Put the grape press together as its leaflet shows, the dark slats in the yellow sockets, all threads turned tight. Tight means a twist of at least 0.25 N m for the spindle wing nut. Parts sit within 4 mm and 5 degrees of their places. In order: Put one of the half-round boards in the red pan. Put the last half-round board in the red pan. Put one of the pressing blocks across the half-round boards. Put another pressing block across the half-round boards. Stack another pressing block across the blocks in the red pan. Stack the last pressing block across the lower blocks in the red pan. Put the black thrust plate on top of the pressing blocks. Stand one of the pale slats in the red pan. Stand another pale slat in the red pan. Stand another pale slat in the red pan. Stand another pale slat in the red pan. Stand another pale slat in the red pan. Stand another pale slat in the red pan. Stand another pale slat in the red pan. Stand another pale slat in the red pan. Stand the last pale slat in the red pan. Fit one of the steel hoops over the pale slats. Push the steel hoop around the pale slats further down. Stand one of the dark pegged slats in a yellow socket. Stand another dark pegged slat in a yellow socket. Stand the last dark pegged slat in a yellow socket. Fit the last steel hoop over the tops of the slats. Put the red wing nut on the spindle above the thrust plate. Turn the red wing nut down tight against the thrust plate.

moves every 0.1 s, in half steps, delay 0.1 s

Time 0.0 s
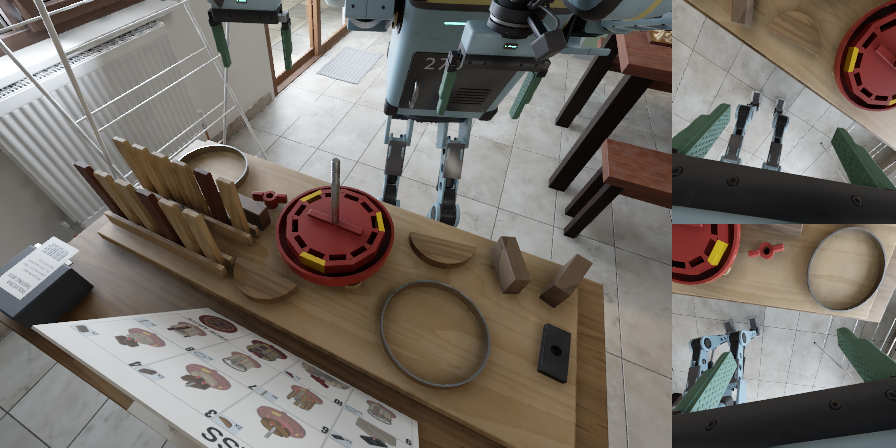C552 R464572406501600500400501509110e445526480 L561573367500600500400500508110e636531375

hold
B502499495
B509497483
B517493466
B525490451
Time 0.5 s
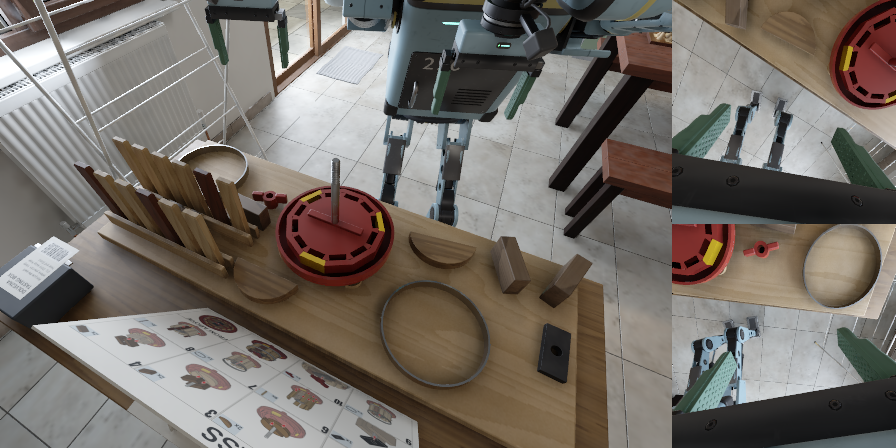C552 R461571409501600499401501512110e444526482 L557573367500600500401500511110e634531373

B530487440
B533486435
B533486434
B531487438
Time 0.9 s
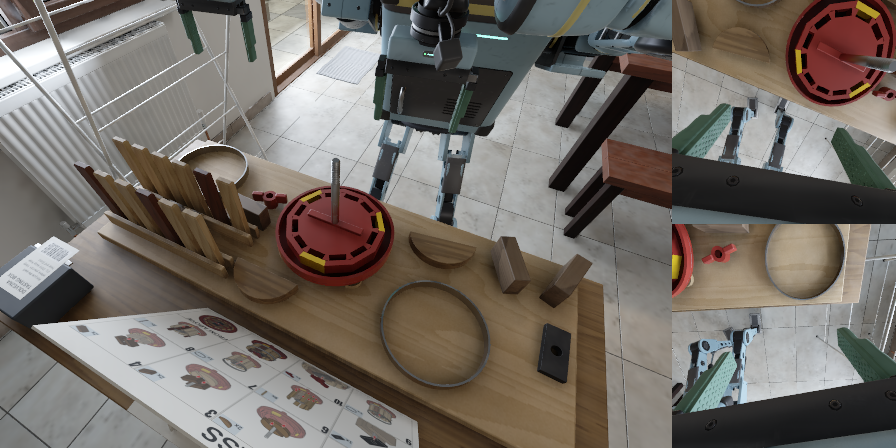C552 R446572417501600499404501528110e441526494 L534573361500600500404500527110e609531354

B526488446
B520491459
B512495475
hold
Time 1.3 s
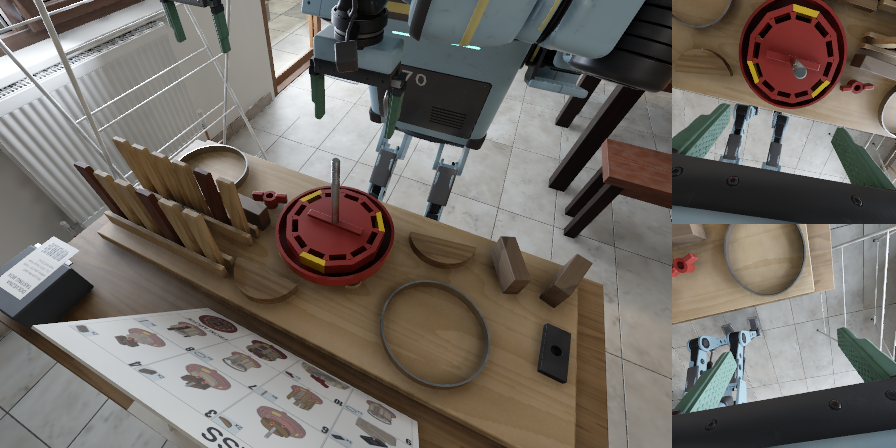C552 R430572430501600499410501544110e440526506 L507573359500600500410500543110e582531340

hold
hold
hold
hold
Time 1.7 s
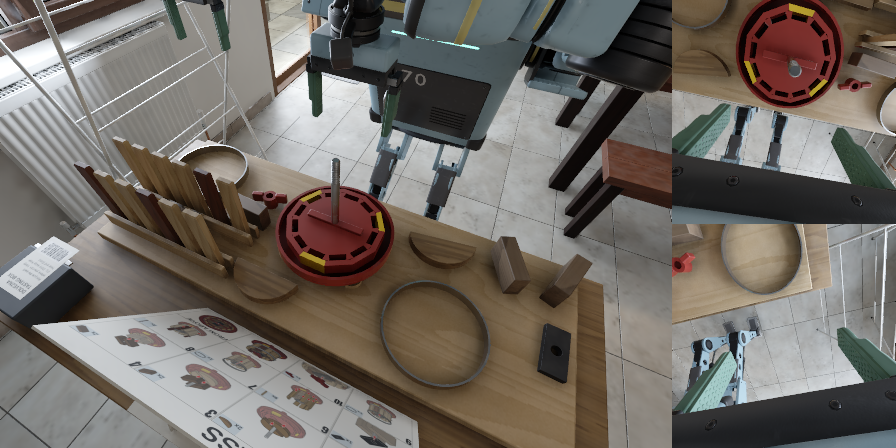C552 R431572431501600499411501545110e440526507 L507573360500600500410500544110e580531339

hold
hold
hold
hold
R496502499499500498500
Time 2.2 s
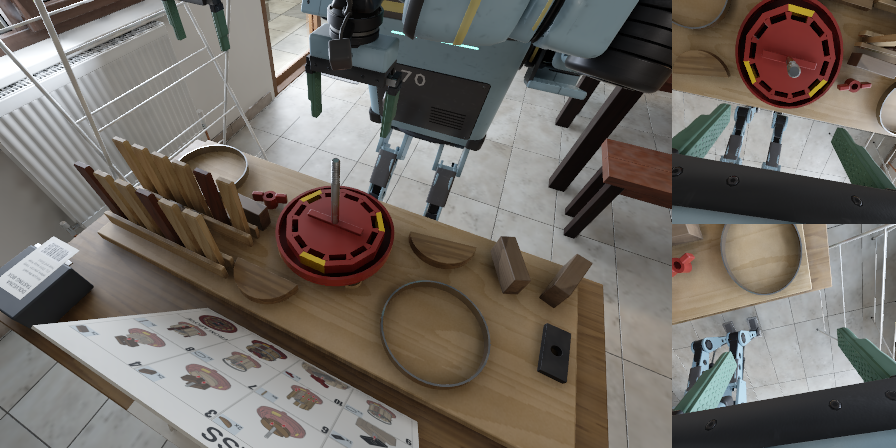C552 R431572431501600499411501545110e440526507 L507573359500600500410500544110e580531339

R494506499497502497500e493516503
R490510498495502495500e489528504
R486514497493502494500e485536503
R485518494494504492500e481544502
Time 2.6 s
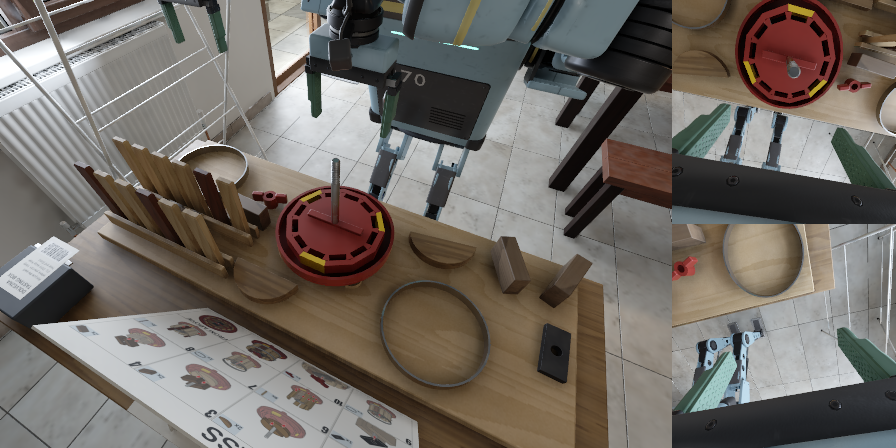C552 R429573430504600497411505546110e439529507 L507573359500600500410500544110e580531339

R484522490492504490500e478552497
R483528484493502488500e475560494
R485530476491498488500e471564483
R487532468493498488500e469566474
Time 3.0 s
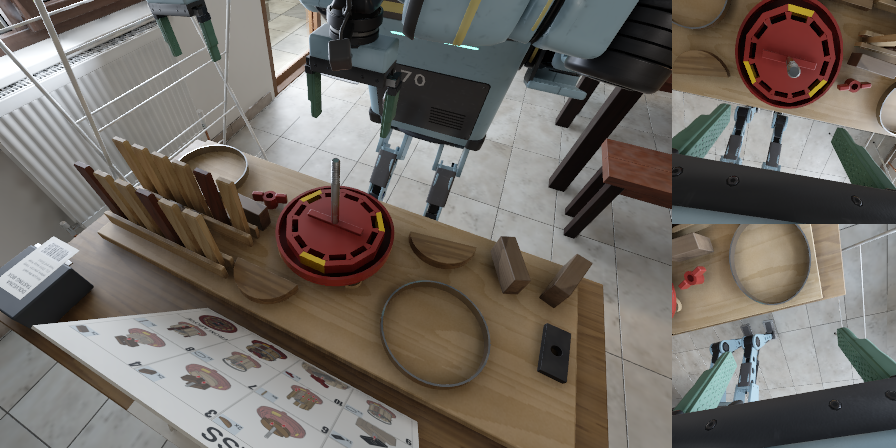C552 R425578428512599490413515547110e434540507 L507573359500600500410500544110e580531339

R491534459494496488500e469566466
R495534450494492490500e468560454
R501530441496490493500
R505526433497488493500e469552431
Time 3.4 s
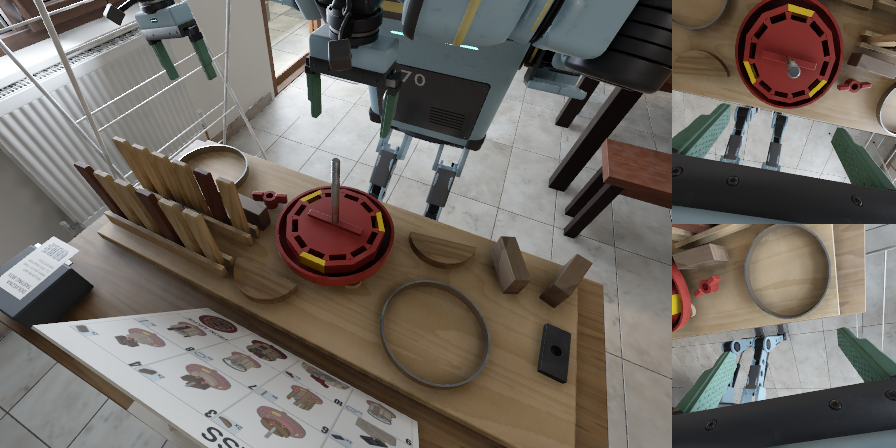C552 R424585418520597486412524541110e427554499 L507573359500600500410500544110e580531339

R510522429499486496500e472542424
R514514423500486500500e477526421
R518506424503484505500e481514413
R521498425503482507500e486506409
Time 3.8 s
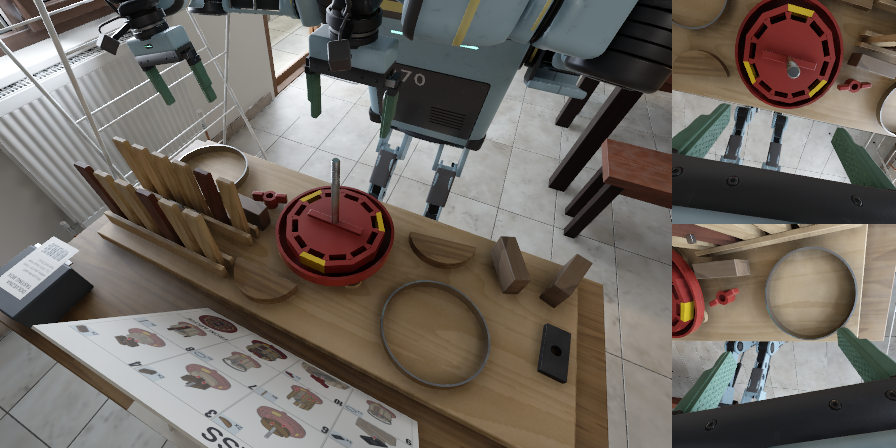C552 R426590402524596488409527532110e421563483 L507573359500600500410500544110e580531339

R523494427504484509500e492494412
R522490431505484513500e497482417
R521484437505486515500e501476426
R519478443505488515500e504472429
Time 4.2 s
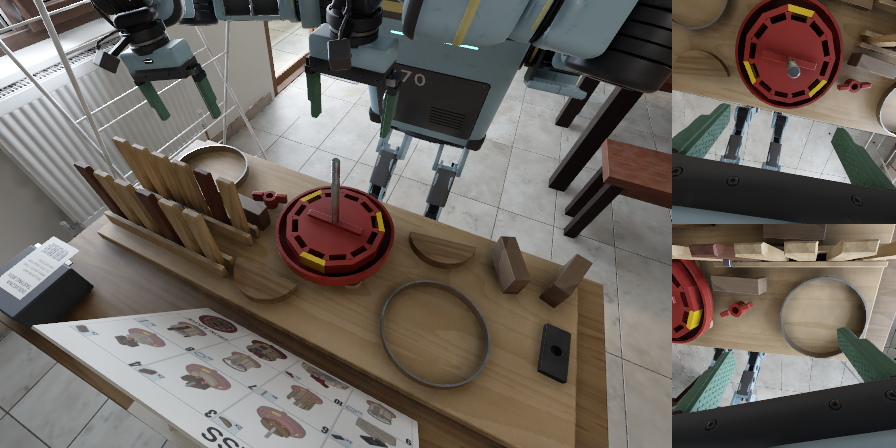C552 R430588388519598494404519522110e419562463 L507573359500600500410500543110e580531339

R518478451505488515500e508472440
R515478460503490515500e508472446
R512480466503492515500e509470463
R510486476503494513500e508482465
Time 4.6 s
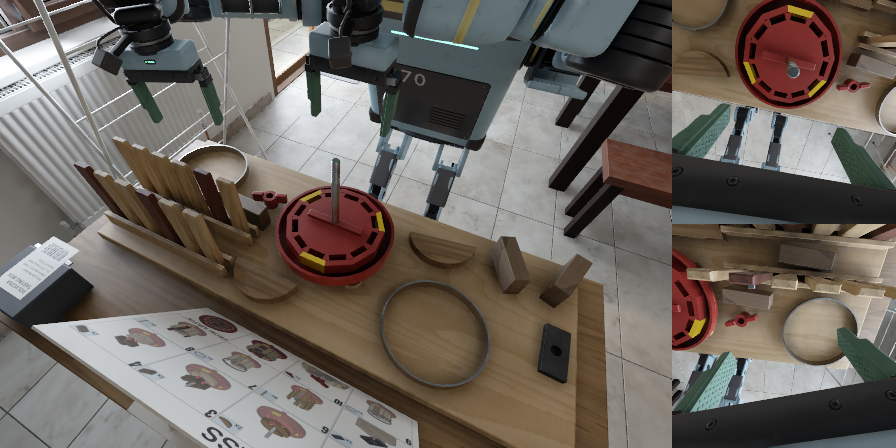C552 R434584377506600499401506513110e420556450 L507574359500600500410500543110e580531339

R506480481500496508500e507478477
R504496491503498505500
hold
hold
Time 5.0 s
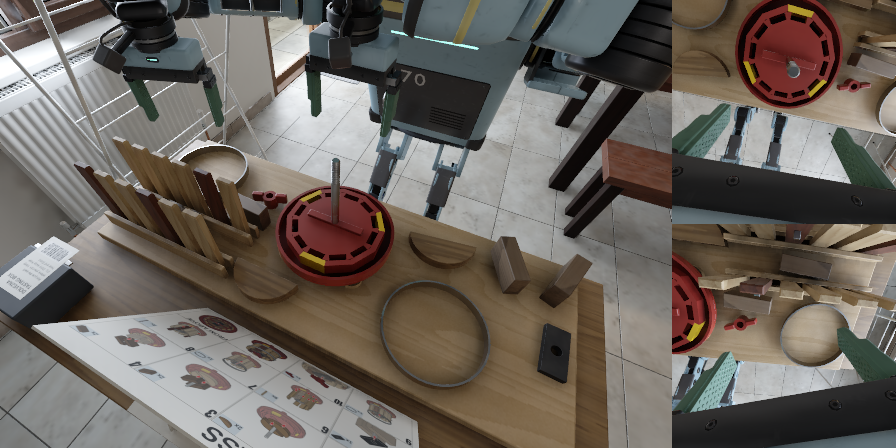C552 R436581373500600500401500511110e422552444 L507573359500600500410500544110e580531339

hold
L504502499500502500473
L523522489498518501500
L546544478495536503500
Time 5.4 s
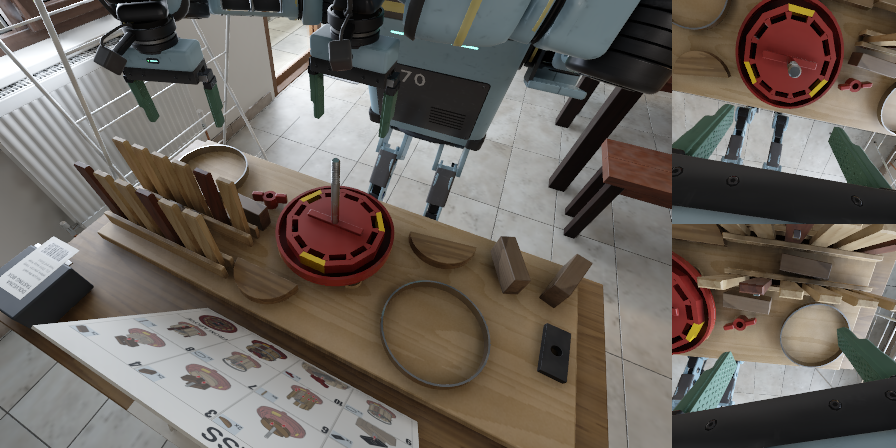C552 R435581373500600500401500511110e422552444 L508574359500600500411500546096e580531339

L569564469495550505500
L582578466495560505500
L587584463494564507500e602556460
L587584463494566507500e610558470
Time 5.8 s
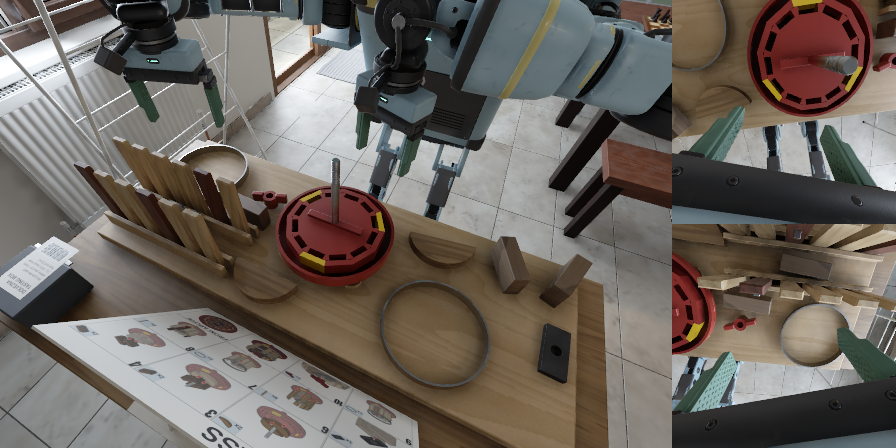C552 R436581373500600500401500511110e422552444 L523589352495600496436500577083e595541330

L588584465496566507500e616562480
L588584467496566507500e619562491
L588588467498566508500e620562503
L584580466500566508500e620552515
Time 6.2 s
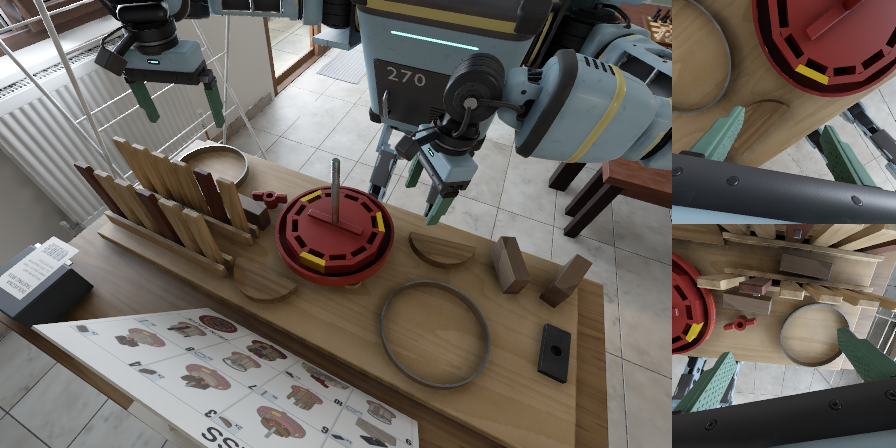C552 R435581373500600500401500511110e422552444 L543608345487599498481500598083e620554325

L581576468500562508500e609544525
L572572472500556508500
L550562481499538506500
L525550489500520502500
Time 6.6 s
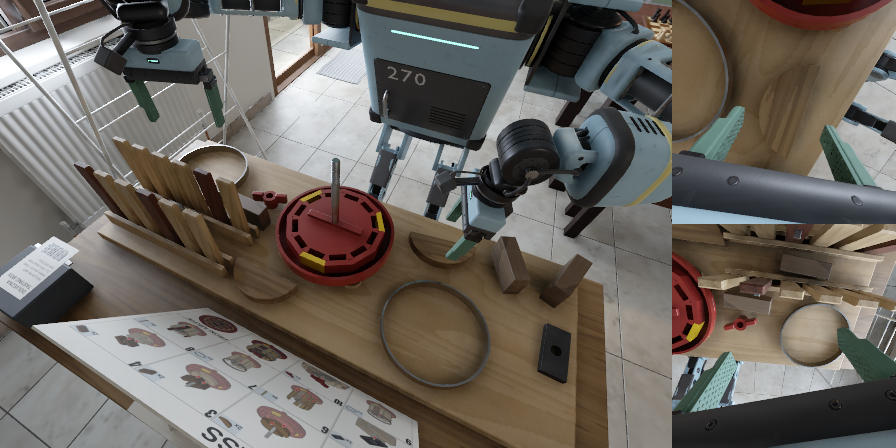C552 R436581373500600500401500511110e422552444 L559624338482598505524500597083e644565330

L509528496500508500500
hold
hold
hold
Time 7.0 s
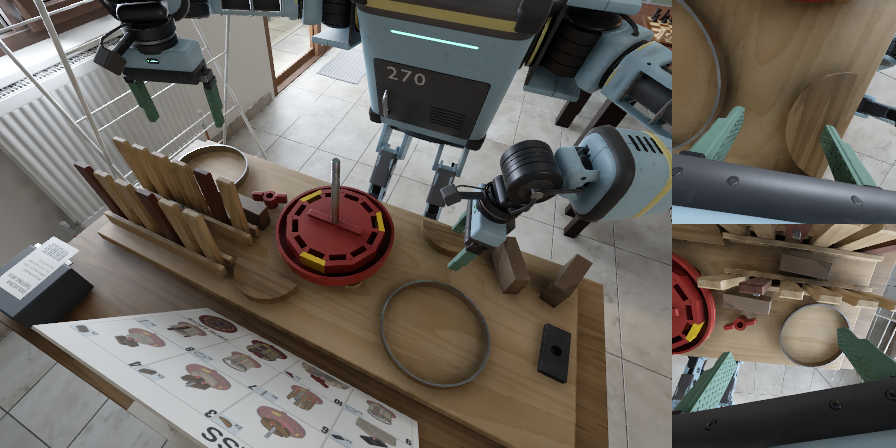C552 R435581373500600500401500511110e422552444 L562630337482598506530500596083e648568332

hold
L513492515500506500500
L528486529500510500500
L532486530500510500500
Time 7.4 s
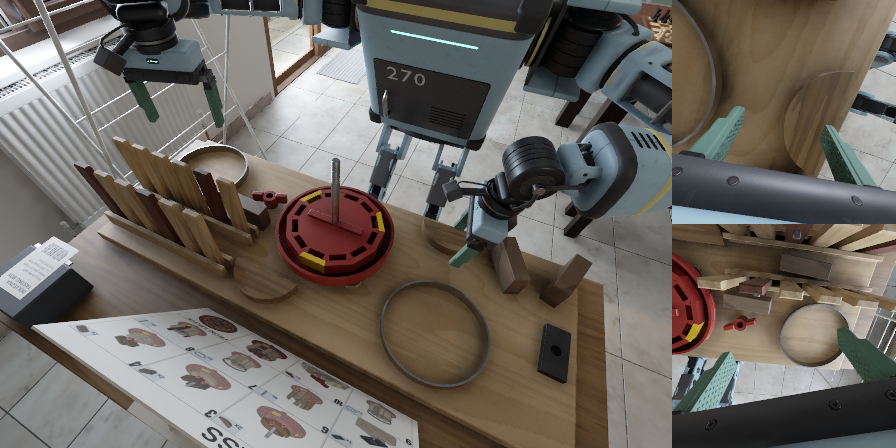C552 R435581373500600500401500511110e422552444 L563628340482598506532500595083e649568332

L529492525500508498500
L519508517500506498500
L508518508
L503514503
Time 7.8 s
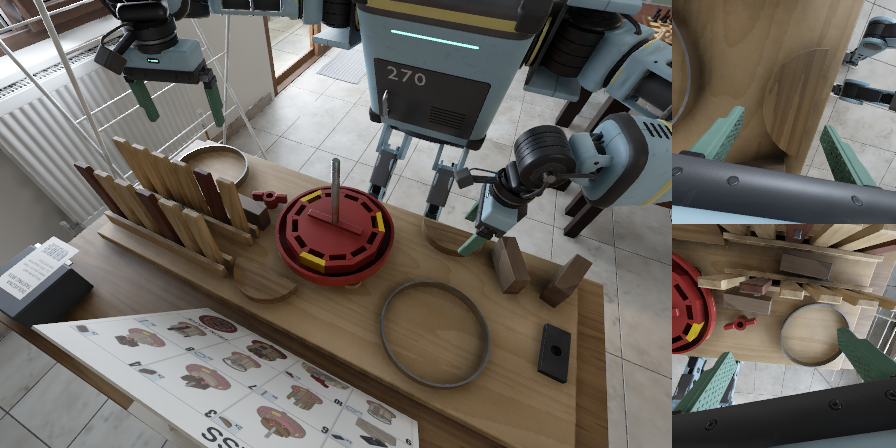C552 R435581373500600500401500511110e422552444 L569628344483598507537500593083e654567335

hold
L500502500
hold
L500502500
L505512497
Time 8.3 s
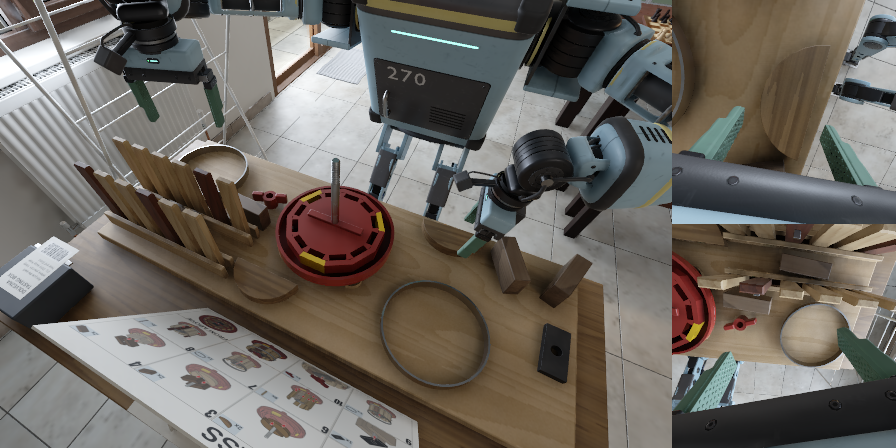C552 R435581373500600500401500511110e422552444 L569630344483598507537500593083e654568335

L510524494
L509528496500500502500
L502526499e506502501
L500516500e498502500
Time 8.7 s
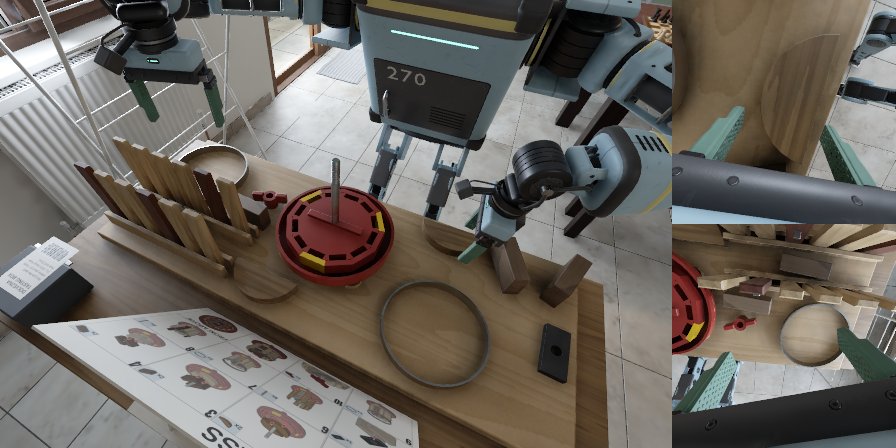C552 R436581373500600500401500511110e422552444 L570635344482598507537500593083e656570336

Le498500500
L500500500
hold
L500500500500500500460
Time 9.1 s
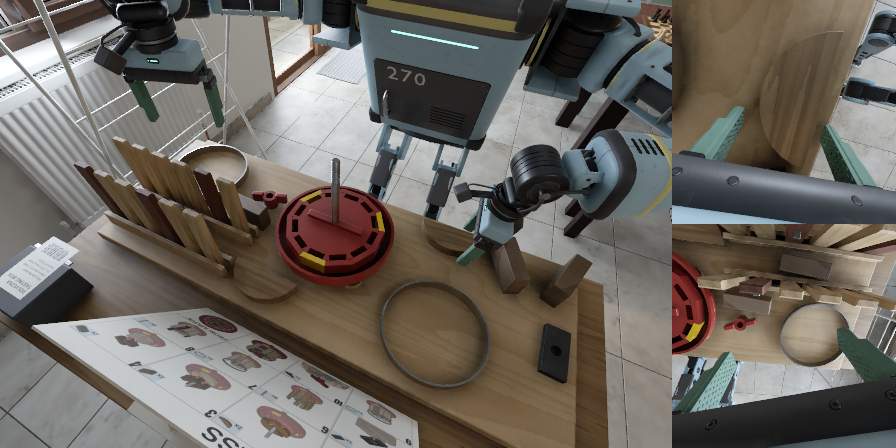C552 R435581373500600500401500511110e422552444 L570636344482598507537500593083e656570336

L500500500500500500460
L500500500500500500460
L500500500500500500460
L500500500500500500490
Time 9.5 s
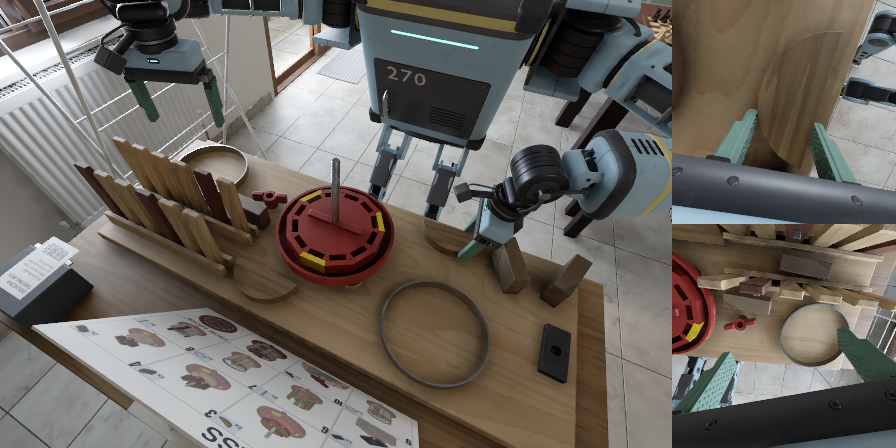C552 R435581373500600500401500511110e422552444 L570636344482598507537500593056e656570336

L500500500500500500490
L499494498500500500490
L495468495
L488442489
L466438468500502500500
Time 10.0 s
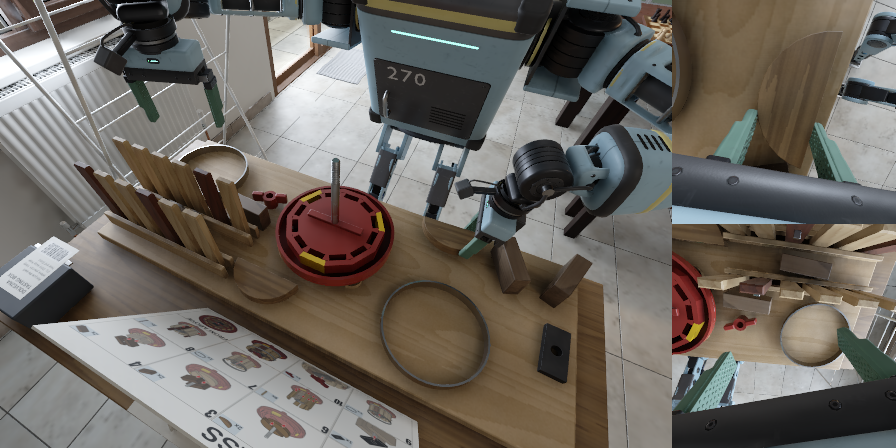C552 R436581373500600500401500511110e422552444 L570631343482598507537500593056e656569336

L443450446
L420464428500502500500e422482465
L403472422500504500500
L390474435
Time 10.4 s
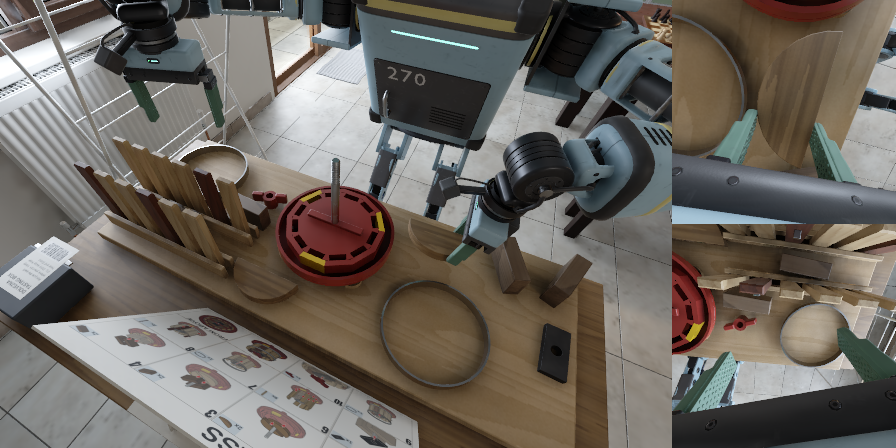C552 R435581373500600500401500511110e422552444 L556621330483598508539500592056e645564330

L378474457498504501500
R500500500 L374474487498504501500e374486485
L372476513e376484496
L373478532500502500500e377488506
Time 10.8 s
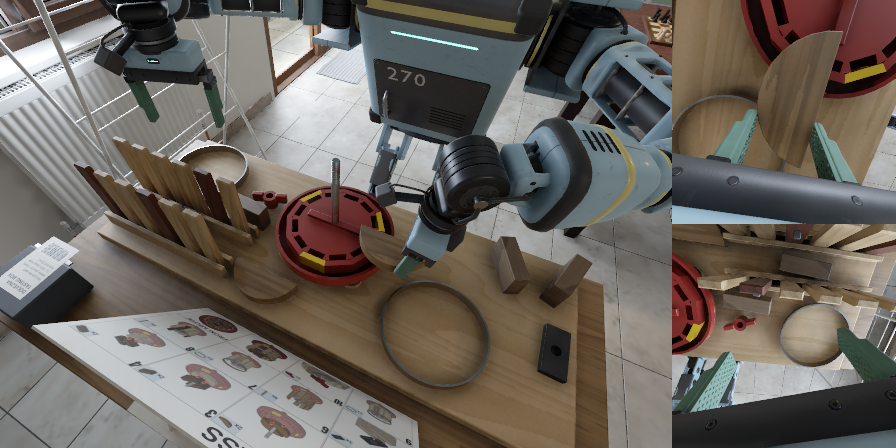C552 R435581373500600500401500511110e422552444 L529616323483598508542500591056e619562325

L379480542500504500500e383490516
L400490542e403496521
L425504538498502501500e428502520
L458526529e464514512
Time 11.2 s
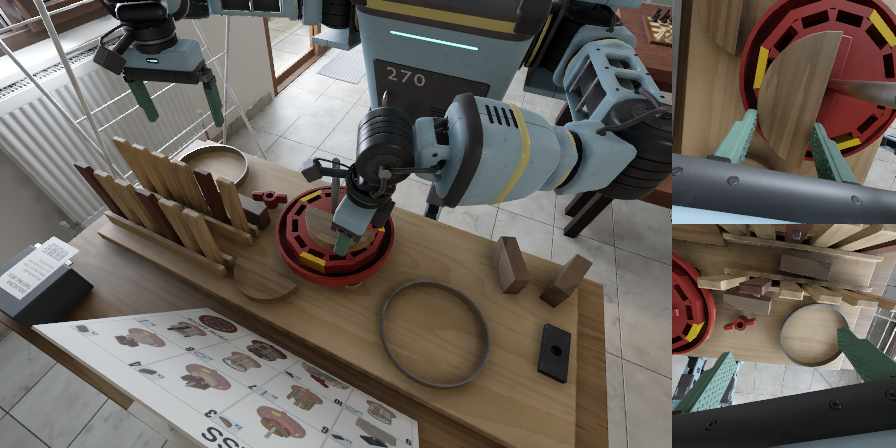C552 R435581373500600500401500511110e422552444 L505613332484598509544499590056e593560328

L485540521e491520504
L500528510
L501508502
hold
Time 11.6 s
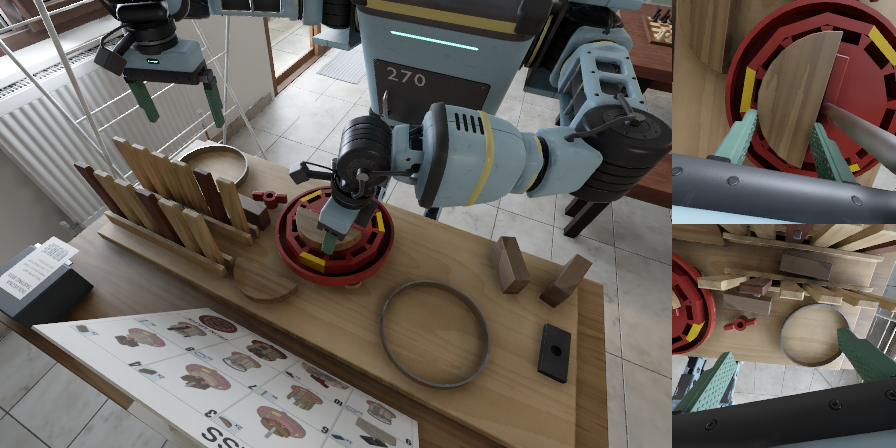C552 R436581373500600500401500511110e422552444 L502619335483598508544500590056e588563330

hold
L507504506503498503500
L512510509505496503500
L511514507503496503500
L505516503501498502500
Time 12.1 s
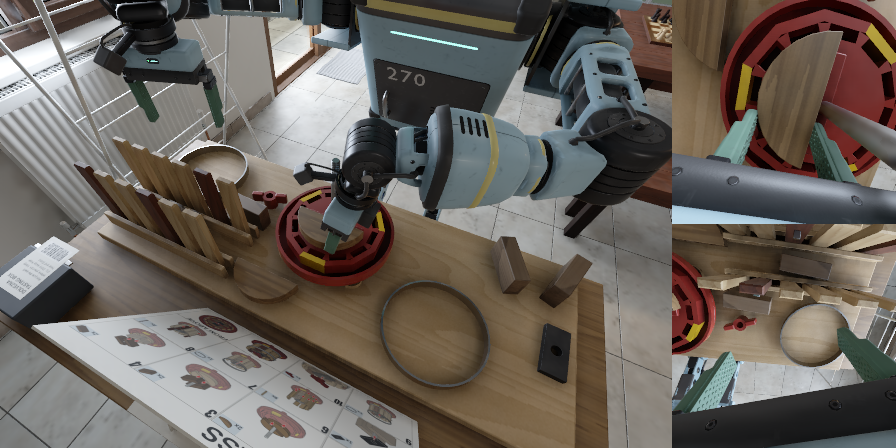C552 R435581373500600500401500511110e422552444 L503620336482598510543499590056e590564329

hold
L502504500
hold
hold
L500500500500500500500
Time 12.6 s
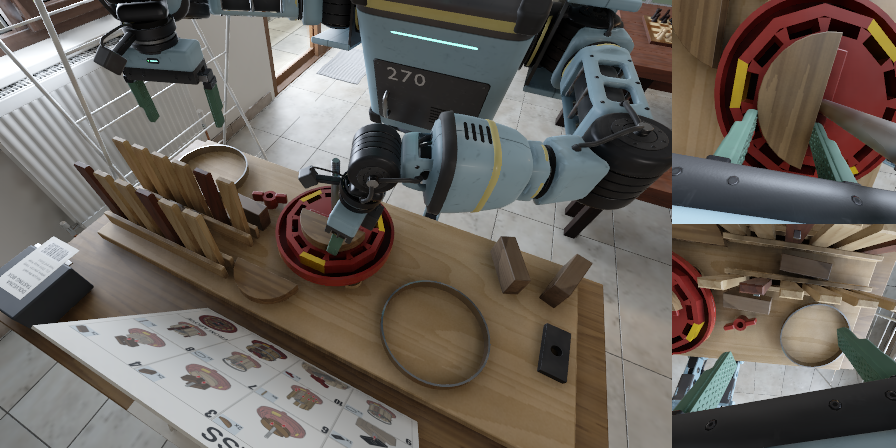C552 R435581373500600500401500511110e422552444 L504621337480598510542500591056e592565329

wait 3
R500500500500500500460 L500500500500500500510
R500500500500500500460
R500500500500500500464
hold
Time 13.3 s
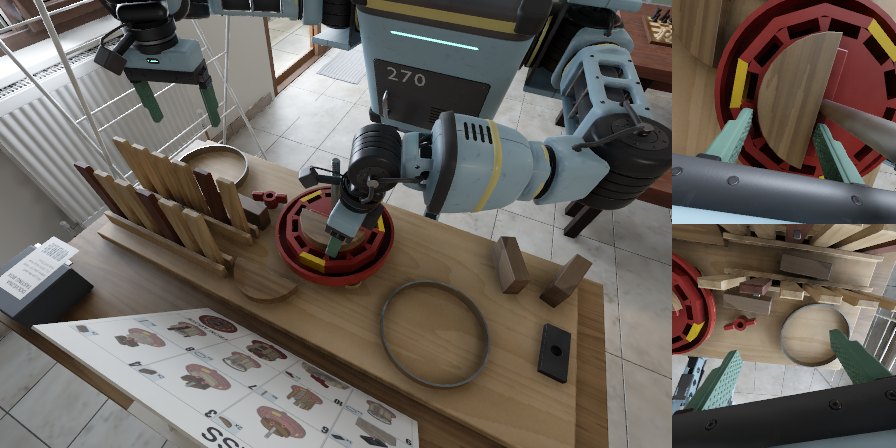C552 R435581373500600500401500511095e422552444 L504622337480598510542500591066e592565329

hold
hold
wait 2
R506502491498508501500
R519506470496530501500e506484481
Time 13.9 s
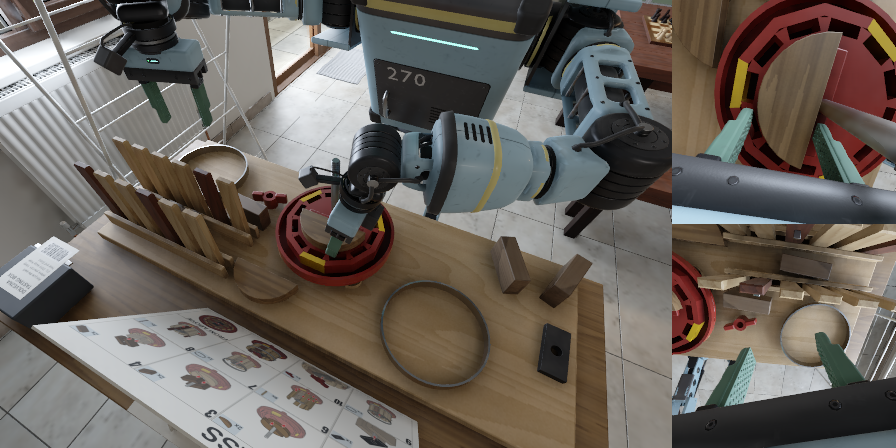C552 R435581373500600500401500511066e422552444 L504621337480598510542500591066e592565329

R535512445494554501500e513478460 L504492499500498498500
R549516423493574504500 L513472495500494498500
R557520413490586506500 L531456489500486498500
R558522409490590506500 L561452477499470496500e554462488
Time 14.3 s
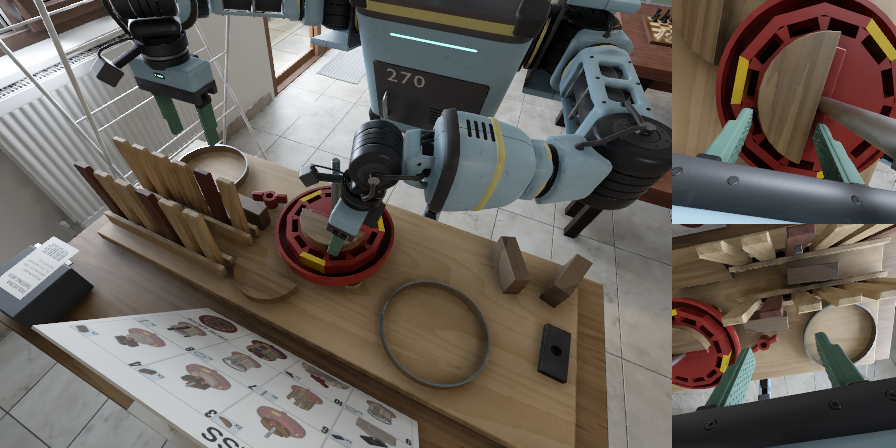C552 R442583362498600497411500546066e425549435 L505619337481598509540499592066e592564328

R558524409492590506500 L590456467498456491500e577460487
R558526409494592509500 L608452459498446489500e595460489
R557544415494588509500 L616454459499442487500
R551568421496580509500 L616452459501442488500
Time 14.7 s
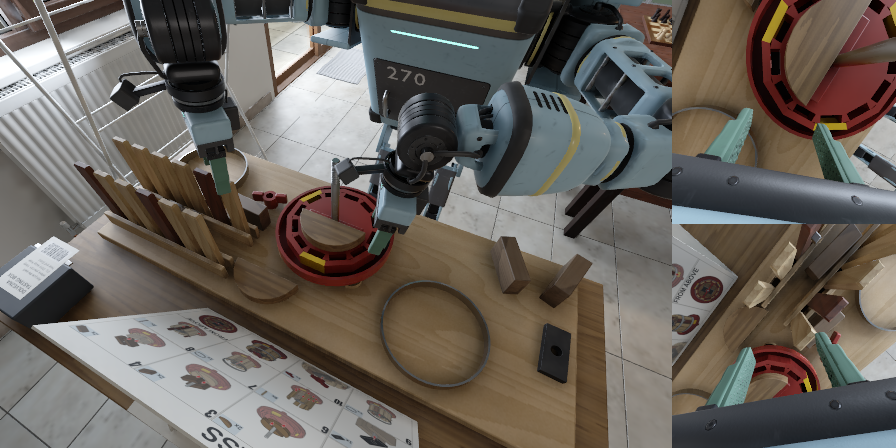C552 R455588342490599497461499592066e436548415 L523608330484599503510499599066e608556325

R542588432498572510500 L616450461503442488500
R538604443498560508500 L616448459503442488500e593472513
R534608450499552506500 L616450461503444488500e590472519
R531604456499548506500 L613452463505444489500e581476521
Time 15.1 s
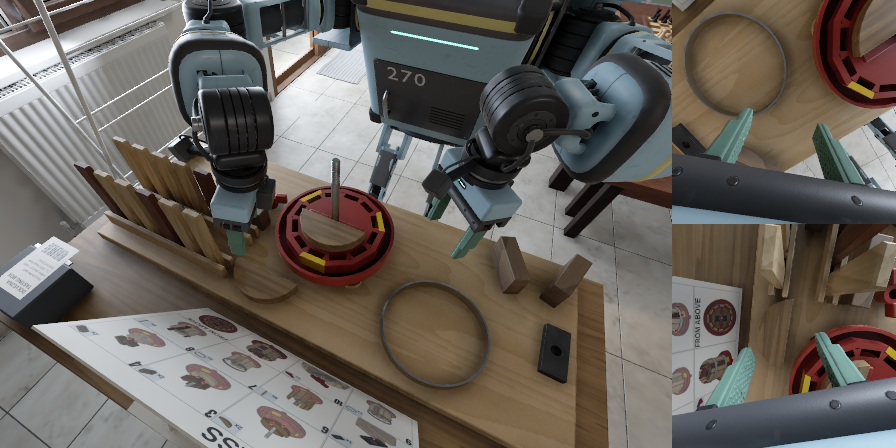C552 R465606327484599503514499599066e452556398 L548597321492600498467499594066e629550327

R527594465499540504500 L604456467506448491500e571486523
R516572477500524502500 L581464471506460493500e555486521
R504552491500512502500 L553478484503474495500e534492514
R500524498 L522488493
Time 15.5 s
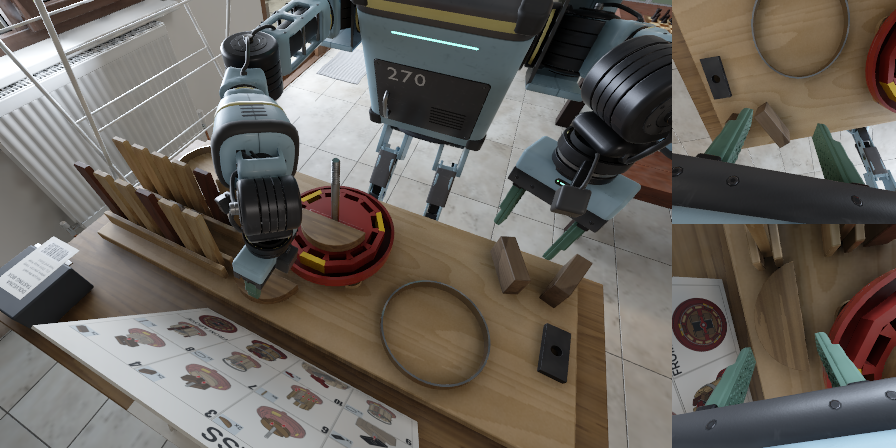C552 R471626319483598509542499591066e466566389 L571588314498600500434499575066e645546332

R498506500 L504496499500498498500
hold
R500500500
R500504500
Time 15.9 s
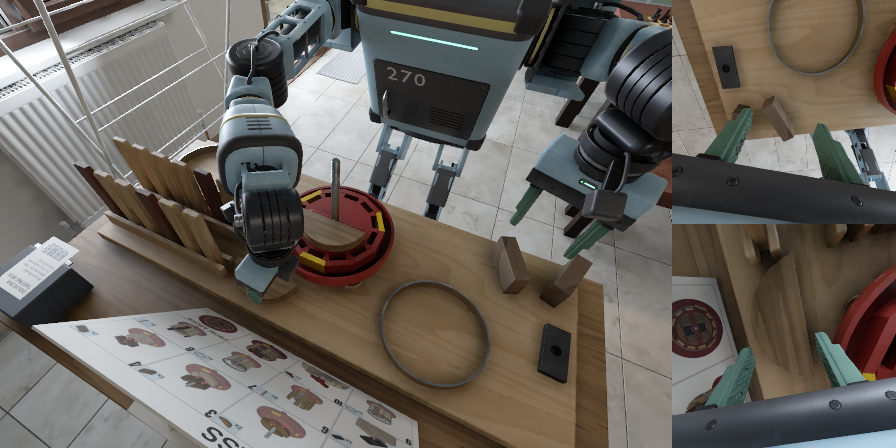C552 R470629318482598509544500590066e467568389 L574587313500600501430499572066e647546332

R496516499500500498500
R495528497
R497530497
R500522500
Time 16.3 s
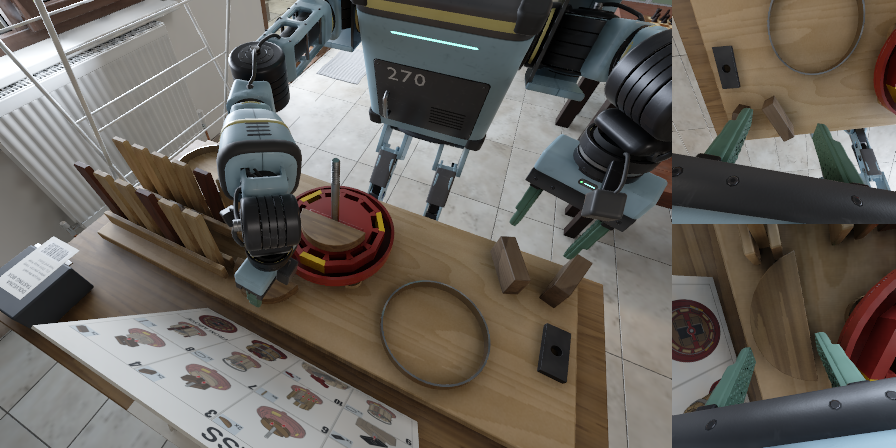C552 R470633318483598509544500590066e468570389 L574587313500600501430500572066e646546332

R502512500
hold
R500500500
hold
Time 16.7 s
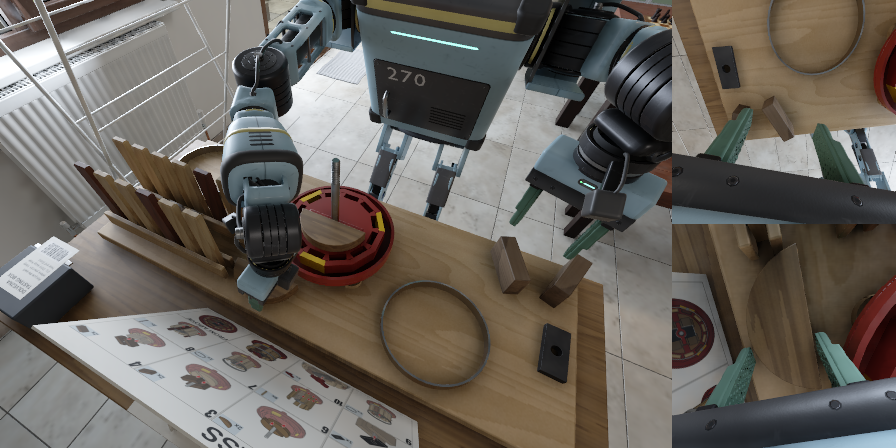C552 R470636318483598509544500590066e469572389 L574587313500600501430500572066e646546332

R500500500500500500460
R500500500500500500460
R500500500500500500460
R500500500500500500490
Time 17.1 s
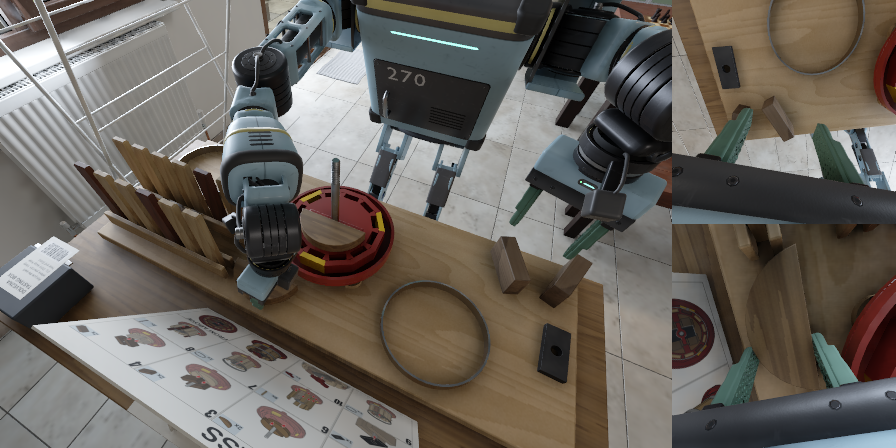C552 R470636318483598509544500590058e468572389 L574587313500600501430500572066e646546332

R500486500500500500490
R504454499500498500490
R515420497498490500500e485452503 L500500500
R538400496500476500500e497440497
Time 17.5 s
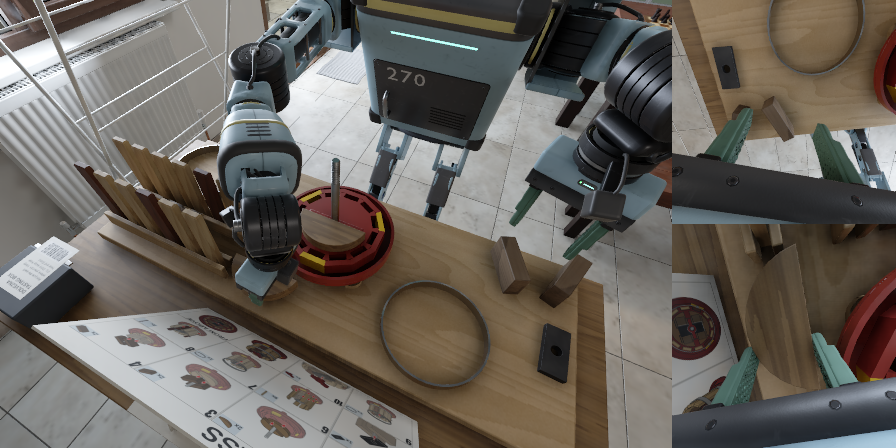C552 R471629318483598508542500591058e468570389 L573587313500600501431500572066e646546332

R564404496502458500500
R598430492502438500500
R621460493502424500500
R632486496500416500500e539488482
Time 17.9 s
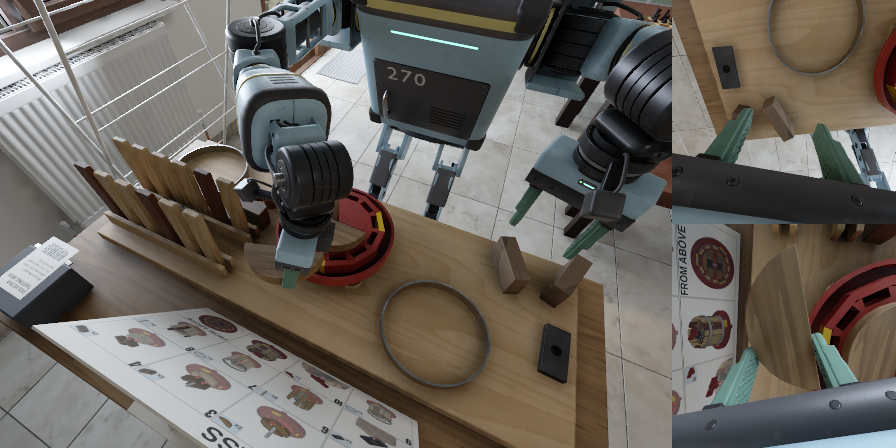C552 R487612317481598502506500600058e469559388 L573587313500600501430500572066e646546332

R634500504500410498500e534494487
R632506522502406499500e525502491
R621506546500406498500e505500497
R604506575500408500500e480500508
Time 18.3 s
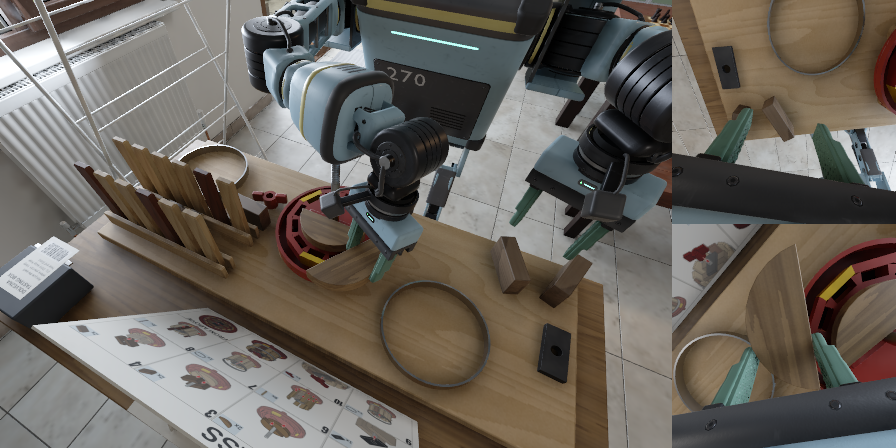C552 R517612320484598489441499580058e476557385 L574587313500600501430500572066e646546332

R579504601502410500500e464498514
R551506615502410499500e446502522
R523506622502410499500e431504531
R495508628502410500500e421506541
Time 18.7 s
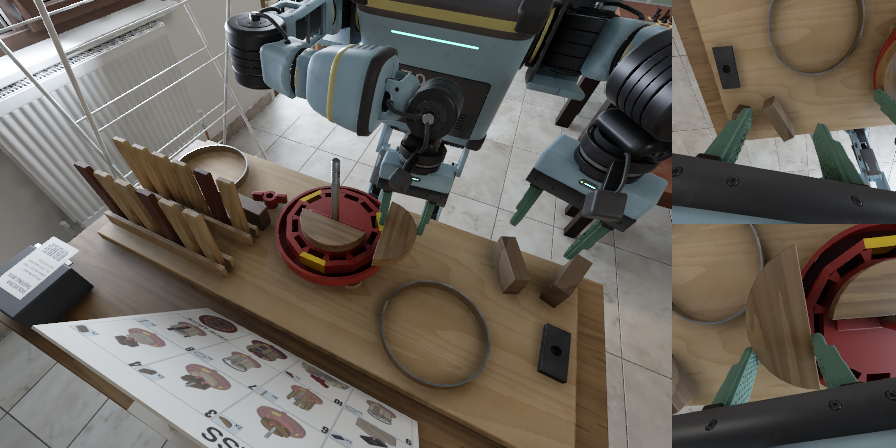C552 R532613342495598481403500524058e469557388 L574587313500600501430499572066e646546332

R473506627502412500500e414504552
R452506618504414501500e407506565
R435506594504418501500e409508575
R421506549502424500500e413508583
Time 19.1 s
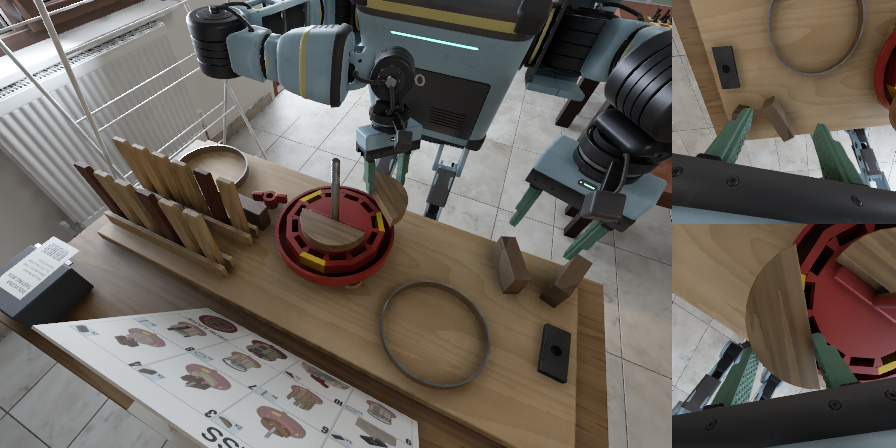C552 R525614369507598482409499458058e450558399 L574587313500600501431499572066e646546332

R412506506502430500500
R414504472502434500500
R424506454501438502500
R444516456501458502500
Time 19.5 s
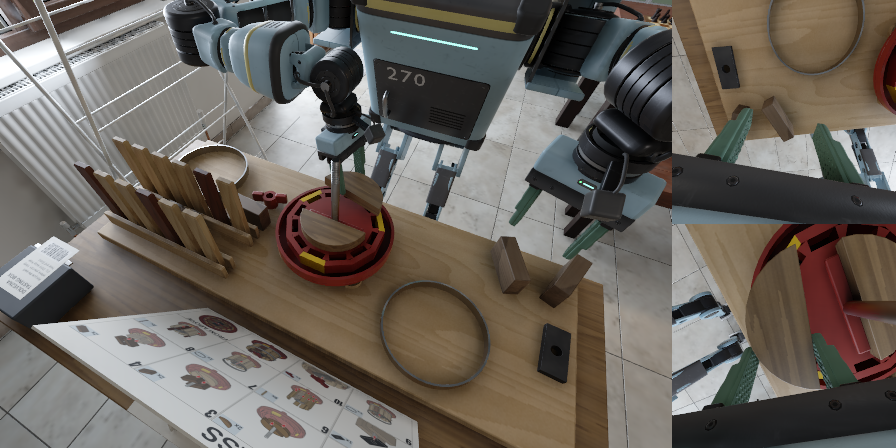C552 R508615369516598489443500418058e435560415 L573587313500600501430500572066e646546332

R465522465500478502500
R484516480
hold
hold
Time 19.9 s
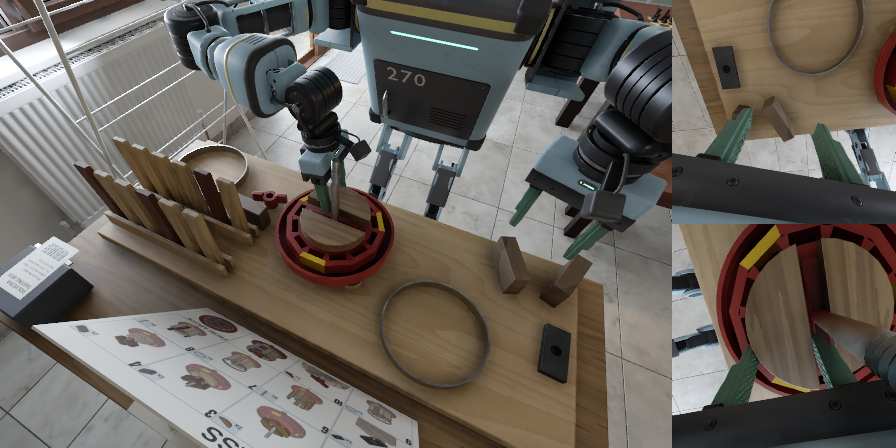C552 R501619362516598492456500410058e434563417 L573587313500600501430500572066e646546332

R500498500500498500500
hold
hold
R499504496500500498500
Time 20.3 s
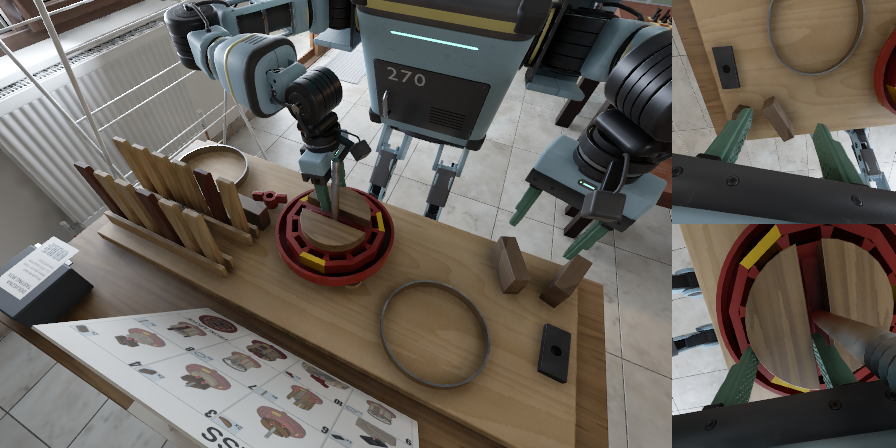C552 R501618362516598492457500410058e434563417 L573587313500600501430500572066e646546332

R497510493501500496500
R499514494
R499514496
hold
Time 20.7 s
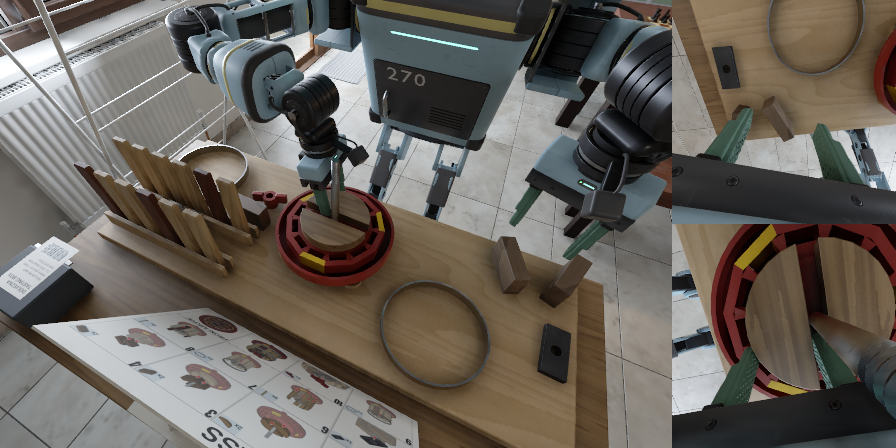C552 R501621361518598492457501410058e434564417 L573587313500600501430500572066e646546332

R500504500
hold
hold
R500500500
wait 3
R500500500500500500510 L513526505503482497488
R500500500500500500508 L526556512508462494500
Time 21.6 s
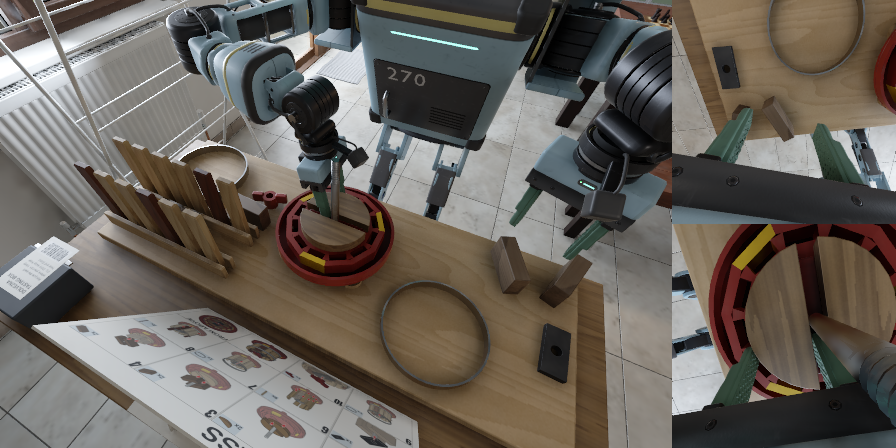C552 R501621361518598492457501410058e434565417 L574587313500600501430500572066e646546332

L535582516512444493500
L543596520514432493500
L544602523513430495500e543538518
R500496502 L540596522513434495500e537536517
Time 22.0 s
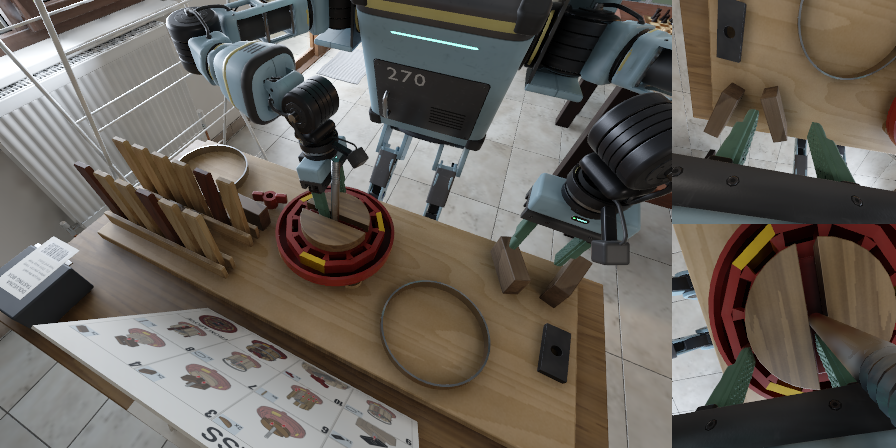C552 R501621361518598492457501410066e434565417 L581603317503600509408499540054e652553334

R492478506500504500500 L525578514511454498500e524528512
R478458515501512502500 L513558507506478499500e515520508
R449446533501528504500 L501524502
R423456556505542505500 L500510502
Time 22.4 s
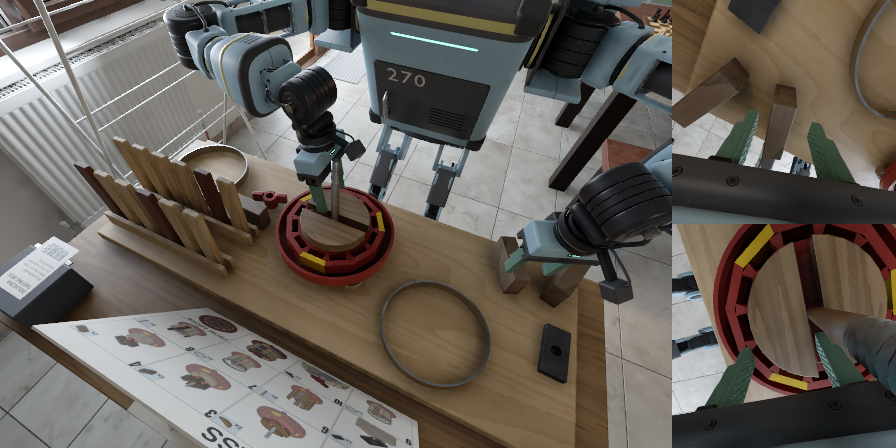C552 R499616362517598491453500412066e432562419 L587620320501598517400500506054e658559337

R401456565506552508500 L500502502500500500500
R391450563506558508500 L500498500
R386450556507560506500e469474600
R380450546509560506500e476474593
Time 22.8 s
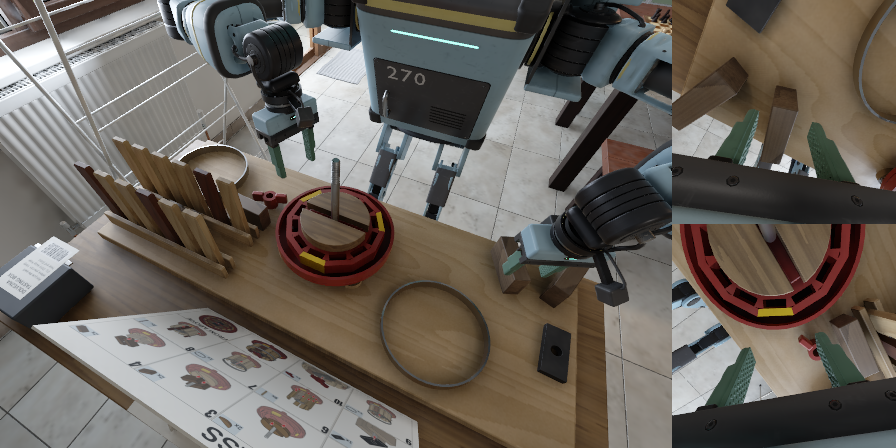C552 R479606375509599490424500435066e423557438 L587622320501598518400500505054e658559337

R375450535509560504500e486482577
R373448524509560504500e493486558
R373450516511560505500e495486538
R381454509510556502500e501486523
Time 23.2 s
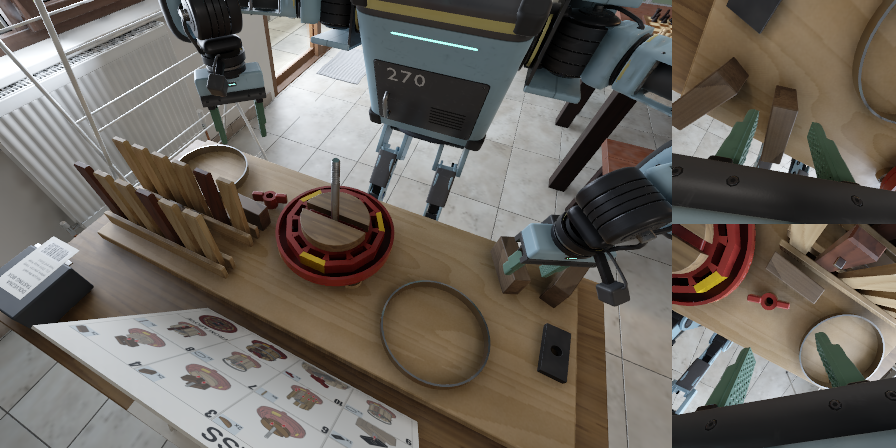C552 R456596383503600493405501469066e420552455 L587621320501598518400500505054e658560337

R404464507508544502500
R431472505506532501500
R465486502504516501500
R488496499
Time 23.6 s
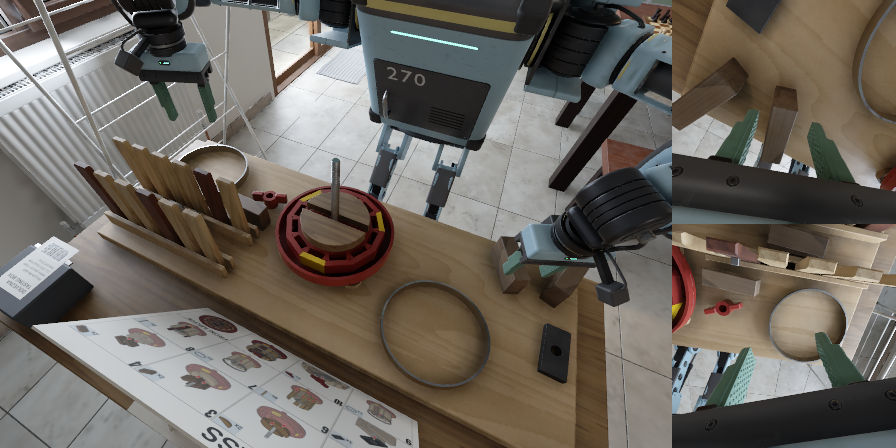C552 R431587385501600500400501509066e420550459 L587622320501598518400500505054e658560337

hold
hold
L500516502
L501534502
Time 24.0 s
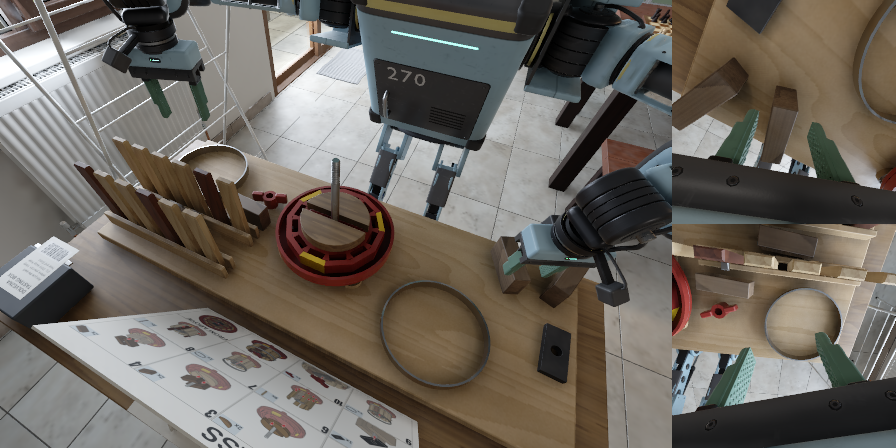C552 R430586385501600500401501511066e420550458 L587622320501598518400500505054e658560337

L501540502
L500534500
L500520500
hold
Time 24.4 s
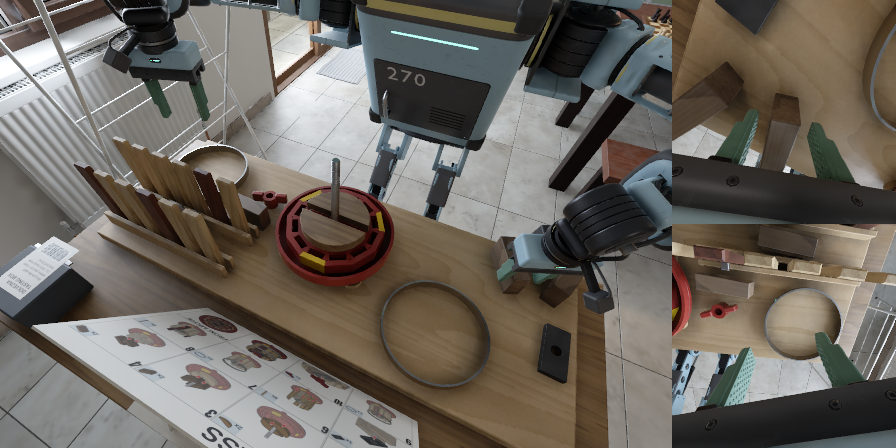C552 R430586385500600500401500511066e420550458 L587629321501598518400500505054e658563336

hold
L500500500500500500460
L500500500500500500460
L500500500500500500460
L500500500500500500461
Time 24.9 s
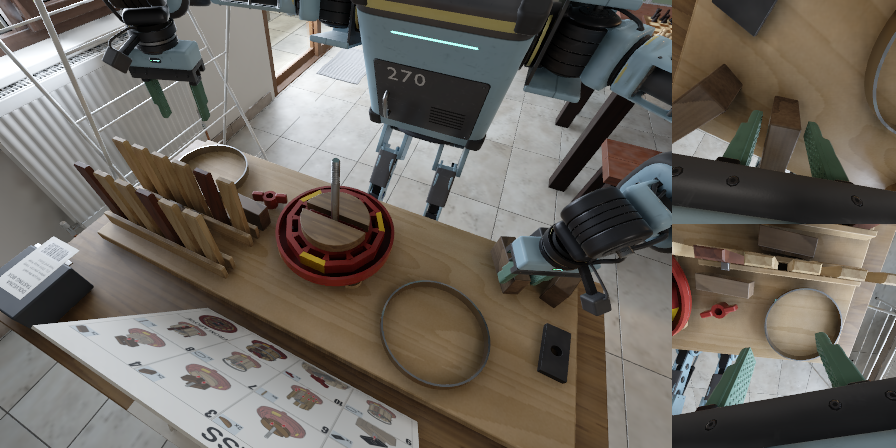C552 R430586385500600500401500511066e420550458 L587630321501598517400500505039e658563337

hold
hold
L498496500
L491476502
L481456504500502500500
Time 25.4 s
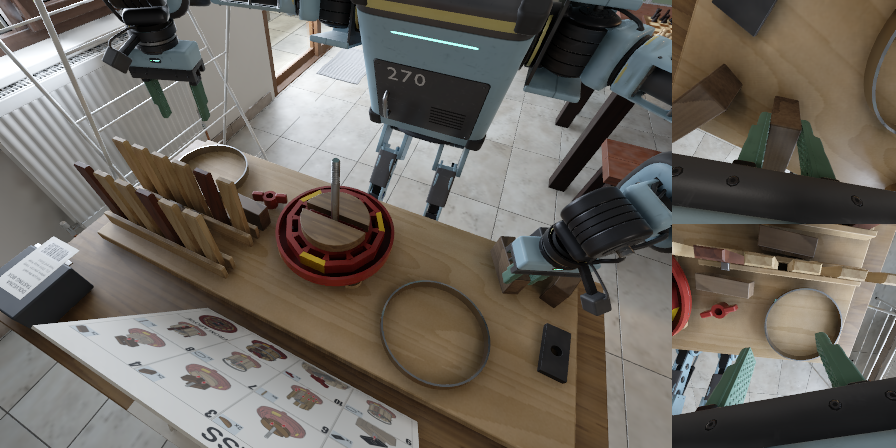C552 R430586385500600500401500511066e420550458 L587629321501598517400500505029e658563336

L451454509500508500500e458478478
L418464516500514498500e428480465
L393470520500516498500e403484459
L380470523500516500500e392488463
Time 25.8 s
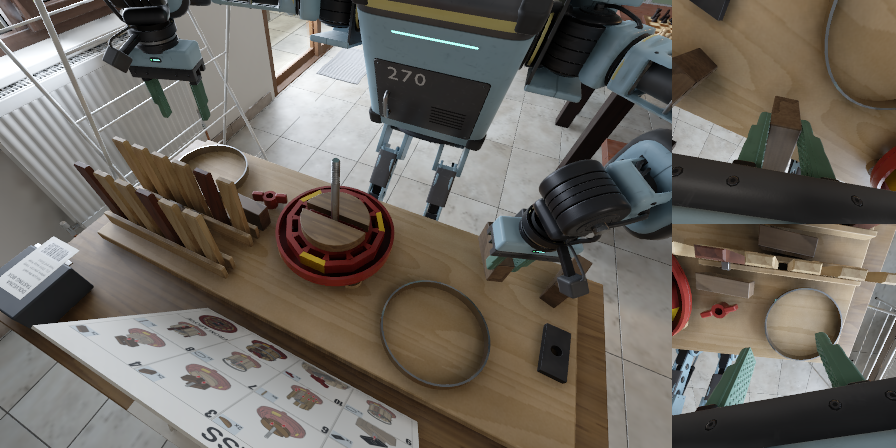C552 R430586385500600500401500511066e420550458 L573620323503598517401500512029e649559332

L375468524500518500500e382486471
L375468524500518502500e379486480
L376470523500518502500e375482492
L378472523500518500500
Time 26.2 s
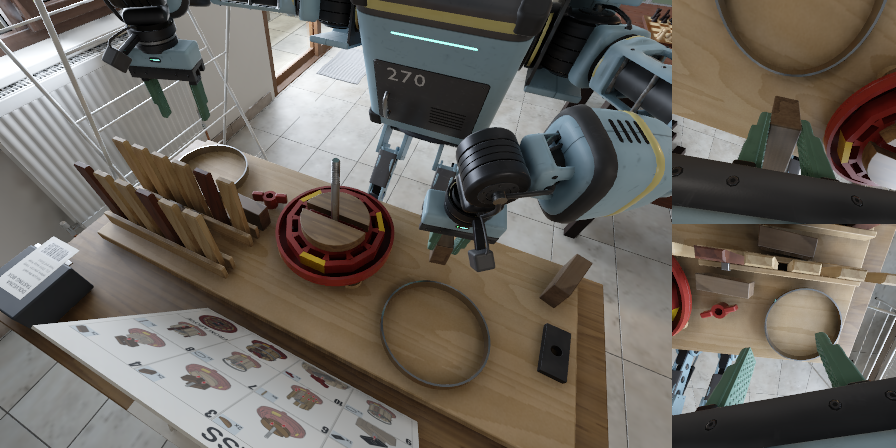C552 R430586385500600500401500511066e420550458 L546614328505598517403500526029e623556325

L376468523500518502500
L380472523500518500500
L388472521500516500500
L401478520500514502500e395486535
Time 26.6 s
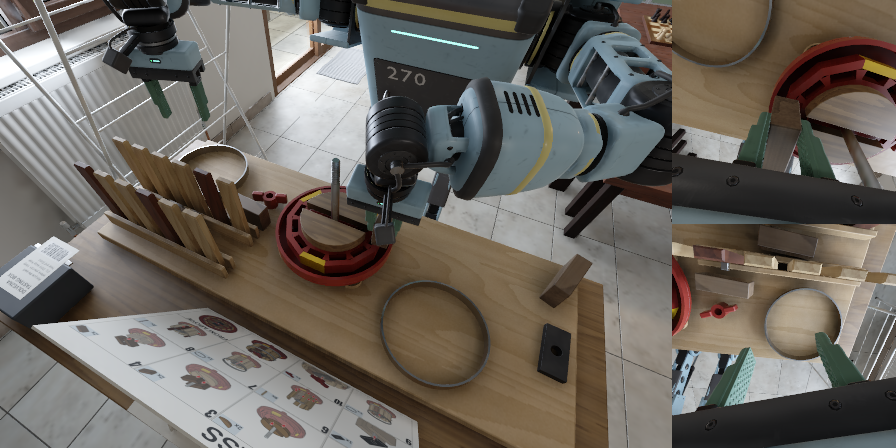C552 R430586385500600500401500511066e420550458 L519607333508598516408501539029e595554328

L428496516500508502500
L456512512498504501500
L480512506
L494504501
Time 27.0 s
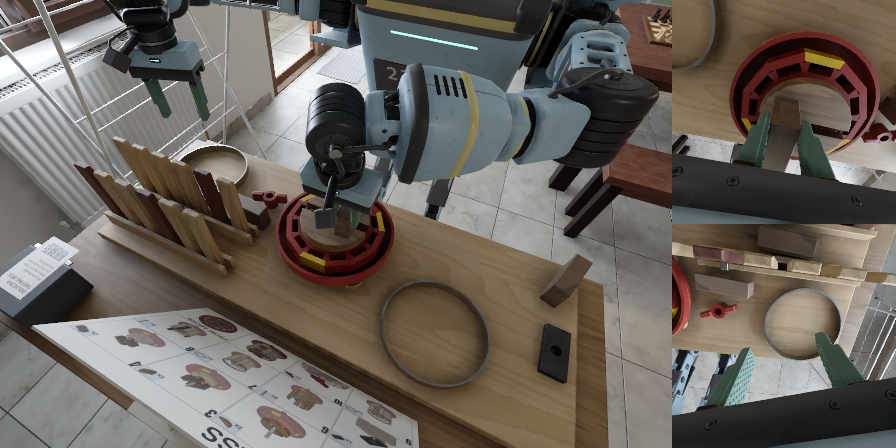C552 R430586385500600500401500511066e420550458 L505607337508599515410500544029e578553334

L500500500502500500500
hold
L500500500
L496504501502500499500
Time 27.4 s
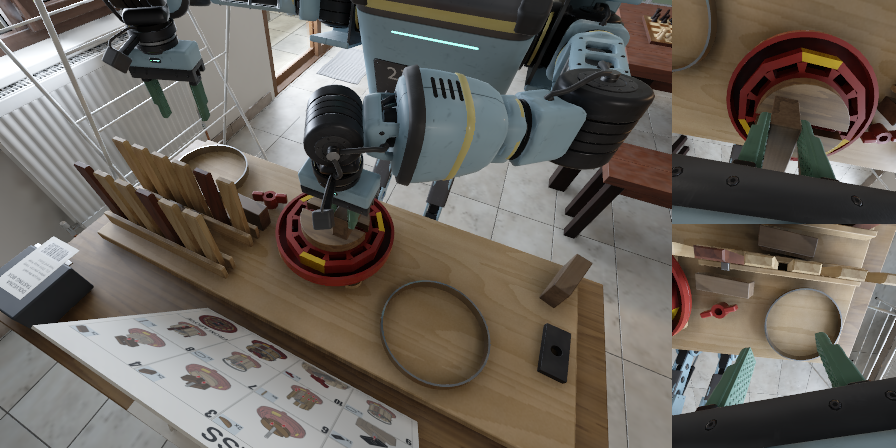C552 R430586385500600500401500511066e420550458 L505607337507598516410500544029e578553335

L491510504503498497500
L493514504
L498516501
L500510502
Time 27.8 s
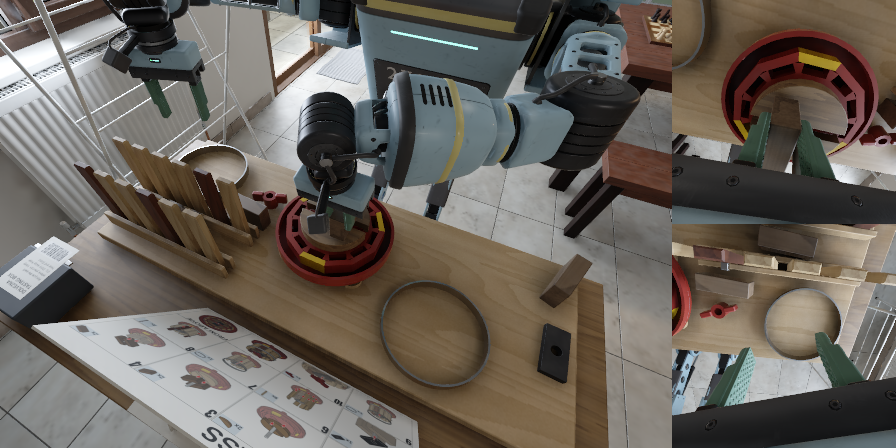C552 R430586385500600500401500511066e420550458 L504610337509598517410501543029e575555336

hold
R500500500
hold
L500500500500500500500
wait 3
R500500500500500500471 L500500500500500500517
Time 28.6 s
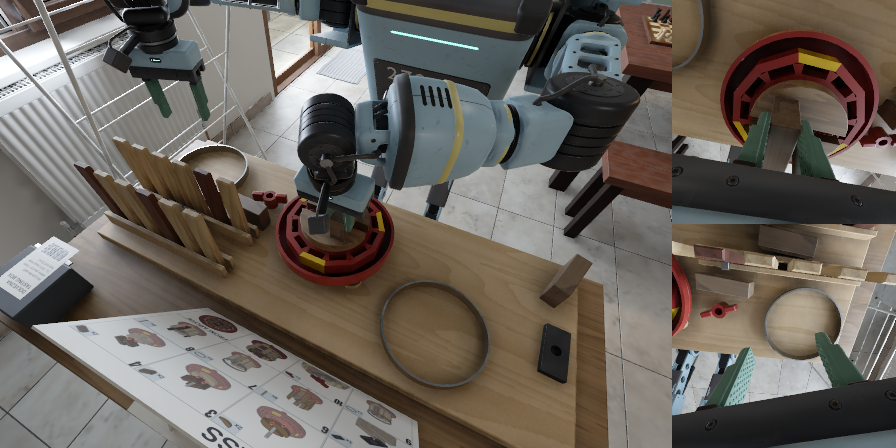C552 R430586385500600500401500511066e420550458 L504610337509598516410501543029e575555336

hold
hold
hold
R502502500
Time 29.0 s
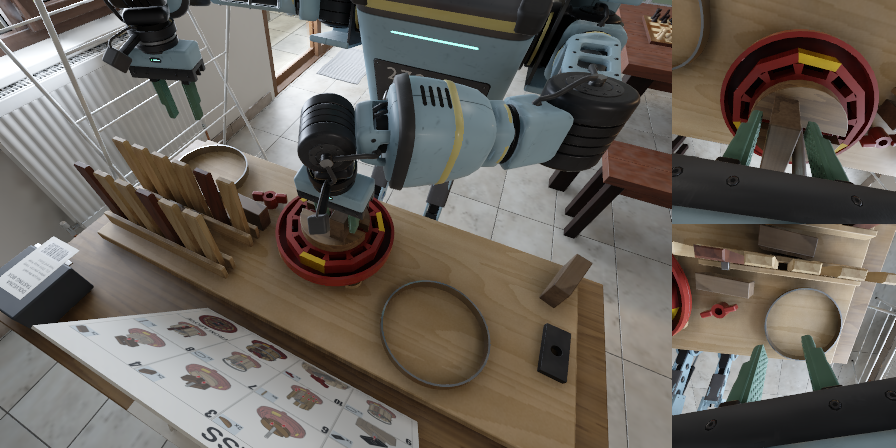C552 R430586385500600500401500511037e420550458 L504610337509598516410501543046e575555336

R520512494506486501500
R546526488516466500500
R570542479526446502500
R587552471532432505500e521486402 L500500498
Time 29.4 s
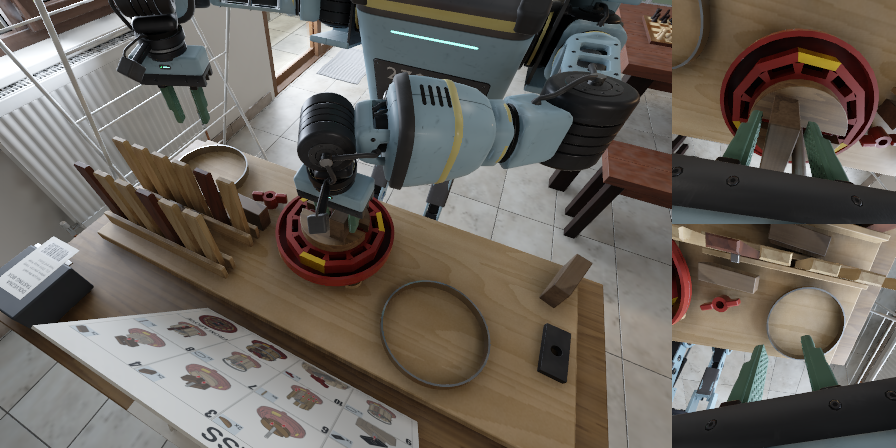C552 R435589384500600506400500499037e420550454 L504610337509598516410501543046e575555336

R589556463534426512500e538460388 L502478499502500500500e498500500
R580556457533424516500e555450377 L507450497502502500500e508474500
R562556447530424519500e570454377 L531446489498504501500
R539554437528428523500e574480384 L560454481496508501500
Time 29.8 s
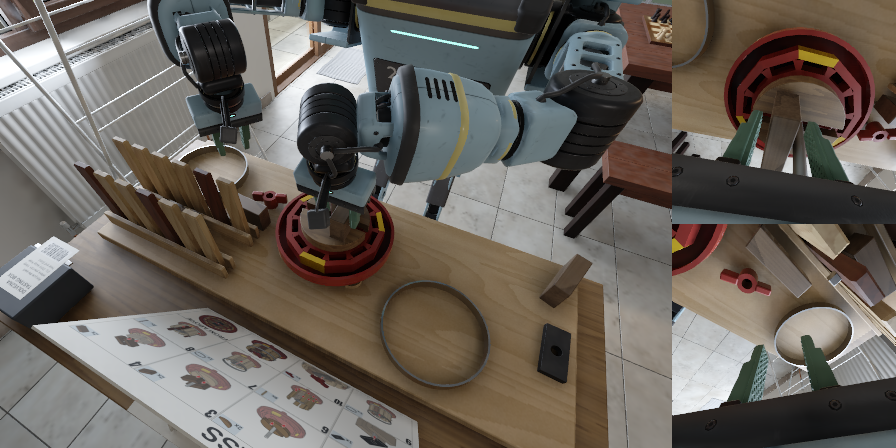C552 R453601376483595526415499447037e428544430 L504605337508598517410500544046e576553336

R521550437520442521500 L591466470495514503500
R506550448511458515500 L612474460493518504500
R497552469504476509500 L623476459493518504500
R497550487501490504500 L625474457493518504500e627486482
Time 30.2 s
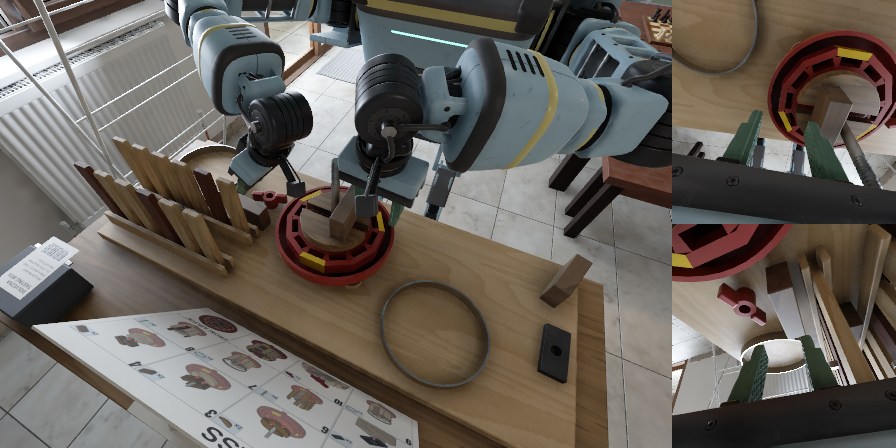C552 R458613364457586527447500415037e441544410 L523597331507599512415500552046e595548329

R499536496 L627476458493518504500e631488493
L627476458493518504500e629496503
L625478457493518504500e624502512
L619478458493518504500e616504521
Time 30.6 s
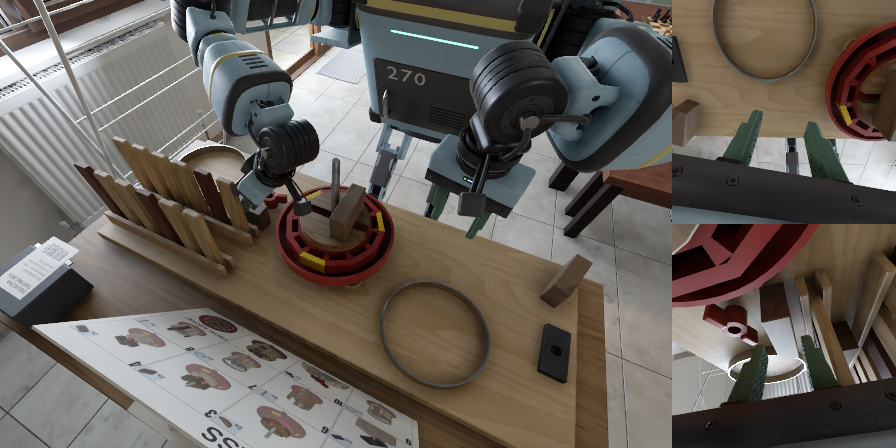C552 R458620362454585526451500413037e443548407 L550591322504600505422500563046e624546327

L598482467495516505500e593504524
L571484475497512503500
L540492485
hold
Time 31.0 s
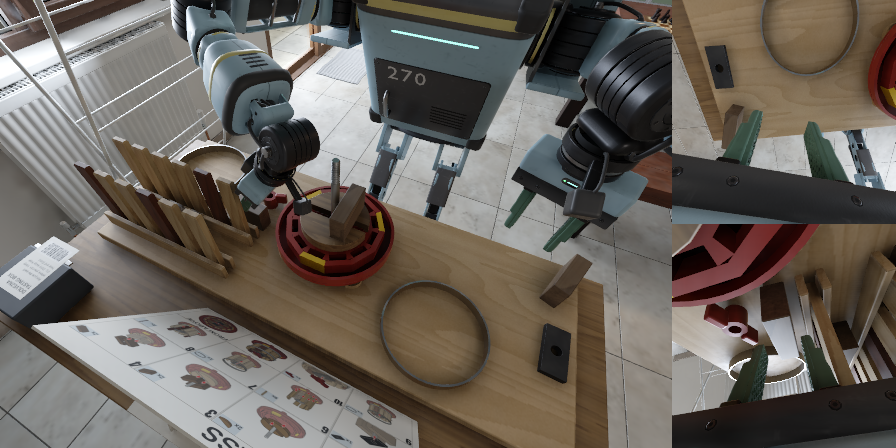C552 R458620362454585526450500413037e443548408 L572587314500600501430499572046e645547331

hold
hold
R501514502500498500500 L500500500
R503528503
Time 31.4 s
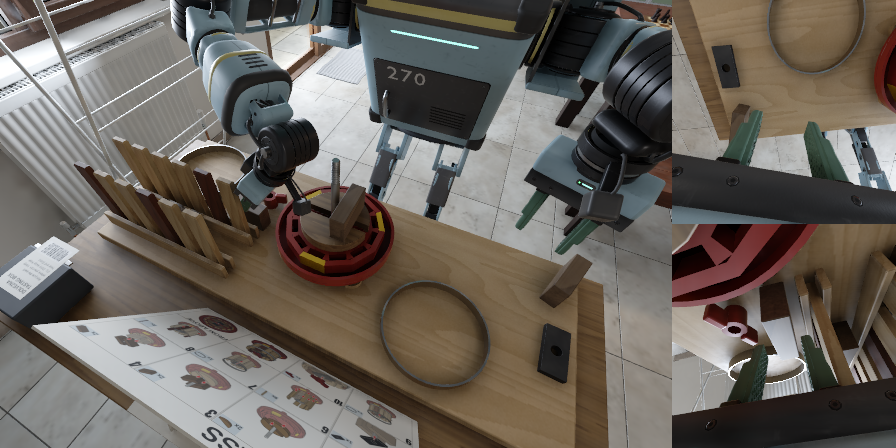C552 R458620362454585526450500413037e443548408 L573587314501600501431500572046e646547332

R501534502
R500528500
R500518500
hold
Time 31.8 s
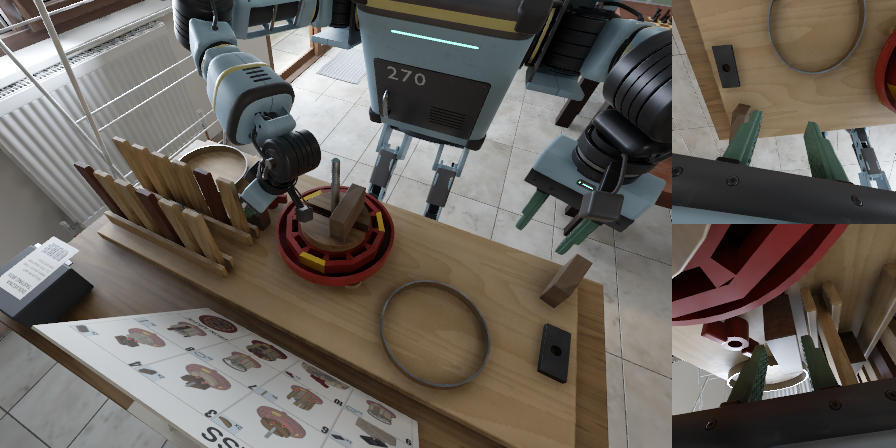C552 R458626362454585526451500413037e443551407 L574587314501600501431500572046e646547332

hold
hold
R500498500500500502463
hold
hold
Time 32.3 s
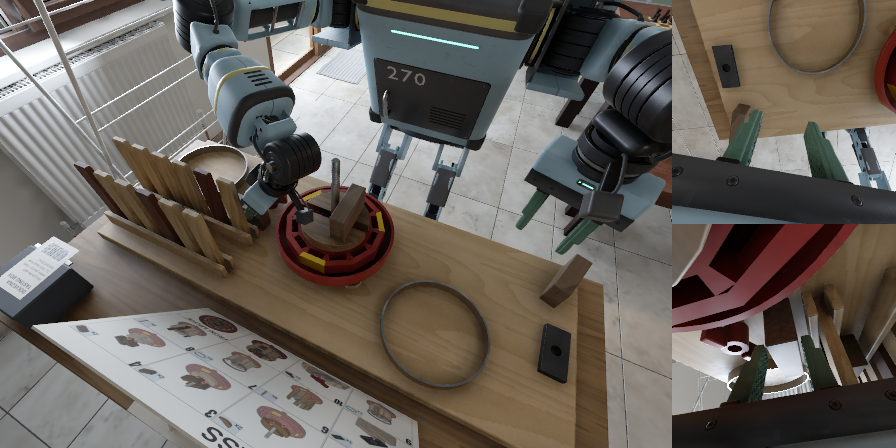C552 R458627362454585526451499413032e443552406 L574587314501600501431500572046e646547332

R500500500
R500484500
R502452500500498500500e498468508
R511434507500482500500e494450517
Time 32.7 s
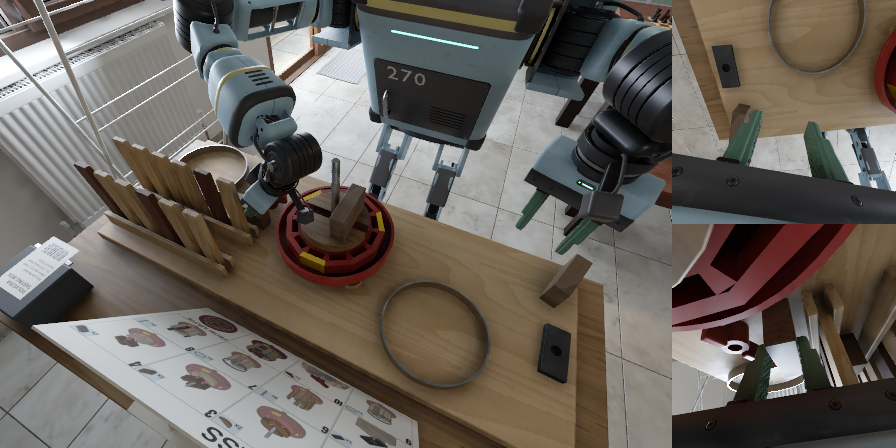C552 R458626362453585526451499413029e443551407 L574587314501600501431500572046e646547332

R527440518502458500500
R543452526502434500500
R555462529502418500500
R563468521502408500500
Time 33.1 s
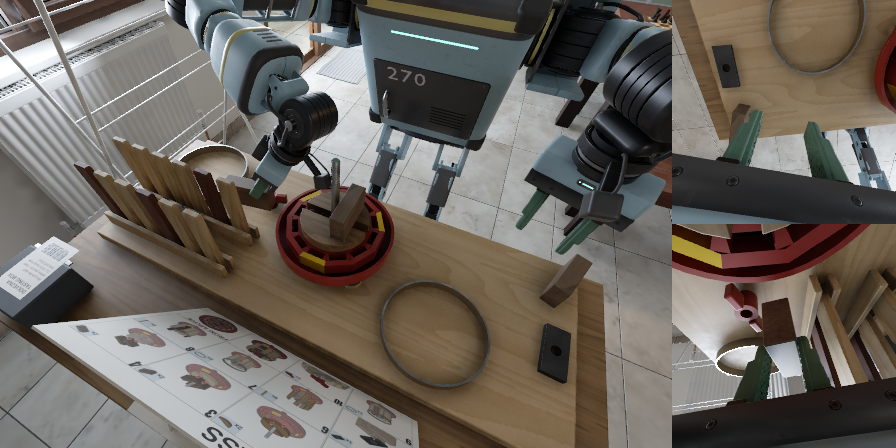C552 R464613366448585511479499402029e441541411 L574587314501600501431500572046e646547332

R570472506502406500500e498470516
R577472487502406500500e504466511
R581470469502406500500
R578472463502412500500
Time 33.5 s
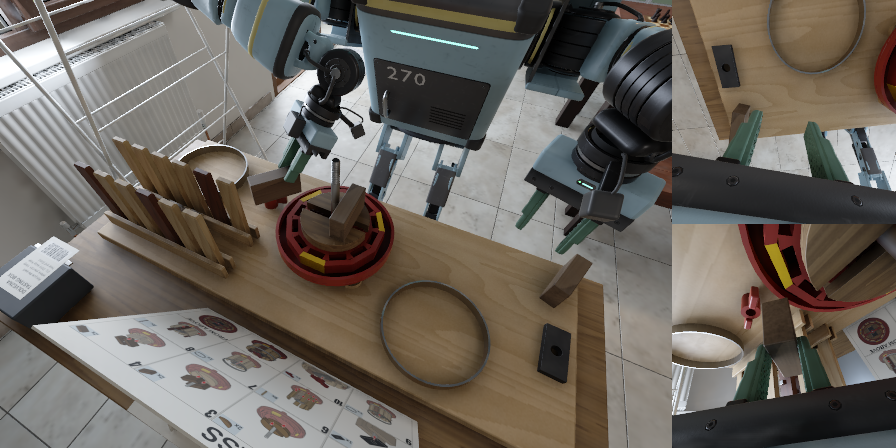C552 R478607367453585474548500412029e440534415 L574587314501600501431500572046e646547332

R567476466500424500500
R553490473500446500500
R539508480500470500500
R525516487500488500500
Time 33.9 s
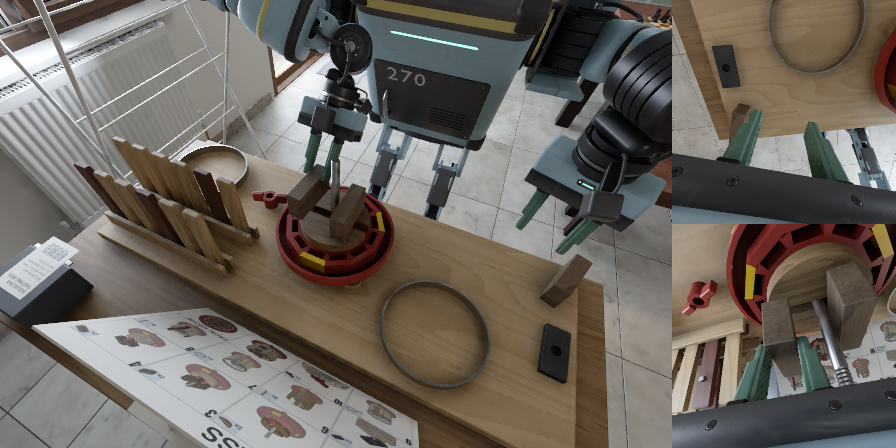C552 R493602360474585453588500452029e441533416 L573587314501600501431500572046e646548332

hold
hold
hold
R500500500
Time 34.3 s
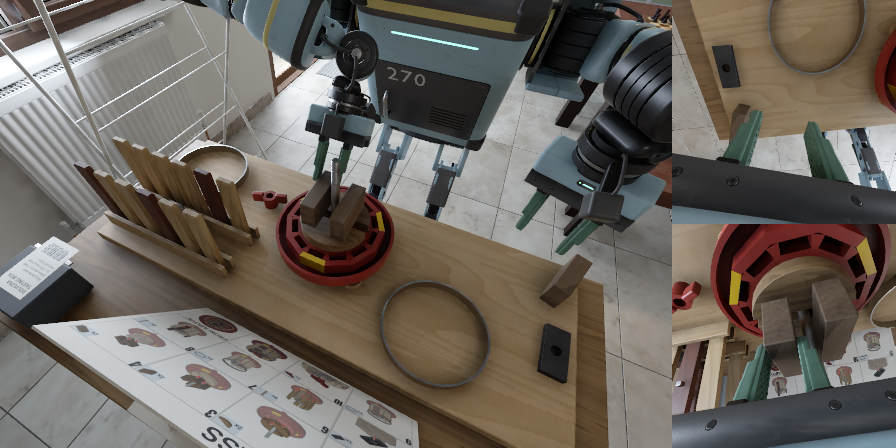C552 R497604359477585452590500457029e442534413 L574587314501600501431500572046e646548332

hold
R506508499500502498500
R510514502
R508518502499502498500
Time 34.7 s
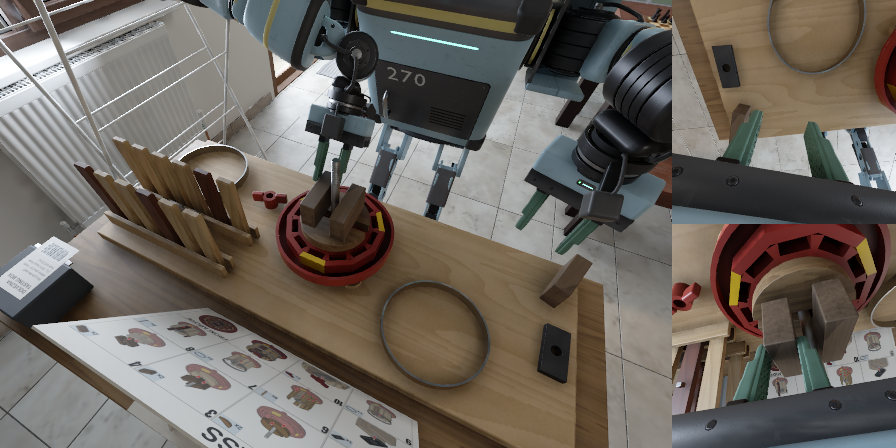C552 R497605359477585452590500456029e442534413 L574587314501600501431500572046e646548332

R504518501
R502512500e503498497
Re500502498
hold
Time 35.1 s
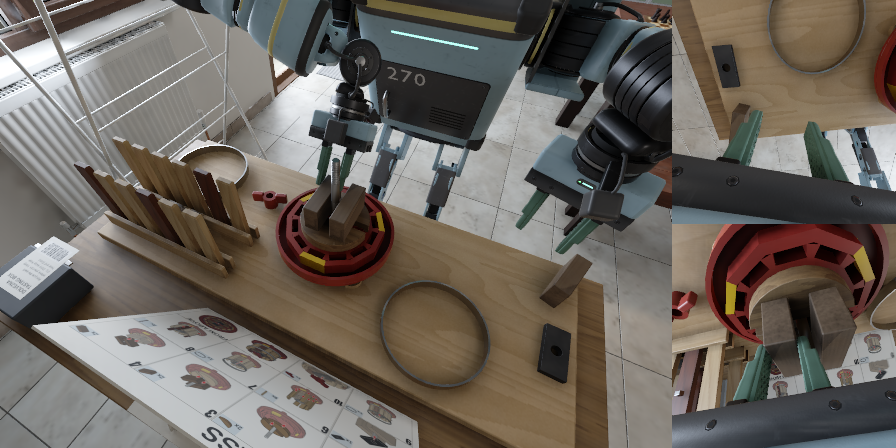C552 R498607359477584452589499455029e443535411 L574587314501600501431500572046e646548332

hold
R500500500500500500500
hold
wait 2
R500500500500500500517 L520520501500502500508
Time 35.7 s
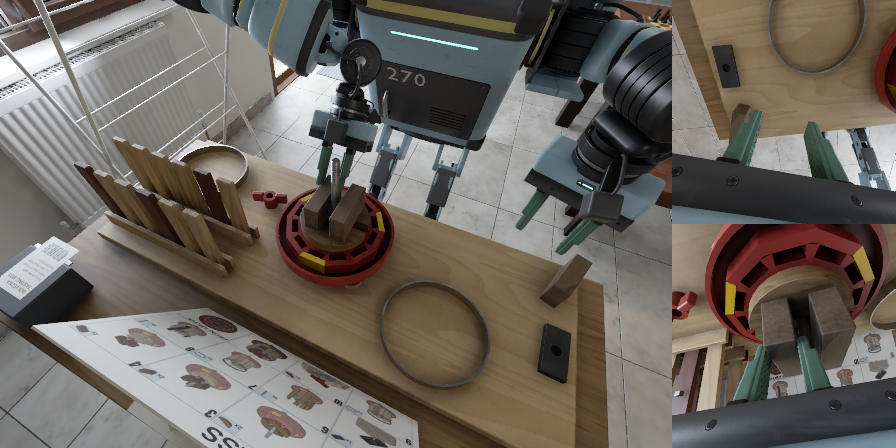C552 R498607359477584452589499455029e443536411 L574587314501600501431500572046e646548332

L541542501
L561562502498502501500
L573574503
R500500500 L580580502
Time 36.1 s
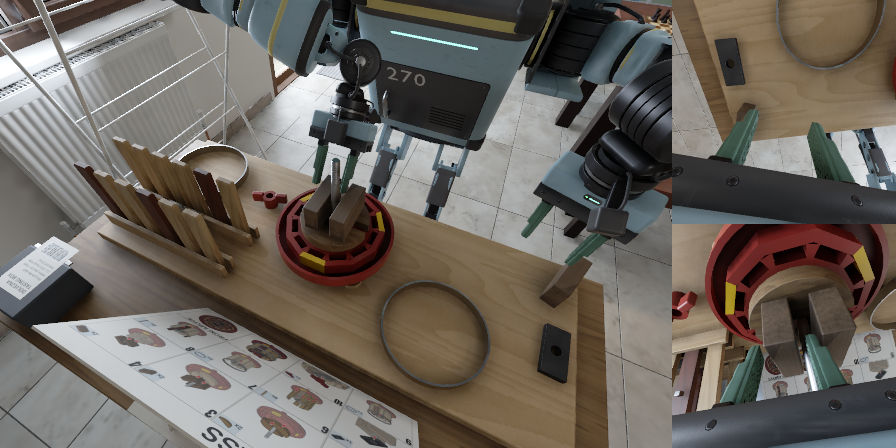C552 R498607359477584452589499455046e443536411 L581595314500600500431500573054e654552335

R498498500 L580580502500502500500
R498486501502502499500 L575574503
R494472507502506499500 L565566503
R478474517505524497500 L543556502
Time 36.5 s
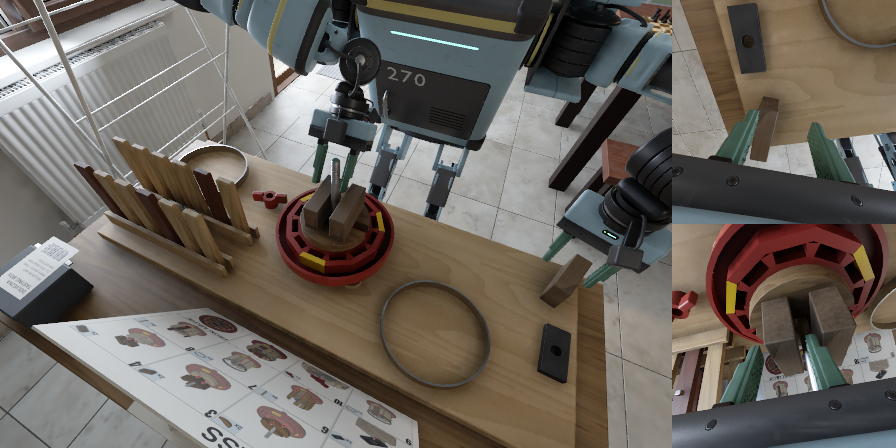C552 R498606359477585452589499455046e443535412 L599612314500600500432500573054e669560344

R460484532508546494500 L520546501
R442486546511568490500e489486522 L504526499
R432484556511582486500e480490532
R428482561510588484500e472498543 L500500500500500502500
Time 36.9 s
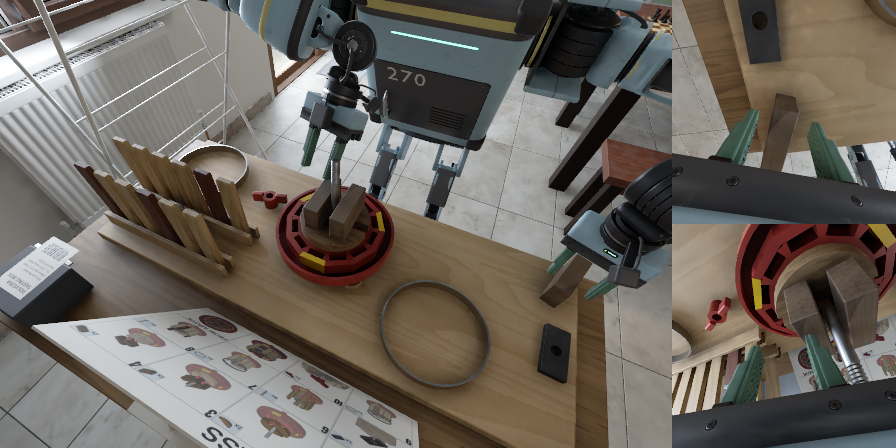C552 R490601366468588466570498429046e441532416 L605622315500600500432500574054e673562348

R428484563508592483500e465498553
R427484557506592483500
R427482549502590482500
R426482536498590481500
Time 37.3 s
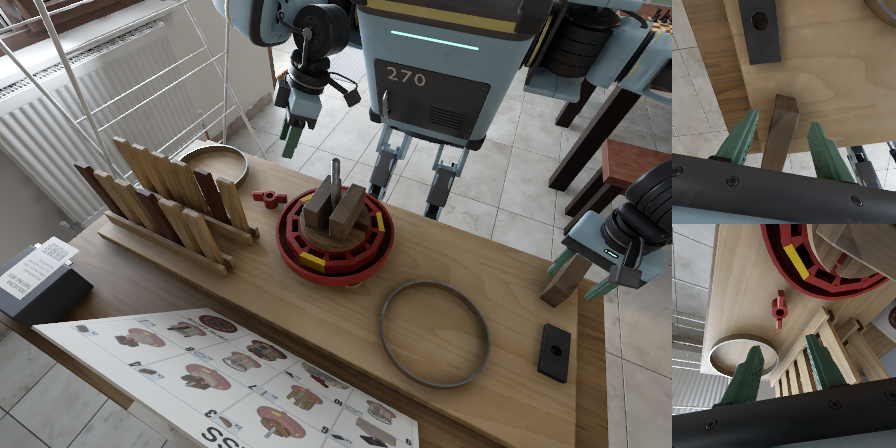C552 R475597379467594495509498400046e433532427 L605622315499600500432500574054e674562349

R424482526496592483500e467512570
R422482517491592484500e474512568
R420482508489590485500e476516566 L500500500
R419484504486590489500e482514561
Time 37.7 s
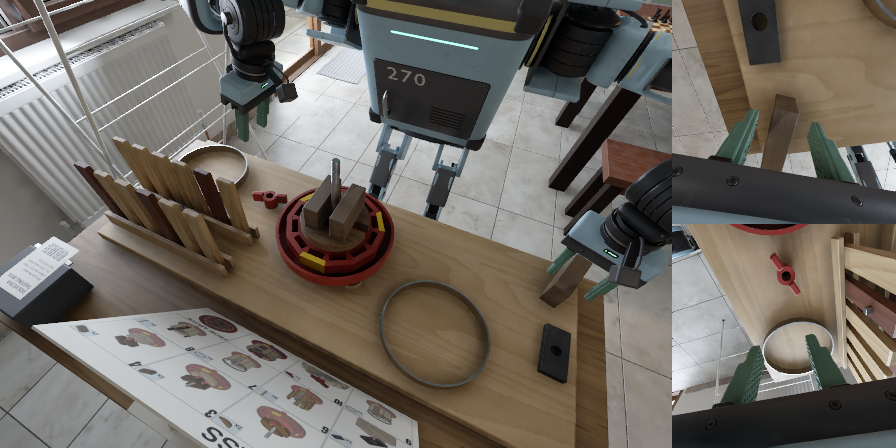C552 R458593385483598510443499418046e426535443 L605622315499600500432500574054e674562349

R418482501486590491500e487510557
R418482501483588494500 Le497490497
R421482502482582496500
R436486502486566499500
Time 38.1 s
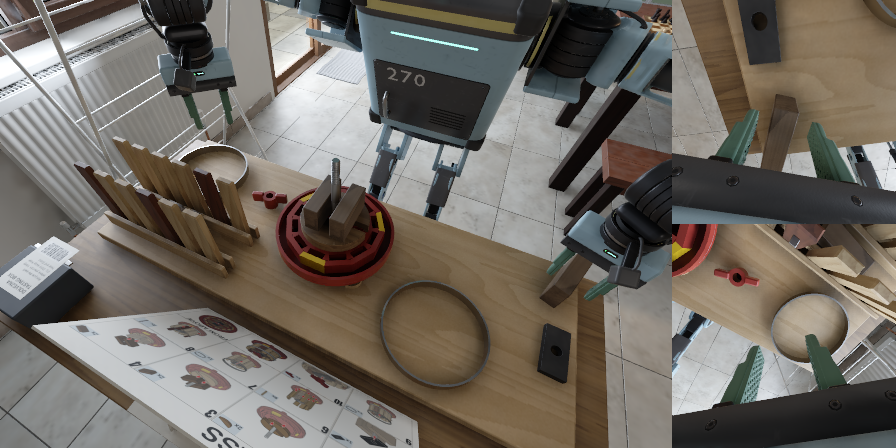C552 R440589385498600506404499473046e423538456 L605622315500600500432500574054e674562348

R453490499490548500500
R476494498494524501500
R494498499498508501500
hold
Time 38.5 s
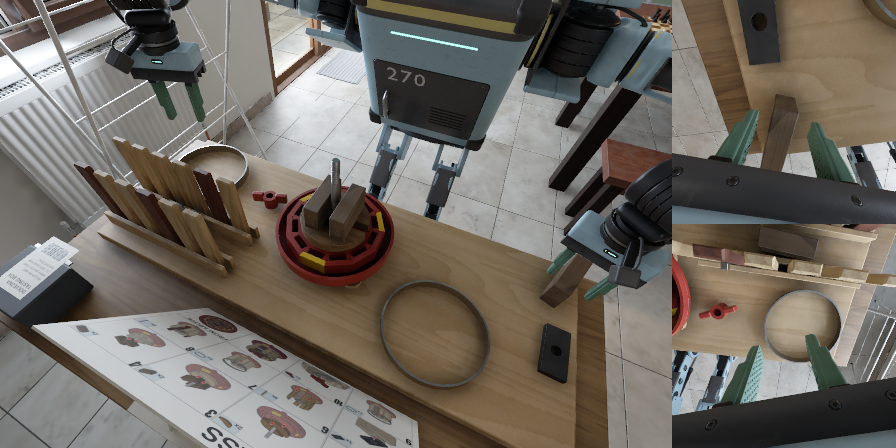C552 R430587385500600499401500510046e422541462 L605622315500600500432500574054e674561348

hold
L501516502500500498500
L501534504
L501540502
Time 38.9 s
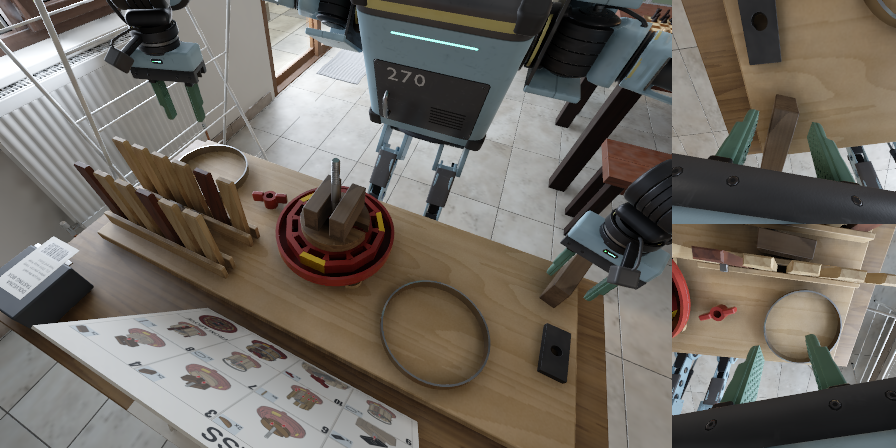C552 R430587385499600498401500511046e422540462 L605623315500600500432500574054e674561348

L500536500500498500500
L500522500
hold
hold
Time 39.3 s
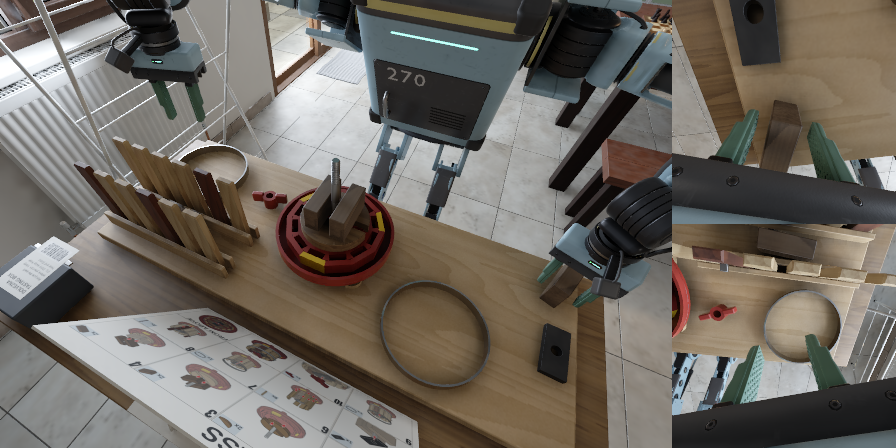C552 R430587385499600498401500511046e422540462 L605630315501600500432500573054e673563348

L500500500500500500460
L500500500500500500460
L500500500500500500460
L500500500500500500460
hold
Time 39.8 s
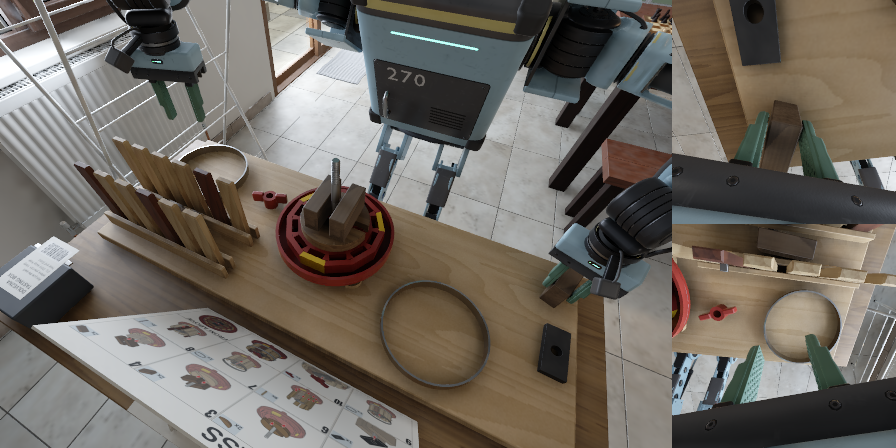C552 R430587385499600498401500511046e422540462 L605630315501600500432500573030e673563348

hold
L500496500
L493474504500504500500
L481452512500508500500
L454448528500516500500
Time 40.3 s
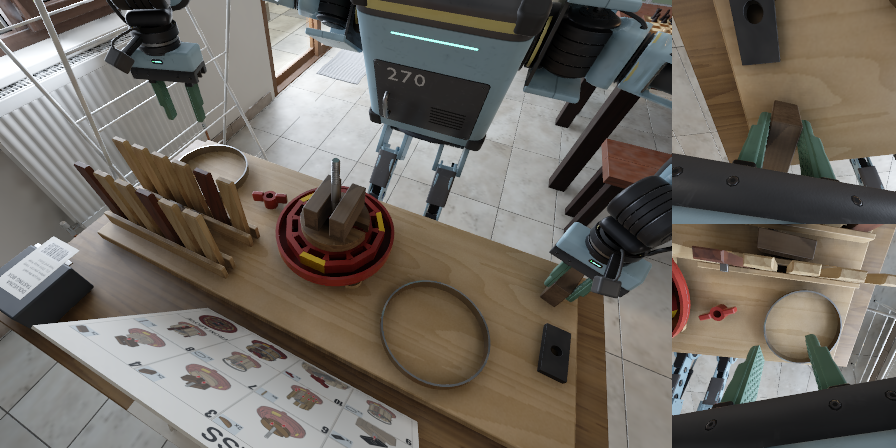C552 R430587385499600498401500511046e422540462 L604628315500600500432500574029e673563348

L426458546500524500500
L404462558500532500500
L395460562500536498500e421482443
L393458563500536498500e404474443
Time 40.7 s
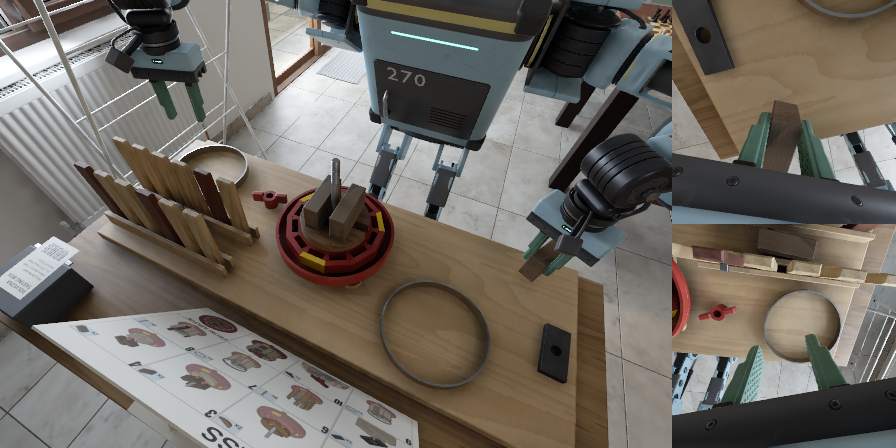C552 R430587385499600498401500511046e422540462 L590618324500600499446501584029e665561341

L392460565502536500500
L392460565502536500500
L392462565500536500500
L393458563500536500500e375472473
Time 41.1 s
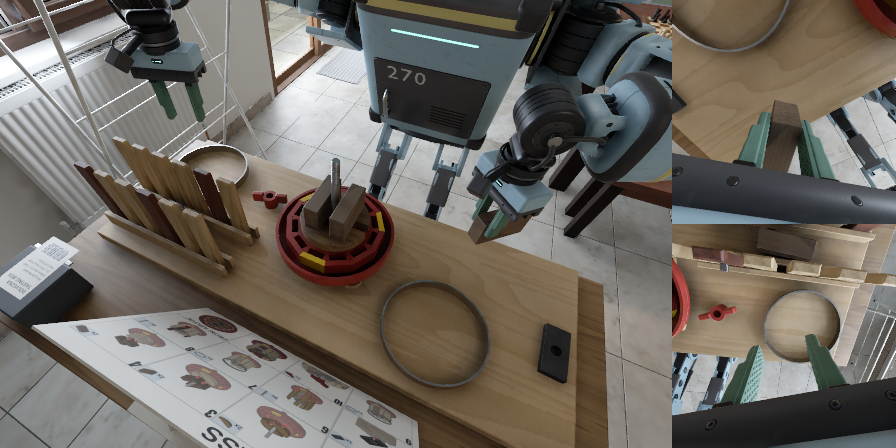C552 R430587385499600499401500511046e422540462 L566610338501600500471500596029e642556329

L393460563502536500500e374466485
L391460563500538500500
L388458558500538502500
L385460551500536502500
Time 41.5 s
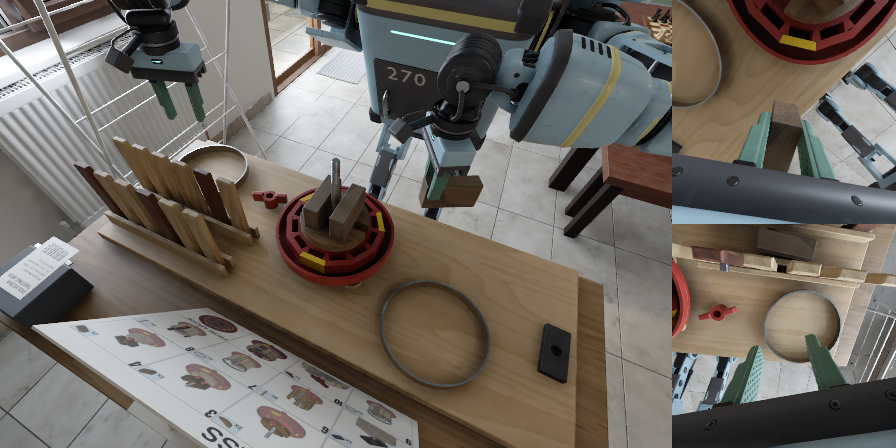C552 R430587385499600498401499511046e422540462 L542601352501600499499501600029e613550326

L384458541500536502500e380472530
L380458530500538500500
L381462518500536500500
L398476505500530502500
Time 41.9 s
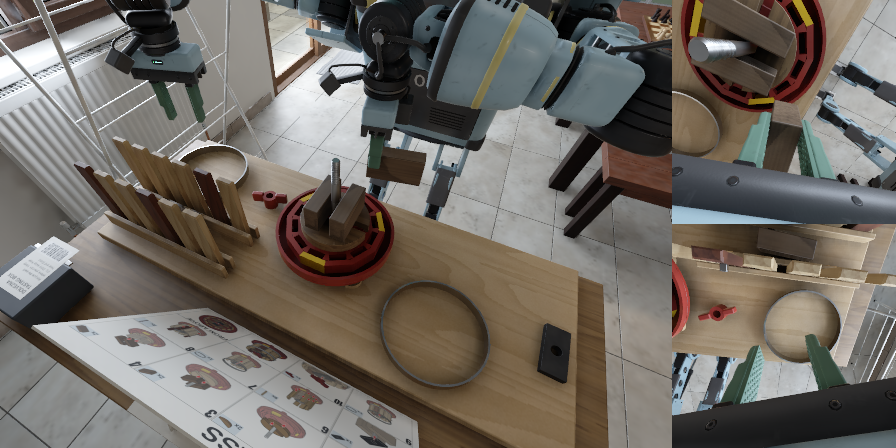C552 R430587385499600499401500511046e422541461 L516592361501600500527500596029e586545332

L421494494500522502500
L450518486500512502500
L473536483500506502500
L491528488
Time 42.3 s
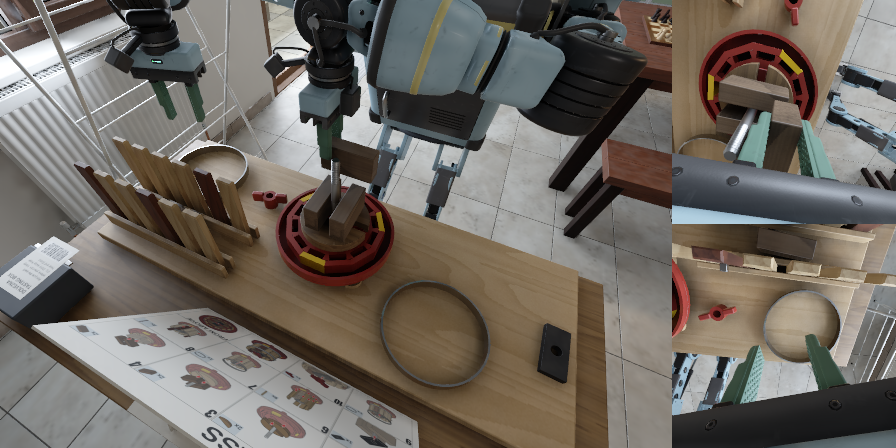C552 R430587385499600498401500511046e422541461 L498590362501600500543500590029e571545340

L499510496
hold
hold
L497506493499498498500e497494503
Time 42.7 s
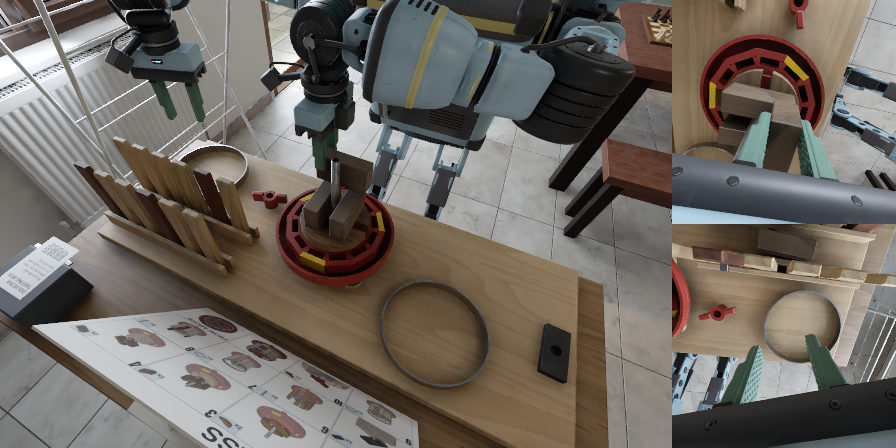C552 R430587385499600498401500511046e422541461 L497594360500600500544500590029e571548339

L494512488499496498500
L494514490
L497518495
hold
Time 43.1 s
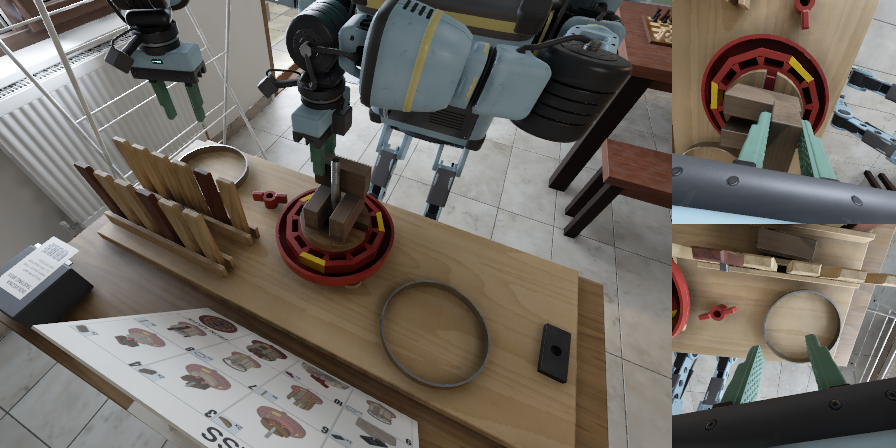C552 R430587385499600498401500511046e422540462 L496596359501600499543500590029e570548340

L500506500
hold
hold
L500500500
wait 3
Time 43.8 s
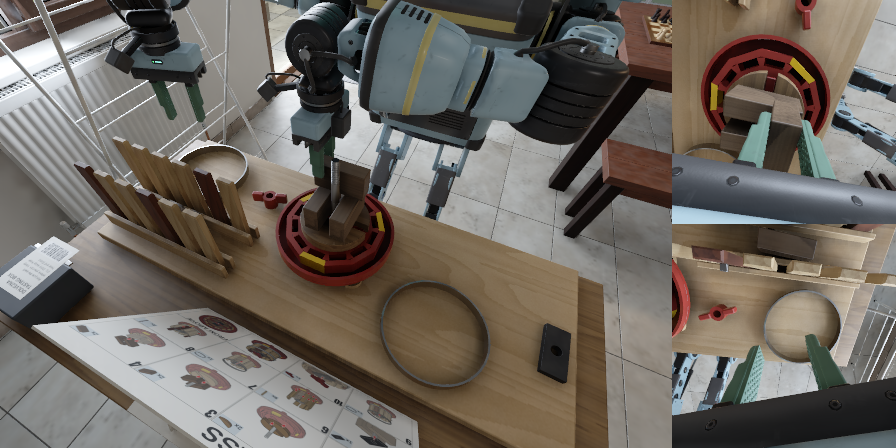C552 R430587385499600498401500511046e422540462 L496597358501600499543500590029e570548340

R500500500500500500540 L500500500500500500517
R500500500500500500540
R500500500500500500540
R500500500500500500540
R500500500500500500531
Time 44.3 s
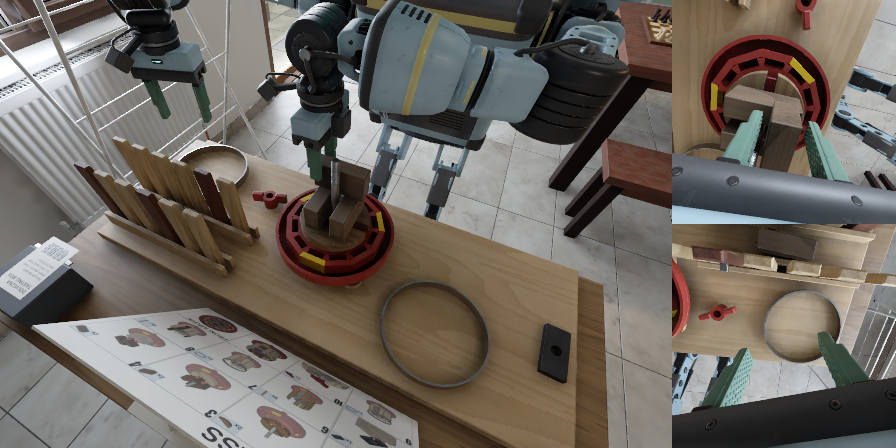C552 R430587385499600498401500511079e422540462 L496597358501600499543500590046e570548340

hold
hold
hold
R494504488500504500500
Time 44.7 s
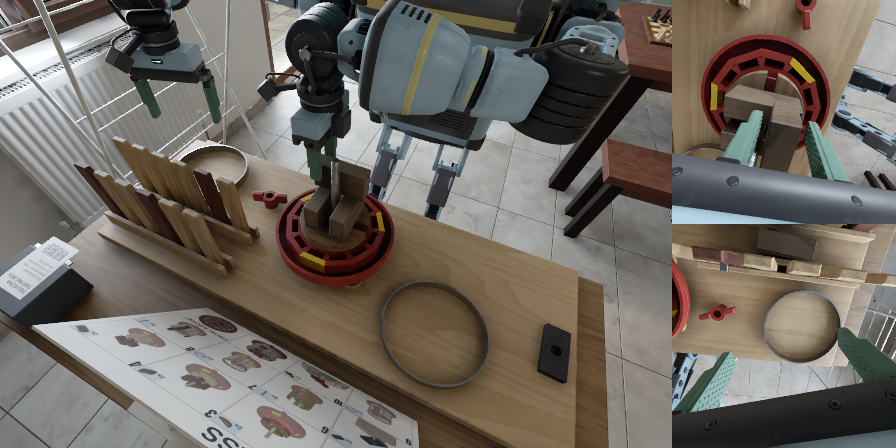C552 R430587385499600498401500511110e422540462 L496597358501600499543500590046e570548340

R482514461502514500500
R471518430502526500500
R461508405500536498500
R461490405500536498500e526480403 L500488498
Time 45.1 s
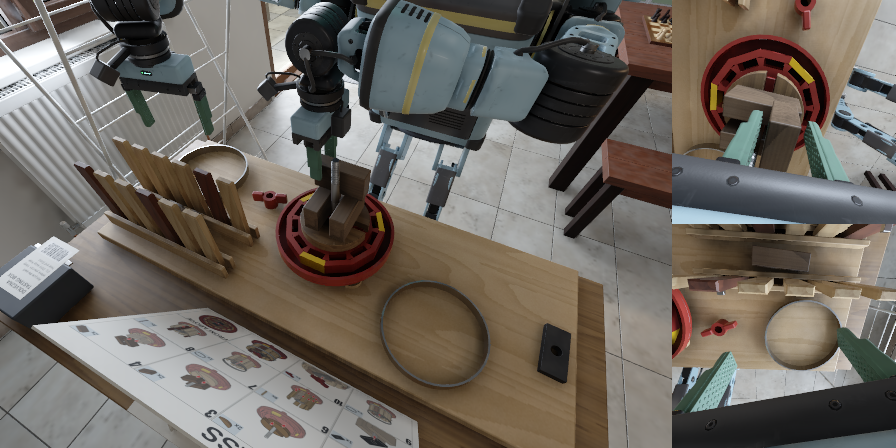C552 R426589377499600500402500521110e423540453 L496597359501600499543501590046e570548340

R473472432500528500500 L502458499500498500500
R483480459500518502500 L505428497500496500500
R490522479 L511408496500494500500
R493572486500504500500 L524412487500490500500
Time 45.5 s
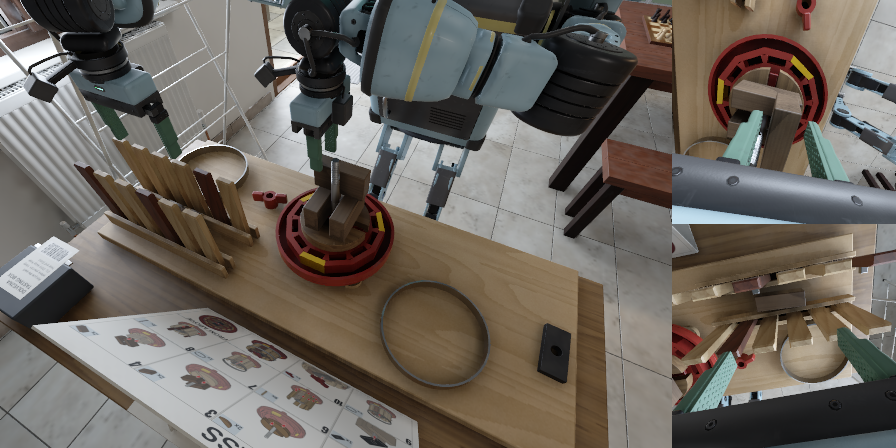C552 R420586362501600500409500540110e427536437 L496590358501600499542500591046e570544341

R494606490 L543440473500482500500e538464486
R497614495 L565470460500470500500e564480470
R500594498 L593488446500458500500e591484460
R502562500 L611496437500452498500e616478461
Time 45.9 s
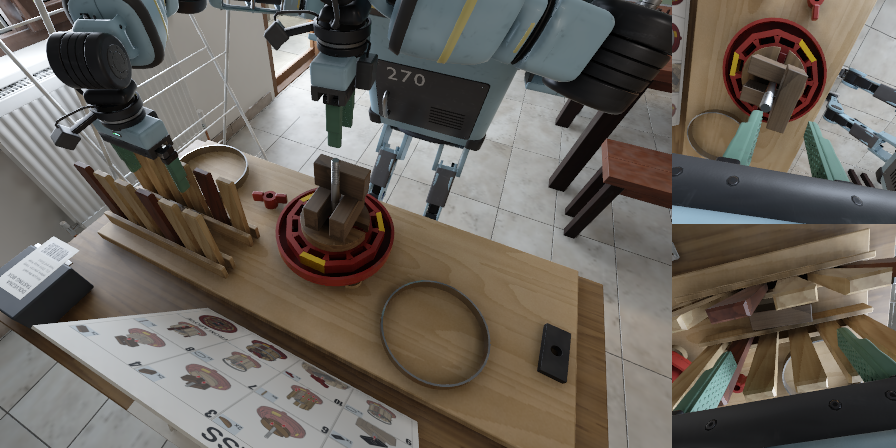C552 R419606359501600501410500543110e426545435 L506574353501600499528501596046e579537338

R502528500 L618502433502448499500e625484467
R500506500 L616506432502448500500e623500473
L616516432500448500500e621512481
L614524434500448500500e620522489
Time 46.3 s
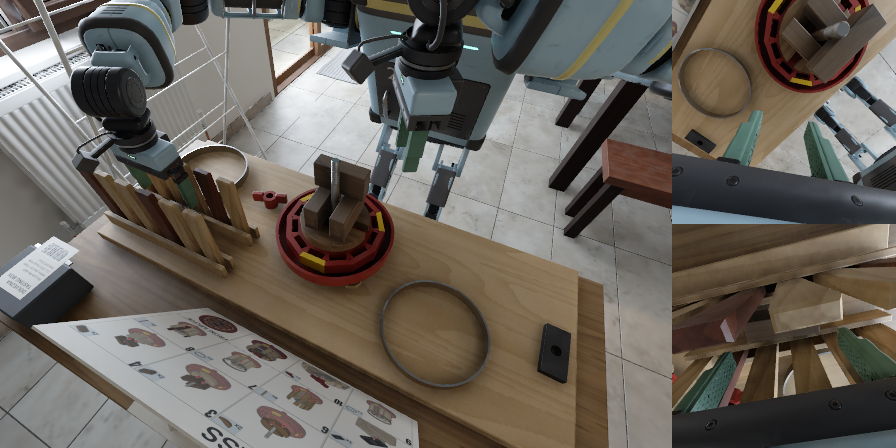C552 R419614359500600500410500543110e426548434 L531574339501600500490500600046e605534330

L612530434500450498500e613524498
L611534435500450498500
L609536435500450500500
L600534441500456500500
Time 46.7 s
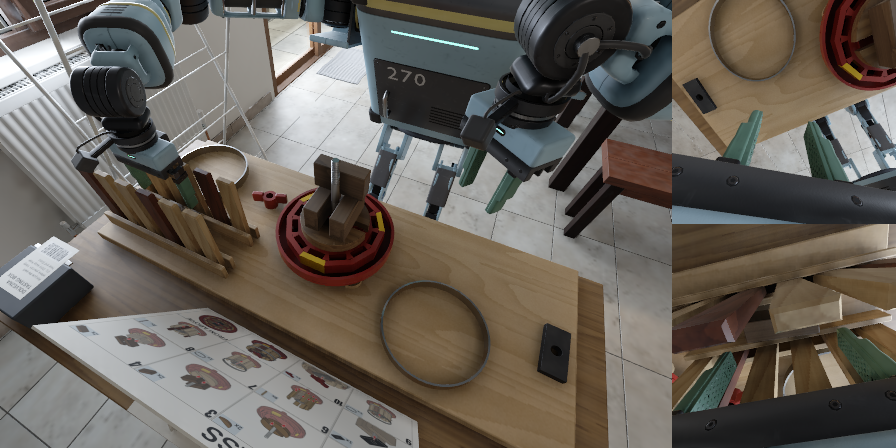C552 R419614359500600500410500543110e426548434 L556581324501600500453500588046e631539329

L576526454500466500500
L550518471500478500500
L522508485500490498500e519502506
Le501492502
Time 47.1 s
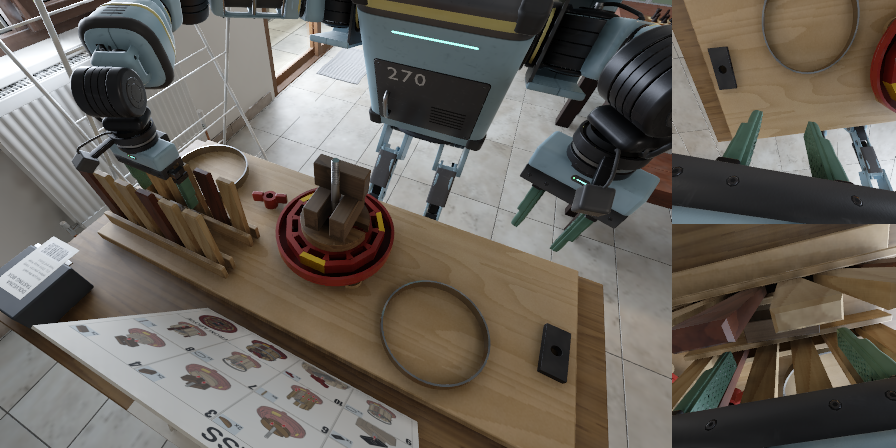C552 R419614359500600500410500543110e426548434 L573587314500600501431499573046e646545332

L498500501498500500500
hold
hold
hold
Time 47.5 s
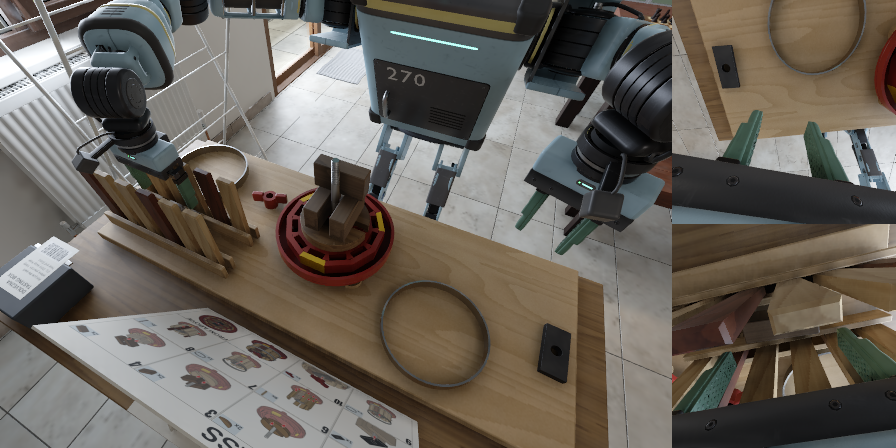C552 R419614359500600500410500543110e426548434 L574587314500600500430500572046e647544333

hold
R500504500500502502500
R502508499
R502510499
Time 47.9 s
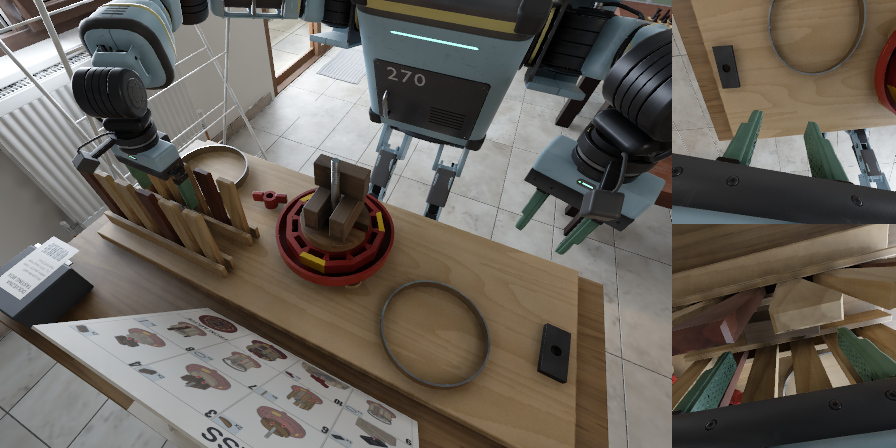C552 R419615359500600500410500544110e426548435 L574587314500600500430500572046e647544333

R502510499
R500510500
R500510500
R500510500
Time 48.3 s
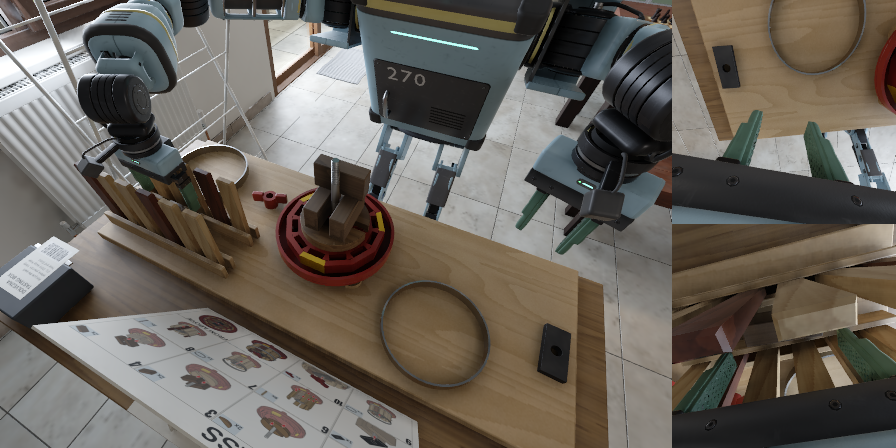C552 R419617359500600500410500544110e426549434 L574587314500600500430500572046e647544333

R500510500
R500510500
R500512500
R500512500
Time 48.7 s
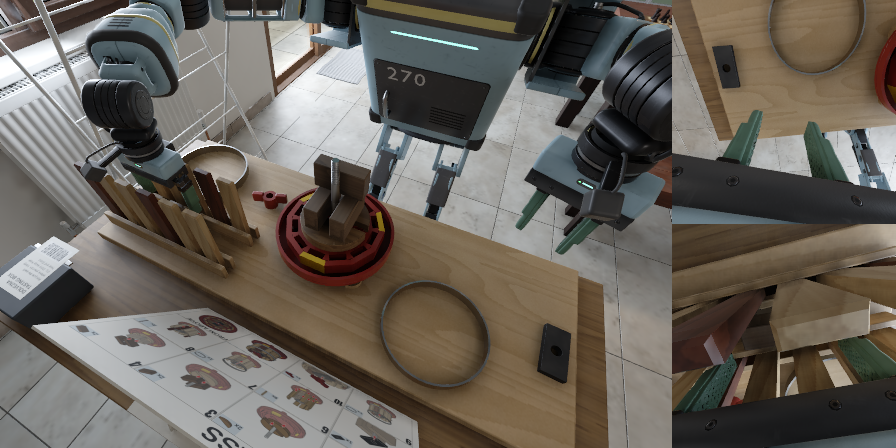C552 R419619359500600500410500544110e425550434 L574587314500600500430500572046e647544333

R500510500
R500508500
R500510500e501500496
R500510500e501500496
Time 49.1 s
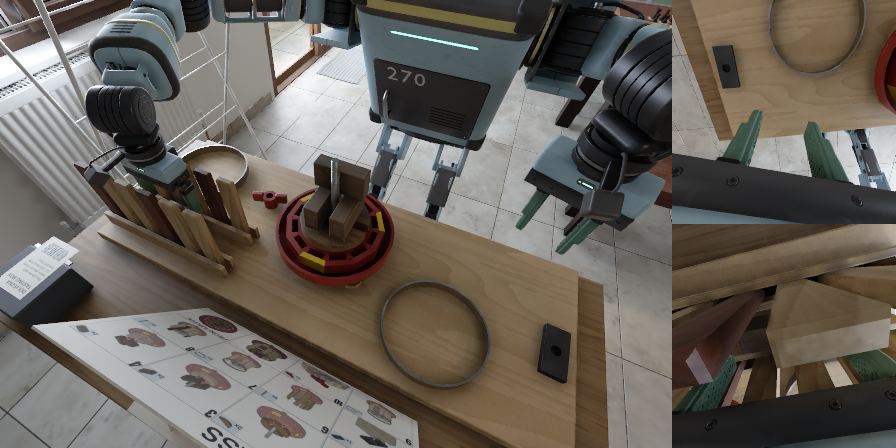C552 R419621359500600500410500544110e425551434 L574587314500600500430500572046e647544333

R500510500e500502500
R500510500e500502498
R500510500
R500510500
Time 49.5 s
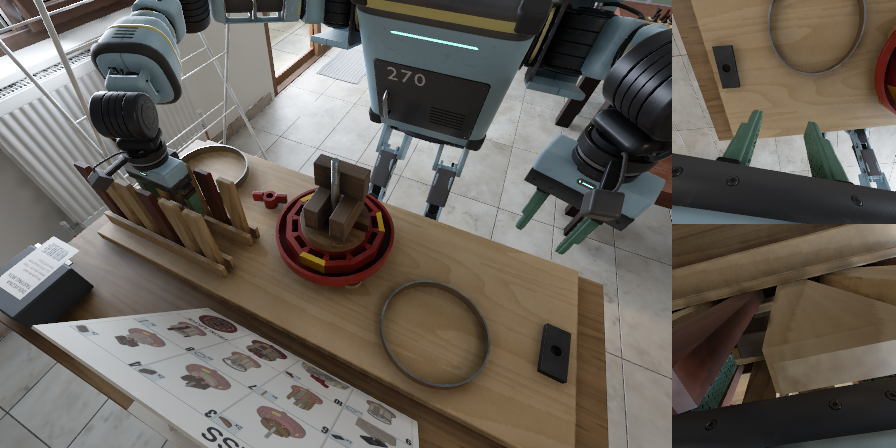C552 R419624359500600500410500544110e426551433 L574587314500600500430500572046e647544333

R500512500
R500512500
R500510500
R500510500
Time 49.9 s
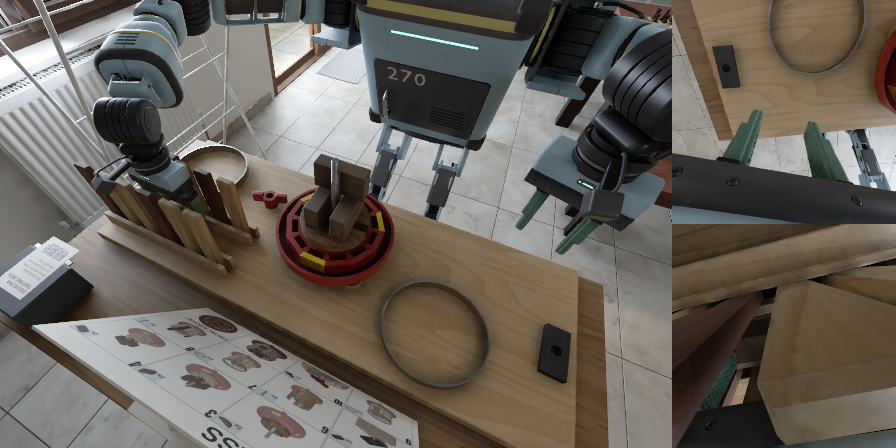C552 R419626359500600500410500544110e426552433 L574587314500600500430500572046e647544333

R500510500
hold
R500502500
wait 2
R500500500500500500460
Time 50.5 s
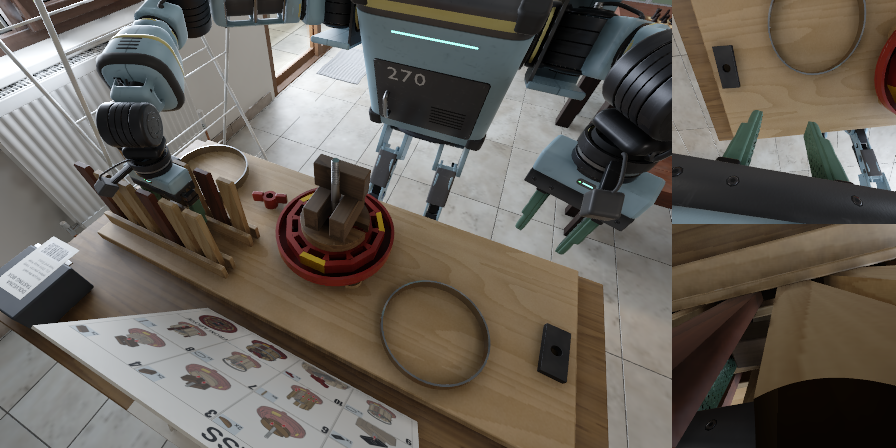C552 R419628359500600500410500544110e426553433 L574587314500600500430500572046e647544333

R500500500500500500460
R500500500500500500460
R500500500500500500490
R502488500500500500490
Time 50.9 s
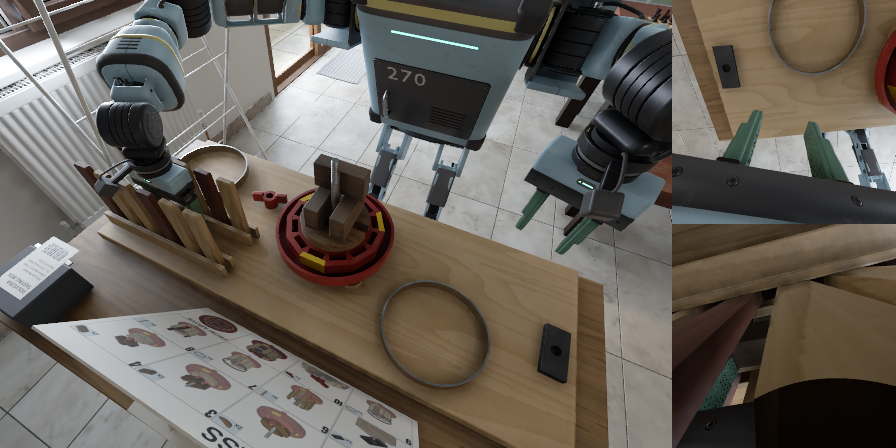C552 R419628359500600500410500544100e426553433 L574587314500600500430500572046e647544333

R507460497500500500490
R521436488
R549430472e512464482
R577442458500498500500e523464464
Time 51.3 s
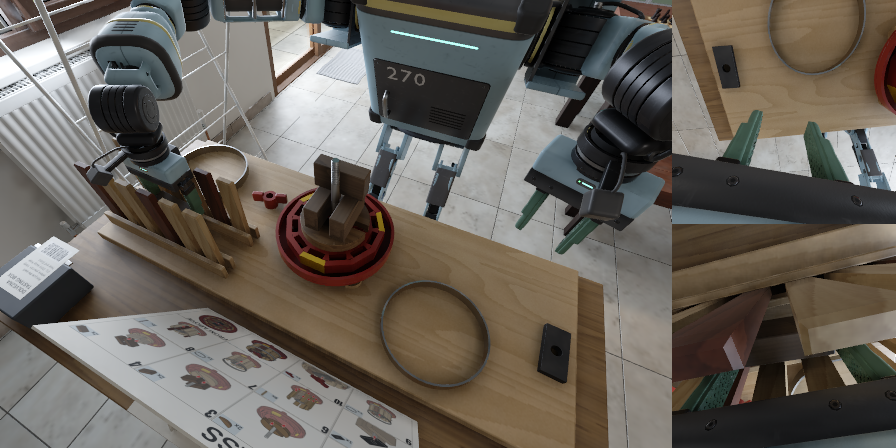C552 R423618357500600500410500544100e426550433 L574587314500600500430500572046e647544333

R598454449e530472451 L500500498
R608460443e536478443
R612466442500498500500e545476437
R612464442498498500500e549476438
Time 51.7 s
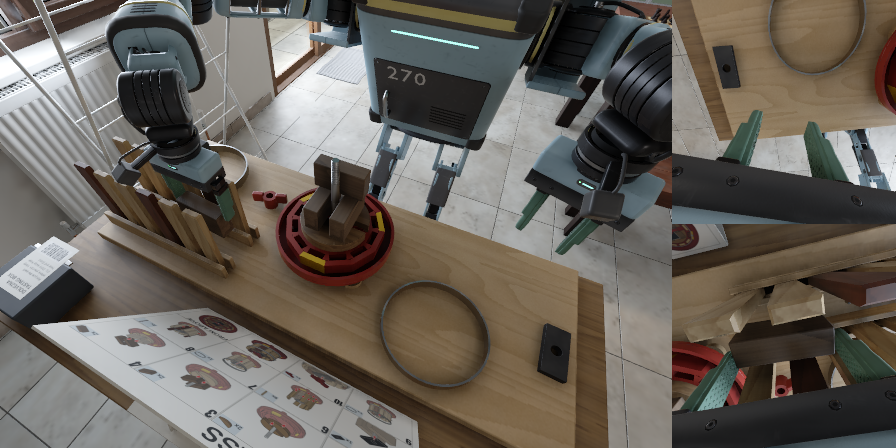C552 R444608346499600500410499543100e432544423 L574587313500600500430500572046e647544333

R612466444e556480435
R612460444498498500500
R615462449
R613462463500498500500
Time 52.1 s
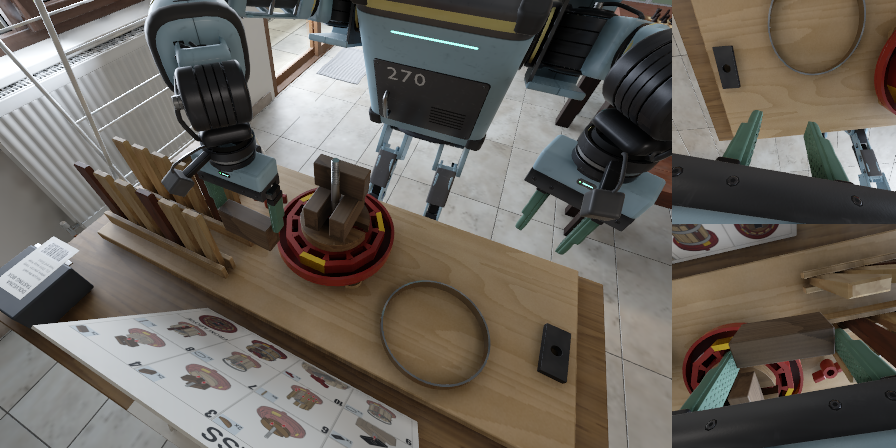C552 R469601334499600500409499542100e444539408 L574587314500600500430500572046e647544333

R611458491500496500500e553470467
R600456521e530460493
R579462549e508462510
R554476558499498498500e489472522
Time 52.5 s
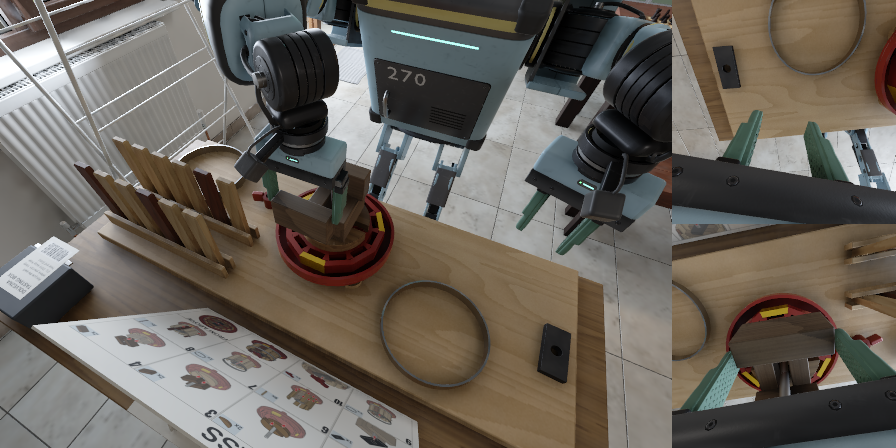C552 R492591334499600500408499540100e455533401 L574587313500600500430500572046e647544333

R533500551
R517512535
R507510516
hold
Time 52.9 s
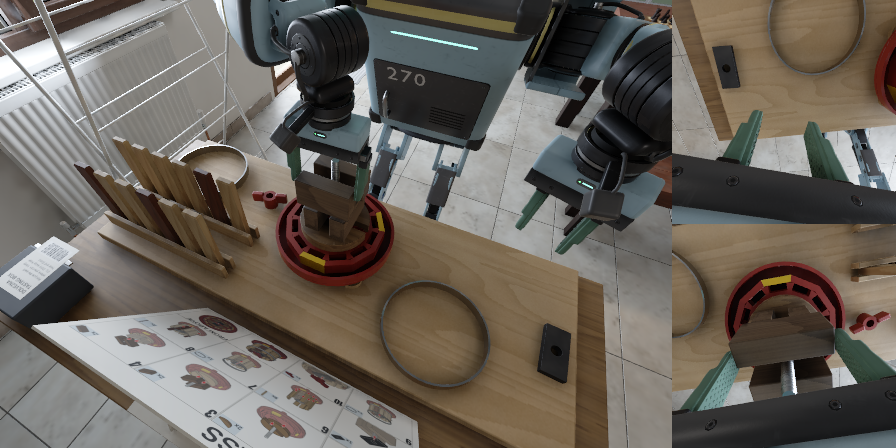C552 R498591344500600500408500540100e453530405 L574587314500600500430500572046e647544333

hold
R500500500
R501502502
R506506508500500502500
R508512510
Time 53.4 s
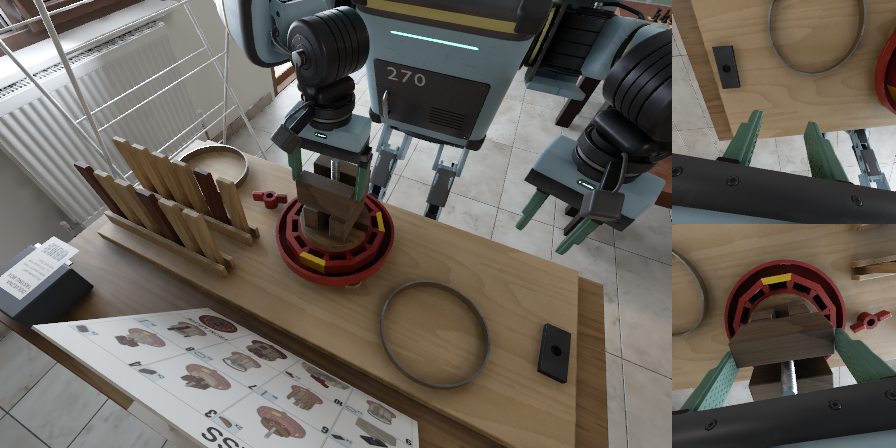C552 R498592344500600500408500539100e453530405 L574587314500600500430500572046e647544333

R506516508
R503516505
hold
R500510502
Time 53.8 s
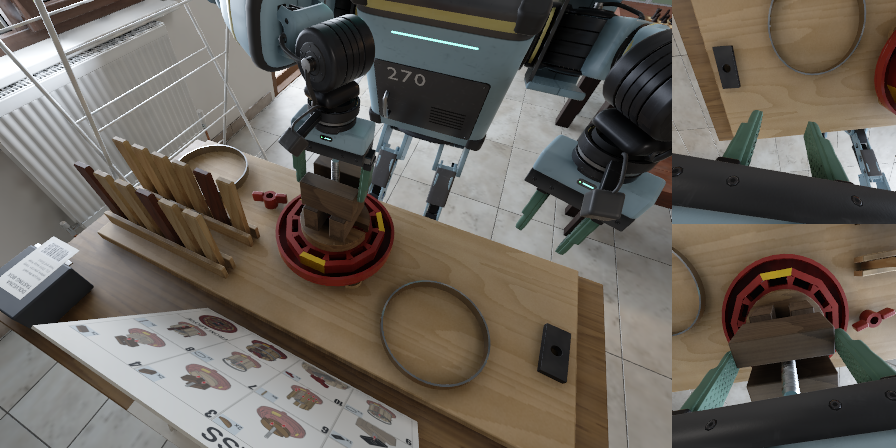C552 R500594345499600499408499540100e452530405 L574587314500600500430500572046e647544333

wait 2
R500504500
R500502500502500500500
R498500500
R496502501500498500500
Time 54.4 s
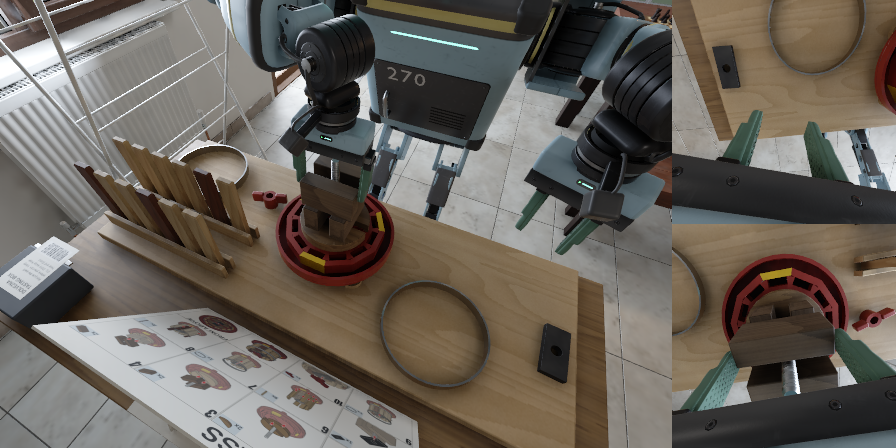C552 R500594345499600500408499540100e453531405 L574587314500600500430500572046e647544333

R494506501
R496510499
hold
hold
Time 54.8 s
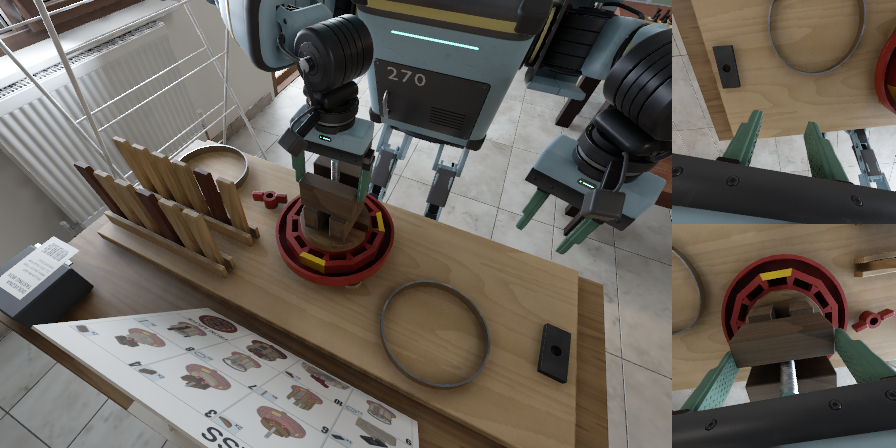C552 R499594345499600499408500539100e452531405 L574587314500600500430500572046e647544333

R498500500500500500500
hold
hold
hold
R500500500500500500510 L514526485500494500518
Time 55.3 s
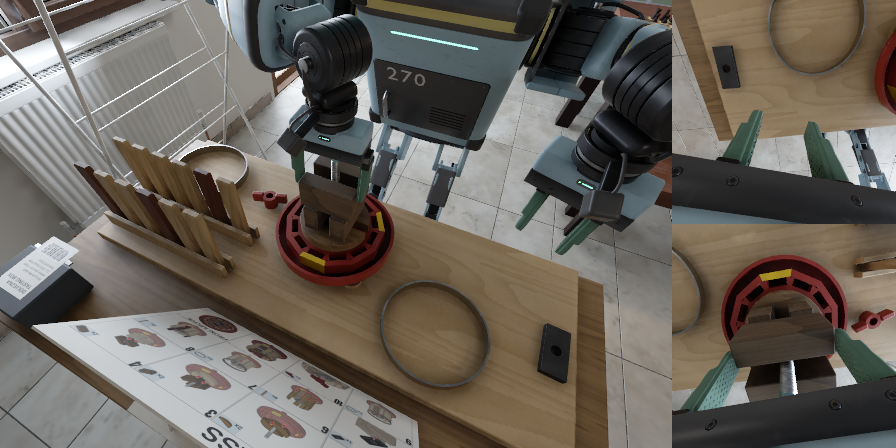C552 R499594345499600499408500539100e452531405 L574587314500600500430500572046e647544333

R500500500500500500507 L530556468500488500500
L543582455502484500500
R502500499 L550594446500482500500
L552602442500480500500e530536511
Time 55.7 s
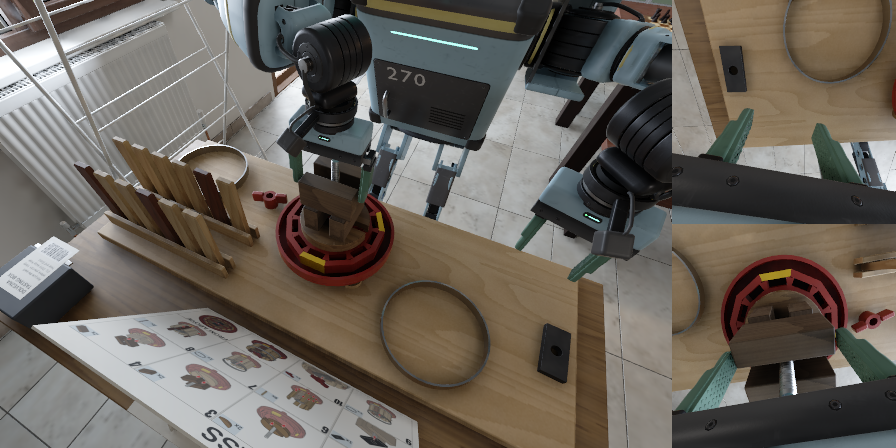C552 R499594345499600499408500539107e452531405 L579598308500600501425500566064e651550334

R500498500 L552602442500478502500
R496484499 L552600442500480502500
R490474500502498500500 L549596448500482500500
R468476495501496502500 L533576464498488500500
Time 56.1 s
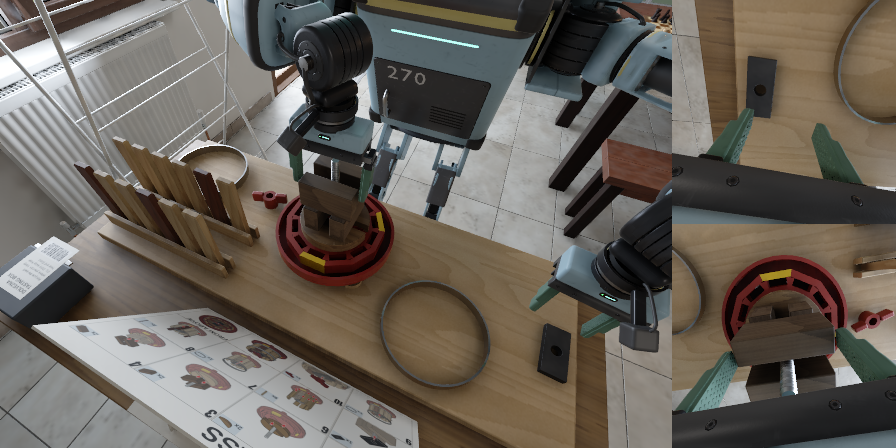C552 R499593345499600499408500539107e452530405 L591620295500600501416499554064e656558335

R442490493500494500500 L517556481498494500500
R409496502500492500500 L504530493
R387496519502488500500e447510551
R387496546502486500500e436506571 L498500501e500494498
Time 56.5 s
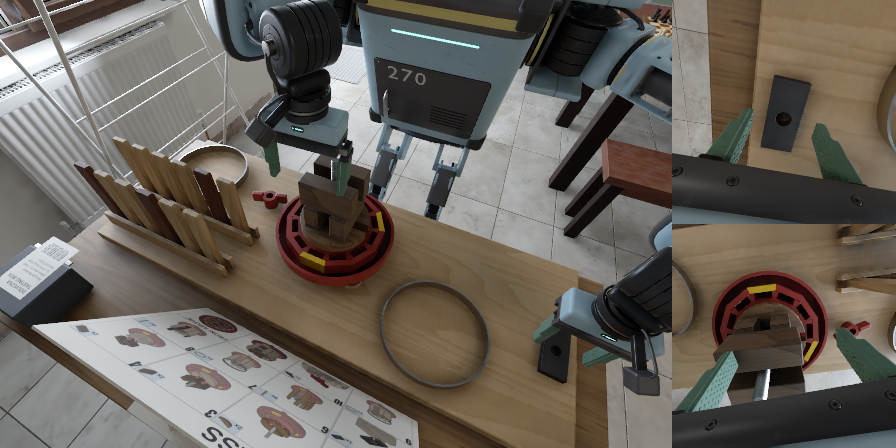C552 R490590344499600500406499535107e447531409 L596633290500600501413500549064e656563335

R396496568500488500500e433508587
R398492579500488500500e437508594
R399496583502488500500e444512598
R401496582502488500500
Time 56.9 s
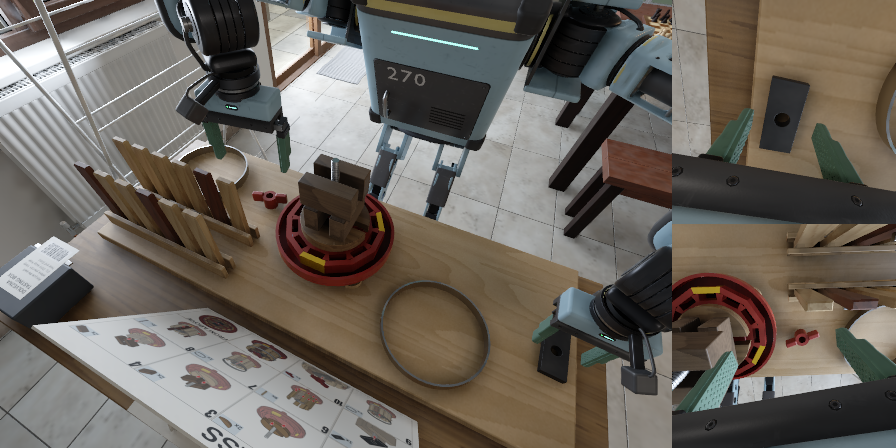C552 R466589355499600499404499526107e433533428 L596633290500600500413500549064e656563335

R401496582502488500500
R401494580502488500500 L500500500500498500500
R407494575502488500500e478522587
R426498561502490500500e487516567
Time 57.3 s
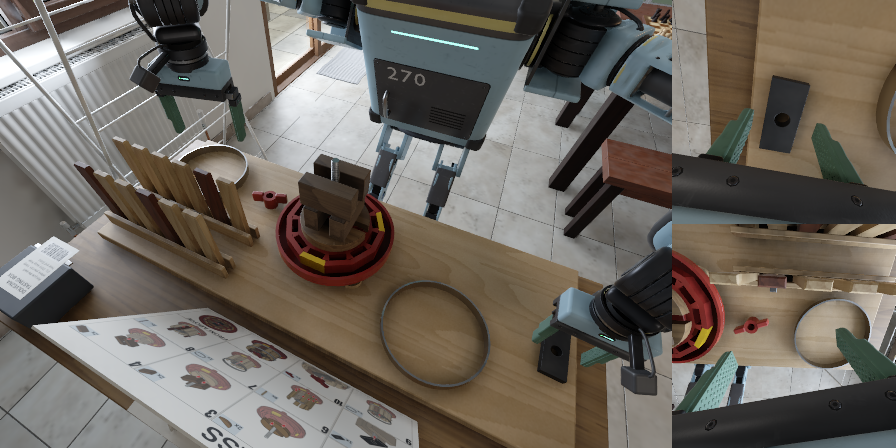C552 R442587375499600500401499516107e423538450 L596633290500600500412500548064e656563335

R449498542502494500500
R473498520
hold
R500500500
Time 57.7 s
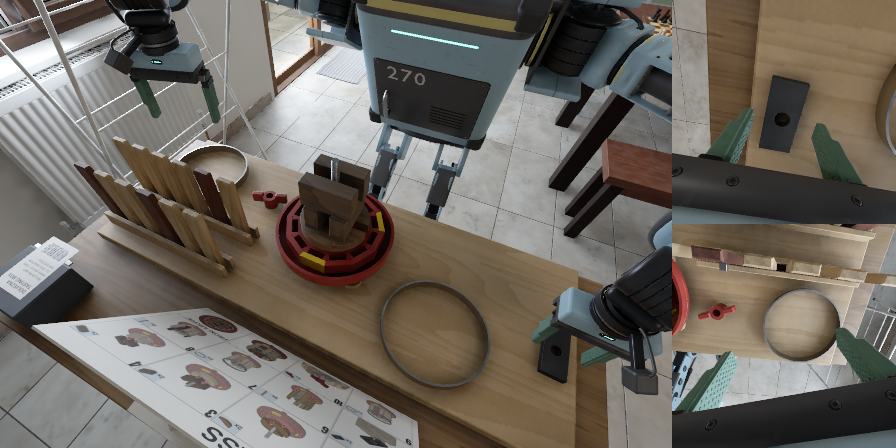C552 R430587385499600500401499510107e421541461 L596633290500600500412500548064e656562335

R502500500500500500500
L500502500
L502520500
L504538499
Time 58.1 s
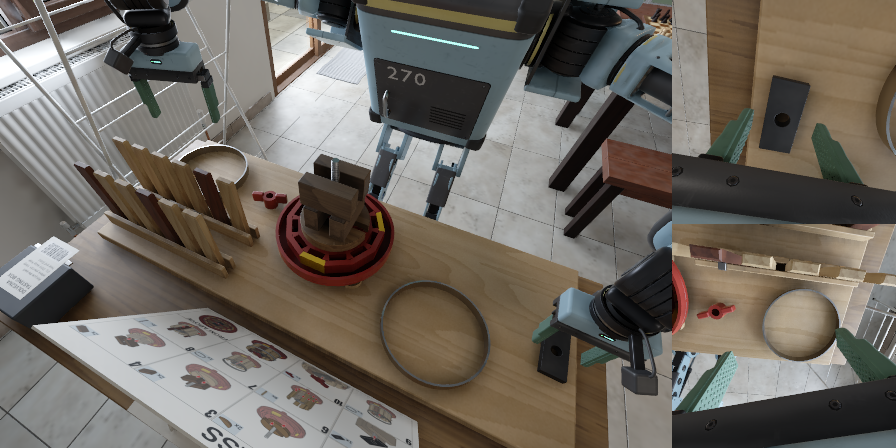C552 R430587385499600500401499510107e421541461 L596633290500600500412500548064e655562335

L504530499
hold
hold
hold
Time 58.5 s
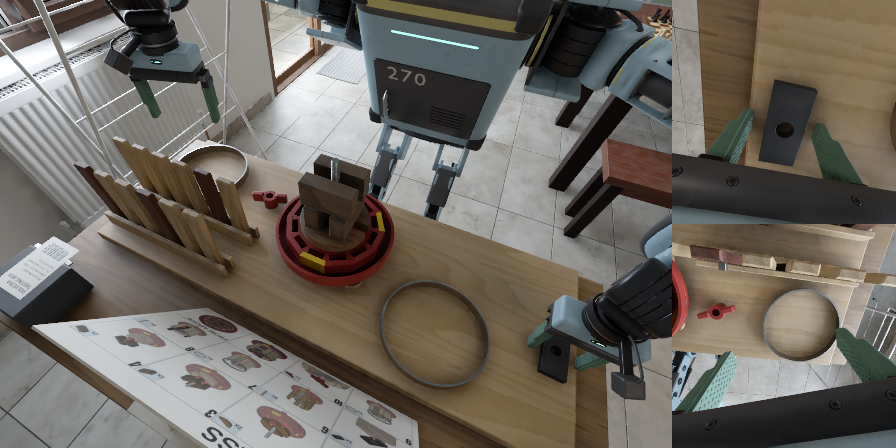C552 R430587385499600500401499510107e421541461 L596638290500600500412500548064e655564335

L500500500498500500460
L500500500498500500460
L500500500500500500460
L500500500500500500460
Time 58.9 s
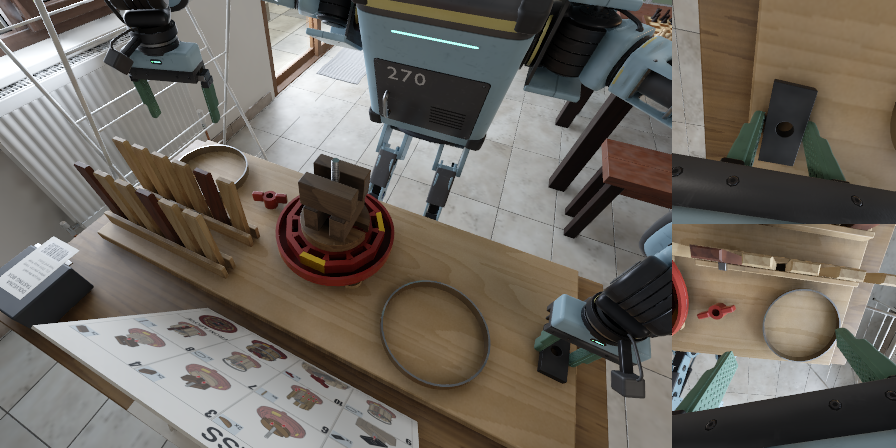C552 R430587385499600500401499510107e421541461 L596638290500600500412500548040e655564335

L500500500500500500490
L500500500500500500490
L495486503500500500490
L488462507
L469438518
L447428535
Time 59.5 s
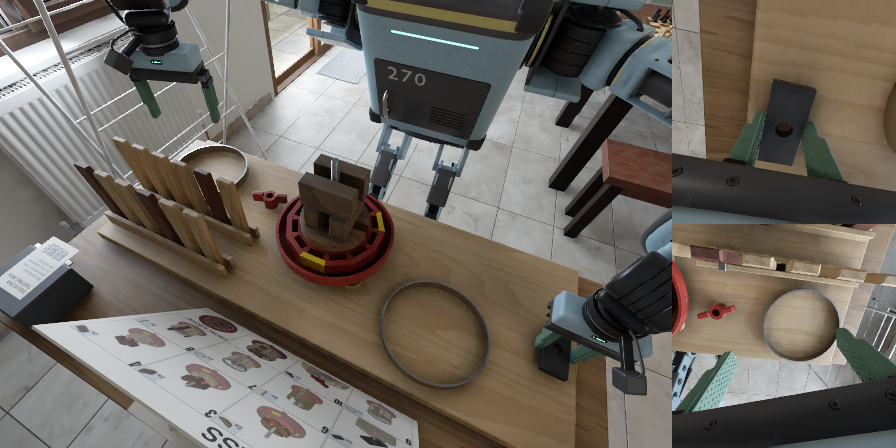C552 R430587385499600500401499510107e421541461 L595635291500600500412500548039e656563335

L425424548e471470485
L418422553500498500500e457468480
L414420552e453464481
L414420552e445462481
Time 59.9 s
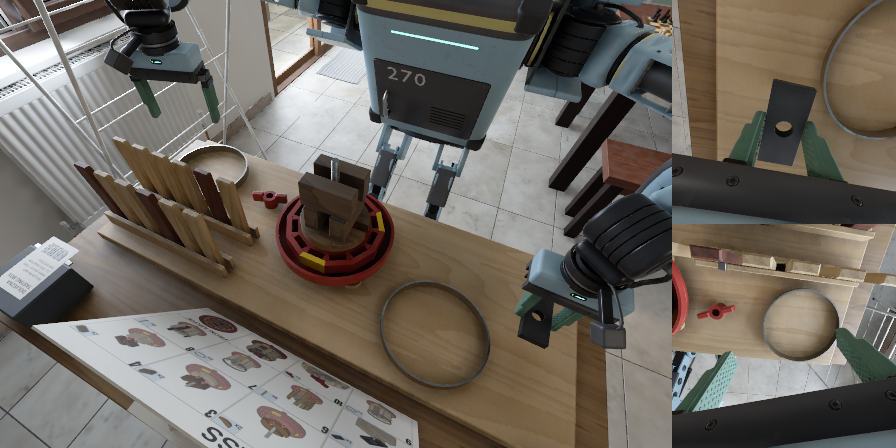C552 R430587385499600500401499510107e421541461 L581619300500600499412501547039e650557332

L414420554502500500500e437462481
L414426554e430462482
Re500502500 L411428555500498500500
L409430557
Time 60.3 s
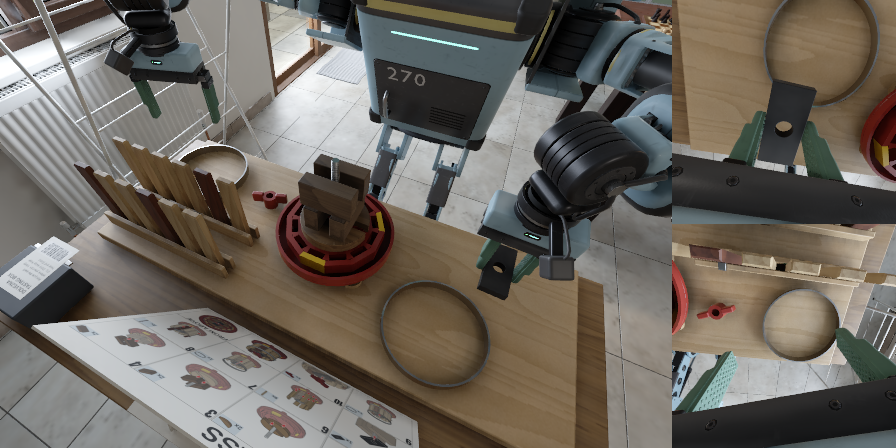C552 R430587385499600500401499510107e421542460 L562602311500600500412500547039e636549328

L403438557
L402454561
L397458562500498500500
L395464564
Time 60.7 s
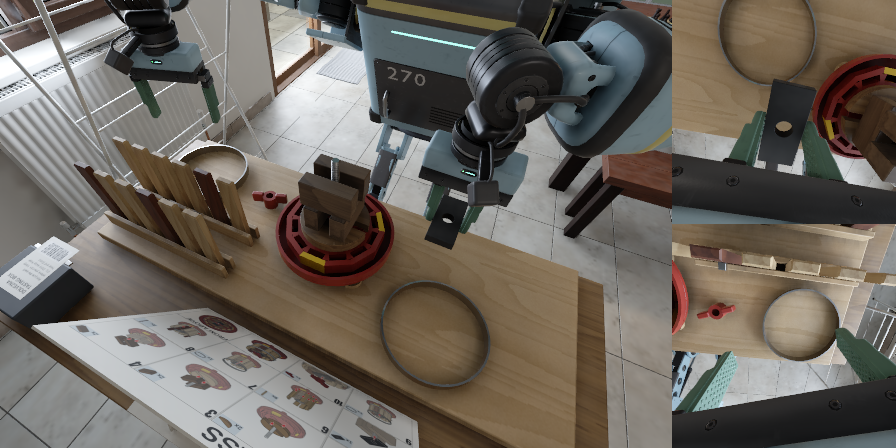C552 R430587385499600500401499510107e421541461 L541589324500600500411500546039e617541327

L394468566e394474523
L396470566e394474531
L401474563500498500500e401480537
L411476555e413484539
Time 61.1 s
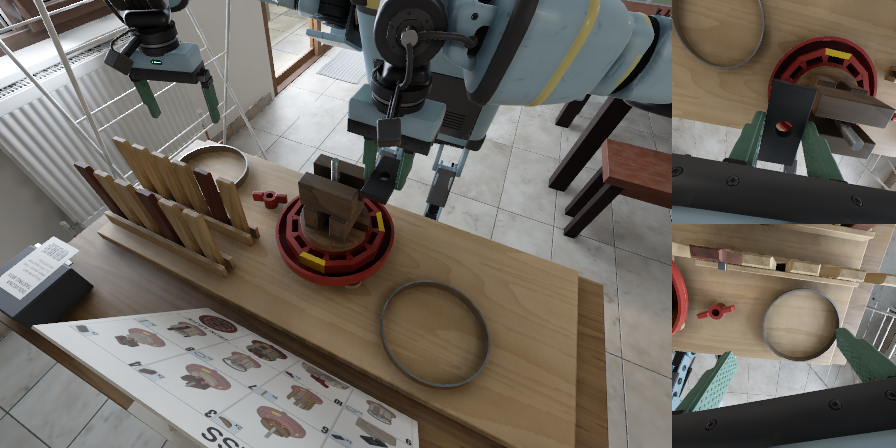C552 R430587385499600500401499510107e421541461 L517582338501600500411501545039e593536332

R500502500 L432488544e433492534
L459500527e461502520
L481506512e486506507
Le498502501
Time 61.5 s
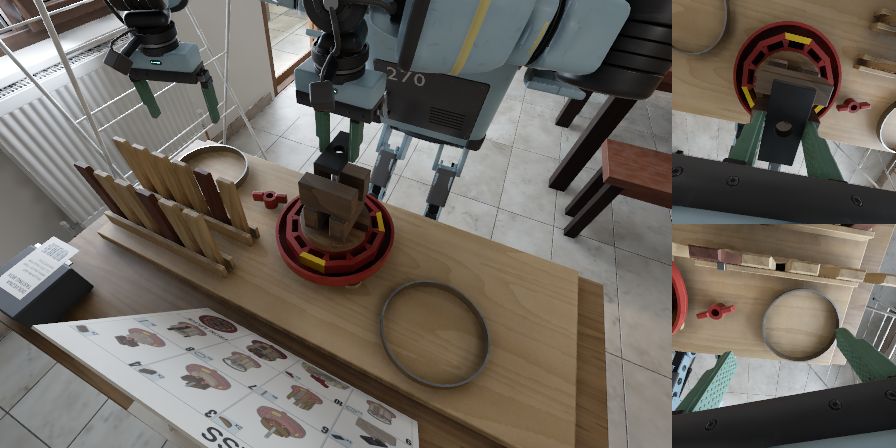C552 R430587385499600500401499510107e421541460 L502579348501600500411501545039e578534339

hold
hold
hold
L500502500500498500500
L500506500
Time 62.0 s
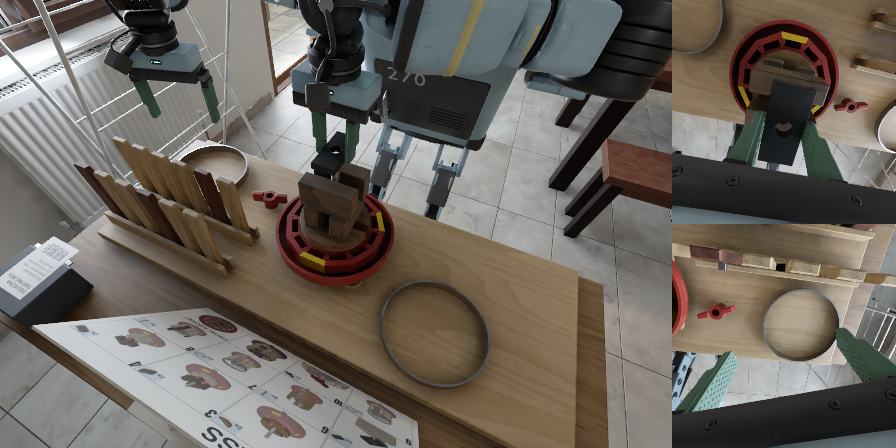C552 R430587385499600500401499510107e421541461 L501580348500600500411501545039e577534339

L501508502500498500500
L501508502
L500508500
L500508498
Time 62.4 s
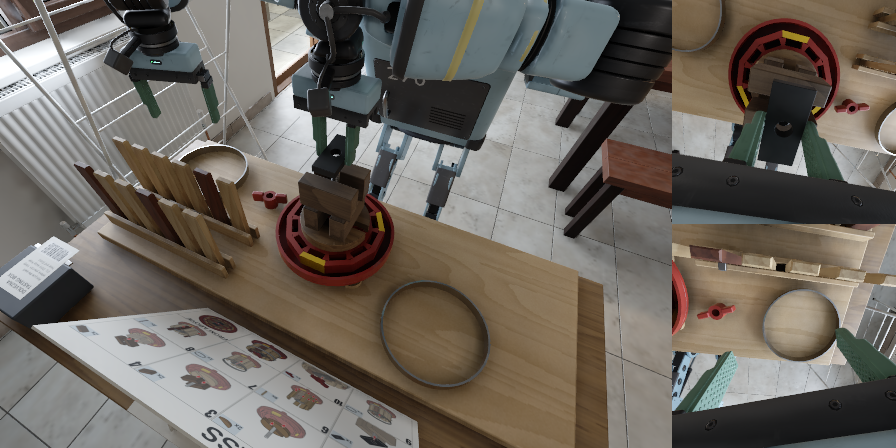C552 R430587385499600500401499510107e421541461 L502582349500600500410500543039e577535339

L500510500
L500510500
L500510500
L500508500
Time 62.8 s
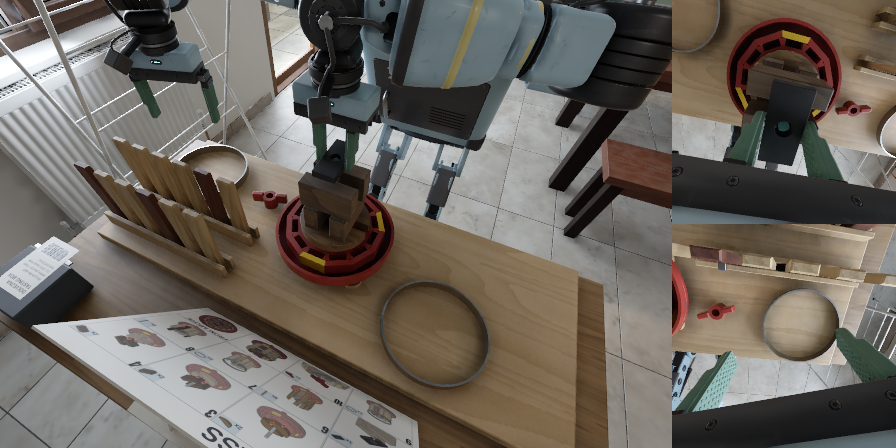C552 R430587385499600500401499510107e421541461 L502584348500600500410501543039e577537339

L502508500
L502510500
L500510500
L500508500
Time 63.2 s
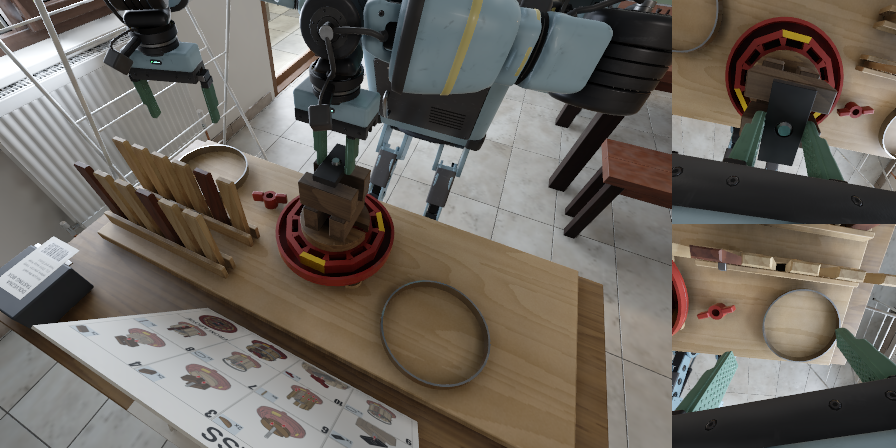C552 R430587385499600500401499510107e421541461 L502587348500600500410501543039e577538338

L500508500
L500510500
L500510500
L500508500
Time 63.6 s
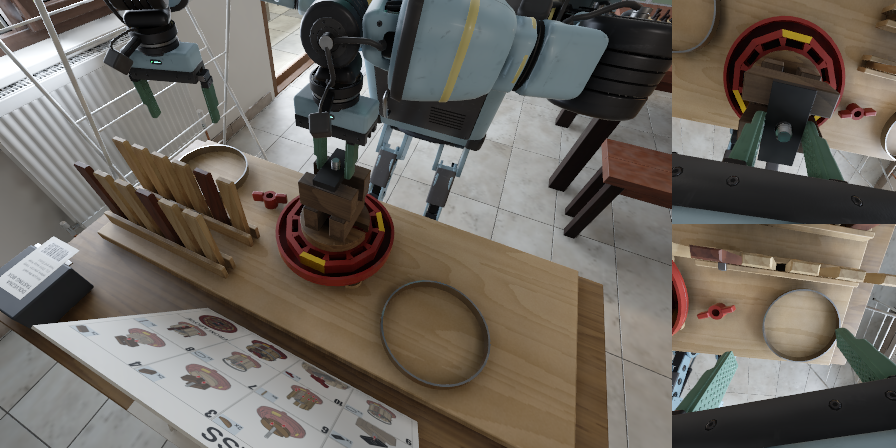C552 R430587385499600500401499510107e421541461 L502589348500600500410501543039e577539338

L500506502
Le500494502
hold
hold
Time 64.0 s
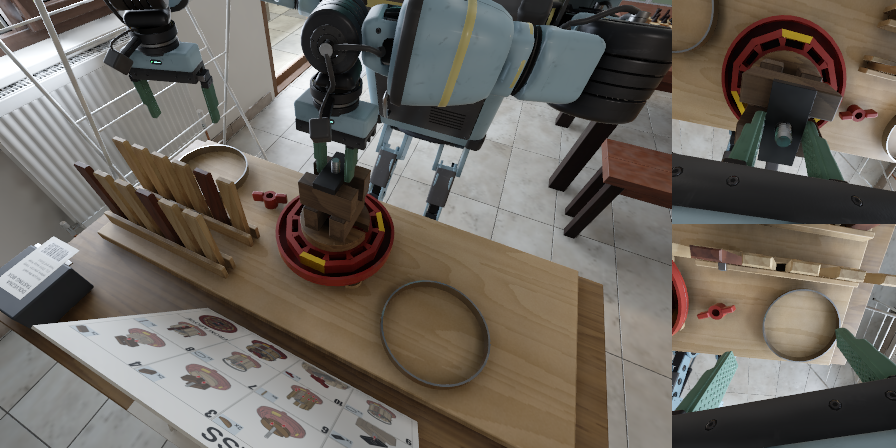C552 R430587385499600500401499510107e421541460 L502591349500600499410500543039e577539338

R500500500500500500460 L500500500500500500516
R500500500500500500460
R500500500500500500460
R500500500500500500460
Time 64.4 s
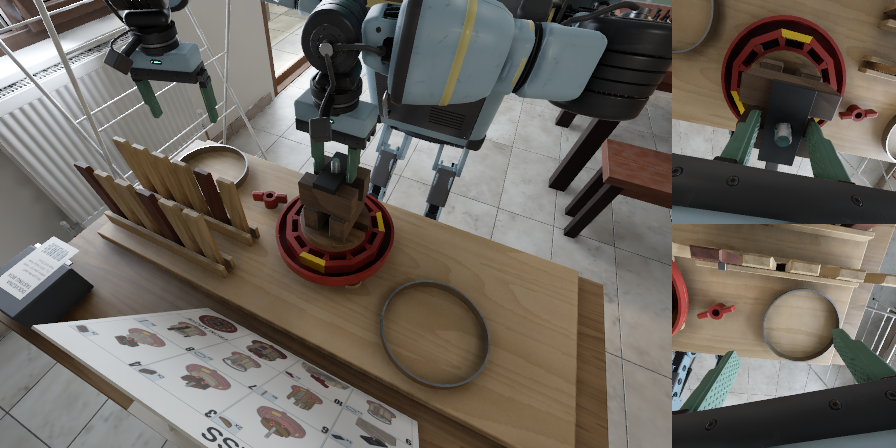C552 R430587385499600500401499510094e421541461 L501591349500600499410500543055e577539338

R500500500500500500460
R500500500500500500463
hold
hold
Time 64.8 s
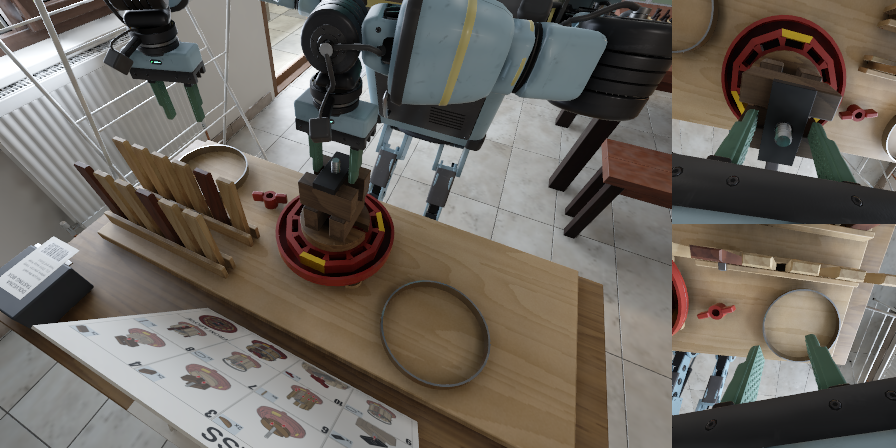C552 R430587385499600500401499510039e421541460 L501591349500600500410500543055e577539338

hold
hold
R503500497500496500500
R516502477500476500500
R531502454500452500500 L502496499
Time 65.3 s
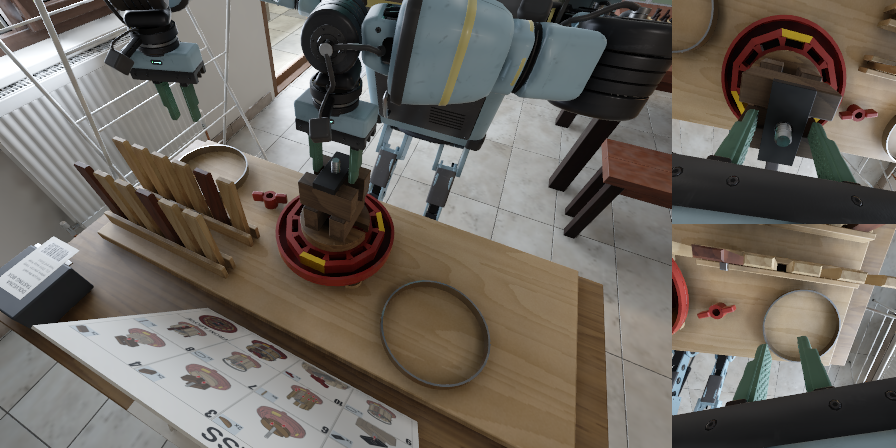C552 R430587384499600500400499507030e421541460 L501591349500600499410500543055e577539338

R546504433502430499500e513482433 L505472497
R556506418502416499500 L512446493
R561506414500410500500 L530438484500504500500
R561504416500410500500 L553450473500508500500
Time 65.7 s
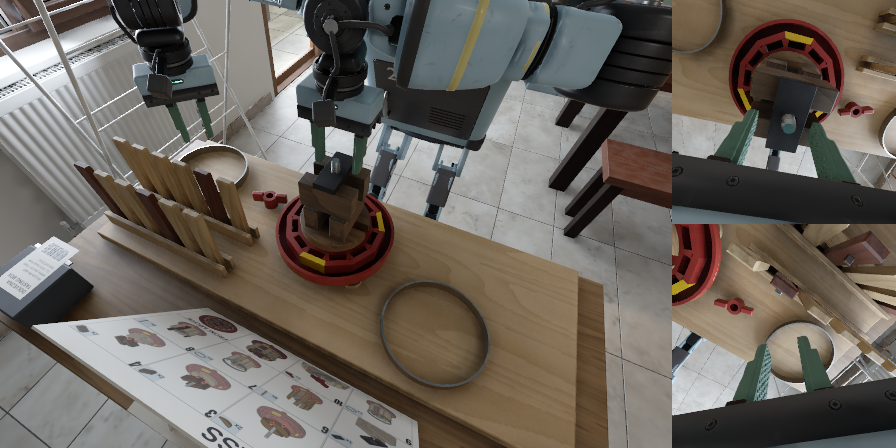C552 R439588371500600501408500462030e424538446 L503585348500600499410500543055e578536338

R555504422500418498500e531496419 L579476461500512500500e581490471
R546508435500430498500e530498433 L600500451500514500500e603502464
R528518457500454500500 L609512447500516500500e611514466
R513526478500476500500 L609514447502516500500e611518474
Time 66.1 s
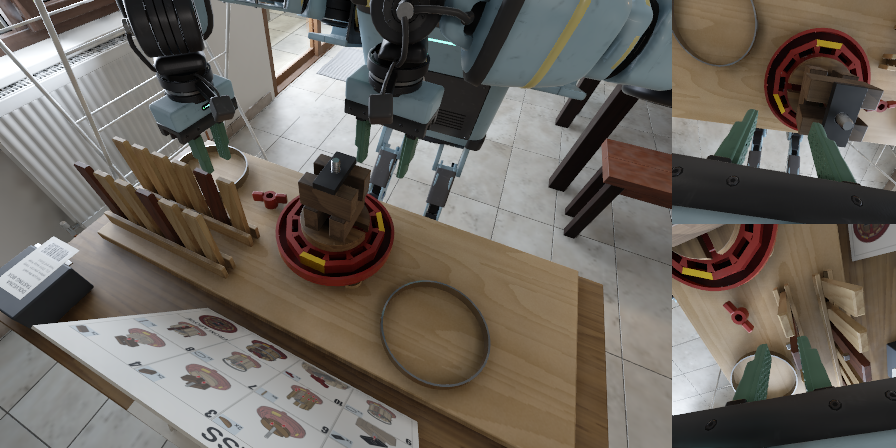C552 R452590353500600500451500413030e431538428 L522579339500600499414500552055e595534332

R503520495 L608516449500516498500
R500506500 L609516447500516498500
L611514448500514500500
L611516448500514500500e603522507
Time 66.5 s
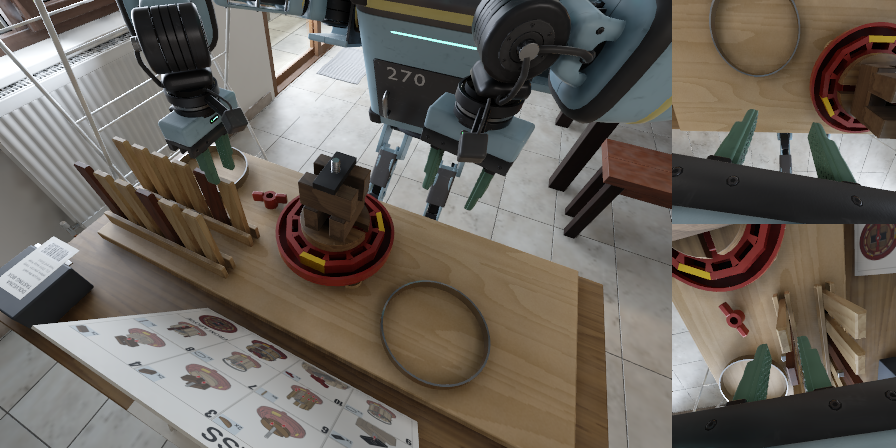C552 R452593352500600500456500410030e432540425 L546582327499600500422500562055e619539328

L607516447500516498500e599520515
L598514451500514498500e586522518
L579510461500510498500e568518518
L555508474500508498500e546510515
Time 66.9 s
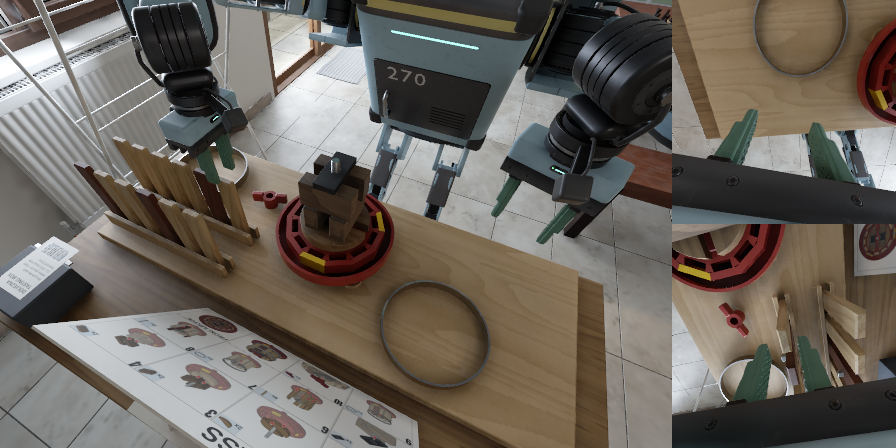C552 R452593352500600500456500410030e432540426 L569586316500600500428499570055e641544331

L528502486e521506507
Le506504501
hold
L498502500500500500500
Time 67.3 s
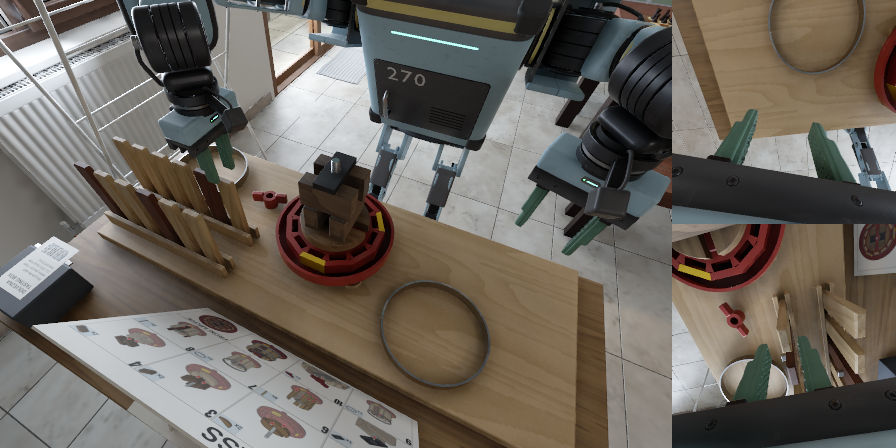C552 R452593352500600500456500410030e432540426 L574586314500600500430500572055e647546333

R500504500
R502516499
R504532499498500501500
R502540499
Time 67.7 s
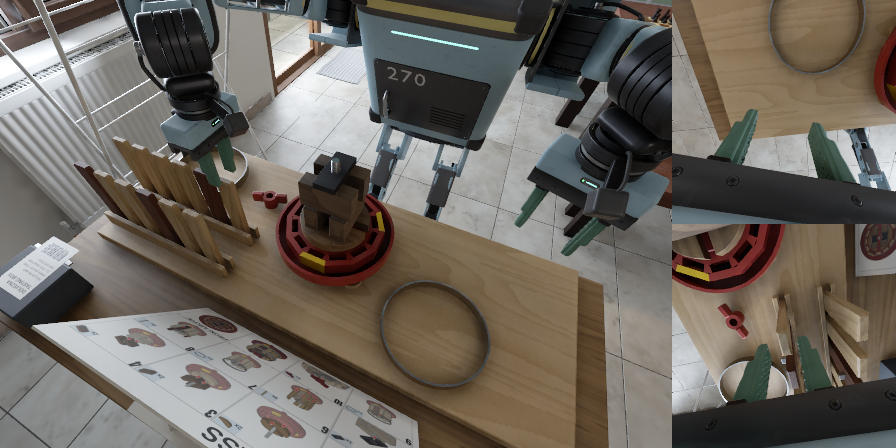C552 R453595352500600500456500410030e431540425 L574586314500600500430500572055e647546332

R500536500
R500520500
R500506500
hold
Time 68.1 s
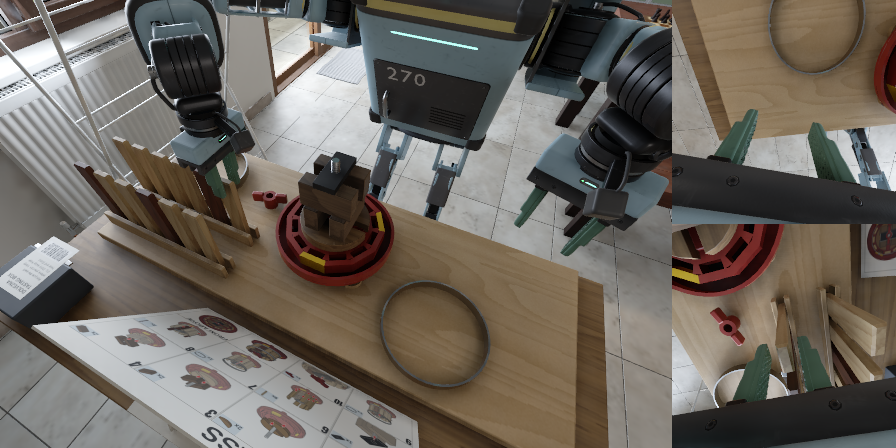C552 R453601352500600499456499410030e431544425 L574586314500600500430500572055e647546332

hold
R500500500500500500470
hold
hold
hold
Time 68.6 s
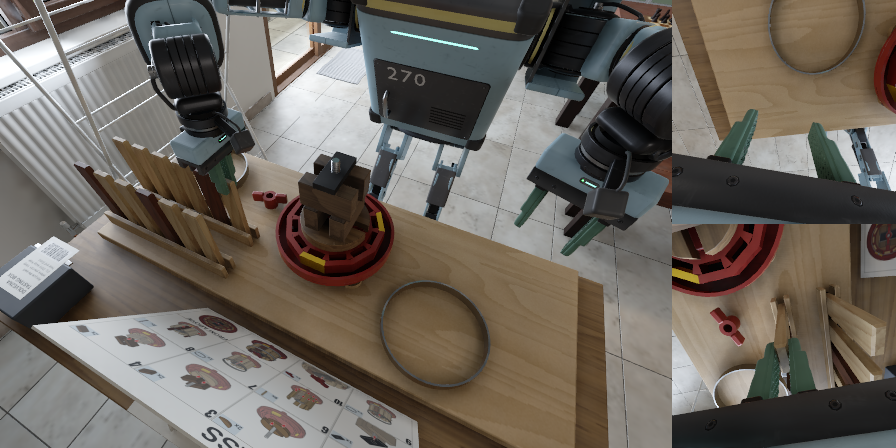C552 R453601352500600499456499410011e431544425 L574586314500600500430500572055e647546332

R500480500
R500448500e506474501
R505414495500498500500e513460497
R514390491502492500500e523450489
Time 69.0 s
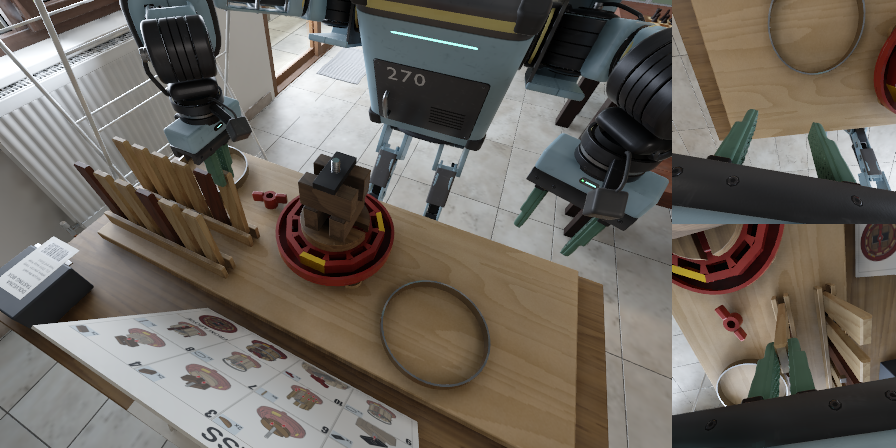C552 R453594352500600499456499410011e431541426 L574586314500600500430500572055e647546332

R533392481502482500500e535448473
R560414465500468500500
R582450449500452500500
R598486439502440500500
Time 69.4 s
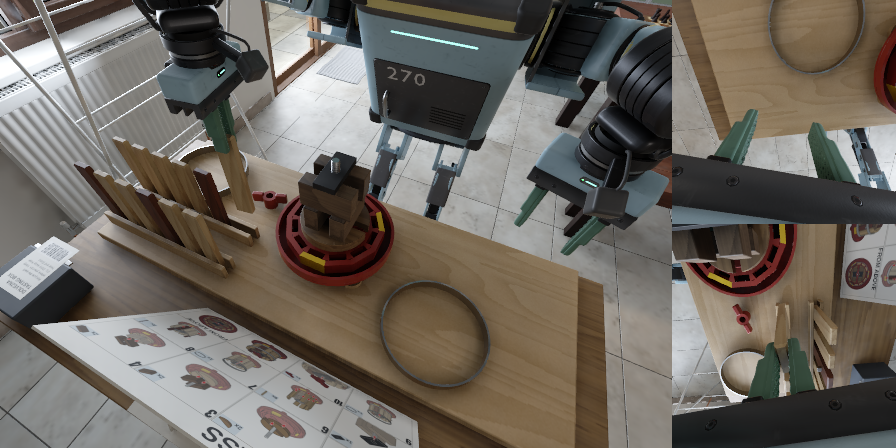C552 R462573346500600499474499404011e438531420 L574586314500600500430500572055e647546332

R610510433500436500500e572504420
R612520432500434500500e579508424
R612522434500434500500e587514426
R611524435500434498500e594518431
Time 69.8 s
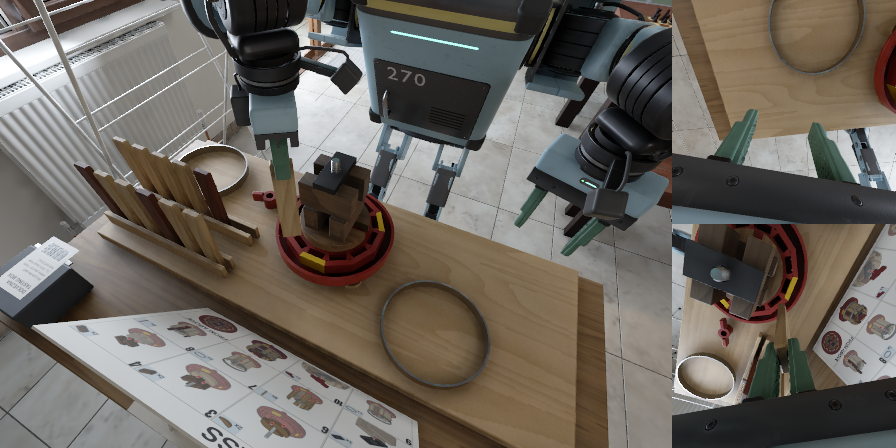C552 R486575331500600500522500403011e454532403 L574586314500600500430500572055e647546332

R607524453500434498500e584518448
R604522485498434500500e557514466
R597520525498436500500e521506488
R589520560500436500500e496502501
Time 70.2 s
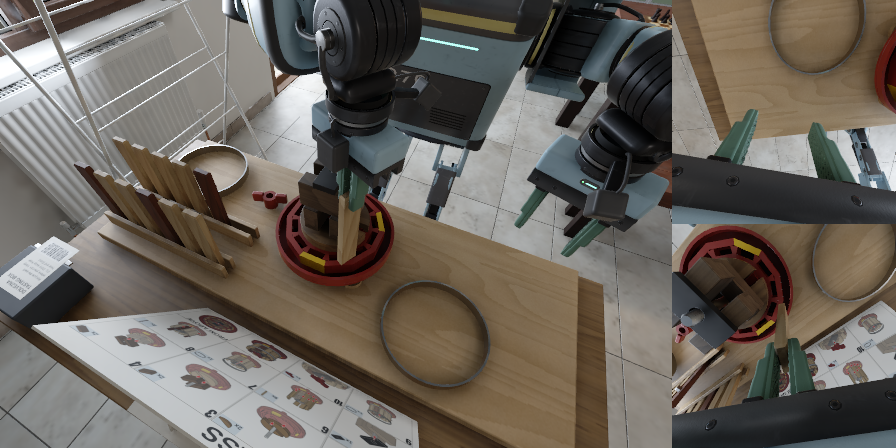C552 R509580324500600500566500425011e471535391 L574586313500600500430500572055e647546332

R574518571500446500500e484502507
R550514559500460498500e487500505
R519512541502476499500e479504510
R485512527
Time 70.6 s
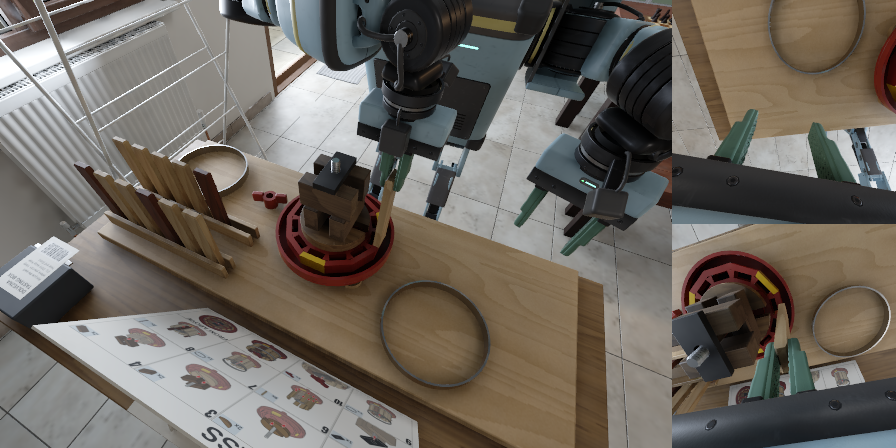C552 R523584338500600499589500454011e470535392 L574587314500600501430500572055e647546332

R474510516500498500500
R484506509
hold
hold
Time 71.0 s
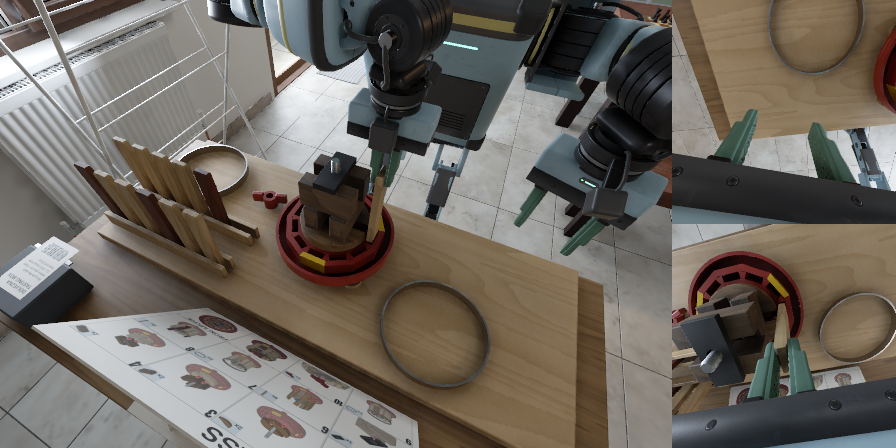C552 R520585341500600499590499456011e465537394 L574586314500600500430500572055e647546332

hold
R500502500
R500506500500502498500
R500508502
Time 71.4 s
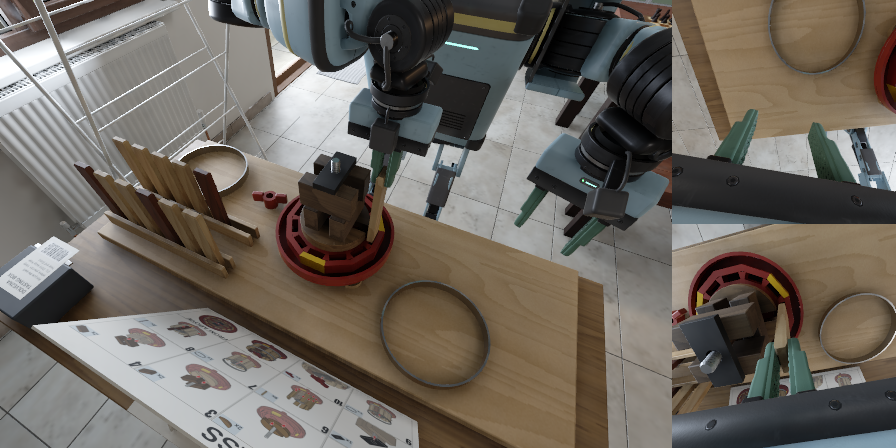C552 R520586341500600500590500456011e465537394 L574586314500600500430500572055e647546332

R500510502
R500510500
R500510500
R500510500
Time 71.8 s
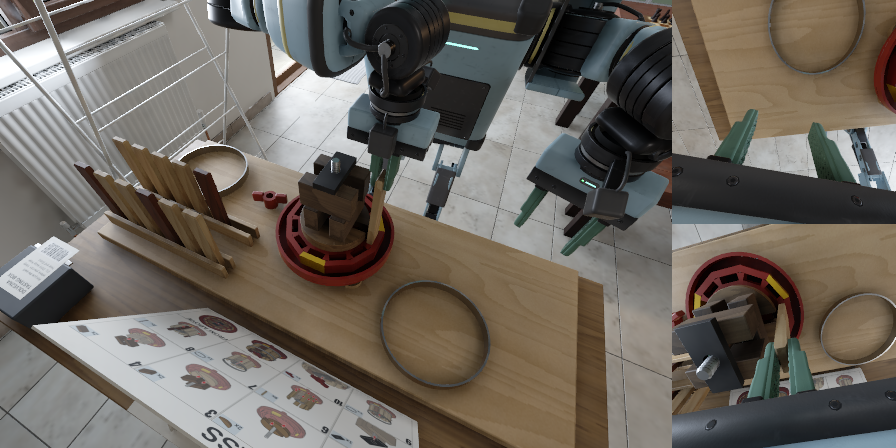C552 R520588341501600499590499455011e464538394 L574586314500600500430500572055e647546332

R500510500
R500510500
R500510500
R500508500
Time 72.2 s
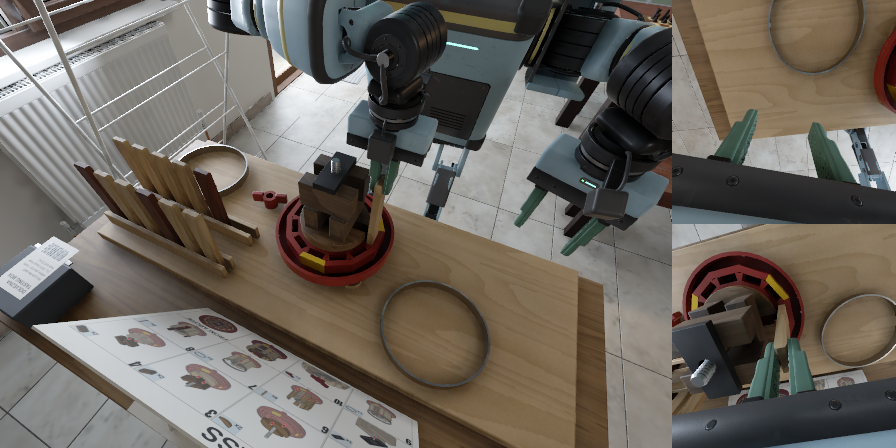C552 R520590341501600500590499455011e464539394 L574586314500600500430500572055e647546332

R500510500
R500510500
R500510500
R500510500
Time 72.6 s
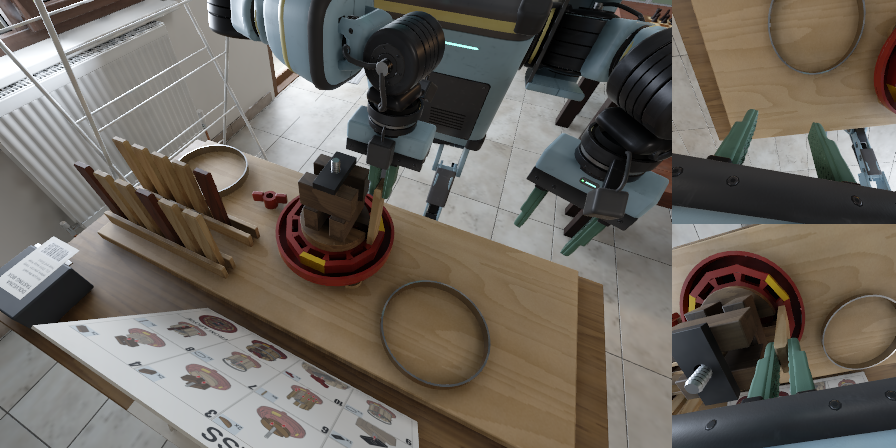C552 R520592341501600500590499455011e463541393 L574586314500600500430500572055e647546332

R500510500
R500506500
hold
hold
R500502500500500500517
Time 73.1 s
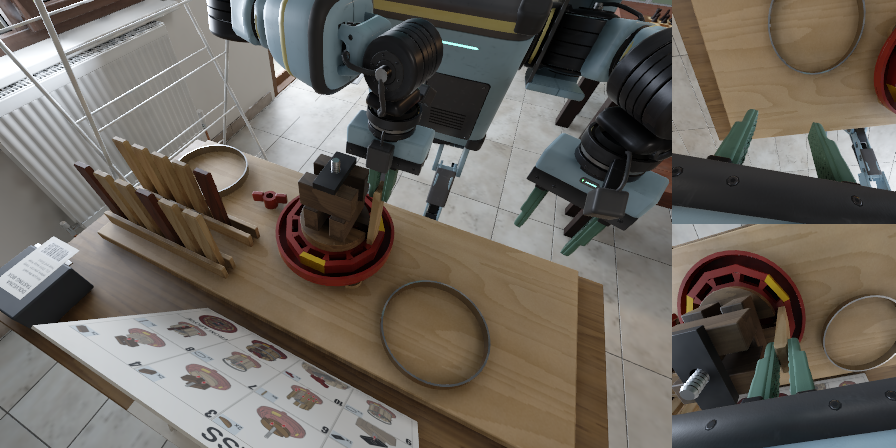C552 R520594341501600500589499455011e463542393 L574586314500600500430500572055e647546332

hold
hold
hold
R500484500
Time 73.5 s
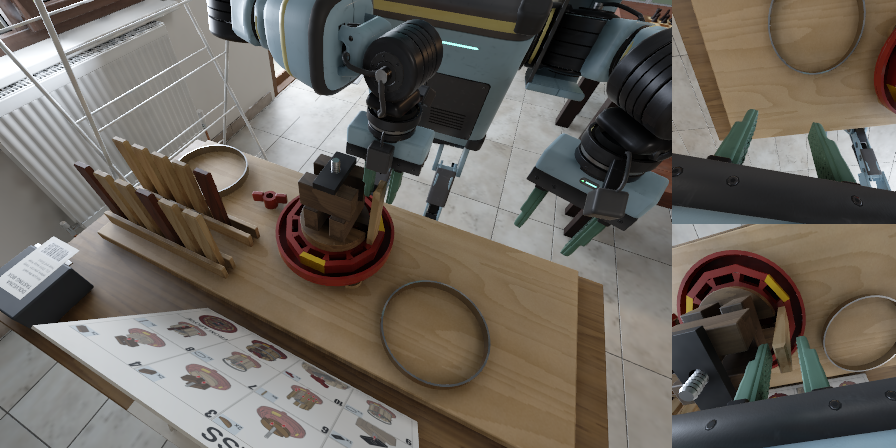C552 R520594341501600500590499455028e463542393 L574586314500600500430500572055e647546332

R500456502e505472505
R491440502500504500500e499464512
R478448505500512500500e490470516
R455462510500524500500
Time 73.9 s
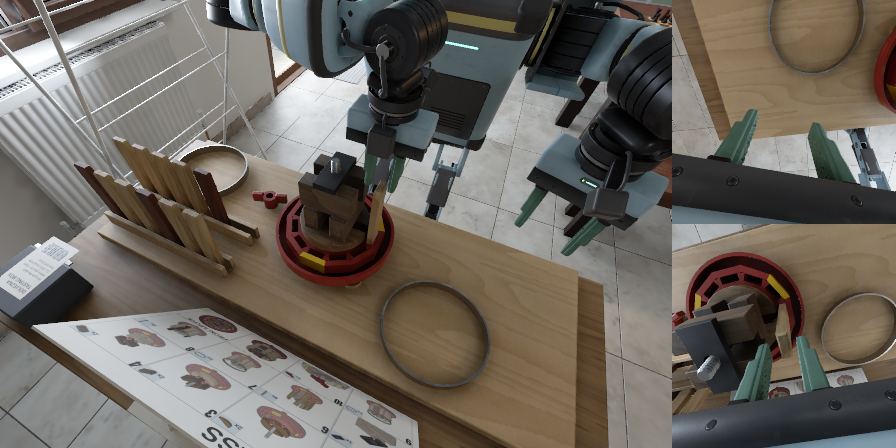C552 R520588341501600500589499455028e463537394 L574586313500600500430500572055e647546332

R424474517500538500500
R400482524500550500500
R385492529500556500500e428492561
R378498529500560500500e428494570
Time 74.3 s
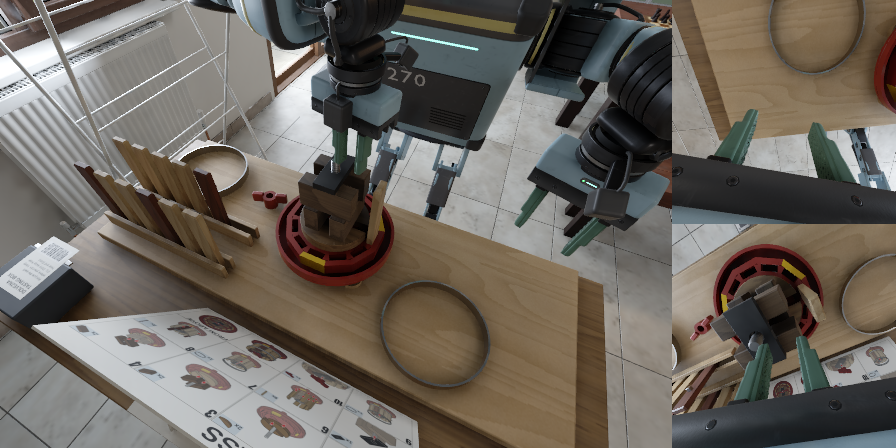C552 R504580345501600499574499432028e453534402 L574586314500600500430500572055e647546332

R378504529500562500500e436504565
R379514527500560502500e442510565
R379520527500560502500e449512562
R381526528500560500500e453518563
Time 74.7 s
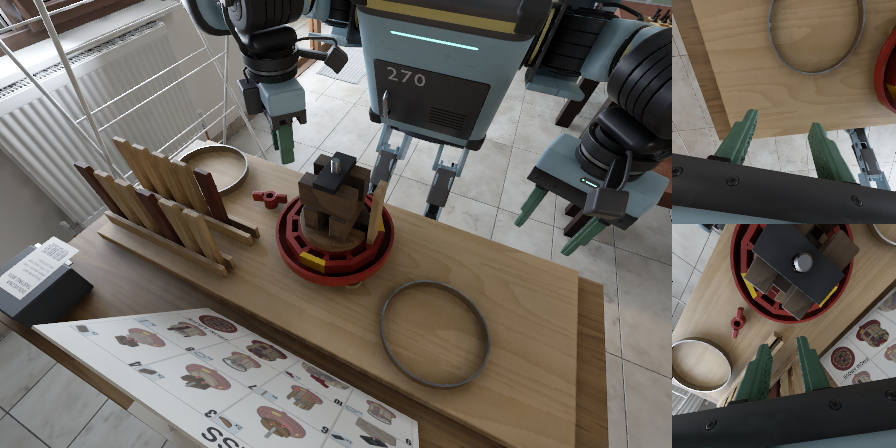C552 R478581351500600499536499407028e439535417 L574586314500600500430500572055e647546332

R382534530500558500500e458524558
R385540529502558500500e465524553
R385538527500558502500e470524549
R395540527500552502500e475522546
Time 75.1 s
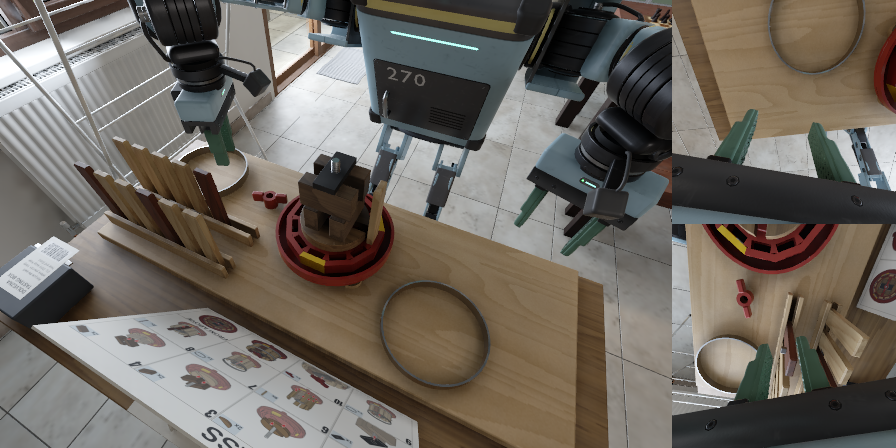C552 R452588357500600499491499400028e429539431 L574586314500600500430500572055e647546332

R410538524500544500500
R437540516500532500500
R466544506500518502500
R489536502
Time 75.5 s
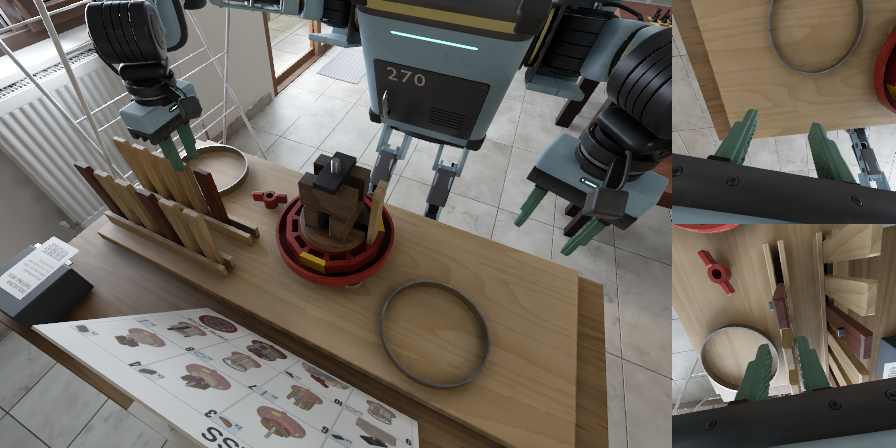C552 R432596362500600499459500409028e425544439 L574586314500600500430500572055e647546332

R498518500
hold
hold
hold
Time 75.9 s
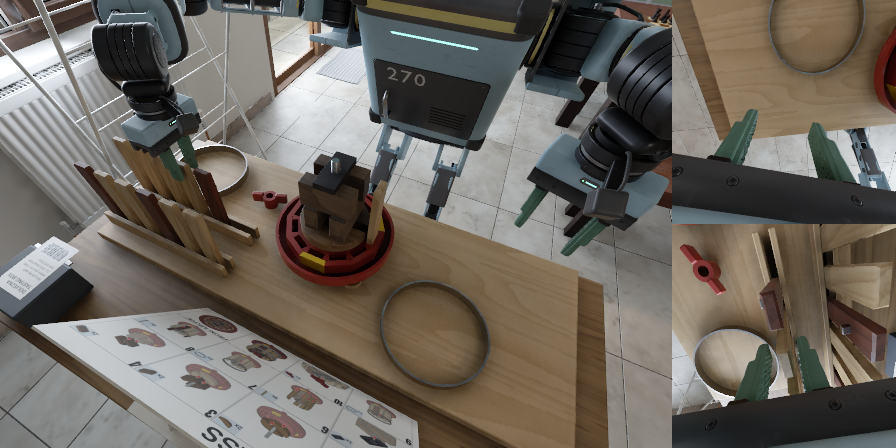C552 R431602362499600499456499410028e424547439 L574586314500600500430500572055e647546332

hold
hold
R502498499
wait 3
R498500500500500500472
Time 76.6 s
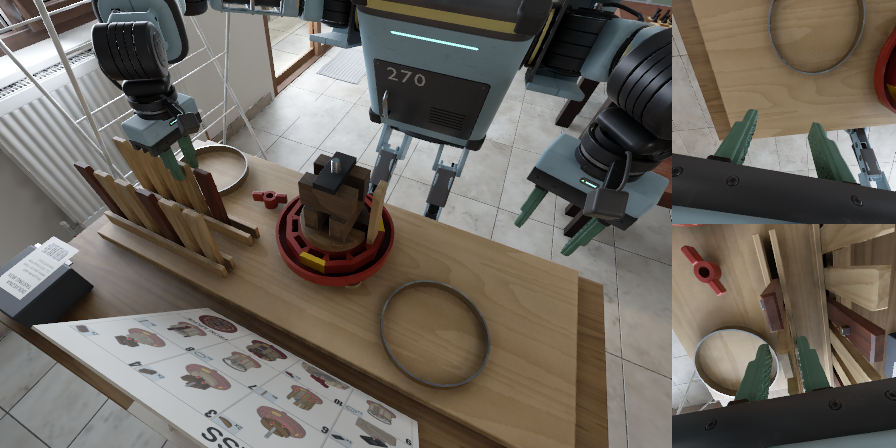C552 R431601362499600499456499410028e424546439 L574586314500600500430500572055e647546332

hold
R500500500
hold
hold
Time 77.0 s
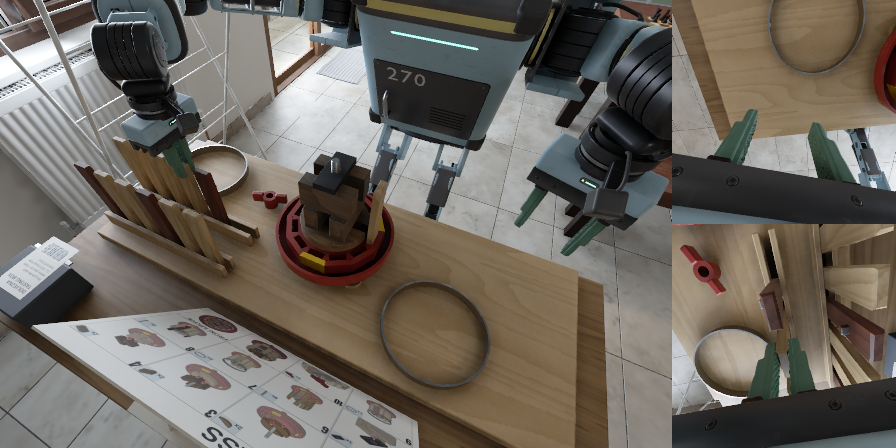C552 R431601362499600499456499410011e424546439 L574586314500600500430500572055e647546332

hold
R500482500
R500450500
R503418505e507462504
R506398512
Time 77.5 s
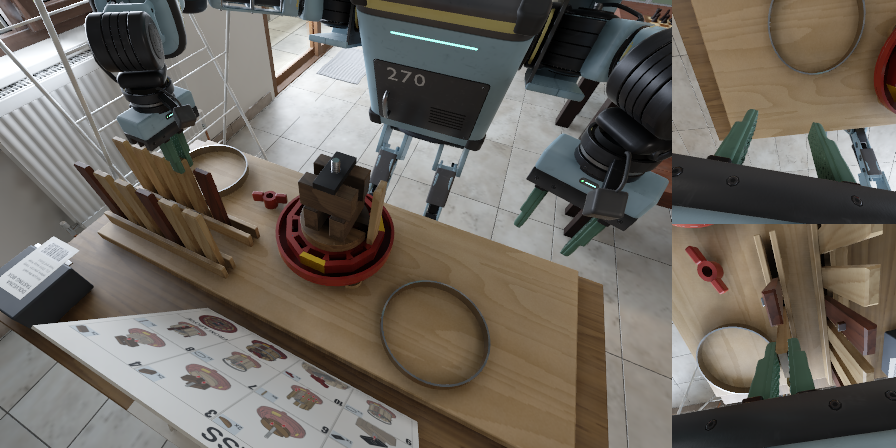C552 R431598362499600499456499410011e425545439 L574586314500600500430500572055e647546332

R513408525502496500500
R523442544502490499500
R545476556500486498500
R575494558500480500500e490498543
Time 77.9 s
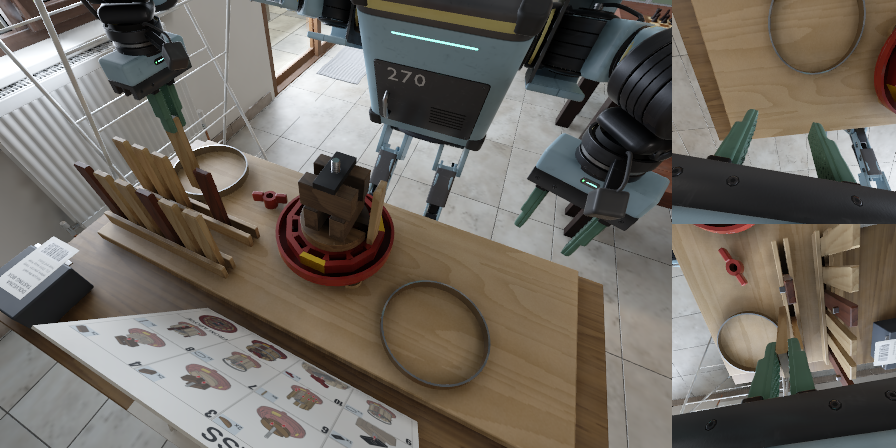C552 R434578368499600500460500408011e425538443 L574586313500600500430500572055e647546332

R601502550500476500500e497492524
R619506536500476498500e504486501
R628506522500476498500
R632508514502476499500
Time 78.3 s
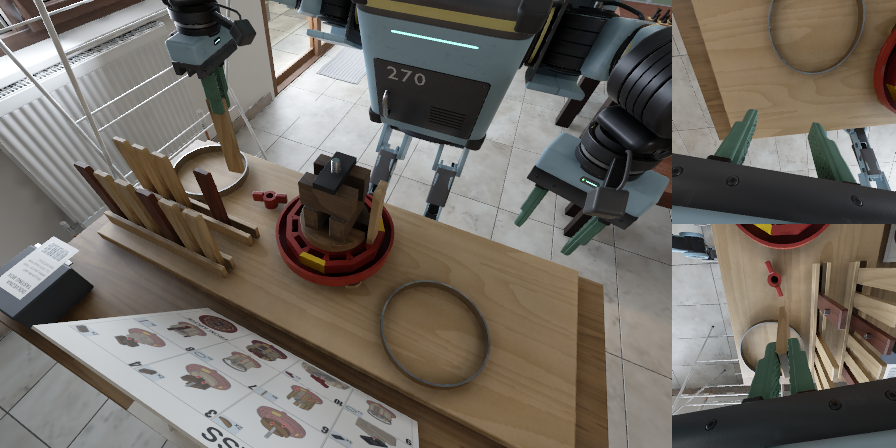C552 R454578379499600499475499403011e424536448 L574586314500600500430500572055e647546332

R634506508500476498500
R634506508500476498500e534470434
R634506506500476498500e546464424
R633506500500476500500e552470416
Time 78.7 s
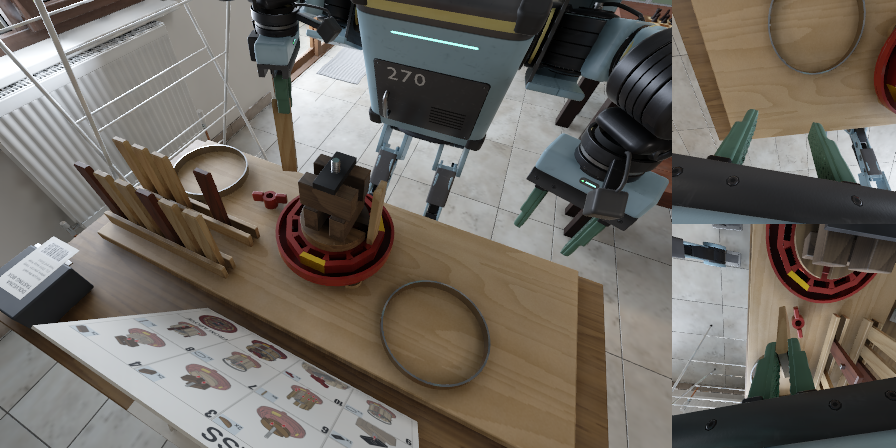C552 R482579382499600500493500400011e430531436 L574586314500600500430500572055e647546332

R632506489500476498500e567474407
R631506475500474498500e580476404
R625506457499474498500e590482406
R615508436500476498500e595494409
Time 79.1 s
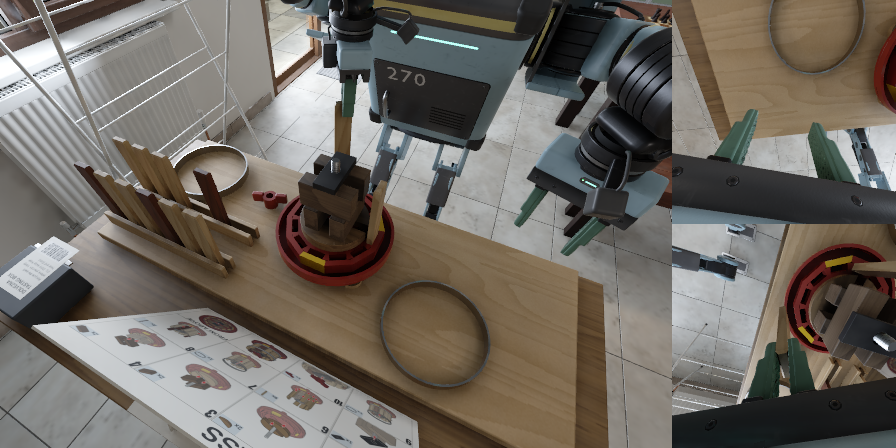C552 R510580380499600500511500401011e444525417 L574586314500600500430500572055e647546332

R596506415500476500500
R573508396500474500500
R548508382499474498500
R519508375498476500500e566528454
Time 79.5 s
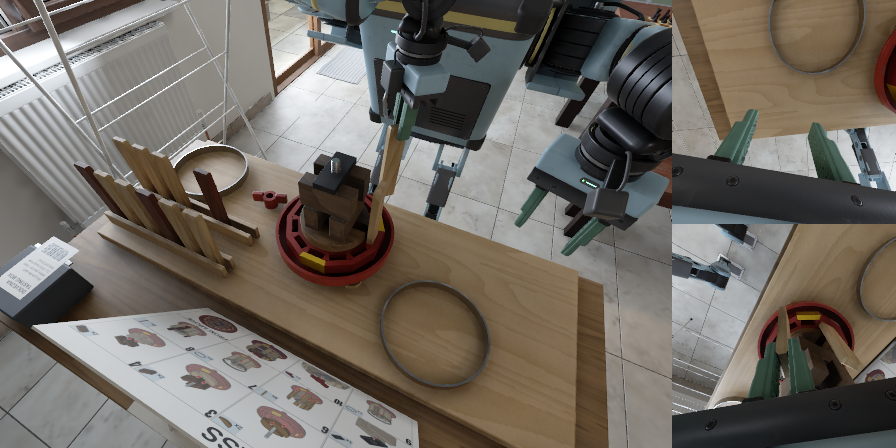C552 R531581362499600501530501405011e464526399 L574586314500600500430500572055e647546332

R485506378498476500500e549528466
R452506388500474500500e528530478
R432506414500476500500e504524491
R428506448498482500500
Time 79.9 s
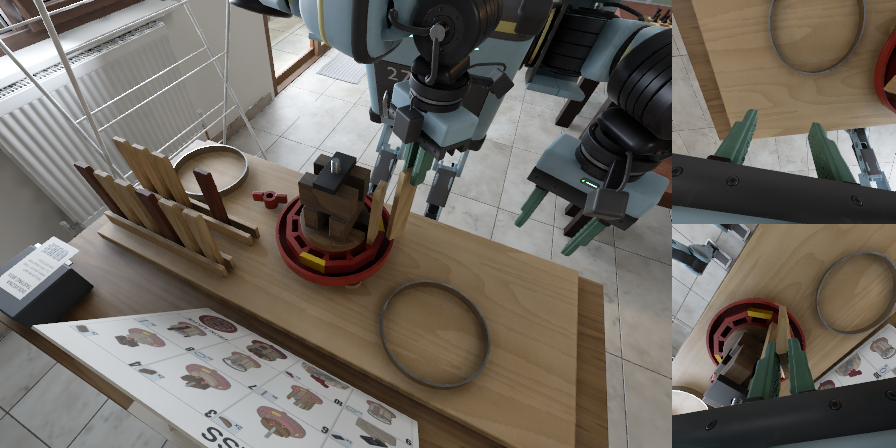C552 R529583337500600501547501412011e475533391 L574586314500600500430500572055e647546332

R436508483498488501500
R452512513
R470510522
R487506513
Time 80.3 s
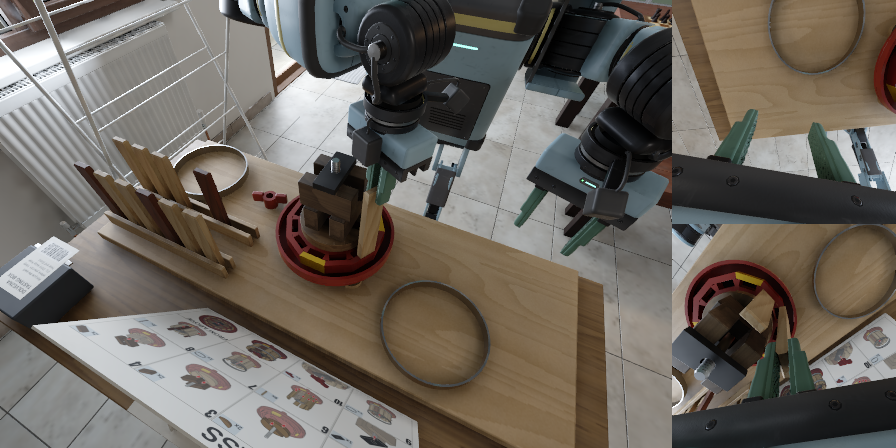C552 R516584332500600499556500417011e469535392 L574586314500600500430500572055e647546332

hold
hold
hold
hold
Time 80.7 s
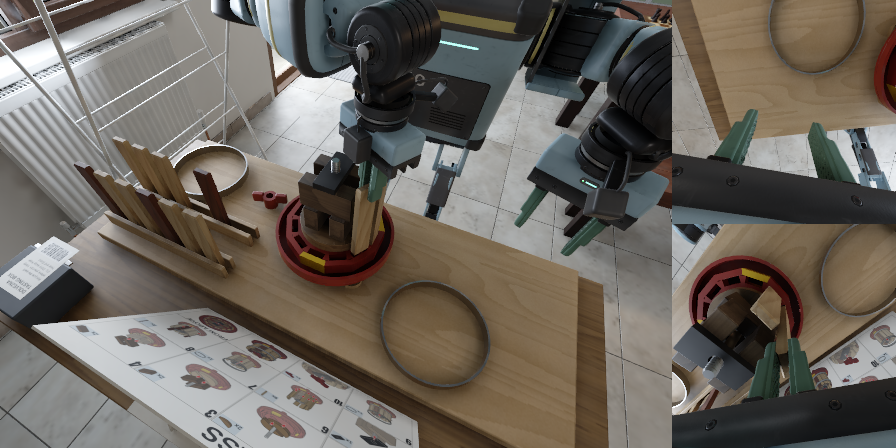C552 R515585334500600500556500417011e467536393 L574586314500600500430500572055e647546332

R500504502
R500508502
R498510501
R498510500
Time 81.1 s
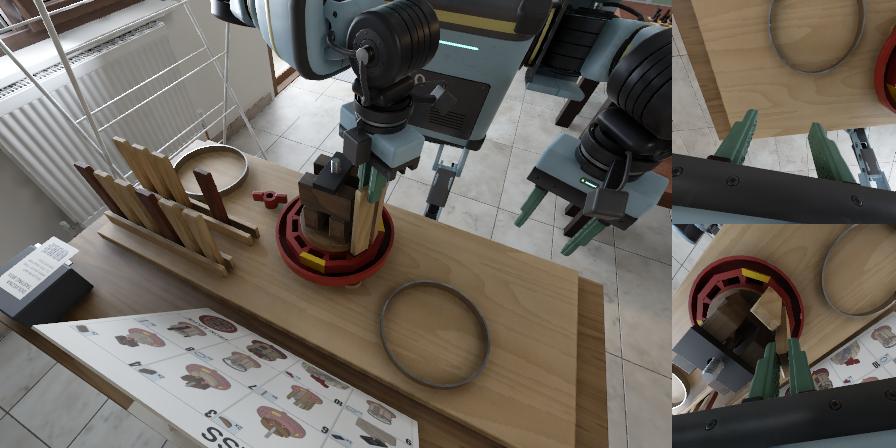C552 R514586334500600500556500417011e466536393 L574586314500600500430500572055e647546332

R500510500
R502510500
R500510500
R500510500
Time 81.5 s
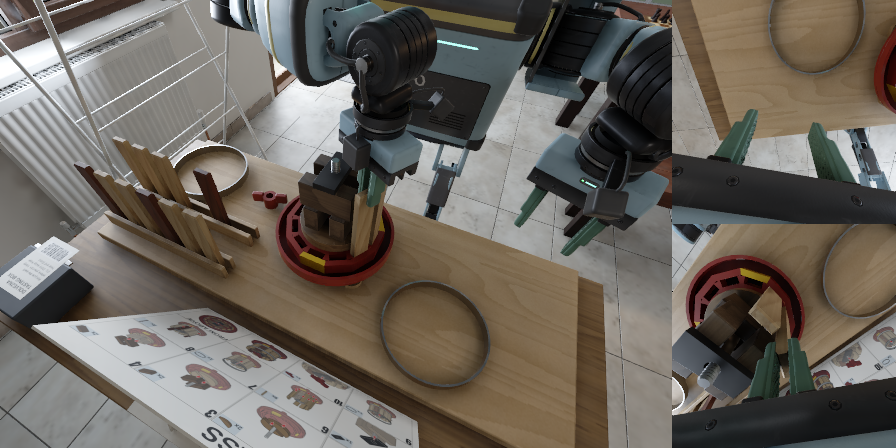C552 R514589334500600499556500417011e466537393 L574586314500600500430500572055e647546332

R500510500
R500510500
R500510500
R500510500
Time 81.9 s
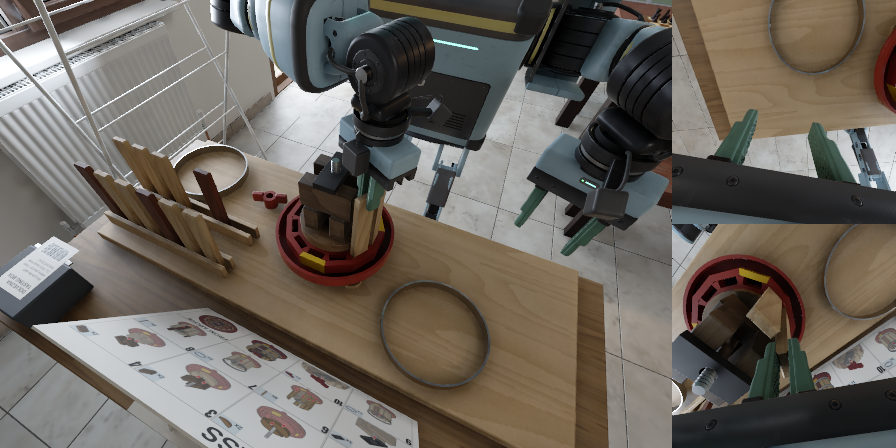C552 R514591334500600500556500417011e465539393 L574586314500600500430500572055e647546332

R500510500
R500510500e497498503
R500510500
R500506500
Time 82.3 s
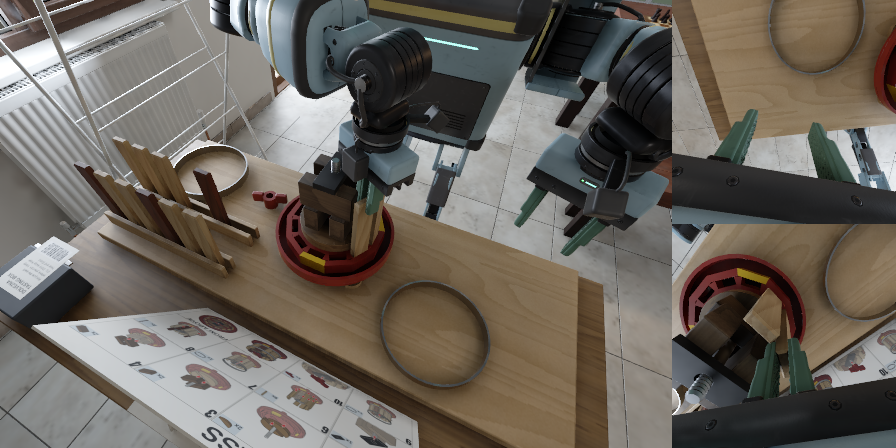C552 R514593334500600499555500417011e465539393 L574586314500600500430500572055e647546332

R500504500
hold
hold
R500500500 L500500500
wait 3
R500500500500500500510
R500500500500500500506
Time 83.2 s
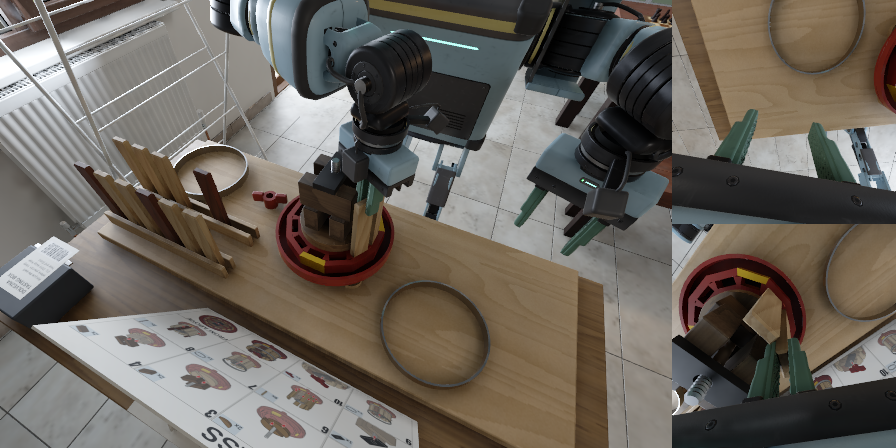C552 R514594334500600500556500417011e465539393 L574586314500600500430500572055e647546332

hold
hold
R500490500
R498464500
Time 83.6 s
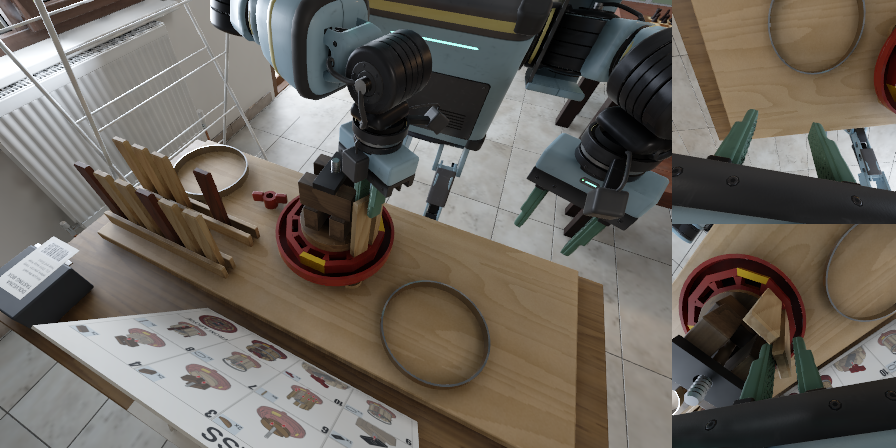C552 R514594334500600500556500417021e465539393 L574586314500600500430500572055e647546332

R489446504500504500500
R469456511498510500500
R439478523500518498500e453482534
R408496532500528498500
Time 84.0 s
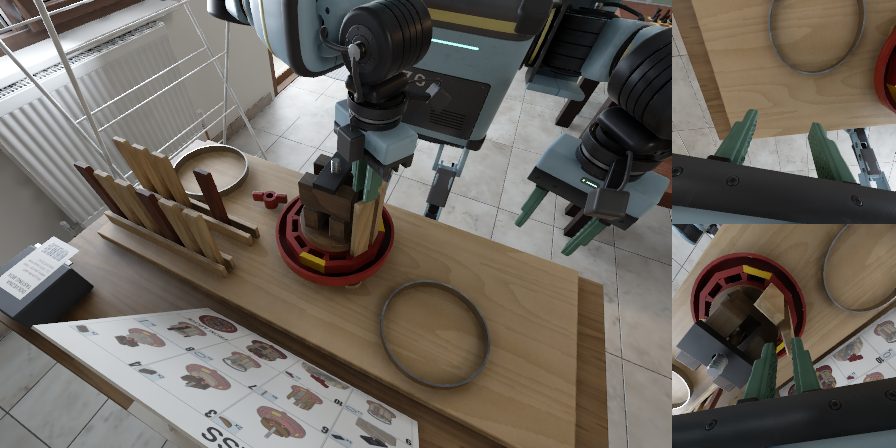C552 R511585335500600499553499415017e463536395 L574586314500600500430500572055e647546332

R388504540500534500500
R379508544500536500500
R375508545500538500500e423506575
R375508545502540500500e432502579
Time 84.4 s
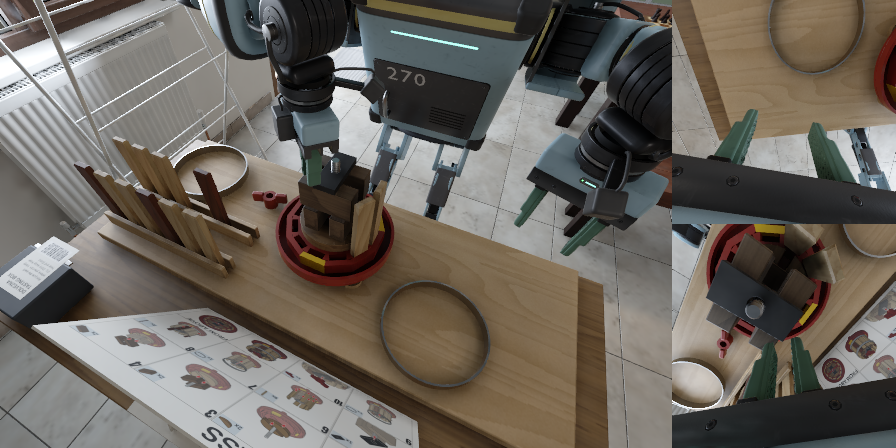C552 R489585343500600499531499405017e446536408 L574586314500600500430500572055e647546332

R375506545502538500500e442506575
R375506545500538500500e446514576
R374508547500538500500e452516575
R372508546502538500500e461516569
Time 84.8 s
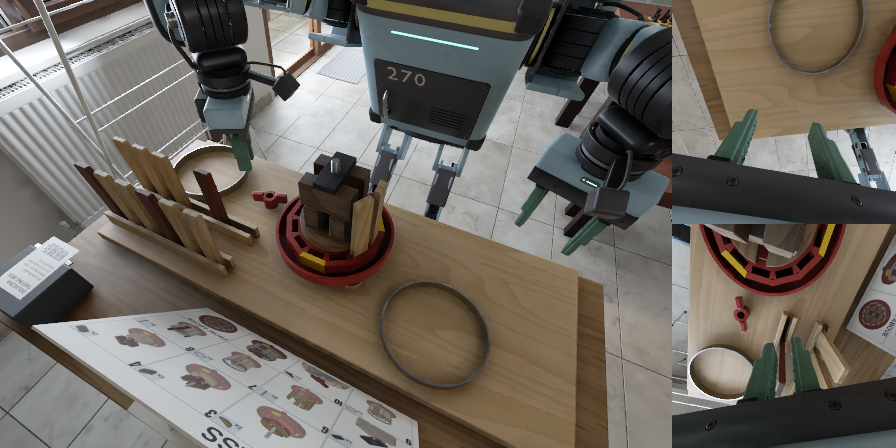C552 R461586353500600499502499400017e433537425 L574586314500600500430500572055e647546333

R375506545502538500500e469514563
R377508545500538502500e474514560
R383506543500536502500e480512553
R401506537500532500500e487508540
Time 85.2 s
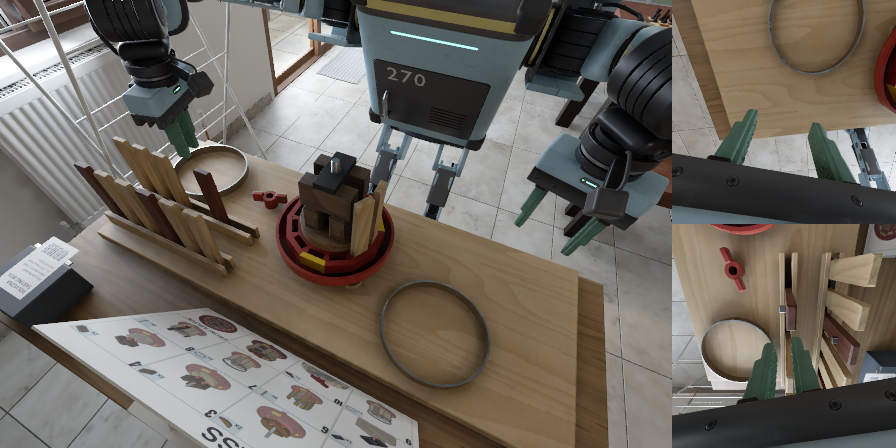C552 R434588363500600499473499404017e425541439 L574586314500600500430500572055e647546332

R426510526500524500500e492506527
R460522513e493514511
R485524505501504502500
R496516501
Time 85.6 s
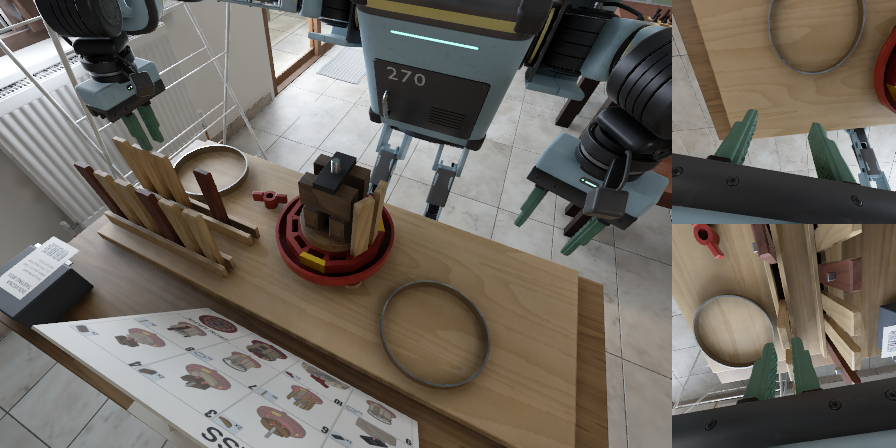C552 R417591369501600499457500410017e423543445 L574586314500600500430500572055e647546333

hold
hold
hold
hold
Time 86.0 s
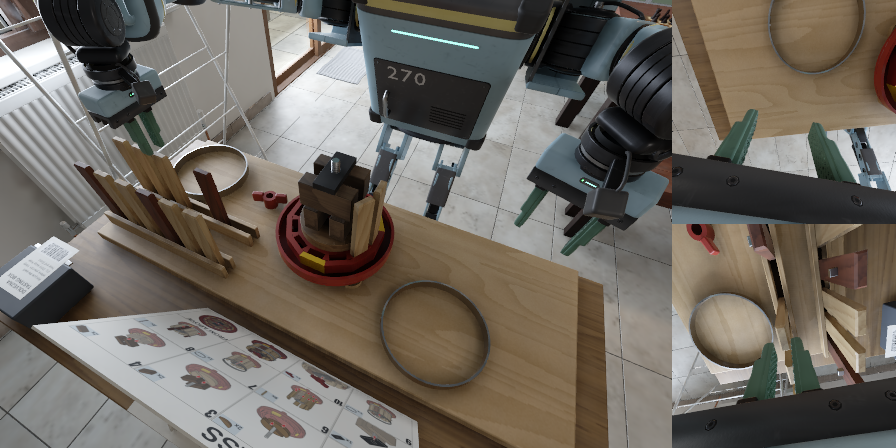C552 R417593369500600500456500410017e423544445 L574586314500600500430500572055e647546333

hold
R502514499500500500513
R502530499
R500538500
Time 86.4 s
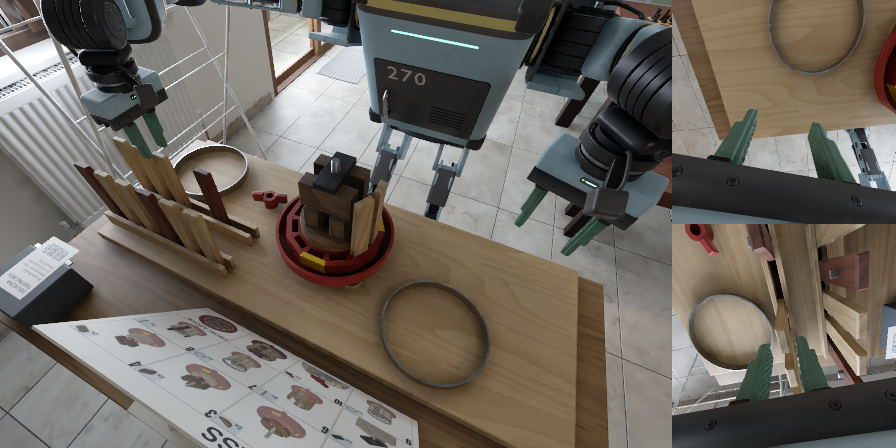C552 R417595369500600500456500410030e423545445 L574586314500600500430500572055e647546333

R500532500
R500518500
hold
R500500500
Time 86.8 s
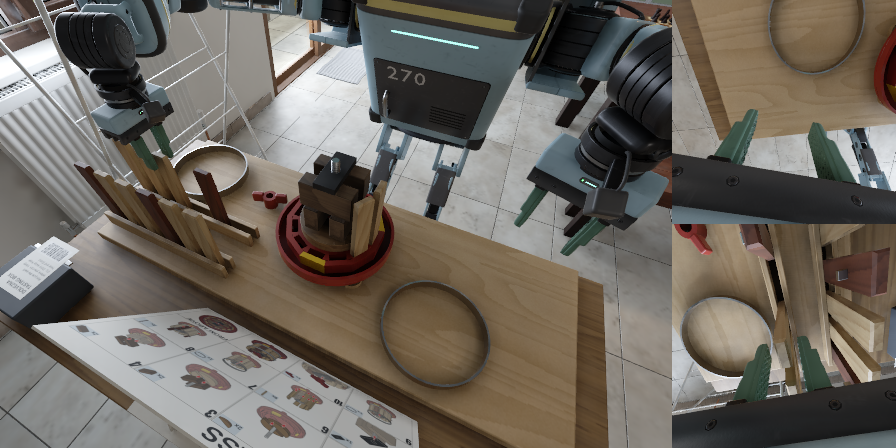C552 R417601369500600500456500410030e422547445 L574586314500600500430500572055e647546333

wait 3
R500500502
hold
hold
R498500500
hold
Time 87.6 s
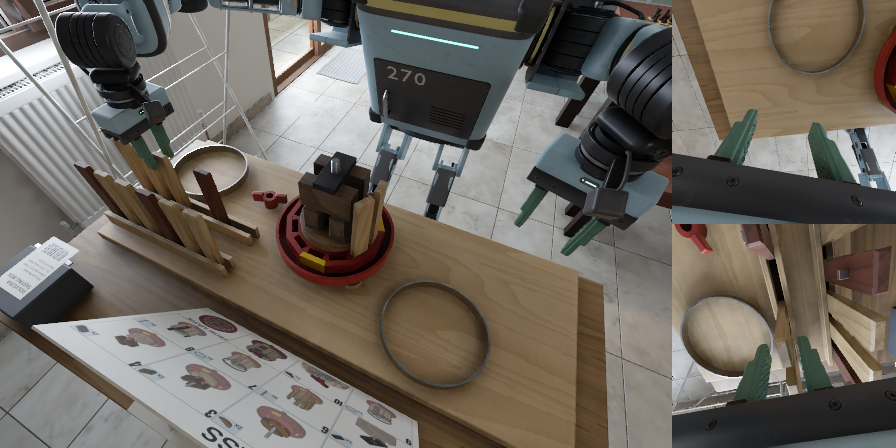C552 R417601369500600500456500410030e422547446 L574586314500600500430500572055e647546333

hold
R500500500500500500470
hold
hold
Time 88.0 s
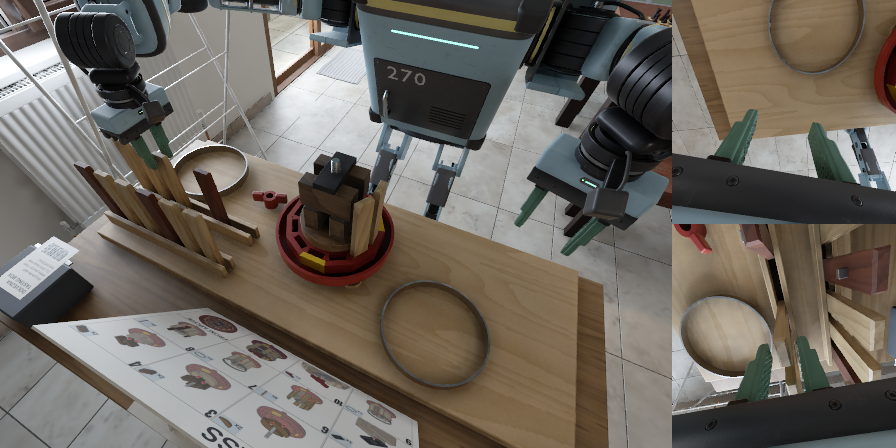C552 R417601369500600500456500410020e422547446 L574586314500600500430500572055e647546333

hold
hold
hold
R500484500
R500452500
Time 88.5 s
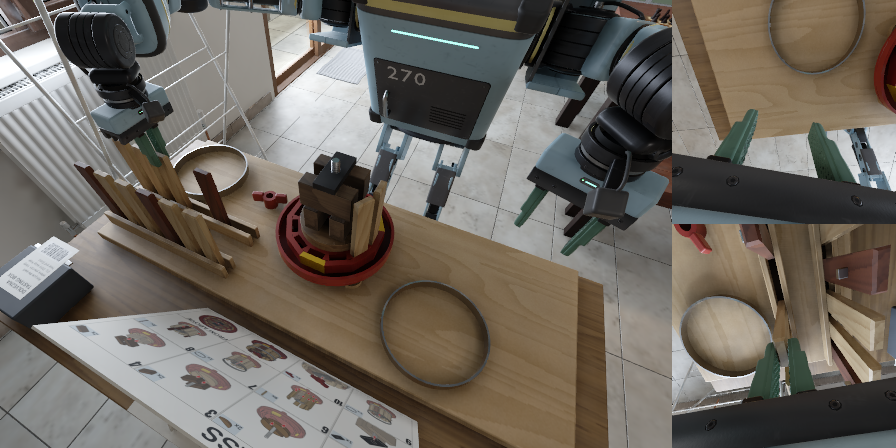C552 R417601369500600500456500410011e422547446 L574586314500600500430500572055e647546333

R503418495e510464494
R507398487500498498500e515456479
R514410475500496500500e519460463
R523442456500494500500e523470452
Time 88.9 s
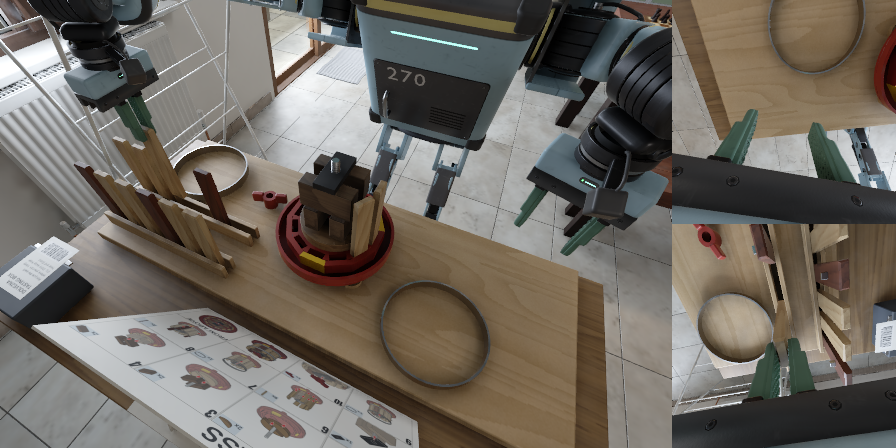C552 R417582367501600499457500410011e424541444 L574586314500600500430500572055e647546332

R539476439500490500500e527482438
R564498427500484500500e530492431
R587508426500480500500e534494434
R606510434500480500500e535496438
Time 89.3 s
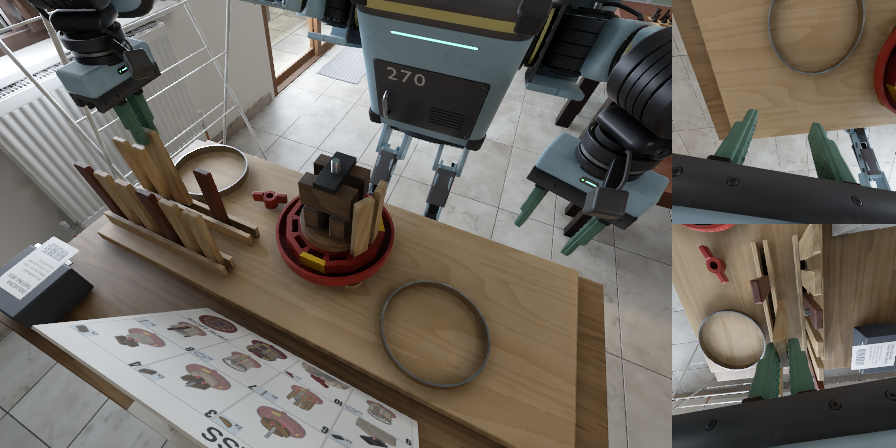C552 R428578354500600500466500406011e430537431 L574586314500600500430500572055e647546332

R614508444500482500500e536496443
R618508451500482500500e539492445
R619508456498480500500
R619508456500480500500
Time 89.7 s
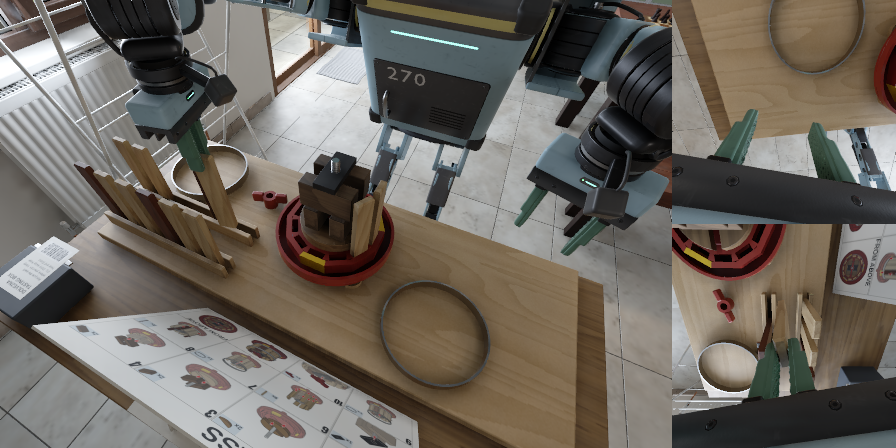C552 R453580342500600500479500402011e438535418 L574586314500600500430500572055e647546332

R619508456500482500500e555500441
R621508456500482500500e563496443
R619506456500482500500e571496442
R617506457500482500500e575504443
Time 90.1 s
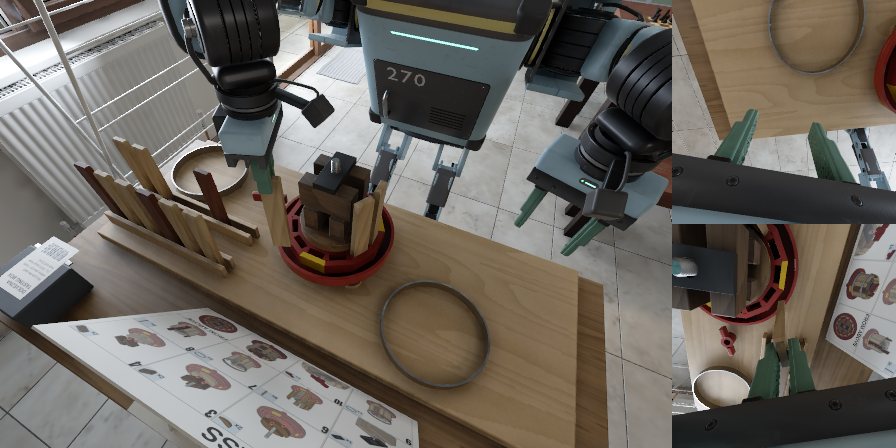C552 R480581332500600500494500400011e450535405 L574586314500600500430500572055e647546332

R605508465498484500500e569504452
R582510476498486500500e553504467
R552510496500490498500e528500484
R525510518e495500503
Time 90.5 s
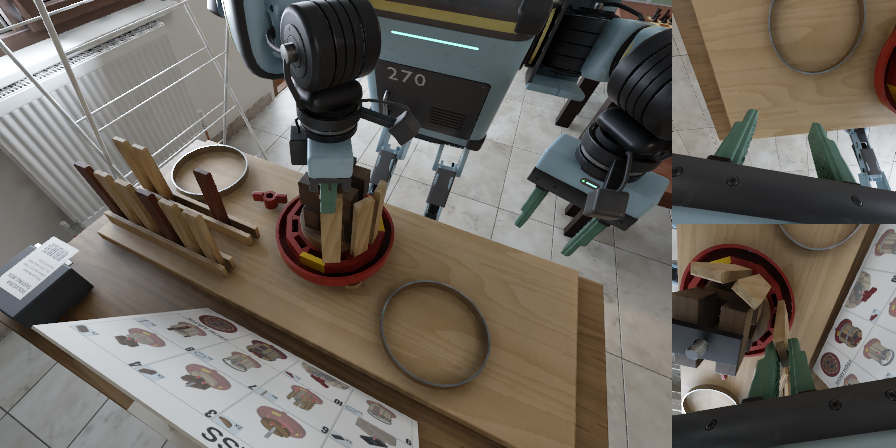C552 R500583325500600500505500400011e465535394 L574586314500600500430500572055e647546332

R507508524
R501504515500500500500
hold
hold
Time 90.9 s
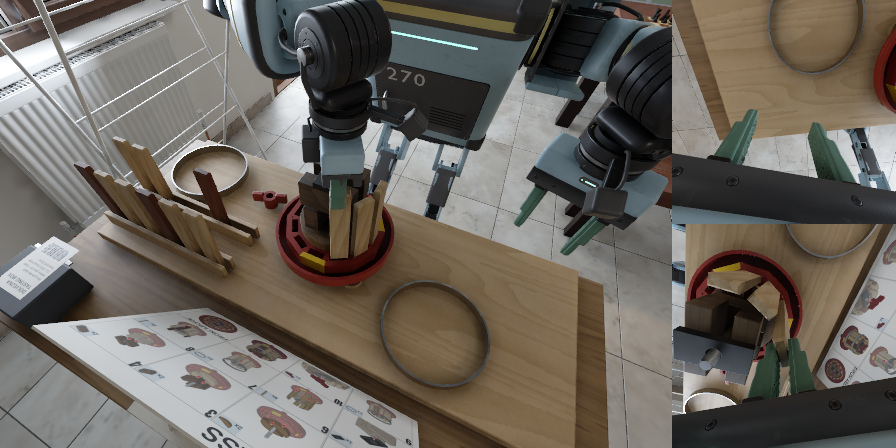C552 R502585329500600500506500400011e464535395 L574586314500600500430500572055e647546332

hold
R498502501
R497506503
R497508503
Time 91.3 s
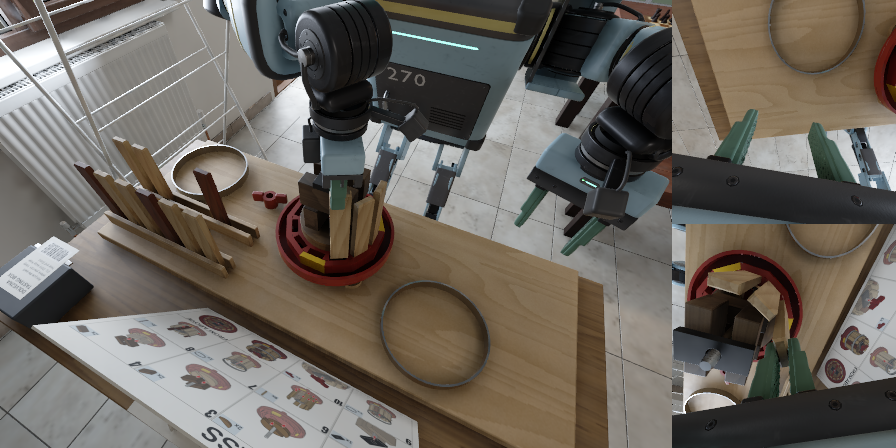C552 R502585329500600500506500400011e464535395 L574586314500600500430500572055e647546332

R498510501
R500510500
R500510500
R500510500
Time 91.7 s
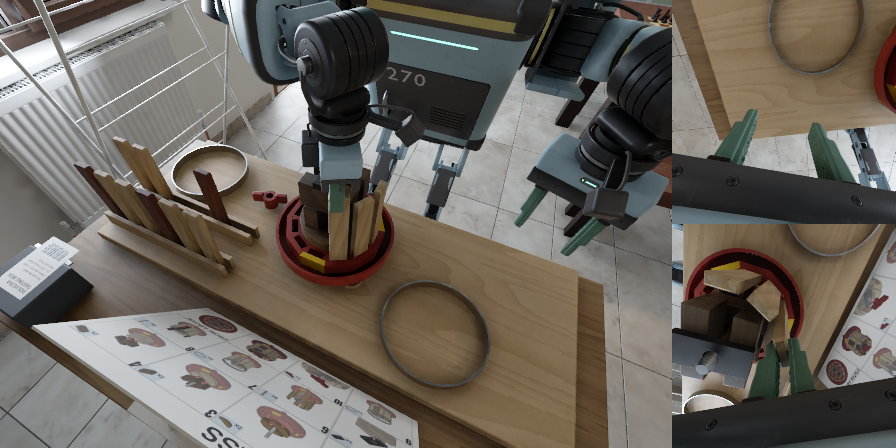C552 R502587329500600500506500400011e463536395 L574586314500600500430500572055e647546332

R500510500
R500510500
R500510500
R500510500
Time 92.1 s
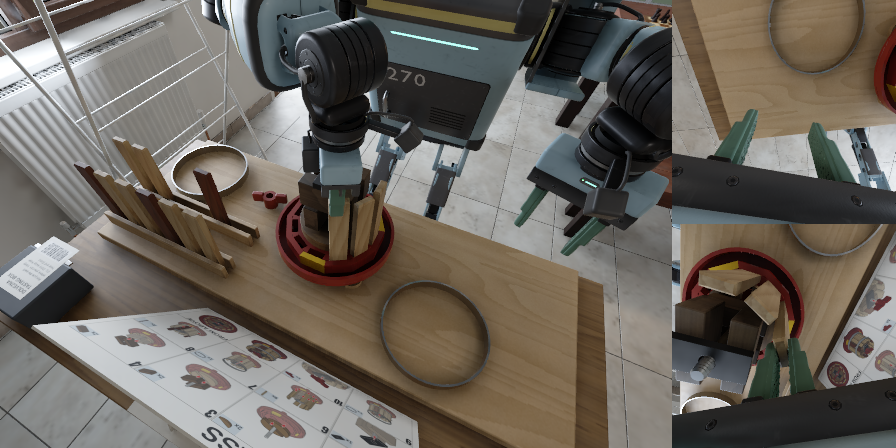C552 R502589329500600500506500400011e462538395 L574586314500600500430500572055e647546332

R500510500
R500510500
R500510500
R500510500
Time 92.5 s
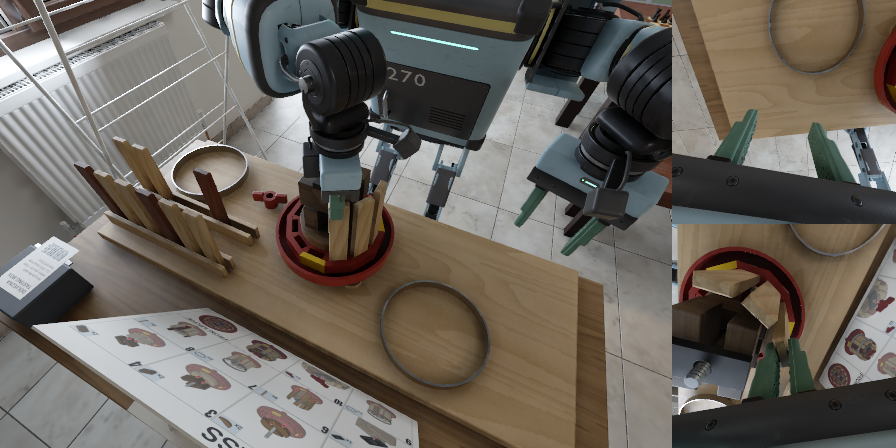C552 R502592329500600500506500400011e462539395 L574586314500600500430500572055e647546332

R500510500
R500508500
hold
hold
R500500500
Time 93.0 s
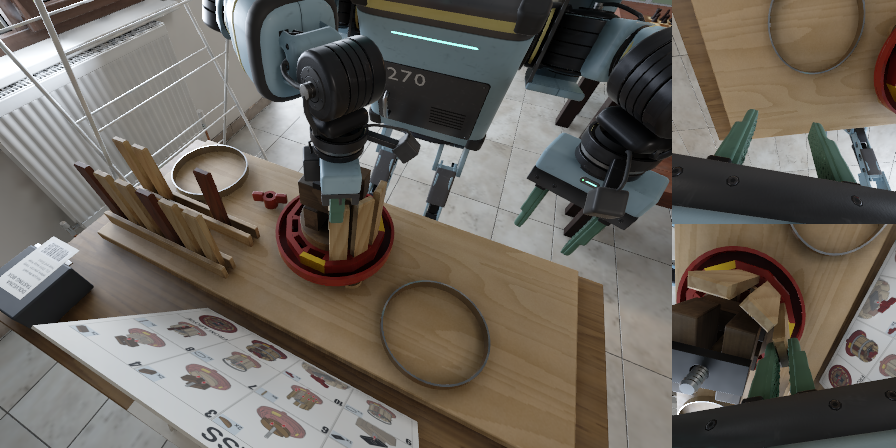C552 R502593329500600500506500400011e462540395 L574586314500600500430500572055e647546332

hold
hold
hold
R500500500500500500511
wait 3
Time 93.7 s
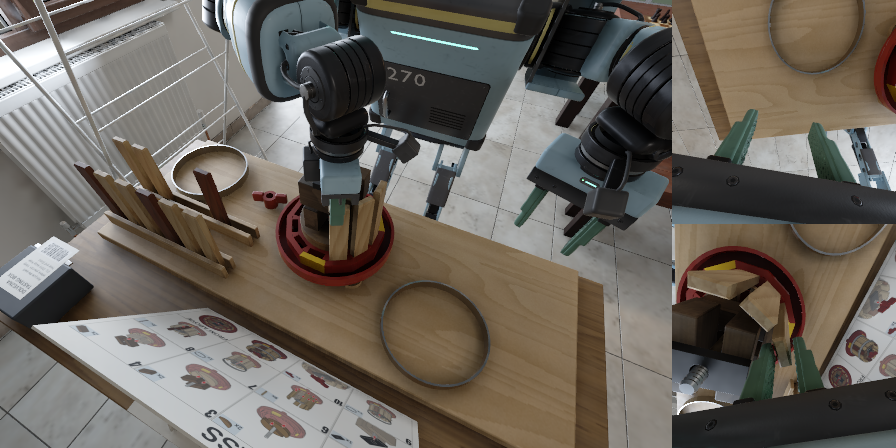C552 R502593329500600500506500400022e462540395 L574586314500600500430500572055e647546332

R500490500
R500464500
R493450504
R475460513500504500500
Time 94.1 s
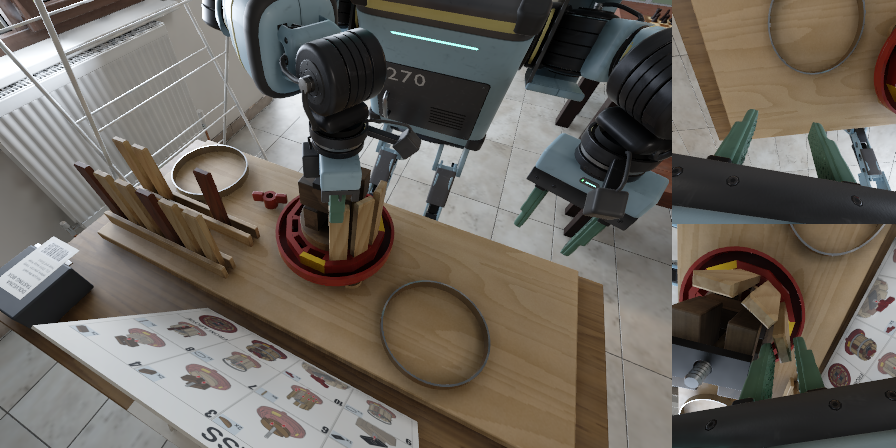C552 R502590329500600500506500400022e462538395 L574586314500600500430500572055e647546332

R449480523500508500500
R420496535500512500500e437492549
R399508546500514500500e424498562
R389514552500516500500e423504568
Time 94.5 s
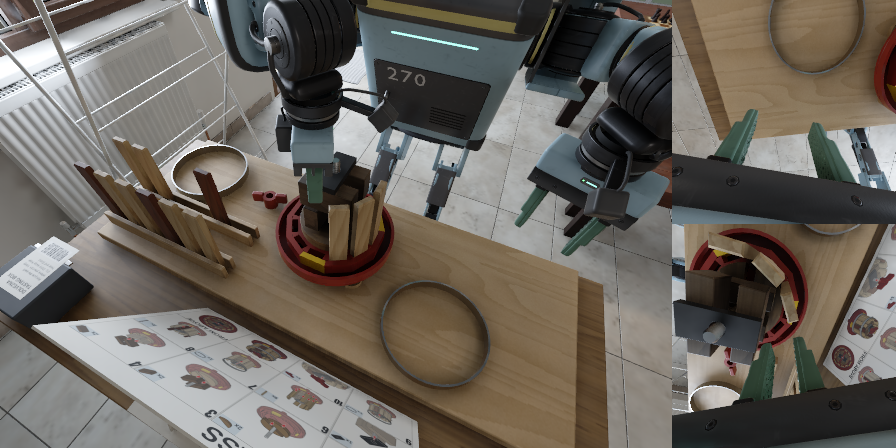C552 R491584334500600500501500400022e454536401 L574586314500600500430500572055e647546332

R385516553500518500500
R383512553500518500500
R385516555502518500500
R385516555501518502500e450512573
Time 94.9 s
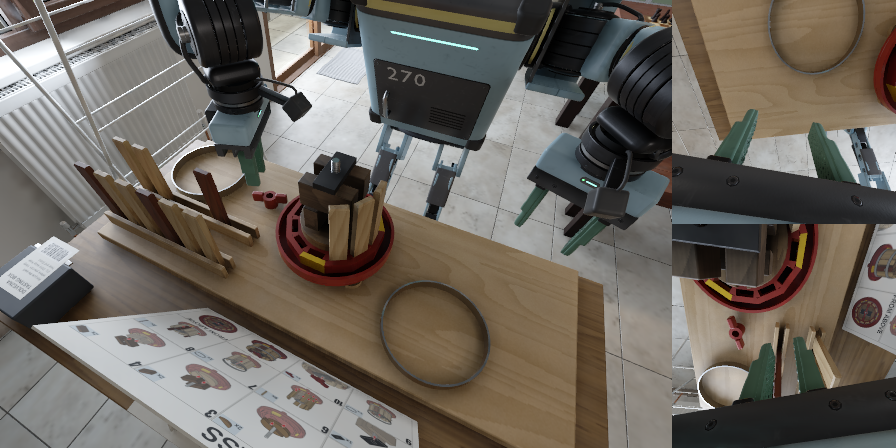C552 R466588346500600499488499401022e437538417 L574586314500600500430500572055e647546332

R385516555500518500500e456510574
R385514553500518500500e463512571
R383514555500518500500
R383514555502518500500
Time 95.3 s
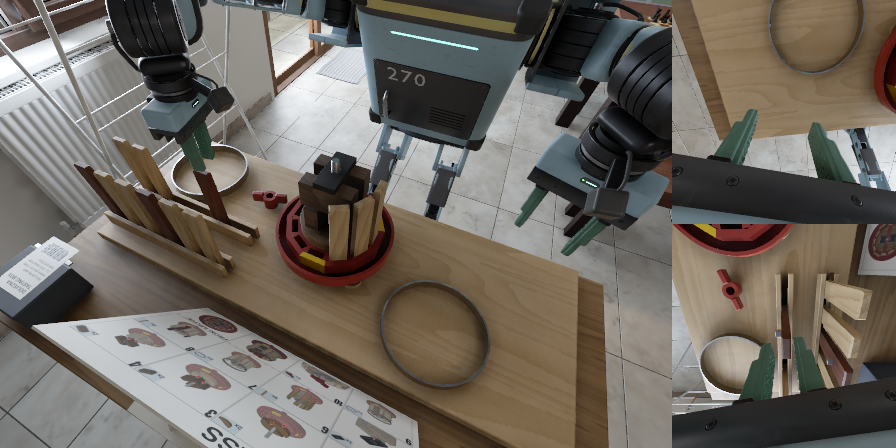C552 R441591358500600499474499403022e427541433 L574586314500600500430500572055e647546332

R387512554501518502500
R394512549500516502500e484514550
R406514544500514500500e489508537
R428514535500510500500
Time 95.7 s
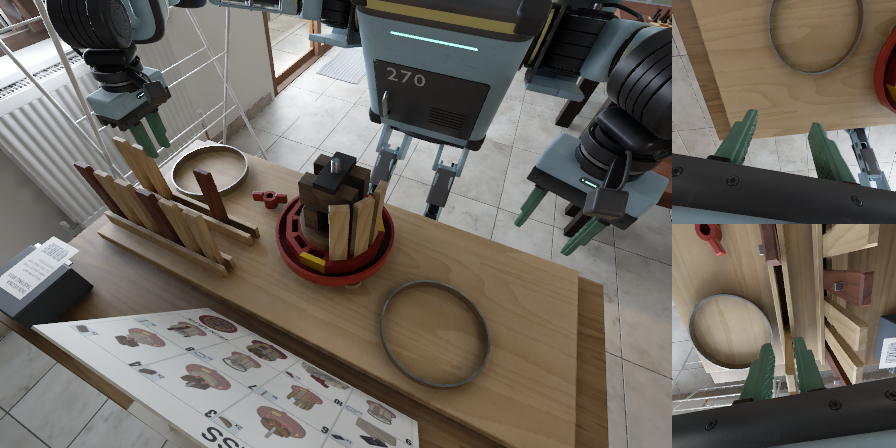C552 R416594370500600500462499408022e423546446 L574586314500600500430500572055e647546332

R454520522500508500500
R477532509
R493534503501500502500
R500520500
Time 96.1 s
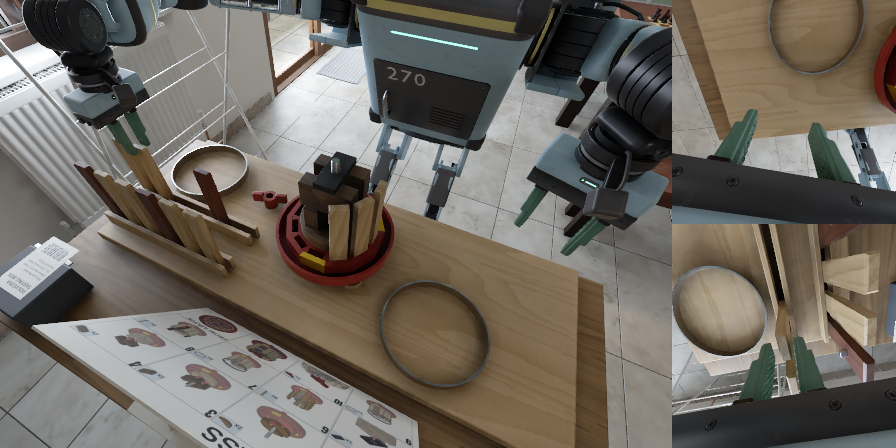C552 R405599375500600499456500410022e421548450 L574586314500600500430500572055e647546332

hold
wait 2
R500500500
R500500500500500500478
hold
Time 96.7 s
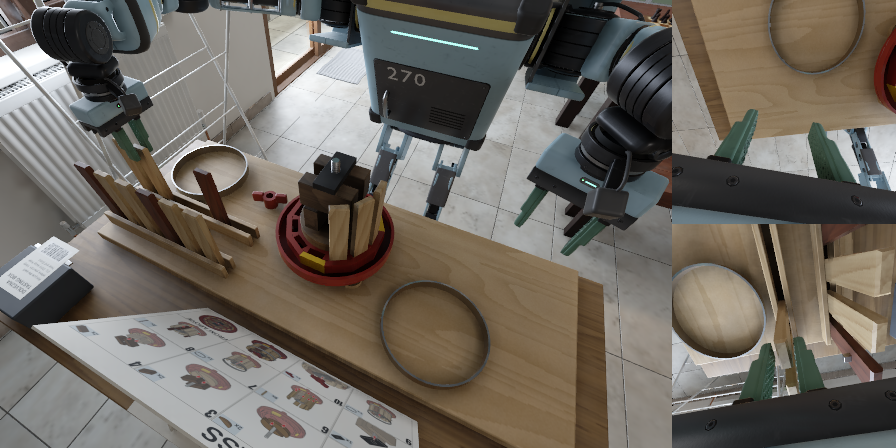C552 R405601375499600500457500410022e421549450 L574586314500600500430500572055e647546332

hold
hold
R500488500
R500454500
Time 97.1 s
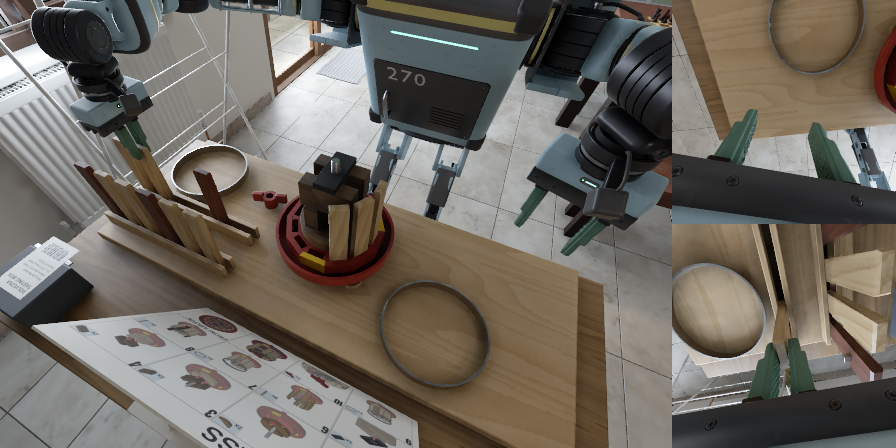C552 R405601375499600500457500410011e421549450 L574586314500600500430500572055e647546332

R504418499e507466496
R516390500500502500500e510456492
R537386500500506500500e512456494
R566404501500510500500e511460498
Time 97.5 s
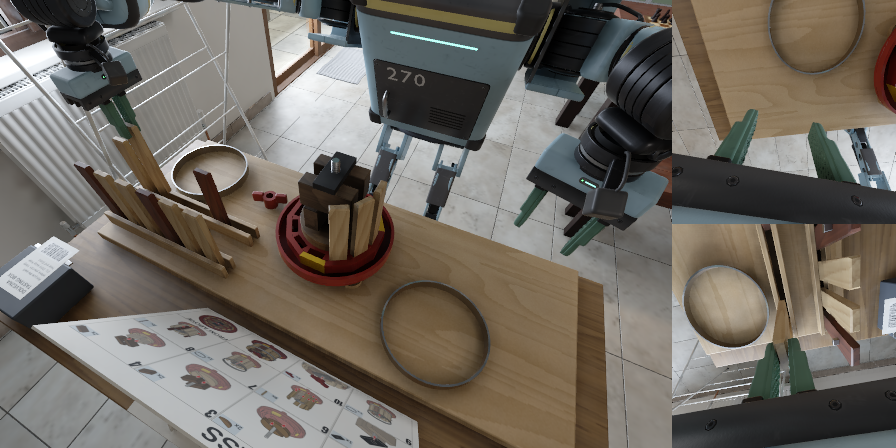C552 R406585375499600500456500410011e422543449 L574586314500600500430500572055e647546332

R592436503500512500500e508470502
R616470504500514500500e505480505
R630496506500516500500e504488501
R634506504499516498500e506488493
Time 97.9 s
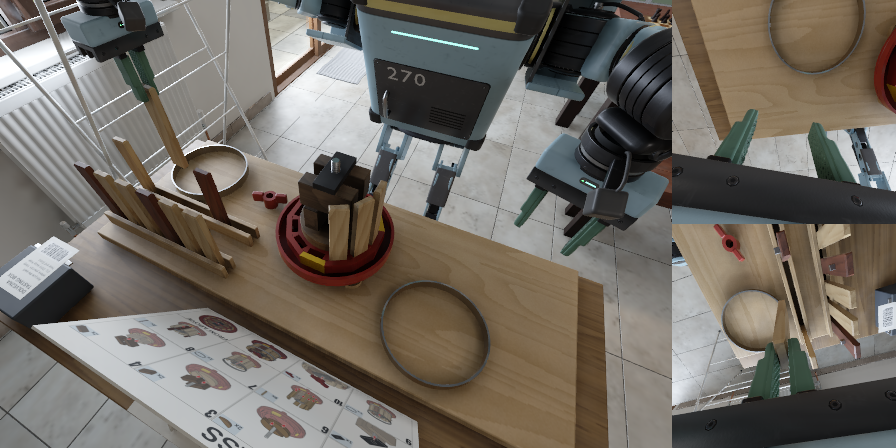C552 R425571376499600500449499414011e424536449 L574586314500600500430500572055e647546332

R634512504499516498500e508486483
R634512504500516498500e513482472
R636512505500516498500e518480459
R637514503499516498500e523476452
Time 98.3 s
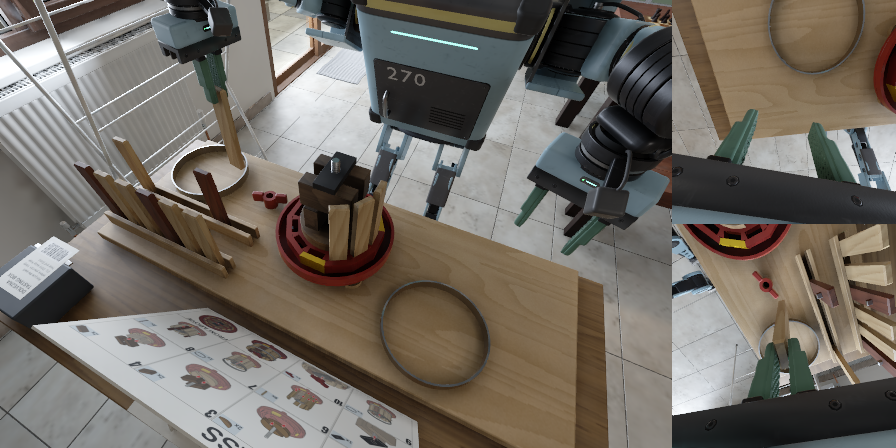C552 R454572377499600500438499421011e426533446 L574586314500600500430500572055e647546332

R637514503499516498500e531468446
R637514503500518498500e541462438
R638512499500518498500
R637512486499516498500
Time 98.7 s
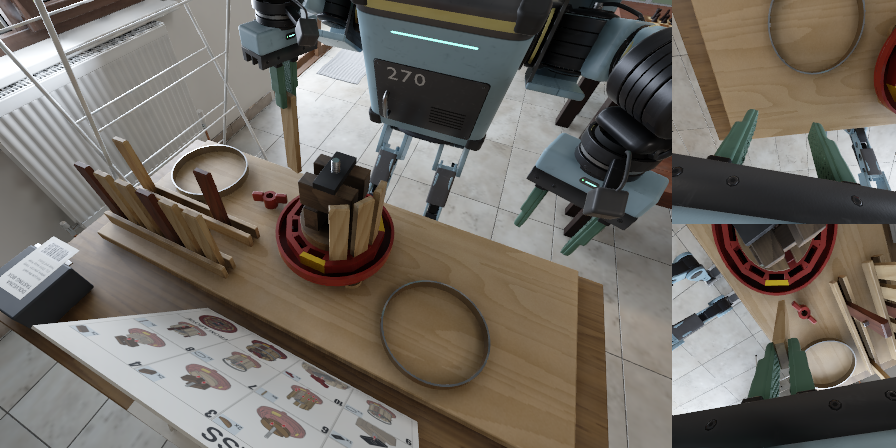C552 R480575378499600500430499428011e433526434 L574586314500600500430500572055e647546332

R630514469499516498500e576472411
R622514452500516498500e588472412
R605514446500514498500
R572518453499510498500
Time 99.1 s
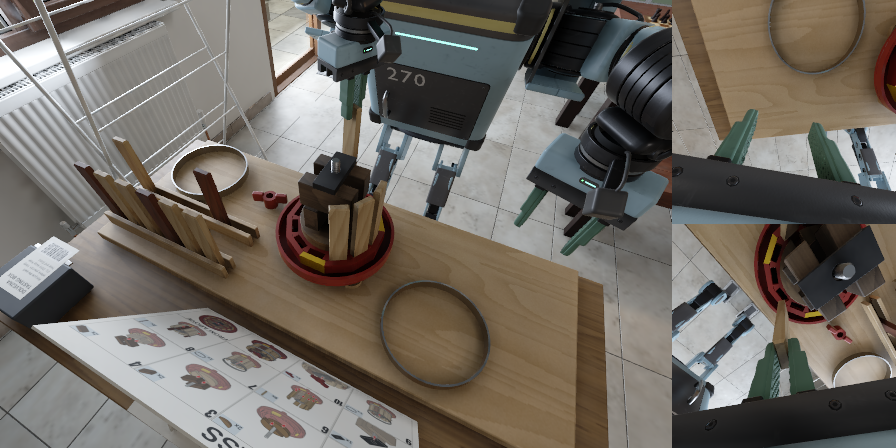C552 R511577372499600501421500439011e449519416 L574586314500600500430500572055e647546332

R536526461499508498500
R499536471
R482536479
R486520489
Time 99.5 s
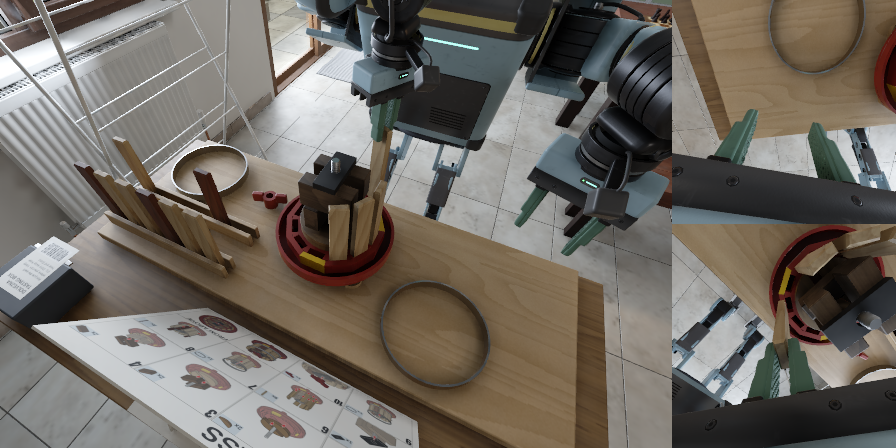C552 R521581364499600501417500444011e458521406 L574586314500600500430500572055e647546332

R497506497
hold
hold
hold
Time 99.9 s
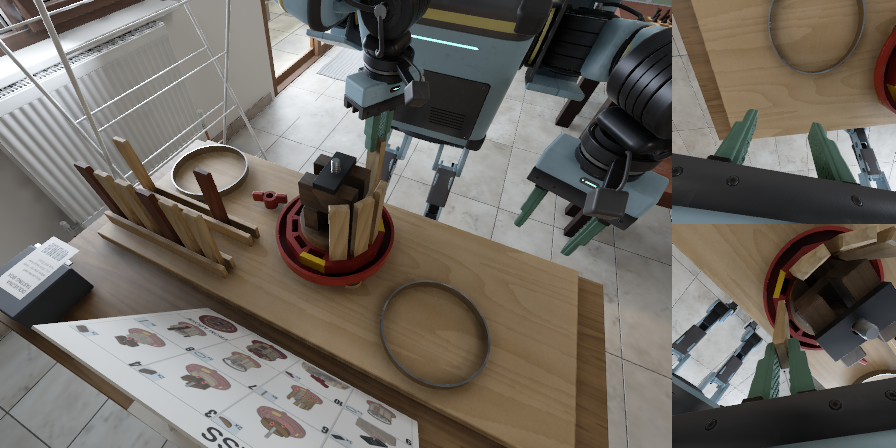C552 R519585363500600501417500444011e456523406 L574586314500600500430500572055e647546332

R496504499502500500500
R496508499502502499500
R498510500502502499500
R498508500
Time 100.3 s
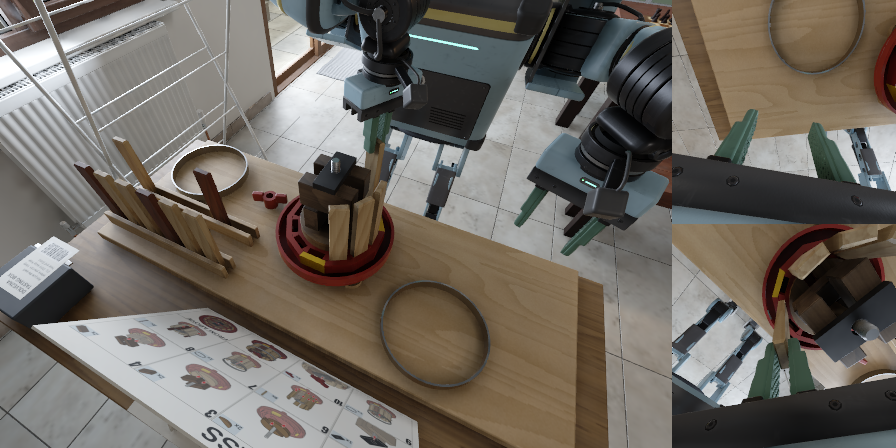C552 R518586362500600502417501445011e456523406 L574586314500600500430500572055e647546332

R500510500
R500510502
R500510502
R500510500e500500500
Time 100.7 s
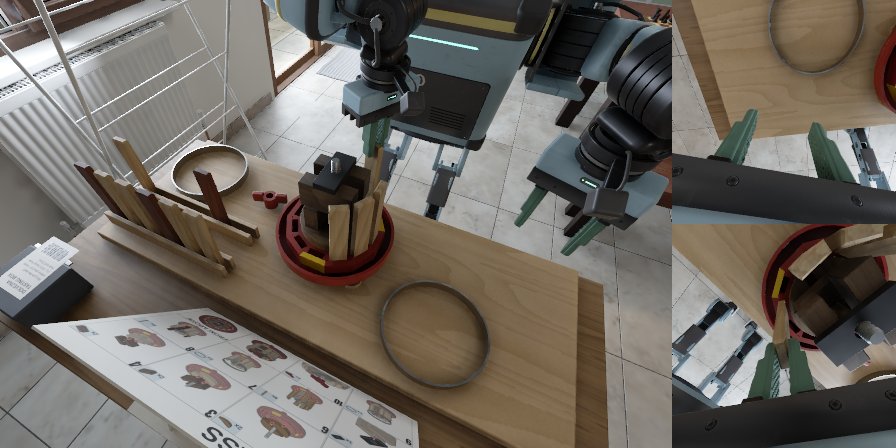C552 R518588362500600502417501445011e456525405 L574586314500600500430500572055e647546332

R500512500e502498500
R500510500
R500510500
R500510500
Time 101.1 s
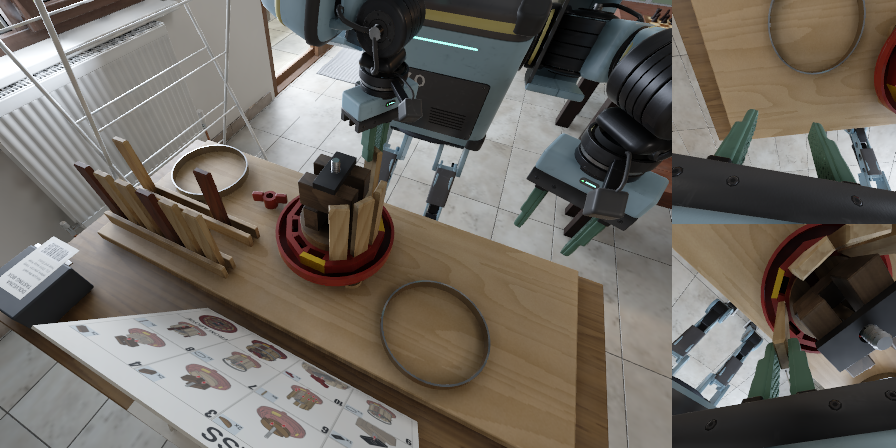C552 R518591363500600502417501445011e456525405 L574586314500600500430500572055e647546332

R500510500
R500510500
R500510500
R502508500
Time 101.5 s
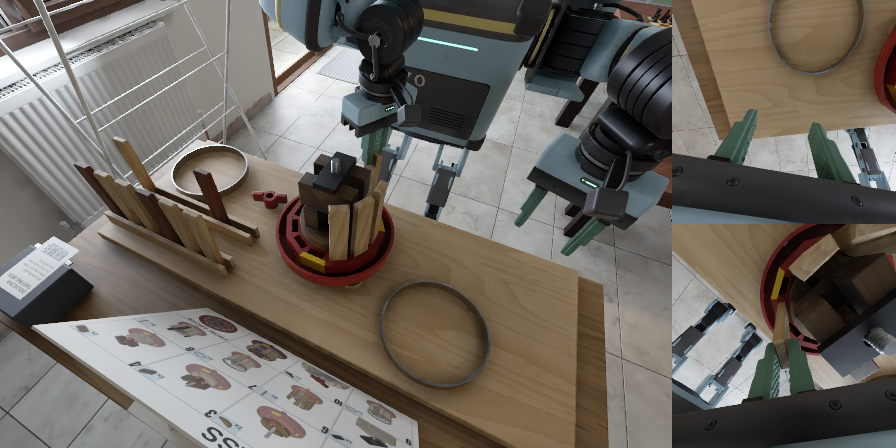C552 R518593363500600502417501445011e456526405 L574586314500600500430500572055e647546332

hold
hold
R500504500500500498511
hold
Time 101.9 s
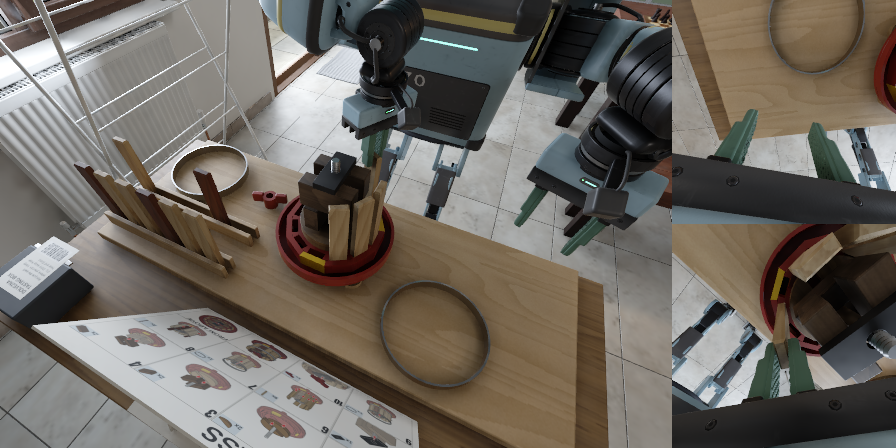C552 R518594363500600502416501445011e456526404 L574586314500600500430500572055e647546332

hold
hold
R500496500
R500474500
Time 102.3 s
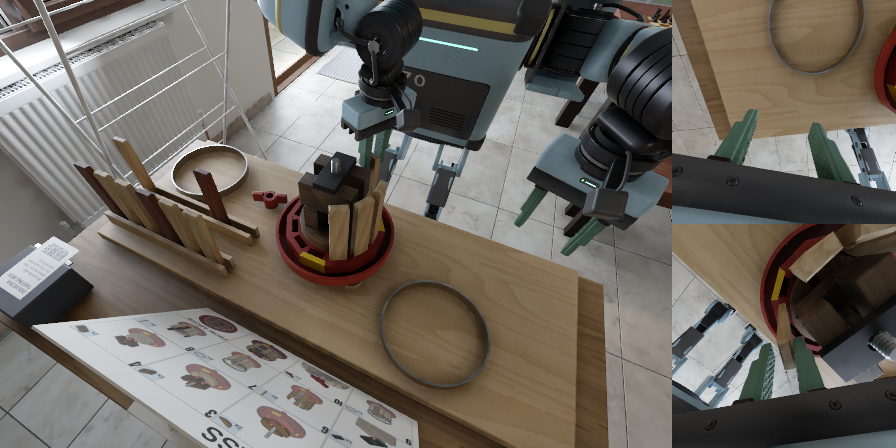C552 R518594363500600502417502445022e456527404 L574586314500600500430500572055e647546332

R496448501
R480448499500498500500
R457468498500494500500
R421490496500490500500e456504537
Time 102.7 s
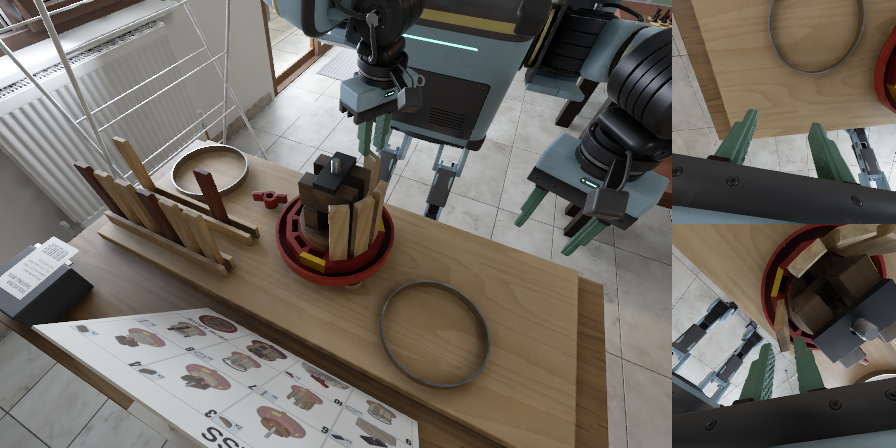C552 R516586363501600502417502444022e455524407 L574586314500600500430500572055e647546332

R390506495500486502500e442516548
R374512493500486502500e436526553
R370512493500486500500e440530554
R368512492500484500500e447532553
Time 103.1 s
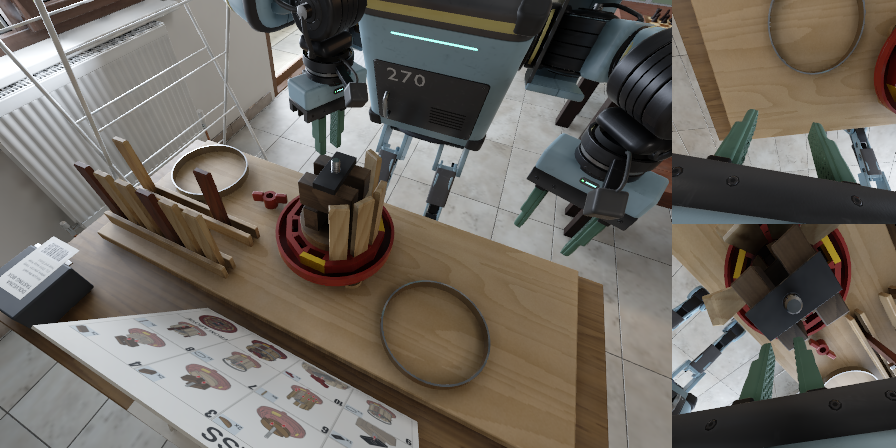C552 R495586361500600502422501437022e443527417 L574586314500600500430500572055e647546332

R366514494502484500500e453532551
R367512500502484500500e460530550
R369510509500484502500e463526553
R369512523500484502500e463528561
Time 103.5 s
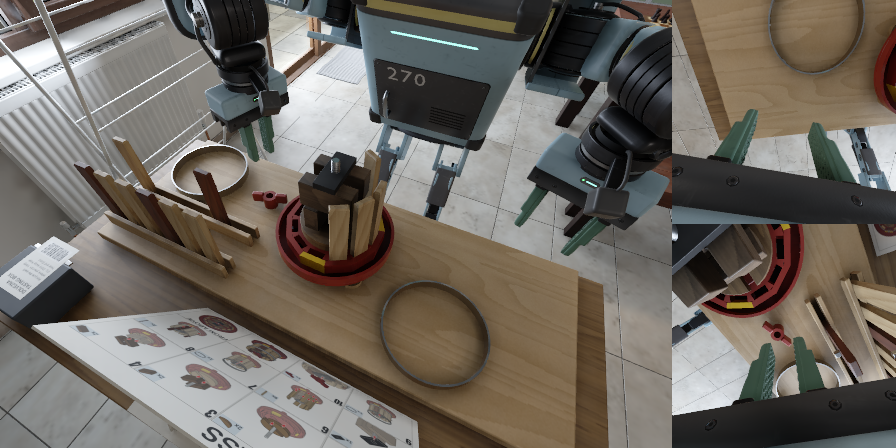C552 R466588360501600502430502428022e432534428 L574586314500600500430500572055e647546332

R373512532500484500500e467526562
R374514539500484500500e473520562
R374512539500484502500
R374510539500484502500
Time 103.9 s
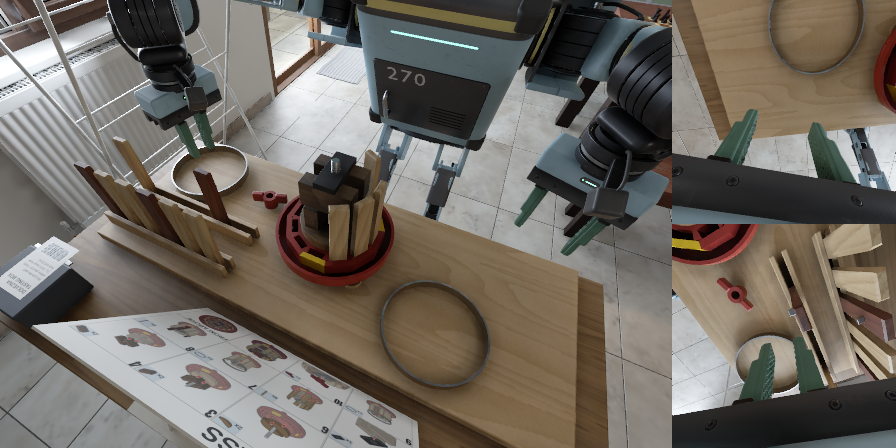C552 R441591366501600501438502421022e425540441 L574586314500600500430500572055e647546332

R376510539500484500500
R378512539502484500500e491516529
R383514536502484500500e494512515
R407512530500488500500e496508507
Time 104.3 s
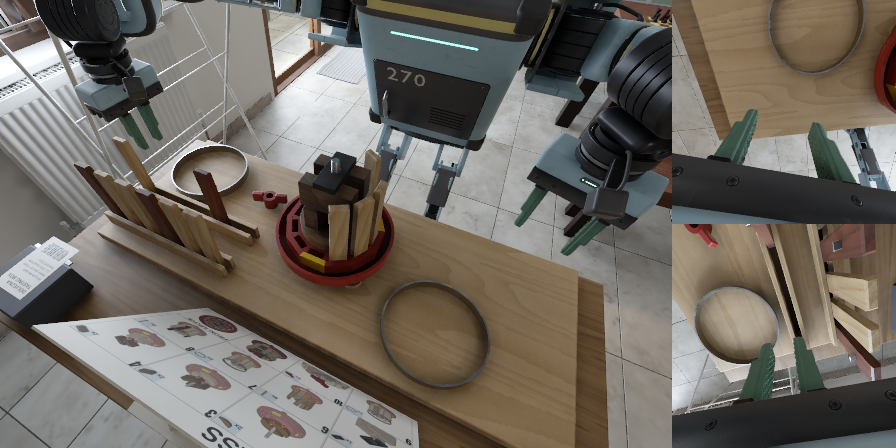C552 R410594375501600501450501414022e422544450 L574586314500600500430500572055e647546332

R433512522500490502500
R462522512500494502500
R487536503
R498532500
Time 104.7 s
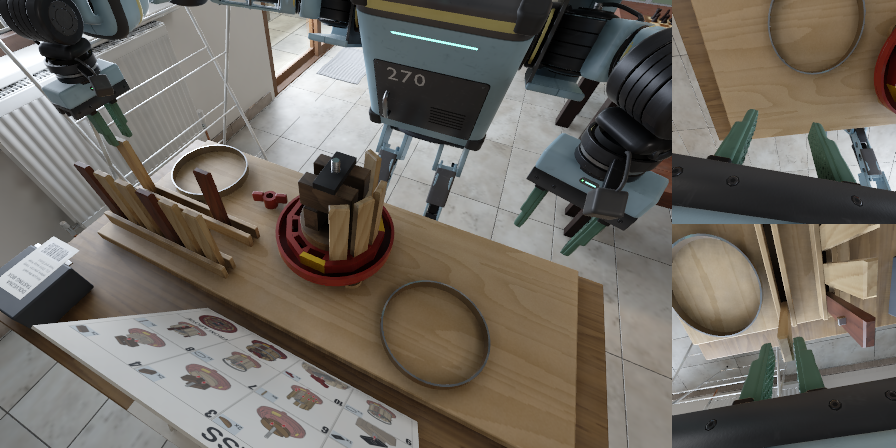C552 R394597380500600501456501410022e421547451 L574586314500600500430500572055e647546332

hold
hold
hold
hold
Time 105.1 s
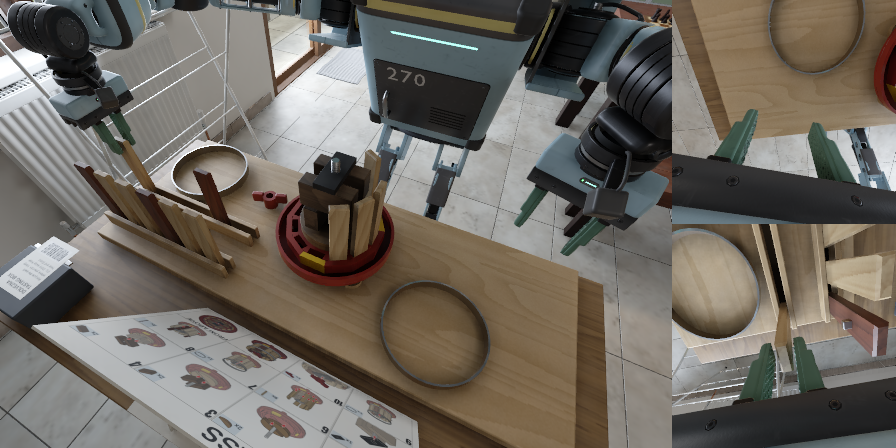C552 R394601380500600501456501410022e421548452 L574586314500600500430500572055e647546332

hold
hold
R500500500500500500478
hold
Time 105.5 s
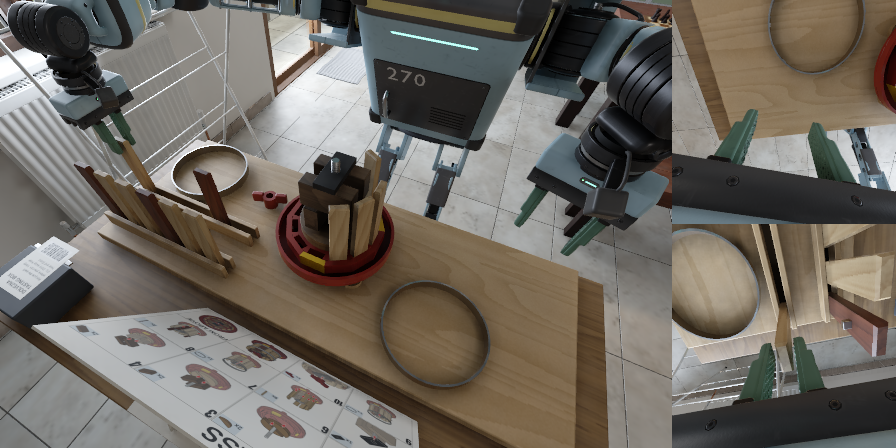C552 R394601380500600501456501410022e421548452 L574586314500600500430500572055e647546332

hold
hold
R502492500
R502462500
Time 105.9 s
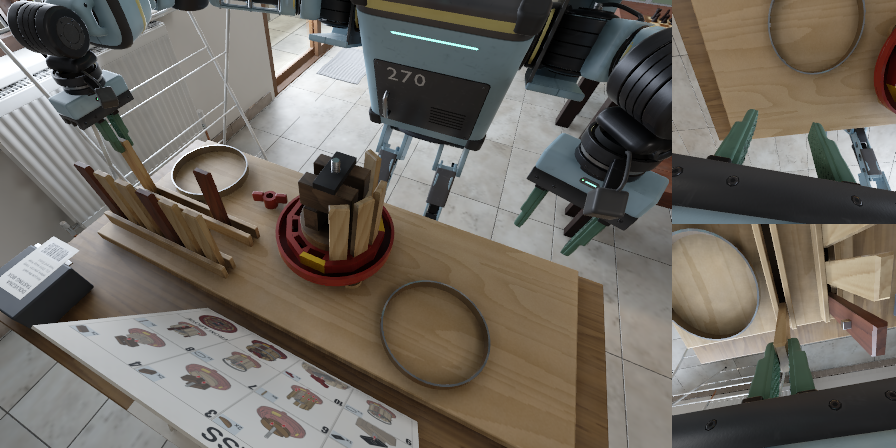C552 R394601380500600501456501410011e421548452 L574586314500600500430500572055e647546332

R502426500
R513396499e510460492
R529386499e512448491
R556402497
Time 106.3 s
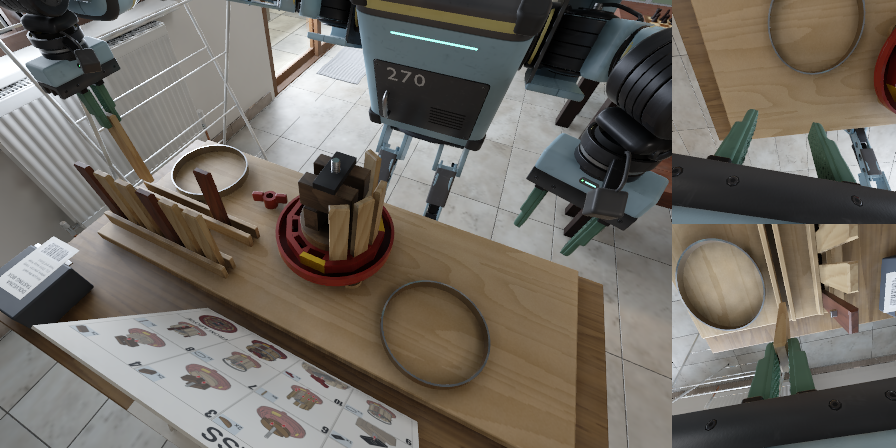C552 R396584380500600500456500410011e422543451 L574586314500600500430500572055e647546332

R583432495
R608468494
R625494494e502490511
R631510493e501494502
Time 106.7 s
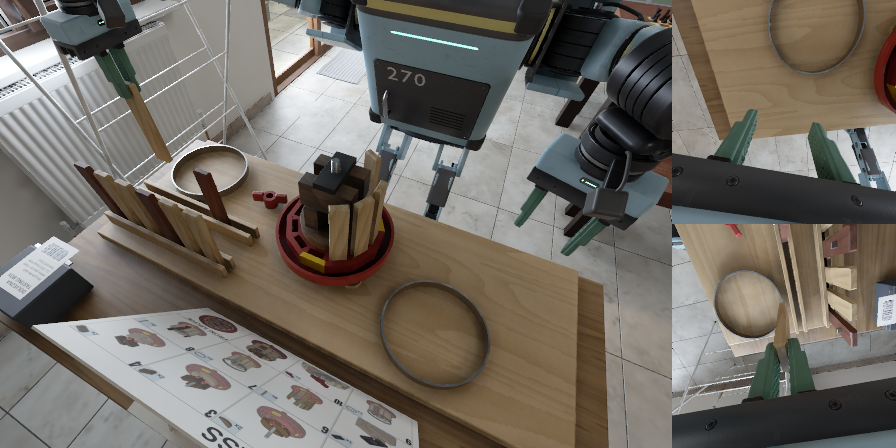C552 R416572379500600501456501410011e424537452 L574586314500600500430500572055e647546332

R633516492e504492493
R633520492499500498500e506490483
R633518492e510484474
R633518492
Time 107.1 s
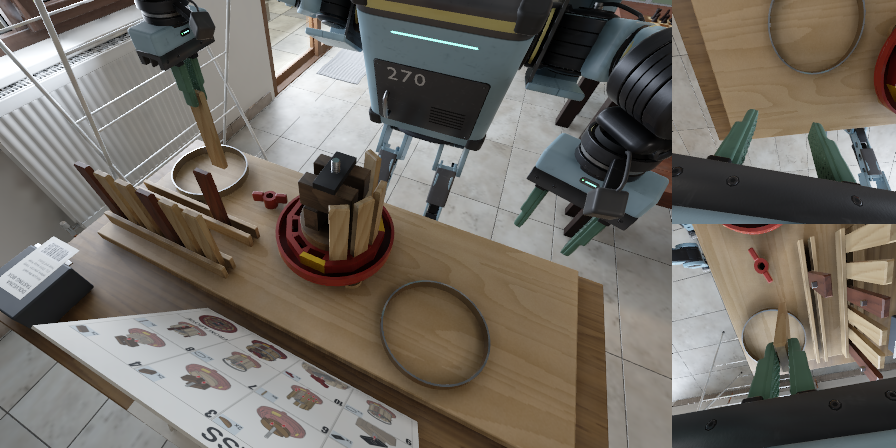C552 R445575378500600501456501410011e424534451 L574586314500600500430500572055e647546332

R635518492
R635520492e526478442
R635520492e533472436
R635518492e541472427
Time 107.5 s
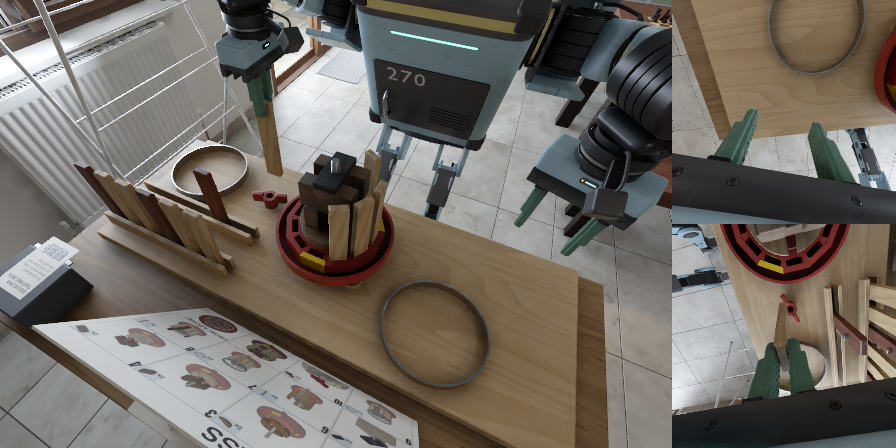C552 R473578377500600501456501410011e429530440 L574587314500600500430500572055e647546332

R633516492e551472423
R629518493499500498500e557476423
R619516491e560480426
R594514491e553486440
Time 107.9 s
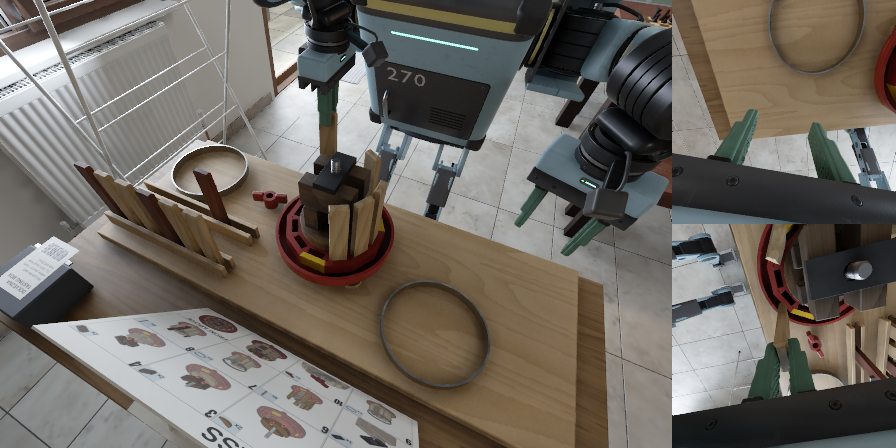C552 R501582375500600501456501410011e440524424 L574586314500600500430500572055e647546332

R562514488e541494456
R524512477
R495512468
R490508479
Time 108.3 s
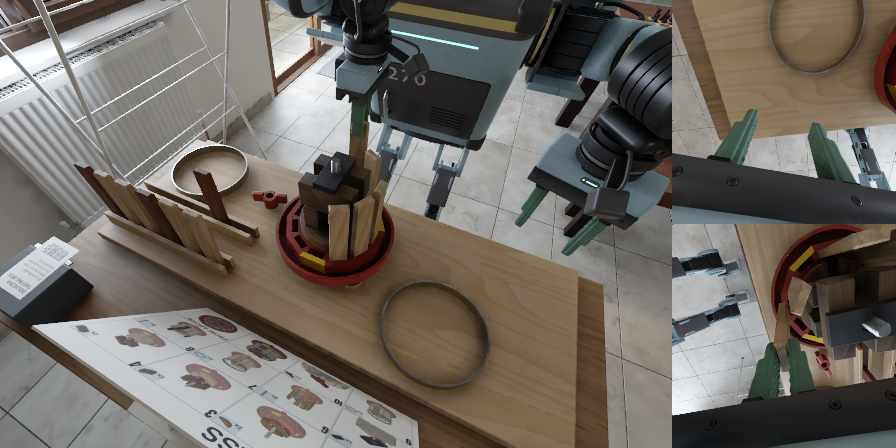C552 R512585371500600501456501410011e448522414 L574586314500600500430500572055e647546332

R496502493
hold
hold
R500502500
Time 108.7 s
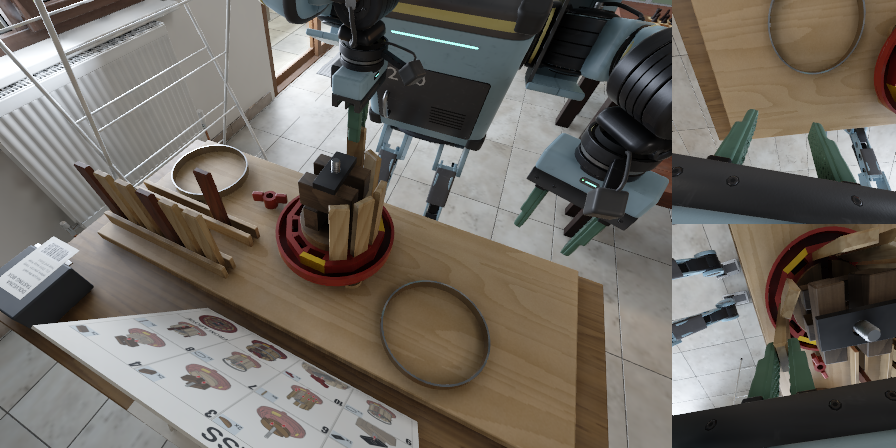C552 R511585370500600501456501410011e448523413 L574586314500600500430500572055e647546332

R499504496
R499506494501502502500
R499508496
R499508496
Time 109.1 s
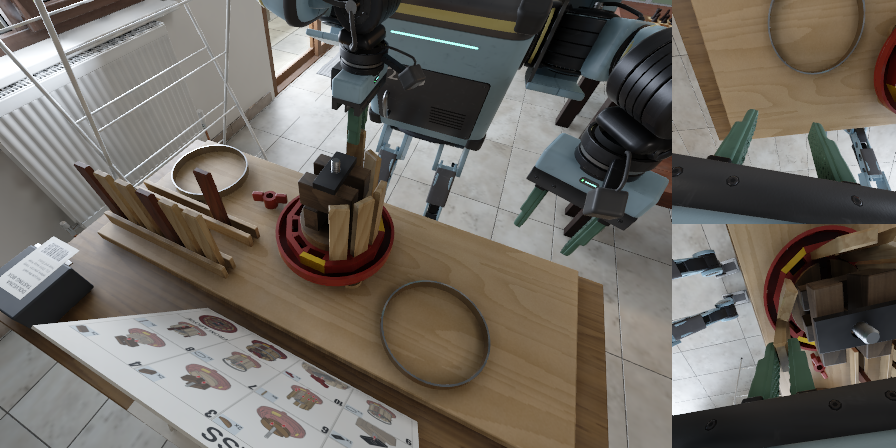C552 R511586369499600502455501411011e449524412 L574586314500600500430500572055e647546332

R499510498
R500510500
R500510500
R500510500
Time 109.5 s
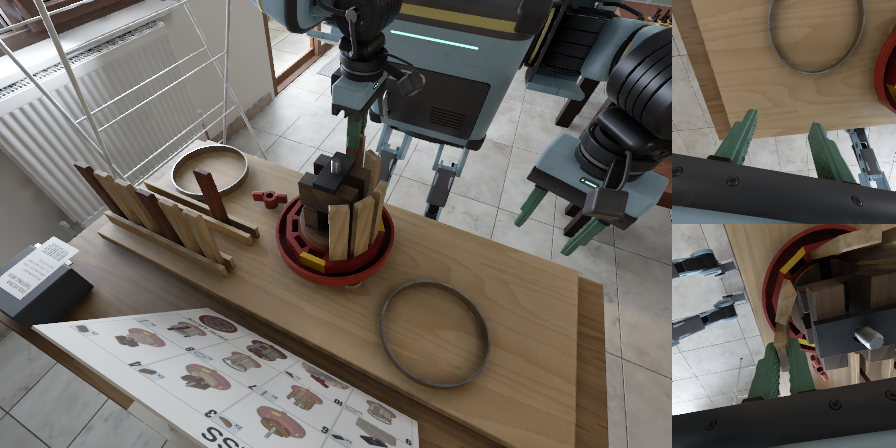C552 R511588368499600502455501411011e449525411 L574586314500600500430500572055e647546333

R500512500
R500512500
R500510500
R500510502
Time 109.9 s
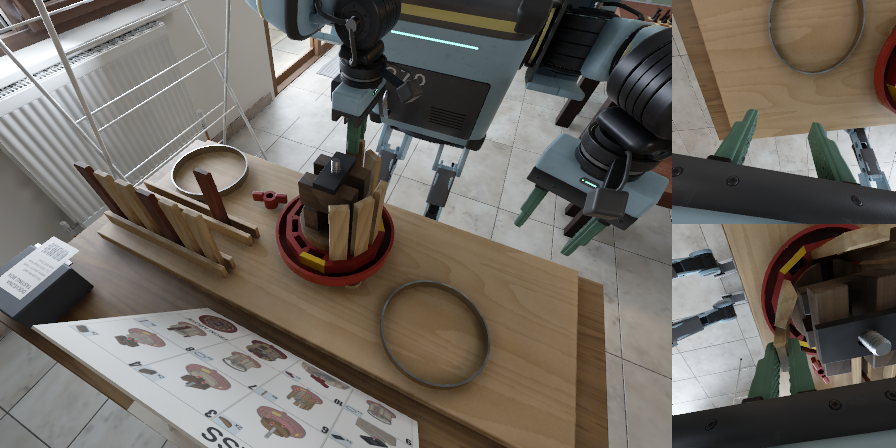C552 R510591368499600502455501411011e449526411 L574586314500600500430500572055e647546332

R500510502
R500510500
R500512500
R500510500
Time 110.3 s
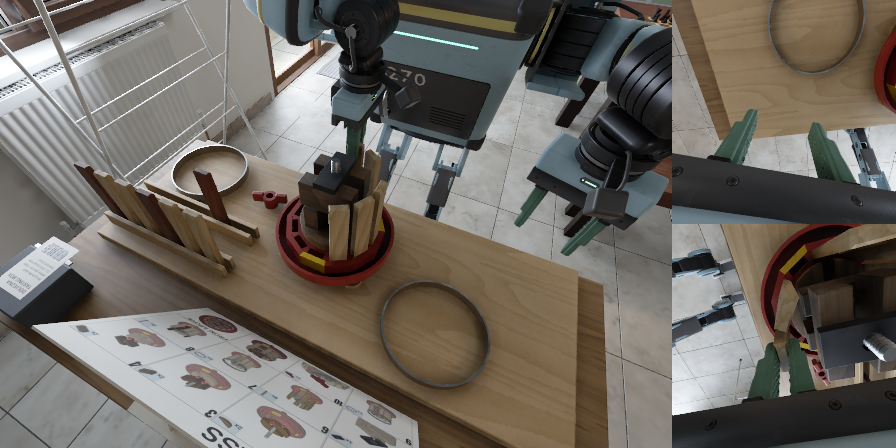C552 R510593368499600502455501411011e448527410 L574586314500600500430500572055e647546332

R500506500
R500500500
hold
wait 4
R500500500500500500517
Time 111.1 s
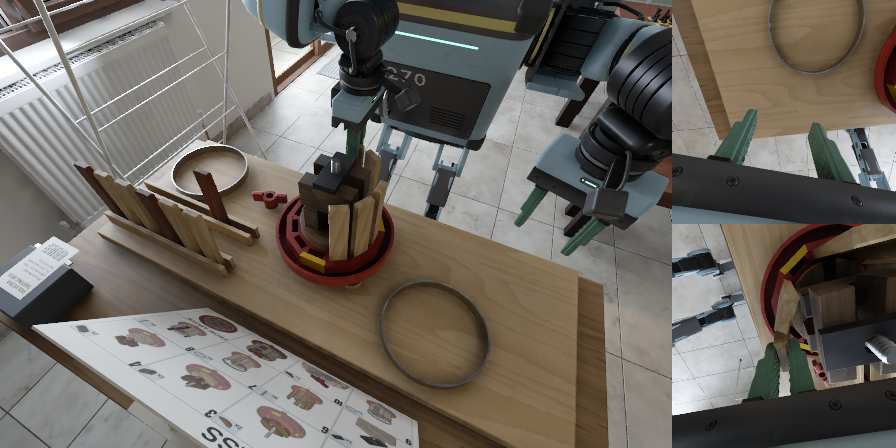C552 R510594368499600502455501411011e448528410 L574586314500600500430500572055e647546332

hold
hold
hold
R500486500
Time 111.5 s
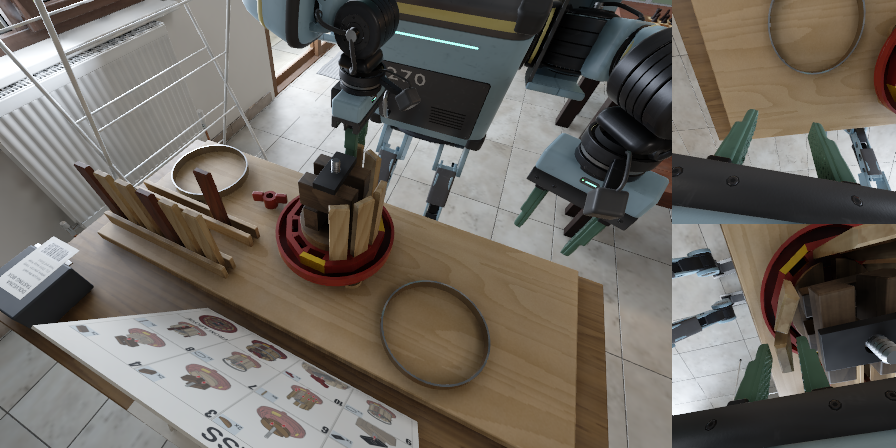C552 R510594369499600502455501411028e448528410 L574586314500600500430500572055e647546332

R500458500
R491446494
R471456485
R445476471
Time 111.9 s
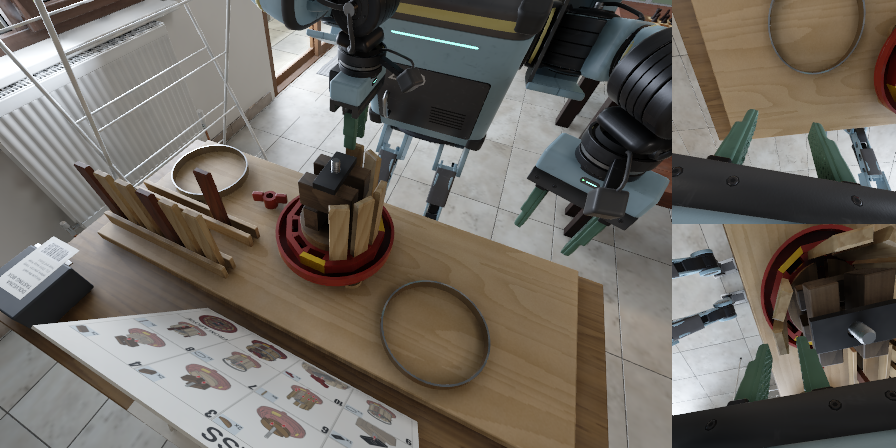C552 R509585368499600501455501411028e448525412 L574586314500600500430500572055e647546332

R418490456e475512521
R400500446e473518520
R391502440e476522515
R387502439e482522508
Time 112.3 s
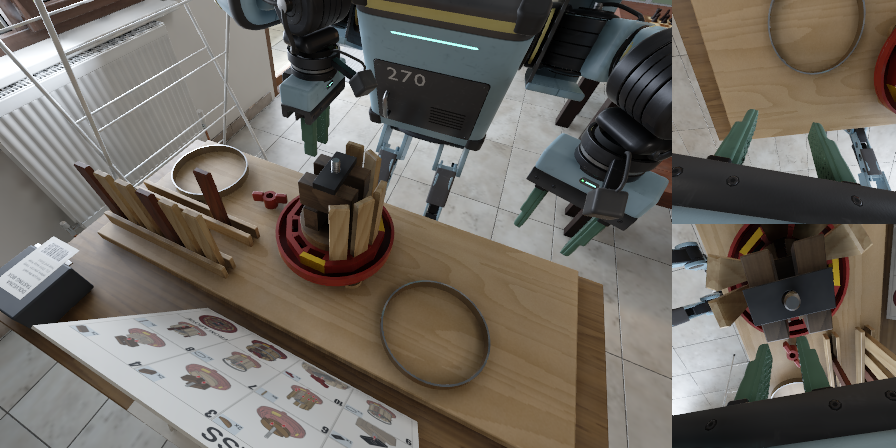C552 R491583358500600502455501411028e443528416 L574586314500600500430500572055e647546332

R387502439e487522503
R387502437e496522493
R387502437498498500500e504518484
R393506440
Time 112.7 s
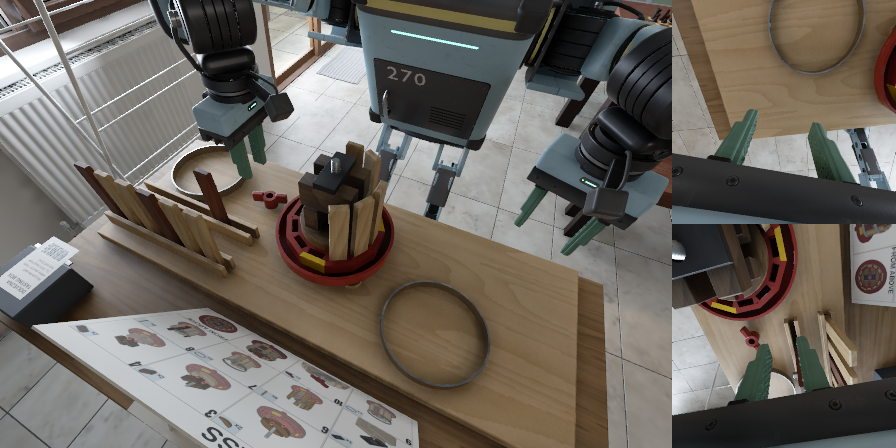C552 R466584344501600501455501410028e440533416 L574586314500600500430500572055e647546333

R402518446
R422534455500500502500
R451556470
R475568484
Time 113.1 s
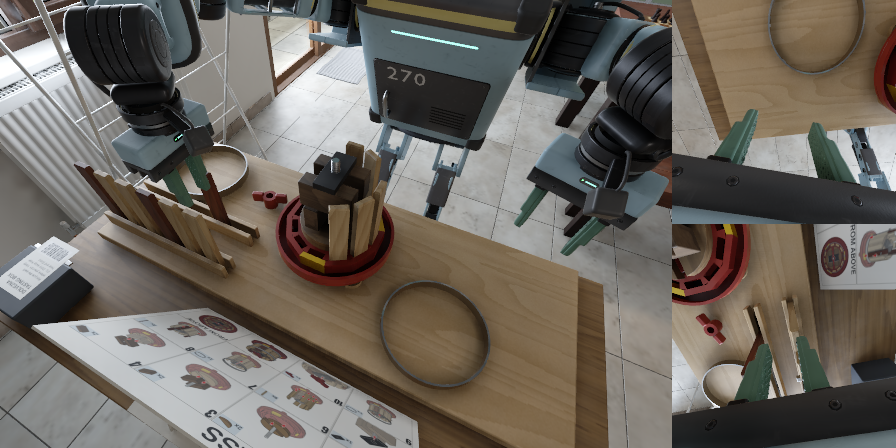C552 R446589333501600501456501410028e443538410 L574586314500600500430500572055e647546333

R491564494
R499546498e496514499
R502522499
hold
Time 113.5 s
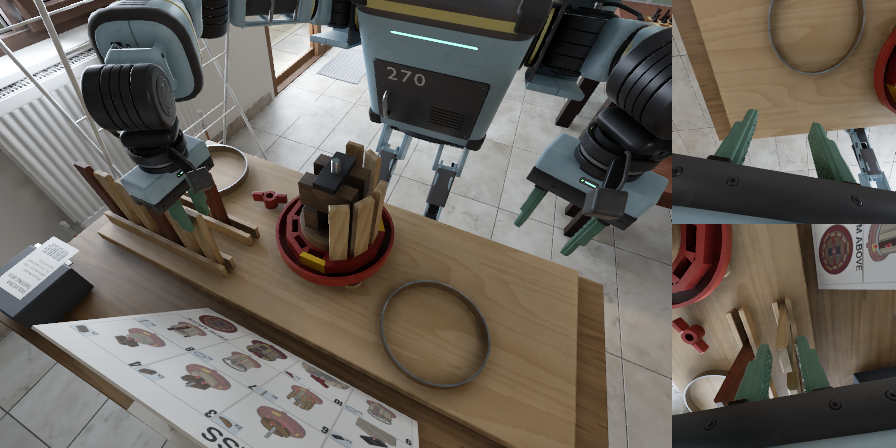C552 R444601332500600500456501410028e442545409 L574586314500600500430500572055e647546332

hold
hold
R500500500500500500472
hold
hold
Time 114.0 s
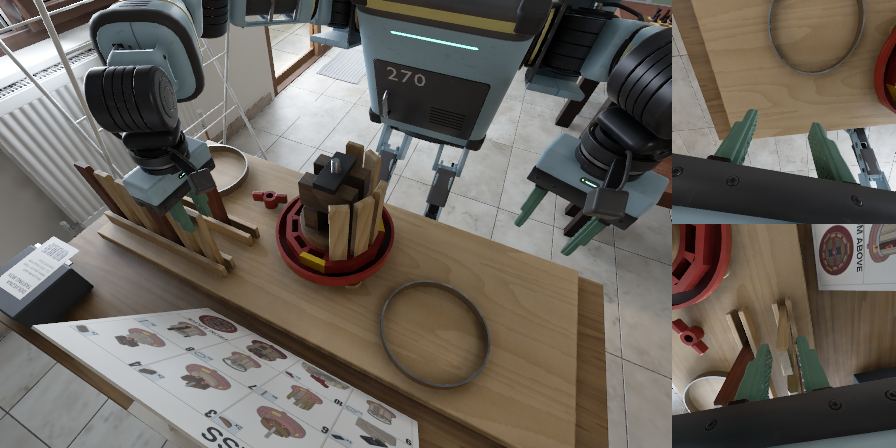C552 R444601332500600500456500410026e442545409 L574586314500600500430500572055e647546332

hold
hold
hold
R500484500
R500450500
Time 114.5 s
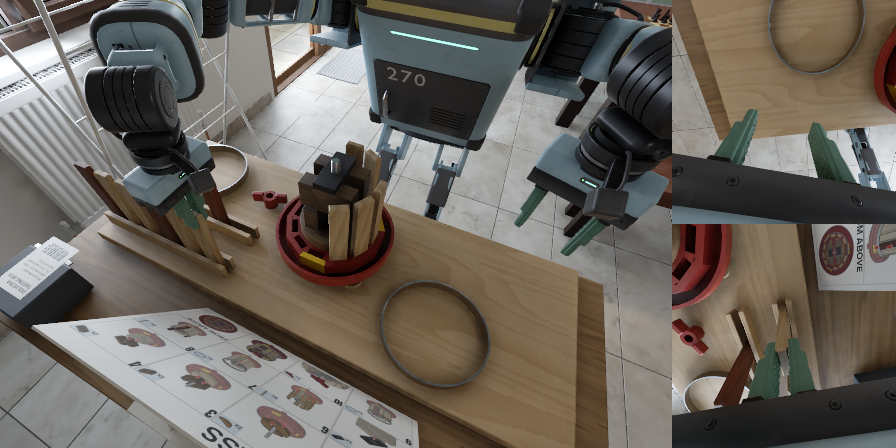C552 R444601332500600500456500410011e442545409 L574586314500600500430500572055e647546332

R503422497500502500500
R509418488500504500500
R520436478500512500500
R538468468500522500500
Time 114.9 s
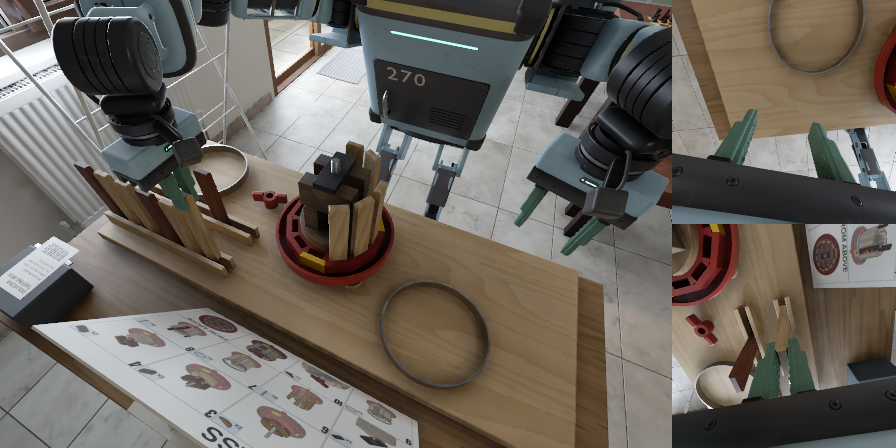C552 R445587331500600500455500411011e445539407 L574586314500600500430500572055e647546332

R567492475500532500500e534486477
R601502499500540502500e515476497
R620500524498546501500
R622500543498546500500
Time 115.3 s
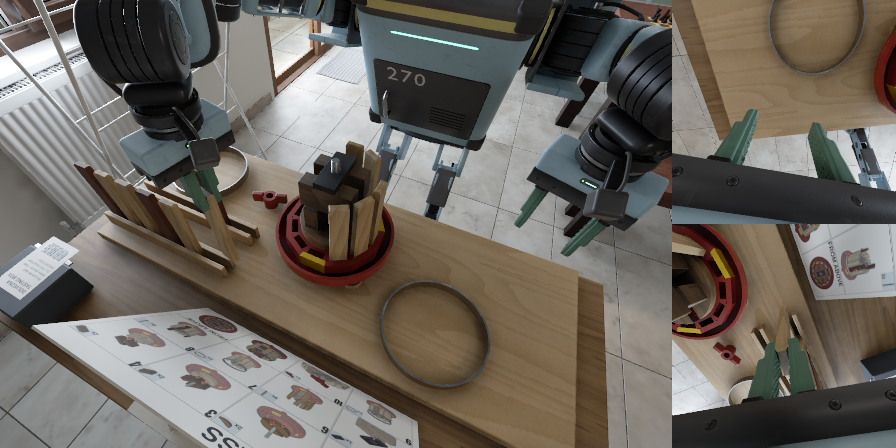C552 R459583327500600500436500423011e452535403 L574586313500600500430500572055e647546332

R608504548500536498500
R581510541500520498500e497482512
R550512530500510498500
R521506515
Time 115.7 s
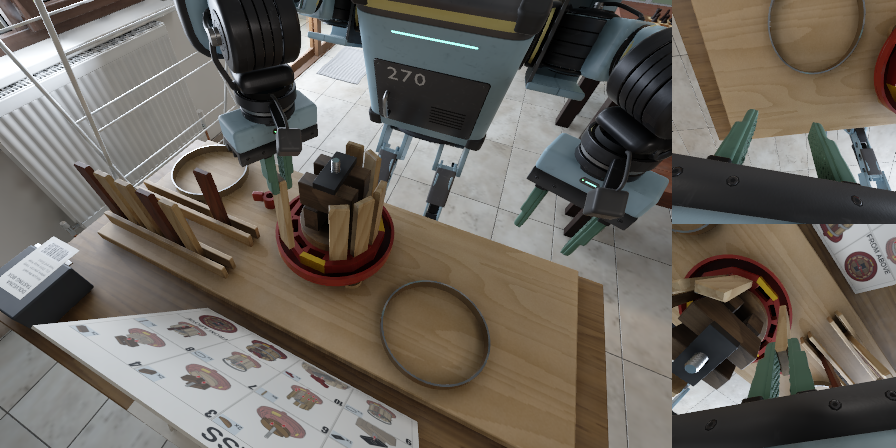C552 R482584336500600500418500443011e451531406 L574586314500600500430500572055e647546332

hold
hold
hold
R500500498
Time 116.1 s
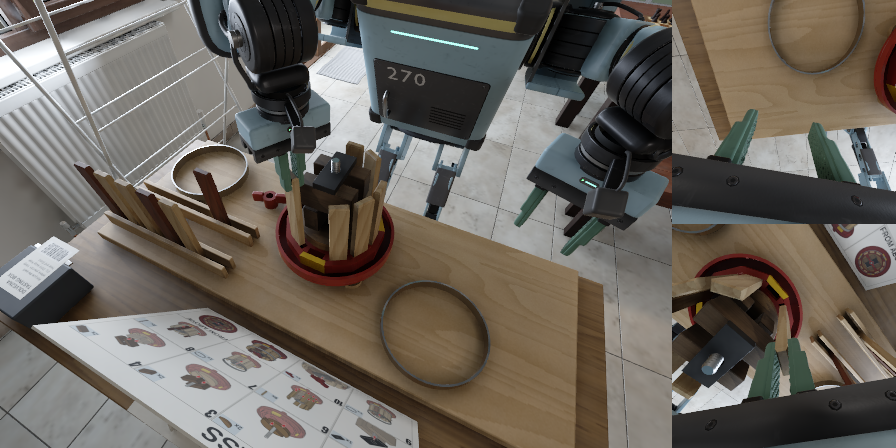C552 R485585338500600500417501444011e451530406 L574586314500600500430500572055e647546332

R503504497502500499500
R505508497
R502510499
R500510500
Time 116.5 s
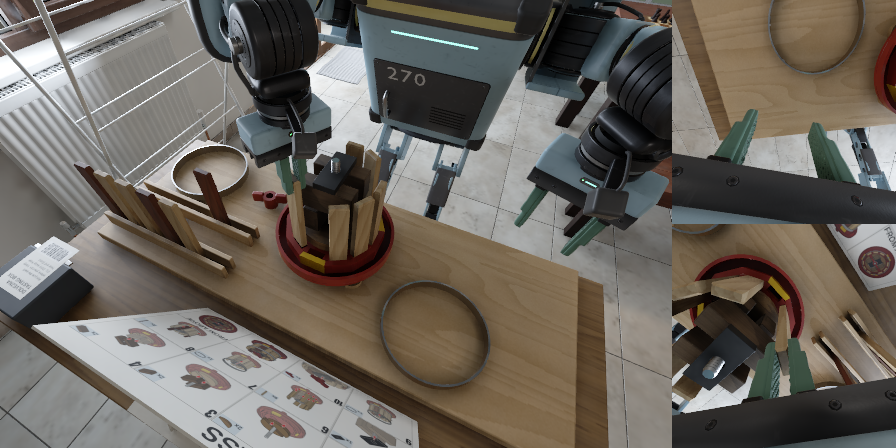C552 R486586337501600502417502444011e451531405 L574586314500600500430500572055e647546333

R500510500
R500510500
R500512500
R500512500
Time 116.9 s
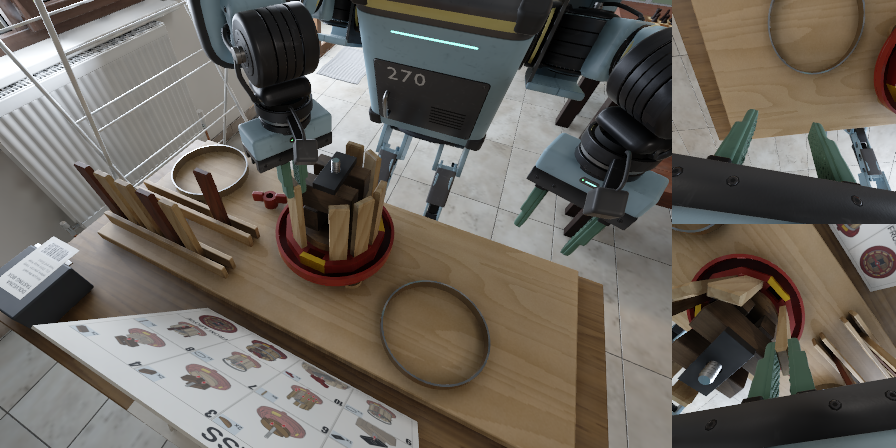C552 R486588337501600502417502444011e451532405 L574586314500600500430500572055e647546332

R500510500
R500510500
R500510500
R500510500
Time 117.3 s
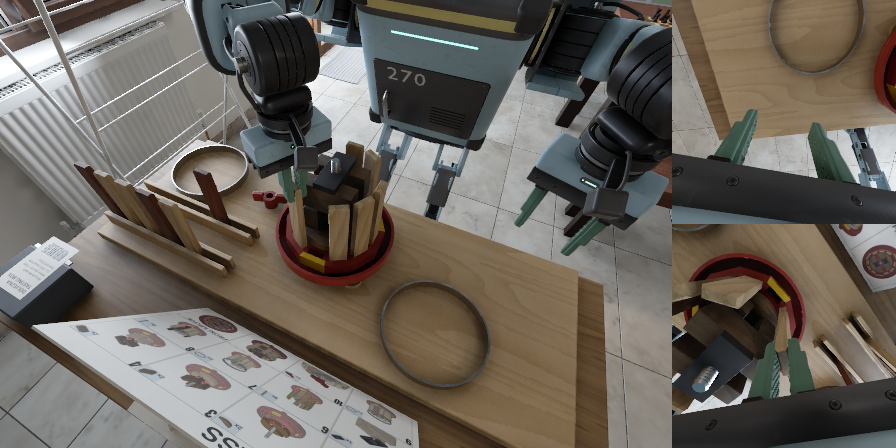C552 R486591337501600502417502444011e451533405 L574586314500600500430500572055e647546332

R500510500
R500512500
R500512500
R500508500
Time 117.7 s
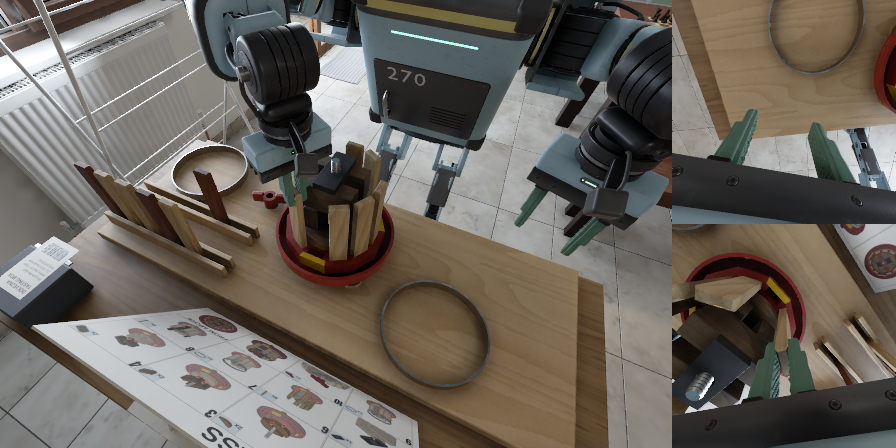C552 R485593337501600502417502444011e450535405 L574586314500600500430500572055e647546332

hold
hold
R500500500
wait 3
R500500500500500500511
hold
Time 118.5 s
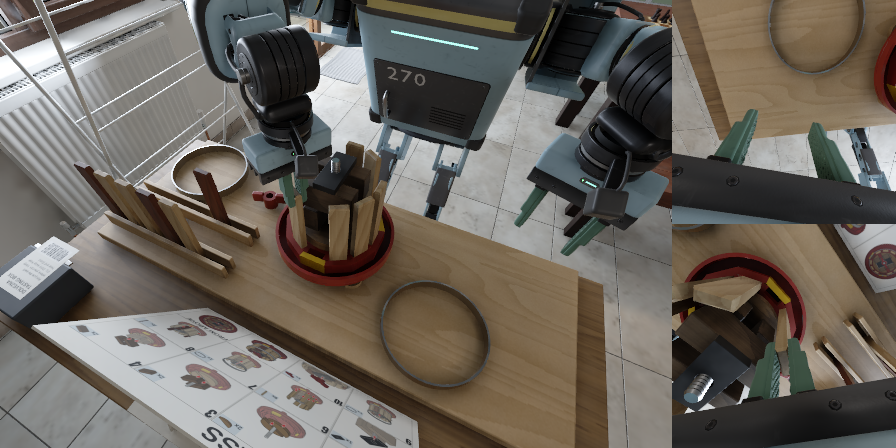C552 R485593337501600501417502444011e450535405 L574586314500600500430500572055e647546332

hold
hold
R500492500
R500468500
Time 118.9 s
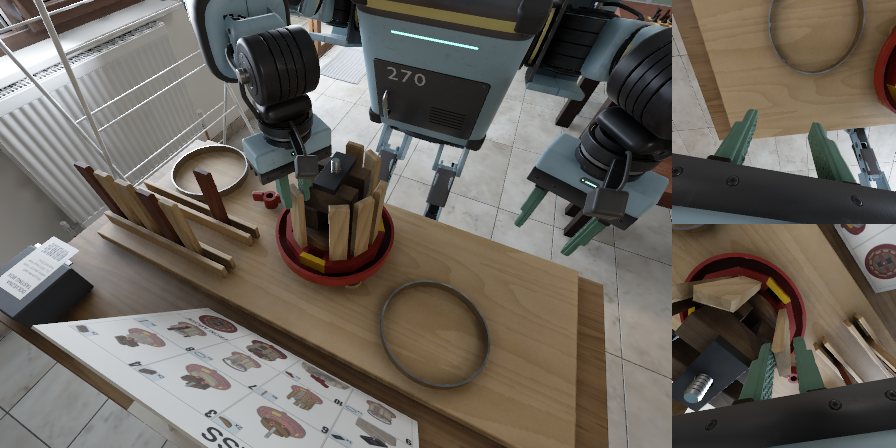C552 R485593337501600502417502444022e450535405 L574586314500600500430500572055e647546332

R494450501500498500500
R473458500500492500500
R445478500500484500500
R410500500500476500500e470510524
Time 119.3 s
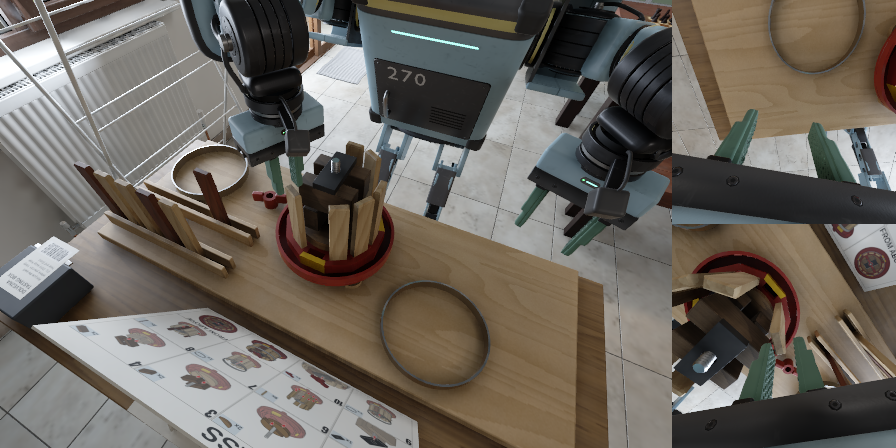C552 R482585337501600501420502441022e450532406 L574586314500600500430500572055e647546332

R385512500500470500500e464514531
R372516501500464500500
R370518501500462500500
R372518501500464502500
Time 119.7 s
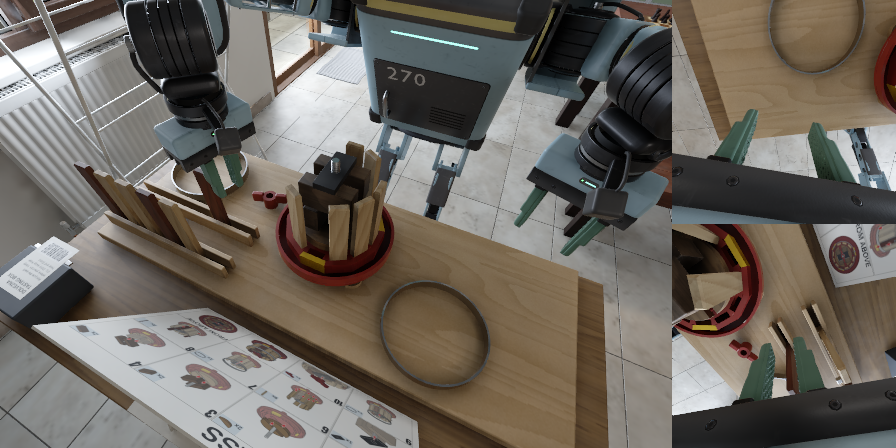C552 R456587337501600501436501423022e443536412 L574586314500600500430500572055e647546332

R385522500500466502500e486520509
R414534501500474502500
R447546500500484502500
R475554500
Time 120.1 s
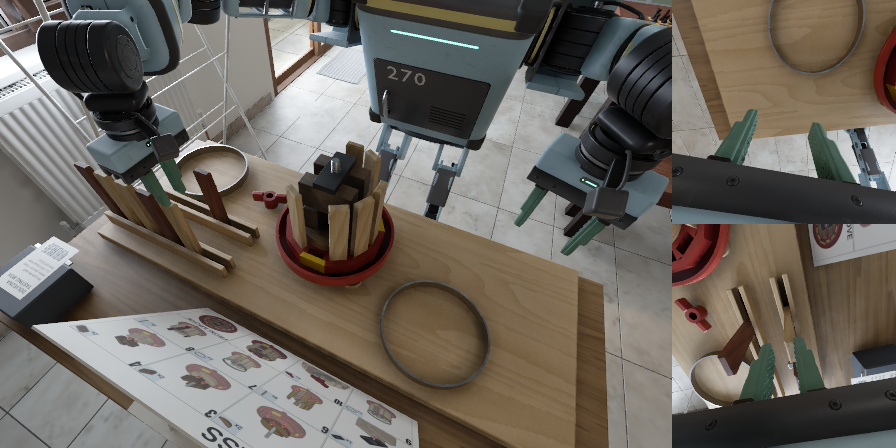C552 R434594338500600500454500411022e439541414 L574586314500600500430500572055e647546333

R494548501500498500500
R500528498
R502508499
hold
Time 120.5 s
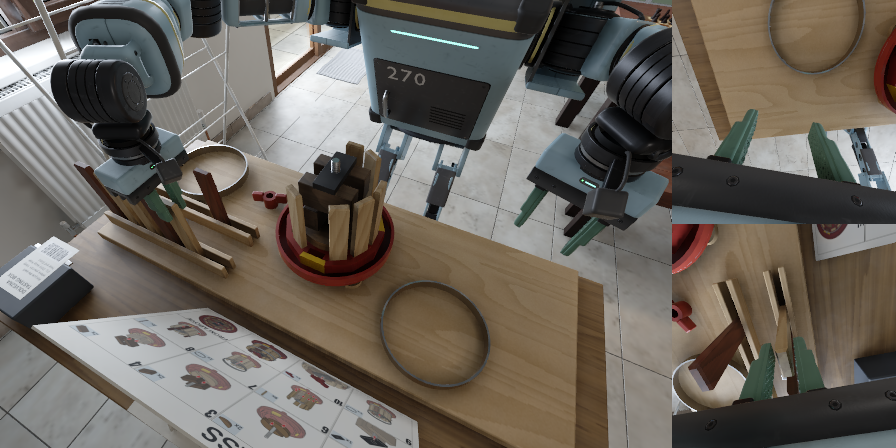C552 R432602338501600500456501410022e438547414 L574586314500600500430500572055e647546333

hold
hold
R500500500500500500478
hold
hold
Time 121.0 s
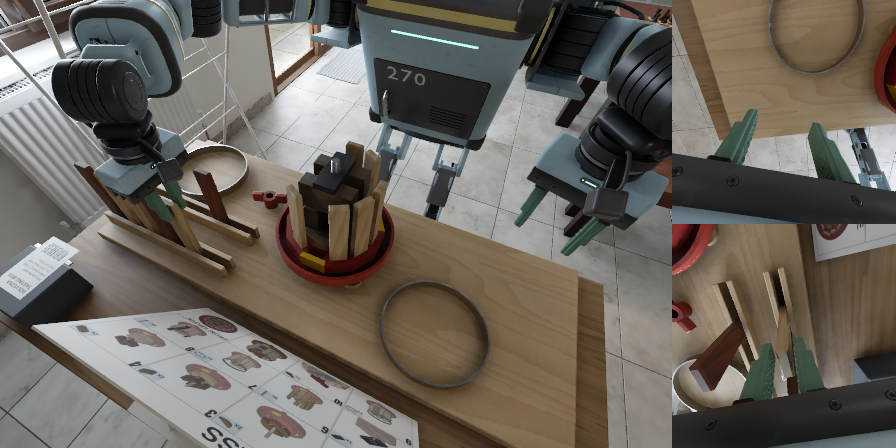C552 R433602337500600500456500410015e438546414 L574586314500600500430500572055e647546333

hold
R500498500
R500474500
R500438500
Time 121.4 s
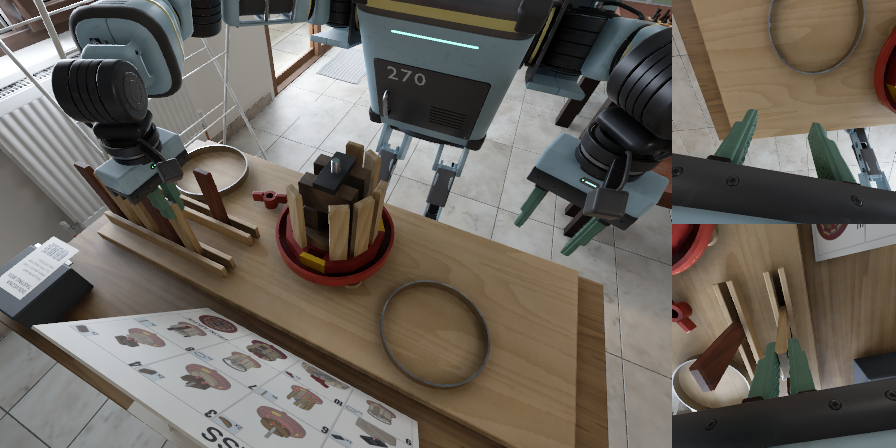C552 R433602337500600500456500410011e438546414 L574586314500600500430500572055e647546333

R507402504e514448501
R514380509500496500500
R534380520500492500500
R558398532500488500500
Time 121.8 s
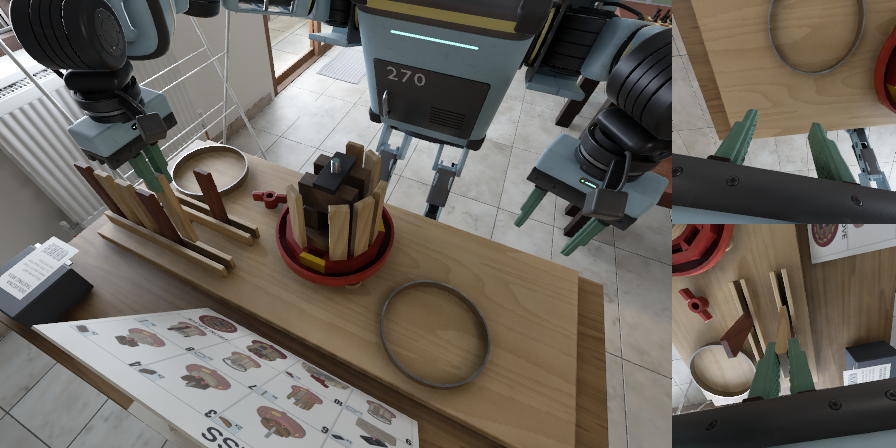C552 R434582338500600500457500410011e440537414 L574586314500600500430500572055e647546332

R582432546502482500500e493458539
R601468558502478500500
R613504563500476500500
R617526564500474498500e481500530
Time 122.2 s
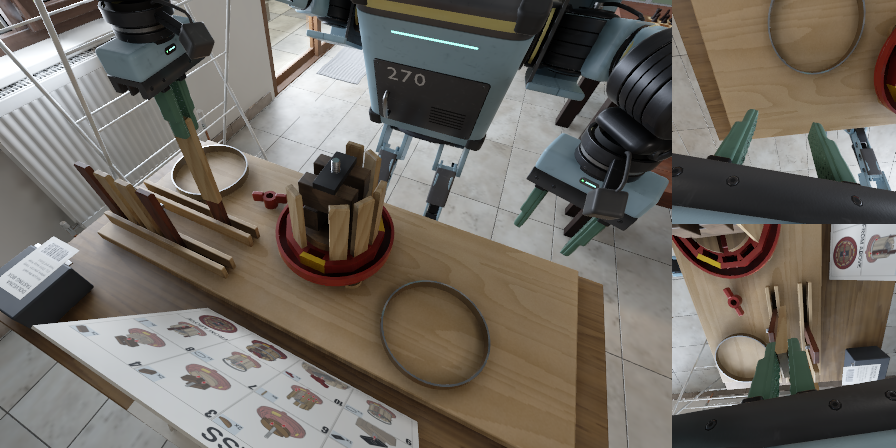C552 R451567348499600500469500405011e439528422 L574586314500600500430500572055e647546332

R614540565502474499500e487502520
R615544564500474498500e494502509
R617546564500474498500e500502498
R615546564500476498500e509498486
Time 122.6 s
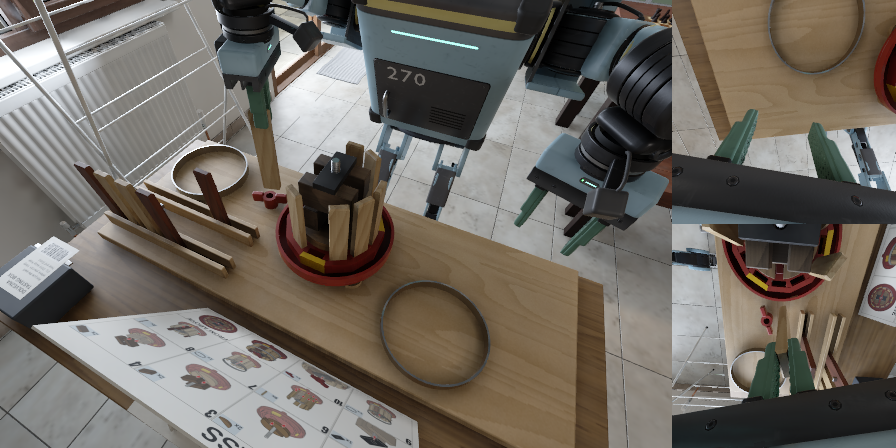C552 R476574362499600500488500401011e436528426 L574586314500600501430500572055e647546332

R602542554500478498500
R585534540500480498500
R559530512502488499500
R531524482502494499500
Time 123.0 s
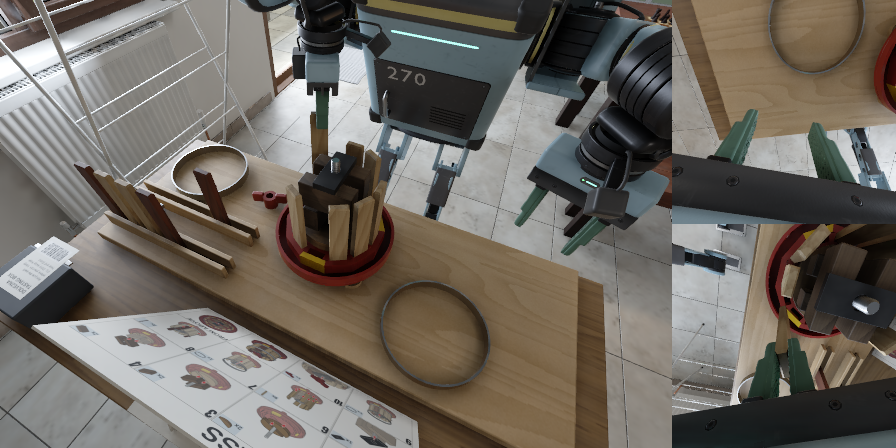C552 R498582374499600500505500400011e438528422 L574586314500600500430500572055e647546333

R512514476
R503506486
hold
hold
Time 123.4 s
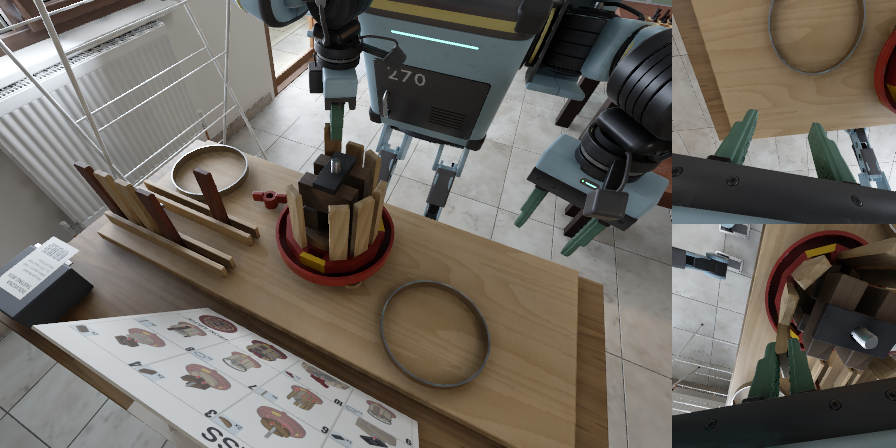C552 R502585371499600501507501400011e441529417 L574586313500600500430500572055e647546332

hold
R500502500498502500500
R500506498499504498500
R499510498
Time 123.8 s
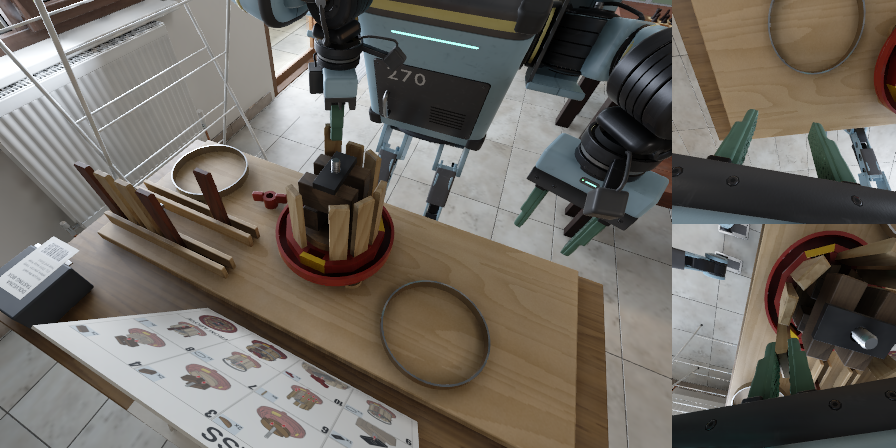C552 R502586371500600500507500400011e441529417 L574586314500600500430500572055e647546333

R499510498
R500510500
R502510500
R500510500e502496500
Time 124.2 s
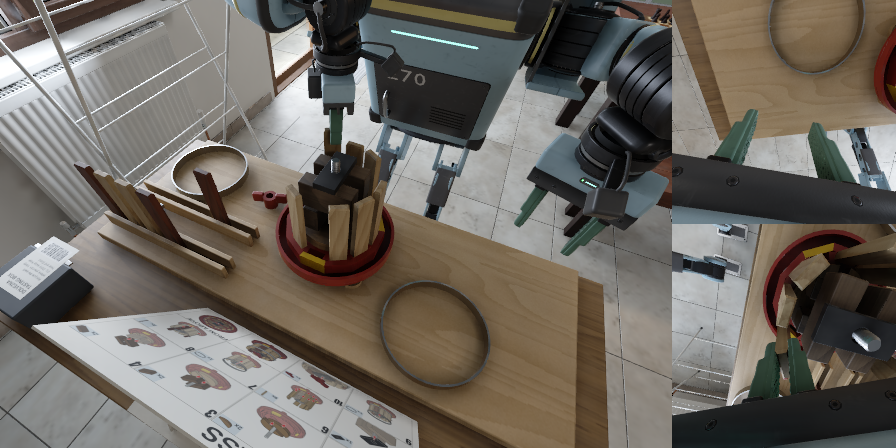C552 R501588371500600500505500400011e440531417 L574586314500600500430500572055e647546333

R500510500e500498502
R500510500
R500510500
R500510500
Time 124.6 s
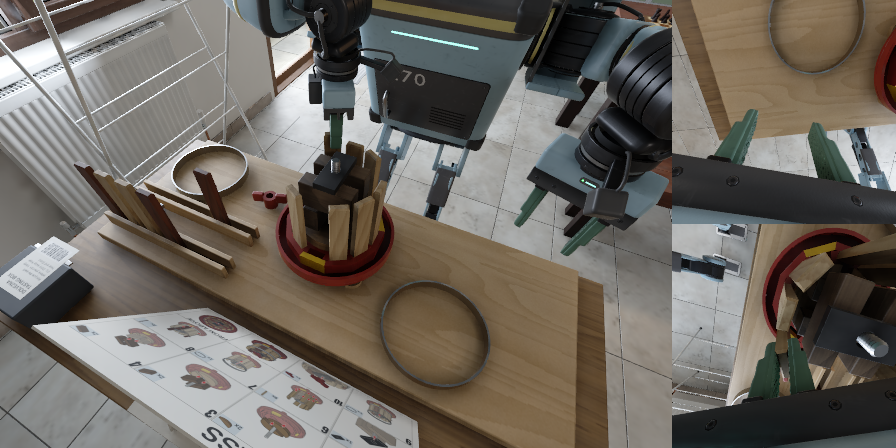C552 R501590371500600500506500400011e441531417 L574586314500600500430500572055e647546332

R500510500
R500510500
R500510500
R500510500
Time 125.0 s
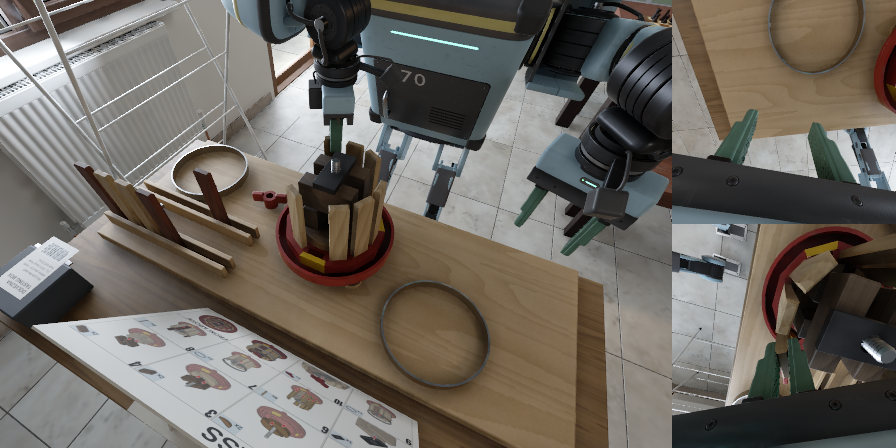C552 R501592371500600500505500400011e440532417 L574586314500600500430500572055e647546332

R500510500
hold
hold
R502502500500500500511
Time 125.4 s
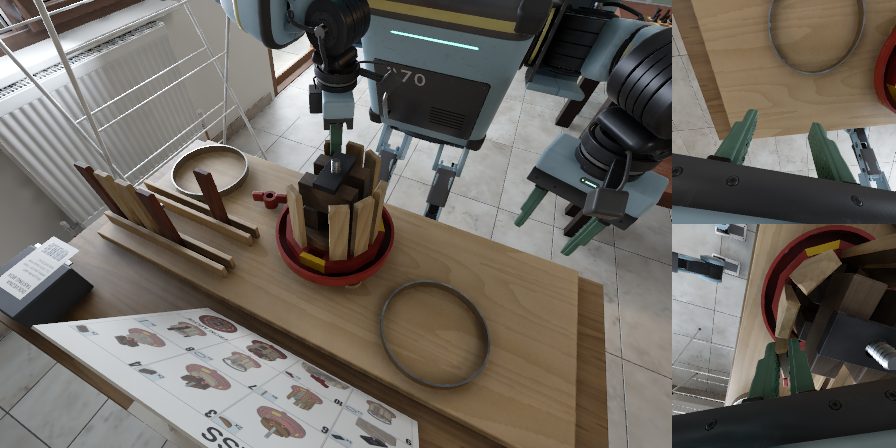C552 R501594371500600500505500400011e440533416 L574586314500600500430500572055e647546332

hold
R500502500
hold
R500498500
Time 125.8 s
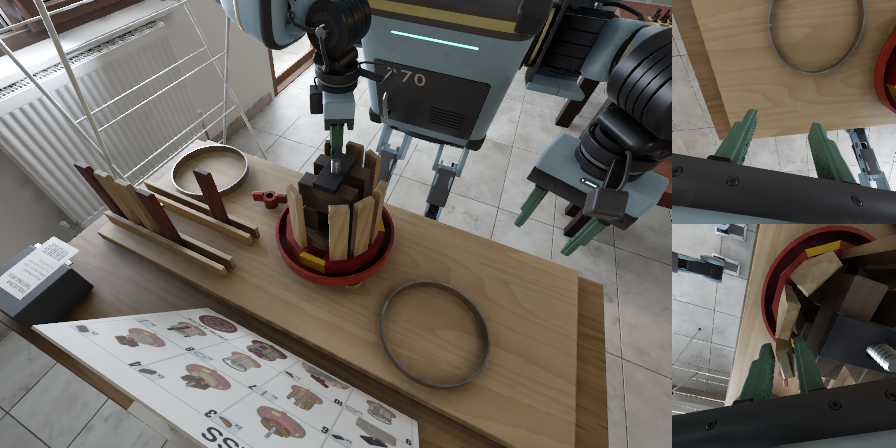C552 R502594371500600500505500400022e440533416 L574586314500600500430500572055e647546332

R500478500
R498450500
R481448494500504500500
R458466486500508500500e489490522
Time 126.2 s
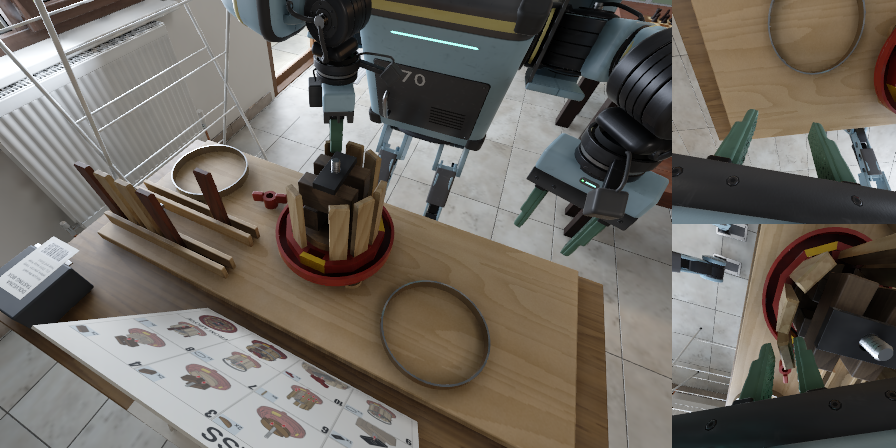C552 R501589371500600500505500400022e440531417 L574586314500600500430500572055e647546332

R428490473500512500500e479502528
R400506462500514500500e472514533
R380514458500518500500
R375516455500520502500
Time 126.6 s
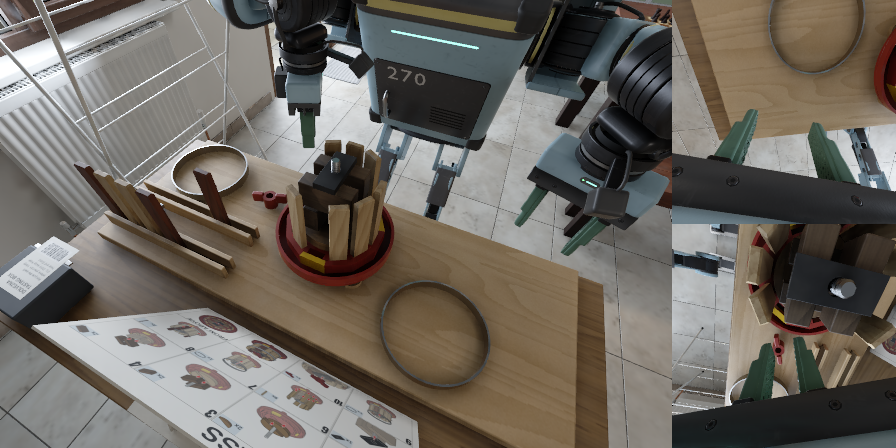C552 R487586365501600500497500400022e436531423 L574586314500600500430500572055e647546332

R373516454500520502500
R375516453500518502500
R374516452500518502500e497516497
R373516454500520502500e503512486
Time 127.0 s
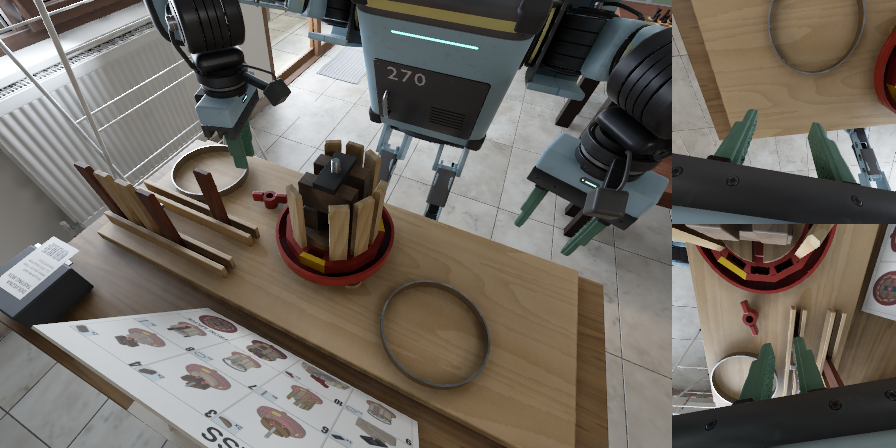C552 R459589355501600500483500402022e432538426 L574586314500600500430500572055e647546332

R372514458500520502500e507514479
R372514468500520500500
R373514489500520502500
R376518512500520502500
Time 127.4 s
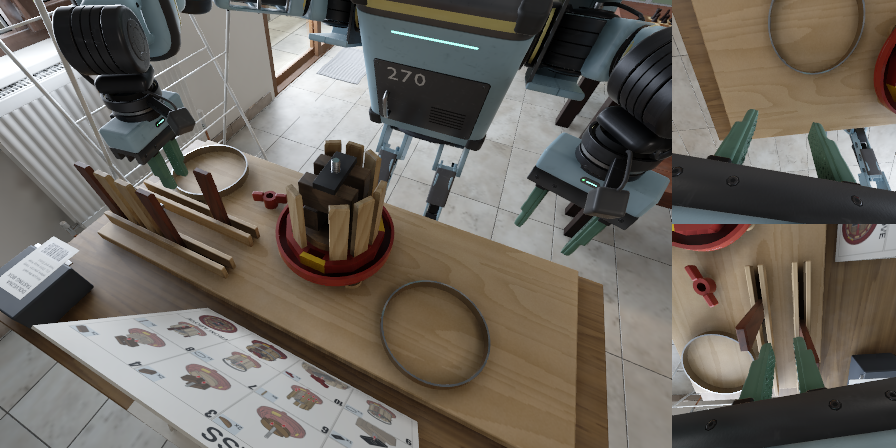C552 R431592346501600500468500405022e433541423 L574586314500600500430500572055e647546333

R397514521500516502500
R425514522500512502500e493510504
R460524511500506502500e496508501
R485536503e497512505
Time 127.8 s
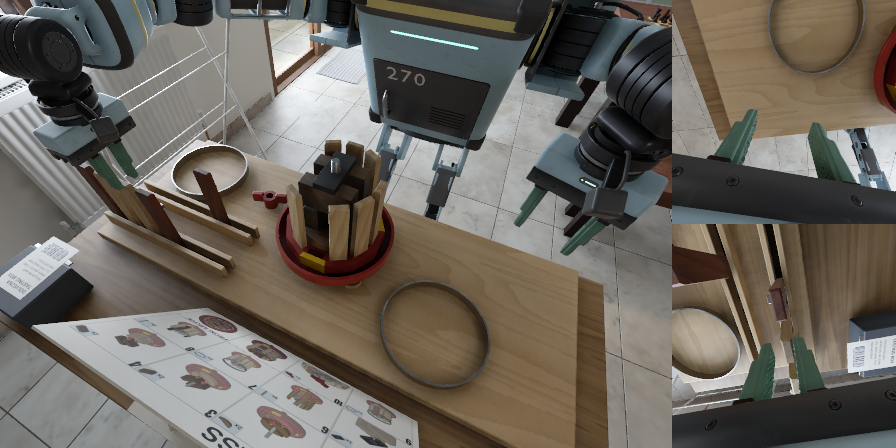C552 R409595350500600500457500410022e432545423 L574586314500600500430500572055e647546333

R498532500
R500514500
hold
hold
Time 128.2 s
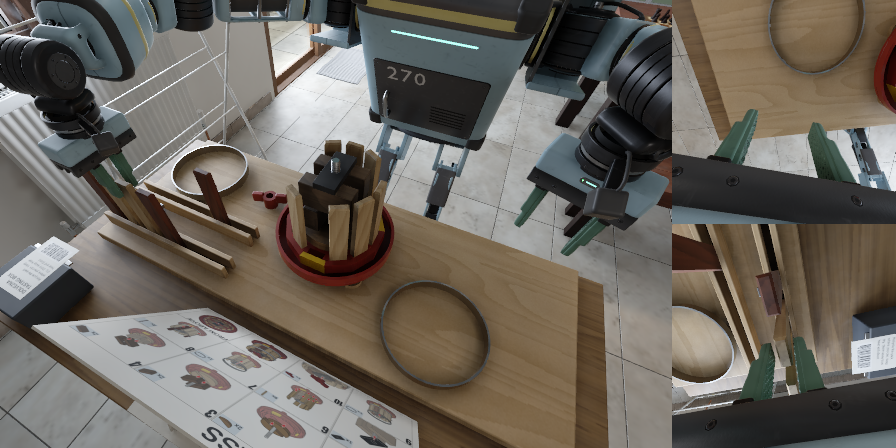C552 R407601350500600500456500410022e431547423 L574586314500600500430500572055e647546333

R500498500500500500478
hold
hold
hold
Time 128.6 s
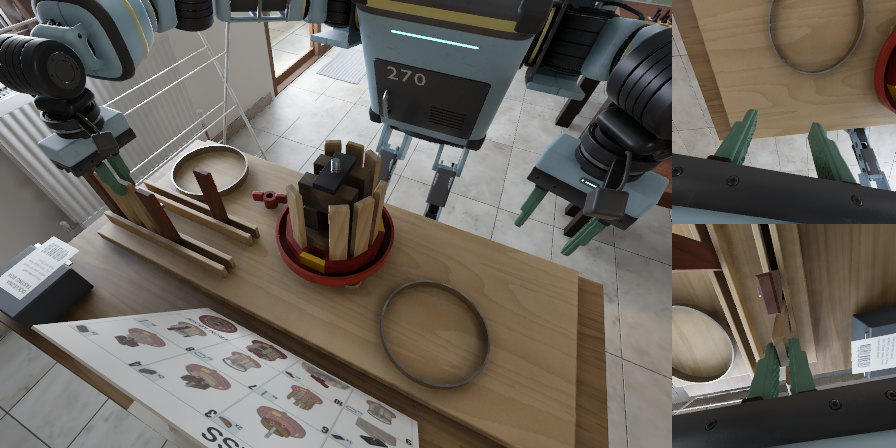C552 R407601350500600500456500410011e431547423 L574586314500600500430500572055e647546333

R500490500
R500460498
R502426500500502500500
R506396510500504500500
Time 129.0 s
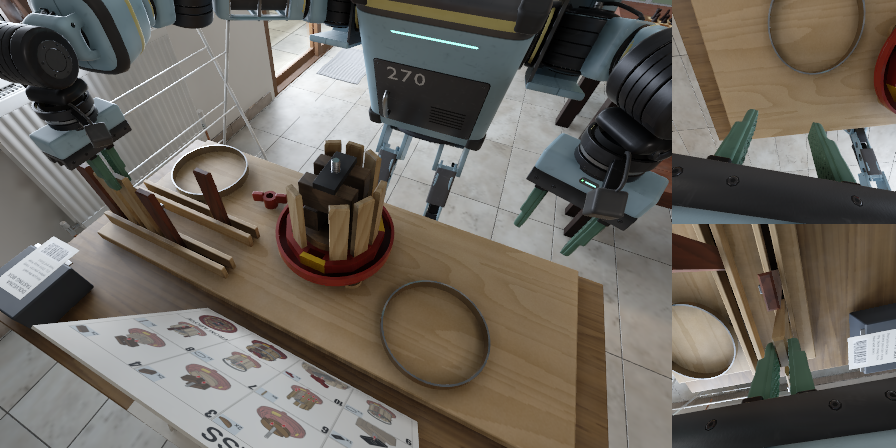C552 R407595350500600500456500410011e432546423 L574586314500600500430500572055e647546333

R513388525500508500500e504446519
R522404546500516500500e491450549
R532432567500522500500e475466572
R541470581500528500500e466488595
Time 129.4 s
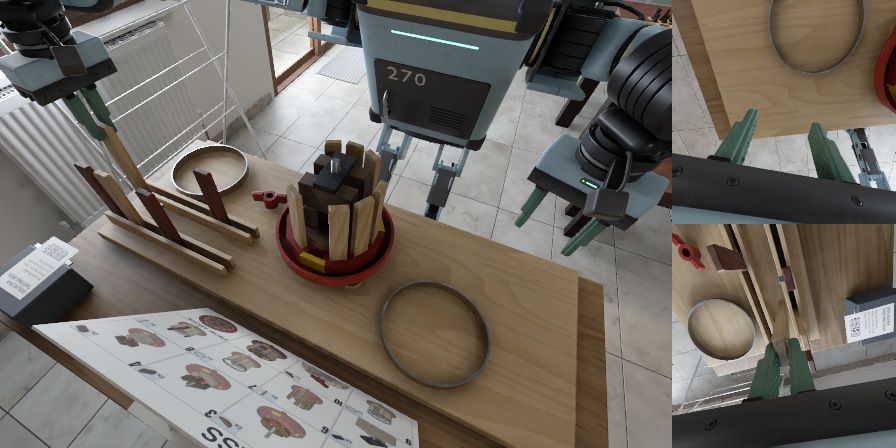C552 R410574358499600500448499415011e432536428 L574587314500600501430500572055e647546332

R548494587500532500500e466500601
R564514577500536498500e474508584
R582520554499542498500
R599524515500546500500
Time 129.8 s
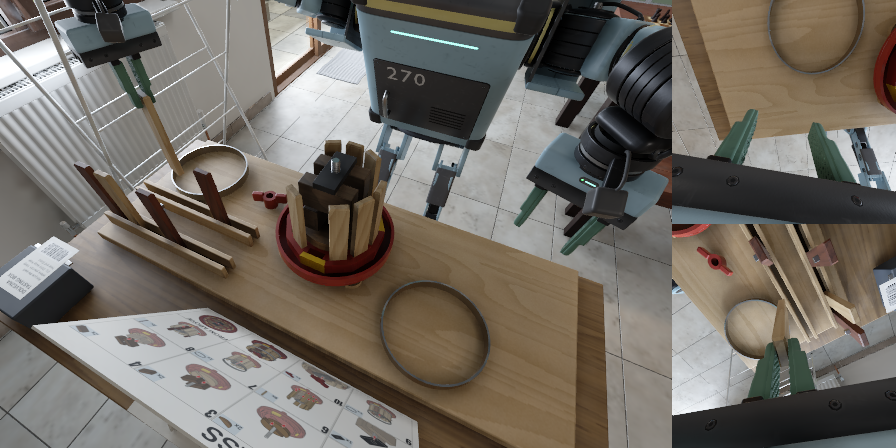C552 R423573375499600499428499430011e425534448 L574586314500600500430500572055e647546332

R612524477500546500500
R617524449500542498500e520480441
R611522435499540498500e530474425
R609520429498538500500e538476414
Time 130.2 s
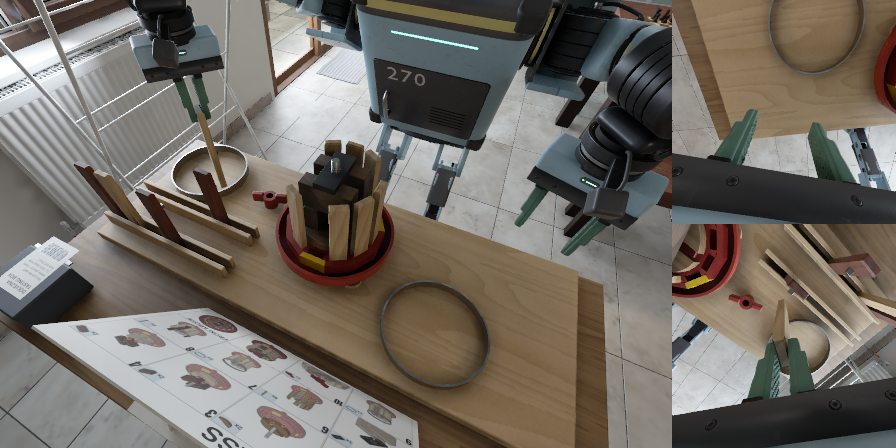C552 R446578369499600500409499458011e426533444 L574586314500600500430500572055e647546332

R607522428498538500500e545484410
R604522432498538500500e551486413
R601520437498534500500e554490418
R586516456498524500500e545492439
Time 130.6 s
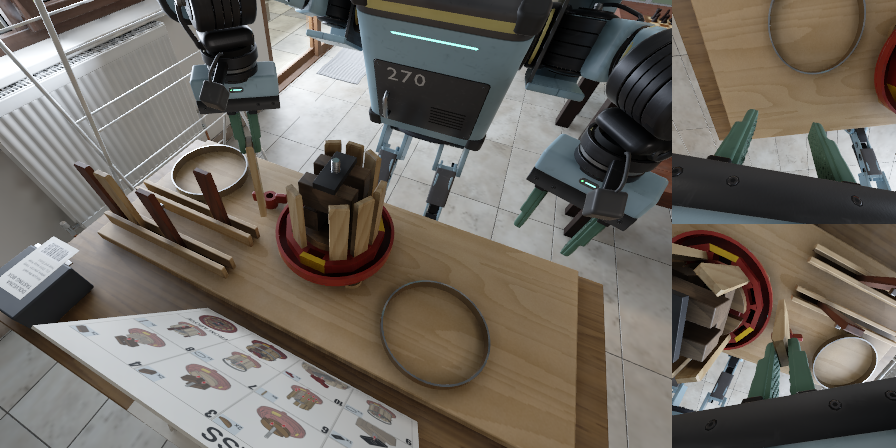C552 R469582354499600500401499485011e436529425 L574586314500600500430500572055e647546332

R566516482e529496464
R536512496499504498500
hold
R500500500
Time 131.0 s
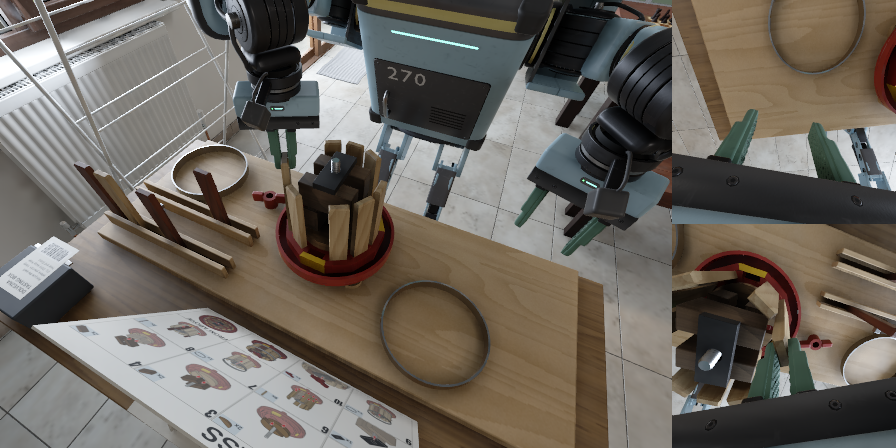C552 R481585350500600500400500493011e443528416 L574586314500600500430500572055e647546332

hold
hold
R500502500
R500506500497500497500
R500510502
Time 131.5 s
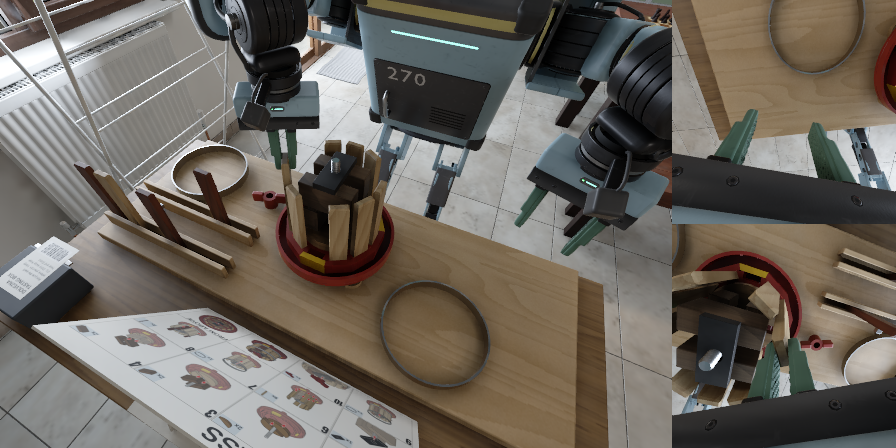C552 R481585350500600500400500493011e443528416 L574586314500600500430500572055e647546332

R500510502
R502512500
R500512498
R500500500
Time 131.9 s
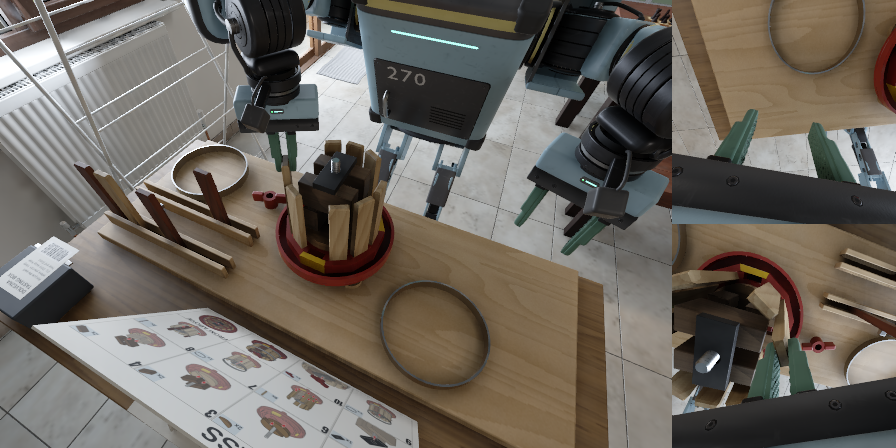C552 R481587350501600498400501493011e442529417 L574586314500600500430500572055e647546332

hold
hold
hold
hold
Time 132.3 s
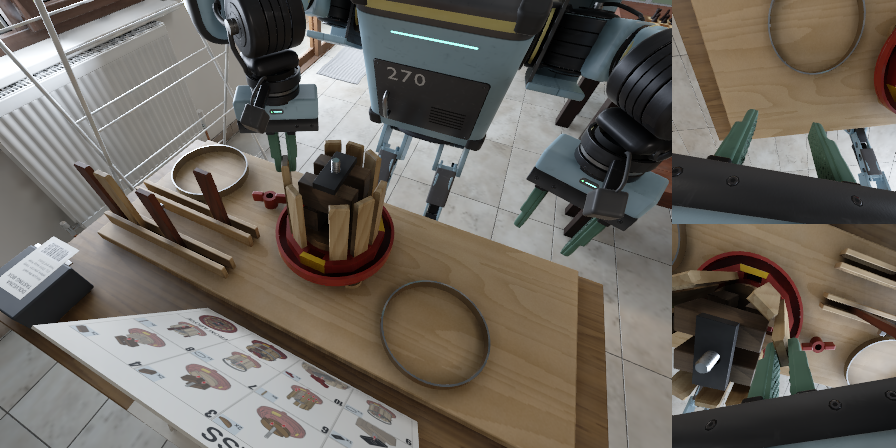C552 R481587350501600499400501493011e442529417 L574586314500600500430500572055e647546332

R500500498
hold
R500494500
R500488500
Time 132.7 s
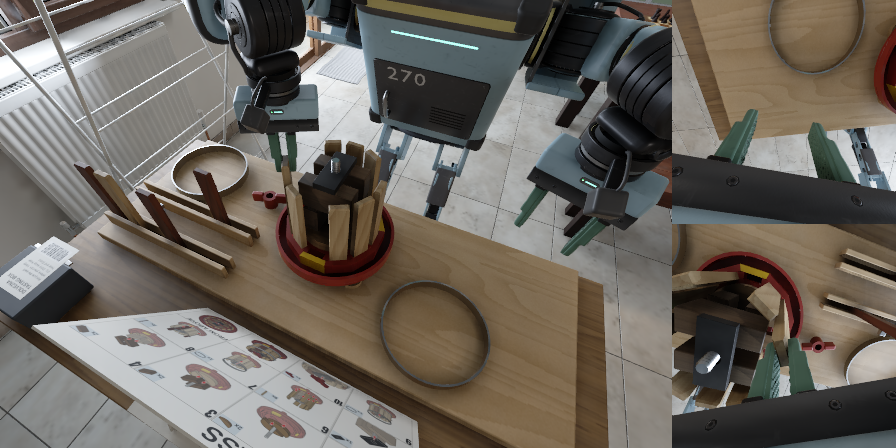C552 R481587350501600499400501493011e442529416 L574586314500600500430500572055e647546332

R500490500
hold
hold
hold
R500504500496500501500
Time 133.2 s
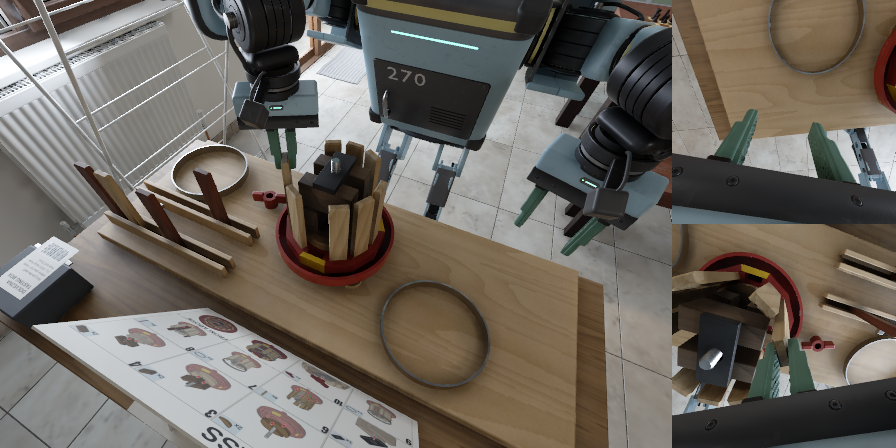C552 R481585350501600499400501493011e442529417 L574586314500600500430500572055e647546332

R502508500495500503500
R501510502498500501500
R500510500
R498512500
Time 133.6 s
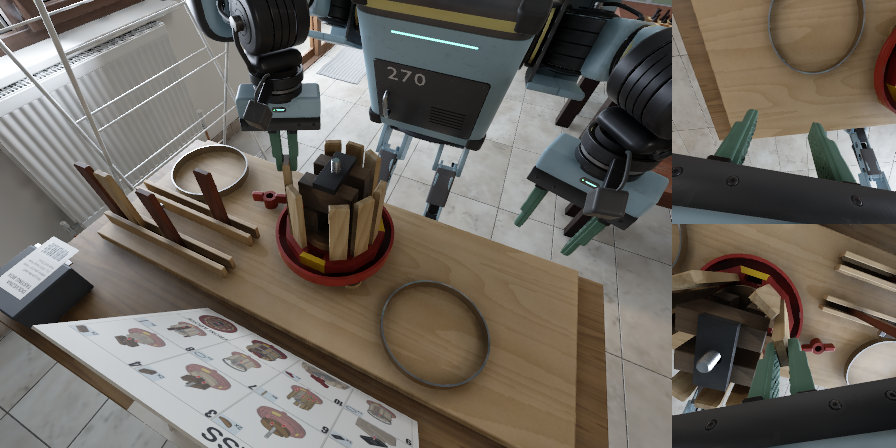C552 R482587350500600496400500493011e441529417 L574586314500600500430500572055e647546332

R498514500
R500500500
hold
R499500498
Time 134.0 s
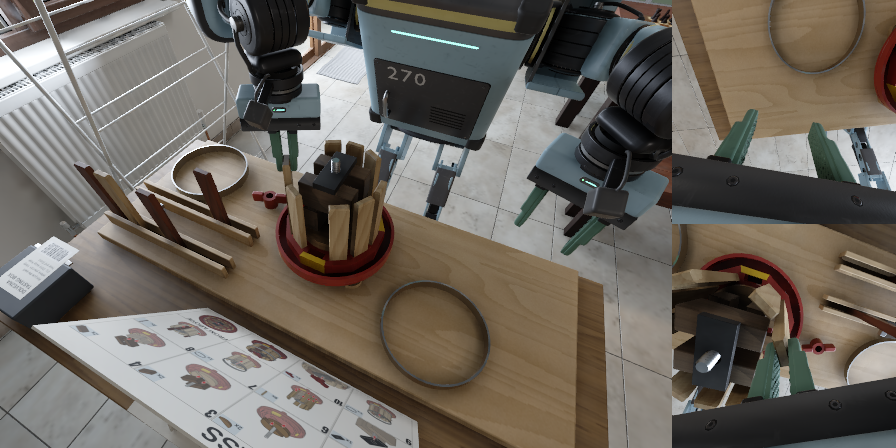C552 R482587350500600496400500493011e441529417 L574586314500600500430500572055e647546333

hold
hold
hold
R500496500
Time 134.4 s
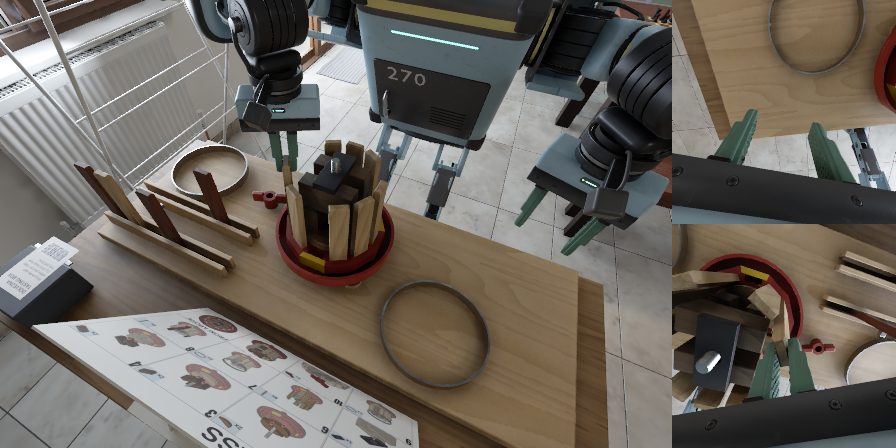C552 R482587350500600496400500493011e441529417 L574586314500600500430500572055e647546332

R500494500
hold
R500498500
hold
hold
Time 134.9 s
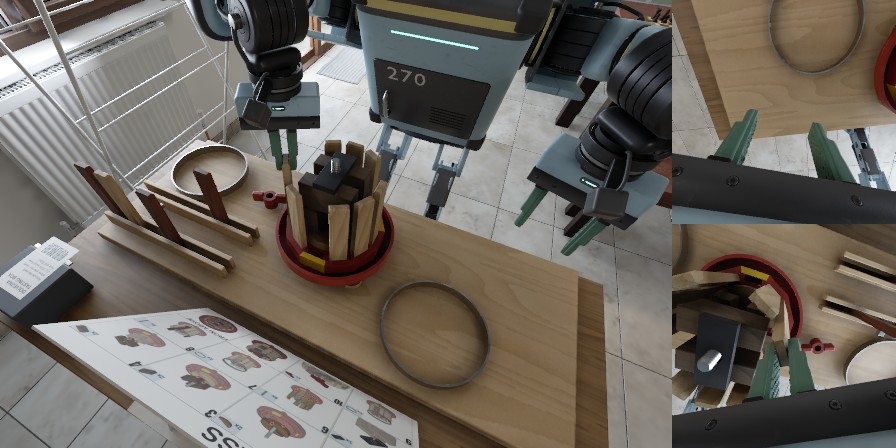C552 R481586350500600496400500493011e441529417 L574586314500600500430500572055e647546332

R500502502502500499500
R499504504509500498500
R498508501509500498500
R500510500
R500510502
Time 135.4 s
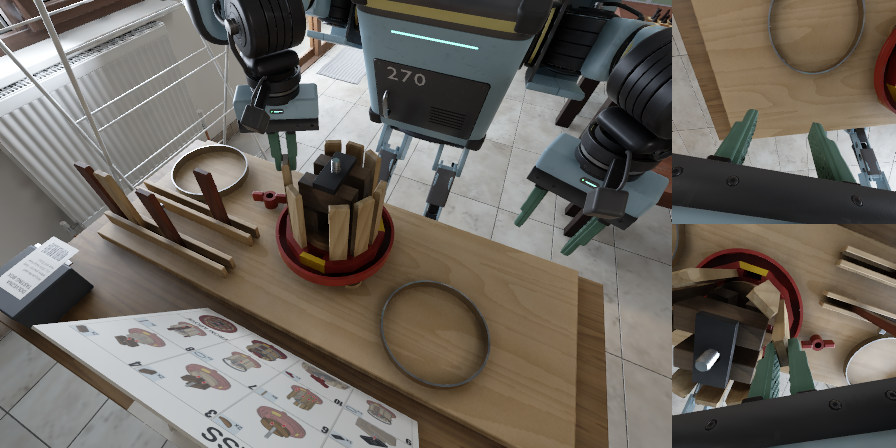C552 R481587350501600501400501493011e442530416 L574586314500600500430500572055e647546333

R500512500
R500512500
R500510500
R500510500
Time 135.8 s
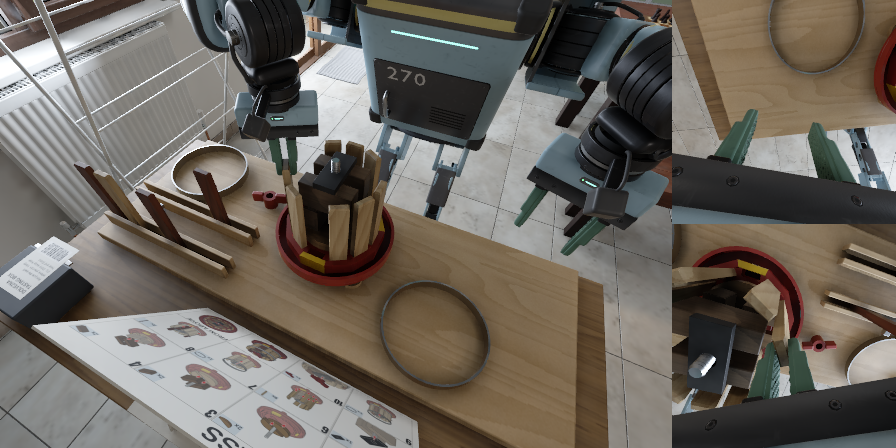C552 R481589350502600501400502493011e441531416 L574586314500600500430500572055e647546332

R500510500
R500510500
R500510500
R500512500
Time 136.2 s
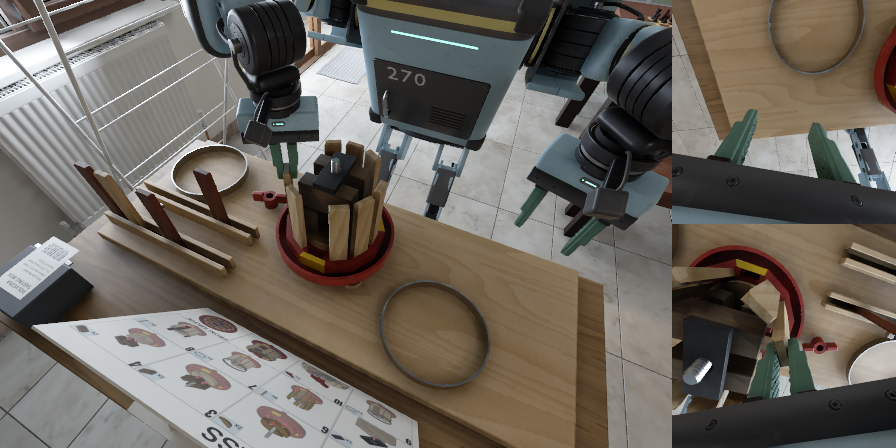C552 R481592350501600501400502493011e441532415 L574586314500600500430500572055e647546332

R500510500
R500508500
hold
hold
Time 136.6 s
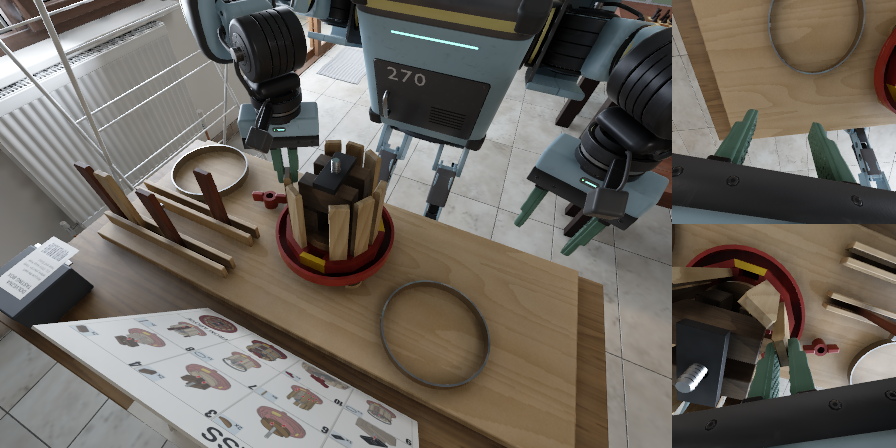C552 R481594350501600501400502493011e441533415 L574586314500600500430500572055e647546332

R500500500
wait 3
R500500500500500500510
R500500500500500500506
hold
hold
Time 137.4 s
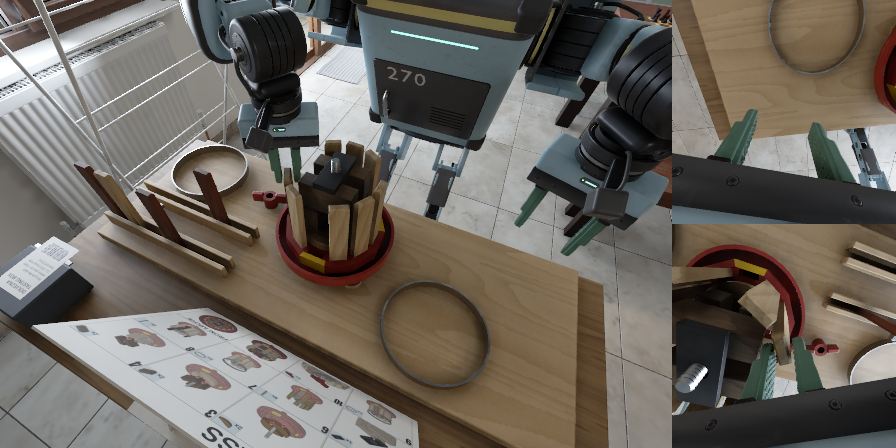C552 R481594350501600501400501493017e441533415 L574586314500600500430500572055e647546332

R500490500
R500464500
R492448500502498500500
R472456504504490501500
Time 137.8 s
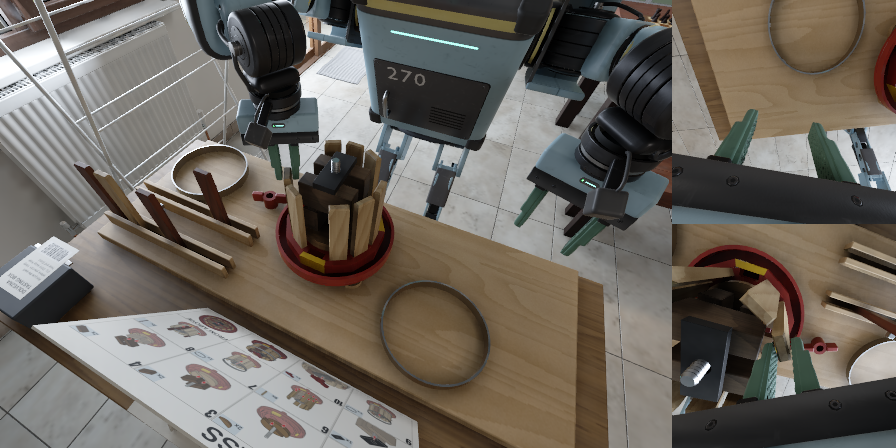C552 R481590350501600501400502493017e441532416 L574586314500600500430500572055e647546332

R445476506506480501500
R412494506508470502500e481508520
R390506507510462502500e479512522
R375508508511456505500
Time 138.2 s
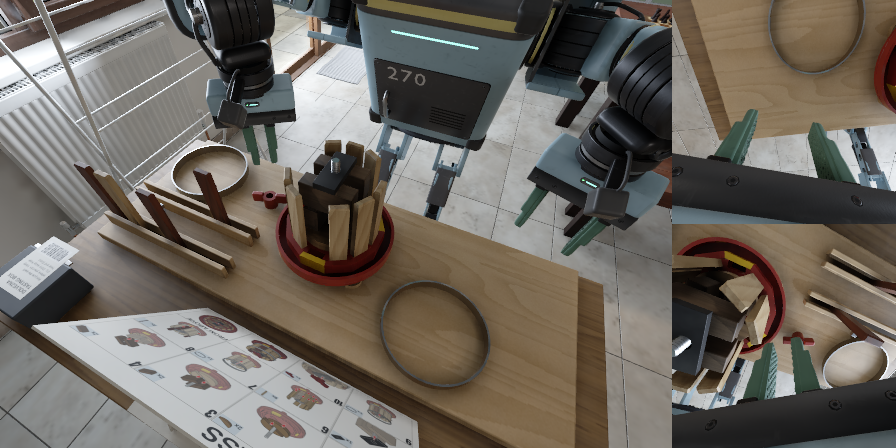C552 R470584351500600505402501479017e439531419 L574586314500600500430500572055e647546332

R371508509511454505500
R369508509511454507500
R369508509510454509500e490512508
R369508509510452509500e495506505
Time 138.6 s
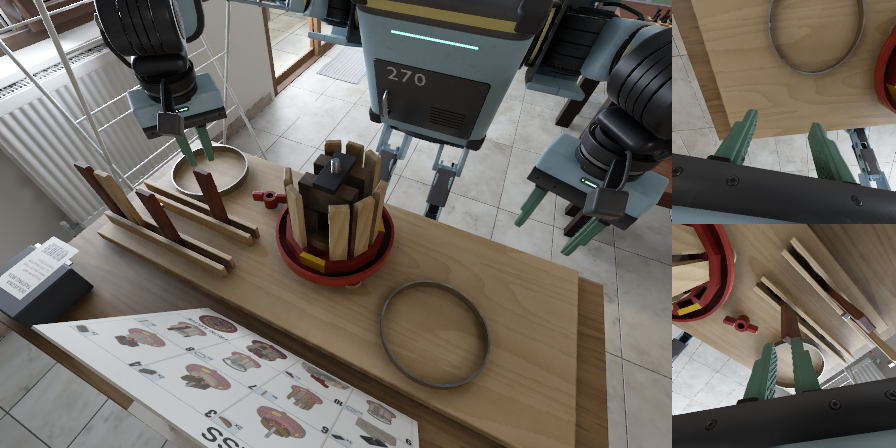C552 R442586353494599511415501448017e434536423 L574586314500600500430500572055e647546332

R367508506508452508500
R370508505508454510500
R378506505507458512500
R401506504504464509500
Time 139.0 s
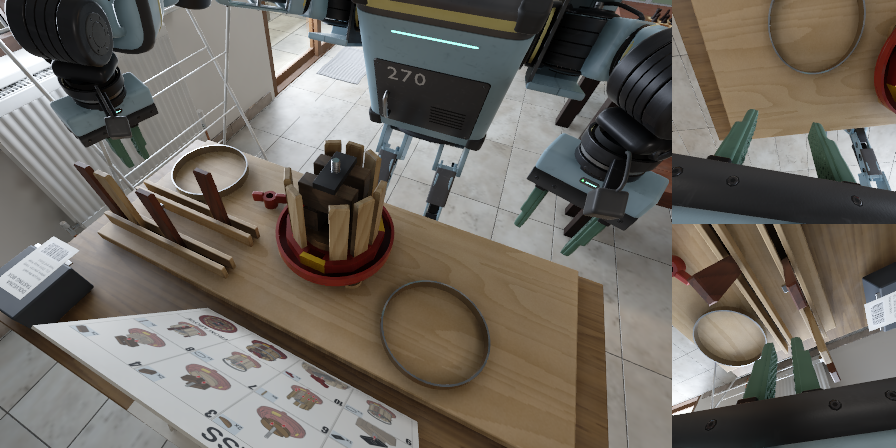C552 R413588355484598513438501422017e433539423 L574586314500600500430500572055e647546333

R428510502503472507500
R459522501501484504500
R484526498
R496514499500498502500e500498502
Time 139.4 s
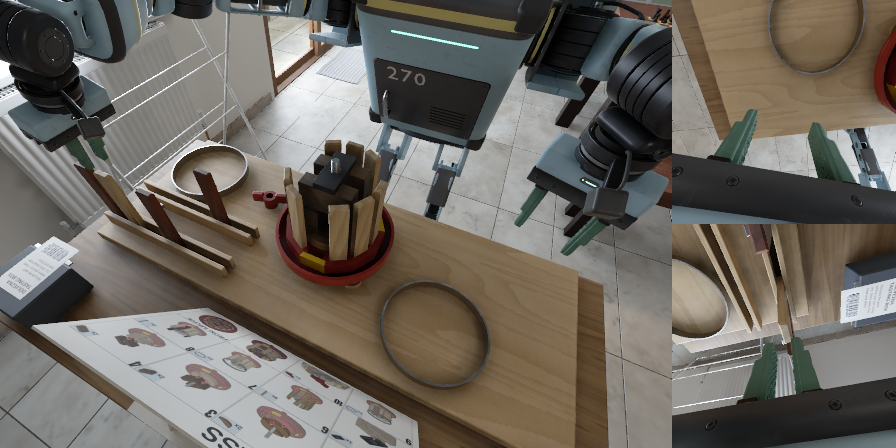C552 R397591356477597512455500411017e433542422 L574586314500600500430500572055e647546333

hold
hold
hold
R501518496500500500513
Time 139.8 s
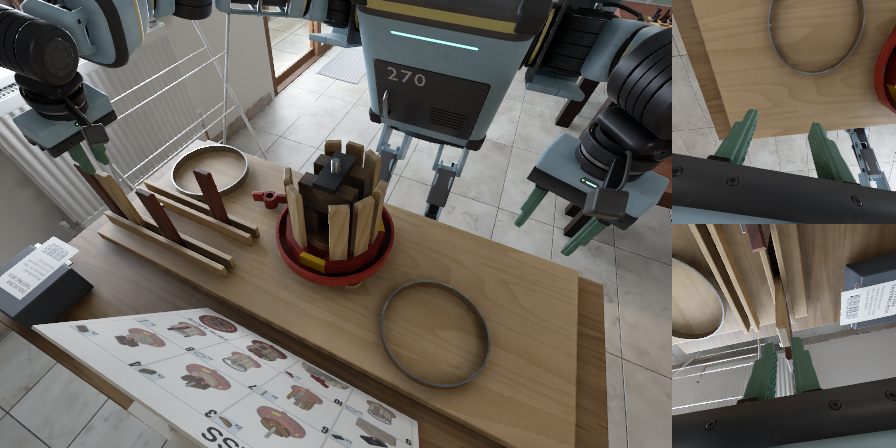C552 R396592356477597512456500410017e433542422 L574586314500600500430500572055e647546332

R504532493
R503538495
R500532498
R500520502
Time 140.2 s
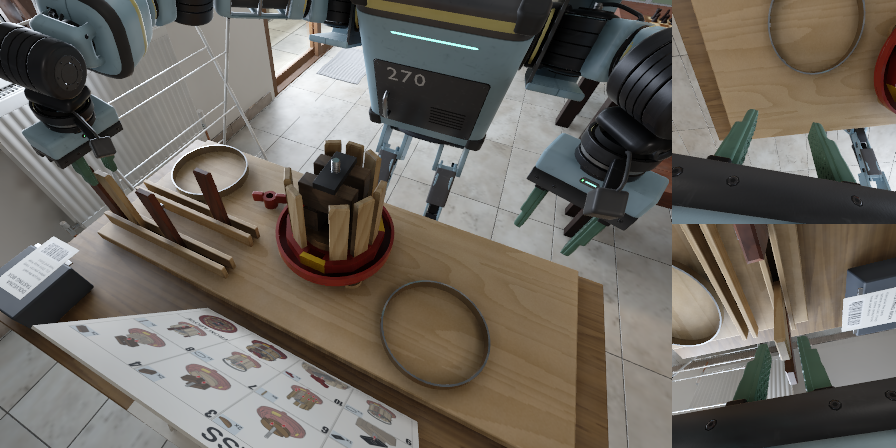C552 R397598354477597512456500410030e433544421 L574586314500600500430500572055e647546332

hold
R500500500
hold
R500500500500500500470
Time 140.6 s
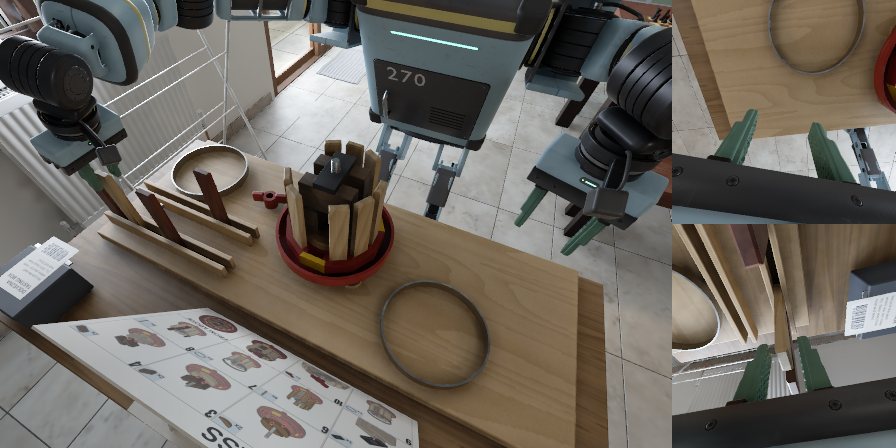C552 R397600355477597511456500410030e432546422 L574586314500600500430500572055e647546332

hold
R500500500
hold
R500494500
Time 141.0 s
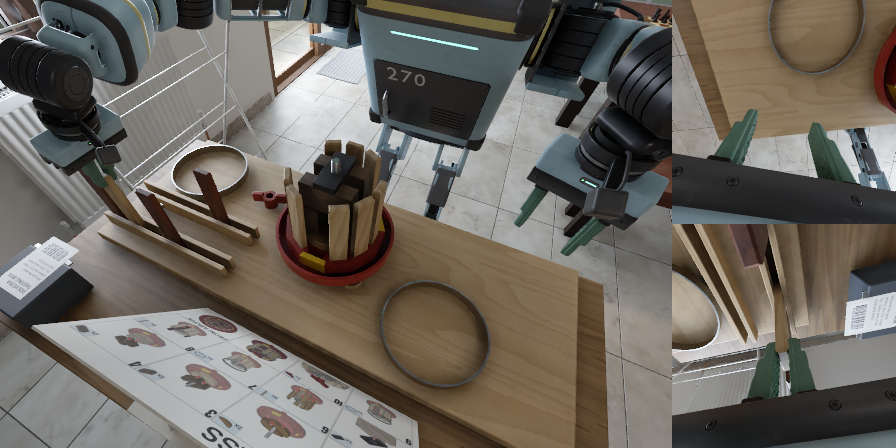C552 R397600355477597511456500410011e432546422 L574586314500600500430500572055e647546332

R500468500
R501436502500502500500
R506408510500506500500
R511398523500512500500e507450514
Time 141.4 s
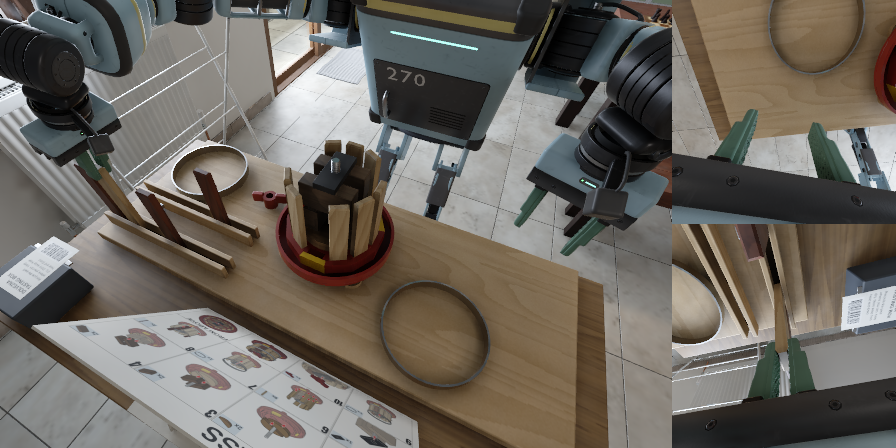C552 R397593355477597512455500411011e433543422 L574586314500600500430500572055e647546332

R520422546500522502500e491456539
R532456565500534502500e478470561
R552484576500550500500e474484568
R578496571498562500500e477490562
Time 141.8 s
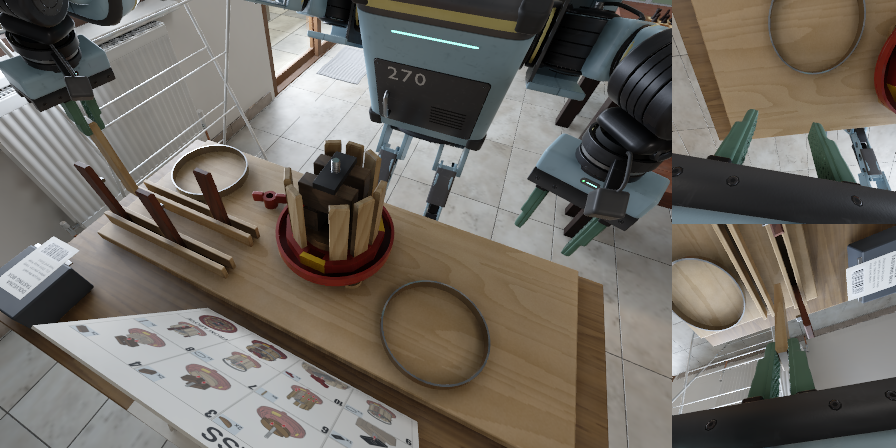C552 R401577364478596515441499419011e431534430 L574586314500600501430500572055e647546332

R605502545498568500500e488496534
R624504516500570498500e502494499
R629506491500566498500e514488475
R631506477500562500500e521486462
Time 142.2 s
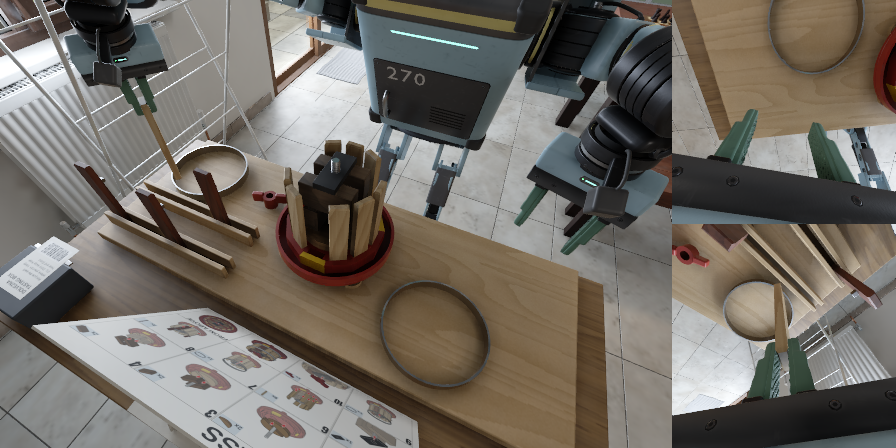C552 R423576374488597523410499456011e429532438 L574586314500600500430500572055e647546333

R632504471498562500500e525486454
R631504467498562500500e529486453
R631504467499562498500e532486452
R629508466499560498500e534488450
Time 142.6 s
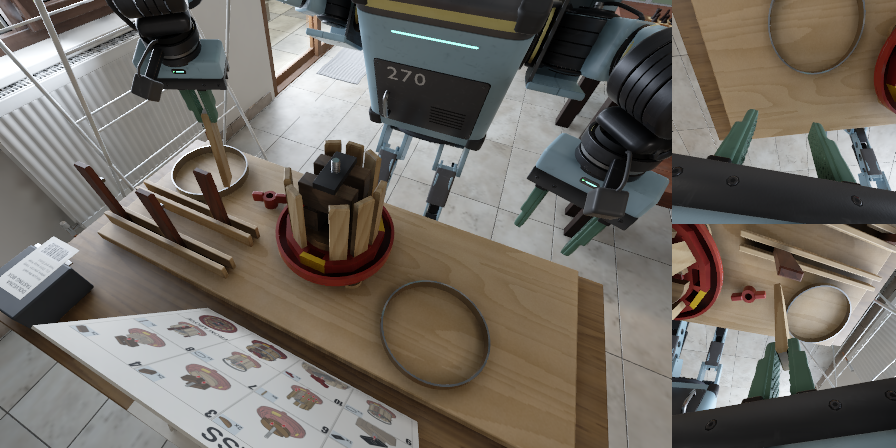C552 R450577369499597526400498501011e434529429 L574586314500600500430500572055e647546332

R623514465498554500500e536488453
R610524468498544500500e536494453
R582532474499528498500e527502461
R552538481
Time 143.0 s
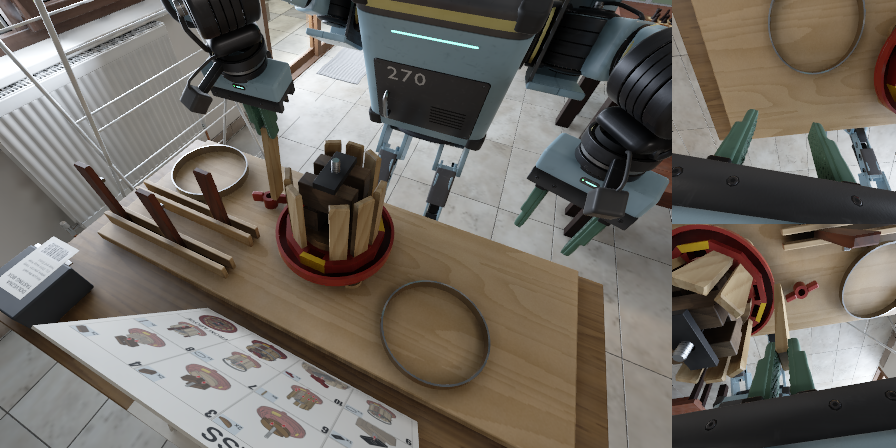C552 R476579362509597524408498539011e442526419 L574586314500600500430500572055e647546332

R525524489499504498500
hold
R500500498500500500500
R500500498
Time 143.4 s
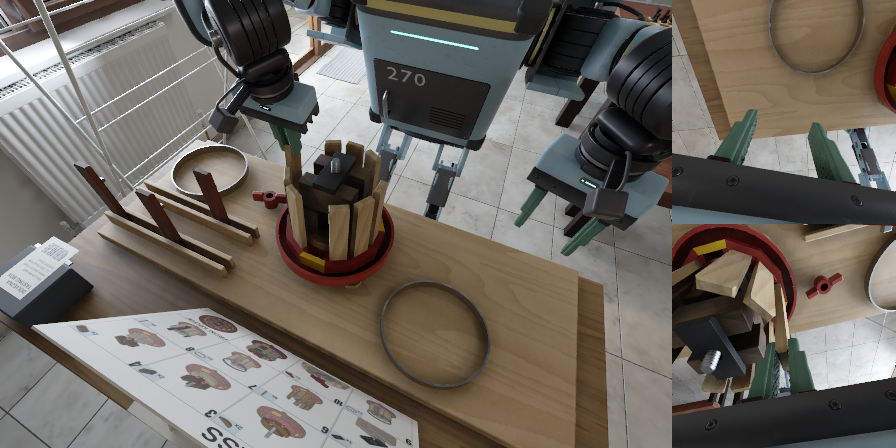C552 R483584359511597524411499545011e444528415 L574586314500600500430500572055e647546332

hold
hold
hold
R500502500500500498500
R503504497503500497500
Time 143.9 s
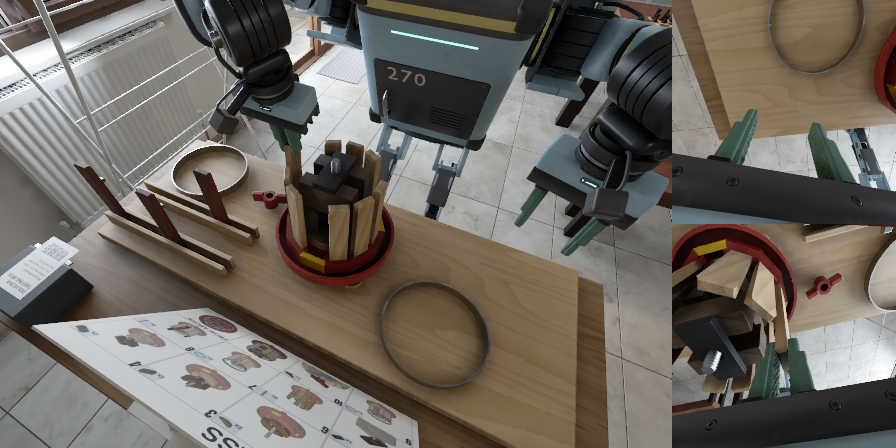C552 R483584359511597524410499544011e444528415 L574586314500600500430500572055e647546332

R503506495503500495500
R501508496
R498510500
R500510500
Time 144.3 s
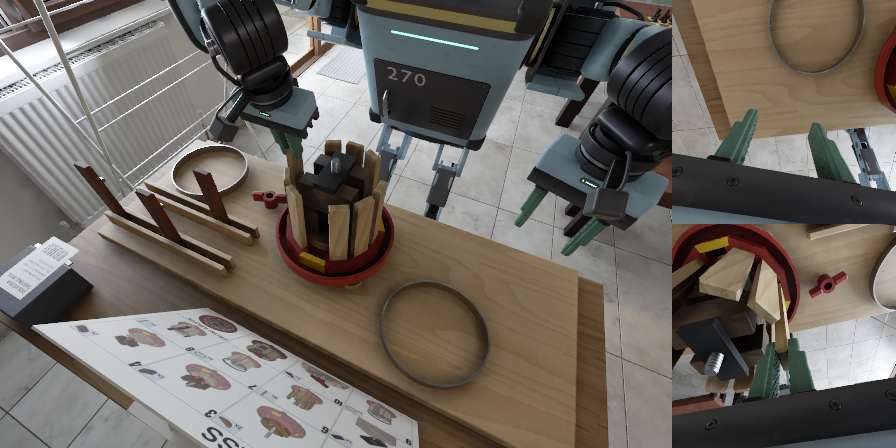C552 R483586358514596525410501544011e444529414 L574586314500600500430500572055e647546332

R500510500
R500510500
R500510500
R500510500
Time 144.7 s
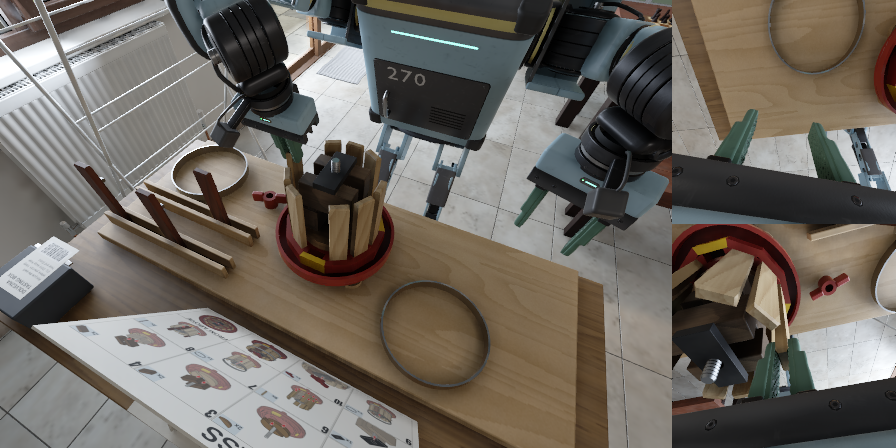C552 R483588358514596525410501544011e444530413 L574586314500600500430500572055e647546332

R500510500
R500510500
R502510500
R502510500
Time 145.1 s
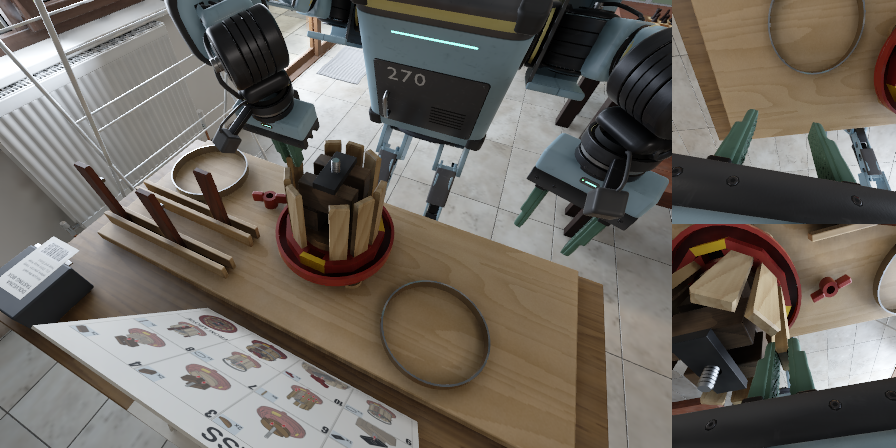C552 R483590358514596525410501544011e443531413 L574586314500600500430500572055e647546332

R500510502
R500510502
R500508500
hold
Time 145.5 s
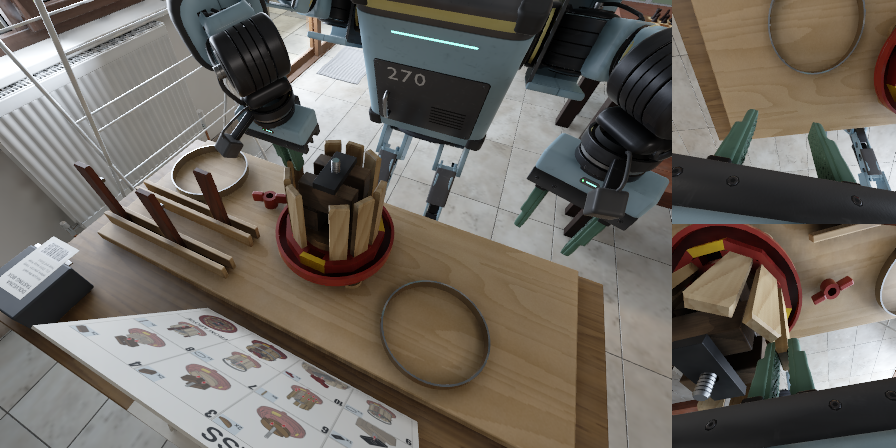C552 R483592358513596525410501544011e443532413 L574586314500600500430500572055e647546332

hold
R500500500
hold
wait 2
R500500500500500500517 L497524487500490500471
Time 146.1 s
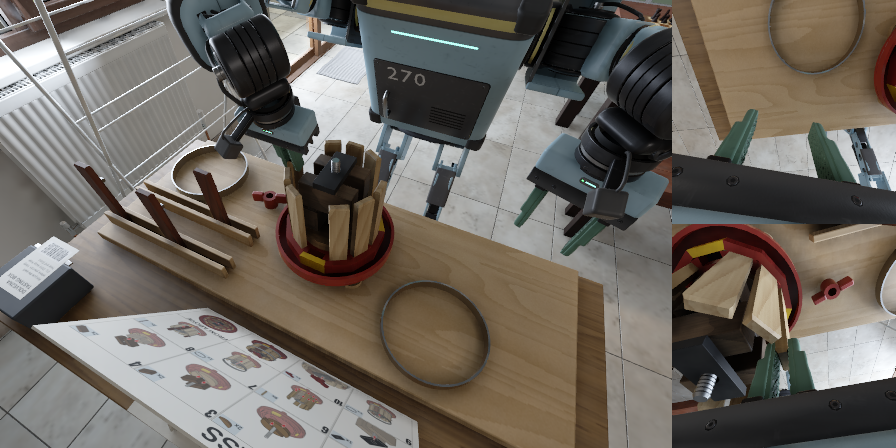C552 R483592358514596525410501544011e443533413 L574586314500600500430500572055e647546332

L490552471500480500500
L487578458500472500500
L485592451500466500500
L484600447500464500500e478534489
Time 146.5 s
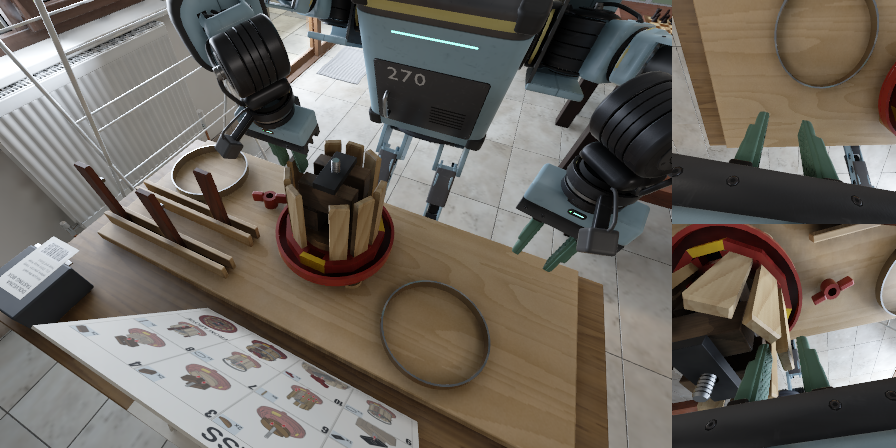C552 R483592358514596525410501544028e443533413 L572596308500600501422500562026e645550331

R500496500 L484602447498464501500
R500476500 L486598447498464501500
R500454502 L487594452500466500500
R488454509498498501500 L489574467500476500500
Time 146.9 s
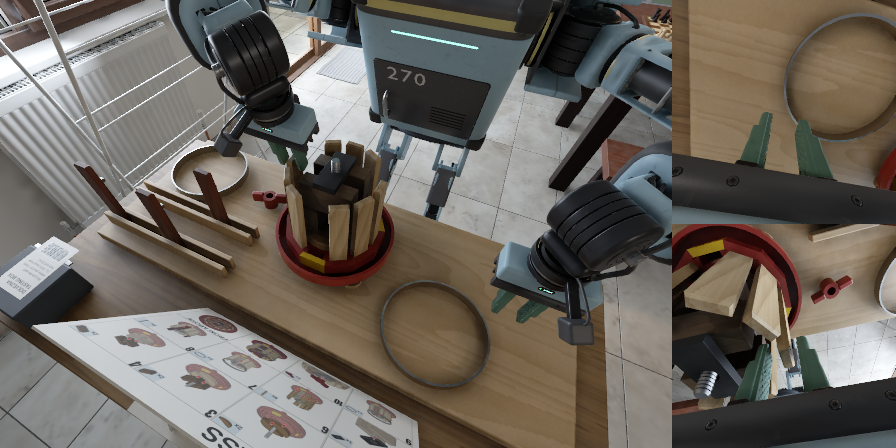C552 R483590358514596525410501544028e443532413 L569618297500600500408500539026e639559328

R467468517495494503500 L493554484
R439484531493490504500 L497528495498496501500
R414500542488486506500e454500567
R400506549487482505500e448506582
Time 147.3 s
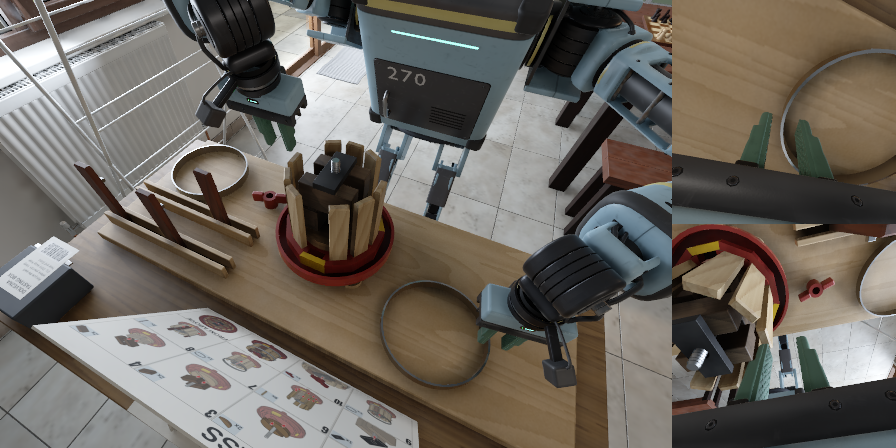C552 R476583362511597522409501540028e439529420 L568631292500600500404500528026e635565327

R393506553487480505500e448514591
R391508555487478505500e454520594
R393508553485478505500 Le500492500
R398508552487480505500
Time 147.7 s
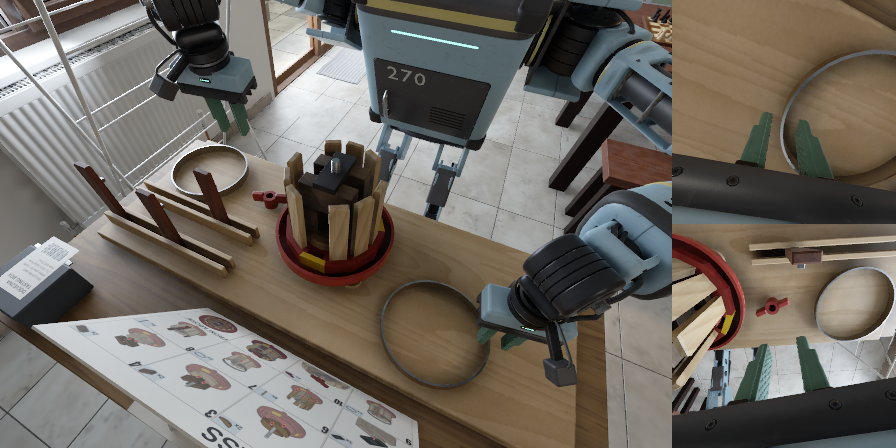C552 R454584373504599512404501526028e428532439 L568631292500600500404500528026e635565327

R405504548487482505500
R424506538489486504500
R447504527493490503500
R474502515
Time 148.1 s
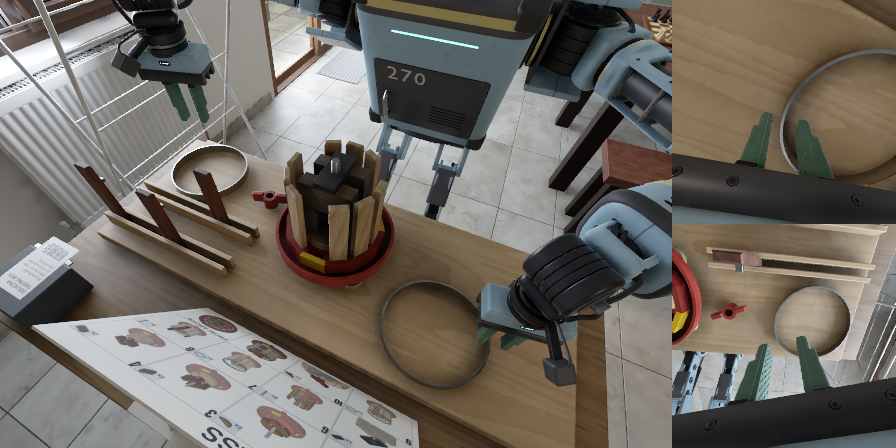C552 R434586383501600502401500513028e422539458 L568631292500600500404500528026e635564327

hold
R500500498500500500500
hold
hold
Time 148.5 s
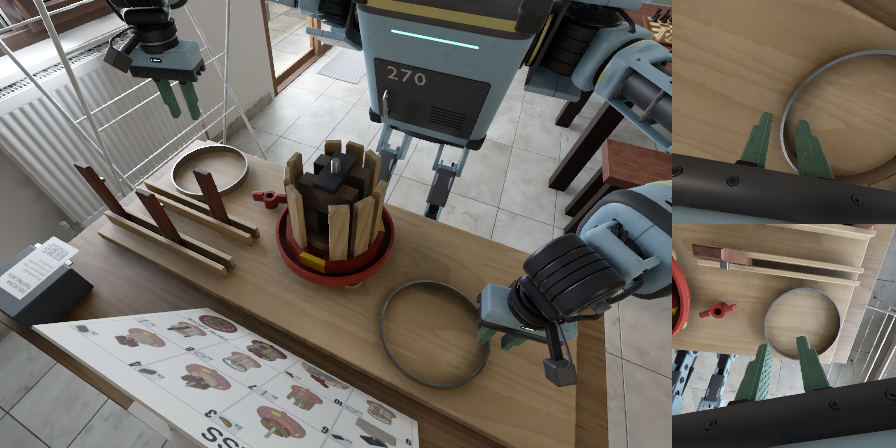C552 R430586385500600501401500511028e422540461 L568631292500600500404500528026e635564327

hold
hold
hold
L500514500
L500530500
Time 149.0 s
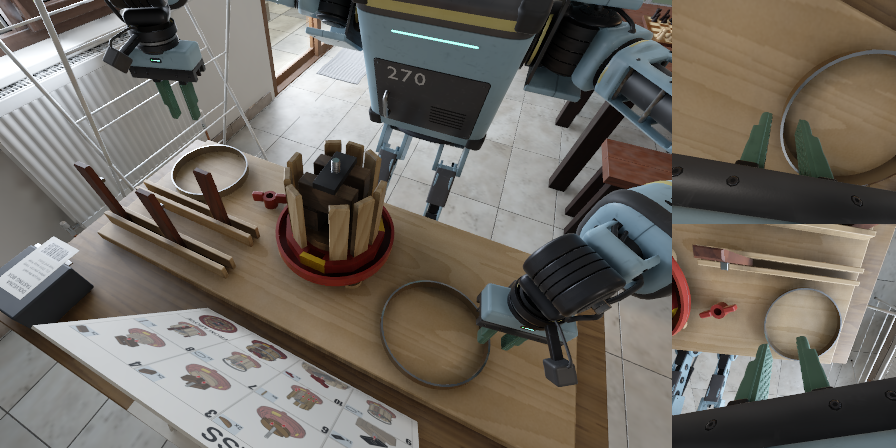C552 R430586385500600500401500511028e422540460 L568631292500600500404500528026e635564327

L500534500
L500530500
L500516500
L502506500500500498500
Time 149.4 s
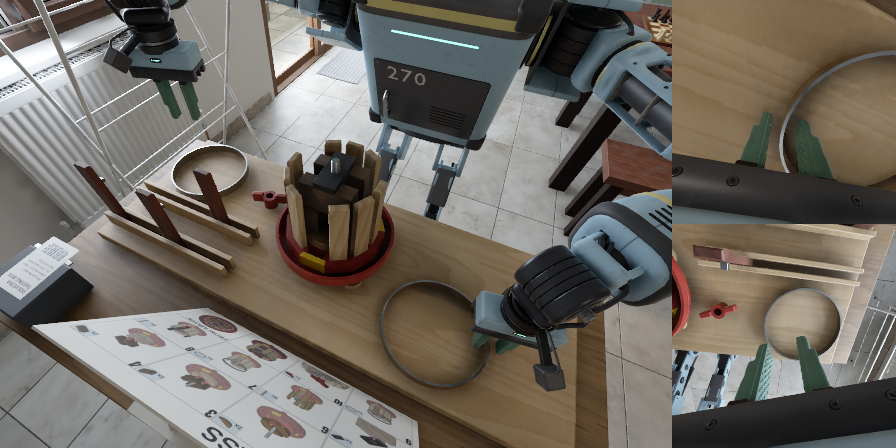C552 R430586385500600500401500511028e422540460 L568637292500600500404500528026e634567327

hold
hold
hold
L500500500500500500473
hold
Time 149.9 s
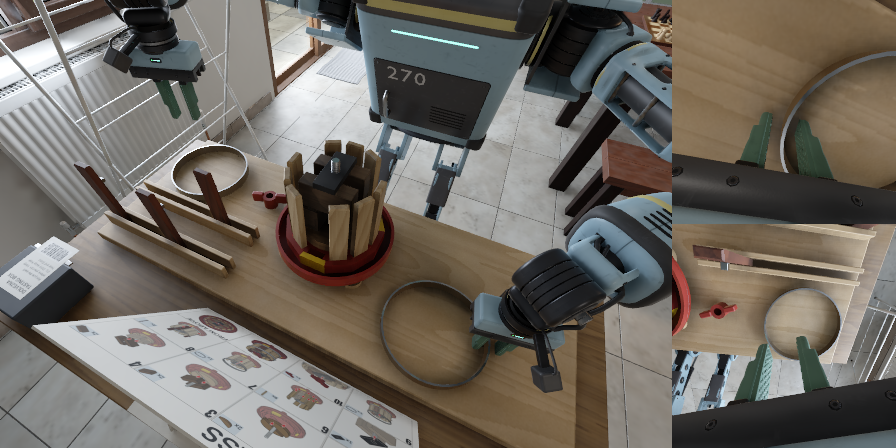C552 R430586385500600500401500511028e422540460 L568638292501600500404501528026e634567327

hold
hold
L500496502500502500500
L504480507500508500500
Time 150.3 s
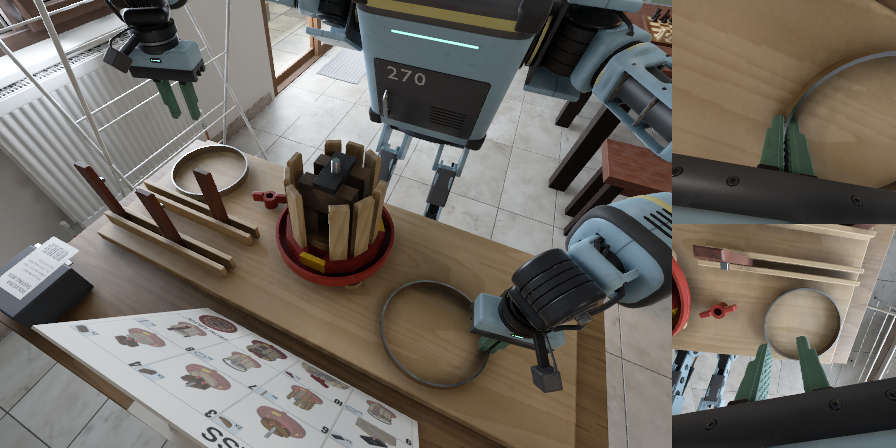C552 R430586385500600500401500511028e422540460 L568638292501600500404501528003e634567327

L510466517500520500500
L524470538500542502500
L537484560501562502500
L544494568501570502500e563490521
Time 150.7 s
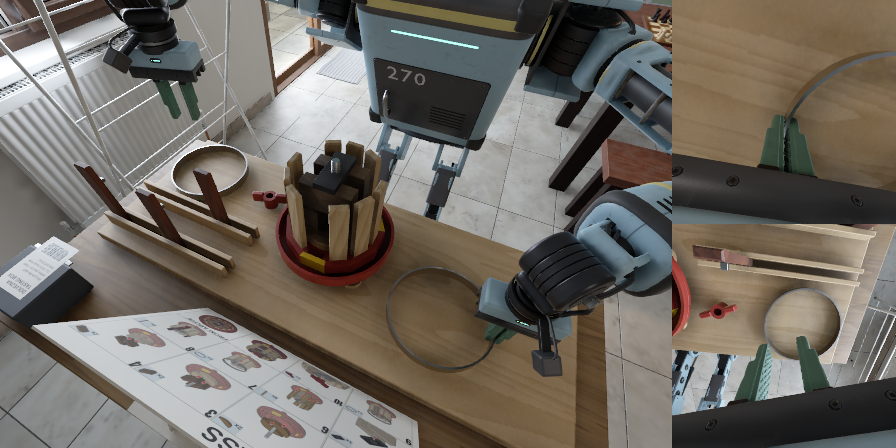C552 R430586385500600500401500511028e422540460 L570633297501600500410501544003e639565328

L540498565502568500500e557492521
L528508548502550500500e536496514
L515516526502528500500e519504508
L506512512
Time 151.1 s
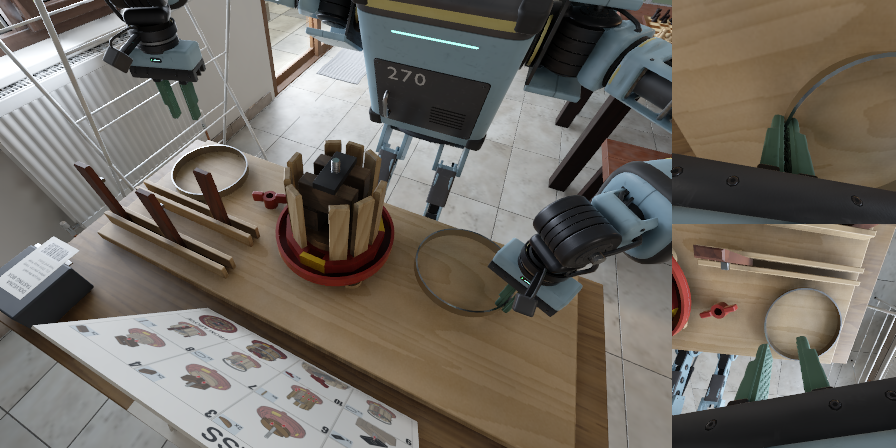C552 R430586385500600500401500511028e422540460 L579633309501600499440501580003e650564332

L501502504501502502500
hold
hold
L498512500
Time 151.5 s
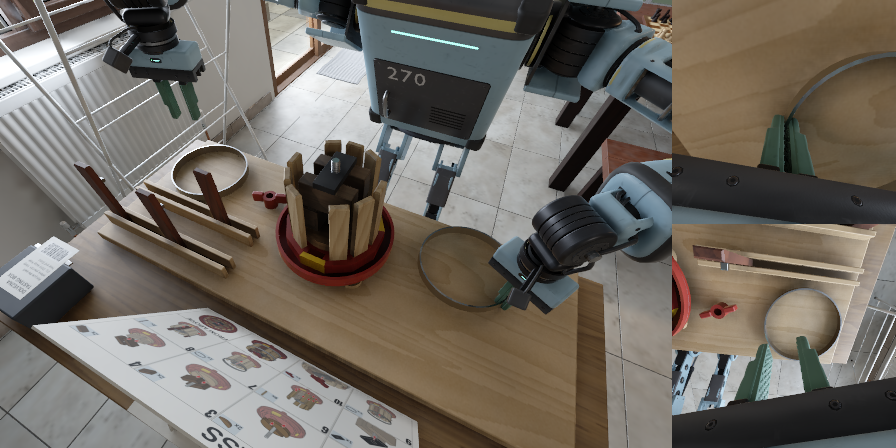C552 R430586385500600500401500511028e422540460 L580635311501600499444501583003e651564333

L498522500
L500516500
hold
hold
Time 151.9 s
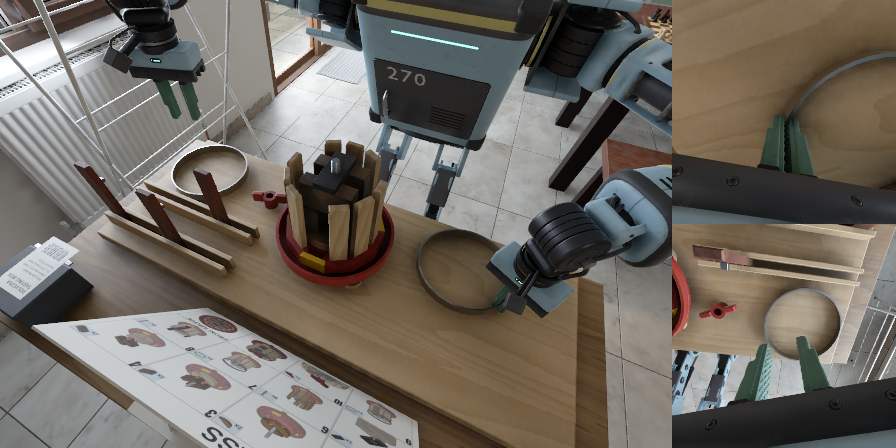C552 R430586385500600500401500511028e422540460 L579638311500600500444500583003e651566333

R533510499496496501540 L500502500500500500516
R569520495492492500540e500500498
R598526494490490500540e502496492
R616530494489488502540e503496480
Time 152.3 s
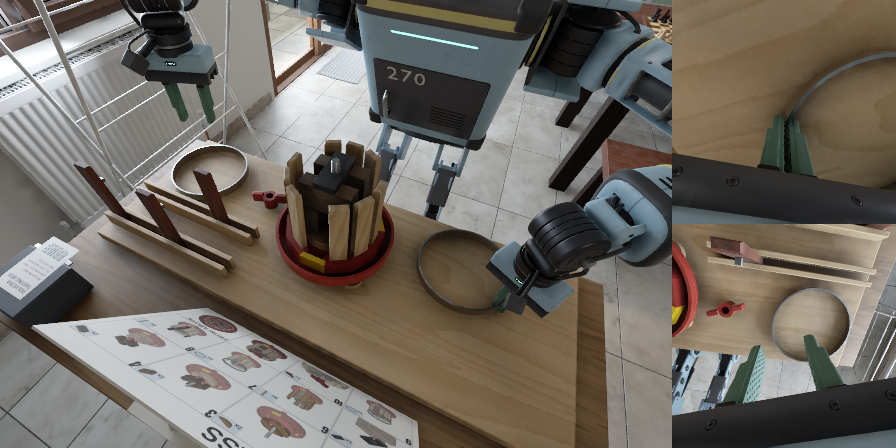C552 R437588385500600498400500508050e422540461 L579638311500600500444500583003e651566333

R625536494487486501537e505492470
R625536492488486499500e508486459 L500500500
R627534494488486497500 L500482500500496500500
R628534495488486497500 L500466498500488498500
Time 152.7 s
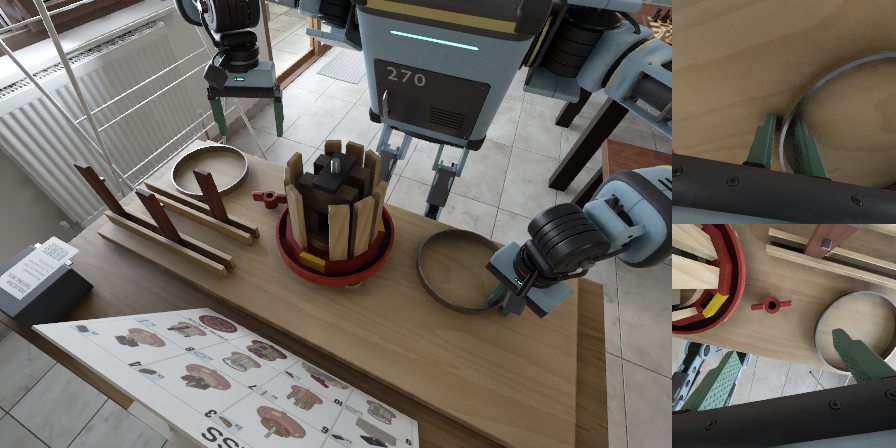C552 R464596384499599489400499499102e423538454 L579638311500600500444500583019e651566333

R629536493486486497500 L499470496506470493500
R629536491486486497500e535484403 L499484496511450490500e478490489
R629534493488486497500e549482394 L497492493515430489500e476492490
R631534493488484497500e561490387 L497494493517418490500e477498493
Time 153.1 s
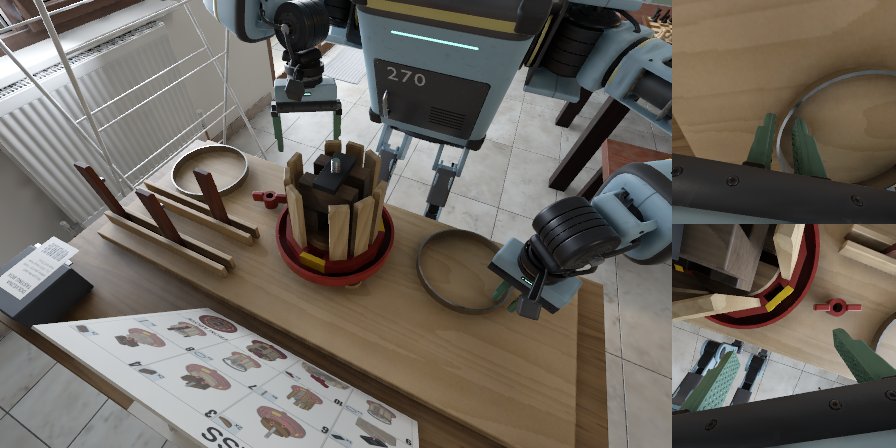C552 R491603383502598480401499488102e428536436 L579632310504600505427500569019e648564332

R631534493487484495500e572498385 L497496495521414490500
R631534491487486495500 L495498495522412495500
R629536485487486495500 L491500494521414499500
R625536474487486495500 L491500494520420501500
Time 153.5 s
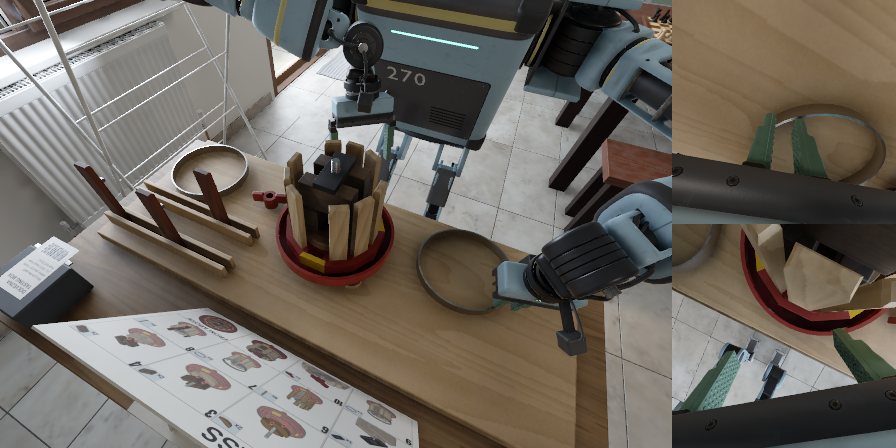C552 R519611381506596473403500478102e444535411 L578631309502598522401500511019e645564330

R613536446487486495500e597528420 L493498494516436502500
R597536420487486495500 L493498496510454502500
R584534404489486495500 L496500499506476501500
R572532402489486495500
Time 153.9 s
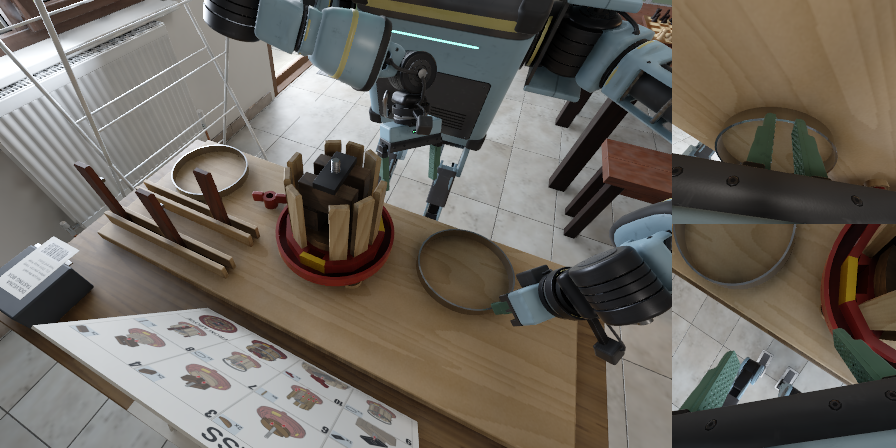C552 R543619371512593465405500468102e465541392 L577631308488594531407500463019e647566331

R556526417488488497500e547532474
R539518439492492498500e537518484 Le502494500
R520508468
R505502489
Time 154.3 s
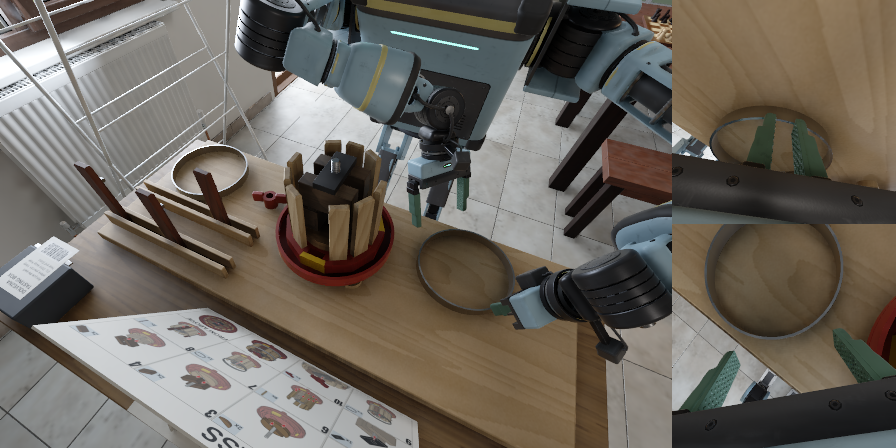C552 R556625354517590461409500460102e476548386 L576631308487594532408501460019e647566331

L500502500500500500500
hold
R500498498 L500498500
R500488498498500500500e489522502 L500488500e503508505
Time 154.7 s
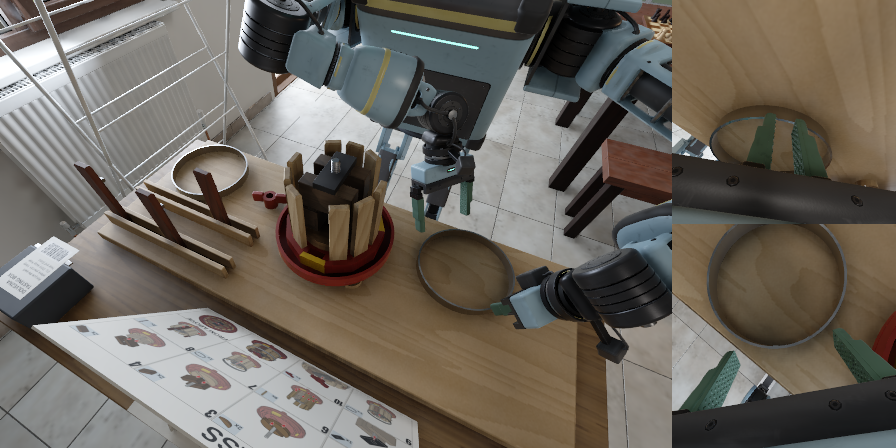C552 R557625352518590460409500459102e476549386 L576631308487594531408500460019e647566331

R499470498e480536508 L499470498498500501500e504512509
R499454498498500501500e483532512 L499452498e501502513
R498444500e488520516 L498442500e497492514
R500448500e494508519 L500446500498500501500e495486513
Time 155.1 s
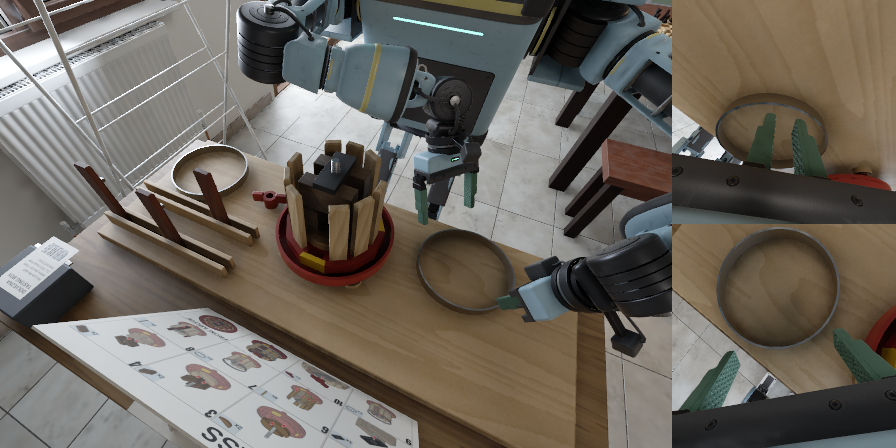C552 R557619352518589459409499459102e473554387 L576625307486594530408499460019e648567333

R500454500e499500520 L500452500e492482515
R500456498498502500500e501492523 L498456500e489476514
R498460500e504494526 L500460500e486478515
R500466502500500500500e506500528 L500466500e483482519
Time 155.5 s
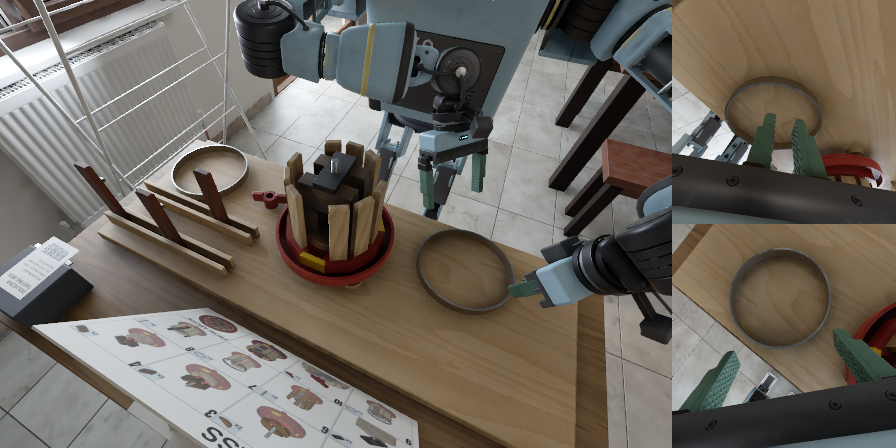C552 R557606352517589458408498460102e473554392 L576612307485594529408498460019e646563336

R501476502502500500500e509506533 L501476502502500499500e480486522
R501492502504500499500e511522533 L501496504e477500521
R501504502e507532522 L501510502502500499500e484512515
R500508502 L501512502502500499500e493514504
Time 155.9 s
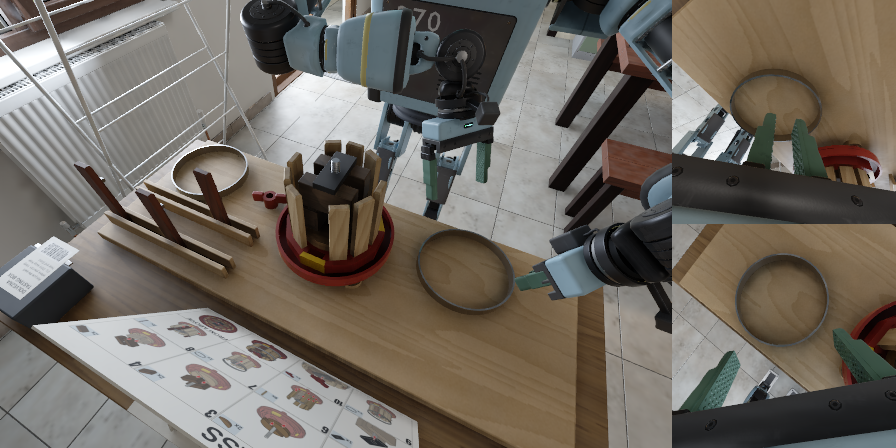C552 R557602352518590460409500459102e475555399 L576608308486594531408499460019e642560341

hold
hold
hold
R500530500497500497500 L498524500500500500540
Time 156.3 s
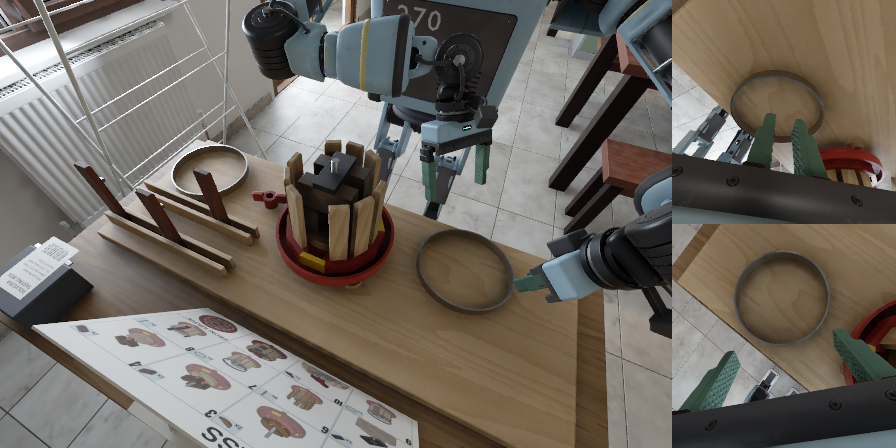C552 R557603352518590460409500459102e475558400 L577609308486594531408500460019e641562341

R500566498493500496500 L499552498500500500540
R500594498491500496500 L500576500500500500540
R500600498491500496500 L500580498498498501540
R500588502493500496500 L500570500500498500534
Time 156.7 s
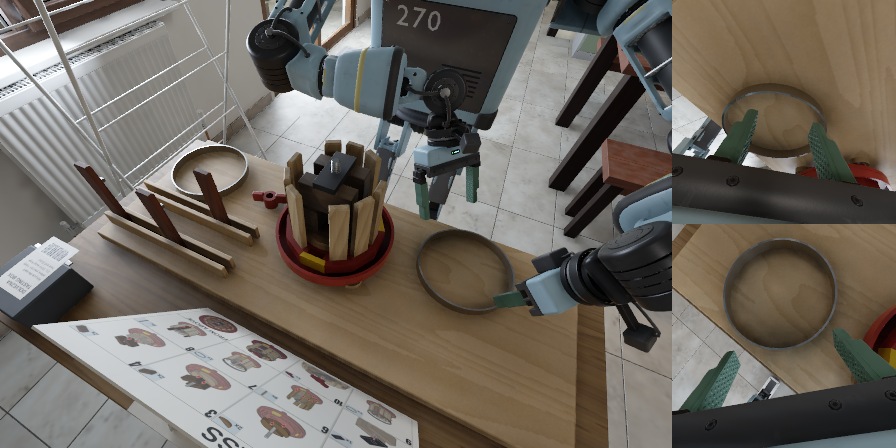C552 R557618352520587455409500459102e474566403 L576621308486594531408500460063e640566343

R500562502e501530515 L500550500500500500500
R500532500 L498524500
L500508500
hold
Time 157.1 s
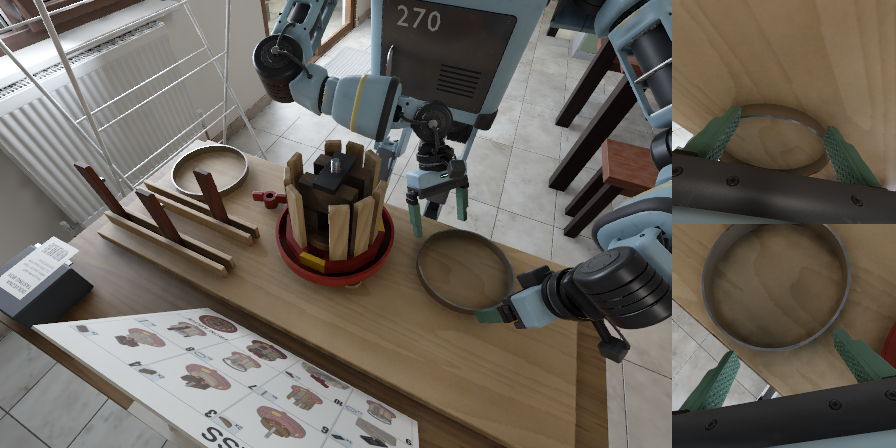C552 R557630352521586453408500460102e475574406 L576631308486594531409500459090e639570344

hold
R498512500 L502512500
R496526499 L503524503
R499530498 L501528506
R499524494 L499524506
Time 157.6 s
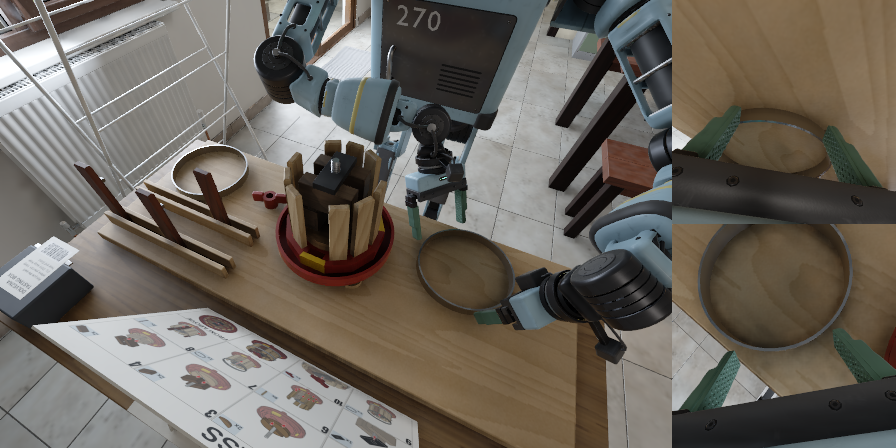C552 R557633352521586453409501460102e475575407 L577633308486594532409500459090e638571345

R501514496 L499514506
hold
hold
R500500500
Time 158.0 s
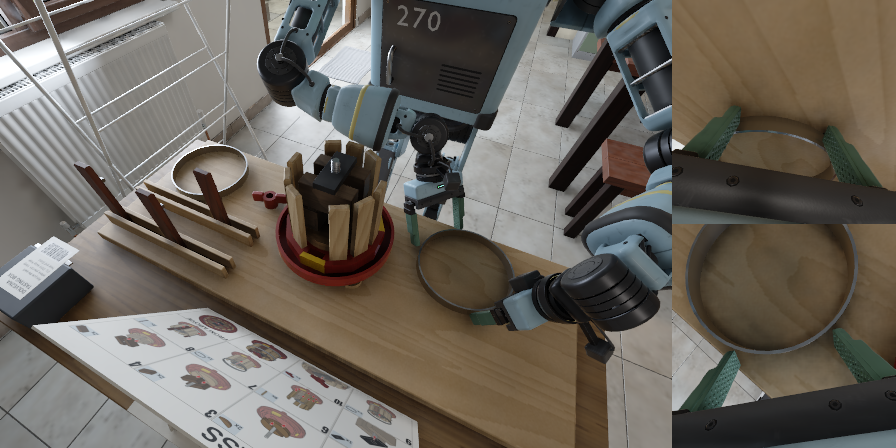C552 R557636351521586453408500460102e476577408 L577637309486594531409500459090e638573345

R500500498
R504498491 L496498509
R508494481 L492496519
R509492478498500500500 L491496522
R510484474 L485492527
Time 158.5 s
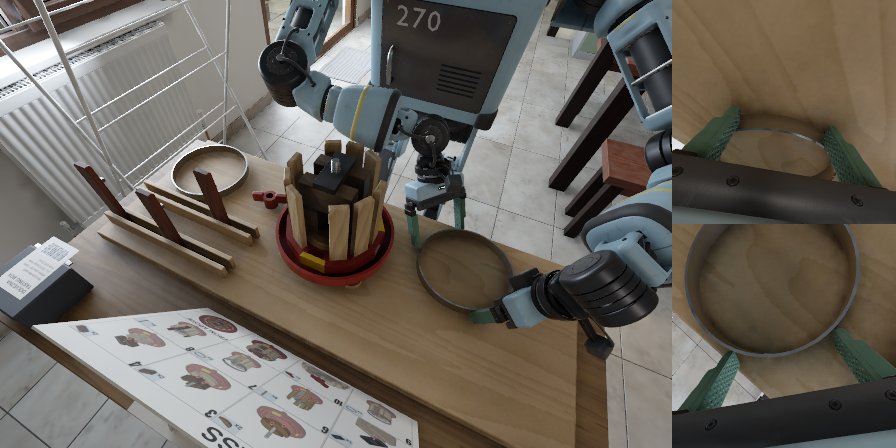C552 R557636351521587454409501460103e477577407 L577636310487594530409500459090e639573345

R508466473494500499500 L483478529e505490497
R506442473 L479458528
R500420475490500498500e490460483 L474438531
R493410478e481454483 L469426536509502504500
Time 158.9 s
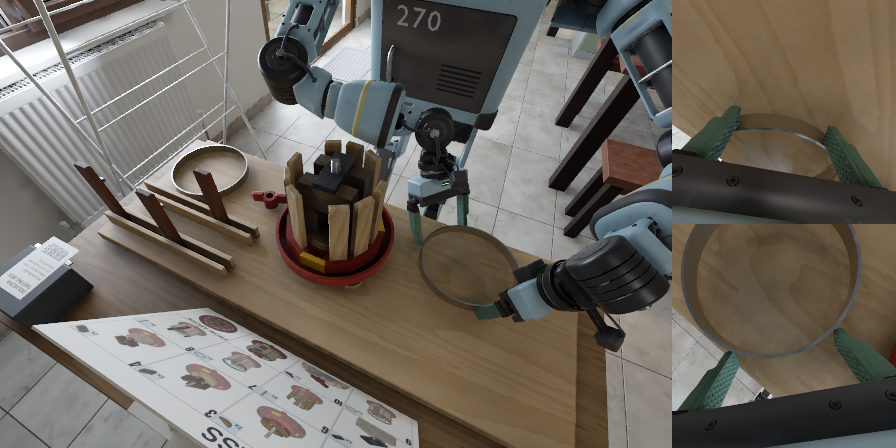C552 R557631350520588456409500459104e477574406 L577630310487595527409500458091e642570345

R488404479e478454489 L465418535
R487404478491498496500e478454491 L463416535
R487404478e477454493 L461416534509502504500
R487404478e479454493 L461418534
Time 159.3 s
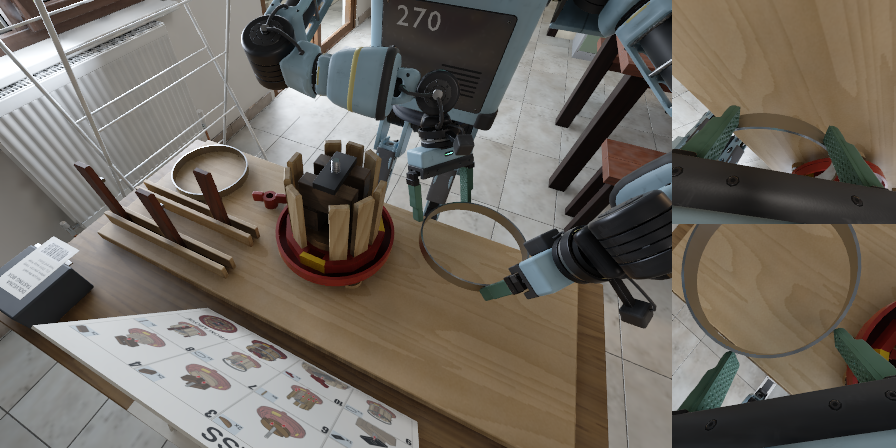C552 R553613351520588456409500458104e471563403 L573612311487596526410500457091e642564342

R487404478e481454495 L459416536511502505500
R484406480491498496500e480454499 L456418537
R477410482e474456506 L450422540e469466485
R469414485489498495500 L441426542509502504500e465460484
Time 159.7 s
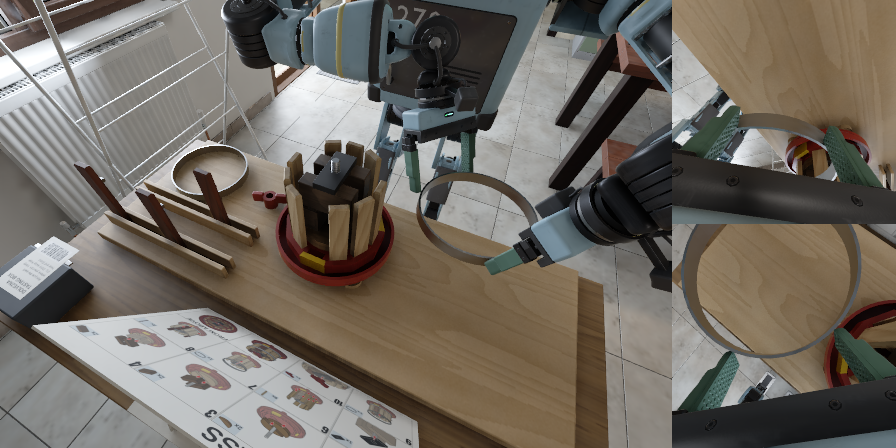C552 R548595353520588457410500457104e465553403 L568594312487596526411500455091e638557339

R456426488489496495500 L428436545509500504500e454466485
R443438491491494496500 L417448549511498507500e448466486
R433452495491494496500 L408462553511498507500e441472488
R429468498491494494500 L401476555511498507500
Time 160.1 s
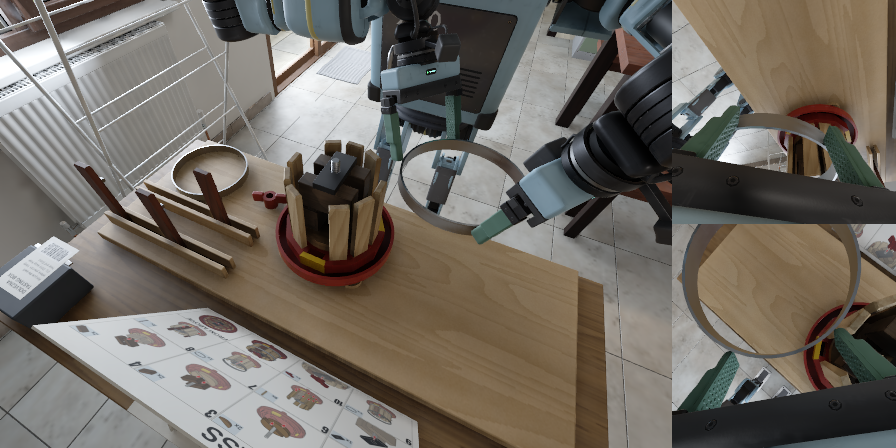C552 R537580355521588458411499454104e455545408 L558580316486596526412500453092e631547336

R424482499491494494500 L397488556511498507500
R424490499489494495500 L395496556509498506500
R426498499489494495500 L397500556508498508500
R426500501491492496500 L396504558508496508500
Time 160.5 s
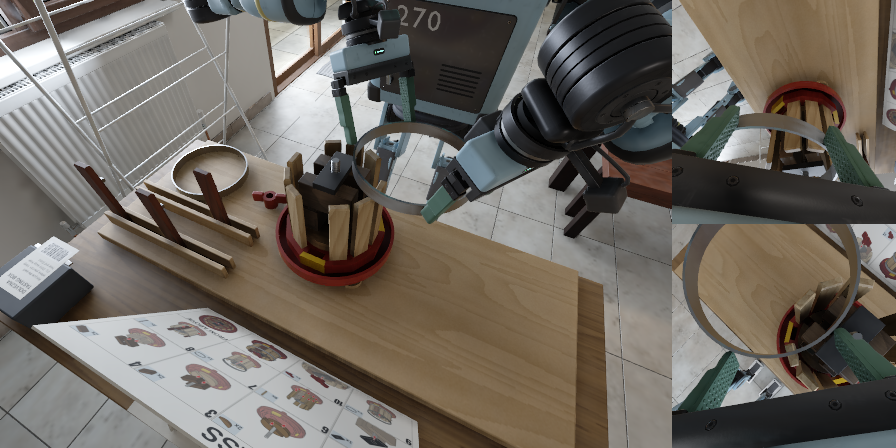C552 R518576360523588458413500451104e441544422 L541577321486596526414501449092e617545335

R426502501491492494500 L396508558509496506500
R428506500491494494500 L399510557508498508500
R441510499491494496500 L407510554508498508500
R456510496 L423512550508498508500e447504514
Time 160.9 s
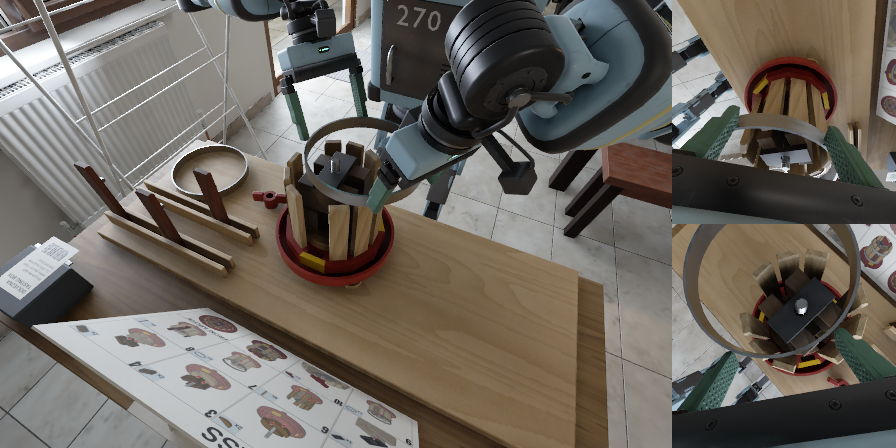C552 R499578365526588459416500446104e431545440 L523579327485596525417501445092e602545337

R482516490491496494500 L445520543
R502522484 L463524535
R513516480 L472518531
hold
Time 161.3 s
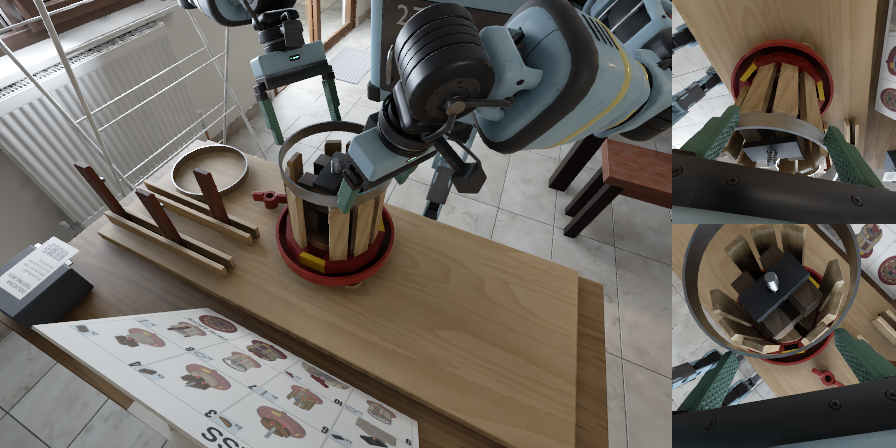C552 R490582367527588460417500444104e428547448 L515582329484596525418501443092e596545339

hold
hold
R516500485 L477506536
R515508487 L477512538
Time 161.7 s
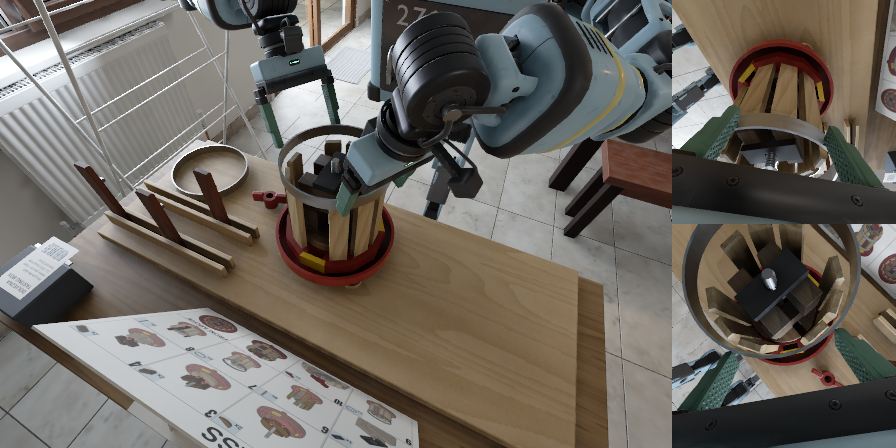C552 R490583367527588460417500445104e428548448 L515584329484596525418501443092e595546339

R518512486 L477516536
R519512482e502506492 L478516532
R519514482 L479520530
R517520481 L478526532
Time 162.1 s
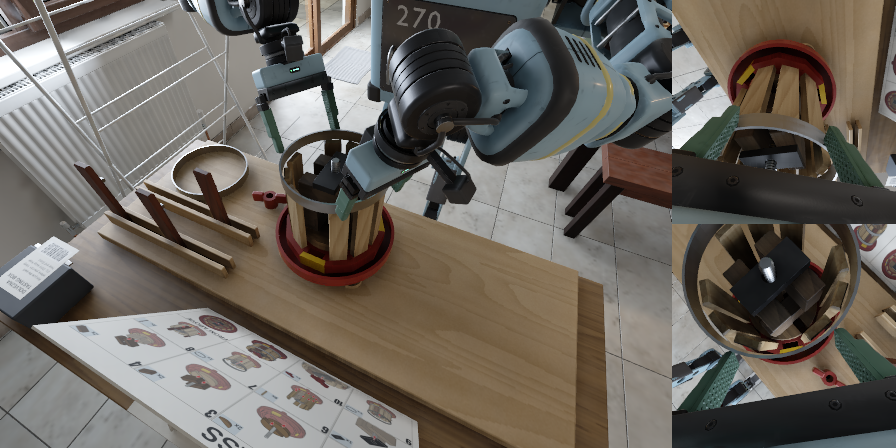C552 R490587368527587459417500445104e428548450 L515588330484596525418501443092e596548339

R519538482 L478542532
R519556482495498497507 L478558532508502508507
R517562481 L476566531
R518560486 L476568533
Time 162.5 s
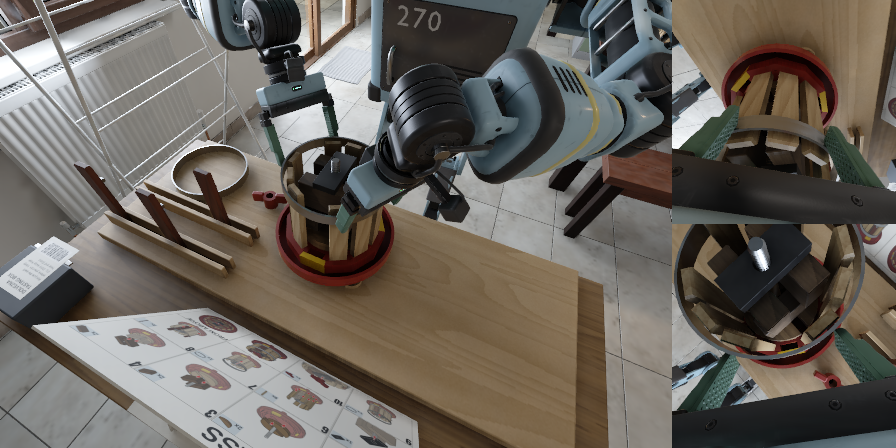C552 R490596367526587459416499446103e428552450 L515596330483595526418500443093e597552339

R512560493 L481564528505504503500
R507564497 L487566522e493528513
R507564497 L492568515e495526511
R507562497 L491568514
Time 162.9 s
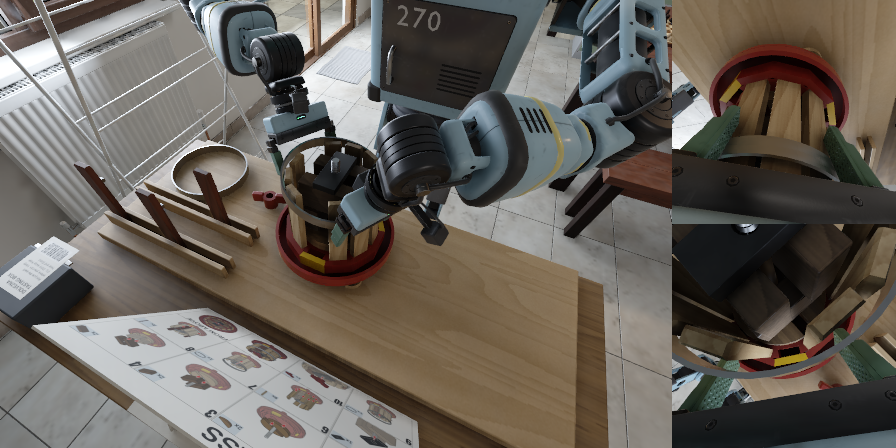C552 R491608366527586457416499445103e430558451 L513609332482595527417500444091e596559341

R507558496 L490564516
R509550496 L488556516
R509544496 L488548518
R510530494 L487534520
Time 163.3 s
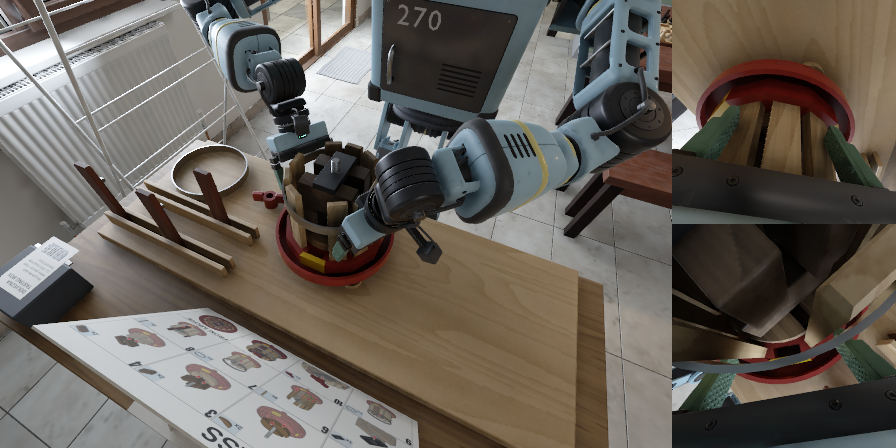C552 R491619366527586457416499446103e431563452 L514619332481594527417500444091e596563343

R510512494 L487522520
hold
R510500494
hold
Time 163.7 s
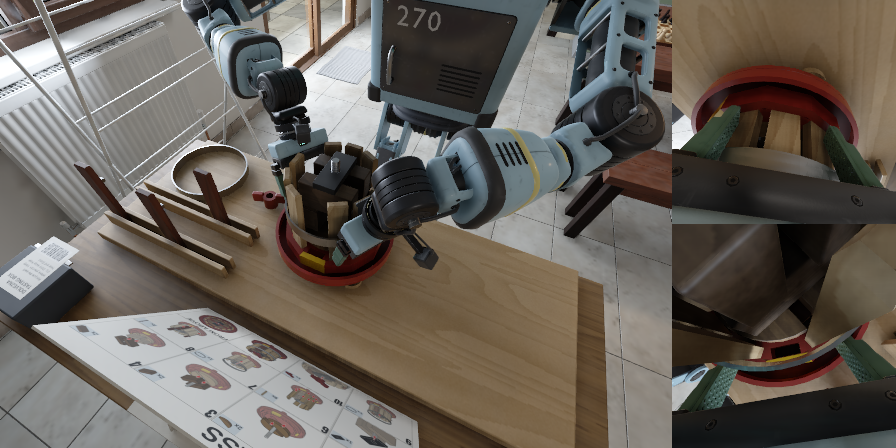C552 R491621366527586457416499445103e432565452 L514622332482595527417501444091e595565343

R507498497 L488506516
R495494511 L501500494
R482486525 L514490475
R480474522 L517472471
R492460508 L509458486
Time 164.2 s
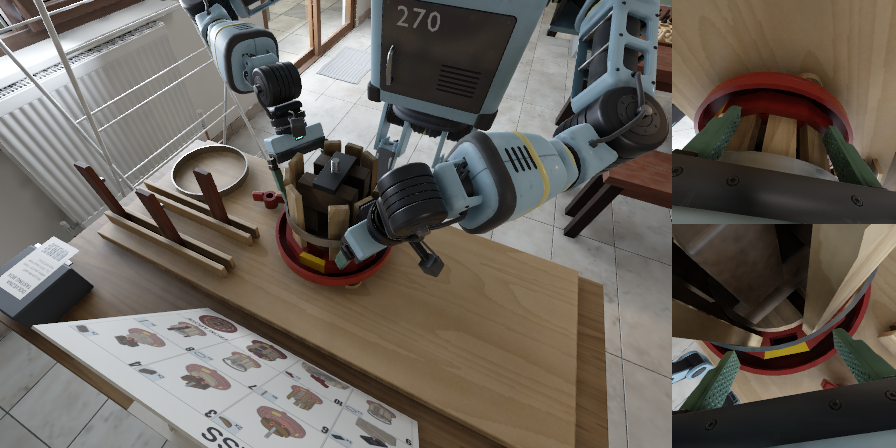C552 R488619369528586457417499444102e430563455 L515620328481594528417500444090e596565343

R500454502e492472500 L505456497
R500452500 L502452499
R500452498 L500452500
R500458498 L497458503
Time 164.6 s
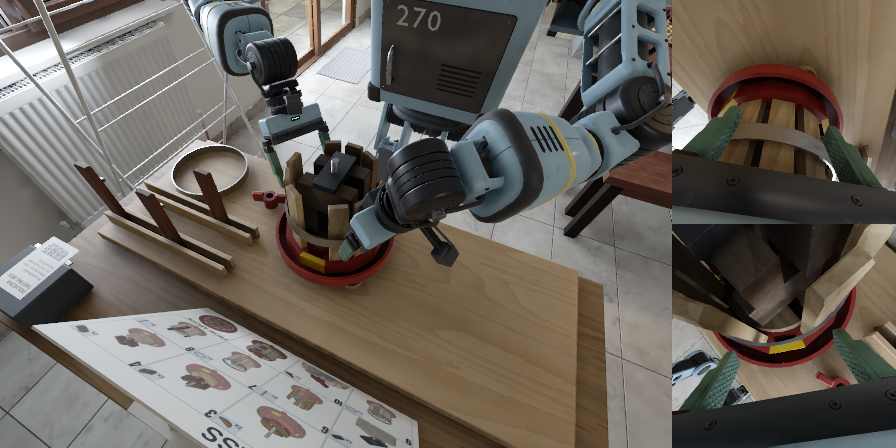C552 R488609370528586457417499444102e428558456 L516609327481594528417500444090e598560341

R507474487 L491476512e497484495
R515492479 L487492522
R512502484 L490500516
hold
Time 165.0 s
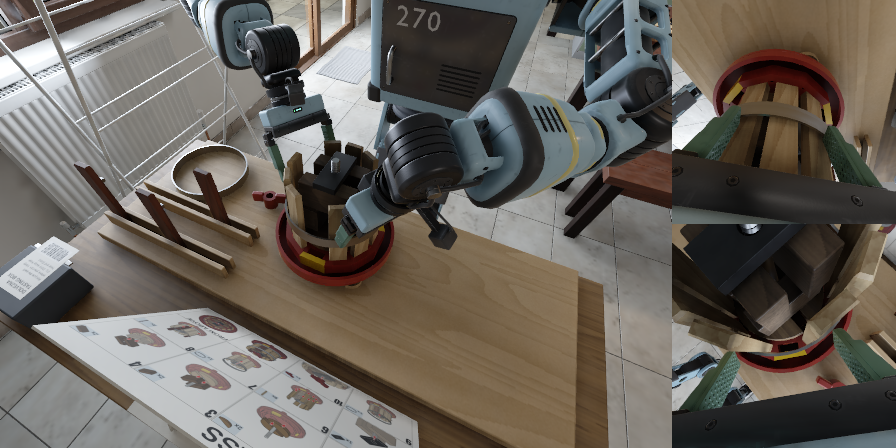C552 R490604367528586457417499444102e429556453 L514605331481594528417500444090e597557340

hold
hold
L500502500
hold
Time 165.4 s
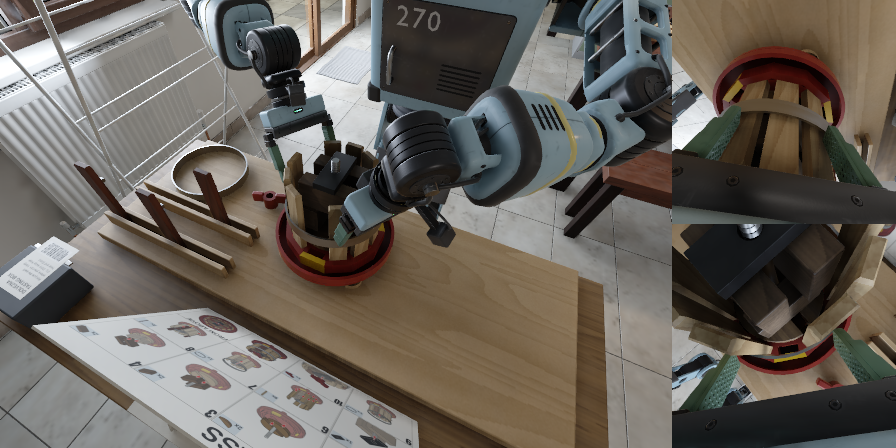C552 R490604367528586457417499444102e429557452 L514605331481594528417500444090e597557340

L500502500
L500504500
hold
hold
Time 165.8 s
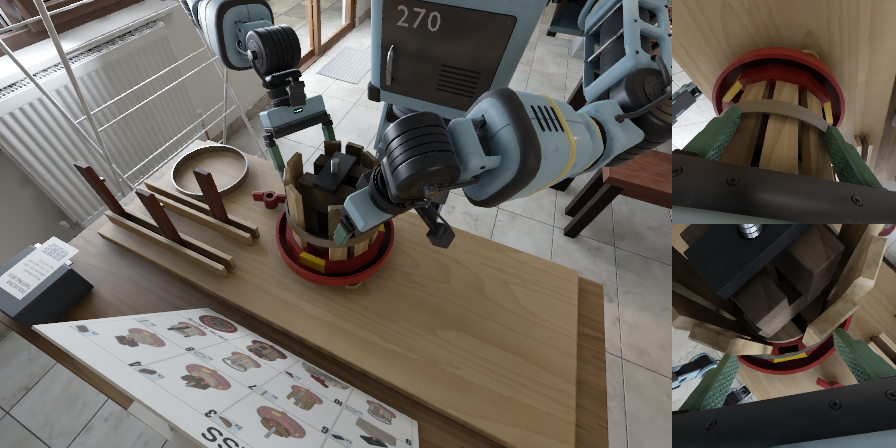C552 R490604367528586457417499444102e429557452 L514605331481594528417500444090e597557340

hold
hold
R500502498 L500502500
R501506496 L500506502
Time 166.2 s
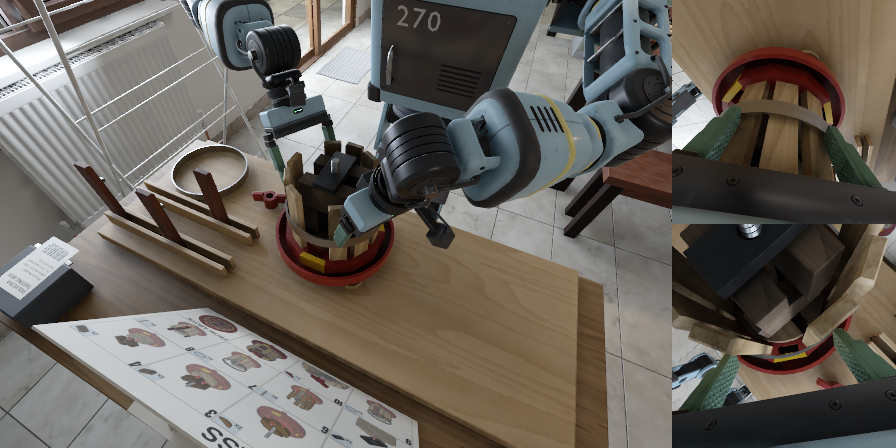C552 R490604367528586457417499444102e429557452 L514605331481594528417500444090e597557340

R503510497500500498500 L500510502
R502512499 L500510502
R500512498 L500510502
R500510500 L500512502
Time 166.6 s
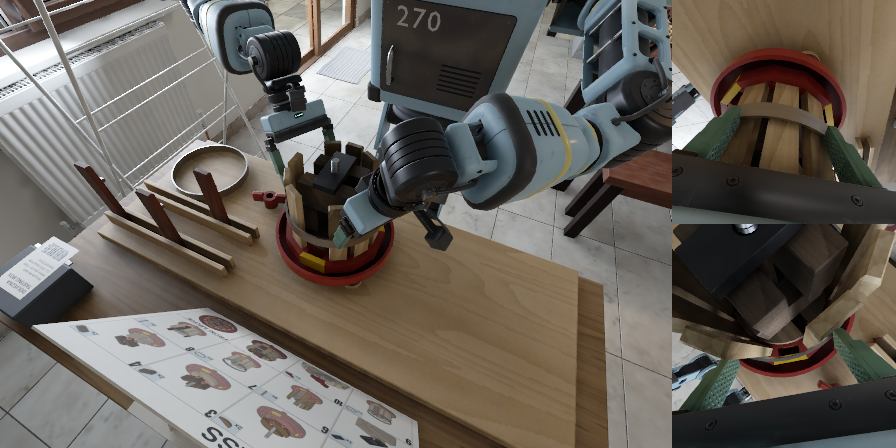C552 R490606366529586457417500444102e429557452 L514607331481594528417500444090e597558341

R500510500 L500514502
R500512500 L501514502
R500512500 L500512500
R500512500 L500512500
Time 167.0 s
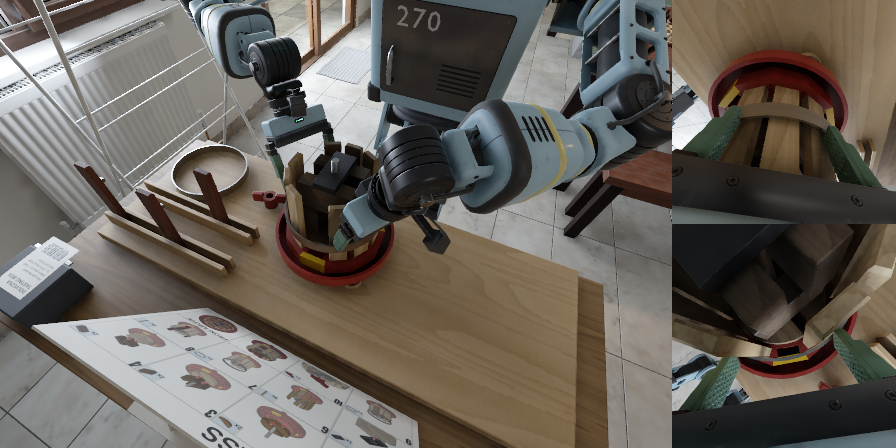C552 R490608366529585457417500444102e430559452 L514609331481594528417500444090e597559341

R498514500 L500512500
R498516500 L500514500
R498518500 L499514498
R500522500 L499514498
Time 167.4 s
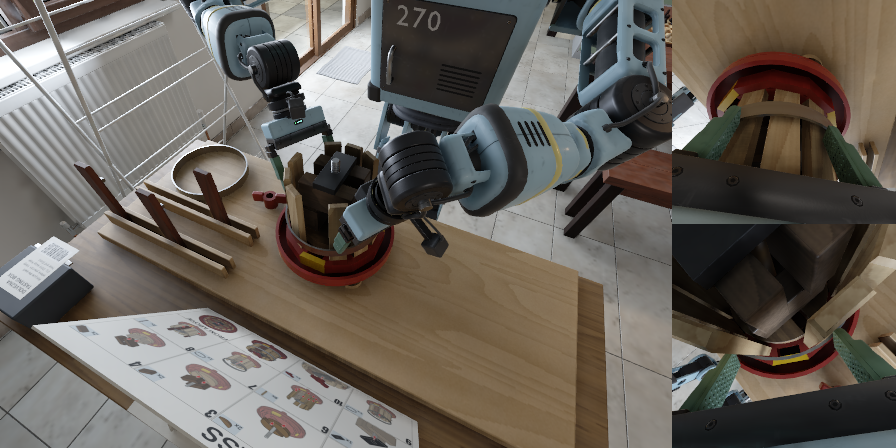C552 R490610366530585457417501444102e430559452 L514612331481594529417500444090e596560341

R499522498 L499512498
R499522498 L500512498
R499522498 L500514498
R499520498 L499512498
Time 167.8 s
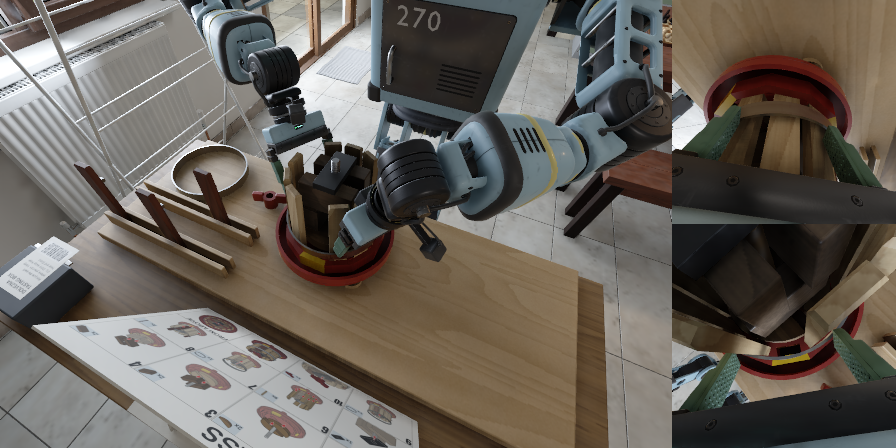C552 R490612366531585457417502444102e430560453 L514614331481594529417501444090e596561342

R499520498 L499512498
R499522498 L498512500
R499522498 L498510500
R499522498 L500512500
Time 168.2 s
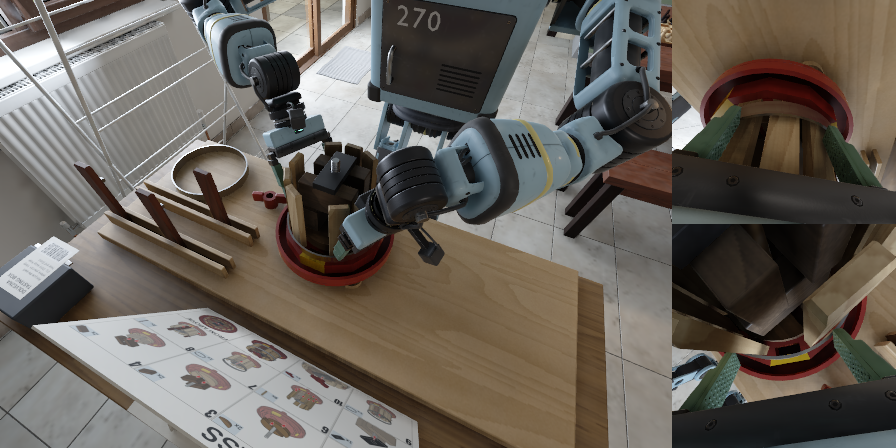C552 R490615367531585457417502444102e430561453 L514616331481594528417500444090e596563342

R499522498 L499514498
R499522498 L499514498
R499520496 L499514498
R499520496 L499514498
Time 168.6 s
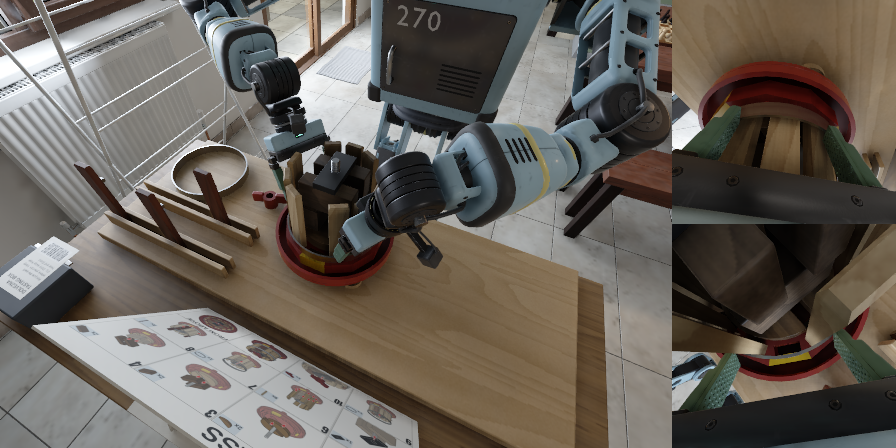C552 R490617367531585457417502444102e431562453 L514618331482594529417501444090e596564343

R499518496 L499512498
hold
hold
hold
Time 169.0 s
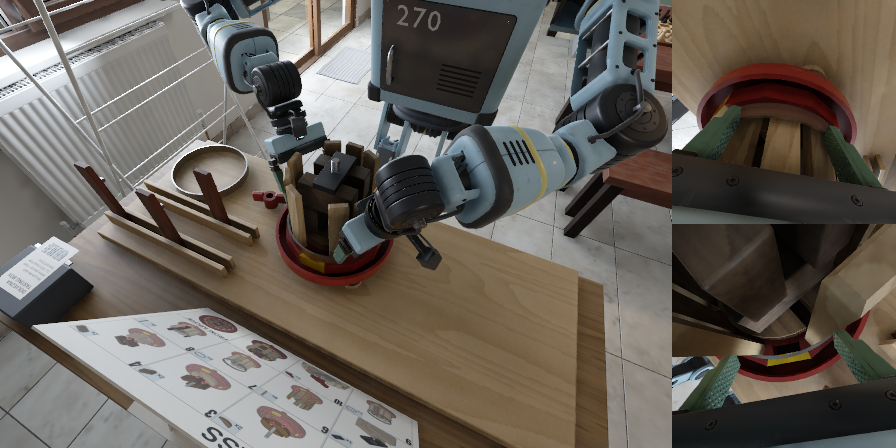C552 R490618367530585457417501444102e431563453 L514619331482594529417501444090e595564343

hold
R499514496499502504500
R499516496497502505500
hold
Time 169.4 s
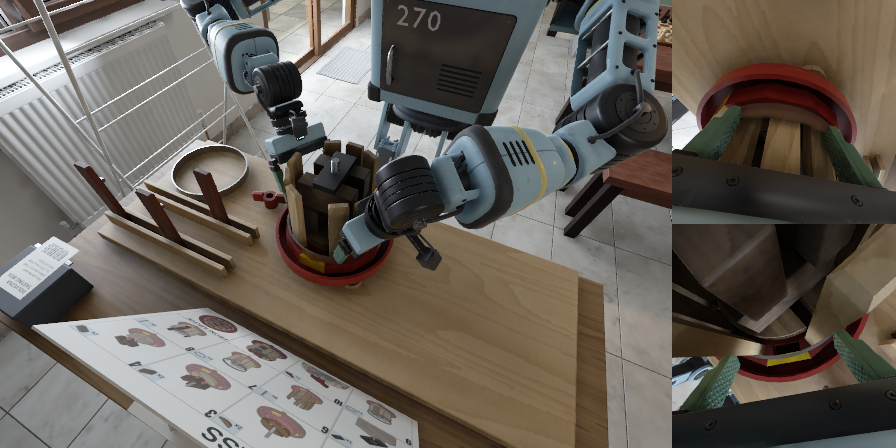C552 R490619367529585456417500444102e431563453 L514620331481594529417501444090e595564343

hold
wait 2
R499506496500500502500 L500502498
R496500501500500500500 L503498497500500498500
R484484517 L517484481500502498500
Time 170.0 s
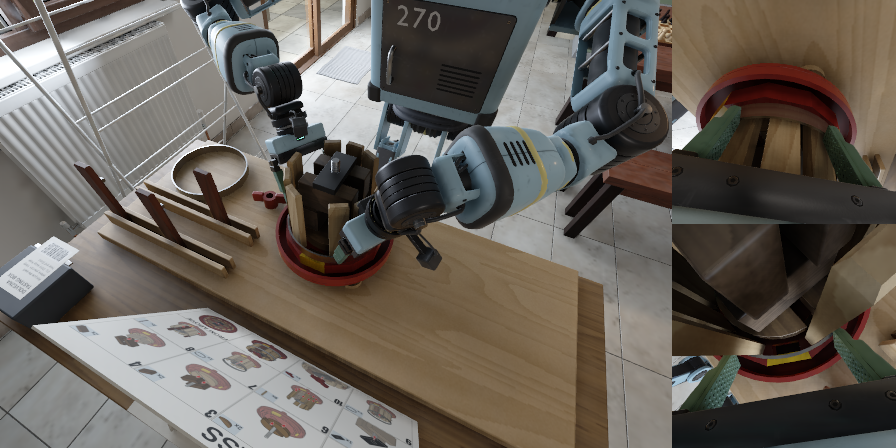C552 R490619367530585456417500444102e431564454 L514620331481594529417501444090e596564343

R468470530503498503500e482466533 L537468463498508500500
R461464516508490508500 L569458459492526498500
R458466486518480512500 L597460463489542495500e561466477
R450456451528470523500 L611464464489552495500e573466478
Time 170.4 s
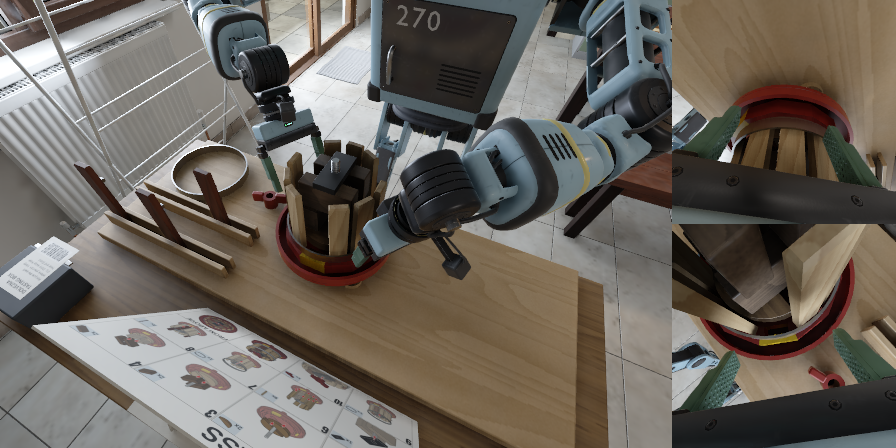C552 R483613370529587461420499439102e428558458 L525612324487595527410500456090e601561340

R441442427534460530500 L615462465487556495500e578468481
R441434417535456537500 L616462467487558495500e583470486
R445432418530456538500 L616460467486558497500
R457442430523466532500 L615458465485558501500
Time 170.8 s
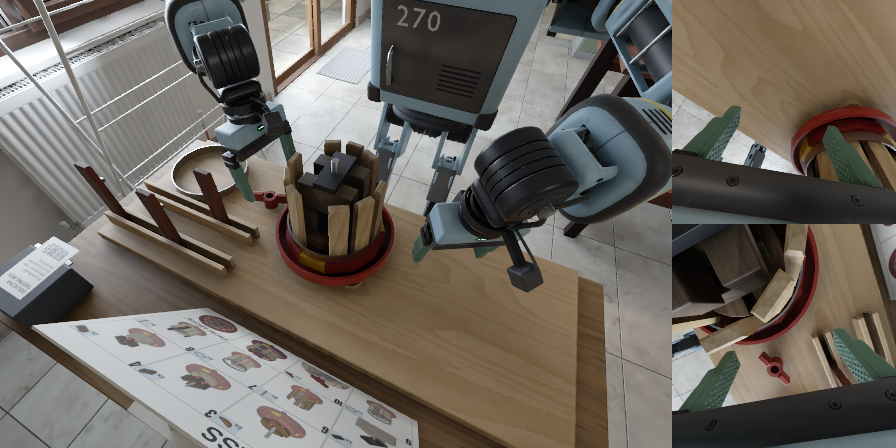C552 R471600355515598489442500418102e433548436 L550604317500598520400500497090e618554336

R469460450515476524500 L613458465485558503500
R482482473507488516500 L611458466487558503500
L608458468487558503500
R498500500500500502500 L606460467487556505500e593470526
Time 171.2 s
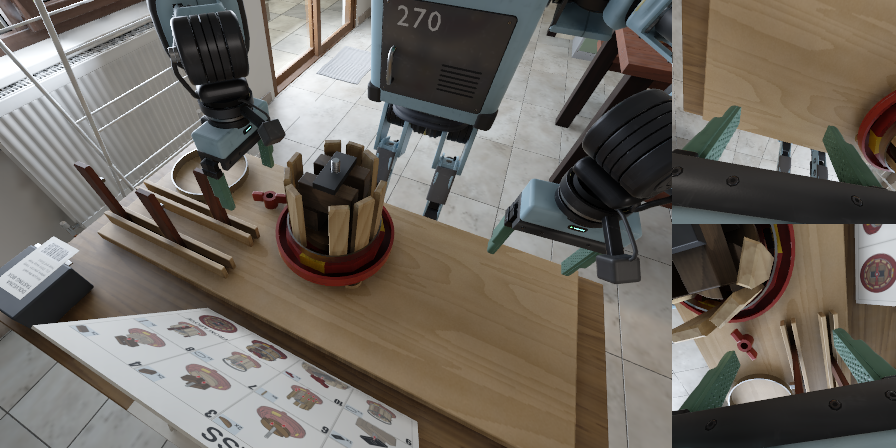C552 R465593346501600500456500410102e443540419 L575594309504600509408500540090e639548337

R500500500 L599464470488552506500e585472530
L580470475493542504500e565480527
L555480482495530503500
L527490490498516501500
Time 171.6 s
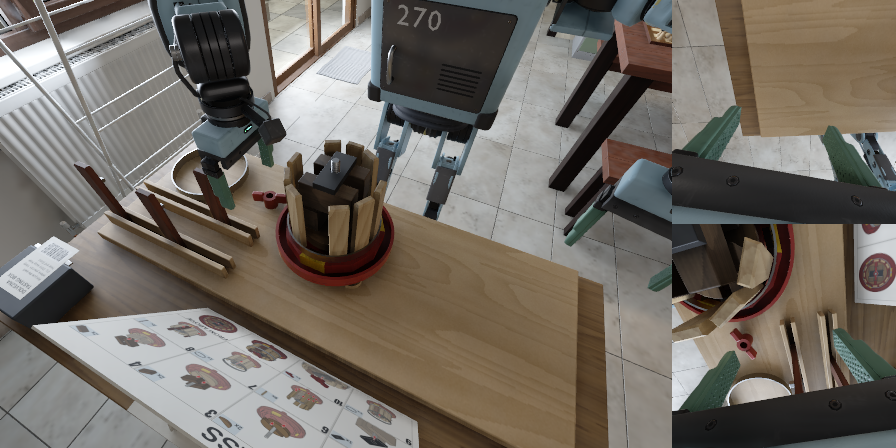C552 R465593346500600500456500410102e444540419 L594587303501600500428501569090e657542343

hold
hold
hold
hold
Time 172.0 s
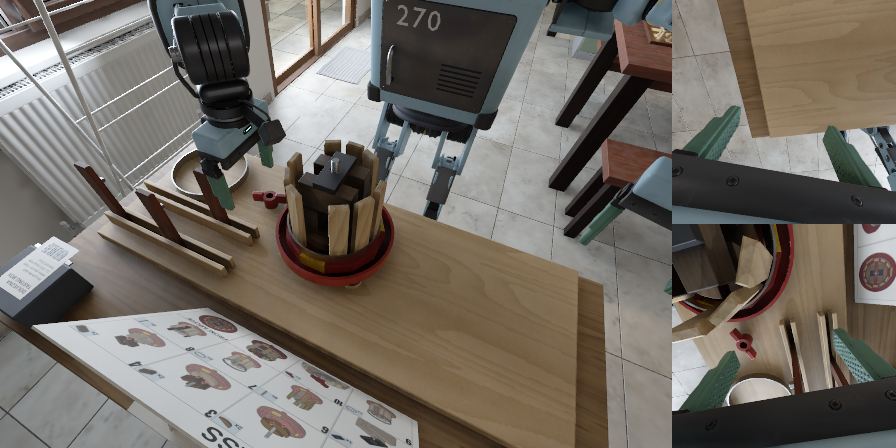C552 R465593346500600500456500410102e443540419 L596586303500600499431501572090e660542344

hold
B500496500
B500489500
B500481500
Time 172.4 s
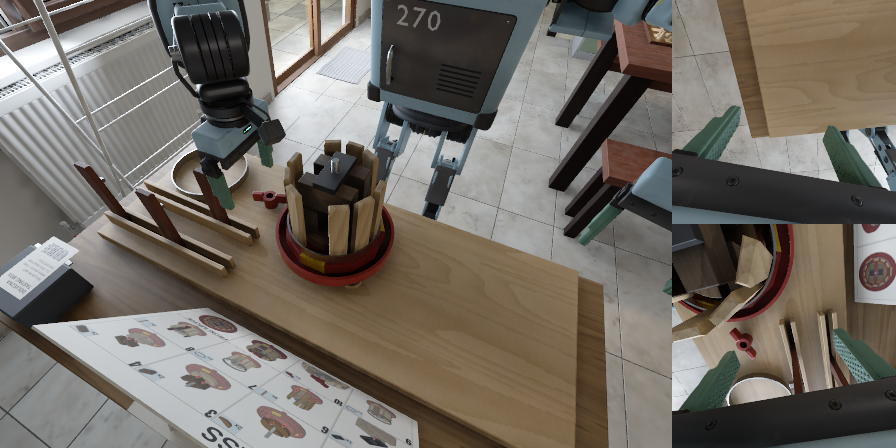C552 R465593346500600500456500410102e443540420 L596586303500600500431501572090e659542345

B500474500
B500470500
B500469500
B500470500
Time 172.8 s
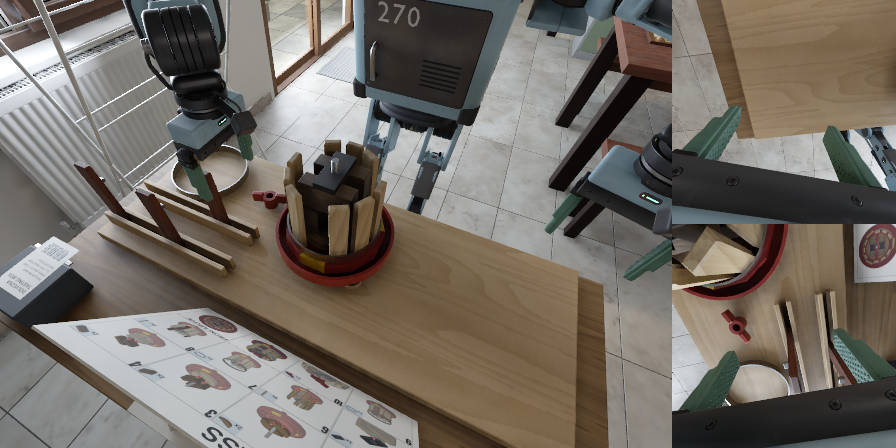C552 R454593351500600500456500410102e434540424 L585586308500600499431501572090e650542349

B500472500
B500477500
B500484500
B500492499
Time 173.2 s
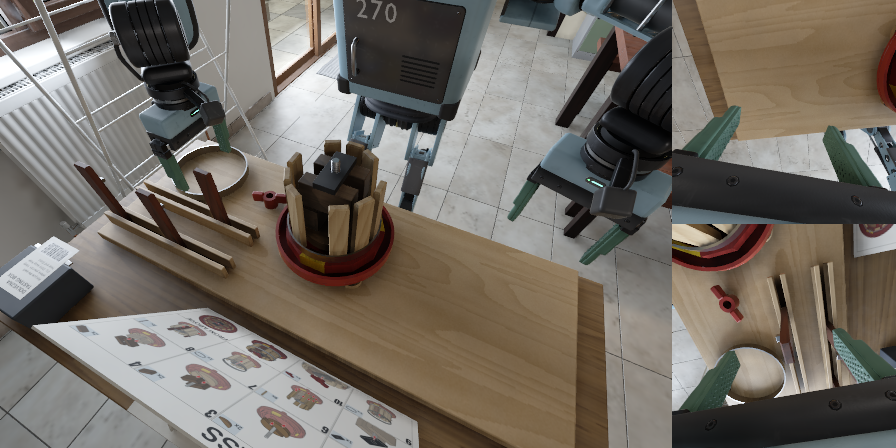C552 R443593356500600500456500410102e423540429 L574586313501600499431501572090e639542355

hold
hold
hold
hold
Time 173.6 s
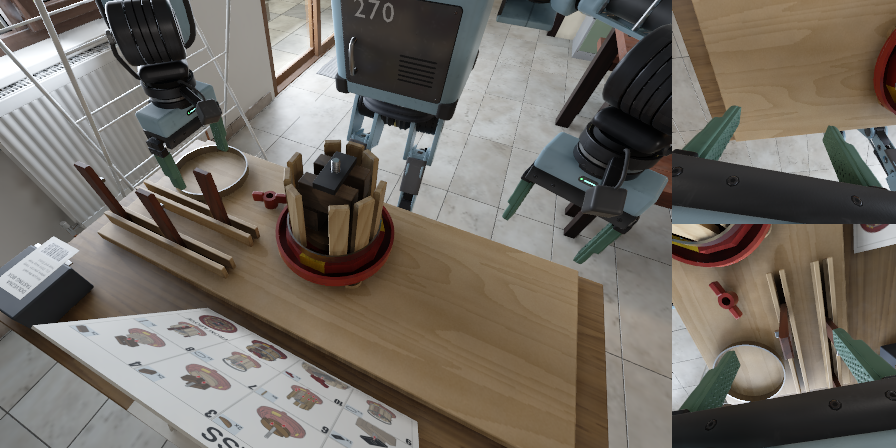C552 R443593357500600500455500410102e421540431 L574586313500600499431501572090e637542355

hold
L500500500
hold
hold
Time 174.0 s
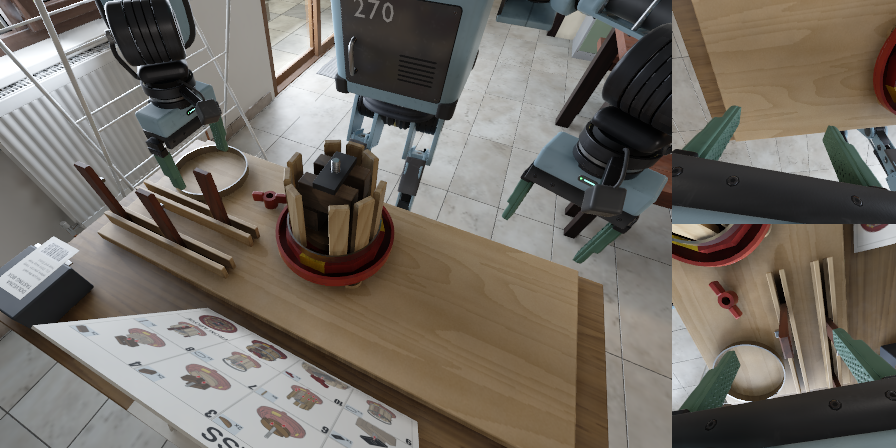C552 R442593357500600500455500410102e421540431 L574586314500600499431501572090e637542355

hold
R500500500500500500460
R502500499500500500460
R503500497500498500460
R502500499500498500460
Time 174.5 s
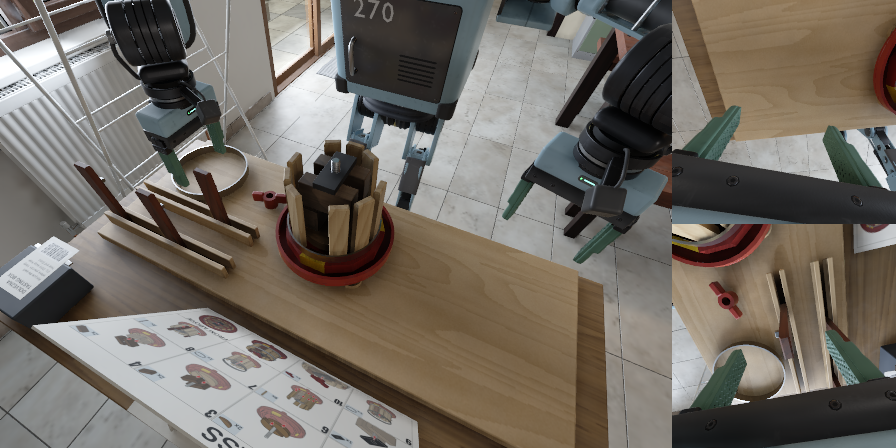C552 R443593357500600500456500410079e421540430 L574586314501600499431501572090e637542355

R500500500500500500460
R500500500500500500472
hold
hold
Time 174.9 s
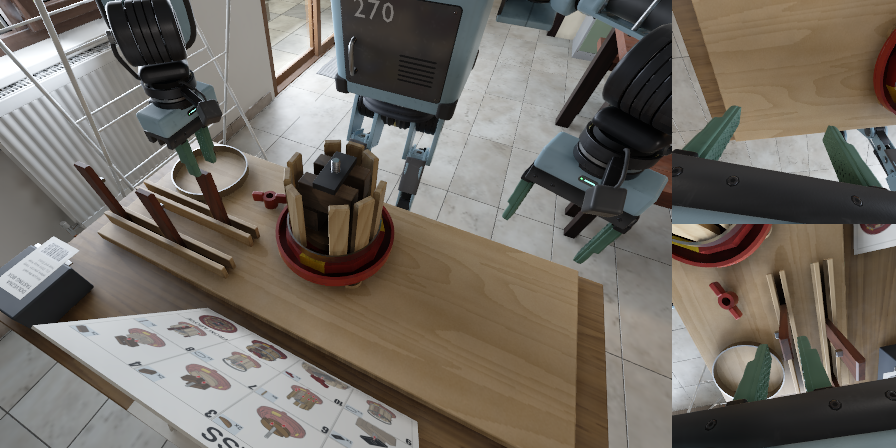C552 R443593356500600500456500410030e421540430 L574586314501600499431501572090e637542355

hold
R498516500
R498534500500502500500
R498540501
R500534500
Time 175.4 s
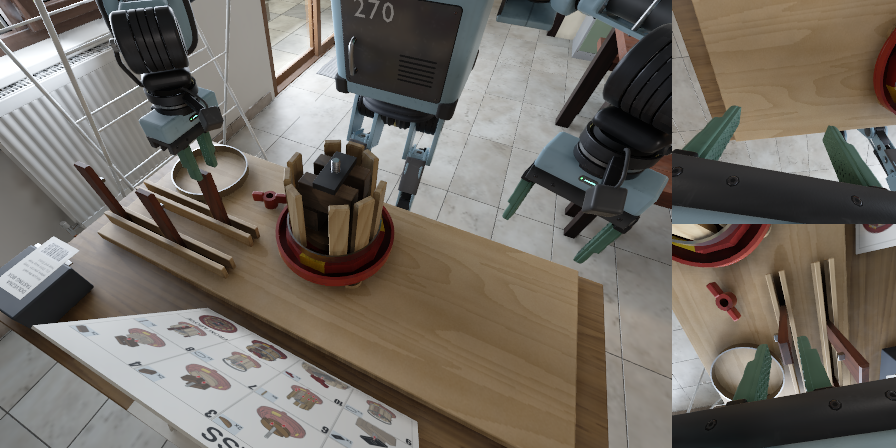C552 R443596356500600500456500410030e422542430 L574586314500600499431501572090e637542355

R500520500
hold
hold
hold
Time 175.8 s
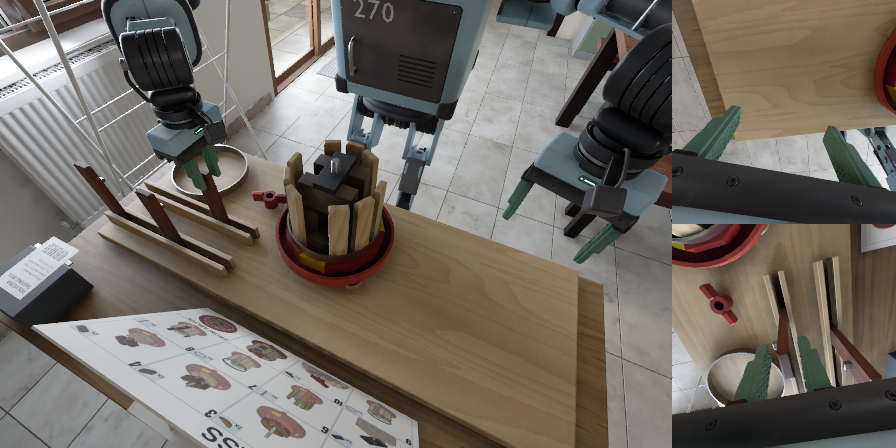C552 R443601356500600500455500411030e422544430 L574586314500600499431501572090e637542355

R500502500500500500470
hold
R500500500
hold
R500494500
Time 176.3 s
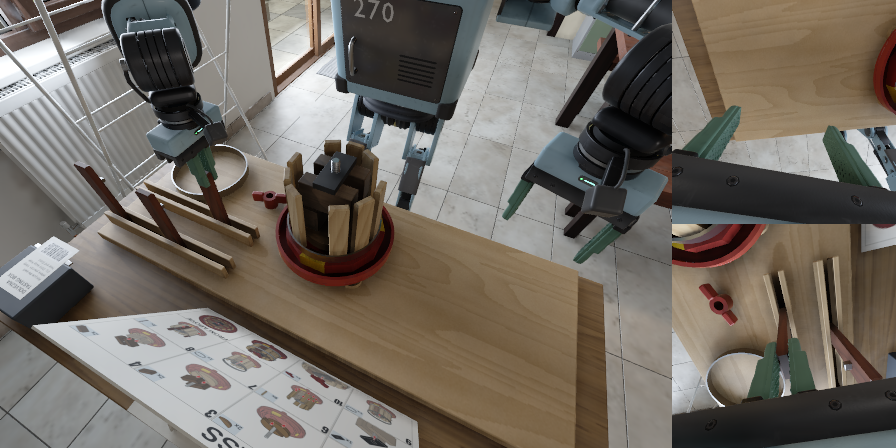C552 R443601356500600500455500411011e422544430 L574586314500600499431501572090e637542355

R500466500
R500434502
R503406507500502500500
R509400516502506500500e492448506
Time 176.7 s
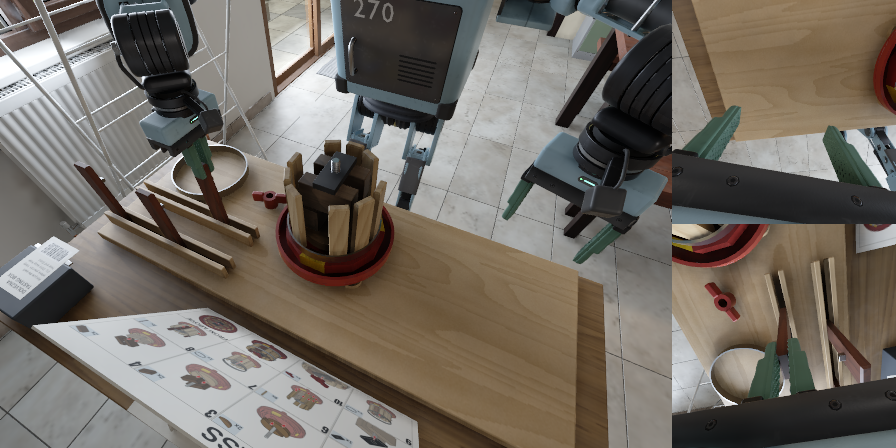C552 R442594356500600500455500410011e421541430 L574586314501600499431501572090e637542355

R517422533500510500500e486458517
R530456548500514500500e480480526
R556482560500522500500e482494525
R586498565500530500500e489502514
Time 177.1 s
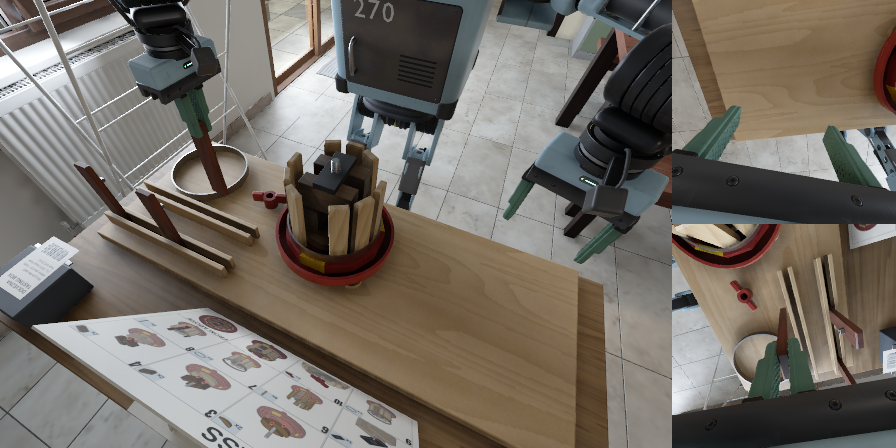C552 R446577363500600499449499414011e418533434 L574586314500600499431501572090e637542355

R608500556500532500500e506500493
R620502542500532498500e523500470
R626502531500532498500e537498455
R628504525500532498500e548498445
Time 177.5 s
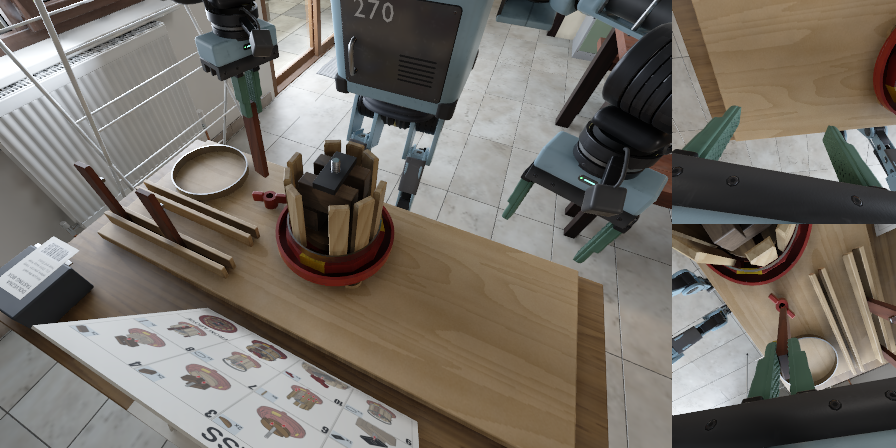C552 R468577375499600500431499428011e419532433 L574586314500600499431501572090e637541355

R629502520500534500500e560494438
R631502512500534500500e573494435
R630502497500534498500e585494434
R626500480499534498500
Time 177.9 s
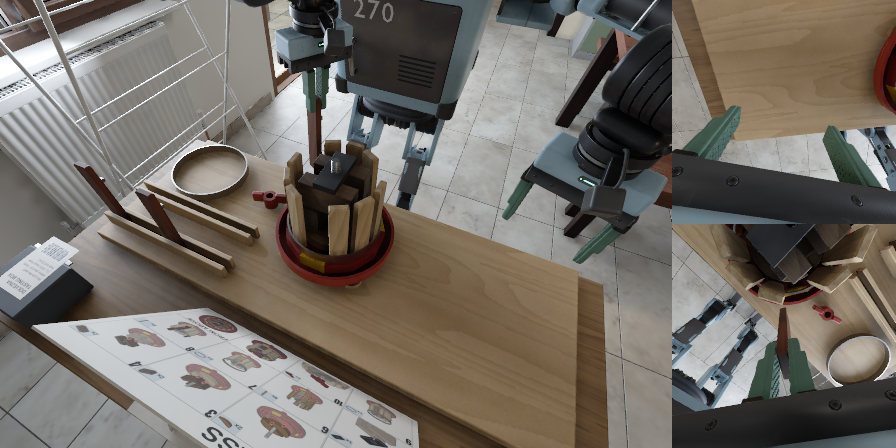C552 R496578380499600501415499447011e432532420 L574586314501600499431501572090e637542355

R619502458498534500500
R607502437498534500500
R581502416500534498500
R554502402498534500500
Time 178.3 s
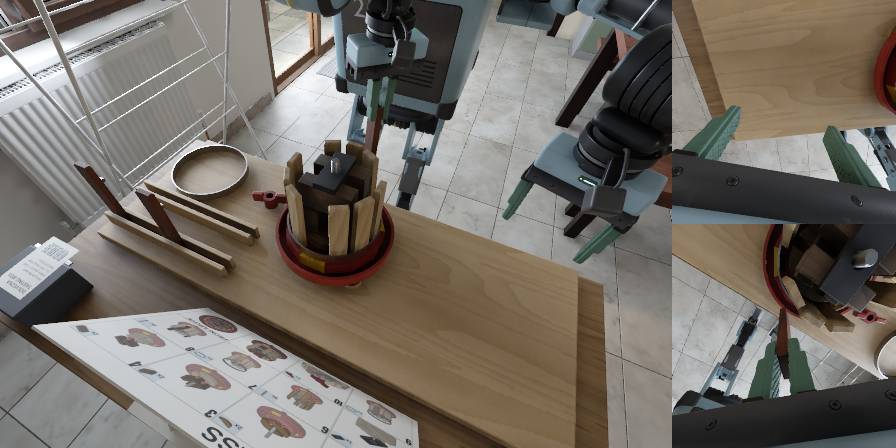C552 R522578371499600501404500471011e455531407 L574586314501600499431501572090e637542355

R519502408498528500500
R492502428498520500500
R470508454498512500500e504496499
R458512476
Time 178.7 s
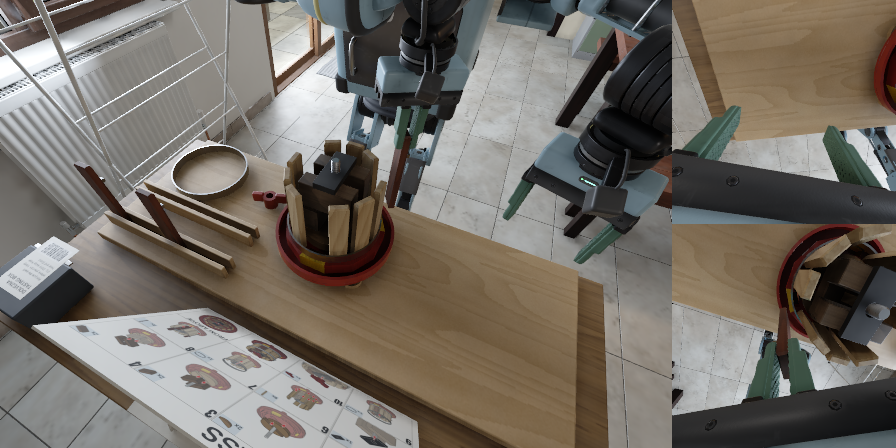C552 R529578353500600501400500491011e471531402 L574586314501600499431501572090e637542355

R469506491
hold
R498500500
hold
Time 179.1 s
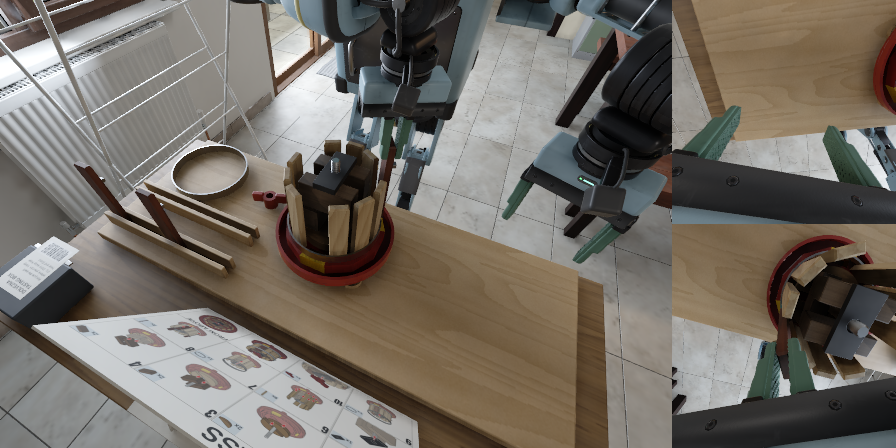C552 R523580350500600500400500493011e468531403 L574586314501600499431501572090e637542355

hold
R496502499
R495506497502500499500
R493508496
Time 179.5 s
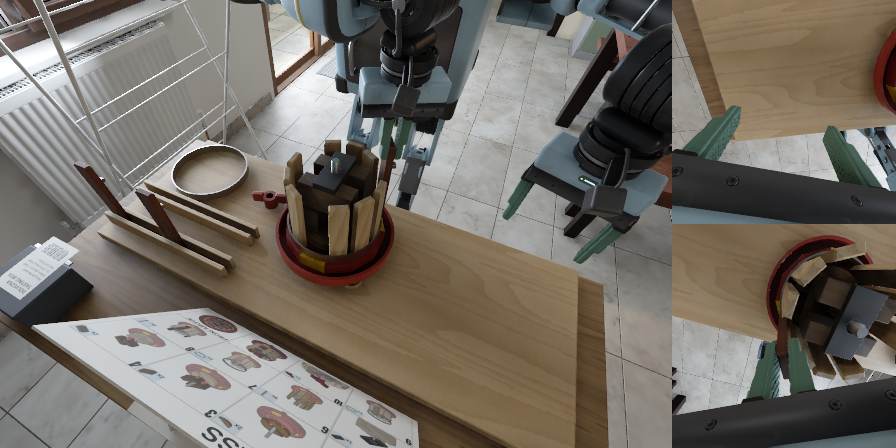C552 R523580350500600501400500493011e468531403 L574586314500600499431501572090e637542355

R495506497
R497506497
R498510500
R500510500
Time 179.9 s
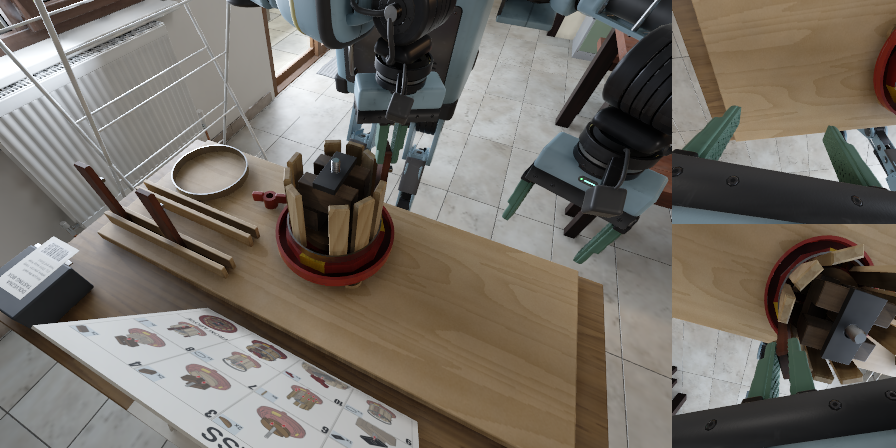C552 R521582349501600502400501493011e468532403 L574586314501600499431501572090e637542355

R500510500
R500510500
R500510500
R502510500
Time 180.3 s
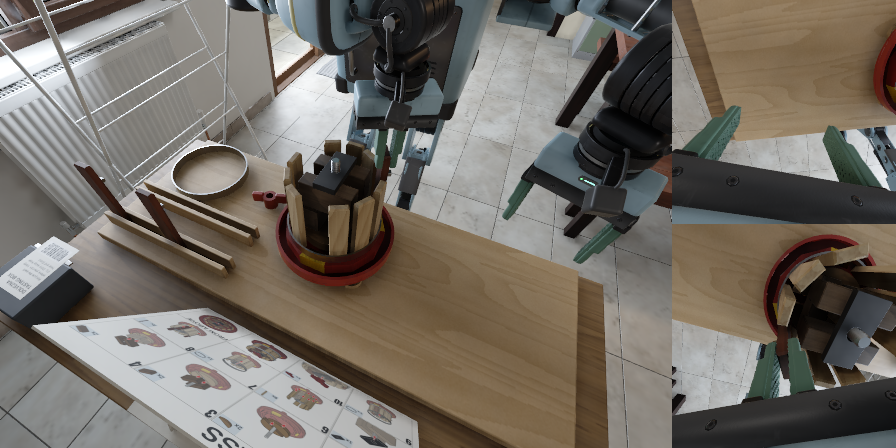C552 R521584349501600502400501493011e467533403 L574586314500600499431501572090e637542355

R502510500
R500510500
R500510500
R500510502
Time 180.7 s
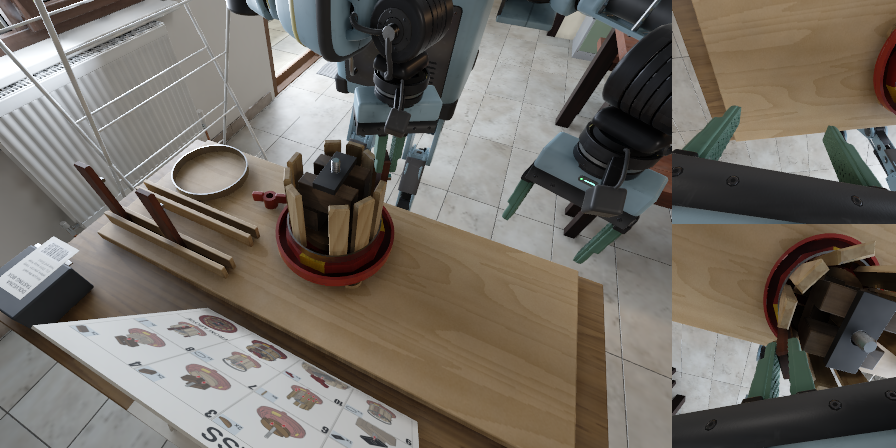C552 R522586349501600502400501493011e468534403 L574586314500600499431501572090e637542355

R500510502
R500510500
R500512500
R500512500
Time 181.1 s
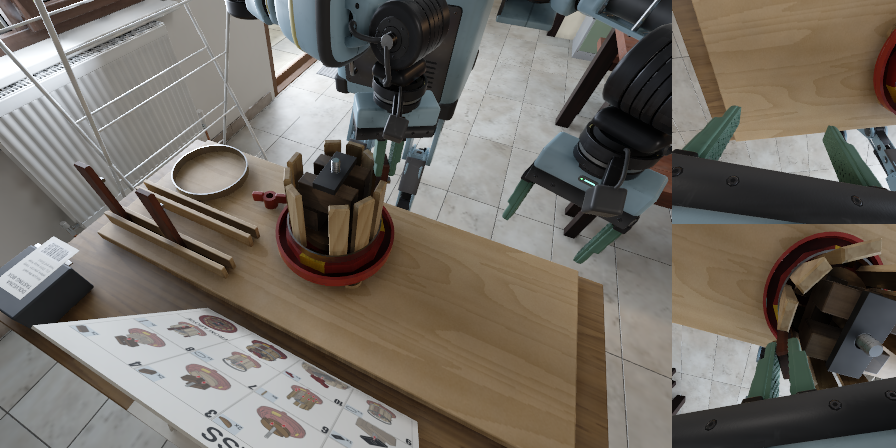C552 R522589349501600501400501493011e467536403 L574586314500600499431501572090e637542355

R500510500
R500508500
R500510500
R500510500
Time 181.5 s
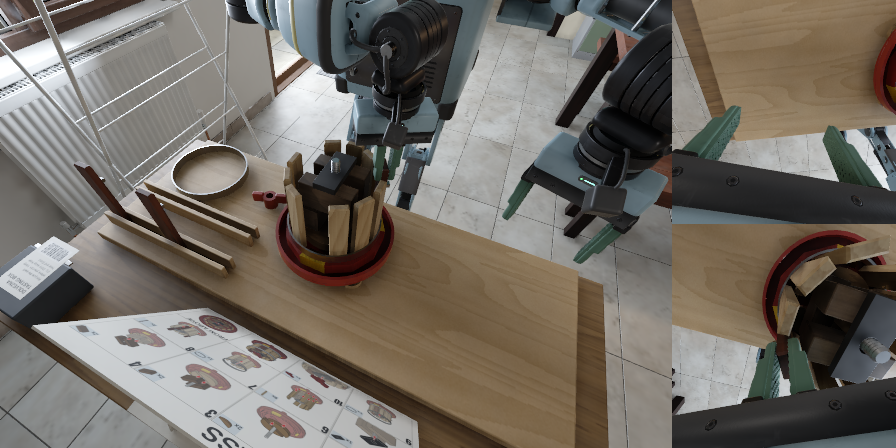C552 R522591349501600501400501493011e467537403 L574586314501600499431501572090e637542355

R500510500
R500510502
R500510502
R500506500
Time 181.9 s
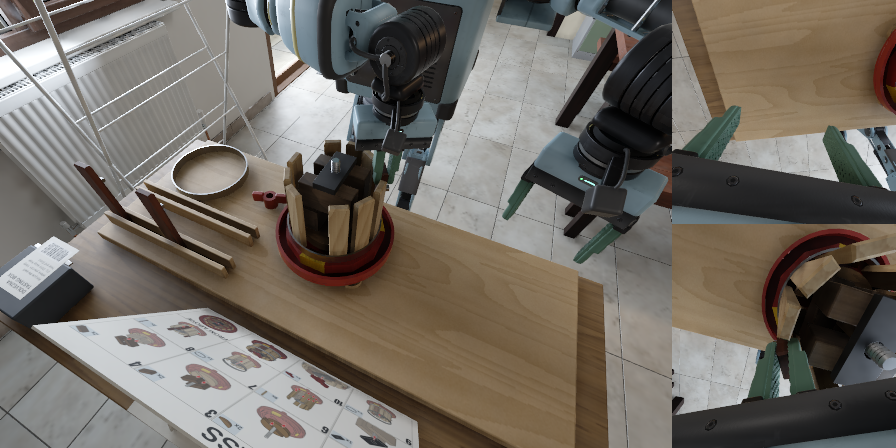C552 R522593349501600502400501493011e467538403 L574586314500600499431501572090e637542355

hold
hold
R500502500500500500510
R500502500500500500506
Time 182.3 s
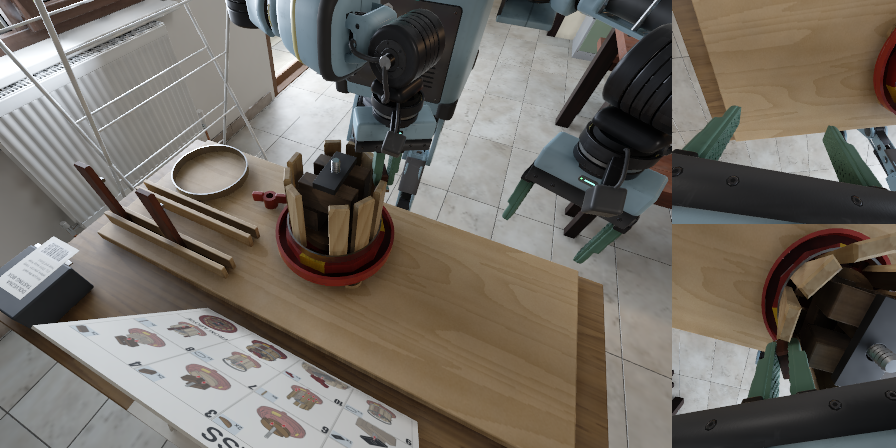C552 R522594349501600501400501493011e467539403 L574586314500600499431501572090e637542355

R500496500
R500470500
R494444501500498500500
R473442500502492500500
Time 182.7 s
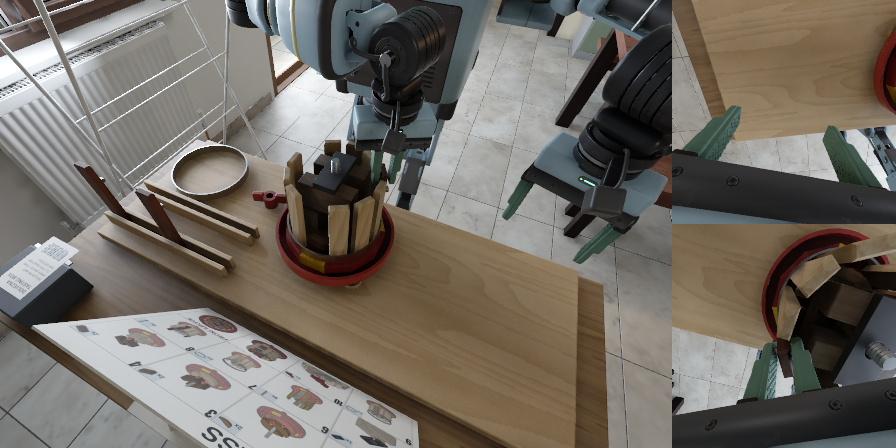C552 R522591349501600501400501493017e467538403 L574586314501600500431501572090e637542355

R447456498506484499500e470470507
R411468496508474500500e454476514
R384470494510466502500e442482519
R374470493509464504500e444484522
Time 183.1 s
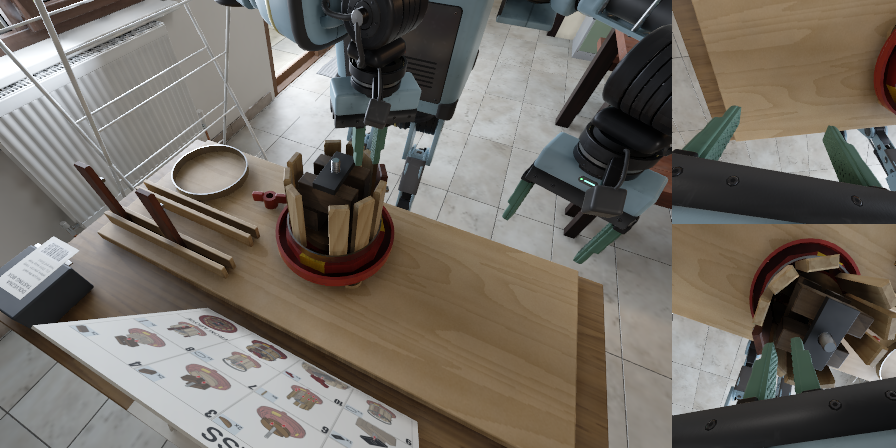C552 R510581349500600505402501481017e461532405 L574586314500600500431501572090e637542355

R372474495509462504500e448486521
R370472494509460504500e456482523
R368484494509462506500e463488520
R370500493509462506500e465496517
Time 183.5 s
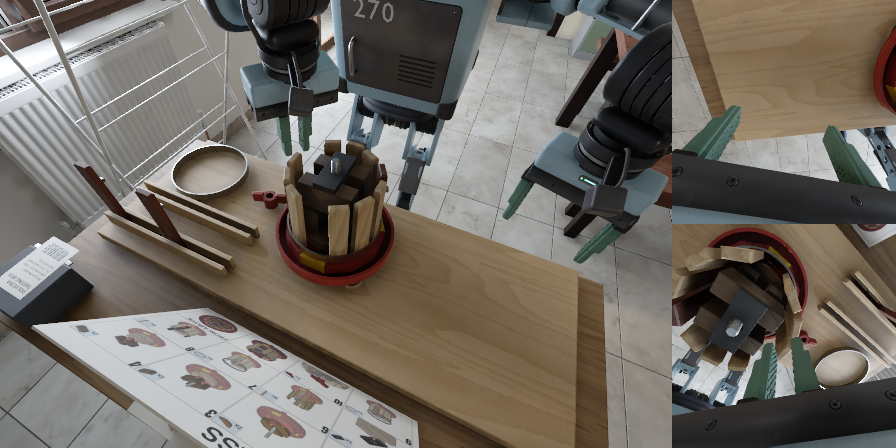C552 R482575347496599510411501454017e449528409 L574586314500600499431501572090e637541355

R370518493509460506500e470504514
R370532493508460508500e474512515
R372534493506462508500e479512512
R374542493506462508500e484518509
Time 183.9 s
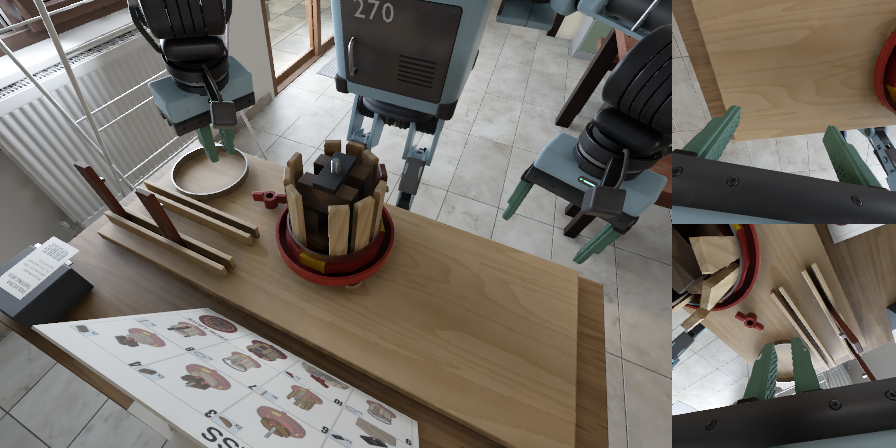C552 R457577346489598513426501433017e442529413 L574586314501600500431501572090e637541355

R377542492504462507500e488518506
R393536492504466507500e495516503
R413532494503474507500
R448532496501484504500
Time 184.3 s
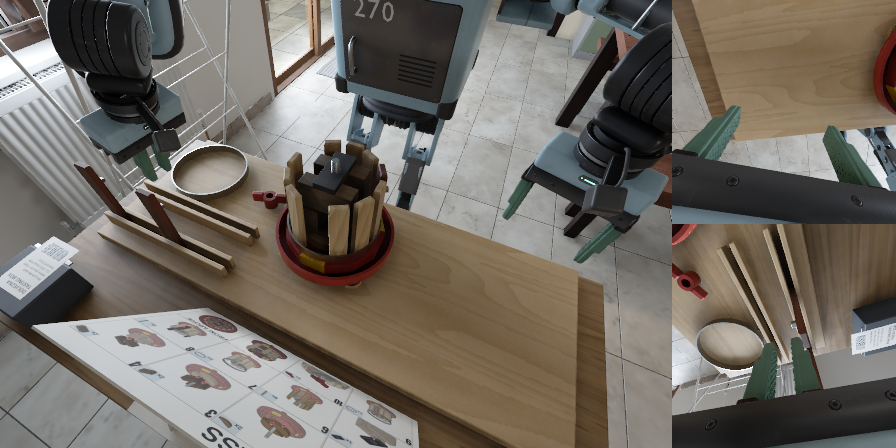C552 R430585345481597513447501415017e440532414 L574586314500600499431501572090e637541355

R478530497500492502500
R496522499
hold
hold
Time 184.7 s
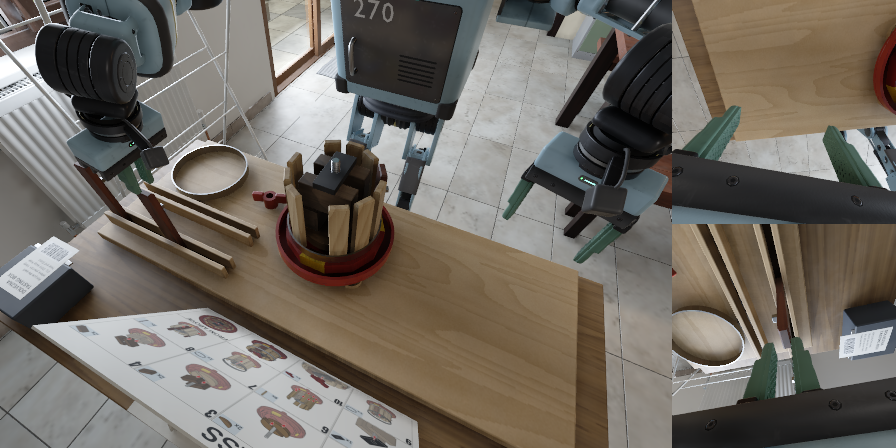C552 R420592344477597512456500410017e440536414 L574586314500600499431501572090e637542355

R500500498
hold
R500510498500500500513
R499524498
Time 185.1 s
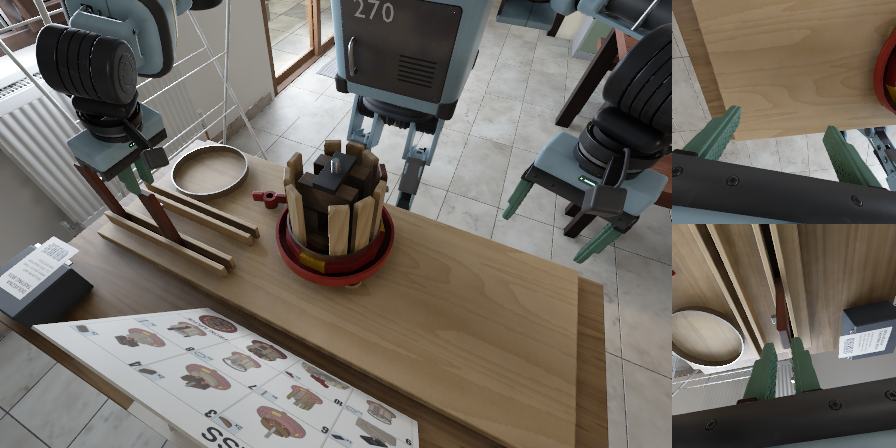C552 R420592344477597512456500410017e440536414 L574586314500600499431501572090e637542355

R497534497500502500500
R498536500
R500526500
R500514500
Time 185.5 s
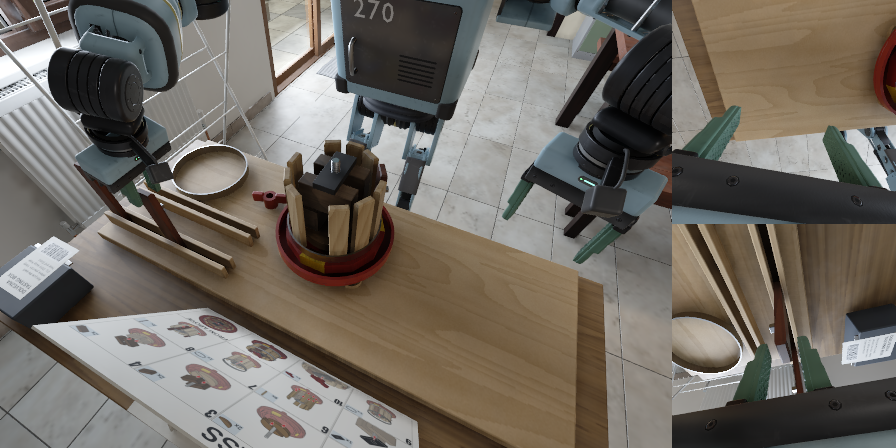C552 R420599343477597512455500411030e442539413 L574586314501600500431501572090e637542355

hold
hold
hold
R500500500500500500470
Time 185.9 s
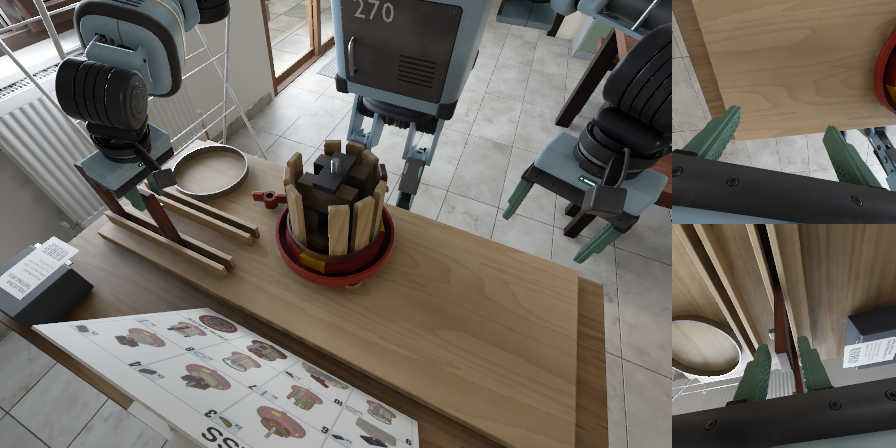C552 R420600343477597512455500411030e442540413 L574586314500600499431501572090e637542355

hold
hold
hold
R500480500
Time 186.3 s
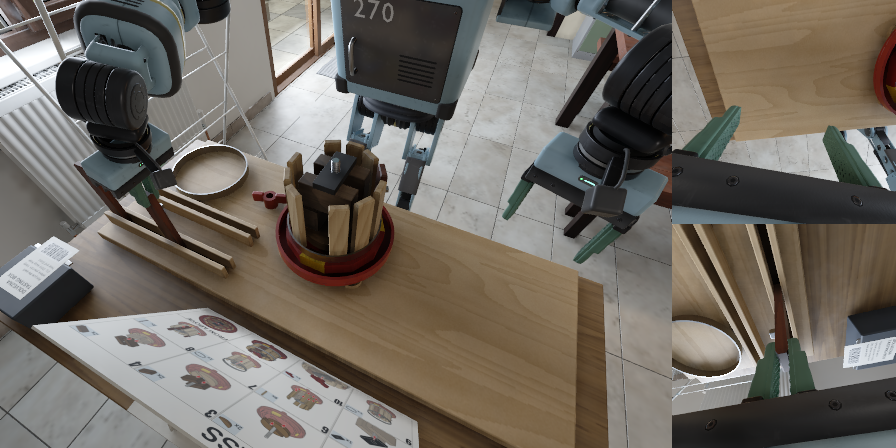C552 R420601343477597512455500411011e442540413 L574586314500600499431501572090e637542355

R500446500
R503414503500506500500
R512398509500518500500
R528412519500538500500e497450503
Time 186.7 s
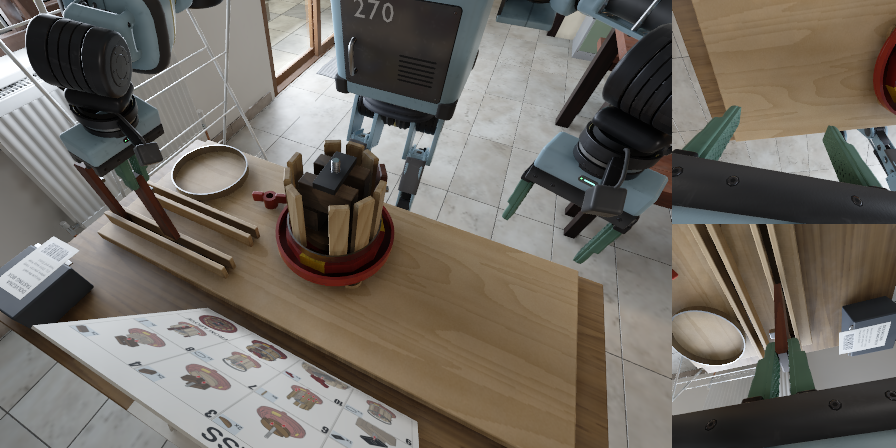C552 R420587344477597512452500412011e441535413 L574586314500600499431501572090e637542355

R544444531500558502500e492466508
R556476532500576502500e495488505
R566492524500590500500e507500496
R574504509500596498500e524510483
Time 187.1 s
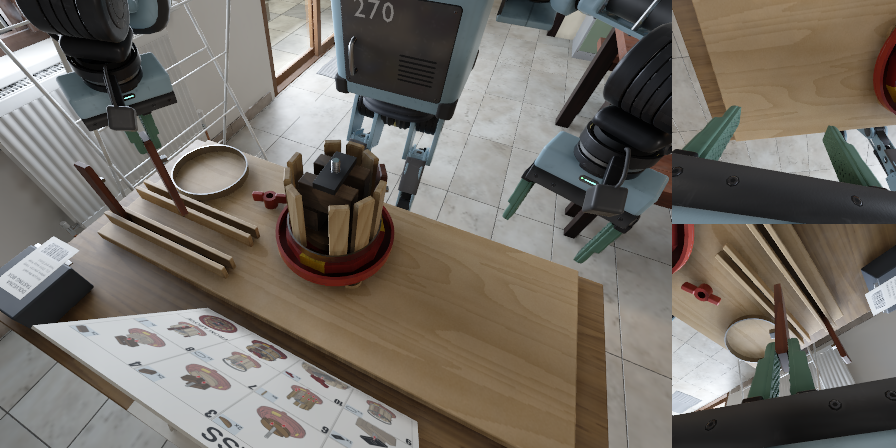C552 R431576350485597521417499444011e439528415 L574586314500600499431501572090e637542355

R578502491500596500500e540510476
R579500477498596501500e551506473
R581504471500596502500e553508473
R579502467498596500500e546506480
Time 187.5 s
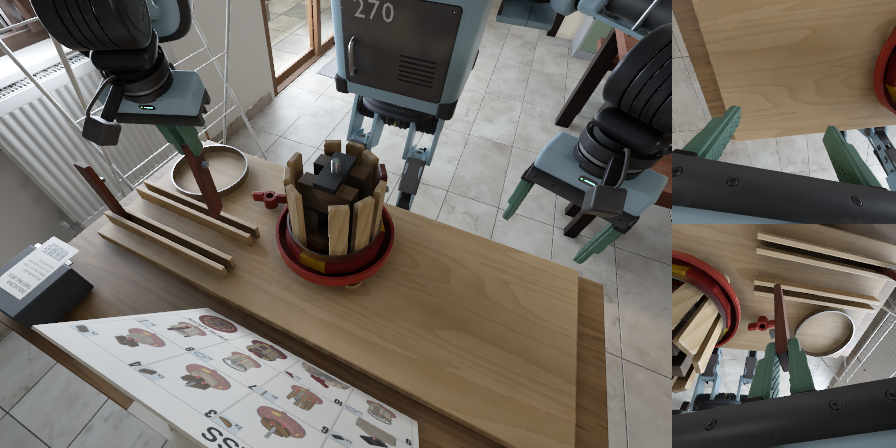C552 R448577347503596526401500514011e447530410 L574586314500600499431501572090e637542355

R578504467498596500500e532508487
R576500464498596501500e518504494
R576504464500598502500e505508497
R575502462498596500500e494508501
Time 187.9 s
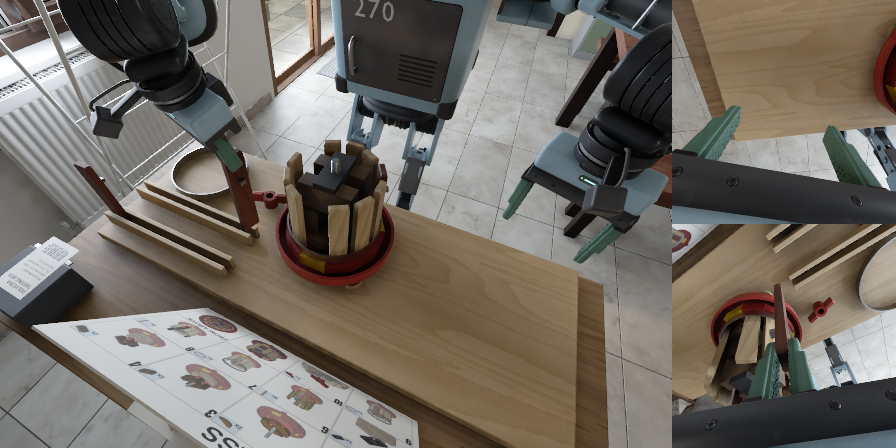C552 R465577340520597517435500576011e455531407 L574586314501600499431501572090e637541355

R573500461498594500500e491506502
R570500463498592500500e493504503
R570504463498594500500
R561500465498586500500
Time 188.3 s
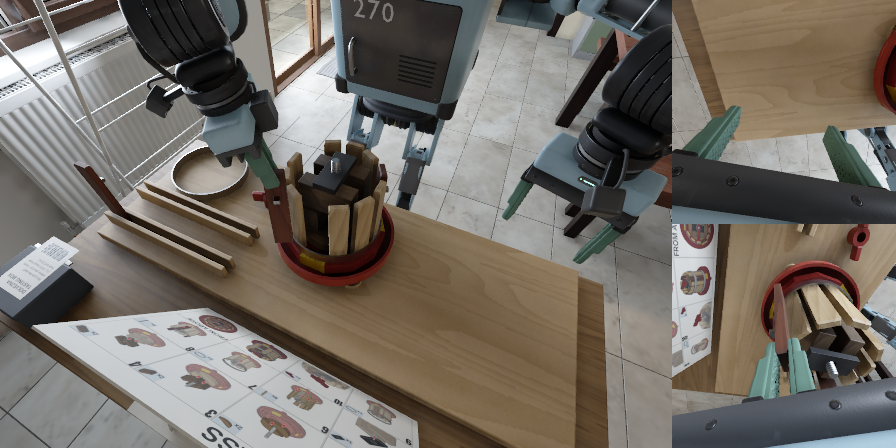C552 R481577331527596500500500600011e454532407 L574586314501600500431501572090e637542355

R551502477498568500500
R537504492498546500500
R525508516500522500500
R516510526
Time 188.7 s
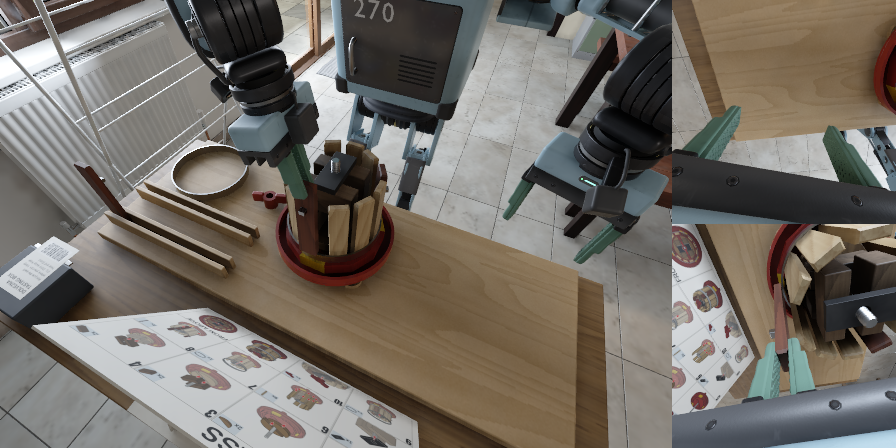C552 R491578328524596488543500590011e454533407 L574586314500600499431501572090e637542355

R506506518500502500500
hold
R500500500
hold
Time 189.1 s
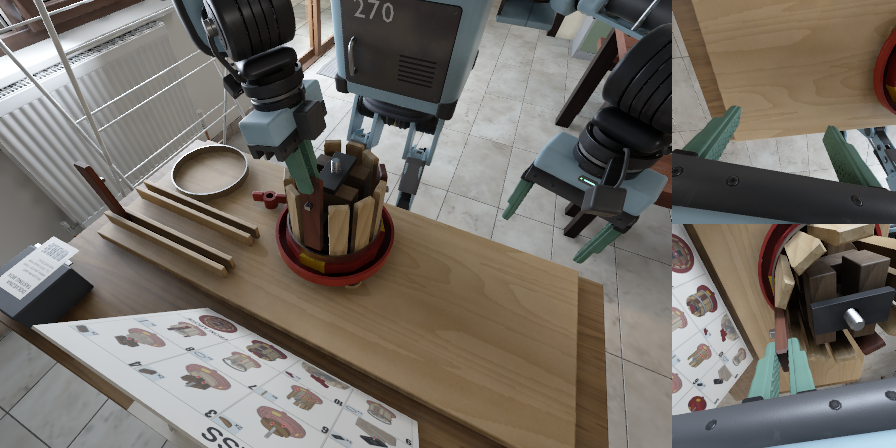C552 R492579331524596488544500590011e450534408 L574586314500600499431501572090e637542355

hold
hold
R500502502500500498500
R500506502499500496500
R500510502
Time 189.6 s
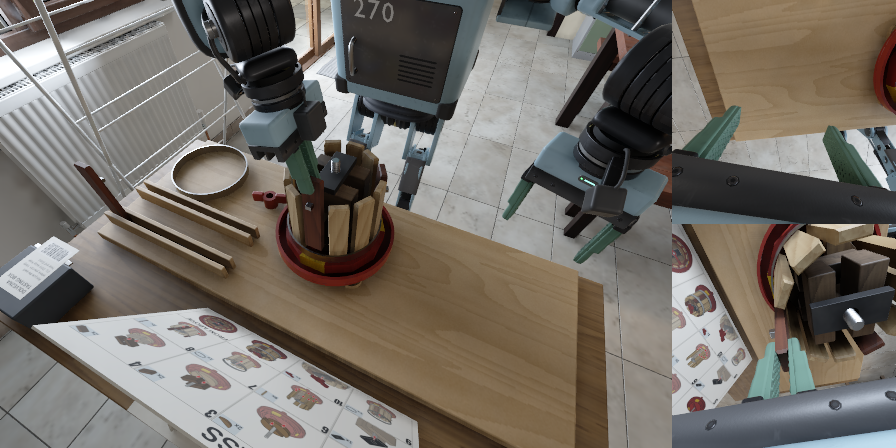C552 R492580331525596488544500590011e450534408 L574586314500600499431501572090e637542355

R500512500
R500510500
R500510500e500498500
R500510500
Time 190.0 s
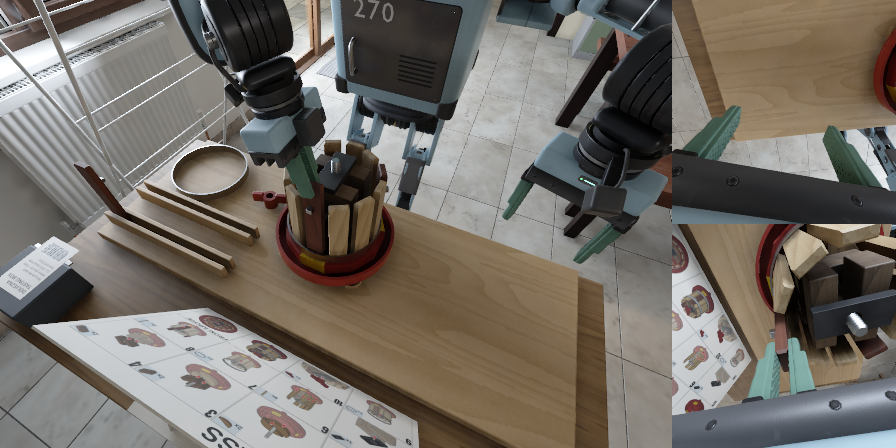C552 R492582331526596488544499590011e449536409 L574586314500600499431501572090e637542355

R500510500
R500512500
R500510500
R500510500
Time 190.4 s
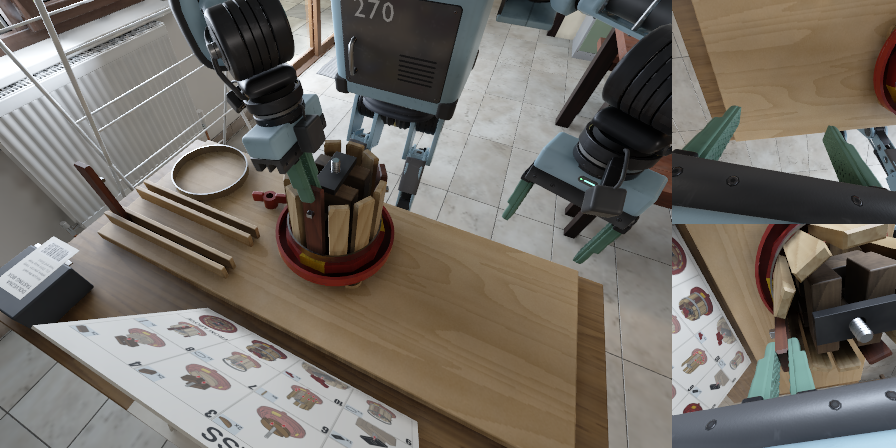C552 R492584331526596488544500590011e449537409 L574586314501600500431501572090e637542355

R500510500
R500510500
R500510500
R500512500
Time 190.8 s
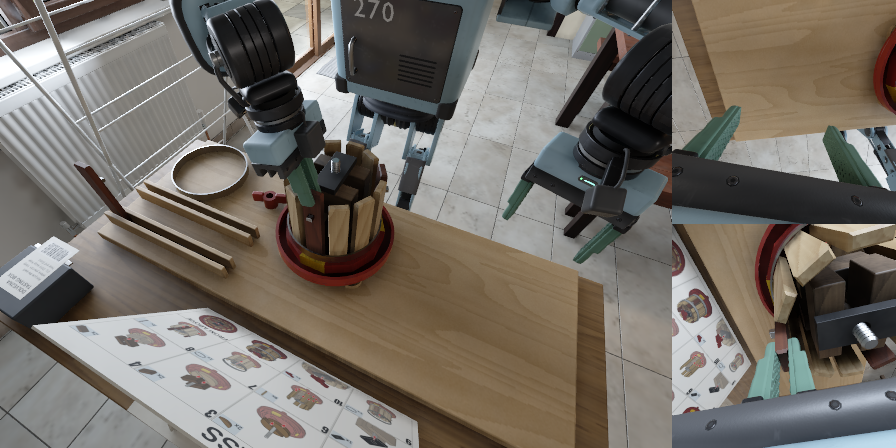C552 R492587331526596488544500590011e449538409 L574586314501600499431501572090e637542355

R500512500
R500510500
R502510500
R502510500
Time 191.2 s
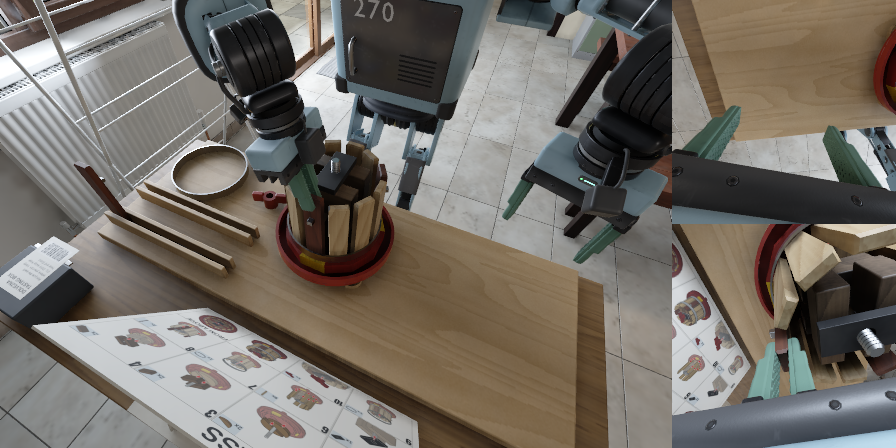C552 R492589331526596488544500590011e449539409 L574586314501600499431501572090e637542355

R502510500
R500510500
R500512500
R502510500
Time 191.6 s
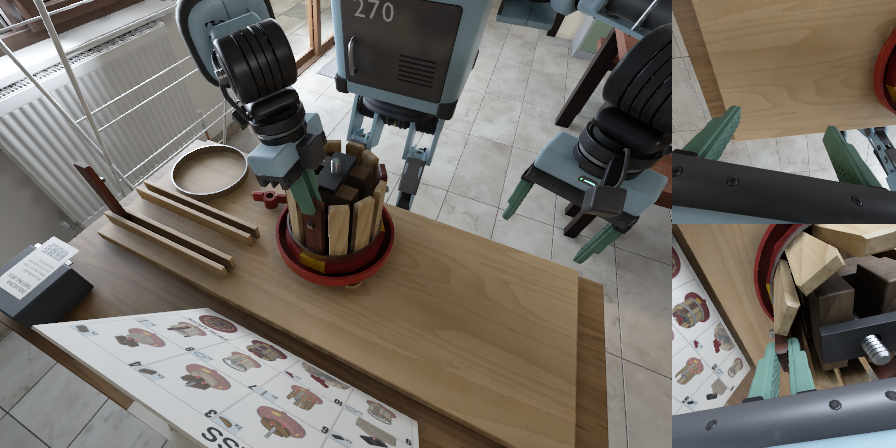C552 R492591331525596488544500590011e449540409 L574586314501600499431501572090e637542355

R502510500
hold
hold
hold
R500500500
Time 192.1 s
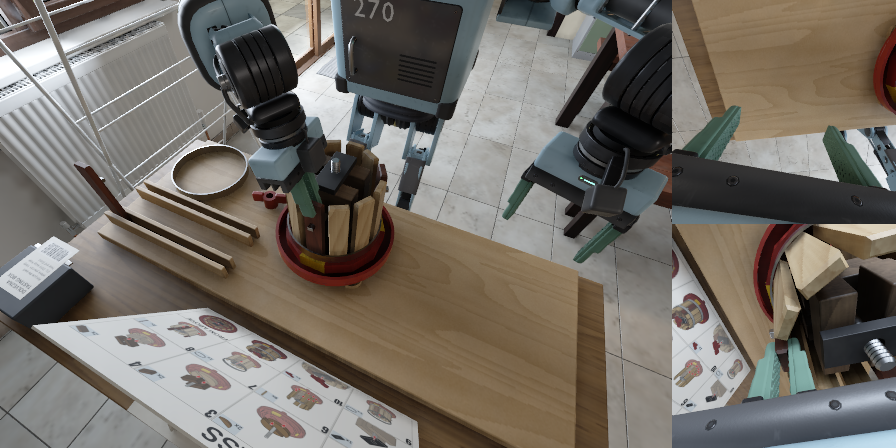C552 R492593331525596488544500590011e449541409 L574586314501600499431501572090e637542355

hold
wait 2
R500500500500500500517
hold
hold
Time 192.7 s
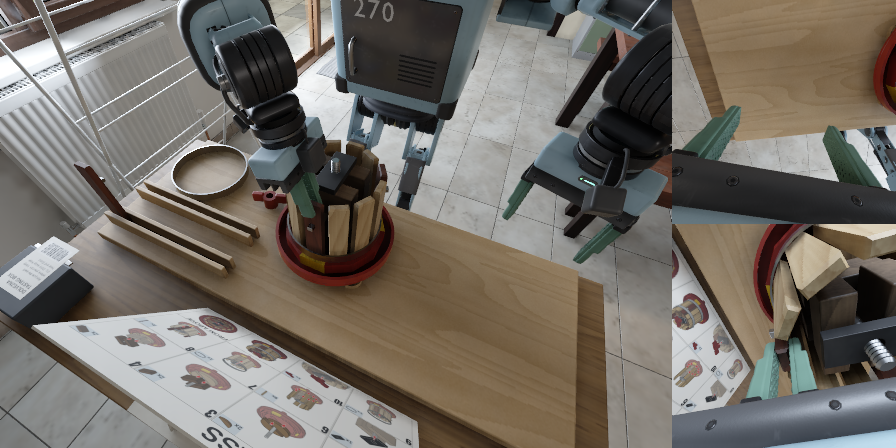C552 R492593331525596488544500590020e449541409 L574586314501600499431501572090e637542355

hold
R500492500
R500468500
R494448501500494500500
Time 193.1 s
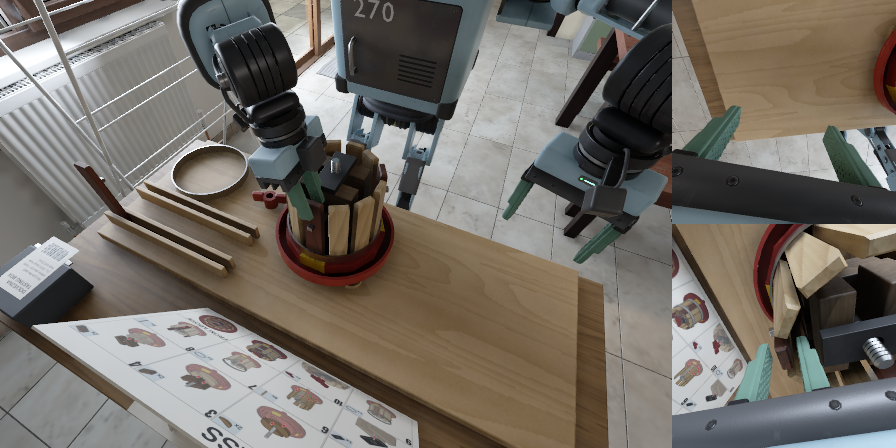C552 R492591331525596488544500590028e449541409 L574586314501600499431501572090e637542355

R475458509502478500500
R453478518502458499500
R425498524502436499500
R407508530502420500500
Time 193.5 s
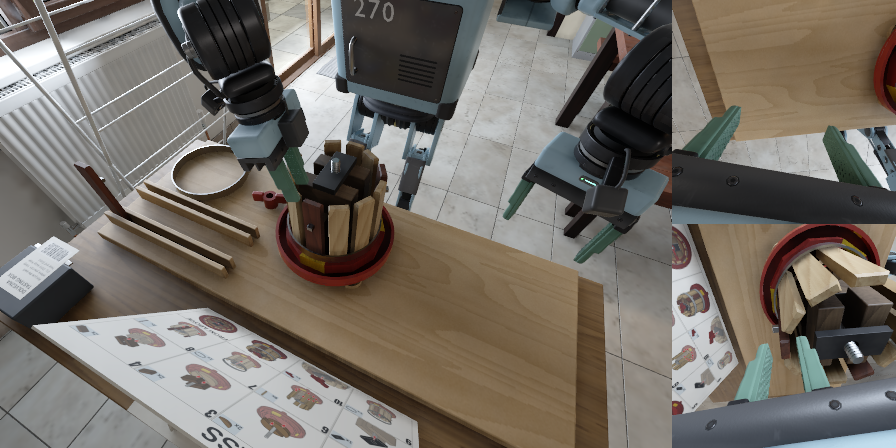C552 R485583334528596494523499597028e447537410 L574586314500600499431501572090e637542355

R400512534502414500500
R400510534502412500500
R400512532500414500500
R401510530500416500500
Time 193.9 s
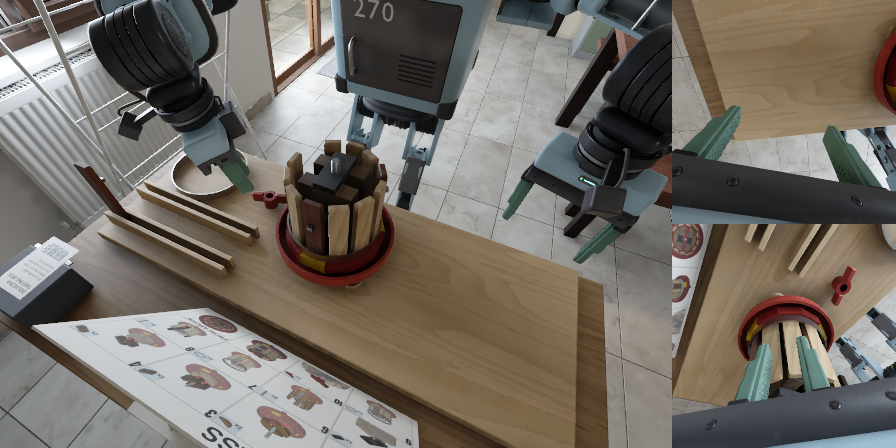C552 R463586341525596512460499592028e445538411 L574586314500600499431501572090e637542355

R401510530502416500500
R401510528502416500500
R399510528500416500500
R397510529500414500500
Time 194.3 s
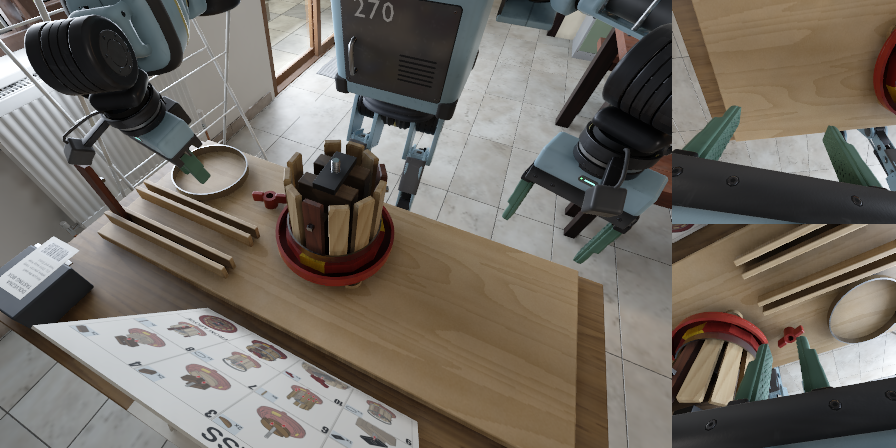C552 R441588347514596524414500551028e447537410 L574586314500600499431501572090e637542355

R393512529500412502500
R387512527500408502500e469494518
R385512527500406500500e459494525
R383510526500404498500e447498535
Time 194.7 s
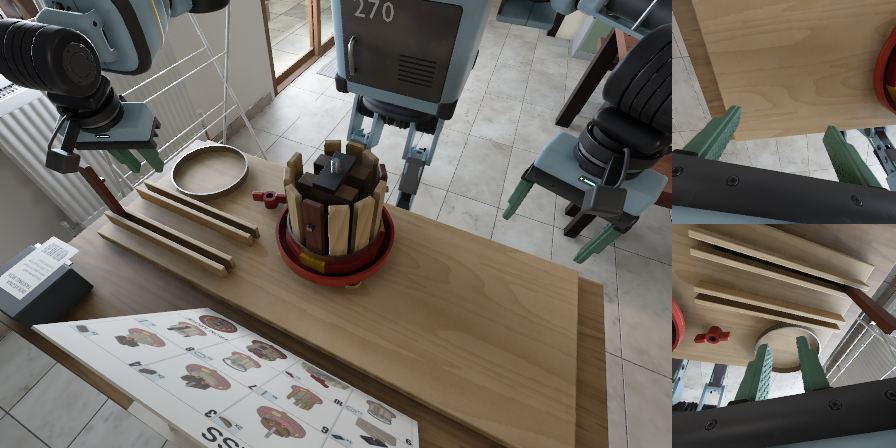C552 R417591354496596526401499486028e442537413 L574586314500600499431501572090e637541355

R387514525502406499500e439502541
R392512522500410500500e440500546
R403510519500418500500e449500544
R423510515500434500500e463500535
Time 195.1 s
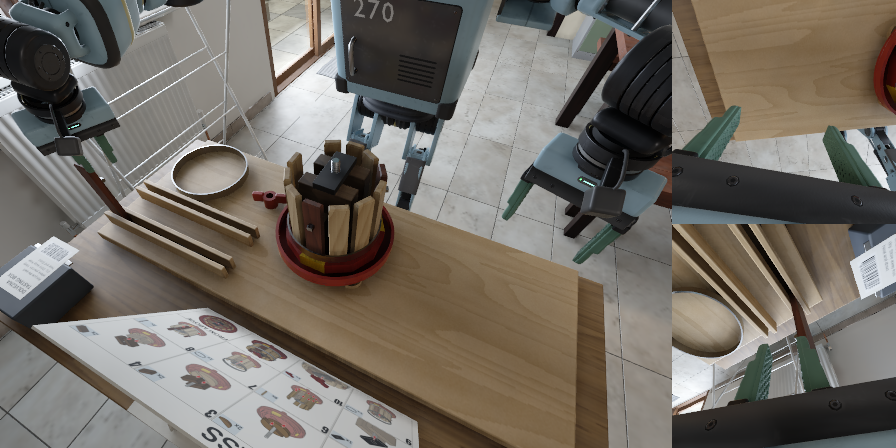C552 R393593359480597517432499426028e430537421 L574586314500600499431501572090e637542355

R448522511502454499500
R474528504500476500500
R494536501
R500524500
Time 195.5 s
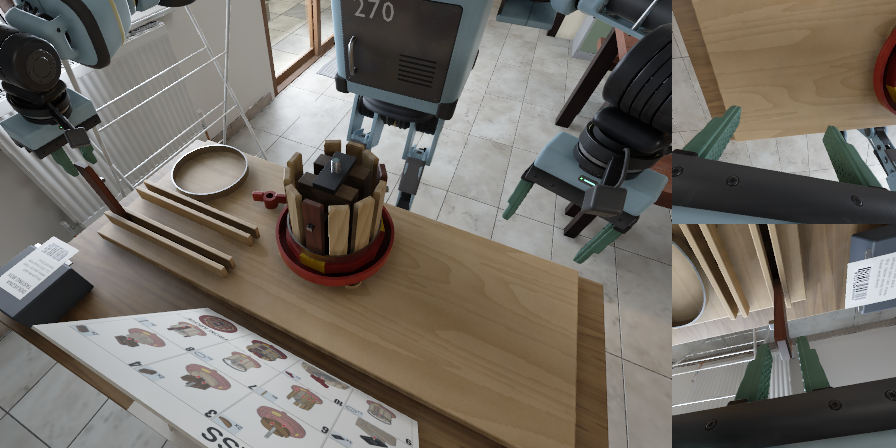C552 R384599361476597511456500410028e425538426 L574586314500600499431501572090e637541355

hold
hold
hold
R498498500
R496496501500502498500
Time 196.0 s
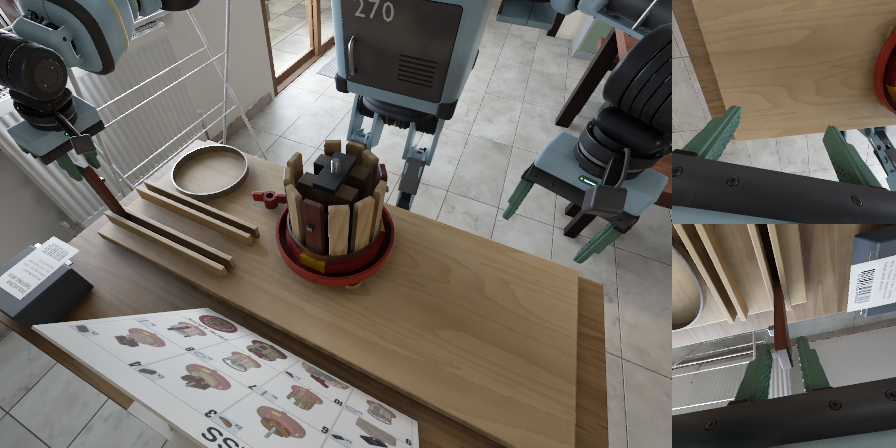C552 R384601361476596511456499410028e425540426 L574586314500600499431501572090e637541355

hold
hold
R500500498
hold
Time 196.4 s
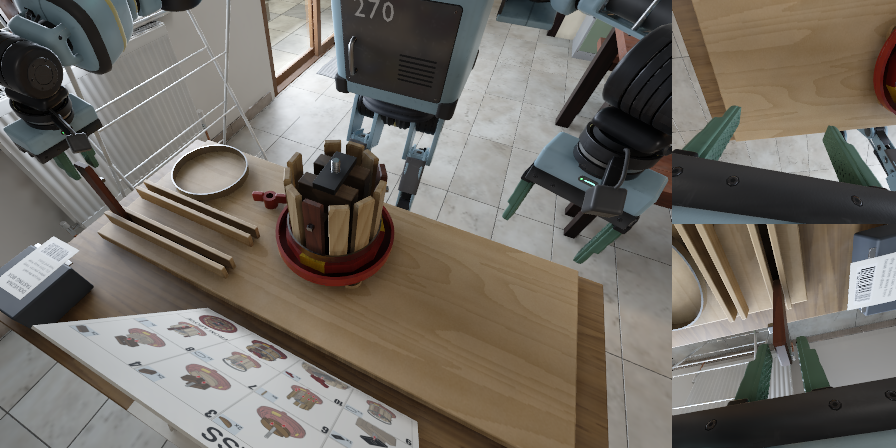C552 R383600361477597511455500411028e426540425 L574586314501600499431501572090e637541355

hold
R500500500500500500472
hold
hold
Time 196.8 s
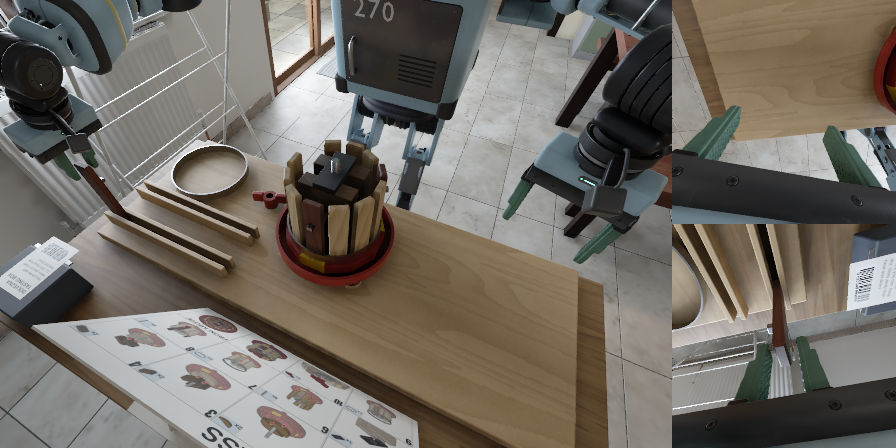C552 R383600361477597511455500411026e426540425 L574586314501600499431501572090e637541355

hold
R500494500
R500466500
R500434500
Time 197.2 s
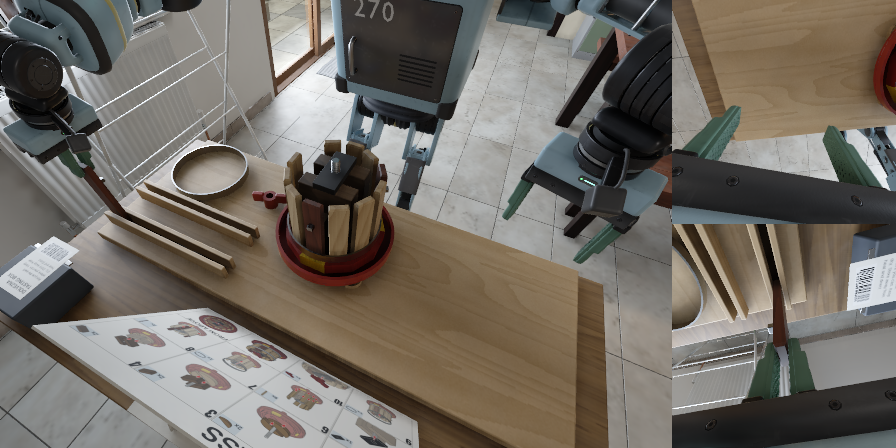C552 R383600361477597511455500411011e426540425 L574586314501600499431501572090e637541355

R507406506500498500500
R515398514500494500500
R527424527500490500500
R539460536500484498500e453470561
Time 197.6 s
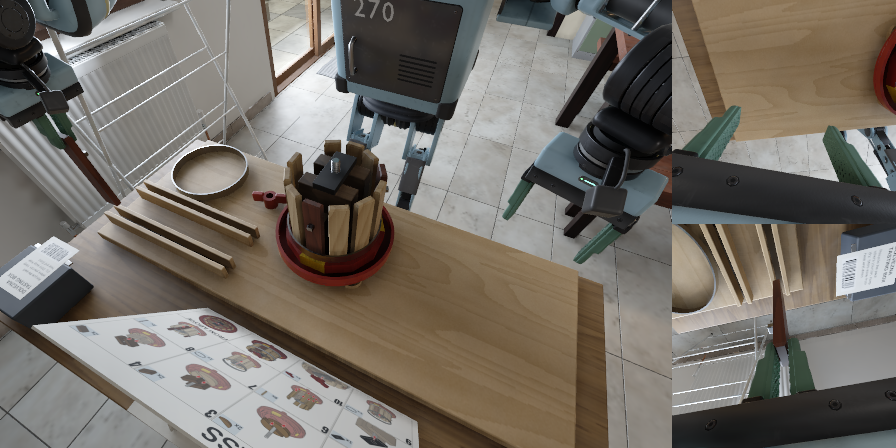C552 R385581362476597511457499410011e422530429 L574586314500600499431501572090e637541355

R559484536500478498500
R578496535500474500500
R596502530500470500500
R612504520500466498500
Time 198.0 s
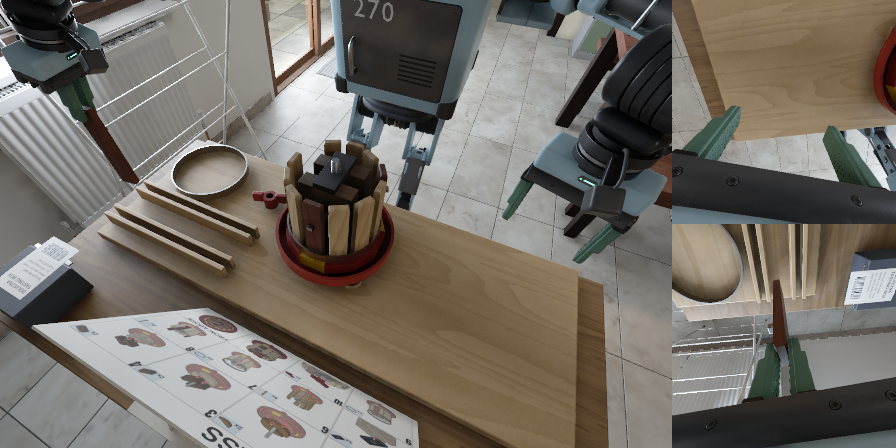C552 R395576369475597507469499405011e413526443 L574586314501600500431501572090e637542355

R625504508502464499500e500494502
R631504500502464499500e510490484
R634504496500464498500e517494473
R632504496500464498500e523496464
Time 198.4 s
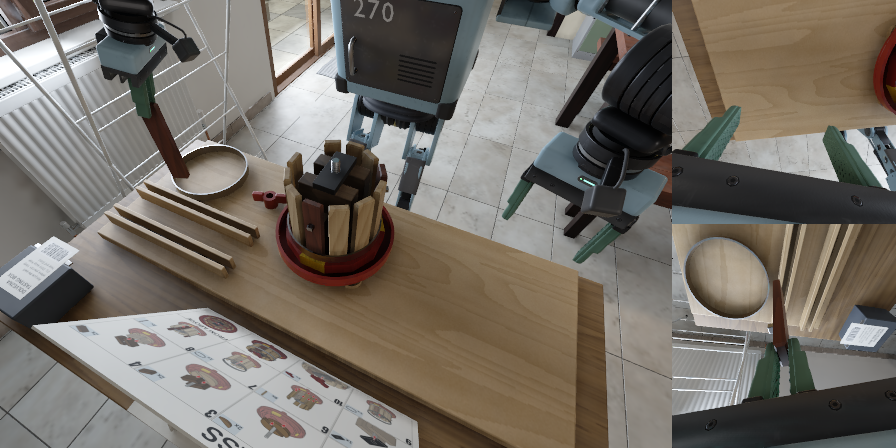C552 R423576373474596500498500400011e412525445 L574586314501600500431501572090e637542355

R632504496500462498500e529496455
R632504496500462498500e535498448
R630502495500464500500e542496444
R630502495500464500500e548496441
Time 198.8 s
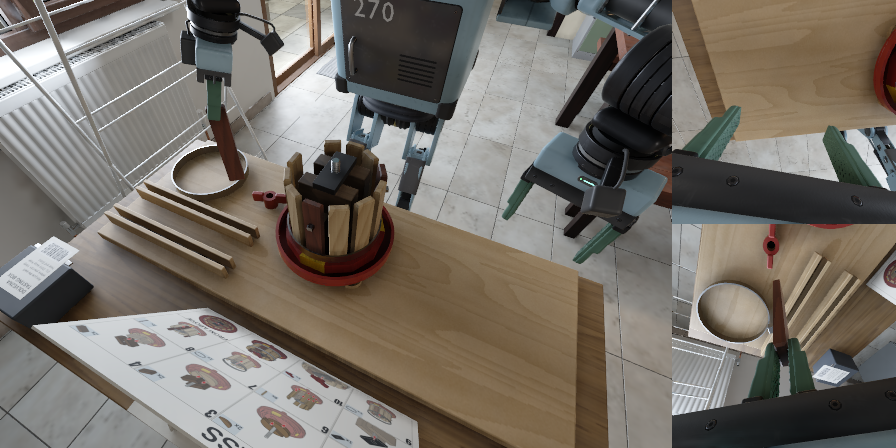C552 R452577372475597493526500403011e418524436 L574586314501600500431501572090e637542355

R627502494500464500500e555496441
R616502494500468500500e556498445
R595504487500476498500e554500453
R565510476500486498500
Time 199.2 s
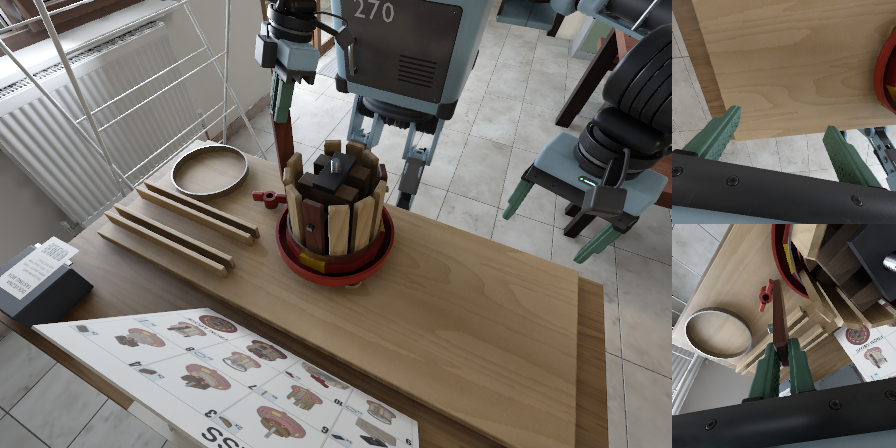C552 R479578371477596487550500413011e429523423 L574586314501600499431501572090e637542355

R539512472
R516508483
hold
hold
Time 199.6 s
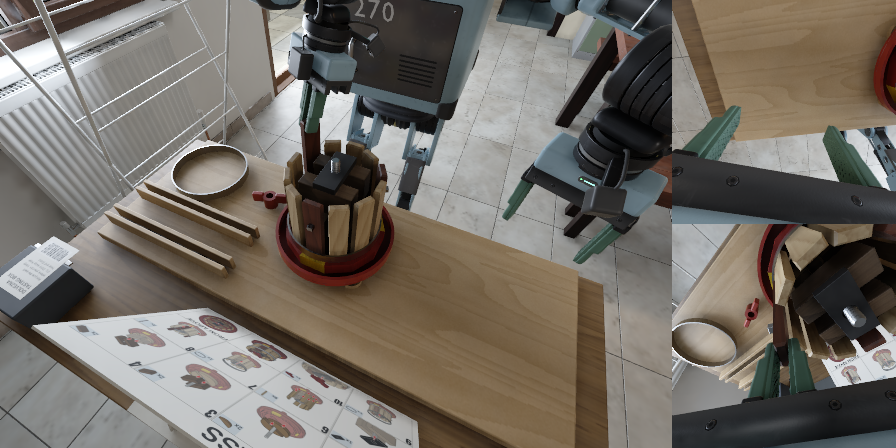C552 R489580367478597486555500417011e437524417 L574586314501600500431501572090e637542355

hold
hold
R499504496
R497508495
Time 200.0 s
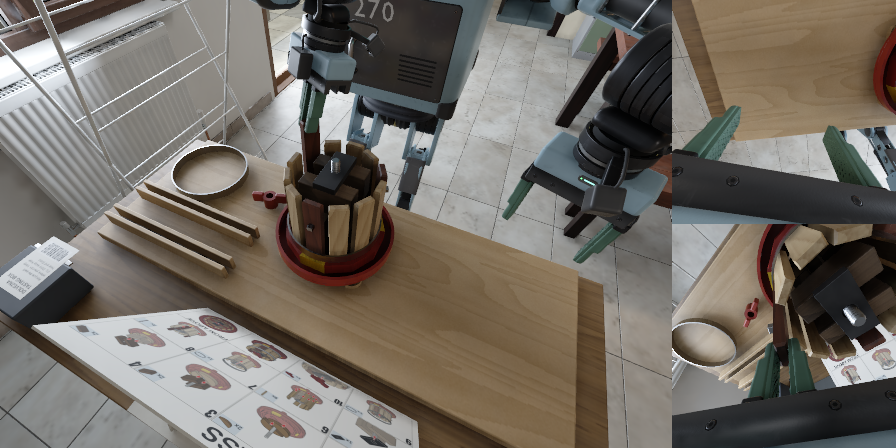C552 R489579367478597486555500417011e437524417 L574586314500600499431501572090e637541355

R499510498
R500510500
R500510500
R500510500
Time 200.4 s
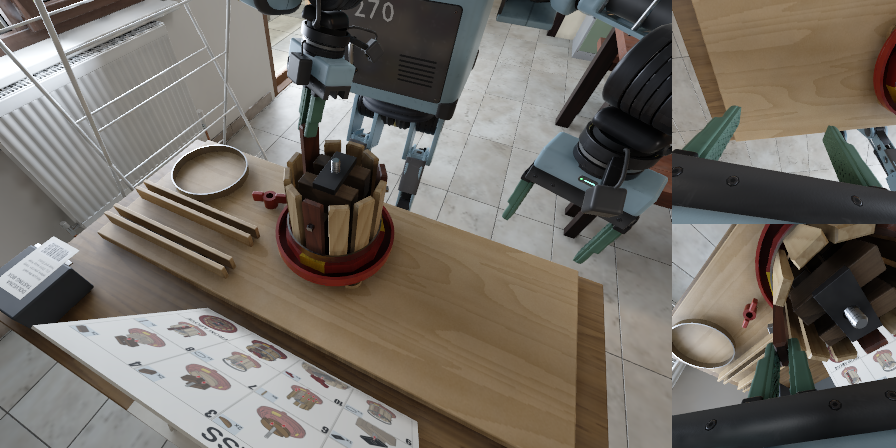C552 R489581366478597486555500417011e437526417 L574586314501600499431501572090e637541355

R500510500
R500510500
R500510500
R500510500
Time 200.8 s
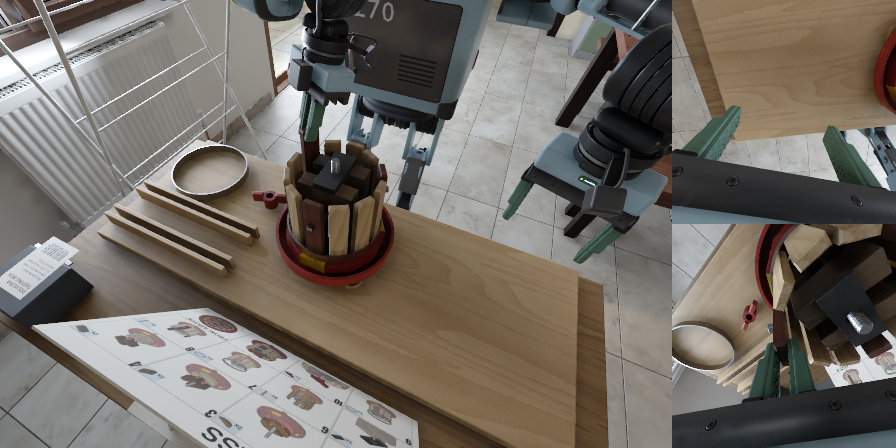C552 R489584366478597486555500417011e437527417 L574586314501600499431501572090e637541355

R500512500
R500512500
R500510500
R500508500
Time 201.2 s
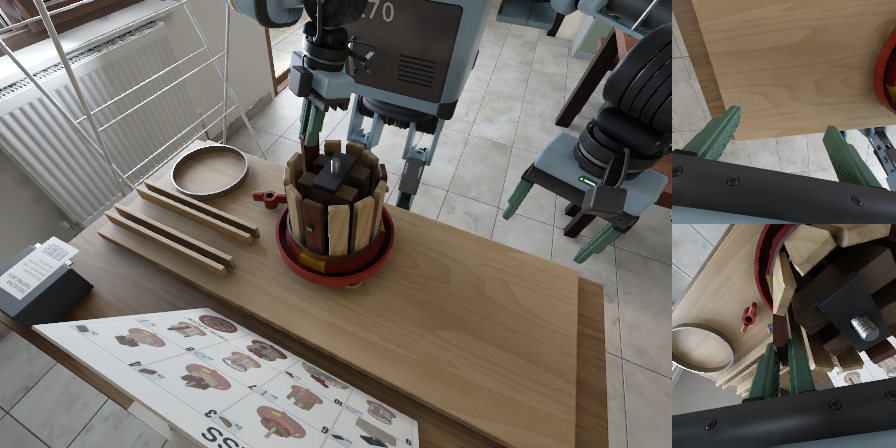C552 R489586366478597486555500417011e437528416 L574586314501600499431501572090e637541355

R500510500
R500510500
R500510500
R500510500
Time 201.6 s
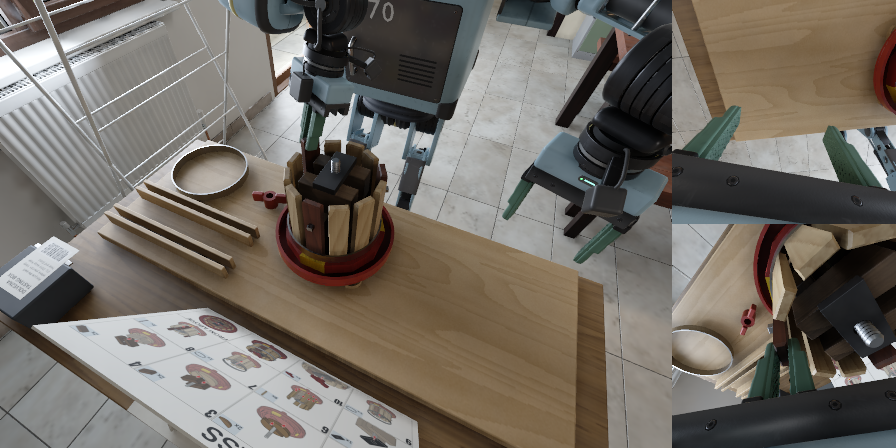C552 R489588366479597486555500417011e437529416 L574586314501600499431501572090e637541355

R500510500
R500510500
R500512500
R500512500
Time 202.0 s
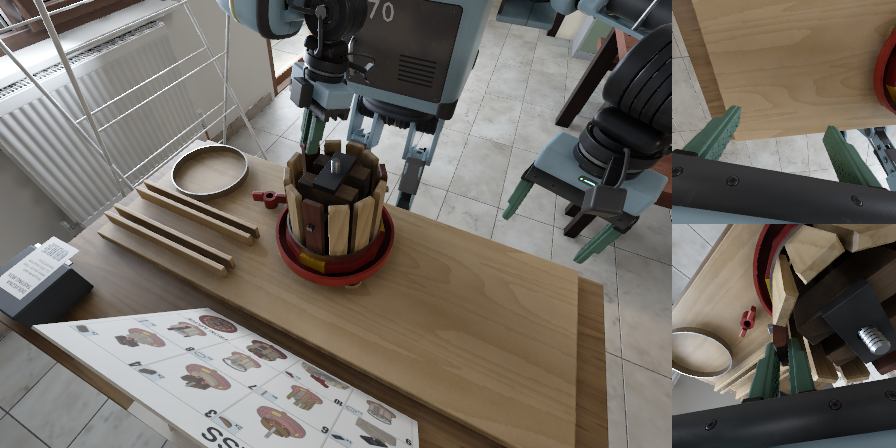C552 R489590366478597486555500417011e437531416 L574586314500600499431501572090e637541355

R500510500
R500508500
hold
hold
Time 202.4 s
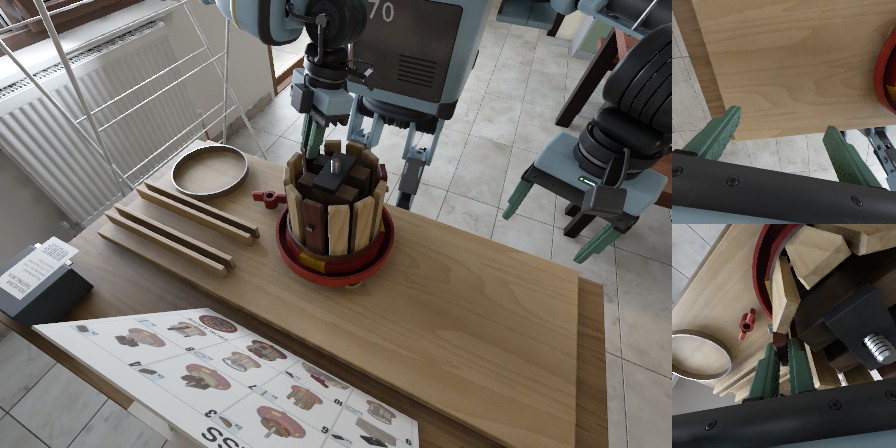C552 R489593366478597486555500417011e437532416 L574586314500600499431501572090e637541355

R500502500500500500510 L479510528498504501512
R500502500500500500505 L457518560495508505500
L439524584494512509500
L428528598494516509500
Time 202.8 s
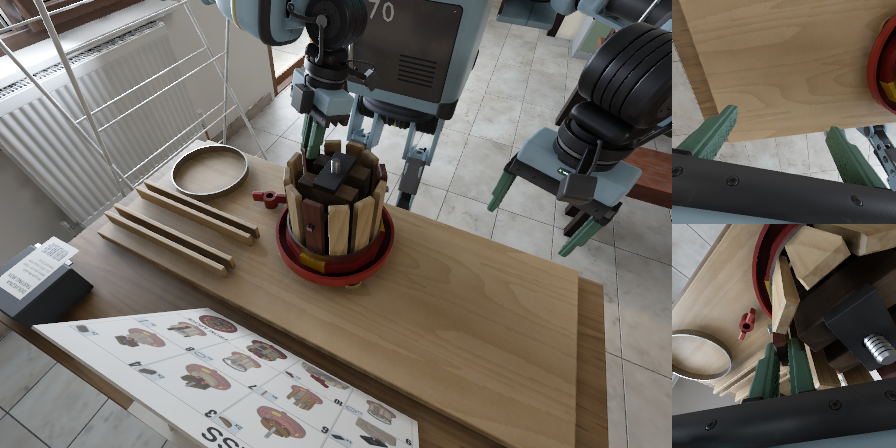C552 R489593366478597486555500417011e437532416 L569588320499600497433501574102e638543356

L422532605494516509500
R498498501 L420532605493516511500e470520487
R498470501 L422532607495516511500e458522484
R495446503 L422530607495516511500e446530483
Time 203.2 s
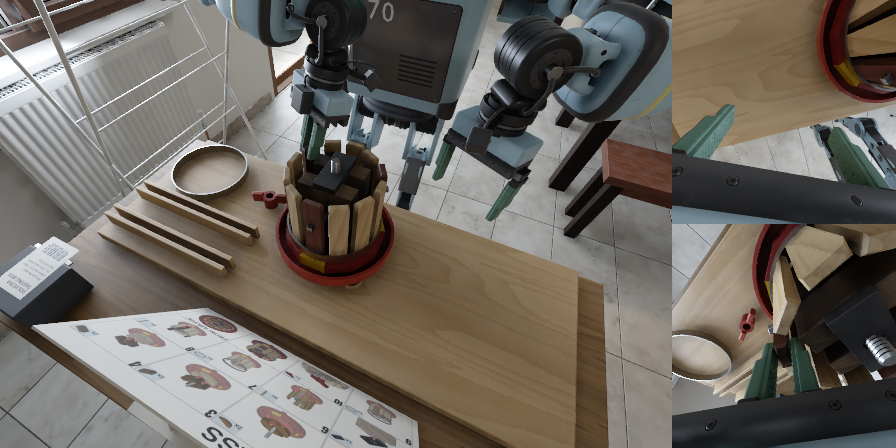C552 R489593366478597486555500417016e437532416 L553595342491599492442501582102e633547354

R480456508501504496500 L421532609495516511500e434536483
R460484515504510493500 L421532609495516511500e422540484
R431514523507516487500 L422532607495516511500e411544487
R409536528510520482500 L420530607495516513500e401546493
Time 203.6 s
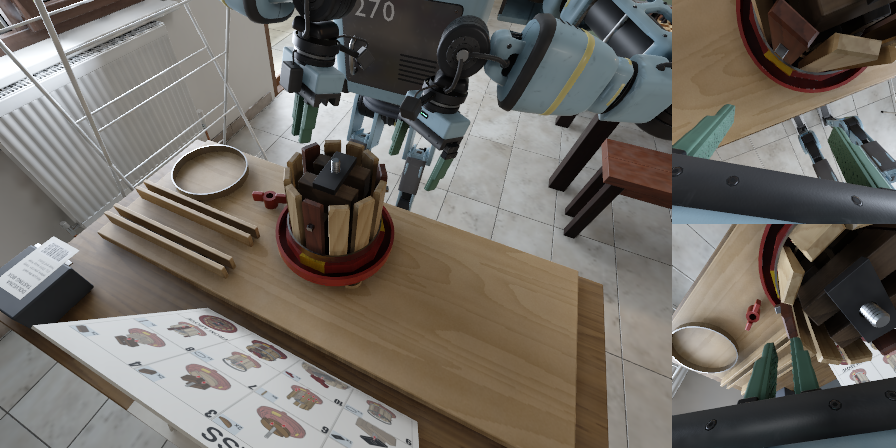C552 R484585368480597487552499415016e433528420 L535602366482598490452501588102e619555350

R398554532511524480500 L421532609495516511500
R396564531509524479500e435538575 L420530607495516511500
R401570530508522481500e446536576 L413532599497518514500
R405576529508522481500e455540572 L407534589497518514500
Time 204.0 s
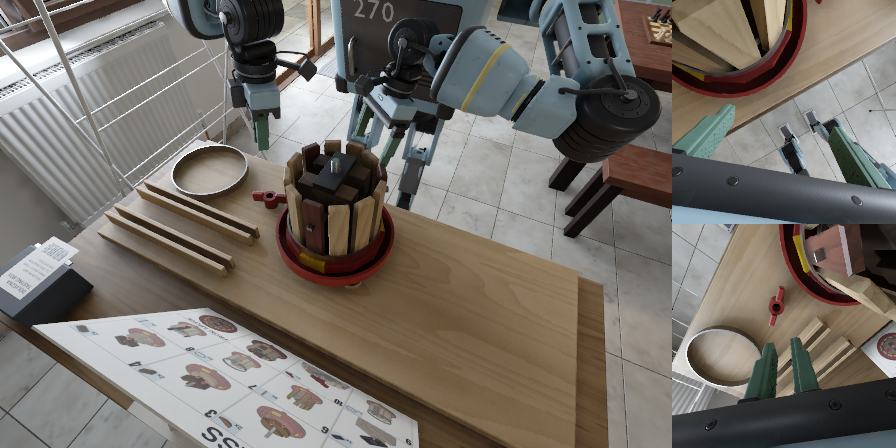C552 R466593374492600496539499408016e418536435 L520608386474596488462501592102e595565351

R405578529506522481500e463542570 L392534567497518514500
R403578529505522481500e470540567 L377536541496518516500
R405574527503522480500e478534559 L371534509496518516500
R412574527505522481500 L370534486499518514500
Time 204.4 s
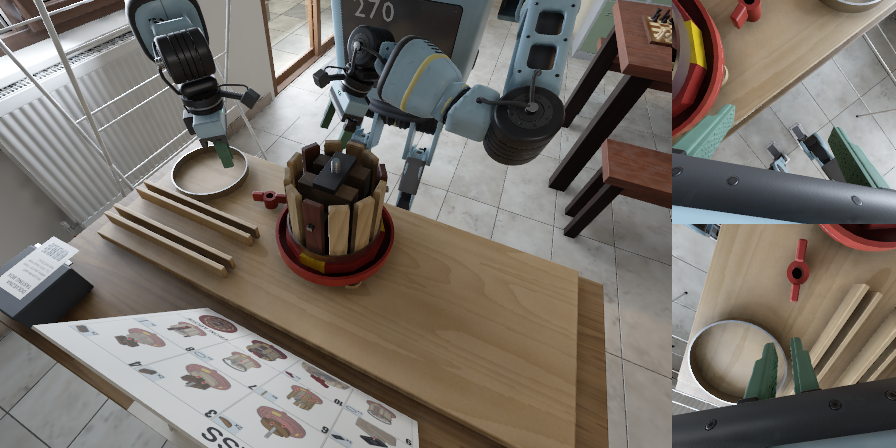C552 R445610380506600501523500403016e409544450 L498615403463592490475500597102e572573359

R430556521503518486500 L370530468499518514500
R451540515500512490500 L378528461499516514500
R475520509 L401522465497512512500
R493506503 L430514474498508508500
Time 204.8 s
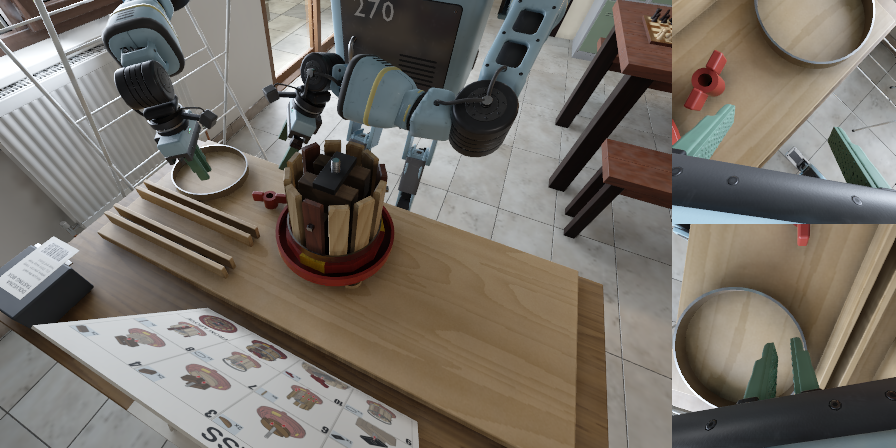C552 R427624385520598501507500400016e407551458 L466624400452588495489500599102e560574365

L465506484e482494506
L490502491e497494497
hold
hold
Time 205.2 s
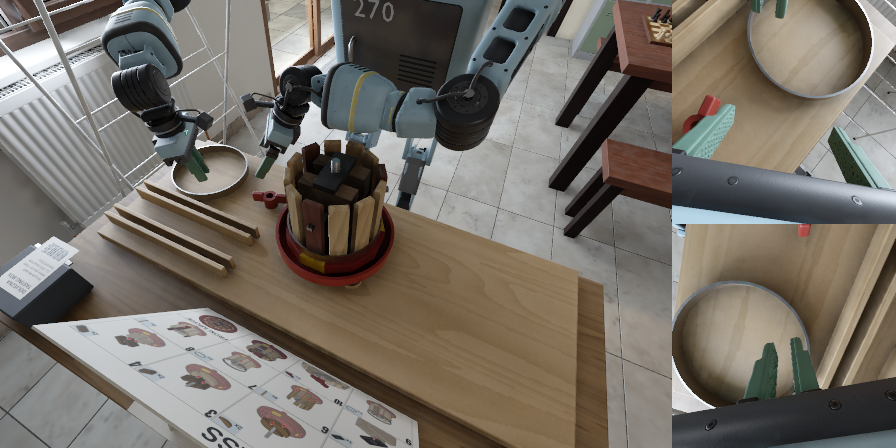C552 R426625386521598501507499400016e407551459 L457626397449586496493500600102e555573368

hold
hold
B500498500
B500491500
B500483500
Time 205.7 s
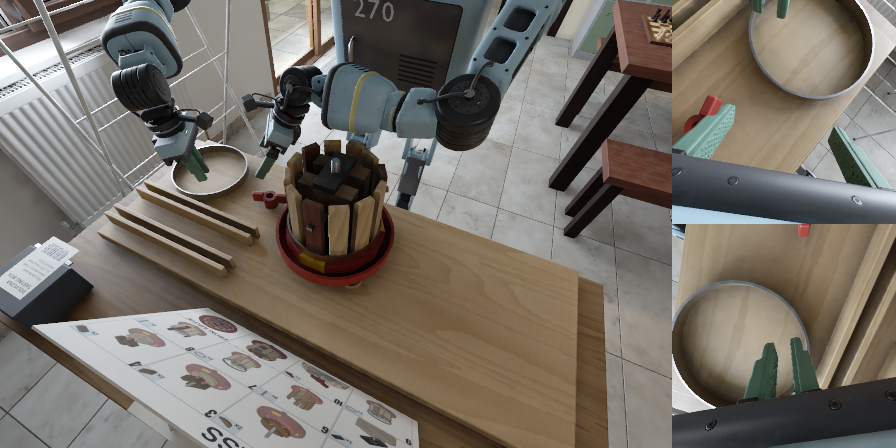C552 R426625386521598501507499400016e407551459 L457625397449586496493500600102e555573368

L496502501500500500500 B500477500
B500475500
B500479500
B500488500
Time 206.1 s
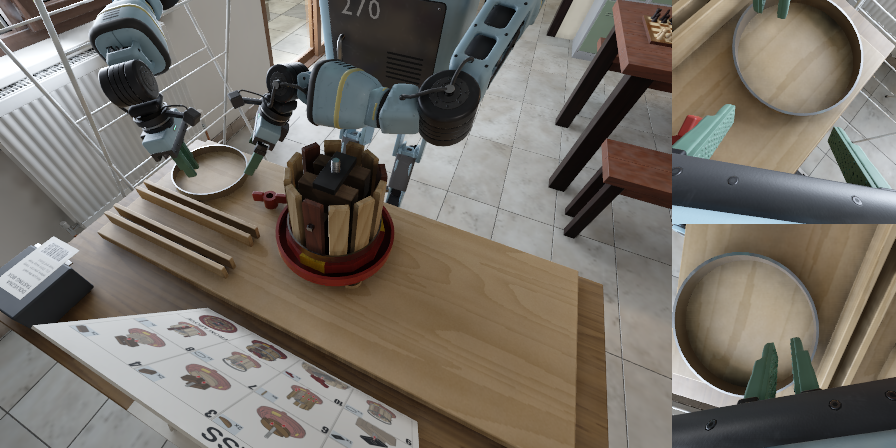C552 R417625390521598501507499400016e399551463 L449626401449586496493500600102e547573372

hold
hold
hold
hold
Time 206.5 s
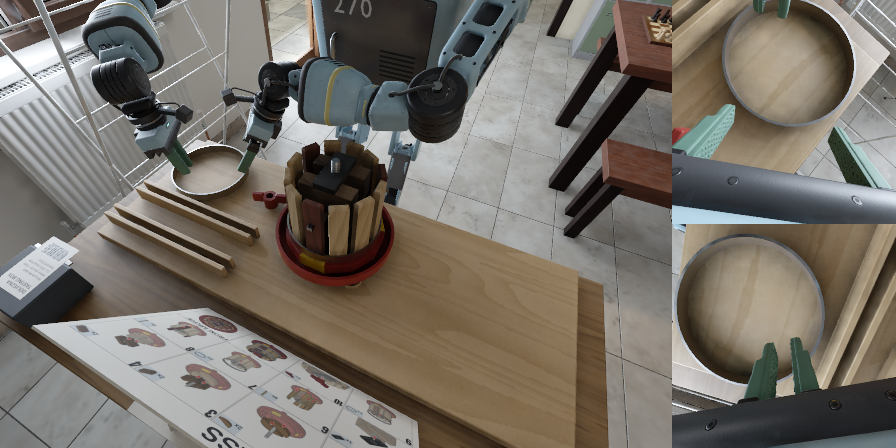C552 R415625391521598501507499400016e396551464 L446626402449586496493500600102e544573373

hold
hold
hold
R468492515500500500540 L500518500
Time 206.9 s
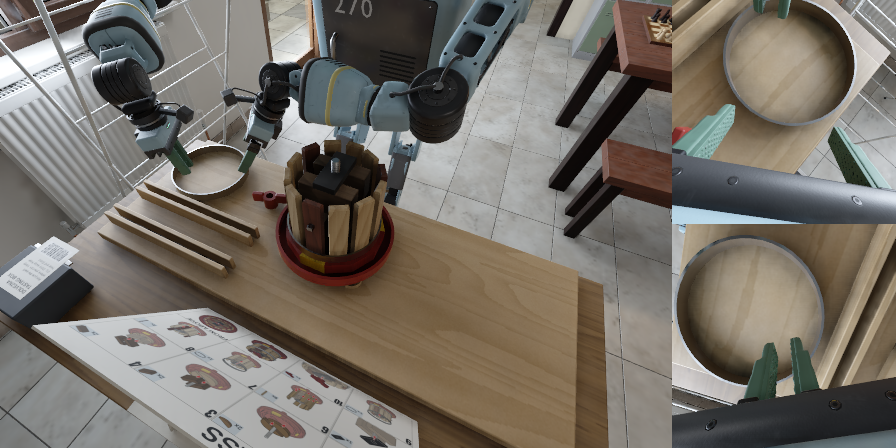C552 R415625391521598501507499400016e396551464 L446626402449586496493500600102e544573373

R434486530500500500540 L498534501
R422492537502500500540 L496528501
R430506535502500499527
R451526524
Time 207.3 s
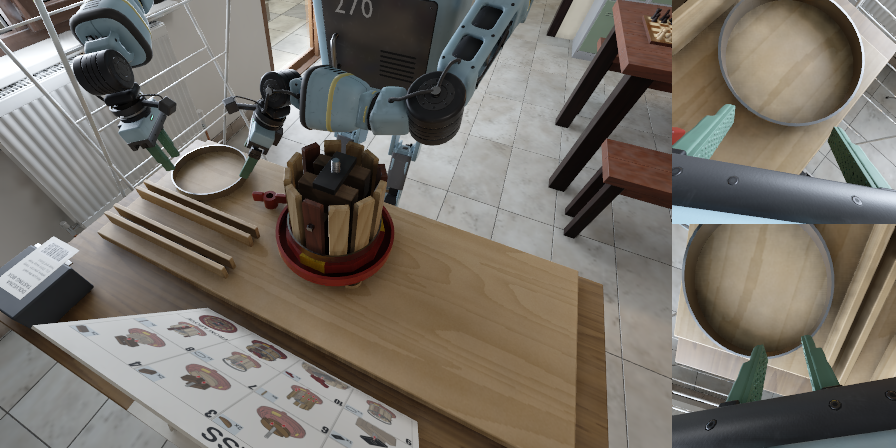C552 R404623396520598501507500400045e394550469 L446630402449586496493500600102e544575374

R477542511
R493532503
hold
R500500500
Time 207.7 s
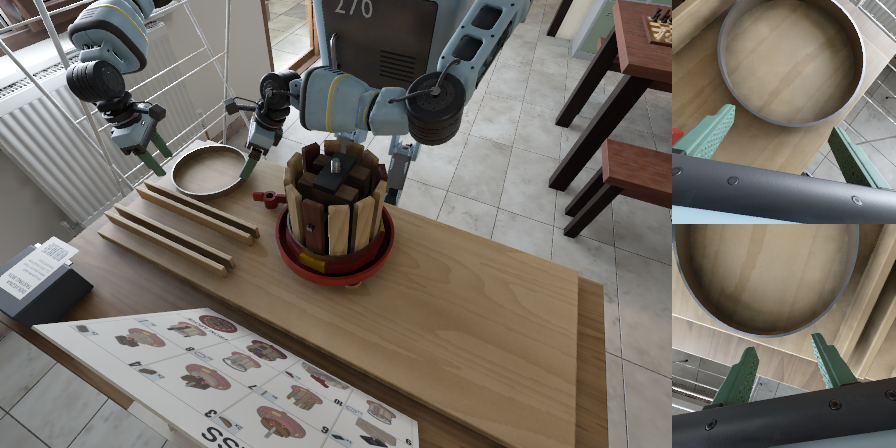C552 R397630399521598501507500400058e394553471 L446631402449586496493500600102e544576374

hold
hold
hold
R502512499 L502512500
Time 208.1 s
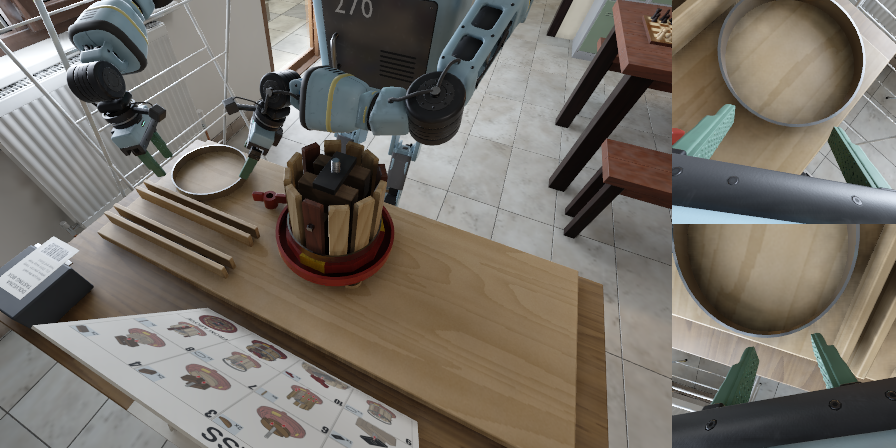C552 R397630399521598501507500400058e394553471 L446631402449586496493500600102e544575374

R502524499 L500526500
R504530499e504506491 L498530500
R506524499 L494524499
R504514501 L496514499
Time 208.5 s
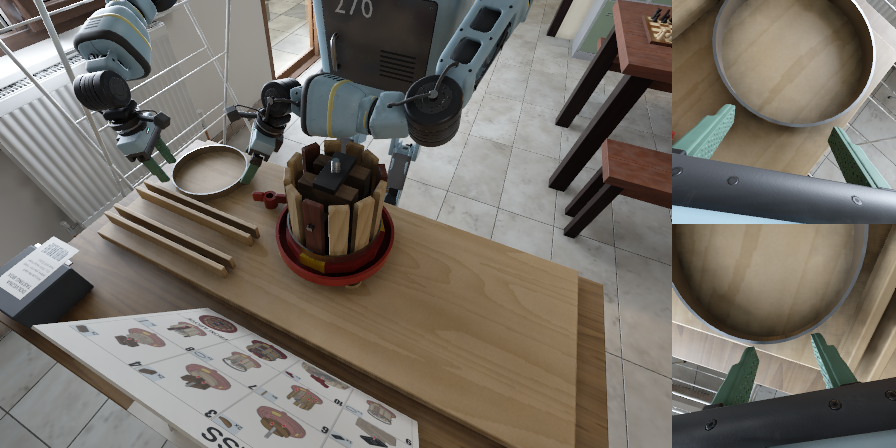C552 R397635399521598501507500400058e395554470 L445635402449586496493500600102e545577376

hold
R500500500
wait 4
L498498500
hold
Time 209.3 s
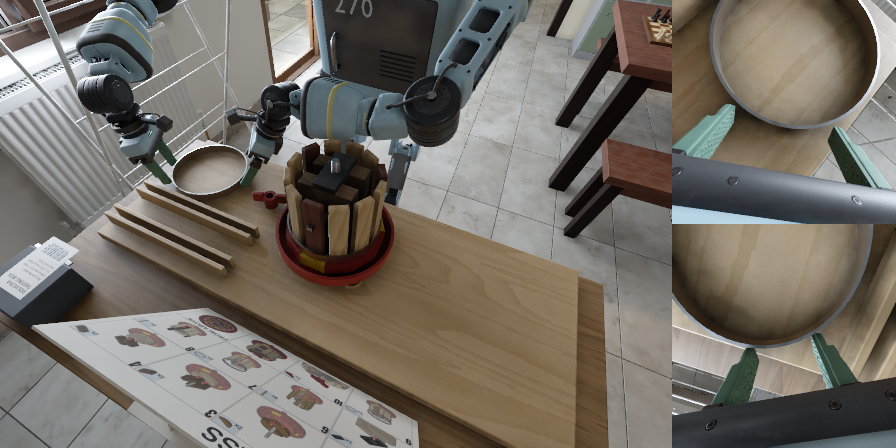C552 R398636399521598501507500400058e395554469 L445637402449586496493500600102e544578377

hold
hold
R510498500 L490498500
R520498501 L480494499
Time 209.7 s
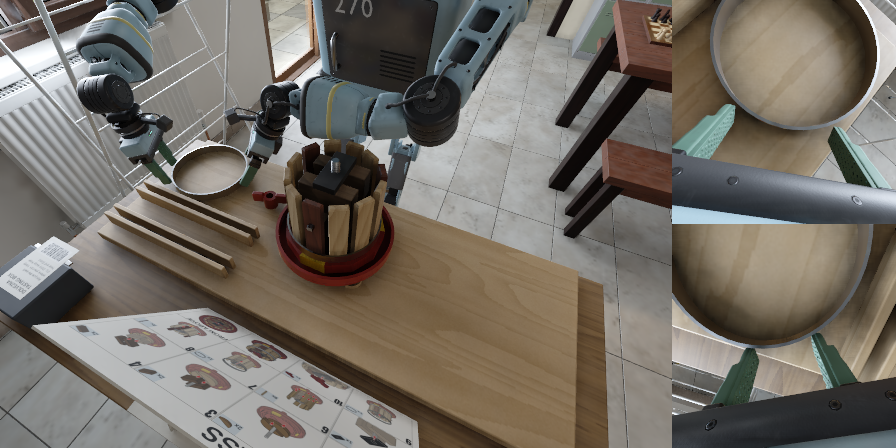C552 R398636399521598501507500400058e395554469 L445636401449586496493500600102e544578377

R524498502 L478492499502500500500
R533494501 L472486498
R535478500 L472468498
R538458496 L475446494500500508500
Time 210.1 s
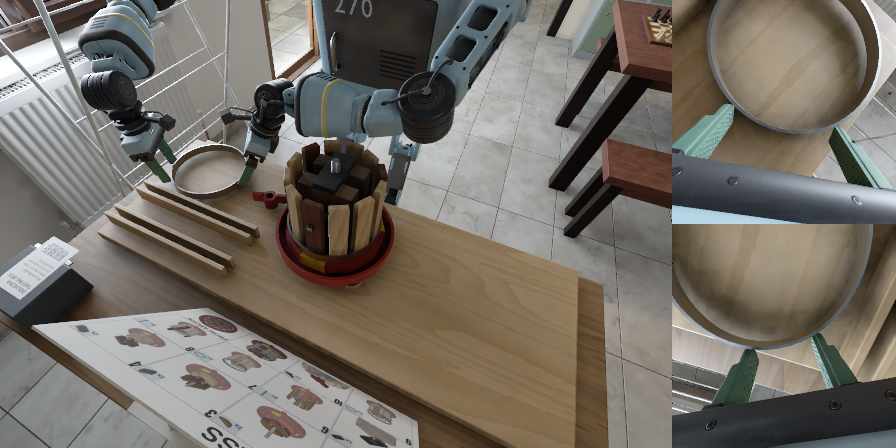C552 R398634400517599501505500400058e395554470 L444636402452588497494499600104e542577377

R544440486 L483430484e499466479
R552432471 L490422471
R560436452 L499426452
R567446442 L505436442
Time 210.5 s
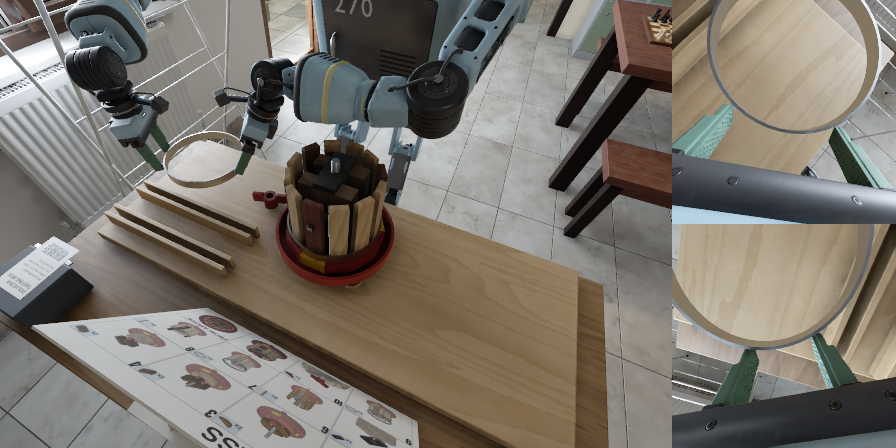C552 R400621396516599501505500400058e394549470 L446622397452588497494500600104e543570372

R570448436 L509442436
R573448435e521482437 L509440434
R573448435 L509440434
R572448437 L509440436
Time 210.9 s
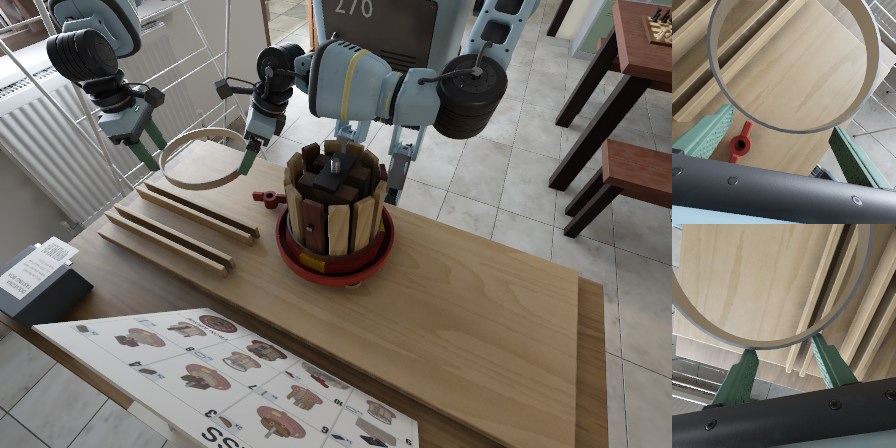C552 R407610382516599501505500400058e397545459 L453610384452588498494499600104e552564364

R572450437 L509442436
R572448437500496490500 L509442436
R574448437 L509442436
R576446438 L512442437498498510500e533468481
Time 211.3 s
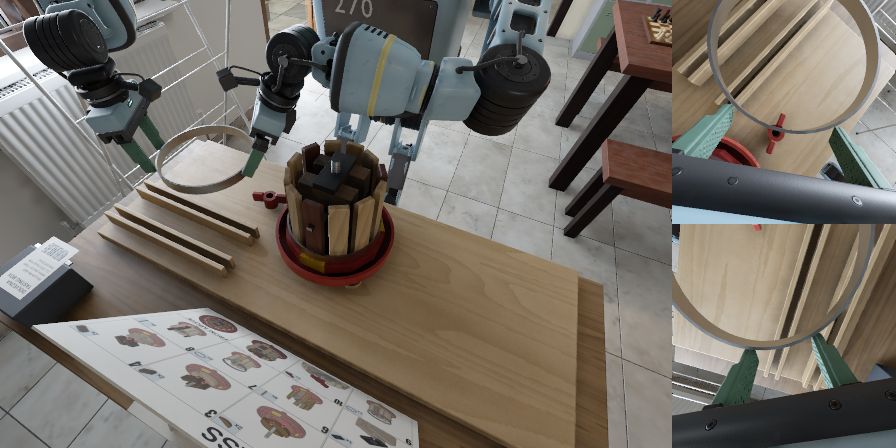C552 R415599369515599501505501400058e403541447 L461599371452588498494499600104e561558358

R583444443 L519440445
R589444453500496490500 L525440453498498508500
R596444465500496492500e536472459 L533440464
R602444474500496492500e530470466 L539442474498498508500
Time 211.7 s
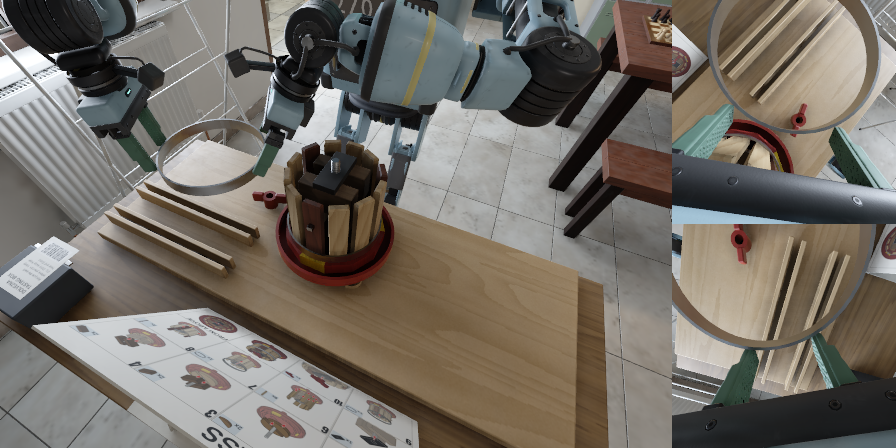C552 R425588358514599501505501400058e411536435 L470588360453588498495499600104e570550354

R607444482500496492500e529474472 L543442483498498508500
R610446486500496492500e531478472 L546444486499498506500
R610442486e533474473 L544442488
R609446488500496490500 L546446488501498506500
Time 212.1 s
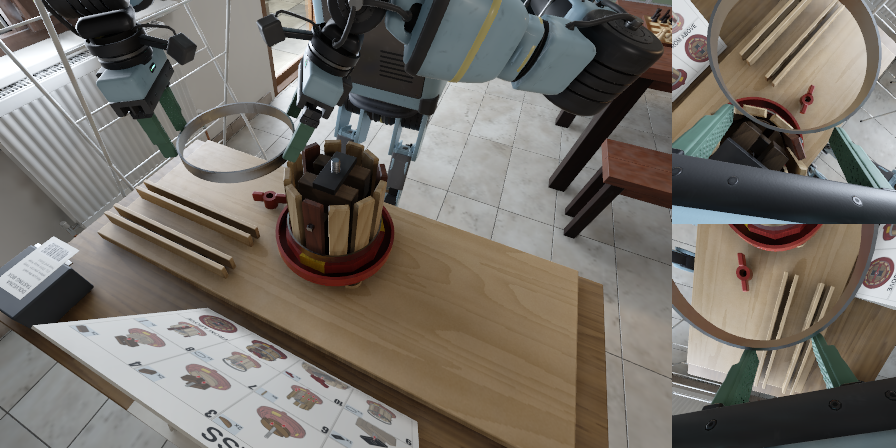C552 R439576355511599501505500400058e417529429 L485576356455589498495499600104e583544351

R609448488500496492500 L546448488
R609444488 L546446488498498508500
R613450489500496492500 L548452488
R615458490500496492500 L552462487501498506500
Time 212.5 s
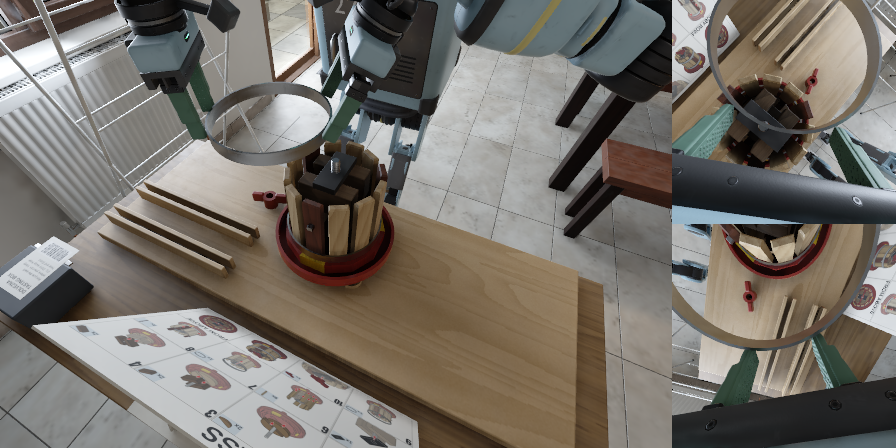C552 R455566352508600501505501400059e424523424 L500565354456590498494499600104e596540351

R620478489e557486468 L555480486e562492514
R618500488498496491500 L553502486499498506500
R605530491 L540534489
R587560496500496492500 L520562492
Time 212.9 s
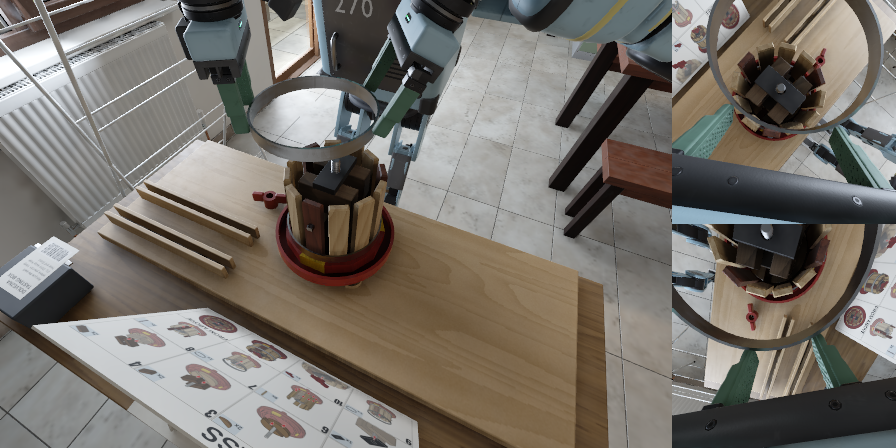C552 R471563349505600501505500400059e435520418 L517563351458591498495500600104e611537354

R566574497500496492500 L501576496500498508500
R553574500 L488574497500498508500
R547562503500496492500e507530496 L479562501501498506500
R542544504 L475544500
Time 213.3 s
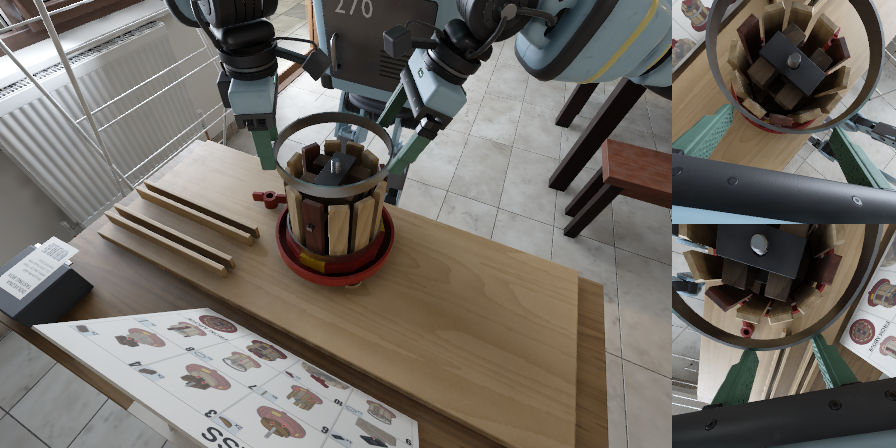C552 R476579348503600501505501400059e438527415 L522579350459591499494499600104e619544358

R540522505 L475520500
hold
R540498503498496489500
hold
R540500503 L473498500
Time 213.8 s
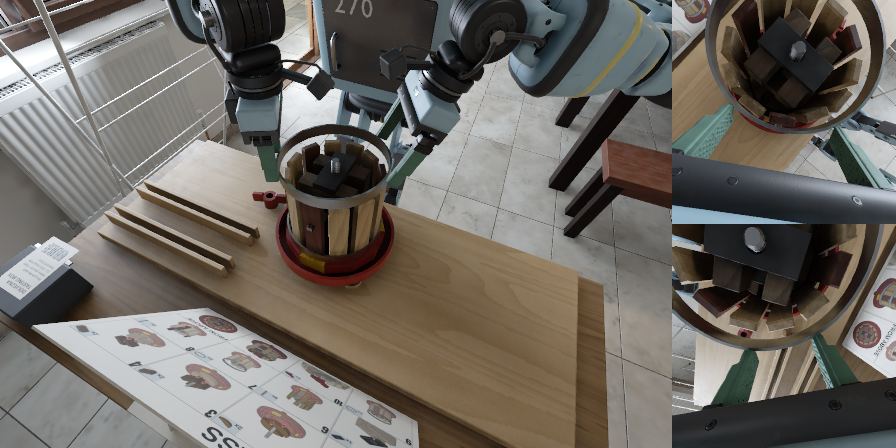C552 R476584348502600501505501400059e438530415 L523583350460592498494499600104e620547358

R542504504 L475504500499498512500
R544508504498496491500 L478510499
R544512504 L478514499499498512500
R542516504 L475516500
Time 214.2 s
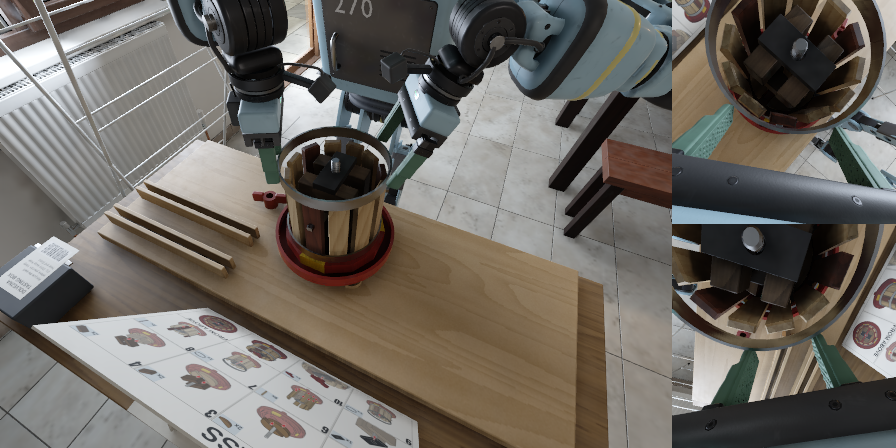C552 R477585348501600501506501400059e439530414 L523585350460592498494500600104e620547359

R540526503 L473522500
R540534503 L473530500
R540542503 L473540500e494518501
R536544502 L470542497e494518501
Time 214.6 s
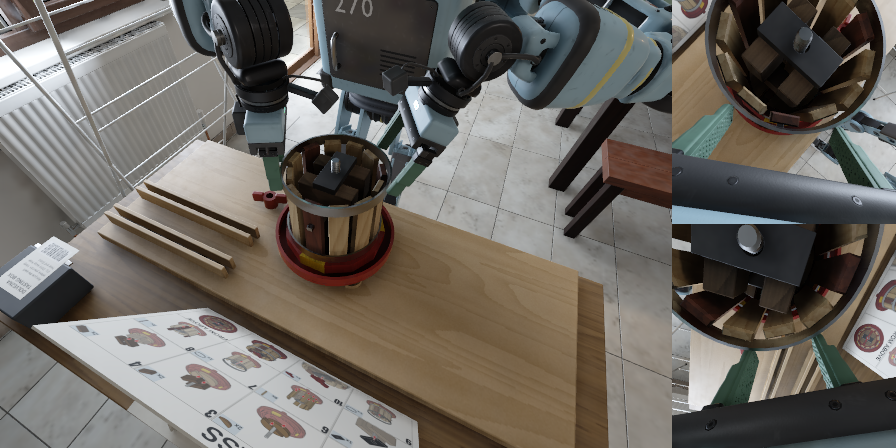C552 R477589348501600500506500400059e439533414 L524590350459591498494500600105e621549360

R536536504 L470536497500500510507
R536526502 L470528497
R536514502 L470516497
hold
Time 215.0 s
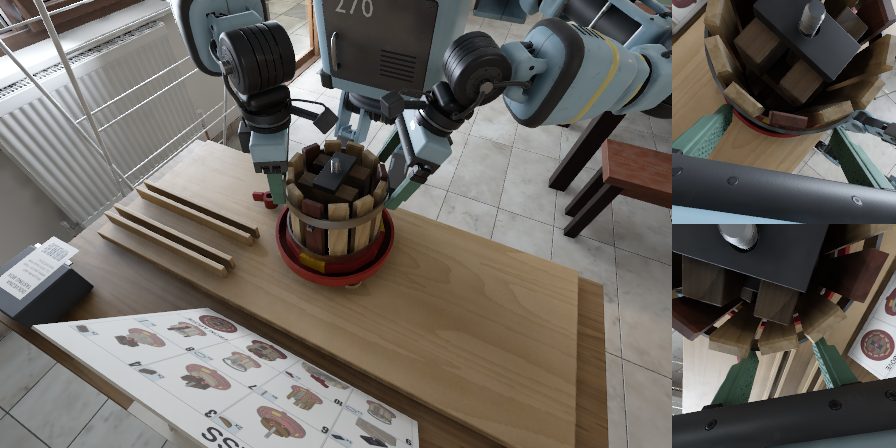C552 R477597348501600500506500400059e439537414 L523597350459591499494498600106e622552360

hold
hold
hold
hold
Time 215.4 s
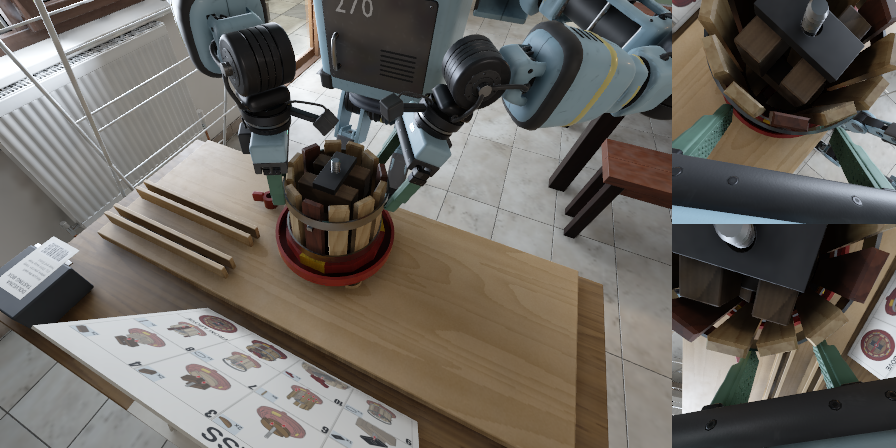C552 R477597348501600500506500400059e439537414 L523597350459591499494498600106e622552360

hold
hold
hold
hold
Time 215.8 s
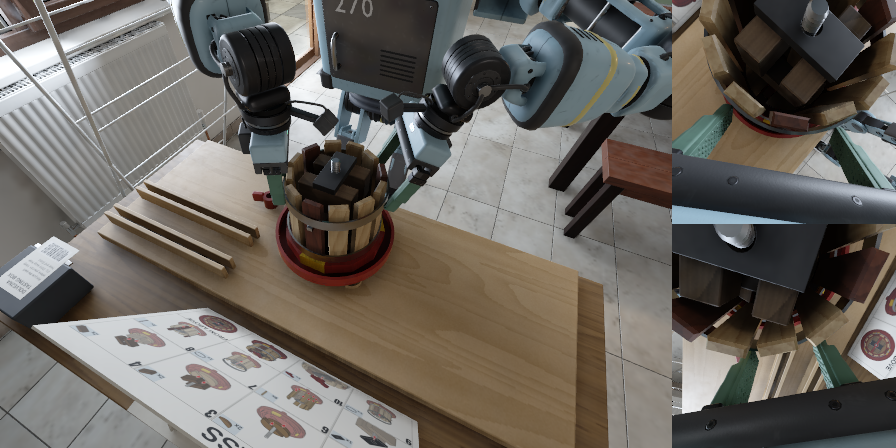C552 R477597348501600500506500400059e439537414 L523597350459591499494498600106e622552360

hold
hold
hold
hold
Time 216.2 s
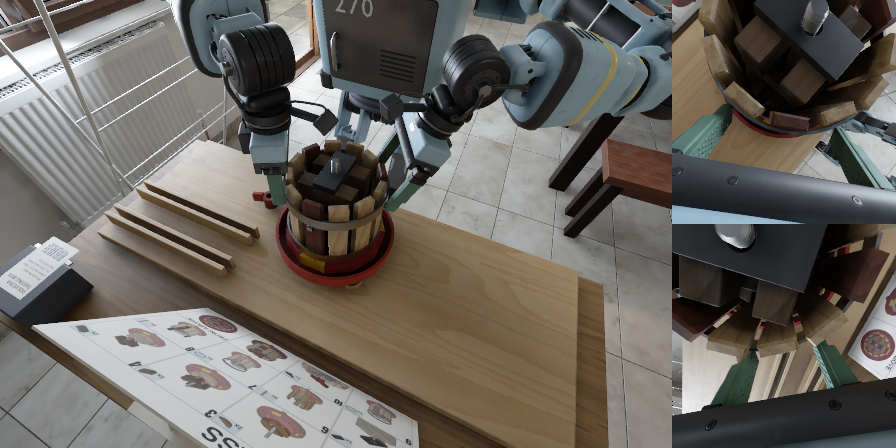C552 R477597348501600500506500400059e439537414 L523597350459591499494498600106e622552360

hold
hold
hold
hold
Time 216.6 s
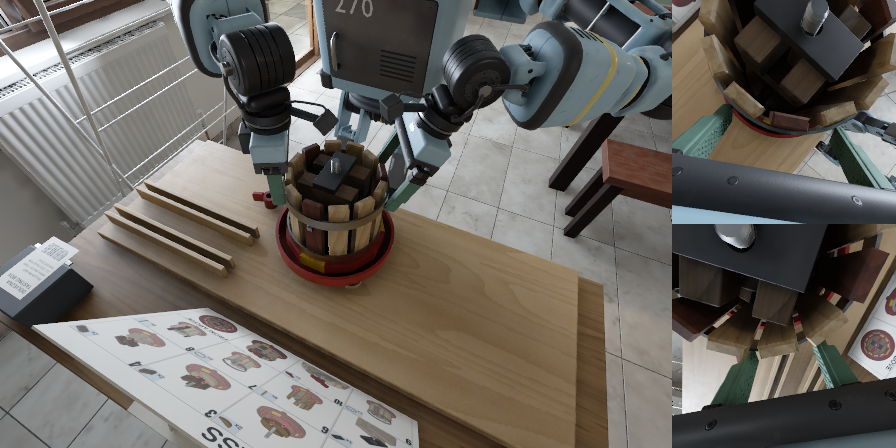C552 R477597348501600500506500400059e439537414 L523597350459591499494498600106e622552360

hold
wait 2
R520502503501498494506 L485500501499500506510
R500500500500500500500 L502498500502500500503
R479498503 L525490498502498499500
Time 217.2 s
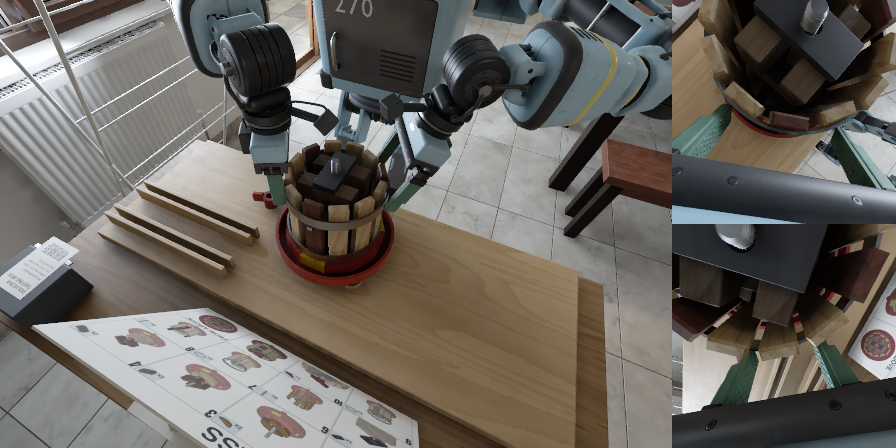C552 R478597348501600501506501400065e439537414 L523597350459591500495498600110e622552360

R458498511500504498500 L552484489501492496500
R461516534500508498500e451500526 L571482467500480490500
R470542557500510500500e439510533 L581484441502468482500
R474564576500512500500e430524543 L589484428505462479500
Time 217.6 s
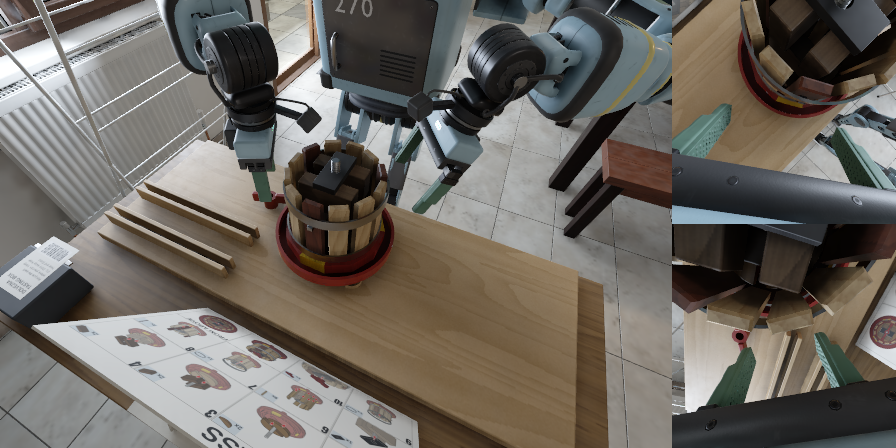C552 R471599353500600500502500400065e433536417 L536594345465594496484498599109e628549363

R473576588500516500500e431532552 L592482423505460477500
R474580586500516500500e441534550 L592480421508458475500
R480584576500512500500e458538541 L593482425510458476500
R489578547e480538524 L590486429512458476500
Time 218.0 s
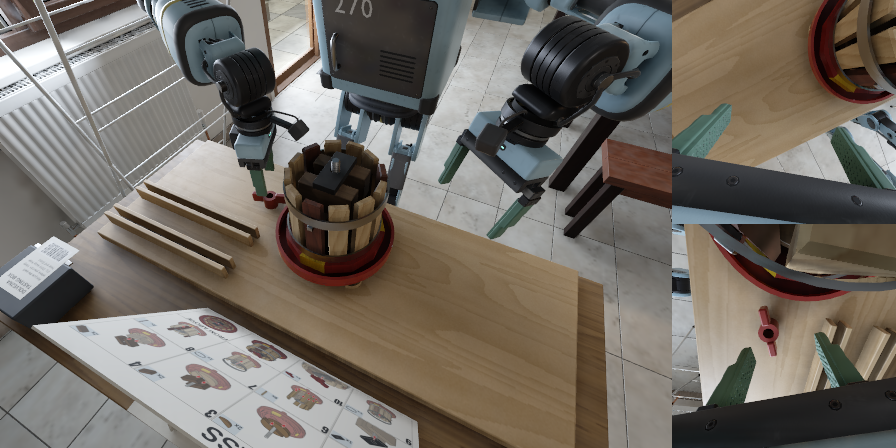C552 R465616371500600500491500400065e419542427 L556590328483598494454498589109e633544365

R496558518500502500500 L584484431511462478500
R499534504 L566488445510470484500
L545494463509478490500
L523496481
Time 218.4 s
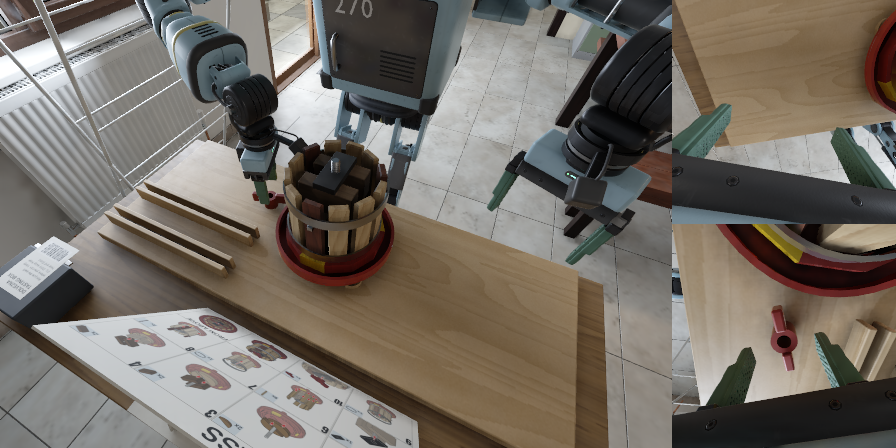C552 R464627376500600500489500401065e416549431 L572587315498600500433498574109e632541364

hold
L500500500499500498500
hold
L498500500500500500500
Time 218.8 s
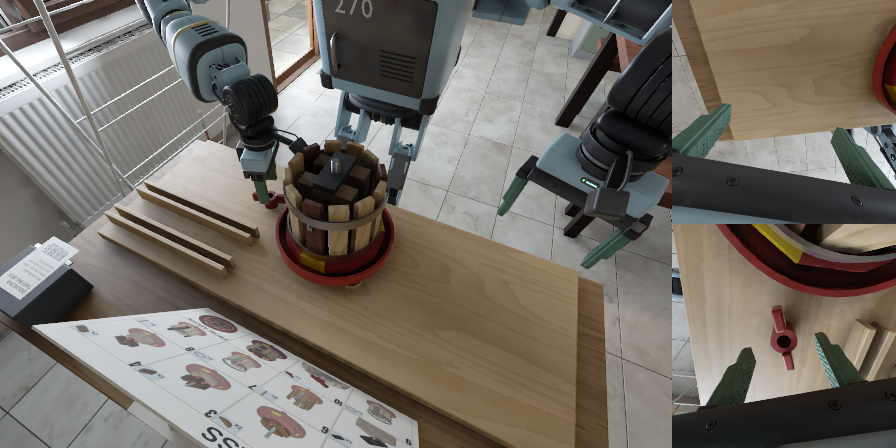C552 R464626376500600500489500401065e416549431 L574586314499600501431499572109e631541364

R500504500500500500491
R498520501500502500500
R498538501
R500544502
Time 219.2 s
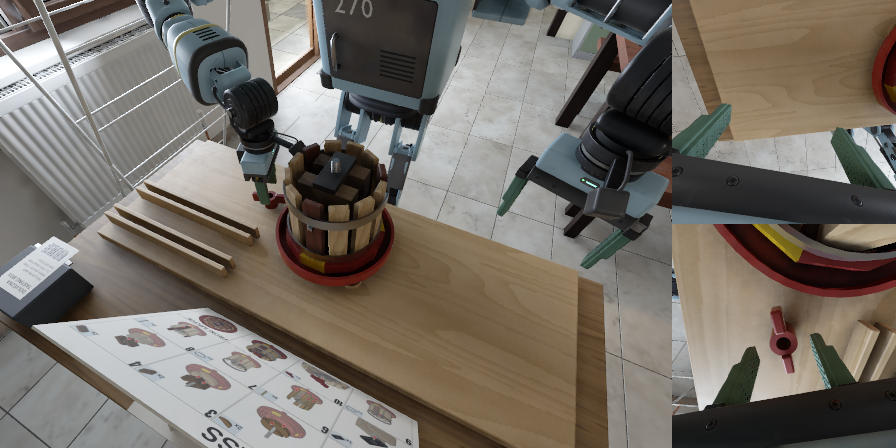C552 R464629376500600500488500401056e417550431 L574586314499600501431499572109e631541364

R500538500
R500524500
hold
hold
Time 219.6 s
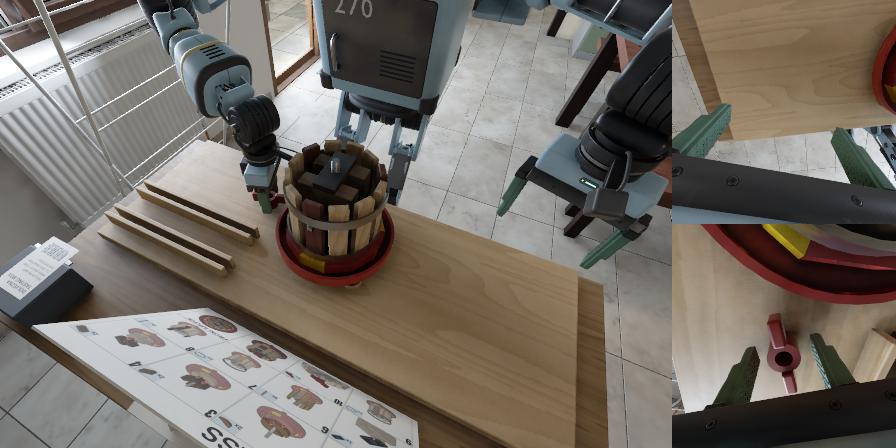C552 R464636376500600500488500401056e418554431 L574586314499600501431499572109e631541364

hold
R500500500500500500460
R500500500500500500460
R500500500500500500460
R500500500500500500460
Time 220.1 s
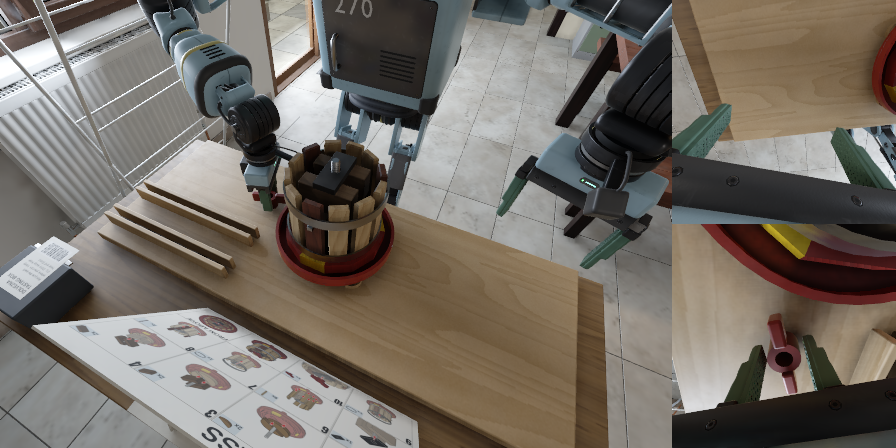C552 R464636376500600500488500401034e418554431 L574586314499600501431499572109e631541364

hold
hold
R500482500
R500450500
R503412497e486448499
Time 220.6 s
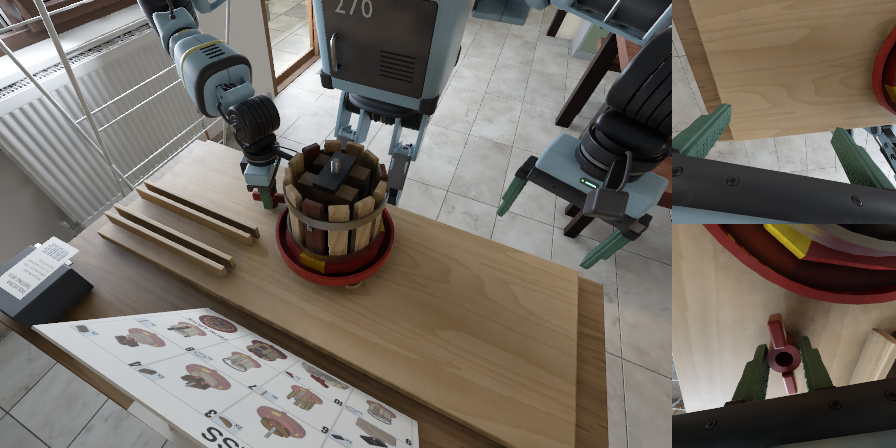C552 R464635376500600500488500401032e418554431 L574586314499600501431499572109e631541364

R503384497e488434499
R508372494e492432498
R512370491500498500500e499432496
R520374486e509436488
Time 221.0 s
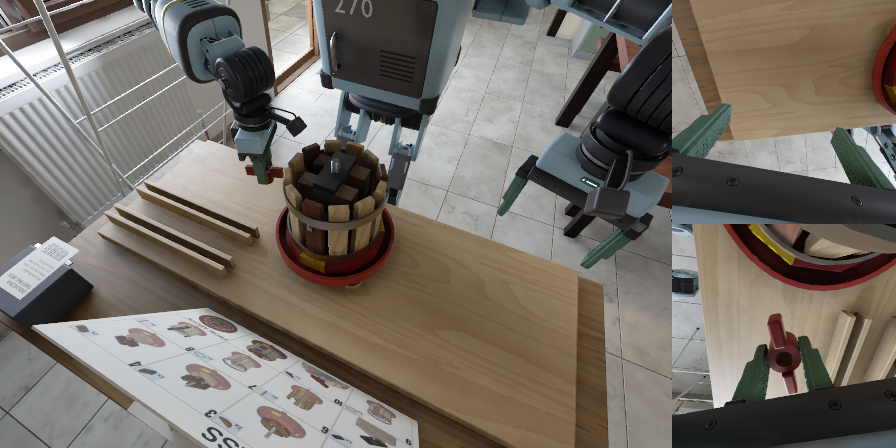C552 R465611375500600500488500401032e415541431 L574586314499600501431499572109e631541364

R529374480500496500500e521436480 L500500500
R544390471500494500500e538446470
R561414459500492500500e557458458
R580440447500490500500e578470446
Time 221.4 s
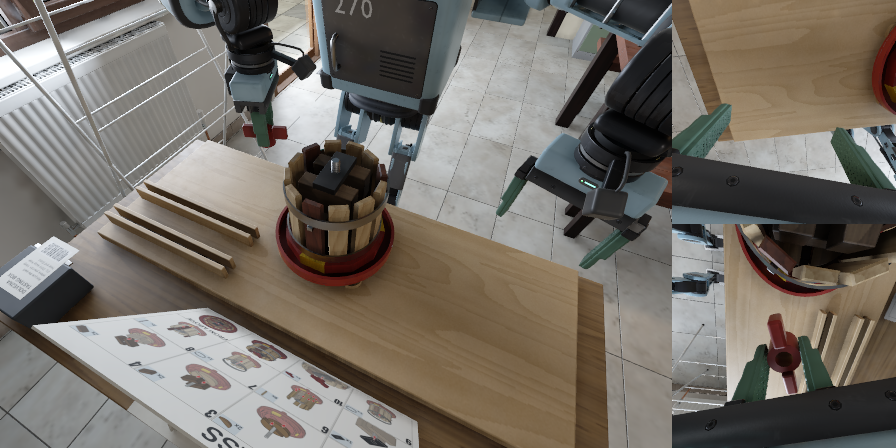C552 R471585371500600500492500400032e419528427 L574586314499600501431499572109e631541364

R595464436500486500500e598484439
R600480433500486500500e610494441
R594490438500488500500e610500452
R573500451498490500500e588504467
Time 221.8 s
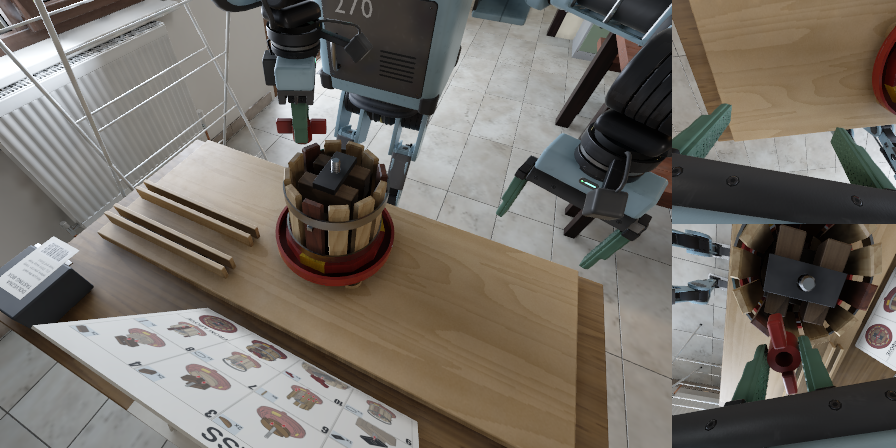C552 R490576358500600501501501400032e440524415 L574586314500600501431499572109e631541364

R544512469498494500500e555508482
R518514484
hold
R500502500
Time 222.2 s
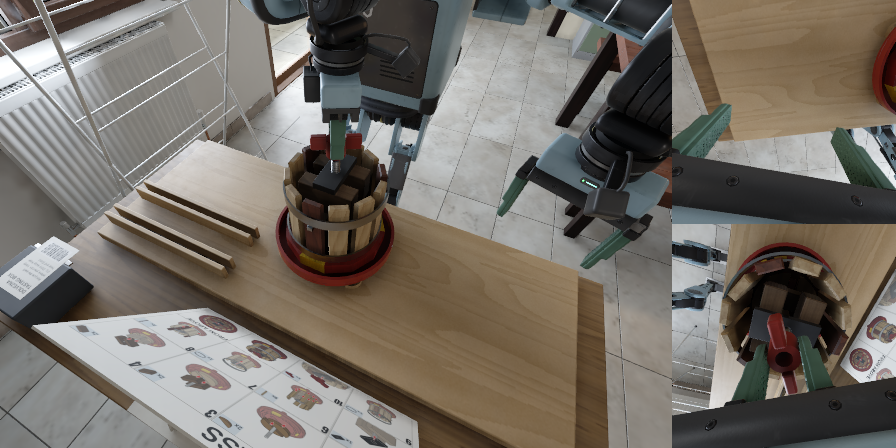C552 R502577350500600500506500400032e454525410 L574586314499600501431499572109e631541364

hold
R500498500500498500500
hold
hold
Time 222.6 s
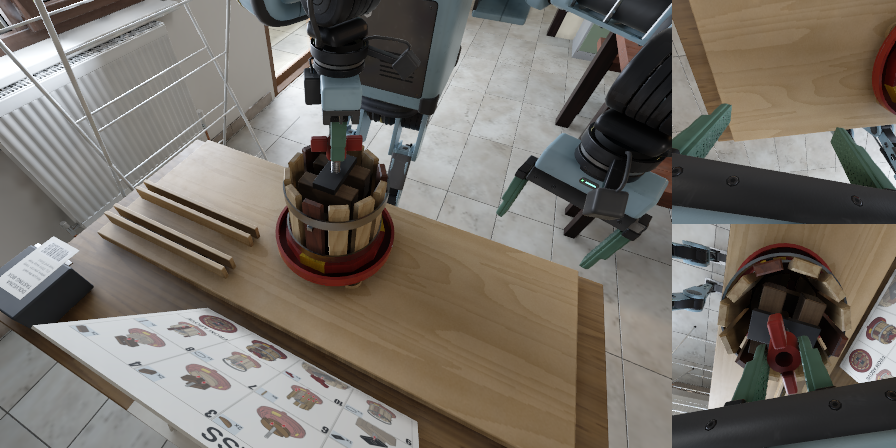C552 R502578350500600500507500400032e454525410 L574586314499600501431499572109e631541364

R500502500
R498506500498500500500
R498508500
R498506500
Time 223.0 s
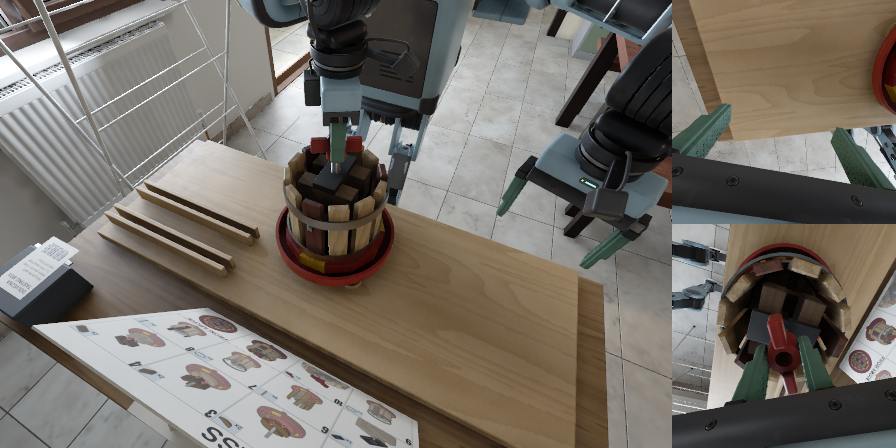C552 R502579350500600500507500400032e453526410 L574586314499600501431499572109e631541364

R500506500
R500508500
R500508500
R500508500
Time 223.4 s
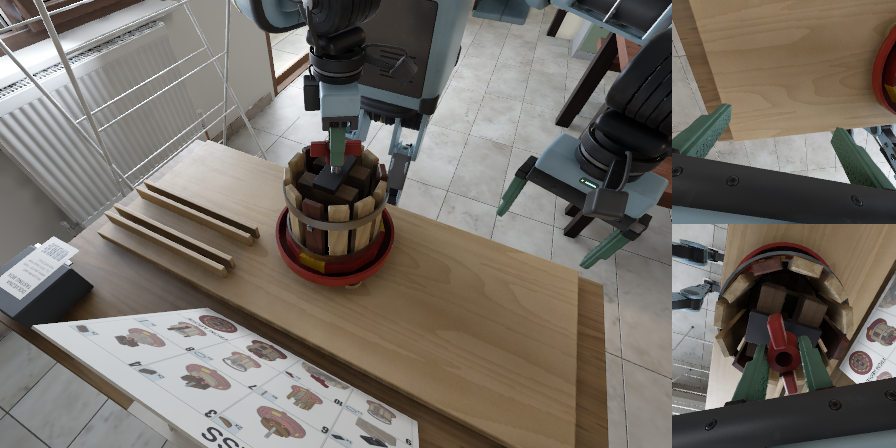C552 R501580350500600499507499400032e453527410 L574586314499600501431499572109e631541364

R500506500
R500498500
hold
hold
hold
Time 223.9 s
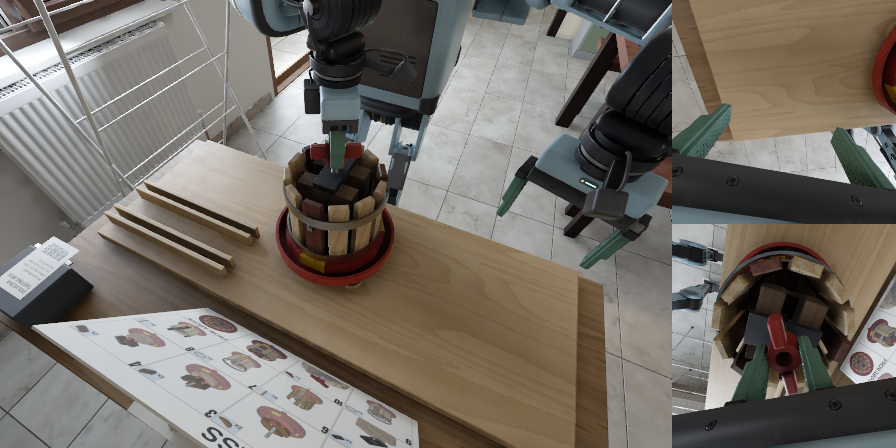C552 R501581350500600499507499400032e453527410 L574586314499600501431499572109e631541364

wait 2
R498500500498550500500
R498502500498598500500
R498502500498614501500e502494500
R498502500498616501500
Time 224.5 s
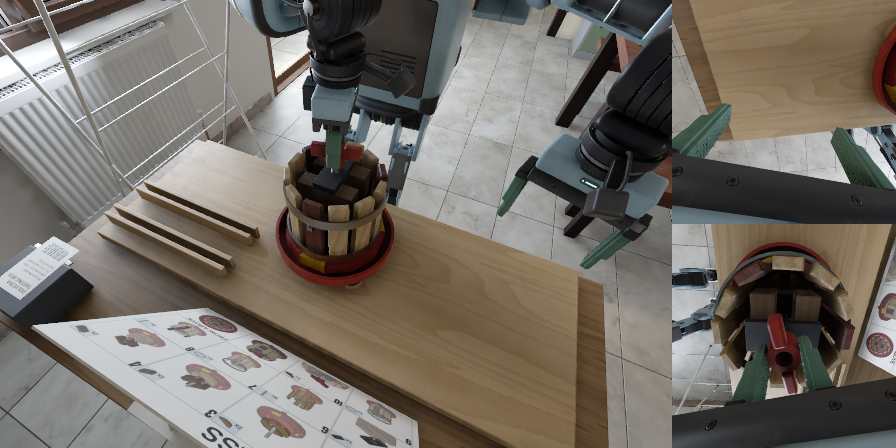C552 R501581350500600500482500402032e453528410 L574586314499600501431499572109e631541364

R498502500498616501500e502490500
R498502500497616503500
R498502500497616503500
R498502500497616505500e506492499
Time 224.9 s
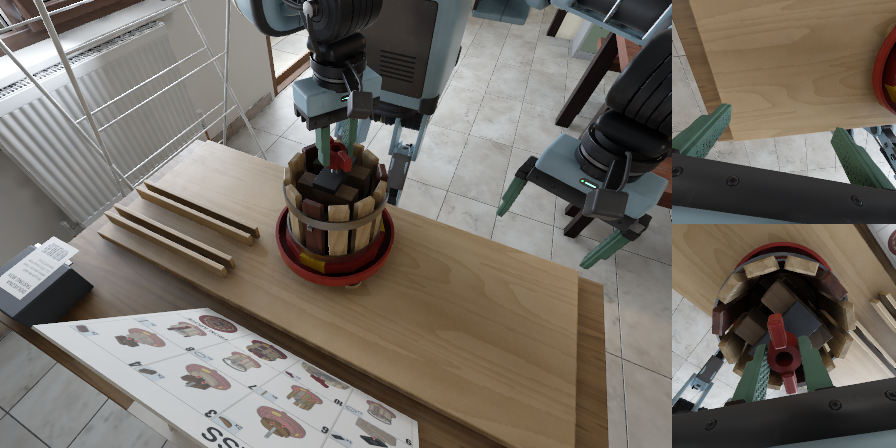C552 R501582350500600501408500460032e454526409 L574587314499600501431499572109e631541364

R498502500497614505500
R498502501499606506500
R500502502499568504500e506492499
R500500502501526504500
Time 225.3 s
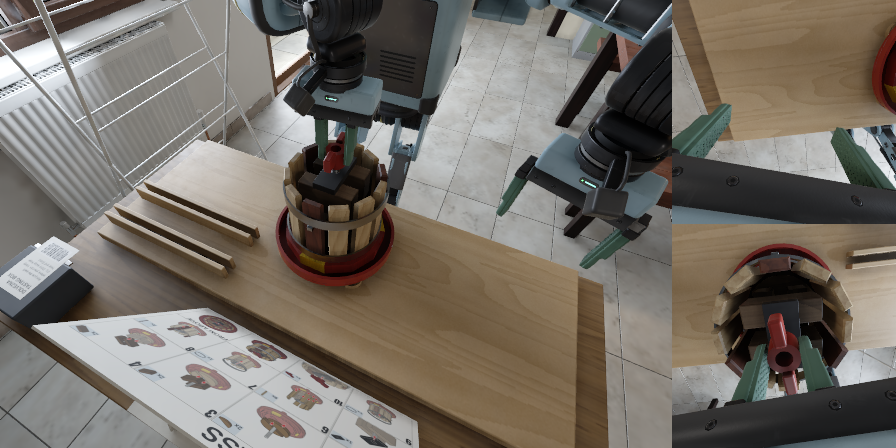C552 R501582350500600501409500542032e454525409 L574586314499600501431499572109e631541364

hold
hold
R500498500500500500500
hold
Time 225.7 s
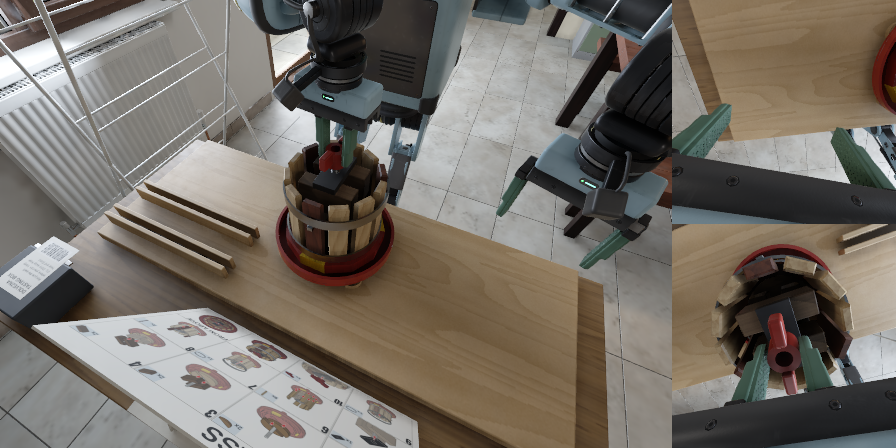C552 R501582350500600501415499552032e454524410 L574586314499600501431499572109e631541364

hold
hold
R500500500500500500540
R500500500500500500540
R500500500502500500540
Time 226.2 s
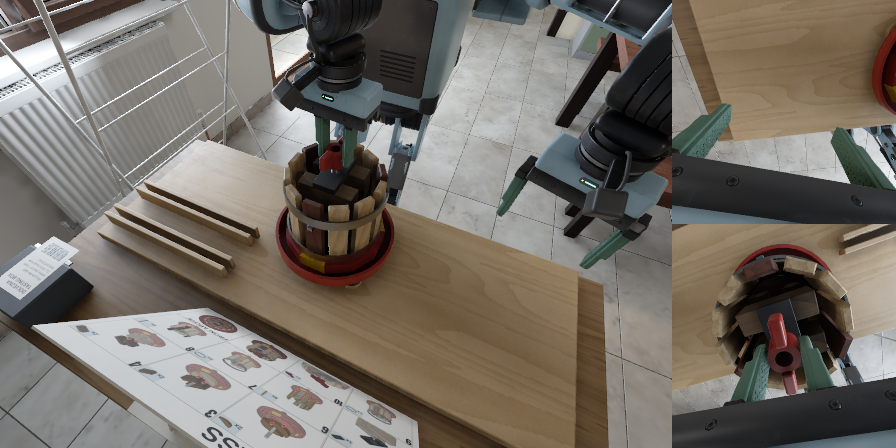C552 R501582350500600500415500552040e454524410 L574586314499600501431499572109e631541364

R500500500501500502538
hold
hold
hold
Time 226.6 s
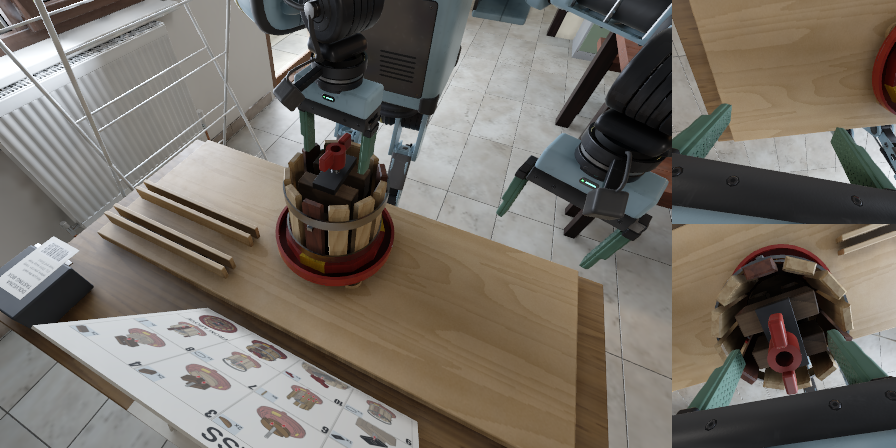C552 R501582350499600501415499552092e455524409 L574586314499600501431499572109e631541364

R487500493502496500500
R473498485502492499500
R455496483500490498500
R439496488500490498500
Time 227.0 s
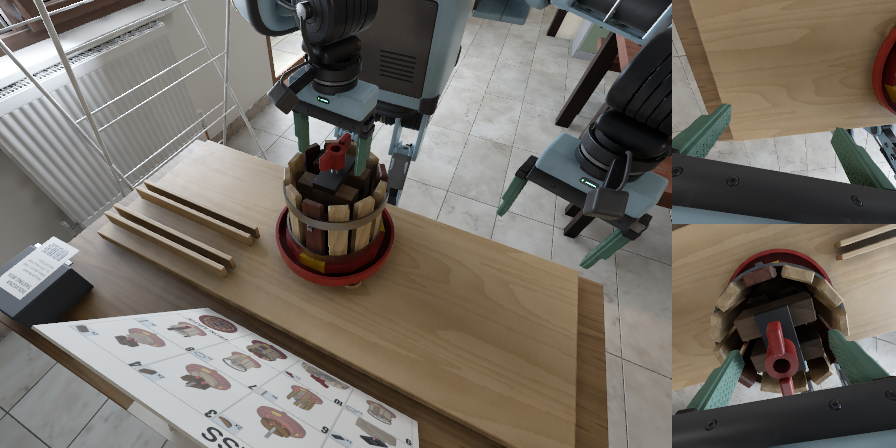C552 R499581348500600502413499550092e454525410 L574586314499600501431499572109e631541364

R432498501500490500500
R430500517500490500500
R446502539500490500500e432490527
R464502557500492500500
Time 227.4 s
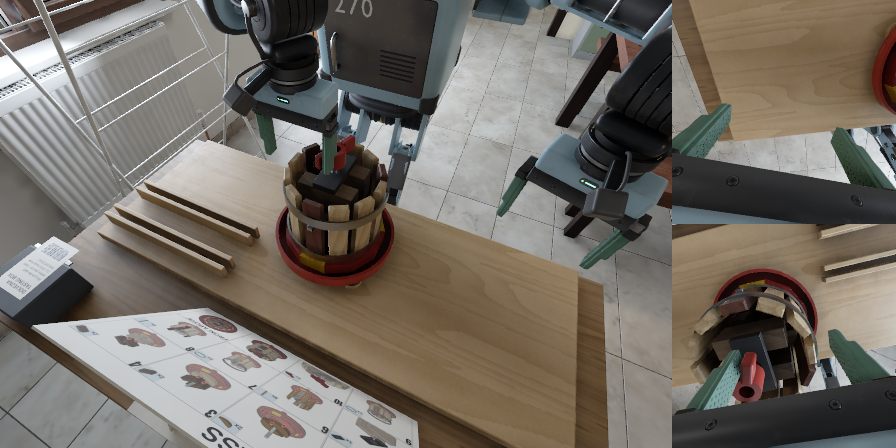C552 R485581348500600501410500543092e444525413 L574586314499600501431499572109e631541364

R497500565500492500500
R527500560500490500500
R555498539502490500500
R569498514502490500500
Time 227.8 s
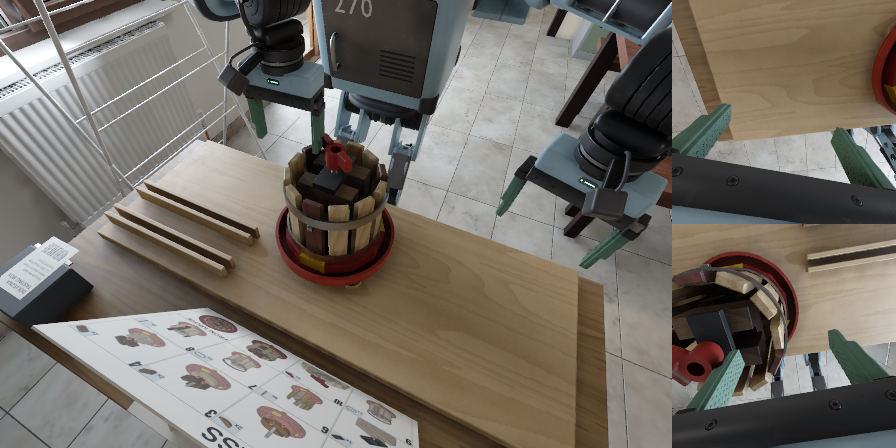C552 R483581361500600501407500537092e433523418 L574586314499600501431499572109e631541364

R568500483500490500500
R557502456500490498500e569502469
R531502435500490498500
R503502425500490500500
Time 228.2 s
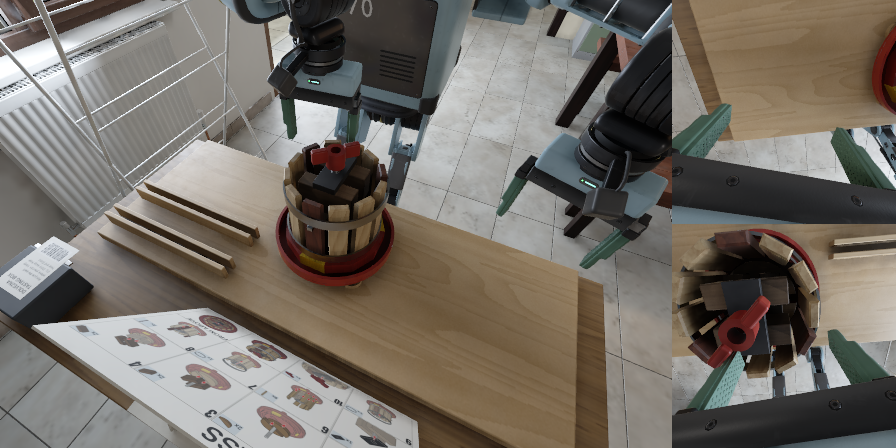C552 R496581358500600502405500530092e444524413 L574586314500600501431499572109e631541364

R470502434500490500500
R446504450500490500500
R429504477500492502500
R427502506498492501500
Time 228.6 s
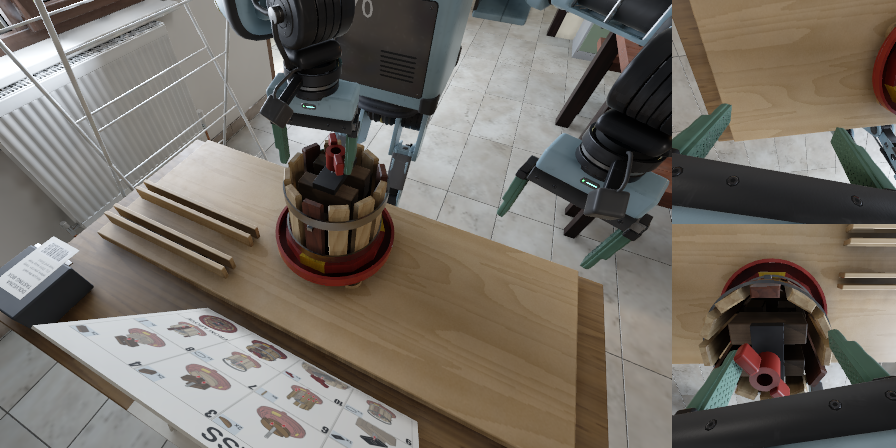C552 R494581346500600502403500523092e453527410 L574586314499600501431499572109e631541364

R440502535498492500500e424490528
R462502557500490500500
R493500564500490500500
R525500561500490500500
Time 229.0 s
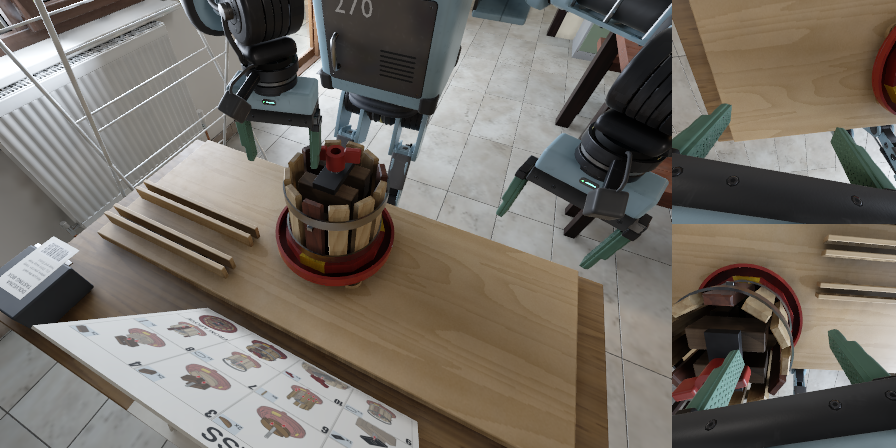C552 R480582351500600501401500515092e439525415 L574586314499600501431499572109e631541364

R552500541500490500500
R570500518502490500500
R571500486502490500500e557498474
R563500459500490500500e573500470
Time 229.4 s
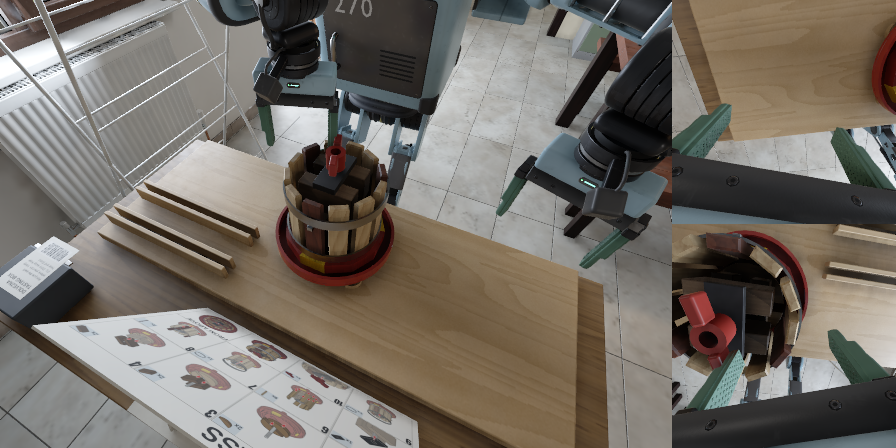C552 R489582360500600501400500508092e438525416 L574586314499600501431499572109e631541364

R537500437500490500500e576508472
R507502426500490500500e571514477
R475504433500492500500e548514487
R449504447500492500500e524510495
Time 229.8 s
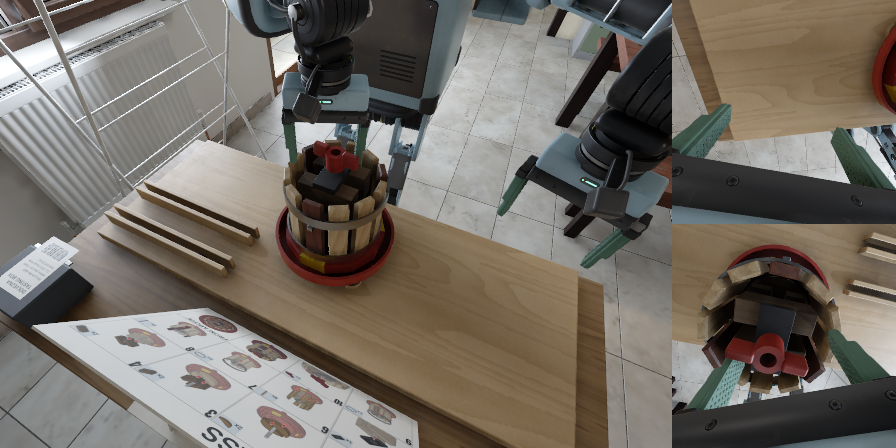C552 R497582347500600501400500500092e454526410 L574586314499600501431499572109e631541364

R432502474498492500500
R428502502498490500500
R437504533500490500500
R461502555500490500500
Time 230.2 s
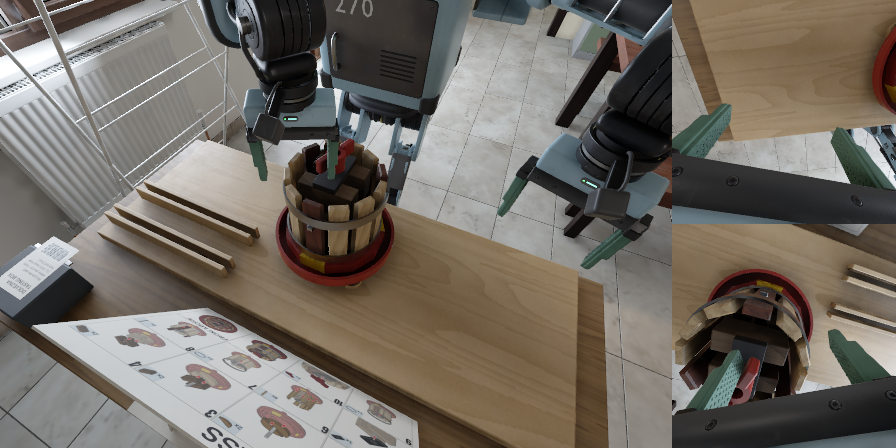C552 R485583341500600501400500494092e451528410 L574586314499600501431499572109e631541364

R493500564500492500500
R524498563500492500500e459486519
R551498545500490500500
R567500520500490500500
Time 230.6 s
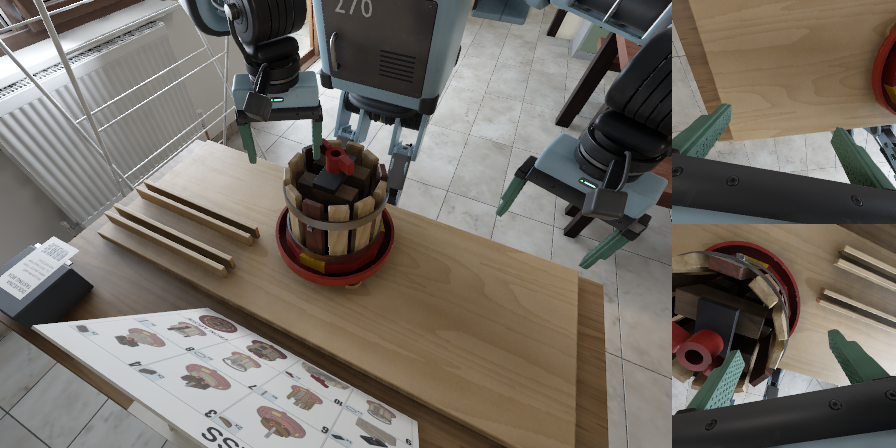C552 R482583354500600500401500487092e437526416 L574586314499600501431499572109e631541364

R572500490502490500500
R564502462502490500500
R541502438500490498500
R513502425500490500500
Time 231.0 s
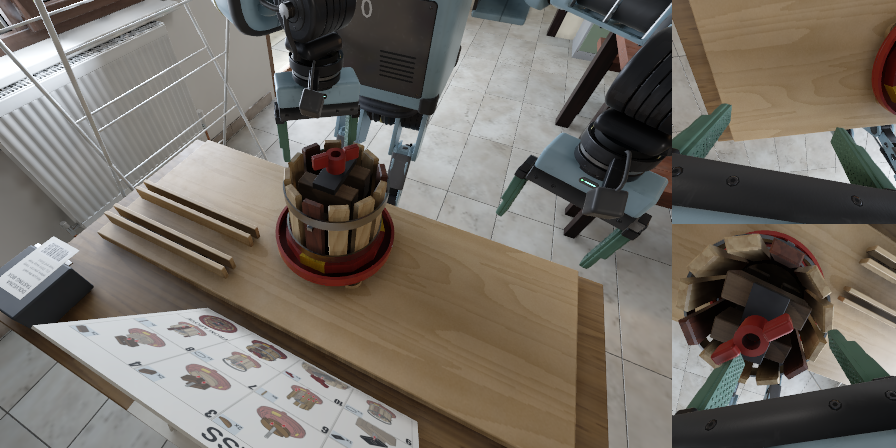C552 R496583352499600501402500480092e448527411 L574586314499600501431499572109e631541364

R479502431500490500500
R453504446500490500500
R433502472498492500500
R429502498498490501500e450492511
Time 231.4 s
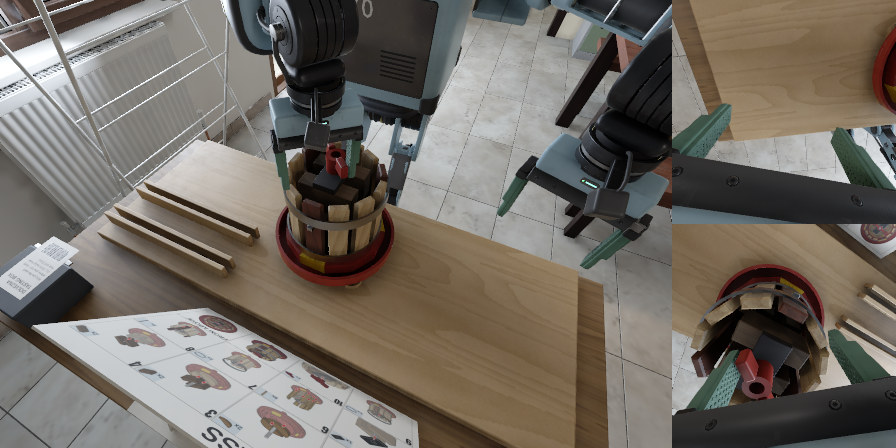C552 R493584338500600502404501472093e462530408 L574586314499600501431499572109e631541364

R445502518498462500500
R473500527498426500500
R511502531500408500500
R546500531500404500500e489496504
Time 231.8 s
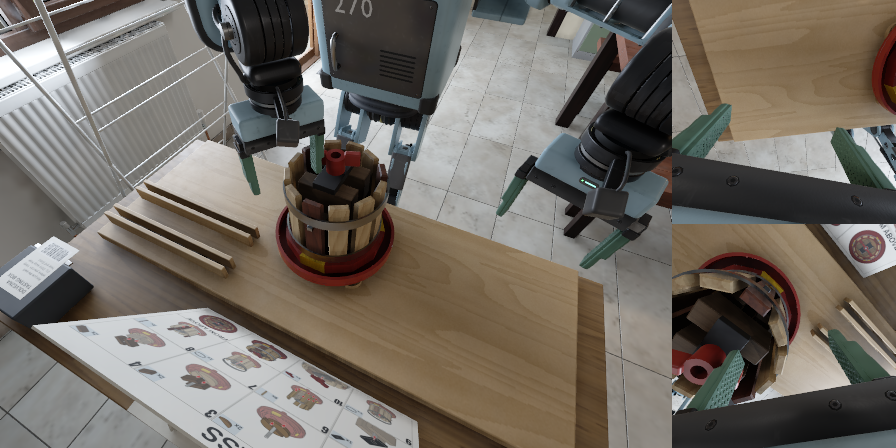C552 R482584341500600500417500445092e450529410 L574586314499600501431499572109e631541364

R573500523500402500500e517496496
R583498513500402500500e540500489
R570498518500398498500e528502492
R545500527500394498500e502502500
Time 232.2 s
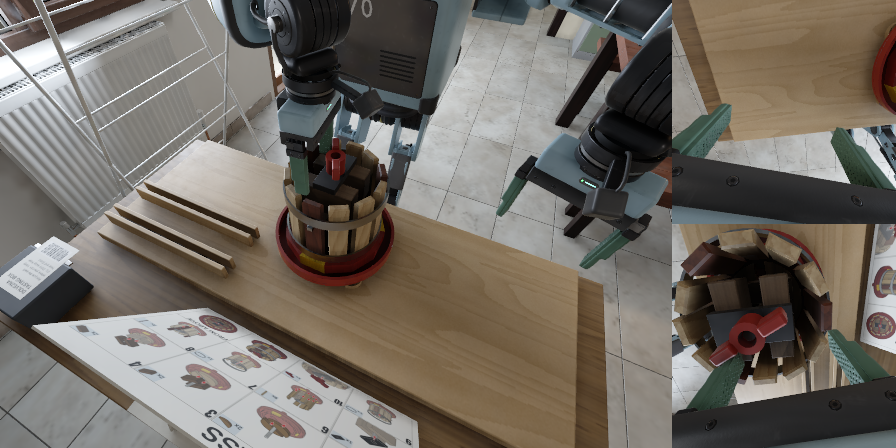C552 R495584345501600499475499403092e452529410 L574586314499600501431499572109e631541364

R519498523500392498500e491504502
R506500510500392498500e494506501
R500500500500426500500
R500502500500472500500
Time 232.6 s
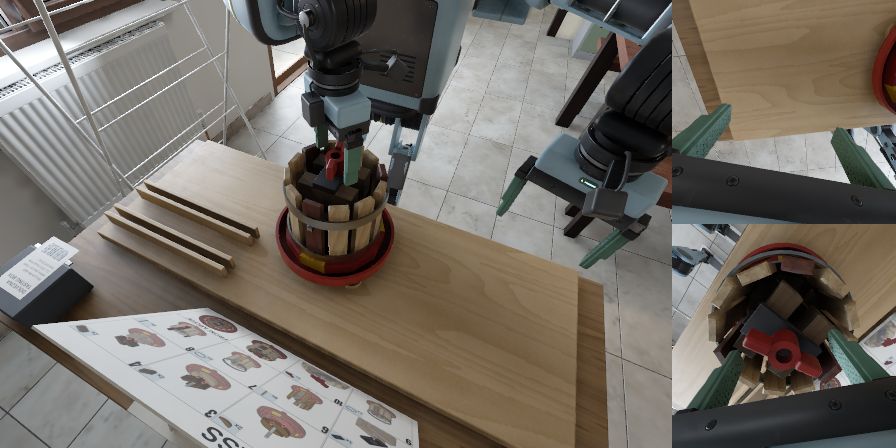C552 R501584350503600499553498415092e452529410 L574586314500600501431499572109e631541364

R502500500
hold
R500500500500500500460
R498500500500500500460
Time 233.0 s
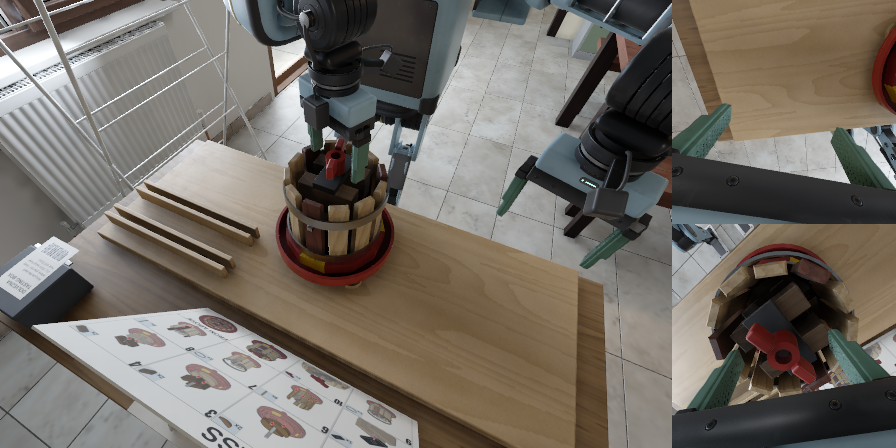C552 R502584350503600500564498423092e452530410 L574586314499600501431499572109e631541364

R500500500500500500460
R500500500
hold
hold
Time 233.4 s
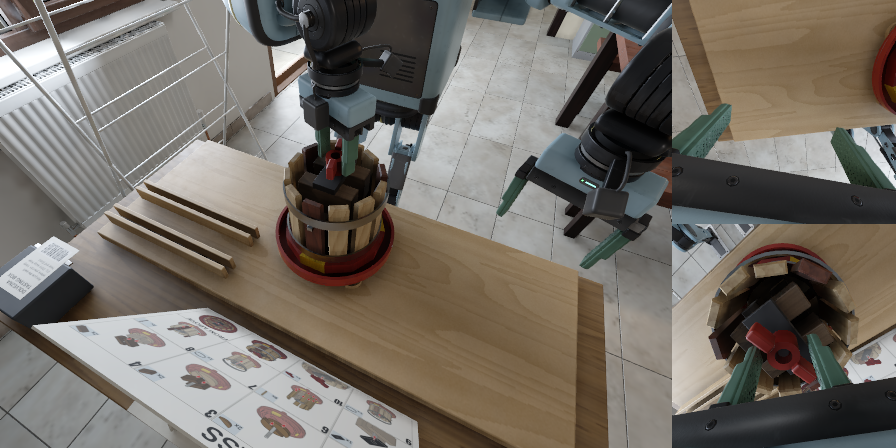C552 R501584350503600500564498423050e452530410 L574586314499600501431499572109e631541364

R500500500500502500500
R500498500500530502500
R500496502501566504500
R500498502501584502500
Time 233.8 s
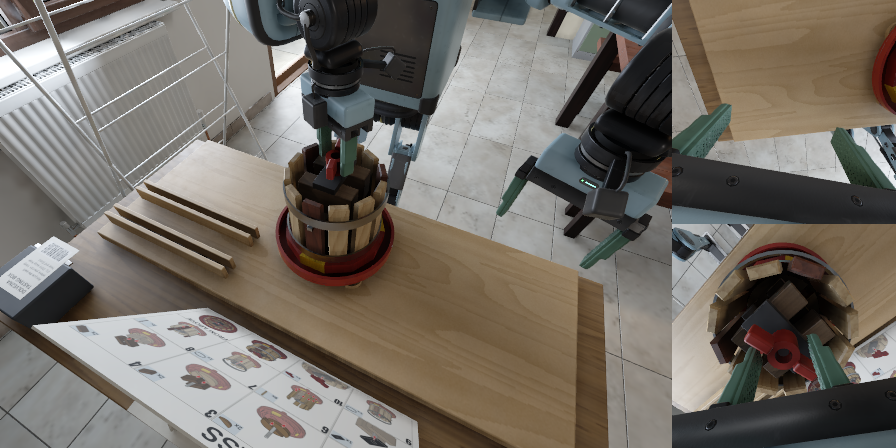C552 R501584350502600499551499414050e452530410 L574586314499600501431499572109e631541364

R500500500501588502500e506492499
R500500500500590500500
R500500500498590500500
R500500500500590500500e502494500
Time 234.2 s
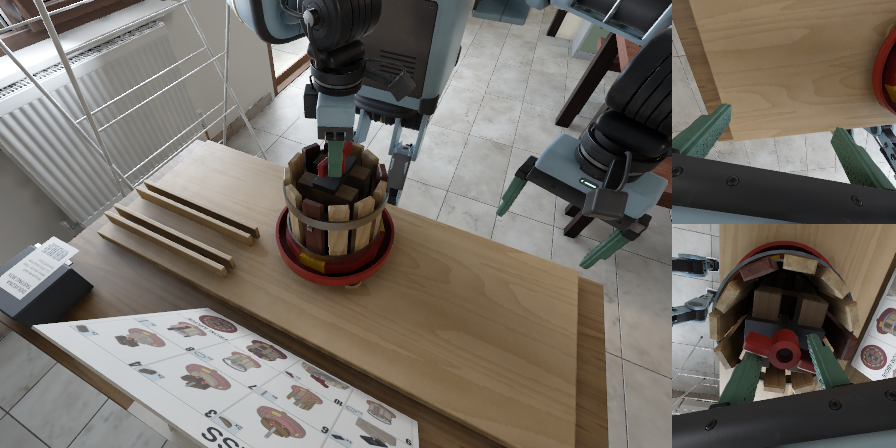C552 R501584350501600500486500401050e453528409 L574586314499600501431499572109e631541364

R500500500500588500500
R500500500500568502500
R500500500500544500500
R500500500500530500500
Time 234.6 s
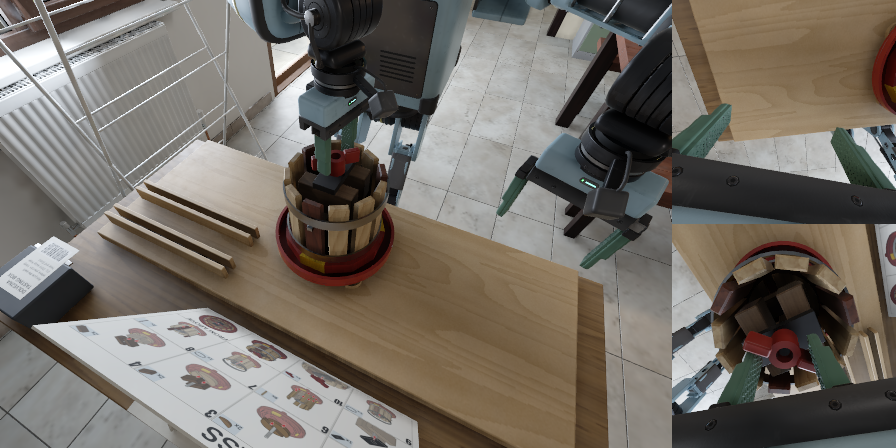C552 R501584350500600500435500424050e453528409 L574586314499600501431499572109e631541364

R498500500500528500500
R500500500500528500500
R500500500500526500500e502492500
R500502500500526500500
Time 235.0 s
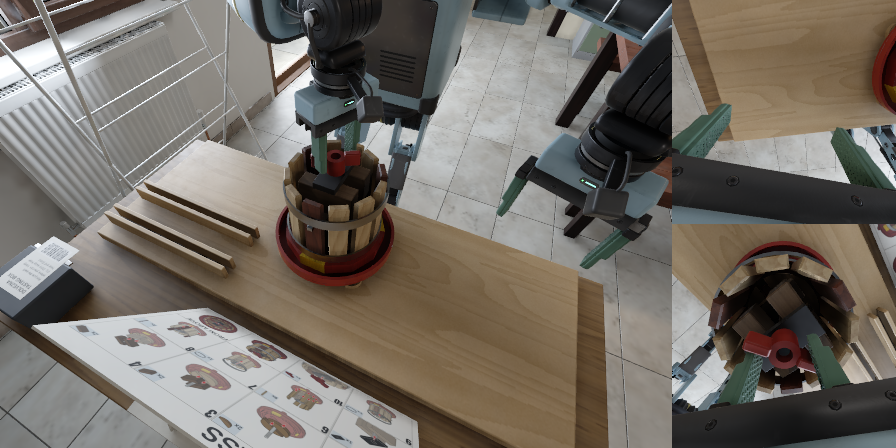C552 R501584350500600501420501439050e453528409 L574586314499600501431499572109e631541364

R500500500500528500500
R500500500500528500500
R500500500500526500500
R500500500500522500500
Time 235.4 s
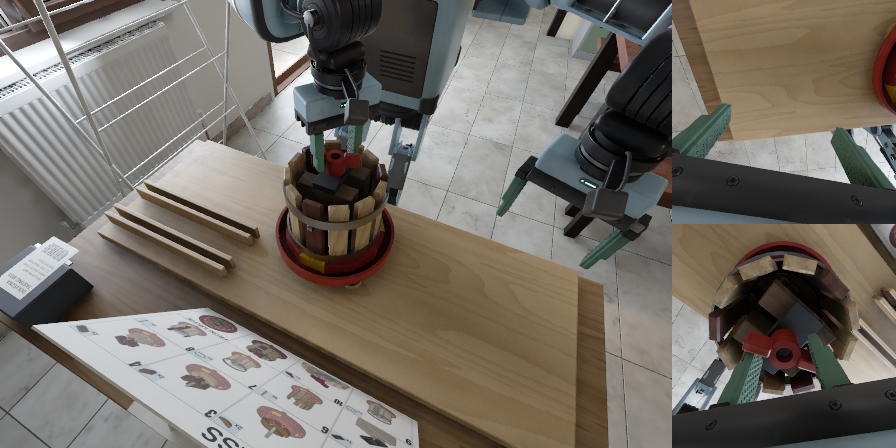C552 R501584350500600501410500456051e454527409 L574586314499600501431499572109e631541364

R500500500500494500500 L500500500
hold
hold
hold
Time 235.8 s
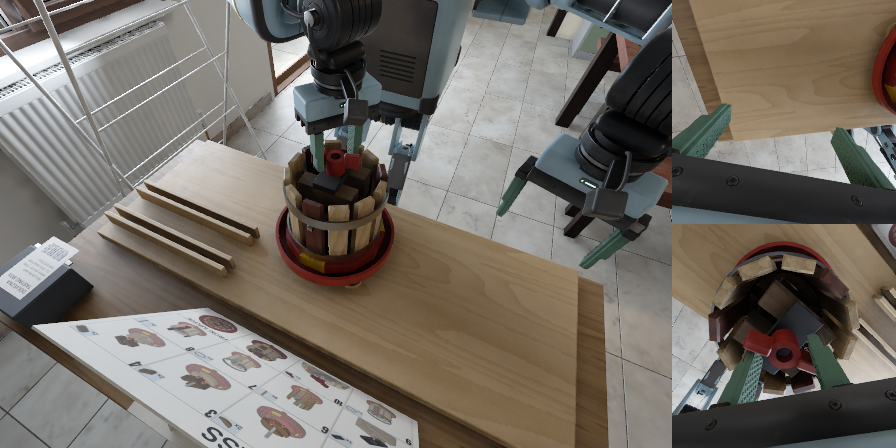C552 R501584350500600501410500456050e454527409 L574586314499600501431499572109e631541364

hold
R500500500500500500520
hold
hold
hold
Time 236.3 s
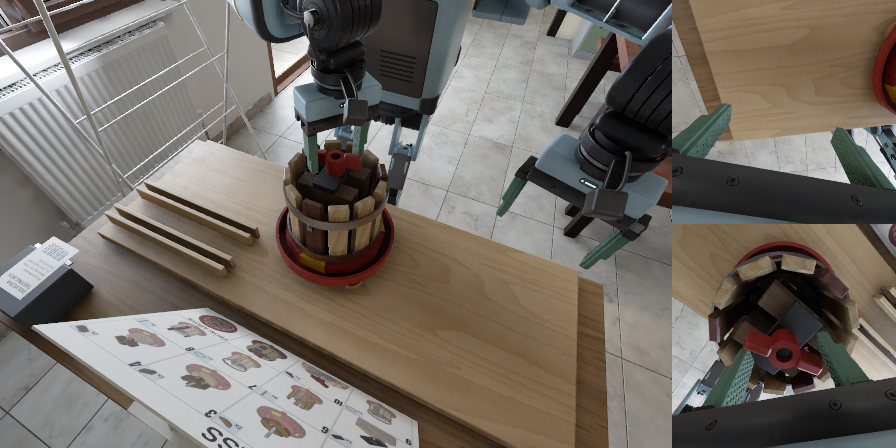C552 R501584350500600501410500456070e454527409 L574586314499600501431499572109e631541364

R500490500
R500464500
R493452503
R479470510500504500500
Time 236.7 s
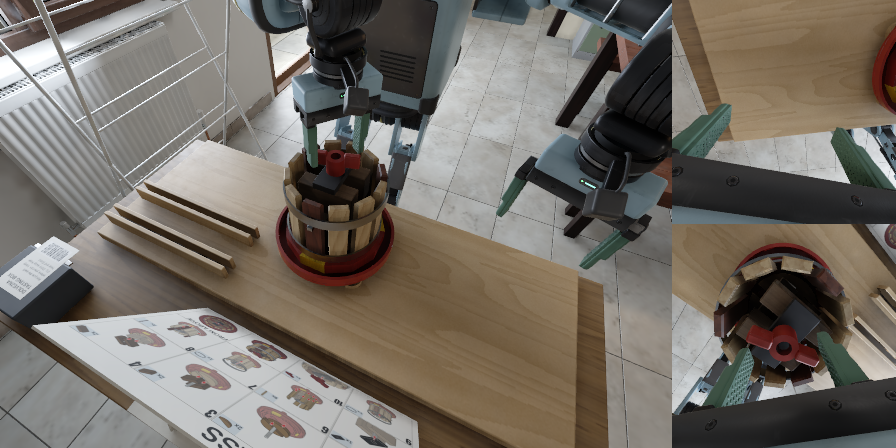C552 R501579350500600500410500456070e454526410 L574586314499600501431499572109e631541364

R458496521500510500500
R424512536500516500500e419494529
R398516548500522500500e397494544
R385508555500526500500e390496557
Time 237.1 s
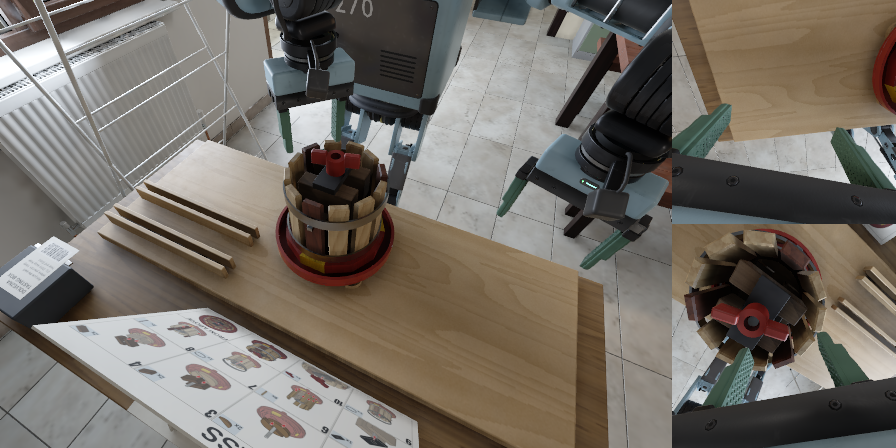C552 R489578356500600500407500464070e443523413 L574587314499600501431499572109e631541364

R382504559500526500500e392500565
R380504558500526500500e401500574
R380510558500526500500e410504580
R380516558502526500500e420508580
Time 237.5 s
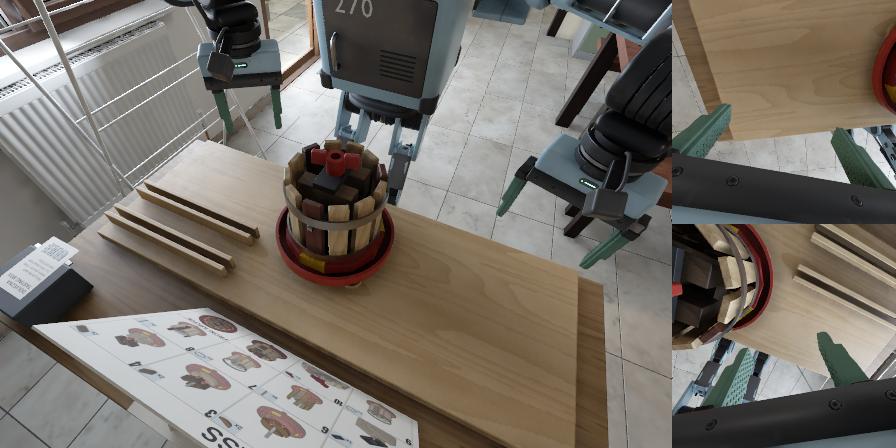C552 R463579368500600499401500483070e420523428 L574586314499600501431499572109e631541364

R382524559502526500500e427514584
R384522557500526500500e435514587
R394516551500524500500e449510580
R417516540502518500500e465510562
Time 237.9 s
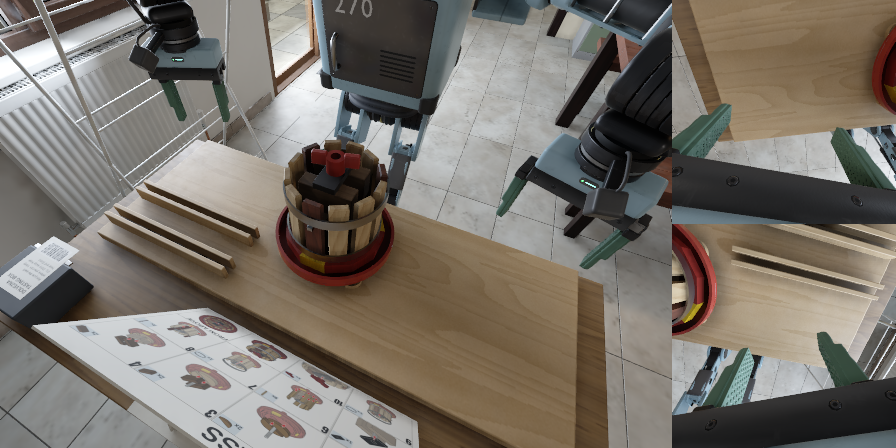C552 R438584381500600499400500503070e403525447 L574586314499600501431499572109e631541364

R447510527502512500500e480506541
R475504511
hold
hold
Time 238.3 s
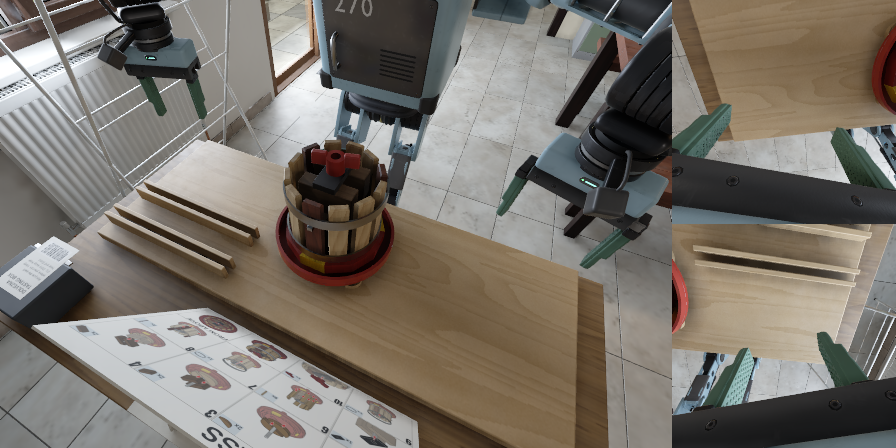C552 R428586386500600500401500511070e398527456 L574586314499600501431499572109e631541364

hold
hold
hold
hold
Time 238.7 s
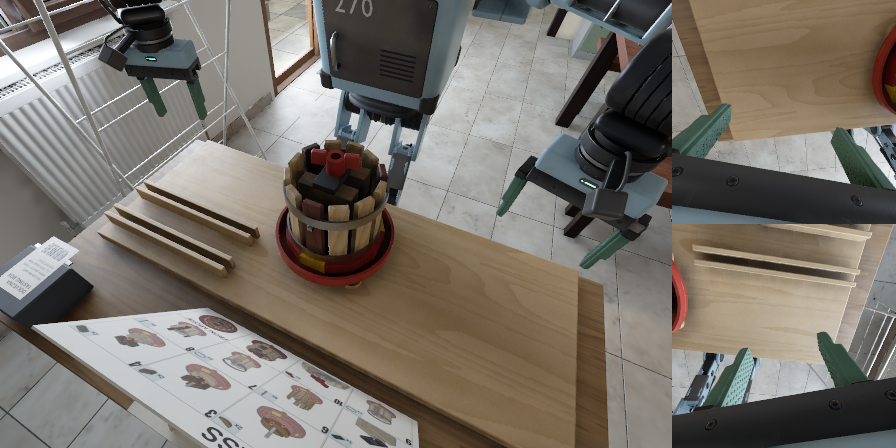C552 R428586386500600500401500511070e398527456 L574586314499600501431499572109e631541364

hold
hold
hold
hold
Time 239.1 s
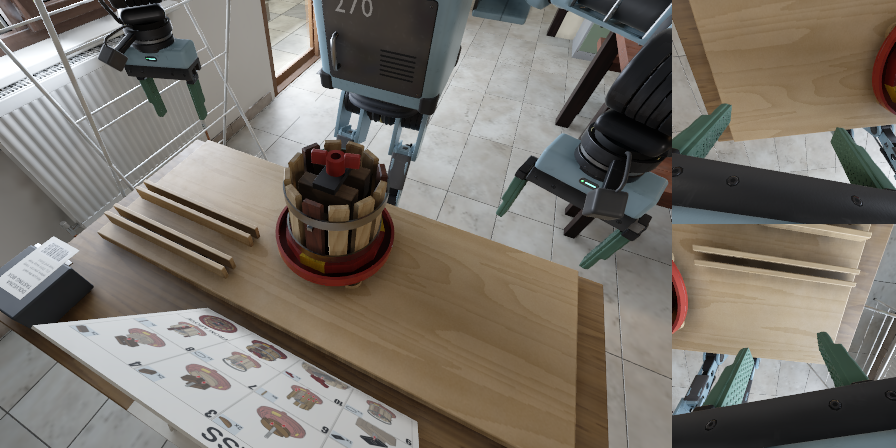C552 R428586386500600500401500511070e398527456 L574586314499600501431499572109e631541364

done
